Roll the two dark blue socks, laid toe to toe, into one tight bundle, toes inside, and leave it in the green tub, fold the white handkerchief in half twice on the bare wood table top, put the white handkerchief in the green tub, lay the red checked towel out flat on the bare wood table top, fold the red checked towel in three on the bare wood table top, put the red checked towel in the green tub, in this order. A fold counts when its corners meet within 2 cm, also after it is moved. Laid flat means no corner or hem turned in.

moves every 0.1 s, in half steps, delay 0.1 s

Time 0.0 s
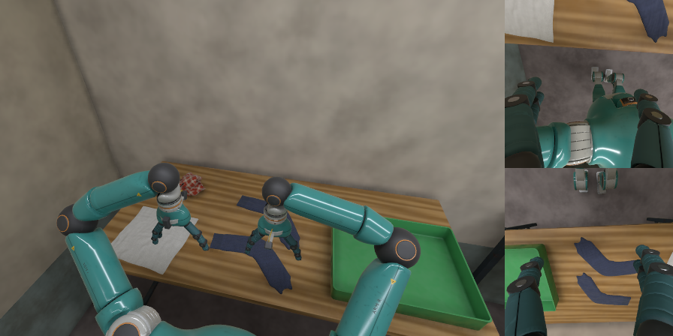C537 R508669375500600500402500522126t500425646i512574647m488574647e575630349 L442659378500600501598500478126t500575645i512426647m488426647e377638377

hold
R500496500e500506508 L500496500
R500482498e500510522 L500484498e500484498
R500468498502500500500e497506526 L500468498502500500500e500468494
R500454498e493494524 L500454498e500458492
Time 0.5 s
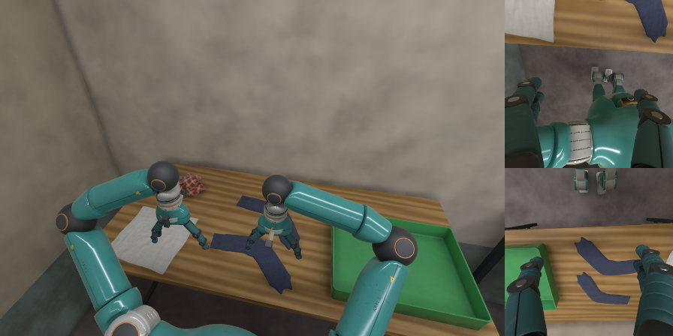C537 R508666375500600500402500522126t500425646i512574647m488574647e575631351 L442656377500600501598500478126t500575645i512426647m488426647e377636377

R498444498e488484520 L498444496e504454494
R498442498e488474512 L498442496e502448490
R500452498e492470506 L500450498502500500500e500452490
R500454498502500498500e494468500 L500454498e498454490
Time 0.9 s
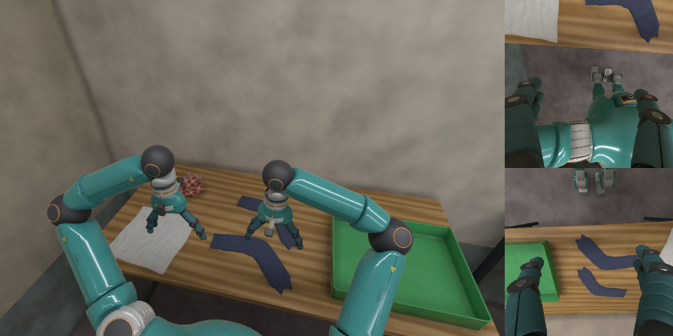C537 R508654374500600501402500522126t500425646i512574647m488574647e573628355 L442644377500600502598500478126t500575645i512426647m488426647e377626375

R500456498e494466498 L500458498e498456492
R500452498e492464494 L500452498e498454488
R500456500e494466492 L500456500e498456488
R500458500e492468490 L500458500e498458488
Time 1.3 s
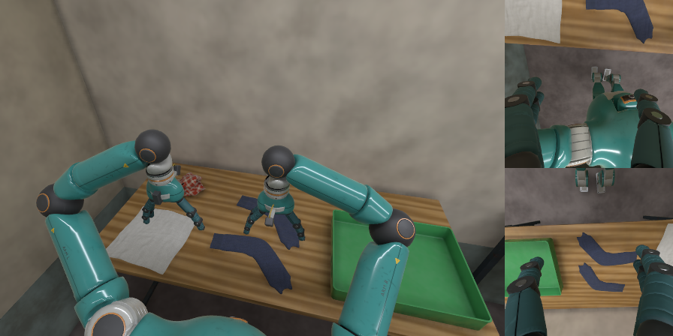C537 R508644374501600502402500522126t500425646i512574647m488574647e572620354 L442634376500600503598500478126t500575645i512426647m488426647e377616373

R500464502e492472488 L500462502e498462488
R500476504498500500500e494476484 L502472506498500500500e496462482
R502494508496500502500e498490490 L502492508496500500500e498478492
R502506508 L502504508
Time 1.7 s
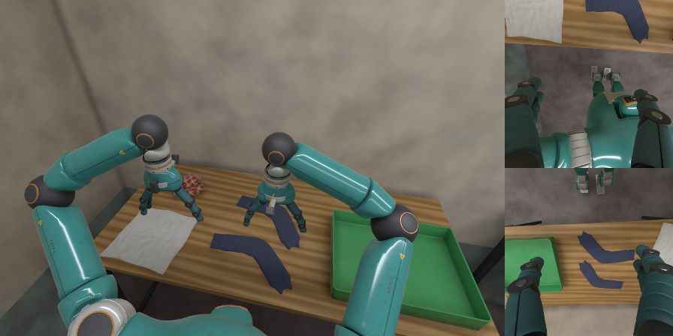C537 R508637374500600501402500522126t500425646i512574647m488574647e570614352 L442627377500600502598500478126t500575645i512426647m488426647e377607370

hold
L500498502
hold
hold
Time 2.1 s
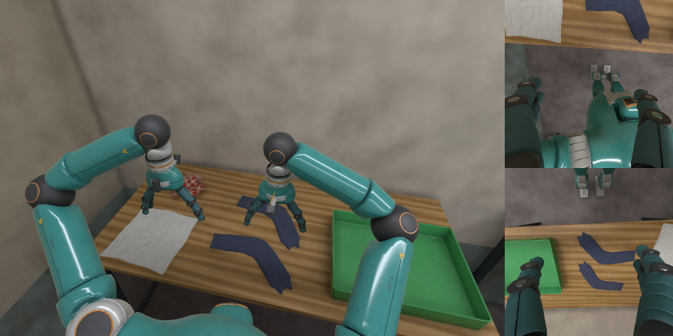C537 R508638375500600500402500522126t500425646i512574647m488574647e570615351 L442629378500600501598500478126t500575645i512426647m488426647e377607370

L500496498500500500500 B502501498
B511506492
B525512482
B537518473
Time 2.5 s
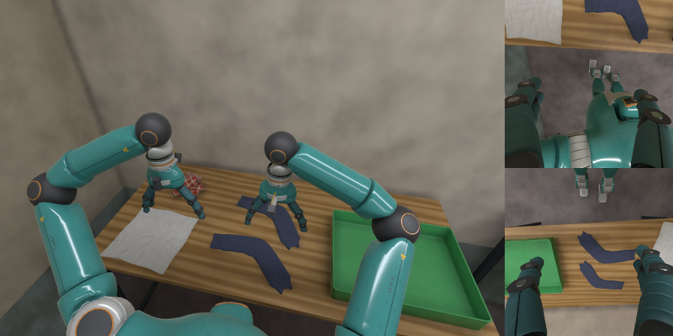C537 R509638376500600501403499523126t500425646i512574647m488574647e570614352 L443628380500600501597500476126t500575645i512426647m488426647e377606373

B547523466
B552526462
B553525461
B550524463
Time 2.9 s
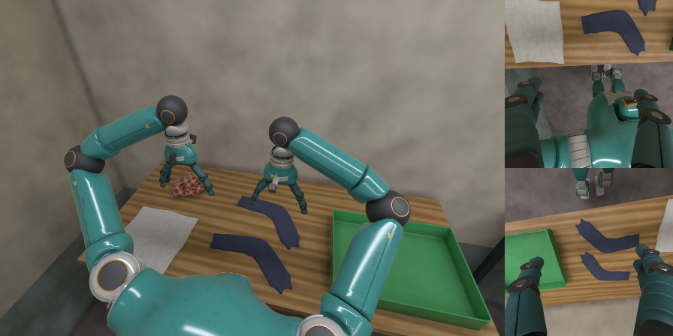C537 R512638396500600500406500533126t500425646i512574647m488574647e571614363 L447628406500600501594500467126t500575645i512426647m488426647e381606402

B542520469
B531515477
B518509486
hold
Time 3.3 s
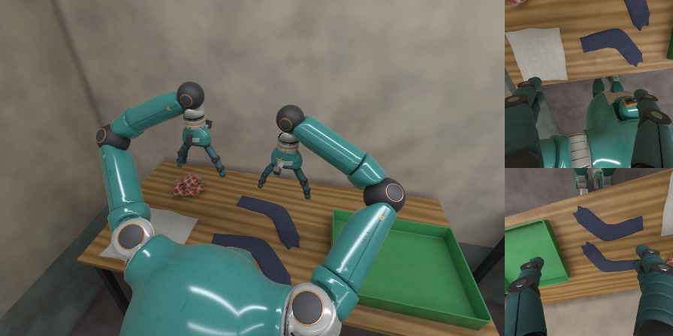C537 R518638411500600500409500541126t500425646i512574647m488574647e574614373 L454628427500600500591500459126t500575645i512426647m488426647e388606430

hold
R500498494500500500500
hold
hold
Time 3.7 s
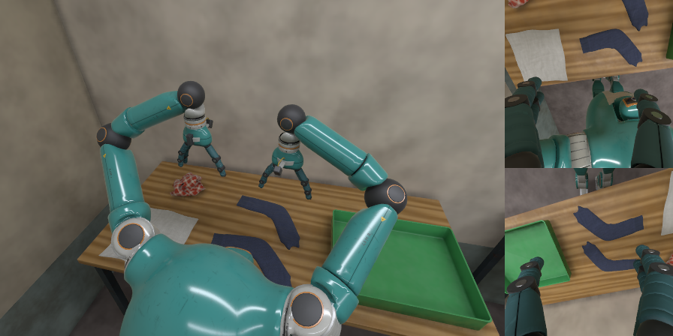C537 R518638409500600500409500542126t500425646i512574647m488574647e574614374 L454628426501600501591500458126t500575645i512426647m488426647e389606432

hold
hold
hold
hold
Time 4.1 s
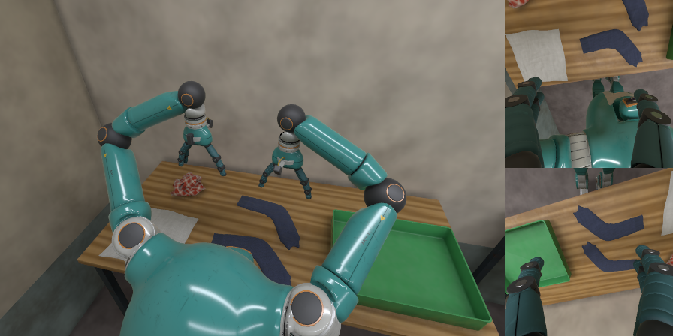C537 R518638410500600500409500542126t500425646i512574647m488574647e574614374 L454628426501600501591500458126t500575645i512426647m488426647e389606432

hold
R502510506500510500500t500506500i500494500m500494500e504492492 L504510510500506500500t500493500i500507500m500507500e496500498
R502520510500522500500t500512500i500488500m500488500e506482484 L508524520500512500500t500488500i500512500m500512500e494498496
R506538518500538500500e507474476 L515542536500520500500t500488500i500512500m500512500e492504496
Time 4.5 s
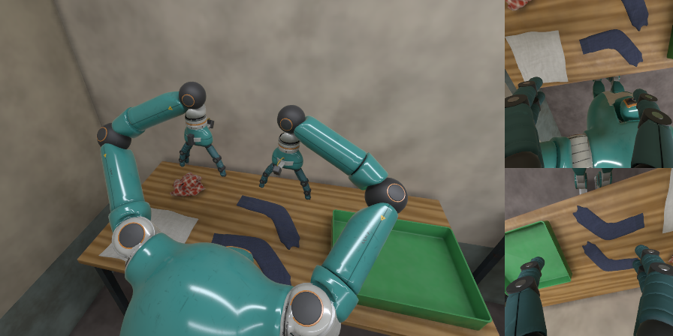C537 R518639411500600500411500546126t500428646i512571647m488571647e574614374 L455630428500600501590500456125t500572646i512430647m488430647e388606432

R507552528500554500500t500510499i500490499m500490499e505472476 L521558552500528500500t500490500i500511500m500511500e500514508
R509562534500564500500t500507500i500489500m500489500e502486488 L525572565500534500500t500493500i500511500m500511500e508528522
R509568536500570500500t500506500i500489500m500489500 L526578569500538498500t500495500i500511500m500511500
R509570536500572500500t500505500i500488500m500488500 L526580571500538498500t500495500i500511500m500511500
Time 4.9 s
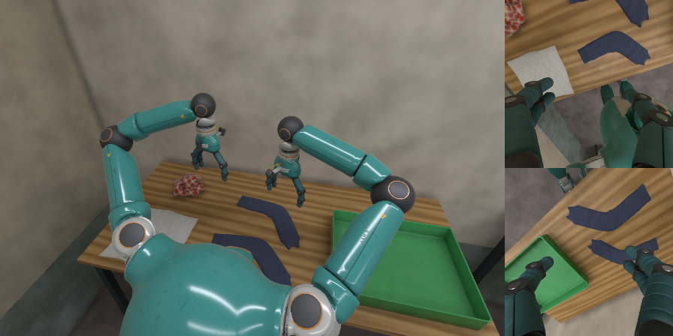C537 R520651417500600499437500578099t500441646i512556647m488556647e575609370 L459643439500600500578500437098t500559646i512444647m488444647e389609434

R509566536502570500500t500506500i500489500m500489500 L526576569500538498500t500494500i500511500m500511500
R509568536502572500500t500507500i500489500m500489500 L528576569500538500500t500493500i500511500m500511500
R509570536500572500500t500508500i500488500m500488500 L528578569500540500500t500492500i500511500m500511500
R509570536500572500500t500509500i500488500m500488500 L526580569500538498500t500491500i500512500m500512500e524536521
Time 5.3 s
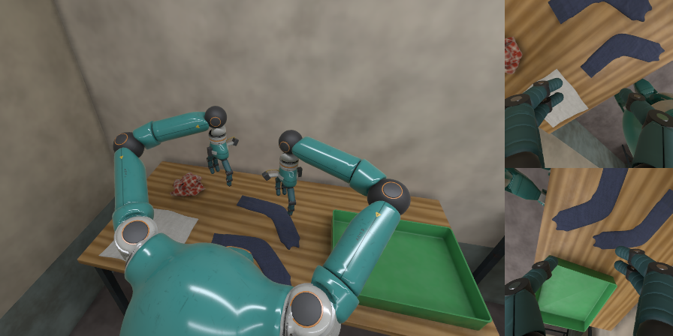C537 R522666425500600500486500599079t500447646i512543647m488543647e575614373 L465660454500600500557500418079t500552646i512457647m488457647e393619440

R507568536500572500500t500509500i500488500m500488500 L526580569502538498500t500491500i500512500m500512500
R507568536500572500500t500509500i500490500m500490500 L526576569502538498500t500491500i500511500m500511500
R509568536502572500500t500509500i500495500m500495500 L528578569500538498500t500491500i500505500m500505500
R509568536502572500500t500511500i500496500m500496500 L528578571500538498500t500489500i500504500m500504500
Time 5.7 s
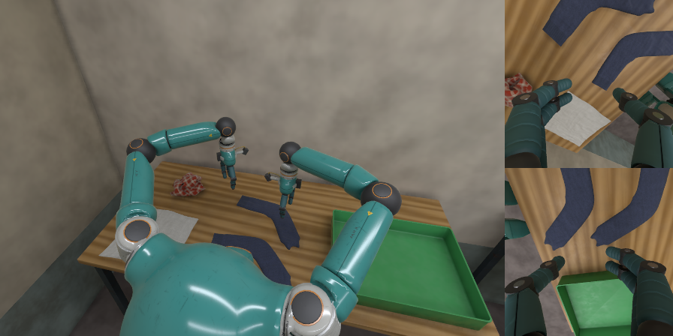C537 R524681433500600499538501592056t500458646i512531647m488531647e574620377 L471677469500600499531499405056t500542646i512469647m488469647e400627445

R509568536500570500500t500512500 L526578569502538498500t500488500
R509570536500570500500t500505499i500494499m500494499 L526580569502540498500t500497499i500504499m500504499
R509568536500572500500t500503500i500499500m500499500 L526578569500540498500t500490498i500509498m500509498
R507564532500568500500t500502500e484526520 L527574565500536498500t500497500i500500499m500500499
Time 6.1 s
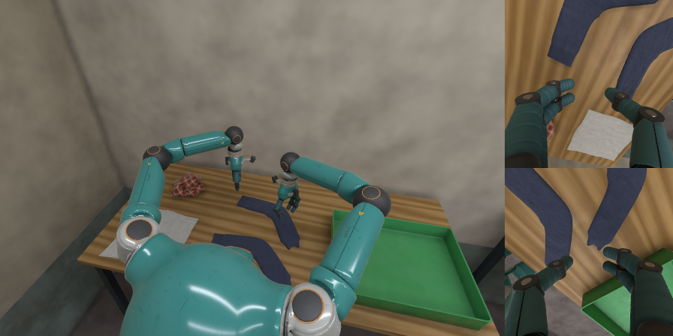C537 R526696441499600499580501560041t500468645i512527647m488527647e572627382 L477694484500600499503499400043t500532646i512473647m488473647e410637449

R507558530502560500500t500503500e484522518 L523566559502532500500t500497500i500498500m500498500
R506542522502546500500 L517550544502524500500
R504528514500530500500 L511530528502516498500
R502512506500514500500 L506514512502508498500
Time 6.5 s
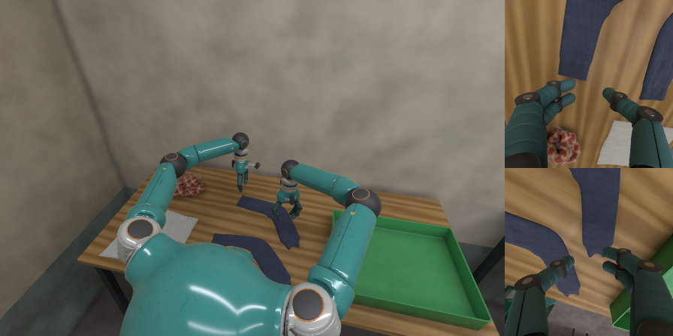C537 R527706447499600500597501524040t500471646i512527647m488527647e569633385 L481706495499600498482498402039t500529645i512473646m488473646e422646450

hold
R500500500 L500500500
hold
R500502500 L500502500
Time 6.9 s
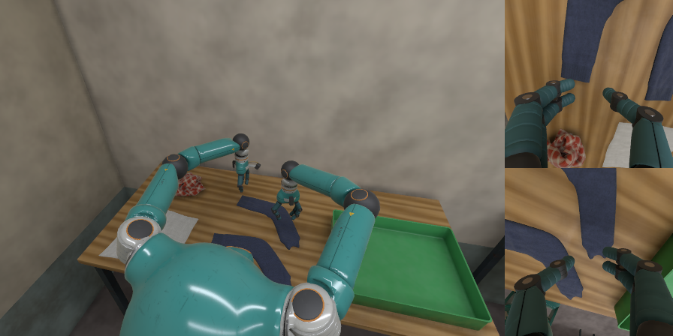C537 R527708447499600500598501521040t500471645i512527647m488527647e568634386 L482708496500600499480499402039t500529645i512472646m488472646e423647450

R500512500500500498500 L500512502
R498526500 L500526504502500500500
R496550502500500498500 L500552506
R496570506502500496500 L500570508504500498500
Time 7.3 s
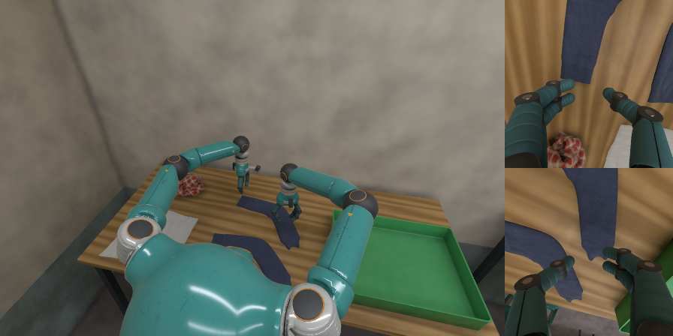C537 R527712447500600500598500521040t500471645i512527647m488527647e568635387 L482712497500600500480500402039t500529645i512472646m488472646e424648450

R496582504502500496500 L500582510504498498500
R498582504502500496500e484538512 L500582510504498498500
R498570502 L502570508504500500500
R498556502500498498500 L502556504
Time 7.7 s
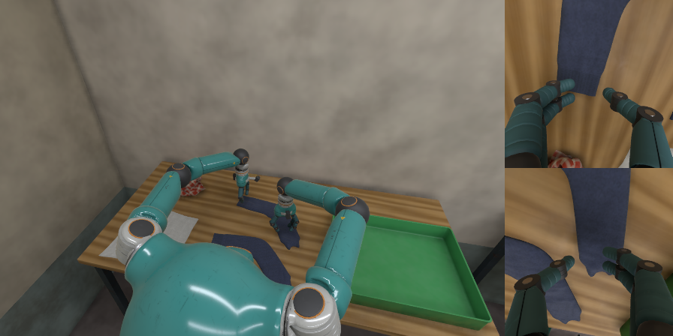C537 R526729448503600500598497520040t500471645i512527647m488527647e565644389 L482729499501600502480502402039t500529645i512472646m488472646e425657449

R500544500 L500544502502500500500
R500532500 L498534500
R500520500 L500520500
R500514500 L500514500
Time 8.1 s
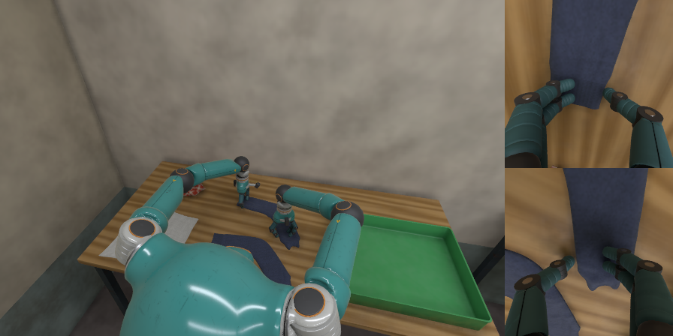C537 R526737448503600500598497521040t500471645i512527647m488527647e563650390 L482737499500600503480503402039t500529645i512472646m488472646e427662448

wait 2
L500506500
Lt500501500i500500501m500500501
Rt500504500i500496500m500496500 Lt500496501i500503501m500503501
R502506500i500495500m500495500 L500506502t500496500i500504500m500504500
R504508500m500495500 L502506504i500505500m500504500
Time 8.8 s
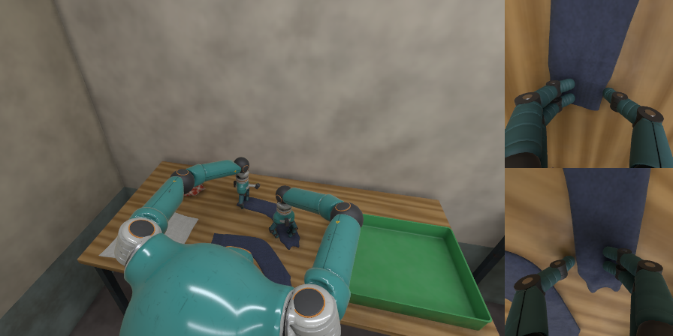C537 R526738448503600501598497521039t500471645i512528647m488528647e563651391 L482738499501600504480504402039t500529645i512473647m488472646e428663448

R508508500t500505500i500495500m500495500 L502508506t500494500i500505500m500505500
R508508500500502498500i500495500m500495500 L502508506i500505500
R508508502i500495500m500495500 L500508506t500495500i500505500m500504500
R508508502t500505500i500495500m500495500 L500508506t500494500i500505500m500504500
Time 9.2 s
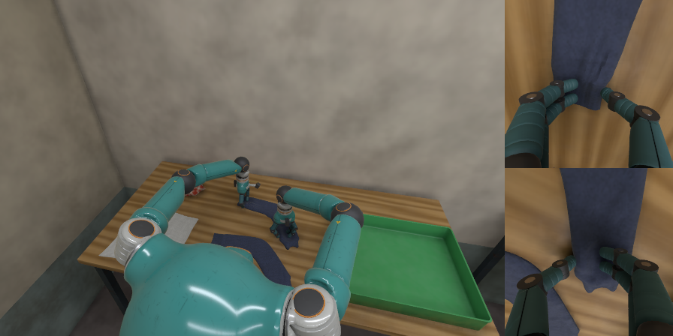C537 R527738448503600501598497521031t500475645i512522647m488522646e563651390 L482738500501600504480504402030t500525646i512478647m488477646e429663448

R510508502i500495500m500495500 L502508508i500505500m500504500
R510508502t500505500i500495500m500495500 L502508508t500494499i500505500m500504500
R510508500t500505500i500495500m500495500 L502510506t500494499i500505500m500504500
R510510500t500505500i500495500m500495500 L500510506t500494500m500504501
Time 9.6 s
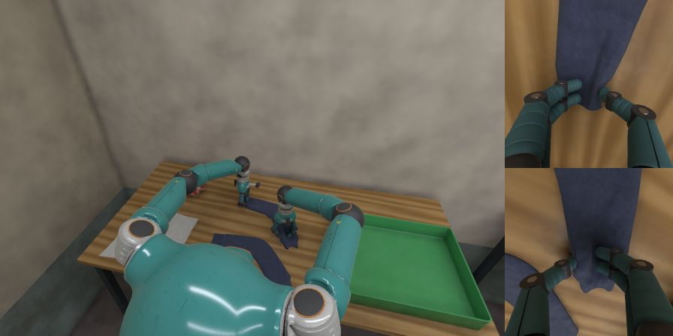C537 R528738449503600501598497521023t500477645i512517646m488516646e563651390 L482738501500600503480503402022t500521646i512483646m488481646e431663447

R510510500t500505500i500495500m500496500 L500508506i500504500m500503501
R510510502t500505500i500495500m500496500 L500510506500500500500t500496501i500504501m500503501
R510510502t500505500i500495500m500496500 L502510506t500495500i500504501m500504501
R510510502t500505500i500495500m500496500 L502510506t500494499i500504500m500504500
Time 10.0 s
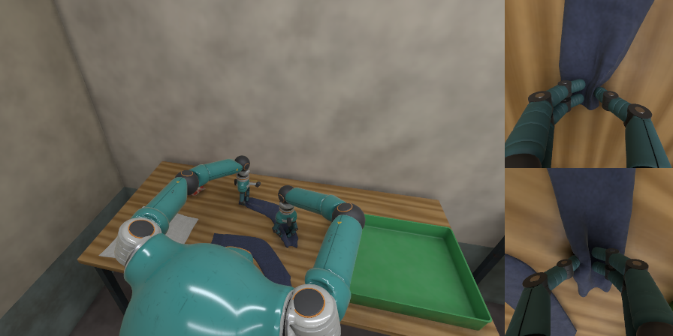C537 R529737449503600501598497521014t500481646i512512646m488511646e564651390 L482737502501600504480504402013t500516646i512487646m488486646e432663447

R512510502t500505500i500495500m500496500 L502512508t500494499i500506500m500505500
R512510500500500498500t500505500i500496500m500496500 L500512506500500500500t500494500i500505500m500505500
R512510500t500505500i500496501m500496501 L500510506i500504500
R510510500t500505500i500496501m500496501 L500512506500500500500t500495500i500505500m500504501
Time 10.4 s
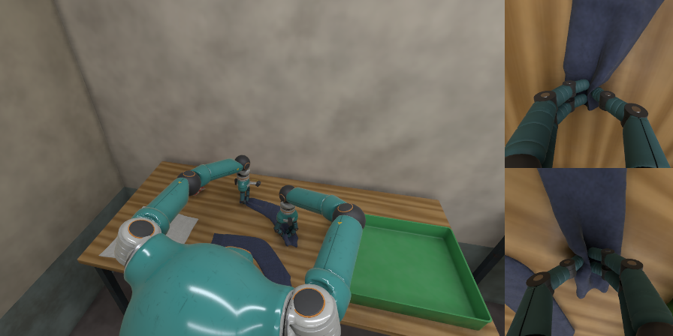C537 R530737449503600501598497521005t500485646i512506646m488507646e564651390 L483737504501600504480504402002t500511646i512493646m488491646e434663447

Rt500505500i500496501m500496501 Lt500494499i500505500m500504500
Rt500506499i500496500m500496500 L500512504t500493499i500505500m500505500
R506508500t500507499 L500508502t500497499i500505500m500506500
R508502500t500504498i500498499m500498499 L500504504i500502499
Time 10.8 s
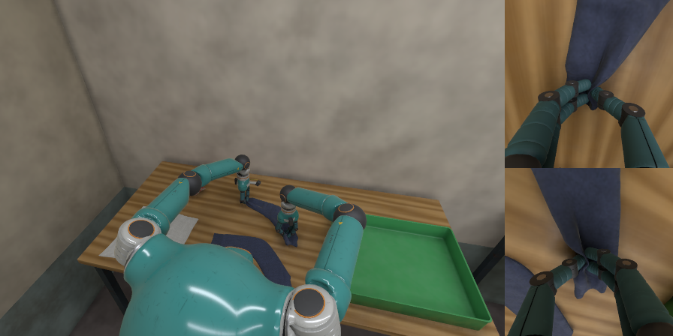C537 R531737449503600502598496521000t500487647i512502647m488503647e564651389 L483737504501600504480504402000t500511647i512495648m488494647e435663446

R508492500t500513494i500491496m500491496 L500492506t500490496i500507497m500506497
R508478502t500522489i500484492m500484492 L502480504t500480490i500514493m500512493
R506468502t500528484i500479488m500480488 L502470504t500472484i500520489m500518489
R504470500t500527485m500481489 L500470504t500471483i500522488m500519489
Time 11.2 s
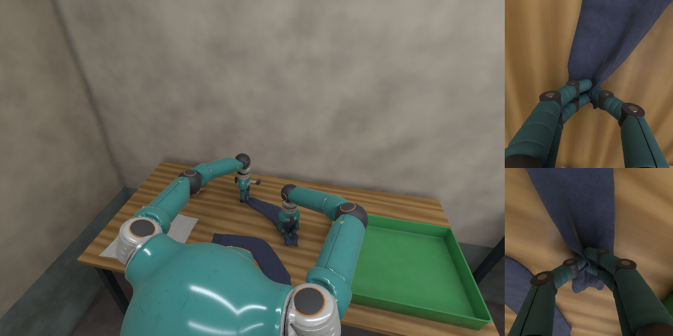C537 R532735449504600501598496521000t500488646i512501647m488501647e566649389 L483735505501600504480504402000t500510647i512496648m488496647e434662447

R504480500 L498480504
R502488500e498486500 L500488504
R502496500 L500496502
hold
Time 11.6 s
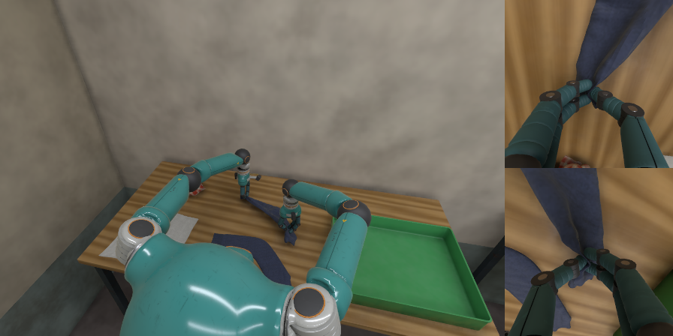C537 R533730450504600501598496521000t500489646i512501647m488500646e566646388 L483730506501600504480504402000t500509646i512496647m488497646e435660447

R500504498
hold
hold
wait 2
R500504500 L498504498
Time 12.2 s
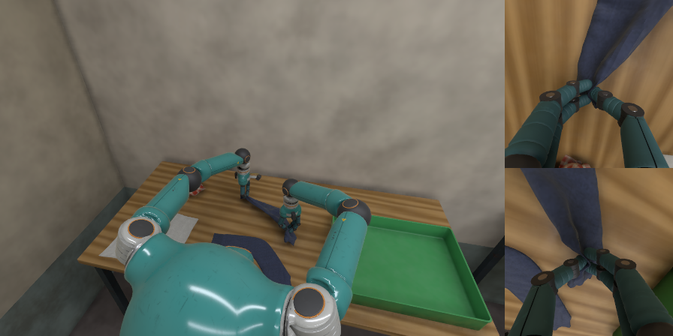C537 R533730450504600501598496521000t500489646i512501647m488500646e566645388 L483730506501600504480504402000t500509646i512496647m488497646e435659447

hold
hold
hold
R500488498 L500488500
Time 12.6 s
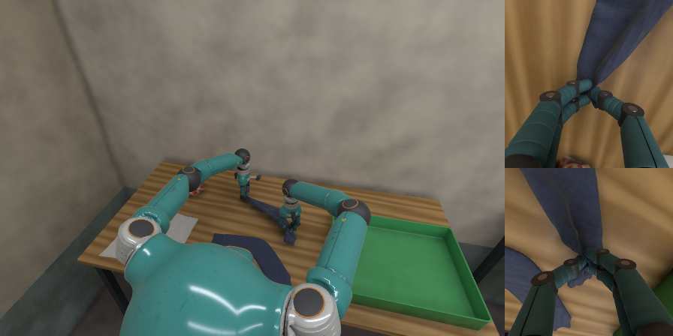C537 R533730450504600501598496521000t500489646i512501647m488500646e566646388 L483730506501600504480504402000t500509646i512496647m488497646e434659447

R498472498 L500472498
R496446500 L500446496
R494430496 L498430490
R496426488500496500500 L495426476500498500500
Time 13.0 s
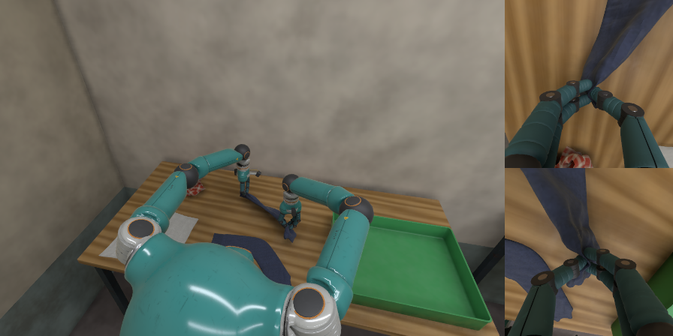C537 R532722449504600501598496521000t500489646i512501647m488500646e567642388 L483722505501600504480505402000t500509646i512496647m488497646e432656448

R499440476498494500500 L491440458498494500500
R505460460498490502500e529464475 L487458436496490502500
R509474448498486502500 L486474420496486502500
R511486440498484504500 L484486408496484502500
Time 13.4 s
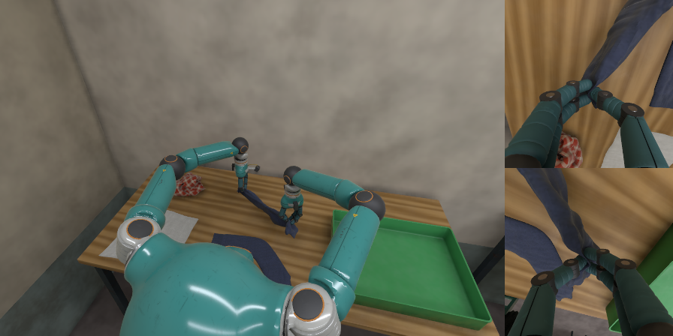C537 R533710443503600501596496526000t500489646i512501647m488500646e571634384 L481710495500600504486504401000t500509646i512496647m488497646e421648450

R511488438498482504500 L482490404496484500500
R509496438498484504500 L480494406494484500500e446482495
R505502440498486502500 L480500410494484502500
R495516444498490502500 L478516419496488502500
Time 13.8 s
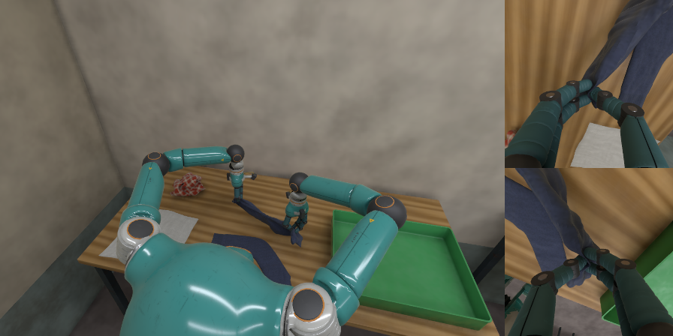C537 R534708430501600501592499538000t500489646i512501647m488500646e580630375 L477708475500600502498502400000t500509646i512496647m488497646e407644449

R485528446498492502500 L472530429
R473540443e506508494 L465540437498496500500
R463546443 L461546441498498500500
R459548445 L463548443
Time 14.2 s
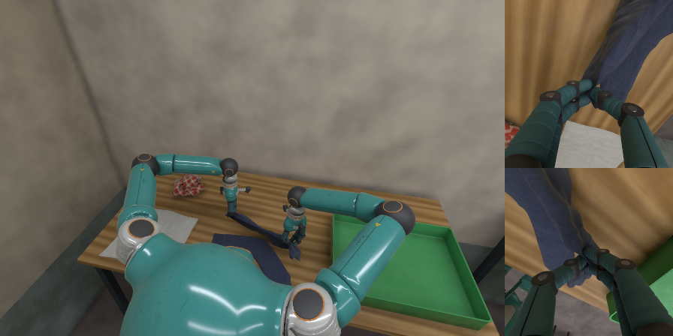C537 R530715417500600500591500542000t500489646i512501647m488500646e584631372 L470715460500600501503501400000t500509646i512496647m488497646e398645447

R463550447 L463550447
R469548453 L467548455
R473550459 L473550461
R477546467 L479548468
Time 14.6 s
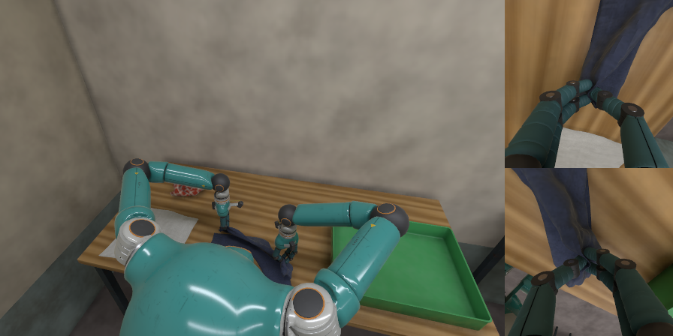C537 R523726407500600500591500542000t500489646i512501647m488500646e583636374 L463726449500600500502500400000t500509646i512496647m488497646e390648445

R483540476e492522514 L483540476
R488528484e494514510 L488528484
R492518490e496510506 L494518490
L498506496
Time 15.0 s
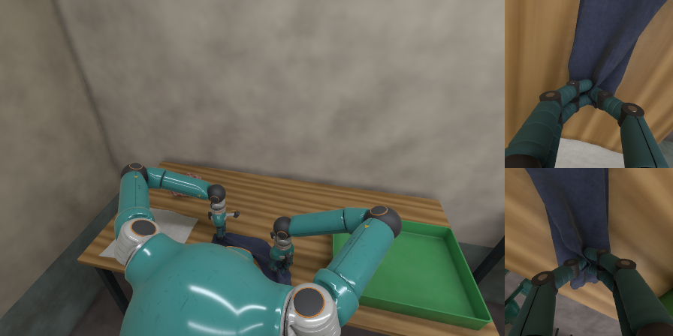C537 R519733402500600500591500542000t500489646i512501647m488500646e581641377 L459733444500600500502500400000t500509646i512496647m488497646e388653444

R500504498
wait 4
R500498500
L500498500
R500498502
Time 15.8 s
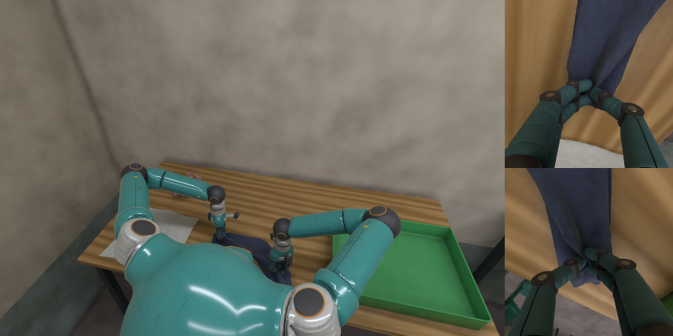C537 R519734402500600499591500542000t500489646i512501647m488500646e581642377 L459734444500600500502500400000t500509646i512496647m488497646e387653444

hold
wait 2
Rt500523487i500483490m500485491 Lt500476486i500518490m500515492
Rt500510494i500497496m500498497 Lt500489493i500505495m500502497
Rt500495499i500513499m500514500 Lt500506498i500489499m500488500
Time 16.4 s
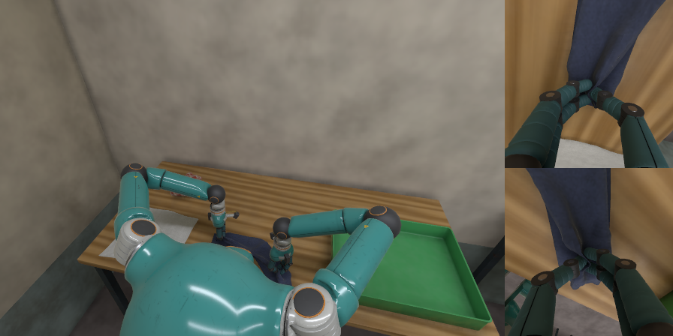C537 R519733402500600500591500542000t500489646i512501647m488500646e581641377 L459734444500600500502500400000t500509646i512496647m488497646e387653444

Rt500489500i500518500m500519501 Lt500512500i500484500m500483501
Rt500487501i500520501m500520501 Lt500515500i500483500m500482501
Rt500491501i500512501m500512501 Lt500510501i500488501m500489501
Rt500497500i500505500m500505500 Lt500504500i500496500m500496500
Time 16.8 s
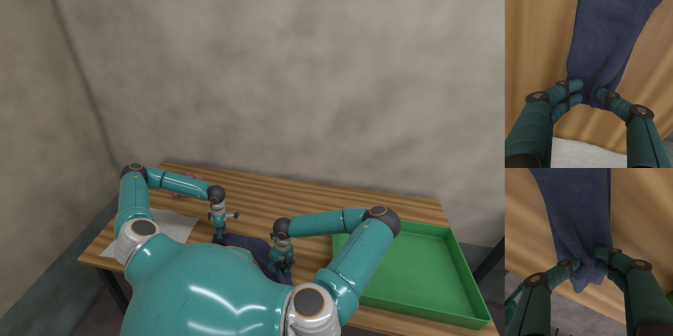C537 R519733402500600500591500542022t500480645i512518646m488518646e581641377 L459734444500600500502500400022t500520645i512482646m488481646e387653444

hold
R500494500t500495500i500505500m500505500 L500494500t500505500i500495500m500495500
R500482500 L500482500
R504464500 L504464498
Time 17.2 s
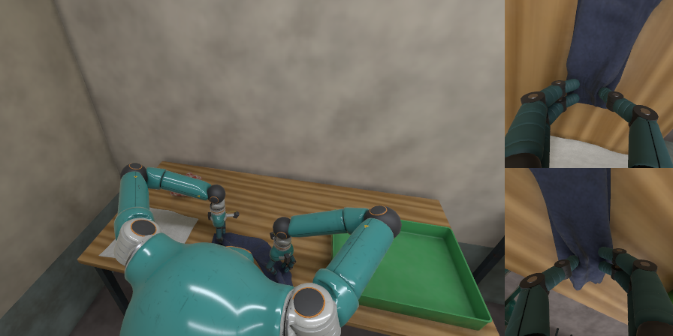C537 R519732402500600499591500542029t500476645i512523646m488522647e581641377 L459733444500600500502500400029t500524645i512478647m488478646e387653444

R508446498 L508448496
R520434498 L522440486
R538434495500500500500 L545444473e540474515
R556440495 L565454461
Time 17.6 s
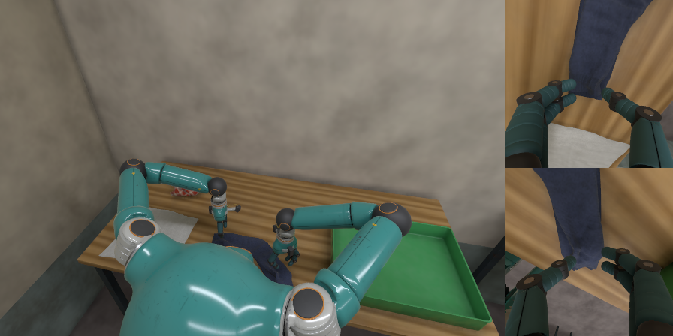C537 R522721402500600500591500542036t500473645i512526647m488526647e583634373 L463722442500600500503500400036t500527645i512474647m488474646e388648444

R568446493 L579462454
R572450494500498500500e538464429 L585466450
R572450492500494500500 L585470448
R564458491500482500500t500502500i500499500m500498500 L575476450500496500500t500501500i500499500m500499500
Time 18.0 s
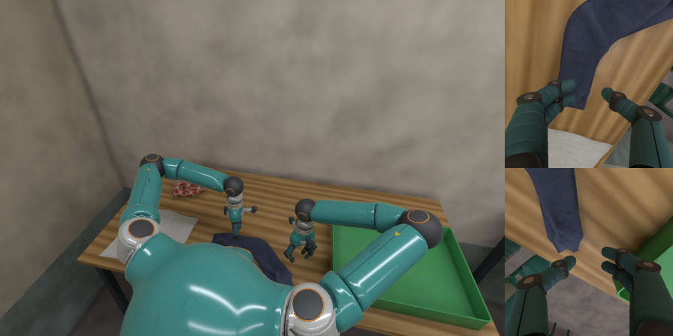C537 R536709400500600500590500543036t500473645i512526647m488526647e592626359 L480713431500600500503500400036t500527645i512474647m488474646e405646449

R552466493500462498500t500508498i500494499m500494499 L565484451500494500500
R540476493498440498500t500503500i500498500m500498500 L555492455500490500500
R530482493498424500500t500509497i500493498m500493498 L545500459500488500500
R524488493500414500500t500498501i500500501m500501500 L539504459498486500500
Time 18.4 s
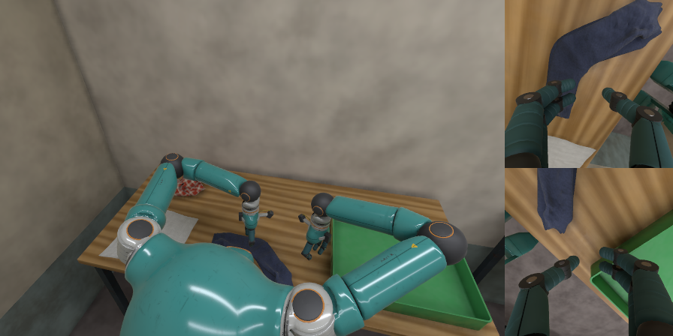C537 R547702398500600500571500571028t500478645i512523646m488522646e597623347 L493710421500600500508500400037t500528645i512473647m488473647e422646450

R522490492500410500500e507496476 L537506459498486500500
R522488492500410500500 L539506459500486500500
R522488492500410500500i500501500 L539506459500486500500
R522490490500410500500 L537508459500486500500
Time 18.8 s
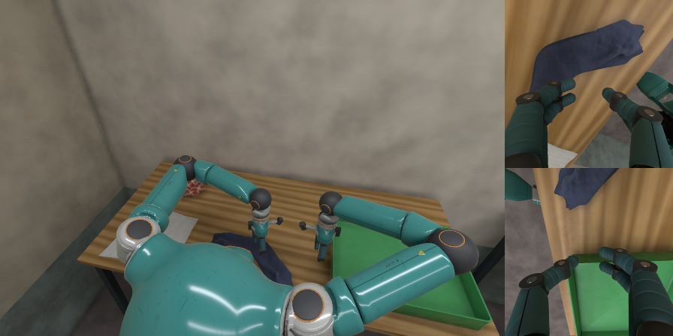C537 R552699396500600500513500599029t500476645i512523647m488523646e598623341 L501712412500600500519500402037t500528645i512473647m488473647e434647448

R522488492500408500500 L539506459500486500500
R522488492500408500500 L539504459500486500500
R522490492498410498500e504496480 L539506459500486500500
R522488492500410498500e502494480 L539506459500486498500
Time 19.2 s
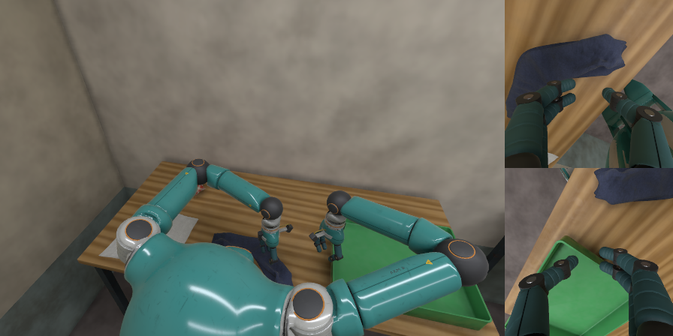C537 R557697394500600500448500586030t500476645i512523647m488523646e600625336 L509713403500600500529500404037t500528645i512473647m488473647e446649445

R520488492500410500500e504500478 L539506459498486498500
R520490490498412500500e504502480 L537506461498486500500
R520488492500416500500e502500480 L535502463500488500500
R518490494500430500500e502500482 L529504469500490500500
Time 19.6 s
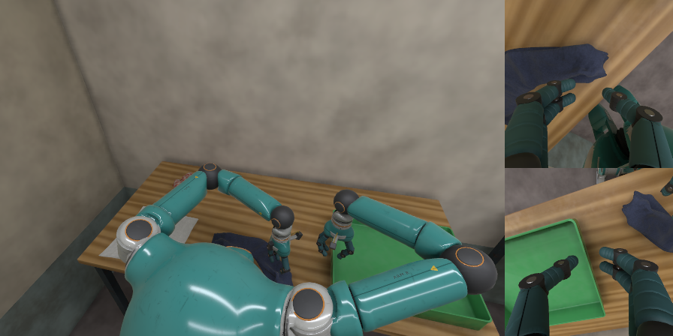C537 R561694393500600500407500537030t500476645i512523647m488523646e601624331 L518714394500600499539499408037t500528645i512473647m488473647e456650440

R512494496500452500500 L520504478500492500500
R506498498500472500500 L510502488
R502500500
L500500500
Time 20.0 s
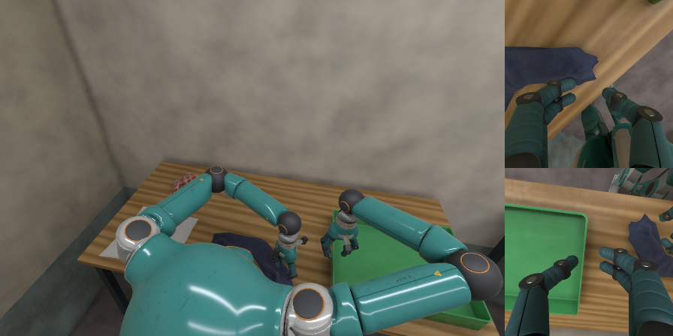C537 R563693392500600500400500506030t500476645i512523647m488523646e601624328 L521715390500600500543500410038t500528645i512473647m488473647e462651436

L500500500
hold
L500506500
L500514502500498500500
L502530504502498502500t500502500i500498500m500498500
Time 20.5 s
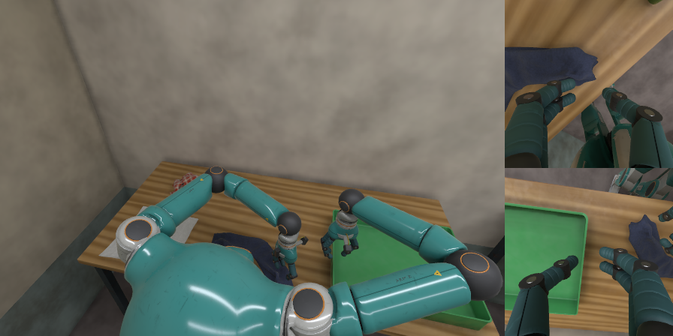C537 R563693392500600500400500506030t500476645i512523647m488523646e601624328 L521716390500600500543499410038t500528645i512473647m488473647e462651436

L504546508504496502500
L504560510506496502500t500502500i500498500m500498500
L504562510506496502500
L502556506504496502500
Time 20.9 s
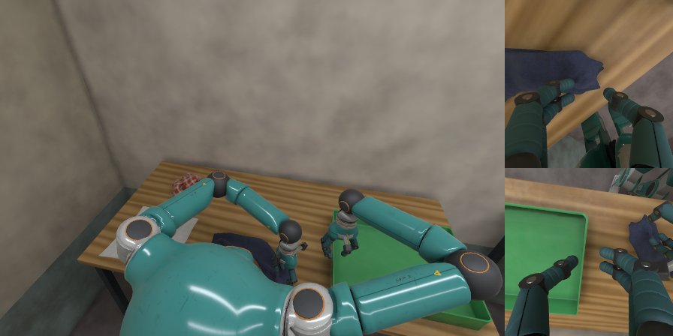C537 R563693392500600500400500506030t500476645i512523647m488523646e601624328 L522726392498600503545503411041t500530645i512472647m488472647e463655435

L502548504504498502500
L502538502
L500530500
L500520500
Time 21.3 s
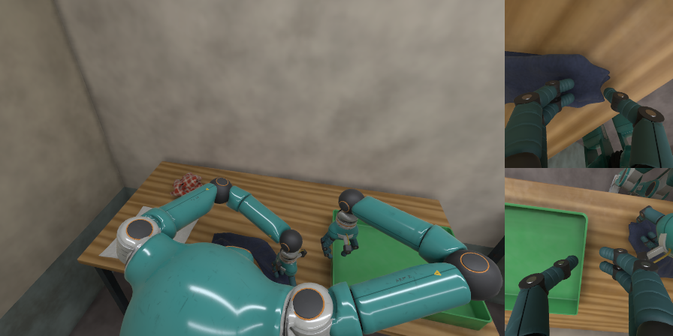C537 R563693392500600500400500506030t500476645i512523647m488523646e601624328 L522736393497600505546506412042t500530645i512471647m488471647e465661433

L500514500
L500508500
hold
hold
L498504502t500495500i500505500m500504500
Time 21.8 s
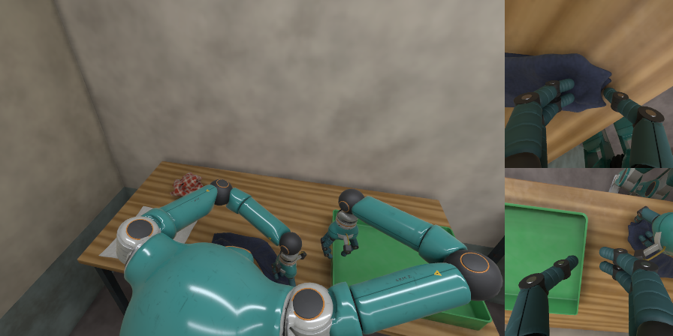C537 R563693392500600500400500506030t500476645i512523647m488523646e601624328 L522738393497600505546506412042t500530645i512471646m488471646e465662433

L498504504
L496502506m500504500
L496502506t500495500i500504500m500504500
L498504506498500498500t500495500i500504500m500504500
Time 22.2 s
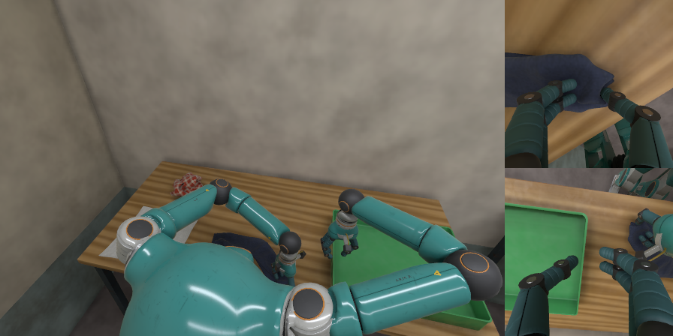C537 R563693392500600500400500506030t500476645i512523647m488523646e601624328 L522738394497600505546506412033t500525645i512476646m488475646e464662433

L498504506i500504500m500504500
L496504506t500495500i500504501
L496504506498500500500t500495500i500504501m500503501
L498504506i500503501m500503501
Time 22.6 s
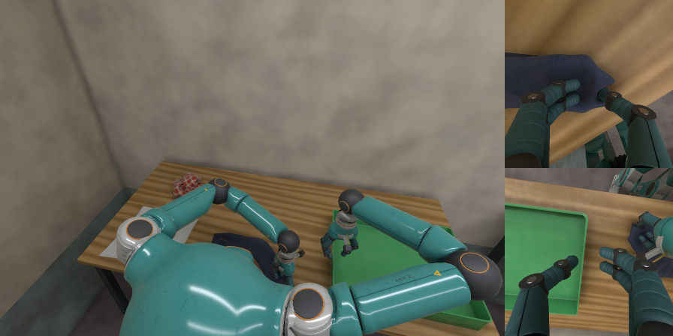C537 R563693392500600500400500506030t500476645i512523647m488523646e601624328 L521738395498600505546505412023t500520645i512480646m488480646e463662434

L498504506t500495500i500504500m500503501
L496504506t500495500i500504500m500503501
L496504506t500495500i500504501m500503501
L496504506t500495500i500503501m500503501
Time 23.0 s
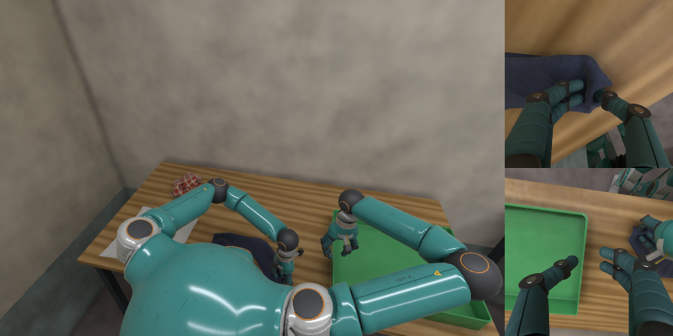C537 R563693392500600500400500506030t500476645i512523647m488523646e601624328 L520738396498600504546505412012t500514645i512485646m488485646e462662435

L496504506498500500500t500495500i500503501m500503501
L498504506t500495500i500504501m500503501
L498504506t500495500i500504501m500503501
L496506506t500494500i500504501m500504501
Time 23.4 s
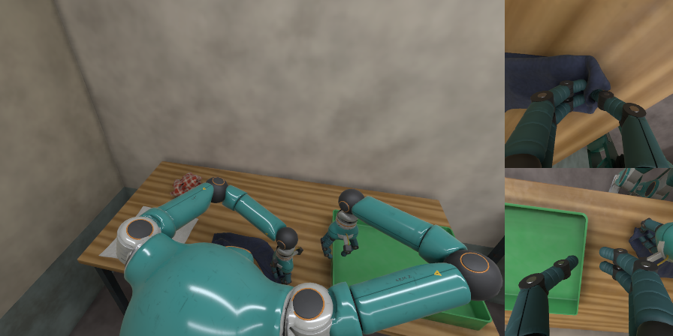C537 R563693392500600500400500506030t500476645i512523647m488523646e601624328 L520738397498600504546504412003t500510646i512490646m488489646e461662436

L496506506498500498500t500494499i500505500m500504500
Lt500498499i500505500m500505500
L498506504i500506500m500505500
L498502504i500501499m500505500
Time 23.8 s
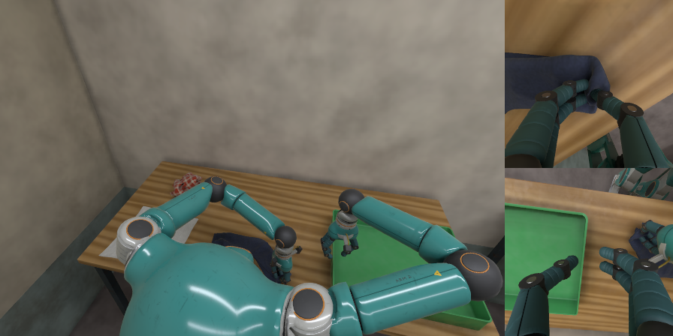C537 R563693392500600500400500506030t500476645i512523647m488523646e601624328 L520738398499600503546503411001t500510647i512493647m488493647e459662436

L498494502m500505500
L498480504i500502499
L498464506498500500500t500486494i500510497m500508496
L496452510494500496500t500478489i500517493m500515492
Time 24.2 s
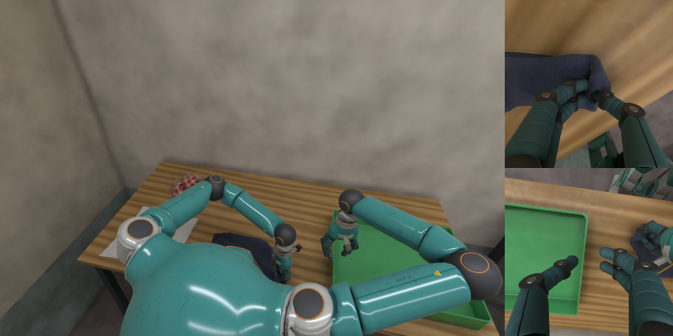C537 R563693392500600500400500506030t500476645i512523647m488523646e601624328 L519735399499600503547503412000t500511647i512493647m488495648e459661437

L492446516488500494500t500471483i500522489m500520488
L487446524480500490500
L485452528474500487500t500473484
L481472536470500485500
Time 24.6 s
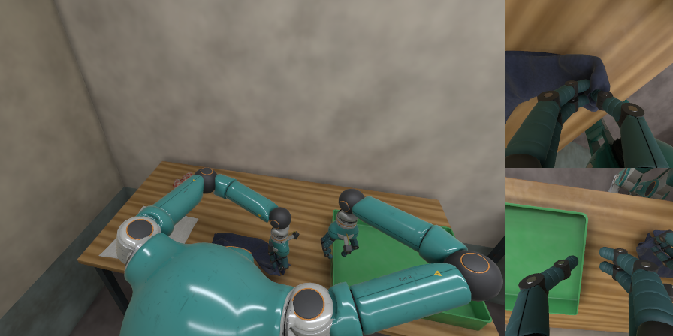C537 R563693392500600500400500506030t500476645i512523647m488523646e601624328 L517724402505600492546491412000t500509646i512495647m488496647e451656442

L479494540470500483500
L477512542468500483500
L477522544470500483500
L479530542472498483500
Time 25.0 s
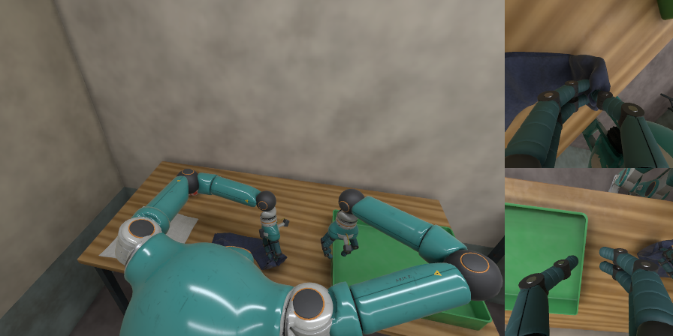C537 R563693392500600500400500506030t500476645i512523647m488523646e601624328 L513723410516594470544466417000t500509646i512495647m488496647e434662447

L481534538474498485500
L483536532478500488500
L485536528482500490500
L490528520488500494500
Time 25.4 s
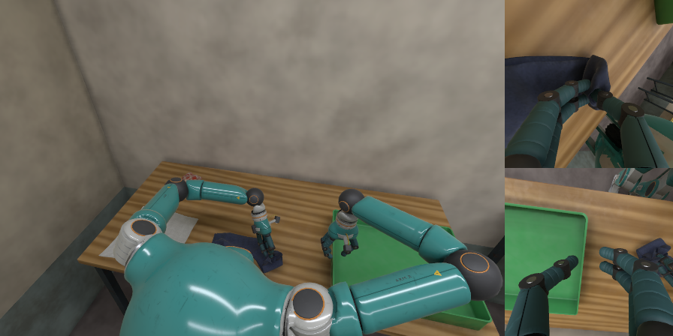C537 R563693392500600500400500506030t500476645i512523647m488523646e601624328 L509730417525585453540447425000t500509646i512495647m488496646e421672446

L494518512492500496500
L498508504
hold
L500500500
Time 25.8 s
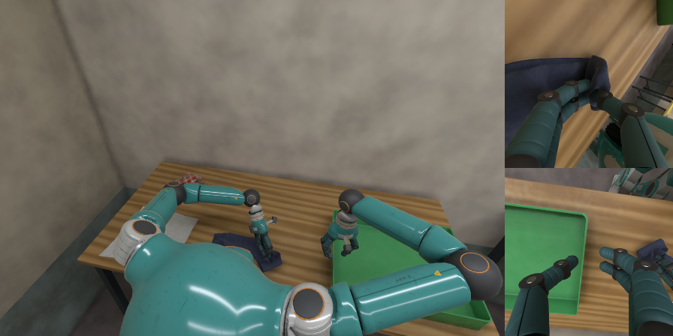C537 R563693392500600500400500506030t500476645i512523647m488523646e601624328 L508733420527582449538443428000t500509646i512495647m488496646e418676445

hold
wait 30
R488506502502496500500
R474512505504494502500
R452522511510488504500
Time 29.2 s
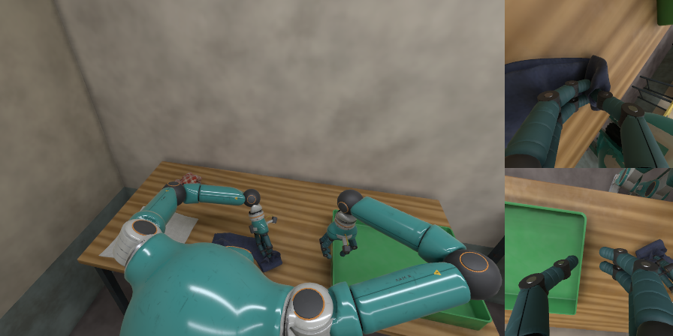C537 R562694392500600501400500504030t500476645i512523647m488523646e601624329 L508733420527582449538443428000t500509646i512495647m488496646e418676445

R432532516514484506500
R418540518516480508500
R410542520518478508500e491518556
R408542520520478506500e487518562 Le500494504
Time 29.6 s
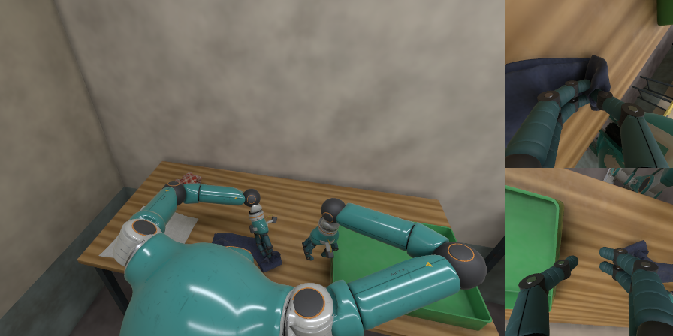C537 R546702396495599511400495491030t500476645i512523647m488523646e601627336 L508733420527582449538443428000t500509646i512495647m488496646e418676445

R410542520520478506500
R410544520520478506500
R412544518520480504500
R424548518516482504500
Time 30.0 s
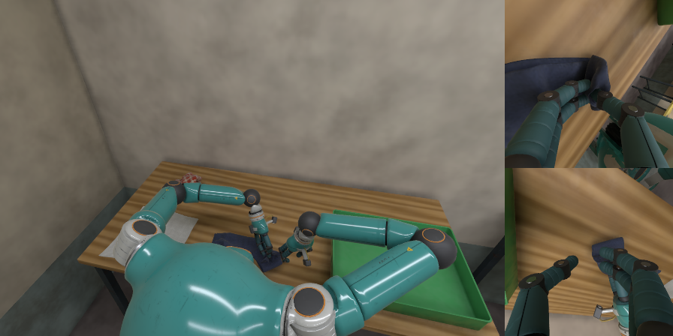C537 R527711401488596523403494474030t500476645i512523647m488523646e598633351 L508733420527582449538443428000t500509646i512495647m488496646e418675446

R438554521512486504500
R460562521508492502500
R478566520
R488564518
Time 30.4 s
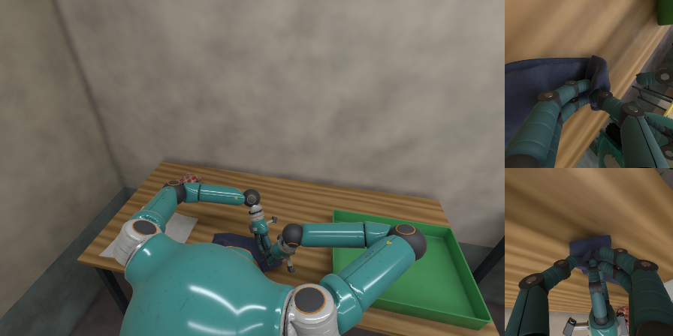C537 R515723406484594530406495466030t500476645i512523647m488523646e592645364 L508733420527582449538443428000t500509646i512495647m488496646e418675446

R492556516502500500500
R494546512e490530512
R498536508
R498524504
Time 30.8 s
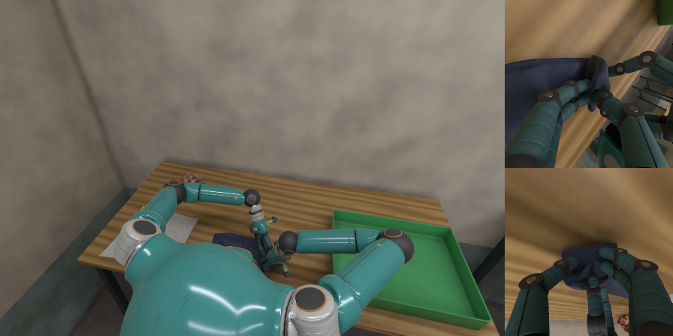C537 R513734409484594530406495466030t500476645i512523647m488523646e589654367 L508733420527582449538443427000t500509646i512495647m488496646e418675446

R500516502
Rm500500501
hold
hold
hold
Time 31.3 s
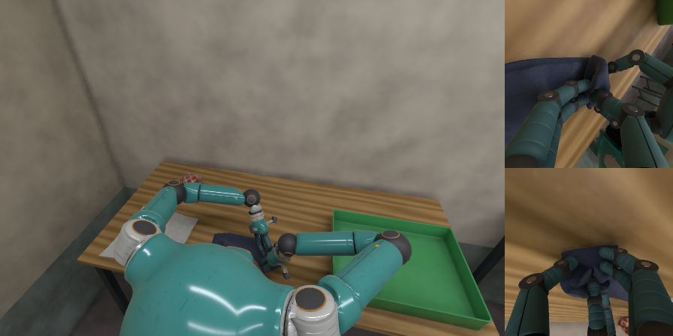C537 R513737409484594531406495466029t500477645i512523646m488523647e589656368 L508733420527582449538443428000t500509646i512495647m488496646e418675446

Rt500499501 Li500520489
Rt500498501i500501501 Lt500481489i500513492m500512493
Lt500496496i500500498m500499498
Lt500507499i500490500m500490500
Lt500509500i500489500m500488500
Lt500509501i500489501m500489501
Lt500505500i500494500m500494500
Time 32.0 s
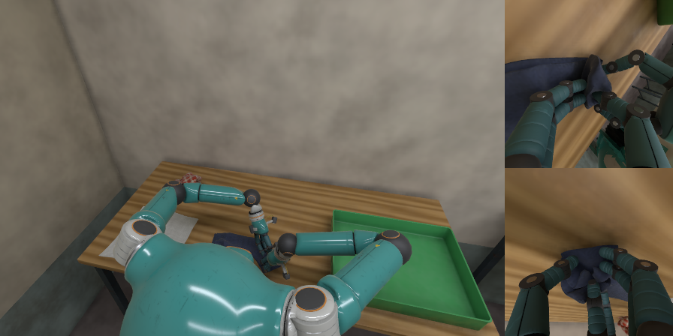C537 R513737409484594531406495466029t500477645i512523647m488523647e589656368 L508733420527582449538443428011t500515645i512487646m488487646e418675446

Rm500500499 Lt500501500i500498500m500499500
L500500502i500501500
Rt500497500 L498502506i500501500
L494502514
R502502500 L487500524
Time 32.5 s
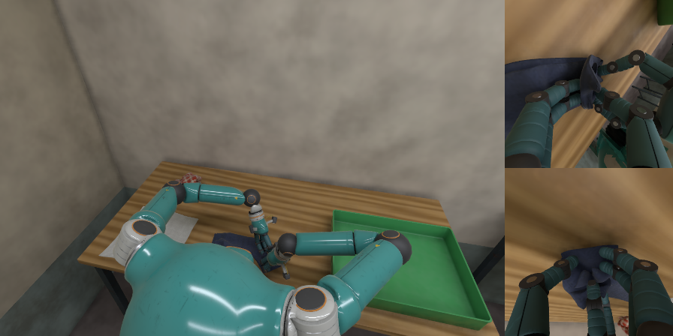C537 R513737409484594531406495466029t500476645i512523647m488523646e589656368 L508733420527582449538443428017t500518645i512484647m488484646e418675446

R504498500t500498501i500502500 L483496532t500505500i500495500m500495500
R510480498t500498501 L483484530504500502500t500511500i500489500m500489500
R518460496 L488470522506500504500t500510500
R528440495498500498500t500500501i500499500 L494458510510500504500
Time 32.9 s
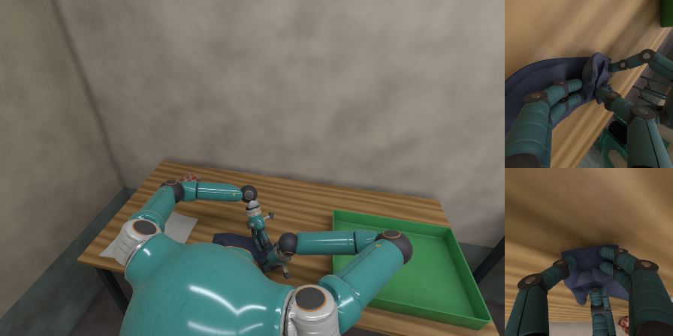C537 R514735409484594530406495466032t500475646i512524647m488523646e589655367 L505732426526583450539444427024t500521645i512480647m488480646e416674446

R540432491494502498500t500501500i500499500 L498454500512500506500
R556430489488508496500t500502500 L504458492516502508500
R568436488482512494500 L506468488518502510500
R580442488476516489500 L508476482518500510500
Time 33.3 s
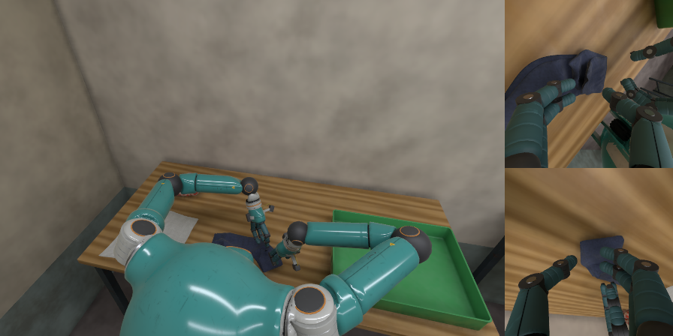C537 R522721407487595527405496468031t500475646i512523647m488523646e594642360 L504723427523588458541452422038t500528645i512473647m488473646e416666448

R586444488474518489500 L510480482518500510500
R586446486472520489500 L510482480520500512500
R584448486474520491500e507460462 L513482476522500512500
R578452486480520494500 L515484470524500513500
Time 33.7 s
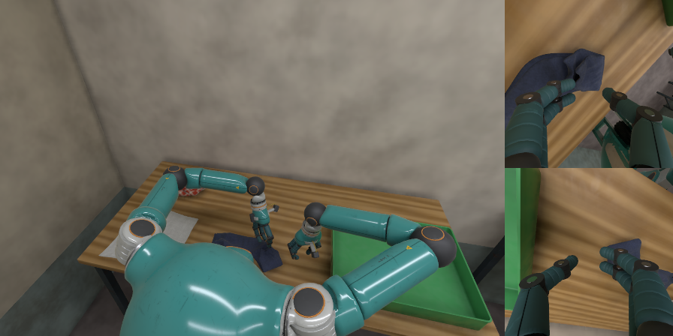C537 R540709404496599510402498482030t500476646i512523647m488523646e597631350 L506718423515594471544467416038t500528645i512473647m488473646e423659449

R570456486488522494500 L517486464526500515500
R560464485494522496500 L521488460526500515500
R552468489498520498500 L521490460526500515500
R538478493498516500500 L517494470520500512500
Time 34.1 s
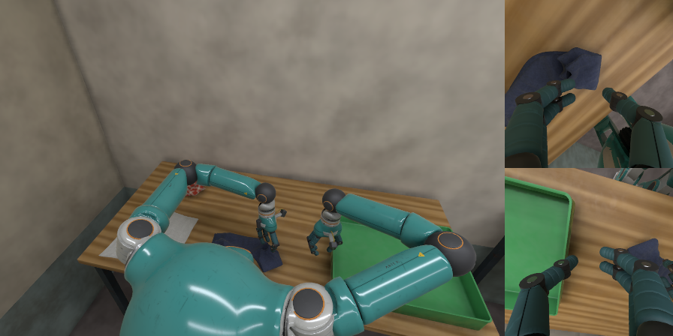C537 R556699400500600501400500497030t500476646i512523647m488523646e599626341 L510715417506599489546488412038t500528645i512473647m488473646e435651448

R524486495500510500500 L510496482512500508500
L504498492506500504500
R502498500
hold
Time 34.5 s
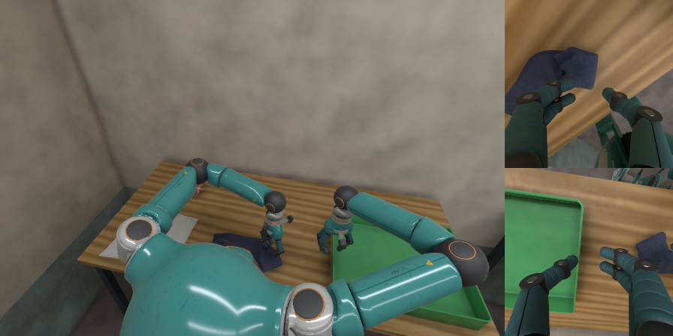C537 R562696399500600501400500505030t500476646i512523647m488523646e600625335 L512714412500600500547500412038t500528645i512473647m488473646e445648445

hold
L502510496502502500500t500501500i500499500m500499500
L504522490504504502500
L508540484506504504500
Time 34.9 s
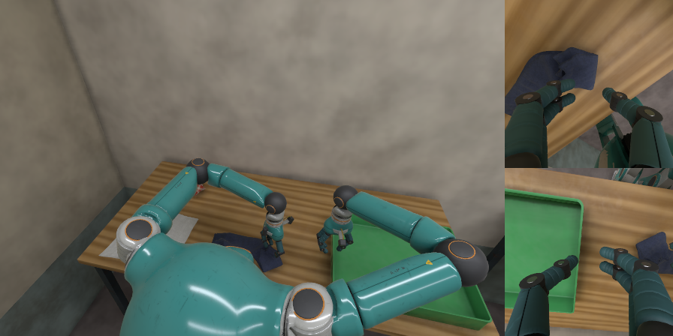C537 R562696399500600500400500505030t500476646i512523647m488523646e600625336 L512715412500600501546502411039t500528645i512473647m488473646e445648445

L510554486508504504500
L506558492508504504500
L500558500506504502500
R500500500 L496552508504502500500
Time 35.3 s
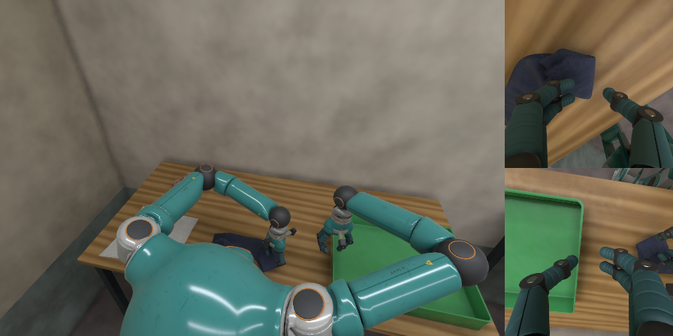C537 R562696399500600500400500505030t500476646i512523647m488523646e600625336 L514726410496600507543508410040t500529645i512472647m488472646e451653442

L494546514
L494538514
L496530508
L498520504
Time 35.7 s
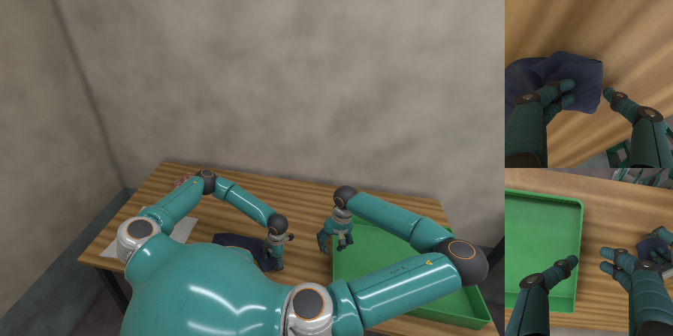C537 R562696399500600500400500505030t500476646i512523647m488523646e600625336 L512736412496600508543509410040t500529645i512472647m488472646e451658442

L500512502
L500508500
Lm500499501
hold
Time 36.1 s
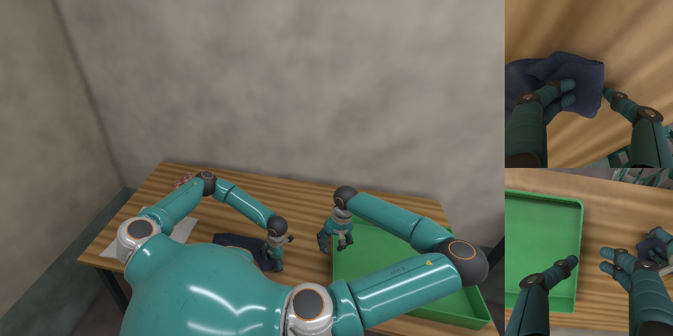C537 R562696399500600500400500505030t500476646i512523647m488523646e600625336 L512737413497600509543509410039t500529645i512473646m488473646e451660442

hold
Lm500498501
L498504502t500495500i500504501m500504501
L498504504
L498504506498500500500t500495500i500504500m500504500
L498506504t500495500i500505500m500505500
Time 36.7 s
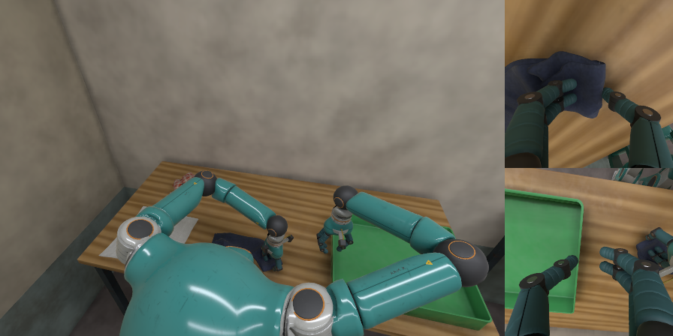C537 R562696399500600500400500505030t500476646i512523647m488523646e600625336 L512737413496600509543509410033t500525645i512476647m488476647e450660442

L498506504t500495500i500505500m500505500
L498506506t500495500
L498506506t500495500i500504500m500504500
L498506504t500495500i500504500m500504500
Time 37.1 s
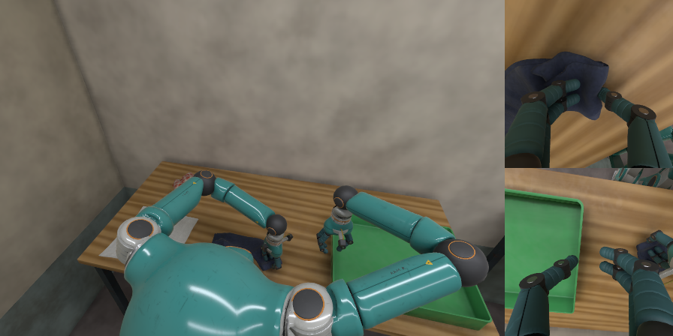C537 R562696399500600500400500505030t500476646i512523647m488523646e600625336 L512737414496600509542509410023t500520645i512480646m488480646e450660442

L498506504t500495500i500504501m500504501
L498506506t500495500
L498506506496500500500t500495500i500504501m500504501
L498508504t500494499i500504500m500504500
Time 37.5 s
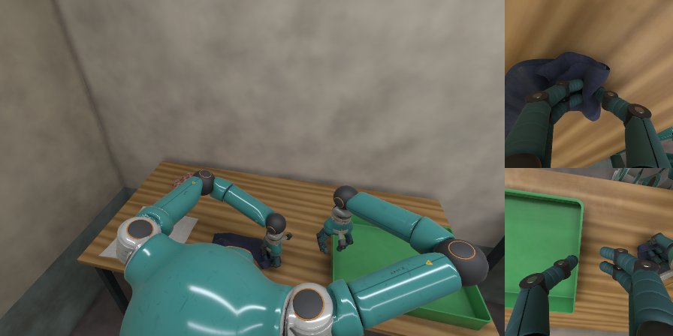C537 R562696399500600500400500505030t500476646i512523647m488523646e600625336 L511737415496600508542509410014t500515646i512484646m488484646e449659443

L496508506t500494499i500505500m500505500
L496508506t500494499
L496508506i500504500m500504500
L498508506t500499499i500504500m500504500
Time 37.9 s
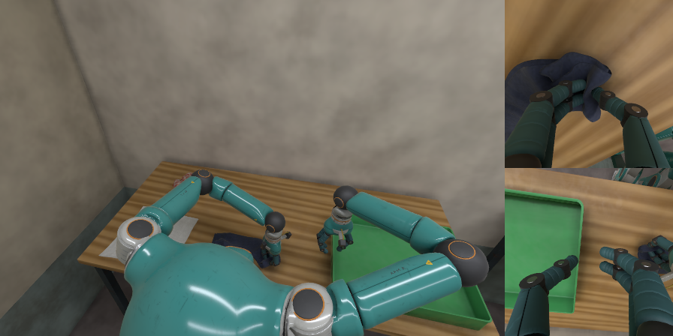C537 R562696399500600500400500505030t500476646i512523647m488523646e600625336 L511737416496600507542508410007t500512646i512489646m488488646e447659443

L496508506498500498500t500500499m500504500
L496508506i500504500m500504500
L498508506m500504501
Lt500498499i500503501
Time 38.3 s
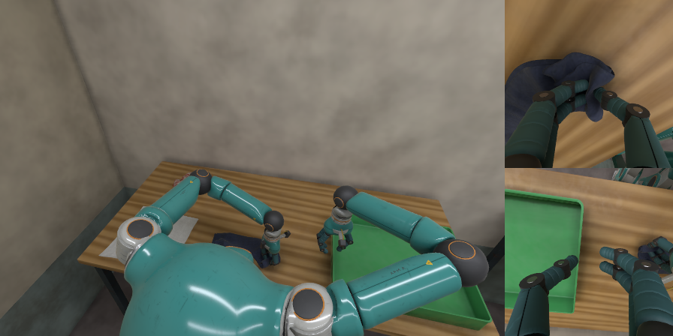C537 R562696399500600500400500505030t500476646i512523647m488523646e600625336 L510737417497600507542507410006t500515646i512492646m488492646e446659444

L498506502i500503501m500504501
L498500502i500504501m500499500
L498490502t500497499i500505500m500499500
L498476504498500500500i500506500
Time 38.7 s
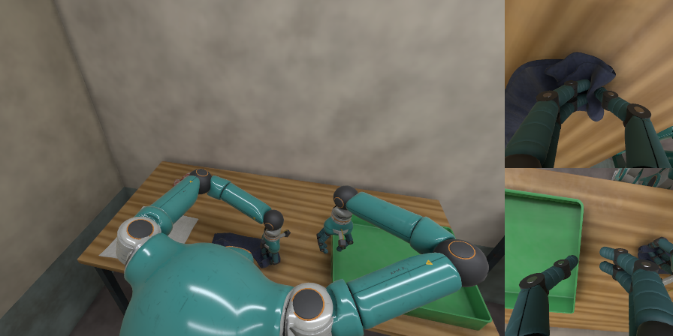C537 R562696399500600500400500505030t500476646i512523647m488523646e600625336 L510736418497600506543507410006t500516646i512494647m488493647e446659444

L494458510490498496500t500493497i500504497m500505498
L490446516480494490500t500483493i500510494m500513495
L485448524470490483500t500475488i500517490m500520491
L481460530462488479500t500474486i500518489m500519490
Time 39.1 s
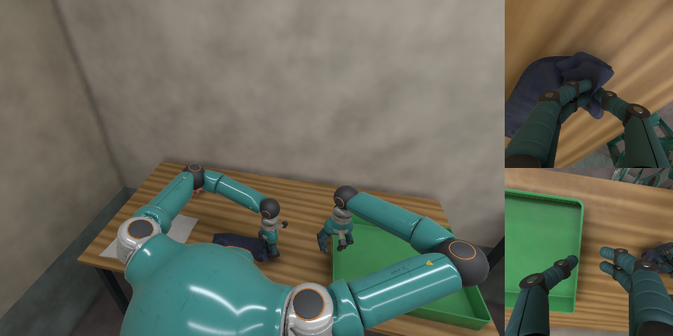C537 R562696399500600501400500505030t500476646i512523647m488523646e600625336 L509727420502600497545496411000t500514645i512497646m488496646e440656446

L477478534457488475500i500518490
L477498536457488473500
L477514538459488473500m500517491
L479522534461490475500
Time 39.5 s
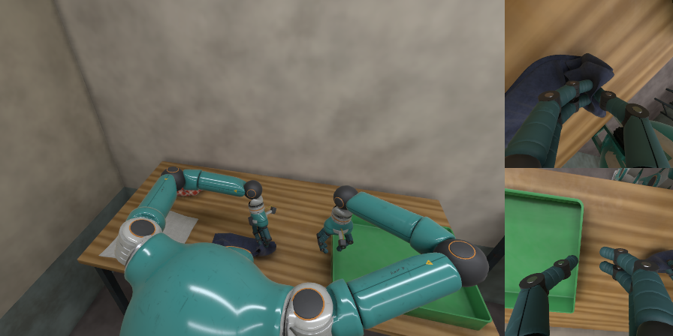C537 R562696399500600501400500505030t500476646i512523647m488523646e600625336 L504724426521592467549461422000t500513645i512497646m488497645e420661449

L481528528464494477500
L485530524470496479500e464546485
L490526518476498483500e480536488
L494520510484500488500
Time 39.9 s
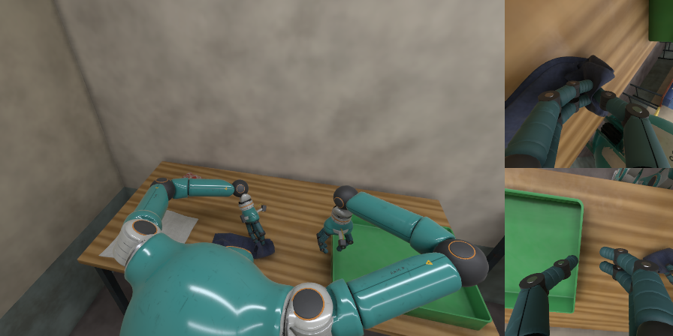C537 R562696399500600500400500505030t500476646i512523647m488523646e600625336 L501729432537577447544436437000t500513645i512498645m488497645e408672446

L498512504492500494500
hold
hold
hold
hold
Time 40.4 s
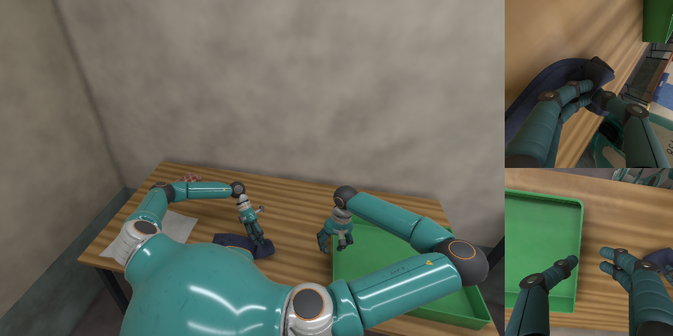C537 R562696399500600500400500505030t500476646i512523647m488523646e600625336 L501731432539572443541431441000t500513645i512498645m488497645e407675445

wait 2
Lt500478488i500515492m500514493
Lt500489494i500503497m500503497
Lt500503499i500488501m500488501
Lt500509500i500482501m500482501
Lt500511501i500481502m500481502
Li500487501m500487501
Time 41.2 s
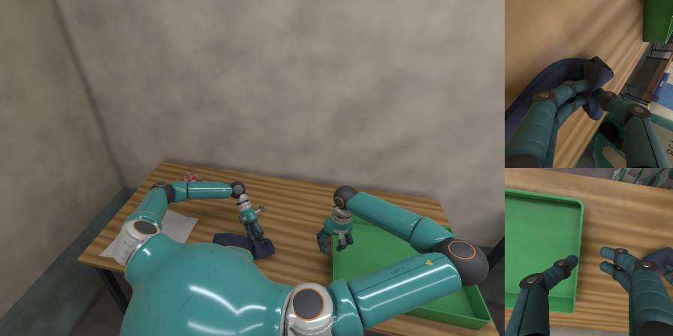C537 R562696399500600500400500505030t500476646i512523647m488523646e600625336 L501731432539572443541431441008t500515644i512490646m488489646e407675445

Lt500503500i500495500m500495500
hold
L498500502t500499500i500501500m500501500
L494500508
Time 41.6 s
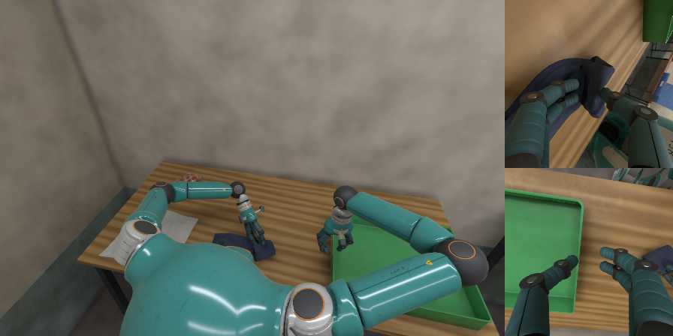C537 R562696399500600500400500505030t500476646i512523647m488523646e600625336 L501731432539572443541431441028t500522645i512478646m488478646e407675445

L488496516
L481492526m500501500
L481486528504502504500t500508500i500492500m500492500
L486476522512500508500t500511500i500489500m500490500
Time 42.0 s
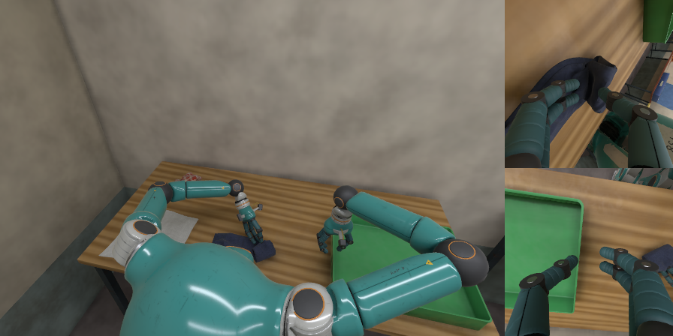C537 R562696399500600500400500505030t500476646i512523647m488523646e600625336 L498730436539572443541431441026t500522645i512479647m488478646e405675445

L492466510520500512500m500490500
L498458500524500517500
L504454492528502521500
L508456486530502521500
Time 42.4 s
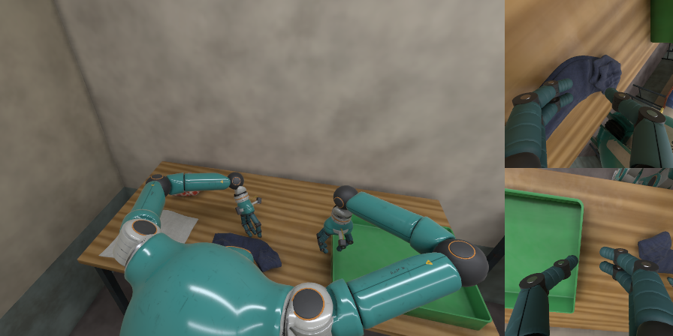C537 R562696399500600500400500505030t500476646i512523647m488523646e600625336 L496724439533582453546443433047t500532645i512469647m488469647e405666447

L510464482530502521500
L512474478528504521500
L519480474528506521500
L521484470528506519500
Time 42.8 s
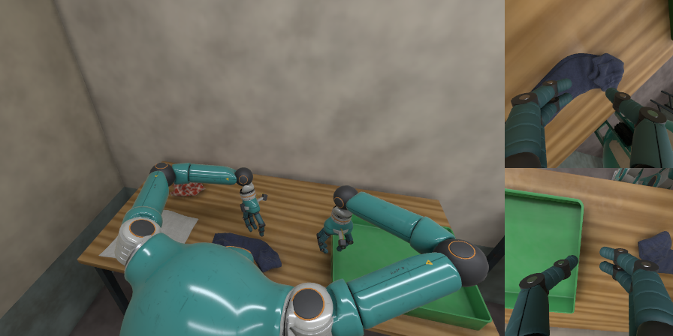C537 R562696399500600500400500505030t500476646i512523647m488523646e600625336 L498716436519594472552466421048t500533645i512468647m488468647e412655449

L519486468528506519500
L517488472528506519500
L515490476524506515500
L510494484516504510500
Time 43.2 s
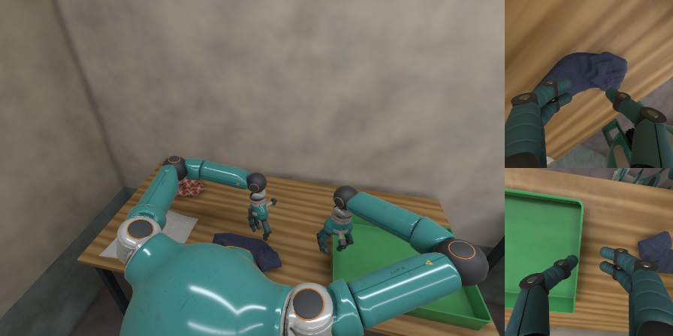C537 R562696399500600500400500505030t500476646i512523647m488523646e600625336 L502713430505600492551491415048t500533645i512468647m488468647e425648449

L506496492508502506500
L502498496
hold
hold
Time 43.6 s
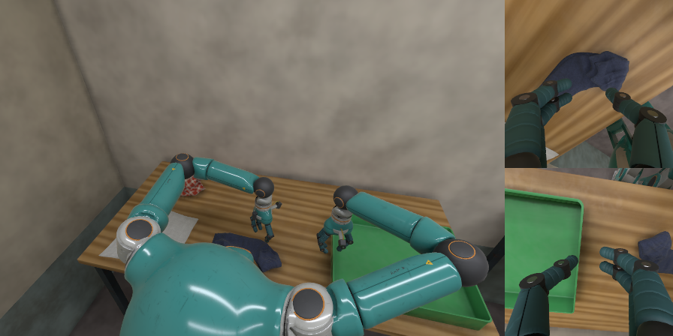C537 R562696399500600500400500505030t500476646i512523647m488523646e600625336 L503712428500600500550500413048t500533645i512468647m488468647e431645448

hold
L504506490502502500500t500499500i500501500m500501500
L510514478502504500500t500493499i500506499m500506499
L521526460504506502500t500497500i500503500m500503500
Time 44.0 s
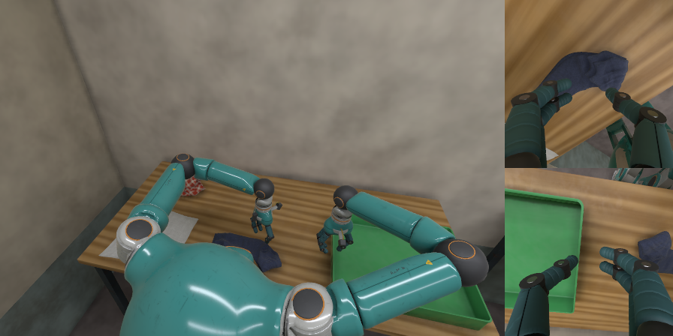C537 R562696399500600500400500505030t500476646i512523647m488523646e600625336 L504713426500600501549501413048t500533645i512468647m488468647e432645448

L527536445506508504500t500493499i500506499m500506499
L531542433508510504500t500485496i500512498m500512498
L531546435508510504500t500501500i500501500m500500501
L523548452506508502500t500504501i500498501m500498501
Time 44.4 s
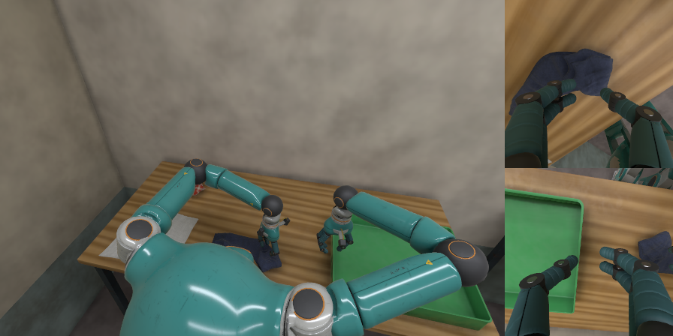C537 R562696399500600500400500505030t500476646i512523647m488523646e600625336 L509720415497600506543506410028t500521643i512477645m488477645e443649446

L515548472504506502500
L504548494
L496548510
L494542514m500499500
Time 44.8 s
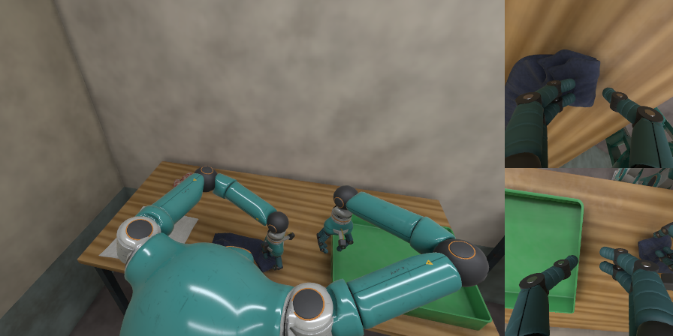C537 R562696399500600500400500505030t500476646i512523647m488523646e600625336 L512731410496600508540509409039t500528645i512473647m488473647e451655442

L496534510
L498524504
L500514502
Li500499500
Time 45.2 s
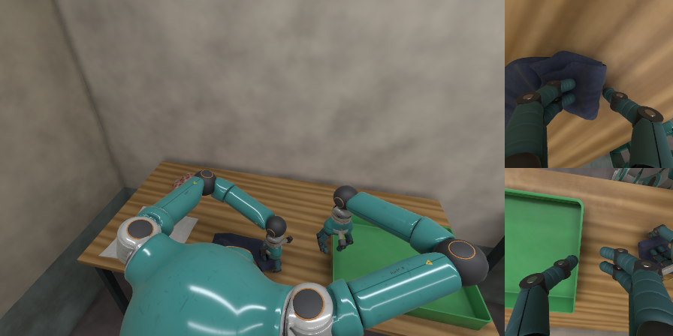C537 R562696399500600500400500505030t500476646i512523647m488523646e600625336 L511737412496600508540509409039t500529645i512473647m488473646e450659442

hold
L498504500i500498500
hold
Lt500496500i500503500m500503500
L498504504m500504500
L498504506t500496500i500504500
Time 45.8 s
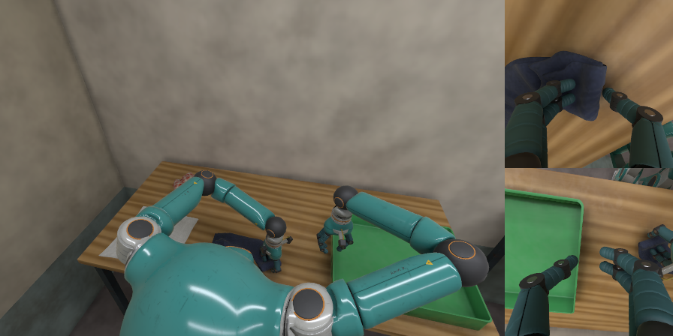C537 R562696399500600500400500505030t500476646i512523647m488523646e600625336 L511737412496600509540510409037t500527645i512474646m488473646e450659442

L498504506t500496500i500504500m500504500
L498504504t500496501i500503501m500504501
L498504504498500498500t500496500i500503501m500504501
L496504506t500495500i500503501m500504501
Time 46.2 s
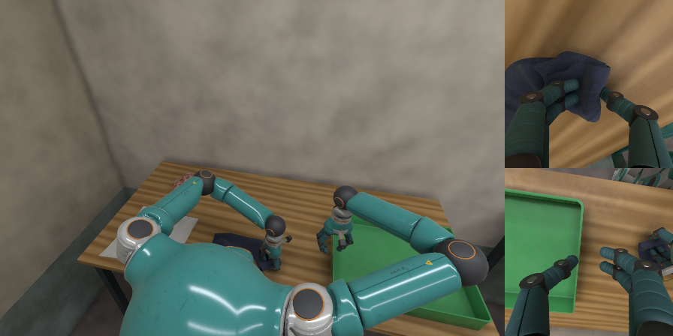C537 R562696399500600500400500505030t500476646i512523647m488523646e600625336 L510737413496600509540510409027t500522646i512478646m488478646e449659442

L496506506t500494500i500504501m500505501
L498506506498500500500i500504500m500505500
L498506506t500495500i500504500m500505500
L498506506t500495500i500504501m500505500
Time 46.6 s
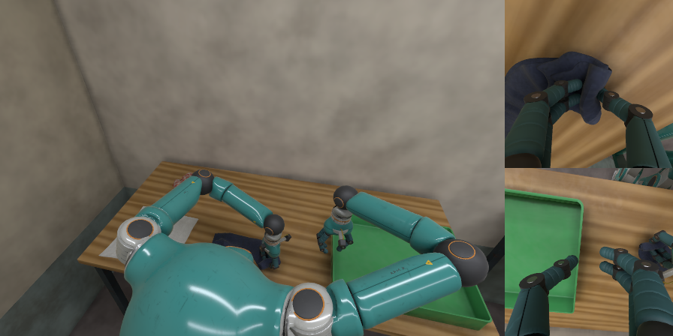C537 R562696399500600500400500505030t500476646i512523647m488523646e600625336 L510737414497600508540509409017t500517646i512483646m488483646e448659443

L498506506t500495500
L498506504498500500500t500495500i500503501m500504501
L496506504t500494499i500504500m500504500
L496508506t500494499i500504500m500505500
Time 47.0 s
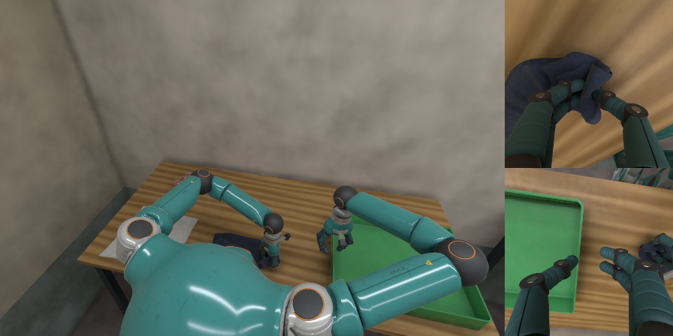C537 R562696399500600500400500505030t500476646i512523647m488523646e600625336 L510737415497600508540509409009t500513646i512487646m488487647e447659443

L498508506498500500500t500493499i500504500m500505500
L496508506t500498499i500504500m500505500
L496508508i500504500m500499500
L496508508i500504500m500499500
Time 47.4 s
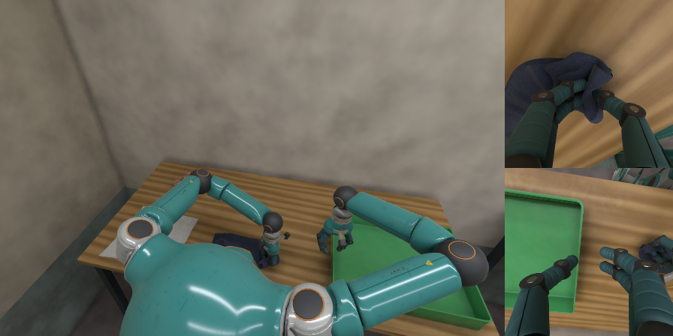C537 R562696399500600500400500505030t500476646i512523647m488523646e600625336 L509737416497600507540508409005t500513647i512491646m488490647e446659444

L498508506498498500500i500504500
Lt500497499i500504501
L498504504t500493497i500502499m500502499
L498498504t500483493i500509496m500509497
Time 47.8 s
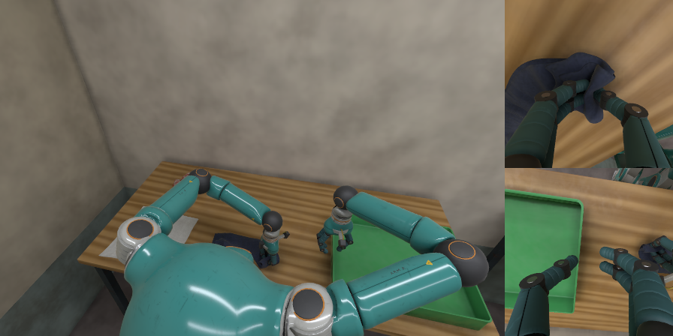C537 R562696399500600500400500505030t500476646i512523647m488523646e600625336 L509737417497600507541507409006t500514647i512493647m488490646e445659444

L498486504t500474487i500516492m500516493e498484504
L496472504498500500500t500472485i500518491m500518492
L494460508492500496500t500474485
L492454514484498492500i500519490
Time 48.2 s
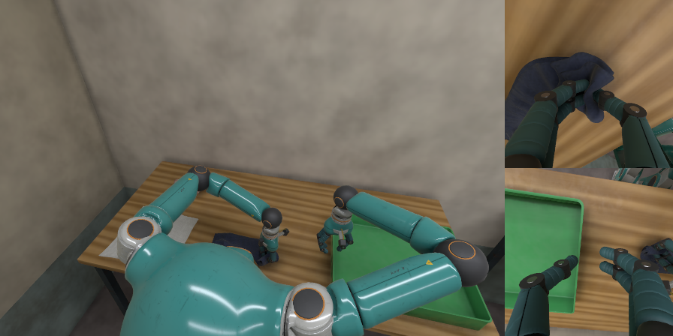C537 R562696399500600500400500505030t500476646i512523647m488523646e600625336 L508733418498600505541506409002t500511646i512493646m488492645e445656445

L487454524474494487500
L483458530466492483500
L481472534462490481500
L479490536460490479500
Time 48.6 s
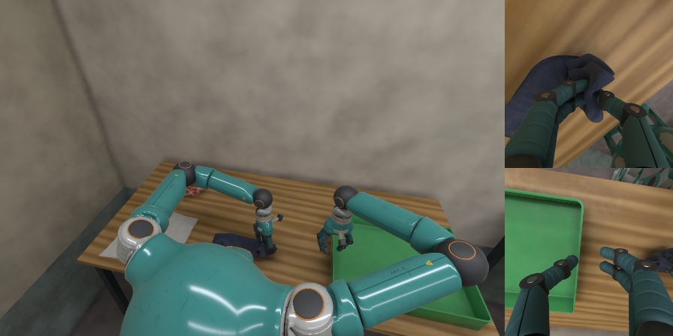C537 R562696399500600501400500505030t500476646i512523647m488523646e600625336 L506723422508599485544483412001t500511646i512493646m488492645e431654448

L479506538460492477500
L481516538462492477500
L483524532464494479500
L485526528466496481500
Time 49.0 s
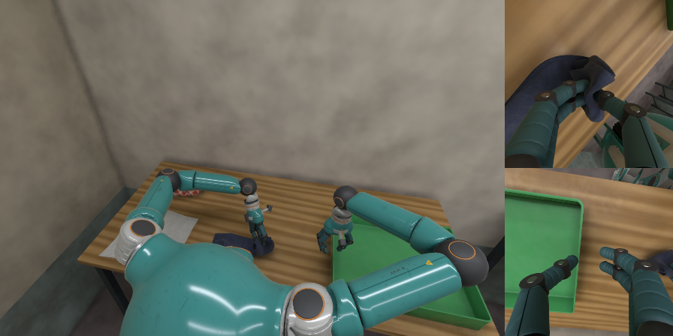C537 R562696399500600500400500505030t500476646i512523647m488523646e600625336 L502725429524588459544453424001t500511646i512493646m488493645e415662449

L487526524470498481500i500518491
L490526518476498483500
L492520512484500490500
L496512506490500494500
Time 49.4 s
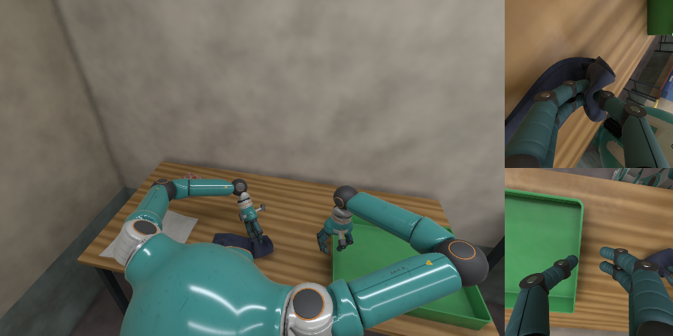C537 R562696399500600500400500505030t500476646i512523647m488523646e600625336 L499730433535574443539433436001t500511646i512493646m488493645e408673446

L500506502
hold
L500500500500500500500
hold
R498502500
R486506504502498500500
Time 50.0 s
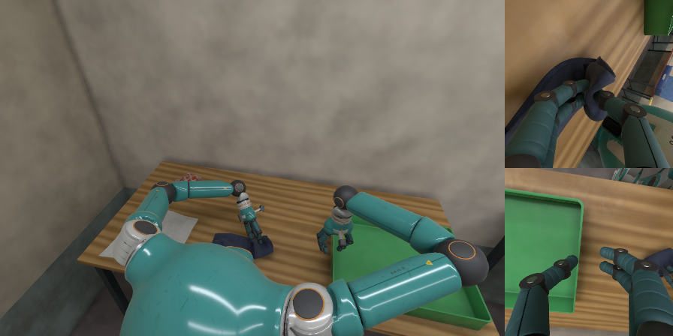C537 R562696399500600500400500505030t500476646i512523647m488523646e600625336 L499731434536572441537431438001t500511646i512493646m488493645e408675445

R472510509504494502500
R448520519508488504500e491502534
R423528526514484506500
R409532530516482506500
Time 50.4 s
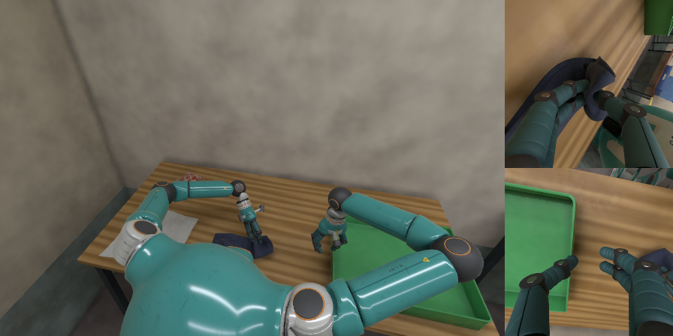C537 R555698401498600504400498501030t500476646i512523647m488523646e599625340 L499731434536572441537431438001t500511646i512493646m488493645e408675445

R403534532518480506500
R401536534518478506500
R403534532518478506500e470524569
R401534532520480506500e464524569
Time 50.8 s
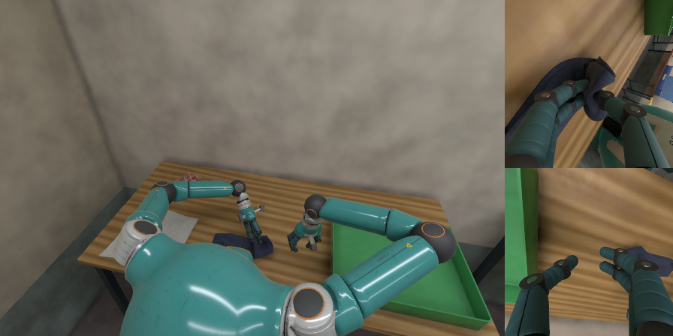C537 R535706408493599515401495485030t500476646i512523647m488523646e596630354 L499731434536572441537431438001t500511646i512493646m488493645e408675445

R403536532520480506500e460530569
R415542530516482504500
R429548528514486502500
R449558527510492502500
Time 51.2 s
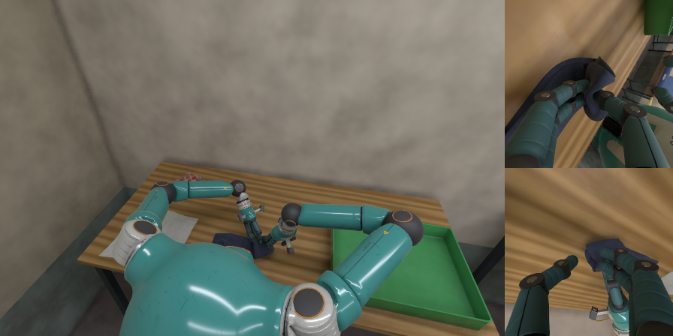C537 R515714416487596526405495470030t500476646i512523647m488523646e587636369 L499731434536572441537431438001t500511646i512493646m488493645e408675445

R471566523506496502500
R486566520
R490560516
R494550512
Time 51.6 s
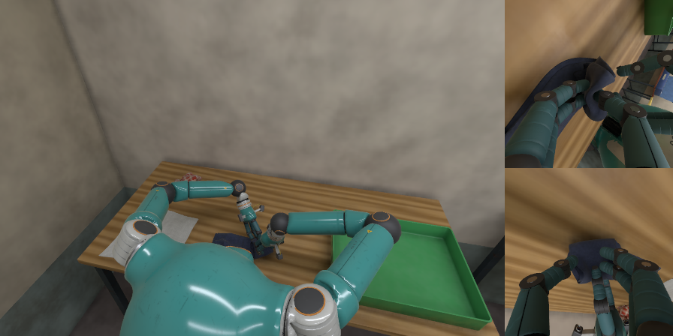C537 R507727421484594530406495466030t500476646i512523647m488523646e582647377 L499731434536572441537431438001t500511646i512493646m488493645e408675445

R496538508
R498526506
R498518504m500500501
hold
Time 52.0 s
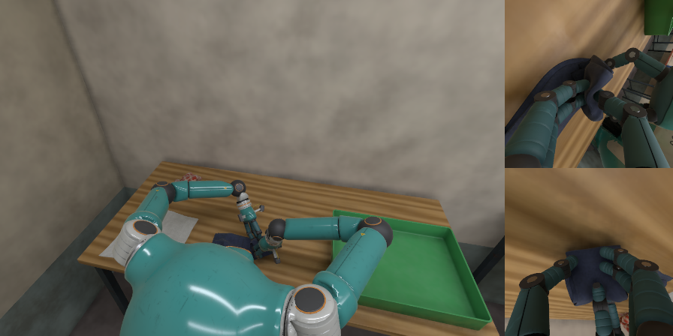C537 R506735423484594530406495466030t500476646i512523647m488522646e580654378 L499731434536572441537431438001t500511646i512493646m488493645e408675445

Rt500500499m500501501
Rm500502501
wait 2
Rt500499500m500503501 Lt500482490i500510494m500509495
Lt500498497i500497499m500496500
Lt500510499i500487501m500487501
Rt500499501m500503502 Lt500512500i500486502m500487502
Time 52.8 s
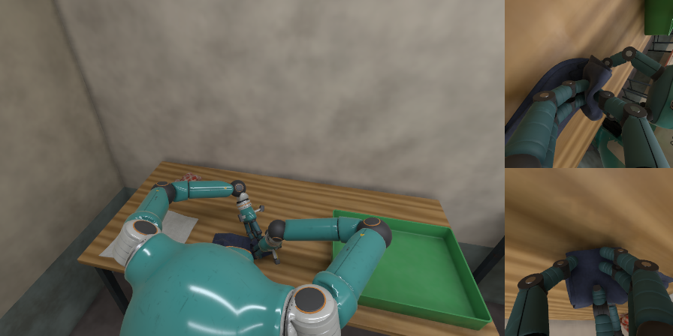C537 R506736424484594531406495466030t500476645i512523647m488522646e579655378 L499731434536572441537431438002t500511645i512492645m488491645e408675445

Lt500513500i500486501m500487501
Rm500503501 Lt500506501i500494501m500494501
Lt500501500m500499500
Rm500502500 L498500502i500501500
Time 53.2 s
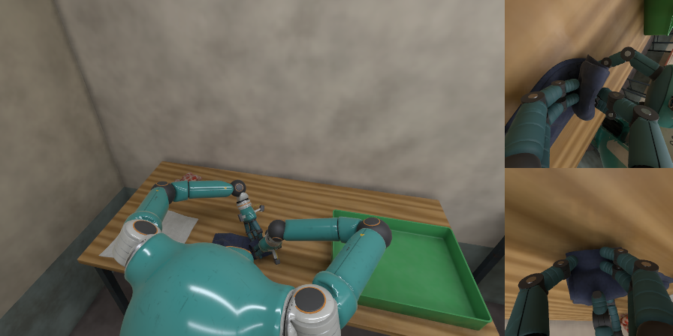C537 R506736423484594531406495466031t500476645i512523647m488523647e579655378 L499731434536572441537431438029t500524645i512478647m488477647e408675445

L496500508
L492500514t500499500
R502498500 L485496524
R504492498m500501500 L481492532504500502500t500504500i500496500m500495500
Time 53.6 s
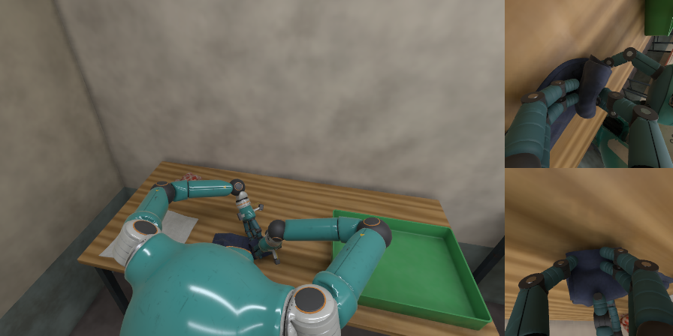C537 R506736423484594531406495466031t500476646i512523647m488524647e579655378 L498731436536572441537431438027t500522645i512478647m488479647e408675445

R510474498 L481478530510500506500t500511500i500490500m500489500
R520456496t500501500 L488464520514500510500i500490500
R530438495498500498500m500499500e522444480 L494452508520500512500
R542430493494504498500e525434473 L500450498524502515500
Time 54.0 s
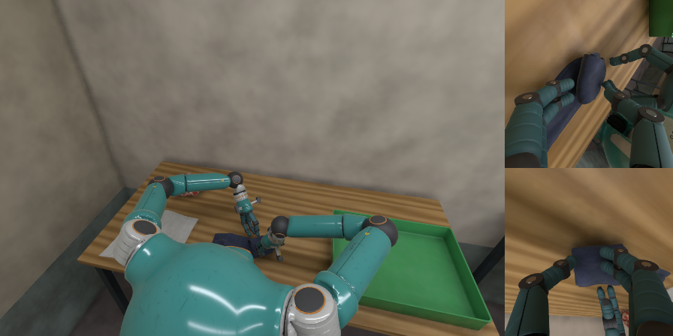C537 R509729423485594530406495466031t500476646i512523647m488524647e582651376 L494725442532578447541438433045t500532645i512470647m488470647e406670446

R556430489486508496500 L504456490526502517500
R570438488480512492500 L508468484524500517500
R582446486476516489500 L510480482522500514500
R588446488472518489500 L512482480522500514500e526460507
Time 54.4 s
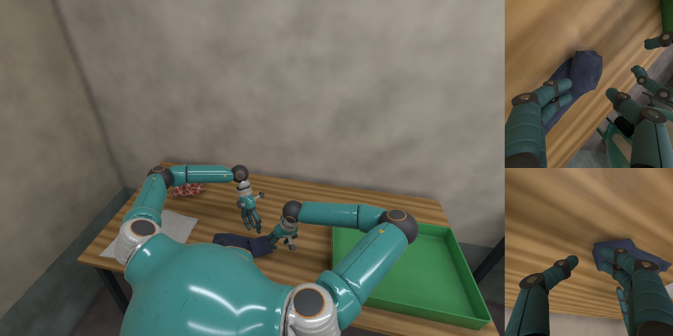C537 R522715420491597521404496473030t500476646i512523647m488524647e587637370 L495717440523590462547456423048t500533645i512468647m488468647e408659448

R590446486472520489500 L514484478522500514500
R588450484476520491500 L517486474524502515500
R582456484482520494500 L519490468524504515500
R578460486488522496500 L523488462526506517500
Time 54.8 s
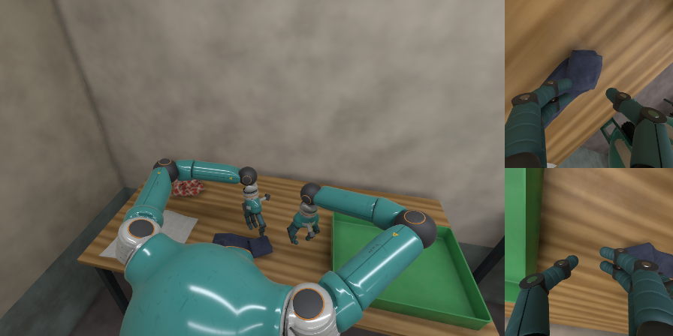C537 R541704416498600504401499488030t500476646i512523647m488523647e591629361 L498714435513597478549475417048t500533645i512468647m488468647e415652450

R572466486494522496500 L527490461526506517500
R562472485498520498500e517482456 L525492461526506515500
R544480491500514500500 L519494470520506510500
R528486495500508500500 L512496480512504506500
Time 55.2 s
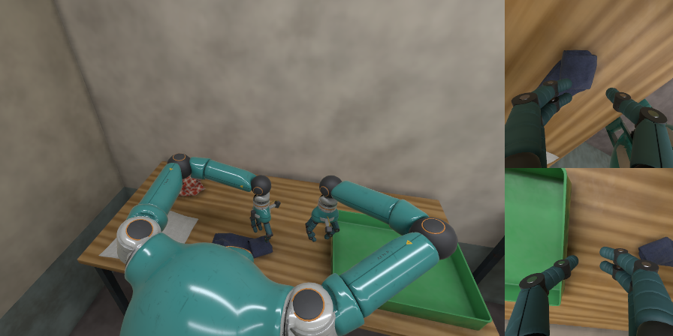C537 R556697413500600500400500503030t500476646i512523647m488523647e595626352 L503712427502600497547496412048t500533645i512468647m488468647e428646449

R514494498500504498500 L506500492
R504498500
hold
hold
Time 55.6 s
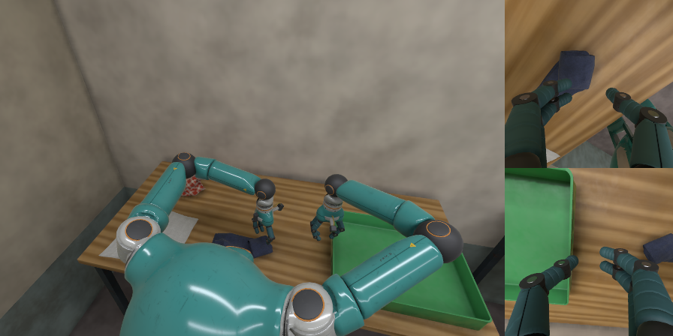C537 R558696412500600500400500506030t500476646i512523647m488523647e596625349 L504712426500600500546500411048t500533645i512468647m488468647e433644448

L502510498502502502500
L502524496504504502500
L504544492506506504500
L504558492510508504500
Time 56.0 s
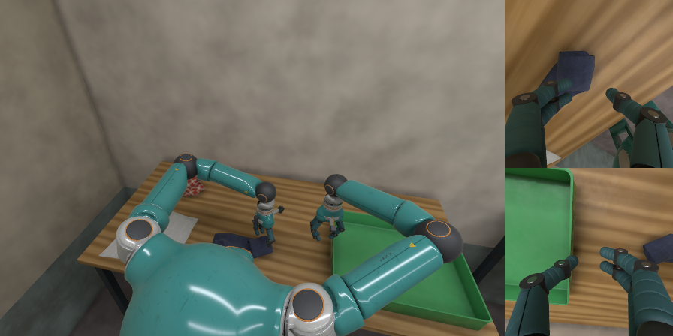C537 R558696412500600500400500506030t500476646i512523647m488523647e596625349 L505715425499600502545502411048t500533645i512468647m488468647e434645448

L502564498510506504500
L500562506506504502500
L496556512
L492548516502502500500
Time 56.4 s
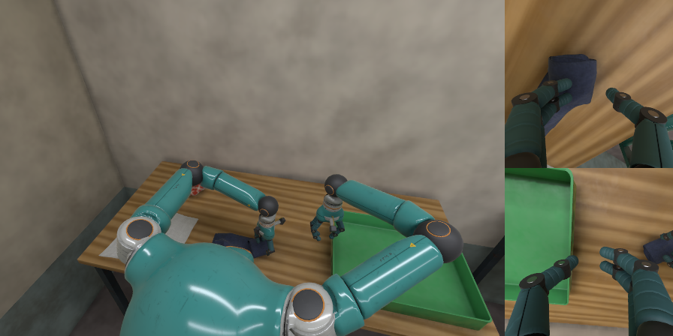C537 R558696412500600500400500506030t500476646i512523647m488523647e596625349 L505729426496600508541508409048t500533645i512468647m488468647e439652447

L494540514
L496534508500500500500
L498524504
L500514502
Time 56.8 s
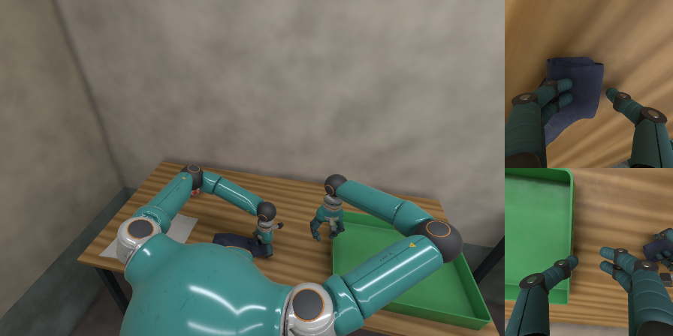C537 R558696412500600500400500506030t500476646i512523647m488523647e596625349 L504736428496600508540509409047t500533645i512469646m488469646e438657447

L500512502
Li500498501
Li500497501m500498501
L498510500
hold
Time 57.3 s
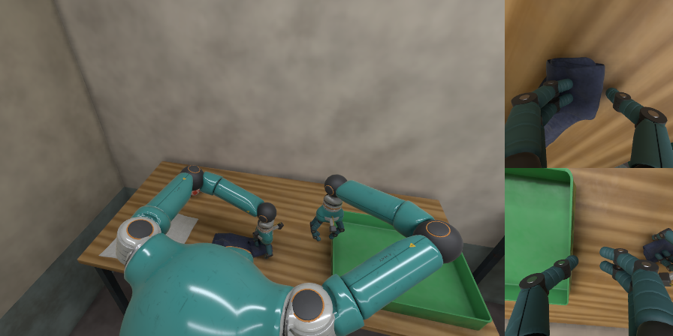C537 R558696412500600500400500506030t500476646i512523647m488523647e596625349 L504737428496600509540510409047t500533645i512470646m488469646e438657446

Li500497501m500497501
Lt500496500i500502501m500502501
L498510504t500495500i500503501m500504501
L498510506i500504501
L496510506t500495500i500504501m500504501
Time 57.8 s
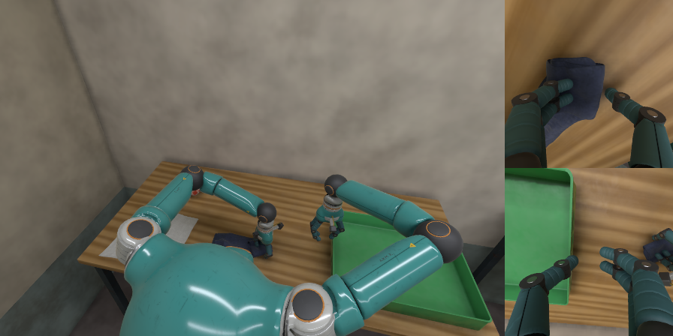C537 R558696412500600500400500506030t500476646i512523647m488523647e596625349 L504737428496599509540510409043t500531645i512471646m488470646e438657447

L496512506t500495500i500504501m500504501
L498512506i500503501m500504501
L498512504t500495500i500503501m500503501
L498512504t500495500i500503501m500503501
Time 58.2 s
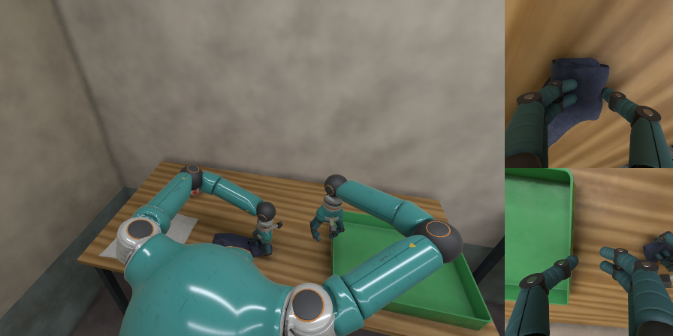C537 R558696412500600500400500506030t500476646i512523647m488523647e596625349 L503736430496599509540510409032t500525645i512476646m488476646e437657447

L498512504t500495500i500503501m500503501
L498512506496500498500t500495500i500503501m500503501
L498512506t500495500i500503501m500503501
L498512506t500495500m500503501
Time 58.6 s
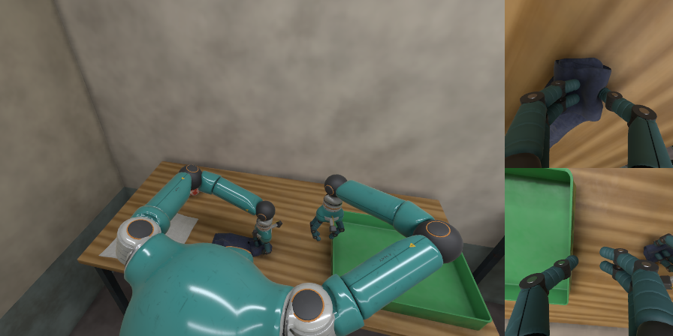C537 R558696412500600500400500506030t500476646i512523647m488523647e596625349 L503736431496600509540510409024t500521646i512480645m488480645e436657447

L498512506t500495500i500502501
L498512506t500494499i500502501m500502501
L496512506496500500500i500502501m500502501
L496512506t500494500
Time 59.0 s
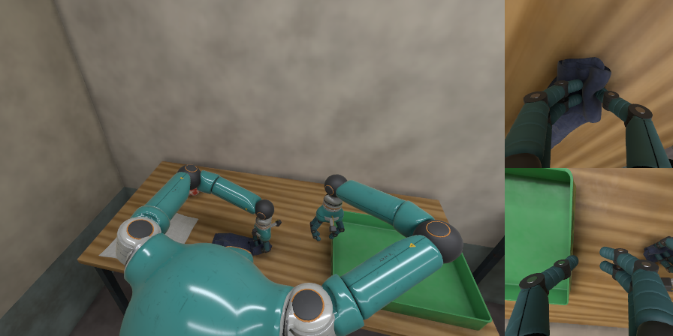C537 R558696412500600500400500506030t500476646i512523647m488523647e596625349 L502736432497600509541509409016t500517646i512484645m488483645e435657447

L498514506i500502502m500502502
L498514506t500499500
L496514506i500501502m500502502
L496514508i500502501m500503501
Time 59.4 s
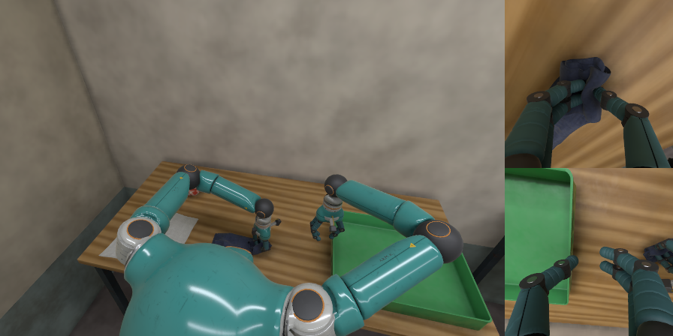C537 R558696412500600500400500506030t500476646i512523647m488523647e596625349 L502736433497600508540508409011t500515647i512487645m488487645e435657447

L496514508i500502501m500503501
L496514506498500500500i500502501m500502501
Lm500502502
L498510502i500501502m500502502
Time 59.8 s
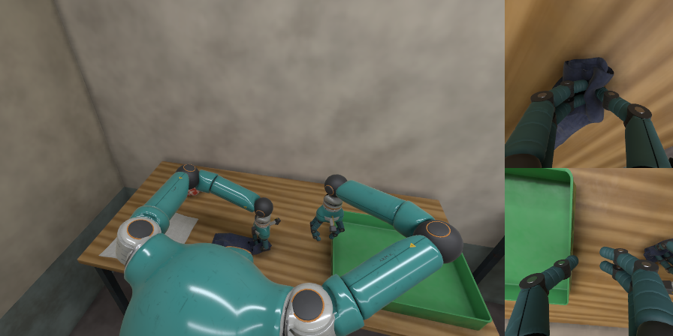C537 R558696412500600500400500506030t500476646i512523647m488523647e596625349 L501736434497600507540508409010t500518647i512491645m488491645e434657448

L498502502498500500500i500502501m500497501
L498490504i500502501
L496478504498498498500i500504500m500497500
L492464504494490496500i500504500
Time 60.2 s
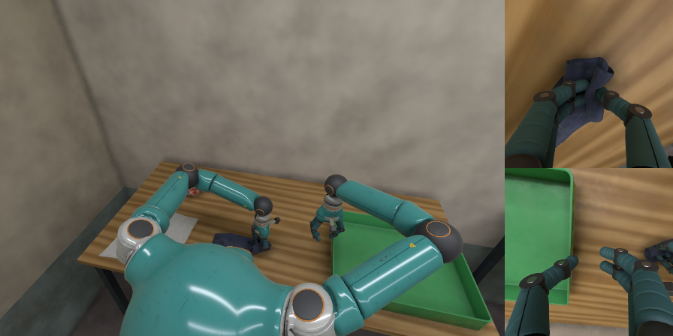C537 R558696412500600500400500506030t500476646i512523647m488523647e596625349 L501735434497600507540507409010t500518647i512492646m488490646e433656448

L488456504488482492500i500505500
L482454508482472490500i500505500
L478456508478464486500i500505500e436482507
L476462507478462484500t500488496i500507497m500507498
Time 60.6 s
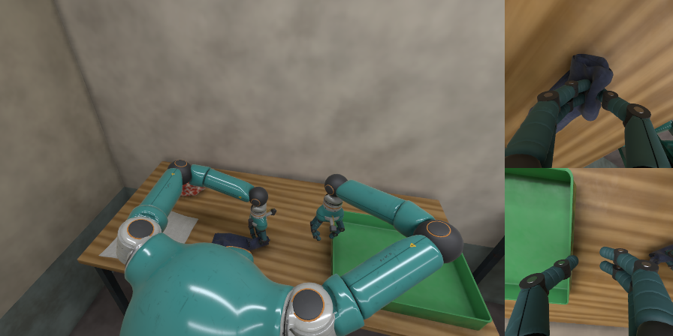C537 R558696412500600500400500506030t500476646i512523647m488523647e596625349 L499726435502600499552498415008t500517647i512495647m488488646e426652449

L476472505478462482500t500479490i500513492m500514494
L474486507478460478500t500472485i500519488m500520491
L472500507481460476500
L470510507483460474500
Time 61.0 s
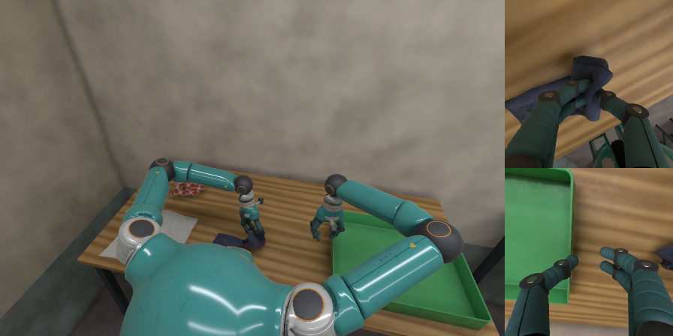C537 R558696412500600500400500506030t500476646i512523647m488523647e596625349 L494720436519597486572476435001t500513645i512496647m488493645e409651449

L472512505483462474500
L472516505485462474500
L474516507485466472500
L474522507485474470500
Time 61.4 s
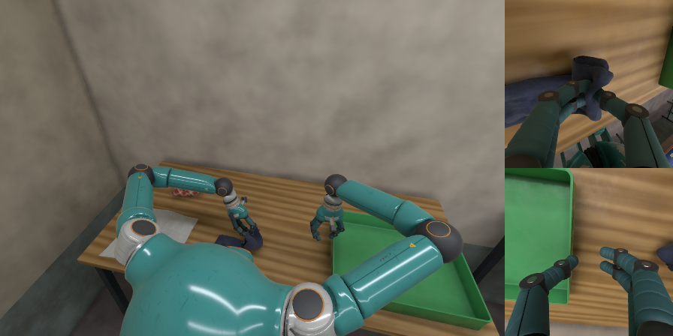C537 R558696412500600500400500506030t500476646i512523647m488523647e596625349 L489722437542589483580455461000t500512645i512496646m488495645e390656445

L476524507487484470500
L478526506489492470500
L482524506491496472500
L486522506492498478500
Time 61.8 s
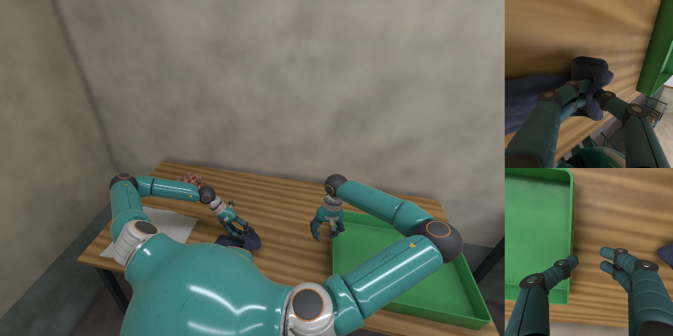C537 R558696412500600500400500506030t500476646i512523647m488523647e596625349 L484727438563575481572434478000t500512645i512496646m488495644e376661438

L490514504496500486500
L496506502
L500502500500500498500
hold
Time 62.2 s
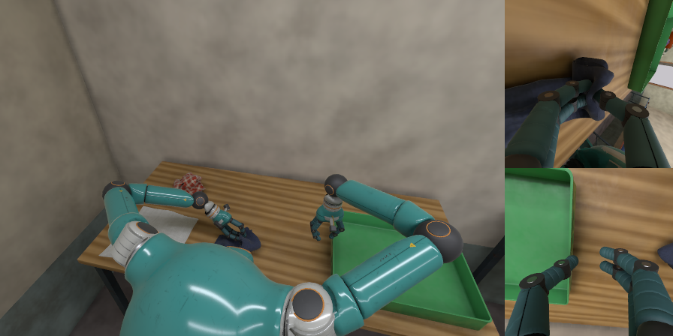C537 R558696412500600500400500506030t500476646i512523647m488523647e596625349 L482730439571567479564426480000t500512645i512496646m488495644e371665434

hold
hold
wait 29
R488504504500494502500
R472508507502488504500
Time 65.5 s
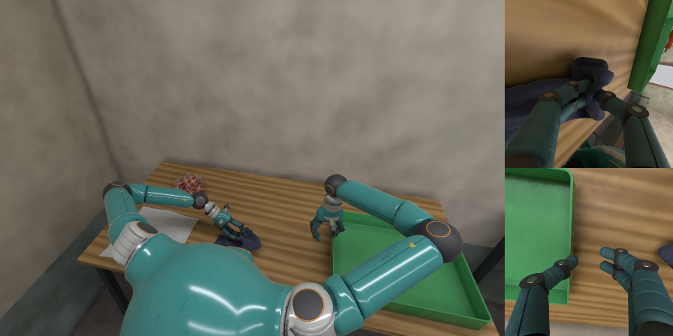C537 R558696412500600500400500506030t500476646i512523647m488523647e596625349 L482730439571567479564426480000t500512645i512496646m488495644e372665434

R448516513506478508500
R428522518510468510500e487510532
R413526522510462510500
R405528524512460510500
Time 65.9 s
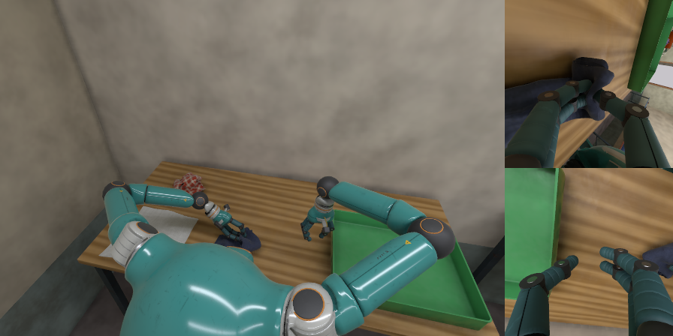C537 R548699415495600504401495490030t500476646i512523647m488523647e595627354 L482730439571567479564426480000t500512645i512496646m488495644e372665434

R403530524514460510500 L498502500
R403530524514460510500
R403530526516460510500e469526551
R405530526516460510500e465524549
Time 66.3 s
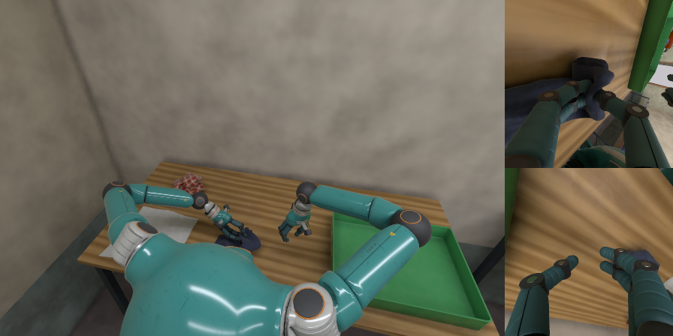C537 R527705421486599510409491460030t500476646i512523647m488523647e589632365 L482730439571567479564426480000t500512645i512496646m488495644e371665434

R405530524518460508500e463528549
R407532524518462508500e461534547
R419538522516468506500e463538543
R434544521514476504500e463538537
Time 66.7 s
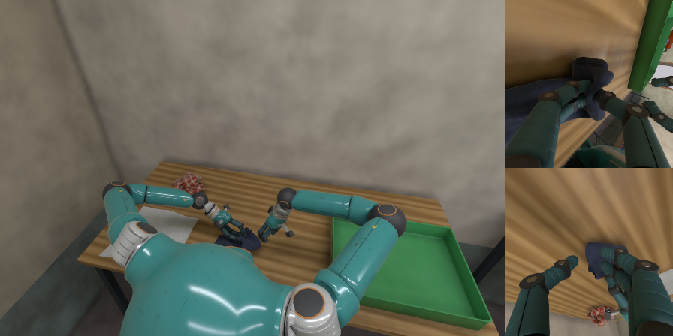C537 R507712426476596516425492435030t500476646i512523647m488523647e581638376 L482730439571567479564426480000t500512645i512496646m488495644e371666434

R454558517508486504500e469542529
R470562515504494502500
R480564510
R484556508
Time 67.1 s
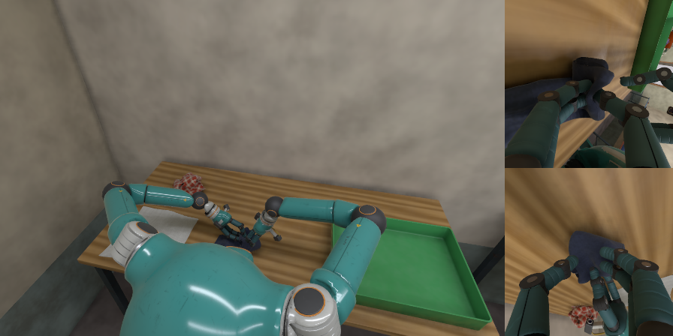C537 R496724430472594519434495425030t500476646i512523647m488523647e574647383 L482730439571567479564426480000t500512645i512496646m488495644e371665434

R490548506500500500500
R494536506
R496524504m500499499 Li500519490
R498516502
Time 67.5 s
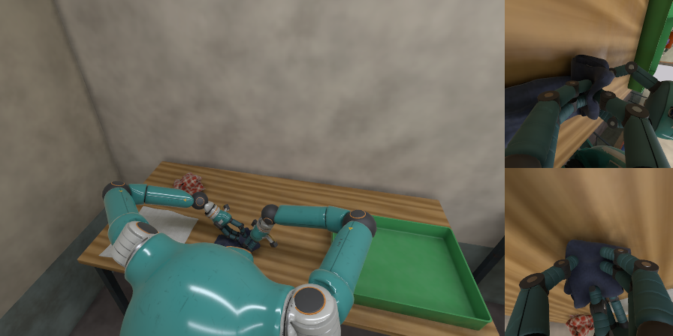C537 R493734432472594519434495425030t500476646i512523647m488523647e571654385 L482730439571567479564426480000t500512645i512496646m488495644e371665434

R500510500
Rt500499500
Rm500501501
Rm500502501
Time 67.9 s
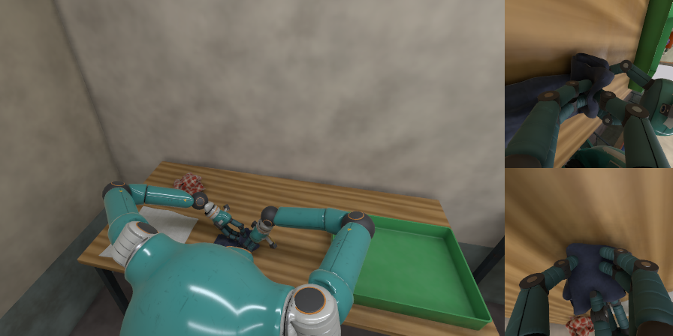C537 R493735432471594519434495425030t500476646i512523647m488522646e570655386 L482730439571567479564426480000t500512645i512496646m488495645e371665434

hold
Rm500502501
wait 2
Rm500502502 Lt500482491i500511494m500507496
Lt500498497i500495499m500494500
Lt500511500i500482501m500483502
Rt500500499m500502501 Lt500514501i500480501m500482502
L500500500t500515501i500480500m500483501
Lt500507501i500491500m500492501
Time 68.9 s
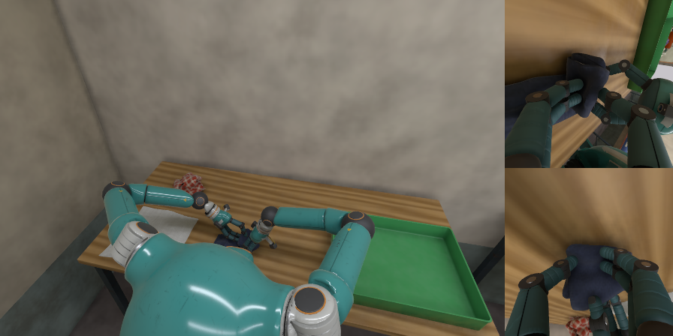C537 R493736432472594519434495425031t500476645i512523647m488523647e570656386 L482730439571567479564426480025t500522645i512481647m488480646e371665434

Rt500500501m500501500 Lt500501500i500497500m500498500
Rt500500501 Li500501500
L494500502m500502500
Ri500499500m500501500 L484500504i500501500
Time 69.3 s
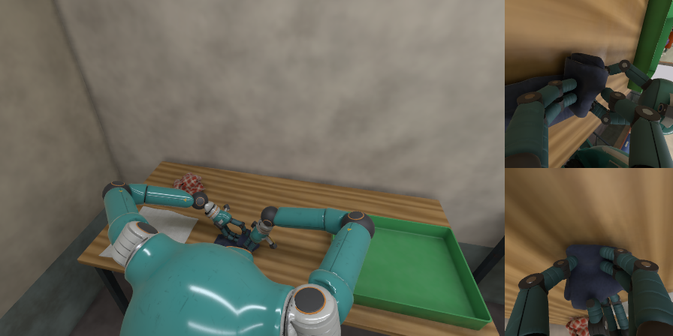C537 R493736432472594519434495425031t500476646i512523647m488524647e570656386 L482730439571567479564426480034t500526645i512475646m488475647e371665434

R500498500 L472496507500500502500
R502494500 L464494509500500504500t500504500i500497500m500496500
R508480498m500500499 L468484509504500510500t500512500i500488500m500488500
R516464496i500501500 L476472507506500518500e498450506
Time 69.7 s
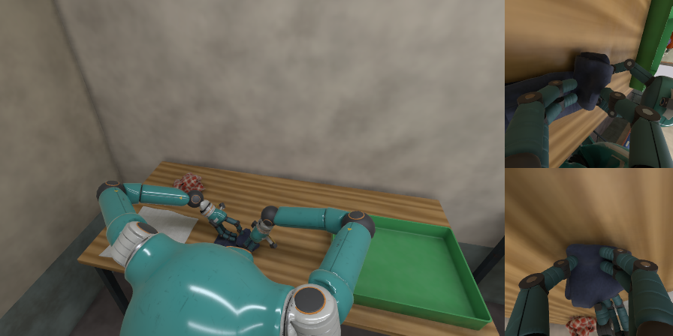C537 R493735432472594519434495425030t500476646i512522647m488524647e571655385 L475729441570569479566427480035t500527645i512474646m488475647e368663432

R522446496 L488462504507502526500
R526440495498502500500 L498460498507502530500i500496500
R532442495496510498500m500499500e520454482 L504464498507500528500
R538452493494516496500e516456482 L506472498507500524500
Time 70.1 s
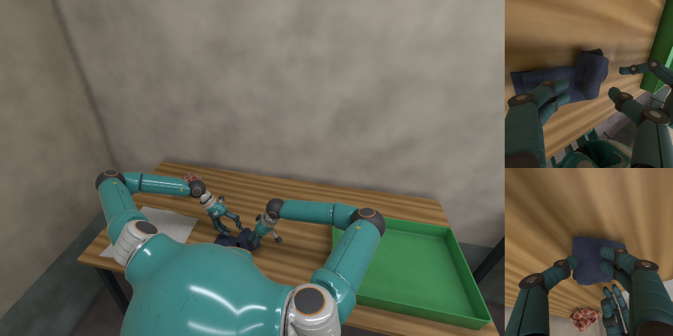C537 R498723431472594519432495426031t500476646i512523647m488524646e575649383 L473721442556581483578442476055t500537645i512464646m488465647e370653434

R542462493490524492500 L508482498506500520500
R544470493488530492500 L510488496504500516500
R546474491486532490500 L512492496504500514500
R548472491486532490500 L512492496504500514500
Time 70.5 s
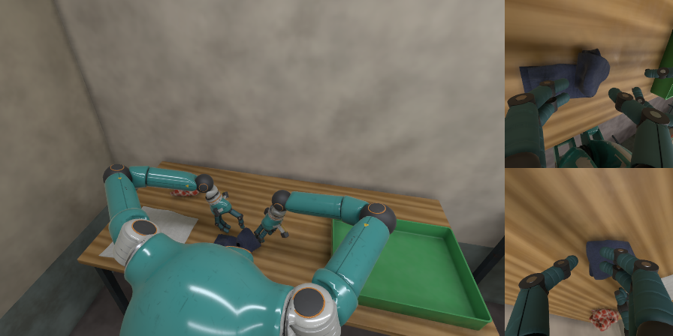C537 R508716429481597516420494441030t500476646i512523647m488523646e578640379 L475717441544589487585454474056t500537645i512464647m488464647e376650438

R546472491486532490500 L512492496504500512500
R546474493486532490500 L512492496504500512500
R546474493486532490500 L512492496504500514500
R548474493486532492500 L512492496504500514500
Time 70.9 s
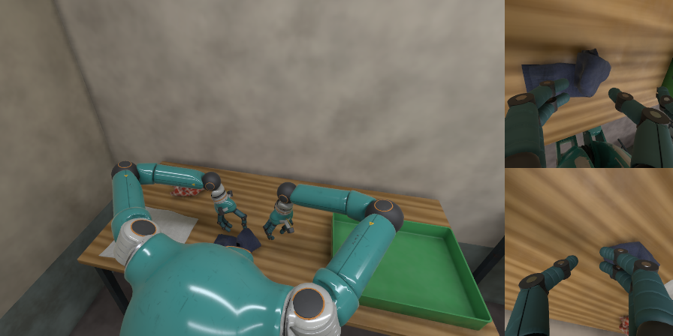C537 R518710427491599510408495462030t500476646i512523647m488523646e580635376 L477716441535593490589464473056t500537645i512464647m488464647e382649442

R550474491488532492500e506472486 L514492496504502514500
R548474491488530492500 L516492494504504514500
R548474491490528492500 L520492488506510516500
R548476491494522496500 L526492485508516516500
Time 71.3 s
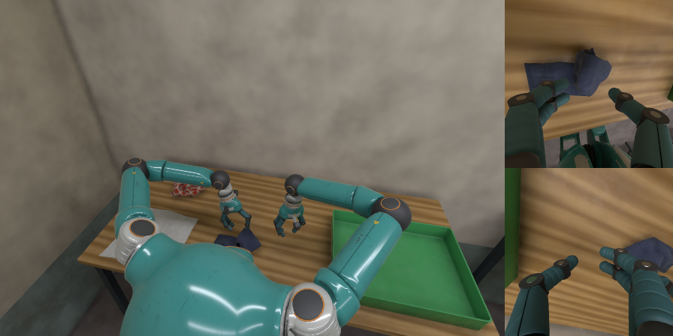C537 R528704425498600502401499485030t500476646i512523647m488523646e582629373 L480714440525597492592474470056t500537645i512464647m488464647e390648445

R548478489498518498500 L534492483510520518500
R548478489498516498500 L538494479510524520500
R546478489498516500500 L539494477510526520500
R542480491500514500500 L534494481508524518500
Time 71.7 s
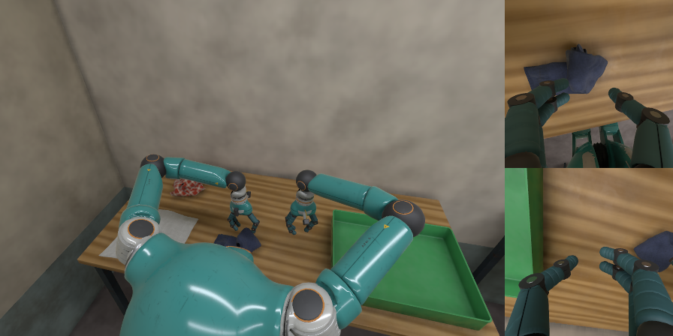C537 R539699422500600500400500499030t500476646i512523647m488523646e586627367 L487712435510599496589490455056t500537645i512464647m488464647e405646449

R532486493500510500500 L526496485506518514500
R520490496500506500500 L516498490504512510500
R510494498 L506500496
hold
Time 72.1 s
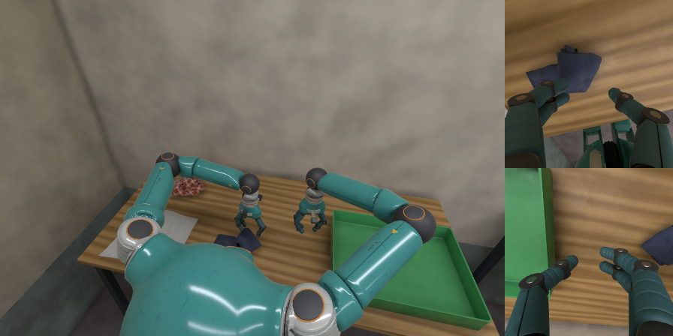C537 R545696421500600500400500506030t500476646i512523647m488523646e589626362 L492712433500600500583500444056t500537645i512464647m488464647e418645450

L500500500
hold
hold
L502506500502504500500
L504514500502508502500
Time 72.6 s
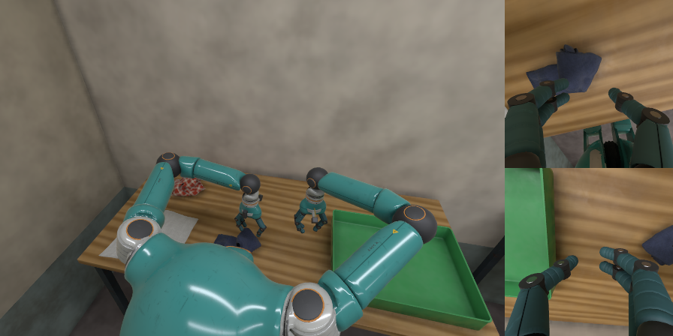C537 R545696421500600500400500506030t500476646i512523647m488523646e590625362 L492712433500600500583500444056t500537645i512464647m488464647e419645450

L506528498502514504500
L510538496504520506500
L510546498506524506500
L508550500506524506500
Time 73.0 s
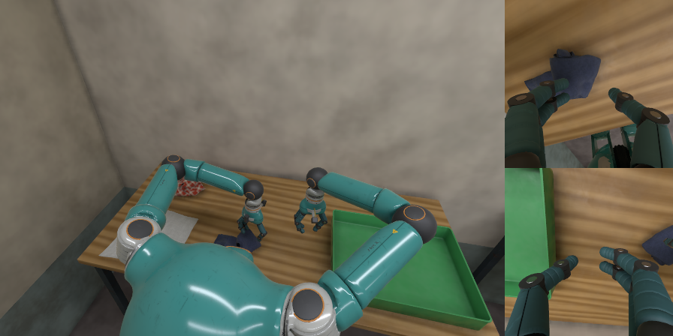C537 R545696421500600500400500505030t500476646i512523647m488523646e590625362 L493718432497600503575504435056t500537645i512464647m488464647e423648450

L502552504504518504500
L496550508504512502500e506518498
L492546512
L490542514500502500500
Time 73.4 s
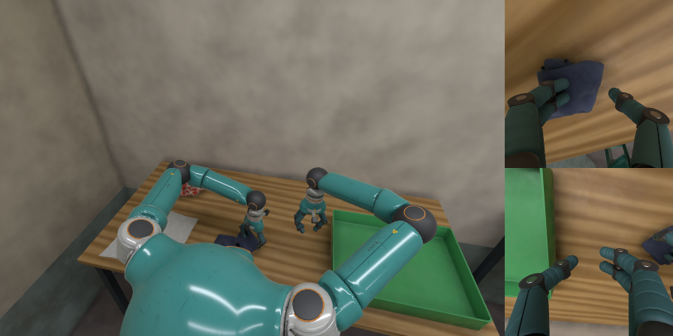C537 R545696421500600500400500505030t500476646i512523647m488523646e590625362 L493729434494600507567509426056t500537645i512464647m488464647e426653449

R500502500 L490538510
L494532508
L498522504
L498516502
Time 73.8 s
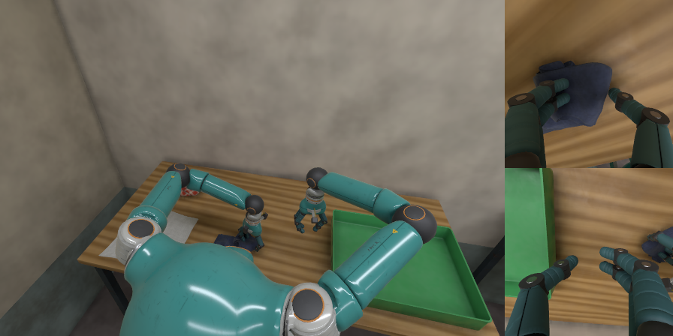C537 R545696421500600500400500505030t500476646i512523647m488523646e589625362 L492736436494600507566509426055t500537645i512464646m488465646e425657449

Lm500498501
hold
hold
Lm500497502
hold
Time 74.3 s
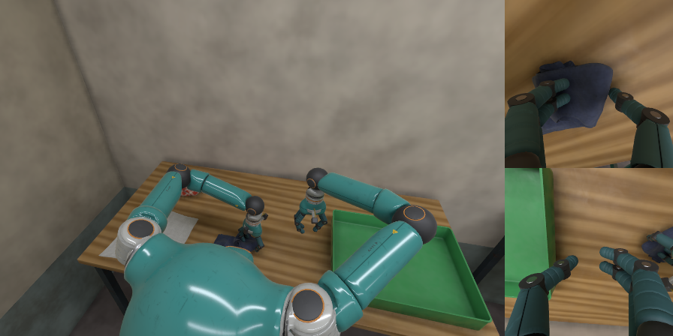C537 R545696421500600500400500505030t500476646i512523647m488523646e589626362 L492736436493599507566510426055t500537645i512465646m488465646e426657449

hold
Lm500496502
Lt500498500i500501501m500499502
Lt500495500i500504500m500504501
L496512504i500505500
L496512504t500495500i500505500m500504501
L496512504t500495500i500504500m500504501
L496512504t500495500i500504500m500504501
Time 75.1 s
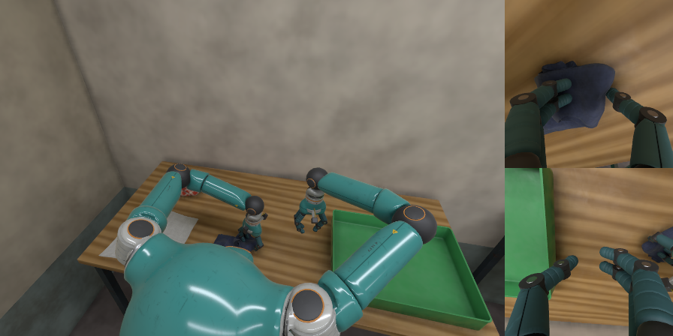C537 R545696421500600500400500505030t500476646i512523647m488523646e589625362 L491736436493599508566510426047t500533645i512468646m488468646e425657449

L496512504t500495500i500504500m500504501
L496512504t500495500i500504501
L496512504t500495500i500504501m500503501
Lt500495500i500504501
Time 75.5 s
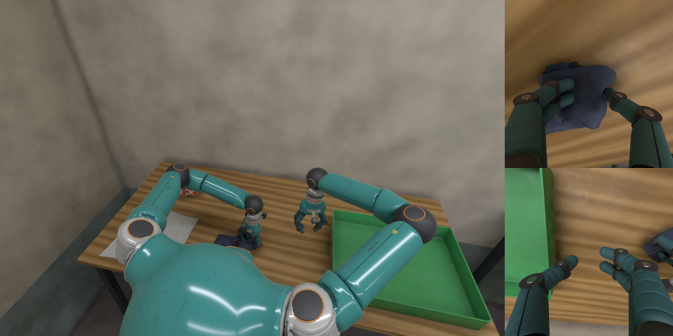C537 R545696421500600500400500505030t500476646i512523647m488523646e589625362 L490736437493599508567510426038t500527646i512472646m488472645e425657449

L496512504t500495500i500504500m500502501
L496512504496500496500t500495500i500505500m500502502
L496512504t500495500i500505500m500502502
Lt500494500m500502502
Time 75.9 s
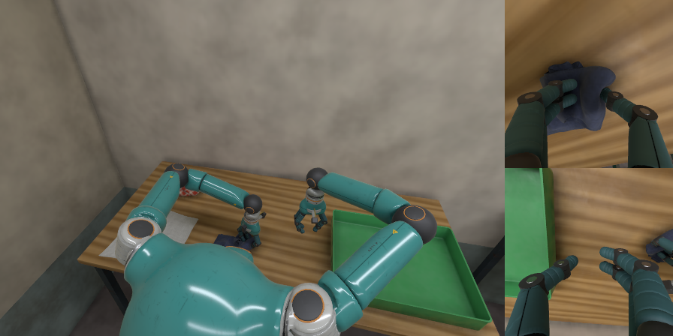C537 R545696421500600500400500505030t500476646i512523647m488523646e589625362 L490736438494600507567510426030t500522646i512476646m488476645e423657449

L498514504t500494500i500504501m500502502
L496514504t500494499i500504500
L496514504t500493499i500504500m500502501
L496514504t500493499i500505500m500502501
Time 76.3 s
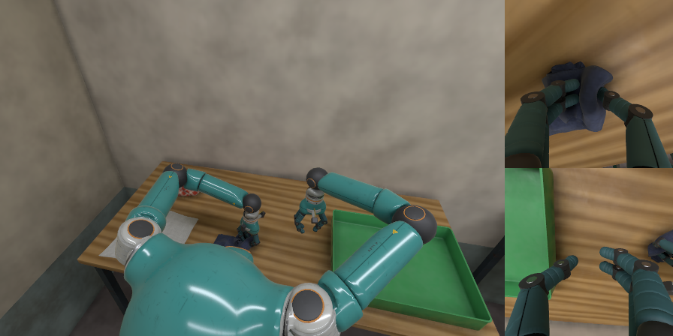C537 R545696421500600500400500505030t500476646i512523647m488523646e589625362 L489736439494600507567509426022t500518646i512479646m488479645e422656449

L496514504
L496514504t500494500m500501502
L496514504t500500499i500504500m500501502
L496516504t500500499i500504500m500501502
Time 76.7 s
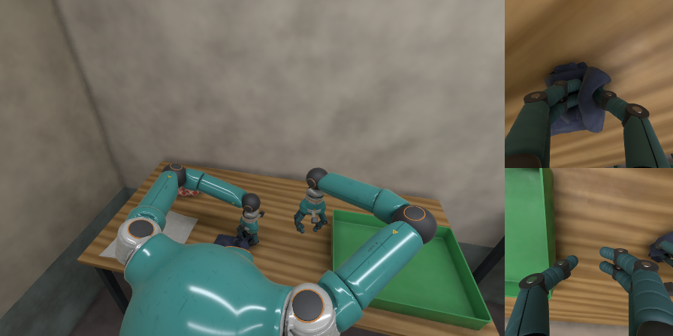C537 R545696421500600500400500505030t500476646i512523647m488523646e589625362 L489736439494600507567509426015t500514646i512483646m488482645e421656449

L494516506m500501502
Li500504500m500501502
L496516504498500498500t500498499m500501502
L496516504t500498499i500503501m500496502
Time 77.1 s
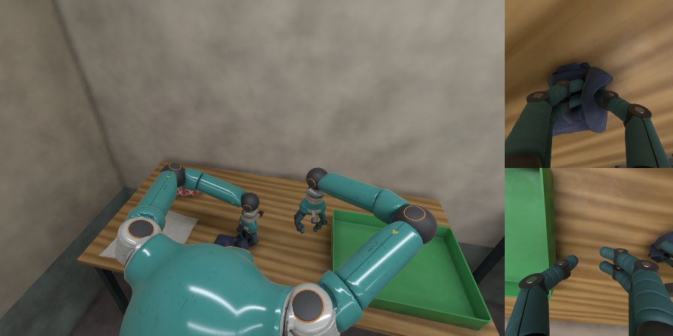C537 R545696421500600500400500505030t500476646i512523647m488523646e589625362 L488736440494600506567508426014t500517646i512486646m488486644e421656449

Lt500497499i500499501m500497502
L498512502t500486495i500506498m500503500
L496506502t500477490i500513494m500511497
L496492504t500474486i500517492m500515494
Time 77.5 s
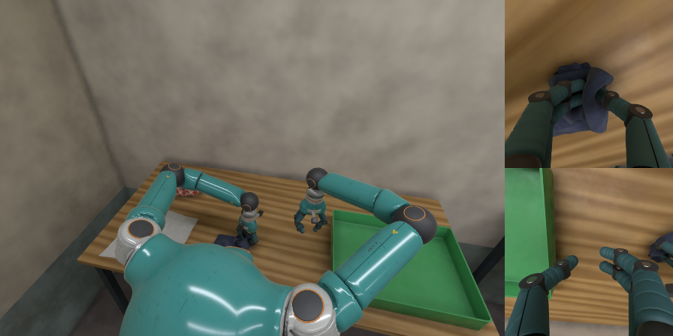C537 R545696421500600500400500505030t500476646i512523647m488523646e589625362 L488736440495600506567508426012t500516646i512487646m488487644e420656449

L496476504496498498500t500479488i500515493m500514495
L492460502494490492500m500514495
L484450500490482486500t500480489
L478446498484472482500
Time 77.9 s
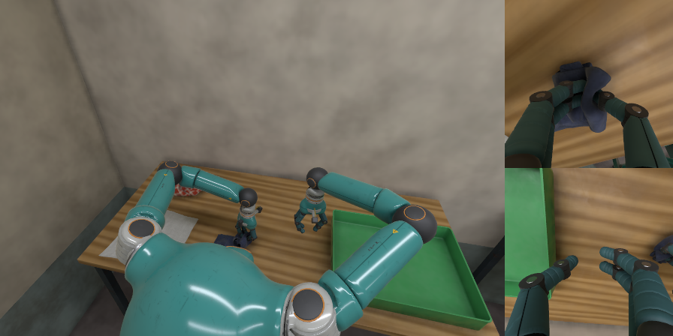C537 R545696421500600500400500505030t500476646i512523647m488523646e590625362 L487731441497600504569505428003t500510643i512490644m488489644e416654450

L472446497480466478500
L470458499481462472500
L470478499483462468500
L470496497485464466500e403500468
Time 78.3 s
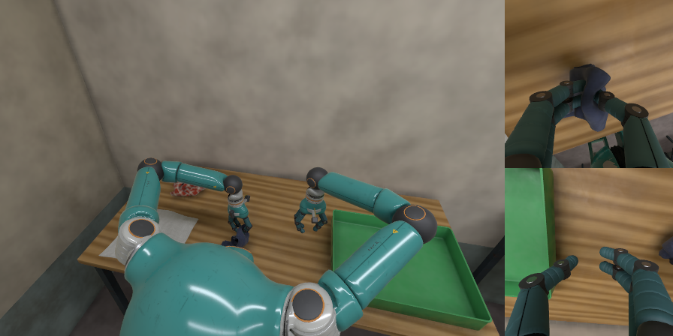C537 R545696421500600500400500505030t500476646i512523647m488523646e589625362 L482720440515599493583483447003t500510644i512491644m488490644e399650448

L468508497485464466500e405502462
L468516497487464466500e409506456
L470520497487464464500i500514494e415506452
L472522497489472464500
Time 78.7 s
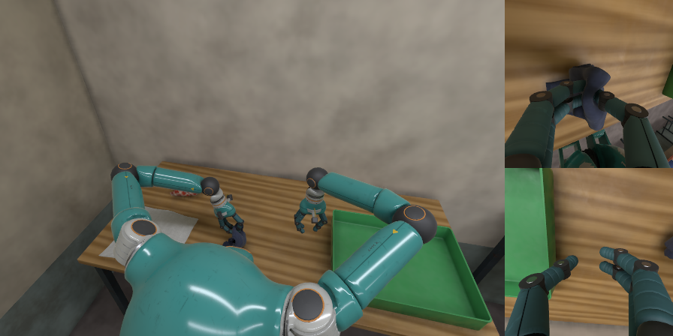C537 R545696421500600500400500505030t500476646i512523647m488523646e590625362 L476721440542590490586457473003t500510644i512491644m488490644e378650440

L474526497489480464500
L478526498493490464500
L478528500495496466500
L482524502497498472500
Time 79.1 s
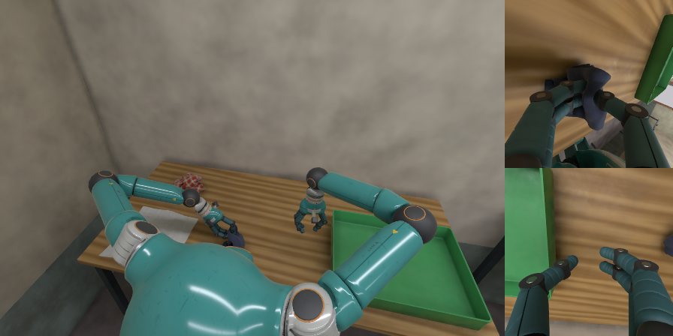C537 R545696421500600500400500505030t500476646i512523647m488523646e590625362 L470726439565575491575434490003t500510644i512491644m488490644e365652431

L490518502498498482500
L496510502500500490500
hold
hold
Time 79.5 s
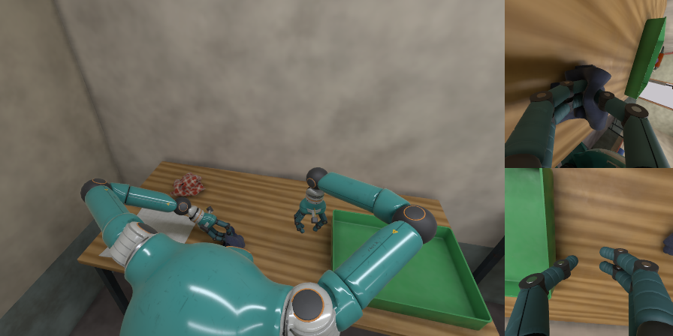C537 R545696421500600500400500505030t500476646i512523647m488523646e590625362 L468729439576565491564424492002t500510644i512491644m488490644e360656426

L500500498
hold
hold
hold
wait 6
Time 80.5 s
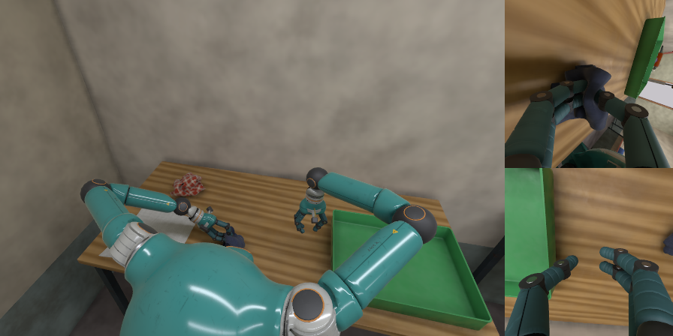C537 R545696421500600500400500505030t500476646i512523647m488523646e590626362 L468729439576564491564424492002t500510644i512491644m488490644e360657426

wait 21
R488504502502494502500e494496506
R472508503502484504500
R448514507504470508500
R428522510506458510500
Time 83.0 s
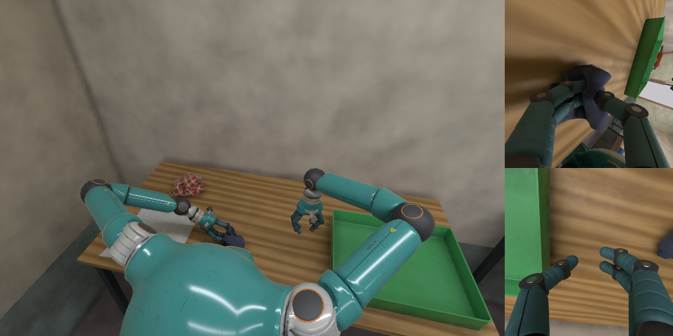C537 R541697421498600501400498497030t500476646i512523647m488523646e589625363 L468729439576564491564424492002t500510644i512491644m488490644e360656426

R412526510508450512500
R404526512510446514500e473524541
R402528512512444514500e469526543
R404528512512444514500e467532543
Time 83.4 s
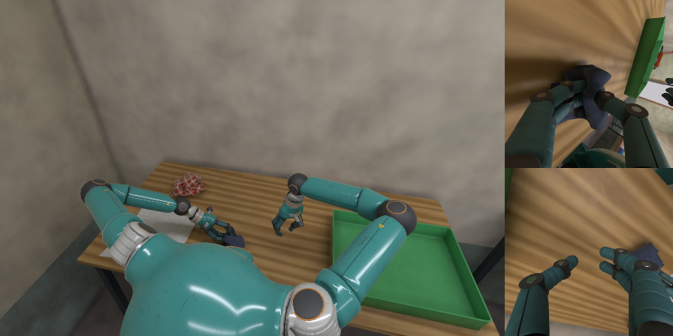C537 R522703424487599504409490460030t500476646i512523647m488523646e584630371 L468729439576564490564424492002t500510644i512491644m488490644e360657426

R404528512514446514500e465534541
R402528512518446512500
R404530512520446512500
R408532512518448512500
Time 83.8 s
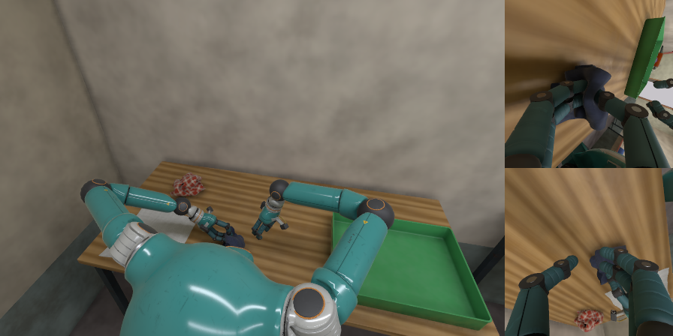C537 R500709427476597508434490426030t500476646i512523647m488523646e576637380 L468729439576564491564424492002t500510644i512491644m488490644e360656426

R420538510516458508500
R436546509512470506500
R454558507508484504500e468536521
R470564507504494502500
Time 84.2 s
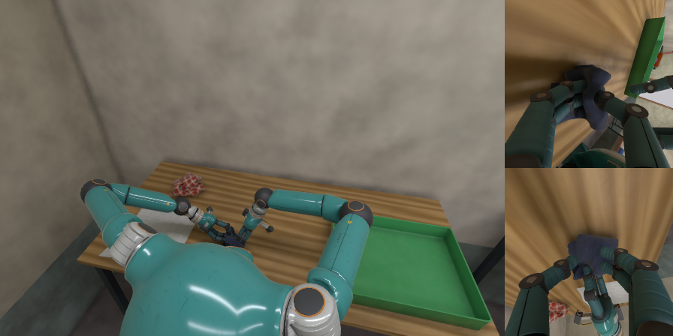C537 R484718429468594509458495410030t500476646i512523647m488523646e568647388 L468729439576564491564424492002t500510644i512491644m488490644e360657426

R478560506
R484554504
R490544504
R494536502
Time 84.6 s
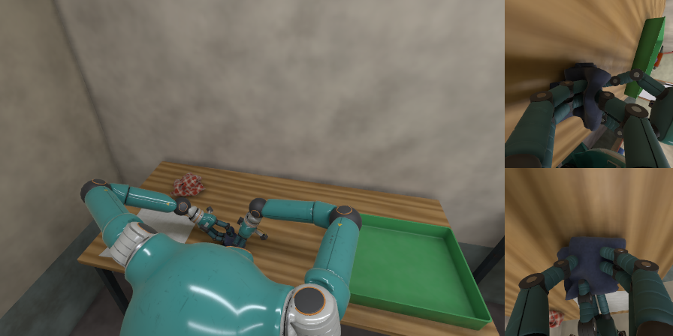C537 R479730431468594510459495409030t500476646i512523647m488523646e562654391 L468729439576564491564424492003t500510644i512491644m488490644e360657426

R496524502
R496516500
Rm500501501
hold
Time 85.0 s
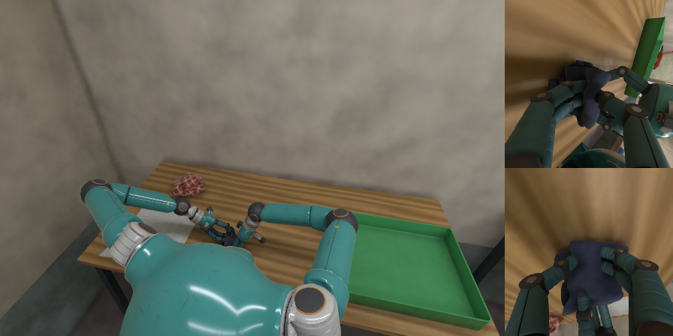C537 R479735431467594510459495409030t500476646i512523647m488523646e561658391 L468729439576565491564424492003t500510644i512491644m488490644e360657426

Lt500479488
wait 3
Rt500500499
hold
Lt500484491i500510496m500509496
Lt500499498i500497501m500498500
Lt500513501i500485503m500487502
Ri500499500 Lt500517502i500482503m500485502
Rt500500501m500499500 Lt500518502i500482502m500485502
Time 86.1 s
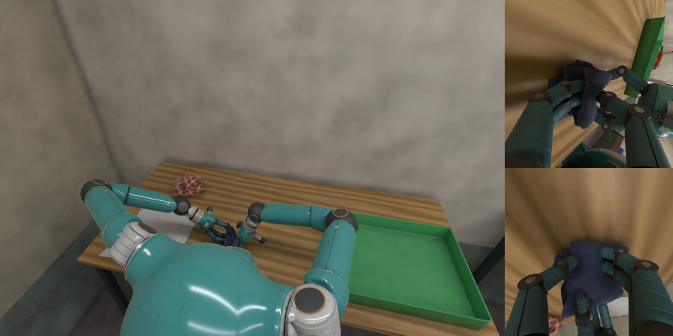C537 R479735431467594510459495409030t500476645i512523647m488524647e561658391 L468729439576564491564423492015t500516644i512485645m488483645e360657426

Lt500510501i500491501m500492501
Lt500503500i500497500m500497500
Lt500499500i500501500m500501500
L494500502m500501500
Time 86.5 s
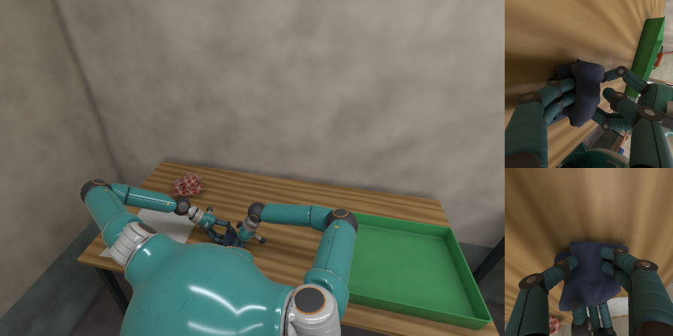C537 R479735431468594510459495409030t500476646i512522647m488523647e561658391 L468729439576564491564423492039t500529646i512473647m488473646e360657426

Ri500501500 L488500502
R502500502 L476498503
R502496500 L466494503500500502500t500502500i500498500m500498500
R506486500m500499499 L466488503502500508500t500510500i500490500m500490500
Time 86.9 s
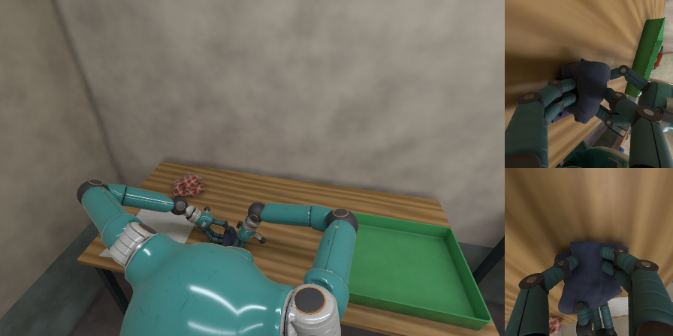C537 R479734431468594510459495409030t500476646i512523647m488523647e561658391 L464729440576565491564424492037t500527646i512474647m488474647e358656424

R510472498 L472480501502500516500t500515500i500485500m500485500
R516458496 L484470500501502524500
R522448496e522462490 L494466498501502530500m500492500
R524446495498504500500e522458488 L502466500503500532500
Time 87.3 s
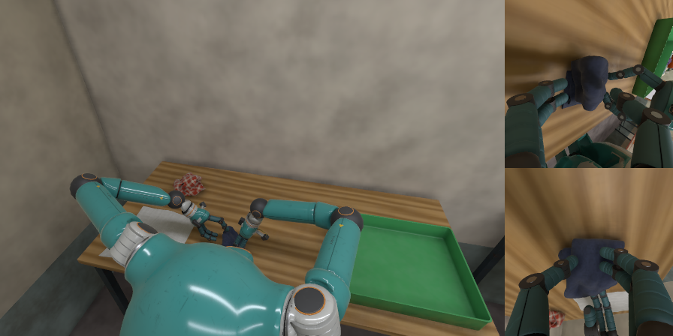C537 R482728430468594510459496409030t500476646i512523647m488522646e563655390 L459724440566574491574433490063t500541646i512461647m488461647e356648423

R526452495498508498500m500501501 L502470500503500530500
R528462495496516496500 L504478500503500524500
R532472493492526494500 L508486500502500516500
R532478495492530492500 L510490498500500512500
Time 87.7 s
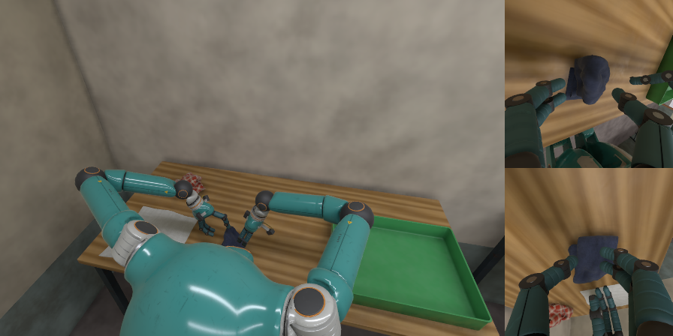C537 R487718429470595511450494413030t500476646i512523647m488523647e568647387 L459718440551586494585449489066t500542646i512459647m488459647e360644426

R532482493492532492500 L508492498502500510500
R534482493490534492500 L508494498502500510500
R534482493490534492500 L508494500502500510500
R534482495490532492500 L508494500500500510500
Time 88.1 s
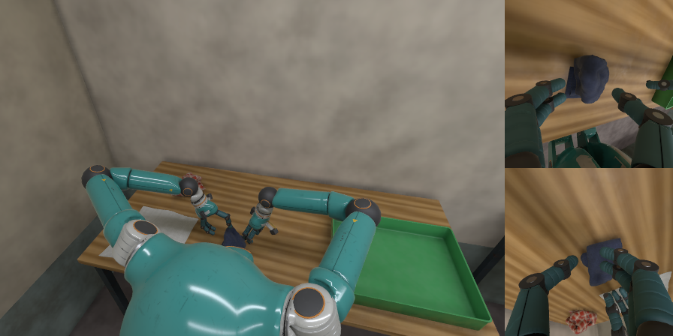C537 R495714427479597511430493429030t500476646i512523647m488523647e571642385 L461717440544590495589456489066t500542646i512459647m488459647e364644430

R534482495490532492500 L510494498502500510500
R534482495492534490500e504470492 L510494498502500510500
R534482493492534490500e504468492 L510494498500500510500
R534482493490532492500 L508494500500500510500
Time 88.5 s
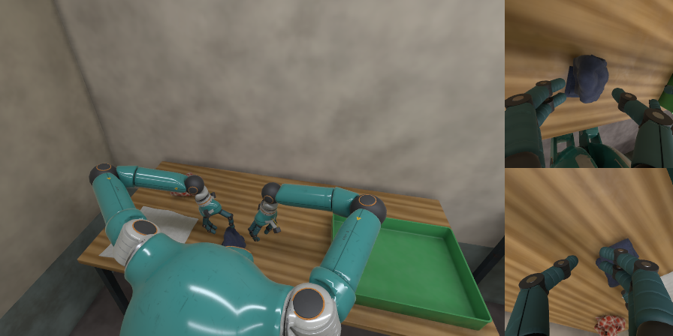C537 R503710426488599509414494449030t500476646i512523647m488523647e572636383 L463715440537593496592463488066t500542646i512459647m488459647e368645433

R534482495490532492500 L508496498502500508500
R534480495492534492500 L508494498502500508500e522494514
R534482495492534492500 L510494498502502510500
R538482493492532492500 L514494494502502512500
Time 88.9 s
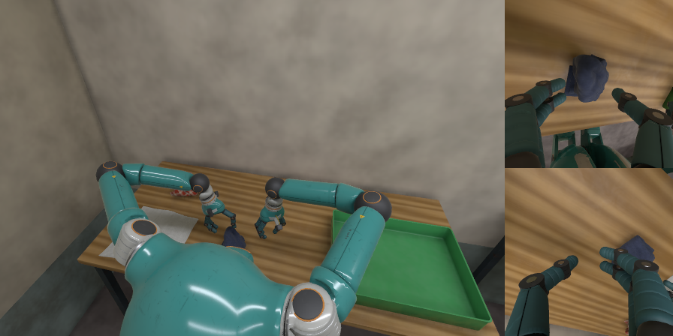C537 R510706424495600504404496472030t500476646i512523647m488523647e574632382 L464714439531595497594469488066t500542646i512459647m488459647e372645436

R542478493492530492500 L518494488502504514500
R546476489494526496500 L526494481502510520500
R554474489498522498500e529478467 L537494471503514524500
R556474487498520498500e533478461 L543492467505516526500
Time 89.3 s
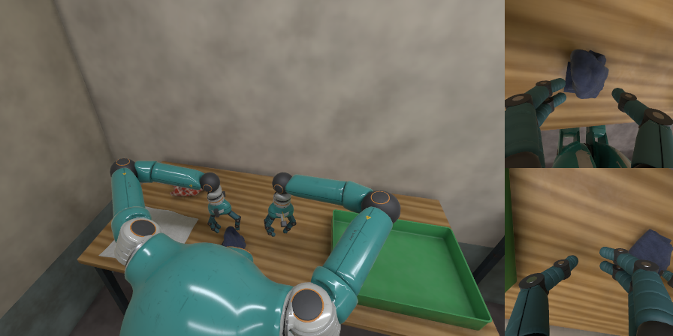C537 R519701422500600500400500493030t500476646i512523647m488523647e577628378 L469713436518598497597481483066t500542646i512459647m488459647e382646442

R554476487500518500500e529484463 L541492467505516524500
R542482491500514500500 L531494473504512520500
R528488495500508500500 L520496480504508514500
R514494496500504500500 L510500490
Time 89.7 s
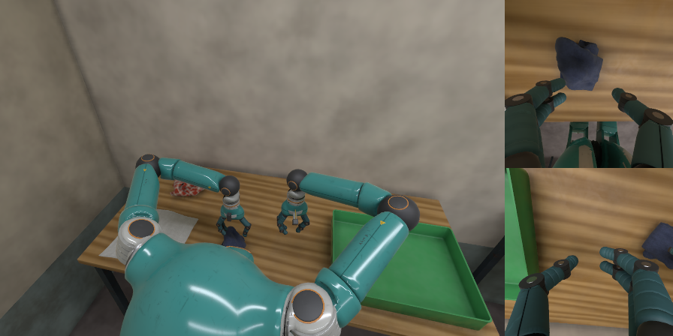C537 R530697420500600500400500505030t500476646i512523647m488523647e583625370 L476712430502600500596498473066t500542646i512459647m488459647e401646448

L504500498500502502500
L500500500
hold
Rt500499500i500501500m500501500 Lt500498500i500502500m500502500
Rt500490500i500510500m500509500 L492496504t500490500i500510500m500510500
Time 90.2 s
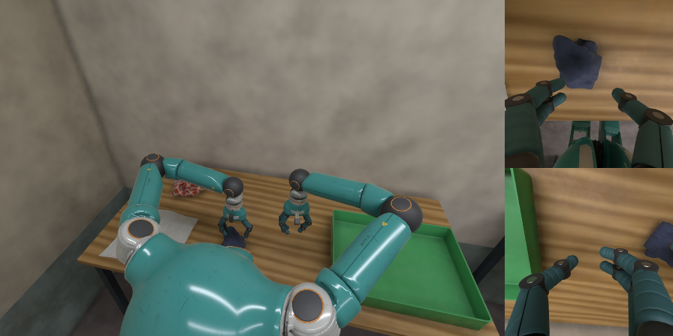C537 R531696420500600500400500506030t500476646i512523647m488523647e584624368 L477712429500600500596500471066t500542646i512459647m488459647e405646449

R498500498t500482500i500518500m500518500 L482492510t500488500i500512500m500512500
R494500496t500475500i500525500m500525500 L464482521t500488500i500512500m500512500
R492500494t500473500i500528500m500528500 L445472531t500496499i500503499m500503499
R490500494t500473500i500528500m500526500 L431464540t500499500i500501500m500501500
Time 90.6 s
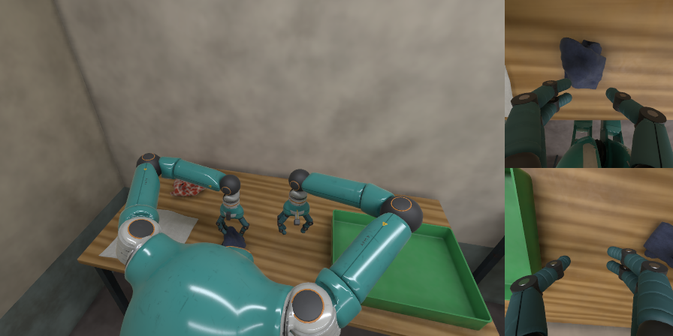C537 R531696419500600500400500506060t500461646i512538647m488538647e584624368 L473710431500600500596500471046t500532646i512469647m488469647e400644448

R490502494t500478500m500523499 L423462542t500496499i500503499m500503499
R482504496500504500500t500486499i500514499 L421462544500504500500t500486497i500511498m500511498
R474504497500508500500t500493499 L423464546500508500500t500499500i500501500m500501500
R458508505500512500500 L425470544500516500500t500497500i500502500m500502500
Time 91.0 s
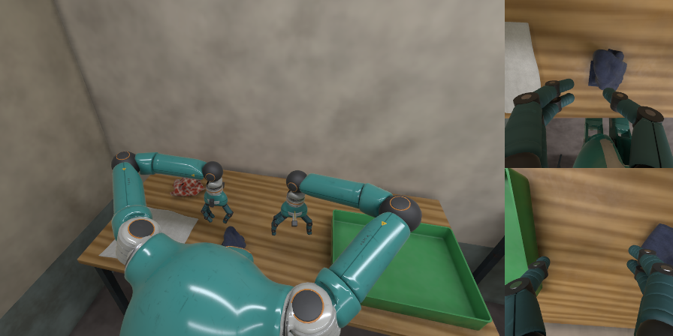C537 R528697418500600500400500507116t500432646i512565647m488566647e583624369 L457702440500600500596500470036t500526645i512473646m488473646e382638441

R444510513500518500500 L429476542500524500500t500505501i500498501m500498501e441474457
R434514517498524500500e449498547 L431478542500530500500t500502501m500499501e449476457
R430514518500526500500 L433480543500534500500
R426514520500526500500 L433480541502534500500
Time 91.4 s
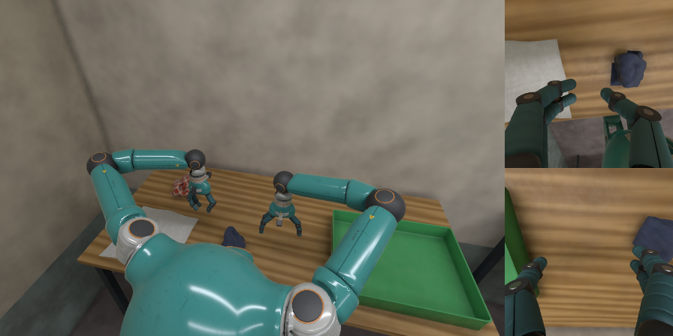C537 R517699420500600500402500520122t500430645i512569647m488569647e576624377 L442696450500600500590500456035t500526645i512474646m488474646e369633432

R426516520500524500500 L433484541502534500500
R423516522500522500500 L439484541500536500500
R421518524502516500500e431508540 L445490539500536500500
R415522526502510502500e425512540 L453494537500534500500
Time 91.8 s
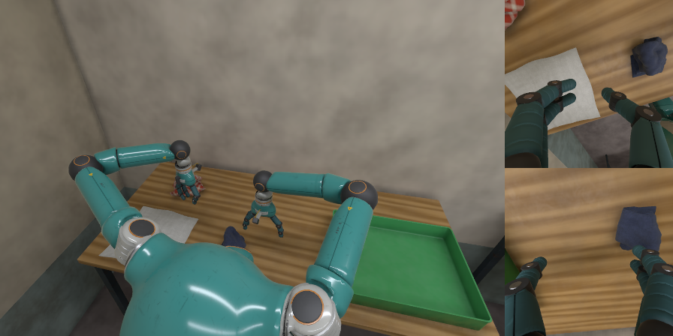C537 R501702425501600499407501537122t500430645i512569647m488569647e563626387 L427692459500600500575500434036t500527645i512474646m488474647e361630424

R413524526e421520536 L459496535500534500500
R415524526e419524532 L465498533502534500500
R421520526e421524526 L469500529502530500500
R438520519500500500500e438520519 L476502521500524500500
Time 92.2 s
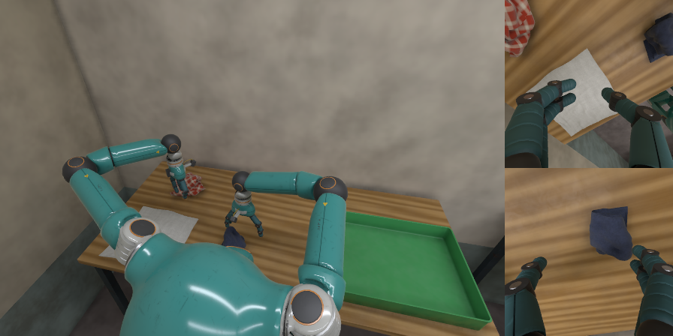C537 R483707431500600500409500541122t500430645i512569647m488569647e546630395 L418691467500600500557500417036t500527645i512474646m488474647e359629421

R460510513 L484498516500516500500
R480506508 L494500508500508500500
hold
L500500500
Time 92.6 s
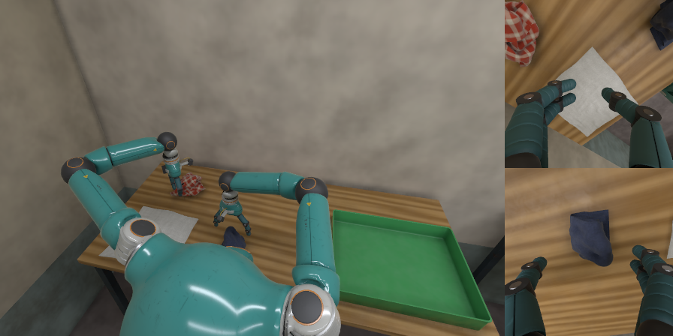C537 R473710434500600500409500541122t500430645i512569647m488569647e536633398 L414691470500600500545500411036t500527645i512474646m488474647e358630421

hold
Rt500501500i500499500m500499500
R500506500
R500518500500498500500
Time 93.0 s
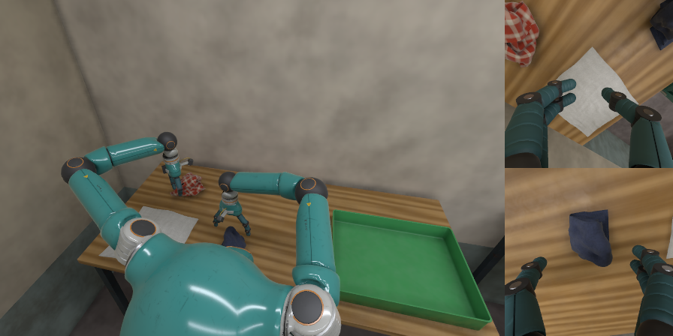C537 R473710434500600500409500541122t500430645i512568647m488569647e536633398 L414691470500600500545500411036t500527645i512474646m488474647e358630421

R498538500500496500500
R498556500500494500500
R498564498500494500500
R498566498500496500500
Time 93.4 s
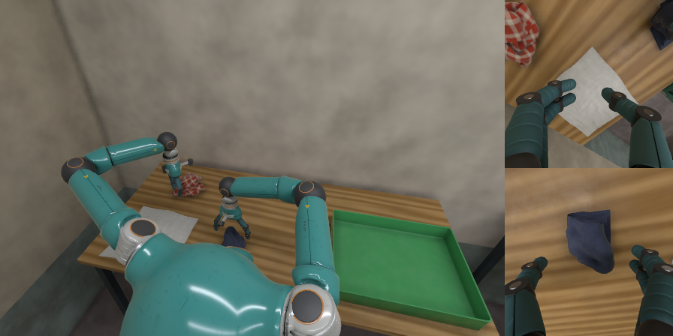C537 R472717434500600500408500539120t500431645i512567647m488568647e535638399 L414691470500600500545500411036t500527645i512474646m488474647e358630421

R500562500500496500500e490532502
R498554500
R500544500
R500540498
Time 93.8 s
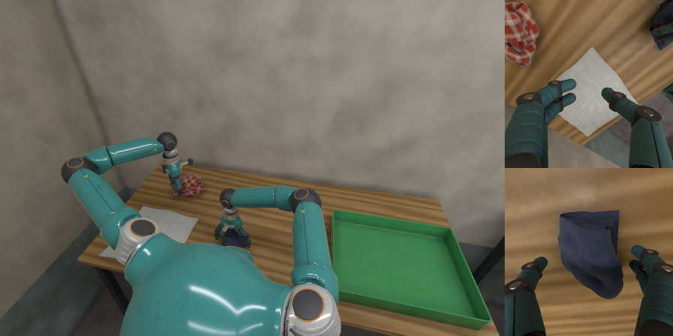C537 R472730434500600500407500536120t500431645i512567647m488568647e533645400 L414691471500600500545500411036t500527645i512474646m488474647e358630421

R502528500
R500518500
R498508500
hold
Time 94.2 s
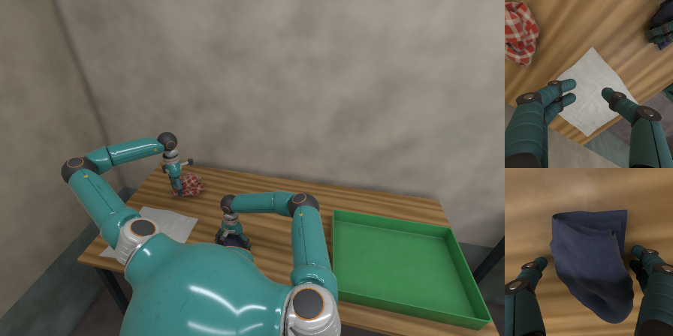C537 R472737434500600500407500536120t500431645i512567647m488568647e532650400 L414691470500600500545500411036t500527645i512474646m488474647e358630421

R500500500
Rt500506500i500494500m500495500
Rt500512500i500488500m500489500
Ri500488500m500489500
Rt500509500i500488500m500489500
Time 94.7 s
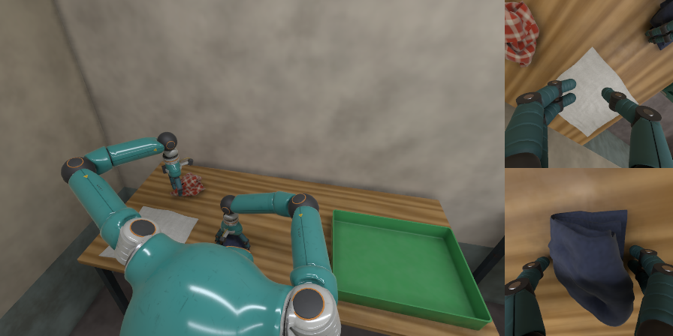C537 R472737434500600500407500536110t500436646i512562647m488563647e532650400 L414691470500600500545500411036t500527645i512474646m488474647e358630421

Rt500505500i500488500m500489500
Rt500504500i500488500m500489500
Rt500505500i500488500m500489500
Rt500507500i500488500m500489500
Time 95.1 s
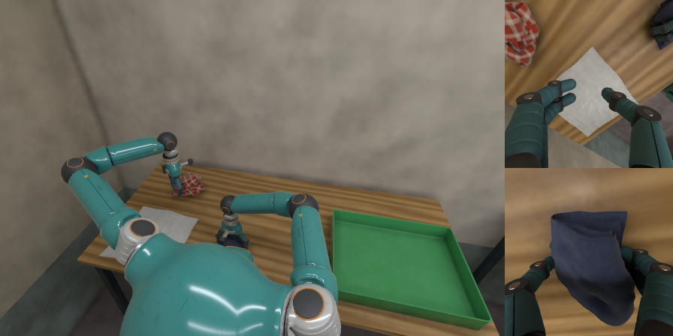C537 R472737434500600500407500536087t500445646i512548647m488550647e532650400 L414691470500600500545500411036t500527645i512474646m488474647e358630421

Rt500509500i500495500m500489500
Rt500509500i500495500m500495500
Rt500509500i500497500m500495500
Rt500509500
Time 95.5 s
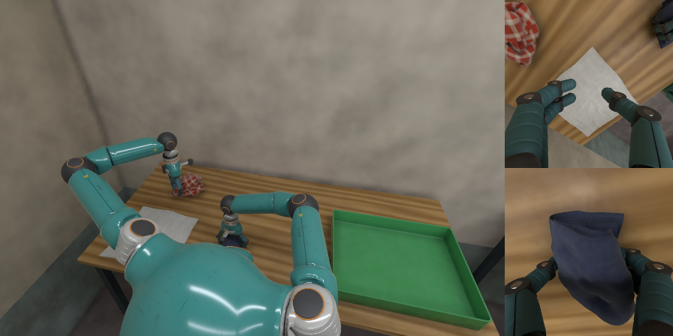C537 R472737434500600500407500536069t500453646i512539647m488539647e532650400 L414691470500600500545500411036t500527645i512474646m488474647e358630421

Rt500502500i500496500m500495500
Rt500507499i500490499m500490499
Rt500513498i500485498m500485498
Rt500515498i500486498m500486498
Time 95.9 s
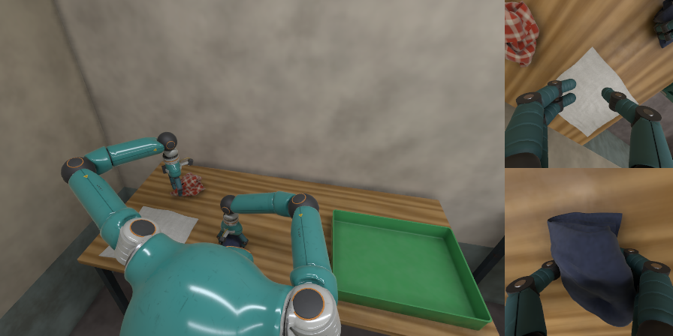C537 R472737434500600500407500536059t500459646i512535647m488535647e532650400 L414691470500600500545500411036t500527645i512474646m488474647e358630421

Ri500490498m500489498
Ri500493500
Rt500501500m500496500
Rt500499501i500498501m500498501
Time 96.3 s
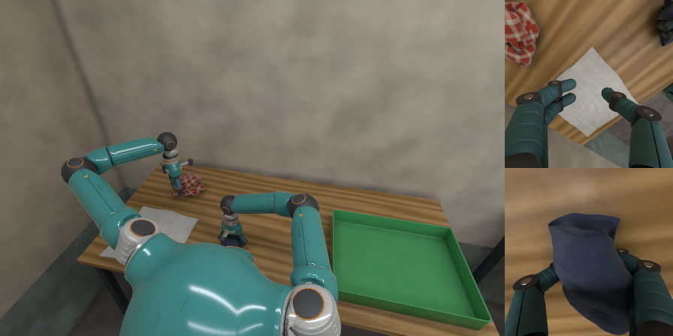C537 R472737434500600500407500536032t500473644i512522645m488521645e532650400 L414691470500600500545500411036t500527645i512474646m488474647e358630421

hold
Rt500499501
hold
Rt500499500
hold
hold
hold
Ri500500501m500500501
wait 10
R500498500
R500492500
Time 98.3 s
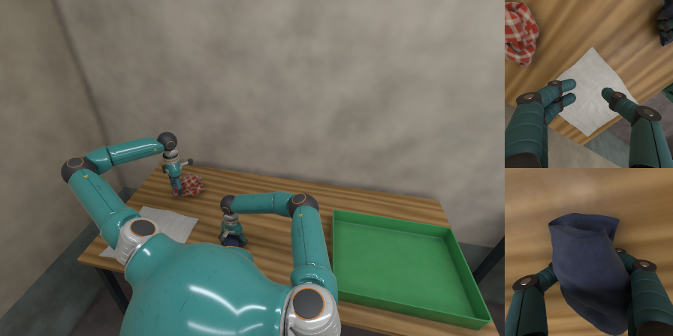C537 R472737434500600500407500536034t500470645i512521647m488521647e532650400 L414691470500600500545500411036t500527645i512474646m488474647e358630421

R500482500
R500468500
R500458502
R502452502
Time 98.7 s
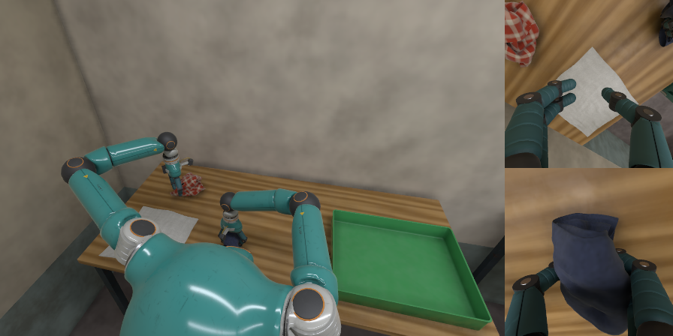C537 R472732434500600500407500536034t500470645i512521647m488521647e533648400 L414691470500600500545500411036t500527645i512474646m488474647e358630421

R500456500e504468498
R500468500
R500482500
R500492500
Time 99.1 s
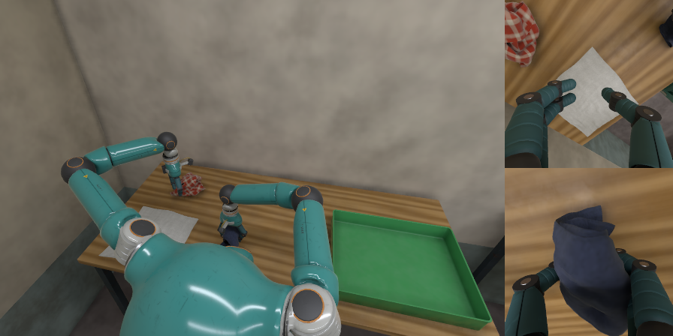C537 R472724434500600500407500536034t500470645i512521647m488521647e534642399 L414691470500600500545500411036t500527645i512474646m488474647e358630421

hold
hold
R510492496
R522484492
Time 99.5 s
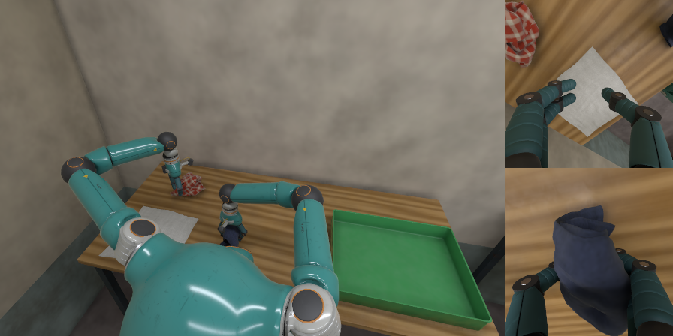C537 R472723434500600500407500536034t500470645i512521647m488521647e534641399 L414691470500600500545500411036t500527645i512474646m488474647e358630421

R544470487
R560458481
R575448478e575454476
R581446476e579452468
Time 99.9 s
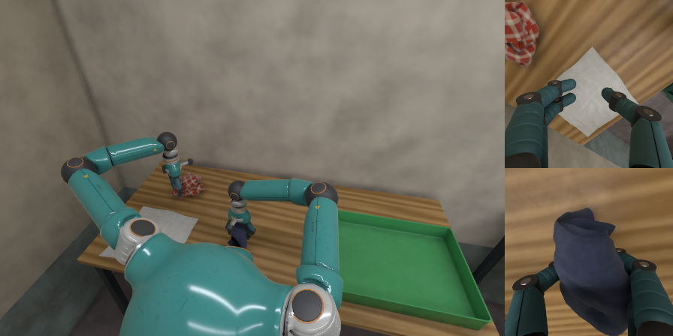C537 R482716431500600500407500536034t500470645i512521647m488521647e544637397 L414691471500600500545500411036t500527645i512474646m488474647e358630421

R589452474e583460462 L500500500
R595464470498498500500e587472454
R603480466498496500500e589482446
R611488464500496500500e591486438
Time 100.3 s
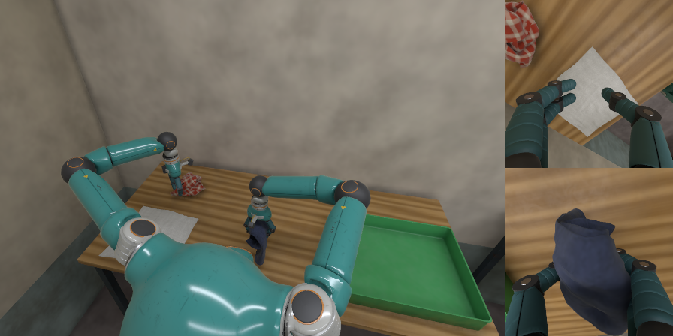C537 R502707424500600500406500535034t500470645i512521647m488521647e561628389 L414691471500600500545500411036t500527645i512474646m488474647e358630421

R615496463500496498500e590492430
R617498463498494498500e584496424
R617494463e578494416
R615498461498496500500e570496414
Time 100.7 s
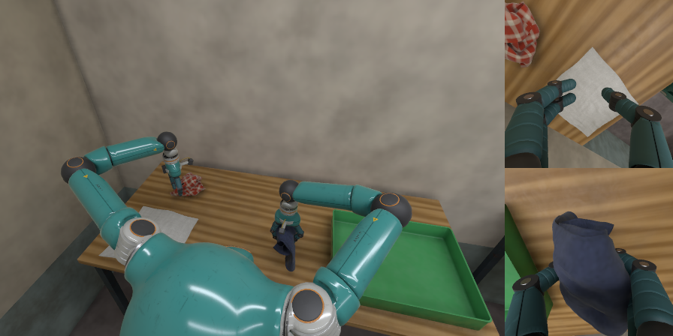C537 R527705416500600500405500532034t500470645i512521647m488521647e581626373 L414691471500600500545500411036t500527645i512474646m488474647e358630421

R615498463500494500500
R617496463500494498500
R613500462500496498500
R607506466498496500500
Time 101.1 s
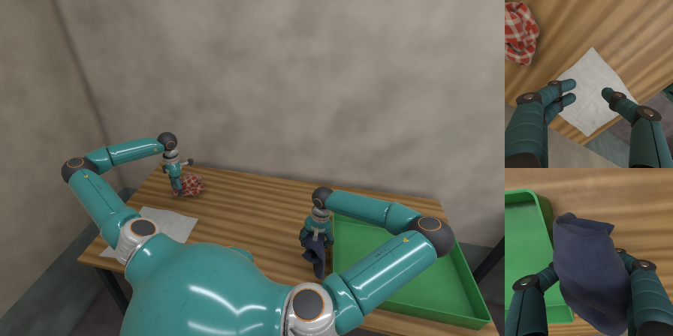C537 R552705408500600500404500528034t500470645i512521647m488521647e595626353 L414691471500600500545500411036t500527645i512474646m488474647e358630421

R597516470
R585524476500498498500e517506446
R576536482e513508458
R566542485e509512474
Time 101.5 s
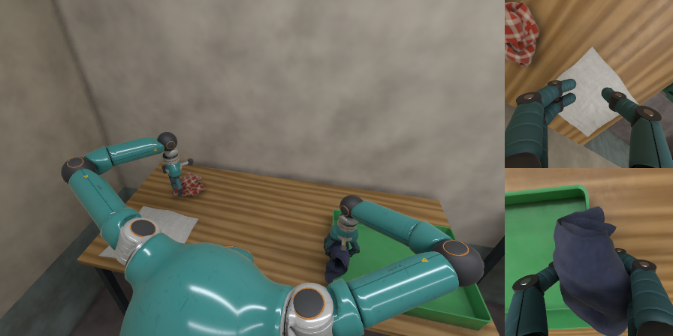C537 R571709401500600500404500526034t500470645i512521647m488521647e601628337 L414691471500600500545500411036t500527645i512474646m488474647e358630421

R554548487
R542550491
R534552493
R530554493500500500500
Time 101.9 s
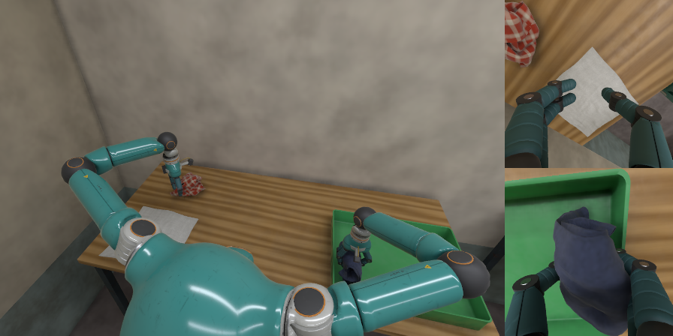C537 R583720399500600500404500526034t500470645i512521647m488521647e602631333 L414691471500600500545500411036t500527645i512474646m488474647e358630421

R526550493
R526546495
R524540495
R520534494
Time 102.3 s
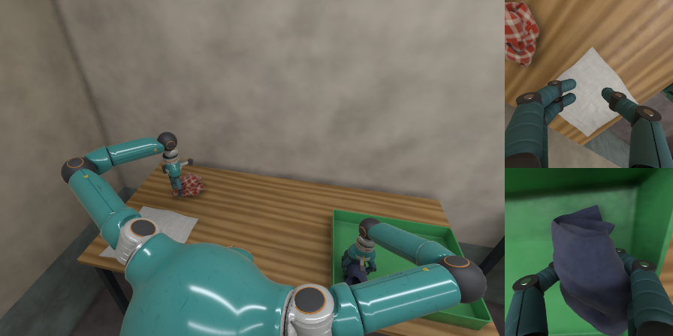C537 R588730397500600500404500526034t500470645i512521647m488521647e603636333 L414691471500600500545500411036t500527645i512474646m488474647e358630421

R516524496
R510516498
hold
hold
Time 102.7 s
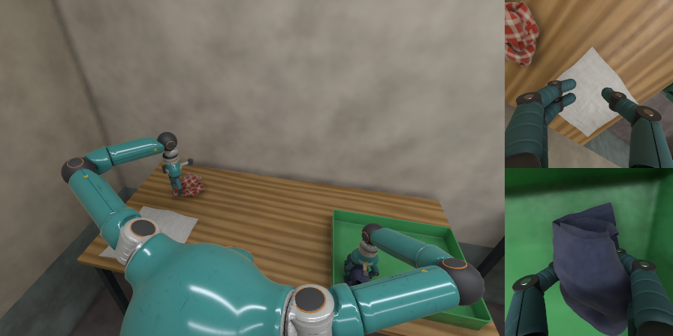C537 R591735397500600500404500526034t500470645i512521647m488521647e604639333 L414691471500600500545500411036t500527645i512474646m488474647e358630421

R500500500
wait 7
Rt500496501i500505500m500505500
Rt500486501i500519501m500519501
Rt500476501i500531501m500531501
Rt500477500i500530500m500531500
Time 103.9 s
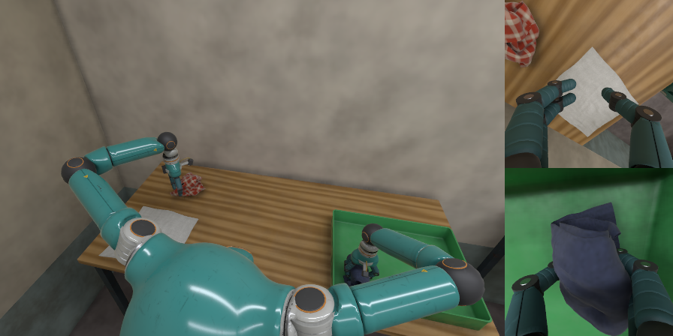C537 R591735397500600500404500526042t500466646i512526647m488525647e604639333 L414691471500600500545500411036t500527645i512474646m488474647e358630421

Rm500521498
Ri500510498
hold
hold
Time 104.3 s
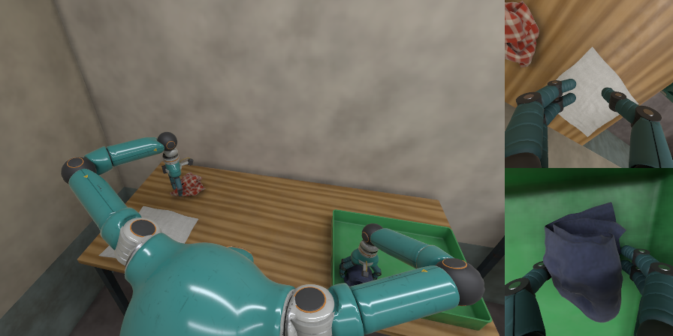C537 R591735397500600500404500526093t500444646i512554647m488554647e604639333 L414691471500600500545500411036t500527645i512474646m488474647e358630421

hold
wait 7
R500502500
hold
hold
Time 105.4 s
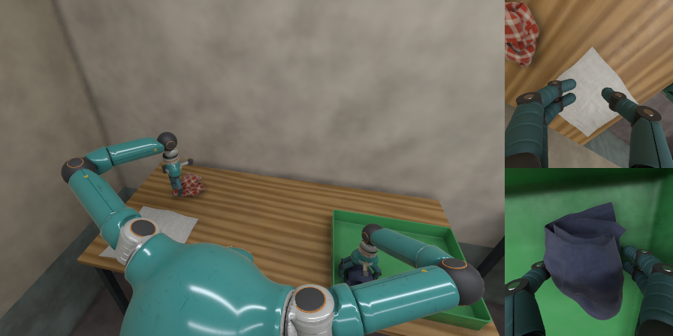C537 R591735397500600500404500526096t500443646i512556646m488556646e604639333 L414691471500600500545500411036t500527645i512474646m488474647e358630421

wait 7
R500502500
hold
hold
hold
R500492500
R500480500
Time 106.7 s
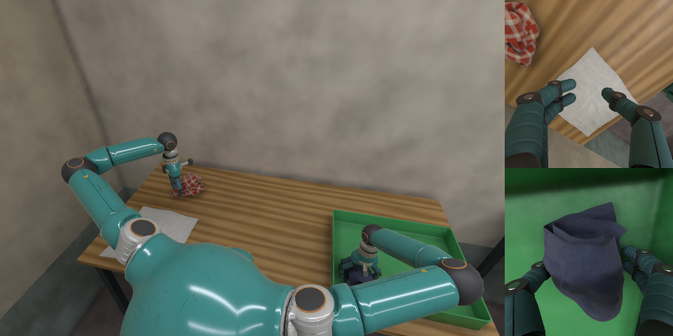C537 R591735397500600500404500526096t500443646i512556646m488556646e604639333 L414691471500600500545500411036t500527645i512474646m488474647e358630421

R500458500
R500438500
R500422500e496462480
R500416500
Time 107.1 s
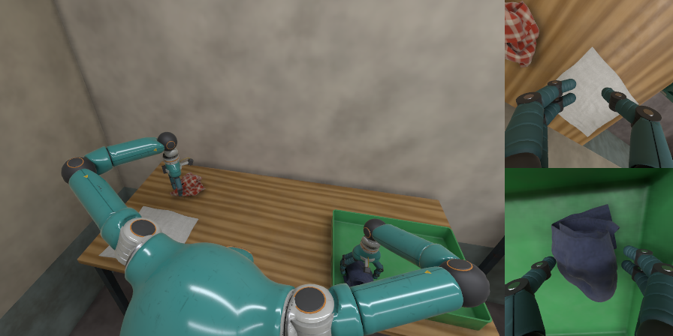C537 R592727397500600500404500526096t500443646i512556646m488556646e604636330 L414691471500600500545500411036t500527645i512474646m488474647e358630421

R500416500
R500422500
R500438500
R500458500
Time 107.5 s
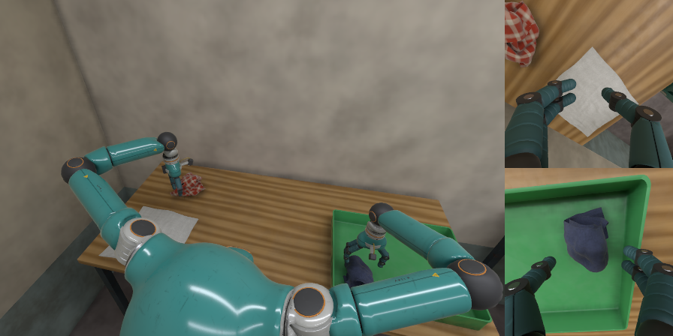C537 R591709397500600500403500526096t500443646i512556646m488556646e603629326 L414691471500600500545500411036t500527645i512474646m488474647e358630421

R500480500
hold
hold
R496502508500494500500t500504500i500498500m500498500 L512504500500492500500
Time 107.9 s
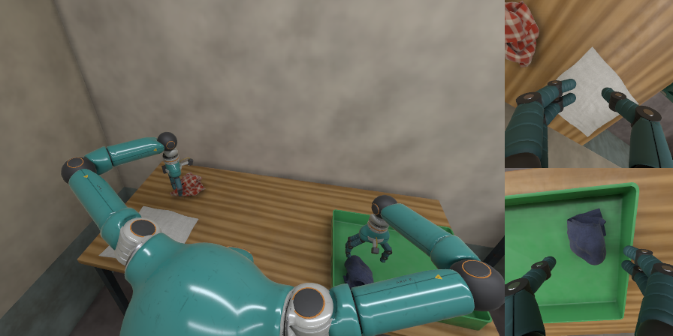C537 R591703397500600500404500526096t500443646i512556646m488556646e602627325 L414691471500600500545500411036t500527645i512474646m488474647e358630421

R488502516500488500500t500512500i500490500m500489500 L528508501500480500500
R477506530500478500500t500514500i500488500m500487500 L554514503500464502500
R471510539500468500500t500509500i500488500m500487500 L574518506500448502500
R465512549500462500500t500504500i500488500m500488500e491502556 L590522506500438500500e553518553
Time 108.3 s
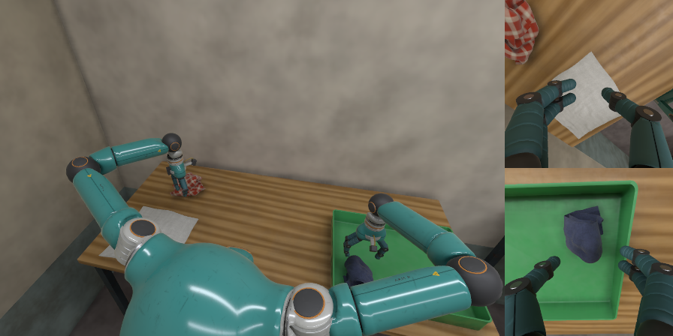C537 R589704400500600500402500518079t500452646i512549646m488548646e602628328 L420693471500600500558500418036t500527645i512474646m488474647e361632425

R461510553500460500500t500502500i500488500m500488500 L596524506500432500500e561516553
R457510553500458500500t500504499i500488500m500488500 L600524504500430500500
R459512553500456500500t500506499i500488500m500488500 L600526504500428500500
R461514553500456500500t500511500i500494500m500495500 L598528504500428500500
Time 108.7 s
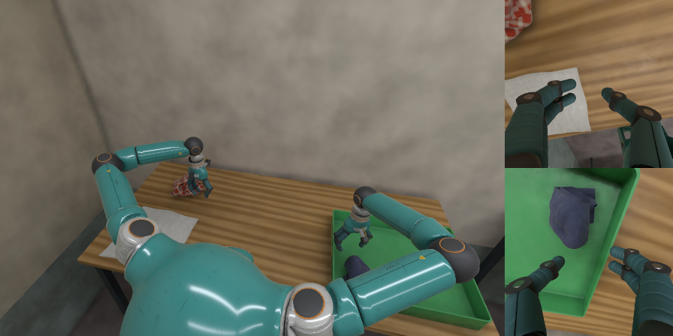C537 R581706411500600500401500488061t500457646i512536646m488535646e600629341 L441697472500600500589500454036t500527645i512474646m488474647e375636436

R461512553502458500500t500512500i500495500m500495500 L598526506500430500500
R459510553502458500500t500511500i500496500m500497500 L598524504500430500500
R459510553502458500500t500502500i500495500m500495500 L598524504500430500500
R459512553500458500500t500502500i500498500m500498500 L598526504500430500500
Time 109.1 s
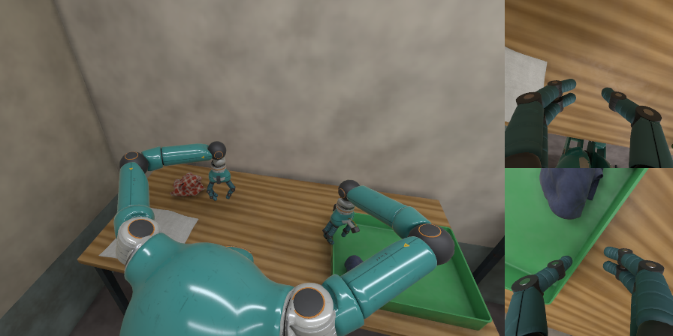C537 R572709422500600500410500457042t500469645i512528647m488528646e596632354 L462703472500600500600500505036t500527645i512474646m488474647e392641445

R459512553500458500500t500504500i500497500m500498500e469510555 L600526504500428500500
R459512551500458500500t500510498i500494499m500494499 L598524506500428500500
R461510551502458498500t500501500i500499500m500499500 L596524504500430500500
R461508549502460498500t500499500i500502500m500502500 L592522504502434500500
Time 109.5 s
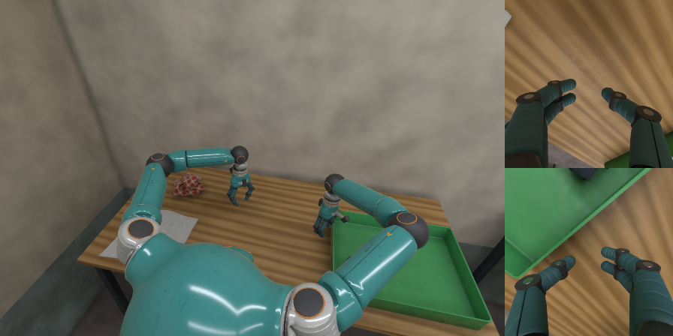C537 R564712434500600500428500431034t500474645i512524646m488524646e589635366 L483709473500600500584500555036t500527645i512474646m488474647e412646450

R467510543500466500500 L582522504502442500500
R475508533500474500500 L562516503500456498500
R484504522500482500500 L540510501500472498500
L518504500
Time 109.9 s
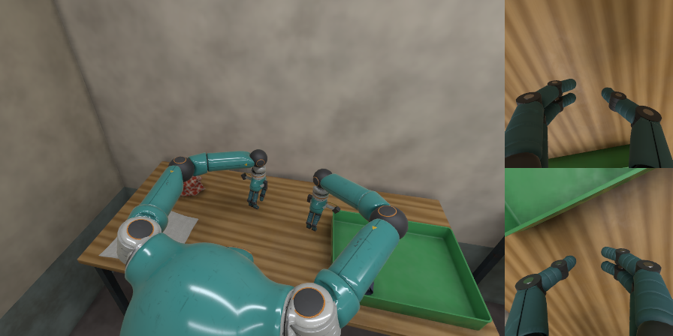C537 R557713443500600500448500415036t500473645i512526646m488526646e583639375 L501713474500600501554499584036t500527645i512474646m488474647e430649449

L504502500500496500500
hold
R500502500
L500500500
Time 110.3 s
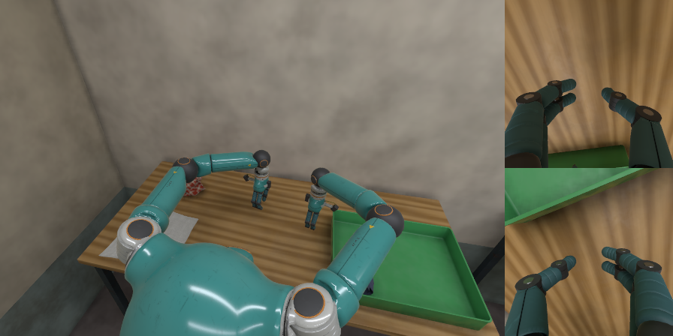C537 R556713444501600500451501413036t500473645i512526646m488526646e582639376 L503714474500600501549499587036t500527645i512474646m488474647e432650448

B500501500
B499504501
B498508502
B497511503
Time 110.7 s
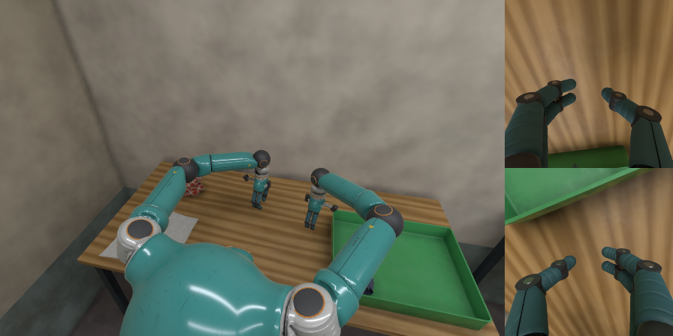C537 R555714445500600500451500413036t500473645i512526646m488526646e581639376 L503714474500600501549499587036t500527645i512474646m488474647e432650449

B497514504
B496517505
B495520506
B495523506
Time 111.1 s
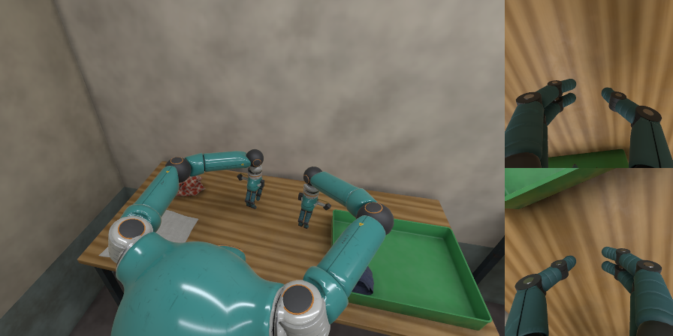C537 R548714447500600500452501412036t500473645i512526646m488526646e575639379 L495714476500600501548499588036t500527645i512474646m488474647e424650449

R498498500 B494525507
B494527507
B493530508
B493532509
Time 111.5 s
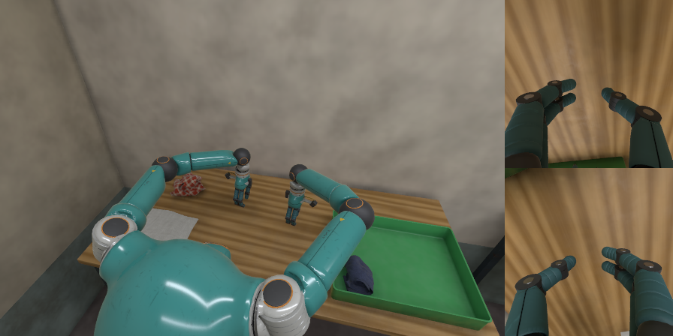C537 R535714451500600500454501411036t500473645i512526646m488526646e563639383 L481714478500600501546499589036t500527645i512474646m488474647e411650451

B492534510
B492535510
B491536510
B491537510
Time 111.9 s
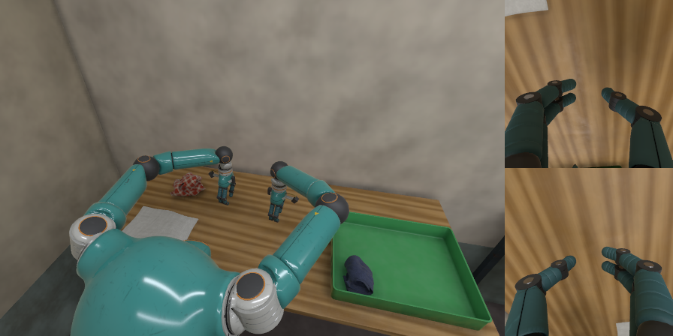C537 R517713456500600500456501410036t500473645i512526646m488526646e547639389 L463714482500600501543499590036t500527645i512474646m488474647e393650452

B491539510
B491539511
B490539511
B490540511
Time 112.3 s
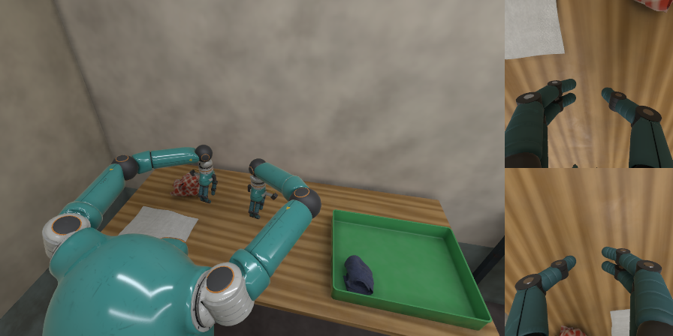C537 R496713460501600500459501409036t500473645i512526646m488526646e529639395 L441714485500600501541499591036t500527645i512474646m488474647e373650453

B491540511
B491540511
B491539511
B491538510
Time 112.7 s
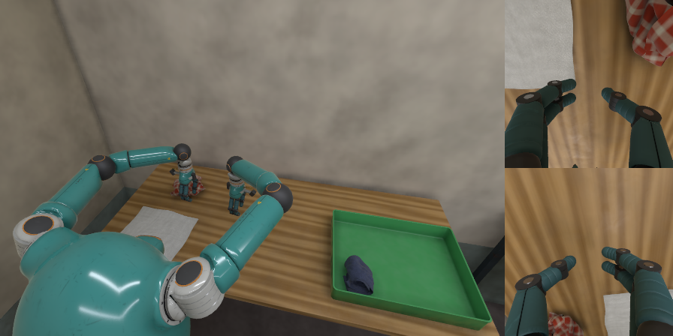C537 R475713465501600500462501408036t500473645i512526646m488526646e509639400 L419714487500600501538499593036t500527645i512474646m488474647e352650453

B491536510
B492535510
B492534510
B493532509
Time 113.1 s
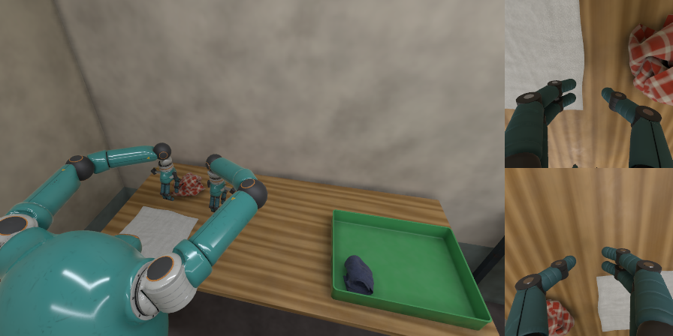C537 R455713468501600500465501406036t500473645i512526646m488526646e491639405 L398713489500600501535499594036t500527645i512474646m488474647e332650453

B493530508
B493527507
B494525507
B495523506
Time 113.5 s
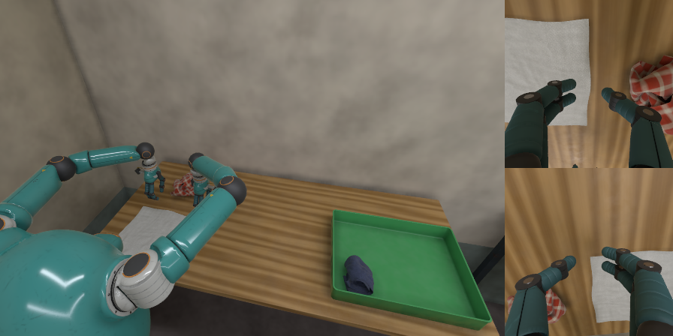C537 R438713470501600500467501406036t500473645i512526646m488526646e476639408 L381714490500600501532499595036t500527645i512474646m488474647e316650452

B496520505
B496517505
B497514504
B497511503
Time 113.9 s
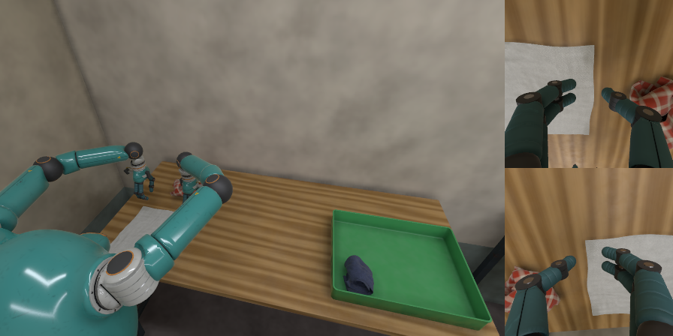C537 R427713472501600500469501405036t500473645i512526646m488526646e466639410 L369714491500600501531499595036t500527645i512474646m488474647e305650451

B498508502
B499505502
hold
hold
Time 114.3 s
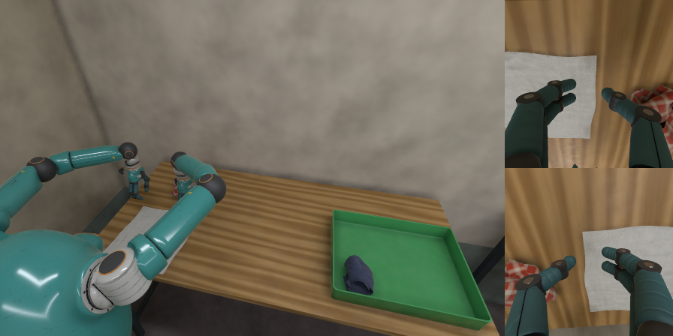C537 R422713472501600500470501405036t500473645i512526646m488526646e462639411 L365714490500600501530499595036t500527645i512474646m488474647e301650451

hold
hold
hold
R500502500 L500502500
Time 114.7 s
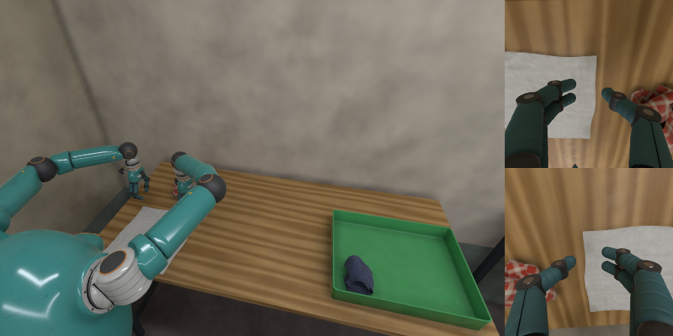C537 R422713472500600500470501405036t500473645i512526646m488526646e462639411 L365714490500600501530499595036t500527645i512474646m488474647e301650451

R500510500 L498510500
R498522500 L496522500
R496540498498500500500 L492540502498500500500
R496556498 L490556504
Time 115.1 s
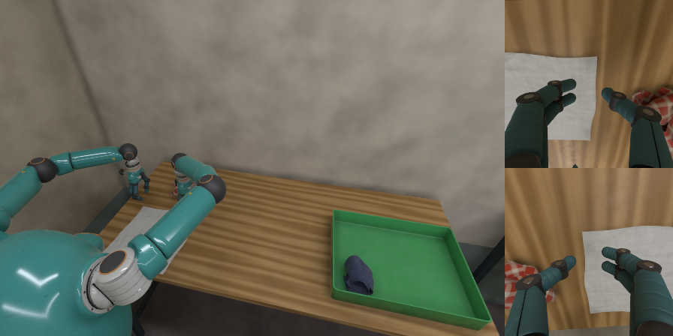C537 R422716472500600500470500405036t500473645i512526646m488526646e461640411 L364716490500600501530499595036t500527645i512474646m488474647e300651451

R496566498498500502500 L490566504498502500500
R496566498 L492566504
R496556498 L494558502
R498546500500502500500e490520506 L496546500500500502500
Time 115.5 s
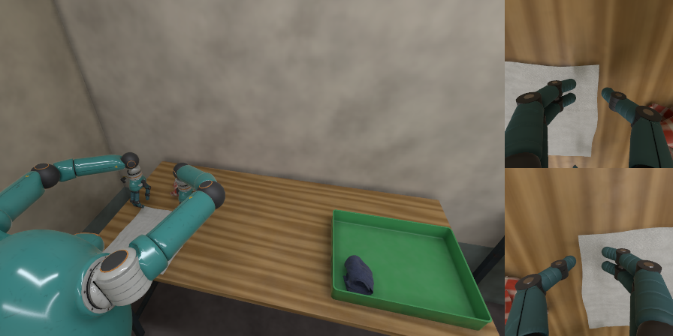C537 R421729472500600499470499405036t500473645i512526646m488526646e460648412 L362729491500600499531501595036t500527645i512474646m488474647e301658451

R500534500 L498534500
R500526500 L500526500
R500518500 L500518500
R500510500 L500510500
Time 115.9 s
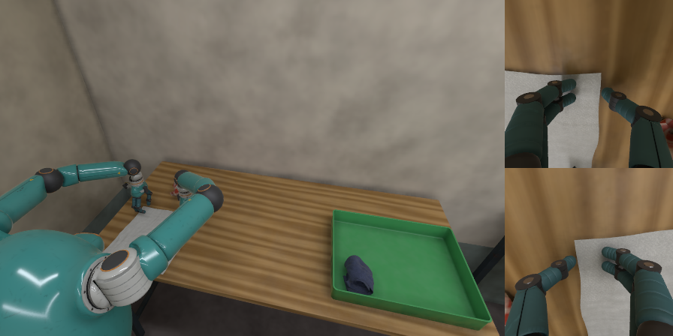C537 R421737472500600499469499405036t500473645i512526646m488526646e458652413 L362737491499600499531501595036t500527645i512474646m488474647e302662450

R500506500
Lt500501500
Rt500500501 L500504500
Rm500500501
Rt500503501i500497501m500497501 Lt500497500i500503500m500504500
R498506496t500504500i500496500m500496500 L498504498498500500500t500496500i500504500m500505500
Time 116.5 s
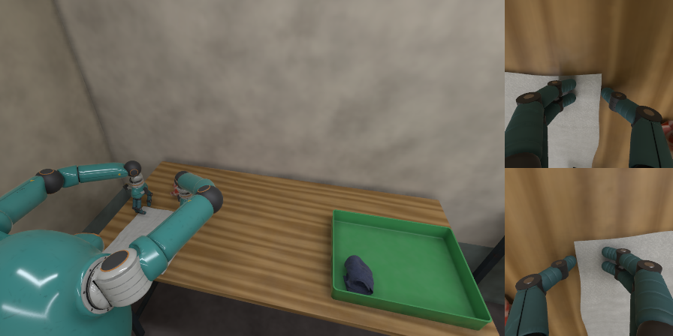C537 R421738472500600499469499405036t500473645i512526646m488526646e458653413 L362738491499600499531501595036t500527645i512474646m488474647e302663450

R498506494t500505500i500495500m500495500 L498504496i500504500m500505500
R498506492498500500500t500506500i500495500m500495500 L496504492t500496500i500504500m500505500
R498506492i500495500m500495500 L496504490t500496500i500504500m500505500
R498506490t500506500i500495500m500495500 L496504492t500496500i500504500m500505500
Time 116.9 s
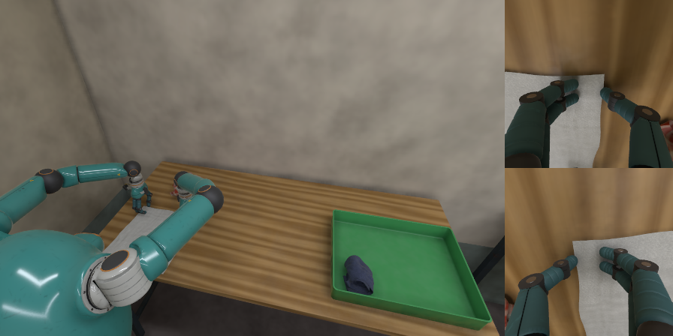C537 R421738471500600499469499405029t500476646i512522646m488522647e459653413 L362738491500600499531501595029t500524645i512478646m488479647e301663450

R498506490496500502500t500506500i500495500m500495500 L496504492496500502500t500496500i500504500m500505500
R498506490t500506499i500495500m500495500 L496504492t500496500i500504500m500505500
R496506488t500506499i500495500m500495500 L496504490t500496500i500504500m500505500
R496506488t500506500i500495500m500495500 L496504490t500496500i500504500m500505500
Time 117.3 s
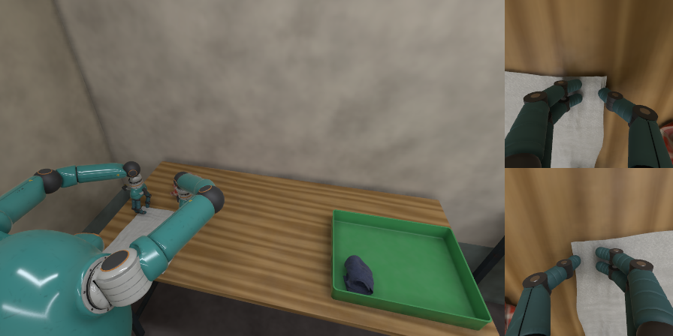C537 R420737470499600499469498405019t500480646i512517647m488517647e459653413 L361738489499600498531502595021t500522645i512483646m488484647e301663450

R498506490t500505500i500495500m500495500 L496504492t500496500i500504500m500505500
R498506490496500500500t500505500i500496500m500495500 L496504492496500500500t500496500i500504500m500505500
R496506490t500505500i500495500m500495500 L496504492t500496500i500504500m500506500
R496506490t500505500i500495500m500495500 L496504492t500496500i500504500m500506499
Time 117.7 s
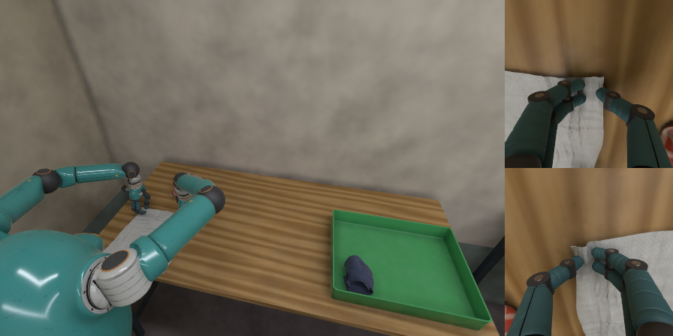C537 R420738469499600498469498405009t500485646i512511647m488511647e460652412 L361738488500600498531502595013t500518645i512487646m488490647e299663450

R496506490t500505500i500495500m500495500 L496504492498500502500t500496500i500504500m500506499
R498506492t500505500i500495500m500495500 Lt500496500i500504500m500505500
Rt500505500i500495500m500495500 L498504496t500496500i500504500m500504500
Rt500505500i500495500m500494500 Lt500495500i500504500m500504500
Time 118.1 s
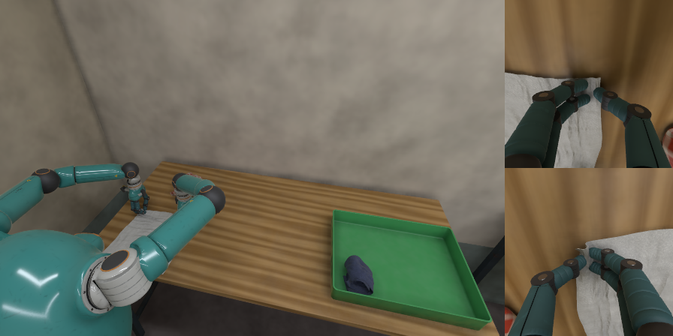C537 R419738467499600498469497405000t500489646i512506647m488506647e460652412 L360738487499600497531503595004t500515645i512491646m488496646e299663450

Rt500504499i500494499 Li500504500
Rt500507497i500495497m500494497 Lt500495500i500504500
Rt500512495i500491496m500491496 Lt500495500i500505500
Rt500516493i500489494m500489494 Lt500495500
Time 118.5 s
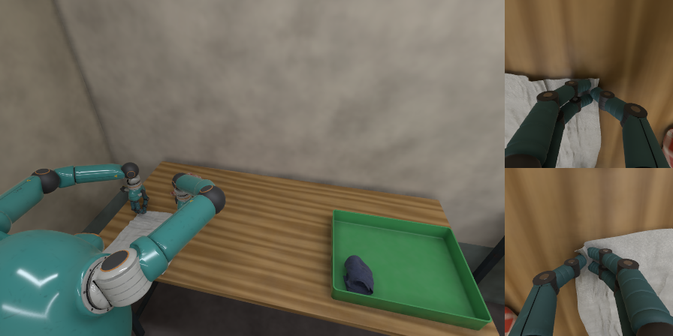C537 R419737467499600497469497405000t500489647i512505648m488504648e460652412 L360738486499600497531503595000t500511645i512495646m488499646e298663450

Lt500495500
R500506496t500514494i500489495m500489495 L500504498t500494500i500502500
Ri500491496m500492496 L500502498
R500500496t500512495m500493497 L500500496t500497499
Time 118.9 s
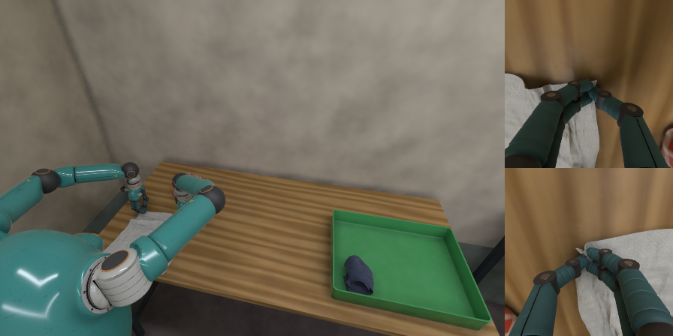C537 R419737467499600497469497405000t500491646i512504647m488502646e460652412 L360738487499600497531503595000t500508646i512498647m488498647e299663450

R500496496 L498496496t500493497i500506498m500506498
R500488496t500511495i500491497 L498488496t500490495i500509496m500509496
R500480496 L498478496t500488494i500510495m500510495
R498476496 L498474496i500509496m500509496
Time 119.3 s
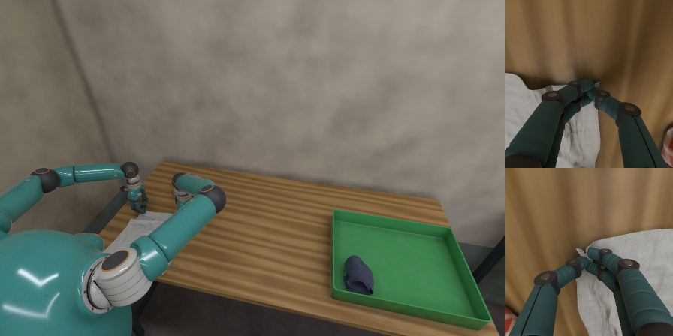C537 R419736466499600497469497405000t500492646i512504647m488500646e461651412 L360737486499600497531504595000t500506646i512499647m488499647e298662450

R498476494i500491496 L498474496t500490495i500508496m500508496
R498480496 L500480496
R500486498 L500486496t500500499i500497500m500497500
R500492498498500500500
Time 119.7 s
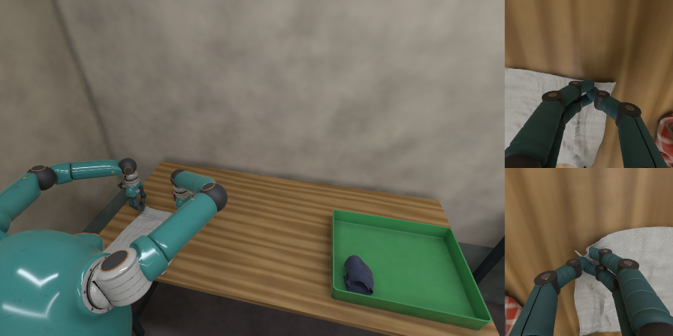C537 R419731466499600497469497405000t500492646i512504647m488498645e462648411 L360731485499600497531503595000t500505646i512499647m488499647e296659450

hold
Lt500498499i500500499
Lt500497499i500501499m500501499
L500500500
Lt500497499
hold
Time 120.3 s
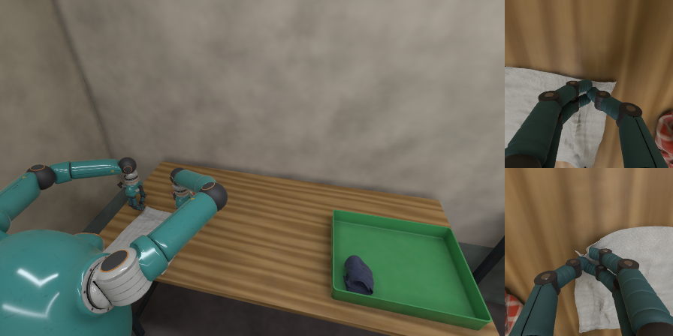C537 R419730465499600496469496405000t500492646i512504647m488498645e462648411 L360730485499600497531504595000t500505645i512496646m488496646e296658450

R500504500
hold
hold
hold
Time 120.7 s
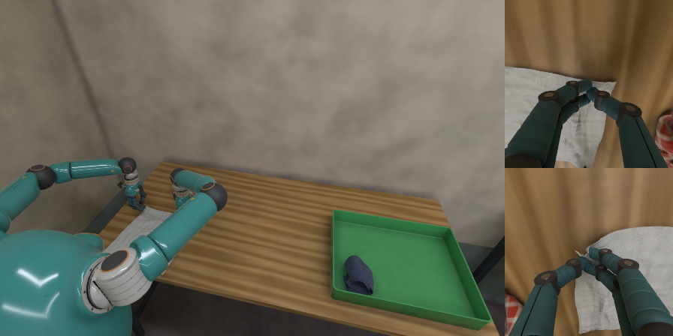C537 R419730465499600496469496405000t500492646i512504647m488498645e462648411 L360730485499600496531504595000t500505645i512496647m488496646e296658450

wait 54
L502498502t500503500i500497500m500497500
L504496502t500513501i500486501m500486501
L506494504t500516500i500484500m500484500
L508492504t500519500i500480500m500481500
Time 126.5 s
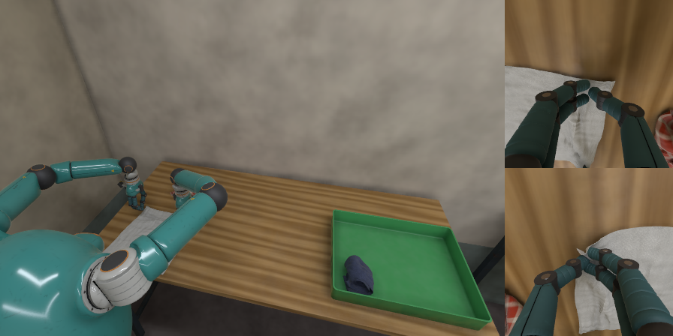C537 R419730465499600496469496405000t500492646i512504647m488498645e462648411 L360730485499600496531504595004t500511646i512490647m488490647e297658450

L510492504m500487500
L510492504
L510492504
L508492504i500499500
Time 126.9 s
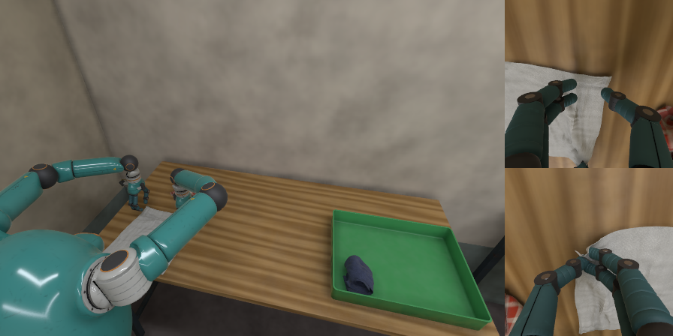C537 R419730465499600496469496405000t500492646i512504647m488498645e462648411 L362728486499600496531504595035t500526645i512474647m488475647e299658450

L508492504
L508492506
L510492506
L510492504
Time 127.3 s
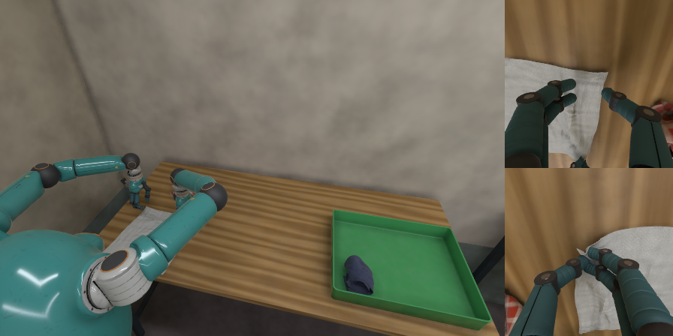C537 R419730465499600496469496405000t500492646i512504647m488498645e462648411 L364726487499600496531504595036t500527645i512474647m488475647e301657451

L508492504
L508492504
L506494504
L506494504
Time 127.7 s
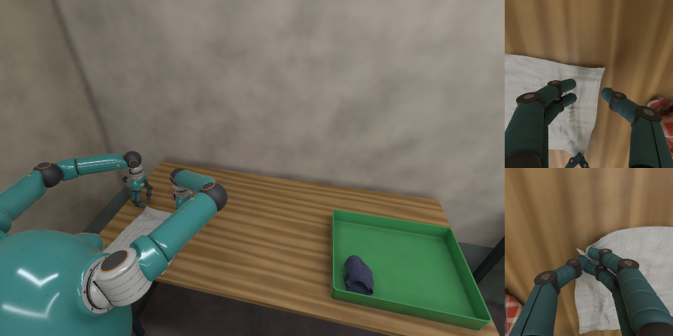C537 R419730465499600496469496405000t500492646i512504647m488498645e462648411 L366724488499600496531504595036t500527645i512474647m488475647e303656451

hold
hold
hold
L500510500
L500520500
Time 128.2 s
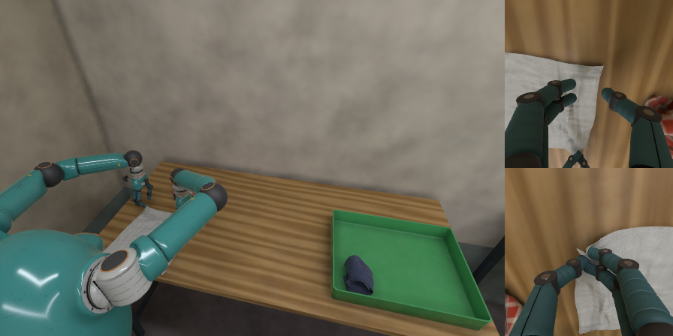C537 R419730465499600496469496405000t500492646i512504647m488498645e462648411 L366724489499600496531504595036t500527645i512474647m488475647e304656451

L500532500502500498500
L500540500504500498500
L498544500
L500540500502500500500
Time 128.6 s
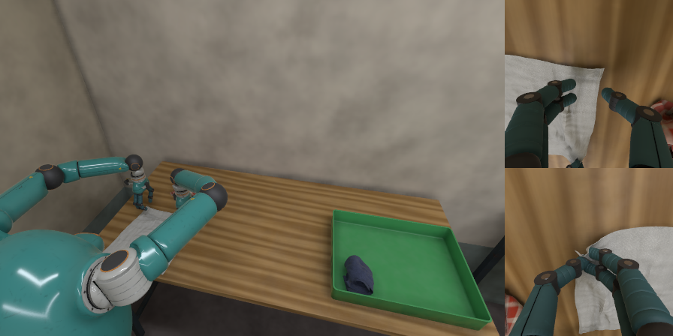C537 R419730465499600496469496405000t500492646i512504647m488498645e462648411 L366730489500600498531502595036t500527645i512474647m488475647e304659450

L500534500
L500526498
L500516500
L500510500
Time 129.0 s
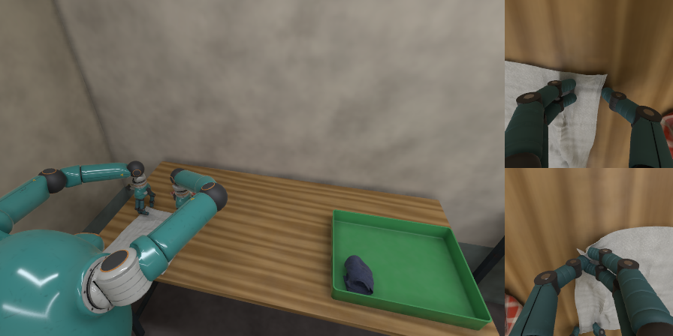C537 R419730465499600496469496405000t500492646i512504647m488498645e462648411 L366737489500600499531501595036t500527645i512474647m488475647e305663450

hold
Lt500501501
L500506500
Lt500502501
Lt500497501i500504500m500505500
L498506496t500496500i500505500
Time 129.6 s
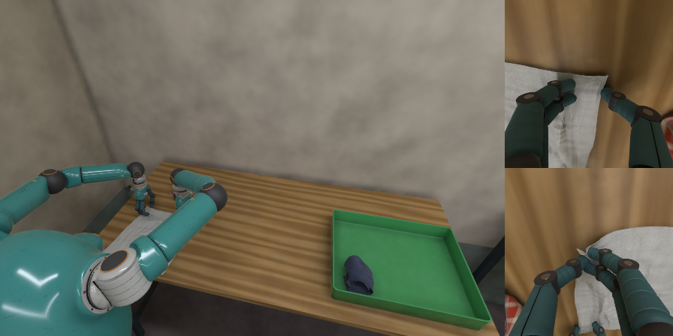C537 R419730465499600496469496405000t500492646i512504647m488498645e462648411 L366738489500600499531501595035t500526645i512474646m488475647e305663450

L498506494m500505500
L496506490t500495500i500505500m500505500
L496506490496500500500t500495500i500505500m500505500
L496506490t500495500i500504500m500505500
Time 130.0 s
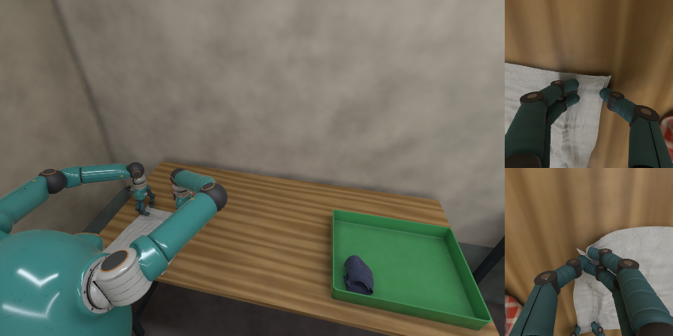C537 R419731465499600496469496405000t500492646i512504647m488498645e462648411 L366738488500600500531500595027t500523645i512479646m488480647e304663450

L496506490496500502500t500495500i500505500m500505500
L496506490t500495500i500505500m500505500
L496506490t500495500m500505500
L496506490t500495500i500505500m500506500
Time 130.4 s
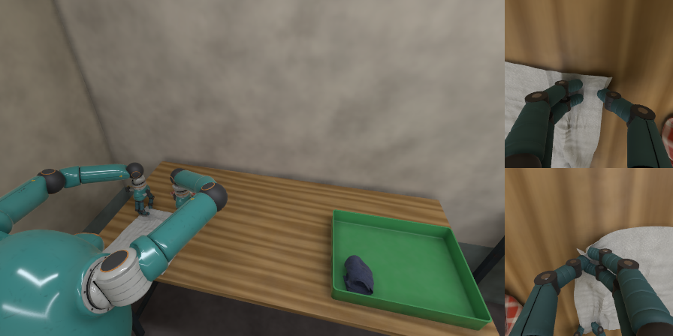C537 R419730465499600496469496405000t500492646i512504647m488498645e462648411 L366738487500600499531501595018t500519646i512484646m488485647e303663450

L494506490t500495500i500505500m500506500
L494506490496500502500t500495500i500505500m500506500
L496506490t500495500i500505500m500506500
L496506490t500495500i500505500m500506500
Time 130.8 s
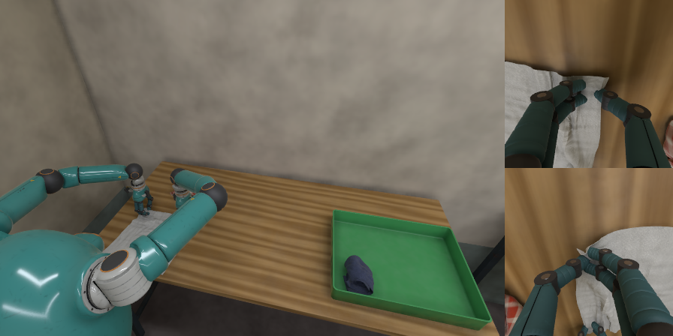C537 R419730465499600496469496405000t500492646i512504647m488498645e462648411 L365738485499600498531502595008t500515646i512489647m488492647e302663450

L496506490t500495500i500505500m500506500
Lt500495500i500505500m500505500
Lt500494500i500505500
Li500506500m500503499
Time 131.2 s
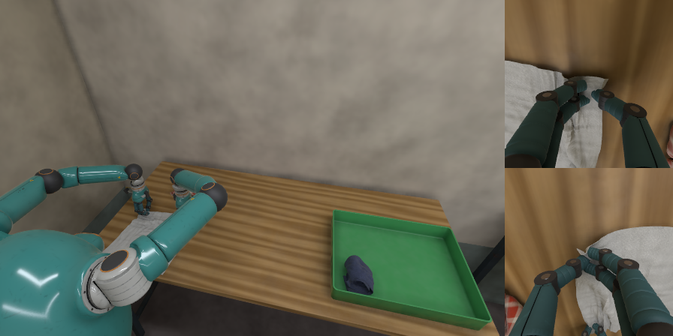C537 R419730465499600496469496405000t500492646i512504647m488498645e462648411 L365738484499600498531503595000t500511646i512494647m488497647e301663450

Lt500495498i500504498m500505498
L498508498498500500500t500491495i500508496m500508496
Lt500487494i500511495m500510495
L498506500
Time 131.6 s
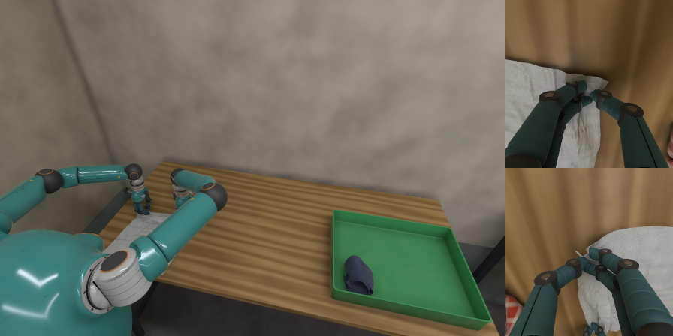C537 R419730465499600496469496405000t500492646i512504647m488498645e462648411 L365738484499600497531503595000t500508646i512496647m488500647e301663450

Rm500497499 Li500510496
L498504500t500491496m500506497
Li500509496
L500502500m500505497
Lt500492496
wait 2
L498500498m500505498
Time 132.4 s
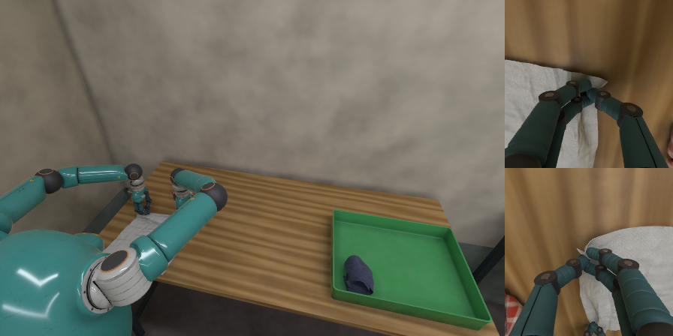C537 R419730465499600496469496405000t500492646i512504647m488498645e462648411 L365738484499600497531504595000t500506645i512496647m488502646e301663450

L498494498i500508497
L498486498
L498478496
L498474494
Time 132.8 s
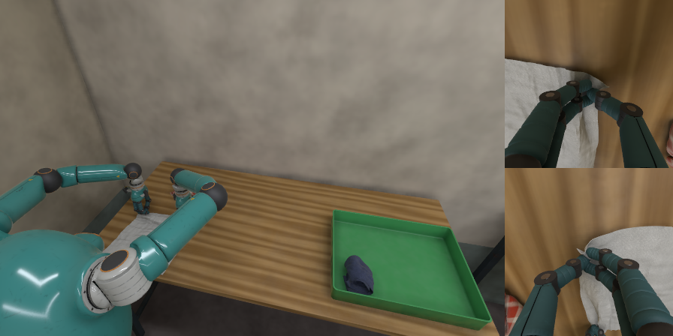C537 R419730465499600496469496405000t500492646i512504647m488498645e462648411 L364736483499600497531504595000t500506645i512496647m488501646e301662450

L498474494
L500480496
L500486498
hold
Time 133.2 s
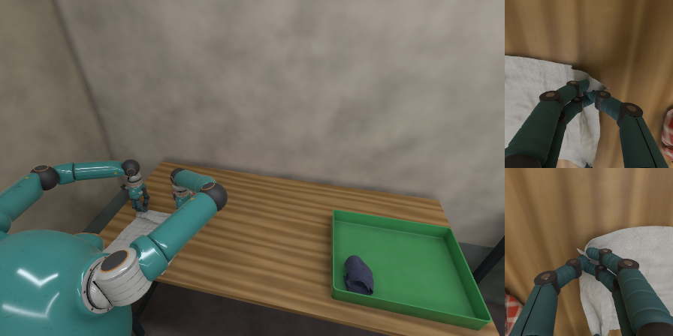C537 R419730465499600496469496405000t500492646i512504647m488498645e462648411 L364731482499600497531503595000t500506645i512497647m488501646e299659450

hold
hold
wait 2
R498494492e504488498 L496494492
R494486482e508482494 L492486484
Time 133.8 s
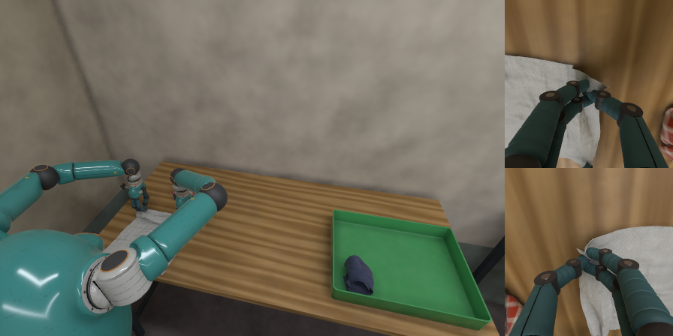C537 R419730465499600496469496405000t500492646i512504647m488498645e462648411 L364730482499600496531504595000t500506645i512497647m488501646e299659450

R489472466e516476486 L487472470
R483462454e522470482 L483462456
R481458442e524466479 L477458443
R479460434e524468479 L473460437
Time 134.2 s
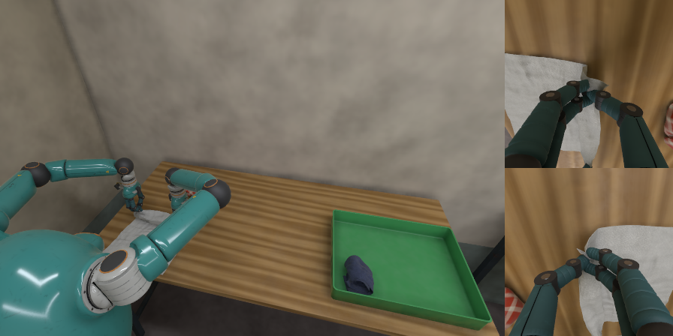C537 R416724457499600496469496405000t500492646i512504647m488498645e465643409 L361724474499600497531503595000t500506645i512497647m488501646e293655450

R476460429e523466476 L471460433
R476474423500500500500e520474480 L472474427500500502500
R476480427504498500500e516478482 L474480431502500500500
R478492431504498500500 L473492435504500500500
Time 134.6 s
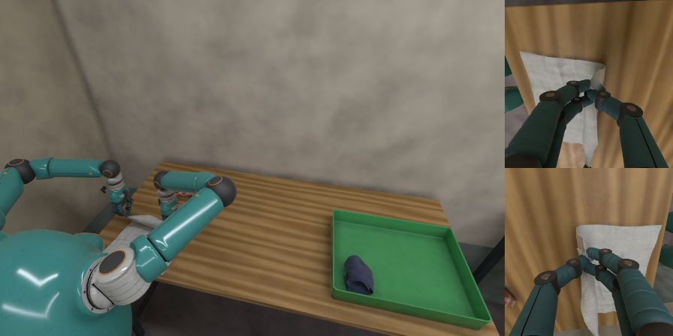C537 R411717442499600498469498405000t500492646i512504647m488498645e470636404 L355717460499600498531502595000t500506645i512497647m488501646e283650449

R483496450 L479496452
R491502468502500500500 L487502470502500500500
R496502486 L494502486
hold
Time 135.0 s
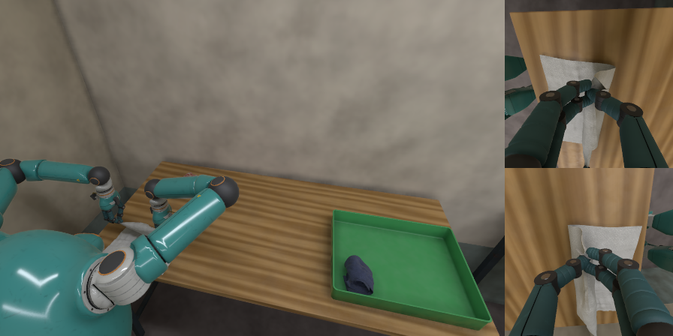C537 R408716432500600501470500405000t500492646i512504647m488498645e472634402 L351716451500600501531499595000t500506645i512497647m488501646e277649447

R500500500
hold
hold
hold
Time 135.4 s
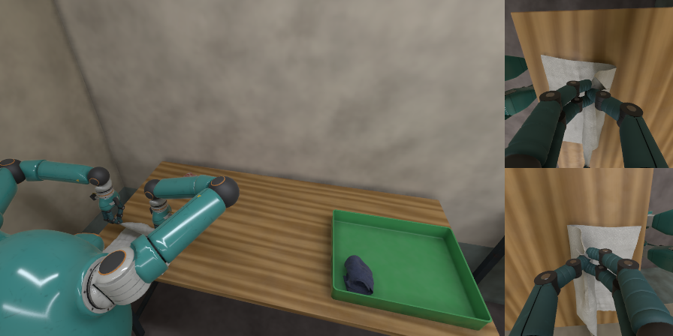C537 R408716432499600500470500405000t500492646i512504647m488498645e472634401 L351716451500600500531500595000t500506645i512497647m488501646e277649447

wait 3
R498504490 L496506492
R494510478 L490512482
R489520462 L485520468
R485530450 L479528458
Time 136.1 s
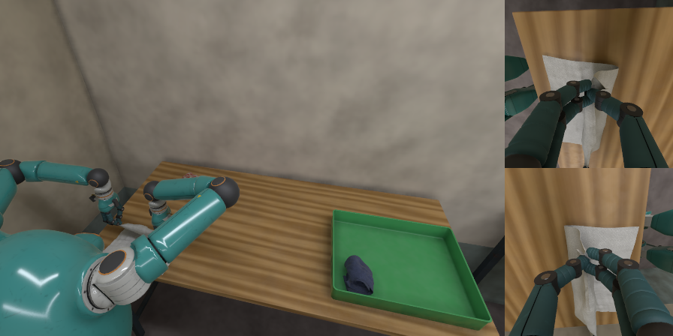C537 R407717430499600500470500405000t500492646i512504647m488498645e472635401 L350717449500600500531500595000t500506645i512497647m488501646e276650447

R483538442 L475536451
R485542444e492522510 L477542453e482516492
R487546452 L481546458
R489546458 L483546464i500508496
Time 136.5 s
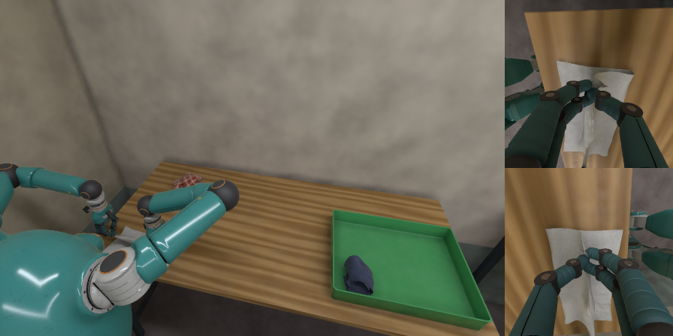C537 R403725418500600500470500405000t500492646i512504647m488499645e472639403 L346725439500600500531500595000t500506645i512496647m488501646e272653445

R491542464 L485542470
R495534474 L488534478
R496524484 L492524484t500493497
R496514490 L498514492
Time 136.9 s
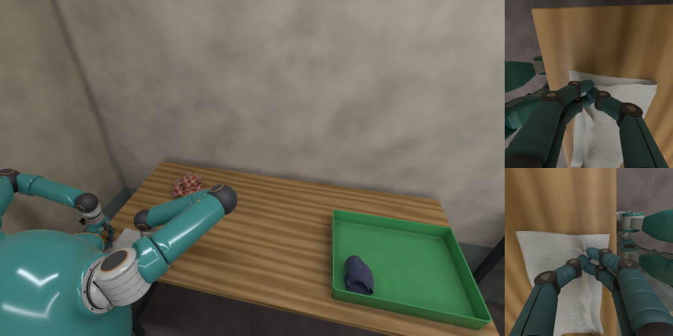C537 R401733411500600500470500405000t500492646i512504647m488498645e470646405 L342734432500600500531500595000t500505645i512499646m488501646e270659444

R498506496 L500506498
L500502500t500499500i500499500m500497500
hold
hold
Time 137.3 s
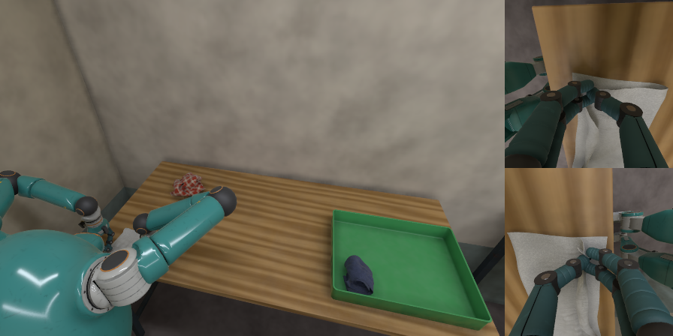C537 R401735410500600500470500405000t500492646i512504647m488498645e470647405 L342736431500600500531500595000t500505645i512499646m488501646e270660444

Lt500501500m500498500
Lt500501500
Lt500500499
Lm500499500
hold
Lt500499500i500502499
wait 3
R500500496
R500500494
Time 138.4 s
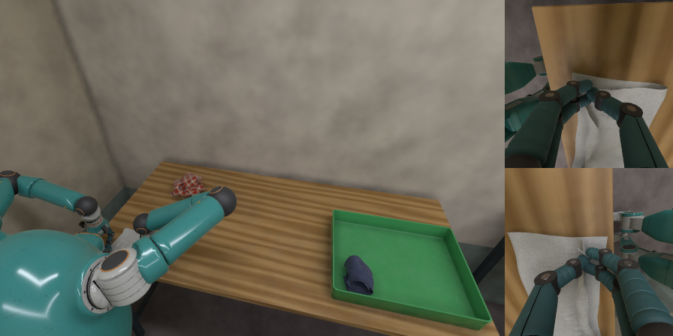C537 R401735410500600500470500405000t500492646i512504647m488498645e470647405 L342735431500600500531500595000t500505644i512497646m488498646e270660444

R500500494
R500500496 Lt500500499
R500500496i500492496
Rt500505497i500497497m500502499
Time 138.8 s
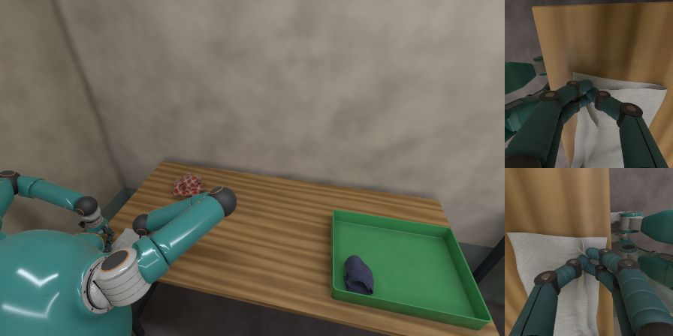C537 R401735408500600500470500405000t500492646i512504647m488498645e470648405 L342735431500600500531500595000t500505644i512497646m488498646e270660444

Rt500496499i500506499m500512501
Rt500490500i500512500m500513501
Rt500488500i500512500m500515501
Rt500491501m500511501
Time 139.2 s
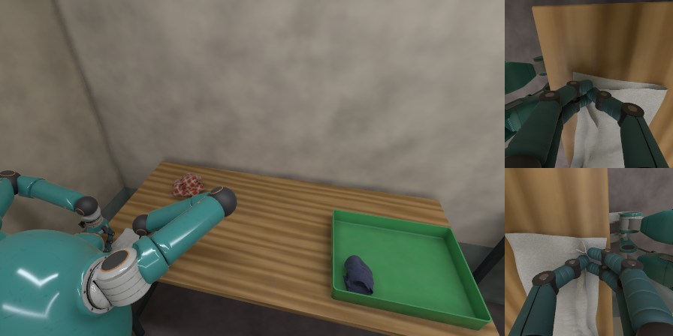C537 R401735408500600500470500405000t500490645i512508646m488506646e470648405 L342736431500600500531500595000t500506644i512497646m488498646e270660444

Rt500497500i500504500
hold
R500500498
R500498494 L502498500
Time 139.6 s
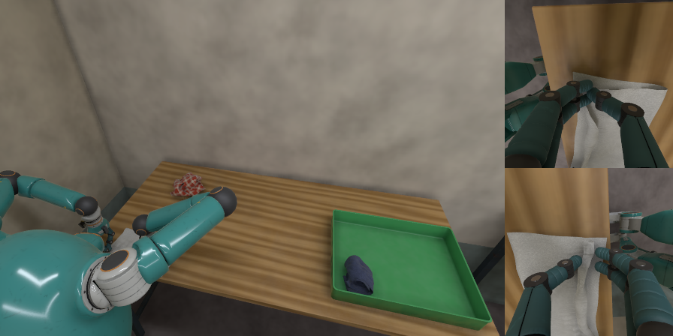C537 R401735408500600500470500405018t500482645i512517646m488516646e470648405 L342736431500600500531500595000t500506644i512497646m488498646e270660444

R500494490 L504494500m500498500
R498482486 L510482500t500503501i500498500m500495501
R498468484 L518466500t500508501i500493500m500490501
R498454486 L526450501t500511501i500489500m500487501
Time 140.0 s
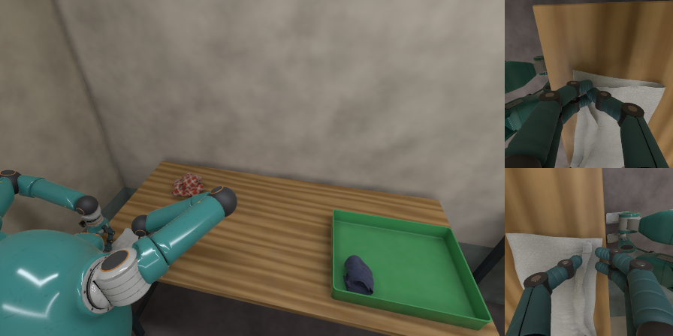C537 R401734406500600500470500405018t500482645i512517646m488516646e470647405 L343734431500600500531500595000t500506644i512497646m488497645e271659444

R498450490 L530444501m500490501
R498460494 L526454501
R500474496 L516472498t500501500m500498500
R500486498 L508486500
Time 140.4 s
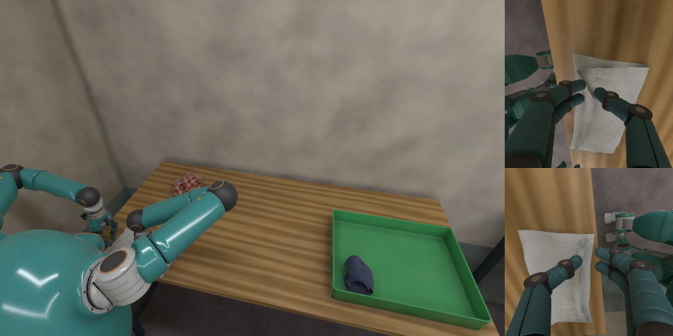C537 R400724404500600500470500405018t500482645i512517646m488516646e471640404 L349723431500600500531500595013t500516645i512487646m488486647e276654446

hold
hold
Lt500499500m500501500
R500500502t500496500i500505500m500505500 Lt500505500i500494500m500495500
R496502504498500500500t500491500i500509500m500510500 L502502500t500511500i500488500m500489500
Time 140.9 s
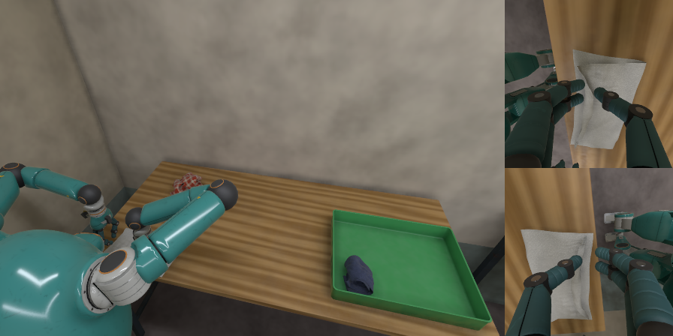C537 R400722404500600500470500405018t500482645i512517646m488516646e471639403 L350721431500600500531500595013t500516645i512486646m488485646e277654447

R492504510498502500500m500509500 L506504498498500500500m500489500
R486508518496502502500 L514508498494502502500
R479510524494502502500 L520512498494502502500
R475512527492502502500 L522514498492502502500e528506507
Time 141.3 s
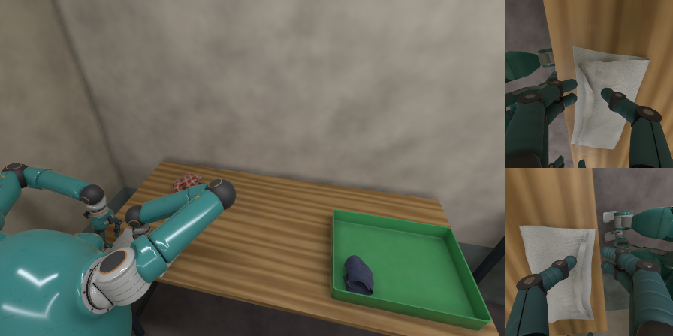C537 R398724406499600498469498405035t500473645i512525646m488525647e470640405 L352723431499600497532503595034t500526645i512475646m488475647e279655447

R473512531492502502500 L522514496492502504500
R473512531492502504500 L524514497492504504500
R475512531492504504500e478508518 L524516497492504502500
R477514530494504502500 L524518499492502502500
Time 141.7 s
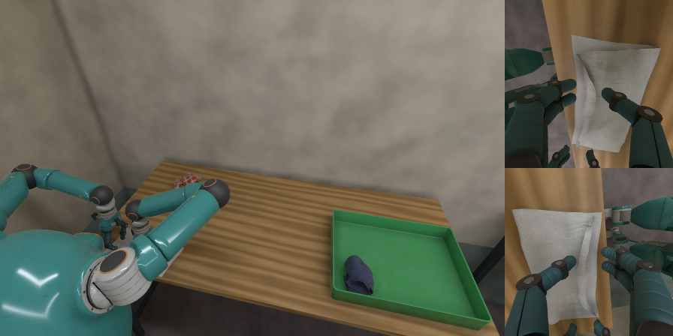C537 R392726413497600491467491406036t500473645i512526646m488526647e465643409 L357726430497600492534509594036t500527645i512475646m488474647e285656449

R477516526494502502500 L520518498494500502500
R484522520 L514522498496502502500
R490528512498500502500 L510528498496502500500
R496532504 L504532498498500500500
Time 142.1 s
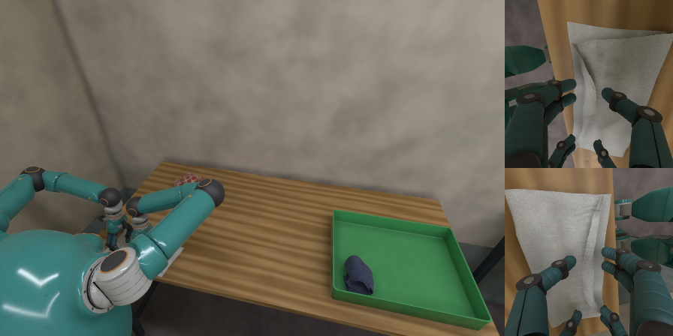C537 R388730418496599488466487407036t500473645i512526646m488526647e460646412 L361730430495599487535513593036t500527645i512474646m488474647e290660450

R500530502 L500530500
R500522500500500500500 L500524500
R500514498 L500514500
R498508496 L498506496
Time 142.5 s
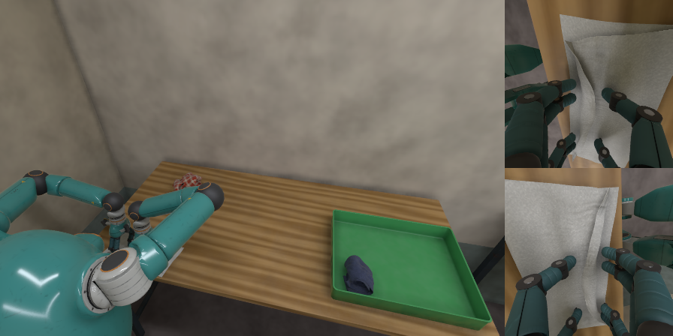C537 R388736418495599487466486407036t500473645i512526646m488526647e459650413 L361736429495599487534514593036t500527645i512474646m488474647e291664449

R496502490 L496502490
R494500482 L492500482
R493500476 L491500476
R491500470 L489500472
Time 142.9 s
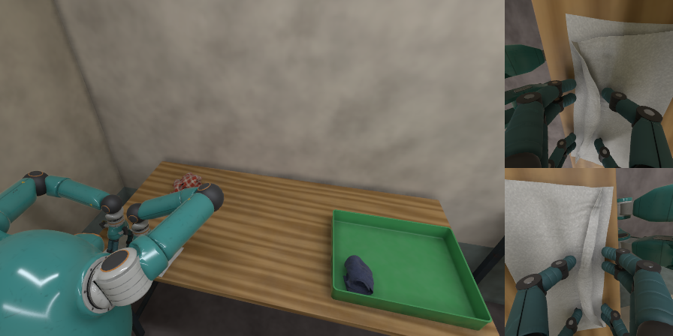C537 R387736415495599487466486407036t500473645i512526646m488526647e459651413 L360737427495599487534514593036t500527645i512474646m488474647e290665449

R491500468 L487500470
R491498468 L487500470
R491498468 L489498470
R495490472 L487490474
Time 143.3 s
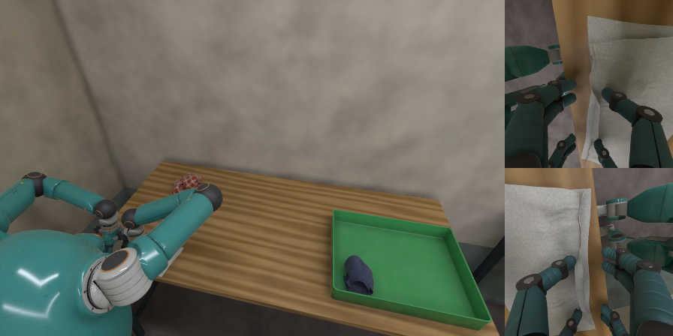C537 R385736408495599487466486407036t500473645i512526646m488526647e458652414 L357737420495599487534514593036t500527645i512474646m488474647e289666448

R500480480 L486480482
R508464492e510468494 L486464496
R512456498e514460490 L486454504
R512460502 L490460508
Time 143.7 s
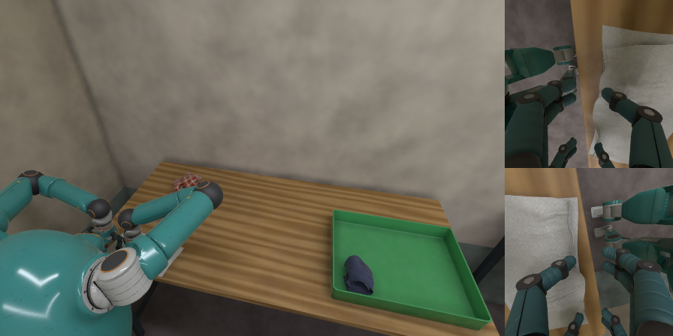C537 R386731405495599487466486407036t500473645i512526646m488526647e458649413 L354731418496599487534514593036t500527645i512474646m488474647e287664448

R508474502 L494474506
R504488502 L496488504
hold
R500498500 L500500500
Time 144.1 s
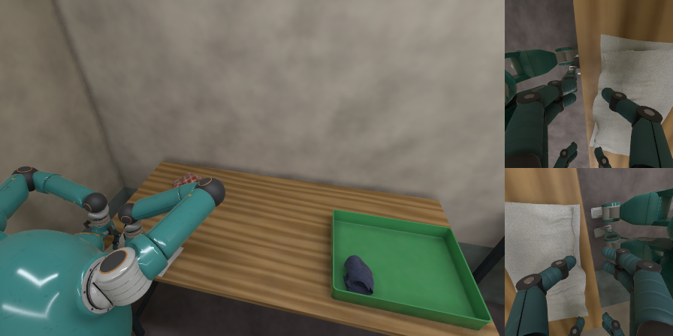C537 R387726405495599487466486407036t500473645i512526646m488526647e461644412 L353726419495599487534514593036t500527645i512474646m488474647e284659448

hold
R502500500 L502500500
R510504496 L508504498
R520510492 L518508496
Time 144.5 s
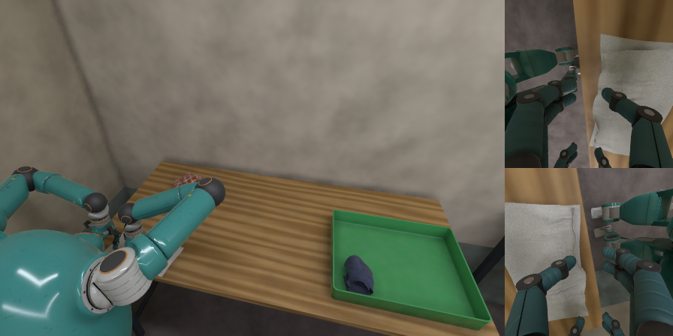C537 R387726405495599487466486407036t500473645i512526646m488526647e461644412 L353726419495599487534514593036t500527645i512474646m488474647e285659448

R536518485 L530518495
R550524481 L540524491
R550530481 L540530491
R538532485 L532530493
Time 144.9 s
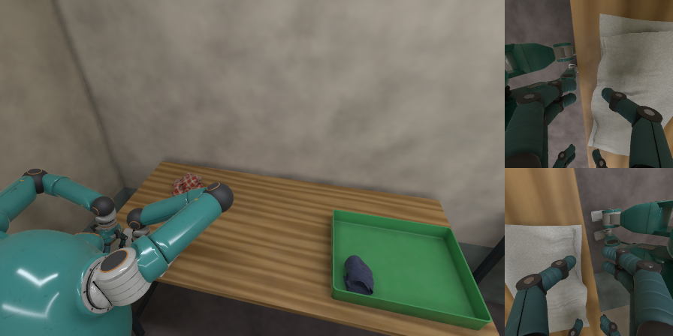C537 R396730402495599487466486407036t500473645i512526646m488526647e467645407 L360730417495599487534514593036t500527645i512474646m488474647e291662449

R520530490 L518530496e520514500
R508528496 L506526500
R502522500 L500520502
R500514500 L498512500
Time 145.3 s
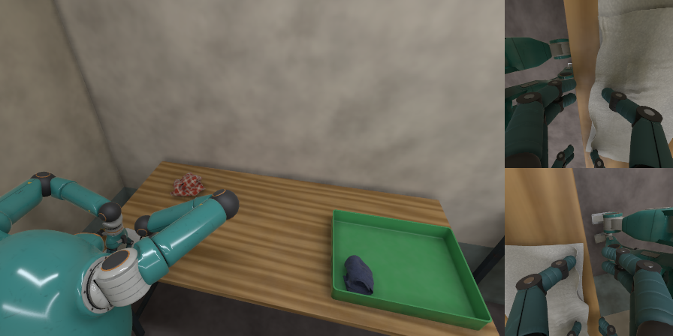C537 R400736400495599487466486407036t500473645i512526646m488526647e472649404 L363736416495599487534514593036t500527645i512474646m488474647e296666449

L496506500
R500504500 L492502502
L484500506
Rt500498501 L478500508t500500501
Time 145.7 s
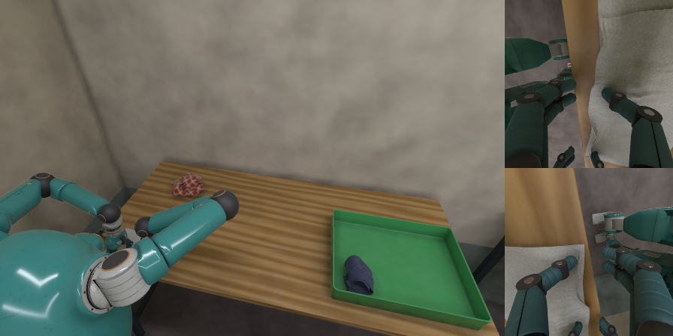C537 R400737400495599487466487407035t500474645i512526646m488526647e471650404 L362737417495599487535514593035t500527645i512474646m488474647e296667449

L474500507
L472500509t500501501
Rt500497501 L470500509
L470500509
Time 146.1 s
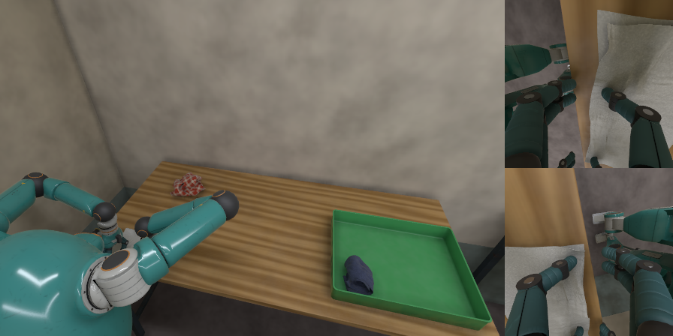C537 R400737400495599488466487407035t500474645i512526646m488526647e471650404 L357737419496599487535514593036t500527646i512474646m488474647e290666448

Rt500496502 L470502507
L470500509
L470502509
L472502509
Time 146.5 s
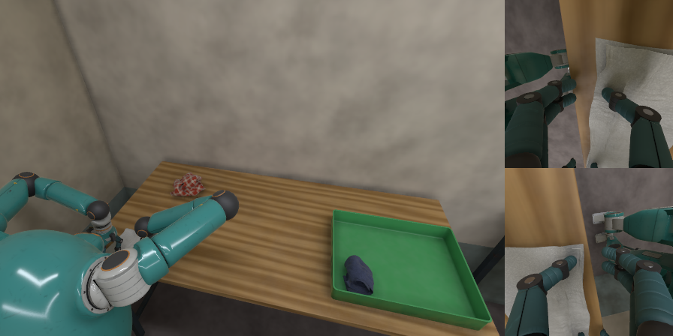C537 R400737400495599488466487407035t500474645i512526646m488526647e471650404 L350737420496599487535514593036t500527646i512474646m488474647e283665447

Rt500496501 L470502509
L468502509
Rt500495501 L470502509
L470500509
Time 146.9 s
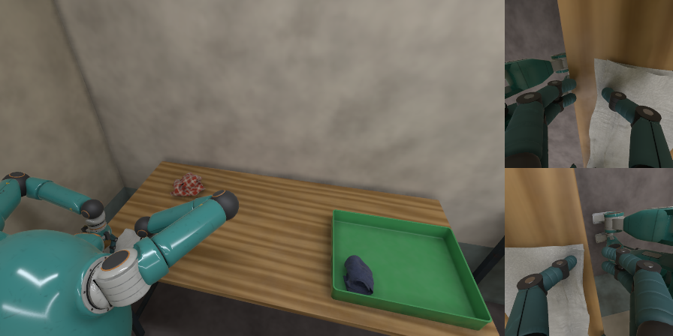C537 R399737400495599488466487407035t500474646i512526646m488526647e471650404 L344737422496599487535514593036t500527646i512474646m488474647e276663445

R502502498 L470500509
R502498500 L474494507t500500499e476482491
R504486502 L480482506e482476496
R506470502 L490468506e486472498
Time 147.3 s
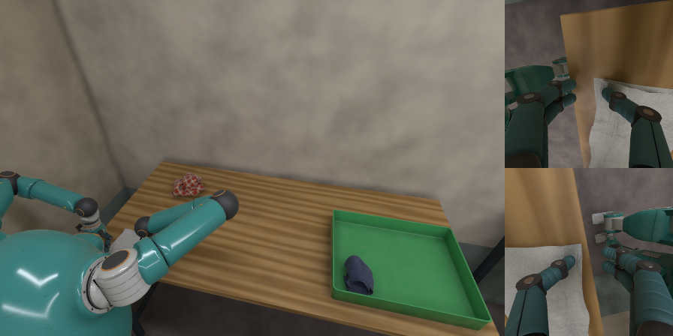C537 R400736400495599487466486407038t500471646i512526646m488526647e471650404 L338736424495599487534514593036t500527645i512474646m488474647e269661443

R504456502t500501499 L496458502
R504448504t500503499 L500452500
R504460502 L502462500
R502474502 L502474498
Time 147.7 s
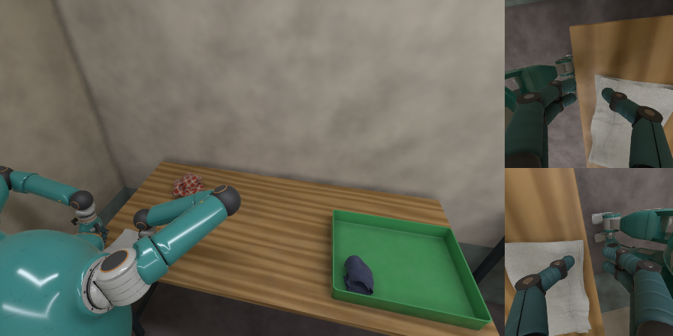C537 R401727401495599487466486407038t500471646i512526646m488526647e473644402 L337727424495599487534514593036t500527645i512474646m488474647e267654443

R502488500 L502488498
Rt500501500
hold
hold
L504506504
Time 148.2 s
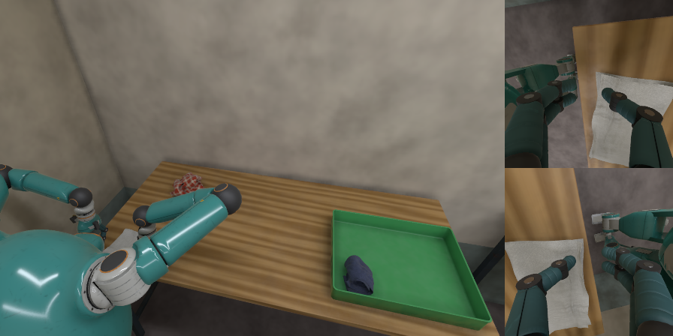C537 R401725401495599487466486407036t500473646i512526646m488526647e474641401 L337725424495599487534514593036t500527645i512474646m488474647e267653443

L506512508
L510522514
L514530518
L514534518
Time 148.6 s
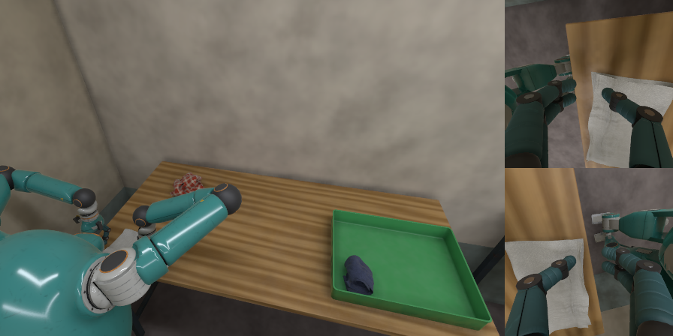C537 R401725401495599487466486407036t500473646i512526646m488526647e474641401 L339728426495599487534514593036t500527645i512474646m488474647e269654444

L510536514
L506532508
L502526502
L502516500
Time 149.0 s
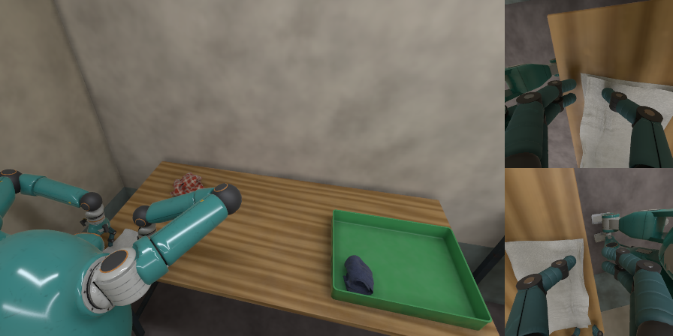C537 R401725401495599487466486407036t500473646i512526646m488526647e474641401 L341735429495599487534514593036t500527645i512474646m488474647e271659444

L500510498
L498506498
L496502494
L494500488t500500501
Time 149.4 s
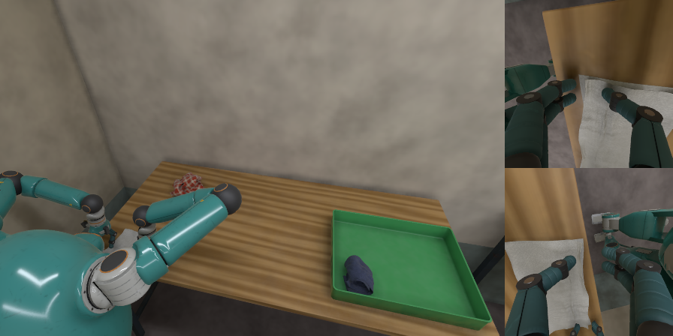C537 R401725401495599487466486407036t500473646i512526646m488526647e474641401 L341737429495599487534514593036t500527645i512474646m488474647e271661444

L492500482
L492498480
L492494478
L492484482
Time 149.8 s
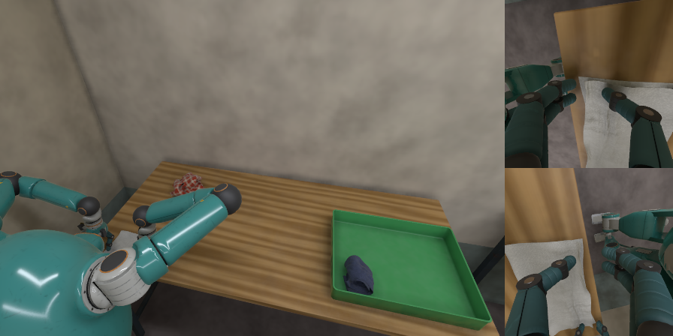C537 R401725401495599487466486407036t500473646i512526646m488526647e474641401 L339737425495599487534514593036t500527646i512474646m488474647e270661444

L494472488e496478500
L496462494e498470502
L498460496
L500466498
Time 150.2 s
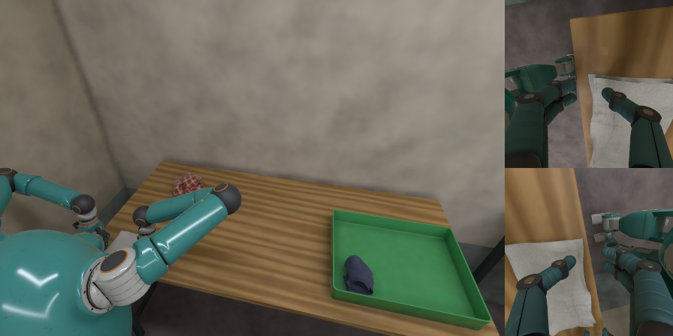C537 R401725401495599487466486407036t500473646i512526646m488526647e474641401 L338731422495599487534514593036t500527646i512474646m488474647e269657444

L500476500
hold
hold
hold
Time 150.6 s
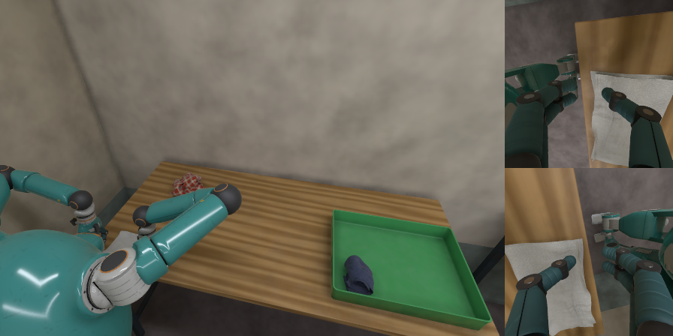C537 R401725401495599487466486407036t500473646i512526646m488526647e474641401 L338726422495599487534514593036t500527646i512474646m488474647e269654444

R502496500500508500500e500490498 L512494508500508498500
R506492500500520498500 L526486517500520498500
R512484502498534496500 L545476531498534496500
R518478502496546494500 L563466545498548494500
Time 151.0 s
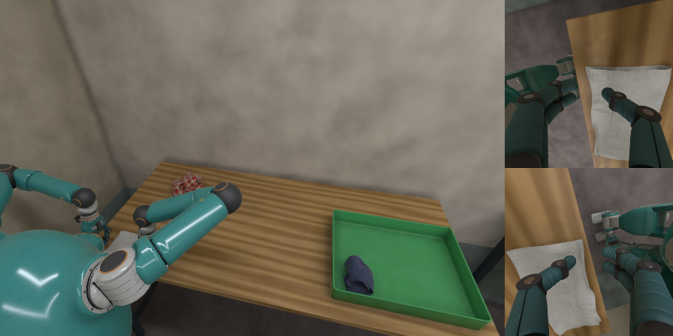C537 R402723401495599487457486411036t500473646i512526646m488526647e474640401 L342725425495599487544514589036t500527646i512474646m488474647e271653445

R520472502496556492500 L573460552498556492500
R520470502498560492500 L579458554498560490500
R518472504498562492500 L581458554498562490500
R516476504498560492500t500496500i500504500m500504500e510476480 L583462546498560490500t500504500i500496500m500496500
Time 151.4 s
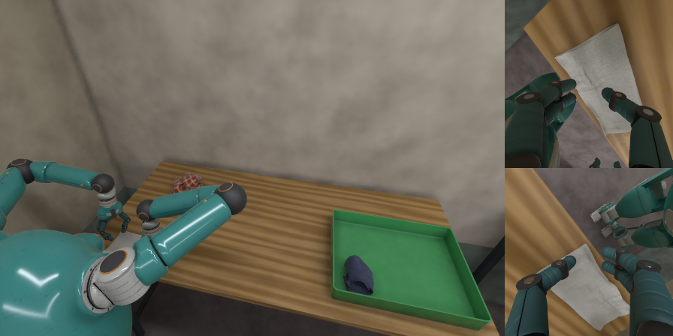C537 R406717402495599487424488437036t500473646i512526646m488526647e478636396 L358716436495599487577512563036t500527646i512474646m488474647e284651449

R510480506500558492500e502478488 L587474526500560490500
R502486508502558490500e496484500 L592486506502558490500
R494494510504556490500e490492512 L596500486506556490500
R488498514506556492500e486496516 L601506474508554490500
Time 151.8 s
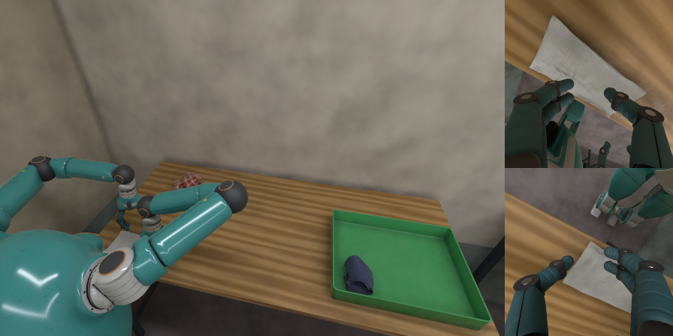C537 R407714403497599490403494475043t500469646i512529647m488529647e479632393 L377711440496599489597507525043t500531646i512471646m488471647e302649451

R486500514506554492500e482496520 L601508468508554490500
R486500514508554494500 L599506466508554490500
R486500512508552494500 L595510466508552492500
R488500510508546496500 L587508472508546492500
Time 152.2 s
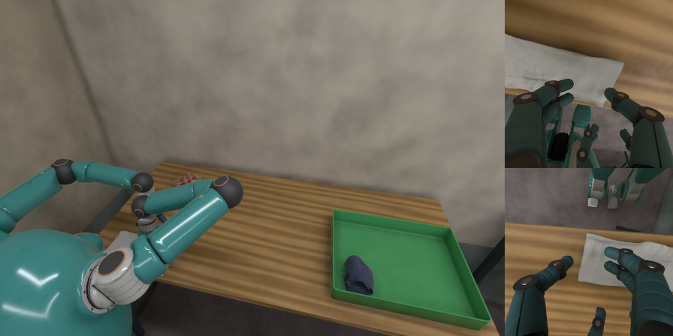C537 R405714406499600496401500515044t500469646i512530647m488530647e475631397 L399713433499600496599501484044t500531646i512471646m488470647e323650448

R490500508506536498500 L566506479506534494500
R494500506504524498500 L542504487504522496500
L518502492
hold
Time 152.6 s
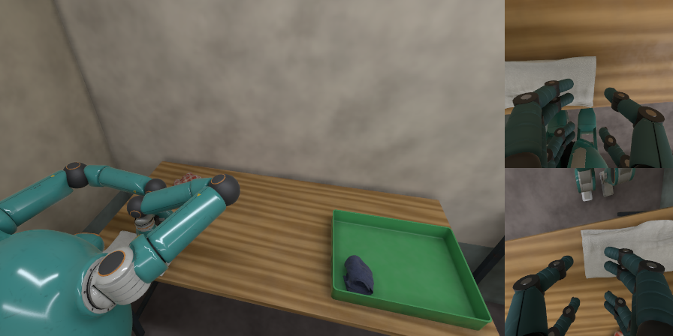C537 R403714408501600500407501538044t500469646i512530647m488530647e473631400 L411714429501600500593499462044t500531646i512471646m488470647e337651443

L500500500500500500500
hold
hold
R500510500 L498510502
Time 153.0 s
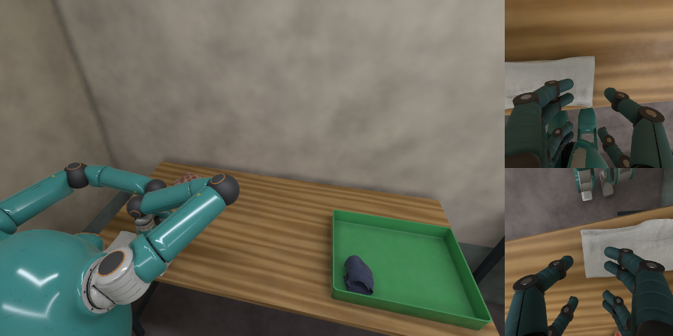C537 R403714408501600500407501537044t500469646i512530647m488530647e473631400 L411714429501600500592499462044t500531646i512471646m488470647e337651443

R498524500t500501500i500499500m500499500 L498522506t500498500m500501500
R498542500500498502500 L500542508500498502500t500499500
R498556502 L500556510500496502500
R498566502500498502500e494542514 L500566510500496502500
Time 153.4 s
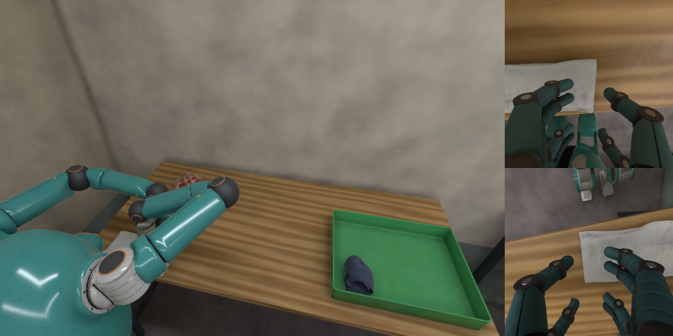C537 R403720408500600500407500537043t500470646i512529647m488529647e472634401 L411720430500600500593500463042t500530646i512471646m488471647e338653443

R496566502502496502500 L500566512
R496556500 L498558508502498500500
R498546500 L500546504502498500500
R500534500 L500534500
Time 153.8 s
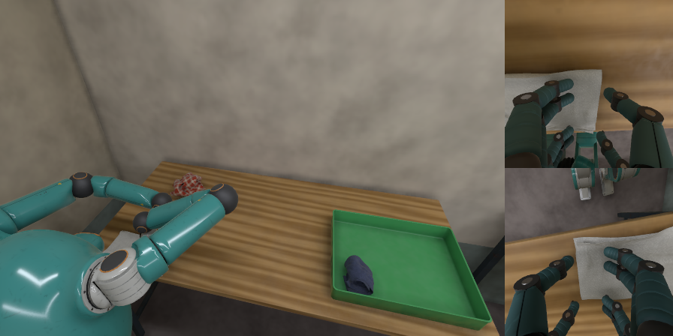C537 R402733408499600500406499535042t500470646i512529647m488529647e471644404 L411733432499600501594501465042t500530646i512471646m488471647e338661442

R500526500 L500526500
R500518500 L500518500
R500510498 L500510500
R500506500 L500504500
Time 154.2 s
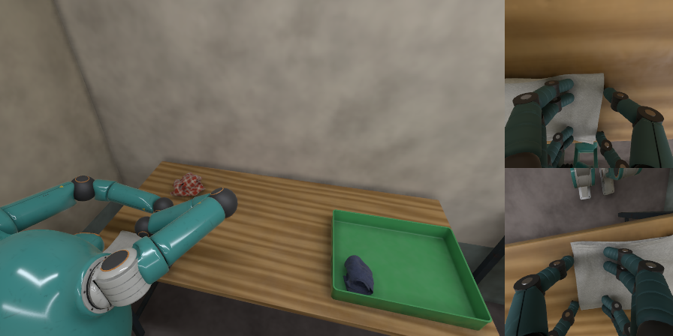C537 R402738408499600501406499535042t500470646i512528646m488529646e470648405 L411738432499600501594501465042t500530646i512471646m488471647e339664441

Ri500501501 L500504500i500501501
hold
Rm500501500
Rt500504500i500497501m500496500 Lt500495499i500504500m500504500
R500506500t500505500i500496500 L498504500t500494500i500505500m500505500
R498506500m500496500 L496504502
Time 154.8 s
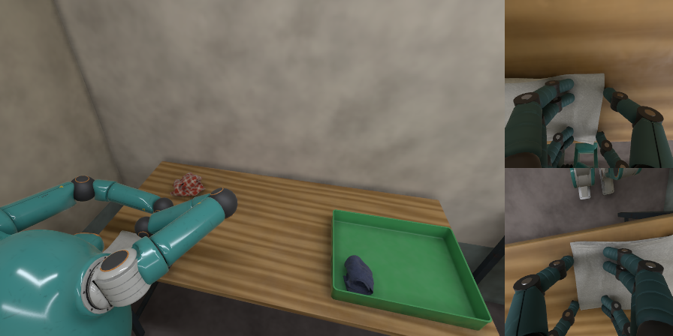C537 R402738408499600501406499535040t500470646i512527646m488527646e470649405 L411738432499600501594502465039t500528645i512472646m488473646e339664441

R496506502500500502500t500505500i500496500m500496500 L496504502498500500500t500495500i500504500m500505500
R494506502t500505500i500496501m500496501 L496504502t500495500i500504500m500504500
R494506502i500496501m500496501 L494504504500500500500t500495500i500504500m500504500
R492506504i500496500m500495500 L492504504t500495500m500504500
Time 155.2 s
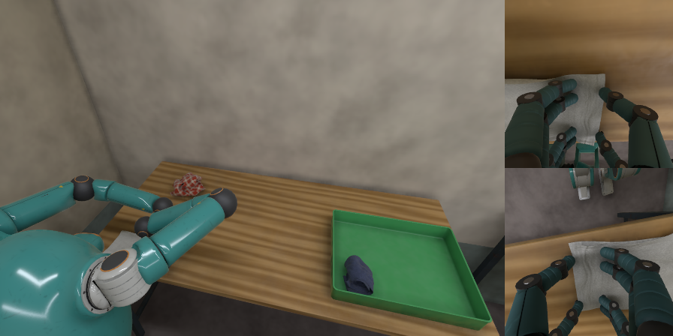C537 R401738409499600501406498535034t500472646i512523646m488523647e470649405 L410738433498600501594502465029t500522646i512476646m488477646e338664441

R492506504t500506500i500495500m500494500 L492504504500500502500t500495500i500504501m500504501
R492506504i500495500m500495500 L492504504t500495500i500504501m500504501
R492506504t500506500m500495500 L492504504t500495500i500504501m500505501
Rt500506500i500496501m500495500 L492504504t500494500i500505500m500506500
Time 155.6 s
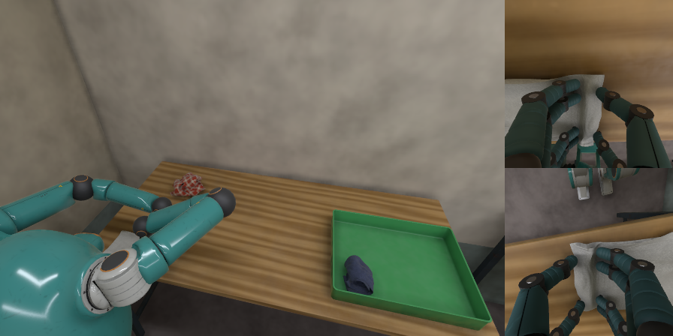C537 R399738409499600501406498535025t500475646i512518646m488517647e469649406 L409738433498600501594502465020t500518646i512480647m488482647e337664441

R494506504500500504500t500506499i500496500m500495500 L492504504t500495500i500505500m500506500
R492506504t500507499i500495500m500495500 L492506504500500502500t500495500i500505500m500506500
R492506502t500507499i500495500m500495500 L494506504t500494500i500504500m500506500
R492506502502500502500i500496500m500495500 L492506504i500505500m500506500
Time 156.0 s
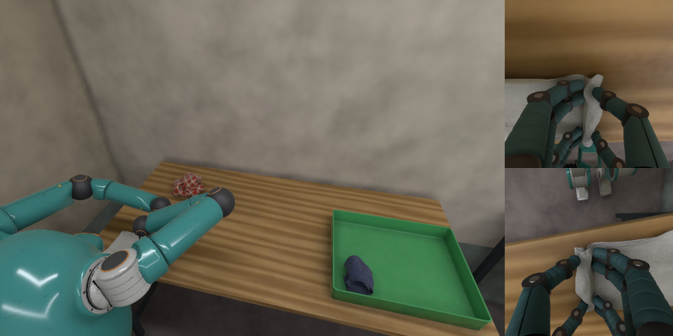C537 R398738410498600501406498535015t500480646i512513646m488511647e468649406 L407738433497600501594503465009t500513646i512486646m488488647e336664442

R492504504t500505500i500496500m500495500 L490506504t500494499i500505500m500506499
R492504504t500505500i500496500m500495500 L490506504t500493499i500505500m500506499
R492506504500500502500i500496500m500495500 L492506504t500497499i500505500m500506499
R494506502t500506500i500496501m500495500 L492506504502500502500i500505500
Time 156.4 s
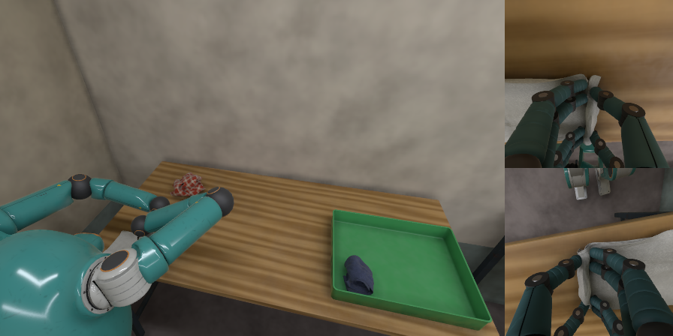C537 R397738410497600501406497535008t500482646i512509646m488507647e467650407 L406738434497600501593503465001t500510646i512490647m488492647e335663443

R494506502i500495500m500494499 Lt500499499i500505500m500506499
Rt500502499i500494500 Li500506500m500506500
Ri500493499m500495499 Li500506499m500506499
Rt500507498i500496499m500497499 Li500507499
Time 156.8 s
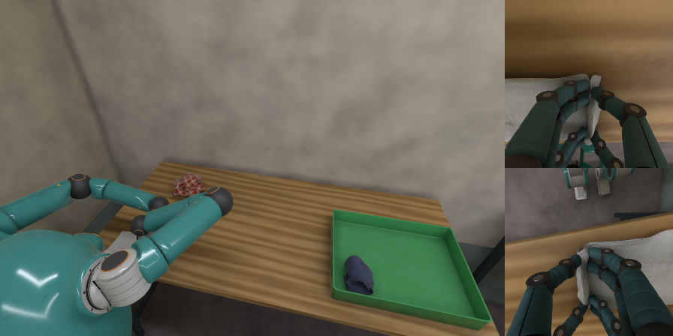C537 R396737410497600501406497535007t500481647i512506648m488503647e467650408 L406738434497600502593503465001t500512647i512494647m488495648e335663443

Rt500512496i500495497m500495497 Lt500493497i500504498m500505498
Rt500517495i500492496m500492496 Lt500488495i500507496m500508496
R500506500 L500506502t500485494i500509495m500510495
R500504500t500514495 L500504502t500487495i500509496m500509496
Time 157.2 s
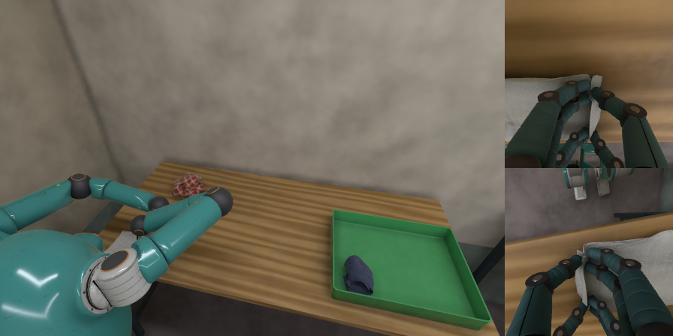C537 R396738410497600501406497535003t500483646i512506647m488499645e467650408 L405738434497600502593504465000t500511646i512495647m488497647e335663443

Ri500491496m500496498 Li500509496
Rt500512495 Lm500508496
R500502500 L498502502i500509496
Ri500491497 Lt500489495
Rt500512496
Li500508497
Lm500507497
R498500500m500496498 L500502502t500490496
R498494500t500511496i500491496 L498496502
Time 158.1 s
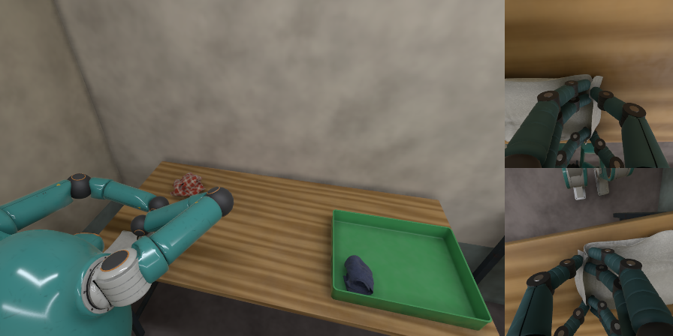C537 R396737410497600501406496535003t500484646i512507647m488499645e467650407 L405738434497600502593504465000t500510646i512494647m488497647e335663443

R496488500 L498488502
R496476502 L496476502
R494470502 L494468502
R494472500 L494472504
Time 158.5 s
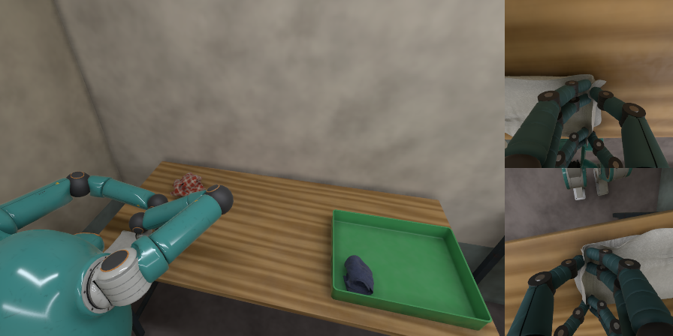C537 R396734411497600502406496535000t500487645i512504646m488501646e467648408 L405734435497600502593504465000t500510646i512495647m488497647e334661443

R496482500 L496482502
R498492500
L500498500
L500500500
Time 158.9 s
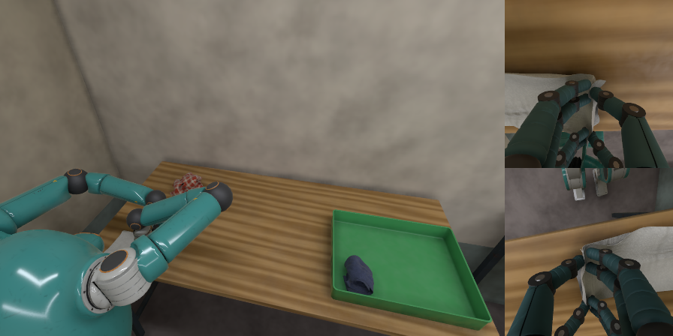C537 R395730411497600501406496535000t500487645i512504646m488501646e467645408 L404731435497600502593504465000t500510646i512495647m488497647e333659444

hold
R498500500 L498500502
R494496502e494490504 L492496504
R486488504e486486510 L484488504
R470476507 L470478507
R458470509 L456470511
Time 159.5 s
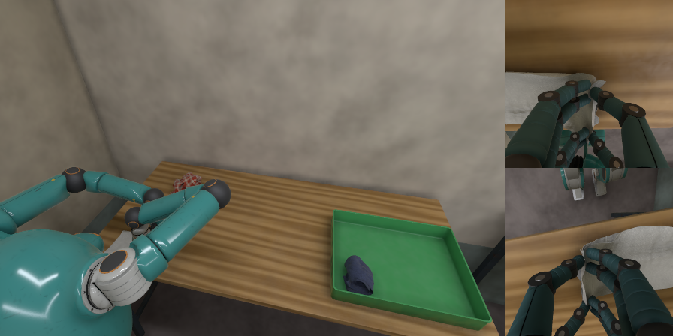C537 R393728412497600501406496535000t500487645i512504646m488501646e465643409 L401729435497600502593504465000t500510646i512495647m488497647e331658445

R446462515 L444462517
R438462517 L436462517
R430466516500498500500 L428466518500498500500
R426472518500496500500 L424470520498496500500
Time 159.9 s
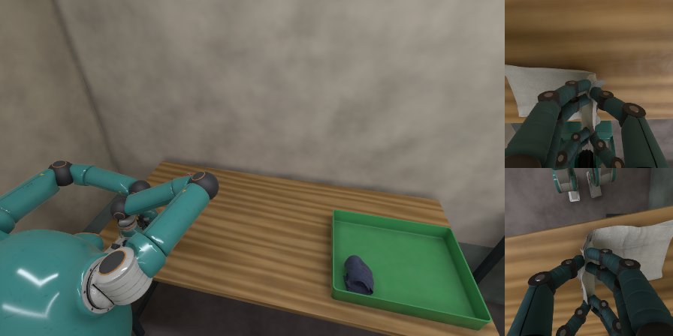C537 R381720415497600501406496535000t500487645i512504646m488501646e456640414 L389721439497600502594504465000t500510646i512495647m488497647e319653449

R430482518498494498500 L426482520498492498500
R436490517498490496500 L434492519498490496500
R452498513498490496500e444496517 L450498513498492496500
R470500507500494496500 L470500509498494498500
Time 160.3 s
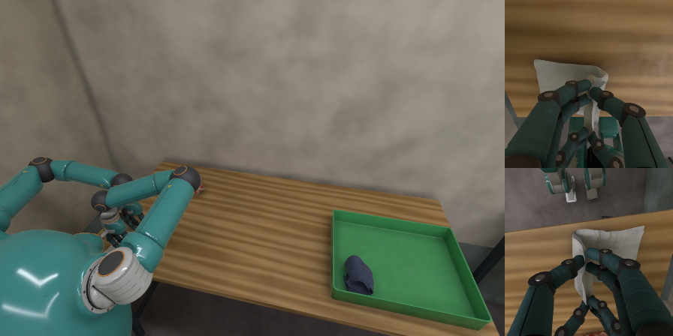C537 R366717419499600500404499529000t500487645i512504646m488501646e440639421 L374717443499600501596501471000t500510646i512495647m488497647e302650451

R488502502 L488502504
R498502500500498500500 L498502502500498500500
hold
R500500500 L500500500
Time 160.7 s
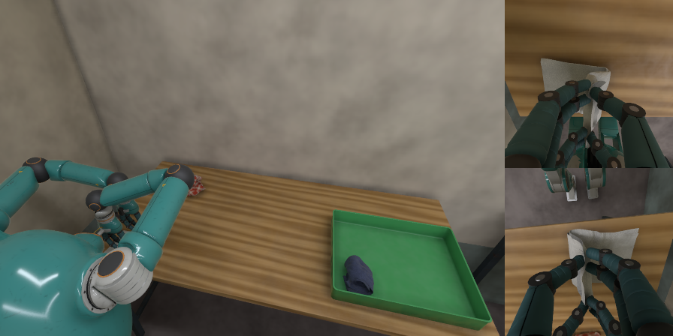C537 R364717419500600500404500527000t500487645i512504646m488501646e435638422 L371718444500600500596500473000t500510646i512495647m488497647e297650451

hold
R498500500 L498500500
R492504504 L492504504e494494500
R484510506 L484512508
R470520509 L470520511
R456530513 L456528513
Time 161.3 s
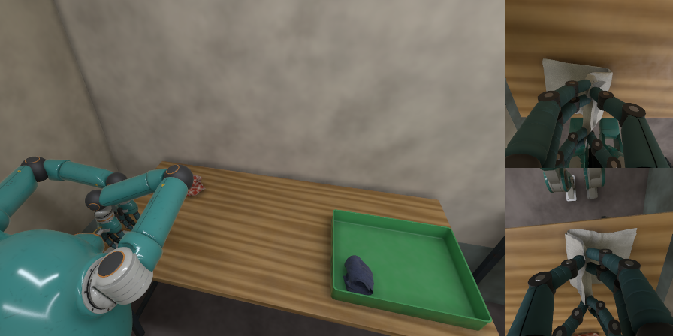C537 R362718420500600500404500527000t500487645i512504646m488501646e434639422 L370719444500600500596500473000t500510646i512495647m488497647e295650451

R448538517 L450536517
R448540515 L450542517
R456542513 L456544515
R464542511 L462542511
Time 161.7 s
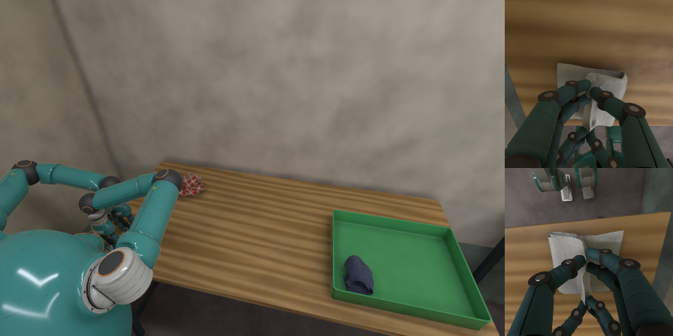C537 R352725423500600500404501527000t500487645i512504646m488501646e423645424 L359726448500600500596500473000t500510646i512495647m488497647e286653449

R472538507 L470536507
R478528506 L478528506
R484520504 L486520506
R492512502 L492512504
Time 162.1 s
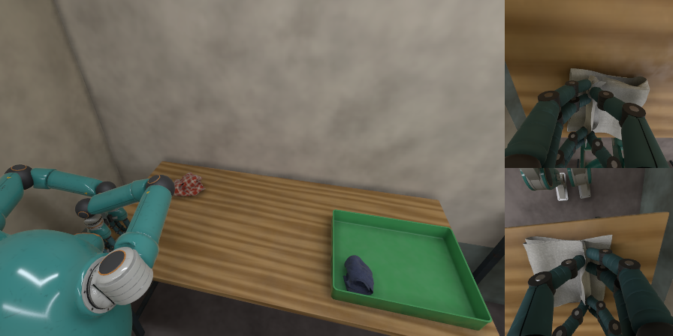C537 R345733426500600500404500527000t500487645i512504646m488501646e416651424 L353734450500600500596500472000t500510646i512495647m488497647e280657448

R498506500
L500502500
hold
hold
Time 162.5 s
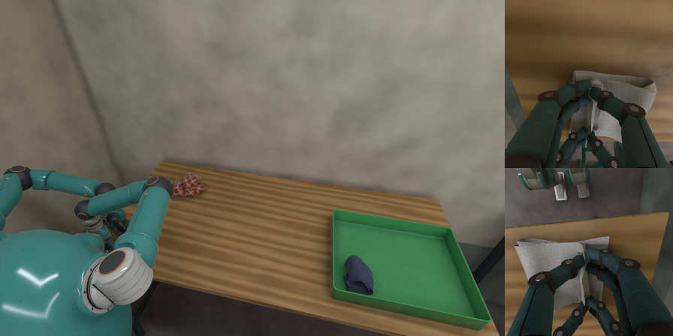C537 R344735426500600500404500527000t500487645i512504646m488501646e415652424 L352735450500600500596500473000t500510646i512495647m488497647e279657447

R498500500
L502500500
R498500500
R496500502 L504500500
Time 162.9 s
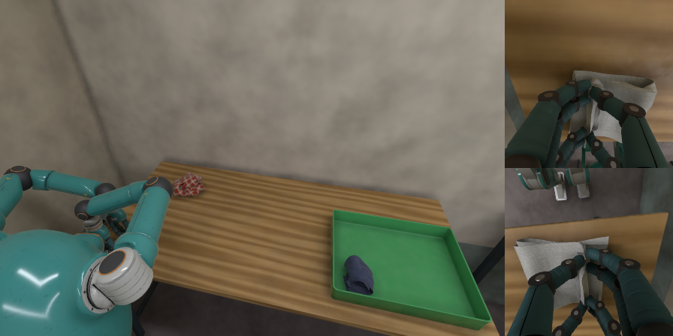C537 R344735426500600500404500527000t500487645i512504646m488501646e415652424 L352735450500600500596500473000t500510646i512495647m488497647e279657447

hold
R496500500 L502500500
Rt500505498i500499499m500500499 Lt500495497i500502498m500502498
Rt500498499i500508500m500511500 Lt500504499i500493499m500492499
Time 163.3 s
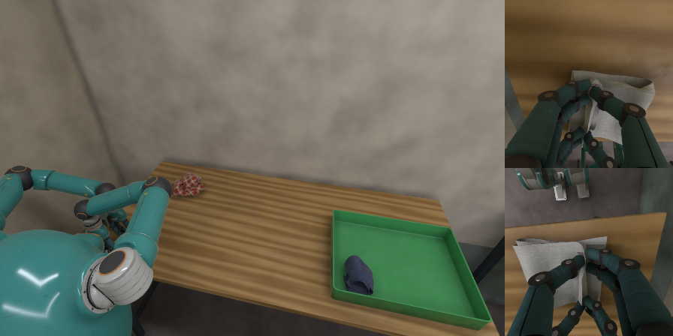C537 R343735426500600500404500527000t500487645i512504646m488501646e414652424 L352735450500600500596500473000t500510646i512495647m488497647e280658447

Rt500494500i500514501m500517501 Lt500510500i500487500m500485500
Rt500492501i500515501m500517501 Lt500511500i500486500m500484500
Rt500494501i500510501 Lm500489501
Rm500505500 Lt500503500i500495500
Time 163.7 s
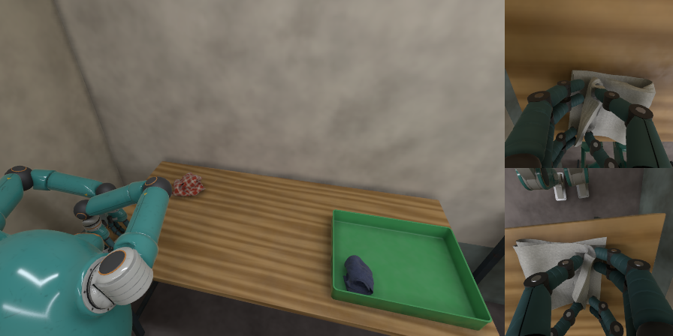C537 R343735426500600500404500527018t500481645i512517647m488516647e414653424 L352735450500600500596500473018t500518645i512484647m488484646e280658447

Lm500499500
hold
R502494500e500490500 L500494500
R502488500t500496500i500504500m500504500e502484500 L502488500t500505500i500496500m500495500
R504476500t500493500i500507500m500507500 L504476498t500507500i500493500m500493500
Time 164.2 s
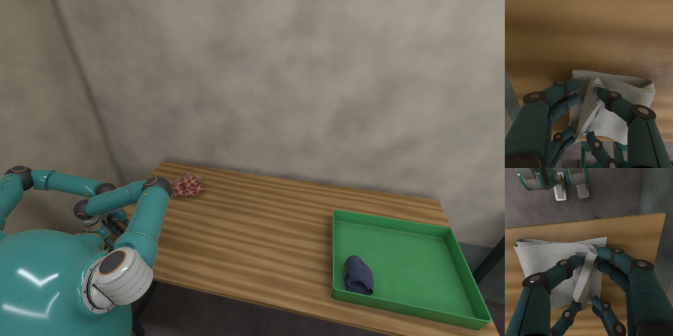C537 R343734426500600500404500527022t500480646i512519647m488519647e414652424 L352735450500600500596500473022t500520645i512481646m488481646e280657447

R504466498 L504466496
R504460498 L504460498
R504462498 L504462500
R504472500 L504472500
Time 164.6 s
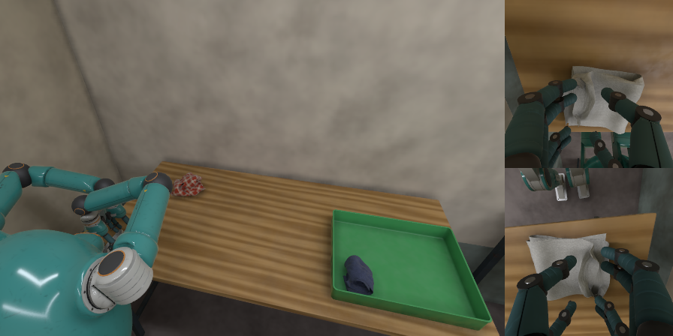C537 R344728426500600500404500527035t500473646i512525647m488525647e415647424 L353728450500600500596500473035t500527645i512475647m488475647e280654448

R502482500 L502482500
hold
R500498500
hold
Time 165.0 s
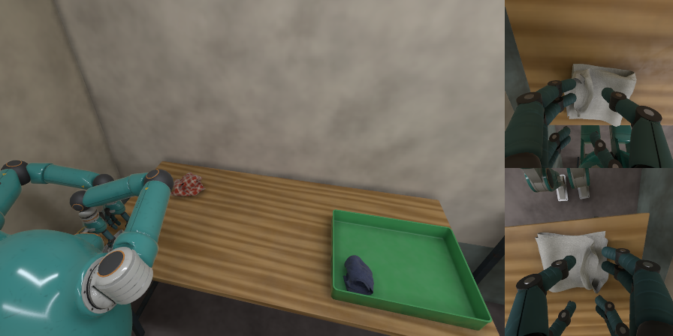C537 R344723425500600500404500527036t500473646i512526647m488526647e416645424 L354724449500600500596500473036t500527645i512474647m488474647e280651448

hold
R502504500502500504500 L500504496502500504500
R502510500502502508500 L502510494502502506500
R504520498502502512500 L504520490504504512500
R506528498504502514500 L502528486504504516500
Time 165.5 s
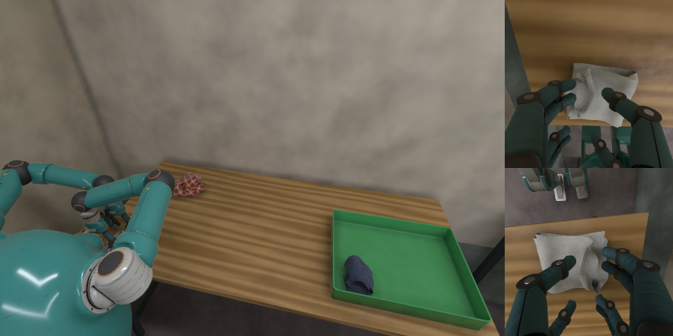C537 R344724425497600501404497528036t500473646i512526647m488526647e418646424 L354725449498600501596502472036t500527645i512474647m488474647e281652448

R506534498504504514500 L502534488504502514500
R502536498504502512500 L500536490504502510500
R502532498 L500534494502500506500
R500526500502500502500 L500528498e512508502
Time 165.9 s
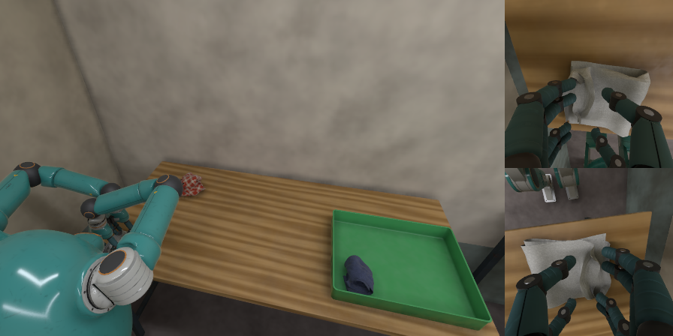C537 R345731425488599504405487529036t500473646i512526647m488526647e424651424 L354732447488599504595513471036t500527645i512474647m488474647e288655450

R500520500e498506500 L500518500e506504500
R500514500 L500510500
R496504502 L496506500
R492502500 L492504502
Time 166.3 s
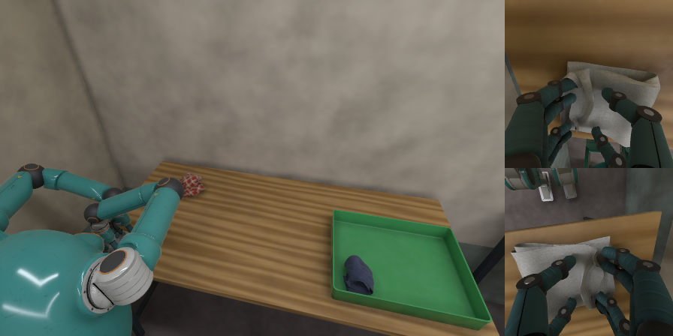C537 R345735425487599504405486529036t500473646i512526647m488526647e424653424 L354736446487599504595514471036t500527645i512474647m488474647e290657450

R484500500 L486500506
R476500499 L478500510
R470500499 L474500511
R468500501 L472500511
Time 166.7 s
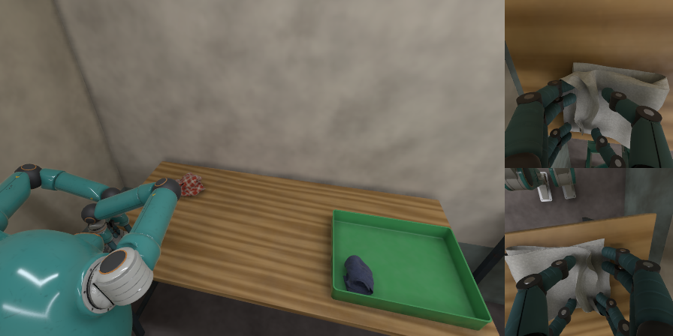C537 R342736425487599504405486529036t500473646i512526647m488526647e421654424 L351736447487599504595514471036t500527645i512474647m488474647e287657449

R468500501 L472502511
R470500499 L472502511
R470500499 L470500511
R470498499 L472498511
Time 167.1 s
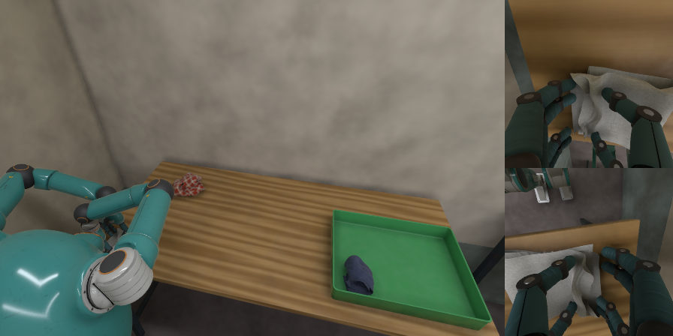C537 R335736425487599504405486529036t500473646i512526647m488526647e414655424 L345737450487599504595513471036t500527645i512474647m488474647e281656448

R474490501 L476490509
R480480502 L482478508
R490464500 L492464504
R502452496498500498500e504466502 L504452500500500498500
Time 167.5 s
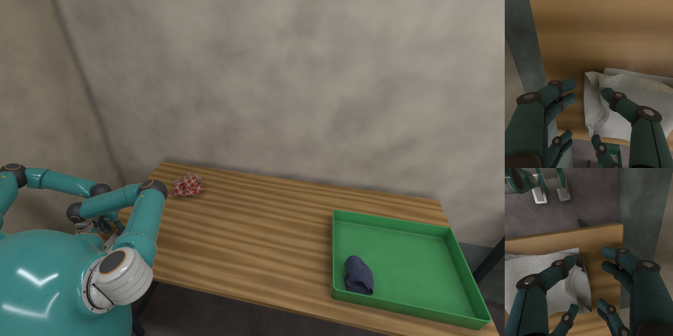C537 R330734426487599504405486529036t500473646i512526647m488526647e409655424 L339734452487599504595513471036t500527645i512474647m488474647e276653446

R524446495498502494500e516458502 L524448495498500494500
R544452491496500490500e526460503 L542450491496500492500
R558458487496500488500 L558458487496500488500
R562466487496500486500 L562466485496500486500
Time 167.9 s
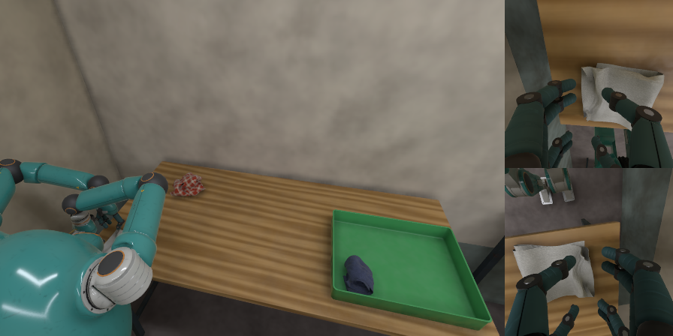C537 R334723424491600503405491529036t500473646i512526647m488526647e412647424 L344724451491600503595509471036t500527645i512474647m488474647e276648447

R552474489496500488500 L552474489496500488500
R534484493496500492500 L534484493496500492500
R516494496498500494500 L516492496
hold
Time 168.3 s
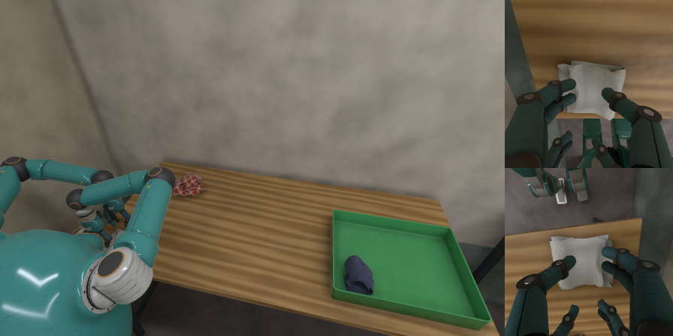C537 R345717422499600500404499530036t500473646i512526647m488526647e419642424 L355718448499600500596501470036t500527645i512474647m488474647e281648448

L500500500
hold
L500502500
R494504504500500502500 L494504502500500496500
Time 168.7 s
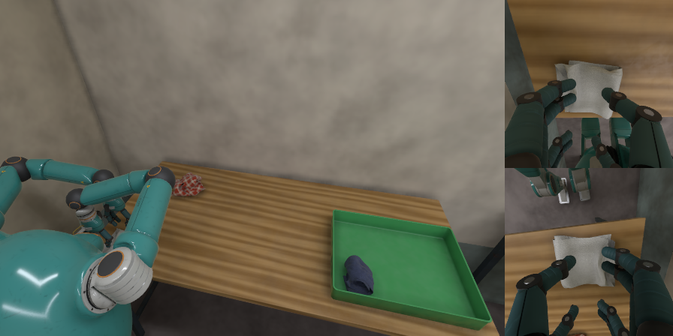C537 R346717421500600500404500530036t500473646i512526647m488526647e419642424 L356718448500600500596500470036t500527645i512474647m488474647e282648448

R486508510500500504500 L486510506498500494500
R476516519502500506500 L472516511496500490500e456504485
R465524529504500508500 L464524515496500484500e440506479
R457530535504500510500 L456528519494500480500
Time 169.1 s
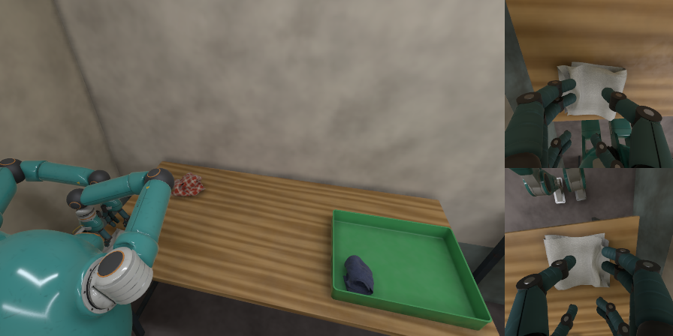C537 R342720425497600501405497530036t500473646i512526647m488526647e417643424 L352720450506600498595494470036t500527645i512474647m488474647e277649447

R453532535504500512500 L452532519494500480500
R457530533504500512500 L456530519496500482500
R465534527502500510500 L466534513496500484500
R478534518502500506500 L478534510496500490500
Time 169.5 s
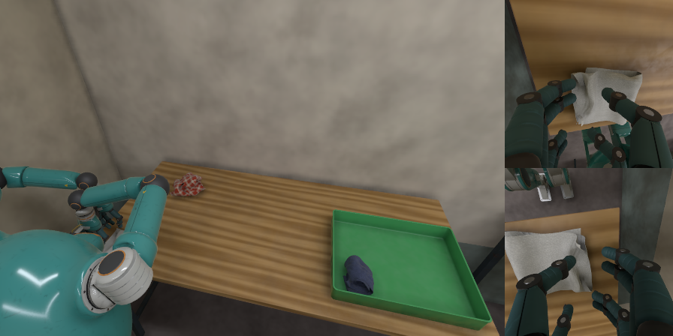C537 R332727432489599503405488529036t500473646i512526647m488526647e412650424 L343727454519598494593480471036t500527645i512474647m488474647e262652440

R488534510e488516498 L488534506498500494500
R496532504502500502500e492512498 L496532502
R500528500 L498530500
R500520498 L500520500
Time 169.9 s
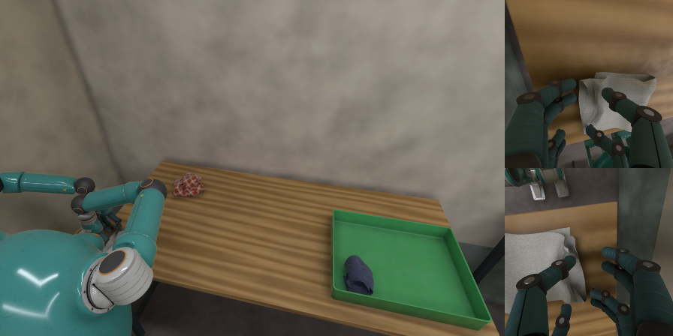C537 R330734434487599504405486529036t500473646i512526647m488526647e409655424 L340734455523597493592476471036t500527645i512474647m488474647e258655438

R500514500 L500514500
R498506498 L504506500
R498502492 L508502498
R496500486 L514500496
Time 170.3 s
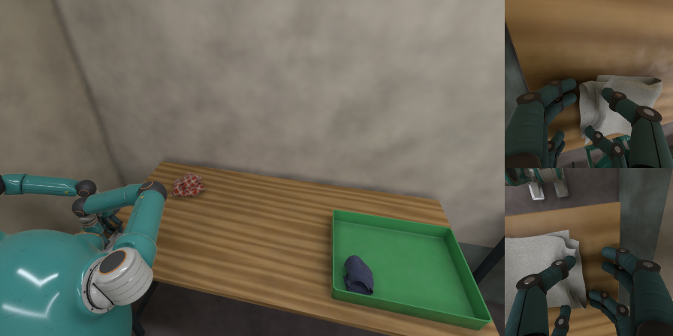C537 R330736433487599504405486529036t500473646i512526647m488526647e409657424 L341737455523597493592476471036t500527645i512474647m488474647e259657438

R494500480 L518498494
R493500476 L520498494
R491500474 L522498494
R491500476 L520496496
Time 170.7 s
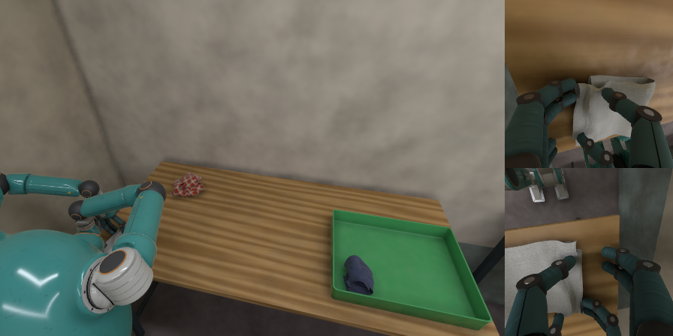C537 R329736429487599504405486529036t500473646i512526647m488526647e408657423 L345737453523597493592476471036t500527645i512474647m488474647e261658439

R492500478 L514492498
R494498484 L504482498
R496490488 L496470500
R498472494 L492462500
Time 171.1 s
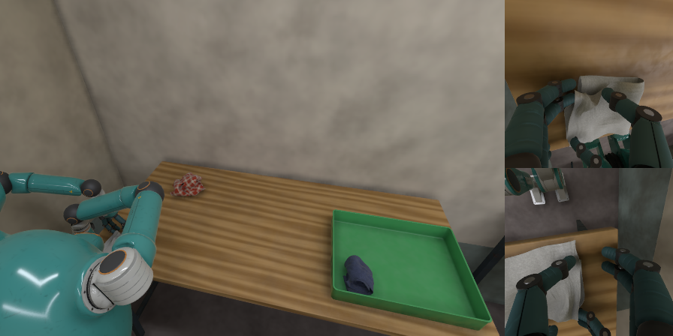C537 R327736425487599504405486529036t500473646i512526647m488526647e407657423 L347734453523597493592476471036t500527645i512474647m488474647e263658440

R502456498 L492460498
R510446500 L500460494500500504500
R522444498498500496500e518456504 L512460492502500508500
R548448497496500492500 L530462487504500512500
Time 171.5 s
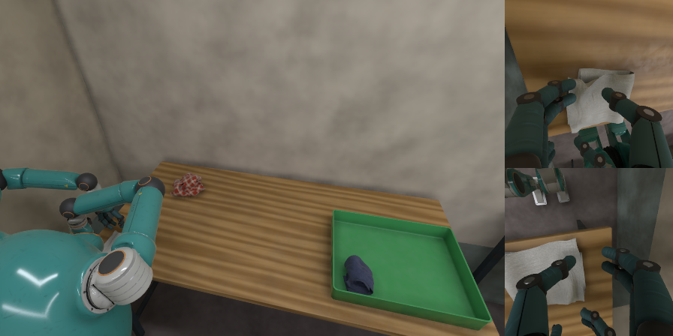C537 R328726424487599504405486529036t500473646i512526647m488526647e408652424 L346725452522597493593477471036t500527645i512474647m488474647e261653440

R570456496496500488500 L544466481506500518500e565476533
R584464494496500486500 L552470479505500524500
R584472494496500486500 L552474481505500524500
R566482495496500490500 L540480485506500518500
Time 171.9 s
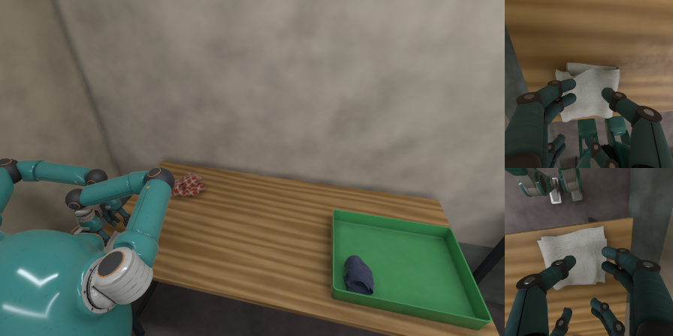C537 R344717423496600502405495530036t500473646i512526647m488526647e418643424 L355718448508600498595492470036t500527645i512474647m488474647e274648446

R542488497496500492500 L524486491504500512500
R518494498 L510494496502500506500
hold
hold
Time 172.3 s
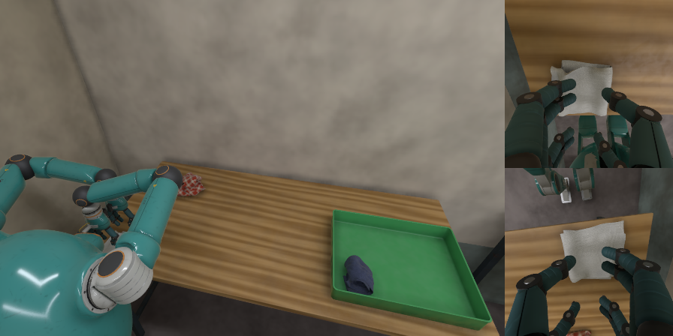C537 R352715422500600500404500529036t500473646i512526647m488526647e425640424 L360715447500600500596500471036t500527645i512474647m488474647e286646449

R508506498500500498500 L506506498498500496500
R516514496498500494500 L514514494498500494500
R528526493496500488500 L524526489496500488500
R538534489494500482500 L534534485494500482500
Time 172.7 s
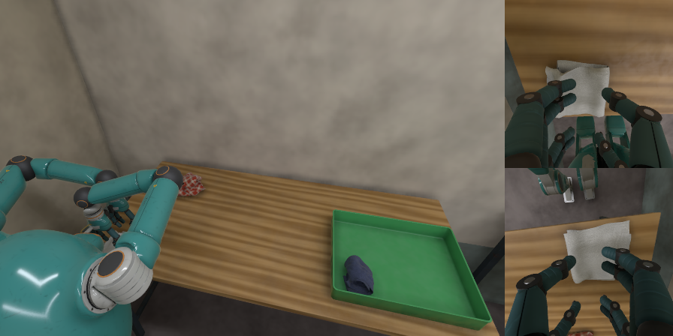C537 R354717422503600499405503529036t500473646i512526647m488526647e425641424 L362717446503600499595497470036t500527645i512474647m488474647e286647449

R548542485494500478500 L540542481492500478500
R548544487494500478500 L542544483494500478500
R540544489494500482500e494514500 L536542485494500482500
R530542491496500486500 L526540489496500486500
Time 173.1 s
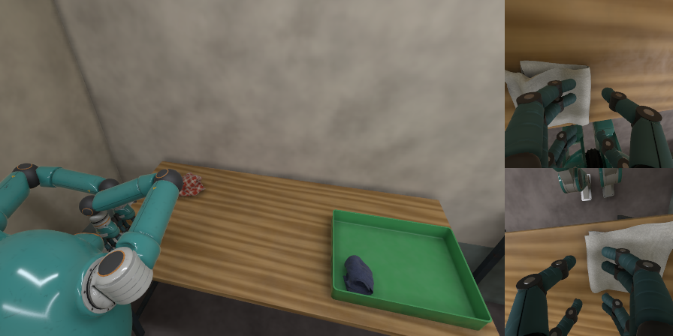C537 R364726419518598495406519529036t500473646i512526647m488526647e425644424 L371727442518598494594481471036t500527645i512474647m488474647e286656449

R518536494498500492500 L514536492498500492500
R508532496 L504532496
R500520500 L502520500
R500512500 L500512500
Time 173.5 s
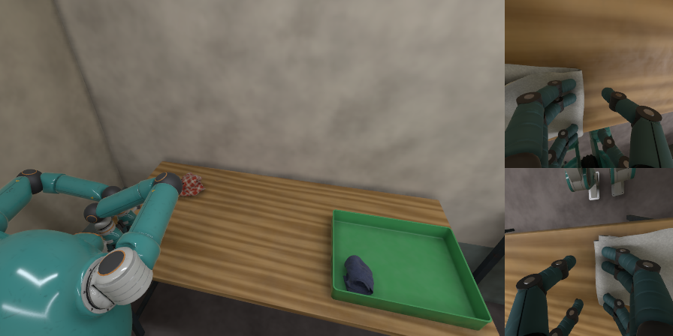C537 R368733417523597493407524529036t500473646i512526647m488526647e424648424 L374734440523597493593476471036t500527645i512474647m488474647e287662448

R502506500 L502506500
R504502498 L504502500
R508500498 L508500498
R512500496 L510500496
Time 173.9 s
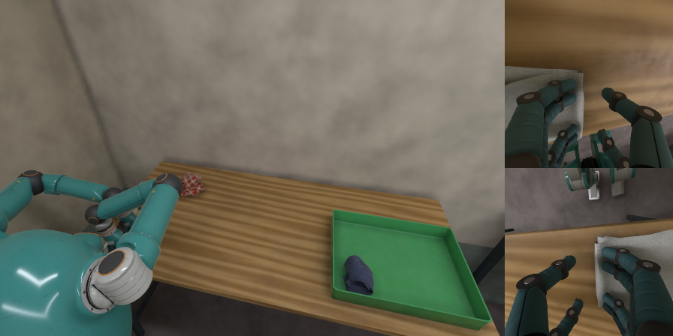C537 R368734417523597493407524529036t500473646i512526647m488526647e424649424 L374735440523597493593476471036t500527645i512474646m488474647e287663448

R514500496 L514500494
R514500496 L514500496
R514500496 L514500496
R512500496 L512500496
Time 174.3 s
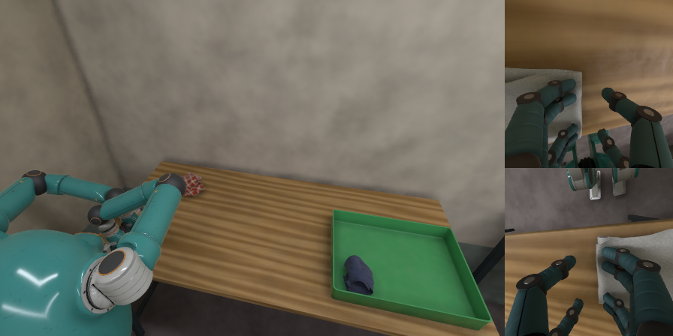C537 R371734416523597493407524529036t500473646i512526647m488526647e426649424 L377735439523597493593476471036t500527645i512474647m488474646e290664449

R508500496 L510500496
R506498498 L506498498
R504492500 L502492500
R500484500 L500484500
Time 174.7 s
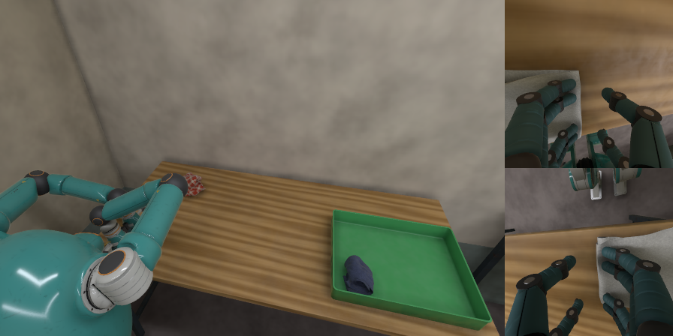C537 R373734416523597493407524529036t500473646i512526647m488526647e428648424 L379735439523597493593476471036t500527645i512474647m488474646e292664449

R496472502500500502500 L498470500
R494460502500500504500 L494460502502500504500
R486452504502500510500 L484454506504500512500
R476450507506500518500 L476452507506500518500
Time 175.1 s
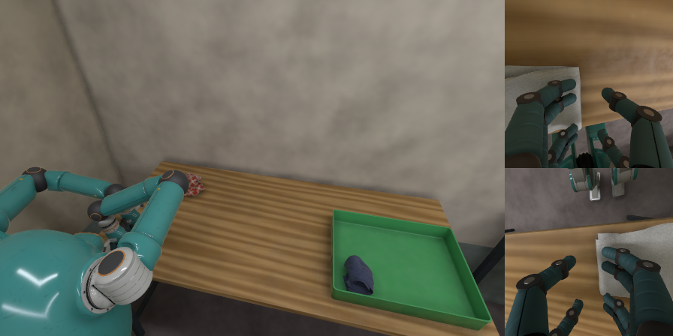C537 R372727416521598494407522529036t500473646i512526647m488526647e430645423 L378728439521598494593479471036t500527645i512474647m488474646e292661449

R470454509508500522500e522472494 L470454509506500522500
R470460511507500524500e522478494 L470460509505500524500
R476470507506500518500 L476472507506500520500e516462504
R484482506502500512500 L484482504504502512500
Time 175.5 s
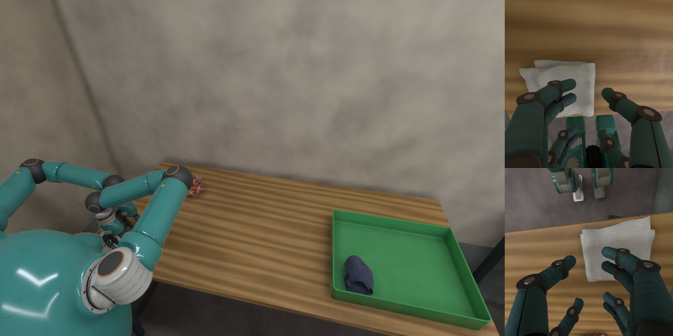C537 R365718418505600499405505530036t500473646i512526647m488526647e434639422 L371718441505600498595495471036t500527645i512474647m488474646e294651450

R492492504502500506500 L492490502502500506500
hold
hold
hold
R504500500 L488500506
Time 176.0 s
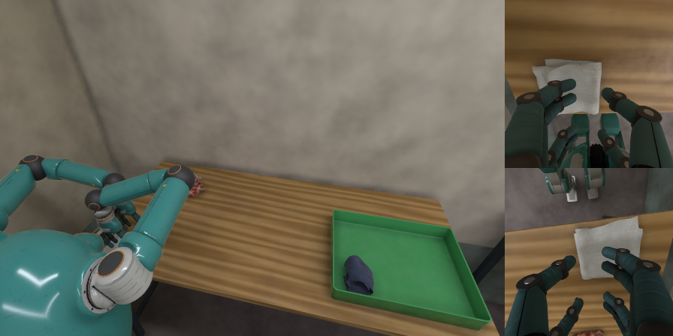C537 R364716419501600500404501530036t500473646i512526647m488526647e435639422 L370717442501600500596499471036t500527645i512474647m488474646e295648451

R506500500 L472500511
R512500500498496500500 L448502517500498500500
R514502502498490502500t500501500i500498500m500499500 L432504520498492500500
R512508510496474506500t500505499i500496499m500497499 L436508521494476500500t500497499i500503499m500503499
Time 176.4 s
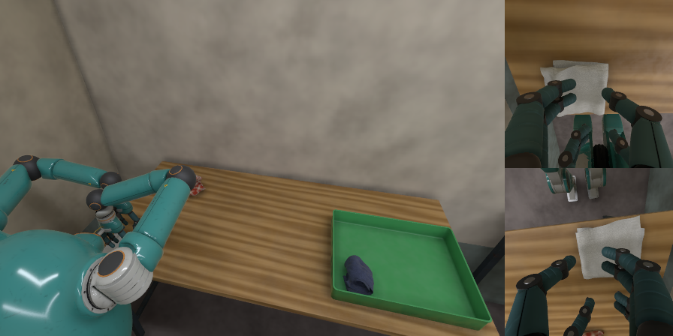C537 R365716419501600500404501528036t500473646i512526647m488526647e437639421 L364717444501600500596499471036t500527645i512474647m488474646e289648450

R508514520494456510500t500501500i500499500m500499500 L450512517488458502500t500498500i500502500m500502500
R501518528492436516500t500504499i500497499m500497499 L472518511482438504500t500497500
R497522532490420520500t500499500i500501500m500500501 L486522508480422504500t500495499i500504499m500504499
R495524532492412522500i500501500 L492524506478416508500t500499500i500501500m500501500e490514496
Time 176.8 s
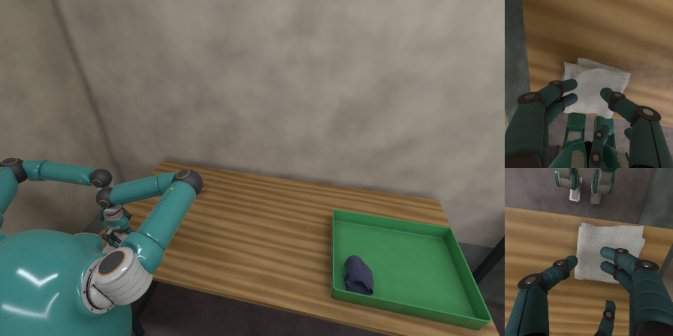C537 R366719423494600495400494498032t500475645i512524647m488524646e443643420 L353719447501600492600499501032t500525645i512476646m488476646e278649447

R493524534495412526500i500501500 L490524506476416511500t500501500i500500501m500499500e494512498
R493524534497412530500 L492522506476418513500t500503501i500498501m500498501
R495528534499414532500 L492526504476420517500
R493524532503418532500 L492522504476424519500
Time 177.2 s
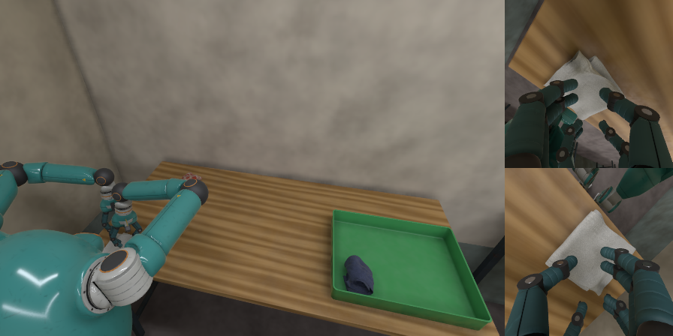C537 R365724429483597482424476440033t500475645i512524647m488524647e446653419 L351725448504597477581510558031t500524645i512476647m488477646e276653447

R493522528503426532500e496538496 L492520504478430520500
R496516522503444524500 L494516504484448514500
R498510514504464516500 L498510502490468510500
R498504506502482508500 L500504500494486506500
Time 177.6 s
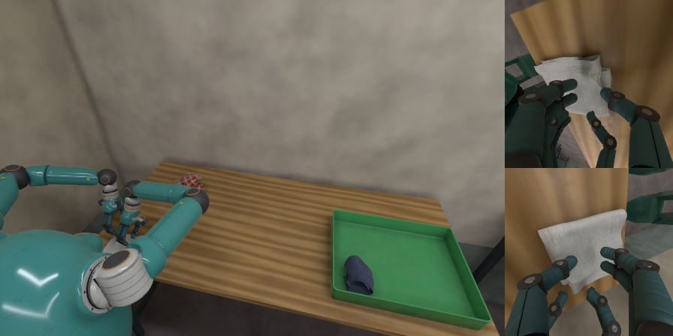C537 R364728435474592472470465411033t500475645i512524646m488524647e445661418 L349729449507593465541529586032t500525645i512476647m488476647e276656446

L500502500498496502500
hold
hold
R500504500 L498504500
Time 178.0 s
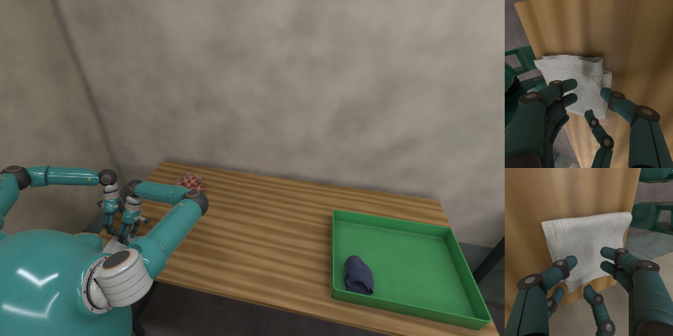C537 R363729436473592471479465409033t500475645i512524646m488524647e445663418 L349730449507593463534532588032t500525645i512476647m488476647e276656446

R498508502 L496510500
R496516504 L494518502
R496520506 L492524502
R496522504 L494526500
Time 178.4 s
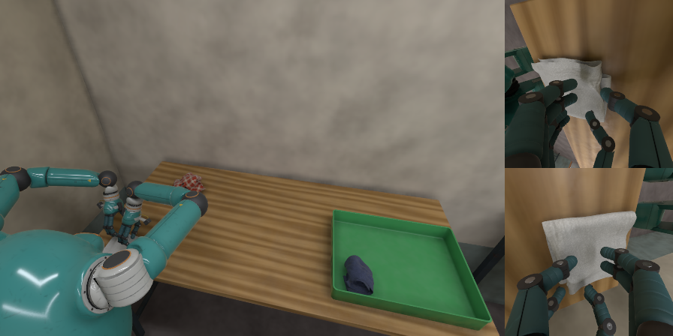C537 R363731437473592471479465409033t500475645i512524646m488524647e444664418 L348732449507593463534532588032t500525645i512476647m488476647e276657446

R498520504 L498524498
R498516502 L500518498
R500510500 L500512498
R502504500
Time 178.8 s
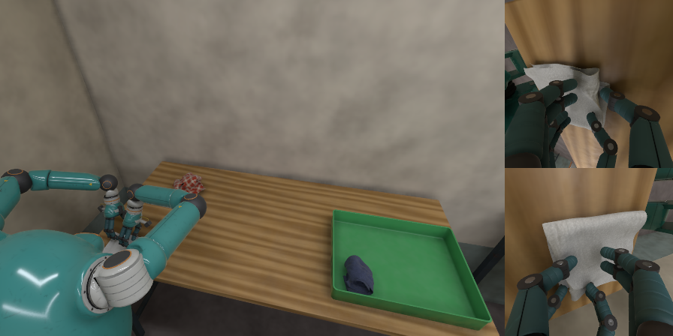C537 R362735437473592471479465409033t500475645i512524646m488524647e442667418 L348737449507593463534532588032t500524645i512476647m488476647e276660446

R506502500
R510500500
R514500500
R518500500 Lt500502501
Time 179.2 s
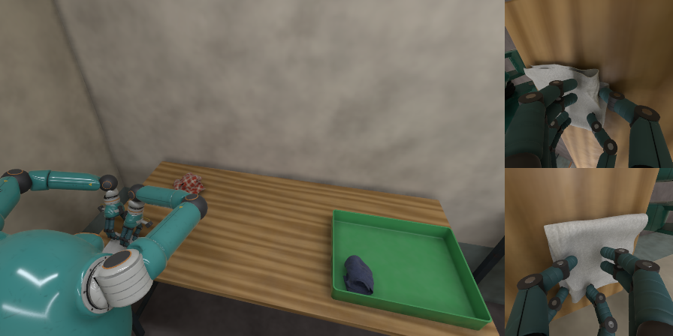C537 R364735437473592471479465409032t500475645i512524646m488524647e443667418 L348737449507593464534532588031t500524645i512476647m488476647e276660446

R518500500t500500501
R518500500
R518500500 Lt500503501
R518500500
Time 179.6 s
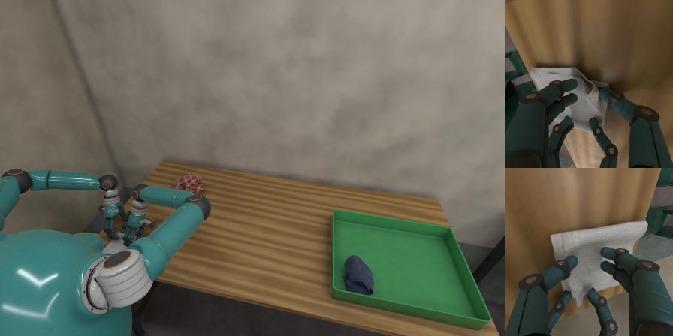C537 R368735437473592471479465409032t500476646i512524646m488524647e446667417 L348737449508593464534532588031t500524645i512476647m488476647e276660446

R516500500
R512500500t500499500
R508500500
R502496500 Lt500504502
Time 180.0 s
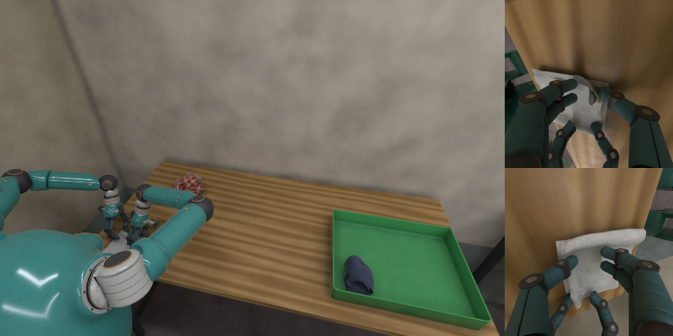C537 R371735437473592471479465409032t500476646i512524646m488524647e449667416 L348737449507593464534532588031t500524645i512476647m488476647e276660446

R500488500t500498500
R498478500t500499500e502480504
R496472500
R496474500
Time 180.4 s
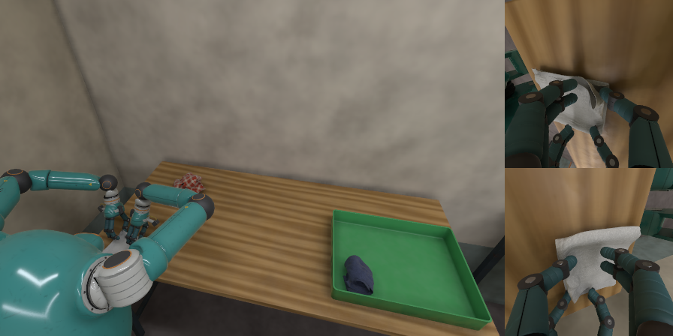C537 R371732437473592471479465409033t500474646i512524646m488524647e450665416 L348736449507593464534532588031t500524646i512476647m488476647e276660446

R498482500 Lt500505501
Rt500501500
R500498500
hold
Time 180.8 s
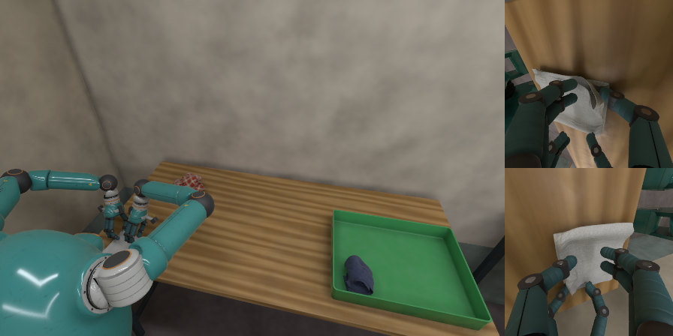C537 R370729437473592471479465409032t500475646i512524646m488524647e450662416 L348736449507593464534532588032t500524646i512476647m488476647e276660446

Lt500505501
hold
R500498500 L500502500
R502496498 L500498504t500505501
R502490494 L502490512t500505501
R502484488 L504480518
R504476478 L506466520t500499500
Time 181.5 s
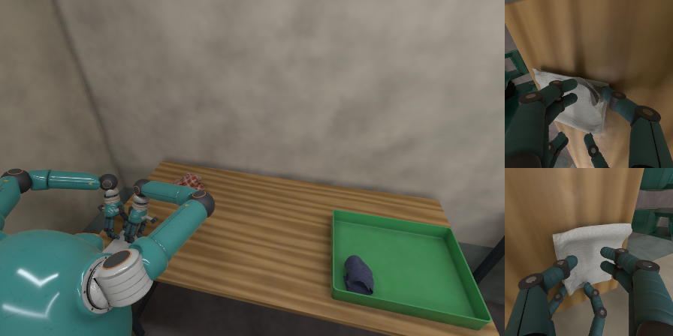C537 R371728436473592471479465409032t500475646i512524646m488524647e451662416 L348736450507593463534532588035t500528646i512476647m488476647e276660446

R505470470 L506456520t500497499
R505466464500504498500 L510446512502504498500t500496499
R501466460500512496500t500498500i500502500m500502500 L512444504504510496500t500499499i500498500m500498500
R495472464498528488500 L518452494508526492500
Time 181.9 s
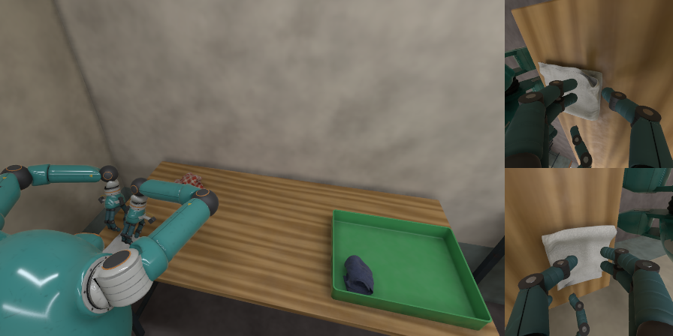C537 R371722430473592472477465409032t500475646i512524646m488524647e454658415 L349727454507593464535532588034t500527646i512476647m488476647e277655447

R487480472496546480500t500498500e488462508 L522466488514544488500
R480488482497562472500e474456515 L526480485520562482500
R474490487497576468500e462458519 L526488483524572481500
R474496489499582470500e456464519 L528494481524576485500
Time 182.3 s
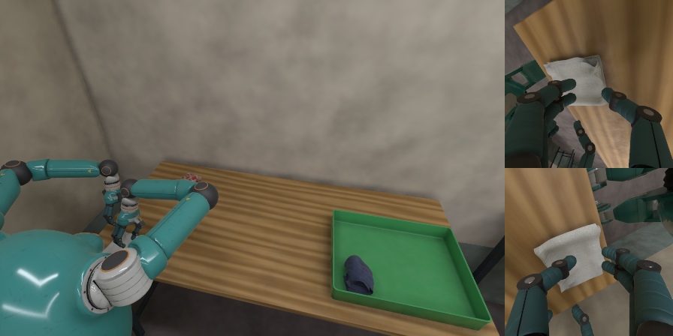C537 R369717424478595478446470422036t500473646i512526647m488526647e453650416 L354718452505596471563519575036t500527645i512474647m488474647e279651448

R474494489503584472500 L530492483524578487500
R474496487505584474500 L530494481522580488500e528488507
R474496489507584476500 L528492481522580490500e528484507
R476496491508580478500 L526494483520576494500
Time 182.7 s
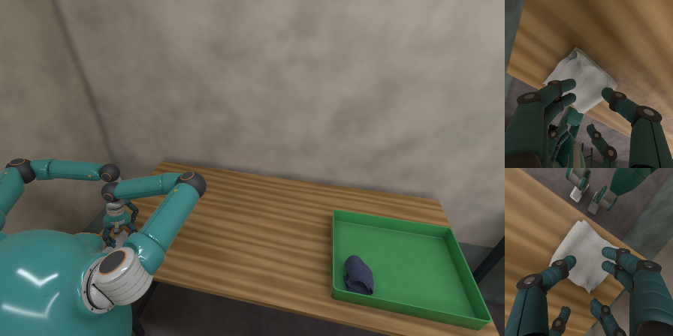C537 R364716422489599489406486468036t500473646i512526647m488526647e443643420 L360717448503599486596501529036t500527645i512474647m488474647e284650449

R478496492508572482500 L522496484518566498500
R484496494508556488500 L518496488514550498500
R490498496506536494500 L512496492508532500500
R494498498502518498500 L506500496504516500500
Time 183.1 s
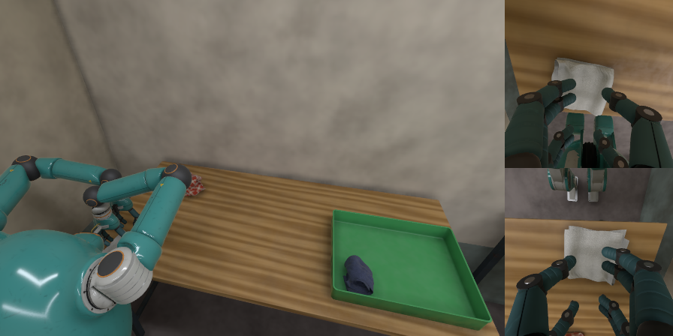C537 R360715421500600499402500519036t500473646i512526647m488526647e432638422 L365716445501600498598499481036t500527645i512474647m488474647e290648450

hold
R500500500
hold
R498502500
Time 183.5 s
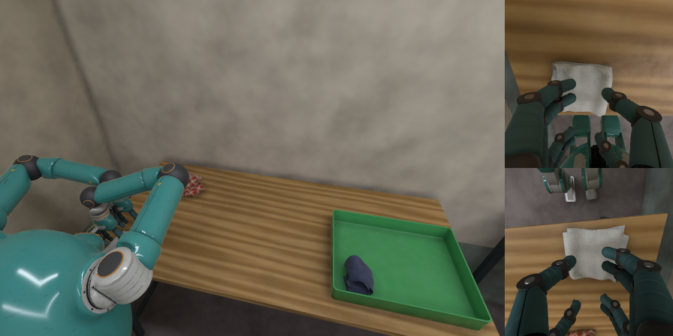C537 R359715421501600500404501526036t500473646i512526647m488526647e431637423 L366716445501600500596499473036t500527645i512474647m488474647e291647450

R490506502502500500500 L502504498498500498500
R478512506506500502500e478500504 L506512496498500496500
R458522513510498506500e464506505 L512522492498500492500
R442532519514498508500 L516530486496500488500
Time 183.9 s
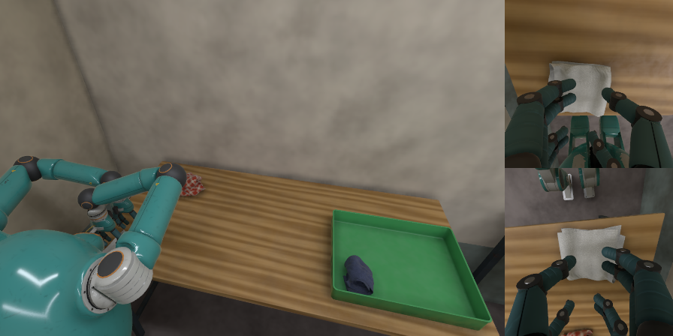C537 R355717422499600502404499526036t500473646i512526647m488526647e429637423 L367717444503600499596497473036t500527645i512474647m488474647e291648450

R432538520516500508500 L520534484496500484500
R428538520518500510500 L520538484496500484500
R430540518516498510500 L520538486496500484500
R440540517514498508500 L518538488496498486500
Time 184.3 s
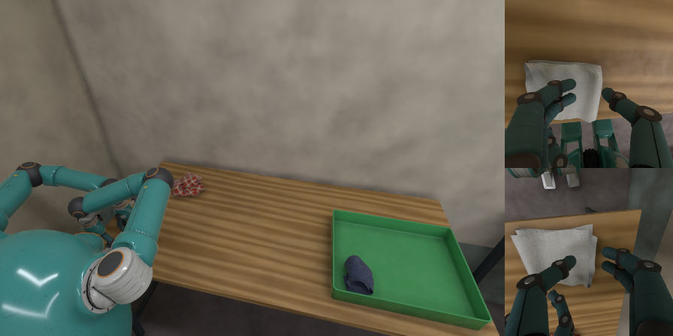C537 R341725426493599514404490525036t500473646i512526647m488526647e417642424 L371725441514599496595486473036t500527645i512474647m488474647e290655450

R456538513512500506500 L514536490498498490500
R474536507508500504500 L508534494
R490532504 L502532498500500498500
R498530502 L502528500
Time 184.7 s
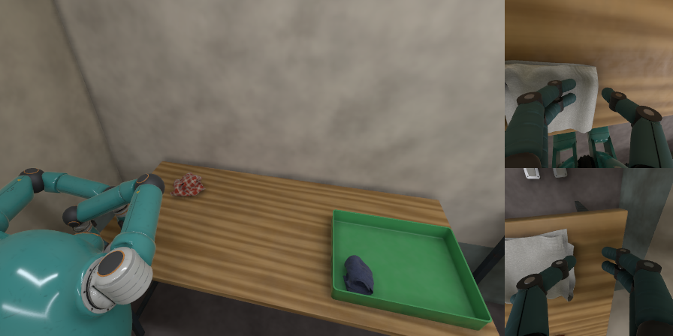C537 R332733429489597521404485523036t500473646i512526647m488526647e408649424 L374733439520598495594480474036t500527645i512474647m488474647e289661449

R500524500 L500520500
R500514498 L500514500
R500506498
R500504496
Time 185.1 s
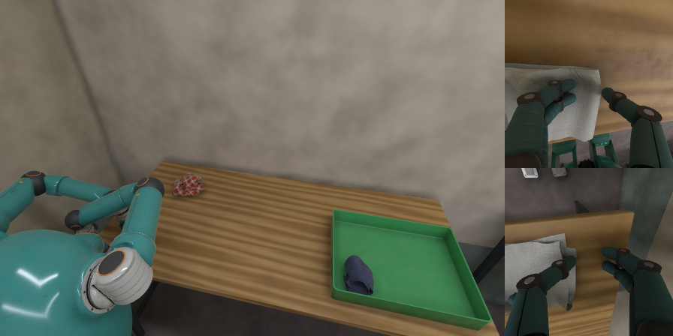C537 R332737429489597521404484523036t500473645i512526647m488526647e408652424 L374737439520598495594479474036t500527645i512474647m488474647e289664448

R498504490t500499500e498496500
R498504486e496496500
R498504484
R498502484t500498501
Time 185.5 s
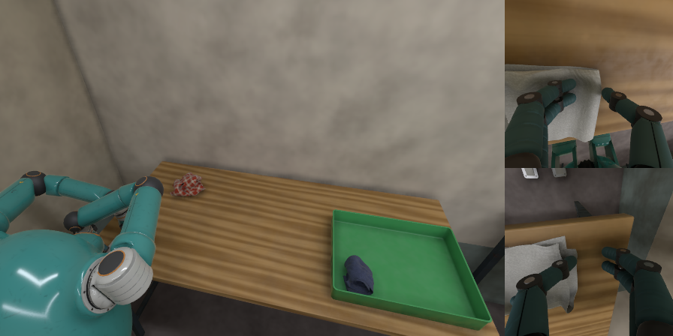C537 R332737428489597521404484523035t500474645i512526647m488526647e407652424 L374737439520598495594479474036t500527645i512474647m488474647e289664448

R500502486t500497501
R500502490
R500496494t500497501 L498492500
R500486496 L498484502
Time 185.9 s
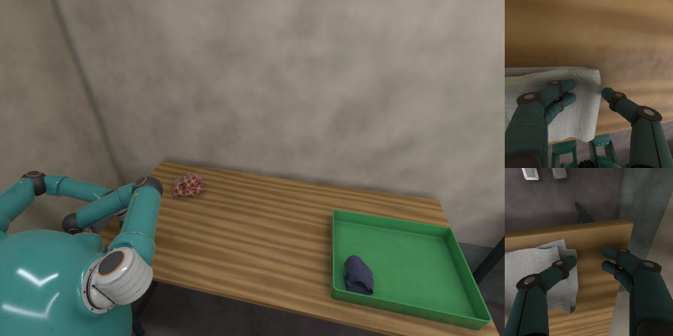C537 R332737425489597521404484523035t500474645i512526647m488526647e406652424 L374737439520598495594479474036t500527645i512474647m488474647e289664448

R502468500 L498468502
R506456500t500501500 L496456504
R518450498496500498500 L492450506500500504500e498460506
R534450495490500496500 L486452508502502508500
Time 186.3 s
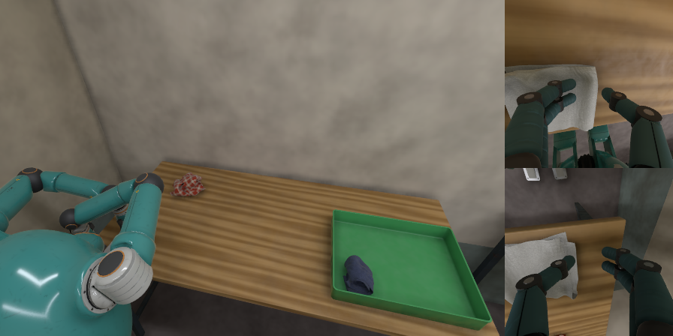C537 R333730425489597521404485523037t500472646i512526647m488526647e408648424 L373729440520598495594480474036t500527645i512474647m488474647e288661449

R558452493484502492500 L480456514504502514500
R574456492480502490500e560464499 L476460515504500518500
R580462490480502488500 L474466517504500518500
R572466490482500490500 L476470515504500518500
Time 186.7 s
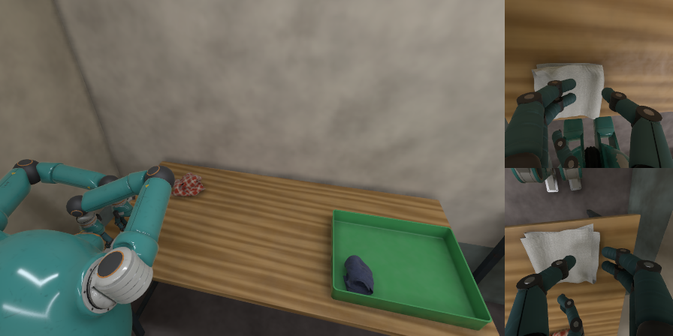C537 R346720423495599509404493526037t500473646i512526647m488526647e418641424 L368720443510600498596490474036t500527645i512474647m488474647e289652450

R554476493486500492500 L482478512504500514500
R536486497490500494500 L488488508502500508500
R516494498 L494496504
R504498498 L498498502500500502500
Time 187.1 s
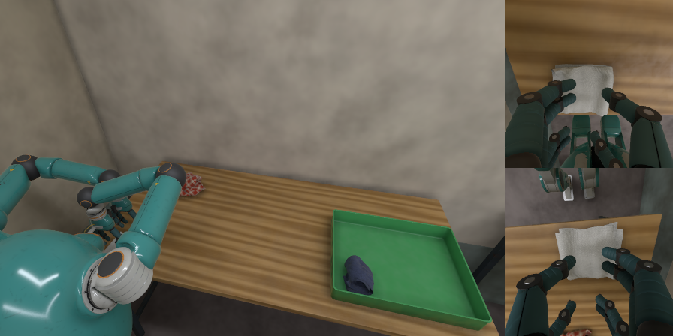C537 R356715421500600500403500526037t500473646i512526647m488526647e428637423 L365716445501600500596499474036t500527645i512474647m488474647e290647450

hold
hold
hold
hold
R508506498500500498500 L500506498
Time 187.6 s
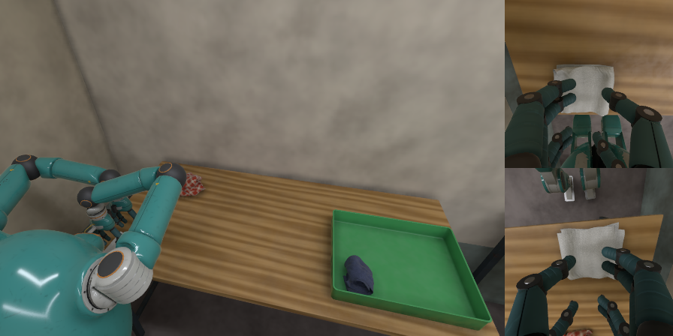C537 R356715421501600500403501526037t500473646i512526647m488526647e429637423 L365715445501600500596499474036t500527645i512474647m488474647e290647450

R520512494500500494500 L500514498
R538522487500502492500 L502524498
R552530481502502488500 L504532496500500502500
R563538477502500486500 L504538496
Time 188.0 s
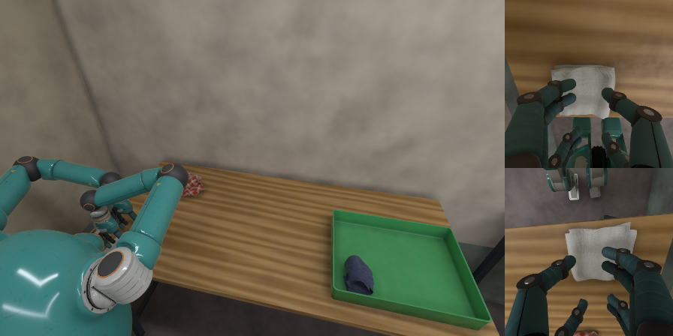C537 R362718419505600500404505527037t500473646i512526647m488526647e430638423 L365719445501600500596499474036t500527645i512474647m488474647e290649450

R565540477502500484500e518506496 L504542496502500502500
R558540479502500486500e516506496 L502542496
R548536483500500488500e512510498 L502540498
R530534489 L500538498
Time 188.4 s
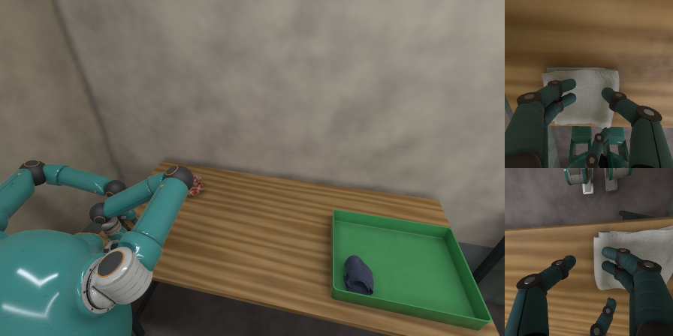C537 R376727414516599502405514527037t500473646i512526647m488526647e434639422 L366728444499600501596501473036t500527645i512474647m488474647e293653450

R516530494500500496500 L500536498
R506526498 L502532500
R500522500 L500530500
R500516500 L500522500
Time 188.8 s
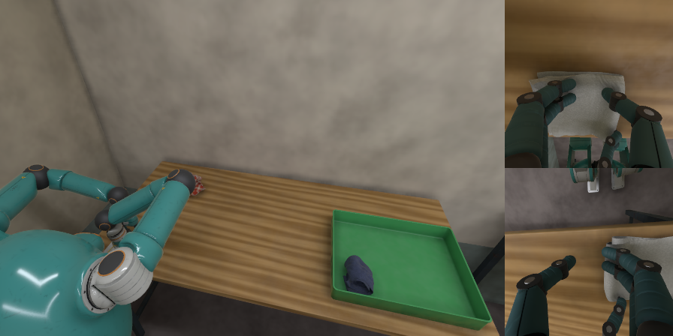C537 R379733413518598502405517527037t500473646i512526647m488526647e435643422 L366736444499600500596501473036t500527645i512474647m488474647e294658450

R498510500 L500514500
R496506500
R490502502 L500502500
R482500504
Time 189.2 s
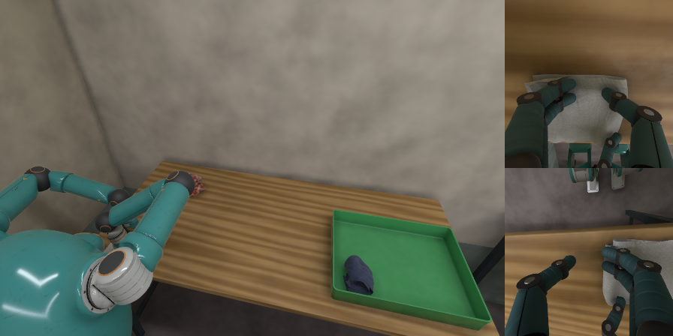C537 R378735413518598502405517527037t500473646i512526647m488526647e434645423 L366738444499600501596501473036t500527645i512474647m488474647e294660450

R476500505
R472502507
R470500507
R468500505
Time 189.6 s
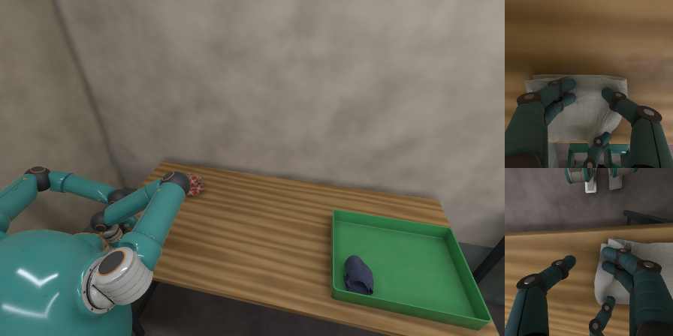C537 R373735415518598502405517527037t500473646i512526647m488526647e430646423 L366738444499600501596501473036t500527645i512474647m488474647e294660450

R468500505
R468502507
R468502507
R470500507m500500499 Lt500501501
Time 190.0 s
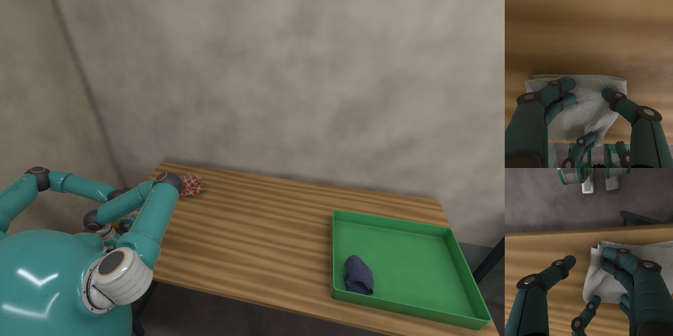C537 R366735416518598502405517527036t500473646i512526646m488526647e424648424 L366738444499600501596501473036t500527645i512474647m488474647e294660450

R470500505
R470500505
R470500505
R470498507e470496499 L500498500t500501500
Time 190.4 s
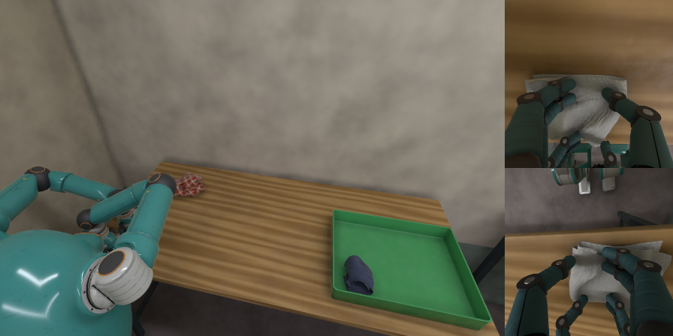C537 R360735417518598502405517527036t500473646i512526646m488526646e418649424 L366738444499600501596501473036t500527646i512474647m488474647e294660450

R472494507 L500496500
R478480506 L500484502
R484464506 L498470502
R494448506500500504500 L498454502t500499500
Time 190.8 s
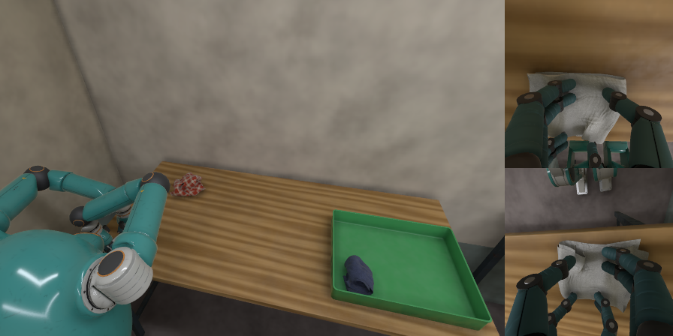C537 R354732419518598502405517527036t500473646i512526646m488526646e413648424 L366736444499600501596501473037t500528646i512474647m488474647e294659450

R502440506500500510500 L496442502
R510440508498500516500 L498432504
R516444508496500522500 L496430506498500498500
R516458508496500520500 L498442504
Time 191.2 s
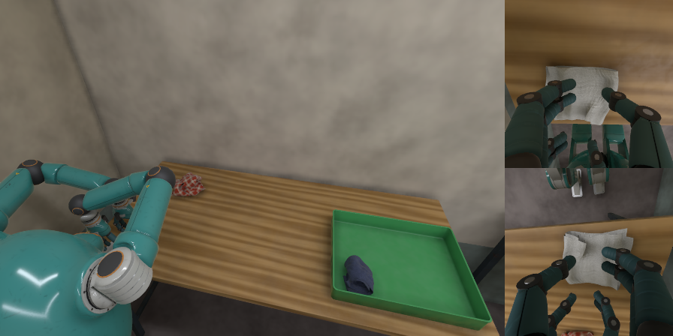C537 R355720420510600501404509527036t500473646i512526646m488526646e419641424 L365723445500600501596500474036t500527646i512474647m488474647e292653450

R512474504498500514500 L498462502
R504488502 L498482502
hold
L500500500
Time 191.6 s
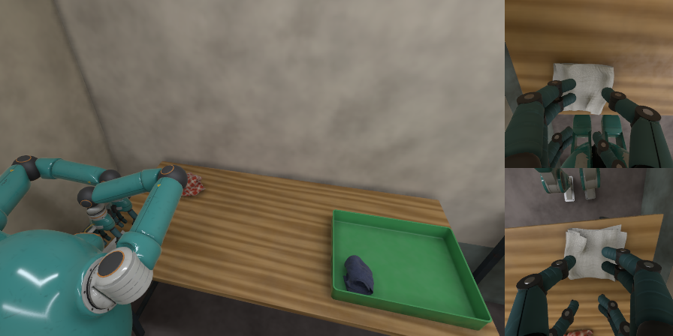C537 R357715421501600500404501526036t500473646i512526646m488526646e429639423 L365715445500600500596499474036t500527646i512474647m488474647e290648450

hold
hold
hold
R500502498502500500500t500492499i500508500m500509500
R498506498504498500500t500484499i500517500m500517500
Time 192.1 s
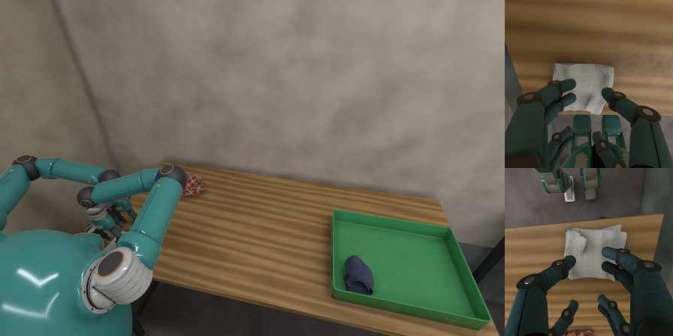C537 R356715421501600500404501527036t500473646i512526646m488526646e429639423 L365716445500600500596500474036t500527646i512474647m488474647e290648450

R498510496506498500500t500482500i500518500m500519501
R498514496510498498500t500487500i500514500
R498516494512498498500i500507500m500507500
R496518494514498498500
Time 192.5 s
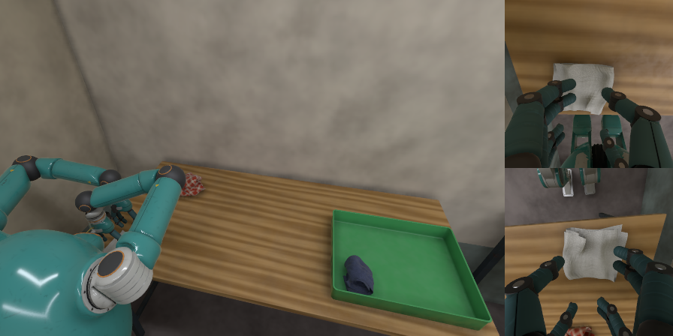C537 R356717420502600506403500525072t500455646i512544647m488544647e428640423 L365716445500600500596500474036t500527646i512474647m488474647e290648450

R496518496514498498500e480494502
R496518494512498498500
R496518494512498498500
R498518494514498498500
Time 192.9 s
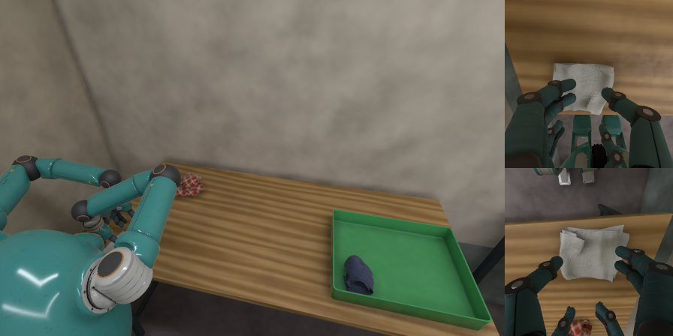C537 R355721419503599515403499524075t500454645i512545647m488546647e424639424 L365716445500600500596500474036t500527646i512474647m488474647e290648450

R498518494514498498500
R498522494510500498500
R496526496506500500500
R498532498504500500500
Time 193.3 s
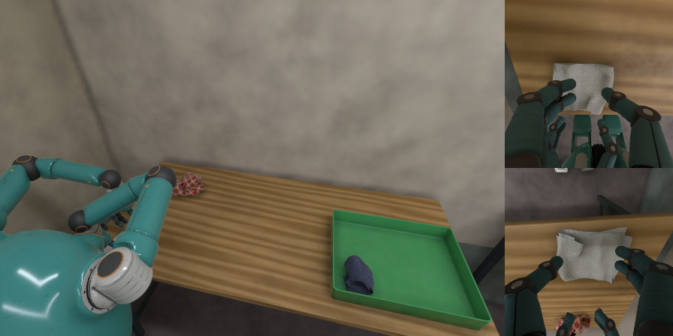C537 R355726418504597524403498523075t500454645i512545647m488546647e420641424 L365716445500600500596500474036t500527646i512474647m488474647e290648450

R500534498
R500534498
R500524500
R500516500
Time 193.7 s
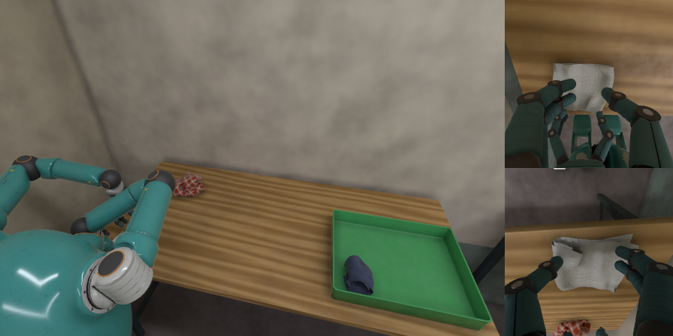C537 R355733418504597525403498523075t500454645i512545647m488546647e418646424 L365716445500600500596500474036t500527646i512474647m488474647e290648450

hold
hold
hold
R498500500
R494500502t500501500
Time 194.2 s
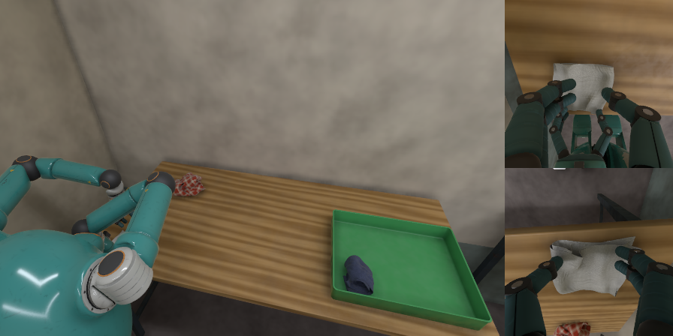C537 R355734418504597525403498523075t500454645i512545647m488546647e418647424 L365716445500600500596500474036t500527646i512474647m488474647e290648450

R490500502t500504500i500497500m500497500
R488502502500500498500t500502500i500498500
R488506502t500503500i500497500
R490508502t500499500i500499500m500499500
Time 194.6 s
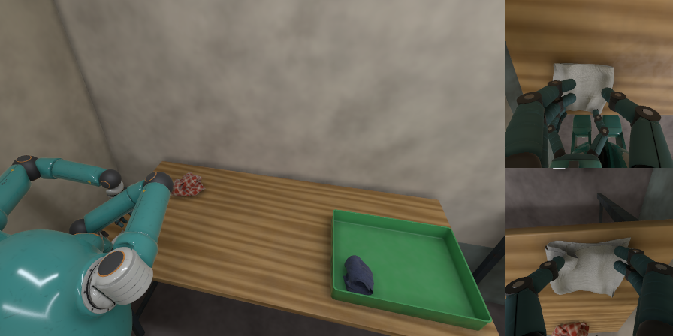C537 R353734419505597525403499523070t500456645i512543647m488544647e416648424 L365716445500600500596500474036t500527646i512474647m488474647e290648450

R494510500t500499500
R496512500t500499500
R498510500
R500506500t500496500i500504500m500504500
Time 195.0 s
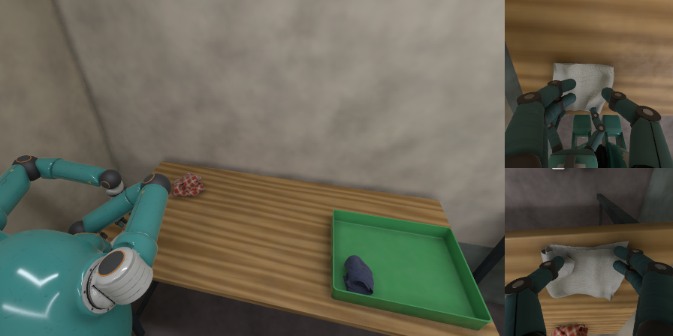C537 R351737419505597525403499523070t500456645i512543647m488543647e414649424 L365716445500600500596500474036t500527646i512474647m488474647e290648450

R498504500t500491500i500509500m500509500
R496502500i500509500
R494500500t500493500i500509500
R494500502t500495500i500507500
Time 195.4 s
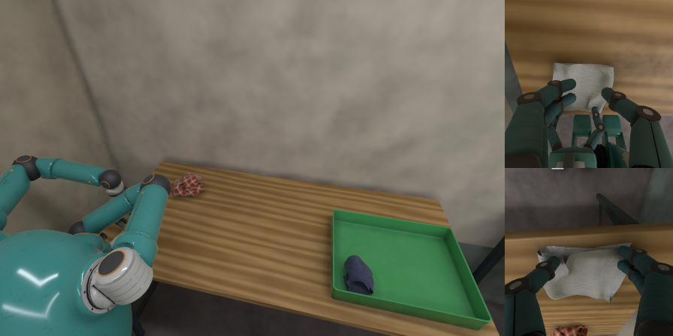C537 R351737419505597525403499523085t500449646i512550647m488551647e413650424 L365716445500600500596500474036t500527646i512474647m488474647e290648450

R496500502i500503500
R496500502i500500499
R496500502i500498500
R496500502
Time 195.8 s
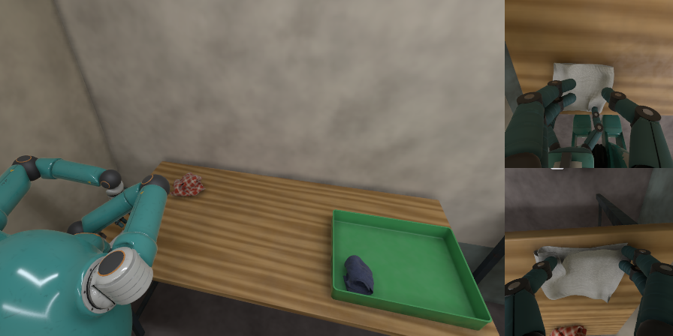C537 R350737419505597525403499523090t500445646i512553647m488552647e412650424 L365716445500600500596500474036t500527646i512474647m488474647e290648450

hold
R498500502t500501500
R500496500t500502500
R500488500
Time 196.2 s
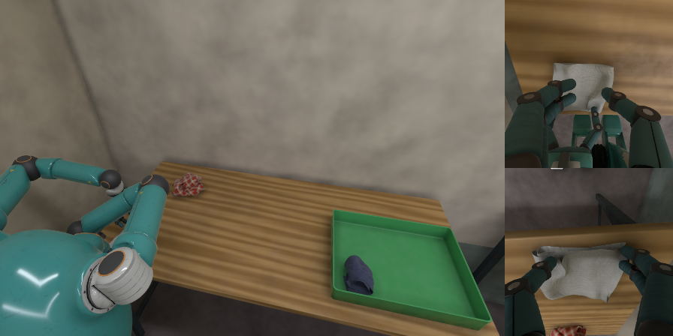C537 R349737419505597525403499523090t500445646i512552647m488552647e412650424 L365716445500600500596500474036t500527646i512474647m488474647e290648450

R500476500e500476500
R500466500t500504500i500496500m500496500
R504456502496500500500t500512500i500489500m500488500
R510452502490502500500i500489500
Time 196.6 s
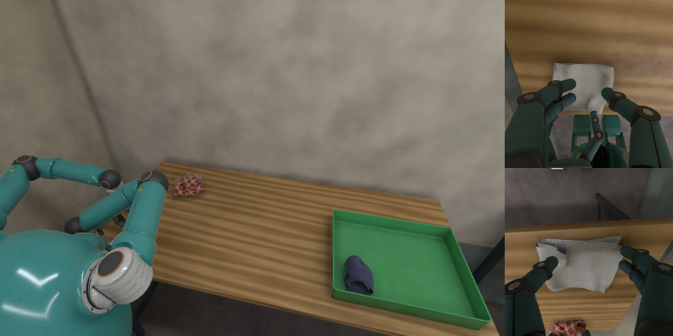C537 R349731419505597525403499523086t500448646i512551647m488550647e412646424 L365715445500600500596500474036t500527646i512474647m488474647e290648450

R518450506484502502500t500509500i500489500m500488500
R524452509478504504500t500505500i500488500m500488500
R524454509474504505500t500504500i500488500m500488500
R522460506476502505500t500505500i500488500m500488500
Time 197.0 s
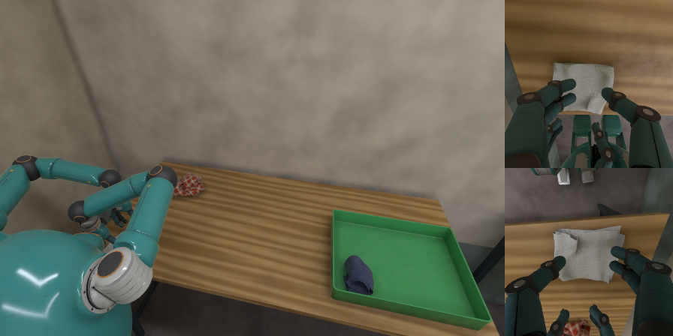C537 R353721420503599512403500525061t500459646i512537647m488536647e421641424 L365716445500600500596500474036t500527646i512474647m488474647e290648450

R518472504482502504500t500511500i500495500m500495500
R512482504488502502500t500512500i500494500m500495500
Rt500502500i500497500
Rt500503499i500493499m500494499
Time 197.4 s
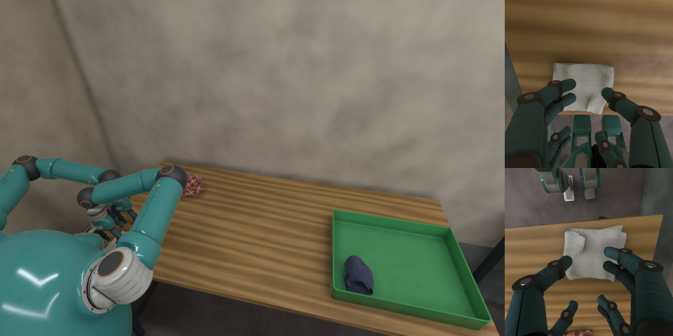C537 R356715421500600500403500526042t500469646i512528647m488528647e429639423 L365716445500600500596500474036t500527646i512474647m488474647e290648450

Rt500502500i500499500m500499500
Rt500507499i500497499m500498499
Rt500501500i500504500m500505500 L500502500t500503500i500497500m500497500
R496508502i500504500 L496508500
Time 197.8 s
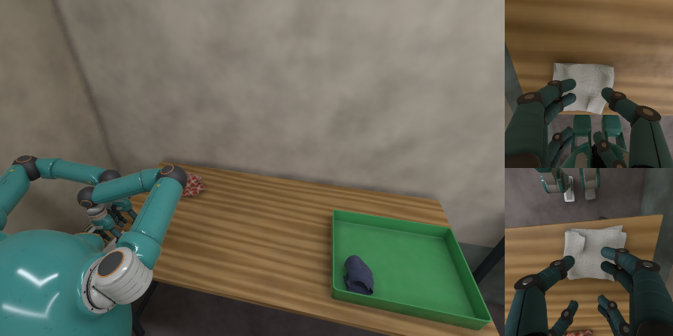C537 R356715421500600500403500526035t500472645i512525646m488524646e429639423 L365716445500600500596500474036t500527646i512474647m488474647e290648450

R490520504 L490518500e492502498
R482536506 L478536502
R474550507500500502500 L472550503502500502500
R470560507500500504500 L468560501
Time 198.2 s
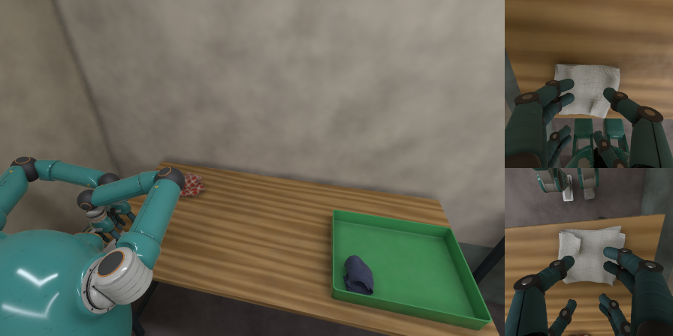C537 R354721422500600500403500526041t500471645i512528646m488529646e427642424 L361721445500600500596500473042t500530646i512471647m488471647e288649450

R474558509 L472558501500500502500
R482550506502500502500 L480550502500500502500
R490542502 L488542500
R496534502e492514500 L496534500
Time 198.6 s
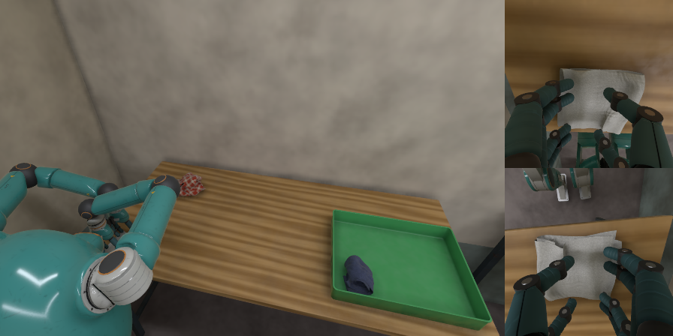C537 R349732423499600500403499526041t500470645i512528646m488529646e421651424 L356733446499600500596502473042t500530646i512471647m488471647e285655449

R500526500 L500528500
R500516500 L500518500
R500512500 L500510500
L500504500
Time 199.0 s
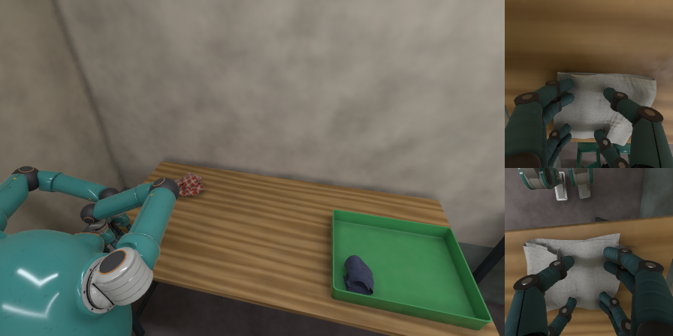C537 R348737423498600500403498526041t500470645i512528646m488529646e420654424 L356738446498600500596502473042t500530646i512471647m488471647e285659448

hold
hold
Rt500504500i500496500m500496500 Lt500494500i500505500m500505500
hold
Rt500504500i500496500 Lm500505500
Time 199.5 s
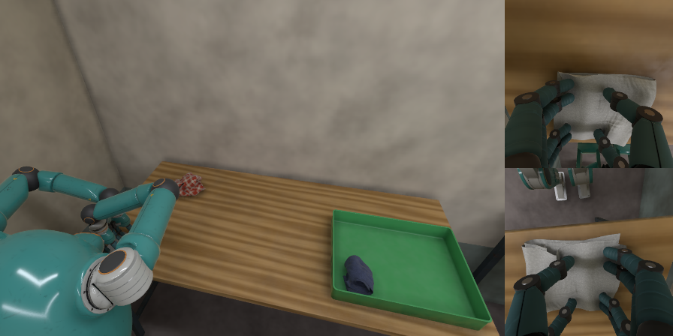C537 R348737424498600501403498526039t500472645i512527646m488528646e420654424 L356738446498600501596502473038t500528646i512472647m488472647e285659448

Rt500504500i500496500m500496500 Lt500494500i500505500m500505500
Rt500504500i500496500m500496500 Lt500494500i500505500m500505500
Rt500504500i500496500m500496500 Lt500494500i500505500m500505500
Rt500504500i500496500m500496500 Lt500494500i500505500m500505500
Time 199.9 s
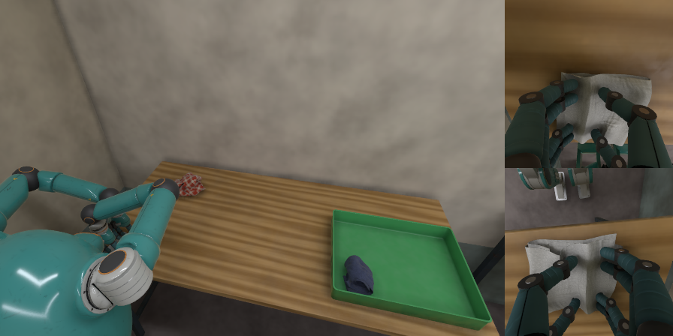C537 R348737424498600501403498526030t500476645i512523646m488524646e420654424 L356738446498600501596502473027t500521646i512477647m488477647e285659448

Rt500504500i500496500m500496500 Lt500494499i500505500m500505500
Rt500504500i500496500m500496500 Lt500494499i500505500m500505500
Rt500505500i500496500m500496500 Lt500494499i500505500m500505500
Ri500496500m500496500 Lt500494500i500505500m500505500
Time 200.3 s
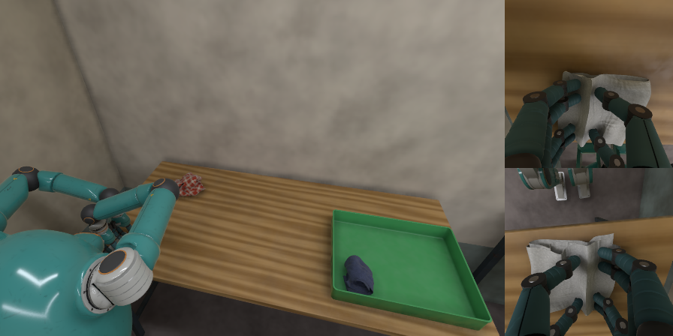C537 R348737424498600501403498526023t500480645i512520646m488520646e420654424 L356738446498600501596502473018t500516646i512481647m488482647e285659448

Rt500505500i500496500m500496500 Li500506500m500505500
Rt500505500i500496500m500496500 L500504500t500494500i500506500m500506500
Rt500505500i500495500m500495500 Lt500499499i500507499m500506499
Rt500505500i500495500m500495500 Li500507499m500507499
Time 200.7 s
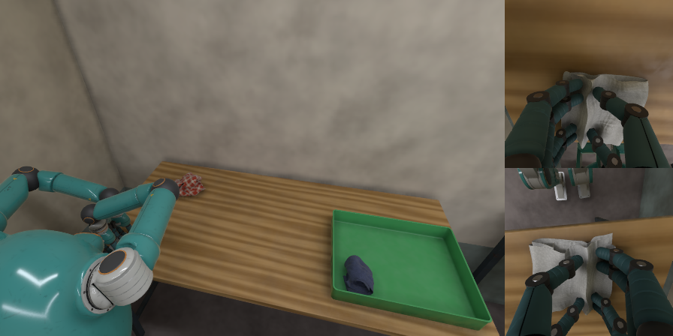C537 R348737424498600501403498526017t500484646i512517647m488517647e420654424 L356738446499600501596502473012t500514647i512483648m488485647e285659448

Rt500506500i500495500m500495500 Li500502499m500507499
Rt500501500i500494500m500494500
Ri500494500m500494500 Lt500498499i500502499m500502499
Rt500499499i500493499m500494499 Lt500492497i500507498m500505498
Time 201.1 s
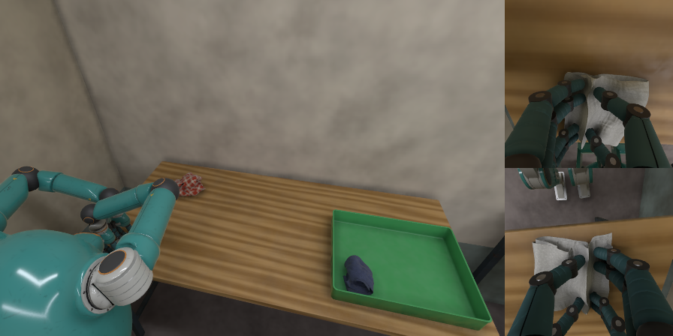C537 R348737424498600501403498526011t500486646i512514647m488513647e420654424 L356738446498600501596502473011t500515646i512486647m488488647e285659448

Ri500493499m500493499 Lt500487494i500511496m500510495
Ri500493499m500494499 Lt500484493i500513495m500512495
Ri500493500m500494500
Ri500493499m500495500
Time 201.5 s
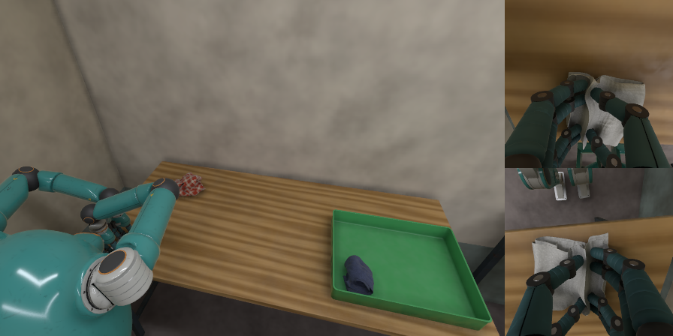C537 R348737424498600501403498526008t500484646i512510647m488508647e420654424 L356738446498600501596502473003t500511644i512491645m488491645e285659448

Rt500501500i500498499m500494500
Ri500496498m500498499
Rt500508497i500492497m500494497
Rt500513495i500488496m500490495
Rt500517493i500486494m500487494
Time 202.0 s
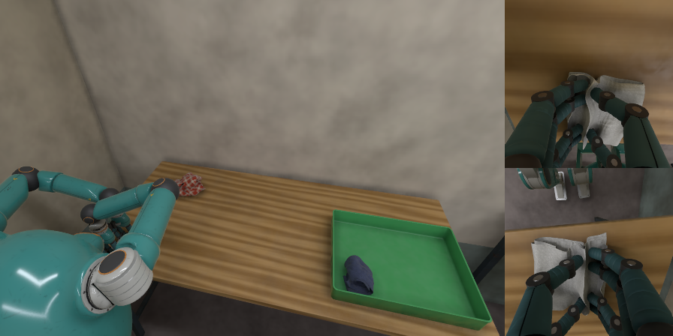C537 R348737424498600501403498526005t500484646i512507647m488505647e420654424 L356738446499600501596502473002t500510644i512491645m488491645e285659448

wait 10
L500502500
hold
hold
hold
hold
hold
hold
hold
R502502498t500513495i500488495m500490496 Lt500490496i500507497m500508497
R502500498t500512495i500489495m500491496 L500500500t500491497i500506498m500507498
Rt500511495i500490495m500492496 Lt500492497m500506498
R500502500t500510496i500490496 Lt500493497i500505498
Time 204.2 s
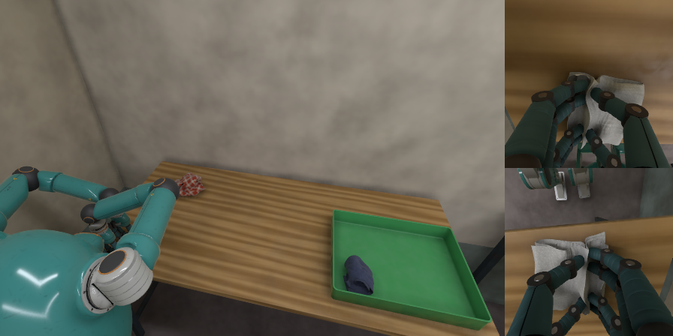C537 R348737424498600501403498526003t500486645i512506647m488504647e420654424 L356738446499600501596502473002t500510644i512491645m488491645e285659448

Ri500491496
Rt500509497m500493497 L498500500t500493497
R500498500 L498498500m500505498
R498492500 L498492502
R496482500 L496482502i500504499
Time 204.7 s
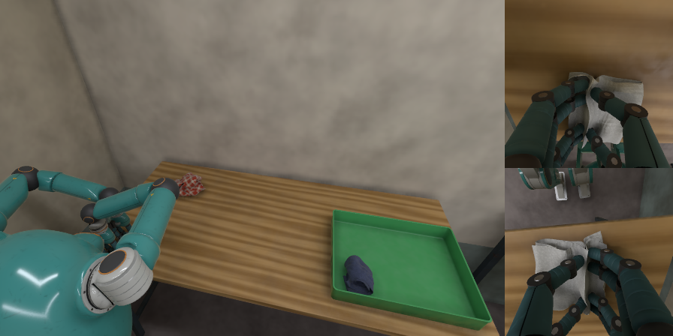C537 R348736424498600500403498526002t500486645i512506647m488504646e420654424 L356737446498600501596502473002t500510644i512492645m488492645e285659448

R496474500i500492497 L496474500t500494498
R496470502 L496470500
R496472502 L496470502
R496478502 L496478502
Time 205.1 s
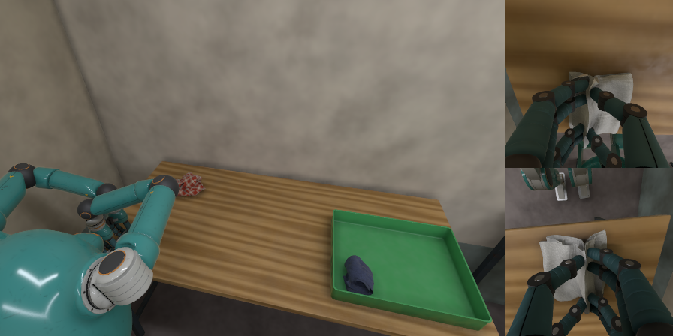C537 R347731424498600501403498526002t500486645i512505647m488504647e420651424 L355731446499600501596502473000t500509644i512492645m488492645e283656448

R496486500 L498488500i500504499
R498494500 L498494500
R500498500 Lm500505499
hold
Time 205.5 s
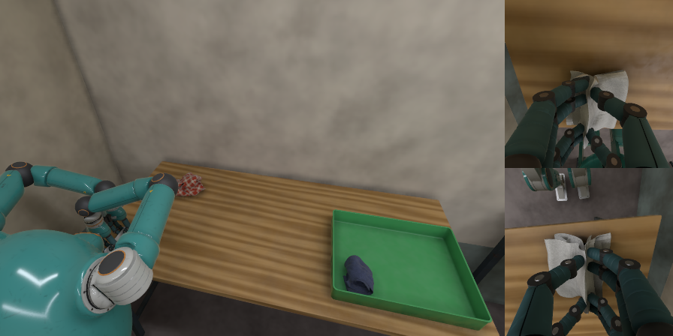C537 R347728424498600501403498526002t500486645i512505647m488504647e420649424 L354729446499600501596502473000t500509645i512492646m488492645e282654448

Lt500494497i500505498
Lm500505498
Lt500493497
R502494498 L504496500
R506488498 L506488498
R512476498 L512476496
R516466496 L516466494
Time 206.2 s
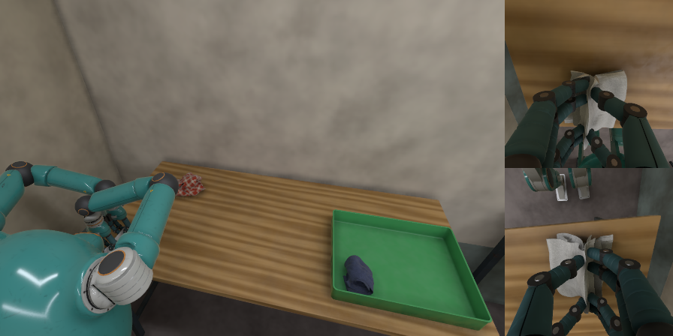C537 R347727424498600501403498526002t500486645i512505647m488504647e421648424 L355727446499600501596502473000t500510645i512492646m488493646e283653448

R520456494 L520456494e518470506
R520452494e524464497 L520452494
R520454494 L520454494
R518460496 L518460496
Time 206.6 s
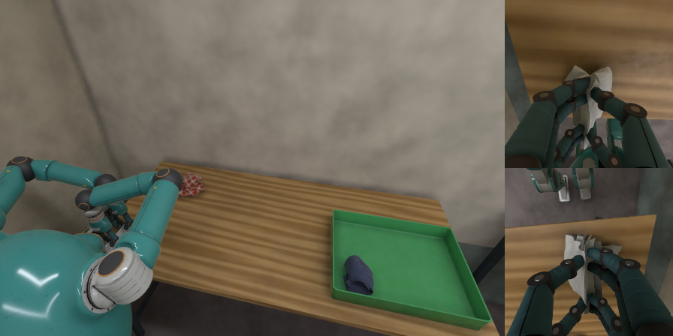C537 R351718423498600501403498526002t500486645i512505647m488504647e425642424 L359719445499600501596502473000t500510645i512492646m488493646e286647449

R512474496 L512474496
R508482498 L506482498
hold
L502498500
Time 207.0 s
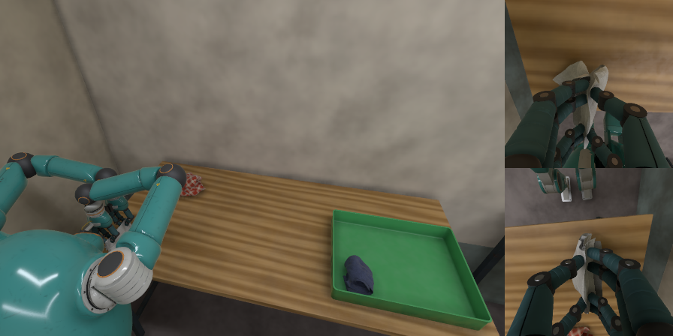C537 R354712422498600501403498526002t500486645i512505647m488504647e429638423 L362712444499600501596502474000t500510645i512492646m488493646e288644450

R500500500
hold
R500498500 L500498500
R498492504500498500500 L496492504500498500500
R494482510502496500500 L492482510500496500500
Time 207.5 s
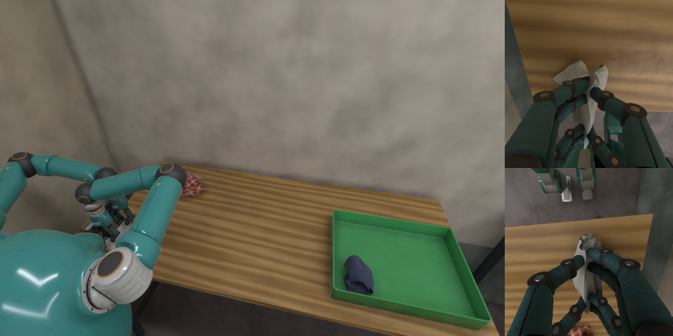C537 R355711422498600500403498526002t500486645i512505647m488504647e429638423 L362712444499600500596502474000t500510645i512492646m488493646e289644450

R490464518504494500500 L486466520500494500500
R487450524506490500500 L479450528500490500500
R485438530508488498500 L473438533500488500500
R483434534508486498500 L471434535500486500500
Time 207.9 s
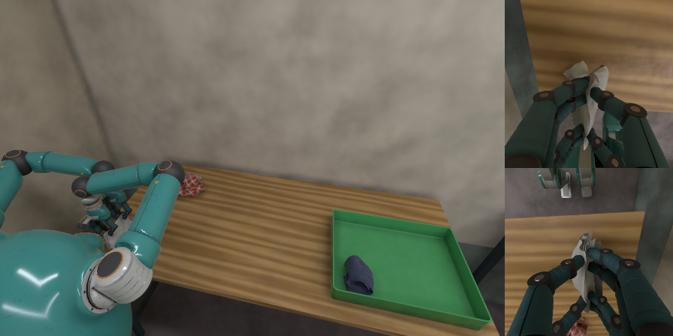C537 R353704425498600503402498521002t500486645i512505647m488504647e428634423 L359705448499600500598501478000t500510645i512492646m488493646e285640449

R481432534508486498500 L469432535500486502500
R483434534508486500500e484460492 L471432537500486502500
R483432534508486500500 L473432537500486500500
R483432534508486498500 L473434535500486500500
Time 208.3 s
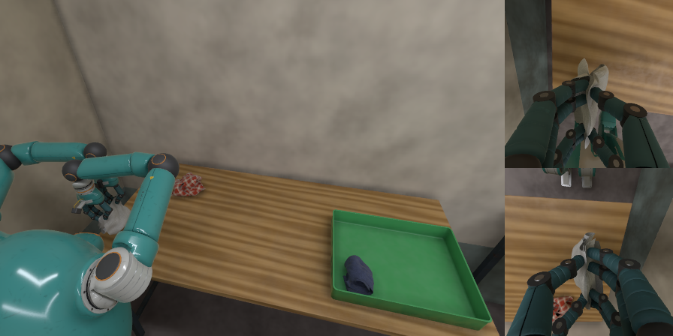C537 R349690433499600509401498511002t500486645i512505647m488504647e424626421 L353690456498600500599502489000t500510645i512492646m488493646e279633446

R483438532508486498500 L473438533500486500500
R485444528508488500500 L477444530500488500500
R490460520506492500500 L484460522500492500500
R494474512504494500500 L490474514500494502500
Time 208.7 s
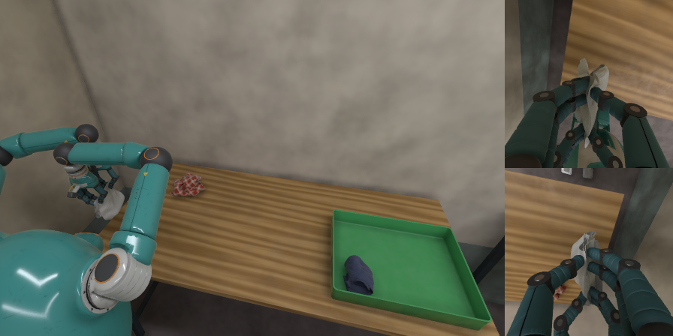C537 R346676440498599514400498501002t500486645i512505647m488504647e421619420 L347677463499600500600501499000t500510645i512492646m488493646e276627444

R498488506 L494488508
hold
hold
hold
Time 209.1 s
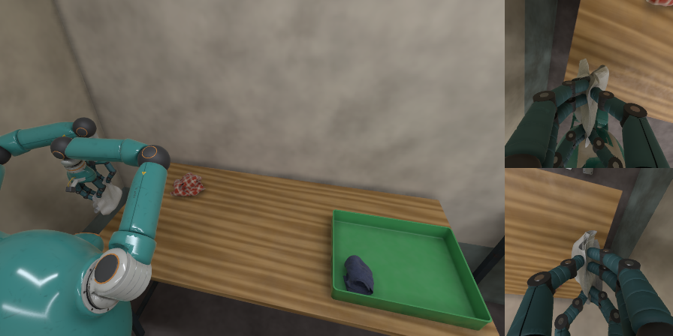C537 R345672441498599516400498498002t500486645i512505647m488504647e420618419 L346673465498600500600502502000t500510645i512492646m488493646e276626443

hold
hold
hold
B500498500
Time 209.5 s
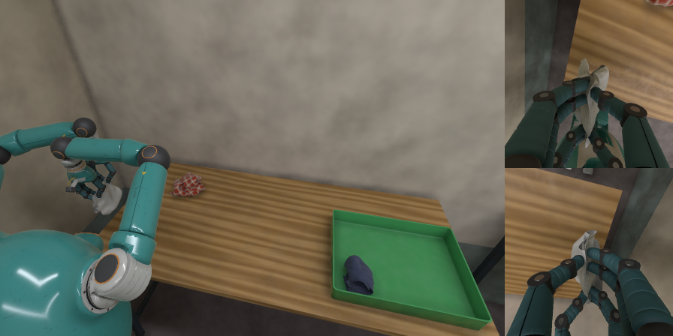C537 R345672441498599516400498498002t500486645i512505647m488504647e420618419 L346673465498600500600502502000t500510645i512492646m488493646e276626443

B501496499
B501495499
B501494499
B502492499
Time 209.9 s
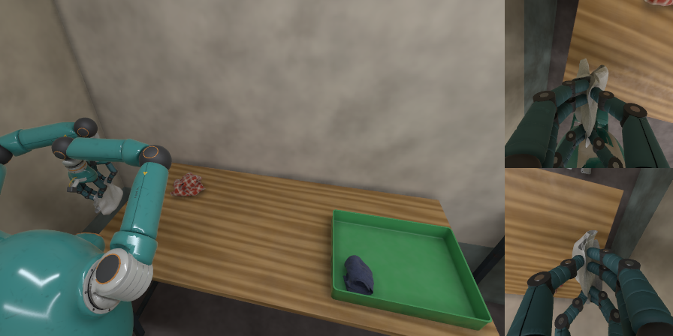C537 R346672441498599516400498498002t500486645i512505647m488504647e422618419 L347673465498600500600502501000t500510645i512492646m488493646e277626443

B502490499
L502500500 B502489498
B502487498
B503486498
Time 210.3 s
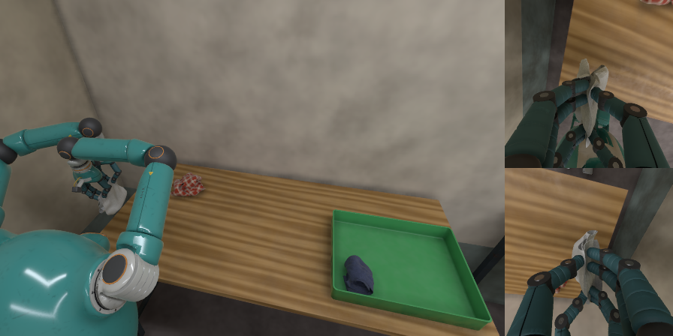C537 R351673441498599516400498499002t500486645i512505647m488504647e426618418 L352673465498600500600502501000t500510645i512492646m488493646e282626444

B503484498
B503483497
B504481497
B504480497
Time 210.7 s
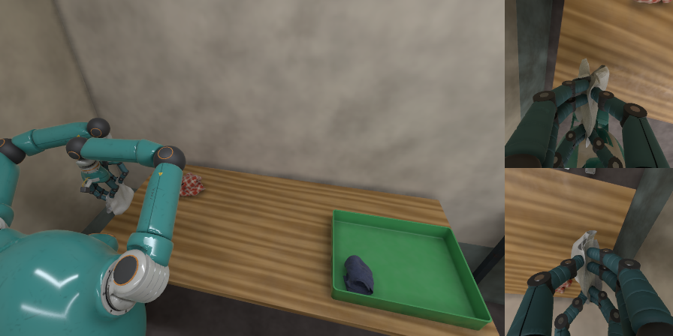C537 R358673441498599516400498499002t500486645i512505647m488504647e433618418 L359673464498600500600502500000t500510645i512492646m488493646e289626444

B504479497
B504477496
B505476496
B505475496
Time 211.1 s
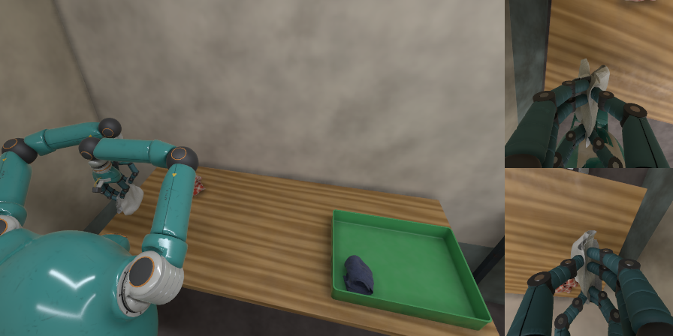C537 R368673441498599516400498500002t500486645i512505647m488504647e443618417 L370673464498600500600502499000t500510645i512492646m488493646e300626444

B505474496
B505472496
B505471496
B506470496
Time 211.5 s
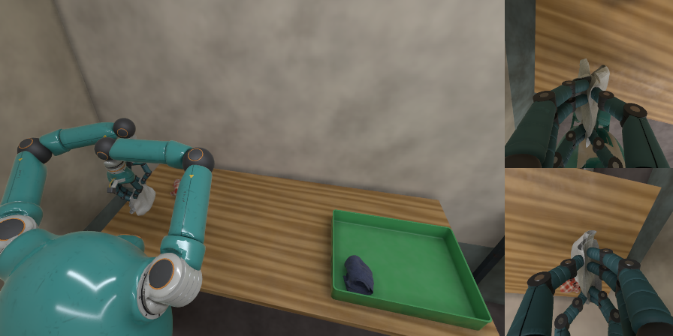C537 R381673440498599516400498502002t500486645i512505647m488504647e456618415 L383673463498600500600502498000t500510645i512492646m488493646e312626444

B506469495
B506468495
B506467495
B507466495
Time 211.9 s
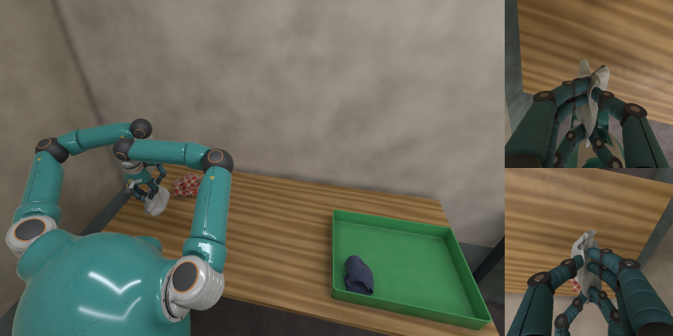C537 R396673439498599516400498503002t500486645i512505647m488504647e470618413 L398673462498600500600502497000t500510645i512492646m488493646e327626444

B507465494
B507464494
B507463495
B507462495
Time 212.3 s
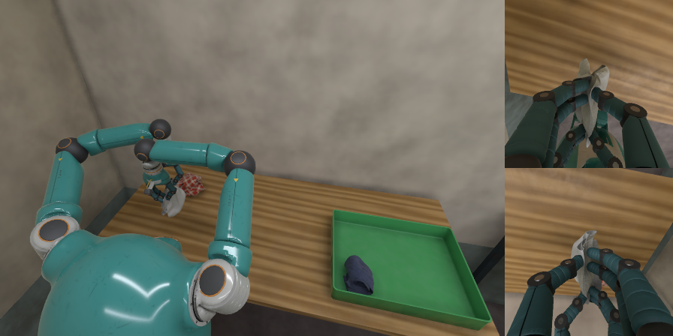C537 R413673438499599516400498505002t500486645i512505647m488504647e487618411 L415673461498600500600502495000t500510645i512492646m488493646e344626444

B507462494
B507462494
B507461494
B507460494
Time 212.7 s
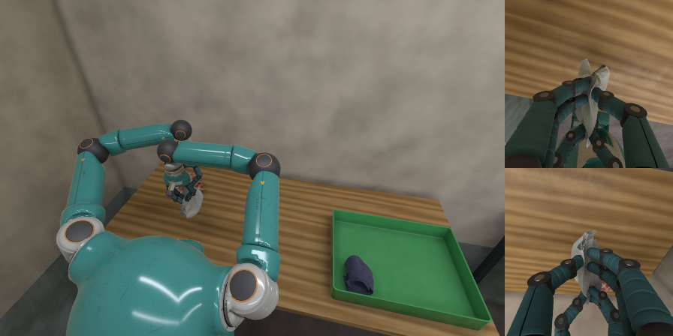C537 R431672436499599516400498506002t500486645i512505647m488504647e504618408 L434673459498600500600502493000t500510645i512492646m488493646e363626444

B508459494
B508459494
B508459493
B508459493
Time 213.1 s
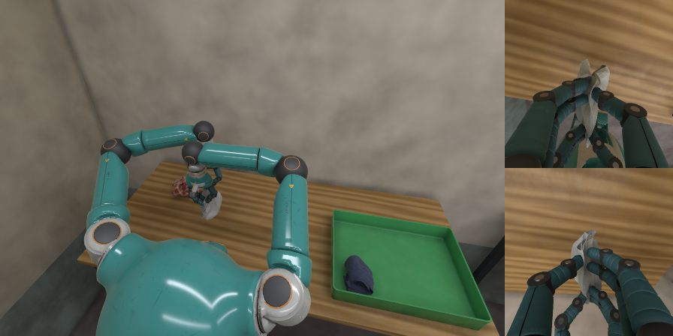C537 R451672434499599516400498508002t500486645i512505647m488504647e523618404 L454673457498600500600502492000t500510645i512492646m488493646e382626443

B508459494
B508459494
B508458494
B507458494
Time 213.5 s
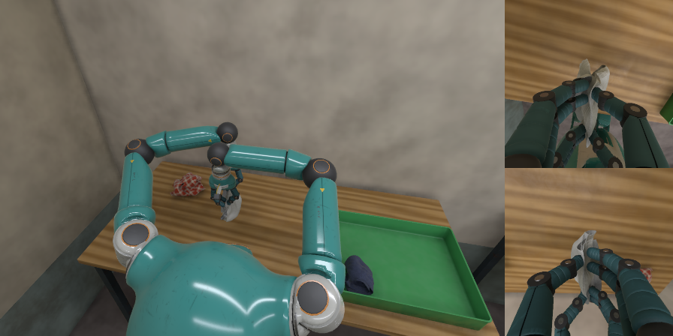C537 R470672431500599516401498510002t500486645i512505647m488504647e542618400 L474673454498600500599502490000t500510645i512492646m488493646e402626442

B507458494
B508458493
B508458493
B508459494
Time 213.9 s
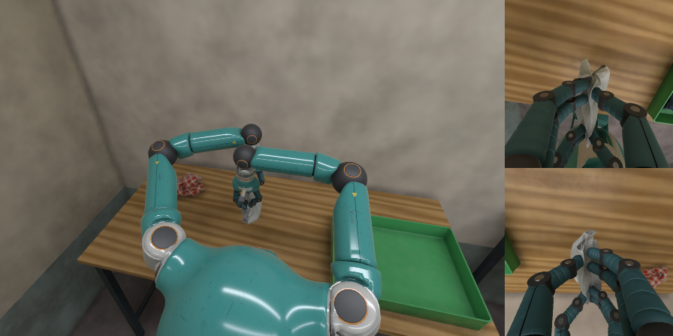C537 R490672428500599516401498512002t500486645i512505647m488504647e562618396 L494673451498600500599502488000t500510645i512492646m488493646e422626440

B508459494
B508460494
B507460494
B507460494
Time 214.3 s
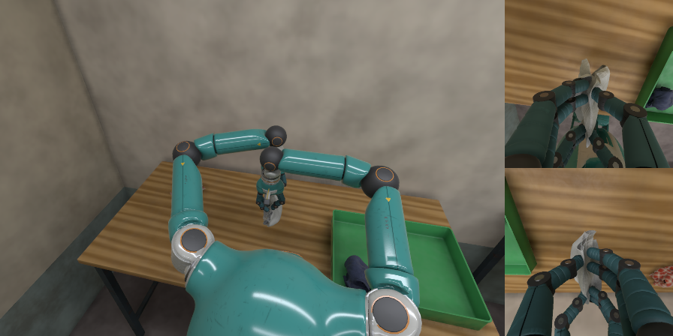C537 R510672425500599516401498514002t500486645i512505647m488504647e581618391 L514673448498600500599502486000t500510645i512492646m488493646e442626438

B507461494
B508461494
B508462494
B507463494
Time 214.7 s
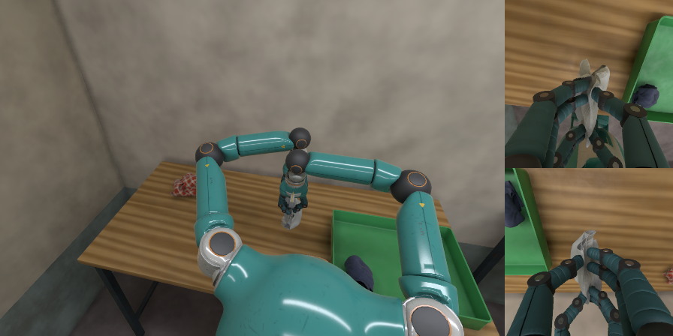C537 R529672421500599516401498516002t500486645i512505647m488504647e599618386 L534673444498600500599502484000t500510645i512492646m488493646e461626435

B507463494
B507464494
B506465495
B506465495
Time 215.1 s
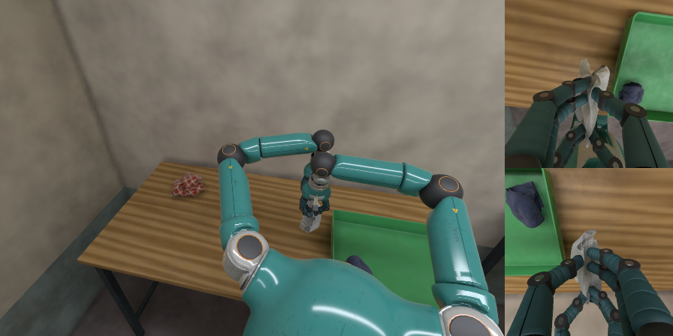C537 R546672418501599516402498517002t500486645i512505647m488504647e616618381 L552673440498600500598502482000t500510645i512492646m488493646e479626433

B506467495
B506468495
B506469495
B506469495
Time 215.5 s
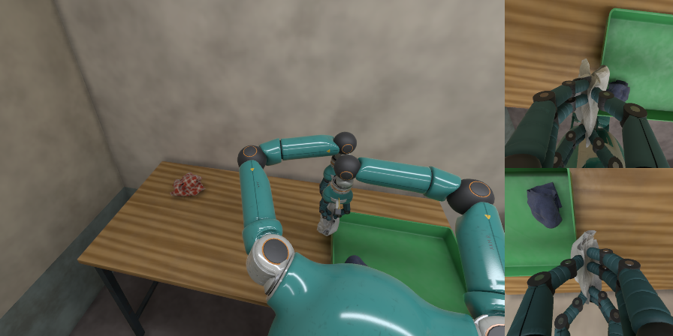C537 R562672414501599516402498519002t500486645i512505647m488504647e631618377 L568673437498600500598502481000t500510645i512492646m488493646e495626430

B506471496
B506472496
B505473496
B505474496
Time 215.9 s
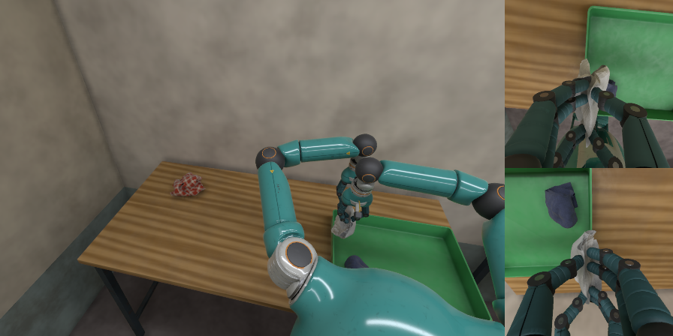C537 R576672411501599516402498520002t500486645i512505647m488504647e644618373 L582673433498600500598502479000t500510645i512492646m488493646e509626428

B504476496
B504477496
B504478497
B504480497
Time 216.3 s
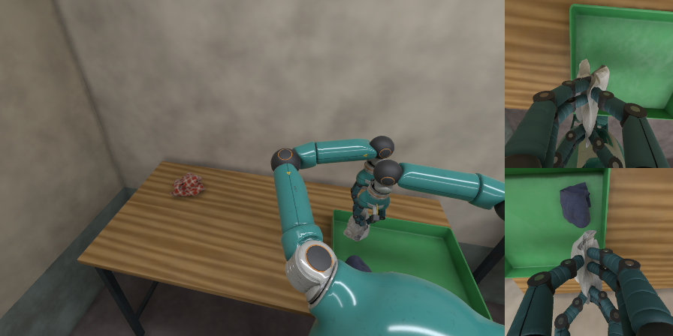C537 R587672408501599516402498521002t500486646i512505647m488504647e655618369 L594673430498600500598502478000t500510645i512492646m488493646e521626426

B504481497
B504483497
B503484498
B502485498
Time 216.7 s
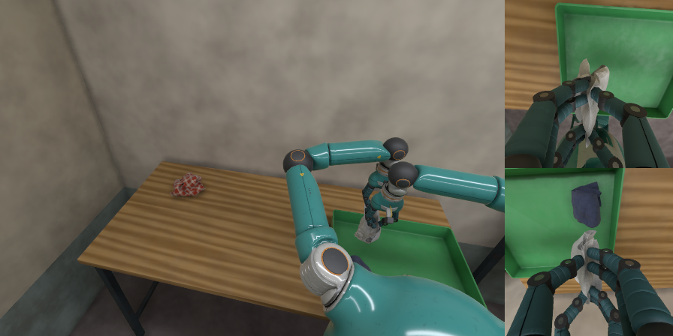C537 R596672405501599516403498522002t500486646i512505647m488504647e664618366 L603673428498600500597502477000t500510645i512492646m488493646e530626424

B502487498
B502489498
B502490498
B502491499
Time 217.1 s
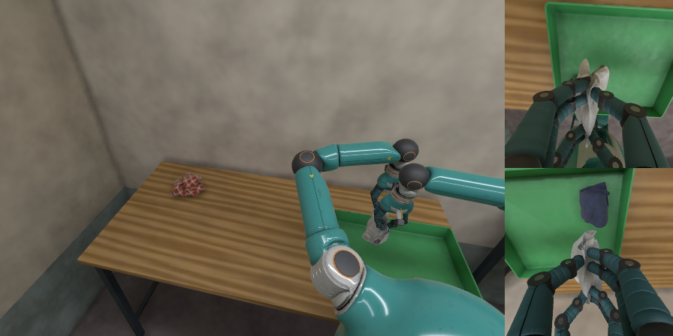C537 R603672404502599516403498523002t500485646i512505647m488504647e670618364 L609673426498600501597502477000t500510645i512492646m488493646e536626423

B502493499
B501495499
B501497499
B500498500
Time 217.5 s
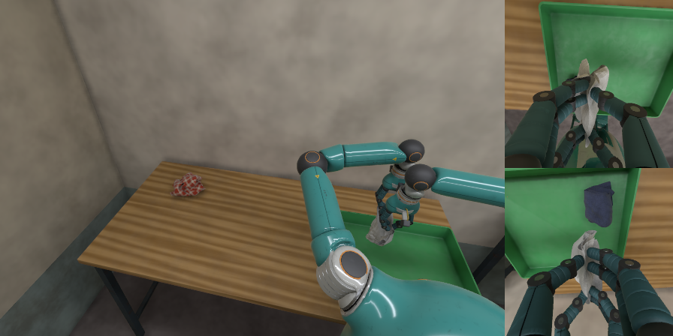C537 R606672403502599516403498523002t500485646i512505647m488504647e673618362 L613673425498600500597502477000t500510645i512492646m488493646e540626422

hold
hold
hold
hold
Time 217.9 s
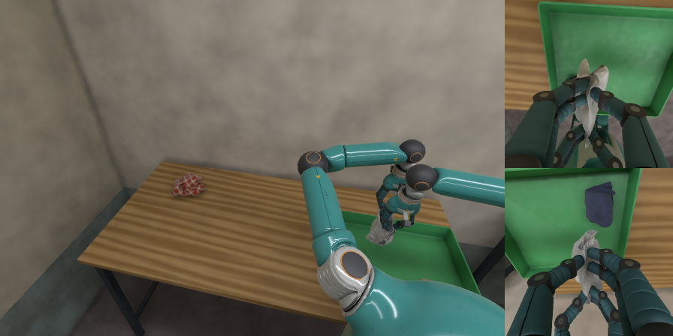C537 R606672403502599516403498523002t500485646i512505647m488504647e674618362 L613673425498600500597502477000t500510645i512492646m488493646e540626422

hold
hold
hold
hold
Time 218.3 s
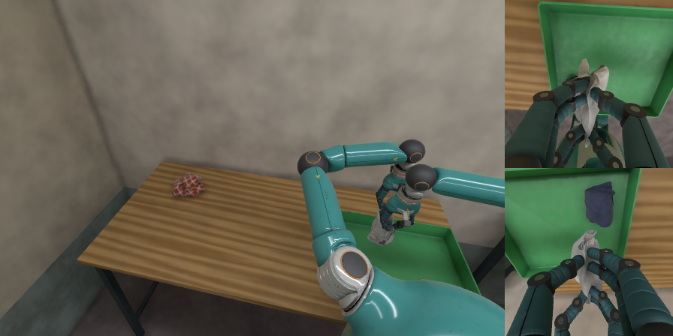C537 R606673403502599516403498523002t500485646i512505647m488504647e674618362 L613673425498600500597502477000t500510645i512492646m488493646e540626422

hold
hold
hold
hold
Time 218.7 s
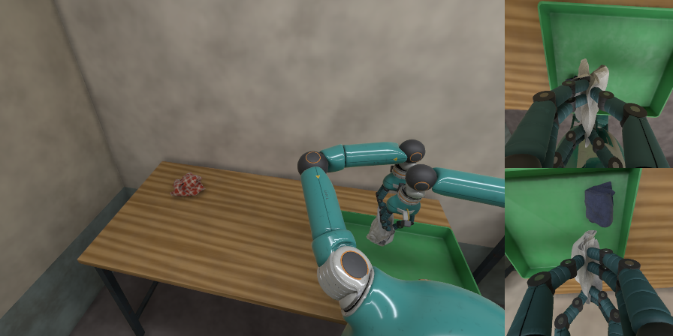C537 R606673403502599516403498523002t500485646i512505647m488504647e674618362 L613673425498600500597502477000t500510645i512492646m488493646e540626422

hold
R500508490 L500508490
R502518480 L502516480
R505532462 L505530464
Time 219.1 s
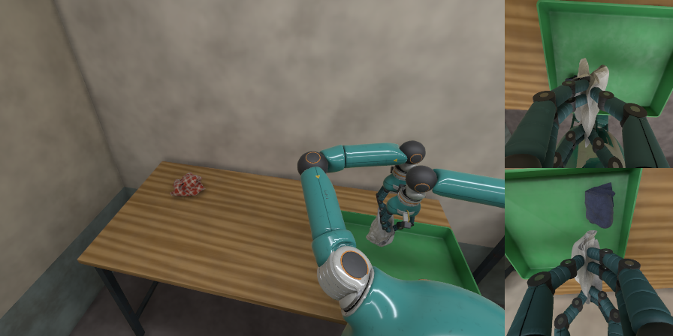C537 R606674401502599516403498523002t500485646i512505647m488504647e674618362 L613674424498600500597502476000t500510645i512492646m488493646e540626422

R507542448 L505544448
R507550442 L507552442
R509554444 L509554444500498500500
R519558462498500500500 L519556462
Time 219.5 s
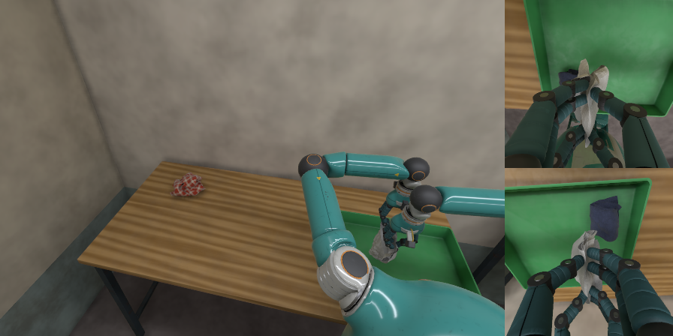C537 R608683390502599516403498523002t500485646i512505647m488504647e678621362 L615684413498600501597502476000t500510645i512492646m488493646e541629423

R526556483 L526556483
R536554505 L536552505
R542550517e532524493 L542550517
R546546523 L546546523
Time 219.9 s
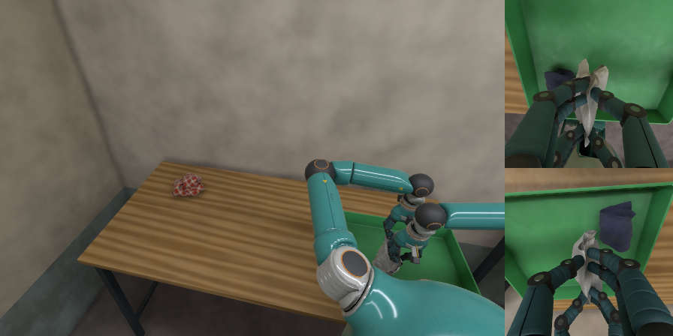C537 R614695388502599515403498523002t500485646i512505647m488504647e684628361 L621695410498600501597502477000t500510645i512492646m488493646e547635424

R547542525 L547544525
R547540527 L547540527
R547540527 L547540527500500498500
R547540527 L547540527
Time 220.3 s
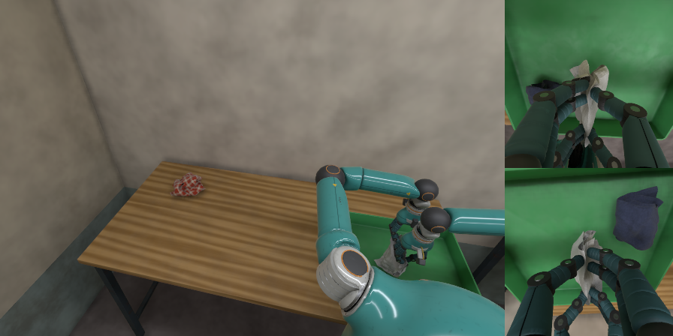C537 R624704393502599515403498523002t500485646i512505647m488504647e692633359 L631705416498600501597502477000t500510645i512492646m488493646e557641424

R547542527 L547540527
R547538527 L547538527
R547532527 L547534527500500500500
R547524529 L547524529
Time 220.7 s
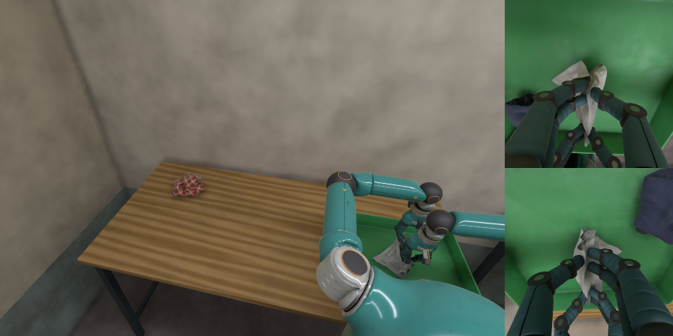C537 R634713399502599515403498523002t500485646i512505647m488504647e698639356 L641713422498600500597502477000t500510645i512492646m488493646e566647423

R547516531 L549516531
R547508533 L549508533
R547504533 L547504533
R547502533e510498490 L547502533500498498500
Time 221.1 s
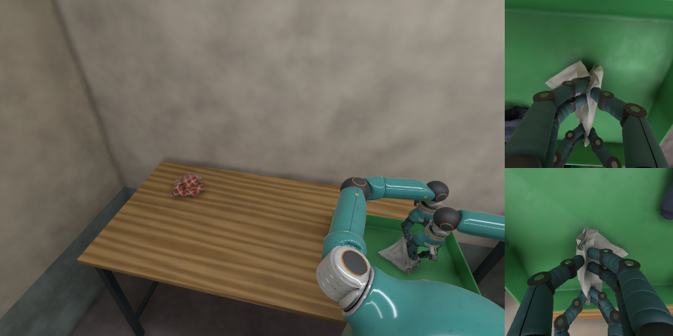C537 R645716406502599515403498523002t500485646i512505647m488504647e702642353 L652716428498600500597502477000t500510645i512492646m488493646e577650419

R547502533 L547504533
R545502531 L547504533
R539506527 L541506529
R530502521 L532502523
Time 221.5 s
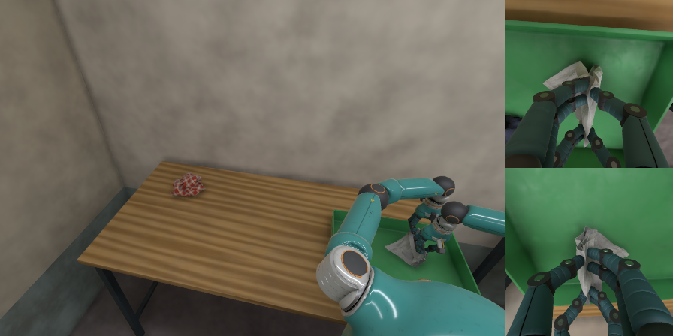C537 R655716413501599515403498523002t500485646i512505647m488504647e704642351 L662717435498600500597502477000t500510645i512492646m488493646e590652413

R520500514 L520500514
L508500506
R502500502
L500500502
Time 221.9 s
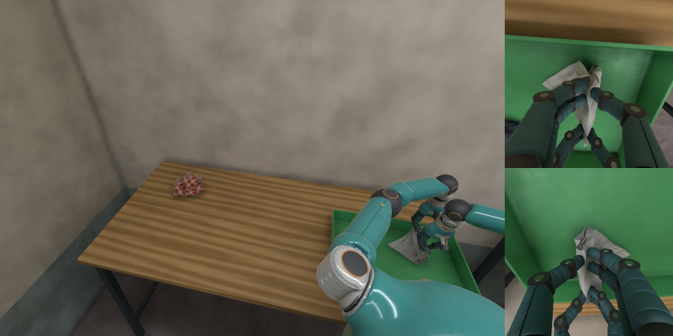C537 R658716415501599516403498523002t500485646i512505647m488504647e705643350 L665717438498600500597502477000t500510645i512492646m488493646e598652407

hold
hold
R494490496 L496490496
R488478492 L488478494
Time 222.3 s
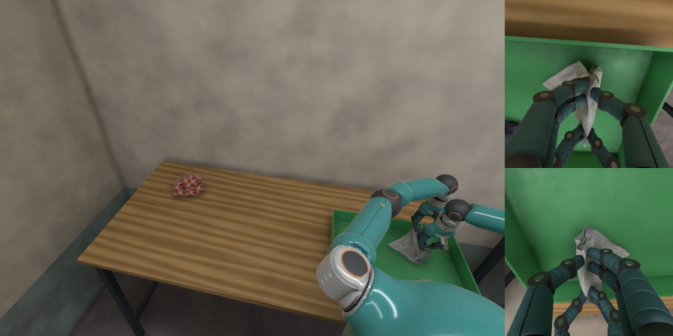C537 R658716415502599516403498523002t500485646i512505647m488504647e705643350 L665717438498600500597502477000t500510645i512492646m488493646e598652407

R478458488 L476458487
R468444483 L468444483
R460436479e488456504 L460436477500502500500
R453438473 L453436473
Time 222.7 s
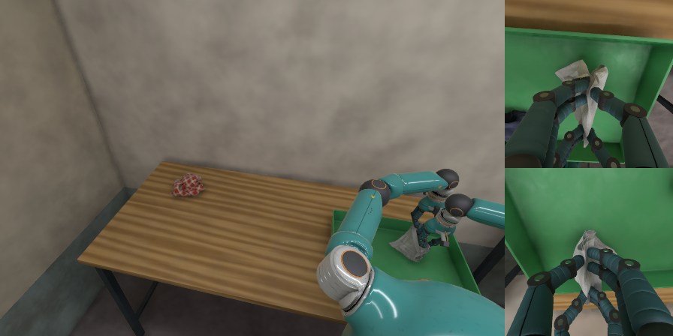C537 R653707412502599516403498523002t500485646i512505647m488504647e705639350 L660707435499600501597501477000t500510645i512492646m488493646e590647413

R445442467 L443442469
R435448463 L435448463
R429456460 L429454458
R427460458 L427458456
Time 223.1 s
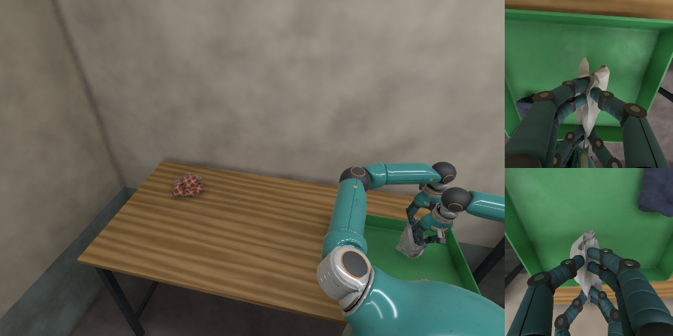C537 R640695405502599516403498523002t500485646i512505647m488504647e701630352 L647695428499600501597501477000t500510645i512492646m488493646e575640420

R427468452 L427468452500500502500e430472512
R427478448 L427478448e432476509
R429490442 L427490442e434484507
R429498440e458480517 L429500440
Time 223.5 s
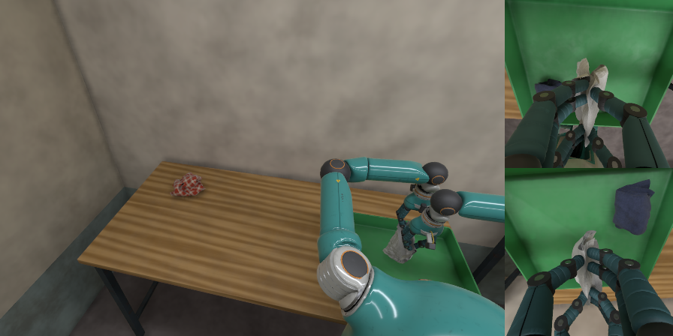C537 R625689395502599516403498523002t500485646i512505647m488504647e693625356 L631689417499600501597501477000t500510645i512492646m488493646e559634423

R437508445 L439510445
R451516453 L451516451
R477530469 L477530467
R502538486 L502538486
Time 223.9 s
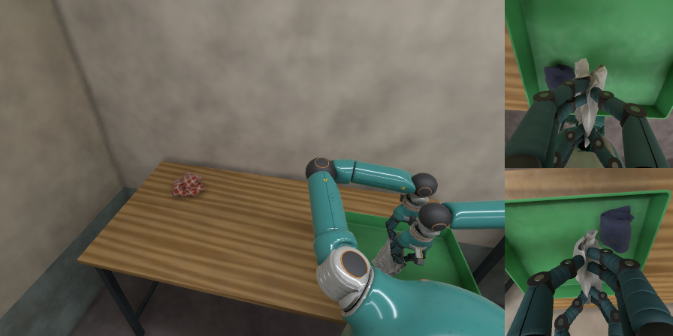C537 R612691383502599516403498523002t500485646i512505647m488504647e685622359 L619692406499600501597501477000t500510645i512492646m488493646e548633424

R526544499 L528546499
R542546503 L542544505
R548544505 L548542505
R552542505 L550542505
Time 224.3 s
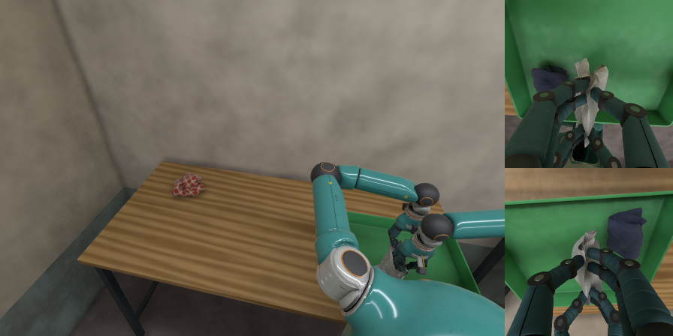C537 R618701383502599515403498523002t500485646i512505647m488504647e688628359 L625701406498600500597502477000t500510645i512492646m488493646e552638424

R552540507 L552542507
R552542507 L552542507
R550542507e534518481 L550542507
R546540507 L546540509
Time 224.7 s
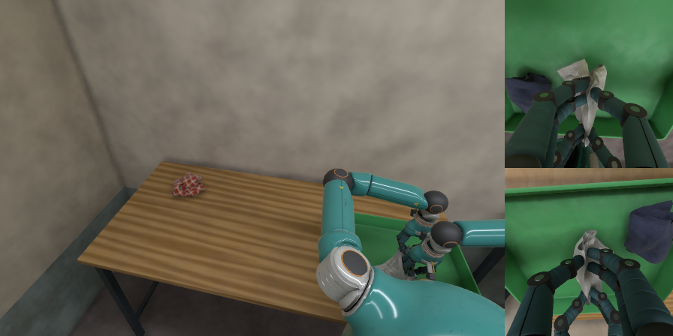C537 R629710384502599515403498523002t500485646i512505647m488504647e697634355 L636710407498600500597502477000t500510645i512492646m488493646e563644423

R534534515 L534536517
R519530524 L521530524
R505526538 L505526536500498500500
R493524546 L493522544
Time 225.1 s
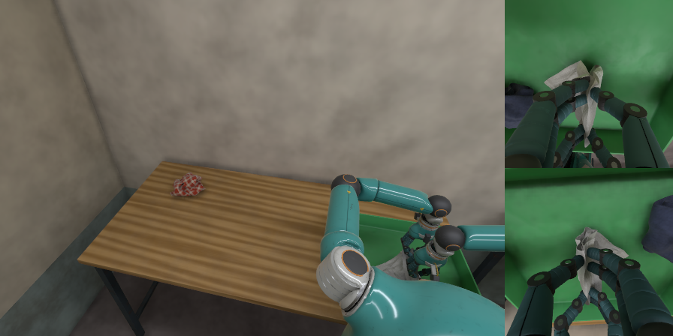C537 R636717388502599515403498523002t500485646i512505647m488504647e702638353 L643717411498600501597502477000t500510645i512492646m488493646e570649422

R487520548 L487520550500500498500
R485520550 L485520552
R487520550 L485522552
R487520552 L489520550
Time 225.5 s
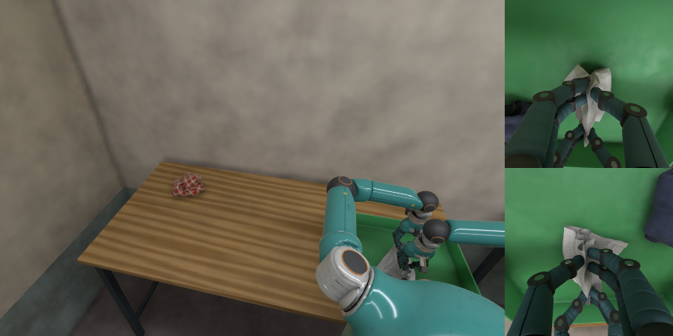C537 R633721399502599515403498523002t500485646i512505647m488504647e697642357 L640722422498600500597502477000t500510645i512492646m488493646e567652423

R489518552 L491516552
R491516552 L493516552
R495512552 L495514552
R499508550 L499510550
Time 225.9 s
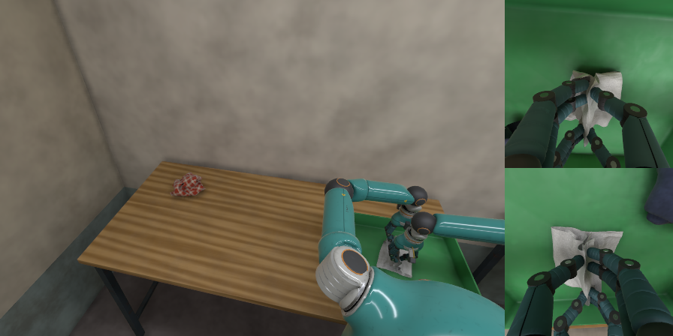C537 R631725410502599515403498523002t500485646i512505647m488504647e691646361 L638726433498600500597502477000t500510645i512492646m488493646e566654423

R499506548 L501506548
R499504542 L501504542
R499504532 L499502532
R500502520e486498506 L500502520
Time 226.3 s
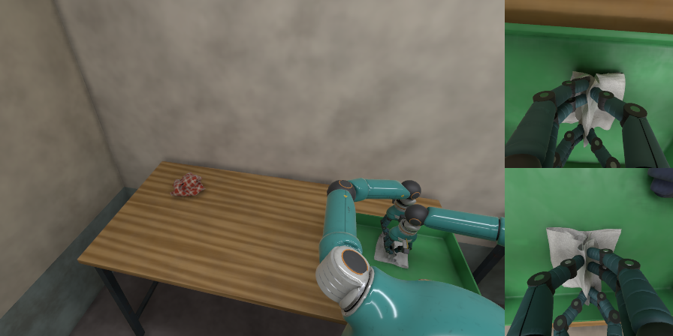C537 R631726420502599515403498523002t500485646i512505647m488504647e685649363 L638727443498600500597502477000t500510645i512492646m488493646e568655422

R500500510 L500502508
L500500502
hold
hold
R500500500502500504500 L500500500502500504500
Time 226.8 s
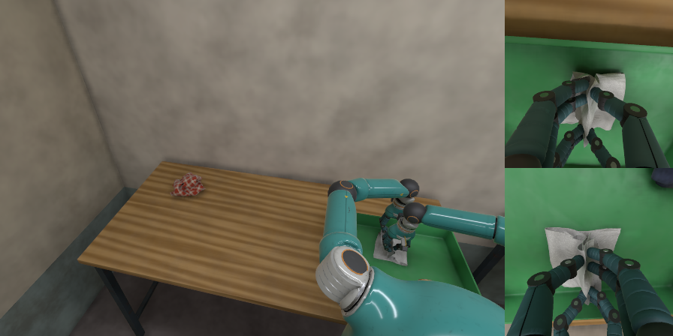C537 R631727422502599515403498523002t500485646i512505647m488504647e683649364 L638727444498600500597502477000t500510645i512492646m488493646e569656422

R498502500502500508500 L500500500502500508500
R496502500504500516500 L500502500504500516500
R492502502505500524500 L500502500505500524500
R490502502507498528500 L500504500505500528500
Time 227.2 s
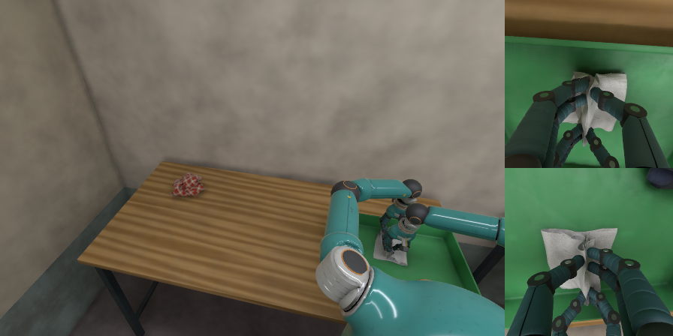C537 R630727422495598517403491523002t500485646i512505647m488504647e686650363 L638727445492600502597508477000t500510645i512492646m488493646e572655421

R488504502507500530500 L498504500505500532500
R488504502507500532500 L496504500507500532500
R488504502507500532500 L498504500507502532500
R490502502507500530500 L498504500507502530500
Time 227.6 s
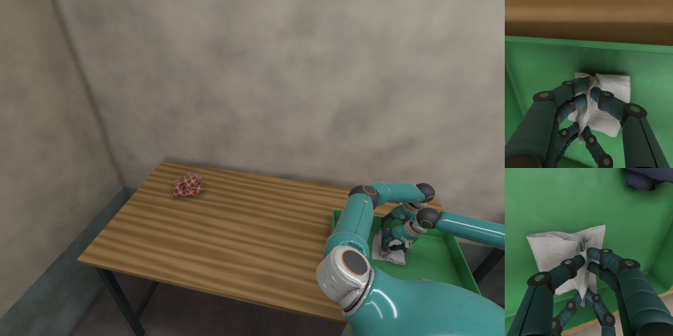C537 R627727423474594522407469522002t500486645i512505647m488504647e694656358 L637728445470595507593531479000t500510645i512492646m488492646e586656415

R492502502505500528500 L498504500507500526500
R492502502504500520500 L498502502506500520500
R496502500504500512500 L500502500502500512500
R496500500502500506500 L500500500502500506500
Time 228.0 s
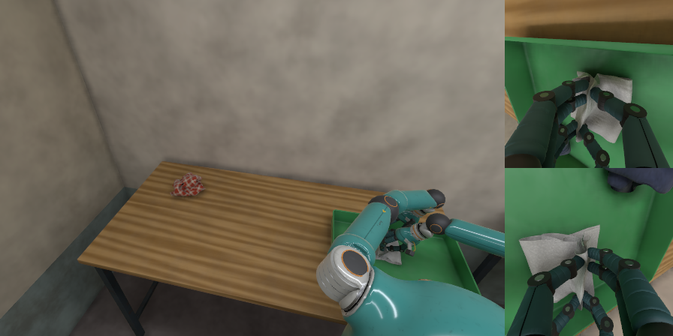C537 R625728423456586526415451520002t500486645i512505647m488504647e700663353 L636728445452587511585549480000t500509645i512492646m488492646e599659406

hold
hold
hold
hold
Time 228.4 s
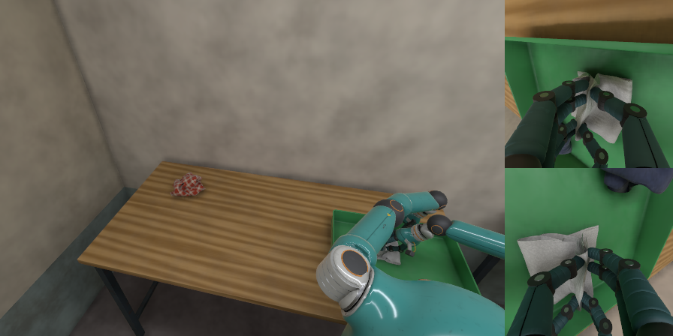C537 R625728423454585527417449520002t500486645i512505647m488504647e700664352 L636728445450586512583552481000t500509645i512492646m488492646e601660404

hold
hold
R498500498
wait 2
Lm500506498
hold
R500502500 L500502500
R500506500 L500504500
R500510498500500498500 L500510500500500498500
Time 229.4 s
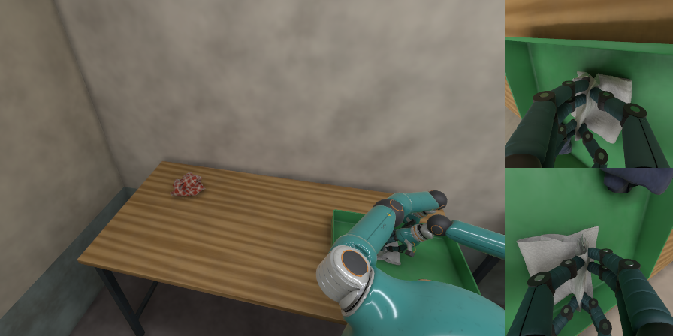C537 R624728423454585527416449520002t500486645i512505647m488504647e700665353 L636728445450586512583552481000t500509645i512492646m488492646e601660404

R502514496498500494500e496492506 L502514500498500494500
R506516496498500488500 L504516500496500488500
R508516496496500482500 L504518500496500482500
R508514496495500476500 L504516500495500476500
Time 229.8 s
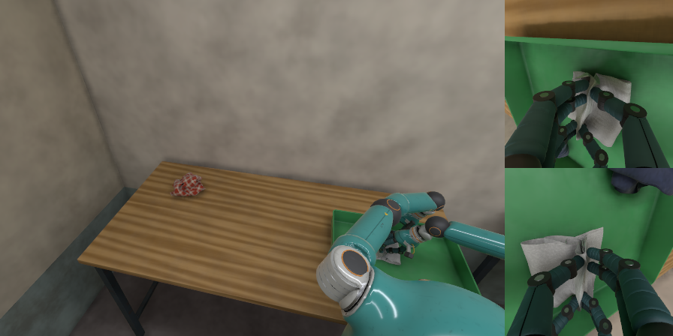C537 R625731423458587526414453520002t500486645i512505647m488504646e699664354 L636731445454588511586548480000t500509645i512492646m488492646e599661406

R504512496493500472500 L502512500493500472500
R502510496493500470500 L502510500493498468500
R500508498493500468500 L500508502493498466500
R500508498493500466500 L500506502493500466500
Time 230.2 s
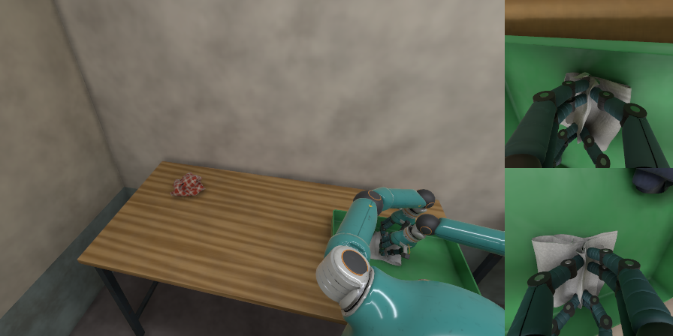C537 R627734422476594522407471522002t500486646i512505647m488503646e693659359 L637734445472596507593529478000t500509645i512492646m488491646e586659414

R500508498493500468500 L500506502495500468500
R500506498493500474500 L500506500495498474500
R500506498494500482500 L500506500496498482500
R500506498496500490500 L500506502496500490500
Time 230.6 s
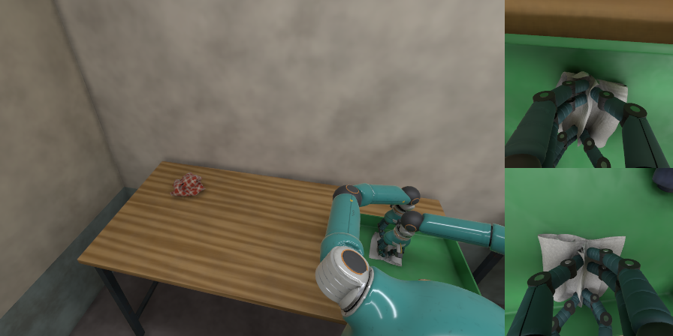C537 R627735422497598517403493522002t500485646i512505647m488503646e683655364 L637735444494600502597507477001t500510645i512492646m488491646e572659420

hold
R502504498500500498500
hold
hold
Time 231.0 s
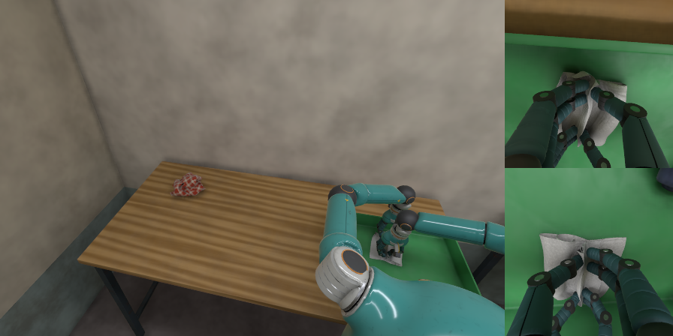C537 R627735422501599516403498523002t500485646i512505647m488503646e680655365 L637735444498600500597502477001t500510645i512492645m488491646e569660421

hold
R498504498t500508497i500496498m500497498 L500504502t500495497i500502499m500504498
R496506500t500499498i500507500m500508500 L496504502t500505500i500493501m500495500
R494506500t500490499i500519500m500519500 L494504502t500515500i500483501m500484500
R492504500t500486499i500520500m500523500 L492504504t500518501i500480501m500481501
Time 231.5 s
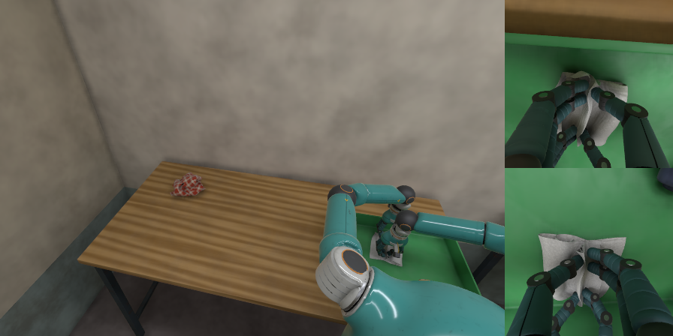C537 R627735422502599516403498523005t500484645i512507646m488506646e680655365 L637735444498600500597502477005t500512645i512490646m488490646e569660421

R492500502t500486501i500521500m500520501 L494502504t500516501i500481501m500483501
R494498502t500493500i500511500m500511500 L494500502t500508500i500490500m500491500
R496498502m500505500 L494500500t500503500i500497500
R494500502 L494500500
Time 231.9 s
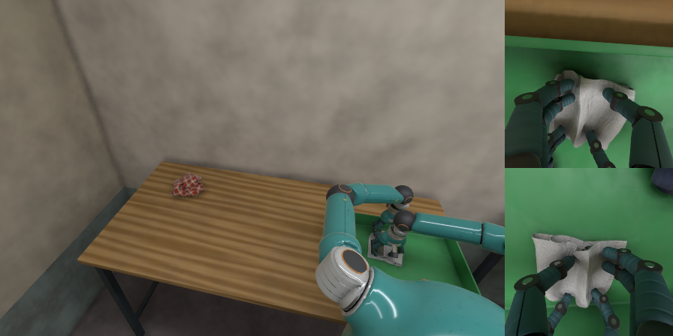C537 R625735422502599516403498522040t500471645i512528646m488527647e679655366 L636736445498600500597502477040t500529645i512471647m488472647e568660422

R494500502 L494502500
R494500502 L494502502
R494500502 L494500502
R494500500 L494500502
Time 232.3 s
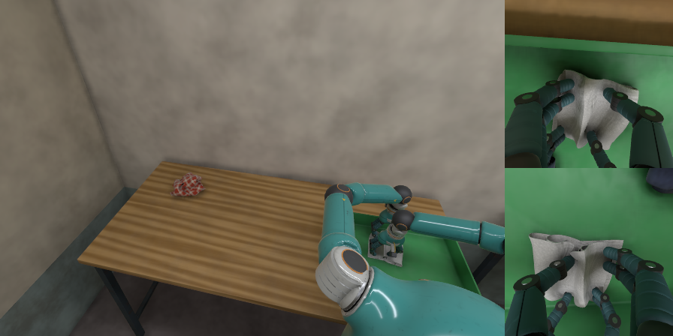C537 R624735422502599516403498523040t500471645i512528646m488528646e678655366 L634736445498600500597502477041t500529645i512472646m488472646e567660422

R494500500 L492500502
R494502502
R496502502e492494502 L496500500
hold
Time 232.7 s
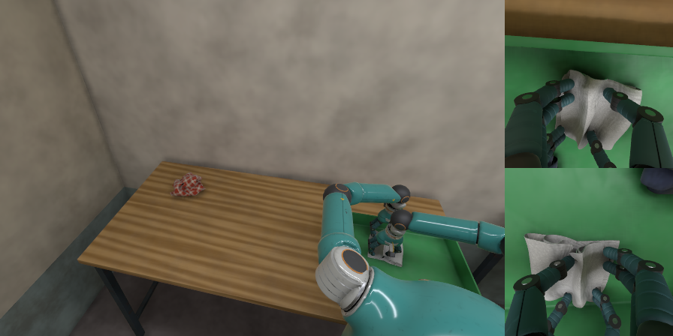C537 R623735423502599516403498523040t500471645i512528646m488528646e676656367 L633736446498600500597502477041t500529645i512472646m488472646e565660422

hold
hold
R500500500
hold
hold
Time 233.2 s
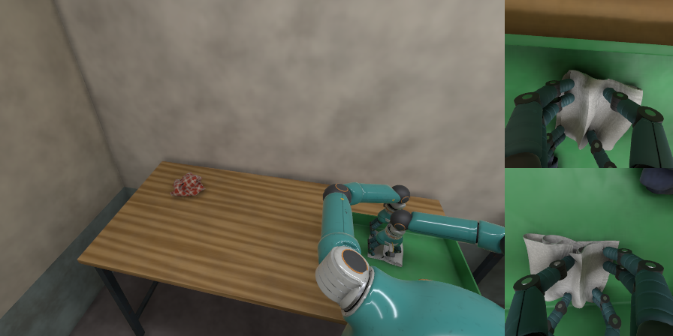C537 R623735423502599516403498523040t500471645i512528646m488528646e676655367 L633736446498600500597502477041t500529645i512472646m488472646e565660422

hold
R502494500 L502494500
R502488500 L502488500
R504478500 L504478500
R504474498498500500500t500503500i500496500m500496500 L504474498t500496500i500504500m500504500
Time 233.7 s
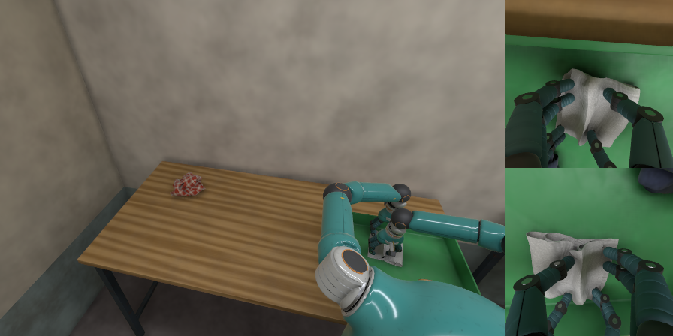C537 R623733423502599516403498523040t500471645i512528646m488528646e676654367 L633734446498600500597502477041t500529645i512472646m488472646e565659422

R504474498t500509500i500490500m500495500 L504476498t500495500i500505500m500505500
R504482498498500502500i500495500 L504482498t500495500
R504492500498500504500t500504500i500495500m500495500 L504490500t500496500i500505500m500505500
R504498500496500504500t500503500i500497500m500495500 Lt500497499i500502499m500502499
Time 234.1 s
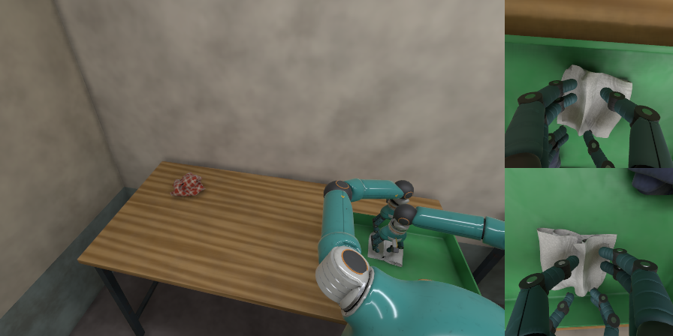C537 R624729422501599515403497523027t500478645i512522646m488524646e678651366 L634729445498600500597502477032t500524645i512476646m488476646e565656423

R504500500 L502502500t500490497i500507498m500507498
R504500500498500502500t500505499i500497499m500497499 L504502498t500497500i500502500m500502500
R504504500498500504500t500501500i500499500m500498500 L504504498t500493498i500505499m500505499
R504508500496500504500t500505499i500495499m500496499 L502508500t500504501i500498501m500498501
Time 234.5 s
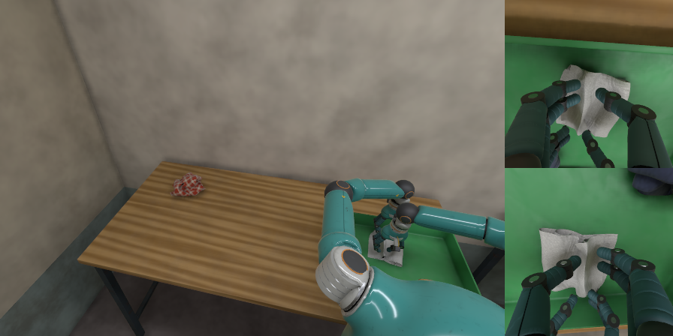C537 R625729422499599513403496523021t500481645i512519646m488519646e679652366 L635729445498600500597502477021t500518644i512481646m488480646e566656422

R502516498t500499501i500500501m500500501 L500516500t500504501
R500524498t500503499i500497499m500498499 L500522500
R500528500t500497501i500502501m500501501 L500526500m500499501
R500526500 L500526500
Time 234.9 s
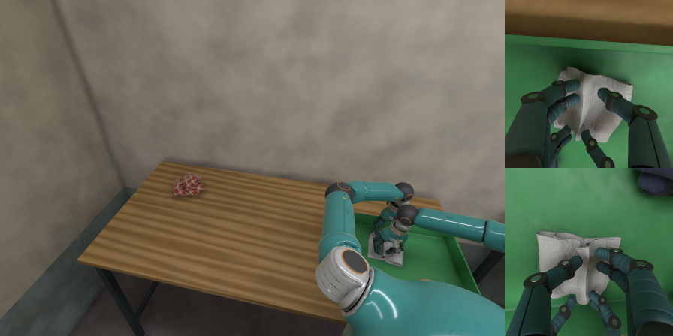C537 R625733422497599511403495523017t500483645i512517646m488517646e679654366 L635733445498600500597502477025t500521645i512479646m488479646e567658422

R500520500 L500522500
R500512500i500501500 L500514500
L500506500
hold
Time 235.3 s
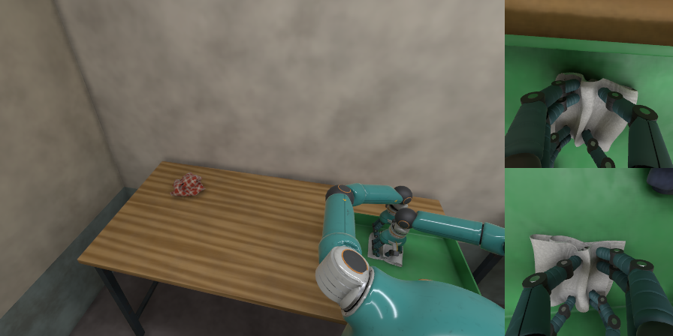C537 R625736422497599511403495523021t500480645i512518647m488518647e679657366 L635736445498600500597502477026t500522645i512479646m488479647e567660422

hold
L500504500500500502500i500499501
R500502500
L500502500500500500500
R498502502t500490501i500510501m500509500 L498504500t500511501i500489501m500490500
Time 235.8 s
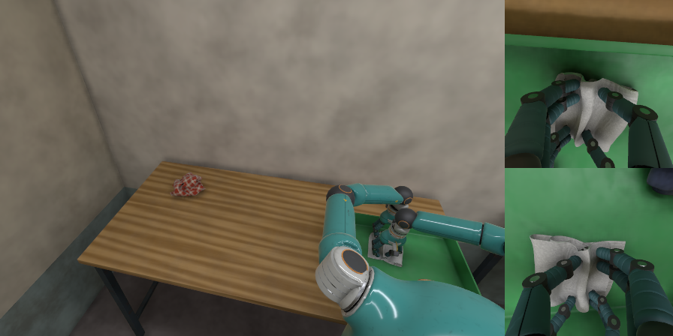C537 R625736422497599511403495523021t500480645i512518646m488518647e679657365 L635737445497600501597503477025t500522645i512479646m488479647e568660421

R496502502t500485500i500516500m500512500 L496504502t500513501i500487501m500488500
R494502502t500483500i500518500 L494502502t500513500i500486500m500487499
R496502502t500486500i500515500 L494504502t500510500i500489500m500490499
R496502502t500490500i500504500 L496504500m500493500
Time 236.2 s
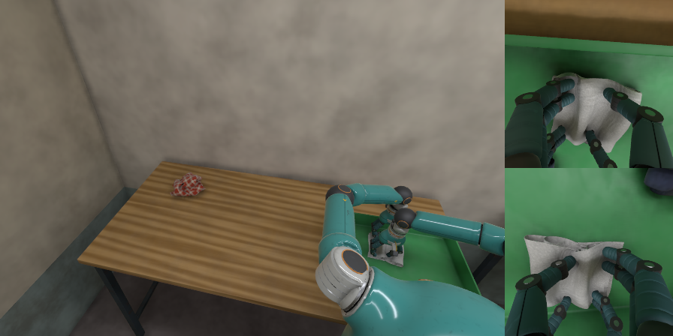C537 R624736422497599511403495523041t500470645i512530647m488528647e678657366 L635737445497600501597503477044t500531646i512470647m488470646e567660422

R496502502t500493500i500497500 L496502500t500502500i500497500m500499500
R496502502t500497500i500498500m500498499 L496502500t500491499i500507500m500508500
R496502502t500511499i500493499m500491498 L494502502t500480496i500515498m500516498
R496502502t500522496i500487497m500484496 L494502502t500472491i500522495m500521495
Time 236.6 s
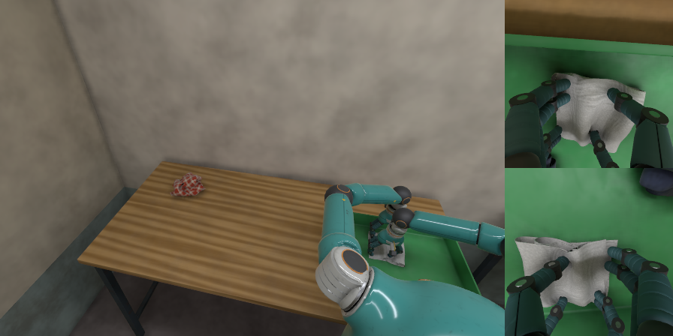C537 R623736422498599511403495523052t500463645i512533647m488530647e677657366 L634737445498600501597503477050t500534645i512467646m488467646e566660422

R494502502t500527493i500483496m500482495 L496502502t500479493m500517496
Rt500519495i500486497m500486497 L496500500t500491498i500510498m500509498
Rt500507499i500493499m500493499 L498498500t500502503i500502501m500502501
R500494500t500498503i500499501m500498502 L500494500t500506505i500499503m500498503
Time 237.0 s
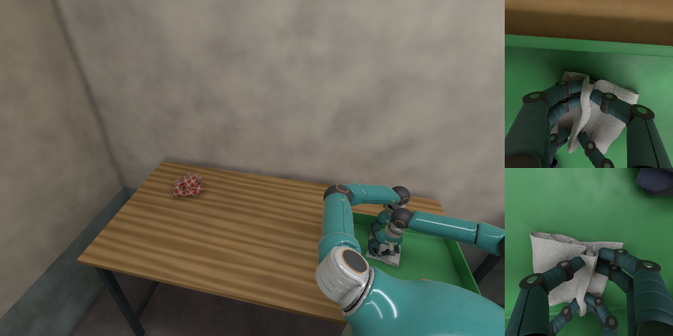C537 R622737423497599511403495523012t500487640i512519643m488513642e676657366 L633737446497600500597503477006t500509638i512487642m488486642e565660422

R500488500t500496504i500501502m500501502 L500488500i500498503
R500476500t500496503i500502502m500501502 L500476500t500504503i500498502m500498502
R504462500t500497502m500501502e508470500 L502462500t500503502
R514450498i500501501 L508450498m500499501
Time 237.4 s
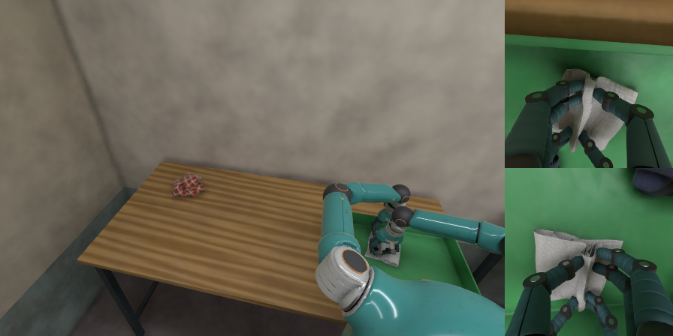C537 R622734423497599511403495523014t500484643i512518645m488512644e676656366 L633734446497600500597503477013t500515643i512485645m488484645e565659422

R526444495t500488502i500508501m500515502 L516446496t500507501i500493501m500495501
R536446491t500485502i500511501m500518501 L522444494t500515501i500485501m500487501
R542446491 L526446495
R538456491 L524456495
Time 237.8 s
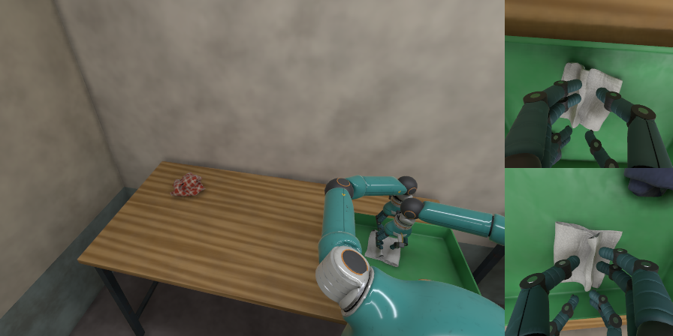C537 R627722422497599512403495523031t500475645i512524646m488522647e682648365 L636723445498600500597503477025t500521645i512480646m488479646e566653423

R526470495 L516470496
R516484496 L508484498
R506494498 L504494500
L502498500
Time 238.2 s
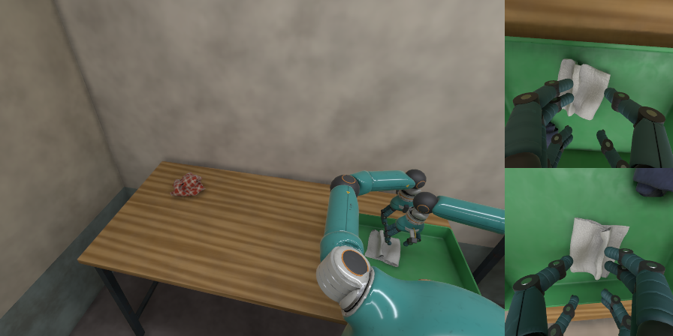C537 R633715420497599511403495523045t500468646i512530646m488530647e688644362 L639716444497600500597503477044t500531645i512470647m488471647e570650422

hold
hold
hold
R496504502t500505500i500496500m500496500 L498506500500502500500t500496500i500504500m500504500
R494510502498502500500t500506500m500495500 L496510502t500495500i500505500m500505500
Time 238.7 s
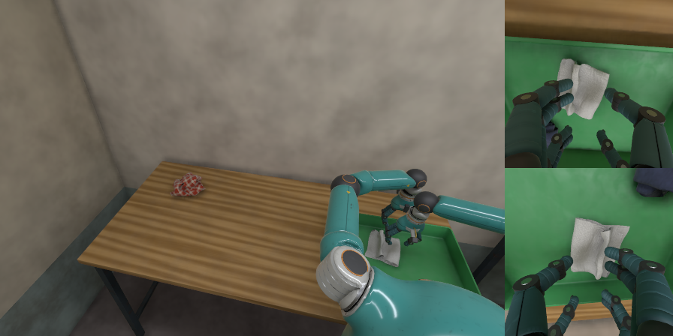C537 R634715420497599511403495523045t500468646i512530646m488531647e688644362 L640715444497600500597503477044t500531645i512470647m488470647e570649422

R488518502498504502500i500496500m500495500 L492518502500504502500i500505500
R482524502498506502500t500506500i500496500m500495500 L488524502500508502500t500495500i500505500m500505500
R478530504496508502500i500496500m500495500 L486530502500510502500t500498500i500502500m500502500
R478530504496510502500i500496500 L486532502502508500500t500490497i500508498m500508498
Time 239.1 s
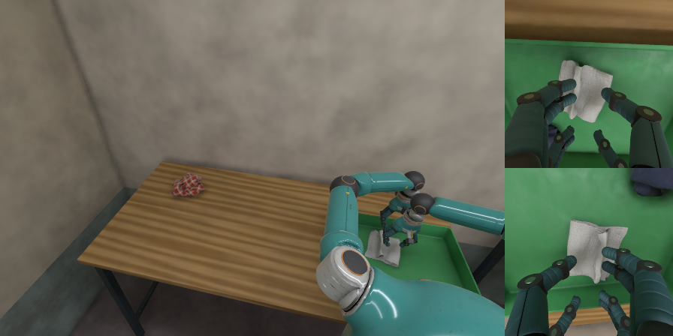C537 R631718420497599510403494525034t500474646i512526646m488526647e686647363 L638719444497600501596503474034t500526645i512475647m488475647e569651422

R476532503496510502500t500504499i500498500 L486534502502508500500t500497499i500502499m500502499
R476534503496510502500t500508498i500495499m500495499e472516511 L486532502500510502500t500491497i500507498m500507498
R480534504496508502500t500500499i500499500m500499500 L488532502500508502500t500503502i500498501m500498501
R484532504498506500500t500498500 L490534500500506500500i500498501
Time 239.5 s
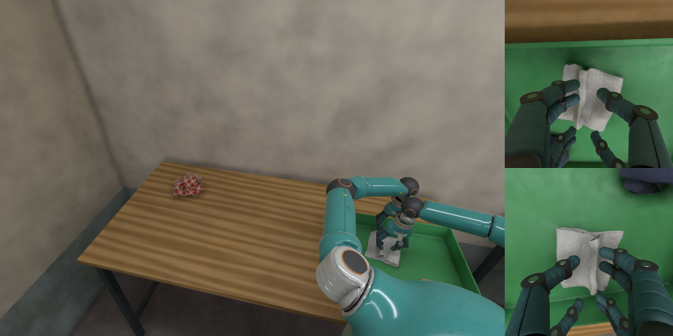C537 R626725421496600507406494533025t500480645i512522646m488521647e680651365 L635726445496600501594505467023t500520644i512480645m488480645e567654422

R488532502498504500500t500496501 L494532500500504500500
R494532500 L496534500
R498530500 L498532500500502500500
R500526500 L500526500
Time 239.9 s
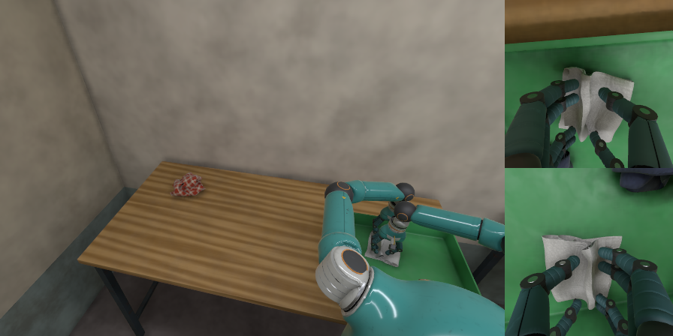C537 R623732422496600505407494536026t500478645i512521646m488521646e676655367 L634733445495600501593505464027t500522646i512478646m488478646e567658422

R500520500 L500518500
R500514500t500495500i500504500m500505500 L500512500t500505500i500496500m500496500
R496506500t500488500i500511500m500511500 L498508502t500512500i500490500m500490500
R494506502t500486500 L496506502t500514500
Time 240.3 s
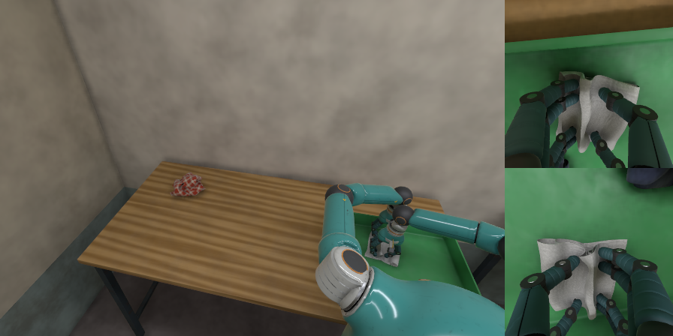C537 R623736422496600505407494536027t500478645i512522646m488521647e676658366 L634736445495600502593505464028t500523645i512478646m488478646e567660422

R494506502t500486500 L494506502t500514500i500492500m500492500
R496506502t500488501 L494506502t500512500i500495500m500494500
R498506502500502498500t500490501 L494506502500500500500i500496501
R498504504m500501500 L496504502t500508501m500496500
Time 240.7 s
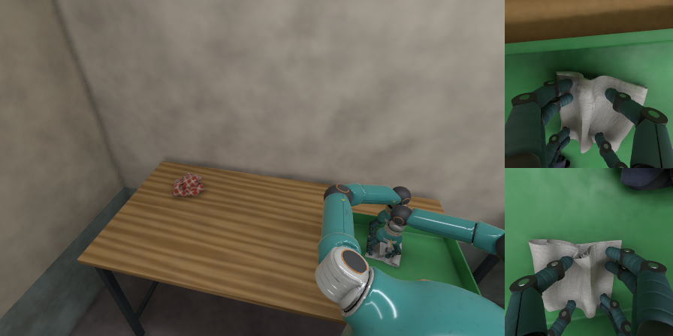C537 R622736422496600505407494536047t500467644i512532646m488531647e674658367 L632737445496600501593505464047t500533644i512469646m488469646e566660422

R496504504498500500500t500495501m500499500 L494504502500500500500t500504501i500498500m500499500
R496504502t500504501i500497500m500496500 L494504504t500494501i500503500m500504500
R498506502500500500500t500503501i500500501m500501500 Lt500486499i500509499m500510499
Rt500504500i500497500m500497500 L498506502500498500500t500479496i500514497m500515497
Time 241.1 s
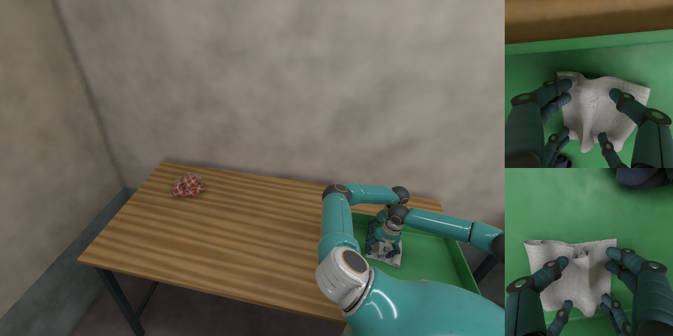C537 R621736423497600504407496536052t500462645i512532646m488531647e672658367 L632737446496600501593504463052t500538645i512469646m488467646e564660422

Rt500510499i500492499m500493499 Lt500482496i500513497m500513497
Rt500503500i500501500m500502500 L498504500t500490498i500508499m500509499
Rt500502501 Lt500498501i500503501m500504501
Rt500499501 Lt500502502m500501502
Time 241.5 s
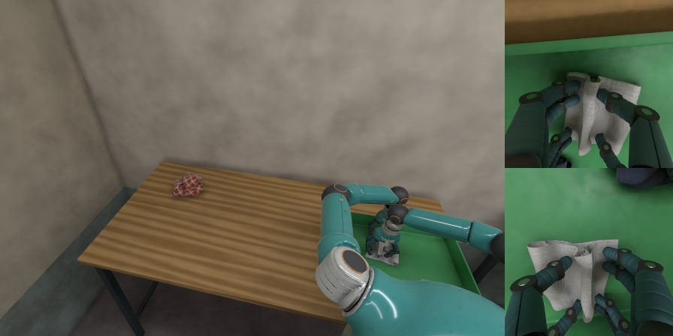C537 R621736423498600504407497536041t500469645i512527646m488527646e671658368 L631737446497600501593504464019t500518642i512482643m488481644e564660422

Lt500503502
Rt500499501m500501500 Li500499502
R500502498 Lt500503502i500498502m500498501
R500494498 L500502500t500507502i500493502m500493501
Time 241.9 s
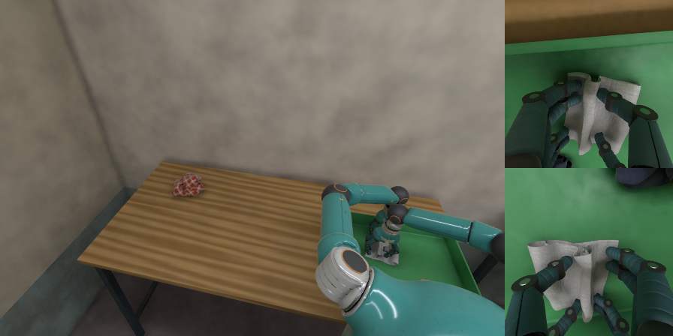C537 R621736423498600505407496536047t500468645i512532647m488532647e671658368 L631737446497600502593504464020t500519643i512483645m488482645e564660422

R502482500t500499501 L500500500t500511501i500488501m500489501
R502468502t500501500i500499500m500499500 L498496500t500511501i500487501m500488501
R504464498500500502500t500510500i500491500m500491500 L500490500t500510501i500488501m500490501
R508470494500500504500t500512499i500488500m500488500 L502484500
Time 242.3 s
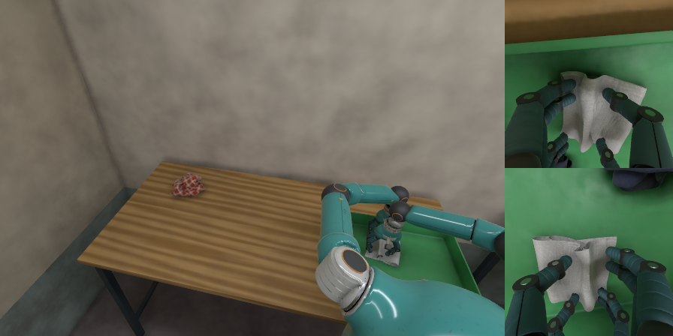C537 R621731423497600505407496536047t500467646i512531647m488532647e673656368 L631736446496600501593504464040t500529645i512472646m488472646e564660423

R516482490500500506500t500503499i500499500m500499500e528484493 L504478500498500498500t500502500i500497500m500498500
R520492486500500506500t500509497i500493498m500494498 L504476500498498498500i500501500
R522498486500500506500t500503500i500496500m500496500 L504474498500498498500t500499500i500501500
R522502484500500508500t500509498i500492498m500492498 L504474498500498498500i500501500
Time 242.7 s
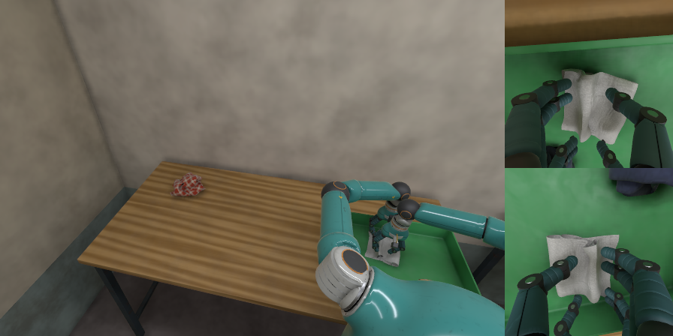C537 R624728420494600505407492536029t500477644i512523646m488524646e679653366 L632731446498600501594502465047t500533645i512468647m488469647e563658423

R522500484502498508500t500514495i500488497m500488497 L504472500
R522500486502498508500t500499501i500499501m500499501 L506474500498498498500
R520502486500500508500t500503500i500497500m500498500 L506476498
R518506488500500506500t500492503i500505502m500505502 L504478498498498498500
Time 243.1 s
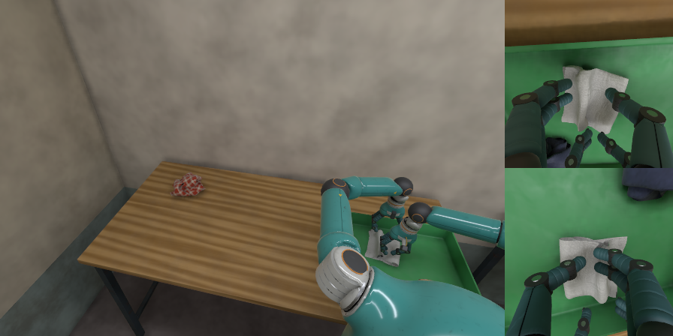C537 R629728417488599506408486536013t500486643i512515645m488516645e687653362 L633725446499600500594501466046t500532645i512469647m488469647e563655423

R514514492500500504500t500495502m500503501 L502484500
R508524494 L500490500
R504532496
R502532500500500502500
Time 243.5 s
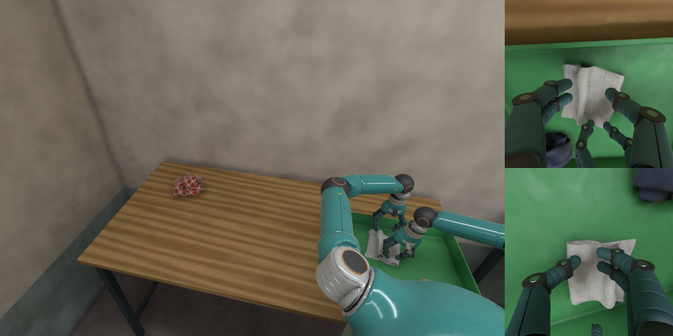C537 R631731416485599506408484536022t500480646i512519646m488519646e691656360 L633722445500600500594500467046t500532645i512469647m488469647e563653423

R500526500
R500520500500500500500i500501500m500501500
R498510502500500498500t500491500i500510500m500509500
R496506502t500483500i500514500m500514500
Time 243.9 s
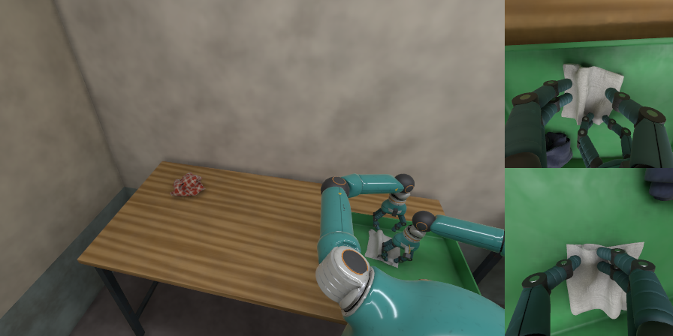C537 R632736416485599506408483536022t500480645i512519646m488520646e691659360 L633722445500600500594500467046t500532645i512469647m488469647e563653424

R494506502498500496500t500481500i500513500
R494506502t500481500
R494506502498500496500t500485500
R496508500t500488500
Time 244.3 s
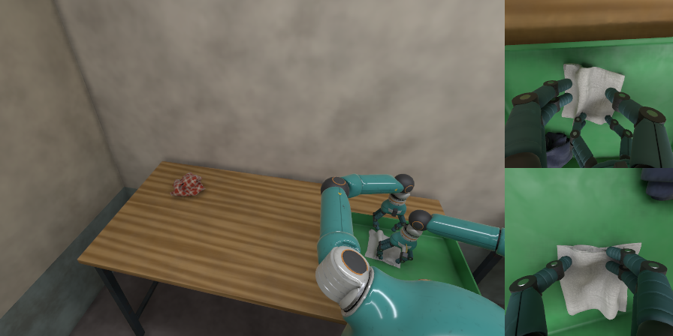C537 R630736416487599505408486536050t500465644i512533646m488533647e688659361 L633722445500600500594500467046t500532645i512469647m488469647e563653423

R496508500498500498500t500492501
R496506500498500496500t500502501i500497500m500497500
R496506502498500496500t500511500i500493499m500493499
R494506502498500498500t500518498i500488498m500488498
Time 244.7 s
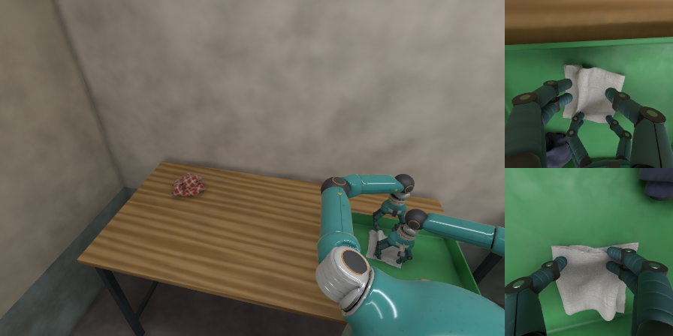C537 R629736417490599504407489536055t500460645i512532646m488532646e686659362 L633722445500600500594500467046t500532645i512469647m488469647e563653423

Rt500519497i500488498m500488498
R496504500500500500500t500512498
Rt500505500i500495500m500495500
Rt500500502
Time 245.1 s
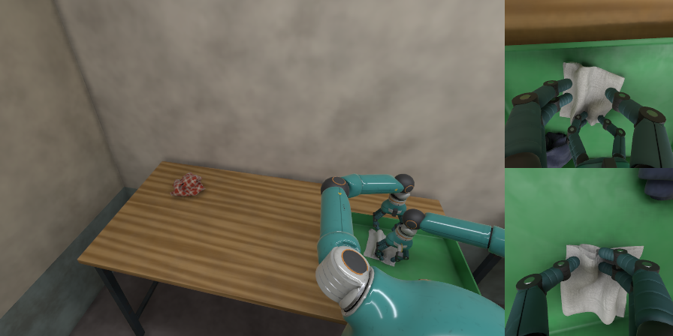C537 R628737417491600504407490536024t500479642i512521645m488520645e684659363 L633722445500600500594500467046t500532645i512469647m488469647e563653424

Rt500498502i500499501m500499501
hold
Rt500498501i500500501m500500501
Rt500498501
R502500500m500501501
R502494500t500497501i500502500m500502500e500490502
R500484502t500495501i500506500m500506500
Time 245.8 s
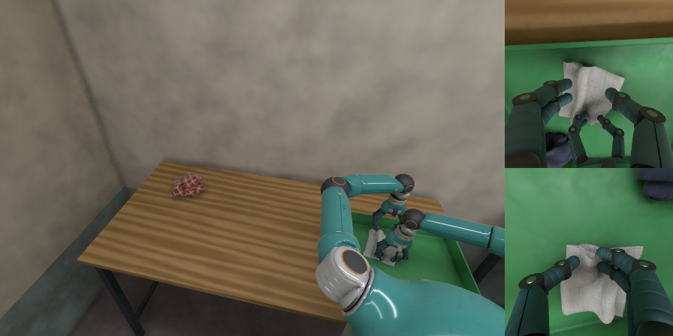C537 R628736417491600504407490536024t500478644i512519646m488519646e684659363 L633722445500600500594500467046t500532645i512469647m488469647e563653423

R498470504500500498500t500486501i500516501m500516501
R494458504498500494500t500485501i500517501m500517501
R490450506496500492500
R488450506494500490500
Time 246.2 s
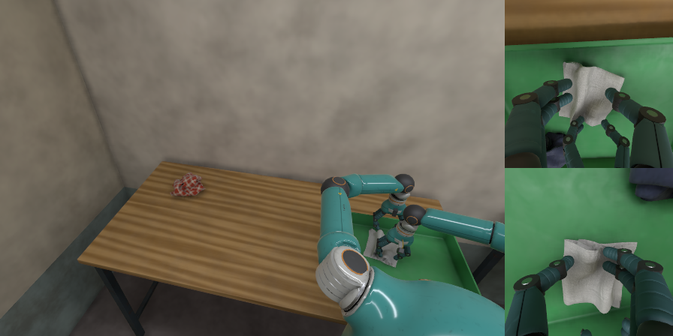C537 R628731417493600503407492536047t500467646i512531647m488531647e683654364 L634722445500600500594500467046t500532645i512469647m488469647e563653424

R490460504496500490500
R494474504498500492500
hold
hold
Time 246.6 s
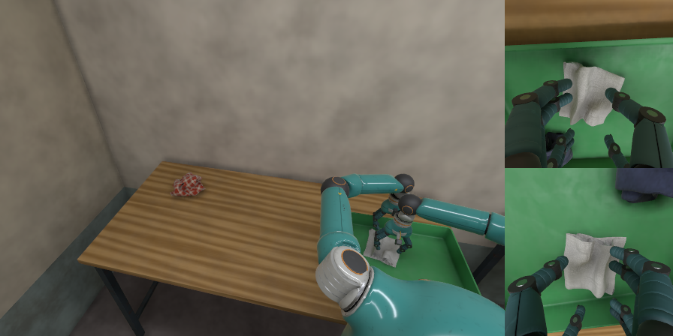C537 R626722418500600500407500536059t500462646i512537647m488537647e678649366 L633722445500600500594500467046t500532645i512469647m488469647e563653423

R500500500
hold
Rt500505500i500495500m500495500 L498498500t500495500i500505500m500505500
R498500500500502500500t500512500i500488500m500488500 L492494498
R498502502500504500500t500512500i500488500m500488500 L480486498t500495500i500505500m500505500e478482504
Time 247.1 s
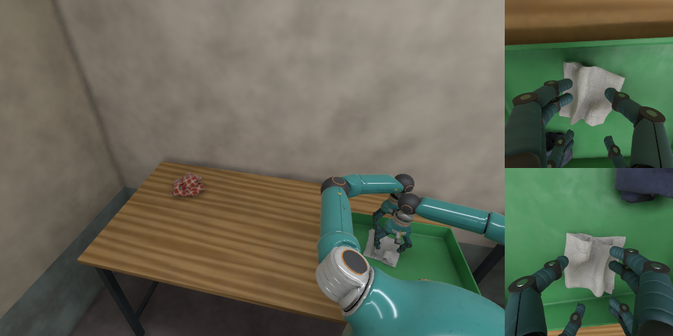C537 R626722418500600500407500536056t500463646i512536647m488536647e678649366 L633722445500600500594500467043t500530645i512470647m488470647e562653424

R496502504500506500500t500502499i500498499m500498499 L462474495t500495500i500505500m500505500
R494504504500510500500t500506499i500495499m500495499 L448464493t500495500i500505500m500505500
R490504504500510500500t500502499i500498499m500498499 L440462489500502500500t500495500i500505500m500505500
R490504504500510500500t500507499i500495499m500494499 L436460489500510496500t500495500i500505500m500505500
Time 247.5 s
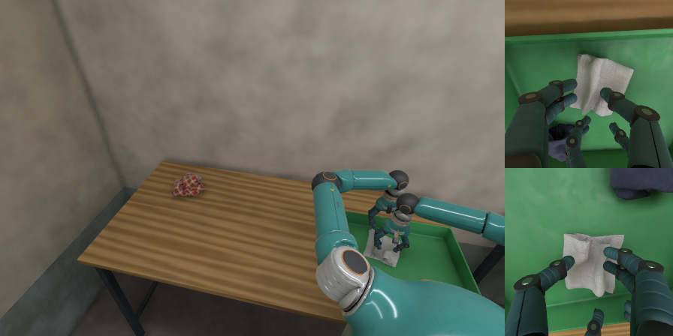C537 R625722419500600500409500541039t500472645i512528646m488527646e677649367 L625716444500600500594500467031t500524645i512476647m488476647e554648425

R492504506500508500500t500508498i500494499m500494499 L432468489500530488500t500495500i500505500m500505500
R492506506t500500501i500500501m500500501 L428478488500550480500t500495500i500505500m500505500
R490508506500502500500t500502500i500498500m500498500 L426486488501568474500t500495500i500505500m500505500
R490506508t500497501i500501501m500501501 L428492488505580468500t500495500i500505500m500505500
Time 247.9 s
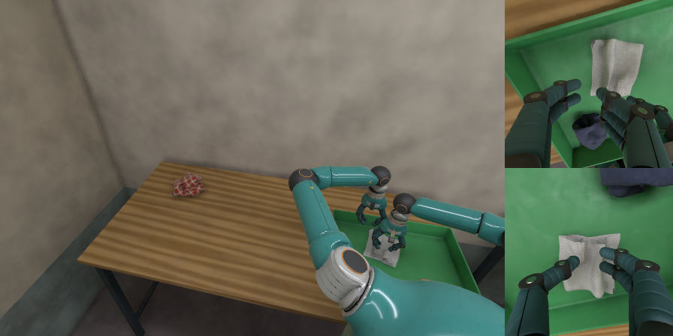C537 R623723420500600500411500545029t500477645i512524646m488523646e674650367 L610710442511599499581491443020t500518645i512482647m488482647e535644424

R490506508 L428494488511586462500t500495500i500505500m500505500
R490506508 L428494488517586460500t500495500i500505500m500505500
R490508508 L428494488521582462500i500505500m500505500
R490512508 L436496489523576464500t500497499i500503499m500502499
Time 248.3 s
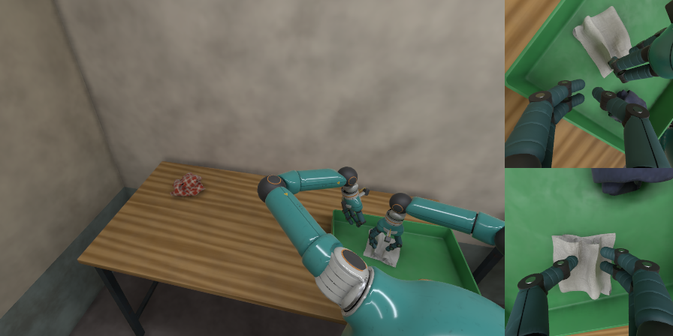C537 R621725422500600500411500546031t500476645i512524647m488524647e671651368 L595709439534594493528483406009t500513645i512487647m488487647e509645415

R494518506e486504504 L450498493521560470500t500499500i500501500m500501500
R496524504 L464498495516540478500t500497499i500503499m500502499
R498530502 L482498498508522488500t500501500i500499500m500499500
R500532500 Lt500498499i500502499m500502499
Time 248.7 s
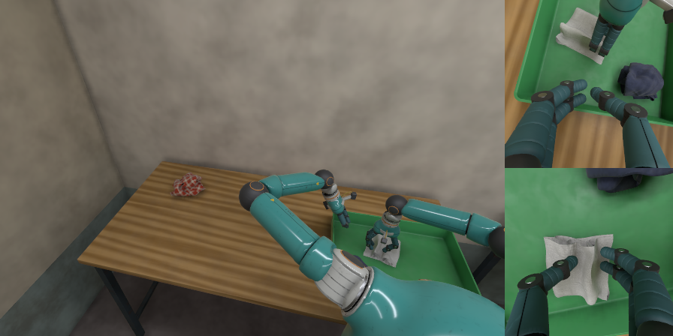C537 R619729423500600500411500546031t500476645i512524647m488524647e668653369 L585708437548587489488494401004t500510645i512490646m488489646e495643406

R500526500 Lt500501501i500500501m500500501
R500516500
Li500500501m500500501
R500502500
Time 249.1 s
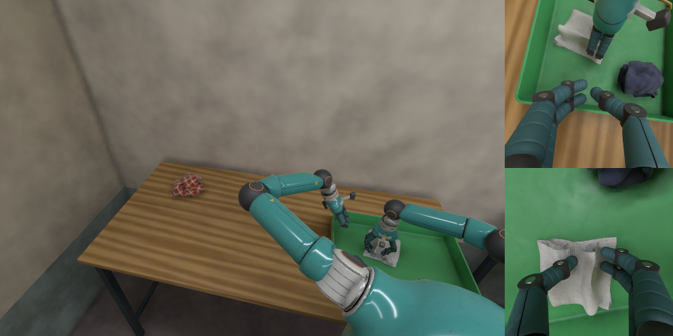C537 R619734423500600500411500546031t500476645i512524647m488524647e667656369 L585708437549587489486495401004t500511646i512490647m488489647e494643405

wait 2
Rt500504501i500495500m500495500
hold
Rt500504500i500495500m500495500
Rt500506500i500495500m500495500
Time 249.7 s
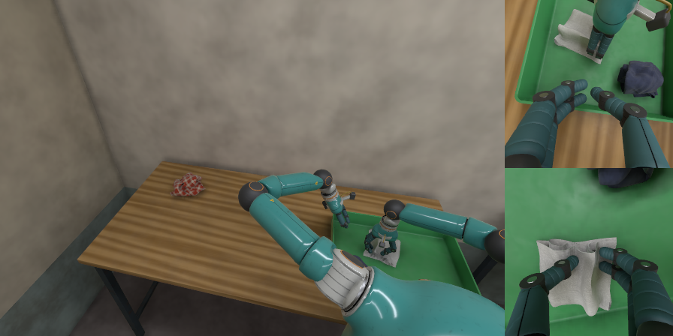C537 R619734423500600500411500546026t500478646i512521647m488521647e667657369 L585708437549587488486495401004t500511646i512490647m488490647e494643405

Rt500506500i500495500m500495500
Ri500495500m500495500
Rt500505500i500495500m500495500
Rt500506500i500495500m500495500
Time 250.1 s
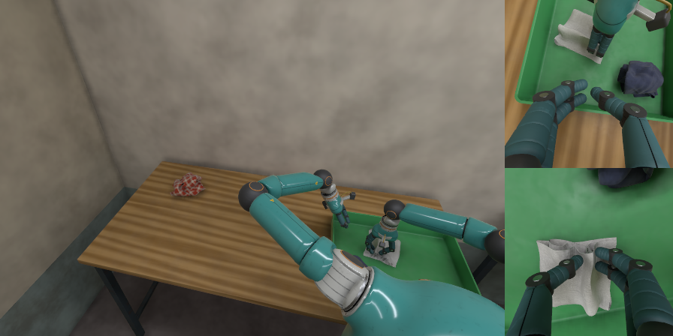C537 R619734423500600500411500546015t500484646i512516647m488515647e667657369 L585708437549587488486495401004t500511646i512490647m488490647e494643405

Rt500506500i500495500m500495500
Rt500506500i500495500m500494500
R498500500t500506500i500495500m500494500
Rt500507499i500494499m500494499
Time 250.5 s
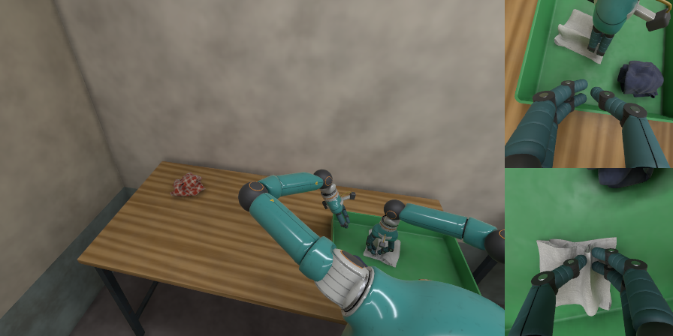C537 R619734423500600500411500546005t500489646i512512647m488511647e667657369 L585708437549587488486495401004t500511646i512490647m488490647e494643405

Rt500503499i500493499m500493499
Ri500492499m500492499
Rt500505498i500496499m500496499
Rt500510496i500495497m500495497
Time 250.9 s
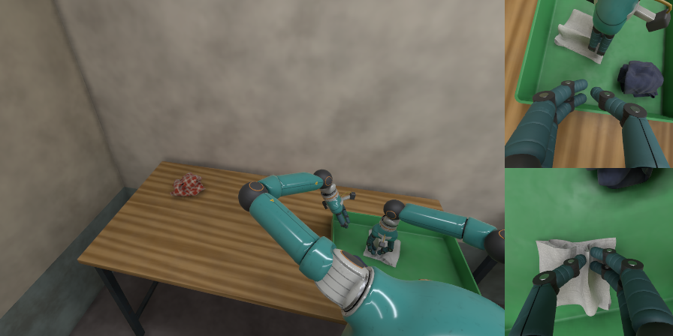C537 R619734423500600500411500546004t500487648i512509648m488508648e667657369 L585708437549587488486495401004t500511646i512490647m488490647e494643405

Rt500514495i500492496m500492496
Rt500516493i500490495m500490495
Rt500515494i500490496
R500502500
R500502502
R498502502
hold
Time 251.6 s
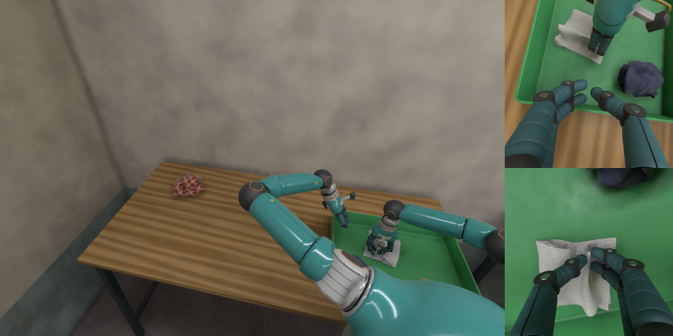C537 R619734423500600500411500546003t500489647i512510648m488509648e667657369 L585708437549587488486495401004t500511646i512490647m488490647e494643405

hold
R498500500
hold
R498502502
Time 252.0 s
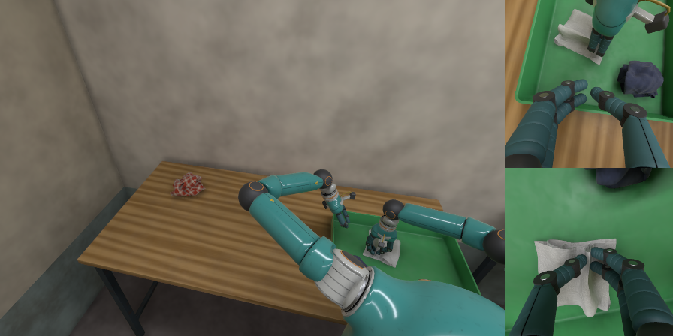C537 R618734423500600500411500546003t500489647i512510648m488509648e666657369 L585708437549587488486495401004t500511646i512490647m488490647e494643405

hold
R498502500
hold
R498502500
R498502502
hold
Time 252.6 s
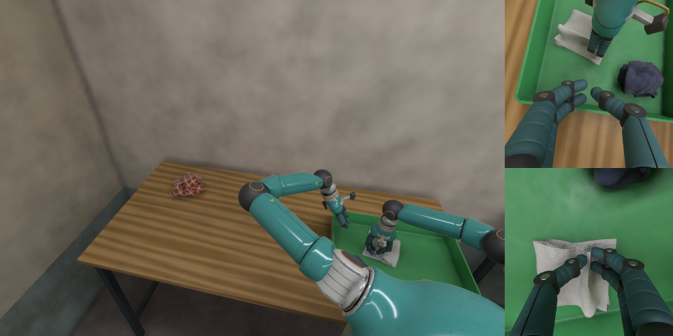C537 R618734424500600500411500546003t500489647i512510648m488508648e666657369 L585708437549587489486495401004t500511646i512490647m488490647e494643405

hold
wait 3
R498498500
R498492500
R498486502
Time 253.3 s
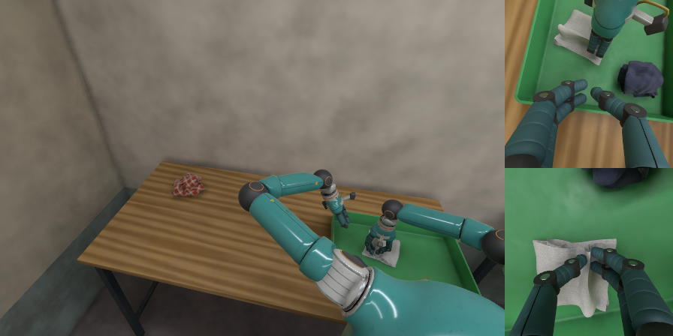C537 R618734424500600500411500546003t500489647i512510648m488509648e665657369 L585708437549587488486495401004t500511646i512490647m488490647e494643405

R498482502
R496484502
R498490502
hold
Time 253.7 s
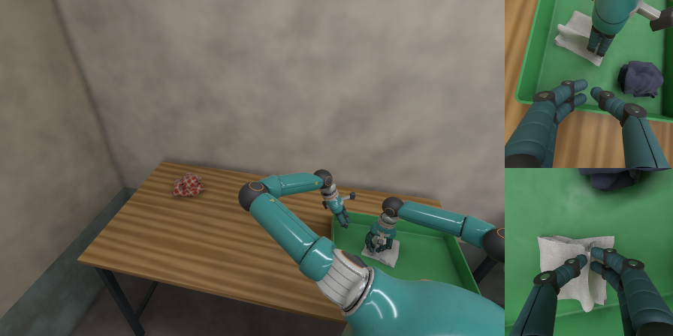C537 R617731424500600500411500546003t500489647i512510648m488509648e665656369 L585708437549587489486495401004t500511646i512490647m488490647e494643405

R500498500
hold
hold
R500504502
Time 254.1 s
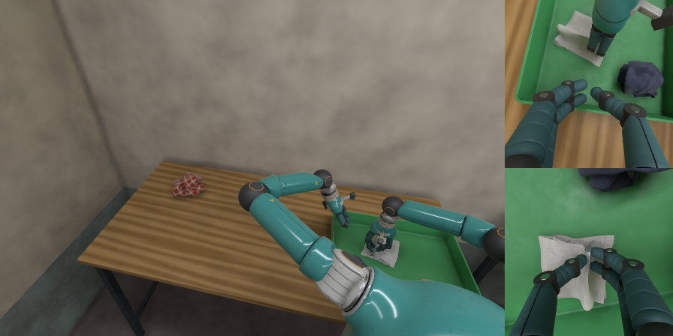C537 R617730424500600500411500546003t500489647i512510648m488509648e665655369 L585708437549587489486495401004t500511646i512490647m488490647e494643405

R498508502
R496516502
R494520502
R494520502
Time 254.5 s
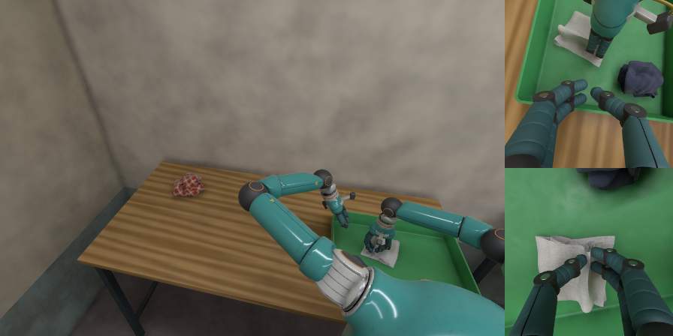C537 R617733425500600500411500546003t500489647i512510648m488509648e664656369 L585708437549587489486495401004t500511646i512490647m488490647e494643405

R496518502
R496514502
R498514500m500490496
L500502500
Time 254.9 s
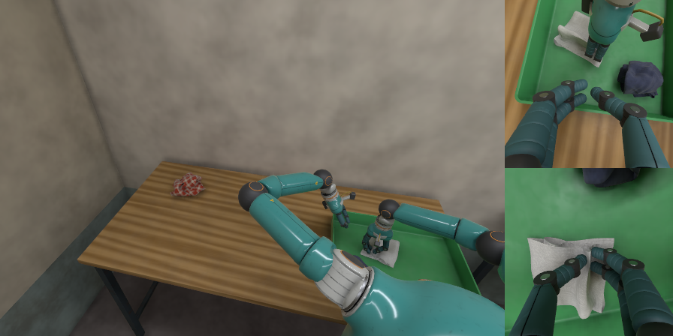C537 R615735425500600501411500546003t500489647i512511648m488508647e662658369 L585708437549587489486495401004t500511646i512490647m488490647e494643405

hold
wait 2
Rt500514494m500491497
Rt500508496i500495497m500497498
Rt500496498i500505499m500507500
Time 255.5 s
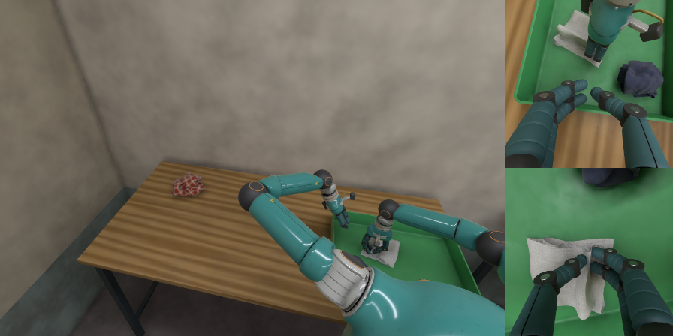C537 R615735425500600501411499546003t500489647i512511648m488508647e662659369 L585708437549587488486495401004t500511646i512490647m488490647e494643405

Rt500488499i500511499m500514500
Rt500486499i500512499m500515500
Rt500486500i500512500m500512500
Rt500488500i500509500m500509500
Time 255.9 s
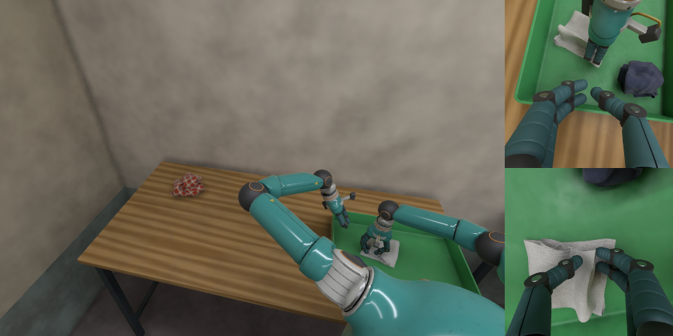C537 R615736425500600500411500546022t500481645i512520646m488520646e662659369 L585708437549587488486495401004t500511646i512490647m488490647e494643405

Rt500491500i500507500m500506500
hold
R500502500t500502500i500498500m500498500
Rt500513497i500490498m500491498
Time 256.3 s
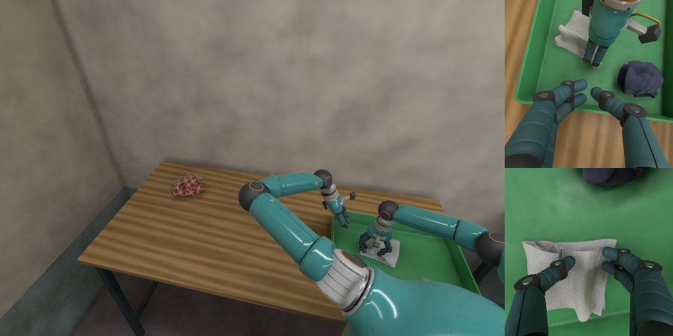C537 R616736425500600500411500546038t500472645i512527646m488526646e662659369 L585708437549587489486495401004t500511646i512490647m488490647e494643405

Rt500522494i500483496m500484496
Rt500525491i500481494m500481494
Rt500515495i500487497m500487497
R498500502t500503500i500495500m500495500
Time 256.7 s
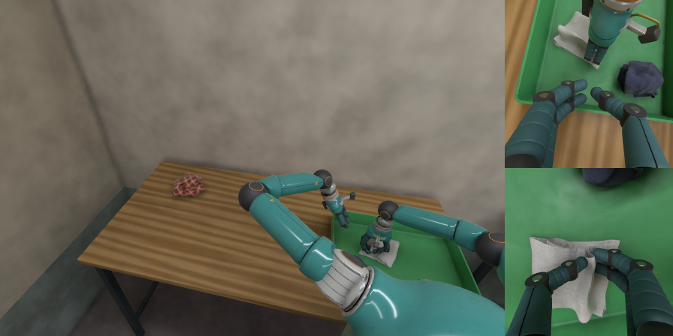C537 R616737425500600500411500546003t500492640i512512643m488512643e662659369 L585708437549587489486495401004t500511646i512490647m488490647e494643405

Rt500499502i500499501m500498501
Rt500498502i500500501m500500501
Rt500498502i500501501
Rt500497502i500501501m500501501
Ri500502501m500501501
Rt500498501
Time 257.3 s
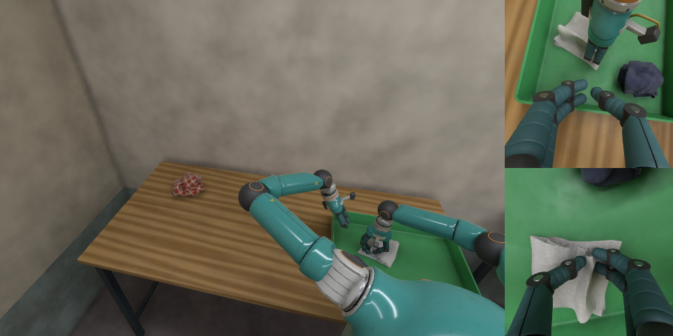C537 R615736425500600500411500546009t500487644i512513645m488513645e662659369 L585708437549587489486495401004t500511646i512490647m488490647e494643405

Rt500498501m500501501
Rt500498501m500502501
Rt500498501i500502501
R500500500t500494501i500505501m500506501
R500498500t500488501i500512501m500513501
R500494500t500484501i500516501m500517501
R500488500t500486500i500514500m500515500
R500482500t500492500m500509500
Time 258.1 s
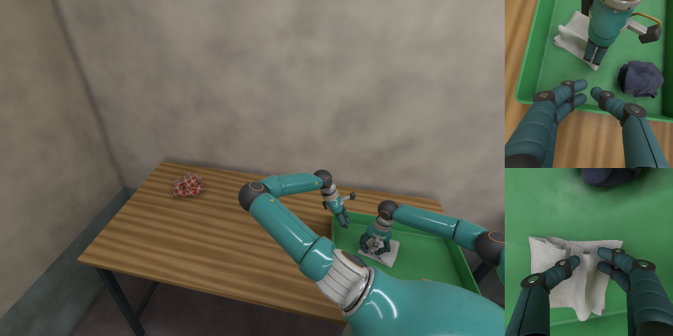C537 R615736425500600500411500546030t500476645i512522646m488523647e662659369 L585708437549587488486495401004t500511646i512490647m488490647e494643405

R500480500i500504500
R500478500m500501500
R500474500e502478502
R498474500498502500500
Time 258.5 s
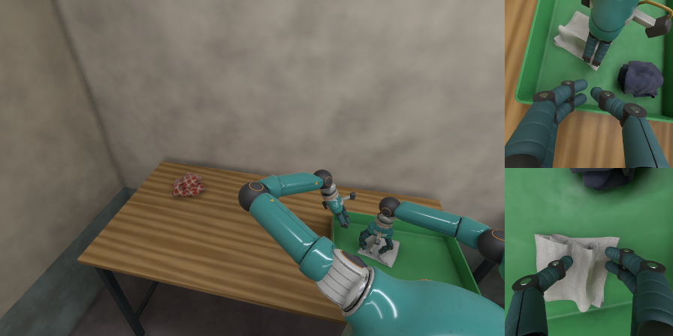C537 R615731425500600500411500546046t500468645i512531646m488531647e663657369 L585708437549587488486495401004t500511646i512490647m488490647e494643405

R498478500498504498500
R496484498498506498500
R494486498500508498500
R494490498498510498500
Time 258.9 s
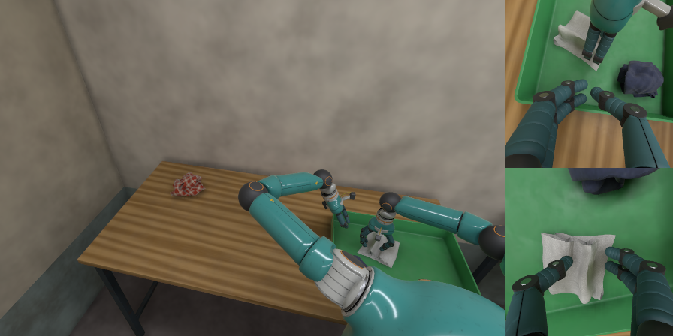C537 R615727425501600499412501548046t500468645i512531647m488531647e662653370 L585708437549587488486495401004t500511646i512490647m488490647e494643405

R494492498498510496500
R494496498498508498500
R496498498500504498500
R500500500500502500500
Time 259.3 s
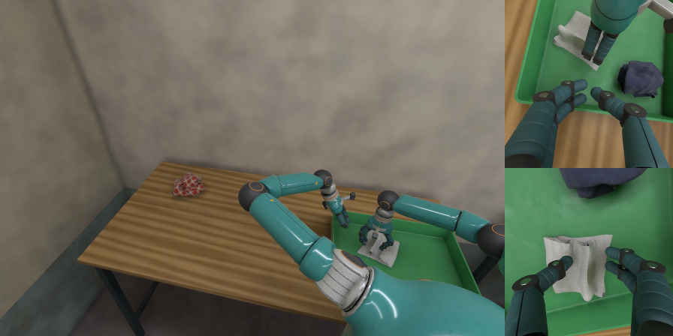C537 R614725425503600498416503554046t500468645i512531647m488531647e660652370 L585708437549587488486495401004t500511646i512490647m488490647e494643405

hold
hold
hold
R498504500500496500500t500498500i500502500m500502500
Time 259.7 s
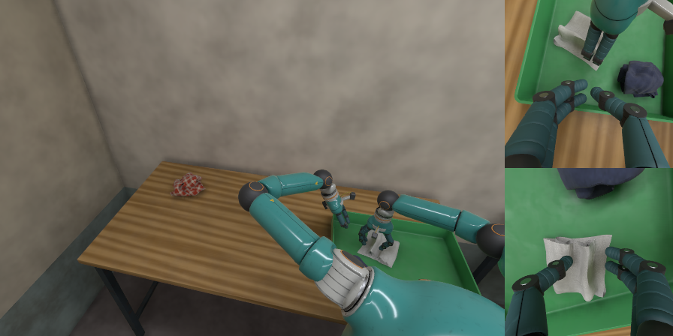C537 R614725425503600498416503555046t500468645i512531647m488531647e660652370 L585708437549587488486495401004t500511646i512490647m488490647e494643405

R498510502500490500500
R496520502500482500500t500498500
R494528504500478500500
R494532502500482500500
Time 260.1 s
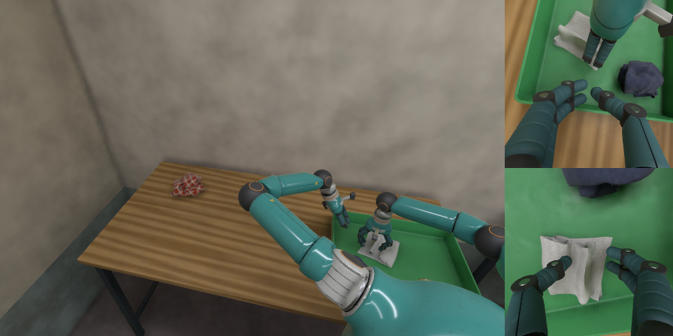C537 R613728425503600498412503546049t500467645i512533647m488533647e659653370 L585708437549587489486495401004t500511646i512490647m488490647e494643405

R496532502500488500500
R500530502
R500528500
R500520500
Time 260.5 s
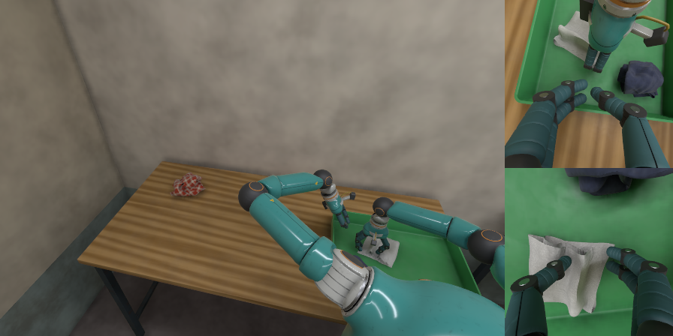C537 R612734425503600498408503540049t500466645i512533647m488533647e656658370 L585708437549587488486495401004t500511646i512490647m488490647e494643405

R500514500
hold
hold
hold
R502504498t500508500i500492500m500492500
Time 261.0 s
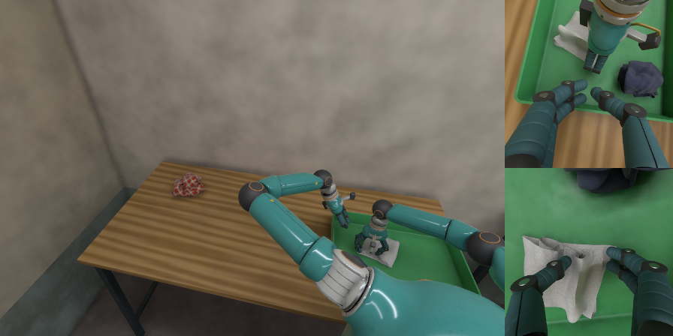C537 R612736426503600499408503540049t500466645i512532646m488533647e656660370 L585708437549587489486495401004t500511646i512490647m488490647e494643405

R504504498t500504500i500497500m500497500
R506504496500500498500t500514497i500489498m500489498
R506502496t500523492i500482495m500482495
R506502498t500526490i500480494m500480494
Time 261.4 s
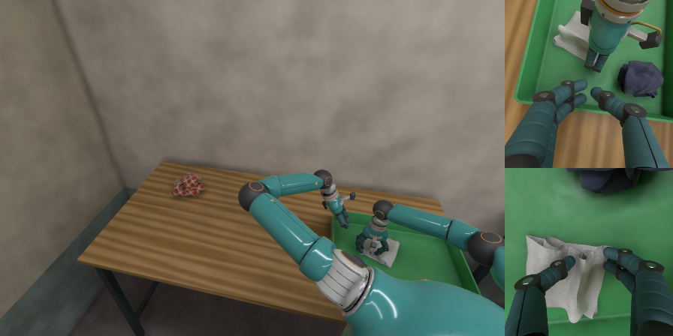C537 R613737425503600499408503540034t500475644i512526645m488526646e657660370 L585708437549587488486495401004t500511646i512490647m488490647e494643405

R506500498t500520492i500483495m500482495
R506500498t500511497i500489498m500489497
R506500498t500504501i500495501m500494500
R506500496t500500502i500499502m500497501
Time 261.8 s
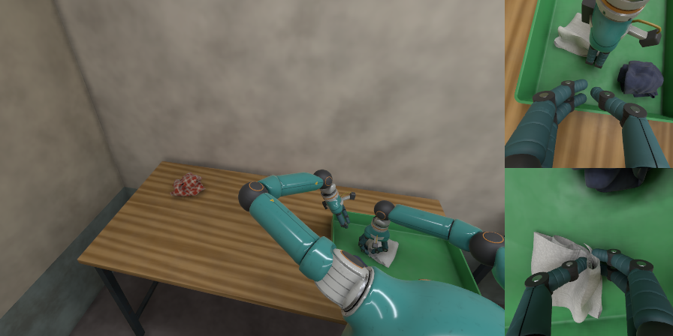C537 R614737425503600499408503540004t500491639i512512642m488513643e658660369 L585708437549587489486495401004t500511646i512490647m488490647e494643405

Rt500498502i500500501m500498501
R504500500t500497502i500500501m500499501
Rt500497502i500501501m500500501
Rt500497502i500502501m500501501
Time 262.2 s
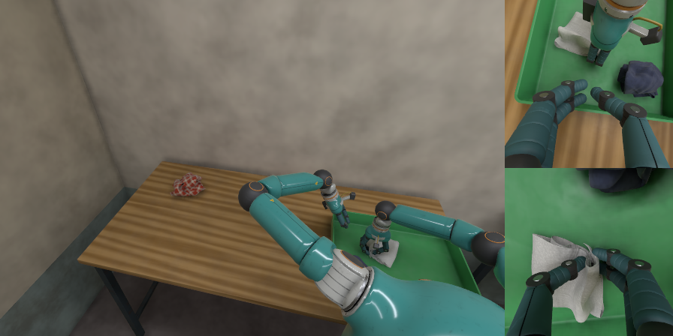C537 R615737424503600499408503540007t500489642i512513645m488513645e660659369 L585708437549587489486495401004t500511646i512490647m488490647e494643405

Rt500497502
Rt500497502i500501501m500501501
Ri500501501
Rt500498501m500501501
hold
R500500500t500502500i500497500m500498500
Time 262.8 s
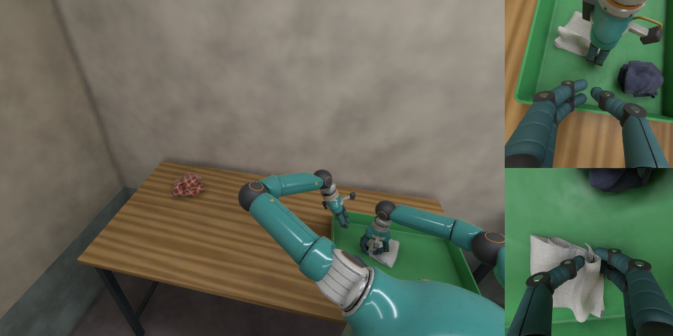C537 R615737424503600499408504540012t500486644i512515646m488514646e660659369 L585708437549587488486495401004t500511646i512490647m488490647e494643405

R500498500t500505498i500495498m500495498
R500492500502500504500t500506498i500494498m500494498e510488500
R500486500504500508500t500506498i500495498e522486500
R500480500506500514500m500496499e538488497
R500480498508500520500
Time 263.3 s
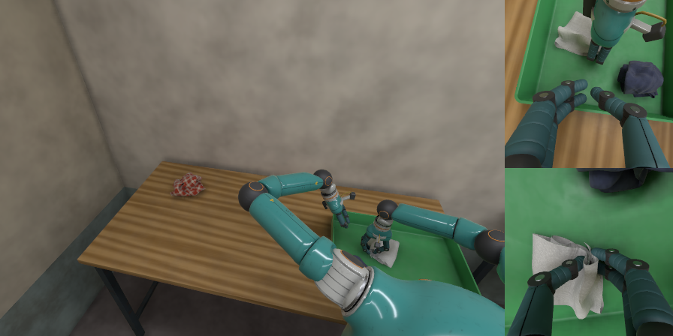C537 R615735424501600500408501540005t500489643i512511645m488511645e662657369 L585708437549587489486495401004t500511646i512490647m488490647e494643405

R500478500509500524500
R500484500509500526500
R500488500511500530500m500496499
R500494500513500532500
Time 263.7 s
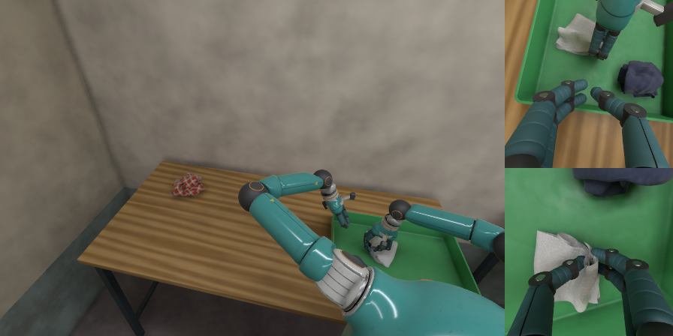C537 R615731424484599507410483539005t500489644i512511645m488511646e674657367 L585708437549587488486495401004t500511646i512490647m488490647e494643405

R502498500513500530500
R502498500511500526500i500496499
R502498500510500520500
R500500500506500516500
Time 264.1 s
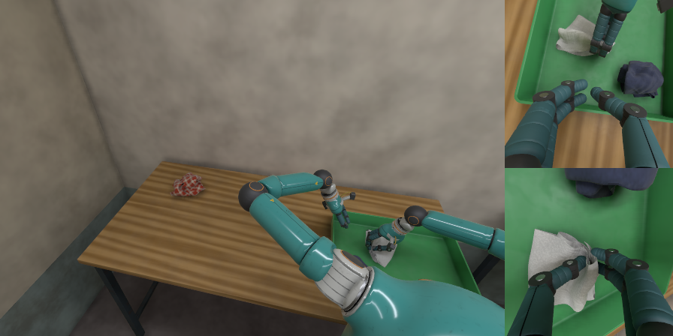C537 R614729425464592516416460536004t500490644i512511645m488511646e686663361 L585708437549587488486495401004t500511646i512490647m488490647e494643405

Rm500495498
hold
hold
R500500498500500502500
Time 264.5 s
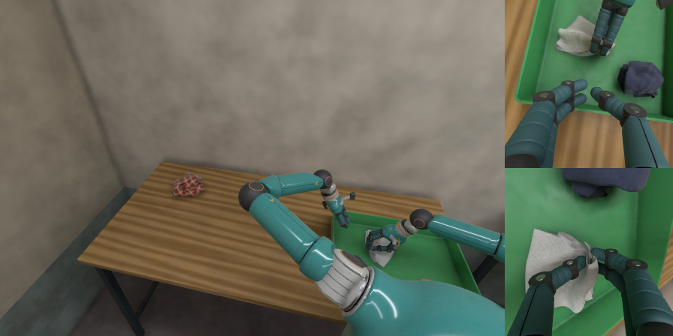C537 R614729425457588518419453535004t500490644i512510645m488511646e689665359 L585708437549587489486495401004t500511646i512490647m488490647e494643405

R500504500502500504500
R500508500504500506500
R500514500506500510500e512514490
R502518498506500512500
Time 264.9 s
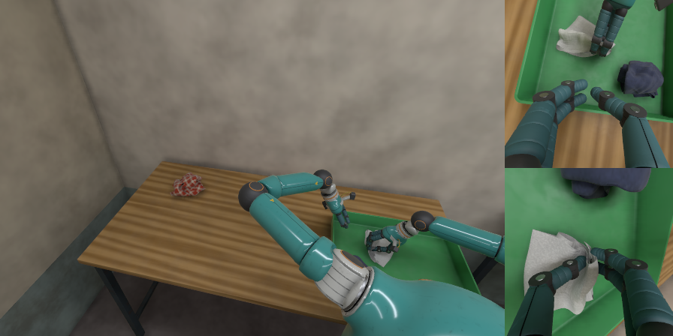C537 R614730425454586520421450534004t500490644i512510645m488511646e690667359 L585708437549587488486495401004t500511646i512490647m488490647e494643405

R506520496504500510500
R510516496502500506500
R510510496
R506506498i500497499
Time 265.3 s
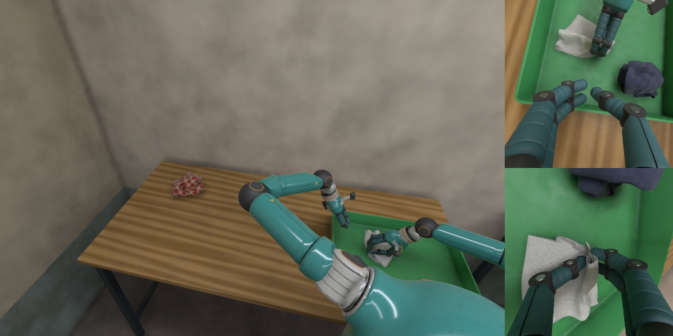C537 R615734424449583522424444533004t500490644i512510645m488511646e693671356 L585708437549587488486495401004t500511646i512490647m488490647e494643405

R506502498t500501500i500501500m500499499
R506500498t500494501i500506501m500505500
R506498498t500489502i500510502m500509501
R504498496t500488502i500510501m500510501
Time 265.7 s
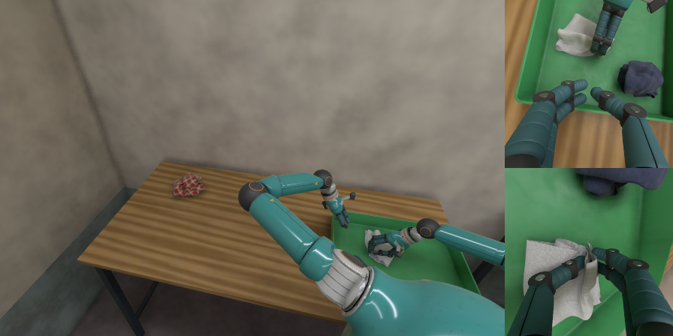C537 R617734424449583522424444533009t500487644i512513646m488513646e694671355 L585708437549587488486495401004t500511646i512490647m488490647e494643405

R504496498t500492501i500507501m500507501
R506496498i500503500m500503500
R506498498
R506498498t500498500
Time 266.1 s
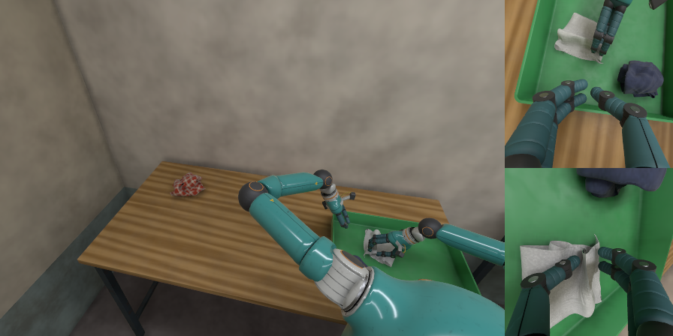C537 R618733423449583522424444533026t500478645i512521647m488521647e695671354 L585708437549587488486495401004t500511646i512490647m488490647e494643405

R504498498
R504496498
hold
Rt500501500
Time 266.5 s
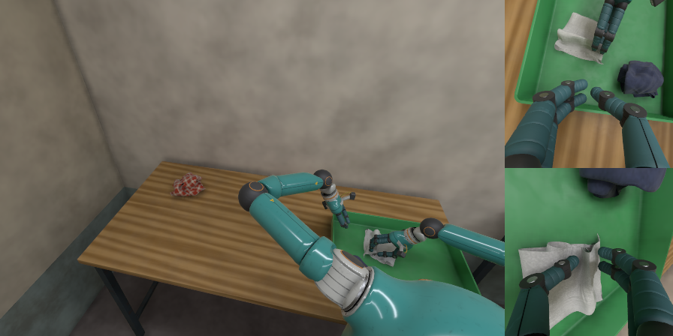C537 R619733423449583522424444533027t500477645i512521647m488521646e696670354 L585708437549587488486495401004t500511646i512490647m488490647e494643405

hold
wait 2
R502496498t500502500i500497500m500498500 Lt500502500i500498500m500498500
R504492498t500504500i500495500m500495500 Lt500510500i500490500m500490500
R506484498t500504500i500495500 L502500500t500513500i500487500m500487500
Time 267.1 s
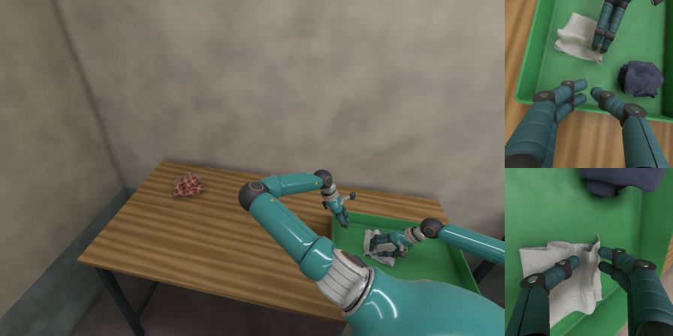C537 R619732423449583522424444533025t500478645i512521647m488521646e697670354 L585708437549587488486495401005t500511646i512490647m488490647e494643405

R508478496500500498500t500504500i500495500m500495500 L506504498502500500500m500489500
R510480494498498494500t500504500i500495500m500495500 L514510496506500500500
R514484494494500490500t500504500i500495500m500495500 L526518495510502502500
R514492492492500486500t500504500i500495500m500495500 L538528493516502504500
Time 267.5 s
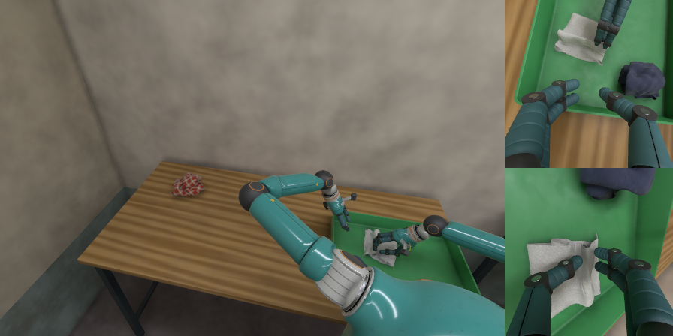C537 R620729422450584522423446533015t500483645i512515647m488515646e698667353 L587709437549587490486497401029t500524646i512478647m488478647e495643406

R514500490492500482500t500504500i500495500m500495500 L548536491520500502500
R514502490492500480500t500504500i500495500m500495500 L552540489520500502500
R514502492492500480500t500504500i500495500m500495500 L552538489520500502500
R512502492490500480500t500504500i500495500m500495500 L550534489520500504500
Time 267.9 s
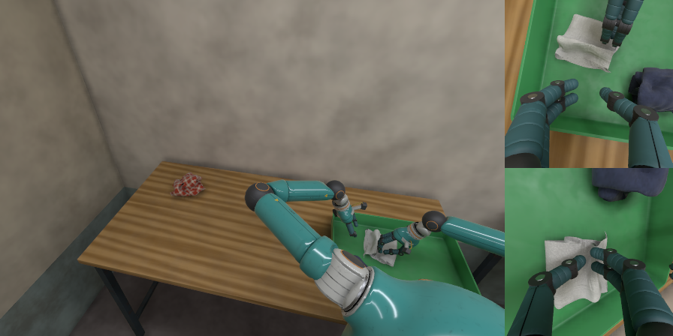C537 R624728420461591517417457536005t500488645i512509647m488510647e697662356 L596716435547588501485509402030t500524646i512477647m488477647e500648410

R510502492492500482500t500504500m500496500 L544530491518502502500
R508502494494500486500t500504500 L532524495514502502500
R506502496496500492500t500501499i500498499 L520516496508500500500
Rt500504498i500495498m500496498 L510506498504500500500
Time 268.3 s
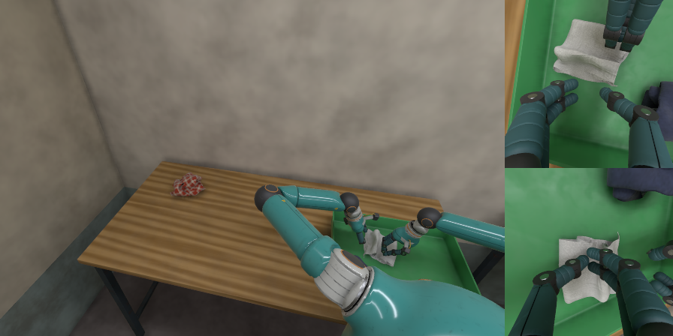C537 R627729418473596512412471538000t500492645i512505647m488505647e694658358 L606722433545588512484521404030t500524646i512477647m488477647e507654414

Rt500507497i500493497m500493497 L502502498
hold
Rt500504499i500497499m500497499
Rt500501500i500499500m500499500
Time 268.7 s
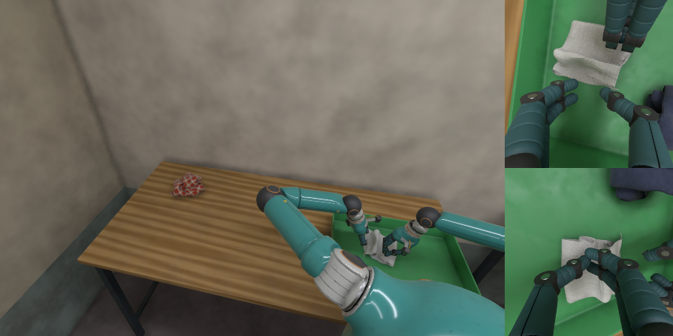C537 R627729418474596511412472538000t500494645i512503646m488503646e693658359 L607723433545588513484523404030t500524646i512477647m488477647e508655415

hold
L502502500
L508506498
R498504502e496494504 L518514496
R496506504 L528520493
R496508504 L530524493
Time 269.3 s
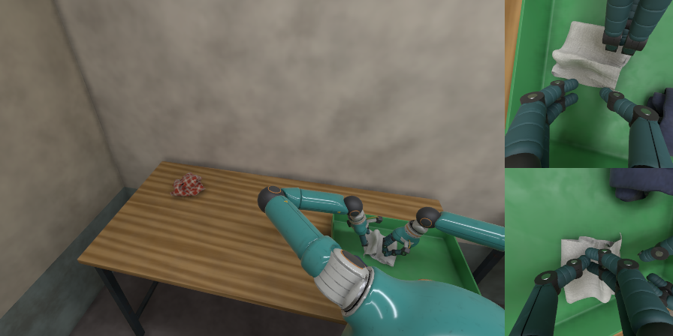C537 R627729418474596511412472538000t500494645i512503647m488503646e693658359 L609725433545588513484523404030t500524646i512477647m488477647e510657416

R498512502 L526528495
R498518502 L516530496
R498520502 L506528498
R498520500 L498526502
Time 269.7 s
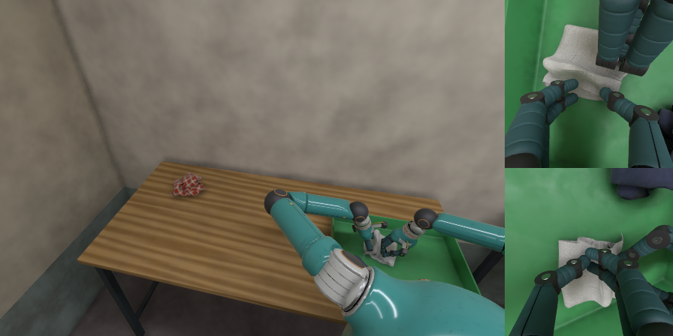C537 R626732419474596511412472538000t500494645i512503647m488503646e692659359 L614731431545588513484523404030t500524646i512477647m488477647e515662417

R500520500i500497499 L496522502
R500516500t500505498i500495498m500496498 L496518500
R500510500t500507497i500493497m500494497 L496512500
R500506500 L496506502
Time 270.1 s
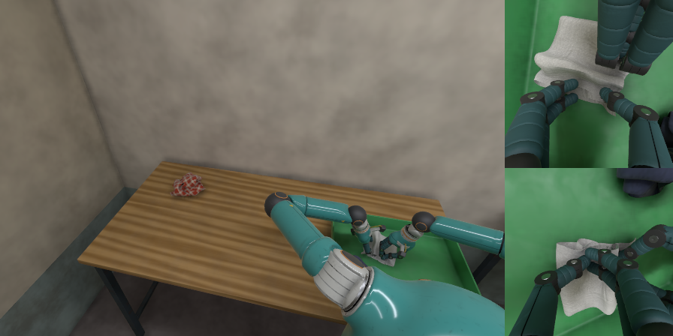C537 R626736419474596511412472538000t500494645i512503646m488503646e691661359 L614735432545588513483523404030t500524646i512477647m488477647e515665417

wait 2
L500502500
Lt500501500
R500502500
hold
R502502498 L498502502
R506504496
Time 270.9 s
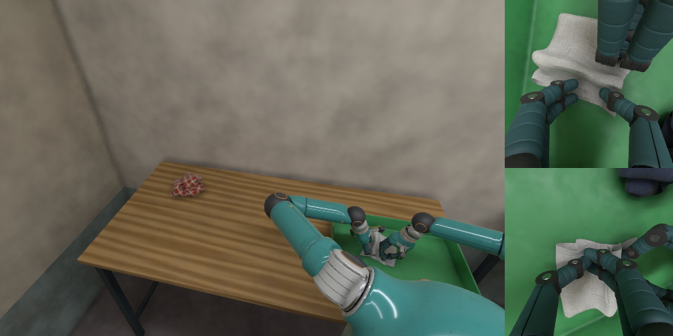C537 R626736419474596511412472538000t500496644i512501646m488503646e691662359 L613736432545588513484523404029t500523645i512477647m488477647e515665417

R510504496 L494502502
R514502496 L492502502t500502501
R516502494 L492502502
R516502494 L494502502
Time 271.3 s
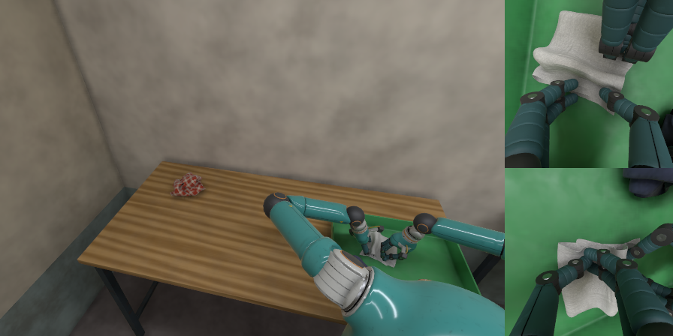C537 R627736418474596511412472538000t500496644i512501646m488503646e692662358 L612736432545588513484523404030t500523645i512477647m488477647e514664416

R512502496 L494502502
R508502496
R506502498 L496502502
hold
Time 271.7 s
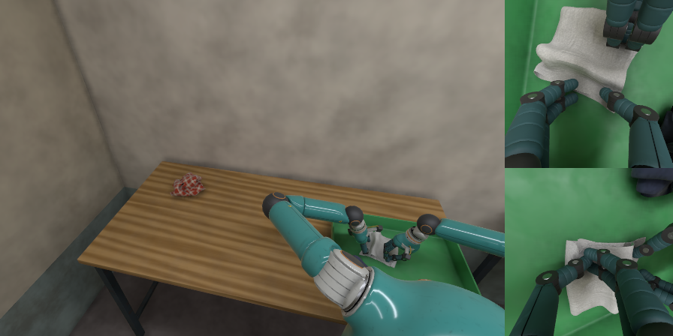C537 R630736417474596511412472538000t500496644i512501646m488503646e694662357 L611736432545588513484523404030t500524646i512477647m488477647e513664416

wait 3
Lt500501500
hold
R504502500
R506502498
R510502496
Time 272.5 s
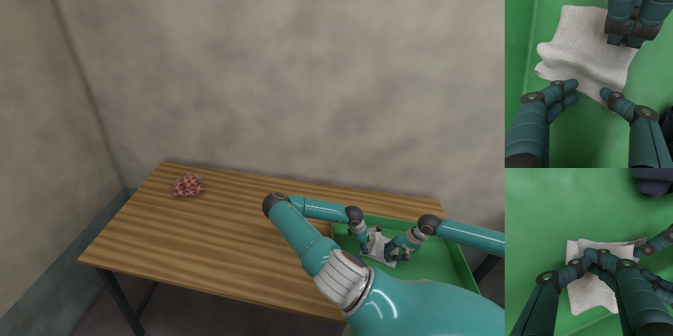C537 R630736417474596511412472538000t500496644i512501646m488503646e695662357 L611736432545588513484523404030t500524645i512477647m488477647e513664416

R512502496
R512502498
R508502498
R504498498
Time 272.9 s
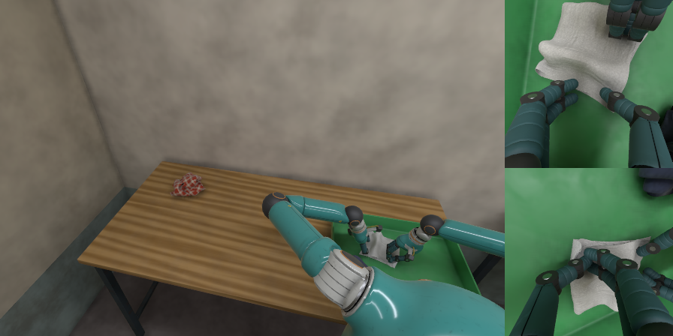C537 R632736416474596511412472538000t500496644i512501646m488503646e696662356 L611736432545588513484523404030t500524645i512477647m488477647e513664416

R502492500
R502480502
R502470502 L500496500
R498464502500500498500m500494498 L498488502
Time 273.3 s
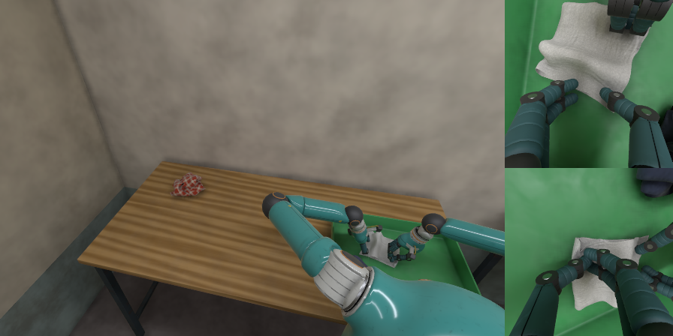C537 R633734416474596511412472538000t500496644i512501646m488503646e697661356 L611736432545588513484523404030t500524645i512477647m488477647e513664416

R494462504498500496500m500495498 L498478502
R490462506496500492500t500500499i500501499m500500499e482466516 L492466506t500499500
R488470506494500488500t500491500i500511500m500509500 L488458508
R486476506492500484500t500486501i500514500m500514500 L482454512
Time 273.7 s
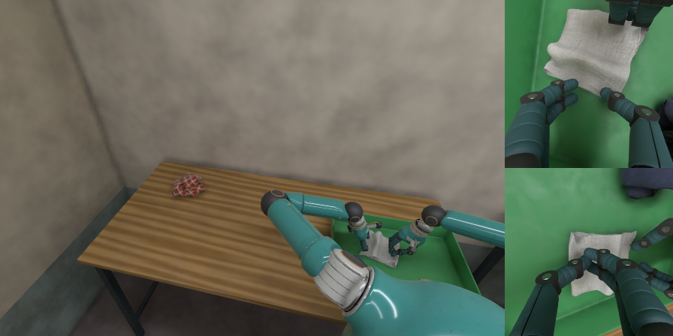C537 R632726417479597509411477539000t500495644i512502646m488503646e696655357 L610730433545588514484523404031t500525646i512477647m488477647e512661416

R486482506492500482500t500486502i500515501m500514501 L482458512
R490488506494500486500 L486468510
R494494504496500492500 L492480506
R498498500498500496500
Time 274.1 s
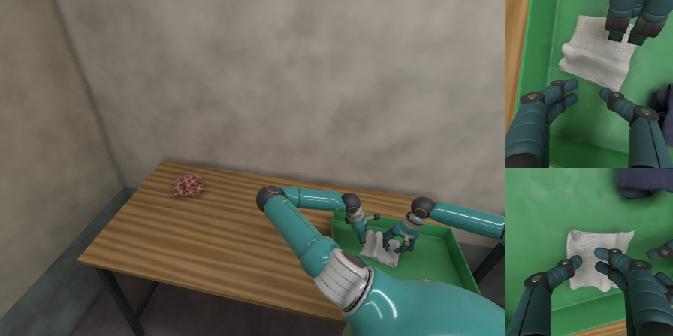C537 R629722418489599504409488539018t500481646i512516646m488517647e688650362 L606722435545588513484523404030t500524646i512477647m488477647e508655415

R500500500
hold
hold
R504486498 L496488502
R506470498 L494470502
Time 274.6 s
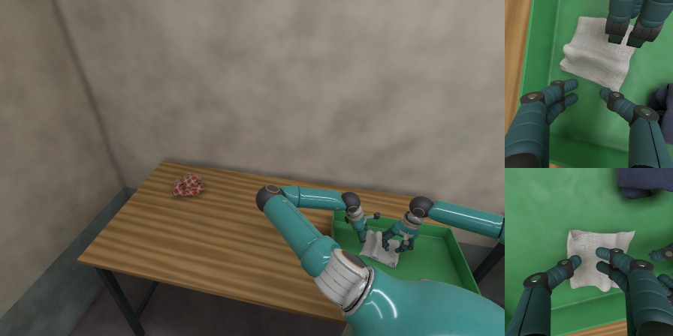C537 R629722418490599504409490539020t500481646i512518646m488518647e686650363 L606722436545588513484523404030t500524646i512477647m488477647e508655415

R512444496 L490446502
R520426492502496502500t500496500i500504500m500504500 L490432504500498502500t500504500i500496500m500497500
R536422483506490504500t500488500i500513500m500512500e549452471 L498434510498490502500t500510500i500490500m500490500
R549430471512484506500t500482500i500519500m500519500 L512450514496482502500
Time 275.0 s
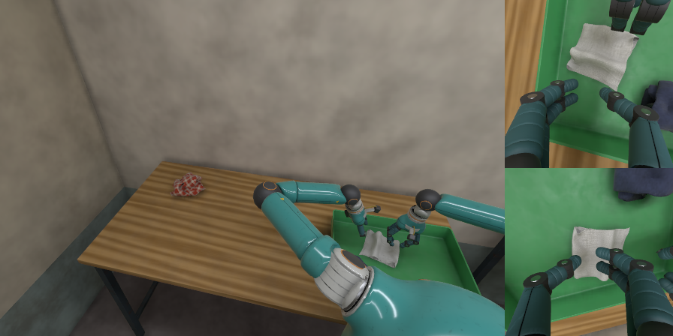C537 R632711417490599505408489538021t500480646i512518646m488518647e690644361 L604711436545588514484523404031t500524646i512477647m488477647e505649414

R565444455520474508500m500516500 L530472521494474504500
R577456446524466511500 L541488525494466504500
R585464440528464511500 L549498527494462504500
R585466438530464511500 L549500527494462504500
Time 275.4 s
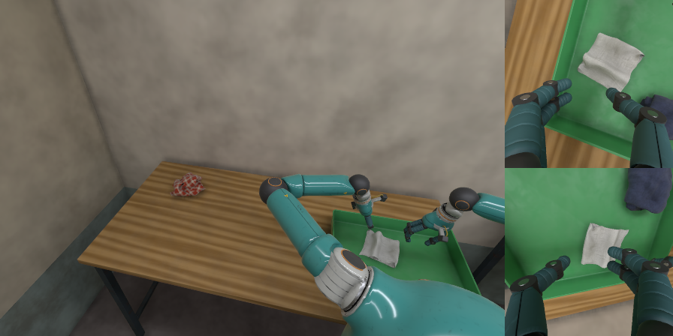C537 R645699408482597516404480519055t500463646i512535647m488535647e709638347 L609704441540590518502519402049t500534646i512468647m488467647e512648417

R583466438530464509500e585496368 L549502527496462504500
R583466438530466507500e567492361 L549502527496462502500
R583466438532466505500e553494355 L549502527498460502500
R583466440534466505500e539492349 L549500529498460502500
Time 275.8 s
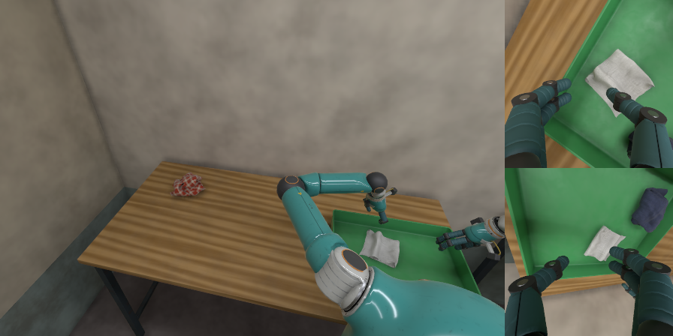C537 R663691395470590531405473488057t500462646i512537646m488537647e727637318 L620704447532592525529516406050t500534646i512467647m488467647e527651422

R583468440534468503500 L549504527498462500500
R585464440538468501500 L549500529500462500500
R581468440536470499500 L545500527500462500500
R577470442536472499500 L545502525500464498500
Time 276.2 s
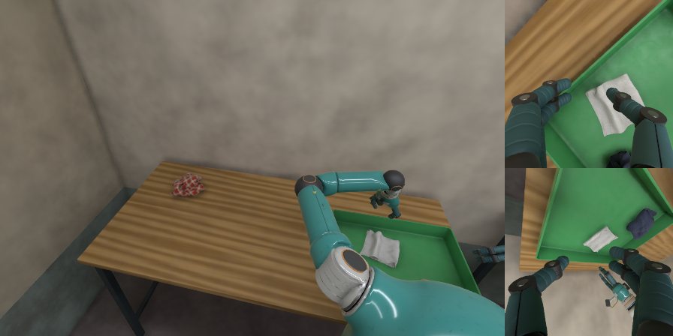C537 R680683382459579546411478459057t500462646i512537646m488537647e732635286 L631705453523592532555515418050t500534646i512467647m488467647e543652425

R575470446536474497500 L543502525502464498500
R571472450534476497500 L542502523502466498500
R555476461528482497500 L534500519502474498500
R537484473520488498500 L524502513502484500500
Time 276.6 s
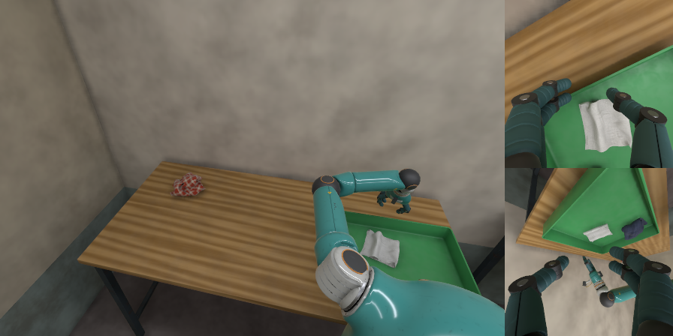C537 R696676370451567557420493440057t500462646i512537646m488537647e725626263 L640705458515591538575514436050t500534646i512467647m488467647e557653425

R518492486510492498500 L512500506502492500500
R506498496
R500500500
R498500500500500500500
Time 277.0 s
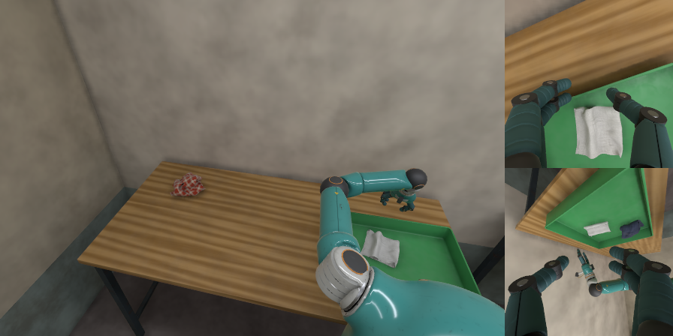C537 R701674367449562560424500435057t500462646i512537646m488537647e722623259 L643705460512591540580515442050t500534646i512467647m488467647e562653424

hold
R500500500 B500501500
B500502500
B499504501
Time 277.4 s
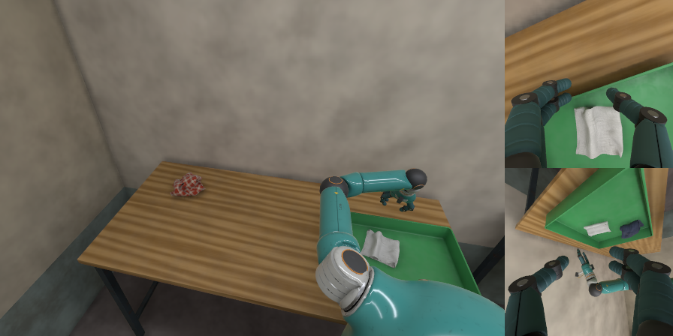C537 R701674367449562560424500435057t500462646i512537646m488537647e722623259 L643705460512591540580515442050t500534646i512467647m488467647e562653424

B499506501
B499508502
B499510502
B498512502
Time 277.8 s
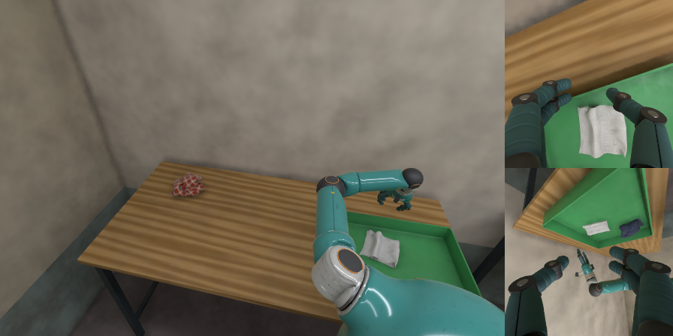C537 R698674368448562560424500435057t500462646i512537646m488537647e720623260 L639705461512591540580515442050t500534646i512467647m488467647e559653425

B498514502
B498516503
B497517503
B497519504
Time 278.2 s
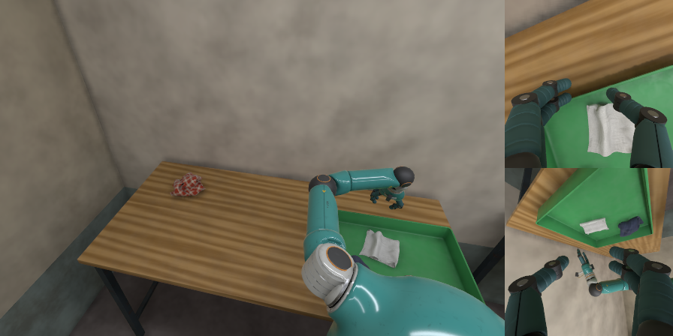C537 R691674371448562559425500434057t500462646i512537646m488537647e715623263 L632705463512591540581515443050t500534646i512467647m488467647e553653426

B497520504
B497522504
B496524504
B496526505
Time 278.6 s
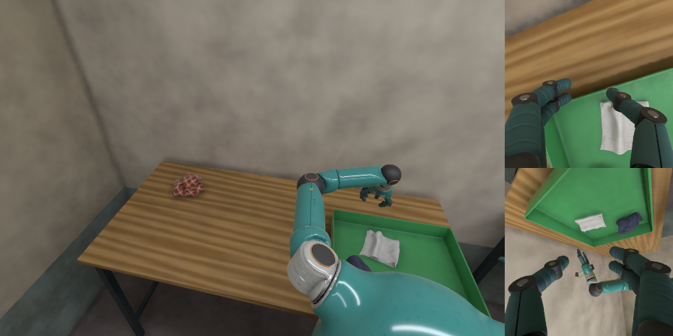C537 R682674375447562558426500433057t500462646i512537646m488537647e707623267 L622705467511591540581515444050t500534646i512467647m488467647e543653429

B496527505
B496528505
B496530505
B495531506
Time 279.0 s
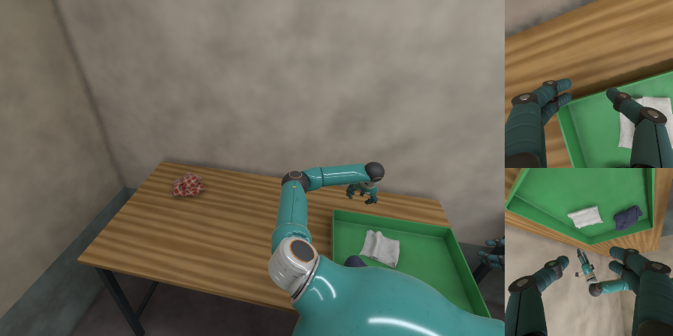C537 R670674380446562558427500432057t500462646i512537646m488537647e697623272 L608705471511591540582515445050t500534646i512467647m488467647e530653431

B495532506
B495533506
B495535506
B495536507
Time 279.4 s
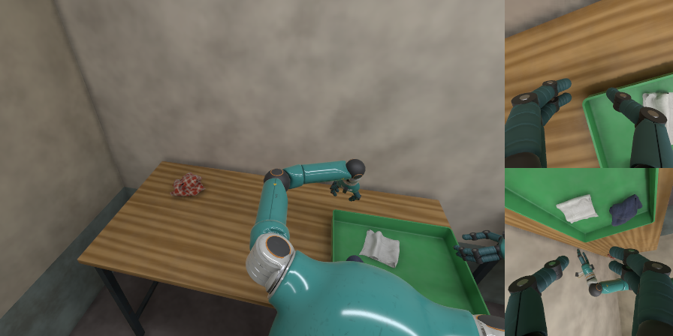C537 R655674386445562557428500431057t500462646i512537646m488537647e684623279 L592705476510591540583515447050t500534646i512467647m488467647e515653435

B495537507
B494537507
B494538507
L500500500 B494538507
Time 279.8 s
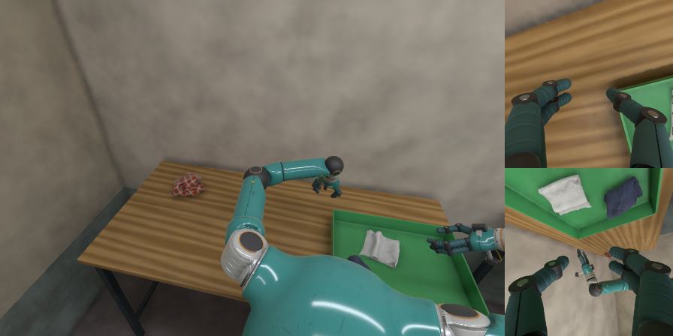C537 R638674393444562556429500429057t500462646i512537646m488537647e669623286 L573705481509591540584515448050t500534646i512467647m488467647e497653438

B494539507
B494540507
B494541507
B494541508
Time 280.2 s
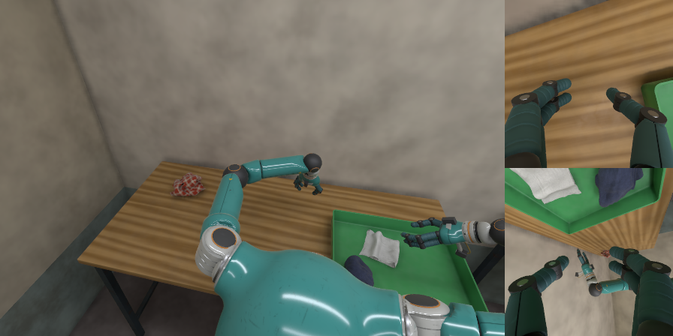C537 R620674399443562554431500428057t500462646i512537646m488537647e654623293 L553705486508591541585515450050t500534646i512467647m488467647e478653442

B494541508
B494541508
B494542507
B494541507
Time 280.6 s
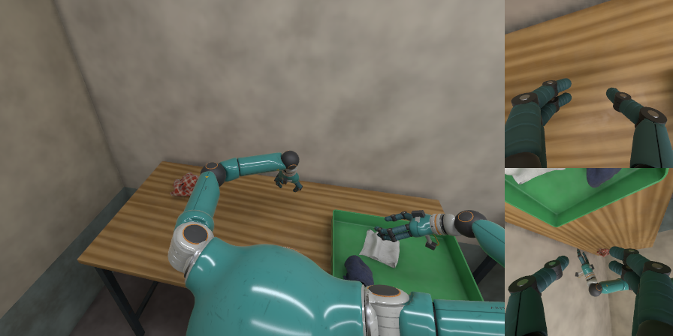C537 R601674405442562553433500426057t500462646i512537646m488537647e637623300 L532705491507591541587515452050t500534646i512467647m488467647e458653445

B494541507
B494541508
B494541508
B494540508
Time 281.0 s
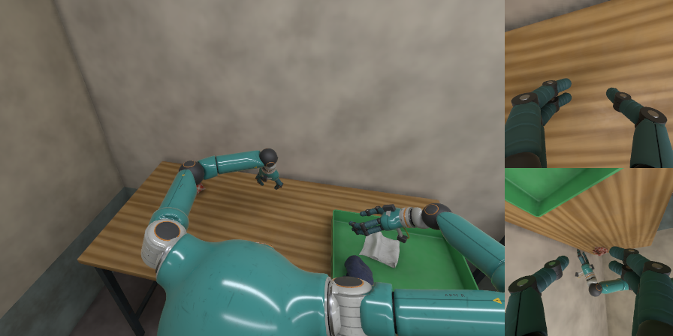C537 R581674411441562552434500425057t500462646i512537646m488537647e620623307 L510705495506591541588515454050t500534646i512467647m488467647e438653448

B494539507
B494539507
B494539507
B494538507
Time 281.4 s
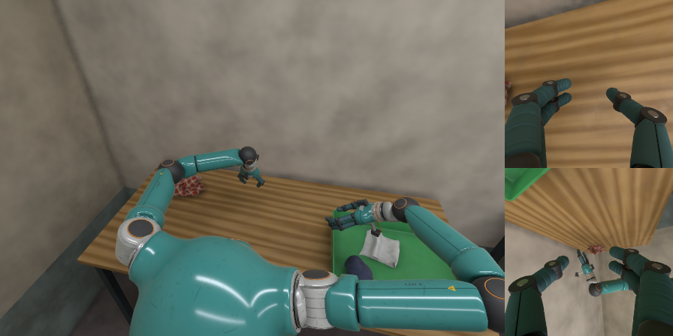C537 R563674416439562550436500423057t500462646i512537646m488537647e604623313 L490705499505591541589515456050t500534646i512467647m488467647e418653450

B494537507
B494537507
B495535506
B495534506
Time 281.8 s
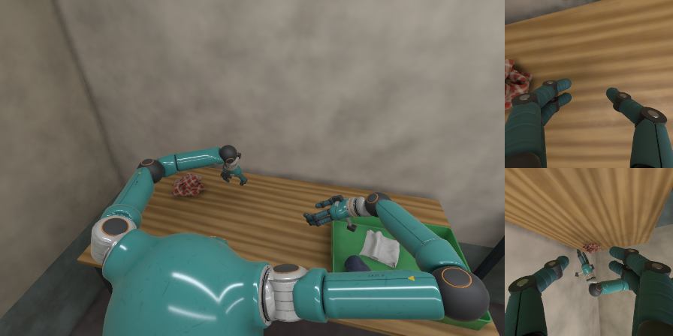C537 R545674421438562549438500422057t500462646i512537646m488537647e588623318 L470705502505591541590515458050t500534646i512467647m488467647e400653451

B495533506
B495532506
B496531506
B496530505
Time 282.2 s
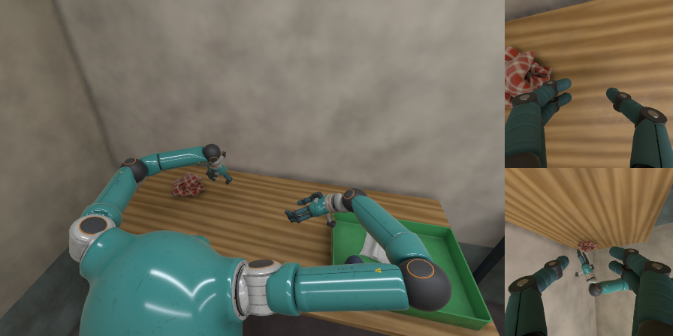C537 R529674425438562548439500421057t500462646i512537646m488537647e574623323 L454705504504591541590515459050t500534646i512467647m488467647e383653452

B496528505
B496527505
B496525505
B496523504
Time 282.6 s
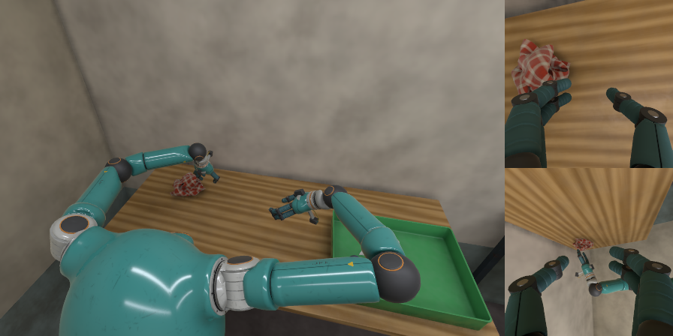C537 R516674428437562547440500420057t500462646i512537646m488537647e562623327 L439705506503591541591514461050t500534646i512467647m488467647e369653453

B497521504
B497520504
B497519503
B498517503
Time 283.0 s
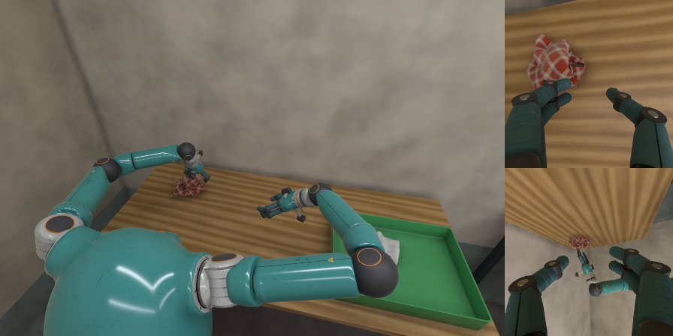C537 R506674430436562546441500419057t500462646i512537646m488537647e553623329 L428705507503591541591515462050t500534646i512467647m488467647e358653453

B498515503
B498513503
B498511502
B499509501
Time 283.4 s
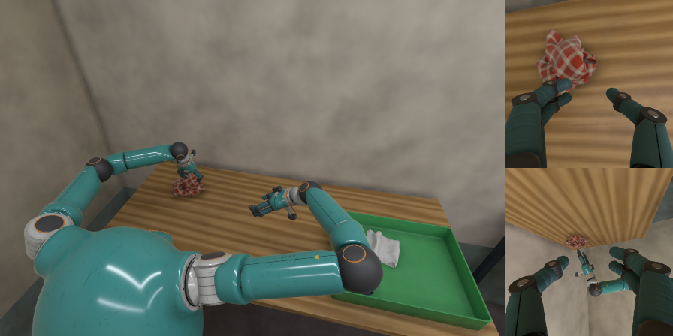C537 R499674431436562546442500419057t500462646i512537646m488537647e546623331 L420705508502591541592514463050t500534646i512467647m488467647e351653453

B499508501
B499506501
B499504501
hold
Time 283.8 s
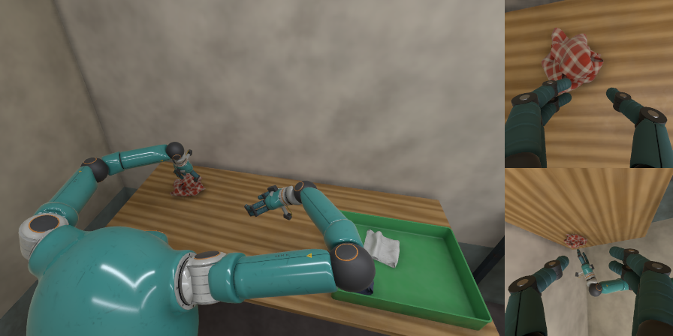C537 R496674432436562546442500419057t500462646i512537646m488537647e543623332 L417705508502591541592514463050t500534646i512467647m488467647e347653454

hold
hold
hold
hold
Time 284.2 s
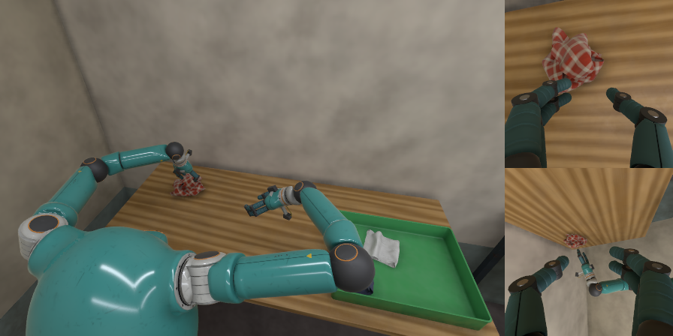C537 R496674432436562546442500418057t500462646i512537646m488537647e542623332 L417705508502591541592515463050t500534646i512467647m488467647e346653453

L498504504500498498500t500506500i500495500m500495500
L494510508500496498500t500509500i500491500m500491500
L490520516498492496500
L487526524498490492500
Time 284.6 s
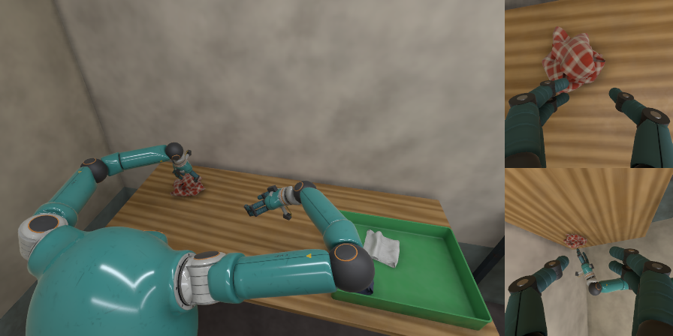C537 R495674432436562546442500418057t500462646i512537646m488537647e542623332 L416706509502591541593513465061t500540646i512462647m488462647e346654453

L485530528498488490500
L483532528500486490500
L483534528500486492500
L487536528500490494500
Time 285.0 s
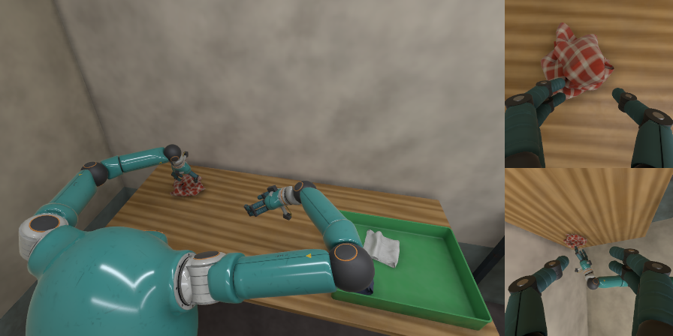C537 R495674432436562546442500418057t500462646i512537646m488537647e542623332 L412713515505591541596507474067t500542646i512459647m488458647e345657453

L493540524500494496500
L498542522500496496500
L502542518
L502540516500500500500
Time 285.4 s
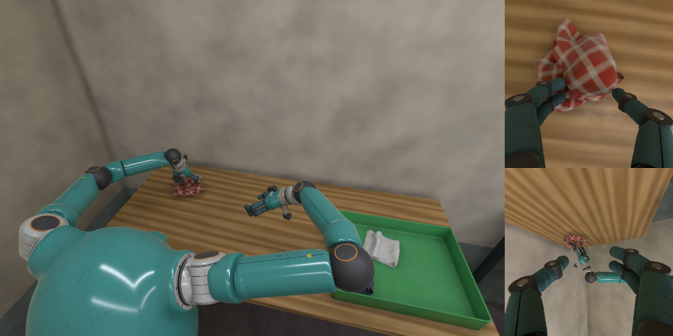C537 R495674432436562546442500418057t500462646i512537646m488537647e542623332 L411721520506591540597503478067t500543646i512459647m488458647e347662453

L502528514
L502518508
L500508504
hold
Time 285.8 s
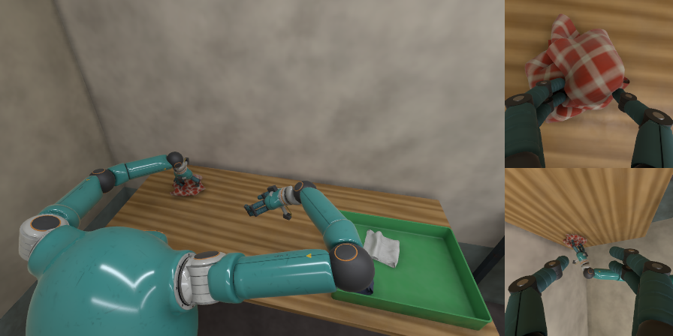C537 R495674432436562546442500418057t500462646i512537646m488537647e542623332 L412727523506591540597504478067t500543646i512459647m488458647e350665452

L500500500
Lt500496500i500504500m500504500
Lt500495500i500505500m500505500
hold
Lt500495500i500505500m500505500
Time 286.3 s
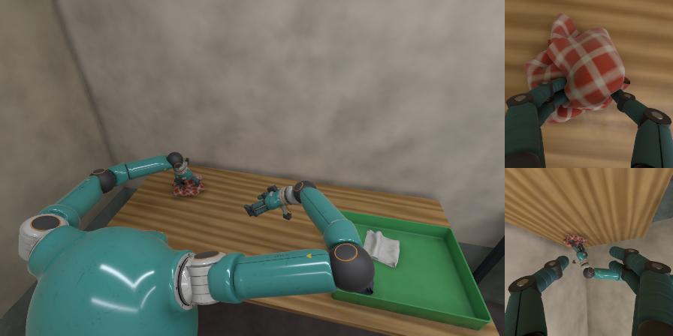C537 R495674432436562546442500418057t500462646i512537646m488537647e542623332 L412727523506591540597504478061t500539646i512462647m488461647e350665452

Lt500495500i500505500m500505500
Lt500495500i500505500m500505500
Lt500495500i500506500m500505500
Lt500495500i500506500m500506500
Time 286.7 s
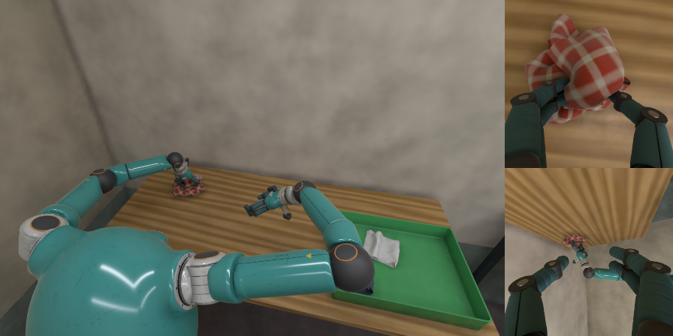C537 R495674432436562546442500418057t500462646i512537646m488537647e542623332 L412727523506591540597504478051t500534646i512467647m488466647e350665452

Lt500495500i500506500m500506500
Lt500495500i500506500m500506500
Lt500494500i500507500m500506500
Lt500494500i500506500m500506500
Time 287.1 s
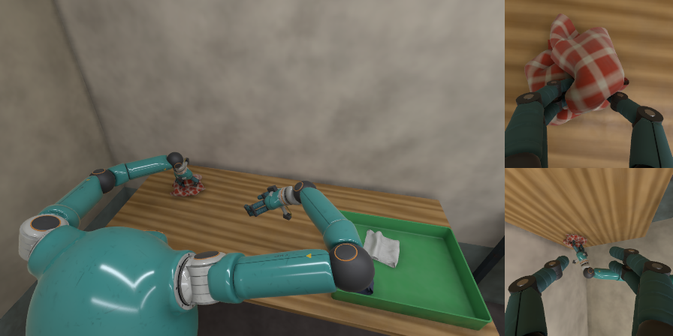C537 R495674432436562546442500418057t500462646i512537646m488537647e542623332 L412727523506591540597504478039t500529646i512473647m488473647e350665452

Lt500494500i500507500m500506500
Lt500494500i500507500m500506500
Lt500494500i500507500m500506500
Lt500494499i500507499m500506499
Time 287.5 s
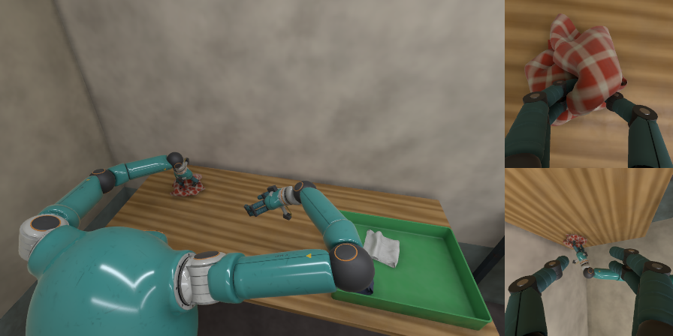C537 R495674432436562546442500418057t500462646i512537646m488537647e542623332 L412727523506591540597504478025t500522646i512481647m488479647e350665452

Lt500494499i500507499m500506499
Lt500494500i500507500m500506500
Li500506500m500505500
Lt500496500i500505500m500505500
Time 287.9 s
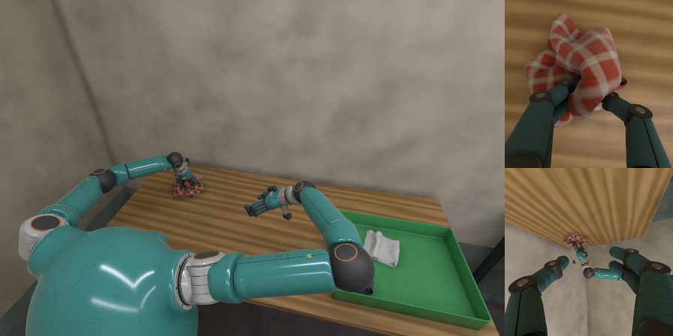C537 R495674432436562546442500418057t500462646i512537646m488537647e542623332 L411727523506591540597504478012t500516645i512488647m488485647e350665452

Lt500495500i500506500m500506500
Lt500494500i500506500m500506500
Li500507500m500506500
Lt500493499i500508499m500507499
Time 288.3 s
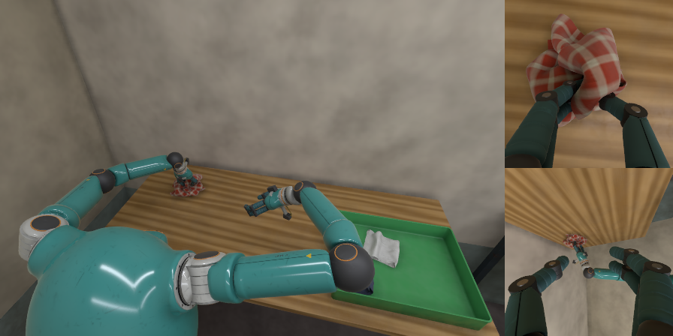C537 R495674432436562546442500418057t500462646i512537646m488537647e542623332 L412727523506591540597504478004t500512646i512492648m488489648e350665452

Lt500498499m500508499
Lm500508499
Li500505498m500508499
Lt500493497i500506497m500504497
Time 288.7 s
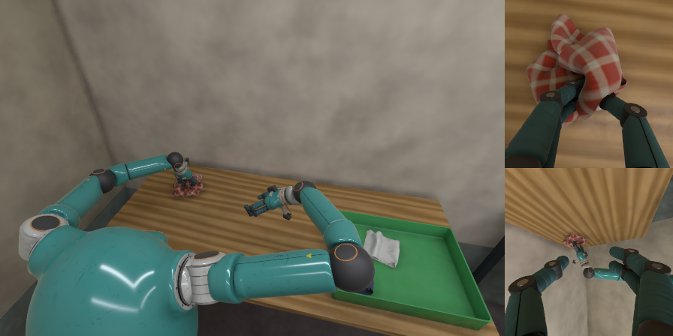C537 R495674432436562546442500418057t500462646i512537646m488537647e542623332 L412727523506591540597504478003t500514647i512495649m488493648e350665452

Lt500489496i500508496m500506496
Lt500485494i500511495m500508495
hold
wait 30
L500490498
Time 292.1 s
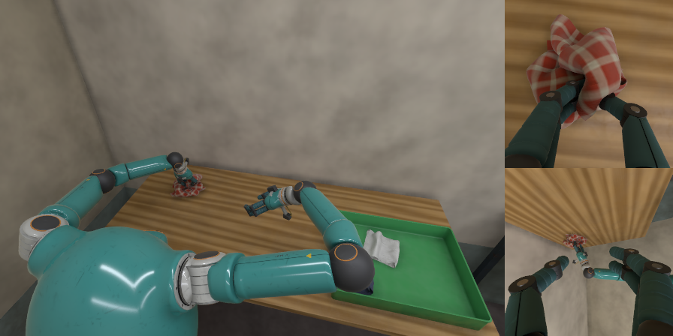C537 R495674432436562546442500418057t500462646i512537646m488537647e542623332 L412727523506591540597504478002t500513647i512495648m488493647e350665452

L502478494
L502456488
L502440484
L502430484
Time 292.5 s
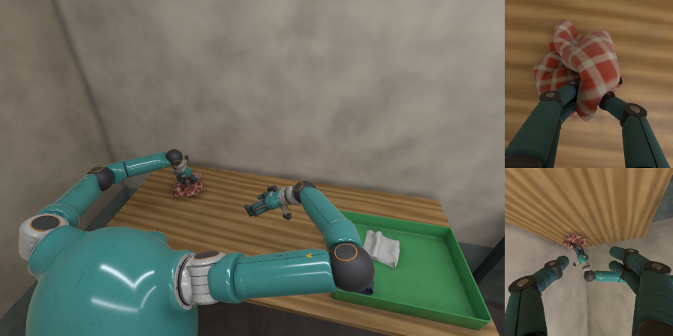C537 R495674432436562546442500418057t500462646i512537646m488537647e542623332 L412720521506591541597504478001t500513647i512495648m488493647e349663452

L502436482
L502450486
L500468490
L500484496
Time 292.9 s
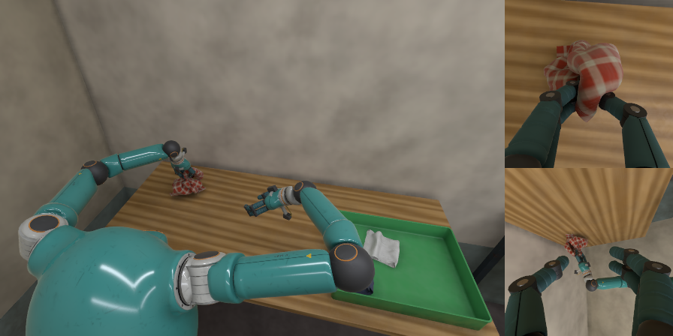C537 R495674432436562546442500418057t500462646i512537646m488537647e542623332 L412708518506591541597504478001t500513647i512495648m488494647e346656453

hold
hold
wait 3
L504488496498502498500
L508472490498504496500
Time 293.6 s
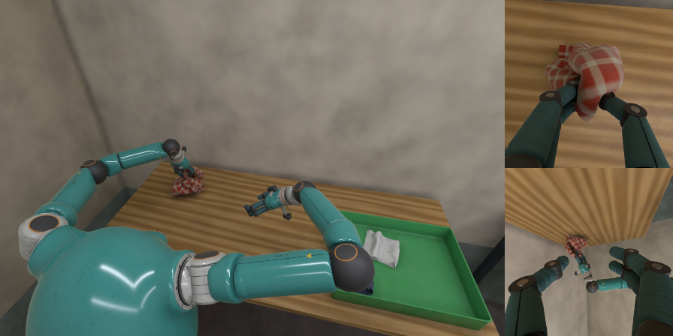C537 R495674432436562546442500418057t500462646i512537646m488537647e542623332 L412707517506591540597504478001t500513647i512495648m488494647e346655453

L512446482496508492500
L517428472494510490500
L519410468492512488500
L521406464492514488500
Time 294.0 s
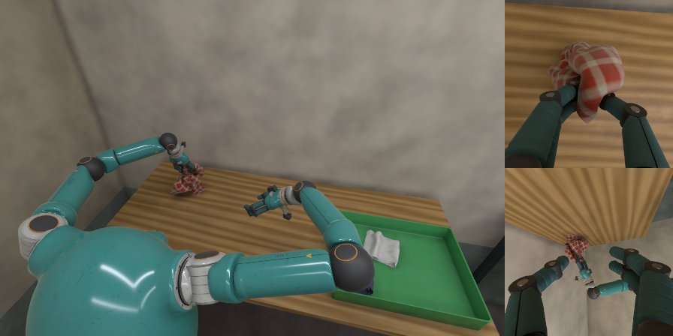C537 R495674432436562546442500418057t500462646i512537646m488537647e542623332 L415697514512592537596498473001t500513647i512495648m488494647e343651453

L521404466492514488500
L523406466492514486500
L523406466492514486500
L521408466494512486500
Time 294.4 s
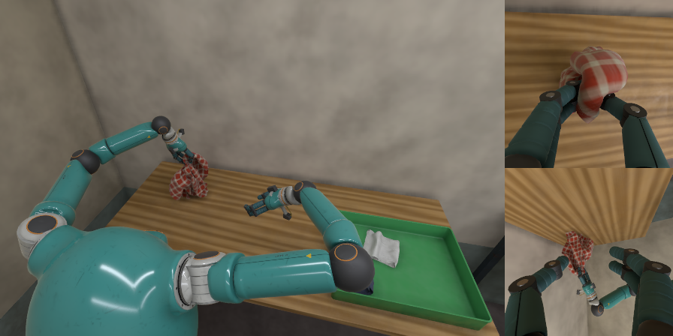C537 R495674432436562546442500418057t500462646i512537646m488537647e542623332 L420676506525592530592487464001t500513647i512495648m488494647e342643453

L519410468496510488500
L517416470500506488500
L517418474504504490500
L515422476506502490500
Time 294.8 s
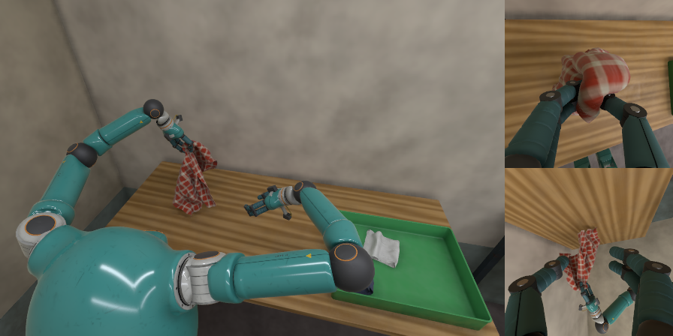C537 R495674432436562546442500418057t500462646i512537646m488537647e542623332 L424657499536590526588477458001t500513647i512495648m488494647e342635452

L515422476506500490500
L514424478506500490500
L514422478506500490500
L515422476506500490500
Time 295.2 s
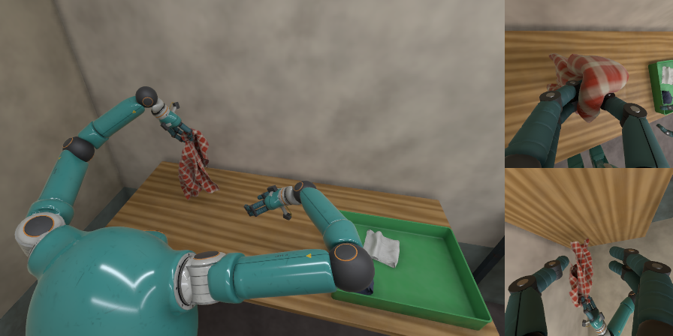C537 R495674432436562546442500418057t500462646i512537646m488537647e542623332 L428640494542586530586473456001t500513647i512495648m488494647e343628451

L515424476506500490500
L514424478508500490500
L512428478506500490500
L512434480506500490500
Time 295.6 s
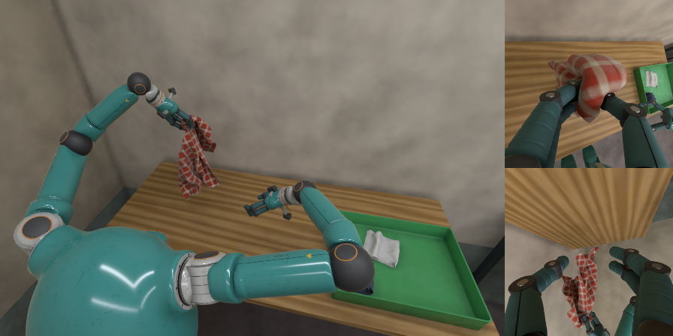C537 R495674432436562546442500418057t500462646i512537646m488537647e542623332 L431623489548581534584469455001t500513647i512495648m488494647e345620449

L510452486
L506470492502500496500
L502486496
hold
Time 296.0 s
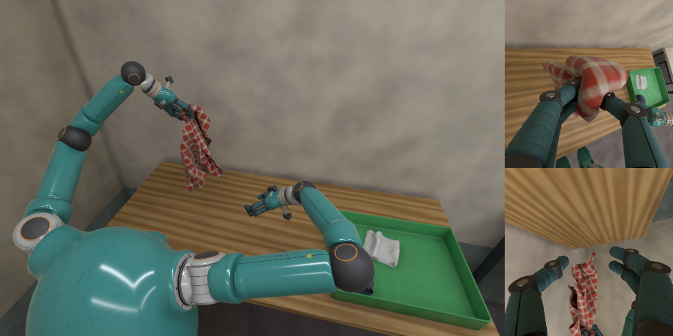C537 R495674432436562546442500418057t500462646i512537646m488537647e542623332 L433612486552577536582466454001t500513647i512495648m488494647e347615447

hold
L500500500
hold
hold
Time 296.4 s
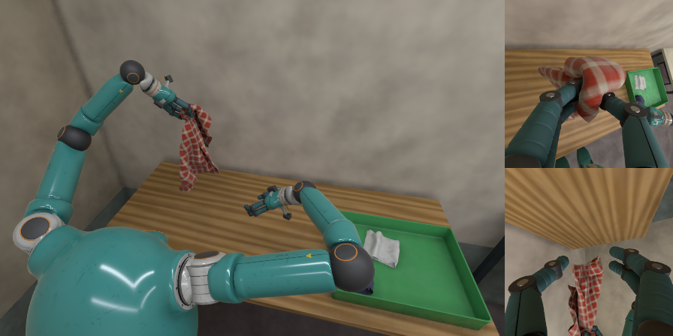C537 R495674432436562546442500418057t500462646i512537646m488537647e542623332 L433612485553577536582466454001t500513647i512495648m488494647e347615447

hold
hold
hold
hold
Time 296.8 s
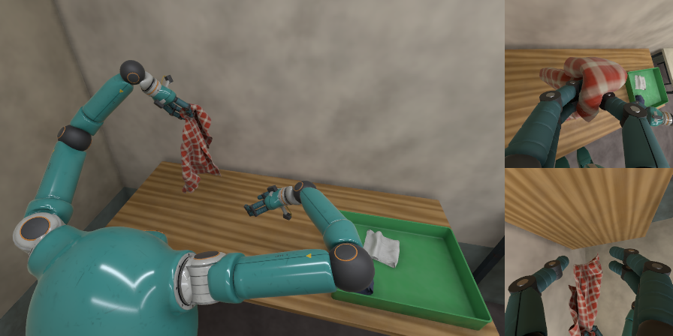C537 R495674432436562546442500418057t500462646i512537646m488537647e542623332 L433612485553577536582466454001t500513647i512495648m488494647e347615447

hold
hold
hold
hold
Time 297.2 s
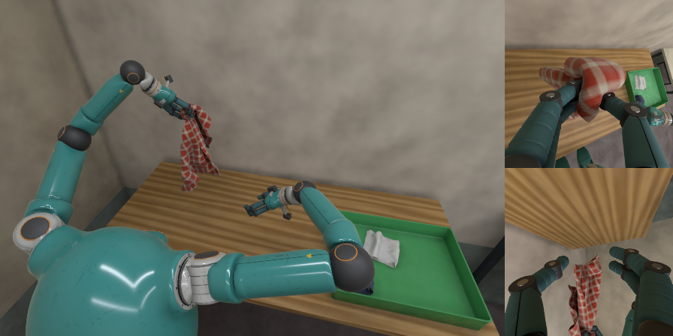C537 R495674432436562546442500418057t500462646i512537646m488537647e542623332 L433612485553577536582466454001t500513647i512495648m488494647e347615447

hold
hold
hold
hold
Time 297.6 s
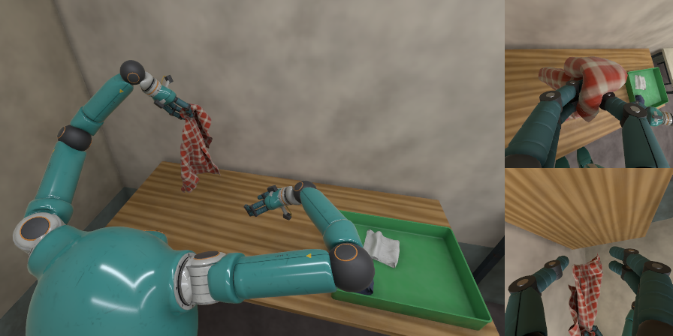C537 R495674432436562546442500418057t500462646i512537646m488537647e542623332 L433612485553577536582466454001t500513647i512495648m488494647e347615447

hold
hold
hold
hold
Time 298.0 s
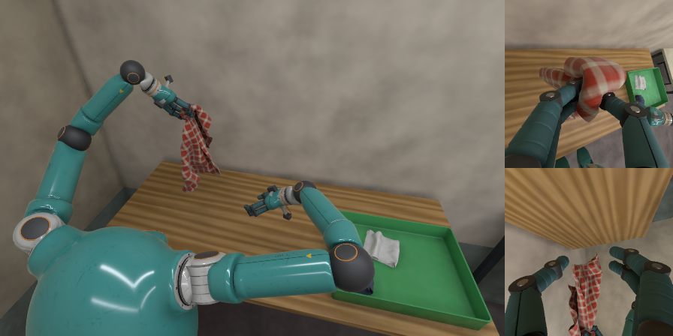C537 R495674432436562546442500418057t500462646i512537646m488537647e542623332 L433612485553577536582466454001t500513647i512495648m488494647e347615447

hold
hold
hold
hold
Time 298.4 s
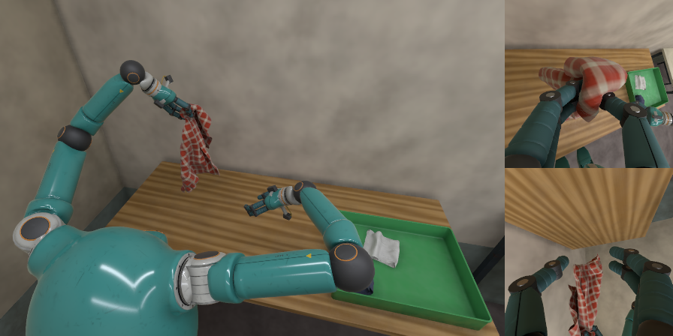C537 R495674432436562546442500418057t500462646i512537646m488537647e542623332 L433612485553577536582466454001t500513647i512495648m488494647e347615447

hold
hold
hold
R486500504500504500500i500499500m500499500
R470500509500510500500
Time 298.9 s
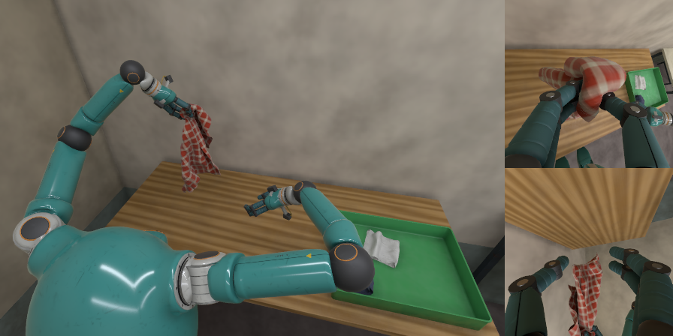C537 R495674432436562546442500418057t500462646i512537646m488537647e542623332 L433612485553577536582466454001t500513647i512495648m488494647e347615447

R450502517498518498500
R431502522498522498500
R425502522498524500500t500501500
R430502520498524500500
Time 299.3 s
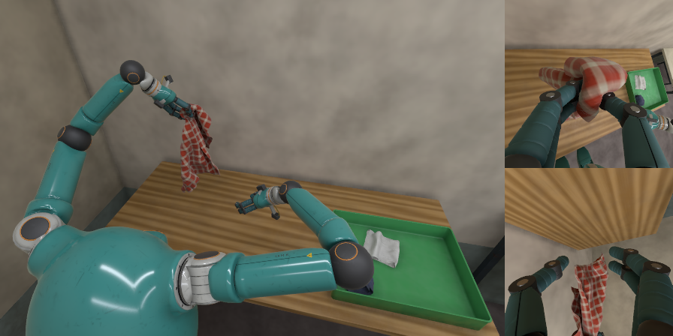C537 R486675435442563552433500426057t500462646i512536646m488536647e543625335 L433612485553577536582466454001t500513647i512495648m488494647e347615447

R434500521498524500500
R433500523500524500500
R429502524498524498500
R425502526498526498500
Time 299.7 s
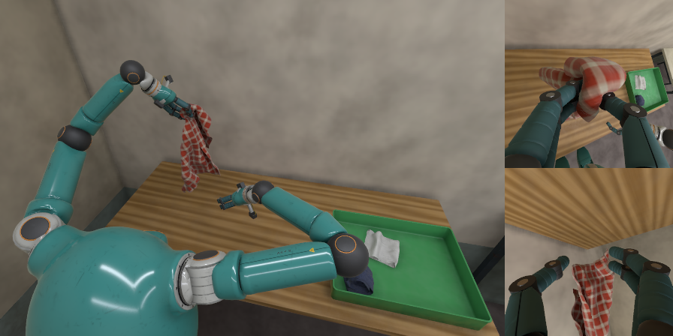C537 R471675440452564560422499438056t500463646i512536646m488536647e546631346 L433612485553577536582466454001t500513647i512495648m488494647e347615447

R417500530498530500500
R407500532500534500500
R401500534500536500500
R397500534498536500500
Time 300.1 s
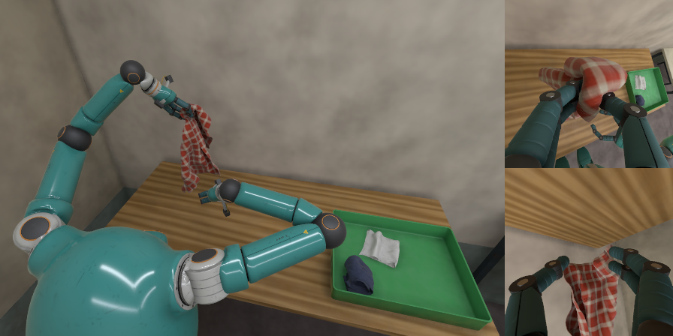C537 R453675446466565567411499455056t500463646i512536646m488536647e541643376 L433612485553577536582466454001t500513647i512495648m488494647e347615447

R401502532498534498500
R411502528498530498500
R432502520498522500500
R458502511498514500500
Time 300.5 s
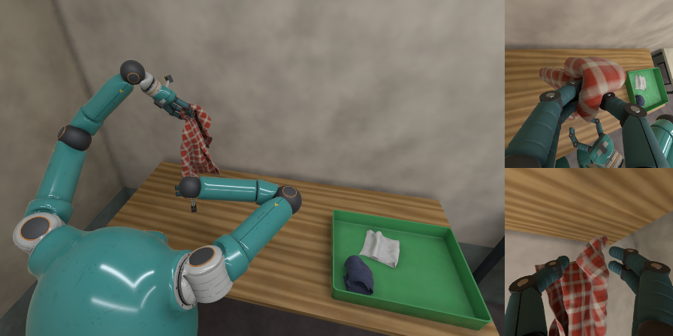C537 R433676454484566573402500478056t500463646i512536646m488536647e517647409 L433612486553577536582466454001t500513647i512495648m488494647e347615447

R482502506
R494500502500502500500
hold
hold
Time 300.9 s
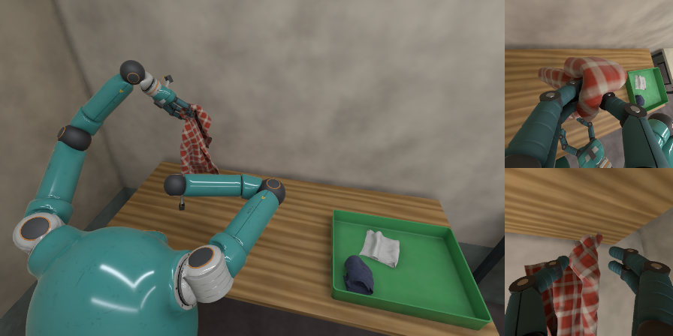C537 R427676455489567573401500485056t500463646i512536646m488536647e508647415 L433612485553577536582466454001t500513647i512495648m488494647e347615447

hold
hold
R502502500
hold
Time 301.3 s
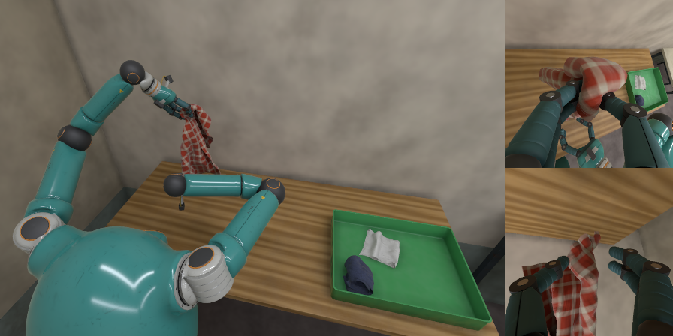C537 R427676455489567573401500485056t500463646i512536646m488536647e508647415 L433612485553577536582466454001t500513647i512495648m488494647e347615447

hold
hold
hold
hold
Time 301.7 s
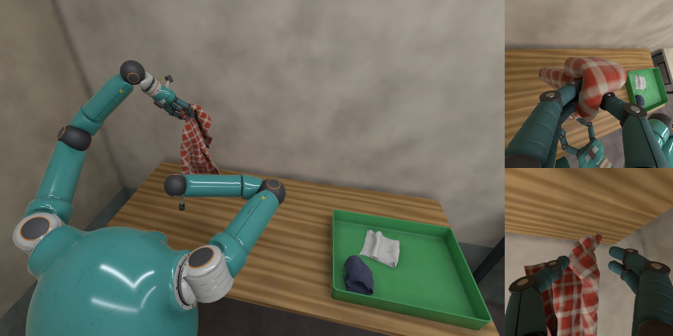C537 R427676455488567573401500485056t500463646i512536646m488536647e508647415 L433612485553577536582466454001t500513647i512495648m488494647e347615447

R512496506500496500500t500504500i500497500m500497500
R526492511502490500500t500505500i500495500m500495500
R548488517502480500500t500505500m500495500
R565482523502472502500t500502500i500499500m500499500
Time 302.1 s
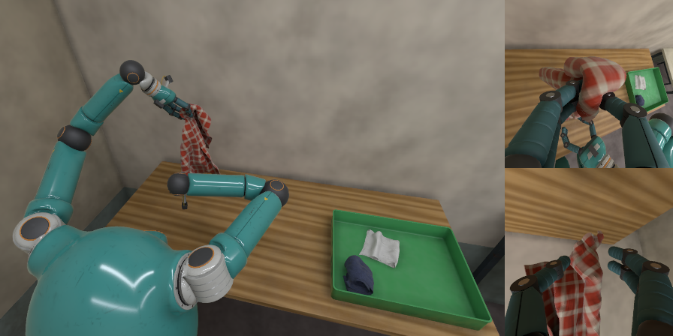C537 R430675456486567573402500481052t500466646i512534646m488534647e512647412 L433612485553577536582466454001t500513647i512495648m488494647e347615447

R581478528504468502500t500505499i500497500m500496500
R589476532504464502500t500501500i500498500m500498500
R591474534504462502500t500504499m500497499
R589474534504462502500t500499500m500499500
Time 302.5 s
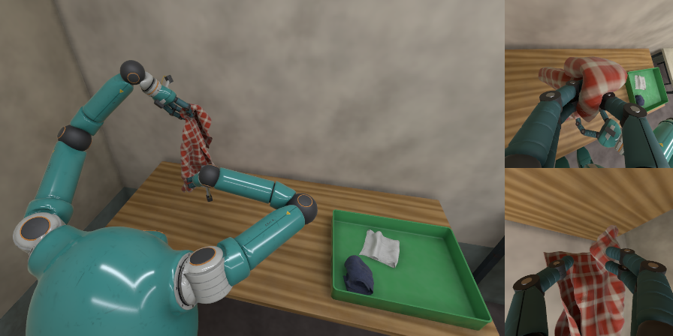C537 R446671462469565569409499460044t500470645i512531647m488531647e532646393 L433612485553577536582466454001t500513647i512495648m488494647e347615447

R583476532504464502500
R573478528506468502500
R552484519504476500500
R532490513502484500500
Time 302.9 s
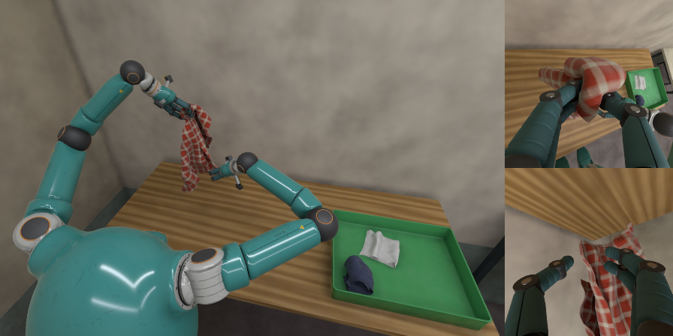C537 R463665468451562561422499438044t500469645i512530647m488530647e541644378 L433612485553577536582466454001t500513647i512495648m488494647e347615447

R514494506
hold
hold
hold
hold
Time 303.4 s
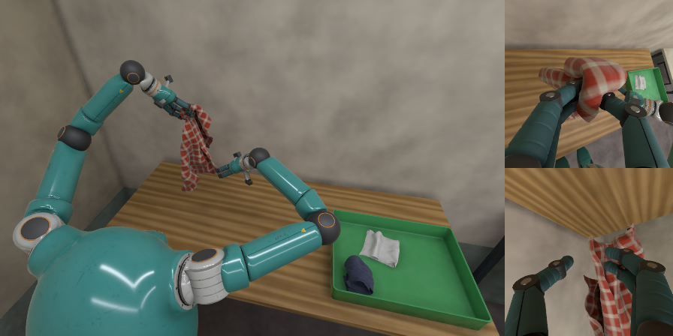C537 R468664470446561558426500432044t500469645i512530647m488530647e541645376 L433612485553577536582466454001t500513647i512495648m488494647e347615447

hold
hold
hold
hold
R496504504
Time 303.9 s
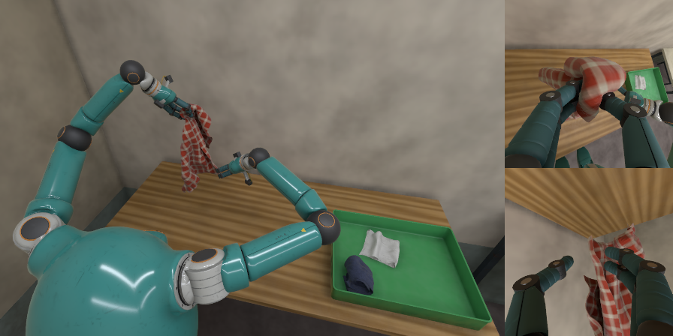C537 R467664470447562558426500432044t500469645i512530647m488530647e541645376 L433612485553577536582466454001t500513647i512495648m488494647e347615447

R490508508
R484514514
R480520522e489506524
R473526527
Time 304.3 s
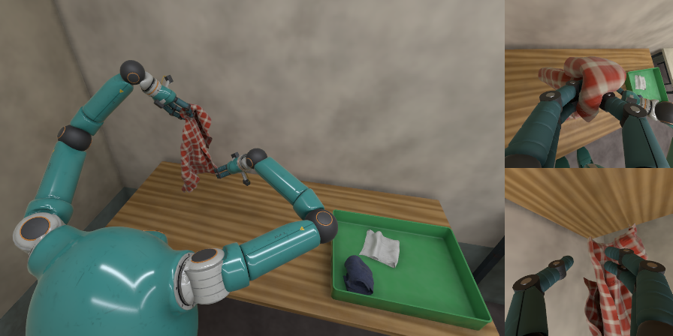C537 R465666472446562558426500432044t500469645i512530647m488530647e540646379 L433612485553577536582466454001t500513647i512495648m488494647e347615447

R471528529
R471526527
R475524523
R484516516
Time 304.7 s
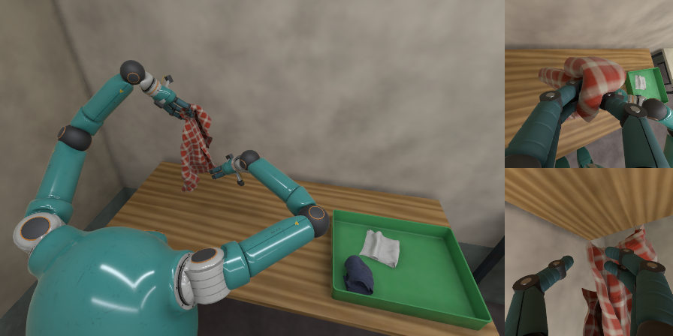C537 R459672478446562558426500432044t500469645i512530647m488530647e537649386 L433612485553577536582466454001t500513647i512495648m488494647e347615447

R490512510
hold
R498502502
hold
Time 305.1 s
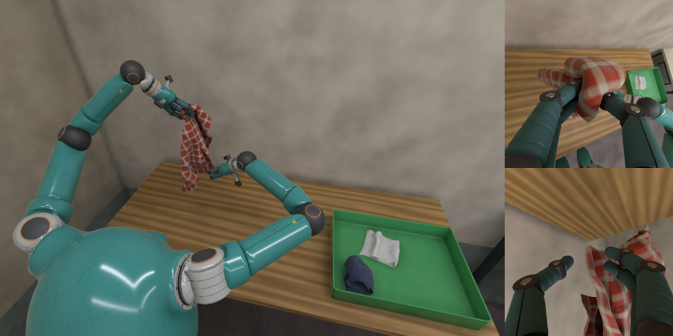C537 R457674480447562558426500432044t500469645i512530647m488530647e535650389 L433612485553577536582466454001t500513647i512495648m488494647e347615447

Rt500505500i500495500m500495500
hold
Ri500495500m500495500
Rt500505500i500495500m500495500
Rt500505500i500495500m500495500
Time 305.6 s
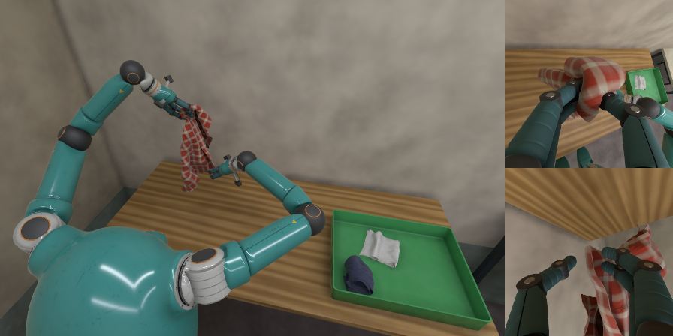C537 R457674480447562558426500432035t500474645i512526647m488525647e535650389 L433612485553577536582466454001t500513647i512495648m488494647e347615447

Ri500495500m500495500
Rt500505500i500495500m500495500
Rt500505500i500495500m500495500
Ri500495500m500495500
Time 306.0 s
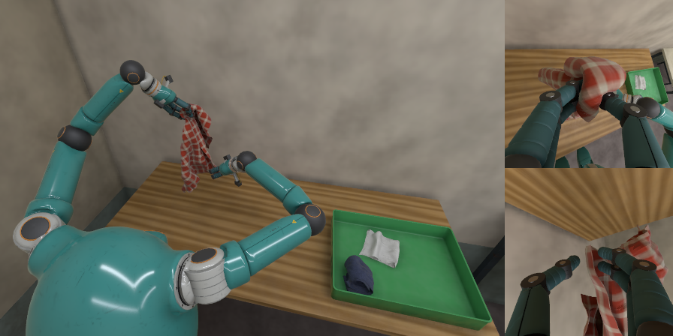C537 R457674480447562558426500432023t500479645i512520647m488519647e535650389 L433612485553577536582466454001t500513647i512495648m488494647e347615447

Rt500505500i500495500m500495500
Rt500505500i500495500m500495500
Ri500495500m500495500
Rt500505500i500495500m500495500
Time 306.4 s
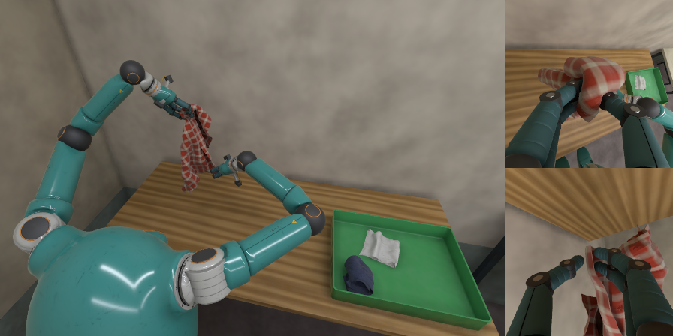C537 R457674480447562558426500432012t500485645i512515647m488514647e535650389 L433612485553577536582466454001t500513647i512495648m488494647e347615447

Rt500505500i500495500m500495500
Ri500495500m500495500
Rt500505500i500495500m500494500
Rt500505500i500495500m500494500
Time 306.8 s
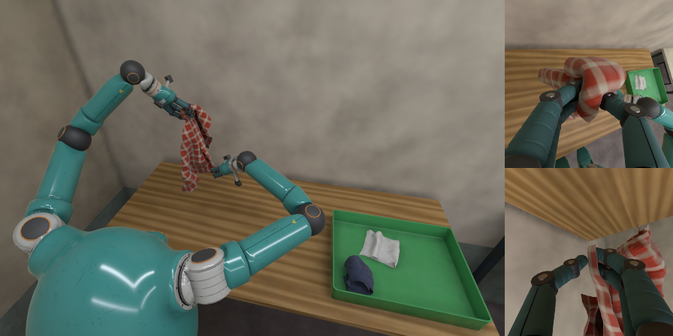C537 R457674480447562558426500432002t500490645i512509647m488509647e535650389 L433612485553577536582466454001t500513647i512495648m488494647e347615447

Ri500495500m500494500
Rt500505500i500495500m500494500
Rt500506500i500494500m500494499
Rt500504499i500497499m500495498
Rt500508496i500492497m500491496
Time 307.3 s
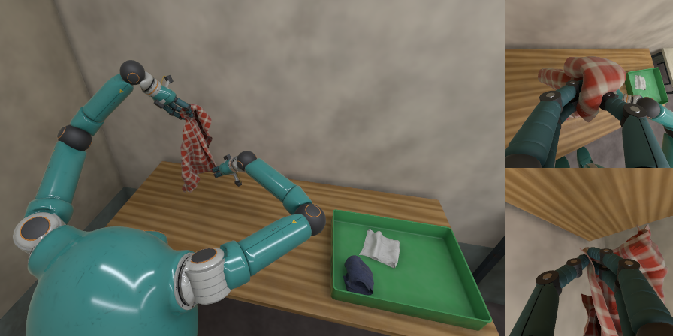C537 R457674480447562558426500432000t500492647i512507649m488505649e535650389 L433612485553577536582466454001t500513647i512495648m488494647e347615447

Rt500512494i500489495m500488495
Rt500513494i500488495m500488495
Ri500489495
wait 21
R510494500500498498500 L496506498498498498500
R522488500500496498500 L492512498494494498500
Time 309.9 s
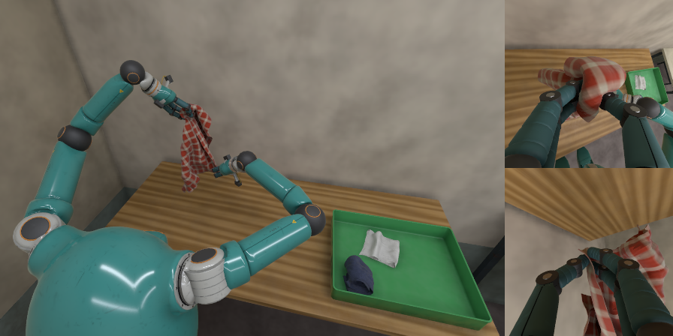C537 R457674480447562558426500432000t500493647i512506648m488504648e535650389 L433612485553577536582466454001t500513647i512495648m488494647e347615447

R538476499500494496500 L484524498488488496500
R554468499498492496500 L480534496484484492500
R562456501498490494500 L474540493480480490500
R562452501498490494500 L472544491476480489500
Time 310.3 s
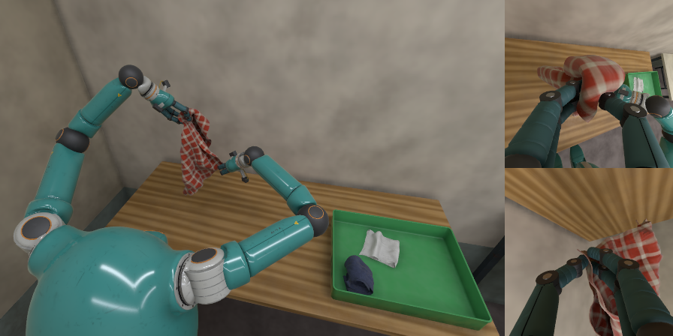C537 R465669480446563555429501429000t500493647i512506648m488504648e537648386 L430617485553578534584460463001t500513647i512495648m488494647e343618448

R552444501498490492500 L472546493476480491500
R538438501498488492500e494468508 L472546493476478491500
R524432503498488494500e488464516 L472546493476478489500
R516428504498490494500 L470546493476478489500
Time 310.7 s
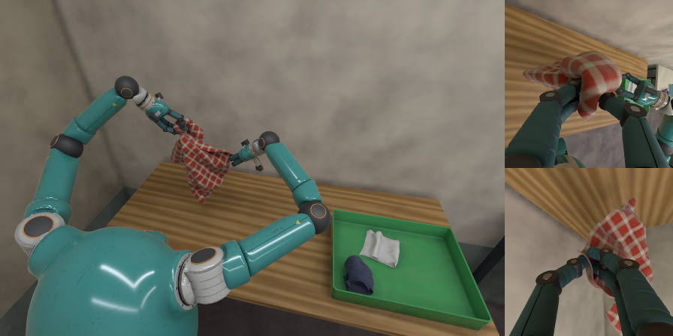C537 R476657480445567550435504424000t500493647i512506648m488504648e537643386 L424626483554579529584449484001t500513647i512495648m488494647e335625449

R502424504498490492500 L470544493476480489500
R490424504498490492500 L472546493476480489500
R476424503498490494500 L472548493476478489500
R464424503498490494500 L472546493476478491500
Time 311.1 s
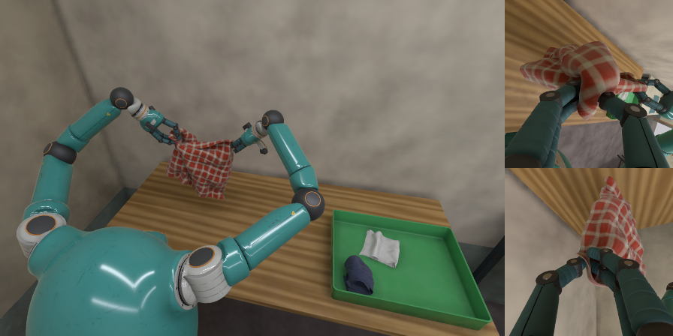C537 R477642480444570545442506419000t500493647i512506648m488504648e532636392 L418636482556579524580441507001t500512647i512495648m488494647e326632448

R452426503498490492500e451448537 L472546493476480491500
R442428503498490492500e445446537 L472546493478480490500e462536487
R428434504500490494500e441450537 L472544491478480490500e462536487
R420444504500490494500e437454537 L472546493476478491500
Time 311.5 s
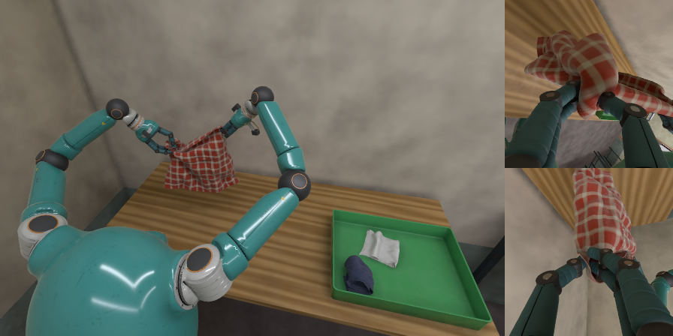C537 R467625481445573539449508414000t500493647i512506648m488504648e521625400 L412646480558579520573438530001t500512647i512495648m488494647e318639446

R418446502500490494500 L474540495478480492500
R426450500498492496500 L478534494482484492500
R444466501498494498500 L484530496486488494500
R464478501500496498500 L490518498492492496500t500487495i500511495
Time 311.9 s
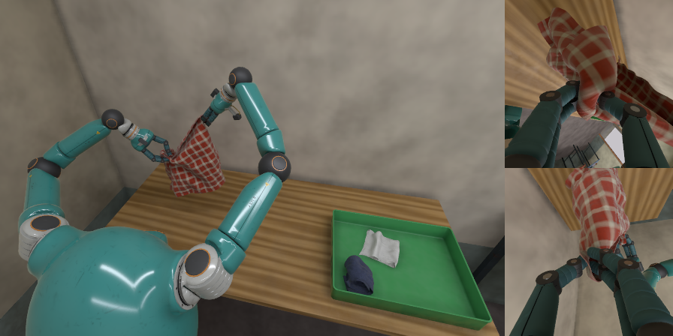C537 R450614481445576534456509411000t500493647i512506648m488504648e507616407 L407655479561578516563440549001t500512647i512495648m488494647e310645442

R486490502 L496508500t500494496i500504496m500502498
R498496500 Lt500505498i500490498m500490499
Lt500513499i500484498m500483500
Lt500515500i500480499m500482500
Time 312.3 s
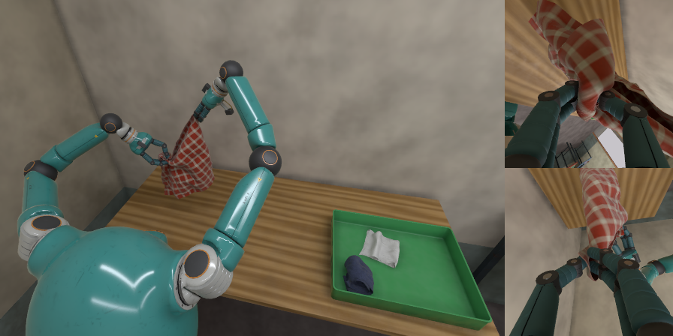C537 R446611482445577533458509410000t500493647i512506648m488504648e503613409 L406658478562577516560441554003t500512645i512494647m488492646e308646441

L500500500
Lt500505500i500492500m500494500
Lt500501500i500498500
R500500500 L498500498t500504500i500496500m500496500
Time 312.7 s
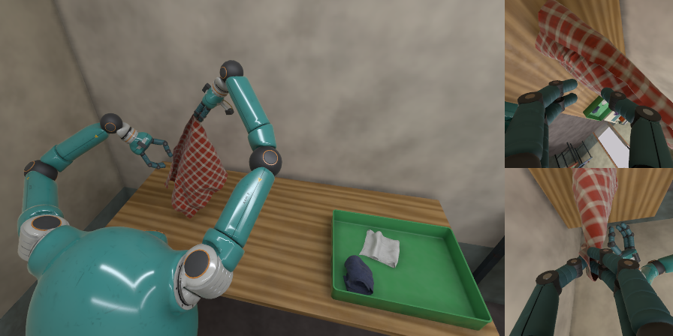C537 R446611481445577534457509410000t500493647i512506648m488504648e503613409 L406658478562577516560441554035t500527645i512475646m488475646e308646441

L488500498t500511500i500488500m500488500
L472500495t500511500
L450500491498498500500
R498496500 L432502487
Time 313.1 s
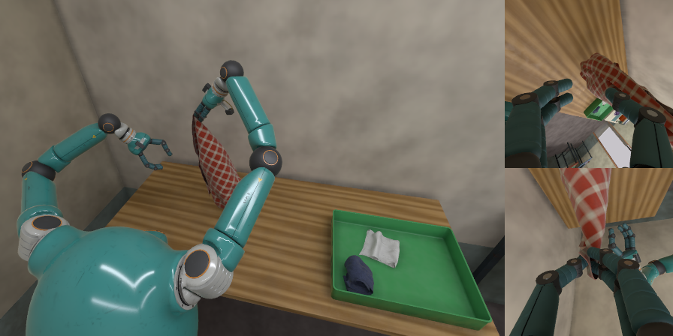C537 R446611482445577534457509410000t500493647i512506648m488504648e503613409 L403658478562577516560441553051t500534645i512467646m488467647e306646440

R500490500502500502500 L432506485494494498500
R500486498504500506500 L440508485488488494500
R502480498504500508500 L456512487482484492500
R502474500506500510500 L466516487476480491500
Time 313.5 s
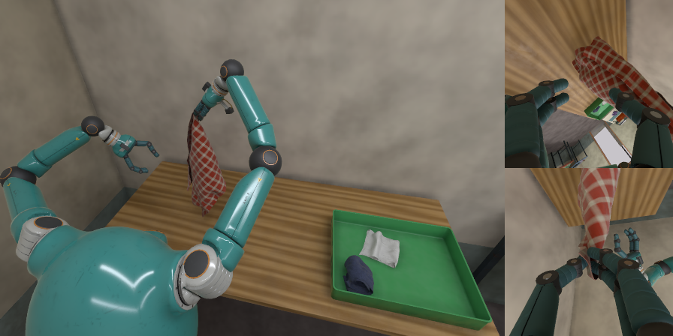C537 R445609481444575535457509410000t500493647i512506648m488504648e503613409 L389659475563576515556442559058t500538645i512463646m488463646e294645430

R500472500506500510500 L472518487474478489500
R500472500506500510500 L472518487476478489500
R500472500506500510500 L472516487476478489500
R500472500506500510500 L472516487476478489500
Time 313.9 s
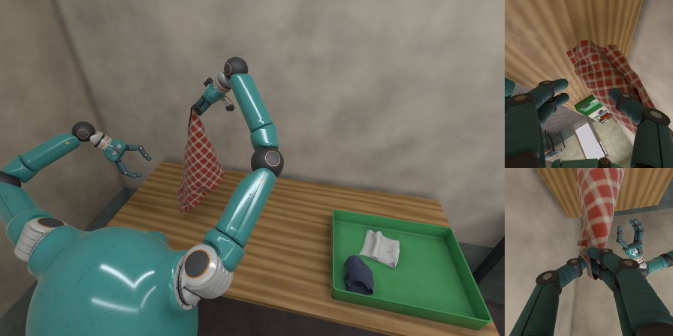C537 R446604481439570537457510410000t500493647i512506648m488504648e504613408 L382662472566574512541450576058t500538645i512463646m488463646e287645422

R502472500506500510500 L474518487476478489500
R502472500506500510500e506494492 L474518487476478489500
R502472500508500510500 L472518487474478489500
R500472498508500510500 L472518487476478489500
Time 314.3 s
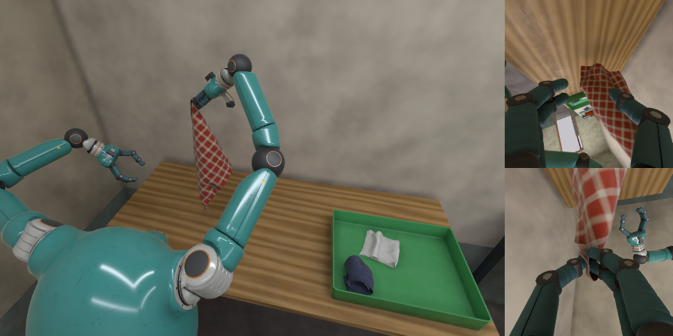C537 R446597482434563540456510411000t500493647i512506648m488504648e505612407 L377666470570570511523463590058t500538645i512463646m488463646e282641413

R500472500506500510500 L472518487476478489500
R500470500506500510500 L474518485476478489500
R500472500506500510500 L474518485476478489500
R502474500506500510500 L474518485476478489500
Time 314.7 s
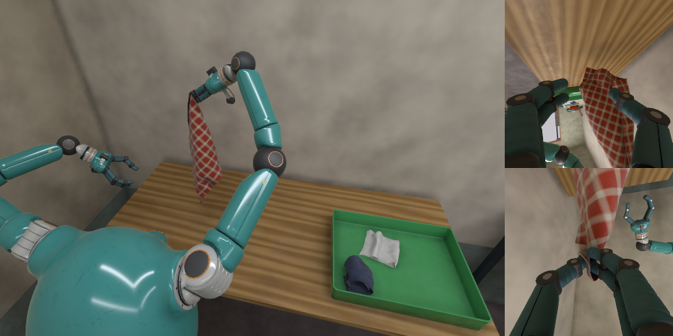C537 R446591481429556543455512411000t500493647i512506648m488504648e505611406 L371670467574566511505478597058t500538645i512463646m488463646e278634404

R502474500506500510500 L476516487476480489500
R500476500506500510500 L478514490478482490500
R500484500 L482510494484486494500
R500490500502500504500 L488506496492490496500
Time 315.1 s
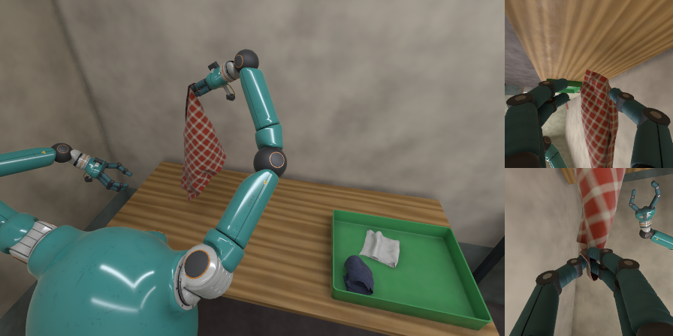C537 R446585481425549546454512412000t500493647i512506648m488504648e506611406 L365673464577562511489496599058t500538645i512463646m488463646e280620396

R498494500 L496504498496496498500
hold
L500500500
R500500500
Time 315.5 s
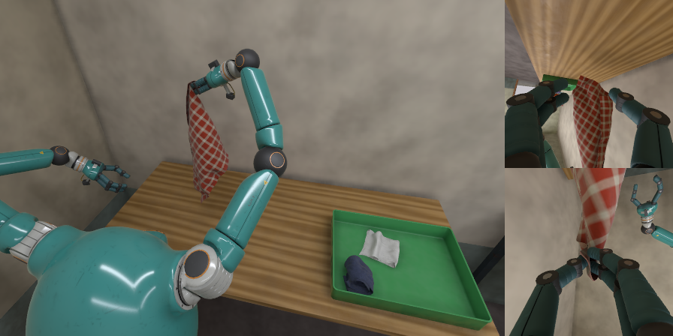C537 R446584481425547546454512412000t500493647i512506648m488504648e506611406 L364674463578562512485500599058t500538645i512463646m488463646e281618395

hold
hold
hold
hold
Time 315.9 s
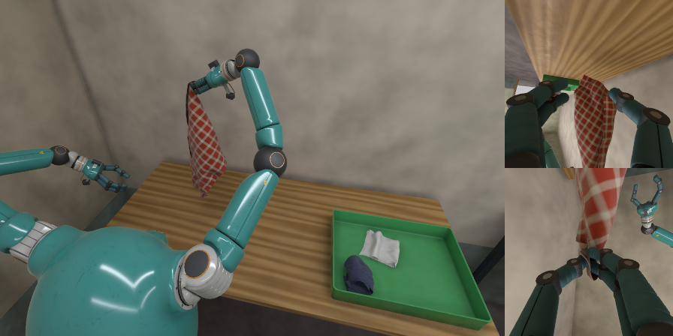C537 R446584481425547546454512412000t500493647i512506648m488504648e506611406 L364674463578562512485500599058t500538645i512463646m488463646e281617395

hold
hold
hold
hold
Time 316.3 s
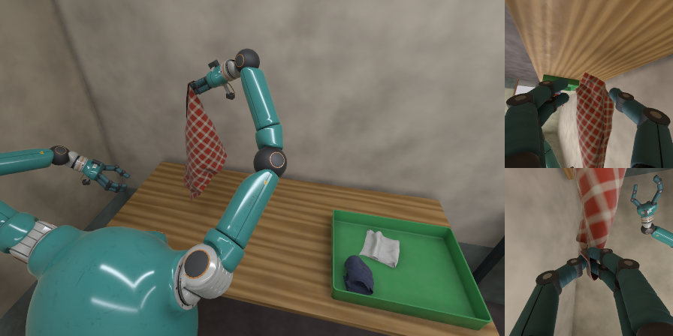C537 R446584481425547546454512412000t500493647i512506648m488504648e506611406 L364674463578562512485500599058t500538645i512463646m488463646e281617395

hold
hold
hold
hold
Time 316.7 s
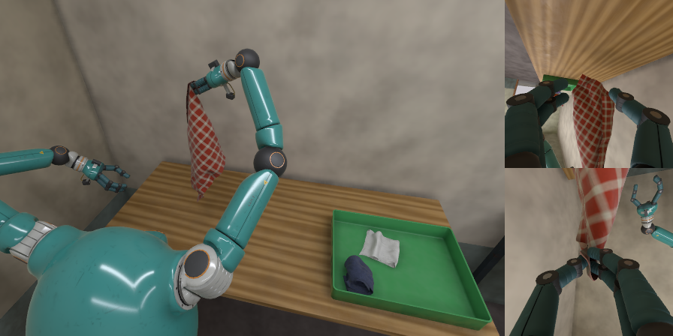C537 R446584481425547546454512412000t500493647i512506648m488504648e506611406 L364674463578562512485500599058t500538645i512463646m488463646e281617395

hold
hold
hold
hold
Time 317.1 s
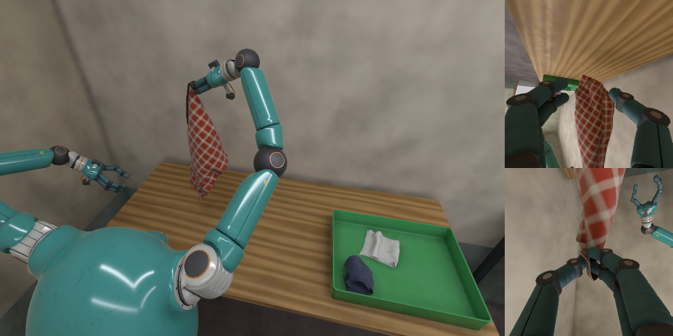C537 R446584481425547546454512412000t500493647i512506648m488504648e506611406 L364674463578562512485500599058t500538645i512463646m488463646e281617395

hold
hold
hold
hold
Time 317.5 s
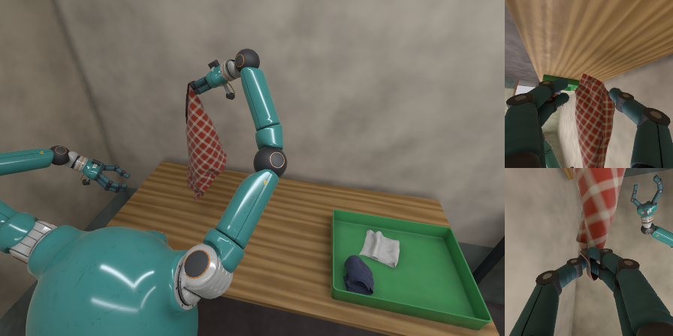C537 R446584481425547546454512412000t500493647i512506648m488504648e506611406 L364674463578562512485500599058t500538645i512463646m488463646e281617395

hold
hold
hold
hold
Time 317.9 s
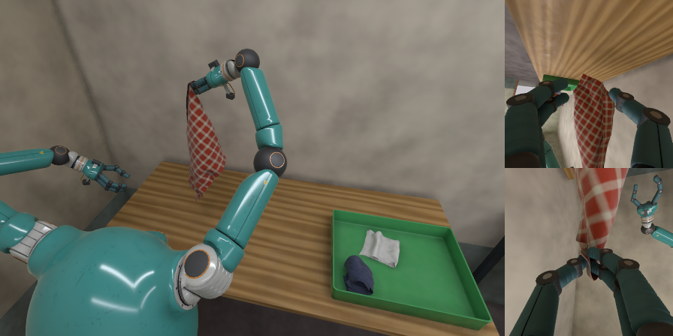C537 R446584481425547546454512412000t500493647i512506648m488504648e506611406 L364674463578562512485500599058t500538645i512463646m488463646e281617395

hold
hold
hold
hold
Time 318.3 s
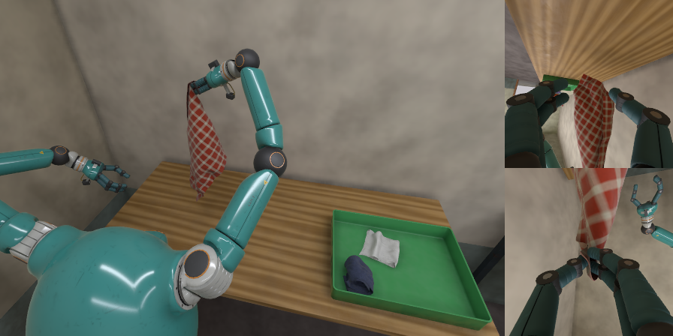C537 R446584481425547546454512412000t500493647i512506648m488504648e506611406 L364674463578562512485500599058t500538645i512463646m488463646e281617395

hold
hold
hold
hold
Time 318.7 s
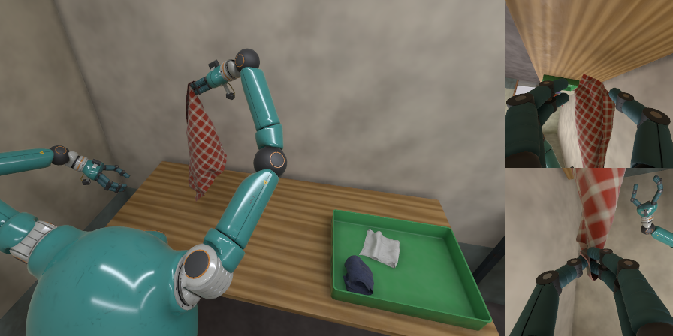C537 R446584481425547546454512412000t500493647i512506648m488504648e506611406 L364674463578562512485500599058t500538645i512463646m488463646e281617395

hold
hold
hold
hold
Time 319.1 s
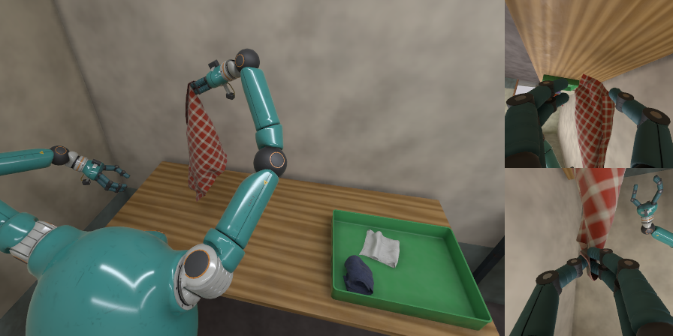C537 R446584481425547546454512412000t500493647i512506648m488504648e506611406 L364674463578562512485500599058t500538645i512463646m488463646e281617395

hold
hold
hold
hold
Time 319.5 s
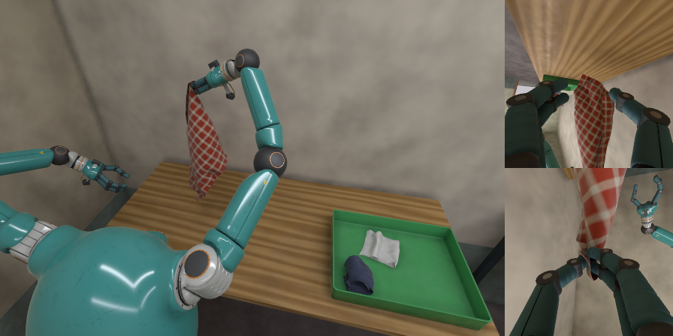C537 R446584481425547546454512412000t500493647i512506648m488504648e506611406 L364674463578562512485500599058t500538645i512463646m488463646e281617395

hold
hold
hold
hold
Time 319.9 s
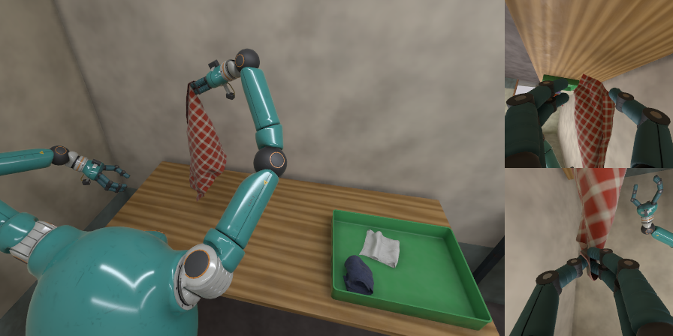C537 R446584481425547546454512412000t500493647i512506648m488504648e506611406 L364674463578562512485500599058t500538645i512463646m488463646e281617395

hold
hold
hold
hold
R500500500500502500500 L502500500
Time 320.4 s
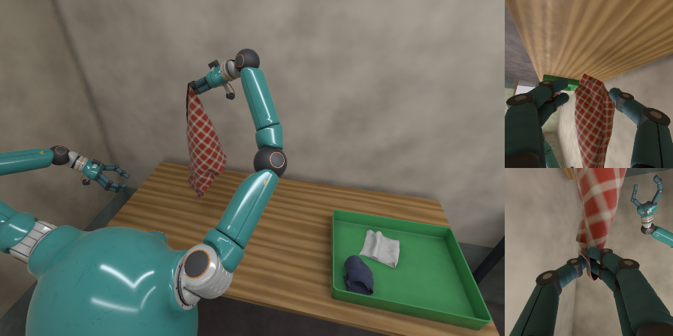C537 R446584481425547546454512412000t500493647i512506648m488504648e506611406 L364674463578562512485500599058t500538645i512463646m488463646e281617395

R500500500500506500500 L504502502t500496500i500503500m500503500
R500500498500510500500 L510502504t500497500
R500500498500514500500 L514502508i500502500m500502500
R500498498500520500500 L518502508t500494499i500505500m500505500
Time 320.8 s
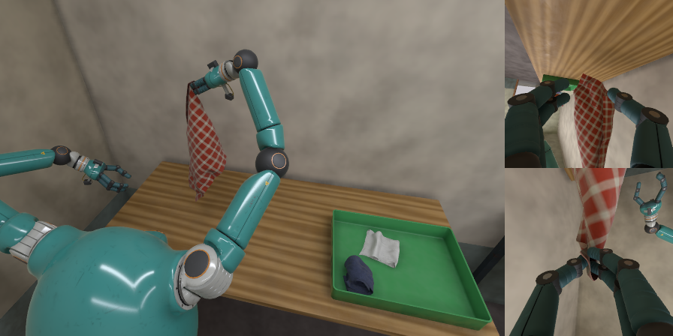C537 R446584481427547550449512415000t500493647i512506648m488504648e507612405 L365674464578562512485500599053t500535645i512465646m488465647e281619396

R498500498500526500500e522492478 L522502512500498500500t500498500i500501500m500501500
R498498498502530500500 L526502515t500495500i500504500m500504500
R498498498502532500500 L528502517t500502500i500500501m500499500
R498498498500534500500 L530502517500498500500t500502500i500499500
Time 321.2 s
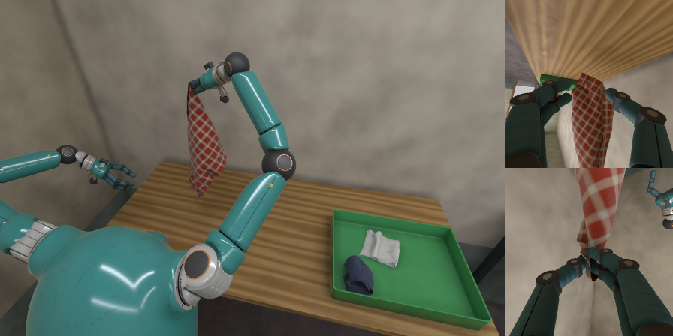C537 R446584481439547564434513426000t500493647i512506648m488504648e511610401 L370675467578562512484500599047t500531645i512468646m488468647e278632401

R498500498500534500500 L530504517i500499500m500499500
R496500496500534500500 L530504517
R498500498500534500500 L530504517
R498500498500534500500 L530504517500498500500
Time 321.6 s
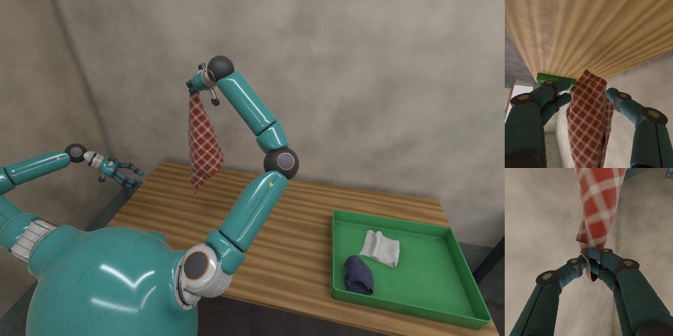C537 R445584481457547577417513446000t500493647i512506648m488504648e513606398 L377676470578562513484500599050t500534645i512467647m488467647e279642408

R496500498500534500500e484470490 L530504517
R496500498500534500500 L530504517
R496498498500534500500 L530504515
R498500500498532500500 L530504515500498500500
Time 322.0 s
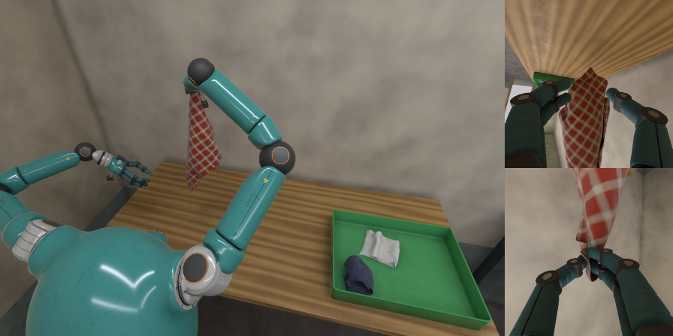C537 R445584481477547585406513468000t500493647i512506648m488504648e509600396 L384677474578562513483500599050t500534645i512467647m488467647e282648415

R496500500500532500500 L530502517
R496500500500534500500 L530504517
R496500500500534500500 L530504517
R498498500500532500500 L528502515
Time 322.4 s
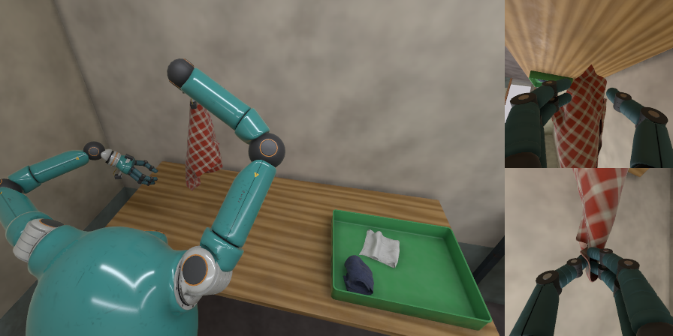C537 R445584481499547588401513492000t500493647i512506648m488504648e503595397 L390678477578562514482500598050t500534645i512467647m488467647e287652422

R498498500500528500500e462478501 L524502513500498500500
R498500500500524500500 L520502510
R498500500500518500500 L518502508
R498502500500512500500 L512502506
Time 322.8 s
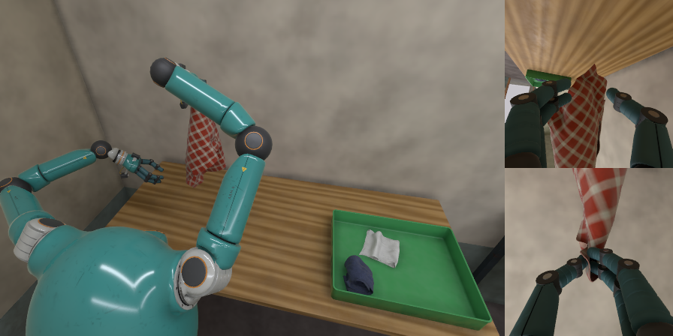C537 R445584481516547587401512512000t500493647i512506648m488504648e494591397 L395678480577562514482500598050t500534645i512467647m488467647e291654426

R498500500500508500500 L506500504
L502500502
hold
hold
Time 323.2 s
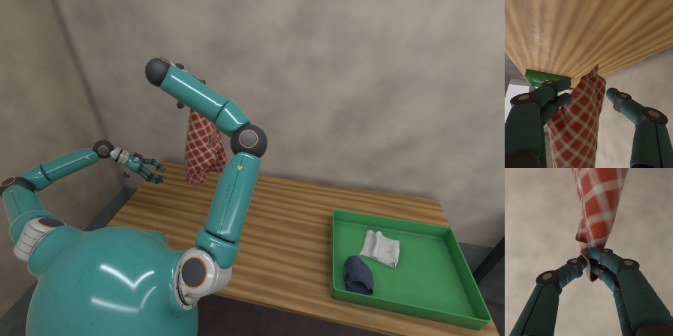C537 R445584481520547586402512516000t500493647i512506648m488504648e491590398 L397678481577562514482500598050t500534645i512467647m488467647e292655428

hold
hold
hold
hold
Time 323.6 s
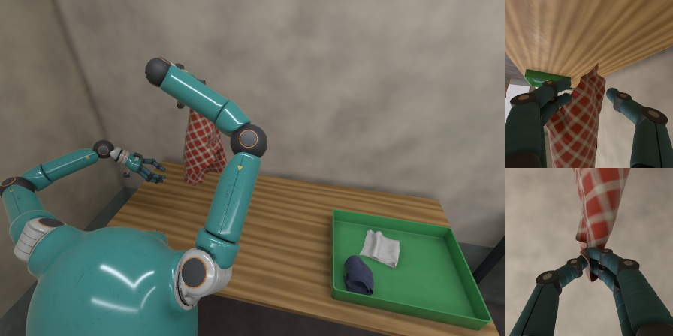C537 R445584481520547586402512516000t500493647i512506648m488504648e491590398 L397678481577562514482500598050t500534645i512467647m488467647e292655428

hold
hold
hold
hold
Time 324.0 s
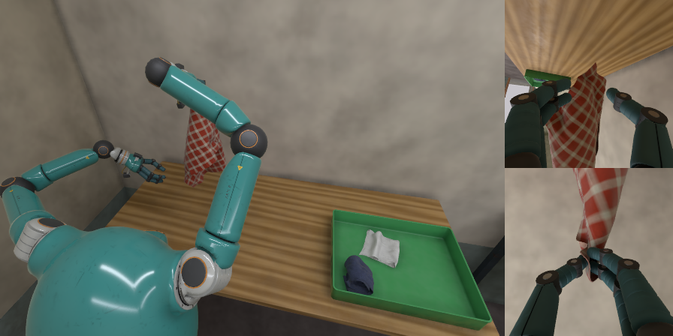C537 R445584481520547586402512516000t500493647i512506648m488504648e491590398 L397678481577562514482500598050t500534645i512467647m488467647e292655428

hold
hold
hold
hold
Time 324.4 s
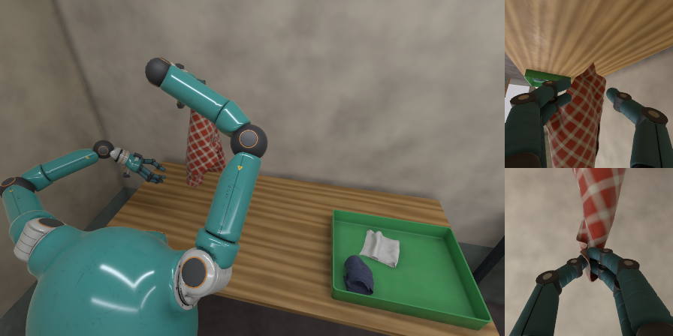C537 R445584481520547586402512516000t500493647i512506648m488504648e491590398 L397678481577562514482500598050t500534645i512467647m488467647e292655428

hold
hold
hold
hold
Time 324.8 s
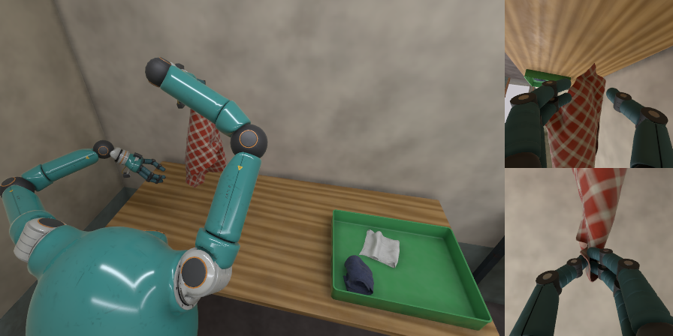C537 R445584481520547586402512516000t500493647i512506648m488504648e491590398 L397678481577562514482500598050t500534645i512467647m488467647e292655428

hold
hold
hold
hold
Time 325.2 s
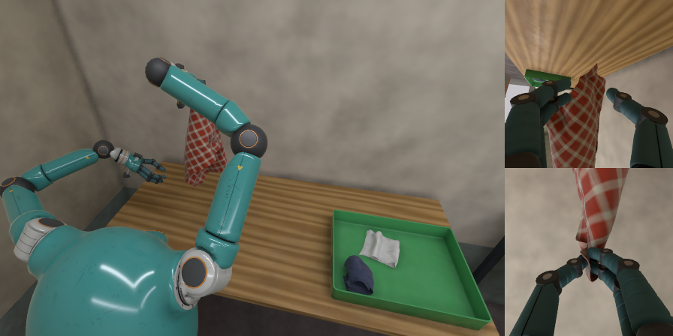C537 R445584481520547586402512516000t500493647i512506648m488504648e491590398 L397678481577562514482500598050t500534645i512467647m488467647e292655428

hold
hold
L510508504
L524518511
L542530519
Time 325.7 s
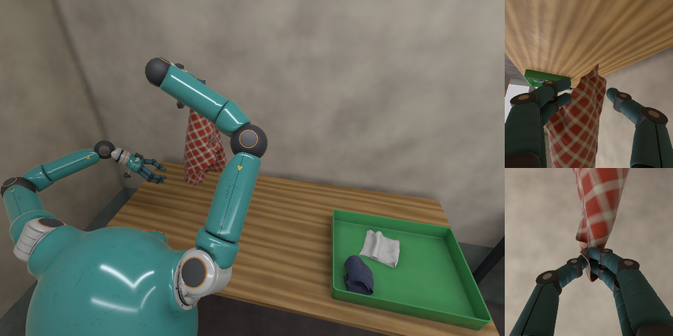C537 R445584481520547586402512516000t500493647i512506648m488504648e491590398 L398679481577562514482500598050t500534645i512467647m488467647e293655428

L557540527
L567546529
L563544527
L548534521
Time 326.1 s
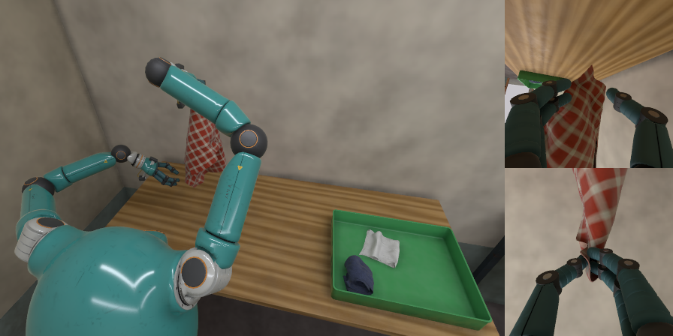C537 R445584481520547586402512516000t500493647i512506648m488504648e491590398 L411688487577562514482500598050t500534645i512467647m488467647e302662436

L530522515
L514510506
hold
hold
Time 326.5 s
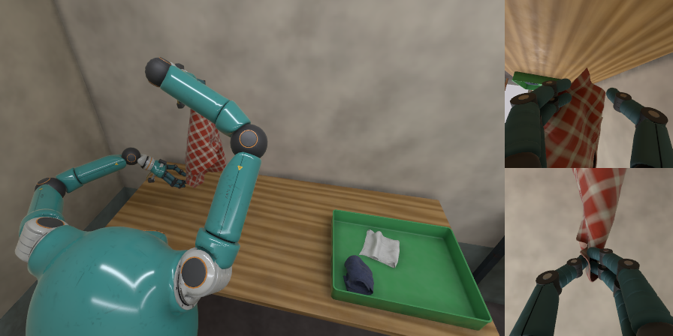C537 R445584481520547586402512516000t500493647i512506648m488504648e491590398 L416692489577562514482500598050t500534645i512467647m488467647e309665440

hold
hold
hold
hold
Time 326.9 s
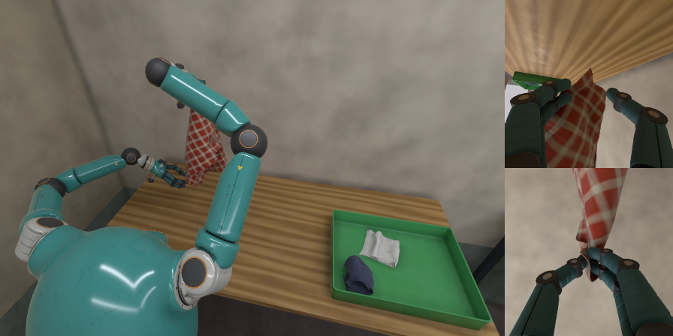C537 R445584481520547586402512516000t500493647i512506648m488504648e491590398 L416692489577562514482500598050t500534645i512467647m488467647e309665440

hold
hold
hold
hold
L506506502
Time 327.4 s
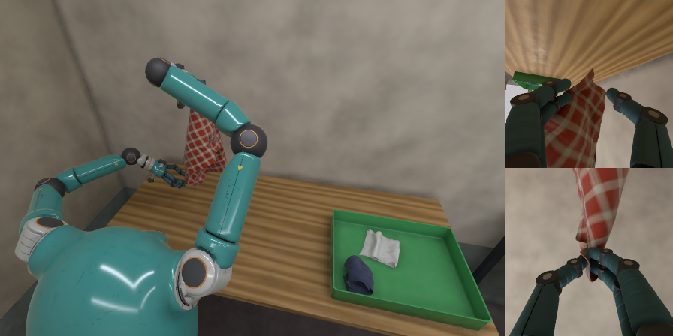C537 R445584481520547586402512516000t500493647i512506648m488504648e491590398 L416692489577562514482500598050t500534645i512467647m488467647e309665440

L516512504
L530522507
L540528509
L544534507
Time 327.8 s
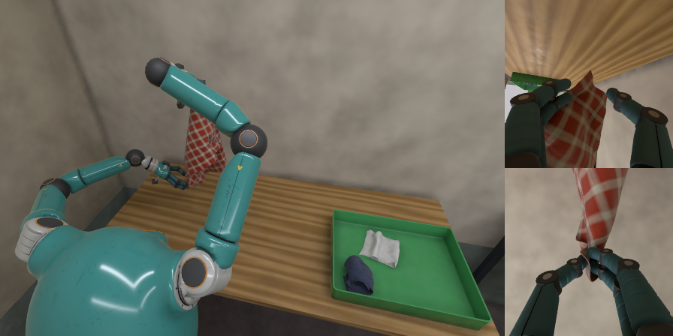C537 R445584481520547586402512516000t500493647i512506648m488504648e491590398 L421696490577562514482500598050t500534645i512467647m488467647e312667441

L542532509500498500500
L532526507
L520516502
L510508502
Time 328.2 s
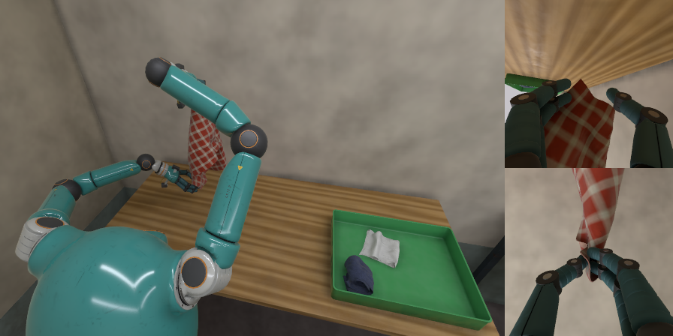C537 R445584481520547586402512516000t500493647i512506648m488504648e491590398 L429702491577562515481500598050t500534645i512467647m488467647e319671444

hold
L500500500
Lt500496500i500504500m500504500
Li500505500m500505500
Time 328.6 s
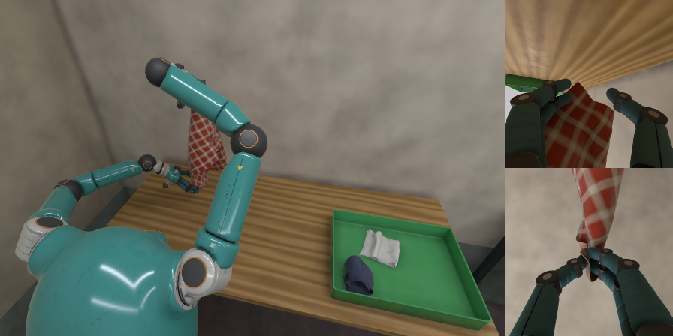C537 R445584481520547586402512516000t500493647i512506648m488504648e491590398 L430702491577562515481500598050t500534645i512467647m488467647e320671444

Lt500495500i500505500m500505500
Lt500496500i500505500m500505500
Lt500496500i500505500m500505500
Lt500496500i500505500m500505500
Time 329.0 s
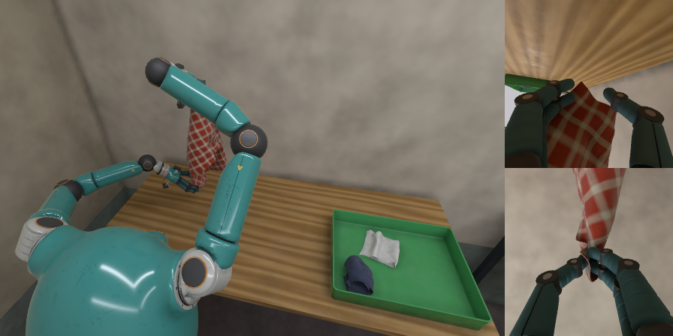C537 R445584481520547586402512516000t500493647i512506648m488504648e491590398 L430702491577562515481500598039t500529645i512473647m488473647e320671444

Lt500496500i500505500m500505500
Lt500496500i500505500m500505500
Lt500496500i500505500m500505500
Lt500496500i500505500m500505500
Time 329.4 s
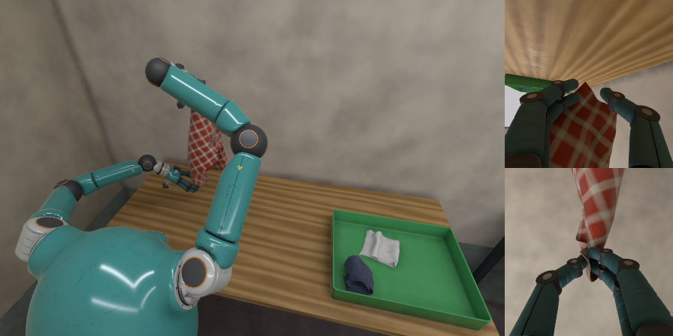C537 R445584481520547586402512516000t500493647i512506648m488504648e491590398 L429702491577562515481500598029t500524645i512478647m488478647e320671444

Lt500496500i500505500m500505500
Lt500496500i500505500m500505500
Lt500496500i500505500m500505500
Lt500496500i500505500m500505500
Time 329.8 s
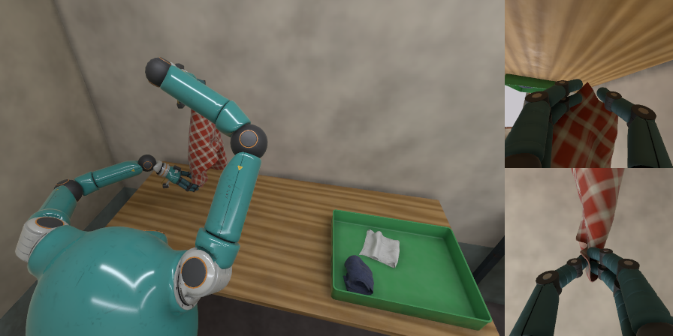C537 R445584481520547586402512516000t500493647i512506648m488504648e491590398 L429702491577562515481500598019t500519645i512484647m488484647e320671444

Lt500496500i500505500m500505500
Lt500496500i500505500m500505500
Lt500496500i500505500m500505500
Lt500496500i500505500m500505500
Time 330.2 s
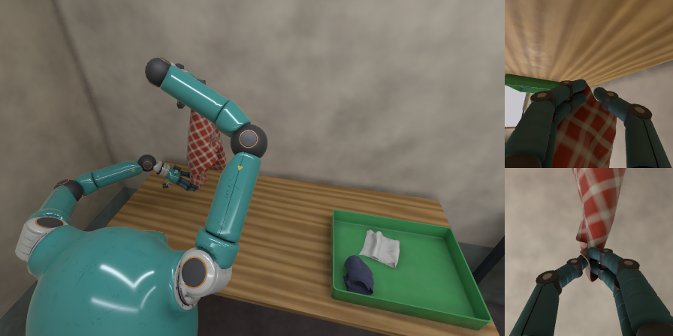C537 R445584481520547586402512516000t500493647i512506648m488504648e491590398 L429702491577562515481500598009t500515645i512489647m488489647e320671444

Lt500496500i500505500m500505500
Lt500496500i500505500m500505500
Lt500496500i500505500m500505500
Lt500496500i500506500m500506500
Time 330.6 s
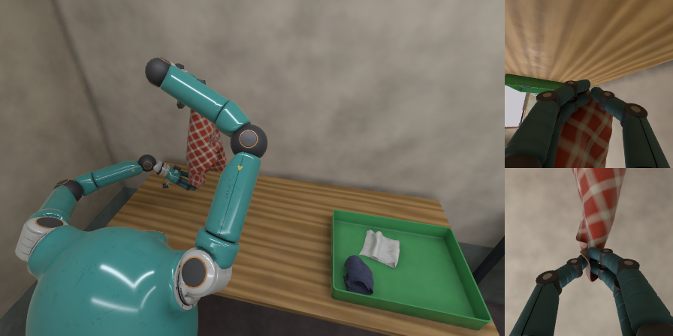C537 R445584481520547586402512516000t500493647i512506648m488504648e491590398 L429702491577562515481500598000t500510645i512495647m488495647e320671444

Lt500496501
Lt500496500
Lt500495500
Lt500495499
Lt500495498i500505498m500505498
Lt500492495i500508496m500508496
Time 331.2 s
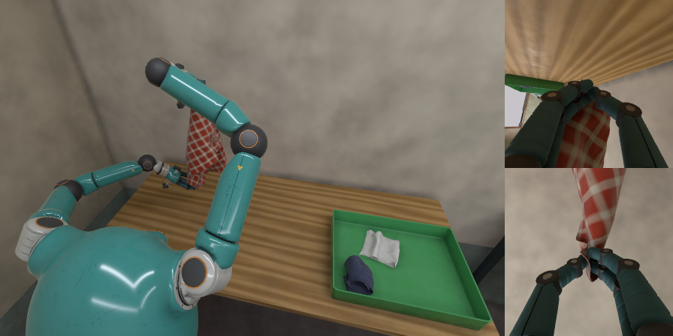C537 R445584481520547586402512516000t500493647i512506648m488504648e491590398 L429702491577562515481500598000t500506646i512498648m488498648e320671444

Lt500490495i500509496m500509496
hold
Li500508496m500508496
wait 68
L498502500500500498500
L496504500t500499498i500499499m500499499
L494510498500498498500t500515500i500487500m500487500
L494514496502496498500t500521500i500474500m500474500
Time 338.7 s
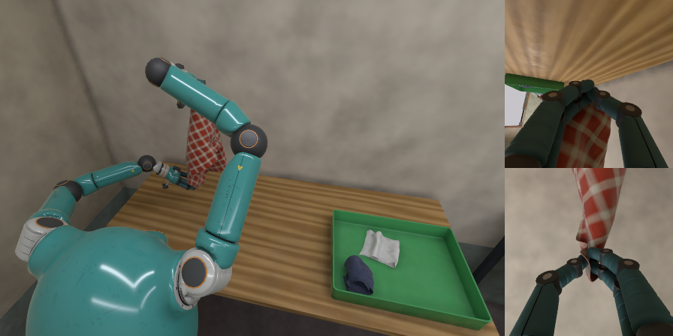C537 R445584481520547586402512516000t500493647i512506648m488504648e491590398 L429703491578561515481500598000t500506646i512499647m488499647e320672444

L494518496502496498500t500526500i500469500m500469500
L494516498500496496500t500520500
L492518496500496496500
L492518496t500505500
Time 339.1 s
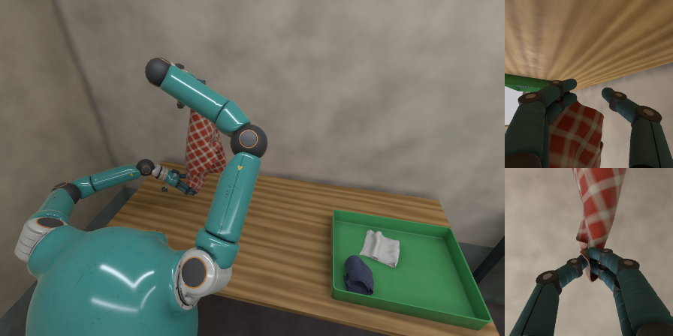C537 R445584481520547586402512516000t500493647i512506648m488504648e491590398 L428706491578560517479500598041t500530645i512472647m488472647e317674442

L492520496500498496500
L492520498500496496500
L492518498502496496500
L494514498
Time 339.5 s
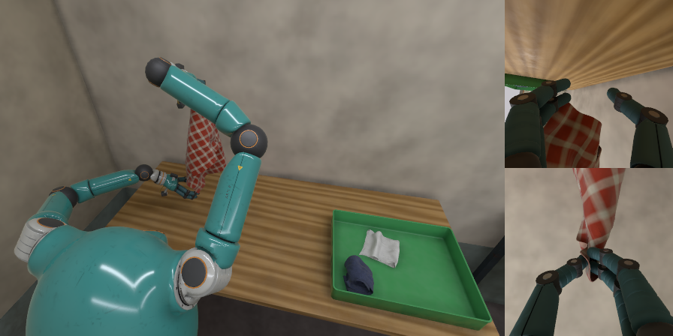C537 R445584481520547586402512516000t500493647i512506648m488504648e491590398 L426710490580557519476500597052t500535645i512466647m488466647e315677440

L496512498500498498500
L500510500
L502510500
L502508500
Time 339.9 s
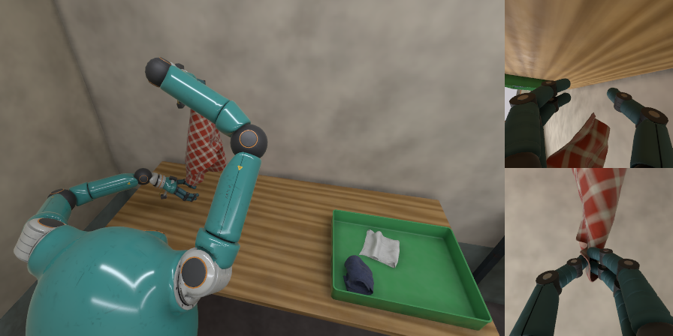C537 R445584481520547586402512516000t500493647i512506648m488504648e491590398 L425713490580556521475500597052t500535645i512466647m488466647e314678439

L502506500
L504506502
L504506502
L504506500
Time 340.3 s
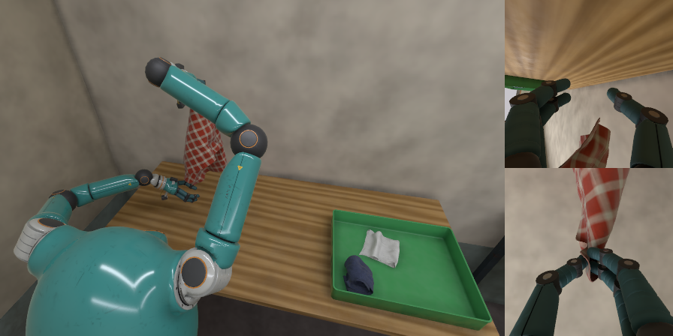C537 R445584481520547586402512516000t500493647i512506648m488504648e491590398 L426714490580556521475500597052t500535645i512466647m488466647e315679439

hold
L502502500
hold
hold
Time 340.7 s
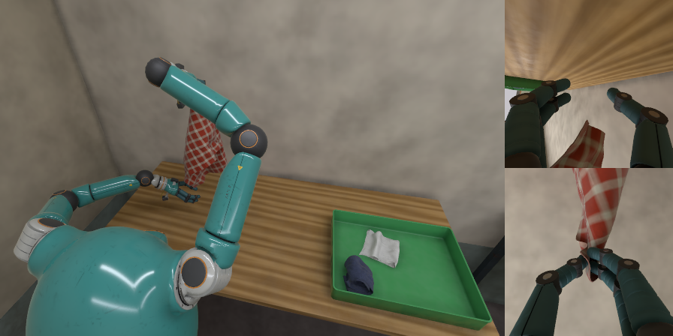C537 R445584481520547586402512516000t500493647i512506648m488504648e491590398 L426715490580556521475500597052t500535645i512466647m488466647e315680439

hold
hold
hold
hold
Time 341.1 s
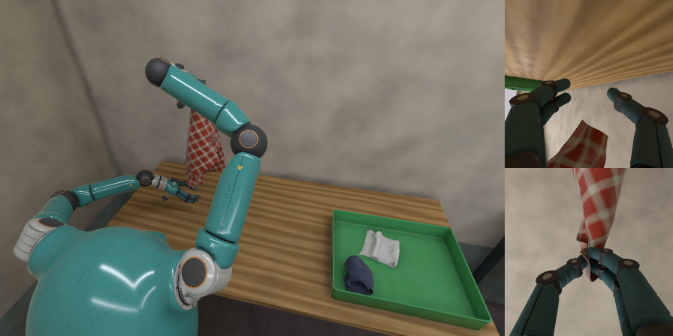C537 R445584481520547586402512516000t500493647i512506648m488504648e491590398 L427715490580556521475500597052t500535645i512466647m488466647e315680439

hold
hold
hold
hold
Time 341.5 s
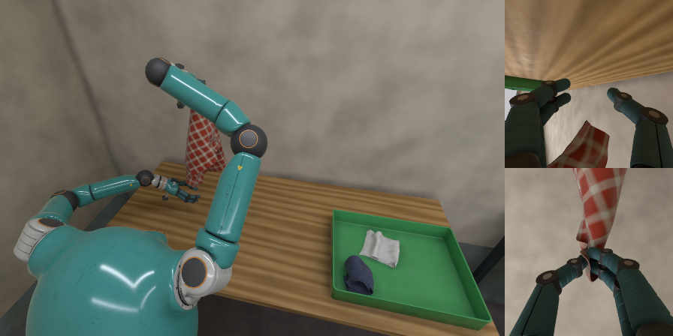C537 R445584481520547586402512516000t500493647i512506648m488504648e491590398 L427715490580556521475500597052t500535645i512466647m488466647e315680439

hold
hold
hold
hold
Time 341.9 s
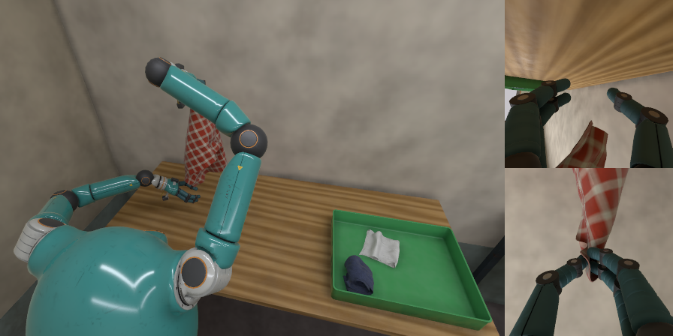C537 R445584481520547586402512516000t500493647i512506648m488504648e491590398 L427715490580556521475500597052t500535645i512466647m488466647e315680439

hold
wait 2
L502500502504502500500
L506498502510506502500
L510494504516510504500
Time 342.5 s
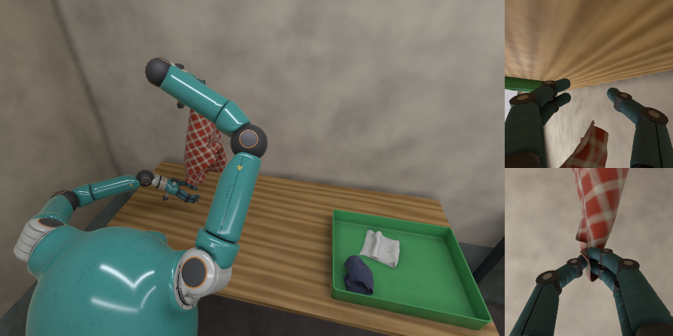C537 R445584481520547586402512516000t500493647i512506648m488504648e491590398 L427715490580556521476498597052t500535645i512466647m488466647e315680439

L514492506522514506500
L516490506524516507500
L516484506524516507500
L512474504518514504500
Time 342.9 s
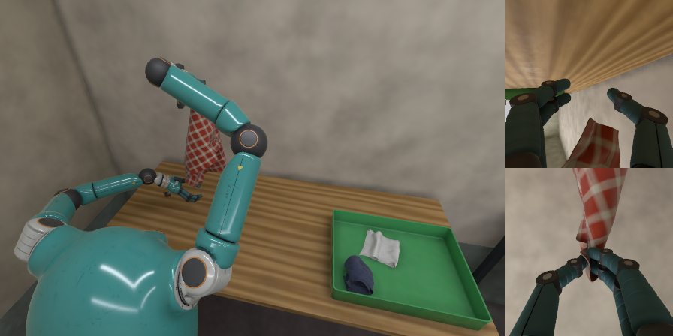C537 R445584481520547586402512516000t500493647i512506648m488504648e491590398 L430713491580556521487482597052t500535645i512466647m488466647e318679440

L508468500512508504500
L504462496506504502500
L502460494
L502470496
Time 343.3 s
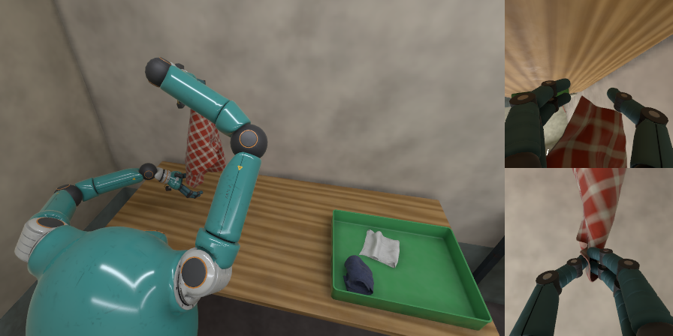C537 R445584481520547586402512516000t500493647i512506648m488504648e491590398 L431706491580556521493474596052t500535645i512466647m488466647e319676442

L502480498
L500492500
hold
hold
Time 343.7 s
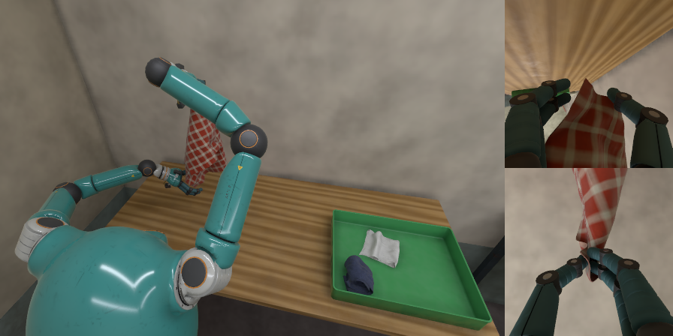C537 R445584481520547586402512516000t500493647i512506648m488504648e491590398 L432702491580556521493474596052t500535645i512466647m488466647e319674443

Lt500496500i500504500m500504500
Lt500495500i500505500m500505500
Lt500495500i500505500m500505500
Lt500495500i500505500m500505500
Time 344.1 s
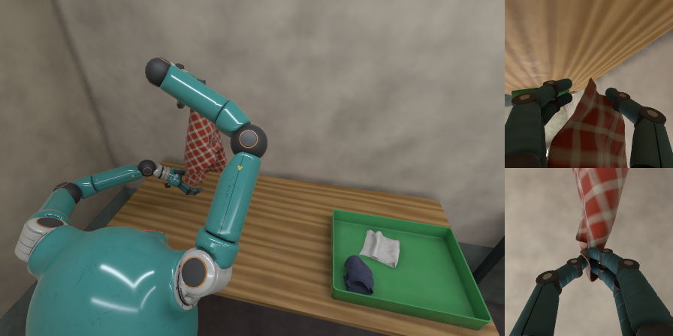C537 R445584481520547586402512516000t500493647i512506648m488504648e491590398 L432702491580556521493474596045t500532646i512469647m488469647e319674443

Lt500495500i500505500m500505500
Lt500495500i500505500m500505500
Lt500495500i500505500m500505500
Lt500495500i500505500m500505500
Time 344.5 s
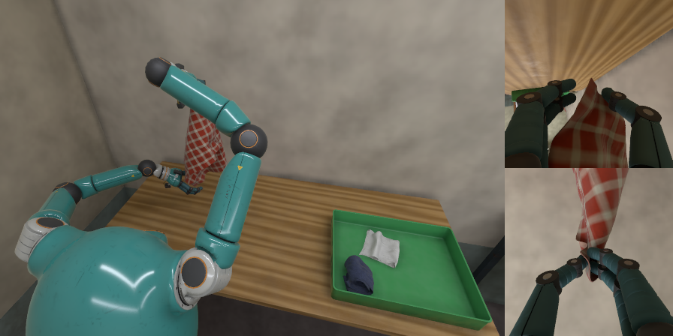C537 R445584481520547586402512516000t500493647i512506648m488504648e491590398 L432702491580556521493474596035t500526645i512475647m488475647e319674443

Lt500495500i500505500m500505500
Lt500495500i500505500m500505500
Lt500495500i500505500m500505500
Lt500495500i500505500m500505500
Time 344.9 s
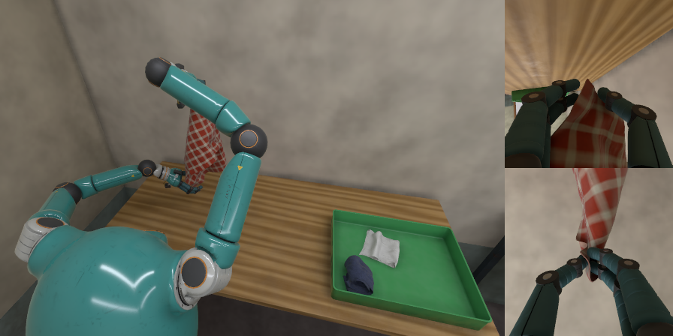C537 R445584481520547586402512516000t500493647i512506648m488504648e491590398 L432702491580556521493474596023t500520645i512480647m488480647e319674443

Lt500495500i500505500m500505500
Lt500495500i500505500m500505500
Lt500495500i500505500m500505500
Lt500495500i500505500m500505500
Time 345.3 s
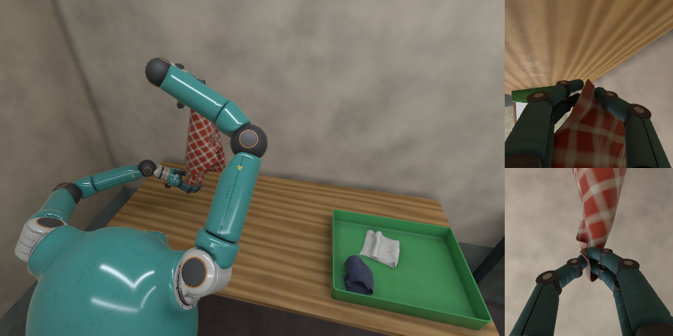C537 R445584481520547586402512516000t500493647i512506648m488504648e491590398 L432702491580556521493474596012t500515645i512486647m488486647e319674443

Lt500495500i500505500m500505500
Lt500495500i500505500m500505500
Lt500495500i500505500m500505500
Lt500495500i500505500m500505500
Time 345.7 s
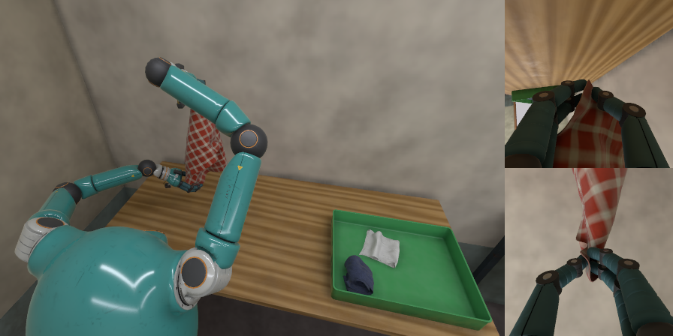C537 R445584481520547586402512516000t500493647i512506648m488504648e491590398 L432702491580556521493474596001t500509645i512491647m488491647e319674443

Lt500495500i500506500m500506500
Lt500495500i500506500m500506500
Lt500494499i500507499m500507499
Lt500494497i500505497m500506497
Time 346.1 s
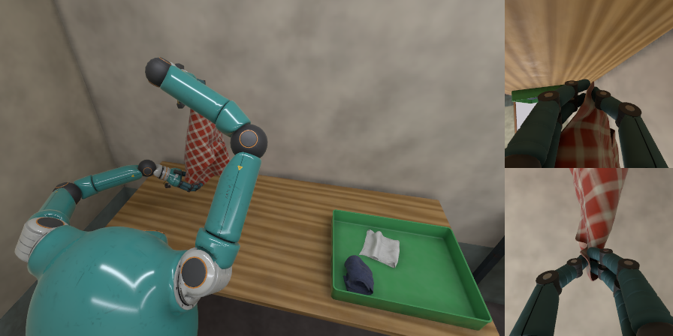C537 R445584481520547586402512516000t500493647i512506648m488504648e491590398 L432702491580556521493474596000t500507647i512494648m488494648e319674443

Lt500489495i500509496m500509496
Lt500486494i500510495m500511495
Lt500487494
hold
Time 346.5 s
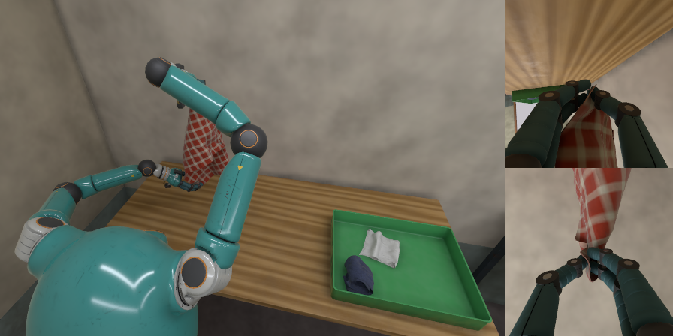C537 R445584481520547586402512516000t500493647i512506648m488504648e491590398 L432702491580556521493474596000t500506647i512495648m488494648e319674443

hold
hold
hold
hold
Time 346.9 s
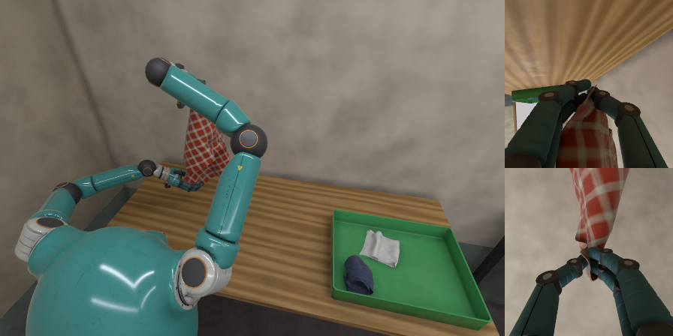C537 R445584481520547586402512516000t500493647i512506648m488504648e491590398 L432702491580556521493474596000t500506647i512495648m488494648e319674443

hold
hold
hold
hold
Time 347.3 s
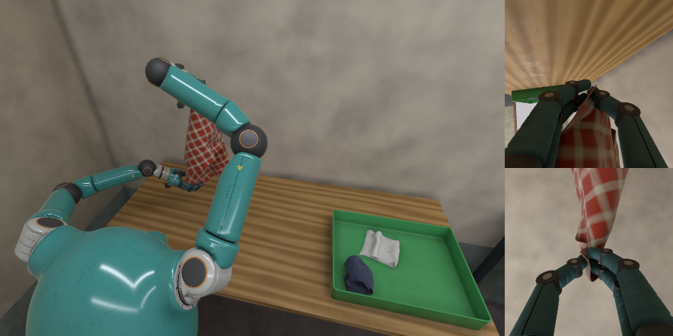C537 R445584481520547586402512516000t500493647i512506648m488504648e491590398 L432702491580556521493474596000t500506647i512495648m488494648e319674443

hold
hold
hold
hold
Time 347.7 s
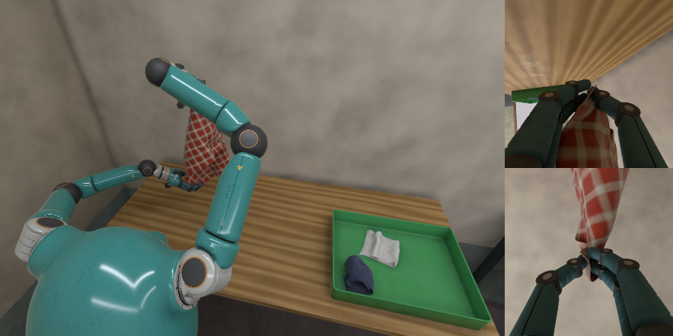C537 R445584481520547586402512516000t500493647i512506648m488504648e491590398 L432702491580556521493474596000t500506647i512495648m488494648e319674443

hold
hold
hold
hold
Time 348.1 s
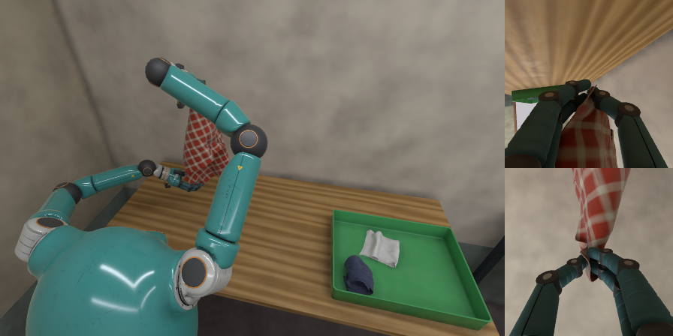C537 R445584481520547586402512516000t500493647i512506648m488504648e491590398 L432702491580556521493474596000t500506647i512495648m488494648e319674443

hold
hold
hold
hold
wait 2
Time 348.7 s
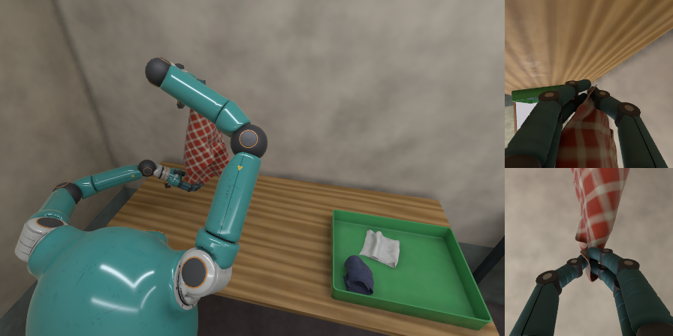C537 R445584481520547586402512516000t500493647i512506648m488504648e491590398 L432702491580556521493474596000t500506647i512495648m488494648e319674443

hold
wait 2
L500500498
L500500496t500492496i500506497m500507497
L500500496t500502498i500497498m500498498
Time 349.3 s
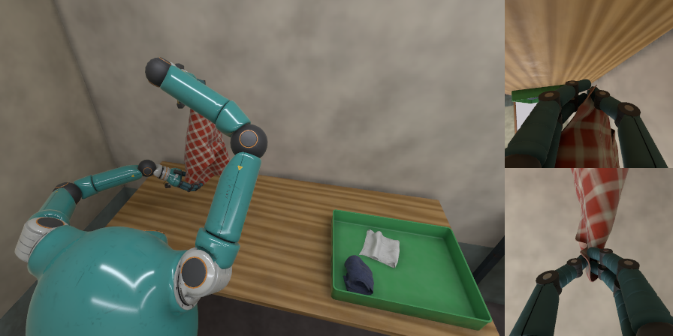C537 R445584481520547586402512516000t500493647i512506648m488504648e491590398 L432702491580556521493474596000t500506647i512495648m488494648e319674443

Lt500509499i500491499m500491499
L502500498t500511499i500489499m500490499
L502500496t500510500i500490500m500491500
L500496496t500505500i500495500m500496500
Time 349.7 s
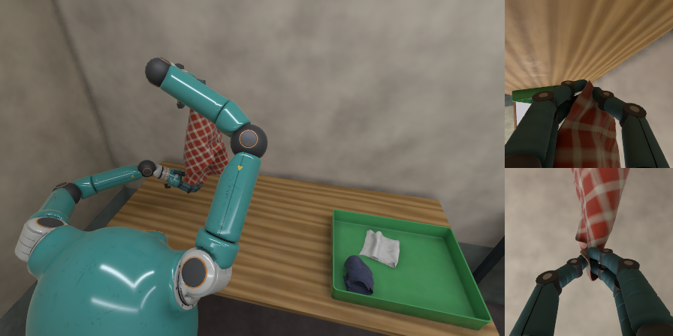C537 R445584481520547586402512516000t500493647i512506648m488504648e491590398 L432702490580556521493474596007t500512646i512489646m488489647e318674443

L498492498t500501500
L500486496
L500484494i500501500
L500486496
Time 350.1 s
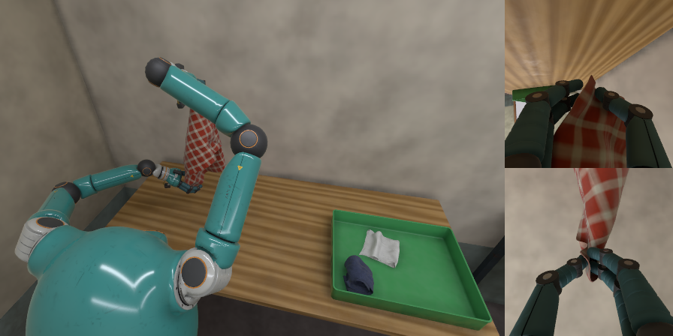C537 R445584481520547586402512516000t500493647i512506648m488504648e491590398 L432701489580556521493474596016t500517646i512484646m488485647e318673443

L500490498
hold
hold
Lt500496500i500503500m500504500
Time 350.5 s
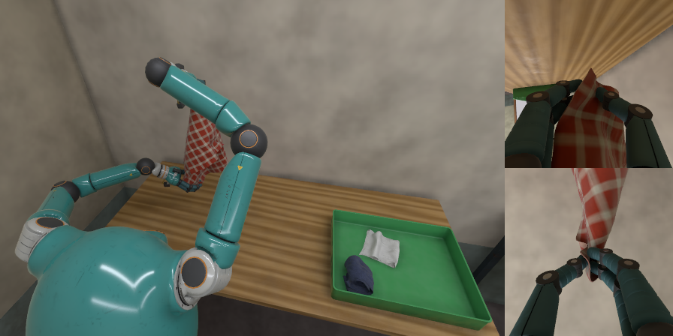C537 R445584481520547586402512516000t500493647i512506648m488504648e491590398 L432699489580556521493474596015t500517645i512485646m488485647e318672443

Lt500495500i500504500m500505500
Lt500495500i500504500m500505500
Lt500495500i500504500m500505500
Lt500495500i500504500m500505500
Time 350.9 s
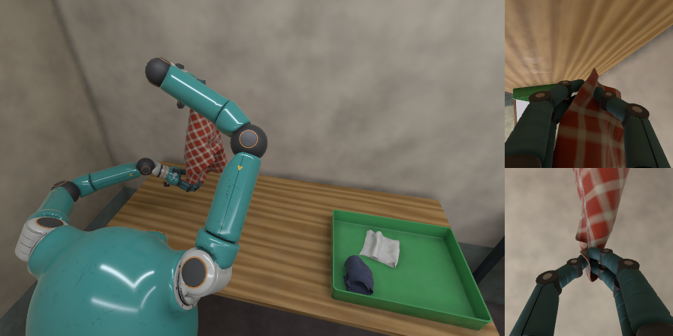C537 R445584481520547586402512516000t500493647i512506648m488504648e491590398 L432699489580556521493474596008t500513646i512488646m488488647e318672443

Lt500495500i500504500m500505500
Lt500495500i500504500m500506500
Lt500495500i500504500m500506500
Lt500494499i500505500m500506499
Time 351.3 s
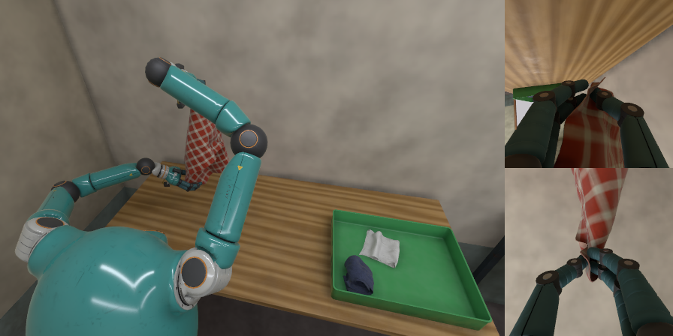C537 R445584481520547586402512516000t500493647i512506648m488504648e491590398 L432699489580556521493474596000t500508646i512492646m488493647e318672443

Lt500494499i500505500m500507499
Lt500498499i500506500m500504499
Lt500496498i500504499m500505498
Lt500492497i500505498m500508497
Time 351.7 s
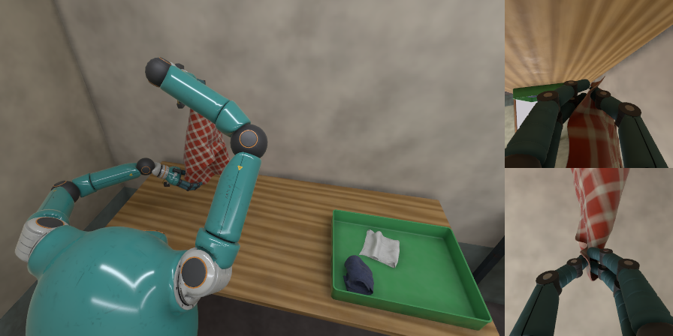C537 R445584481520547586402512516000t500493647i512506648m488504648e491590398 L432699489580556521493474596000t500507647i512494648m488494649e318672443

Lt500488495i500507496m500510495
Lt500486494i500508496m500511495
hold
hold
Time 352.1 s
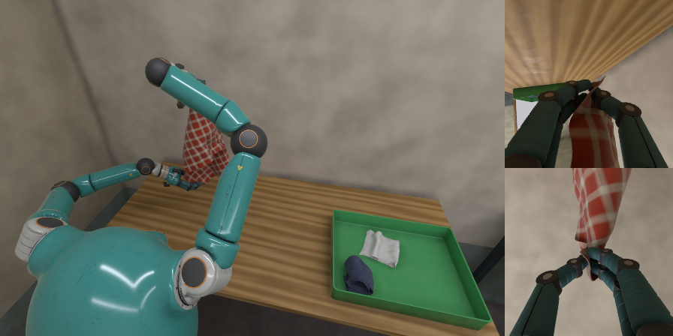C537 R445584481520547586402512516000t500493647i512506648m488504648e491590398 L432699489580556521493474596000t500507647i512495647m488494648e318672443

hold
hold
hold
hold
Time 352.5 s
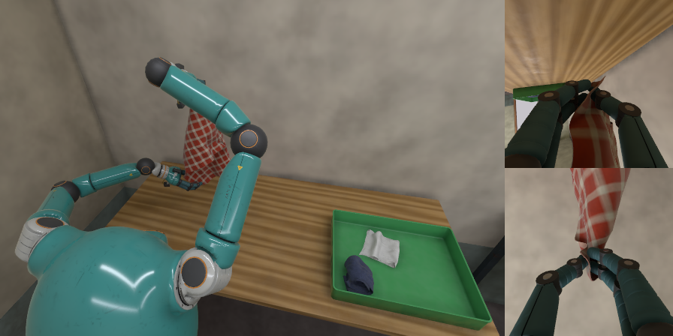C537 R445584481520547586402512516000t500493647i512506648m488504648e491590398 L432699489580556521493474596000t500507647i512495647m488494649e318672443

hold
hold
hold
hold
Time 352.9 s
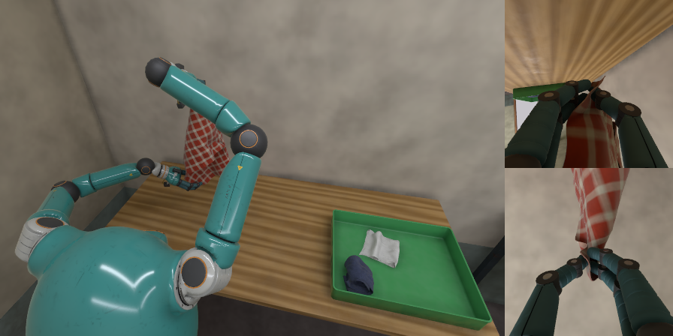C537 R445584481520547586402512516000t500493647i512506648m488504648e491590398 L432699489580556521493474596000t500507647i512495647m488494649e318672443

hold
hold
R506508494498496500500 L488502498498500502500
R510518486496490498500 L472504493498502504500
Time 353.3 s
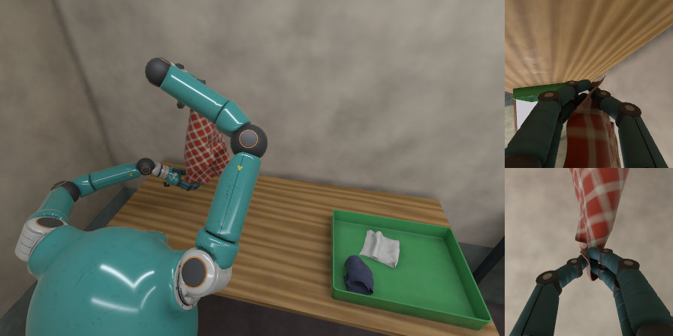C537 R445584481520547586402512516000t500493647i512506648m488504648e491590398 L432699489580556521493474596000t500507647i512495647m488494649e318672443

R521532474492482496500 L452506489498502506500
R527546467488476496500 L434508485496504510500
R531554461486470494500 L420510482494504512500
R533558459484468494500 L416510482494506512500
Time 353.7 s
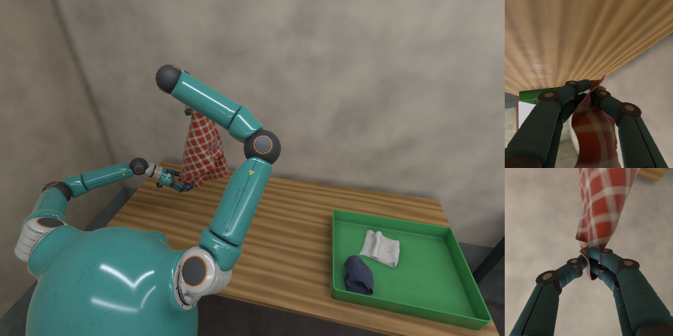C537 R449590476511551585401515504000t500493647i512506648m488504648e502594395 L422700487578560519495476597000t500507647i512495647m488494649e311670440

R533558457484468494500e573534466 L416508480494506512500
R533558457484468494500e569534462 L420500480494504512500
R533558457484468494500e563536461 L426490478494504512500
R535558459484468494500 L433484477494506512500
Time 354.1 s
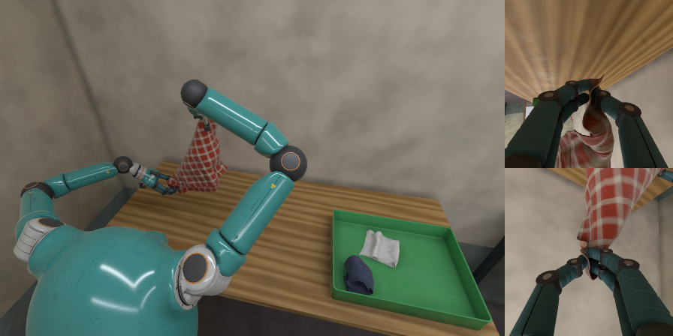C537 R455603467494560580404519478000t500493647i512506648m488504648e518601388 L404701483573567514500480598000t500507647i512495647m488494649e299664433

R535560459484468494500 L435480475494506512500
R533558459484468494500 L437476475494506512500
R531556459484468494500 L443472475494504514500
R533558459484466494500 L447468473496504514500
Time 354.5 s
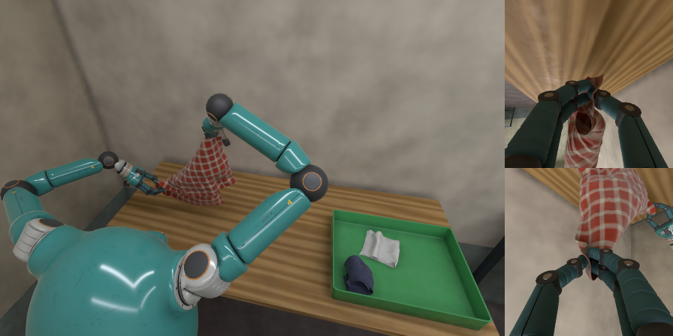C537 R462616458479569569413520454000t500493647i512506648m488504648e529610380 L389697478567574508505485599000t500507647i512495647m488494649e291657426

R533558459484466494500 L455462471494506512500
R533560459484468494500 L461456471494506512500
R533560459484468492500 L465452469494506512500
R533558459484468492500 L467450467494504512500
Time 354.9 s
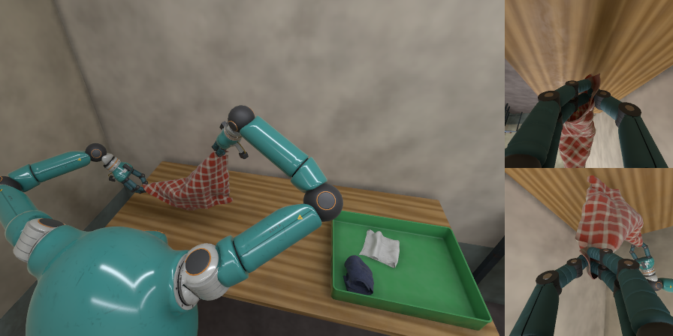C537 R469629448467577554428517433000t500493647i512506648m488504648e537617371 L379689472560580503510489599000t500507647i512495647m488494649e287648421

R531558459484468494500e517516466 L471448467494504514500
R531558459482468494500e515514468 L479444466494506514500
R533558459484468494500 L489440462494506512500
R533560461484468494500 L495436462494504512500
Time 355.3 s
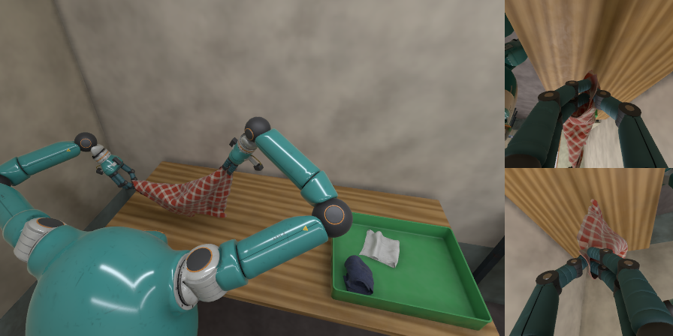C537 R475642439461584536447511416000t500493647i512506648m488504648e541622363 L372678464552585498514494599000t500507647i512495647m488494649e285640418

R531560461484468492500 L499438462494504512500
R531560463486468492500 L501444464494506512500
R527566471488474492500 L499474474496504512500
R524572485490482490500 L498506488498502512500
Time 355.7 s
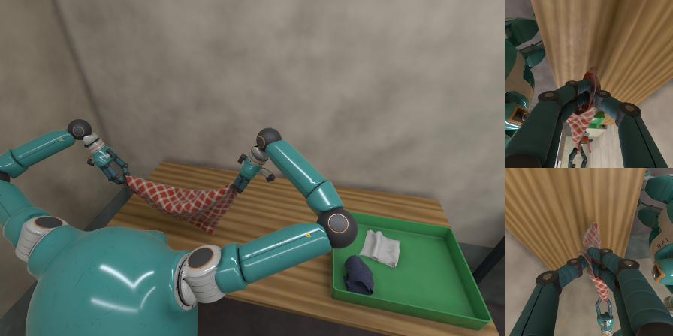C537 R482655430459589517469504405000t500493647i512506648m488504648e543625359 L371665456544589493517500599000t500507647i512495647m488494649e287636419

R520578506492490490500 L498542510500502512500
R517580528494498490500e499520528 L501564532500502510500
R517576548496500490500e497520538 L505572550500500510500
R517568560498500490500 L511568562502500510500
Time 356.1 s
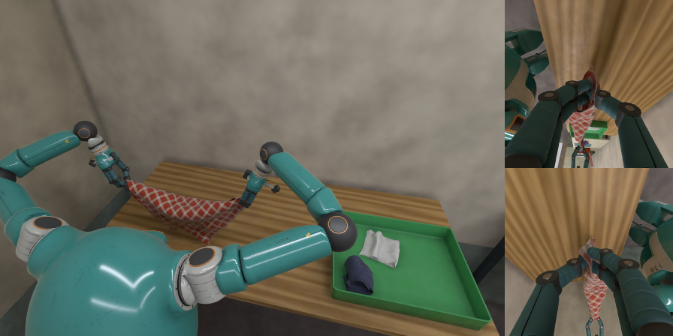C537 R487671430464593508477499403000t500493647i512506648m488504648e544630361 L371672457536593491518502598000t500507647i512495647m488494649e289638423

R518566568500500490500 L512566570504500508500
R518570570498500490500 L514570572504500508500
R516568570498500490500 L516570570504498508500
R514570568498500490500 L516570570504498510500
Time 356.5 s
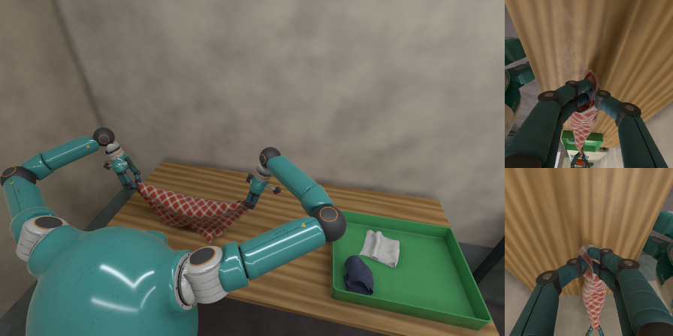C537 R491686444470595506477499403000t500493647i512506648m488504648e541636373 L373687472530595493518502598000t500507647i512495647m488494649e297647432

R514570568500502490500 L516568568504500510500
R514570568500502490500e471530557 L516570568504500508500
R515566566500500490500e469528555 L517568566504500508500
R515564562500500492500e465530553 L515564564502500508500e551522529
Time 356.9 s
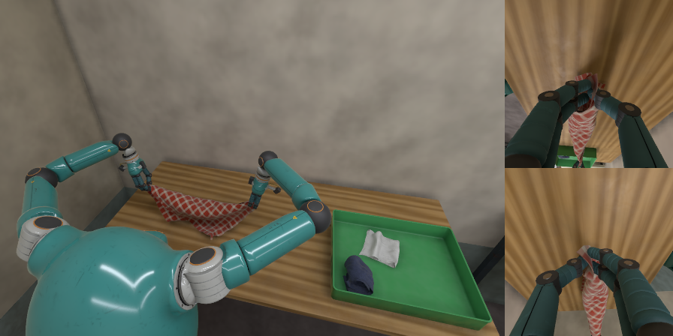C537 R494701459477597505477499403000t500493647i512506648m488504648e536644387 L377702486523597494518502598000t500507647i512495647m488494649e308655440

R513560558500500492500 L515560558502500506500
R513554556500500494500 L515554556504498504500
R511556552500500494500 L513556552502498504500
R511554552500500494500 L513554552502500506500
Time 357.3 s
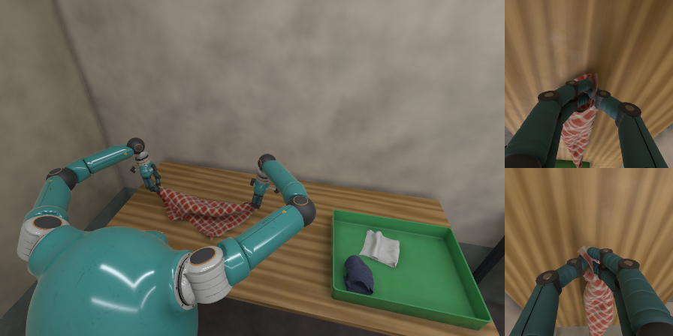C537 R497714472482598504477499403000t500493647i512506648m488504648e528651398 L380715499518598495518501598000t500507647i512495647m488494649e319660446

R511552550500500494500 L513552550
R511548544 L513548546502500504500
R507536534500500496500 L507536534
R504520522 L506520522502498502500
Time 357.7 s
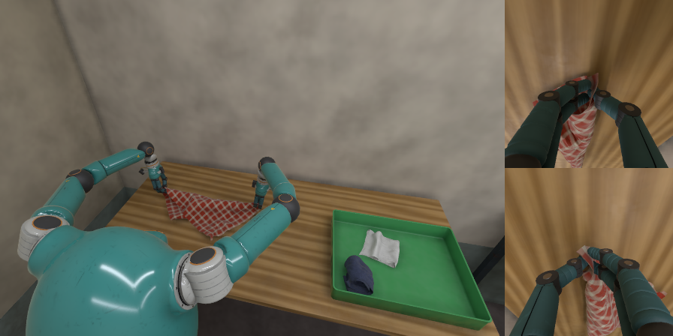C537 R500726482485599503477500403000t500493647i512506648m488504648e518658407 L383726510515599496518502598000t500507647i512495647m488494649e333664450

R502508510 L502508512
hold
L500502500502500500500
hold
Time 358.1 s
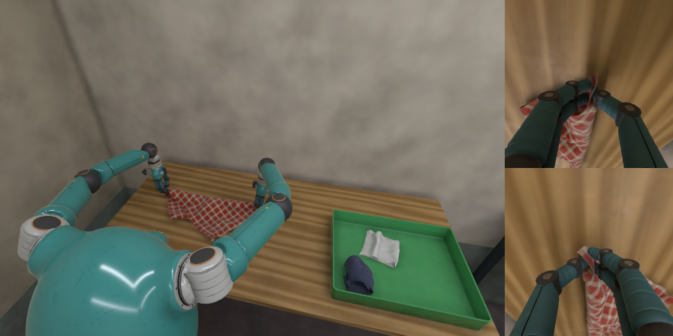C537 R500729485486599503477500403000t500493647i512506648m488504648e514659410 L383729513514599496518501598000t500507647i512495647m488494649e337665451

L498500500
hold
hold
hold
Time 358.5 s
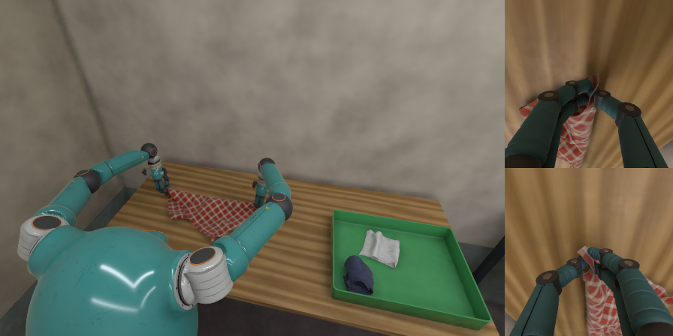C537 R500729485487599503477500403000t500493647i512506648m488504648e514659410 L383729513514599497518500598000t500507647i512495647m488494649e337665451

Lt500490495i500506497m500510495
Lt500499497i500498498m500501497
Lt500509498i500489499m500491498
Lt500513499i500486500m500487499
Lt500514500i500486501m500486500
Lt500508500i500492500m500492500
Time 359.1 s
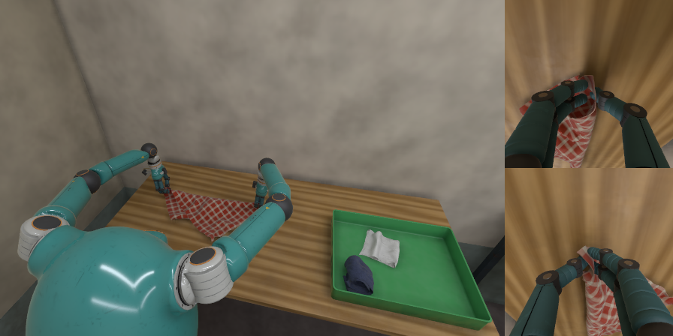C537 R500729485486599503477500403000t500493647i512506648m488504648e514659410 L383729513514599497518500598008t500513645i512488646m488488646e337665451

Lt500503500i500497500m500497500
hold
L498494500t500506500i500494500m500494500
L496482500
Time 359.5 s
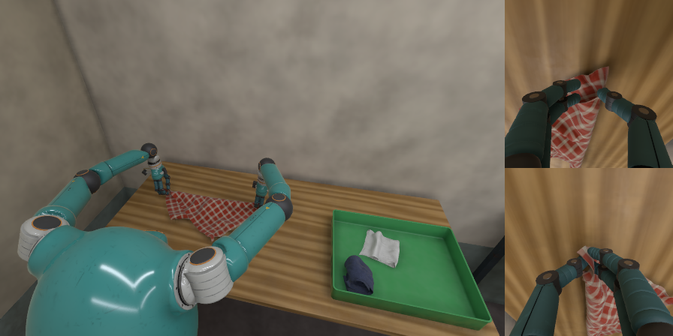C537 R500729485486599503477500403000t500493647i512506648m488504648e514659410 L383729513514599497518500598023t500521645i512481646m488481647e337665451

L490460502t500505500m500495500
L486440502500502500500
L490432494502510500500
L508440480504522502500
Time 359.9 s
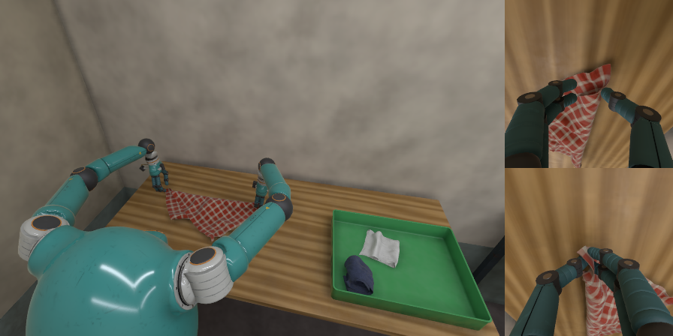C537 R500729485486599503477500403000t500493647i512506648m488504648e514659410 L381721513514599497518500598034t500526645i512475646m488475647e334661451

L531458465504538502500
L555480447506554502500
L571494436508564502500
L578500430508568502500
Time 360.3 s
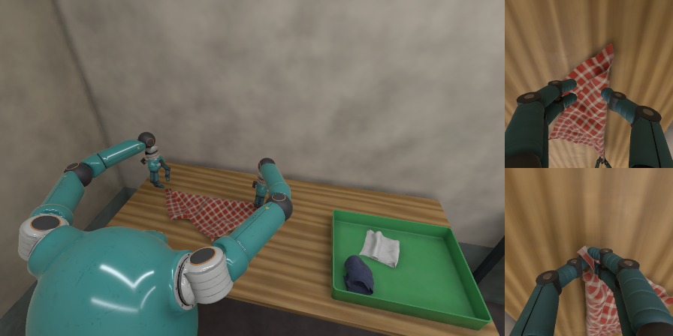C537 R500729485486599503477500403000t500493647i512506648m488504648e514659410 L387712506512599497543497590034t500526645i512475646m488475647e332657451

L578500430508568500500
L580502430508570500500
L580502430506570502500
L580502430506568502500
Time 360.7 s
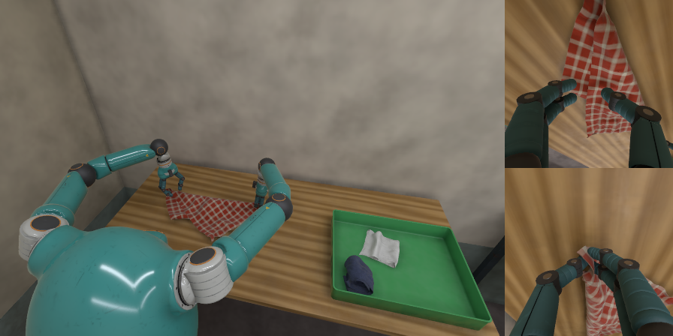C537 R500729485486599503477500403000t500493647i512506648m488504648e514659410 L404712491509600498582493557034t500526645i512475646m488475647e335658452

L580500430506568502500
L580500430506570502500
L580502430504570502500
L578502430504568502500
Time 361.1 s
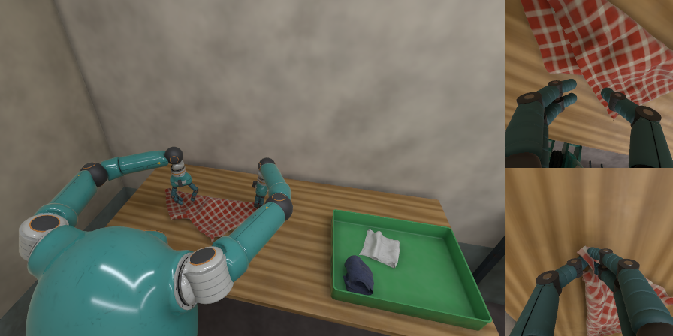C537 R500729485487599503477500403000t500493647i512506648m488504648e514659410 L421712476506600499600495508034t500526645i512475646m488475647e346658453

L578502430504568502500
L580500430502568502500
L578500432502566502500
L571502438502562502500
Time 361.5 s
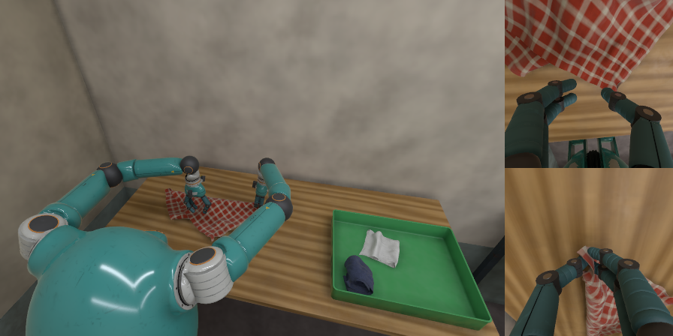C537 R500729485487599503477500403000t500493647i512506648m488504648e514659410 L438713460503600499591497458034t500526645i512475646m488475647e362658453

L557502449500552500500
L541502463500536500500
L522500480500518500500
L508500492500508500500
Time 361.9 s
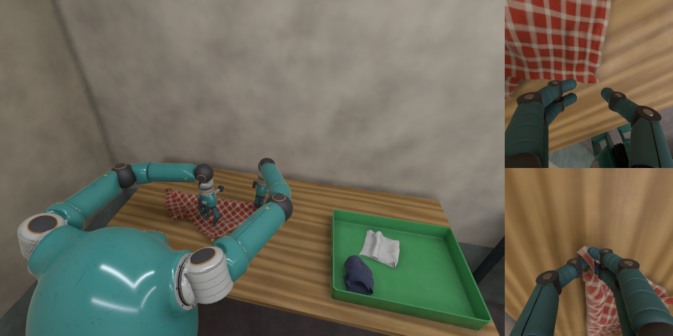C537 R500729485486599503477500403000t500493647i512506648m488504648e514659410 L450713449501600499568499427034t500526645i512475646m488475647e375657450

hold
hold
L498510502500498500500
L498522502
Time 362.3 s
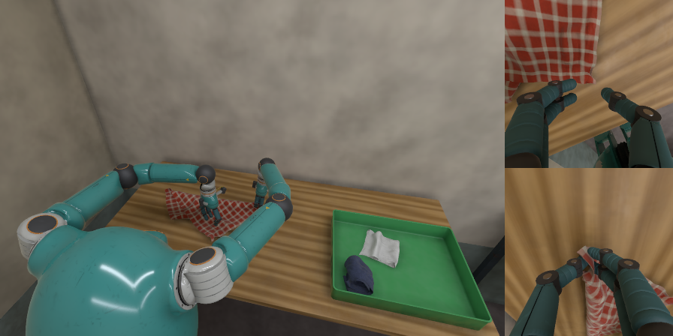C537 R500729485486599503477500403000t500493647i512506648m488504648e514659410 L451713448500600500566499425034t500526645i512475646m488475647e376657450

L498544502502496500500
L498560502502496502500
L496570502502496502500
L496568504502496500500
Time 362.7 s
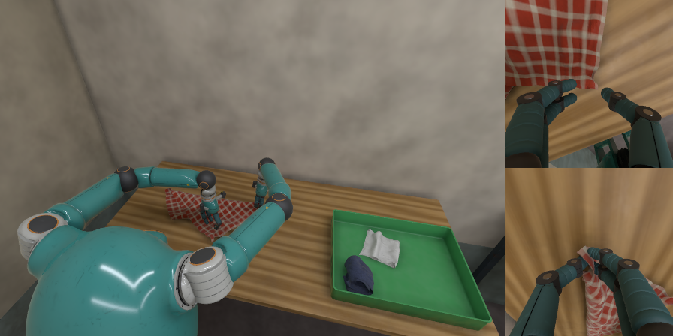C537 R500729485486599503477500403000t500493647i512506648m488504648e514659410 L451722449500600500567500426034t500526645i512475646m488475647e376661449

L498560502500496500500
L498548502
L500538500
L500528500502500500500
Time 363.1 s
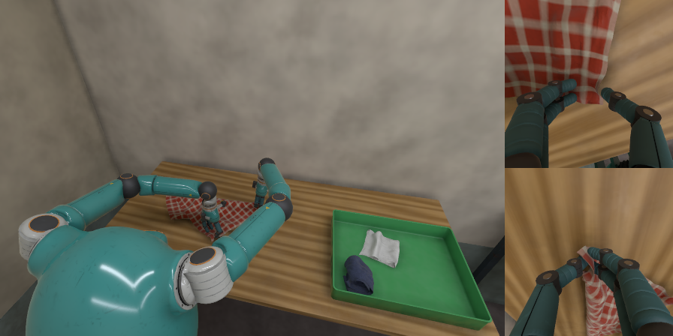C537 R500728485486599503477500403000t500493647i512506648m488504648e514659410 L450735449499600501569501428034t500526645i512475646m488475647e376668448

L500518500
L500510500
hold
hold
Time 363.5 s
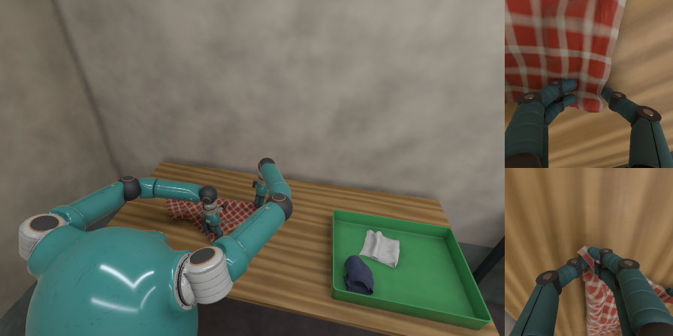C537 R500728485487599503477500403000t500493647i512506648m488504648e514659410 L450738449499600502569502428034t500526645i512475646m488475646e376670447

L500506500i500500501
Lm500499501
Lt500496500i500503501m500503501
L498506502i500504500m500504500
L496506504t500495500i500505500
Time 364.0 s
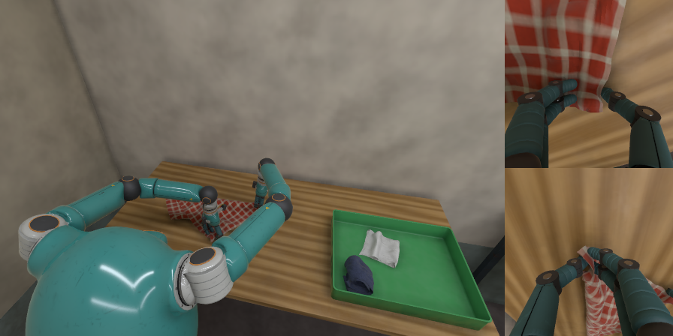C537 R500729485486599503477500403000t500493647i512506648m488504648e514659410 L450738449499600502569502428032t500525645i512476646m488476646e376670447

L496506504t500495500i500505500m500505500
L496506504t500496500
L496506504500500500500t500495500i500504500m500503500
L496506504t500495500i500504500m500503500
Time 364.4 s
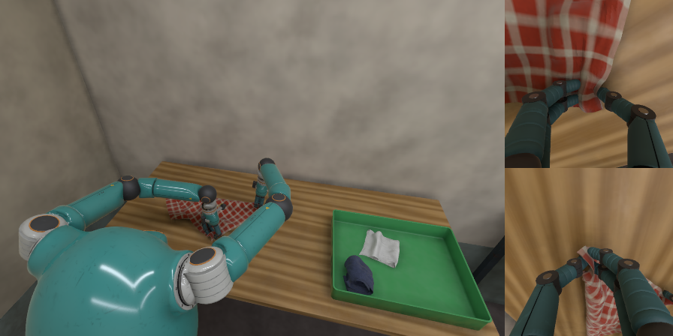C537 R500729485486599503477500403000t500493647i512506648m488504648e514659410 L449738450499600502569502428022t500520645i512481646m488481646e376670447

L494506506m500503501
L492506506500500502500t500495500i500504501m500503501
L492506506t500495500i500503501m500503501
L494506506t500495500i500504501m500504501
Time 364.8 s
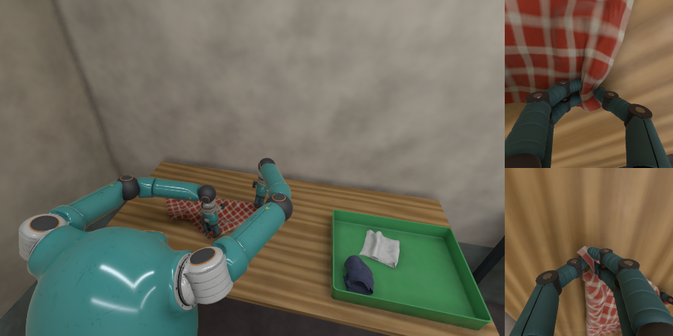C537 R500729485486599503477500403000t500493647i512506648m488504648e514659410 L448738451498600502569503427013t500516645i512485646m488485646e375670447

L492506506t500495500i500504500m500504500
L492506508502498502500t500495500i500504500m500504500
L492506506t500495500i500504500m500504500
L492506508t500495500i500504501m500504501
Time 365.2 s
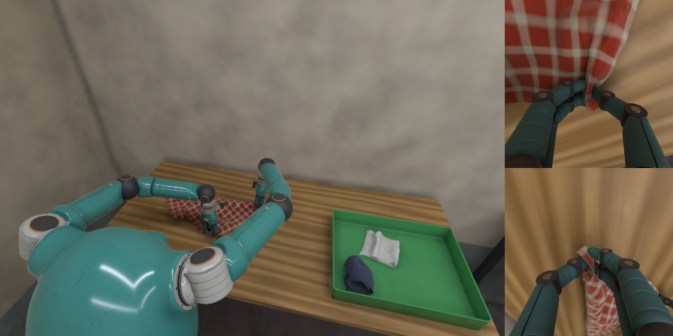C537 R500728485486599503477500403000t500493647i512506648m488504648e514659410 L447738452498600503569503428004t500511646i512490646m488490646e374669448

Lt500495500i500504501m500504501
Lt500494500i500505500m500504500
Lt500493500i500506500m500506500
Lt500497499i500507499
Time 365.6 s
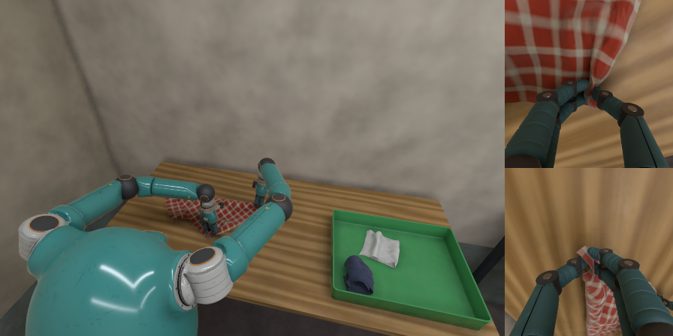C537 R500728485486599503477500403000t500493647i512506648m488504648e514659410 L447738452498600503569503428000t500509647i512493648m488493647e374669448

Lt500496498i500503498m500505499
Lt500490496i500508497m500506497
R500500502 L498508502t500485494i500510496m500508496
L498506502t500483493i500511495m500509495
L496506502t500484493
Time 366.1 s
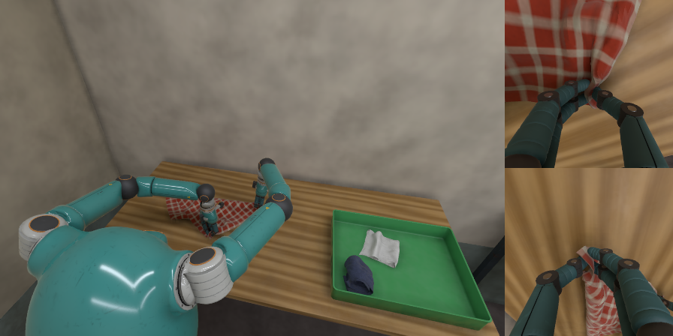C537 R500729485486599503477500403000t500493647i512506648m488504648e514659410 L447738453498600503569503428000t500509647i512494648m488495647e374669448

Li500511495m500509496
hold
L496504502t500486494
L496500502
L496492504
L496480504i500510496
L496468504
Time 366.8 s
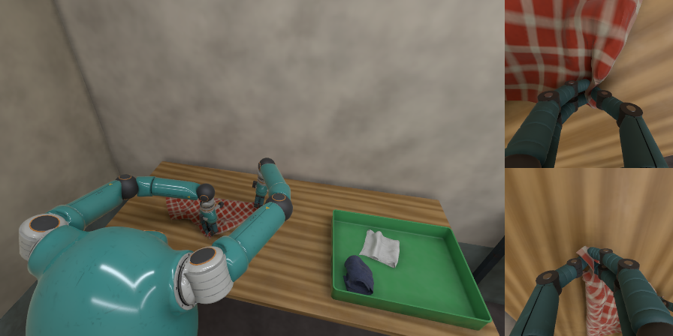C537 R500729485486599503477500403000t500493647i512506648m488504648e514659410 L446737453497600503569504428000t500509647i512494648m488495647e374669448

L498464502
L498464502
L496474504
L498484502
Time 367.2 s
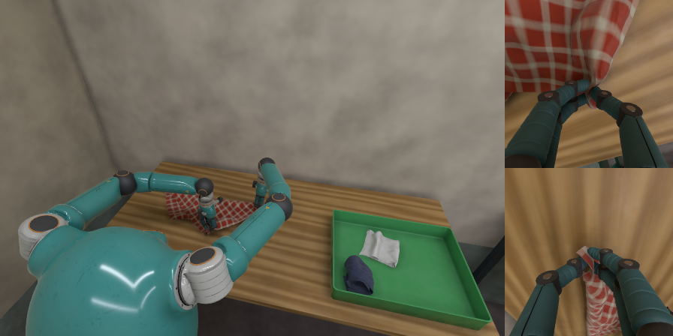C537 R500728485486599503477500403000t500493647i512506648m488504648e514659410 L446730454498600503569504428000t500509647i512494648m488495647e373665449

hold
L500498500
hold
hold
R498488502502502498500 L496488506502504500500
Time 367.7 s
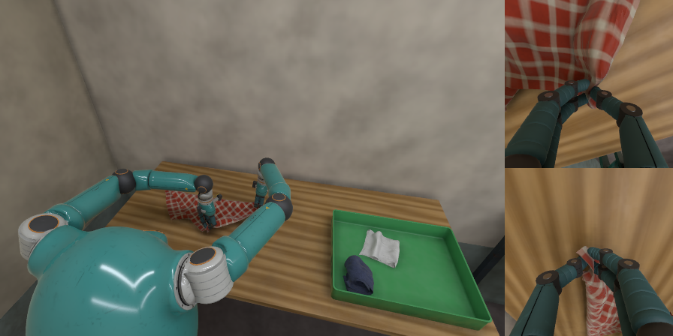C537 R500728485486599503477500403000t500493647i512506648m488504648e514659410 L445728454497600503570504428000t500509647i512494648m488495647e372663450

R494472504504502498500 L492472514504508500500
R488446506508500496500e516464490 L485448526508512498500
R484426508512500496500e520454488 L477428538512516498500
R482410512514500494500e518450486 L475412545514520498500
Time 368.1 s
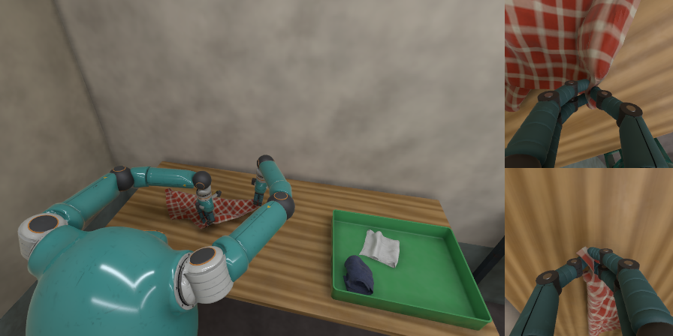C537 R499723486488599506477504403000t500493647i512506648m488504648e516656409 L444722457498600506566506425000t500509647i512494648m488495647e370660451

R480408512514502494500e512452490 L473408545516520498500
R480404512516502494500e510450490 L471406547516520498500
R482402512516502494500 L473406547516520498500
R480404512516500494500 L473406547516522500500
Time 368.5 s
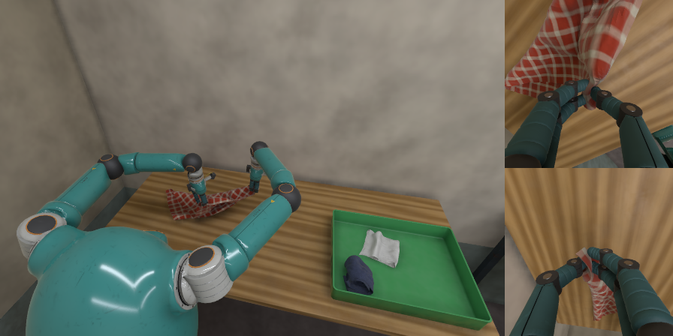C537 R495702489493598518476516404000t500493647i512506648m488504648e520645406 L438702467501598518554514417000t500509647i512494648m488495647e362647453

R480406512514500492500 L473406549516522502500
R480404512514502492500 L473406549516520502500
R480404514516502494500 L473408549518520502500
R482408516516500494500e488454500 L475410551518520502500
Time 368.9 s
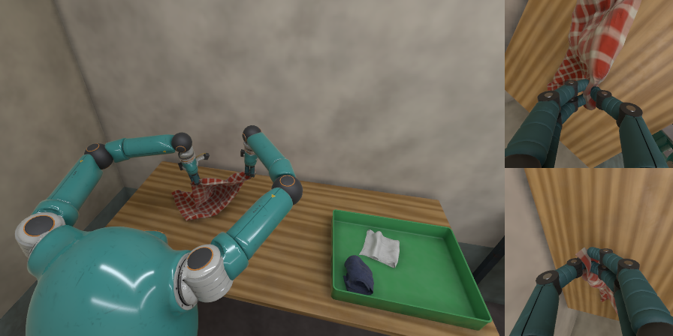C537 R491682492498596529477528407000t500493647i512506648m488504648e519635405 L433681478504596529541525412000t500509647i512494648m488495647e356636453

R484414520514500494500 L477416556516518502500
R485422526514502494500 L479424562516518502500
R485428532514502494500 L481430566516518502500
R487432534514500494500 L481432568516516502500
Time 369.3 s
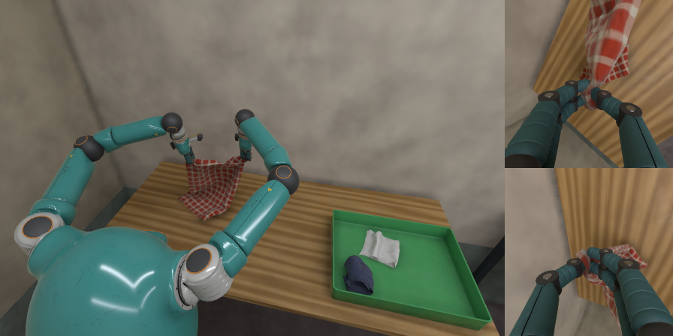C537 R487663496502592540477539411000t500493647i512506648m488504648e515627406 L428663490507592539527536411000t500508647i512494648m488495647e352627451

R487432536514500492500 L483432568518516504500
R487432536514502492500 L483434566518516504500
R487432534514502494500 L483436566516516504500
R487434534514500494500 L481434568516516504500
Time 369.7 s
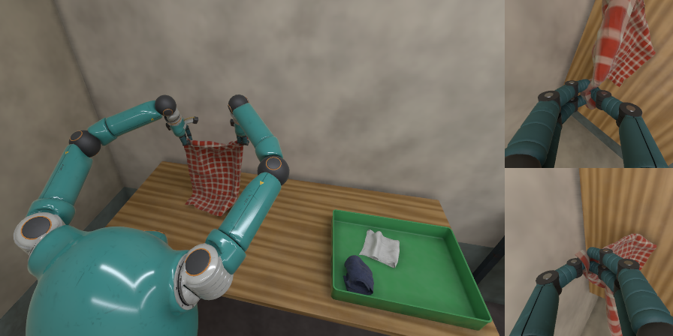C537 R485648504507587549479549415000t500493647i512506648m488504648e508621410 L424648505510587549515547413000t500508647i512494648m488495647e352621449

R487434536516502494500 L483434568518516506500
R487432536516502492500e452468509 L483434568518516506500
R487432534514502492500e446468507 L483436568518516506500
R489436532512500494500e442472509 L483438564518514506500
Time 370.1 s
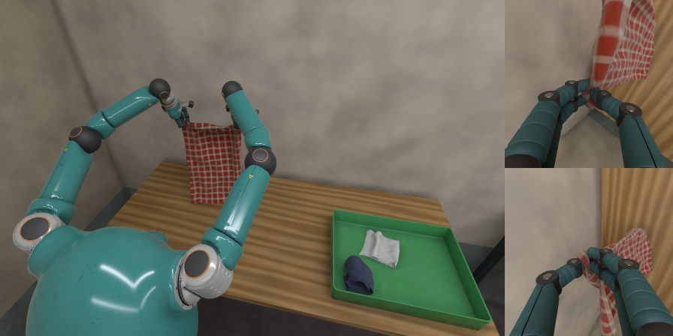C537 R482633511512581558480559421000t500493647i512506648m488504648e498615412 L420633520513581557503557418000t500508647i512494648m488495647e355616447

R489444530512500494500 L485444560516514506500
R493458524510502496500 L489458544512510504500
R496472516506502496500 L493474528508506502500
R498486508504500498500 L498488514
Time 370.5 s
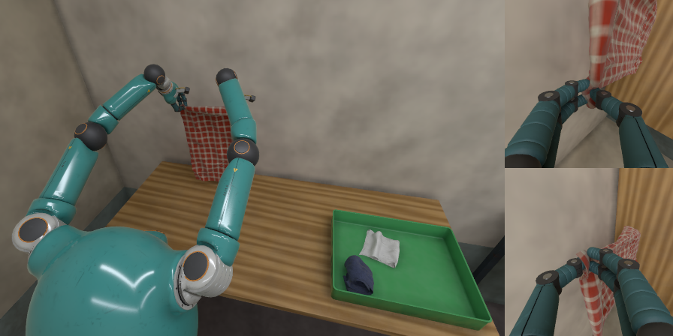C537 R480621518515576564482566427000t500493647i512506648m488504648e486610415 L416622532515575564493565425000t500508647i512494648m488495647e363612445

hold
L500500500502500500500
L500500500
hold
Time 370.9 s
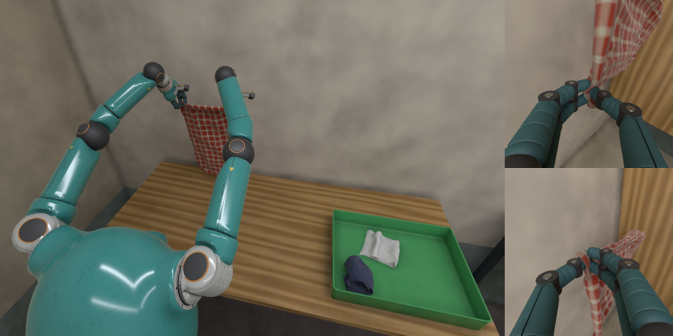C537 R480619519515574565483567428000t500493647i512506648m488504648e484609415 L416620533516574565491567426000t500508647i512494648m488495647e365611444

hold
hold
hold
hold
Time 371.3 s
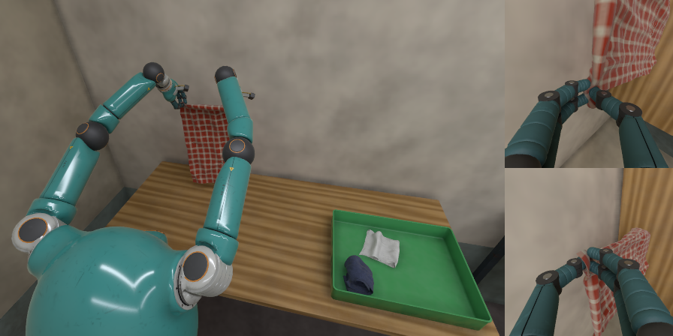C537 R480619519515574565483567428000t500493647i512506648m488504648e484609415 L416620534516574565492567426000t500508647i512494648m488495647e364611444

hold
hold
hold
hold
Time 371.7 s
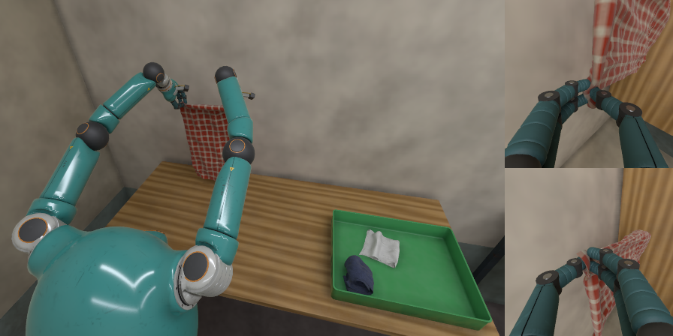C537 R480619519515574565483567428000t500493647i512506648m488504648e484609415 L416620534516574565492567426000t500508647i512494648m488495647e364611444

hold
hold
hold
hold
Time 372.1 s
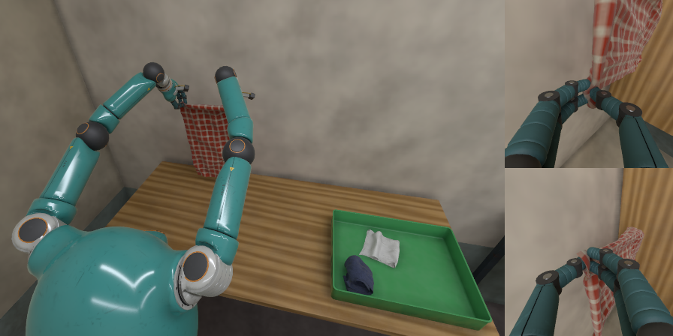C537 R480619519515574565483567428000t500493647i512506648m488504648e484609415 L416620534516574565492567426000t500508647i512494648m488495647e364611444

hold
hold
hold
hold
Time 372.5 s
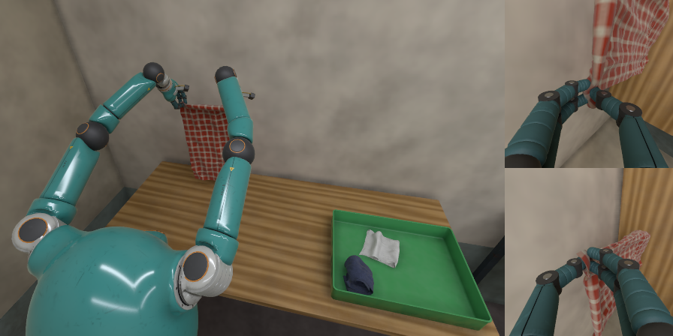C537 R480619519515574565483567428000t500493647i512506648m488504648e484609415 L416620534516574565492567426000t500508647i512494648m488495647e364612444

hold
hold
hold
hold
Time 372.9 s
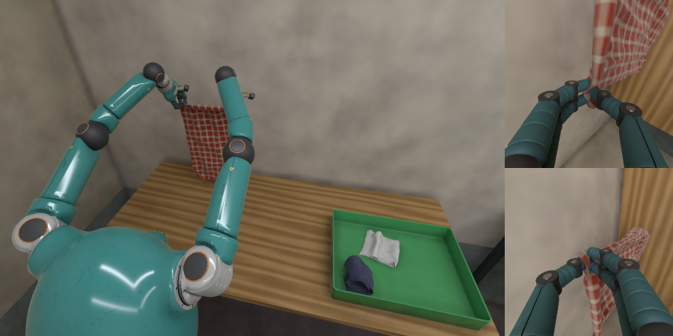C537 R480619519515574565483567428000t500493647i512506648m488504648e484609415 L416620534516574565492567426000t500508647i512494648m488495647e364612444

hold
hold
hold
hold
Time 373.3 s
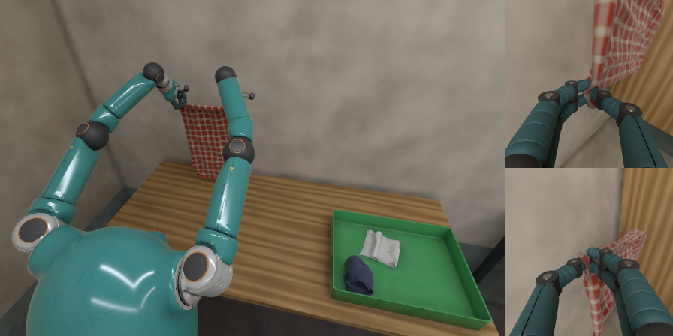C537 R480619519515574565483567428000t500493647i512506648m488504648e484609415 L416620534516574565492567426000t500508647i512494648m488495647e364612444

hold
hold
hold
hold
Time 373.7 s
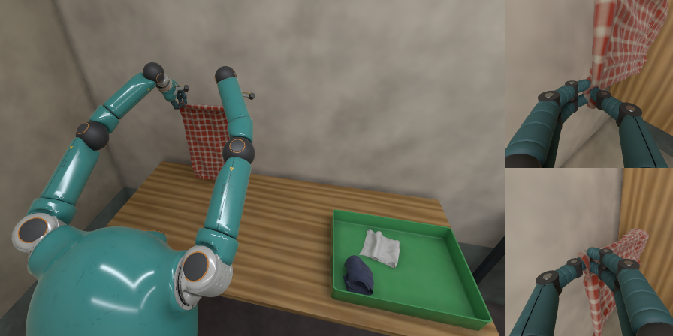C537 R480619519515574565483567428000t500493647i512506648m488504648e484609415 L416620534516574565492567426000t500508647i512494648m488495647e364612444

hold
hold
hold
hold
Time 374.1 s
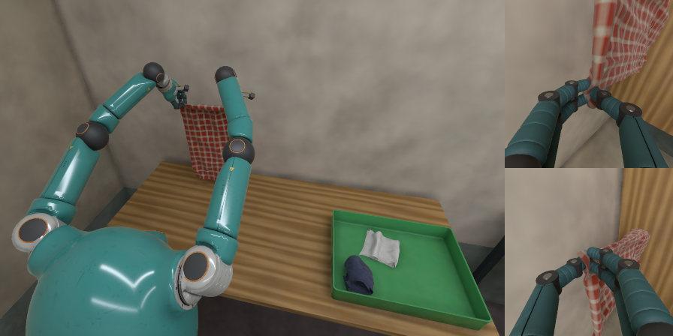C537 R480619519515574565483567428000t500493647i512506648m488504648e484609415 L416620534516574565492567426000t500508647i512494648m488495647e364612444

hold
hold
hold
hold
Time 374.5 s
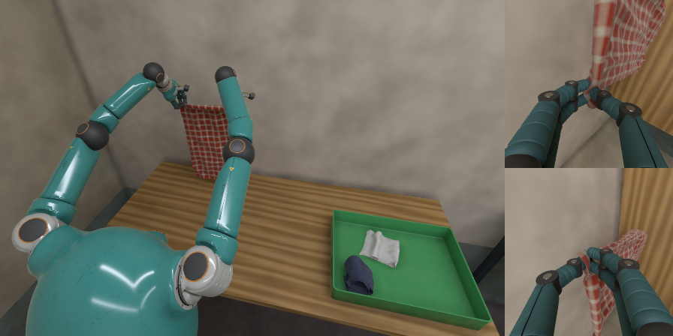C537 R480619519515574565483567428000t500493647i512506648m488504648e484609415 L416620534516574565492567426000t500508647i512494648m488495647e364612444

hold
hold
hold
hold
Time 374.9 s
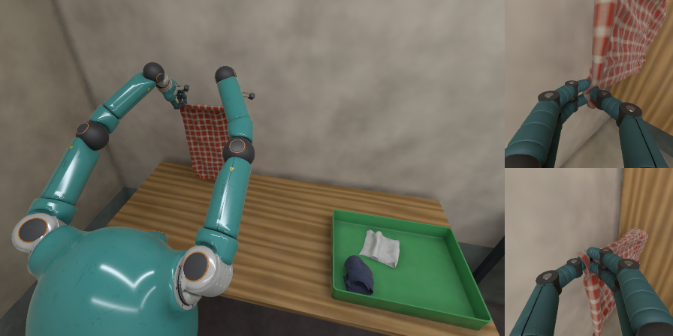C537 R480619519515574565483567428000t500493647i512506648m488504648e484609415 L416620534516574565492567426000t500508647i512494648m488495647e364612444

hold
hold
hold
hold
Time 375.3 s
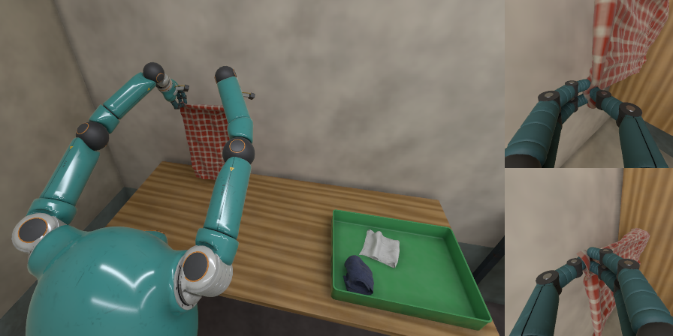C537 R480619519515574565483567428000t500493647i512506648m488504648e484609415 L416620534516574565492567426000t500508647i512494648m488495647e364612444

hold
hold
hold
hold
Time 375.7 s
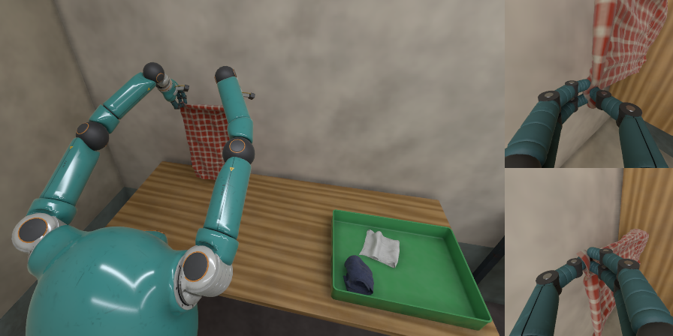C537 R480619519515574565483567428000t500493647i512506648m488504648e484609415 L416620534516574565492567426000t500508647i512494648m488495647e364612444

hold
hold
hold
R500512500 L500512502
R500528502 L500528502
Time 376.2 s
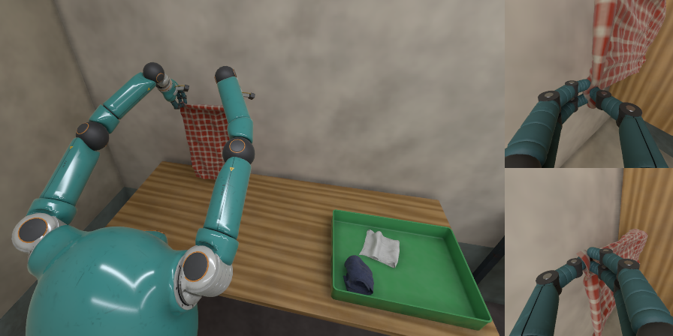C537 R480619519515574565483567428000t500493647i512506648m488504648e484609415 L416620534516574565492567426000t500508647i512494648m488495647e364612444

R500550498498500500500 L500550496496500502500
R496564488494500502500 L496562486494500502500
R493572468490500502500 L493570468490500502500
R489572450488500504500 L487572450488500502500
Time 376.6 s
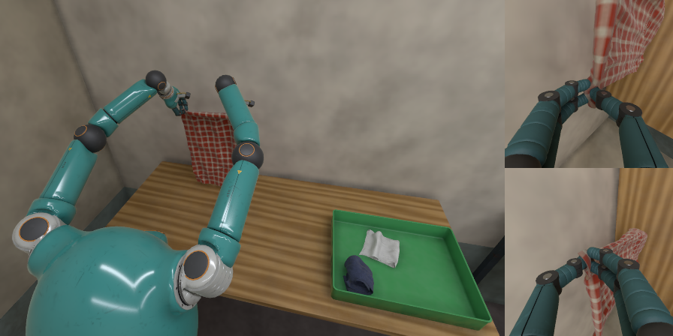C537 R480629518515576564482565426000t500493647i512506648m488504648e492614415 L416630532515576564491565425000t500508647i512494648m488495647e358616447

R485572438486500504500e560516479 L485572438484500504500
R485572436482500504500 L485572436482500504500
R485572434482500504500 L485570434482500504500
R483572434482500506500 L484572432482500506500
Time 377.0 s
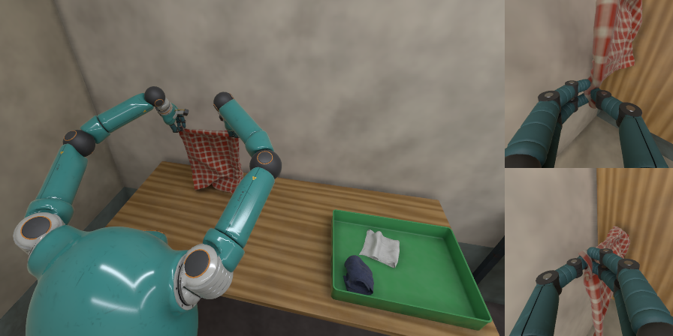C537 R477644505514582556481557420000t500493647i512506648m488504648e504618410 L413645520513582556490557419000t500508647i512494648m488495647e346622449

R483570434482500506500 L484570432484500506500
R484570432484498504500 L484570432484500504500
R486570432484498504500 L484570432482500504500
R486570432482500504500e526516485 L486570432482500504500
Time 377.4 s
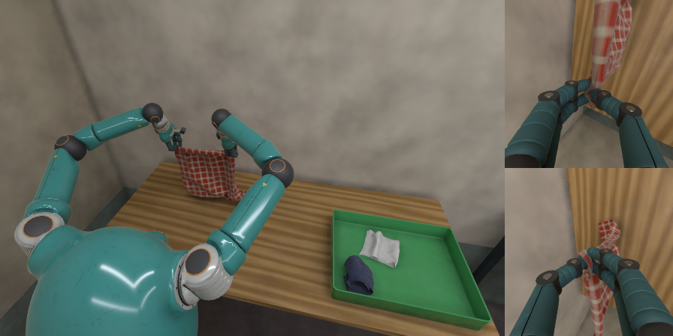C537 R473660491511588546480547414000t500493647i512506648m488504648e513623407 L410661506511588546488547413000t500508647i512494648m488495647e337627450

R483570434482500504500e522514486 L485570434484500504500
R483570434484500504500 L483570434484500504500
R484572432484500504500 L484570432482500504500
R486568432484500504500 L486566432482500504500
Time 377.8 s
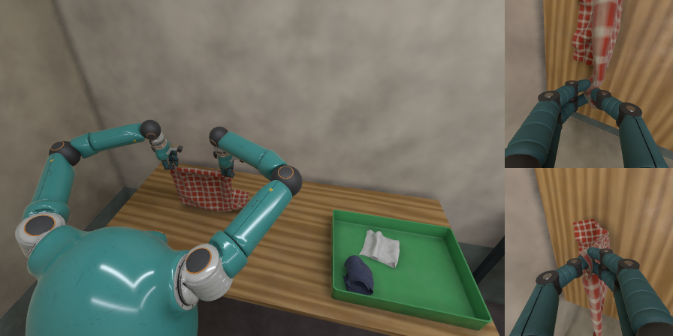C537 R469676476508593534479536409000t500493647i512506648m488504648e518627404 L406677491508593535487536408000t500508647i512494648m488495647e330633449

R486570430484500504500 L486568430484500504500
R484570430484500504500 L486570430484500504500
R484568430484500504500 L484568430484500504500
R484568428484500504500e514522492 L484568430484500504500
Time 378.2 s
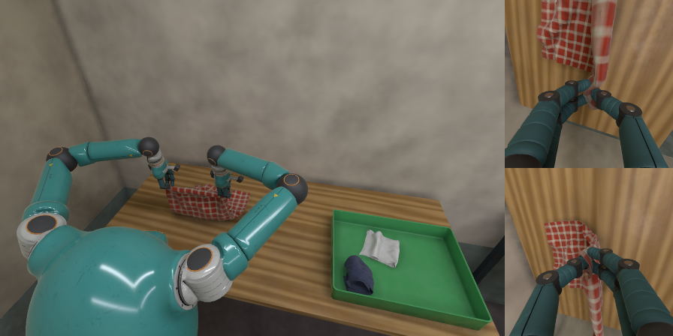C537 R466691460506597524478525406000t500493647i512506648m488504648e523633402 L403692475506597524487524404000t500508647i512494648m488495647e326639449

R484566428484500504500 L484568430486500504500
R484568428484500504500 L484568428486500504500
R484568430486500504500 L484566428486500504500
R484568430486500504500 L484566430484500504500
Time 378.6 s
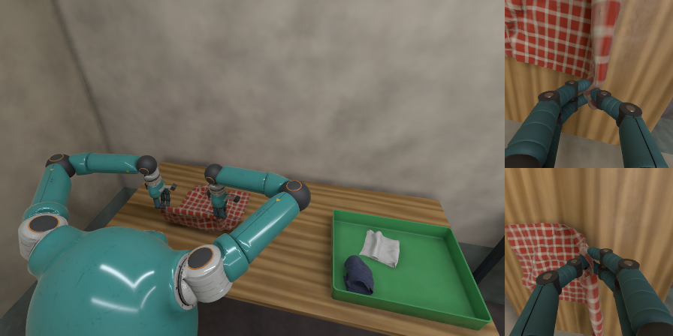C537 R462706445504599513477513404000t500493647i512506648m488504648e525639400 L399706460503599513486514402000t500508647i512494648m488495647e322646448

R484562432486500504500 L486562432484500504500
R486558432486500504500 L486558432486500502500
R485550436486500504500 L485550436488500502500
R485546438486500504500 L485546438488500504500
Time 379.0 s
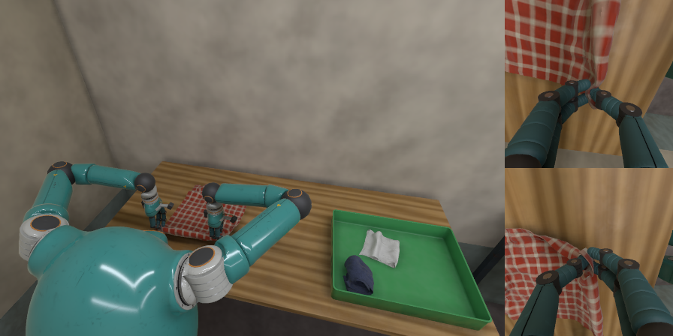C537 R459719429501600503477503403000t500493647i512506648m488504648e526647400 L396720444501600503486503401000t500508647i512494648m488495647e321654447

R485542440486500504500e500524500 L487542440486500504500
R487542444488500504500 L487542444486500504500
R489538452488500502500 L489536454488500502500
R491532462488500502500 L493532462488500502500
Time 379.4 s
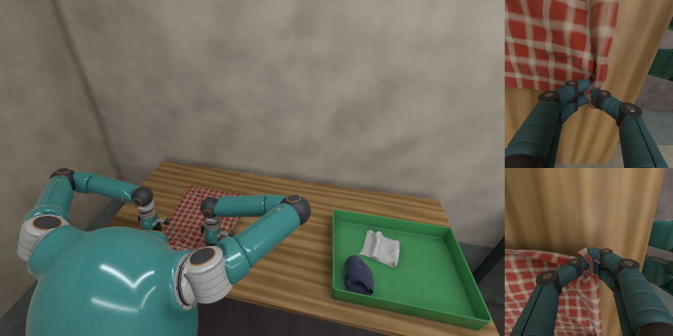C537 R455729416498600493477493403000t500493647i512506648m488504648e526653400 L392730431498600493486493401000t500508647i512494648m488495647e320661446

R495522476492500502500 L495522476492500502500
R498514488494500502500 L496514488494500502500
R500506496 L498506496
R500502498
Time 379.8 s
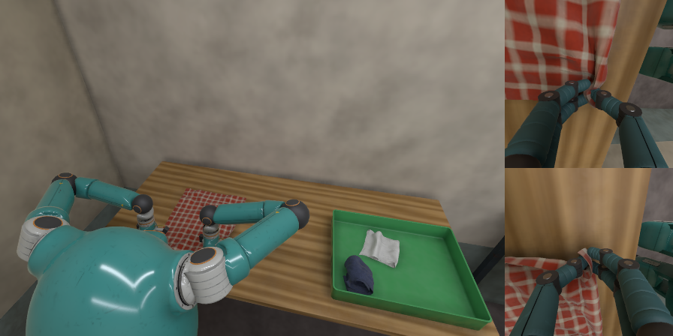C537 R454734410497599487477486404000t500493647i512506648m488504648e526657400 L391735425497599487486487402000t500508647i512494648m488495647e320665446

hold
hold
hold
hold
R500500500502510498500
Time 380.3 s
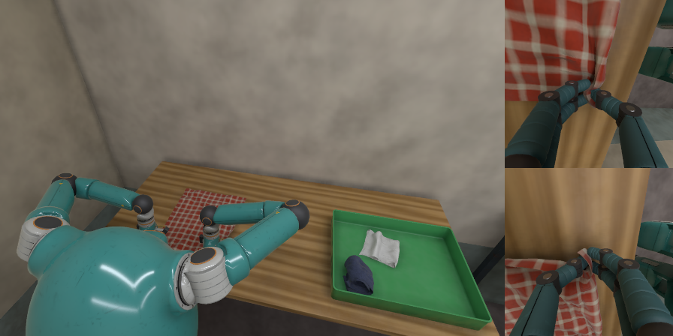C537 R454734410497599486477486404000t500493647i512506648m488504648e526657400 L391735425497599486486486402000t500508647i512494648m488495647e320665446

R498498500502524498500
R498496498504544496500 L500498498
R498494496504562496500
R498492496506574496500 L500498498
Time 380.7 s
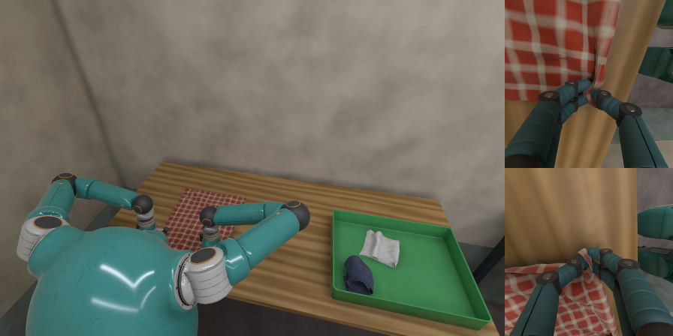C537 R454734410496599489455489412000t500493647i512506648m488504648e526658399 L391735425497599486486486402000t500508647i512494648m488495647e320665446

R498492494506582496500
R498494494504584500500 L500500496
R498498494504584504500e516508478 L498500496
R498502490502586512500 L498500494
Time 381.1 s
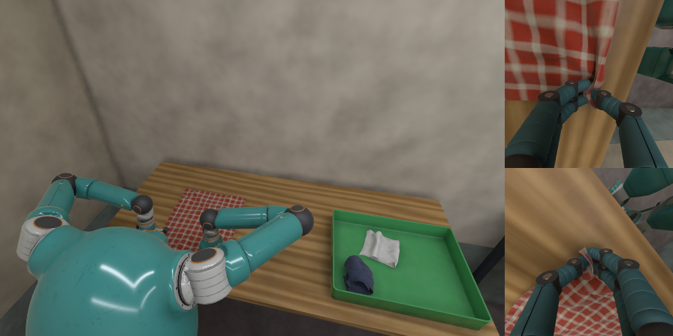C537 R453732409492600496413491452000t500493647i512506648m488504648e529659396 L391735424497599486486486402000t500508647i512494648m488495647e320665446

R498504488502584518500 L498500494
R502508486500580520500 L500502492
R502508486498570522500 L500502494
R500508490498552518500 L498502496
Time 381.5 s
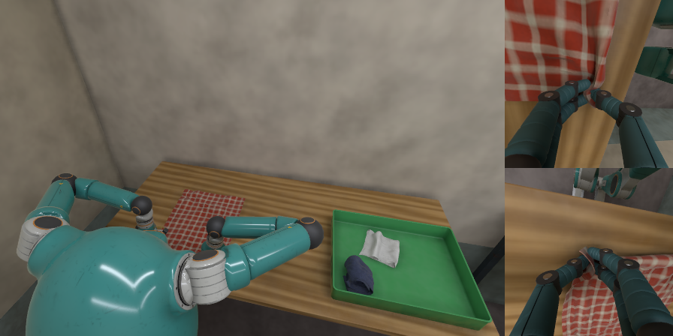C537 R453733406480598505403480509000t500493647i512506648m488503648e535663387 L391735423497599486486486402000t500508647i512494648m488495647e320665445

R500506494498534512500
R500502498498516506500
L500500500
R500500500500500500500
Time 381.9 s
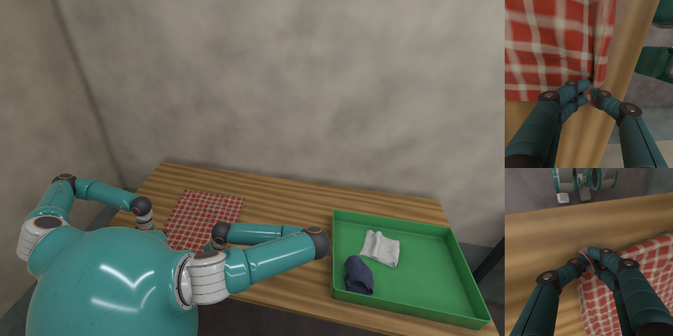C537 R453734405474596508409472530000t500493647i512506648m488503648e539665379 L390735423497599486486486402000t500508647i512494648m488495647e320665445

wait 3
Rt500511495i500491496m500492496 Lt500489495i500508496m500507497
Rt500502497i500499497m500500497 Lt500497497i500501498m500500498
Rt500493498i500507498m500510498 Lt500506498i500493498m500492499
Rt500490499i500510499m500512499 Lt500509499i500490499m500490499
Rt500489500i500511500m500513500 Lt500510499i500489499m500489500
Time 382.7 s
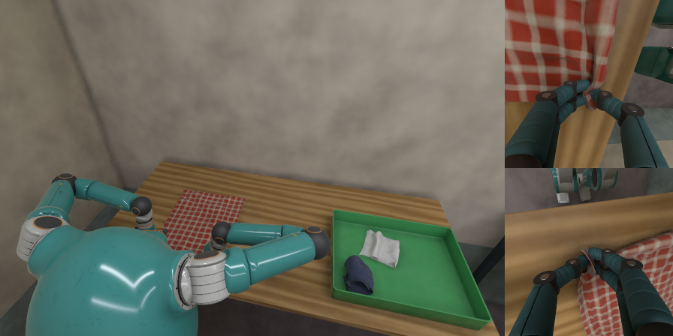C537 R453734405474596508409473530000t500491645i512508646m488507646e539665379 L390735423497599486486486402000t500509645i512492646m488492646e320665445

Rt500494501i500507501m500507501 Lt500506500i500493500m500494500
Ri500503500m500503500 Li500497500
hold
R502500500498502498500 L500500498i500500501
R504500498496502496500 L498500494
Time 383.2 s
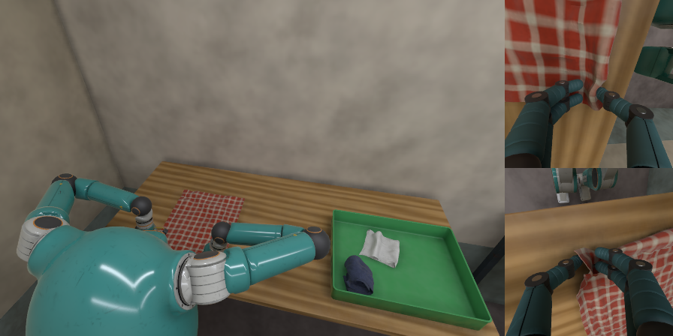C537 R453734405474596508409473530017t500482646i512516646m488516647e539665379 L390735423497599486486486402017t500517645i512484646m488484646e320665445

R508500494490504492500 L496502488
R514502492484506484500 L496502482498500500500
R518502490478508480500 L494502478
R520504488476510479500 L495502474496500500500
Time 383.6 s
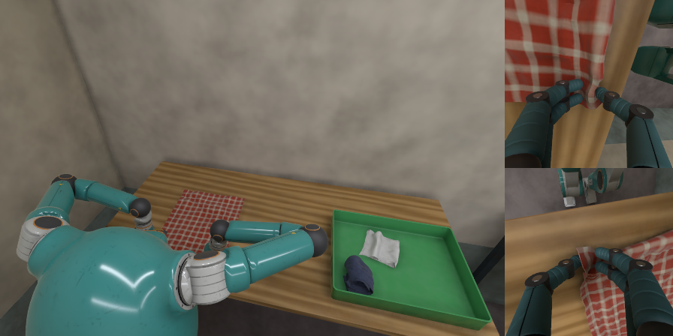C537 R455734404481598502408481535017t500482646i512516646m488516647e537665382 L390735420497599486486486402017t500517645i512484647m488484646e319666445

R520506490478510480500 L495504474
R520506490482506484500 L495508476500500500500
R516508490488504490500 L494510480504500500500
R512508492494502494500 L496510486
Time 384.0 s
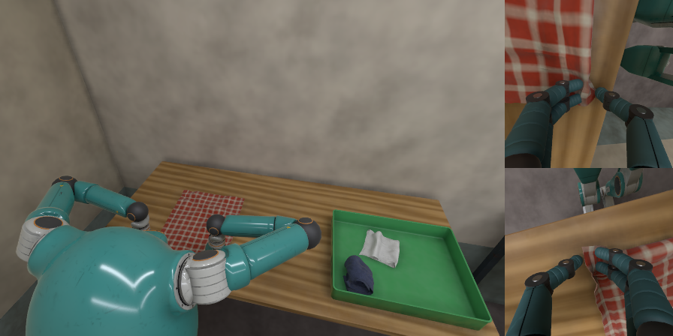C537 R459736402494599488409500542017t500482646i512516646m488516647e534665388 L389736415497599485486484402017t500517645i512484647m488484646e319668445

R508500496 L498502492502500500500
R502484498 L500488496
R500466500500504500500 L500466500
R498450502500508498500e502462508 L500446502502502500500
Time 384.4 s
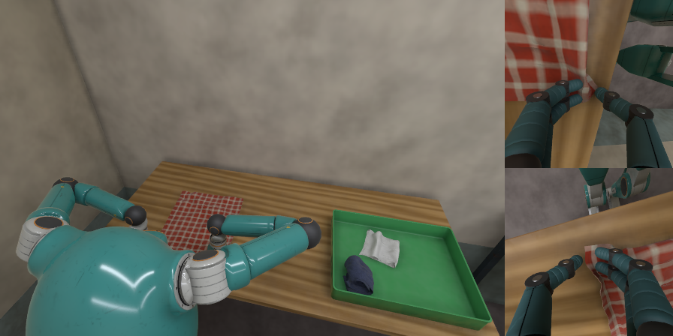C537 R461735400497599485410503543017t500482646i512516646m488516647e534664388 L388736413497599486486486402017t500517645i512484647m488484646e319669444

R494444504502522496500t500492500i500508500m500508500 L500442506t500509501i500491500m500491501
R490448506504544494500t500490500i500510500m500510500 L498448510504502500500i500490500m500490501e500456508
R486458508504564492500m500509500 L500458514506502498500t500509500e498460506
R484466512506578490500 L502466516508504498500
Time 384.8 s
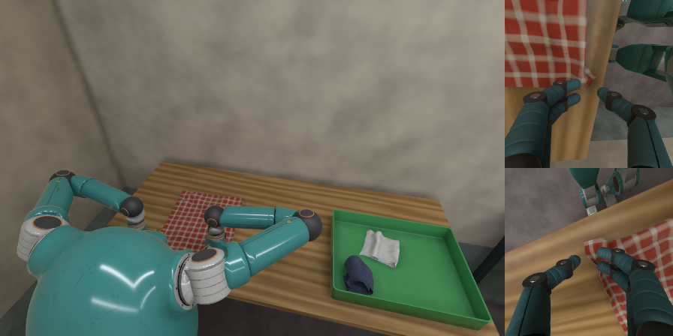C537 R460724401497599487419505558027t500477646i512521646m488521647e534657390 L388725414497599488485488402028t500523646i512478647m488478647e319661446

R482474512506584490500 L502472518508504498500m500498500e496486500
R482476514508582490500 L502476518508504498500e492532492
R482476512508580492500 L502478518508504498500e494590482
R482476510508580494500 L500480518508504498500e505616476
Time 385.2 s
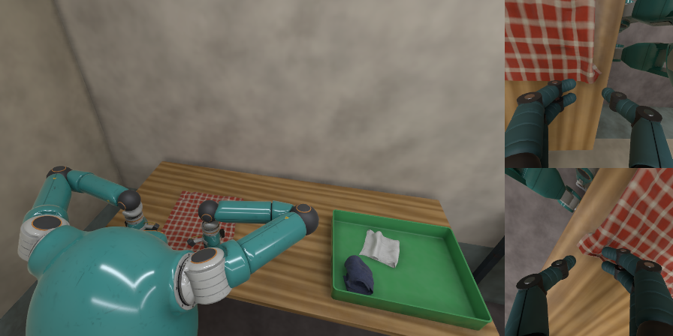C537 R457718404498600494465505593037t500473646i512526646m488526647e531655394 L389718418499600494482494402036t500527645i512474647m488474647e318659446

R486480510508572496500 L498482516508502498500e511602476
R490486508506552498500 L498486512e512566482
R494490504504530500500 L500492508504500500500e510534490
R498496500500514500500 Le506514496
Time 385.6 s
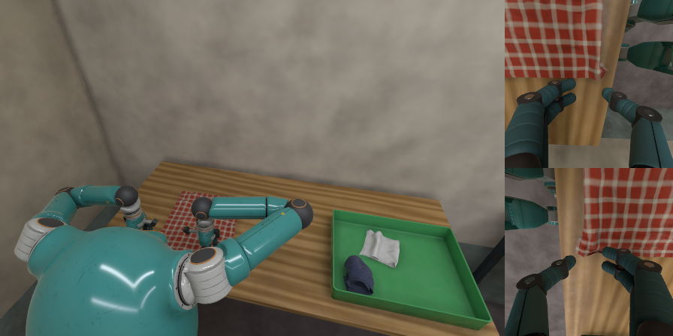C537 R453714406500600500514500599037t500473646i512526646m488526647e528654398 L388714421500600499481499402037t500527645i512474647m488474647e320679441

R500500500 L500500500
hold
hold
B497500500
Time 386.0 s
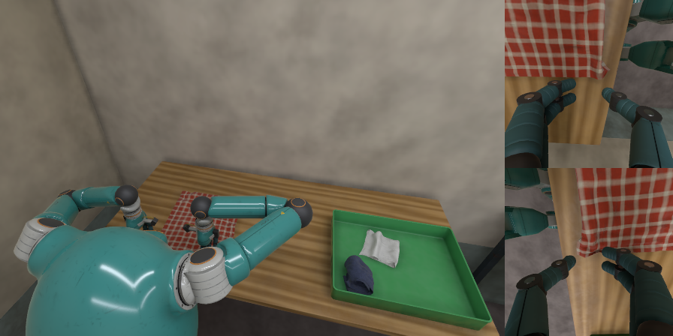C537 R453713406500600500521500598037t500473646i512526646m488526647e528653398 L388714422500600500481500402037t500527645i512474647m488474647e320681441

B487500501
B474500502
B466500502
B470500502
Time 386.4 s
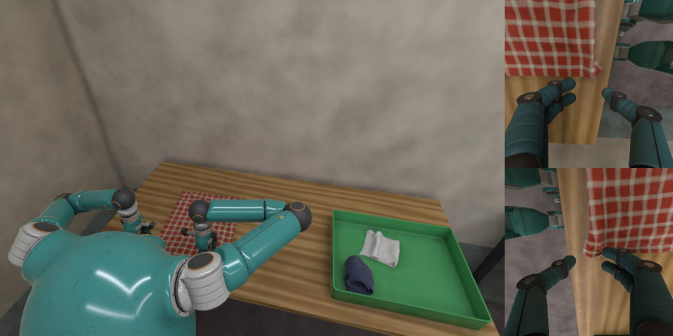C537 R451713400500600499520501598037t500473646i512526646m488526647e526653393 L387714415500600499481499402037t500527645i512474647m488474647e319681435

B484500501
hold
hold
hold
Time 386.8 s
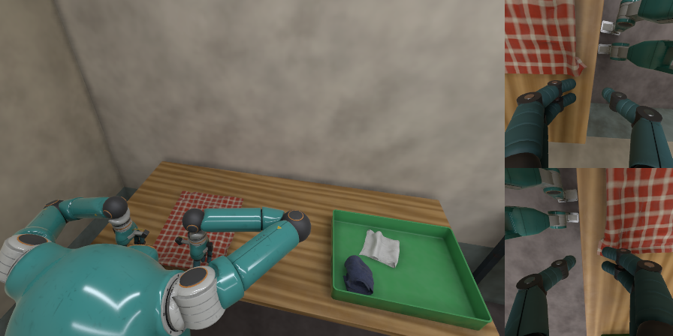C537 R450713393500600500520500598037t500473646i512526646m488526647e524653386 L385714408500600500481500402037t500527645i512474647m488474647e317681427

hold
hold
hold
hold
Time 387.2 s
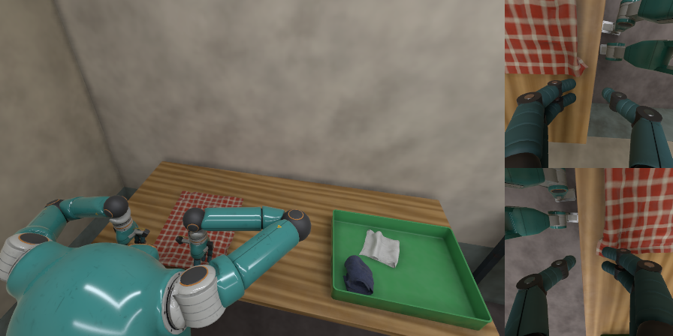C537 R450713393500600500520500598037t500473646i512526646m488526647e524653386 L385714409500600500481500402037t500527645i512474647m488474647e317681427

R506508506504500500500 L504508504504500500500
R512520510508500498500 L508518506508500498500
R522538520514500496500 L514536514514500496500e500512494
R529550531520500496500 L518550520518502496500e498498500
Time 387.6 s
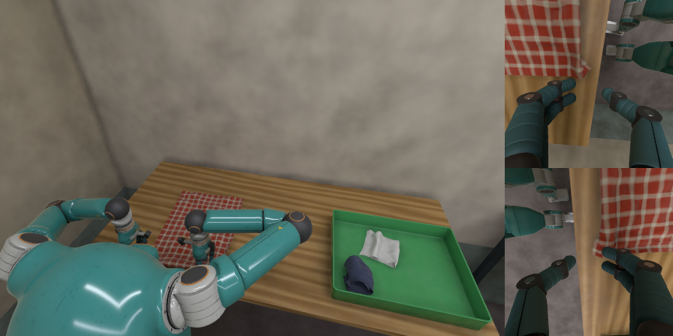C537 R451716395501600504520496598037t500473646i512526646m488526647e525654385 L386717410501600504481504402037t500527645i512474647m488474647e317682427

R531558533520500496500 L520556522520502496500e500486506
R529560529520500496500 L520556522520500496500e502494504
R522554522514500496500 L514552516514500496500
R512548514508500498500 L508548510508500496500
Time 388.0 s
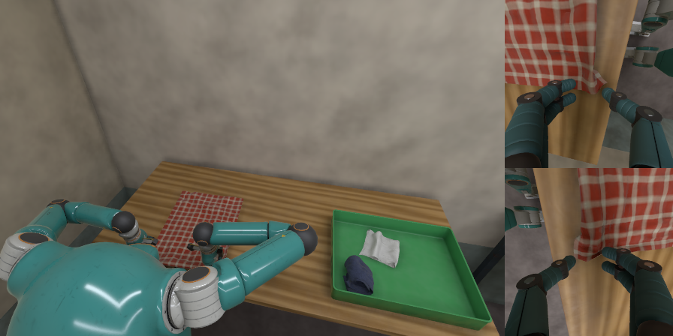C537 R458728402504598518520482596037t500473646i512526646m488526647e529661379 L390729415503598518480518404037t500527645i512474647m488474647e317681428

R504540508 L502540506
R502530504 L500530504
R500520502 L502520502
R500512500 L502512502
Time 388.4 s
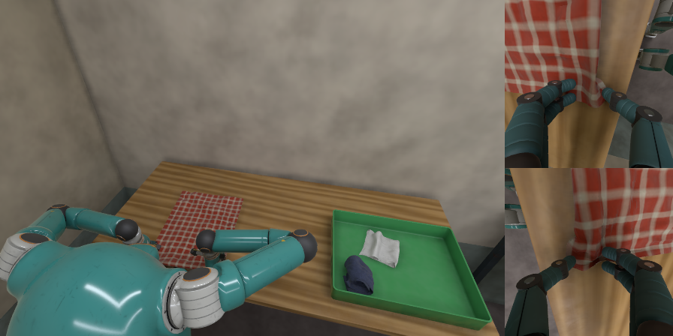C537 R459736404504598520520480596037t500473646i512526646m488526647e529666377 L391737416504598520481521404037t500527645i512474647m488474647e316685425

L500506500
hold
Lt500501501
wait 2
Rt500497501 L496504502t500502502
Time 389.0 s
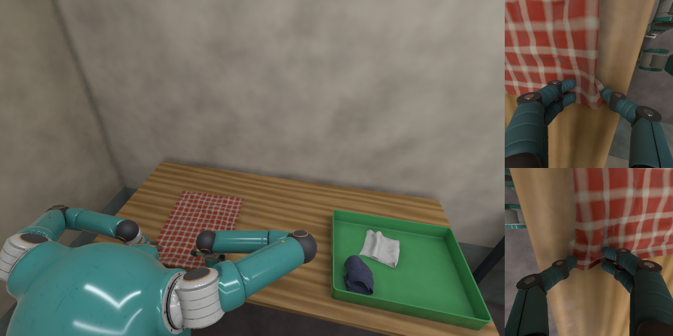C537 R459737404504598520519480596035t500474645i512526646m488526647e529667377 L391737416505598520480520404035t500526645i512474647m488474647e316686425

R502504502 L494504502t500503502
R504504500 L488504502
R506506498t500497501 L482504502t500504501
R508506496t500496501 L478504502
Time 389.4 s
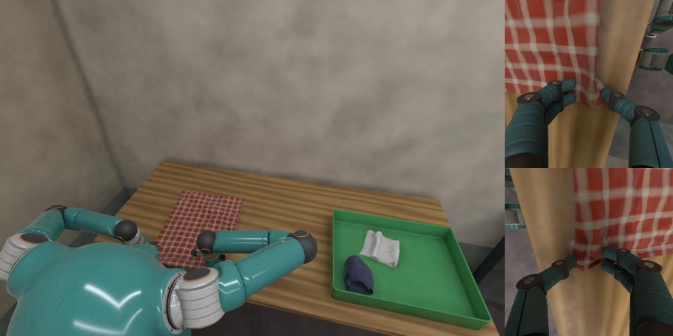C537 R459737404504598520519480596035t500474645i512526646m488526647e529667377 L389737416505598520481521404034t500525645i512474647m488474647e315685424

R508504496 L480504500t500505501
R508504496 L484504500
Rt500495502 L488504500t500506501
hold
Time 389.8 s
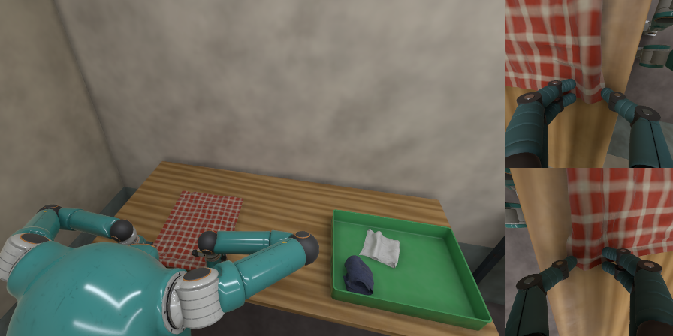C537 R460737403504598520520480596035t500474645i512526646m488526647e530666376 L386737416505598520481521404035t500526645i512474647m488474647e311684423

Lt500506501
Rt500494501
R502506498
Rt500494501
R504506496t500494502 L496504500
R504504494t500493502 L494506500
R506504490 L492506498
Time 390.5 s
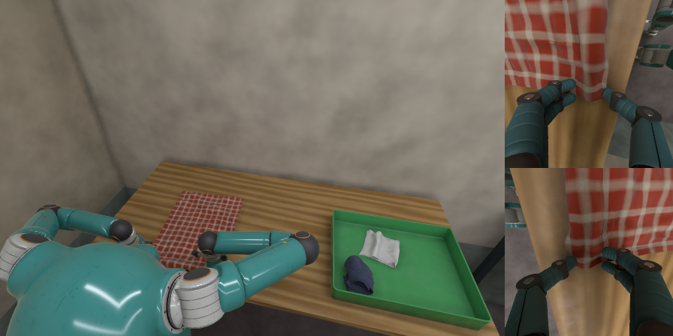C537 R460737403504598520520480596035t500474645i512526646m488526647e530666376 L386737417505598520481521404036t500527645i512474647m488474647e310683423

R508506486 L488504498t500505502
R508506488 L488504498
R506506492t500493502
R504506494 L494506500
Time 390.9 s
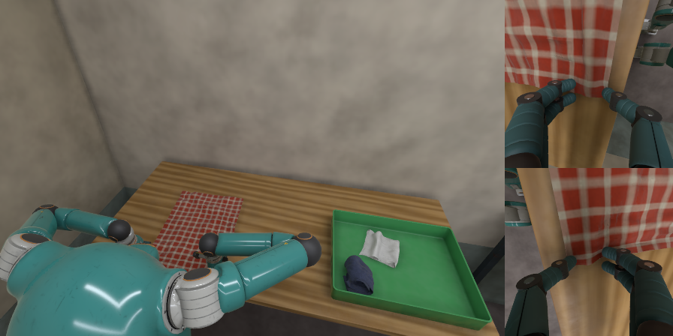C537 R461736401504598520520480596036t500474645i512526646m488526647e531666374 L384737416505598520481521404036t500527646i512474647m488474647e308682422

hold
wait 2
R502506496t500492502 L496506498
L496504496
R502500494 L496500494t500506501
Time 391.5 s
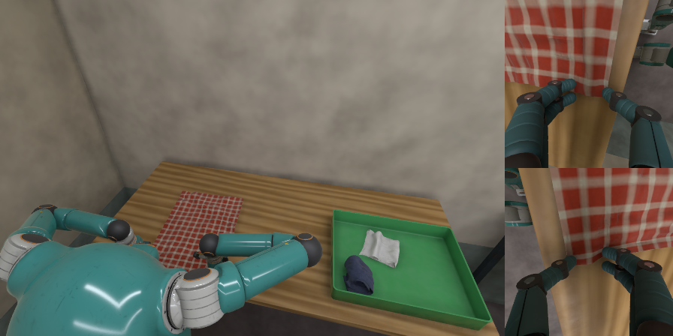C537 R462736401504598520520480596036t500474645i512526646m488526647e532666374 L384737416505598520481521404036t500527646i512474647m488474647e308682422

R500494494 L498494494e504514496
R496480496498500500500 L502480494498502502500e509556474
R492464500494500502500t500497500 L506464496494500502500t500498500e521574466
R488444502488500502500t500503499 L510446498488500504500t500496499e530522503
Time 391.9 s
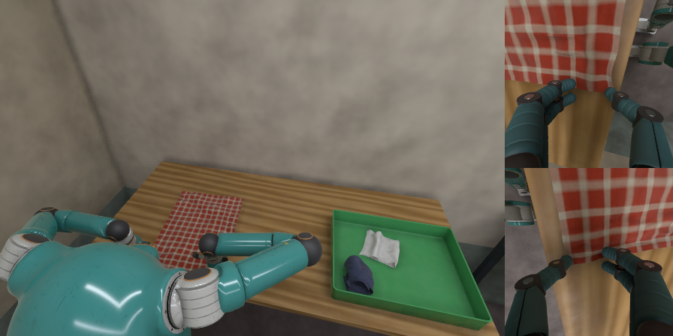C537 R461735400504598519520481596043t500467647i512526646m488526647e532665374 L384735415504598519480520404041t500532647i512474647m488474647e309688420

R482434504482500502500t500506498 L516434500484500504500t500495499e535458545
R480432504480500504500 L522430500482500504500e533424561
R480436504480500506500t500504499 L520436498480500506500e529418553
R484450502484500504500 L516450498484502504500e519436536
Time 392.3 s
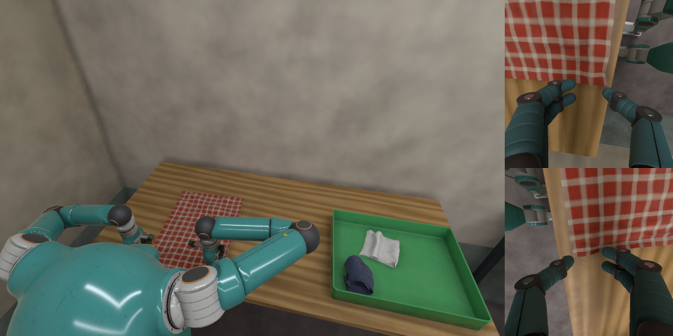C537 R458721400502600508520492598039t500471646i512526646m488526647e530656379 L387722415502600509480509402037t500528646i512474647m488474647e315684426

R488470500490500502500 L510468498488500502500e512460520
R494488500 L504488498e504484508
hold
hold
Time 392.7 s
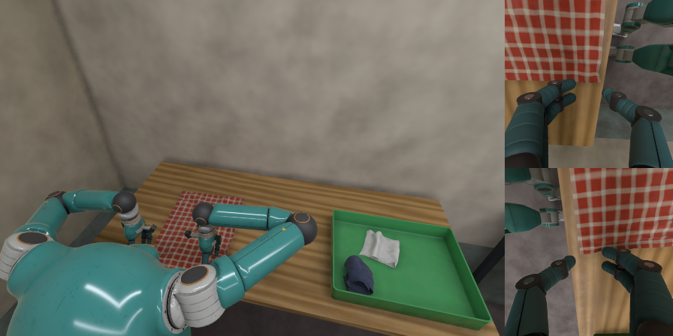C537 R455714400500600500520500598037t500472645i512526646m488526647e528652382 L389714414500600500480500402037t500527646i512474647m488474647e319674431

L500502500
hold
hold
R502502500
L500502502
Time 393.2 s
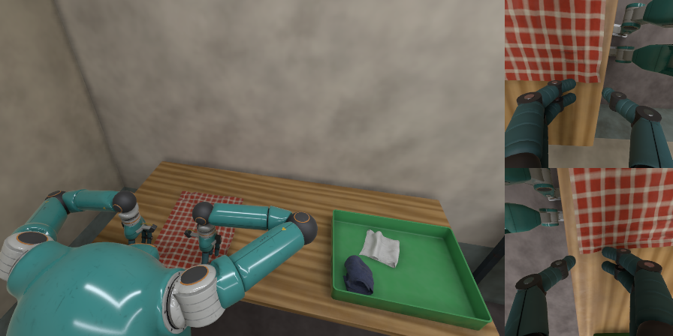C537 R455714401500600500520500598037t500472645i512526646m488526647e528652382 L389714414500600500480500402037t500527646i512474647m488474647e318674431

R502502502
hold
R500500500
hold
R500506498 L500506500
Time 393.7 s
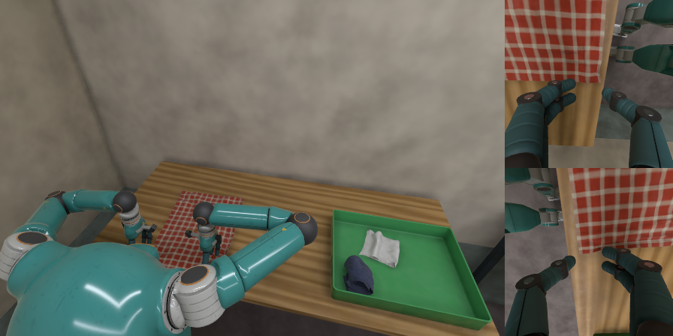C537 R456714401500600500520500598037t500472645i512526646m488526647e528652381 L389714414500600500480500402037t500527646i512474647m488474647e318674431

R500516498 L500516498e498498500
R500532496500498500500t500502500i500499500m500498500 L502530496t500499500i500501500m500501500e496492502
R502550496t500506499i500496499m500496499 L504548496502498500500e494494500
R502562494500498500500t500502500i500499500m500498500 L504562496e496512494
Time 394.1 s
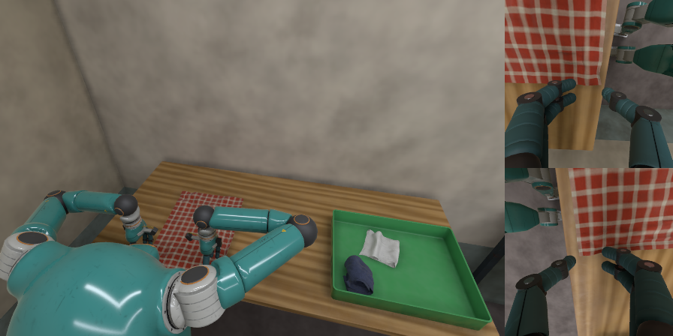C537 R456719400500600500519500598036t500473645i512526646m488526647e528654381 L390719414500600500480500402036t500527646i512474647m488474647e318673431

R502566492502498500500t500499500m500501500 L504568494502498498500
R502564494502498500500t500498501m500501501 L502564494500498498500
R500552496502498500500m500501500 L502550496500498500500
R500540498 L502538498
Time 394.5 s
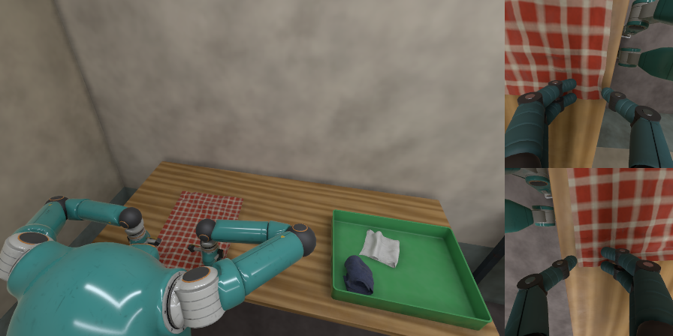C537 R456732399500600501518499598034t500474646i512525646m488525647e528663380 L390733413500600501482501402035t500527646i512475647m488475647e317678429

R500530498 L500532500
R500520500 L500522500
R500514500 L500514500
R500508500 L500508500
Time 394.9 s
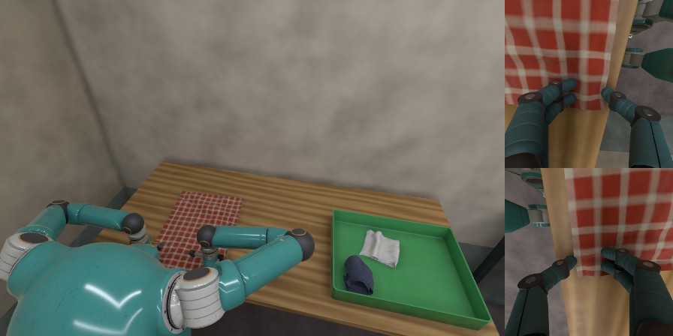C537 R456738399500600501518499598034t500474646i512525646m488525646e528667379 L390738413500600501482501402035t500527646i512475647m488475647e317682427

hold
Rt500499500
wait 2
R502506502t500504500i500496500m500496500 L500506500t500494500i500505500m500505500
R502506506 L502506504500500500500
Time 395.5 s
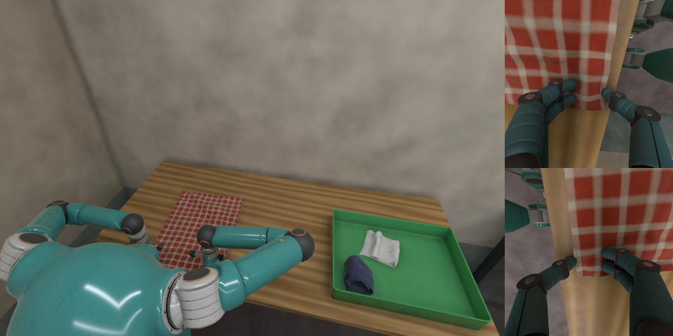C537 R456738399500600501518499598034t500474645i512525646m488525646e528667379 L390738413500600502482502402034t500527646i512475647m488475646e317682427

R502506508 L502506506
R502506510t500505500i500496500m500496500 L502506508t500494500i500505500m500504500
R504506512t500505500i500496501m500496501 L502506510i500505500m500504500
R504506512504500498500t500505500 L500506510t500494499i500505500m500504500
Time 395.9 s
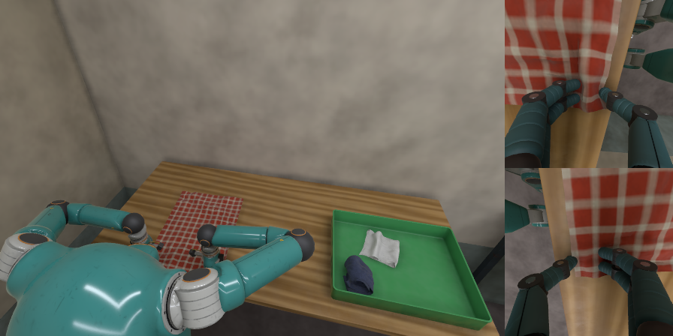C537 R456738400500600501518499598028t500475646i512520646m488520646e527667379 L391738414500600502482502402025t500522646i512481646m488480646e317682427

R504506512t500505500i500496501m500496501e500496502 L500506510502500500500t500494499i500505500m500504500
R504506510t500506500i500495500m500496500e500496502 L500506510t500494499i500505500m500504500
R504506512i500495500m500495500e500498500 L500506510502500500500t500495500i500504500m500503501
R504506510t500506500i500494500m500495500e500502500 L500506510t500496500i500504500m500503501
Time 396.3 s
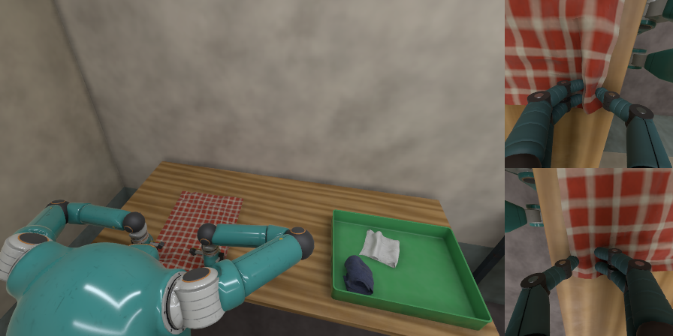C537 R456738401500600502517498598021t500478646i512515647m488515647e527666380 L391739415500600502482502402014t500517645i512487646m488486646e317681427

R504506512504500500500t500506500i500495500m500495500e500502500 L500506510502498500500t500496501i500504501m500503501
R504506510t500506500i500495500m500495500 L502506512t500495500i500504500m500504500
R504508512t500506500i500494500m500495500 L502506512502500500500i500504500m500504500
R504508512t500507499i500494500m500495500 L502506512t500494500i500505500m500504501
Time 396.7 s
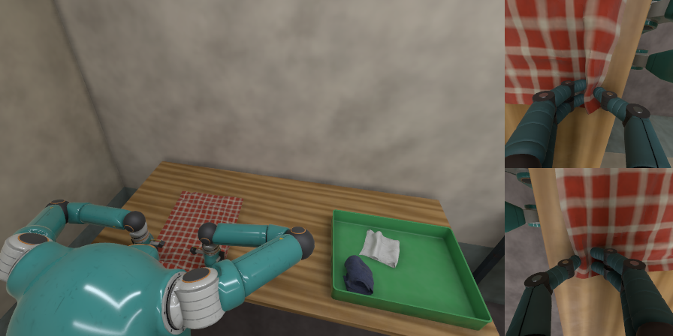C537 R457738402500600502517498598011t500482646i512510647m488510647e527666380 L391738416501600503482503402006t500514646i512491647m488490646e317681427

Ri500494500m500495500 Lt500494500i500505500m500504501
Rt500506500i500494500m500495500 Li500505500m500504500
R502506504t500505500i500495500m500495500 Lt500493499i500506500m500506500
Rt500505500m500495500 Lt500493499m500506500
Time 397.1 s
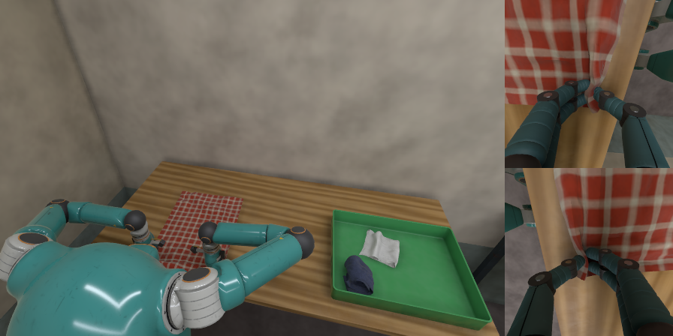C537 R457738404500600503517497598001t500486646i512504647m488505647e527666380 L392738417501600503482503402000t500512647i512495647m488494647e317681428

Rt500507499 Lt500496498i500502499m500501499
Rt500505498i500496498m500497498 L498508504502500500500t500491496i500507497m500505497
Rt500510496i500492497m500493497 Lt500486494i500510495m500509496
Rt500514494i500489495m500490495 Lt500484494i500512495m500510496
R502506504 Lt500485494i500511495
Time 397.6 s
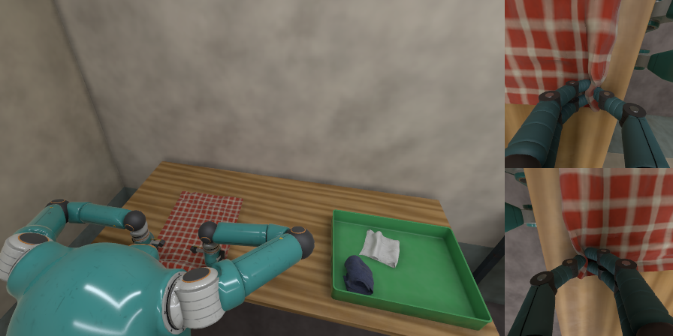C537 R457738403500600503517497598000t500487646i512502647m488503647e527666380 L391738417501600503482504402000t500511646i512495647m488497646e317681428

Rt500512495i500491496m500492497 L500504504m500508496
R502504504m500493497 Lt500486494
Ri500492496 Li500510496
hold
R502502502 Lt500487495m500507497
R502500502 L498500504
R502492504t500511496 L498494506
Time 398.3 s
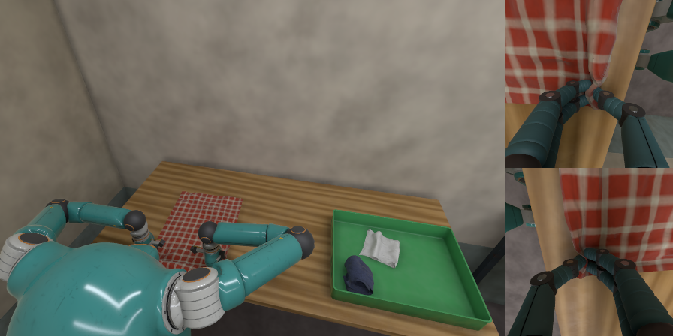C537 R457738404500600503517497598000t500488646i512501647m488501647e527666380 L392738417501600504482504402000t500511647i512496647m488497647e317681428

R502482506 L500484506
R502476506 L500476504
R502474504 L500472504
R500476502 L500476504
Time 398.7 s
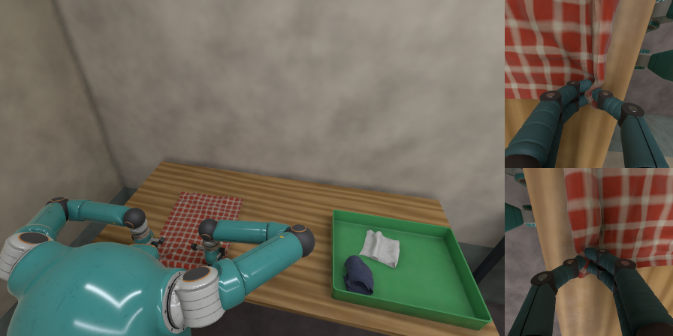C537 R457734405500600503518497598000t500488646i512501647m488501647e528664380 L391735419501600504482504402000t500510647i512497647m488496647e317679428

R500484502 L500484504
R500492502 L500492502
hold
R500500500 L500500500
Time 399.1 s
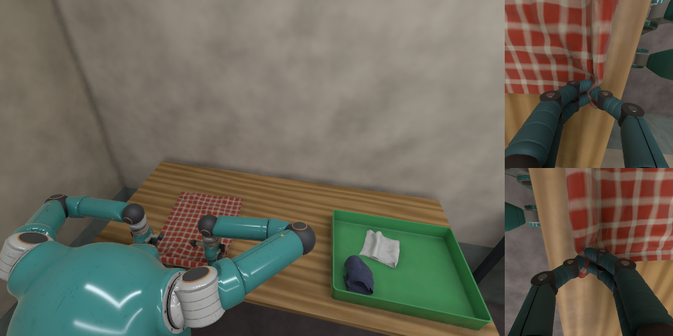C537 R457730405500600503517497598000t500488646i512501647m488502647e528661381 L392731419501600504482504402000t500510647i512497647m488496647e317677429

hold
hold
R502496508 L502496506
R504488518 L504488516
R505476532 L505476530
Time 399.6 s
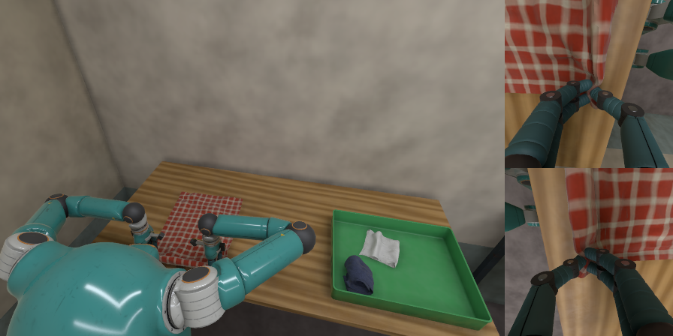C537 R458730406500600503517497598000t500488646i512501647m488502647e528661381 L392730420501600504482504402000t500510647i512497647m488496647e317676430

R507468544 L505468544
R509462558 L509462556
R511462566 L511462564
R510466572 L512466570
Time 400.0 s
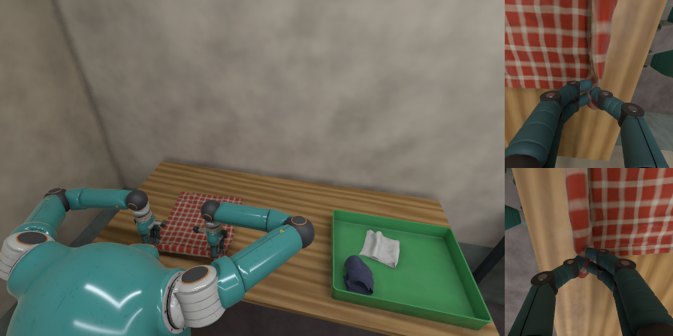C537 R459722417500600503518497598000t500488646i512501647m488502647e527657383 L394723430501600504482504402000t500510647i512497647m488496647e318671432

R510472578 L512472574498500500500
R510482576498502500500e477486526 L512482572496500500500
R511492566496502500500 L513492564496500500500
R507500550496500500500 L509498548496502500500
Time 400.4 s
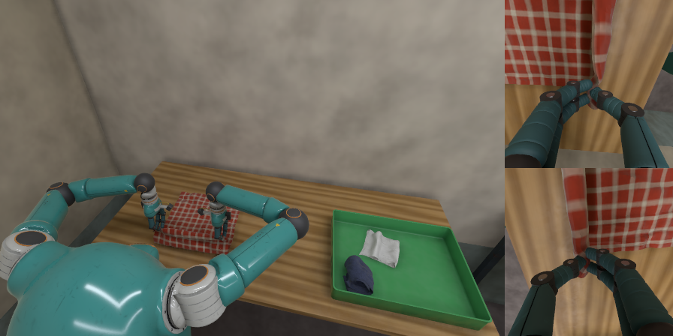C537 R462717433500600502518498598000t500489646i512501647m488502647e523653387 L396718446500600502482502402000t500510647i512497647m488496647e321666434

R505502532 L505502530
R502500516500500500500 L502502514500500500500
R500500504 L500500504
L500500500
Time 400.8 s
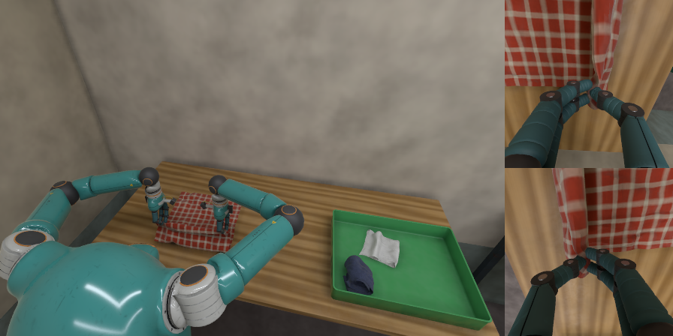C537 R463717439500600500518500598000t500489646i512501647m488502647e520654391 L397718451500600500482500402000t500510647i512497647m488496647e324666435

hold
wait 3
L500500498
hold
hold
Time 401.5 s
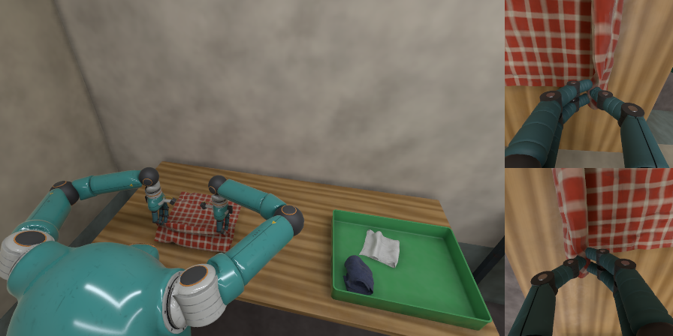C537 R463717439500600500518500598000t500489646i512501647m488502647e520654391 L397718451500600500482500402000t500510647i512497647m488496647e324666435

hold
R502504508 L502506508
R502510518 L502510520
R501520532498500500500 L503520534
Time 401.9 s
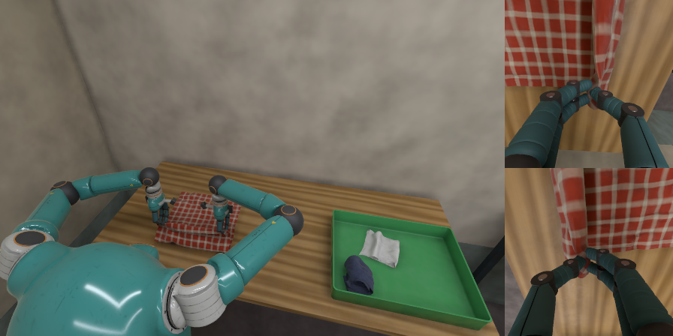C537 R463718440500600500518500598000t500489646i512501647m488502647e520654391 L398718452500600500482500402000t500510647i512497647m488496647e324666435

R503528544 L505526548
R505536550 L507534552
R505540552 L507538552
R505542546 L505542548
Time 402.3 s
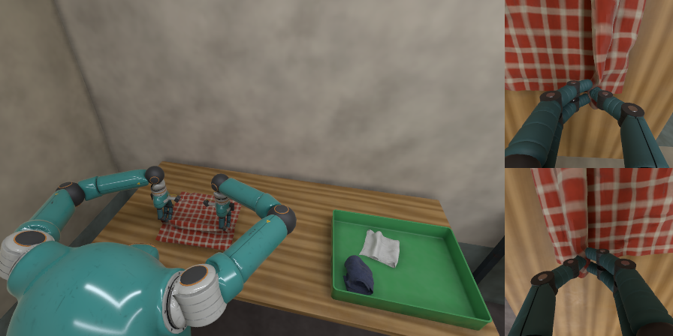C537 R464724449500600499518501598000t500489646i512501647m488502647e515657395 L399725462500600500482500402000t500510647i512497647m488496647e328668436

R505540540 L505542540
R503536532 L505536532
R501528524 L503530524
R502520516 L502520516
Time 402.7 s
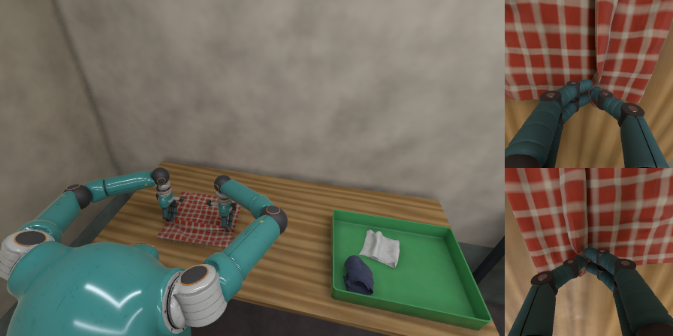C537 R464732457500600499518501598000t500489646i512501647m488502647e509662398 L400733471499600500482500402000t500510647i512497647m488496647e333671436

R502512508i500493497m500494497 L502512508i500508496
R500504500504500500500t500504497i500500498m500501498 L500504500504500498500t500495497i500501498m500501498
R500500496508500498500t500494499i500514500m500514500 L500500496506500498500t500507499i500488500m500488500
R500500494508502498500t500486499i500520499m500522500 L498498494506500498500t500516499i500480499m500482499
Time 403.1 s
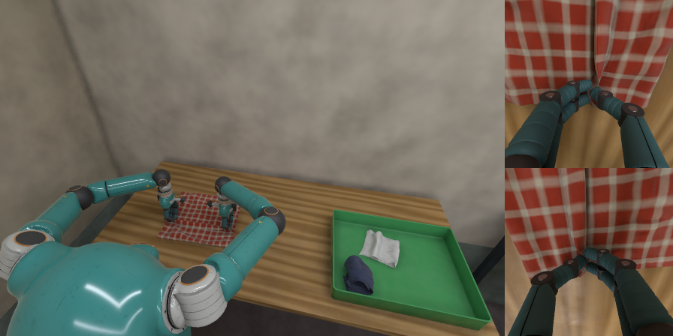C537 R465734459500600501518499598000t500489646i512502647m488503646e508664399 L400735472500600502481502402000t500510646i512496647m488495647e334672436

R498500494506502498500t500484501i500523500m500521501 L498500494506500498500t500518500i500479500m500479500
R498500496508500500500t500489500i500515500 L498500494508500498500t500512500i500486500m500486500
R498498496508500500500 L498500496508500498500
R500498494508500498500t500499500e510490494 L500498494508502500500
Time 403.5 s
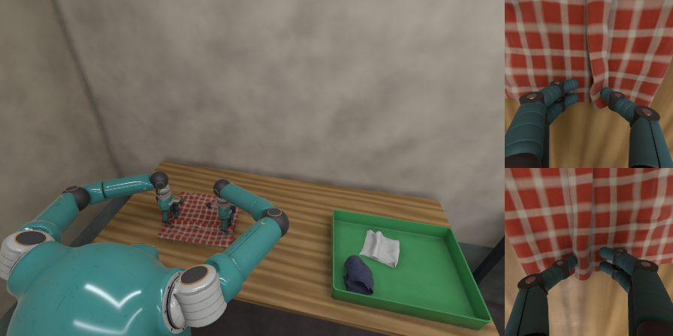C537 R464734458501600507519493598032t500474645i512523646m488523647e510664397 L400735471502600507481507402033t500526646i512476647m488476646e331672435

R498498494506500498500 L500498494508502500500
R498498496506502498500 L500498494506500498500
R500500496506502498500 L498502496506500498500
R500500496504500500500 L498500498
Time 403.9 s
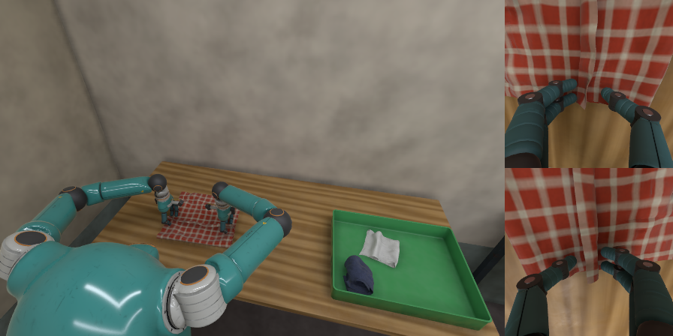C537 R464734457503599512520488597034t500474645i512525646m488525647e512662396 L400734470503599512481513403034t500526646i512475647m488475647e329672435

hold
hold
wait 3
R502500506 L502500506
R506498512 L502498512
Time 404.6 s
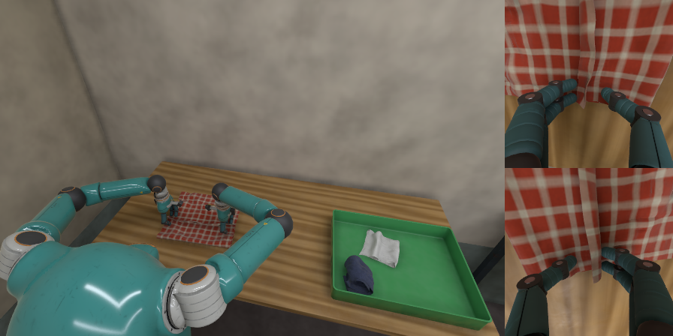C537 R464734457502599513519487597034t500474645i512525646m488525647e513662395 L399734470503599513480514403034t500526646i512475647m488475647e328672434

R509498524 L503498524
R513498532 L505498534
R513498536 L505498538
R513500536 L505500536
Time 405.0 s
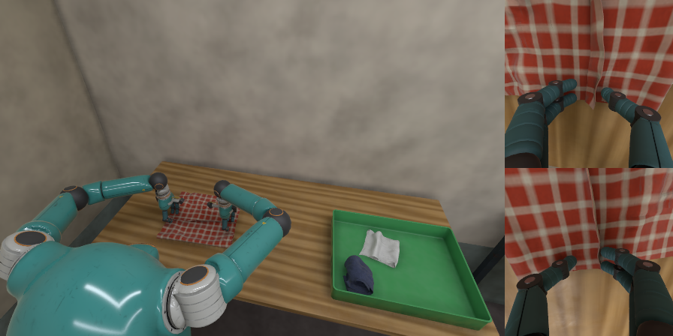C537 R466734461502599513519487597034t500474645i512525646m488525647e511662396 L400734474503599513480514403034t500526646i512475647m488475647e330671435

R511506530 L503506532
R511510526 L501510528
R510512522 L501512524
R508514516 L502514520
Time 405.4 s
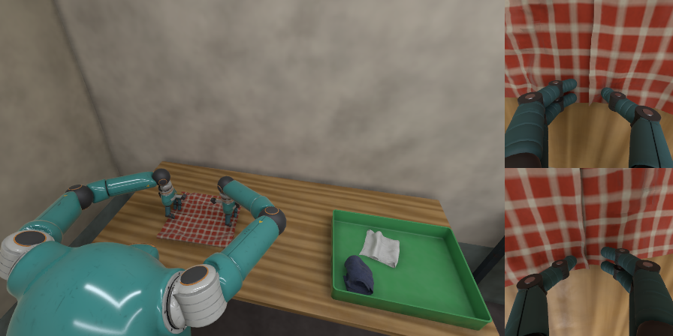C537 R469735468502599513519487597034t500474645i512525646m488525647e508663399 L401735481503599513480513403034t500526646i512475647m488475647e334671436

R504512510 L502512512
R502506506 L500506506
R502494504 L500494504
R502480502 L500480502
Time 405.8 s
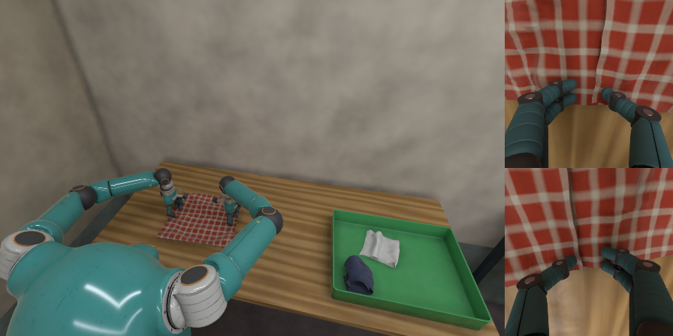C537 R470736471502599513519487597034t500474645i512525646m488525647e506665400 L401737484503599513480514403034t500526645i512475647m488475647e337672436

R502460502 L500460502
R500448500 L500448500
R498456500 L500454498
R498470500 L500470500
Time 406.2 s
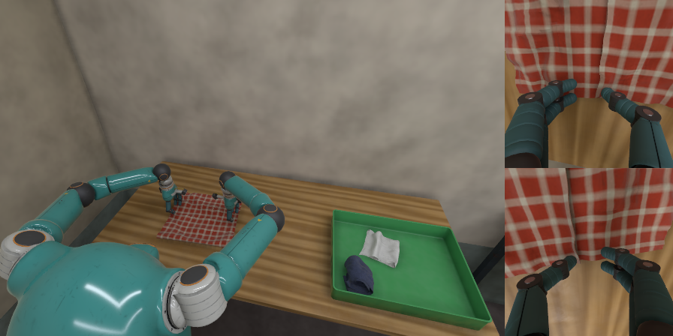C537 R470729471502599513519487597034t500474645i512525646m488525647e507661400 L401730485503599514480514403034t500526645i512475647m488475647e336668437

R500486500 L500486500
L500494500
hold
hold
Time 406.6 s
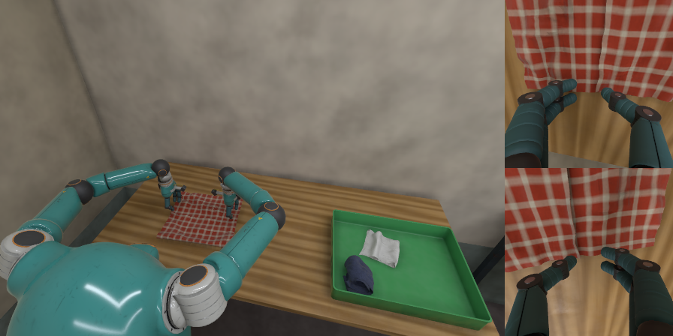C537 R470725471502599513519487597034t500474645i512525646m488525647e508659400 L401726484502599513481514403034t500526645i512475647m488475647e335666438

R500498502500488498500 L500498502500488498500
R502496506498474496500e496488504 L502498506498472496500
R502494508496452494500 L502496508496452494500
R500492512496432492500 L504492510494432494500
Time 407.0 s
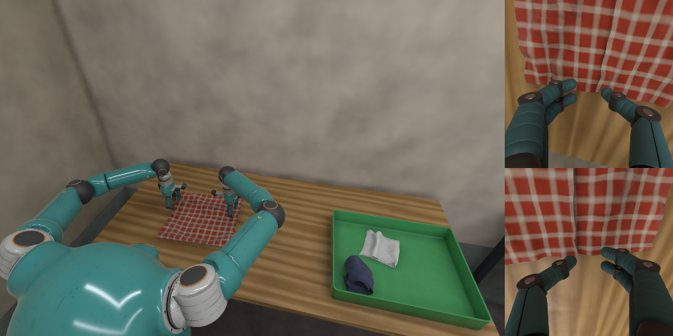C537 R470725472503599513506487599034t500474645i512525646m488525647e507658400 L401725485503599513495513401034t500526645i512475647m488475647e336666438

R500490514494418492500 L504490512494420492500e518508500
R500488514494412492500 L504490514494412492500e518510500
R500490514494410490500 L502490514494410492500e518506500
R500492514494410490500 L504488514494410494500e520502502
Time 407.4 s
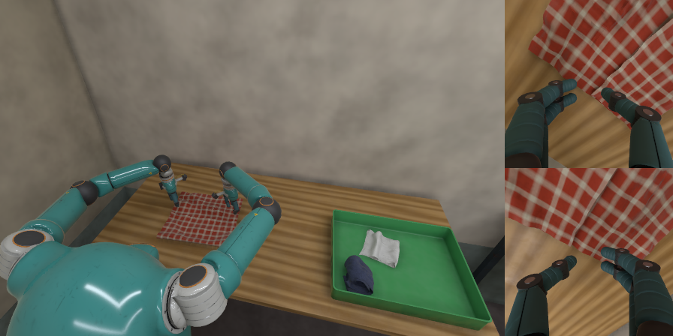C537 R470722474502599510448492585034t500474645i512525646m488525647e504656402 L402723488502599511553508416034t500526645i512475647m488475647e339668438

R502486516496410492500 L504488512494410494500
R502492514494410494500 L504492512494410494500
R502488516494410494500 L504488514494410494500
R500488516494408494500 L502488514494410496500
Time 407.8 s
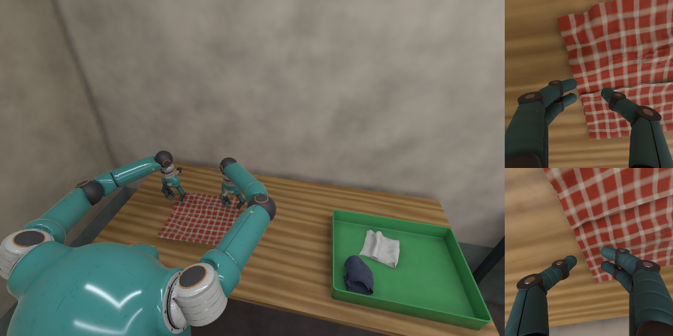C537 R470720477501600507406499534034t500474645i512525646m488525647e500655405 L403720490502600508594501466034t500526645i512475647m488475647e343668438

R500490516496408496500e476490511 L504490514494410496500
R500490514496408496500 L504490514494410496500
R500488514496408496500 L504490514494410498500
R500490514496408496500 L504490512494410498500
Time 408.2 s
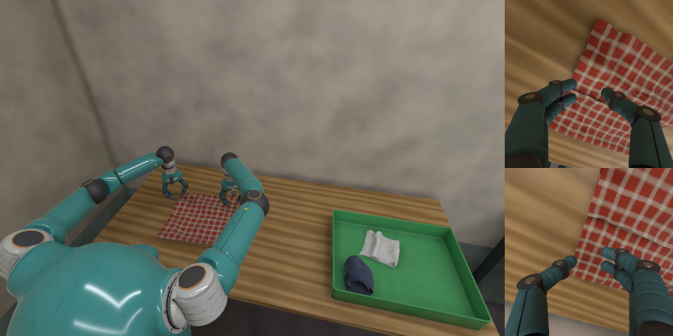C537 R470718481501600505405502468034t500474645i512525646m488525647e495654407 L403718493501600505595497532034t500526645i512475647m488475647e348667439

R500488516496410496500 L504488514496410498500e526500501
R502490516496410498500 L504488514496410500500
R502490514496414498500 L504492512494414500500
R500490512496422498500 L504490512496422500500
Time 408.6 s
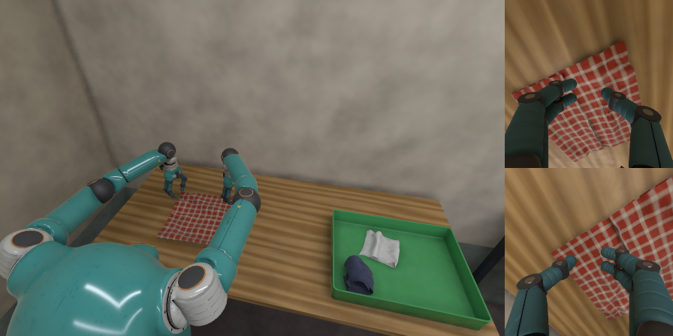C537 R470716484500600502445502416034t500474645i512525646m488525647e489653410 L404716496500600502555498584034t500526645i512475647m488475647e354666439

R500492510498440500500 L502494508498442500500
R500496506498462500500 L500496506498464500500
R500498502500482500500 L500498502498480500500
R500500502500494500500
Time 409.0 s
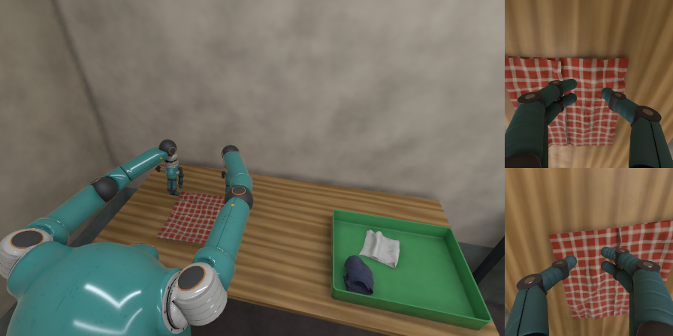C537 R470714486500600500481500402034t500474645i512525646m488525647e482653411 L404715498500600501519499598034t500526645i512475647m488475647e358664439

hold
hold
B501500500
B510501500
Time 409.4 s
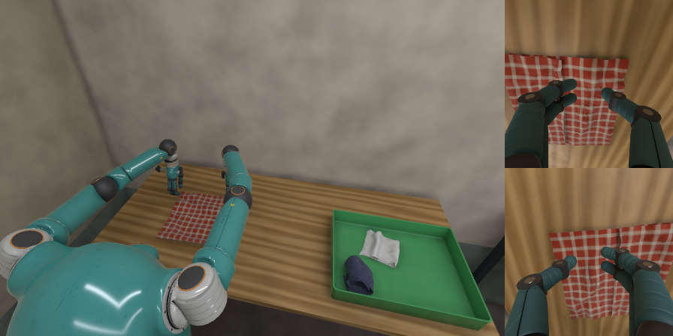C537 R470714486500600501482500402034t500474645i512525646m488525647e482653411 L404714498500600501518499598034t500526645i512475647m488475647e358664439

B525502500
B538503499
B543504499
B538503499
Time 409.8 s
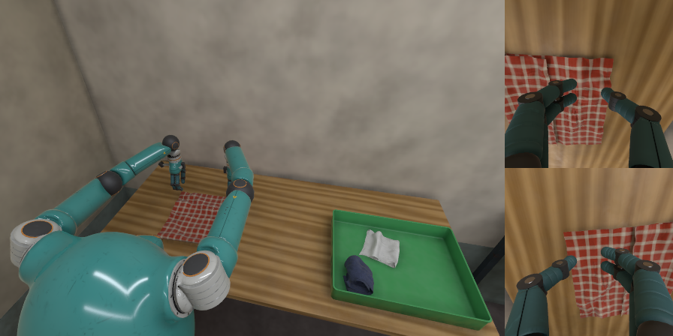C537 R472714497500600501481501402034t500474645i512525646m488525647e483653420 L406715509500600501518499598034t500526645i512475647m488475647e359664447

B524502500
hold
hold
hold
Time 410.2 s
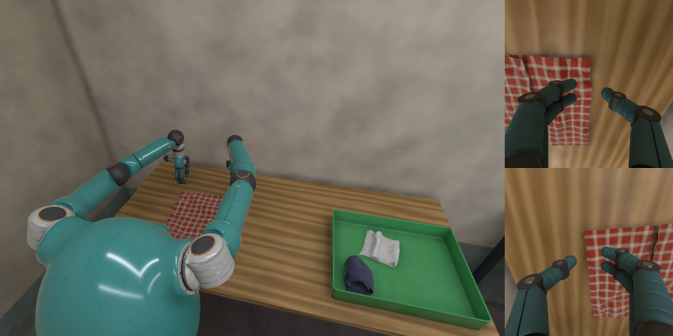C537 R474714506500600500481500402034t500474645i512525646m488525647e485653432 L408715518500600500518500598034t500526645i512475647m488475647e361664459

hold
hold
hold
L500498500
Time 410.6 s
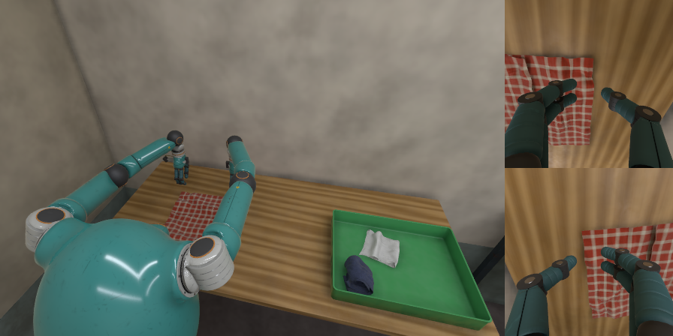C537 R474714505500600500481500402034t500474645i512525646m488525647e485653431 L408715517500600500518500598034t500526645i512475647m488475647e361664458

hold
R500500500
hold
R500510500e502514502 L500510500
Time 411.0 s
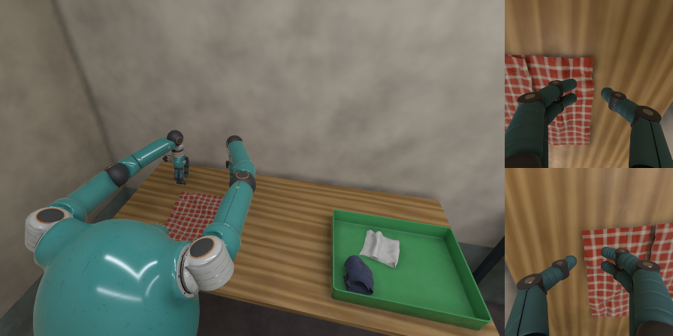C537 R474714505500600501481501402034t500474645i512525646m488525647e485653431 L408714517500600501518499598034t500526645i512475647m488475647e361664458

R498534498496500500500e516546506 L500532498498500500500e488520514
R498558496e536582513 L498554496496500502500e473540527
R502562500e546598513 L498560498e465550531
R504540506e540586509 L502542502e467540529
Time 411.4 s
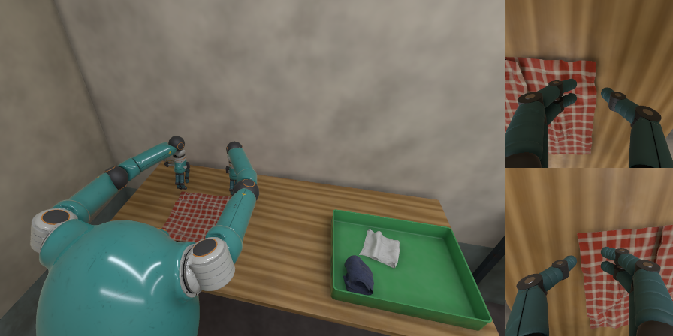C537 R473724504500600498482498402034t500474645i512525646m488525647e488662432 L407724517499600498518502598034t500526645i512475647m488475647e359668461

R500528504e530574509 L500528502e471532525
R500518500502500500500e526568509 L498518500502500498500e473532523
R500500502504500500500e520548506 L500500504e480516518
R500488504e508520502 L502488504502500500500
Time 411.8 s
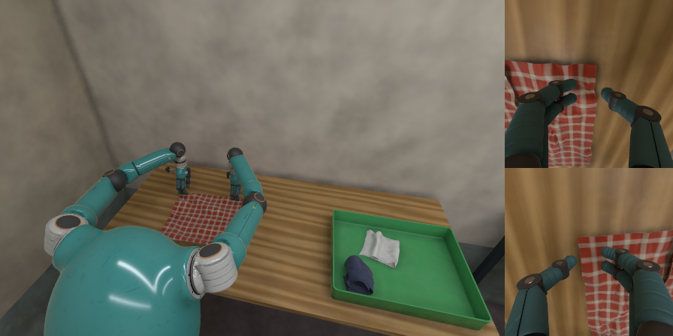C537 R474730505500600500481500402034t500474645i512525646m488525647e495680434 L407730517500600500519500598034t500526645i512475647m488475647e352677466

L502492500502500500500
hold
R500508498 L498506500
hold
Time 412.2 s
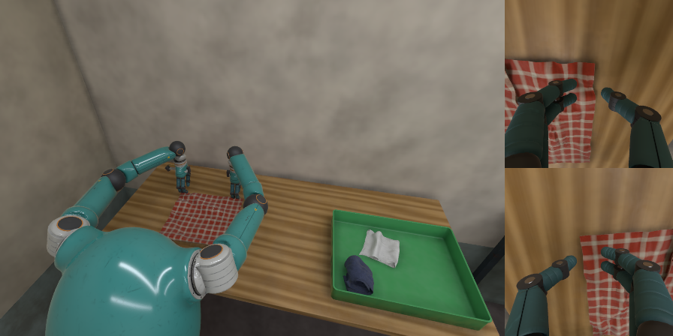C537 R474728505500600501481501402034t500474645i512525646m488525647e496682435 L408729517501600501518499598034t500526645i512475647m488475647e351677468

R500508498 L498508498
R498514496498500500500 L494514494498500500500
R496524496 L488524492496498502500
R494534496498498500500 L488534492
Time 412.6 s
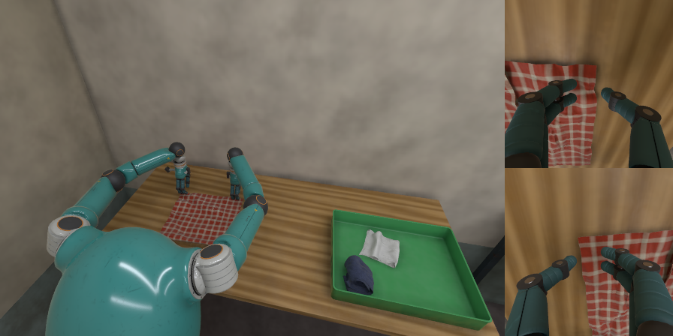C537 R473730505500600500481500402034t500474645i512525646m488525647e496683434 L407731517500600500518500598034t500526645i512475647m488475647e350678467

R496536496498498500500 L492538494
R498534498 L496534496498500500500
R500526500 L498526498
R500520500 L500518500
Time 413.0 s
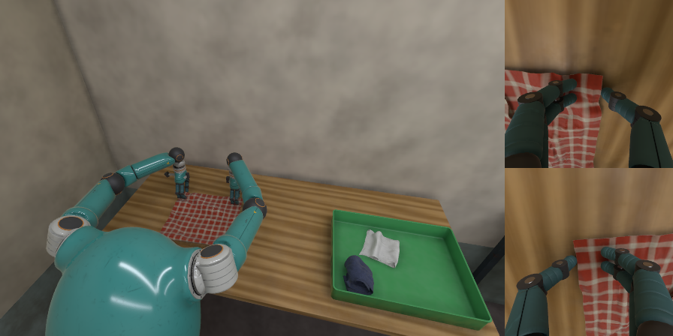C537 R473737504500600499482499402034t500474645i512525646m488525647e495686434 L405738516500600498518502598034t500526645i512475647m488475647e349681467

L500512500
hold
hold
R500512498498500500500t500505500i500496501m500496500 L498512496t500496500i500505500m500505500
R498512496 L498512494
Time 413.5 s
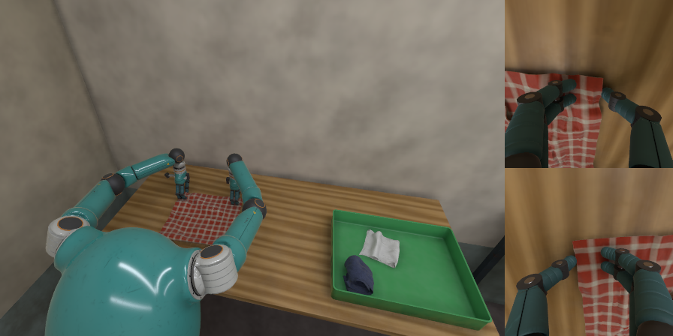C537 R473738504500600499482499402034t500474645i512525646m488525646e495687434 L405738515500600499518501598034t500526645i512475646m488475647e349682467

R498512494m500495500 L498512492
R500512492498500500500t500505500i500495500m500496500 L498512492496500502500t500495500i500504500m500505500
R500512492t500505500i500496500m500496500 L498512492i500504500m500505500
R500512492496500500500t500505500i500496500m500496500 L496512492t500495500i500504500m500505500
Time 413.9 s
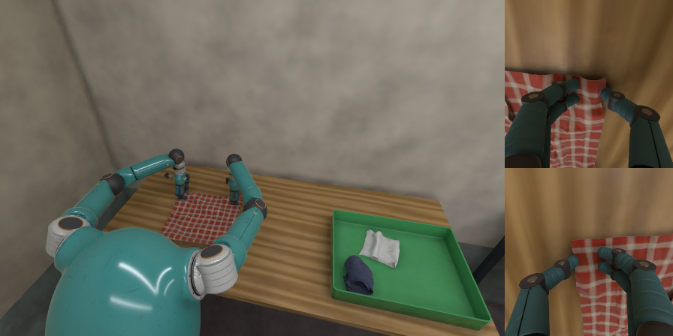C537 R472738503500600499482499402026t500477646i512520646m488520646e496687433 L405738514500600499518501598027t500525646i512480646m488481647e348682467

R500512490t500506499i500496500m500496500 L496512490t500495500i500504500m500505500
R500512490i500496500m500496500 L496512490t500495500i500504500m500505500
R500512490t500505500i500496501m500496501 L496512490494500502500t500495500i500504500m500505500
R500512490t500504500i500496500m500496500 L496512488t500494500i500504501m500505500
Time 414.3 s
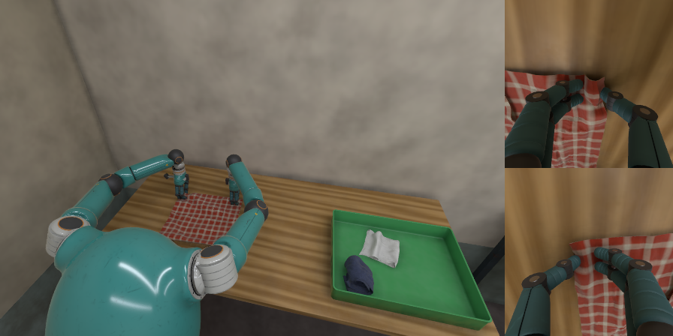C537 R472738502500600499482499402017t500481645i512515646m488515646e497688433 L405738513500600499518501598020t500523646i512485646m488486647e347682467

R500510490t500504501i500497501m500496501 L498512488i500504501m500505500
R500512490494500500500t500505500i500496500m500495500 L498512490t500494500i500504500m500505500
R500512490t500505500i500496500 L498512490494500500500t500494500i500505500m500505500
R498512490t500506500i500496500m500495500 L496512490t500494500i500505500m500505500
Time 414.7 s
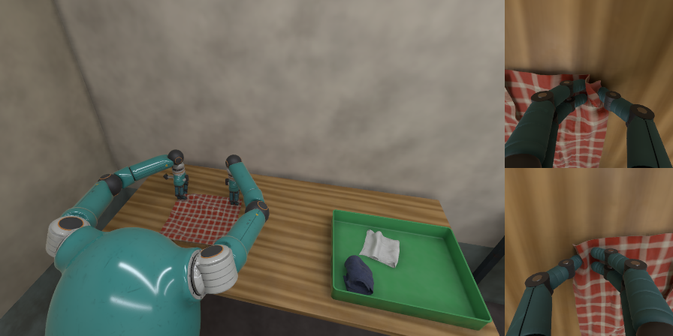C537 R472737501500600498483498402010t500483646i512510646m488510647e498688432 L405738512499600498518502598012t500519646i512489647m488491647e346682466

R500512490t500506500i500496500m500495500 Lt500494500i500505500m500505500
Ri500496500m500495500 L498512494t500494500i500505500m500506500
Rt500506500i500496501m500495500 Lt500494500i500506500m500505500
Rt500506499i500495500m500494499 Lt500493500i500506500
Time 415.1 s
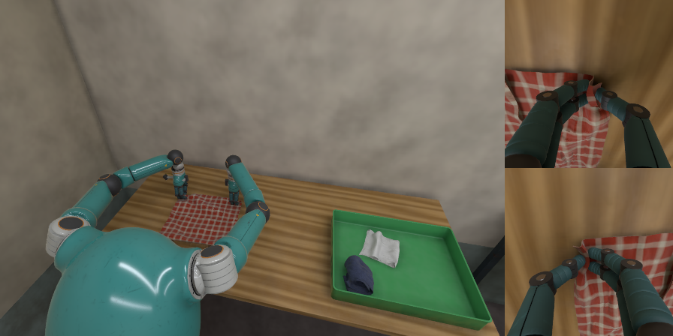C537 R472737500500600498483498402002t500487646i512506646m488505647e498689432 L405738511500600497518503598002t500515646i512494647m488496647e346682466

Rt500507499i500495500m500495500 Lt500492499
Rt500504499i500497499m500498499 Lt500492498
Rt500508497i500496498m500495498 Lt500495498i500502499m500503499
Rt500513495i500492496m500491496 Lt500491496i500506497m500507497
R500512496t500514494i500491496m500490495 L498512496t500487495i500509496m500510496
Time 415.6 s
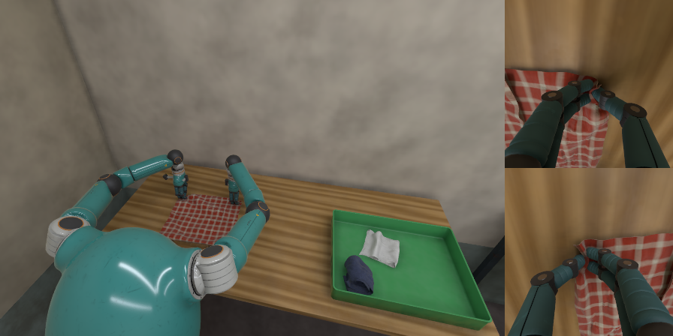C537 R472737500500600498483498402000t500487647i512503647m488504647e498689432 L405738511500600497518503598000t500513647i512498648m488497648e346682466

R500510496 L498510496t500486494i500509496m500510495
Rm500491496
Rt500513495i500493497 Lt500487495
Lm500509496
Rt500512495
R502506496 L498506498i500507497
R500502496 L498502496
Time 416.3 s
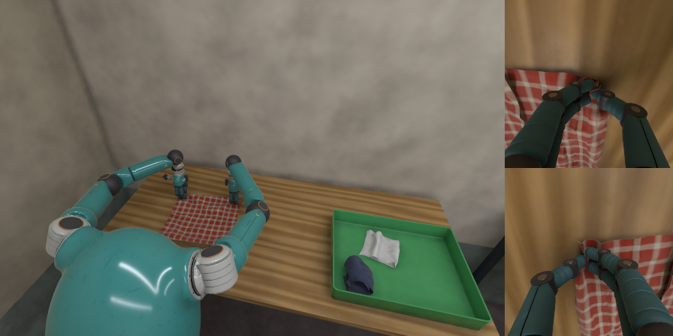C537 R472737500500600497483497402000t500488646i512503647m488503647e498689432 L404738511500600497518503598000t500512646i512500647m488498647e346682466

R500492494 L498492494t500488495
R500482494 L498482494
R500474494 L500474496m500508496
R500474496 L500474496
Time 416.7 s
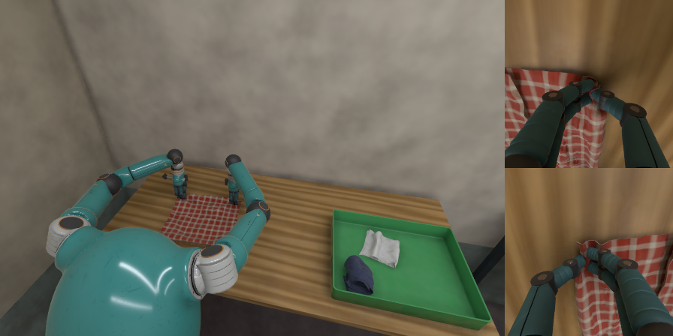C537 R472735499500600496483496402000t500488646i512503647m488503647e499688432 L404736510500600496518504598000t500512646i512499647m488499647e345682466

R500480496 L500480496
R498488498e506488500 L498488496
R500496498e506490500 L500494498
R500498500 L500498500
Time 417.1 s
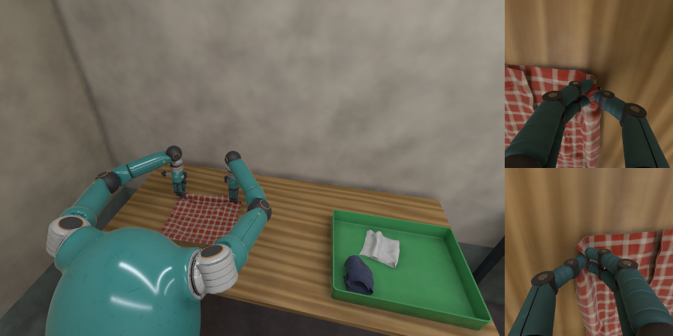C537 R471731498500600496483496402000t500489646i512503647m488503647e500686432 L404731509500600496518504598000t500512646i512499647m488499647e344680467

hold
hold
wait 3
R500502498
hold
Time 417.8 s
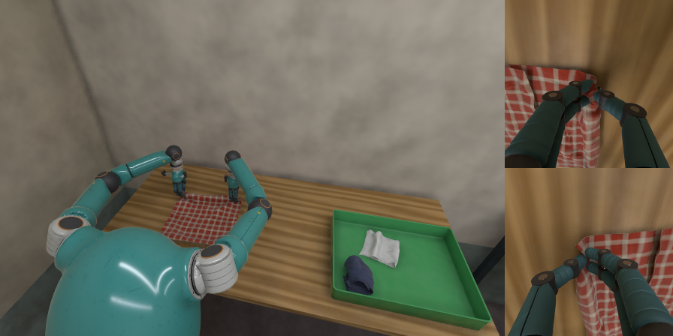C537 R471731498500600496483496402000t500489646i512503647m488503647e500685432 L404731509500600496518504598000t500512646i512499647m488499647e344679467

hold
hold
R498494492 L498494492
R498486482e520492492 L498486482
R495474466e536480487 L497474466
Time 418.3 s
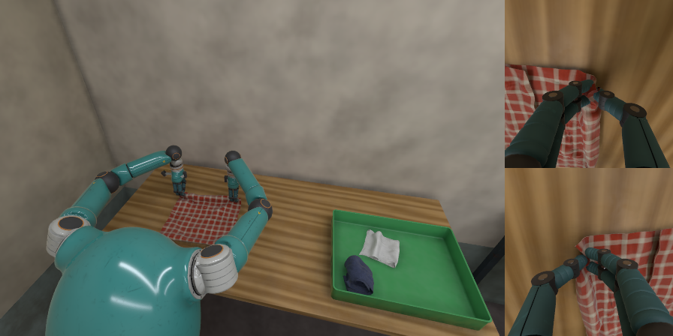C537 R471730497500600496483496402000t500489646i512503647m488503647e501686432 L404731508500600496518504598000t500512646i512499647m488499647e344679467

R493464452e548470481 L495466452
R491458438e555464477 L493458442500500502500
R491460432e555460473 L493458436e466468497
R492464426500502502500e555456471 L492464428e462466495
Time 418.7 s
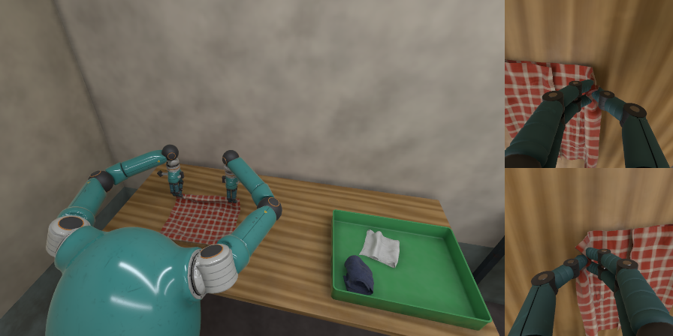C537 R470723487500600497483497402000t500489646i512503647m488503647e510680428 L403724499499600496517504598000t500512646i512499647m488499647e338677466

R490470422e553456467 L492472426500502500500
R490484424502502500500e543474469 L492484428502504500500
R491492432504502500500e533490473 L491490436504502500500
R493498450502502500500 L495498452502502500500
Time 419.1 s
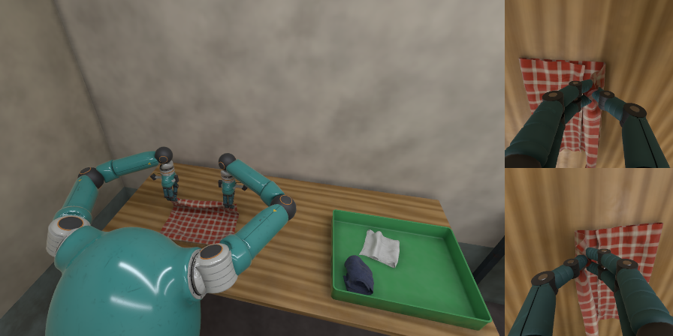C537 R468717471500600498481498402000t500489646i512503647m488503647e521672421 L401717484499600498519502598000t500512646i512499647m488499647e330672465

R495500468502502500500 L497502470502502500500
R498502484 L498502486
hold
hold
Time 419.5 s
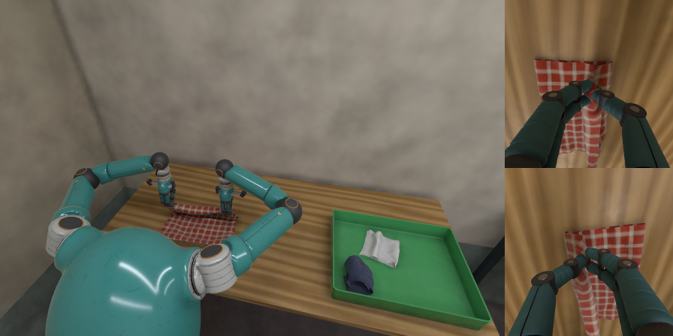C537 R467717463500600500480500402000t500489646i512503647m488503647e525672418 L400717476500600500520500598000t500512646i512499647m488499647e328673464

hold
hold
R496504492 L498504492
R494510482 L496510482
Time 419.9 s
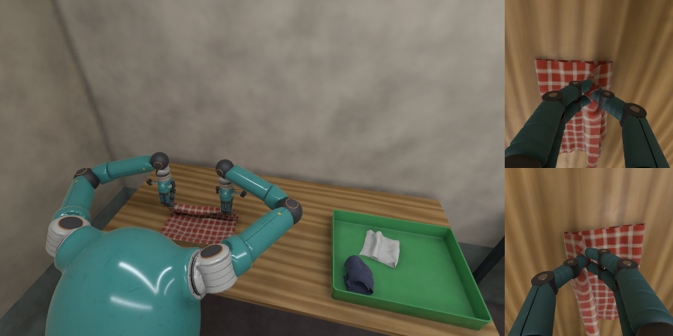C537 R467717463500600500480500402000t500489646i512503647m488503647e525672418 L400717476499600500520500598000t500512646i512499647m488499647e328673464

R493518464 L493520468
R491526450 L491526456
R489534444 L491534448
R489538444 L491538446
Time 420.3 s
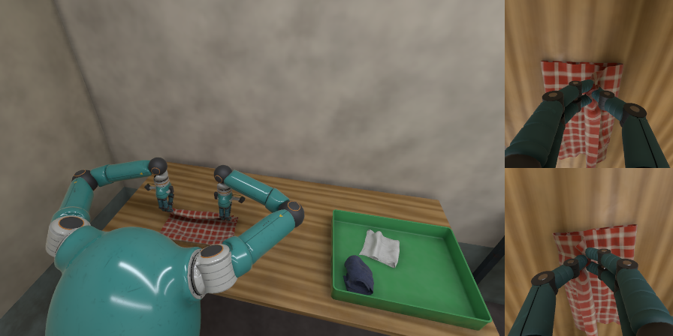C537 R465721456500600500480500402000t500489646i512503647m488503647e527674416 L399721470499600500520500598000t500512646i512499647m488499647e325675463

R491540450 L491540452
R491540456 L493540458
R493538464 L497536466
R497530474 L497530474
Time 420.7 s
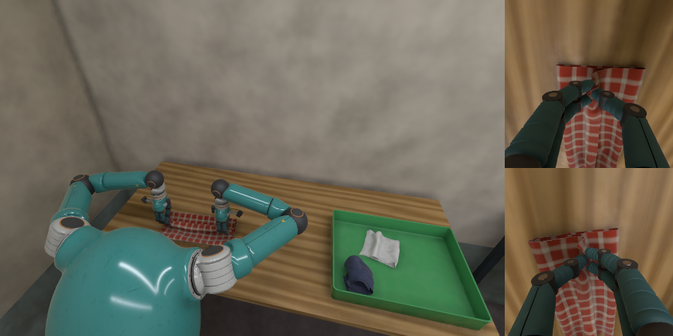C537 R463729445500600500480500402000t500489646i512503647m488503647e529679412 L397729459500600500520500598000t500512646i512499647m488499647e323680461

R498520482 L498520484
R498512490m500492497 L498512492
R500506498496500502500t500504497i500500498m500499498 L500506498496500500500t500495497i500499498m500500498
R500502504494500502500t500493499i500513500m500512500 L502502504494500500500t500506499i500486500m500486500
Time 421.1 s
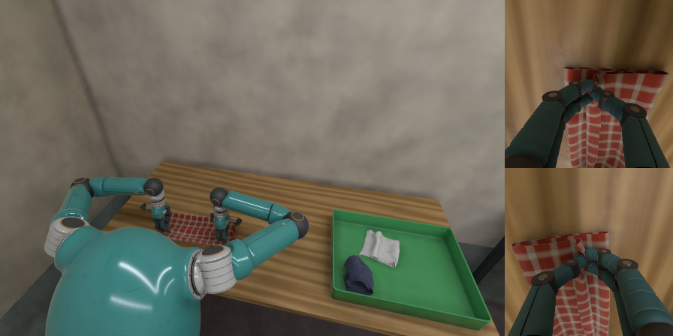C537 R462734441500600500480500402000t500489646i512503647m488503647e530681410 L397734455500600500520500598000t500512646i512499647m488499647e322682460

R500498506492500502500t500486499i500521500m500517499 L502498506492500502500t500514500i500477500m500479500
R500498506492500502500t500484501i500521501m500520500 L502498506492500502500t500516500i500477500m500477500
R502498506494500502500t500489500m500515500 L502498506494500502500t500511500i500485500m500485500
R502500506494500500500t500495500 L502500506494500502500
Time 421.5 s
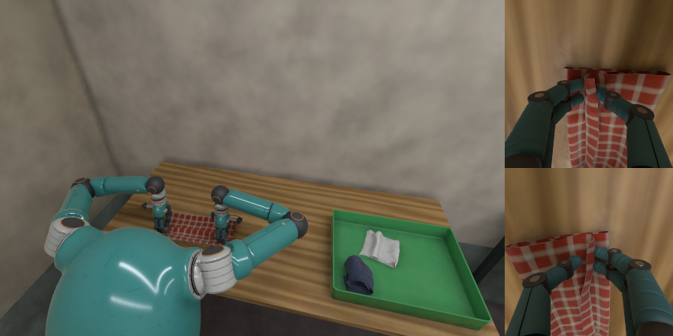C537 R462734442499600495480494402022t500478645i512519647m488516646e529682411 L397734456499600494520506598023t500522646i512482647m488482647e323683460

R502500506492500500500t500499500i500502500 L502500504492500500500
R500500506492498502500 L500500506492500500500
R502498506492500502500 L500498506492500502500
R502498504494500502500 L502498504494500502500
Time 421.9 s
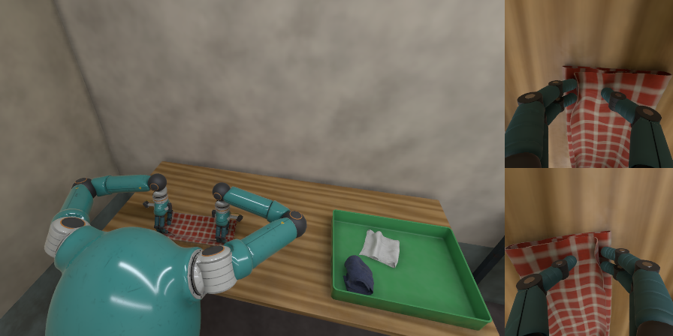C537 R462734443498599489481489402034t500474645i512525647m488525646e528682412 L397734457498599489520511597034t500526645i512475646m488475647e323683461

hold
R500500500498500500500 L500500502
hold
hold
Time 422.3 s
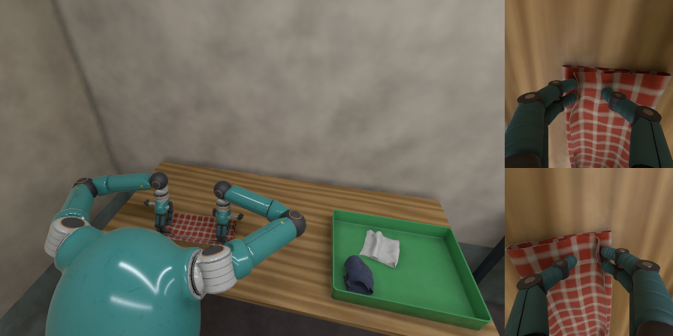C537 R463734443497599486481486403034t500474645i512525647m488525646e528682412 L397734458497599486520514597034t500526645i512475646m488475647e324683461

R498502496 L498500494
R498500490 L496500488
R498500480 L492500478
R499498472 L489498470
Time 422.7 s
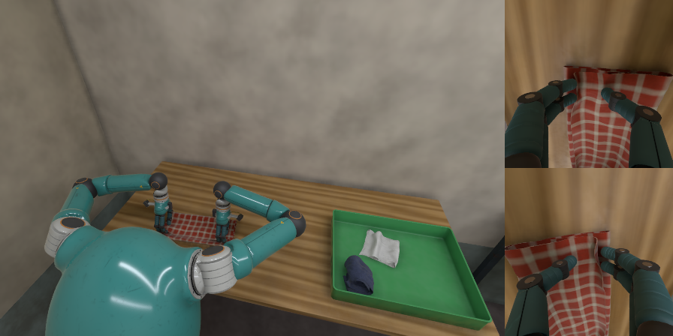C537 R462734443497599486481486403034t500474645i512525647m488525646e528682412 L397734457497599486520514597034t500526645i512475646m488475647e324683461

R499500466 L487498464
R501500464 L487502464
R501504468 L487506468
R501508472 L489508474
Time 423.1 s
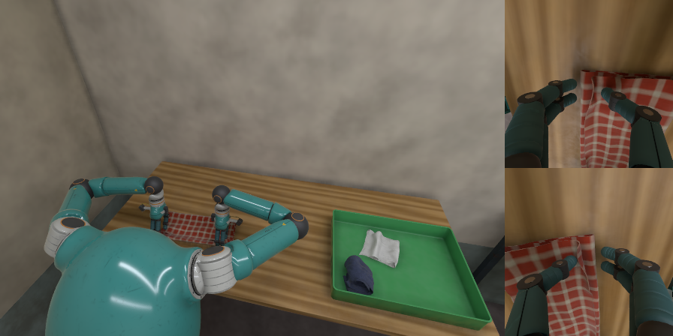C537 R462734436497599486480486403034t500474645i512525647m488525646e530682410 L394734450498599487520514597034t500526645i512475646m488475647e321683460

R500512478 L490510480
R500512482 L492512484
R500510488 L496510488
R500506494 L498506494
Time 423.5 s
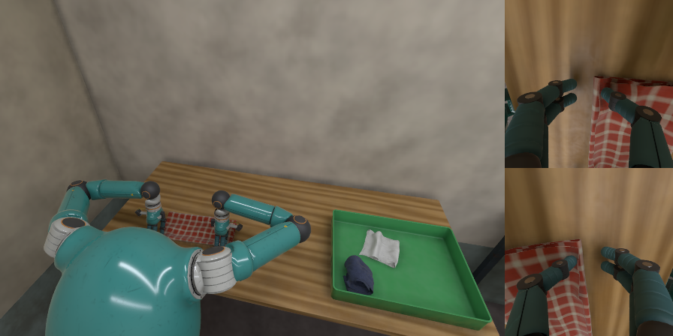C537 R462736431497599486480486403034t500474645i512525647m488525646e532683408 L392736445498599486520514597034t500526645i512475646m488475647e319684458

R500498498 L500496498
R500486500 L500484500
R500468506502500500500 L502468508
R498456516t500498500i500502500m500502500 L506456516502500500500t500502500i500498500m500498500
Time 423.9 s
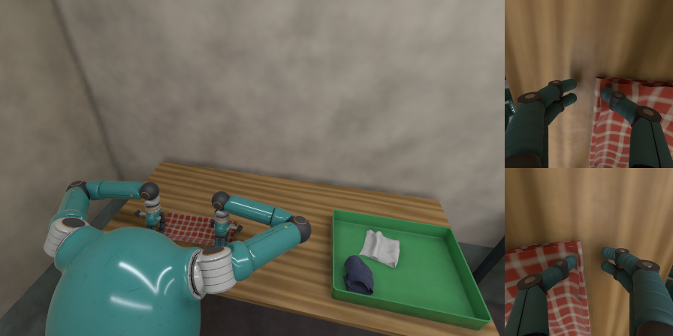C537 R462735430497599486480486403034t500474645i512525647m488525646e532683407 L392735444497599486520514597034t500526645i512475646m488475647e319684458

R497450538504500498500 L513452534504500500500
R495452556506500498500 L521454552508500500500
R494456574510500498500e479470532 L528458569510500498500
R494462582512500498500 L532462575510500496500
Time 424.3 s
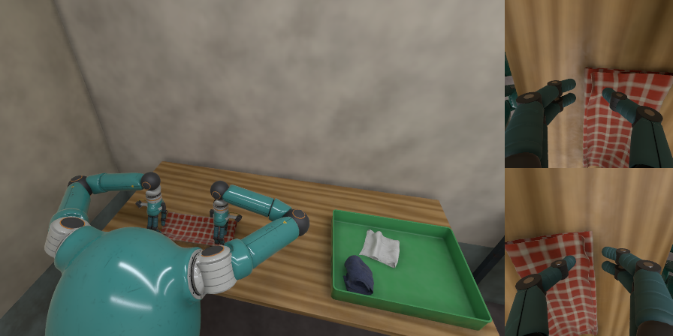C537 R462725437498599489480489403037t500472645i512527647m488526647e530678412 L395725451498599490519511598038t500528645i512474647m488473647e322679461

R494466582512500498500 L530464575512500498500e528472515
R494468572510500498500 L527468567512500498500e524462513
R497476552508500498500 L521478548508500498500e516464508
R497486532506500498500 L513486530e508474504
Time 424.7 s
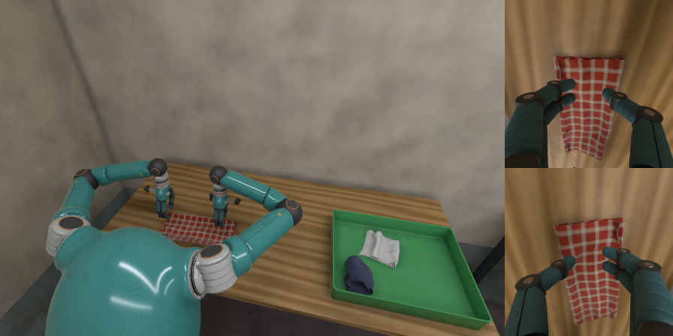C537 R461717454500600497480497402038t500472645i512527647m488527647e524672418 L401718467499600497520503598038t500528645i512473647m488473647e328672464

R498494516 L506492514
L502498504502500500500
L500502500
hold
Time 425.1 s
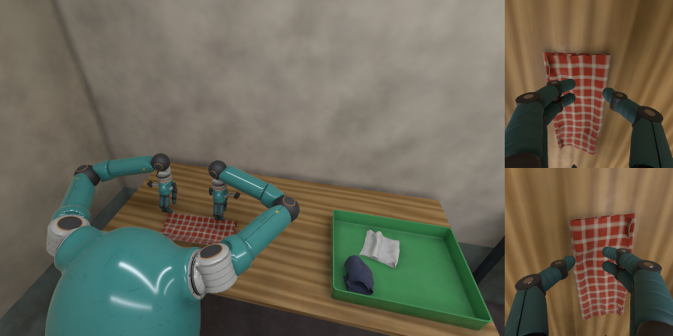C537 R460715459500600499480500402038t500472645i512527647m488527647e522671420 L403716471500600499520501598038t500528645i512473647m488473647e329669465

R502500498 L498502498
R502506490 L494506490498500500500
R502514478496500502500 L490512480496500500500
R507526458492500502500 L483524462494500502500
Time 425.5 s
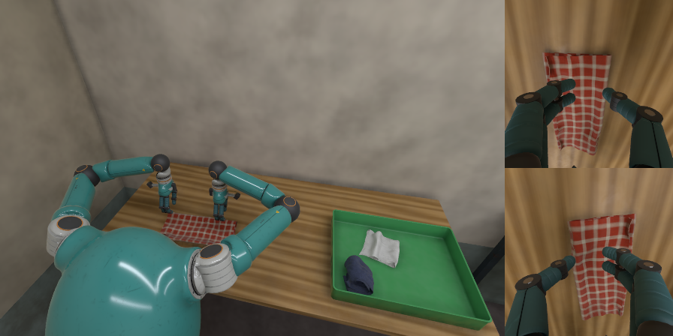C537 R461716458500600500480500402038t500472645i512527647m488527647e523671419 L403716470500600499520501598038t500528645i512473647m488473647e329669464

R509536442490500502500 L475536445490500502500
R512542430488500502500 L471544435488500502500
R512546424488500502500 L469546433488500502500
R510546430490500502500 L471546437490500502500
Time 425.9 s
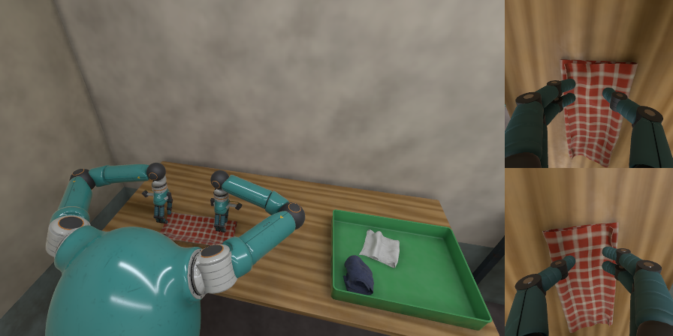C537 R462723446499600493480493402038t500472645i512527647m488527647e528676414 L398723459499600493520507598038t500528645i512473647m488473647e324673462

R505544440492500502500 L477544443490500502500
R503538454494500502500 L483538456
R499532466 L489530468
R497524476498500500500 L494524478
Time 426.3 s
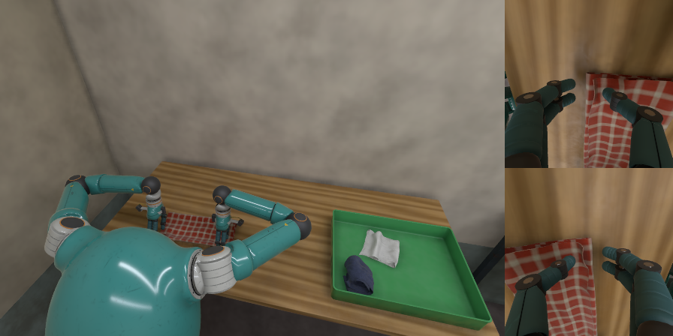C537 R463732433497599487481487403038t500472645i512527647m488527647e532680408 L392733447497599487520514597038t500528645i512473647m488473647e319679459

R496518484 L496518482
R498512490 L498512490
R498508494 L498508494
R500506496
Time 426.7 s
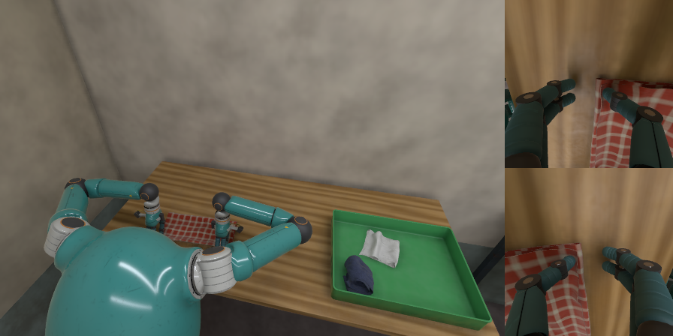C537 R463736429498599487480486403038t500472645i512527647m488527647e533683406 L391737443497599487520514597038t500528645i512473647m488473647e318681459

R502504496
R504504496 L496502498
R506504494 L494502498
R508504492 L494502498
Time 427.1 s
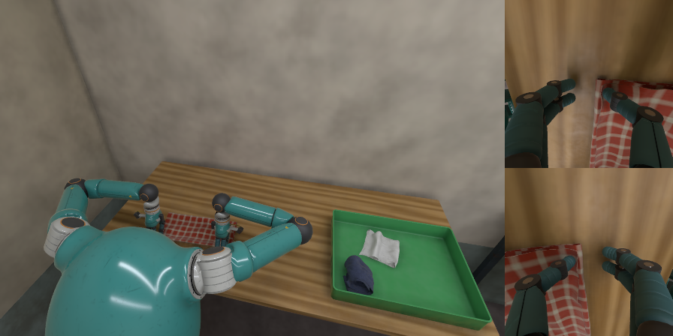C537 R463736429497599487481487403038t500472645i512527647m488527647e533683406 L391737443498599487520513597038t500528645i512473647m488473647e318681458

R510504492t500499501 L494502498t500500501
R510504492 L492502500
R510504492 L492502500
R508504494 L494504498498498502500
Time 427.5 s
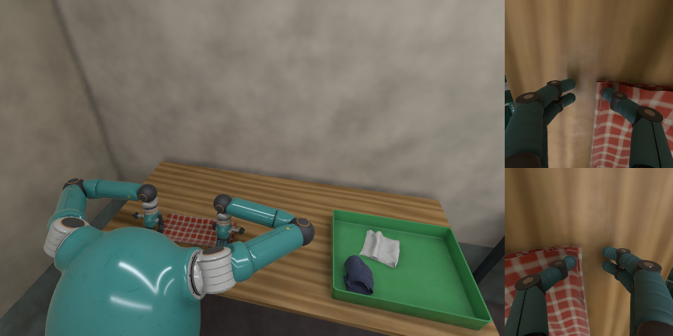C537 R464736428497599487481487403038t500472645i512527647m488527647e534682404 L390737443498599487520513597038t500528645i512473647m488473647e317681458

R506506496
R506506496
hold
hold
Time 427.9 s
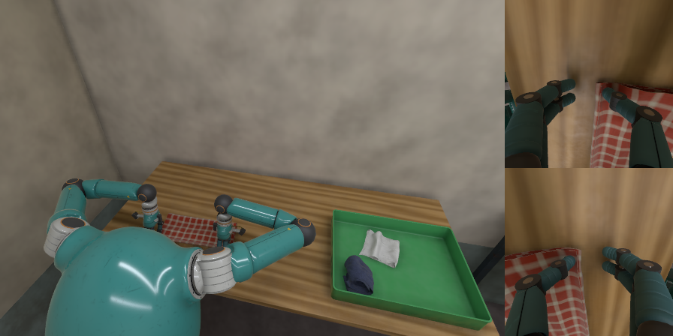C537 R465736427497599487481487403038t500472645i512527647m488527647e535682403 L390737442498599486519514597038t500528646i512473647m488473647e316681458

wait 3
R504506498
hold
R504498498 L496498500
R504488498 L498486500
R502470504 L502468506500500500500
R498454516500500500500 L506454514502500500500e506466510
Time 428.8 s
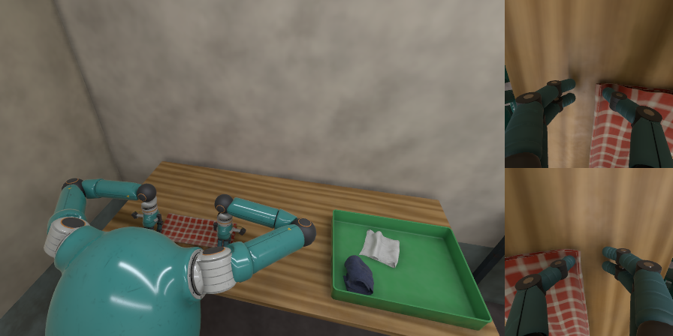C537 R466735427497599487481486403039t500471646i512527647m488527647e535681403 L389736442497599486519514597038t500528646i512473647m488473647e316680458

R491448540504500500500 L515450532504500500500
R489452560508500498500t500501500 L525452553506500500500
R484458580510500498500 L534458571510500498500
R482462592510500498500 L540462581512500496500
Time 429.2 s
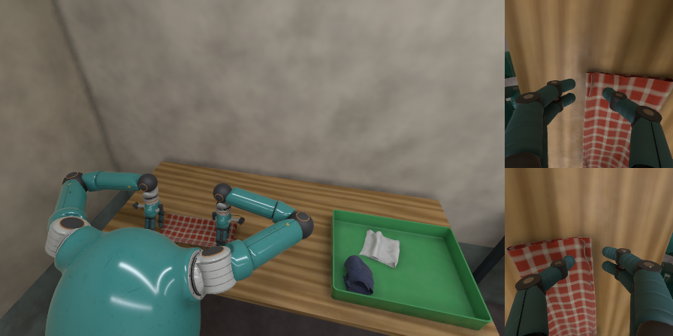C537 R464725434498599490481489402038t500471646i512527647m488527647e533677408 L392725449498599489519511598038t500528646i512473647m488473647e319674460

R482464592512500496500e463476545 L540466581512500496500
R484468584512500496500 L536470573510500498500
R489476562508500498500 L527478555508500498500
R493486538506500500500 L517486534
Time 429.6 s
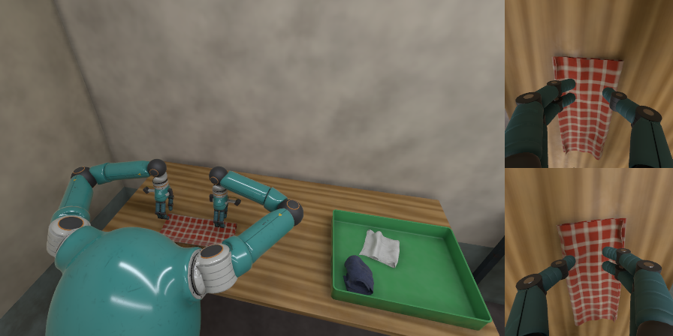C537 R461717453500600497481497402038t500472646i512527647m488527647e525672418 L401718466499600497519503598038t500528646i512473647m488473647e327670464

R498494518 L510492516504500500500
hold
R500500500 L500500500
hold
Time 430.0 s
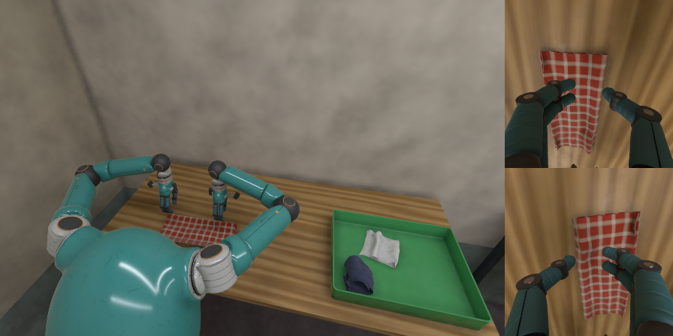C537 R460715459500600500481500402038t500472646i512527647m488527647e523672420 L404716471500600500519500598038t500528646i512473647m488473647e330669465

hold
hold
R502514498 L500514500
R502532498 L500532500498502500500
R504556496498502500500 L502554500
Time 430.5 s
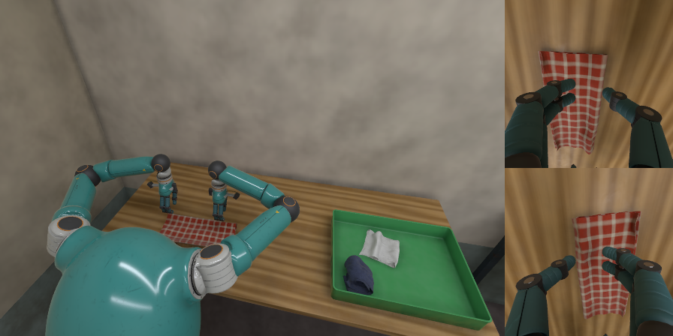C537 R460716459500600500481500402038t500472646i512527647m488527647e523672420 L403717471500600500519500598038t500528646i512473647m488473647e330670465

R506570494 L502570500498502500500
R506570496498502500500 L502570500
R504560496 L502562500500502500500
R500548498500502500500 L500548500
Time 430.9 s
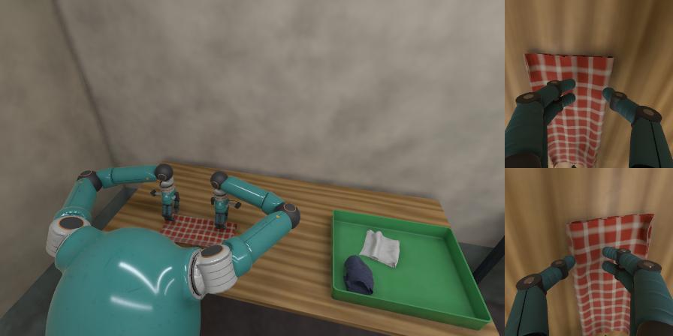C537 R461730458500600498479498402038t500472646i512527647m488527647e524679418 L404730471499600498521502598038t500528646i512473647m488473647e329677464

R500536500 L500536498
R500524500 L500522500t500500499
R500514500 L500516500
Rt500499500
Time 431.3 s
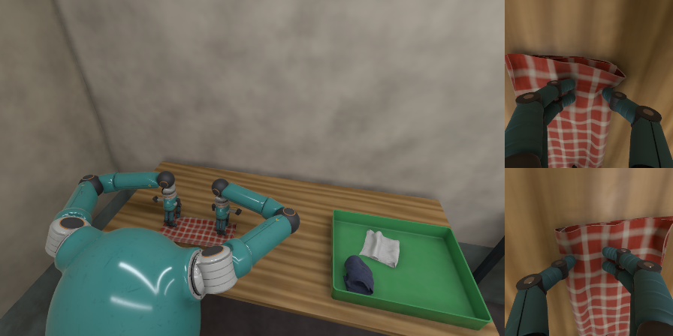C537 R461737458500600499478499402037t500473646i512527647m488527647e524683417 L404738471499600499522501598037t500527646i512473647m488473647e329681463

R500510500 L498508500498500500500
Lt500501501
hold
R500510498t500503500i500496500m500496500 Lt500498501i500504500m500504500
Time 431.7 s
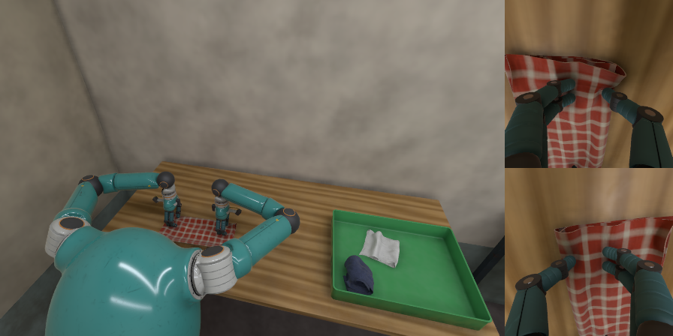C537 R461737458500600499478499402037t500473645i512527647m488527646e524683417 L404738471500600499522501598037t500527645i512473646m488473647e329681463

Rt500504500i500495500 L498508496t500497501m500505500
R500510494m500496500 L498508494t500496500i500505500
R500510492t500504500i500495500m500496500 L496508492t500496500i500505500m500505500
R500510492t500504500i500495500m500496500 L496508492496500502500t500495500i500505500m500505500
R498510492496500500500t500504500i500495500m500496500 L496508492m500505500
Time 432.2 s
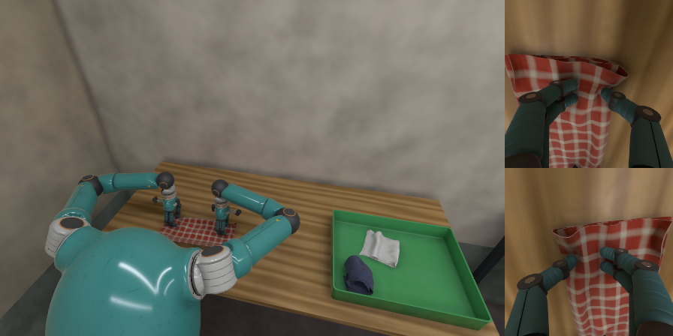C537 R461737457500600499479499402031t500475645i512523646m488523646e524683417 L404738470500600500522500598031t500525645i512477646m488478646e329681463

R498508492t500504500m500496500 L498508492t500496500i500504500m500505500
R500508490t500499500i500495500 L496508490t500501500i500505500m500505500
R500508490i500495500m500496500 L496508490m500505500
R500508490496500500500 L496508490494500502500i500505500m500505500
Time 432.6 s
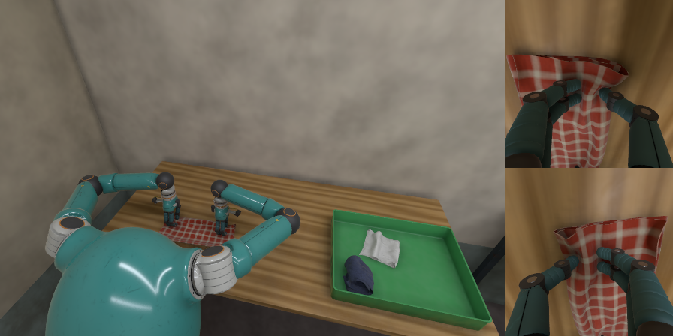C537 R461737456500600499479499402025t500477645i512518646m488519646e524683417 L403738469500600499522501598024t500523645i512482646m488483647e329681463

R500508490i500496500m500497500 L496508490i500505500m500505500
R500508490t500499500i500496500m500497500 L496508490t500501500m500505500
R500508490496500502500i500496500m500497500 L496508490i500505500m500505500
R500508490i500496500m500497500 L496508490i500505500m500505500
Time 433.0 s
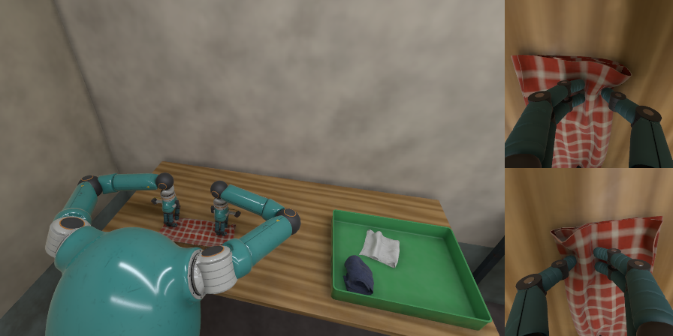C537 R460737454500600498479498402024t500473645i512514646m488515646e524683416 L403738467499600498522502598022t500527645i512487647m488488647e329681463

R500508490496500500500t500499500i500496500m500497500 L496508492t500500501i500505500m500505500
R498508490i500496500m500497500 L496508492i500505500m500506500
R498508490i500496500m500497501 L496508490t500499500i500505500m500506500
Rt500500501i500496500m500497501 L496508492494500502500t500499500i500505500m500506500
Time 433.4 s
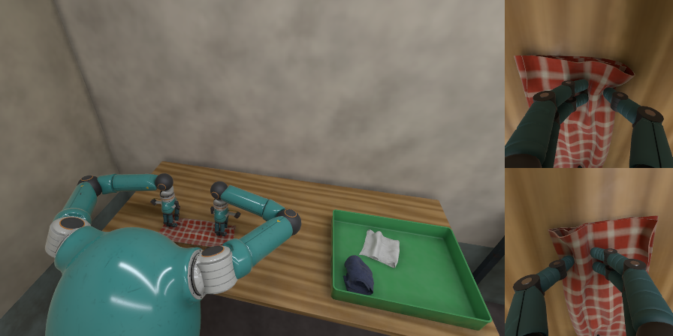C537 R460737453499600498479498402024t500470645i512509646m488512646e525684416 L403738466499600498522502598021t500530646i512492647m488493647e328681463

Ri500496500m500496500 L498508496i500505500m500505500
Rt500500501i500495500m500495500 Lt500499500i500505500m500504499
Ri500495500m500495500 Lt500495499i500503499m500504498
Rt500501500i500495500m500495500 Lt500490498i500505497m500507496
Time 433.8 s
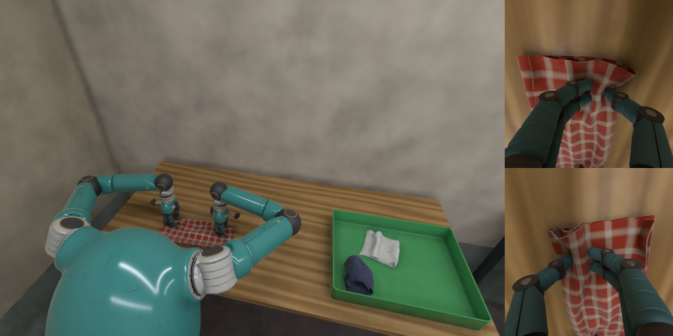C537 R460737452499600498479498402022t500468646i512506647m488508646e525684416 L403738465499600497522503598017t500531646i512497647m488498648e328681463

Rm500495500 Lt500486496i500507495m500509495
Ri500496500m500495500 Lt500488497
R502510500496500500500t500506499i500496498m500498499 Lt500491498i500505498m500506497
R502508500t500510498i500494497m500495497 Lt500495500i500502500m500504499
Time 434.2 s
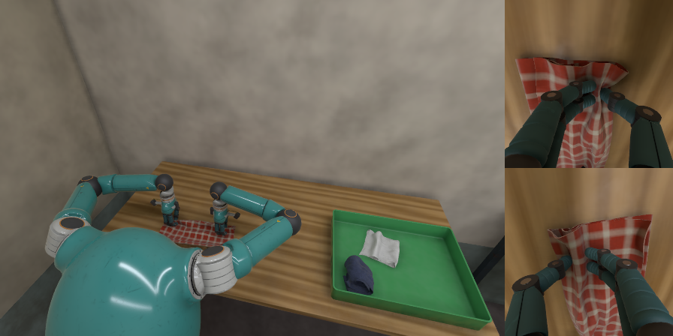C537 R460737452499600498479498402018t500468646i512502647m488503647e525684416 L403738465499600496522504598002t500522643i512503643m488503644e328682463

R502508498496500500500t500513497i500492496m500494496 L498502498
R502506496i500494497 L498502498
Lt500495499i500503499
Ri500494498
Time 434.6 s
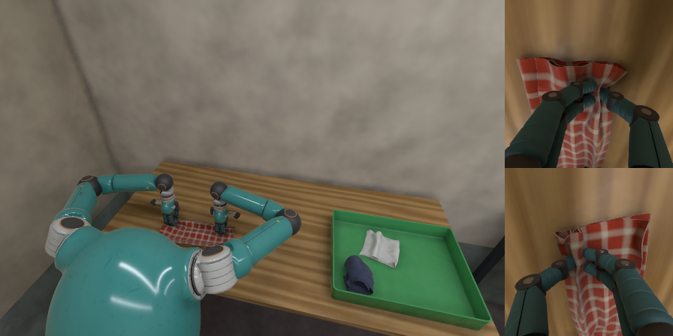C537 R460737452499600497479497402006t500476644i512499645m488498644e525684416 L403738465499600496522504598002t500522644i512503644m488503645e328682463

Rm500497500 Lm500503498
L498502498
R502502500
Rm500497499
Rt500505500
hold
hold
Rt500505499m500496499
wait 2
Rt500505499m500496498
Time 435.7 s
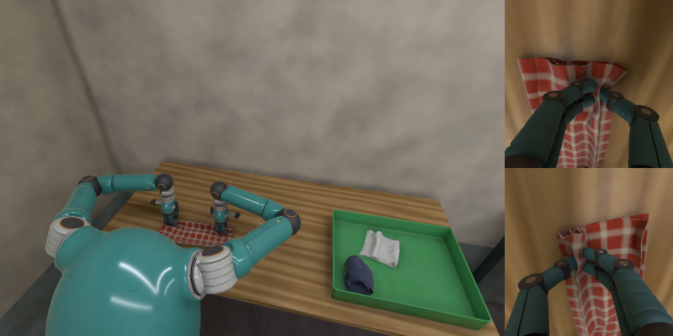C537 R460737452499600496479496402003t500478644i512498646m488497645e525684416 L403738465499600496522504598002t500522644i512503644m488503645e328682463

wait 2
R500500498 L498498500
R500496498 L498494498
R500488496 L498486498
R500478496 L498476496
R500472496 L498472496
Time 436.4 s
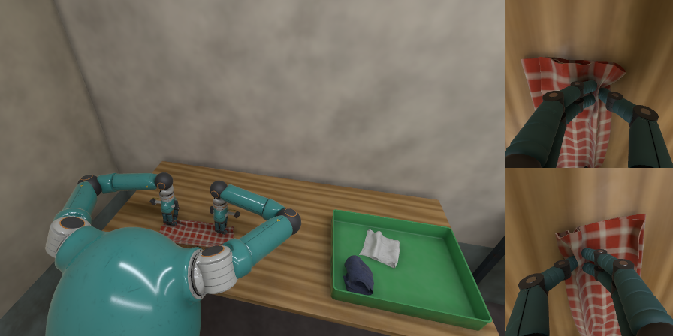C537 R460735452499600496479496402003t500478644i512498646m488497645e525683416 L402736465499600495522505597001t500521644i512503644m488503645e328681463

R500470496 L498472496
R500476496 L500476496e498480502
R500484498 L500484498
R500492498 L500492498500500500500
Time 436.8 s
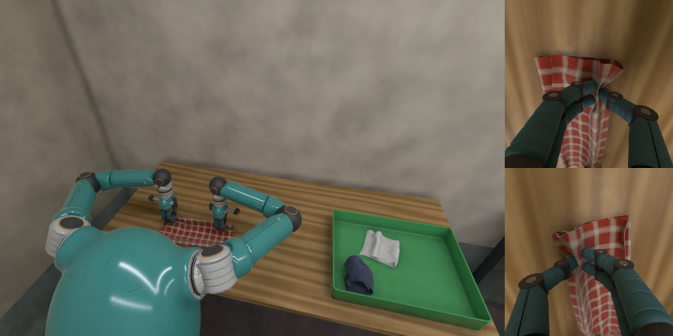C537 R460730451500600496479496402003t500478644i512498646m488497645e525680416 L402730464499600496522505598001t500521644i512503644m488503645e328677463

hold
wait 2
L500504500t500490497i500507497m500508496
L500510500t500481492i500513493m500514492
L500520502t500479491i500515492m500516491
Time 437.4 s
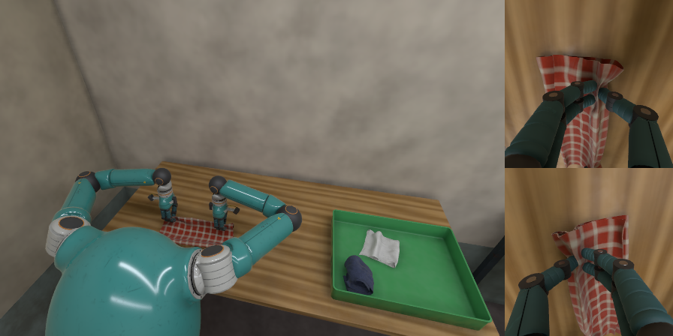C537 R460729451499600496479496402003t500478644i512498646m488497645e525679416 L402730464499600496522504598000t500520644i512503644m488503645e328677463

L500526502
L500530500
L500528502
L498522502
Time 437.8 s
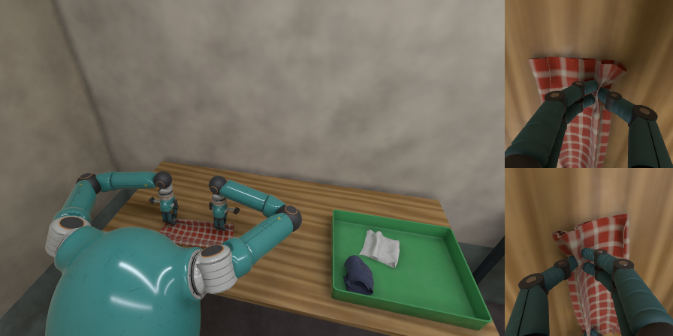C537 R460729451499600496479496402003t500478644i512498646m488498645e525679416 L402735464499600496522505598000t500520644i512505644m488503645e328679463

L498516500m500515491
L500508502t500486494i500503496m500505495
L502504506t500498499i500484501m500485500
L502504508t500507501i500475502m500472501
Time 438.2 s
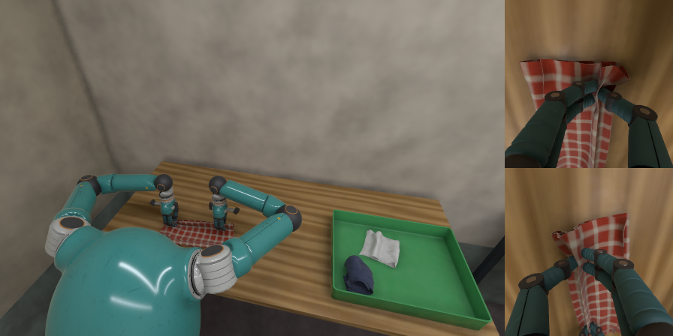C537 R460729451499600496479496402003t500478644i512498646m488498646e525679417 L402738464499600496522504598000t500520644i512505644m488503645e328681463

L500502506t500511503i500476503m500473502
L500502506t500513503i500477502m500478501
Rt500505499 L502502506t500511502i500483501m500490501
R500500500 L502502508502500500500i500487500
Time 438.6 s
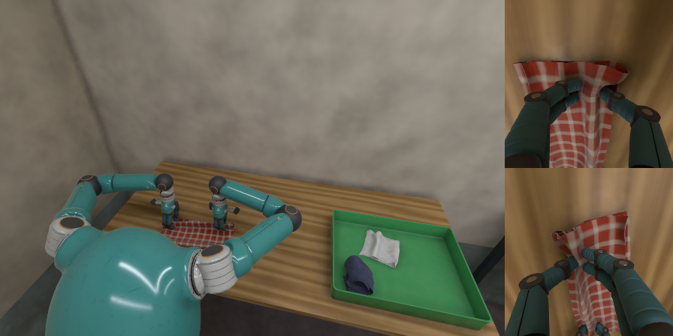C537 R460729451500600496479496402002t500478644i512498646m488498645e525679416 L402738466499600496522504598029t500525645i512481646m488476646e328681463

L502504508t500508501i500495500
L502504508t500506501i500501500
L502504508t500499500m500502499
L502504508t500492499i500506499m500506499
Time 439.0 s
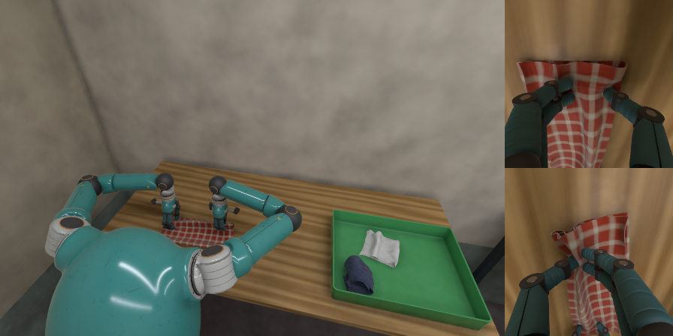C537 R460729451499600496479496402002t500479644i512498646m488498646e525679416 L403738467499600497522503598042t500530645i512470646m488472647e329681463

L500504506t500487497i500509498m500510498
L500504506t500488497i500509498m500509498
L502504506t500493499i500506499m500506499
L502502506t500498500i500503500
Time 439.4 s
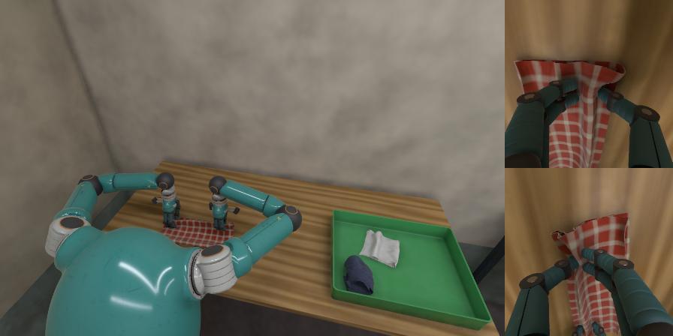C537 R460729451499600496479496402002t500479644i512498646m488498646e525679416 L403738469499600497522503598024t500519643i512478645m488480645e329681463

L502502506t500501502i500501501m500500501
Lt500503502i500500501
Lm500499501
Li500500501
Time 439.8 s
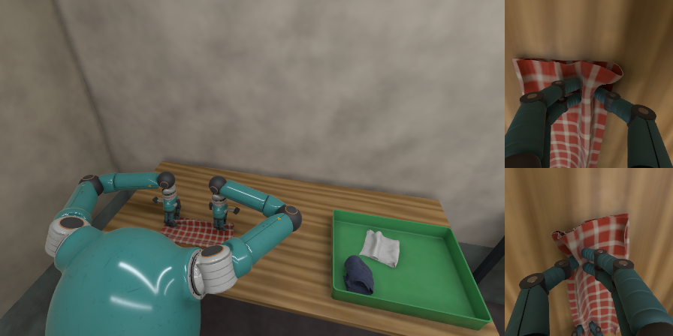C537 R460729451499600496479496402002t500479644i512498646m488498645e525679416 L403738469499600497522504598020t500517644i512480645m488481646e329681463

hold
Lt500503502
L500502502502500498500t500506502i500497501m500497501
Lt500511502i500492501m500491501
L500502502t500514501i500490501m500488501
L500502502t500513500i500490500
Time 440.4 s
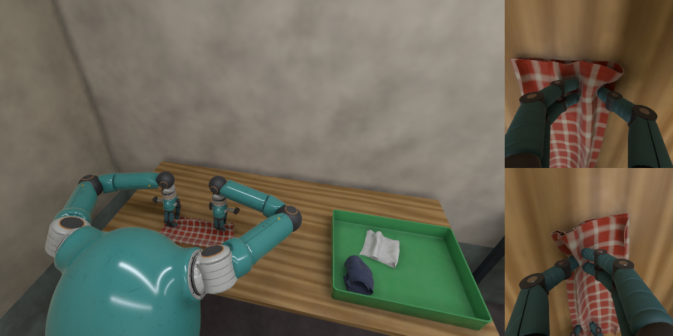C537 R460729451499600496479496402002t500479644i512498646m488498645e525679416 L404738470500600498522502598029t500522645i512477646m488477647e329681463

L500502502502498500500t500511500i500491500
L500500502t500509500i500493500
L500500502502500500500t500505501i500494501m500498500
L500498502t500500501
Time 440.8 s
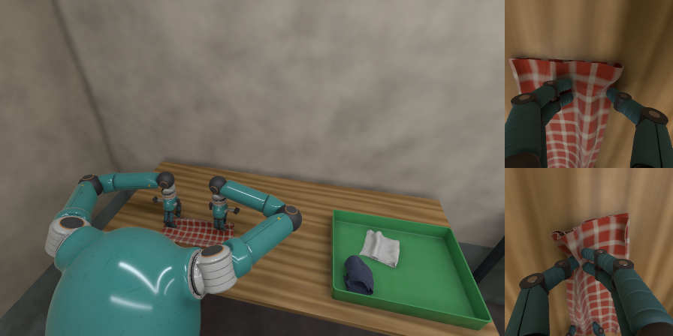C537 R460729451499600496479496402002t500479644i512498646m488498645e525679416 L404738470500600498521502598049t500535645i512468646m488469647e329681463

Lt500497500i500497500
hold
Li500500499
Lt500499500i500502500
Li500503500
L500506496
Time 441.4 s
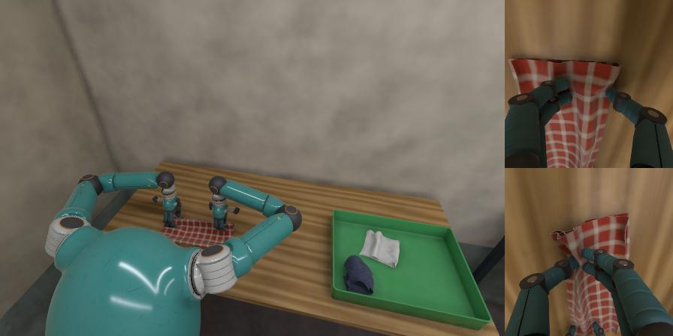C537 R460729451499600496479496402002t500479644i512498646m488498645e525679416 L404738471500600499521501598049t500533645i512466646m488468647e329680463

L498508494t500496500i500503500m500505500
L498506494t500495500i500505500m500505500
L498506494m500505500
L498506494t500495500i500504501m500505500
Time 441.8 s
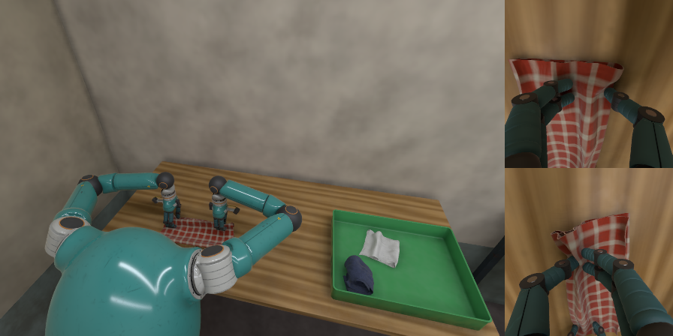C537 R460729451499600496479496402002t500479644i512498646m488498645e525679416 L403738469500600499521501598042t500530645i512470646m488472647e329681463

Lt500495500i500504501m500505500
L498506496t500495500i500504501m500505500
L498506494t500495500i500504500m500505500
L498506494500500500500t500495500i500504500m500505500
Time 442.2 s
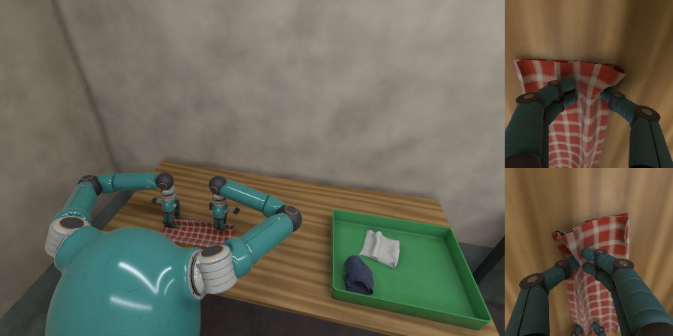C537 R460729450499600496479496402002t500479644i512498646m488498645e525679416 L403738468500600499522501598032t500525645i512475646m488477646e329681463

L498506496t500495500i500504500m500505500
L498506496t500495500i500504501m500505500
L498506496t500495500i500504501m500505500
L498506496t500495500i500504501m500505500
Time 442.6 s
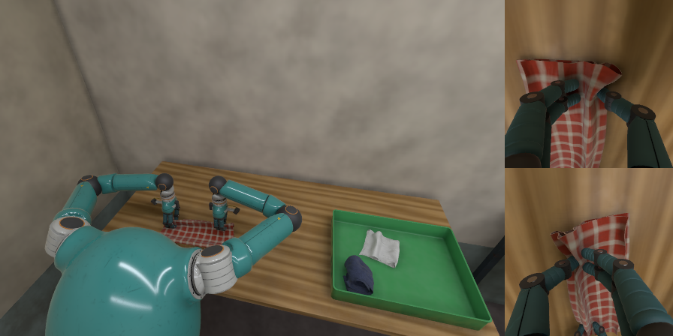C537 R460729450499600496479496402002t500479644i512498646m488498645e525679416 L403738467500600498522502598022t500519645i512479646m488481646e328681463

L498506496t500495500i500504500m500505500
L498506496t500495500i500504500m500505500
L498506496t500495500i500504500m500505500
L498506496498500500500t500494500i500504501m500505500
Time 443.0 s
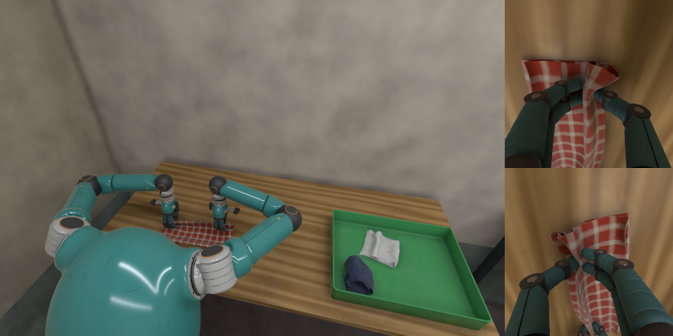C537 R460729451499600496479496402002t500479644i512498646m488498645e525679416 L403738466500600499522502598013t500515646i512483646m488486647e328681463

L498506496t500494500m500505500
L498506494t500499499i500504500m500505500
L498506494i500505500m500506500
Li500506500m500506500
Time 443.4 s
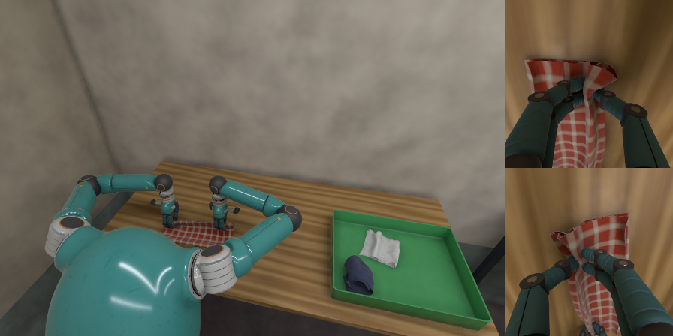C537 R460729451499600496479496402002t500479644i512498646m488498645e525679416 L403738465500600498522502598009t500514647i512486647m488489647e328681463

Lm500506499
Li500505500m500507499
Lt500498499i500506500m500507499
Li500501499m500502499
Lt500490497i500506498m500506497
Lt500484494i500509496m500510495
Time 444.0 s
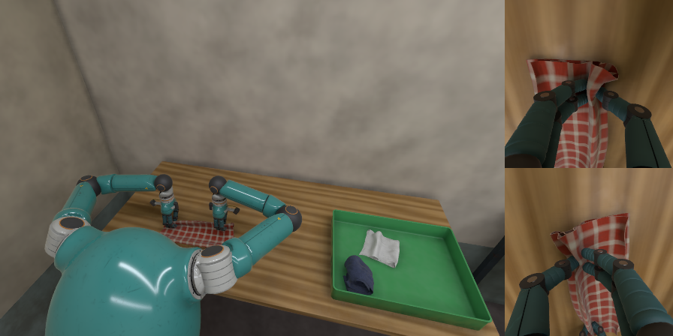C537 R460729450499600496479496402002t500479644i512498646m488498645e525679416 L402738465500600497522503598008t500517646i512491647m488494647e328681463

L500504502t500484494i500510496m500511495
L498502500498500500500t500486494
Lt500488495i500507497m500509496
L500502500498498502500
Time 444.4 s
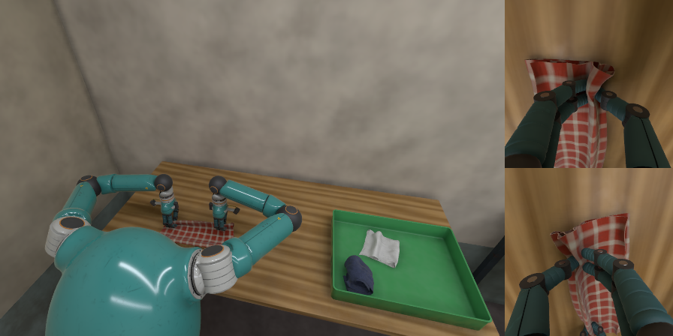C537 R460729451499600496479496402002t500479644i512498646m488498645e525679416 L402738465500600497522503598004t500514646i512492646m488495647e328681463

Lt500489496
L500498500498500500500i500506498m500508497
L498494498
L498488498t500490496
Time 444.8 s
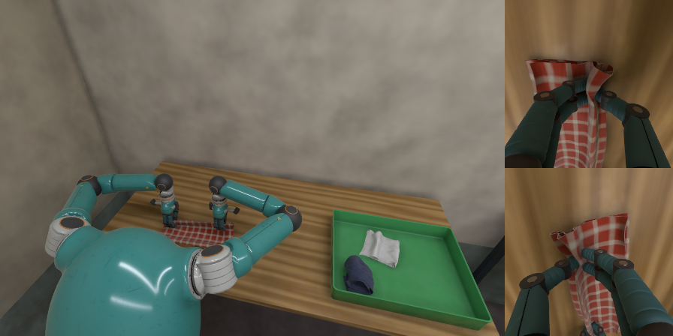C537 R460729451499600496479496402002t500479644i512498646m488498645e525679416 L402738465499600496521504598004t500514646i512492646m488495647e328681463

L500478498
L500472498
L498470496
L498476496
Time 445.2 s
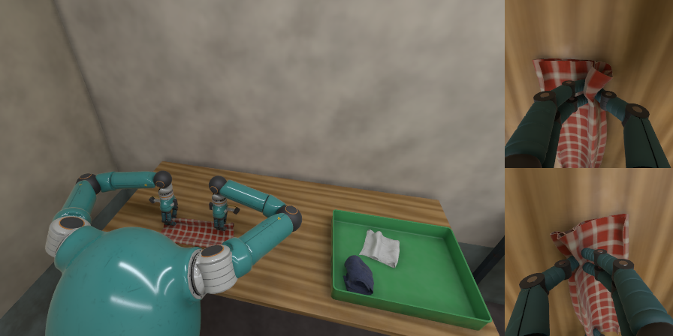C537 R460729451499600496479496402002t500479644i512498646m488498645e525679416 L402733464499600496521504598004t500514646i512492647m488494647e328679463

L500484498
L500490498
hold
hold
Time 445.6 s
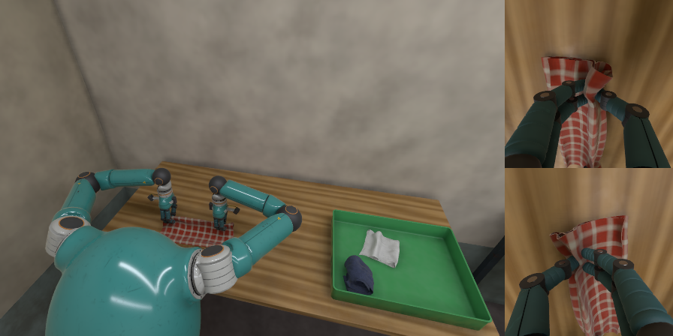C537 R460729451499600496479496402002t500479644i512498646m488498645e525679416 L402729464499600496521504598004t500514646i512492647m488494647e328677463

hold
R500490496 L500492496
R498480490 L498480490
R496462480 L494462482
R495446472 L495448472
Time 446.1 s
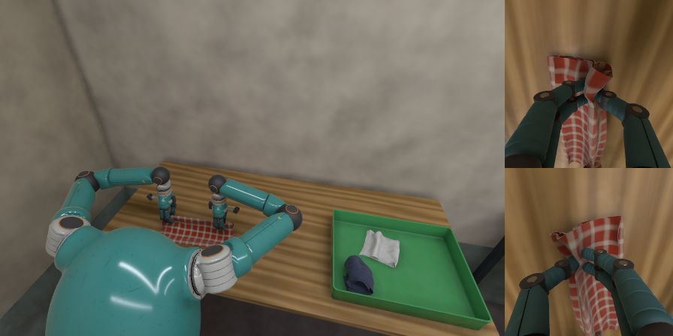C537 R459726449499600496479496402002t500479644i512498646m488498645e525678416 L402727462499600496521504598004t500514646i512492647m488494647e328676463

R499434470e512452496 L501436468
R509432470e518432488 L509430470
R525430473500500500500e525434477 L525428475502502502500e532448513
R539430477502502500500 L538432479e548432513
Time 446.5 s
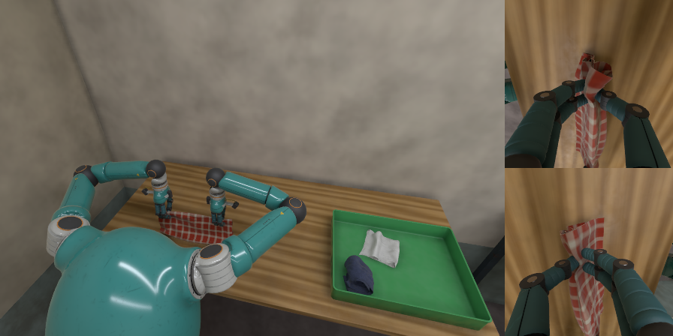C537 R460712443500600497479497402002t500479644i512498646m488498645e527668415 L403712456500600496521504598004t500514646i512492647m488494647e329669464

R550430479 L552432481502502500500e556438513
R556430483502502500500 L558430485e560438509
R554436485502500498500e531456449 L556436487502502498500e558436503
R548442485502500498500e525446447 L550442489e552446499
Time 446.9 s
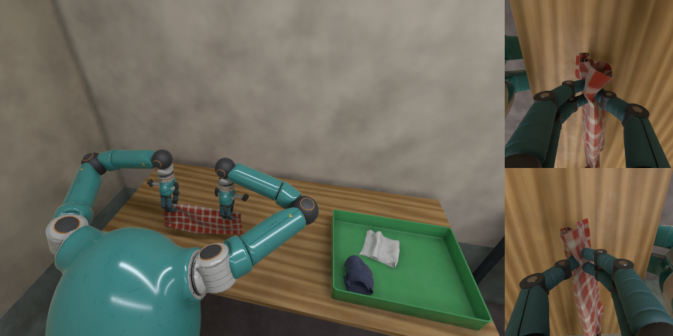C537 R471697438499600498477498403002t500479644i512498646m488498645e534659406 L414698452499600498522502597004t500514646i512492647m488494647e340656467

R536458489e519456456 L536458491502500500500
R522474494e513480474 L522476494502500500500
R510488498 L510488498
hold
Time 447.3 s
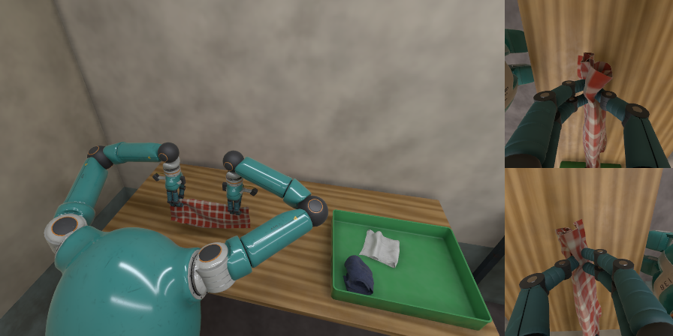C537 R478689436500600499477499403002t500479644i512498646m488498645e538650397 L421690450500600500523500597004t500514646i512492647m488494647e349648467

hold
hold
hold
R500500500502500500500
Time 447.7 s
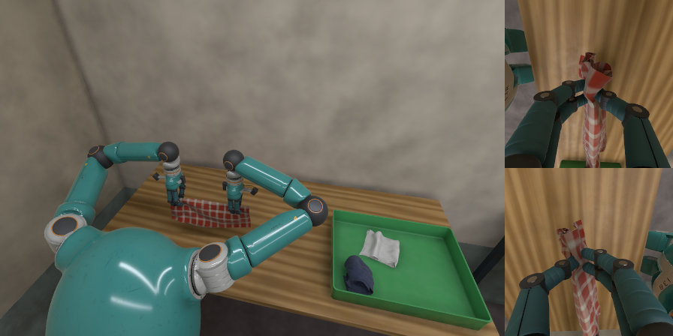C537 R478689436500600499477499403002t500479644i512498646m488498645e539650397 L421689450500600500523500597004t500514646i512492647m488494647e349648467

B500499500
R500500500 B499498500
B499496500
B499493500
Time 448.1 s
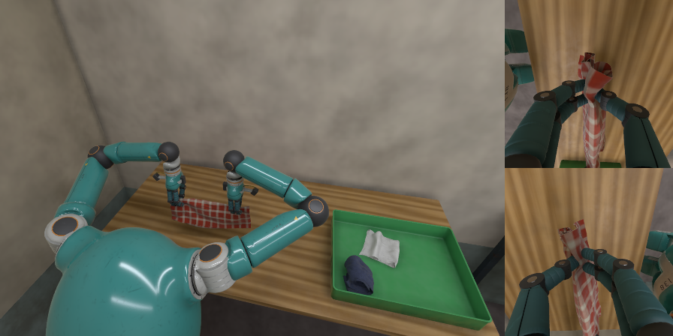C537 R478689436500600500477500403002t500479644i512498646m488498645e539650397 L421690450500600500523500597004t500514646i512492647m488494647e350648466

B498491500
B498490500
B498489500
B497487500
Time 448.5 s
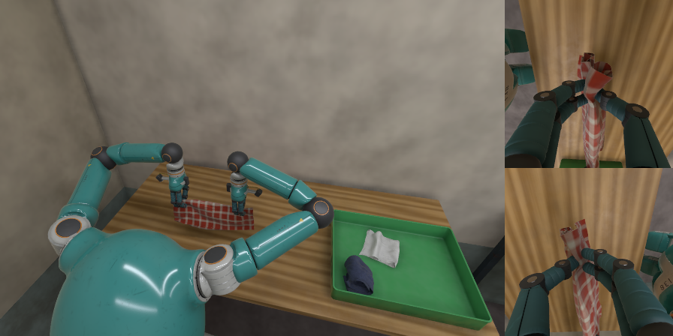C537 R482689434500600500477500403002t500479644i512498646m488498645e542650395 L425689448500600500523500597004t500514646i512492647m488494647e353648465

B497485500
B497483500
L502500500 B496481500
B496480500
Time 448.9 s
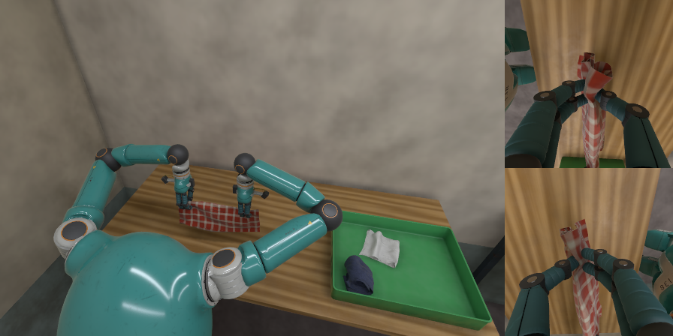C537 R488689431500600500477500403002t500479644i512498646m488498645e548650393 L431690446500600500523500597004t500514646i512492647m488494647e359648462

B496478500
B495477500
B495475500
B495474500
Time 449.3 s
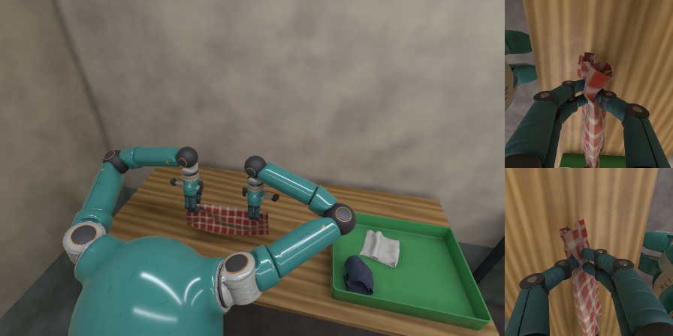C537 R497689427500600500477500403002t500479644i512498646m488498645e557650389 L440690442500600500523500597004t500514646i512492647m488494647e367648458

B494472500
B494471500
B494470500
B494468500
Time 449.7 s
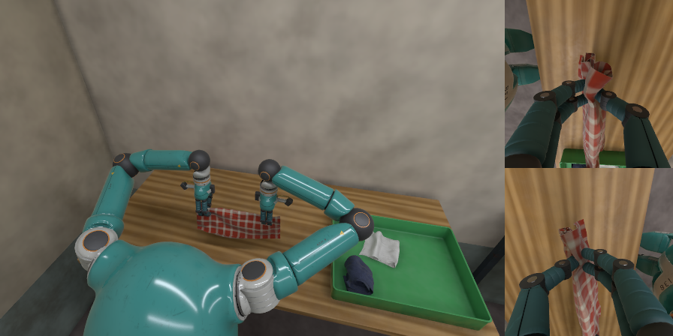C537 R508689422500600500477500403002t500479644i512498646m488498645e568650384 L451690436500600500523500597004t500514646i512492647m488494647e378648453

B493467501
B493466501
B493466500
B493465500
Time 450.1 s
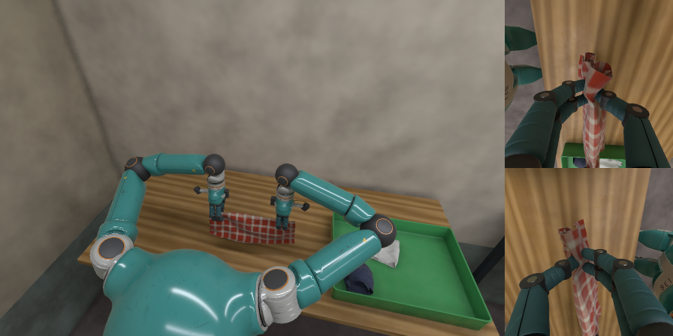C537 R521689416500600500478500403002t500479644i512498646m488498645e581650378 L464690430500600500523500597004t500514646i512492647m488494647e391648447

B493463500
B493462500
B492462500
B492461500
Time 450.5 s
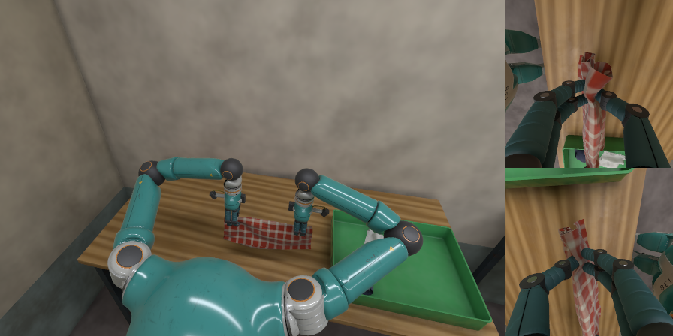C537 R536689410500600500478500403002t500479644i512498646m488498645e595650371 L479690424500600500523500597004t500514646i512492647m488494647e406648441

B492461500
B492460500
B492459500
B492459500
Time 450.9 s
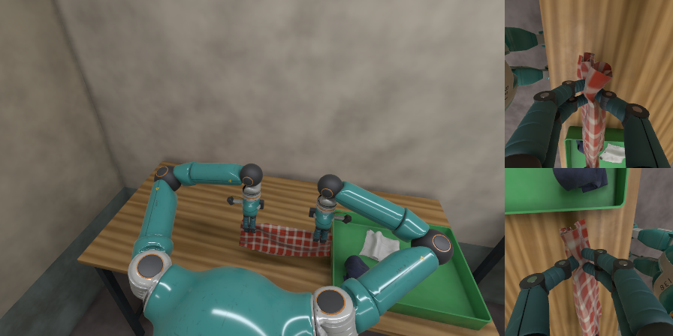C537 R552689402500600500478500403002t500479644i512498646m488498645e611650364 L495690416500600500523500597004t500514646i512492647m488494647e421648433

B492459500
B491459500
B491458500
B492459500
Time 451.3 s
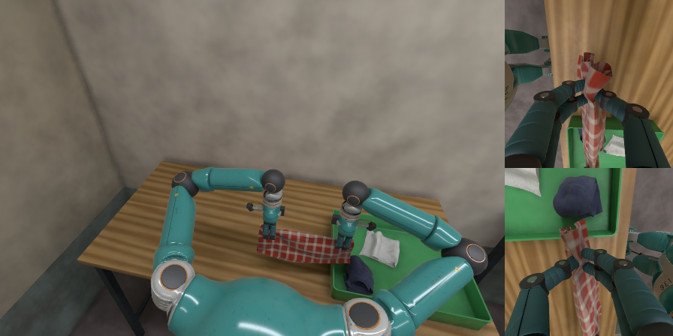C537 R568689395500600500478500403002t500479644i512498646m488498645e627650356 L511690409500600500523500597004t500514646i512492647m488494647e438648426

B492459501
B492459501
B492459500
B492459500
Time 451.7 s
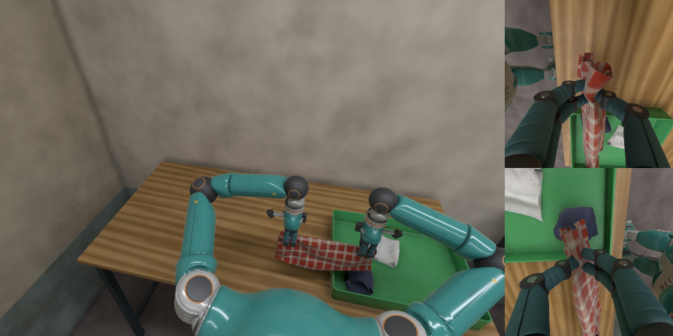C537 R585689387500600500478500402002t500479644i512498646m488498645e644650349 L528690401500600500523500597004t500514646i512492647m488494647e454648418

B492460500
B492460500
B492461500
B492461500
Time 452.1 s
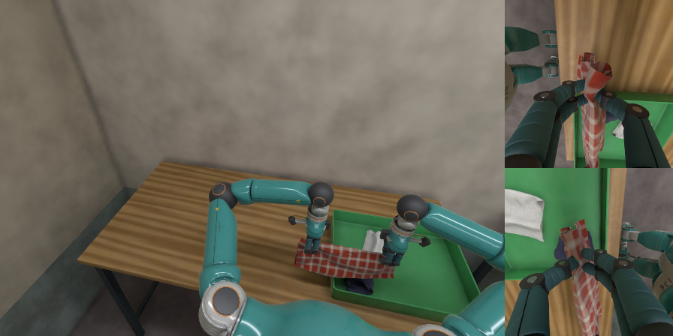C537 R601689380500600500478500403002t500479644i512498646m488498645e660650342 L544690394500600500523500597004t500514646i512492647m488494647e471648411

B492462500
B492463500
B493464500
B493464500
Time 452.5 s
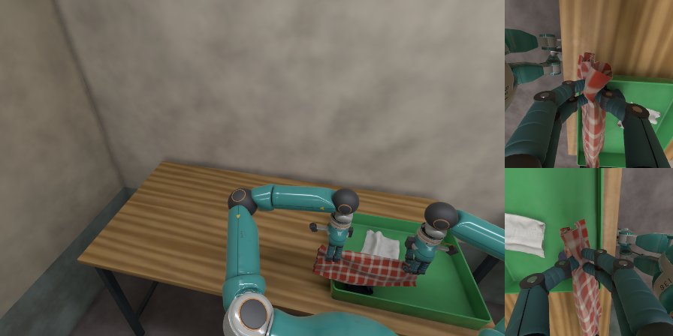C537 R616689373500600500478500402002t500479644i512498646m488498645e675650335 L559690387500600500523500597004t500514646i512492647m488494647e486648404

B493465500
B493466500
B494468500
B494469500
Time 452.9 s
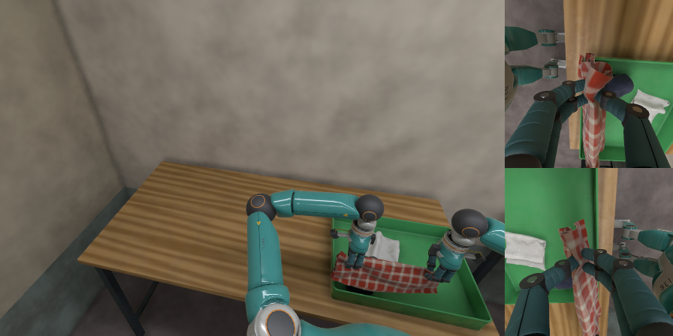C537 R630689367500600500478500402002t500479644i512498646m488498645e689650328 L573690381500600500523500597004t500514646i512492647m488494647e500648397

B494470500
B494471501
B494473501
B495474500
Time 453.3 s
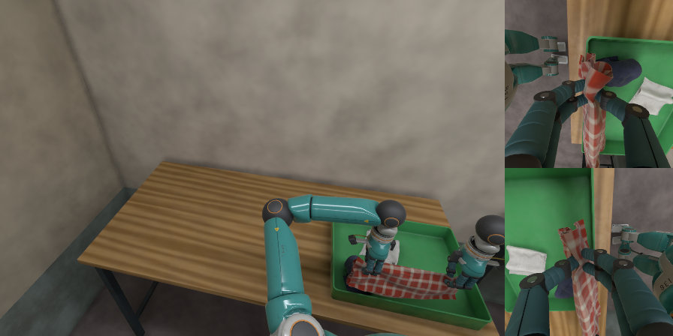C537 R642689361500600500478500402002t500479644i512498646m488498645e701650323 L585690375500600500522500597004t500514646i512492647m488494647e512648392

B495476500
B496477500
B496479500
B496480500
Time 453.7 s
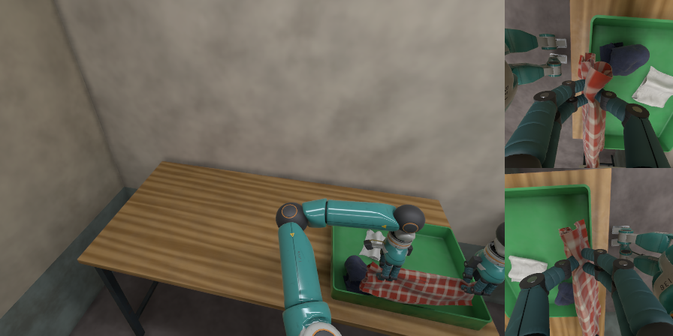C537 R651689357500600500478500402002t500479644i512498646m488498645e711650319 L594690371500600500522500597004t500514646i512492647m488494647e522648387

B496482500
B497484500
B497486500
B497487500
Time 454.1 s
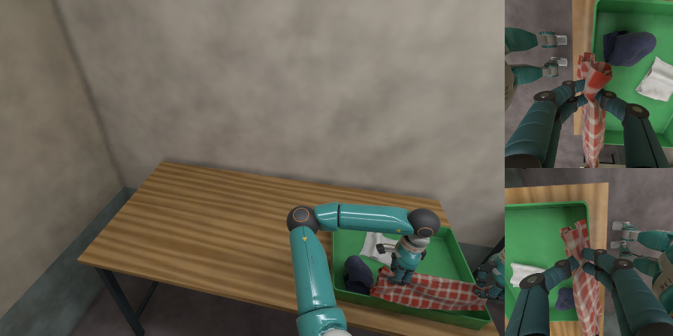C537 R658689354500600500478500402002t500479644i512498646m488498645e719650315 L601690368500600500522500597004t500514646i512492647m488494647e529648384

B498489500
B498491500
B498492500
B499494500
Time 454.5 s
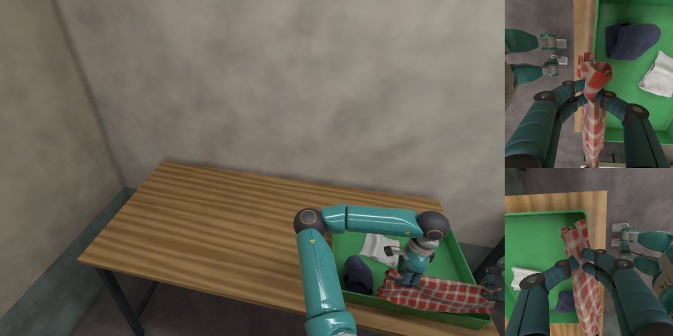C537 R663689352500600500478500402002t500479644i512498646m488498645e723650313 L606690366500600500522500597004t500514646i512492647m488494647e534648382

B500496500
hold
hold
hold
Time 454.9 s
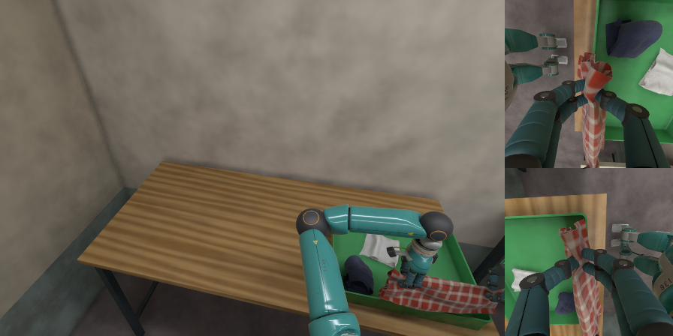C537 R664689352500600500478500402002t500479644i512498646m488498645e725650313 L607690365500600500522500597004t500514646i512492647m488494647e535648381

hold
hold
hold
hold
hold
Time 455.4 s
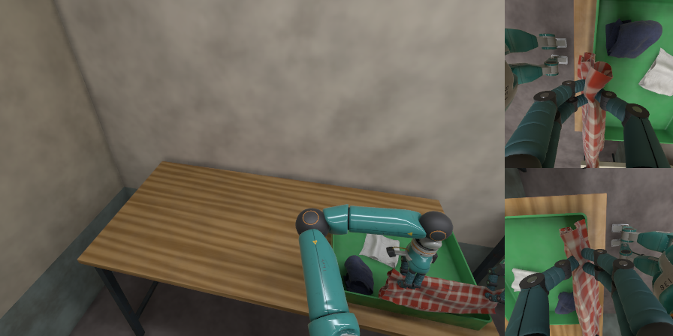C537 R664689352500600500478500402002t500479644i512498646m488498645e725650313 L607690365500600500522500597004t500514646i512492647m488494647e535648381

hold
hold
R500512498 L500512500
R500526496 L502526500
R500548500 L504548504
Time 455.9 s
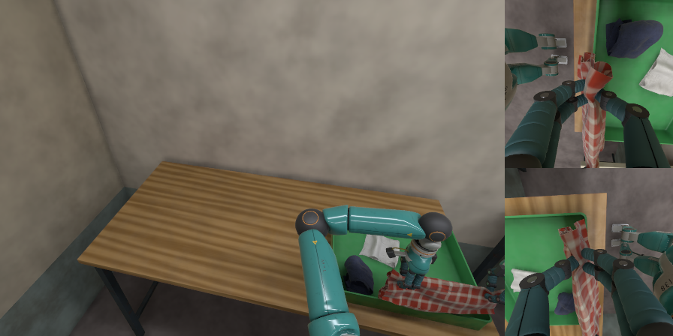C537 R664691351500600500478500402002t500479644i512498646m488498645e725650312 L607691365500600500522500597004t500514646i512492647m488494647e535648381

R502564506 L504564510
R506570520 L506570522
R509568534 L509568536
R511562546 L513562548
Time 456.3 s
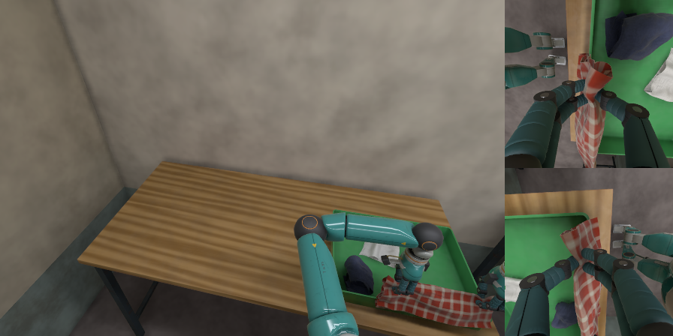C537 R665704354500600500478500402002t500479644i512498646m488498645e726656312 L608705369500600500523500597004t500514646i512492647m488494647e535655383

R511554552 L513554552
R513548554 L513548552
R511548550 L511548550
R511550544e490520518 L511548546
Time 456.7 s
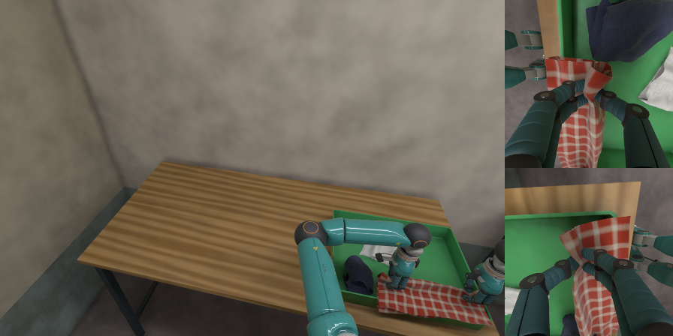C537 R667716365500600500478500402002t500479644i512498646m488498645e725663316 L611716380499600500523501597004t500514646i512492647m488494647e536662383

R509550540 L509550542
R509544540 L509546538
R509540538 L509542538500500498500
R509536536 L509536536
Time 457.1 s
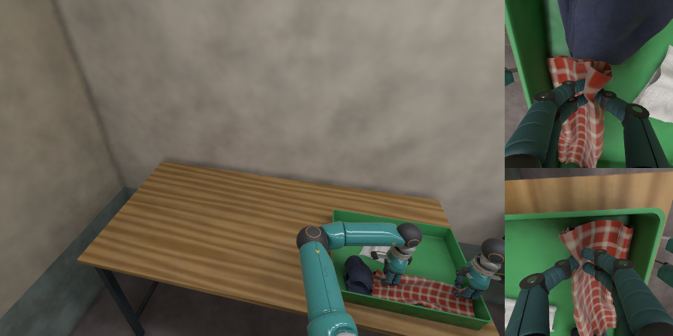C537 R669726374500600500478500402002t500479644i512498646m488498645e722668320 L613726389499600500523501597004t500514646i512492647m488494647e538668383

R507528532 L507528532
R505518524 L505518524
R504512516 L504510516
L502504508
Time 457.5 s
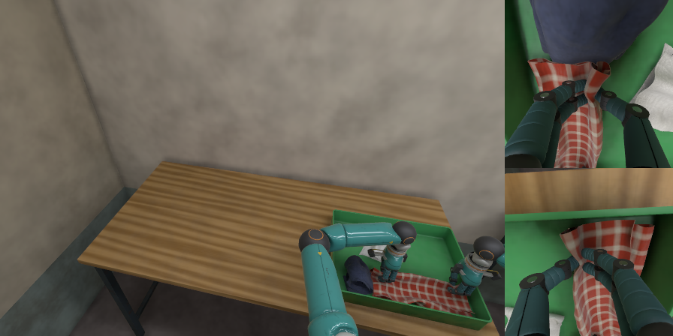C537 R671731380500600500478500402002t500479644i512498646m488498645e720672323 L614732395500600499523501597004t500514646i512492647m488494647e540672383

R500502502
hold
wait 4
R500504498t500511496i500491495m500491495 L500504498t500484493i500511495m500512494
R500508498498500500500t500519492i500485491m500485491 L500510498498500500500t500477487i500517491m500519490
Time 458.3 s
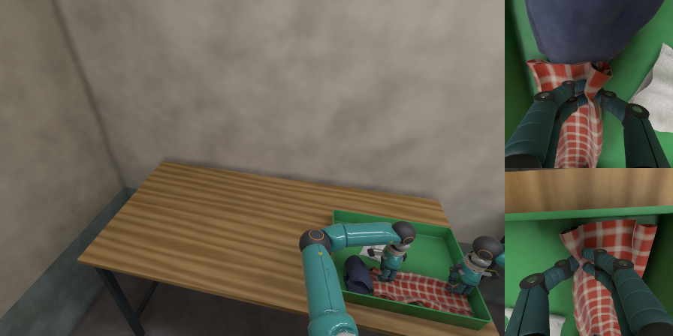C537 R671732381500600500478500402002t500479644i512498646m488498645e720672324 L614732396500600500523500597004t500514646i512492647m488494647e540672383

R500516498494500500500t500521491i500484490m500484491 L500516498496500500500t500475486i500519490m500520489
R500520496494502502500i500484490 L500520496494500500500
R500518496496502502500m500485491 L500518496
R500512498t500518492i500485491 L500512498498500502500t500478488i500517491m500519490
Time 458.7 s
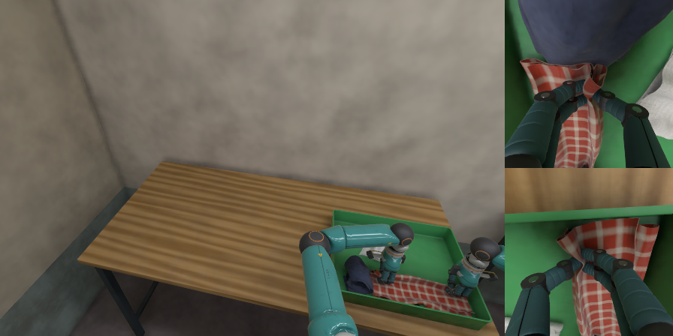C537 R671735380499600497477497403000t500482643i512497645m488496645e719674324 L614736395500600496523504597000t500511644i512493646m488495646e541674383

R498508502498500500500t500511496i500496496m500496496 L500506502t500486493i500509495m500510494
R500506504t500499500i500516501m500516501 L500504506t500504499i500492500m500492499
R502506506498500500500t500490502i500524501m500524501 L500502508t500516501i500480501m500481500
R502504508t500487503i500529501m500530502 L502502508t500519501i500479501m500478500
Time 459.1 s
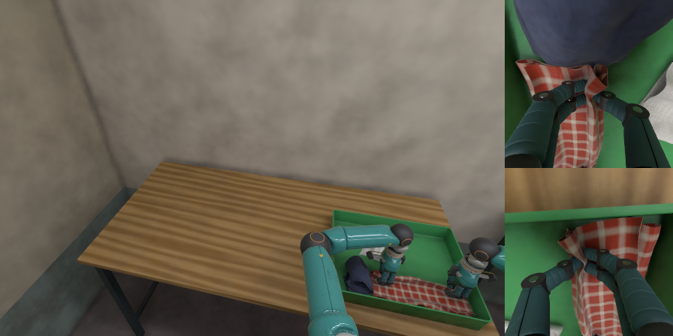C537 R671736380499600496477496403003t500483643i512504645m488503645e719675325 L614737395499600496523504597005t500513644i512490645m488491646e541675383

R502502508i500523501 L502500506t500517502i500479501m500481501
R502500506t500492502i500517501 L502500506498500500500i500484500m500490500
R502502506t500494501i500506500m500505500 L502502506i500489500m500497501
R502502508i500501500m500501500 L502502506i500497500
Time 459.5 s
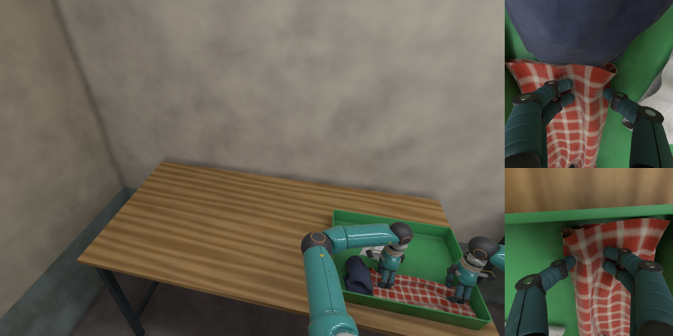C537 R671736382499600496477496403040t500472645i512529647m488528647e718675325 L615737397499600495523505597043t500529645i512468646m488472646e542675383

R502502508t500496500i500498500 L502504506t500498500i500503500m500502500
R502504506498500500500 L502504508t500492498i500509499m500506498
R500504506 L502504508t500488497i500512499m500509498
R500504506t500501500i500499500m500498500 L502504506t500489497m500508498
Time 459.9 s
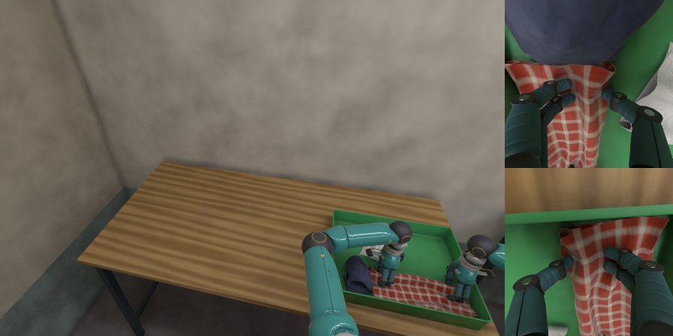C537 R672736383499600495477495403041t500470645i512528647m488528647e718675326 L615737398499600495523505597036t500525645i512470646m488475646e543675383

R502504508t500506499i500496499m500496499 L502502506t500495499
Rt500508499i500495499m500494499 L502502506t500499501m500502500
R502504504i500495499 Lt500502502
Rt500503500 L500500502i500500501
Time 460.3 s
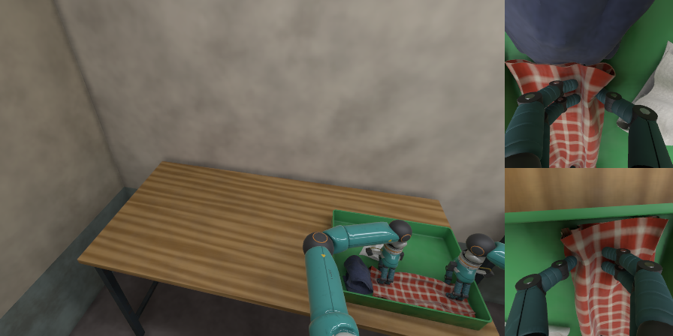C537 R672737384499600495477495403032t500476644i512525646m488524646e717675327 L615737399499600495523505597022t500518643i512477645m488481645e544675383

R500502500 Lt500502501m500499501
Rt500499501 Lt500502501
Ri500500501 Lt500502501
Rm500500501
Rt500499501 Lt500502501
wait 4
R500502502 L500502504t500502501
R502502504500500500500t500497500i500502500m500502500 L502502506t500505501i500498501m500497501
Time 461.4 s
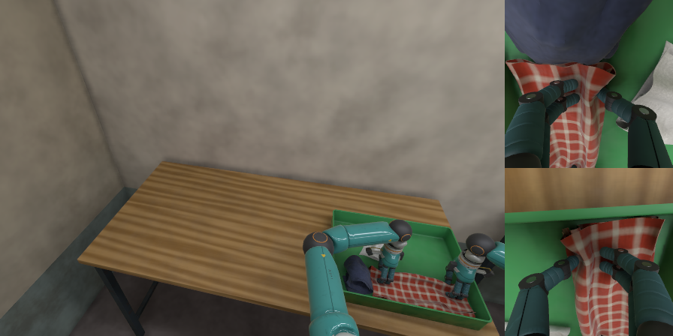C537 R672736384499600495477495403029t500477645i512523646m488523646e717675327 L615737399499600495523505597025t500520645i512477646m488479646e544675383

R502500506502500500500t500493500i500506500m500506500 L502500506502500500500t500510501i500494500m500492501
R502500508t500490501i500508500m500509500 L502500506t500513501i500492500m500489501
R502500508502500500500t500491501i500507500m500508500 L502500506502500498500t500511500i500492500m500491500
R502498506t500493501m500507500 L502500506t500509500
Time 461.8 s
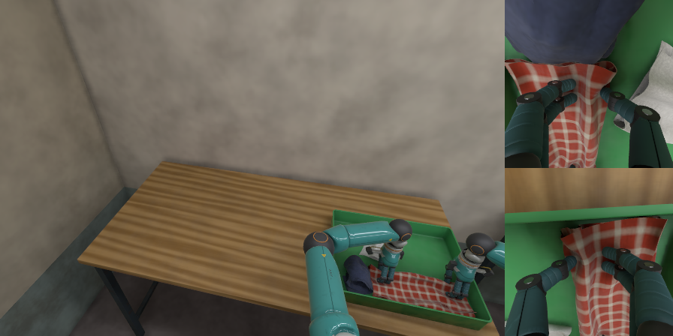C537 R672736385499600496477496403038t500472645i512528646m488527647e717675327 L616737400499600496523504597037t500527645i512473647m488474647e544675383

R502498506502500500500t500494500m500504500 L500500506502500500500i500497500
R500498506m500501500 L500498506t500501500i500499500
Rt500499500 Lt500499500
Rt500501500
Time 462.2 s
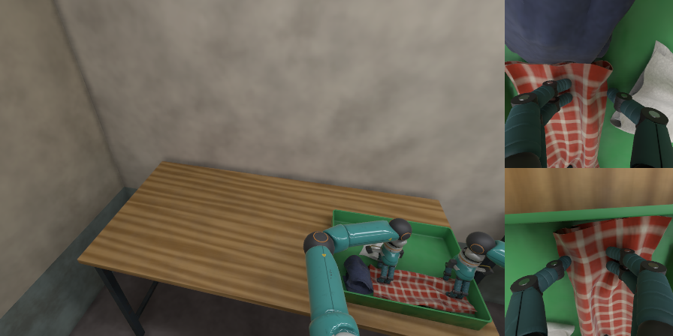C537 R672736387499600497477497403050t500465645i512532646m488533646e716675327 L616736402499600497523503597050t500535645i512468647m488468647e544674383

Rt500503500i500498500m500498500
Rt500506499i500495499m500495499
Rt500507499i500494499m500494499
hold
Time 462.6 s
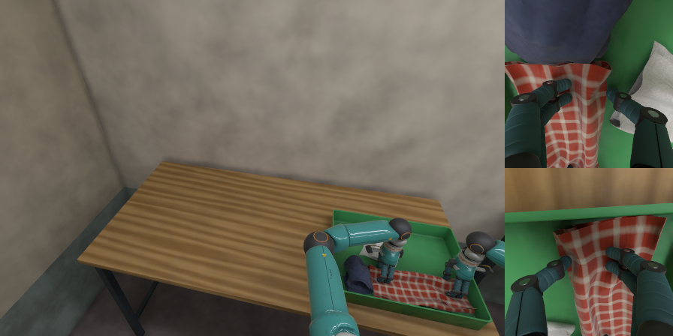C537 R672736387499600497477497403046t500467645i512530646m488531646e716675328 L616736402499600497523503597049t500534645i512468647m488468647e544674383

Ri500497500
Rt500495501i500505501m500505501
Rm500505501
hold
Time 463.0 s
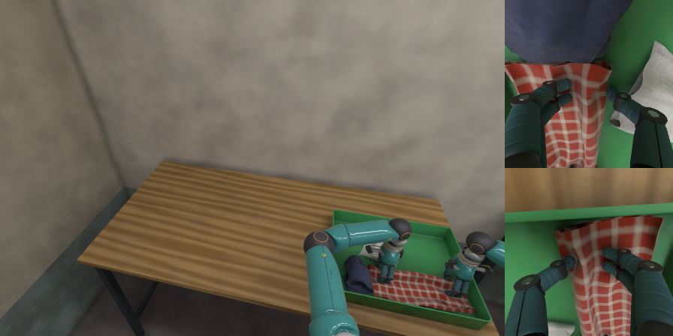C537 R672736387499600497477497403041t500470645i512528646m488529646e716675328 L616736402499600497523503597049t500534645i512468647m488468647e544674383

hold
hold
R502490500 L500490500
R500476498 L500476498
R494456494 L498456490
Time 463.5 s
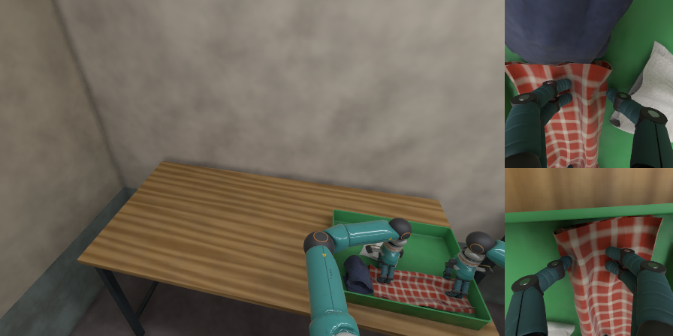C537 R672735387499600497477497403048t500467646i512531647m488531647e716675327 L616736402499600497523503597049t500534645i512468647m488468647e544674383

R488440486 L492442480
R483432474e506462494 L489432468
R477436467 L485436460
R479452472 L487450464
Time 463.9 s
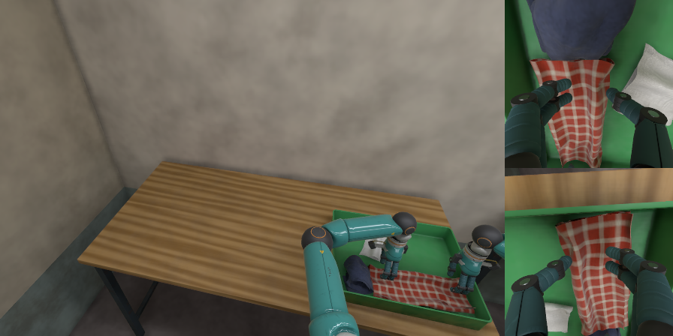C537 R670724384499600497477497403048t500467646i512532647m488531647e717669327 L614724398499600498523503597049t500534645i512468647m488468647e541668383

R484474482500500500500 L491472476
R492488492 L496488488
hold
hold
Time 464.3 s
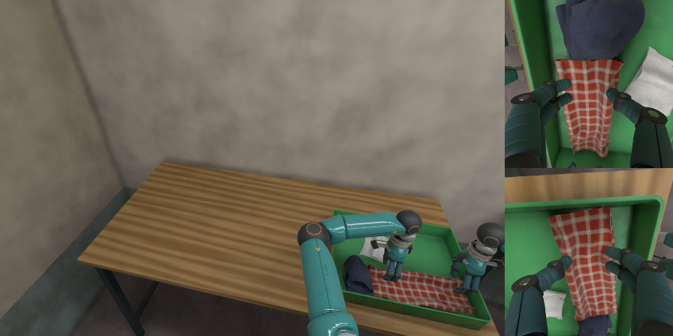C537 R667716379499600498477498403048t500467646i512532647m488531647e718666326 L612717392500600497523503597049t500534645i512468647m488468647e538664383

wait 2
R502500500t500496500i500504500m500504500 Lt500504500i500496500m500495500
R504502502t500488500i500513500m500513500 L500502502502500500500t500512500i500487500m500487500
R508504504502500500500t500480500i500521500m500521500 L500504504t500520500i500479500m500479500
R510508506t500477500i500526500m500526500 L500506504502500500500t500525500i500474500m500474500
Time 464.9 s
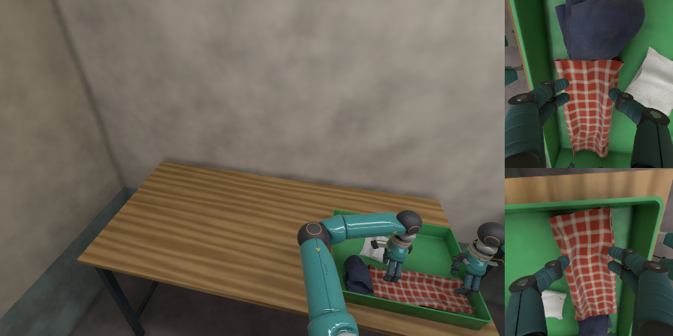C537 R667717380499600498477498403060t500461646i512538647m488538647e718666326 L612717392499600498523502597062t500540645i512461647m488462647e538664383

R510508506502500498500t500476500i500525500m500525500 L500508504502500498500t500523500i500478500m500478500
R510510506502500498500 L500510504504500498500i500483499m500483499
R512510506504500500500t500489499i500509499 L498510504t500509500
R514510506504500500500 L498510504502500500500t500506500
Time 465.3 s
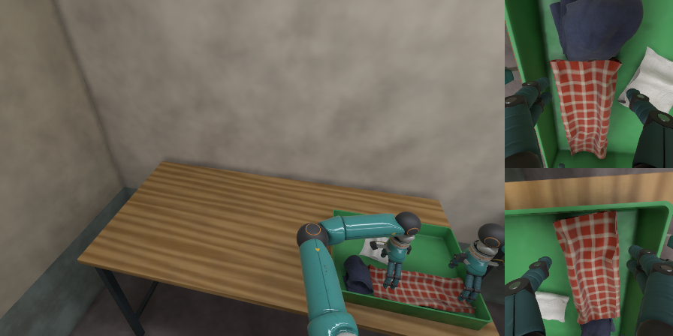C537 R669718381500600499477499403113t500435646i512565647m488565647e719666325 L612719393500600500523500597112t500565646i512436647m488436647e538665383

R512508508 L500510504502500500500m500498500
R510508508502500498500i500501500 L500510504504500500500t500501500
R510508508504500498500 L500508504
R512508506 L500508504502500498500
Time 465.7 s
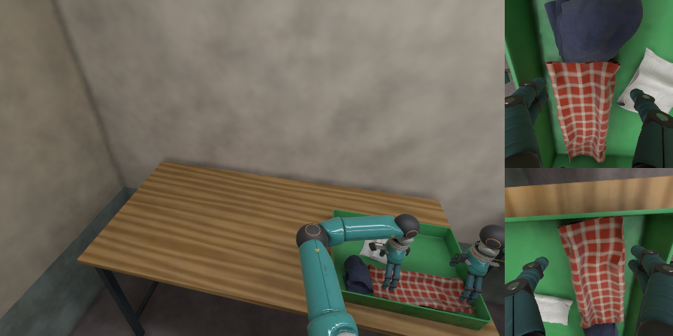C537 R672720383501600502477502403118t500432645i512567646m488566647e719667324 L612721394500600502523498597119t500569646i512433646m488433647e538666383

R512510506502500500500 L500508504504500498500
R512510506502500500500 L500508504
R512508508504500500500 L500508504502500500500
R512508508 L500510504502500500500
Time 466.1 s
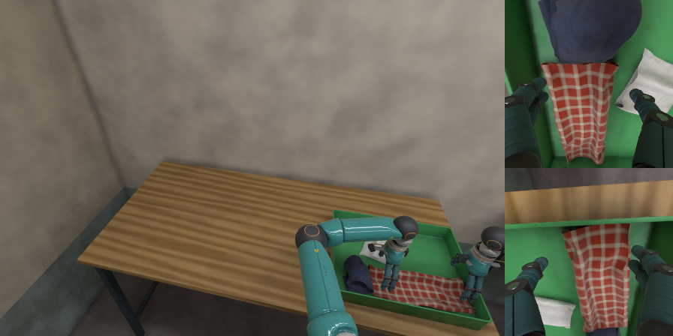C537 R675722384501600504477504403118t500432645i512567647m488566647e720668323 L612723395501600504523496597119t500568646i512433646m488433647e537667383

R512508506504500498500 L500510504504500500500
R512510506 L500510504
R512510506502500500500 L500508504502500498500
R512510508502500500500 L500508504502500498500
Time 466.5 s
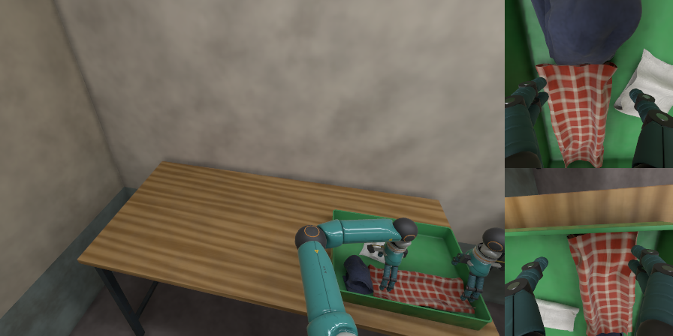C537 R677724386501600506477506403118t500432645i512567647m488566647e721668322 L612725396501600506523494597119t500568646i512433646m488433647e537667383

R512508508504500498500 L498508504504500500500
R510506506 L498508504
R506504502502500500500 L500506502502500500500
R504504502 L500504502
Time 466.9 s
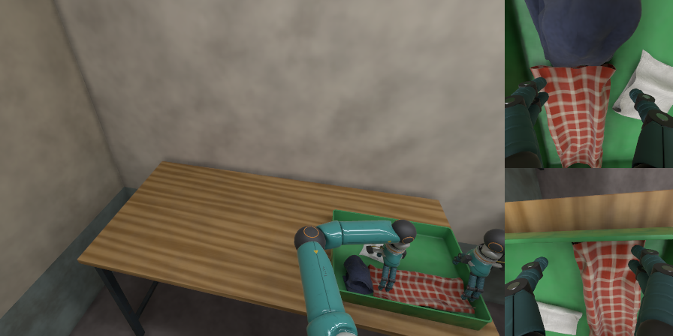C537 R680726387502600508477508403118t500432645i512567647m488566647e721669321 L612726397502600508523492597119t500568646i512433646m488433647e536668383

hold
hold
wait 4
R500498502
hold
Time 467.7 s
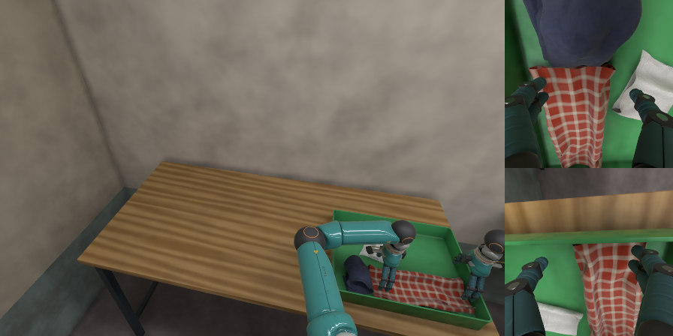C537 R680726387502600508477509403118t500432645i512567647m488566647e722669321 L612727397502600508523491597119t500568646i512433646m488433647e536669383

hold
hold
R500506498 L500506500
R498512498 L500512500
R500520498 L500522498
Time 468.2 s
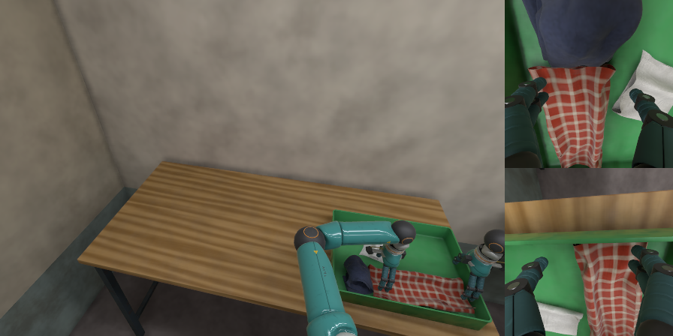C537 R680727387502600508477509403118t500432645i512567647m488566647e722669321 L612727397502600508523491597119t500568646i512433646m488433647e536669383

R500526498 L500526498
R498528494 L500528494
R496524490 L498526492
R498516486 L496518488
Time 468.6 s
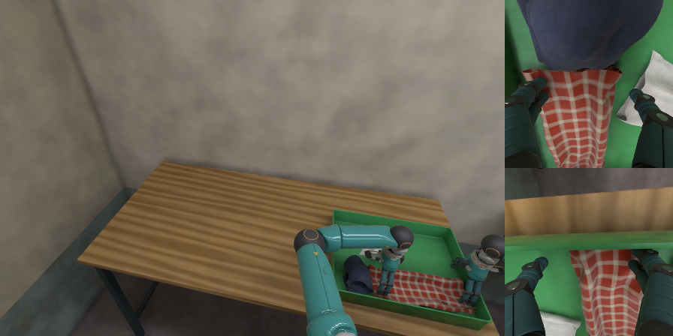C537 R679732387502600508477508403118t500432645i512567647m488566647e722672321 L612733396502600508523491597119t500568646i512433646m488433647e536671383

R498512482 L496510486
R496508484 L496506486
R496506486 L496504488e496496500
R498506490 L498504492e496494500
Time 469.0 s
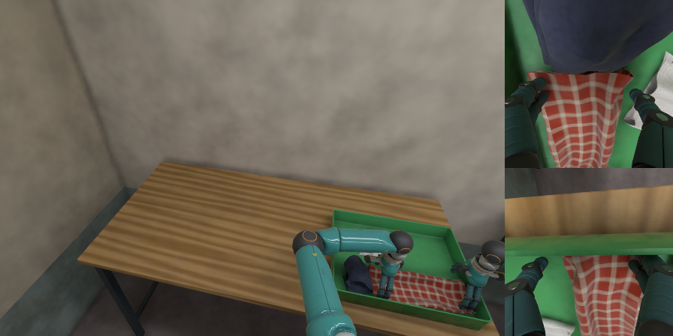C537 R679734383502600508477509403118t500432645i512567647m488566647e723673319 L611735394502600509523491597119t500568646i512433646m488433647e535673383

Rm500501499 L500502494
R500502498
hold
hold
hold
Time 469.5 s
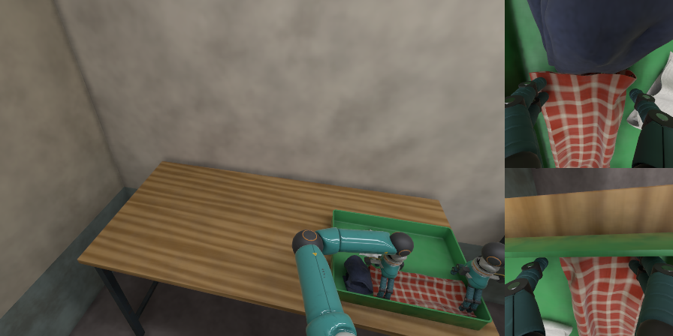C537 R679735382502600508477508403118t500432645i512567647m488567646e723673318 L611735392502600508523491597119t500568646i512433646m488433647e535672383

Li500500501
hold
R500494500 L500494500
R500486500 L500486500
R498472500 L500472500
R496460498 L500460500
R484450496498500500500 L502450500498500500500i500500499
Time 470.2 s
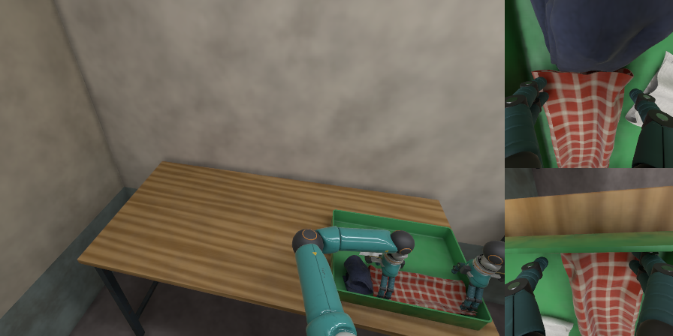C537 R678732382502600508477508403118t500432645i512567647m488567646e723672318 L611732392502600508523492597119t500569646i512433647m488433647e535671383

R470448493494500502500 L504448500494500502500
R458450493490500502500e481476530 L504450500490500502500
R454456491490500502500 L506456500490500502500
R462468491492500502500 L504468500492500502500
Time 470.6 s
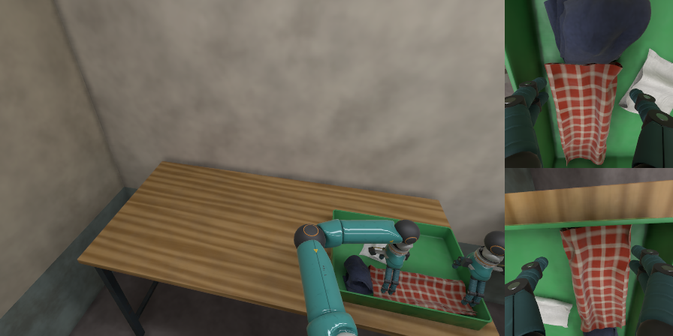C537 R673721381501600505477505403118t500432645i512567647m488567646e721667322 L612722392501600504523495597119t500569646i512433646m488433647e536666383

R476480493494500502500 L504480500
R488492498 L502492500498500500500
hold
hold
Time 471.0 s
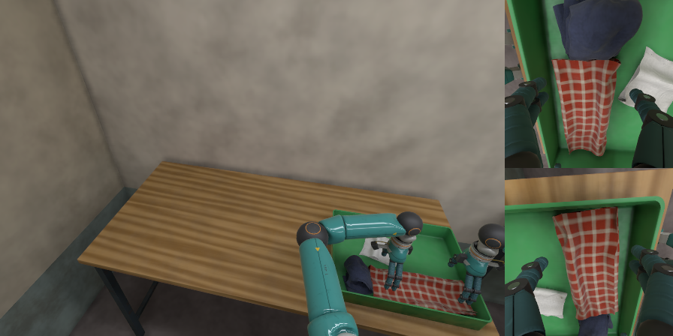C537 R667716379500600500477500403118t500432645i512567647m488567646e719665325 L612717392500600501523499597119t500569646i512433646m488433647e538664383

hold
hold
R508506504 L500506502
R518514510502500500500 L500514504
R532526521504500498500 L500528510502500500500
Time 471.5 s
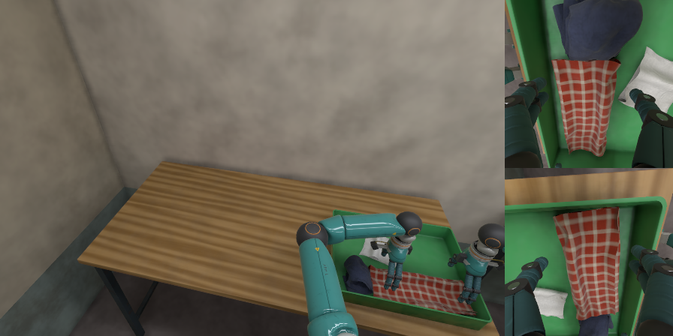C537 R668717380500600500477500403118t500432645i512567647m488567646e719665325 L612718392500600500523500597119t500569646i512433646m488433647e538664383

R543536529504500498500 L498536514504500500500
R545544529504500500500 L498542514506500498500
R539544525504500500500 L498544512
R526542517 L498542508
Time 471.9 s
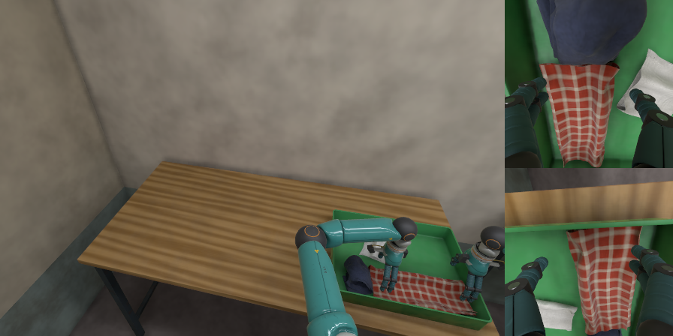C537 R676725386500600503477503403118t500432645i512567647m488567646e720668323 L612726395501600503523497597119t500569646i512433646m488433647e537667383

R514540510502500498500 L500540504502500500500
R506538504 L500536502
R502532502 L500532500
R500524500 L500524500
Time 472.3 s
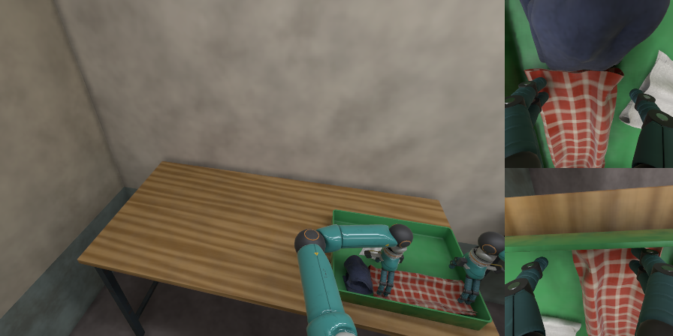C537 R679733388501600504477504403118t500432645i512567647m488567646e720672323 L612734396501600504523496597119t500569646i512433646m488433647e537672383

R500514498 L500514500
R498506496
R498502492 L500504498
R496502486 L500502496
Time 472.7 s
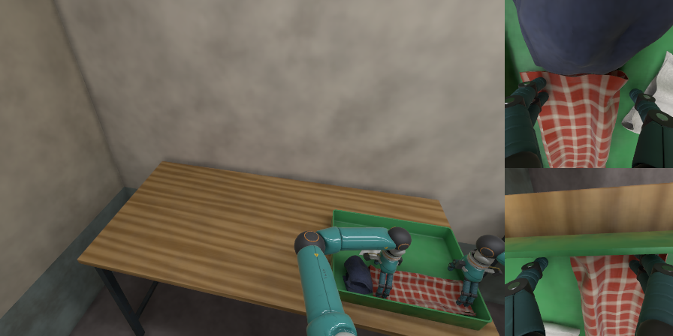C537 R679736387501600504477504403118t500432645i512567647m488567646e720674323 L612736396501600504523496597119t500569646i512433646m488433647e537674383

R496502480 L498502492i500500501
R495502476 L498502492
R493502474 L496502492
R493502474 L496502490
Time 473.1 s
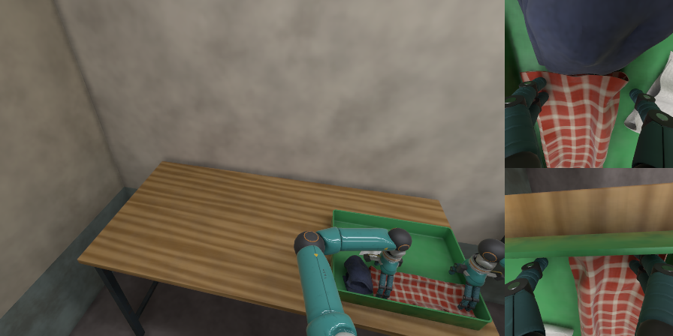C537 R678736383501600504477504403118t500432645i512567647m488567646e722674321 L611736395501600504523496597119t500569646i512433647m488433647e537674383

R493502474 L498502490
R493502476 L498502492
R494502478 L498502494
R496502484 L498502496
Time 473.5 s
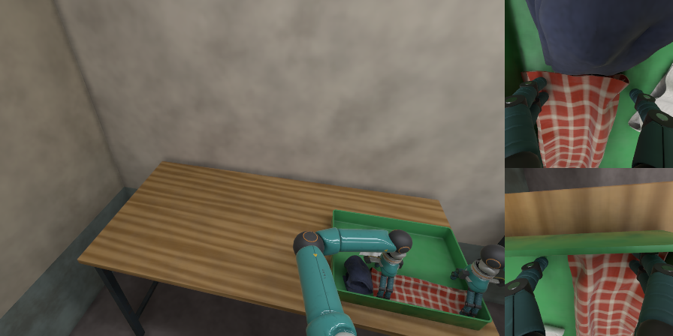C537 R677736378501600504477504403118t500432645i512567647m488567646e723673318 L611736393501600504523496597119t500569646i512433647m488433647e536674383

R496500490 L498502496
R498496496 L498496498
R498488500 L500488500
R498472502e500480502 L500474502i500500499
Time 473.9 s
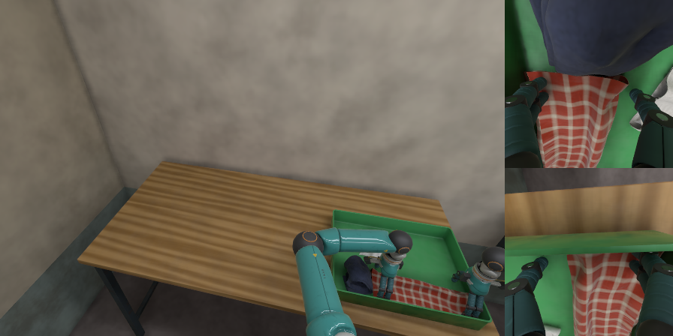C537 R676735376501600504477504403118t500432645i512567647m488567646e724673317 L611736392501600504523496597119t500569646i512433647m488433647e536674383

R498460504 L502460502
R490450506 L502448502498500500500
R478446510498500502500 L504444500
R468446513494500502500 L506446500496500502500
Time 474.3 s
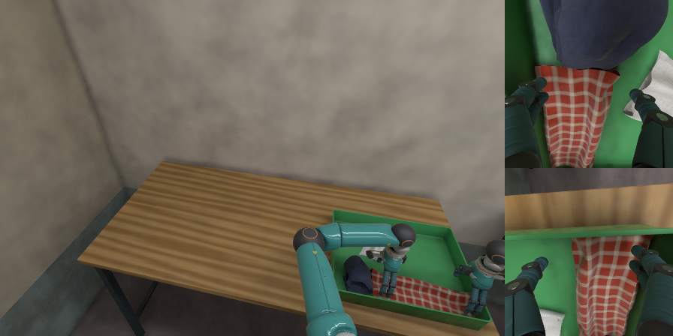C537 R674726377501600504477504403118t500432645i512567647m488567646e724669318 L611727392501600503523497597118t500569646i512433646m488433647e536670383

R464452513 L506454500496500502500
R470464511496500500500 L504466500496500500500
R478478506 L504478498496500500500
R490490504 L502490500
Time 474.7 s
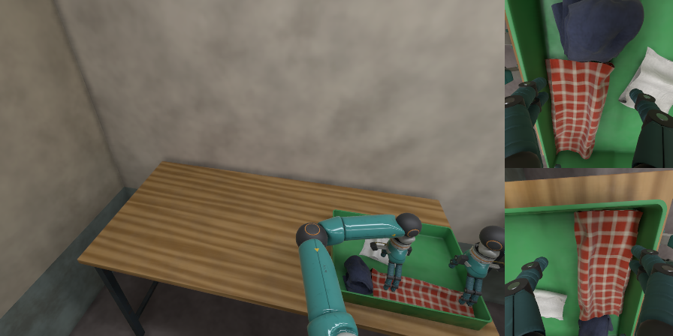C537 R668717379500600500477501403118t500432645i512567647m488567646e719666324 L612718392501600500523499597119t500569646i512433646m488433647e537665383

hold
R500500500 L500500500
hold
Lt500496500i500505501m500504500
R502498500 L500500502500502500500t500488500i500513501m500512500
R502496498 L500502506500504498500i500513500m500512500
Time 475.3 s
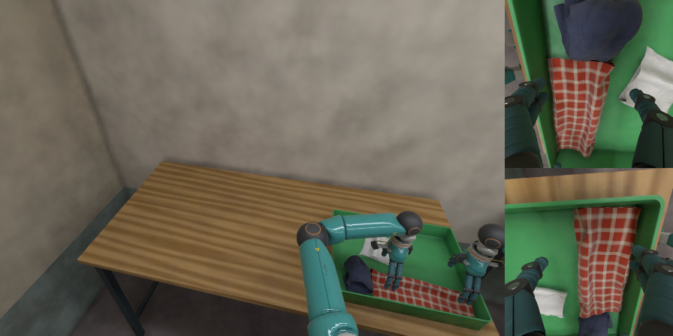C537 R667716379500600500477501403118t500432645i512567647m488567646e718666326 L612717392500600500523500597117t500568646i512434646m488433647e538664383

R502490496 L498504514498506498500t500491500i500511500m500511500e498496500
R502486494 L496506520496508496500t500495500i500511500m500512500
R504484492 L496506522496512496500t500496500i500512500m500512500
R504482490 L497508524496512496500t500495500i500512500m500512500
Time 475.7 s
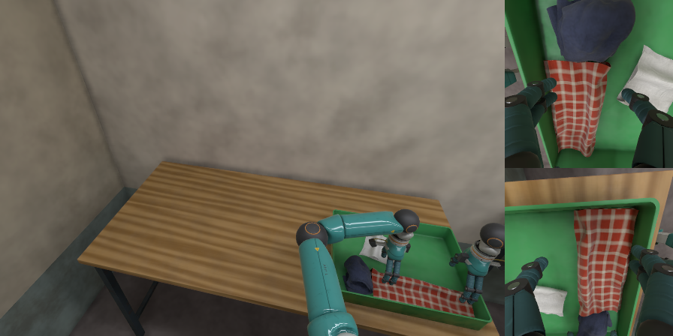C537 R667714378500600501477501403118t500432645i512567647m488567646e719665325 L612717395502600498527501596091t500556646i512448647m488447647e537664383

R506482492 L497506524496512494500t500493500i500512500m500512500
R506482492 L497506524496512494500t500491500i500512500m500512500
R504482492 L495506524496512496500t500491500i500512500m500512500
R504482492 L497506524498512496500t500491500i500512500m500512500
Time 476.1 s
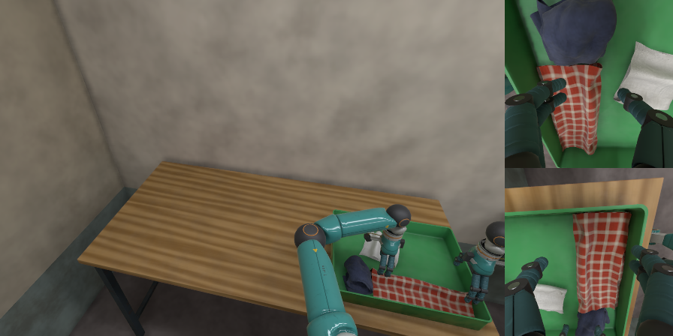C537 R668710377500600501477501403118t500432645i512567647m488567646e720663323 L611719400505600495536503593070t500549646i512462647m488462647e536666383

R504482492 L497506524498512494500t500491500i500511500m500512500
R504482492 L497506524496512494500t500489500i500505500m500505500
R504482492 L497506524496512496500t500488500i500505500m500505500
R504482492 L497508524496512496500t500488500
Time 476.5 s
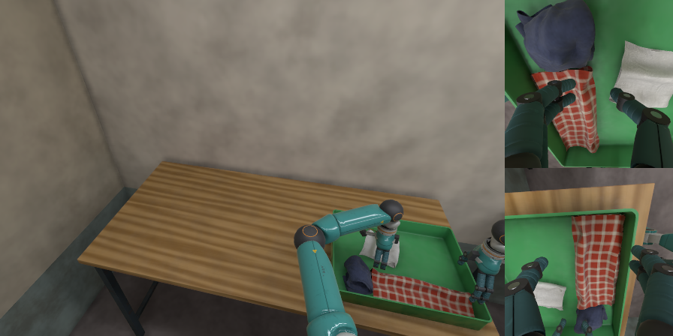C537 R669706375500600500477501403118t500432645i512567647m488567646e721661322 L611720405508599492545504589047t500538646i512474647m488474647e536667383

R504482490 L497508524496512496500t500497499i500503499m500503499
R504482490 L495506524496512494500t500490497i500509498m500510498
R504482492 L497506524496512494500t500497499i500502500m500501500
R504482492 L497506524498512496500t500489498i500506499m500506499
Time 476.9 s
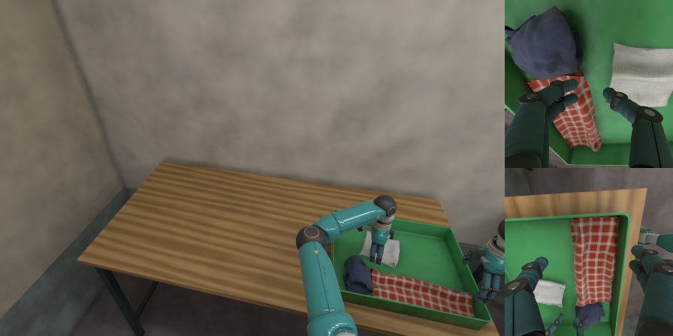C537 R670702373500600501477501403118t500432645i512567647m488567646e722659320 L610722410510599487553505585034t500528645i512478646m488478646e538669383

R506482492 L497506524498512496500t500500501i500496501m500496501
R506482492 L497506524496512496500t500500501
R504482492e502482492 L497506524496512496500
R504482492e502482492 L497506524496510494500
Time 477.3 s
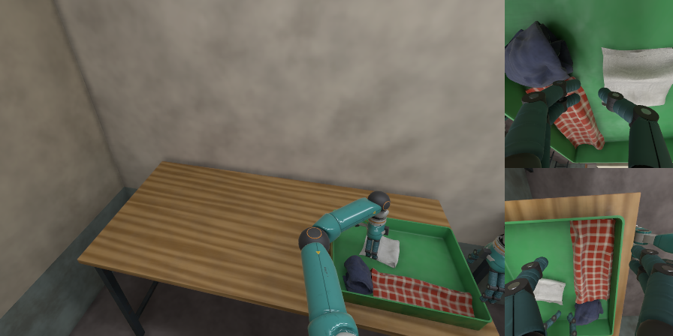C537 R671699371500600501477501403118t500432645i512567647m488567646e722657319 L610723415512598484560506579027t500523645i512479646m488479646e540670383

R504482492e502490494 L497506524496512494500
R504484490 L497510524496512496500
R504482492 L499504526498512496500
R504482492 L497508524498510496500
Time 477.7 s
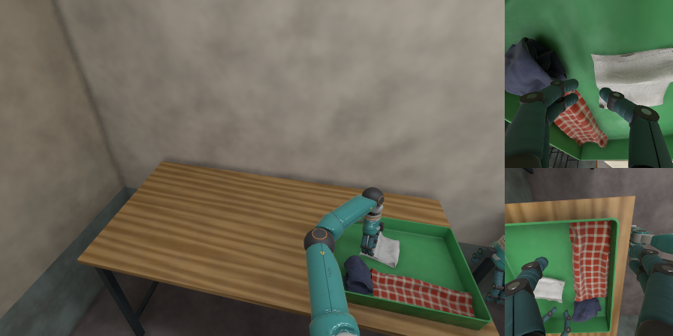C537 R672695369500600500477501403118t500432645i512567647m488567646e723655317 L609724420514597479567506574030t500524645i512477647m488477647e545671383

R504486492 L498512522498510496500
R504488494 L500518520498508496500
L502524514
L502528512
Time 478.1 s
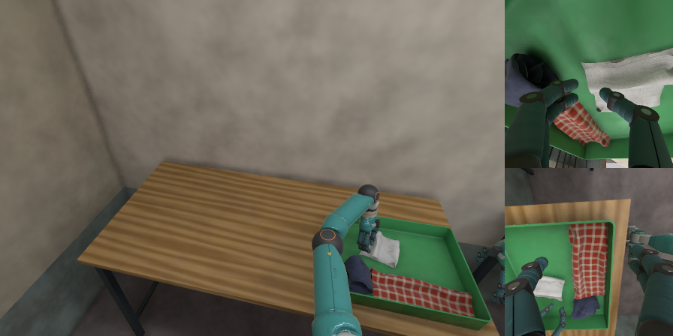C537 R673692368500600500477501403118t500432645i512567647m488567646e724653316 L609727425515596476573506568030t500524645i512477647m488477647e551671382

R500500500 L502524508500500500500
L502516504
L500508502
hold
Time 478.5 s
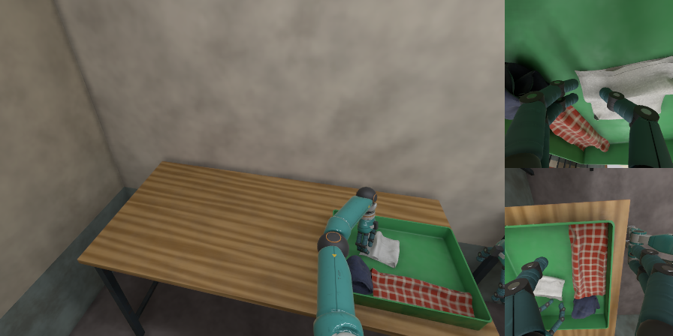C537 R673691368500600500477500403118t500432645i512567647m488567646e724653316 L609731426515596476573506568030t500524645i512477647m488477647e555673382

hold
hold
L498504500
L498508502
L498514502502500498500
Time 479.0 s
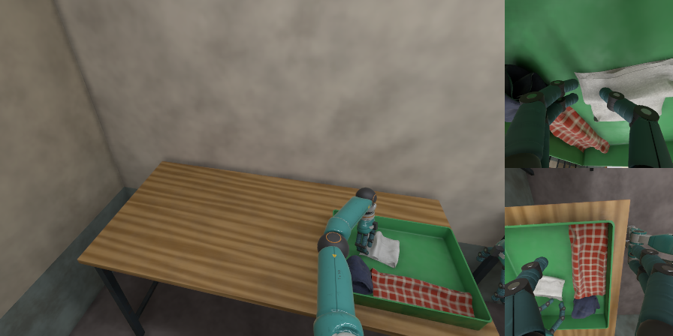C537 R673691368500600500477501403118t500432645i512567647m488567646e724653316 L609732427515596476573506568030t500524645i512477647m488477647e554674382

L498516502
L496518502
L498518500
L500516500
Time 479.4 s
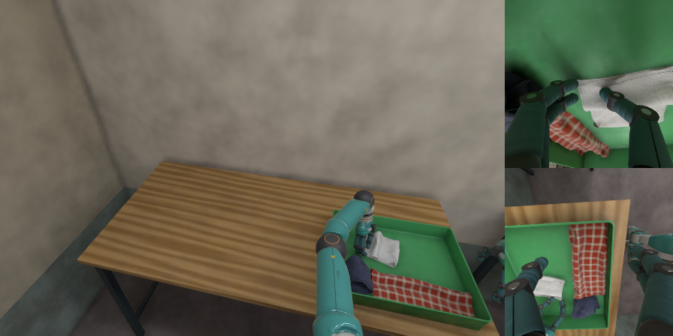C537 R673691368500600500477501403118t500432645i512567647m488567646e724653316 L608736427516596477573505568030t500524645i512477647m488477647e554675381

L500510500
hold
hold
L502510502500496500500t500496500i500503501m500504500
L504508502500492500500i500504501m500505500
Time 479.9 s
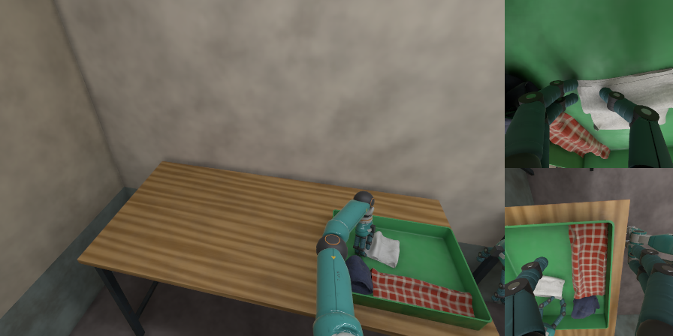C537 R673691367500600500477501403118t500432645i512567647m488567646e724653316 L608736427516596477573505568030t500524645i512477646m488477647e554676381

L506508504500490498500t500496500
L508508504500490498500t500496500i500505500m500505500
L508508504500492500500t500496500i500505500m500504500
L508506502500492500500t500496500
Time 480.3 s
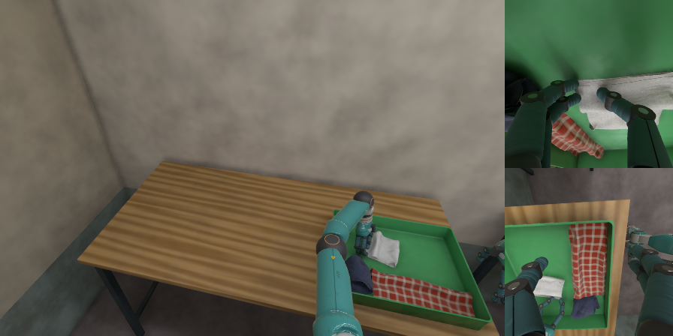C537 R673691367500600500477501403118t500432645i512567647m488567646e724653316 L609736428517596478569504573022t500519645i512478647m488482647e554676381

L504496502i500505500m500502500
L502484502i500505500
L502478500t500498499i500501499m500502499
L500480500t500492497i500505498m500507498
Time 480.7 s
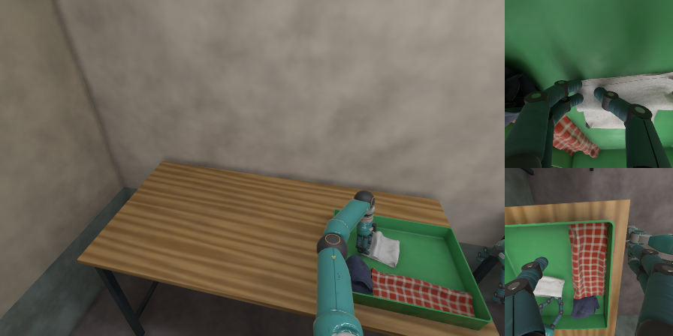C537 R673691368500600500477500403118t500432645i512567647m488567646e724653316 L610735428518596479566505575015t500516645i512483646m488485647e554675381

L500480500t500500501i500501500m500501500
L500476500t500502501i500501501m500499501
L500478500
L500484500
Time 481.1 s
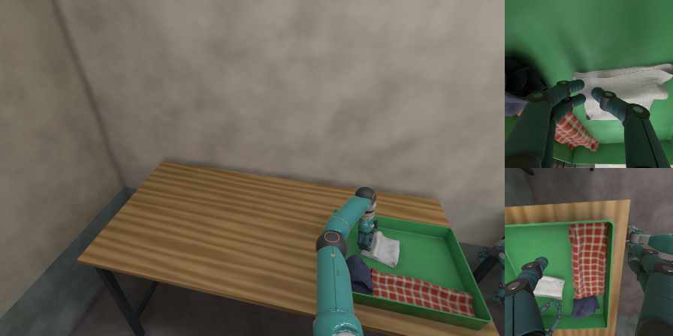C537 R673691368500600500477501403118t500432645i512567647m488567646e724653316 L610730428518596479566504575010t500513645i512485646m488488646e553673382

L500492500
hold
hold
L498486494t500504500i500496500m500495500
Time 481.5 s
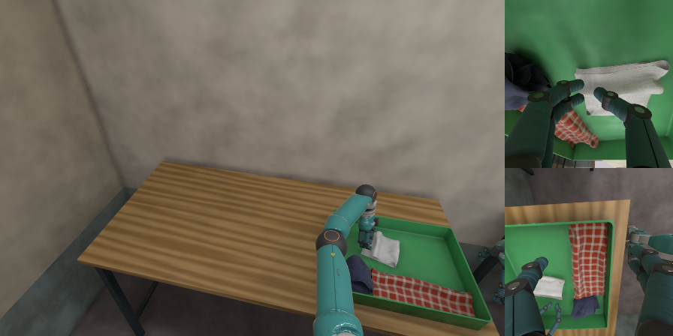C537 R673691368500600500477501403118t500432645i512567647m488567646e724653316 L610728428518596479566504575013t500516645i512485647m488486647e553672382

L498470486t500512500i500488500m500487500
L495446476502498500500t500520500i500480500m500479500
L493426462502498502500t500525500i500475500m500475500
L489418446506494508500
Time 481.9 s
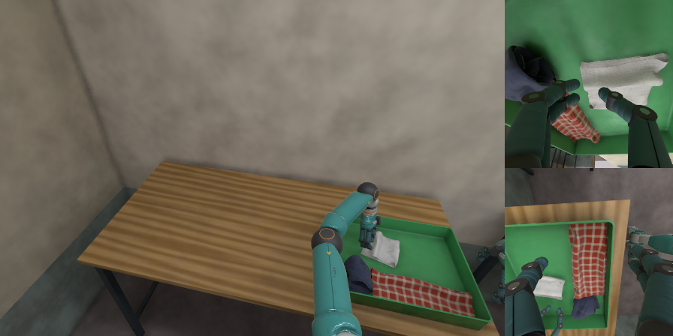C537 R673691368500600500477500403118t500432645i512567647m488567646e724653316 L610722425518596479566504575032t500526646i512476647m488476647e548670383

L488422432510488512500
L488428420512484514500
L488432414514484518500
L490440416514482518500
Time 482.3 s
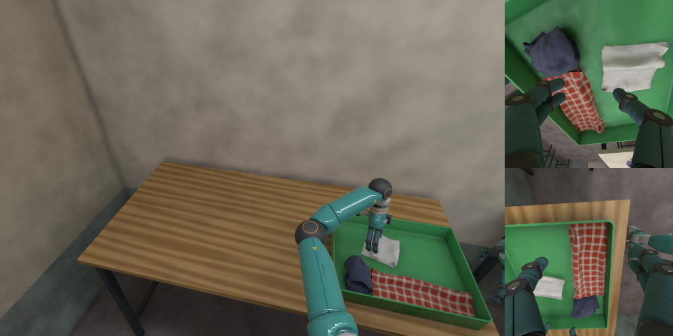C537 R673691368500600500477500403118t500432645i512567647m488567646e724653316 L607705412513598488559502581069t500544646i512458647m488458647e535661383

R500500500 L492444422514484518500
L493458442510488514500
L495472462506492508500
L498488482
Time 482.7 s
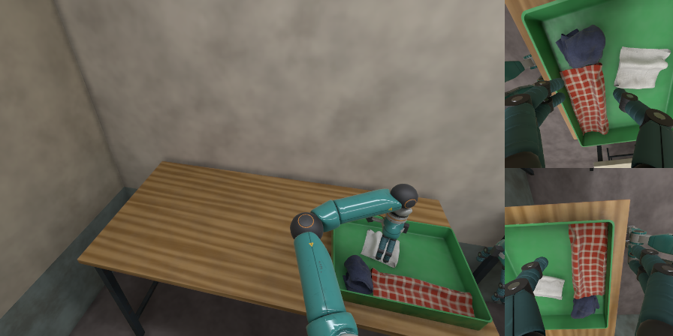C537 R673691368500600500477500403118t500432645i512567647m488567646e724653316 L605694396502600499549500587070t500544645i512457647m488458647e532652382

hold
hold
hold
hold
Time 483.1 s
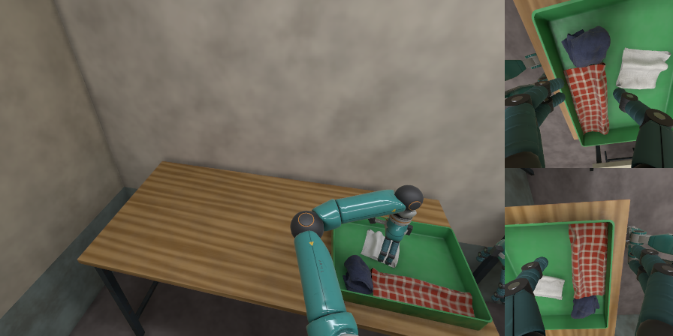C537 R673691368500600500477500403118t500432645i512567647m488567646e724653316 L605692394501600500547499588070t500544645i512457647m488458647e532650382

hold
hold
hold
hold
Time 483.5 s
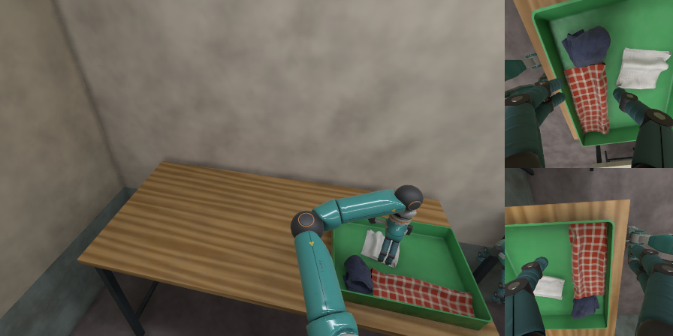C537 R673691368500600500477501403118t500432645i512567647m488567646e724653316 L605692394501600500548500588070t500544645i512457647m488458647e532650382

hold
hold
hold
hold
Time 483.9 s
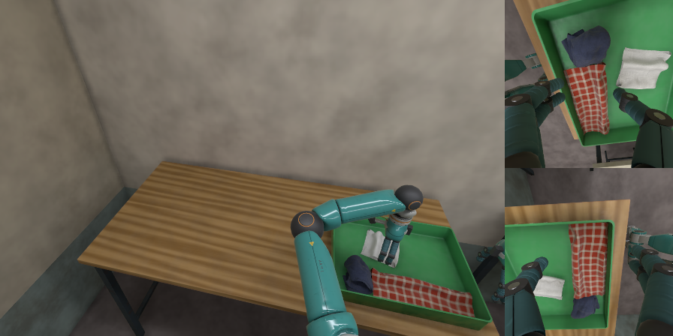C537 R673691368500600500477501403118t500432645i512567647m488567646e724653316 L605692394501600500548500588070t500544645i512457647m488458647e532650382

done
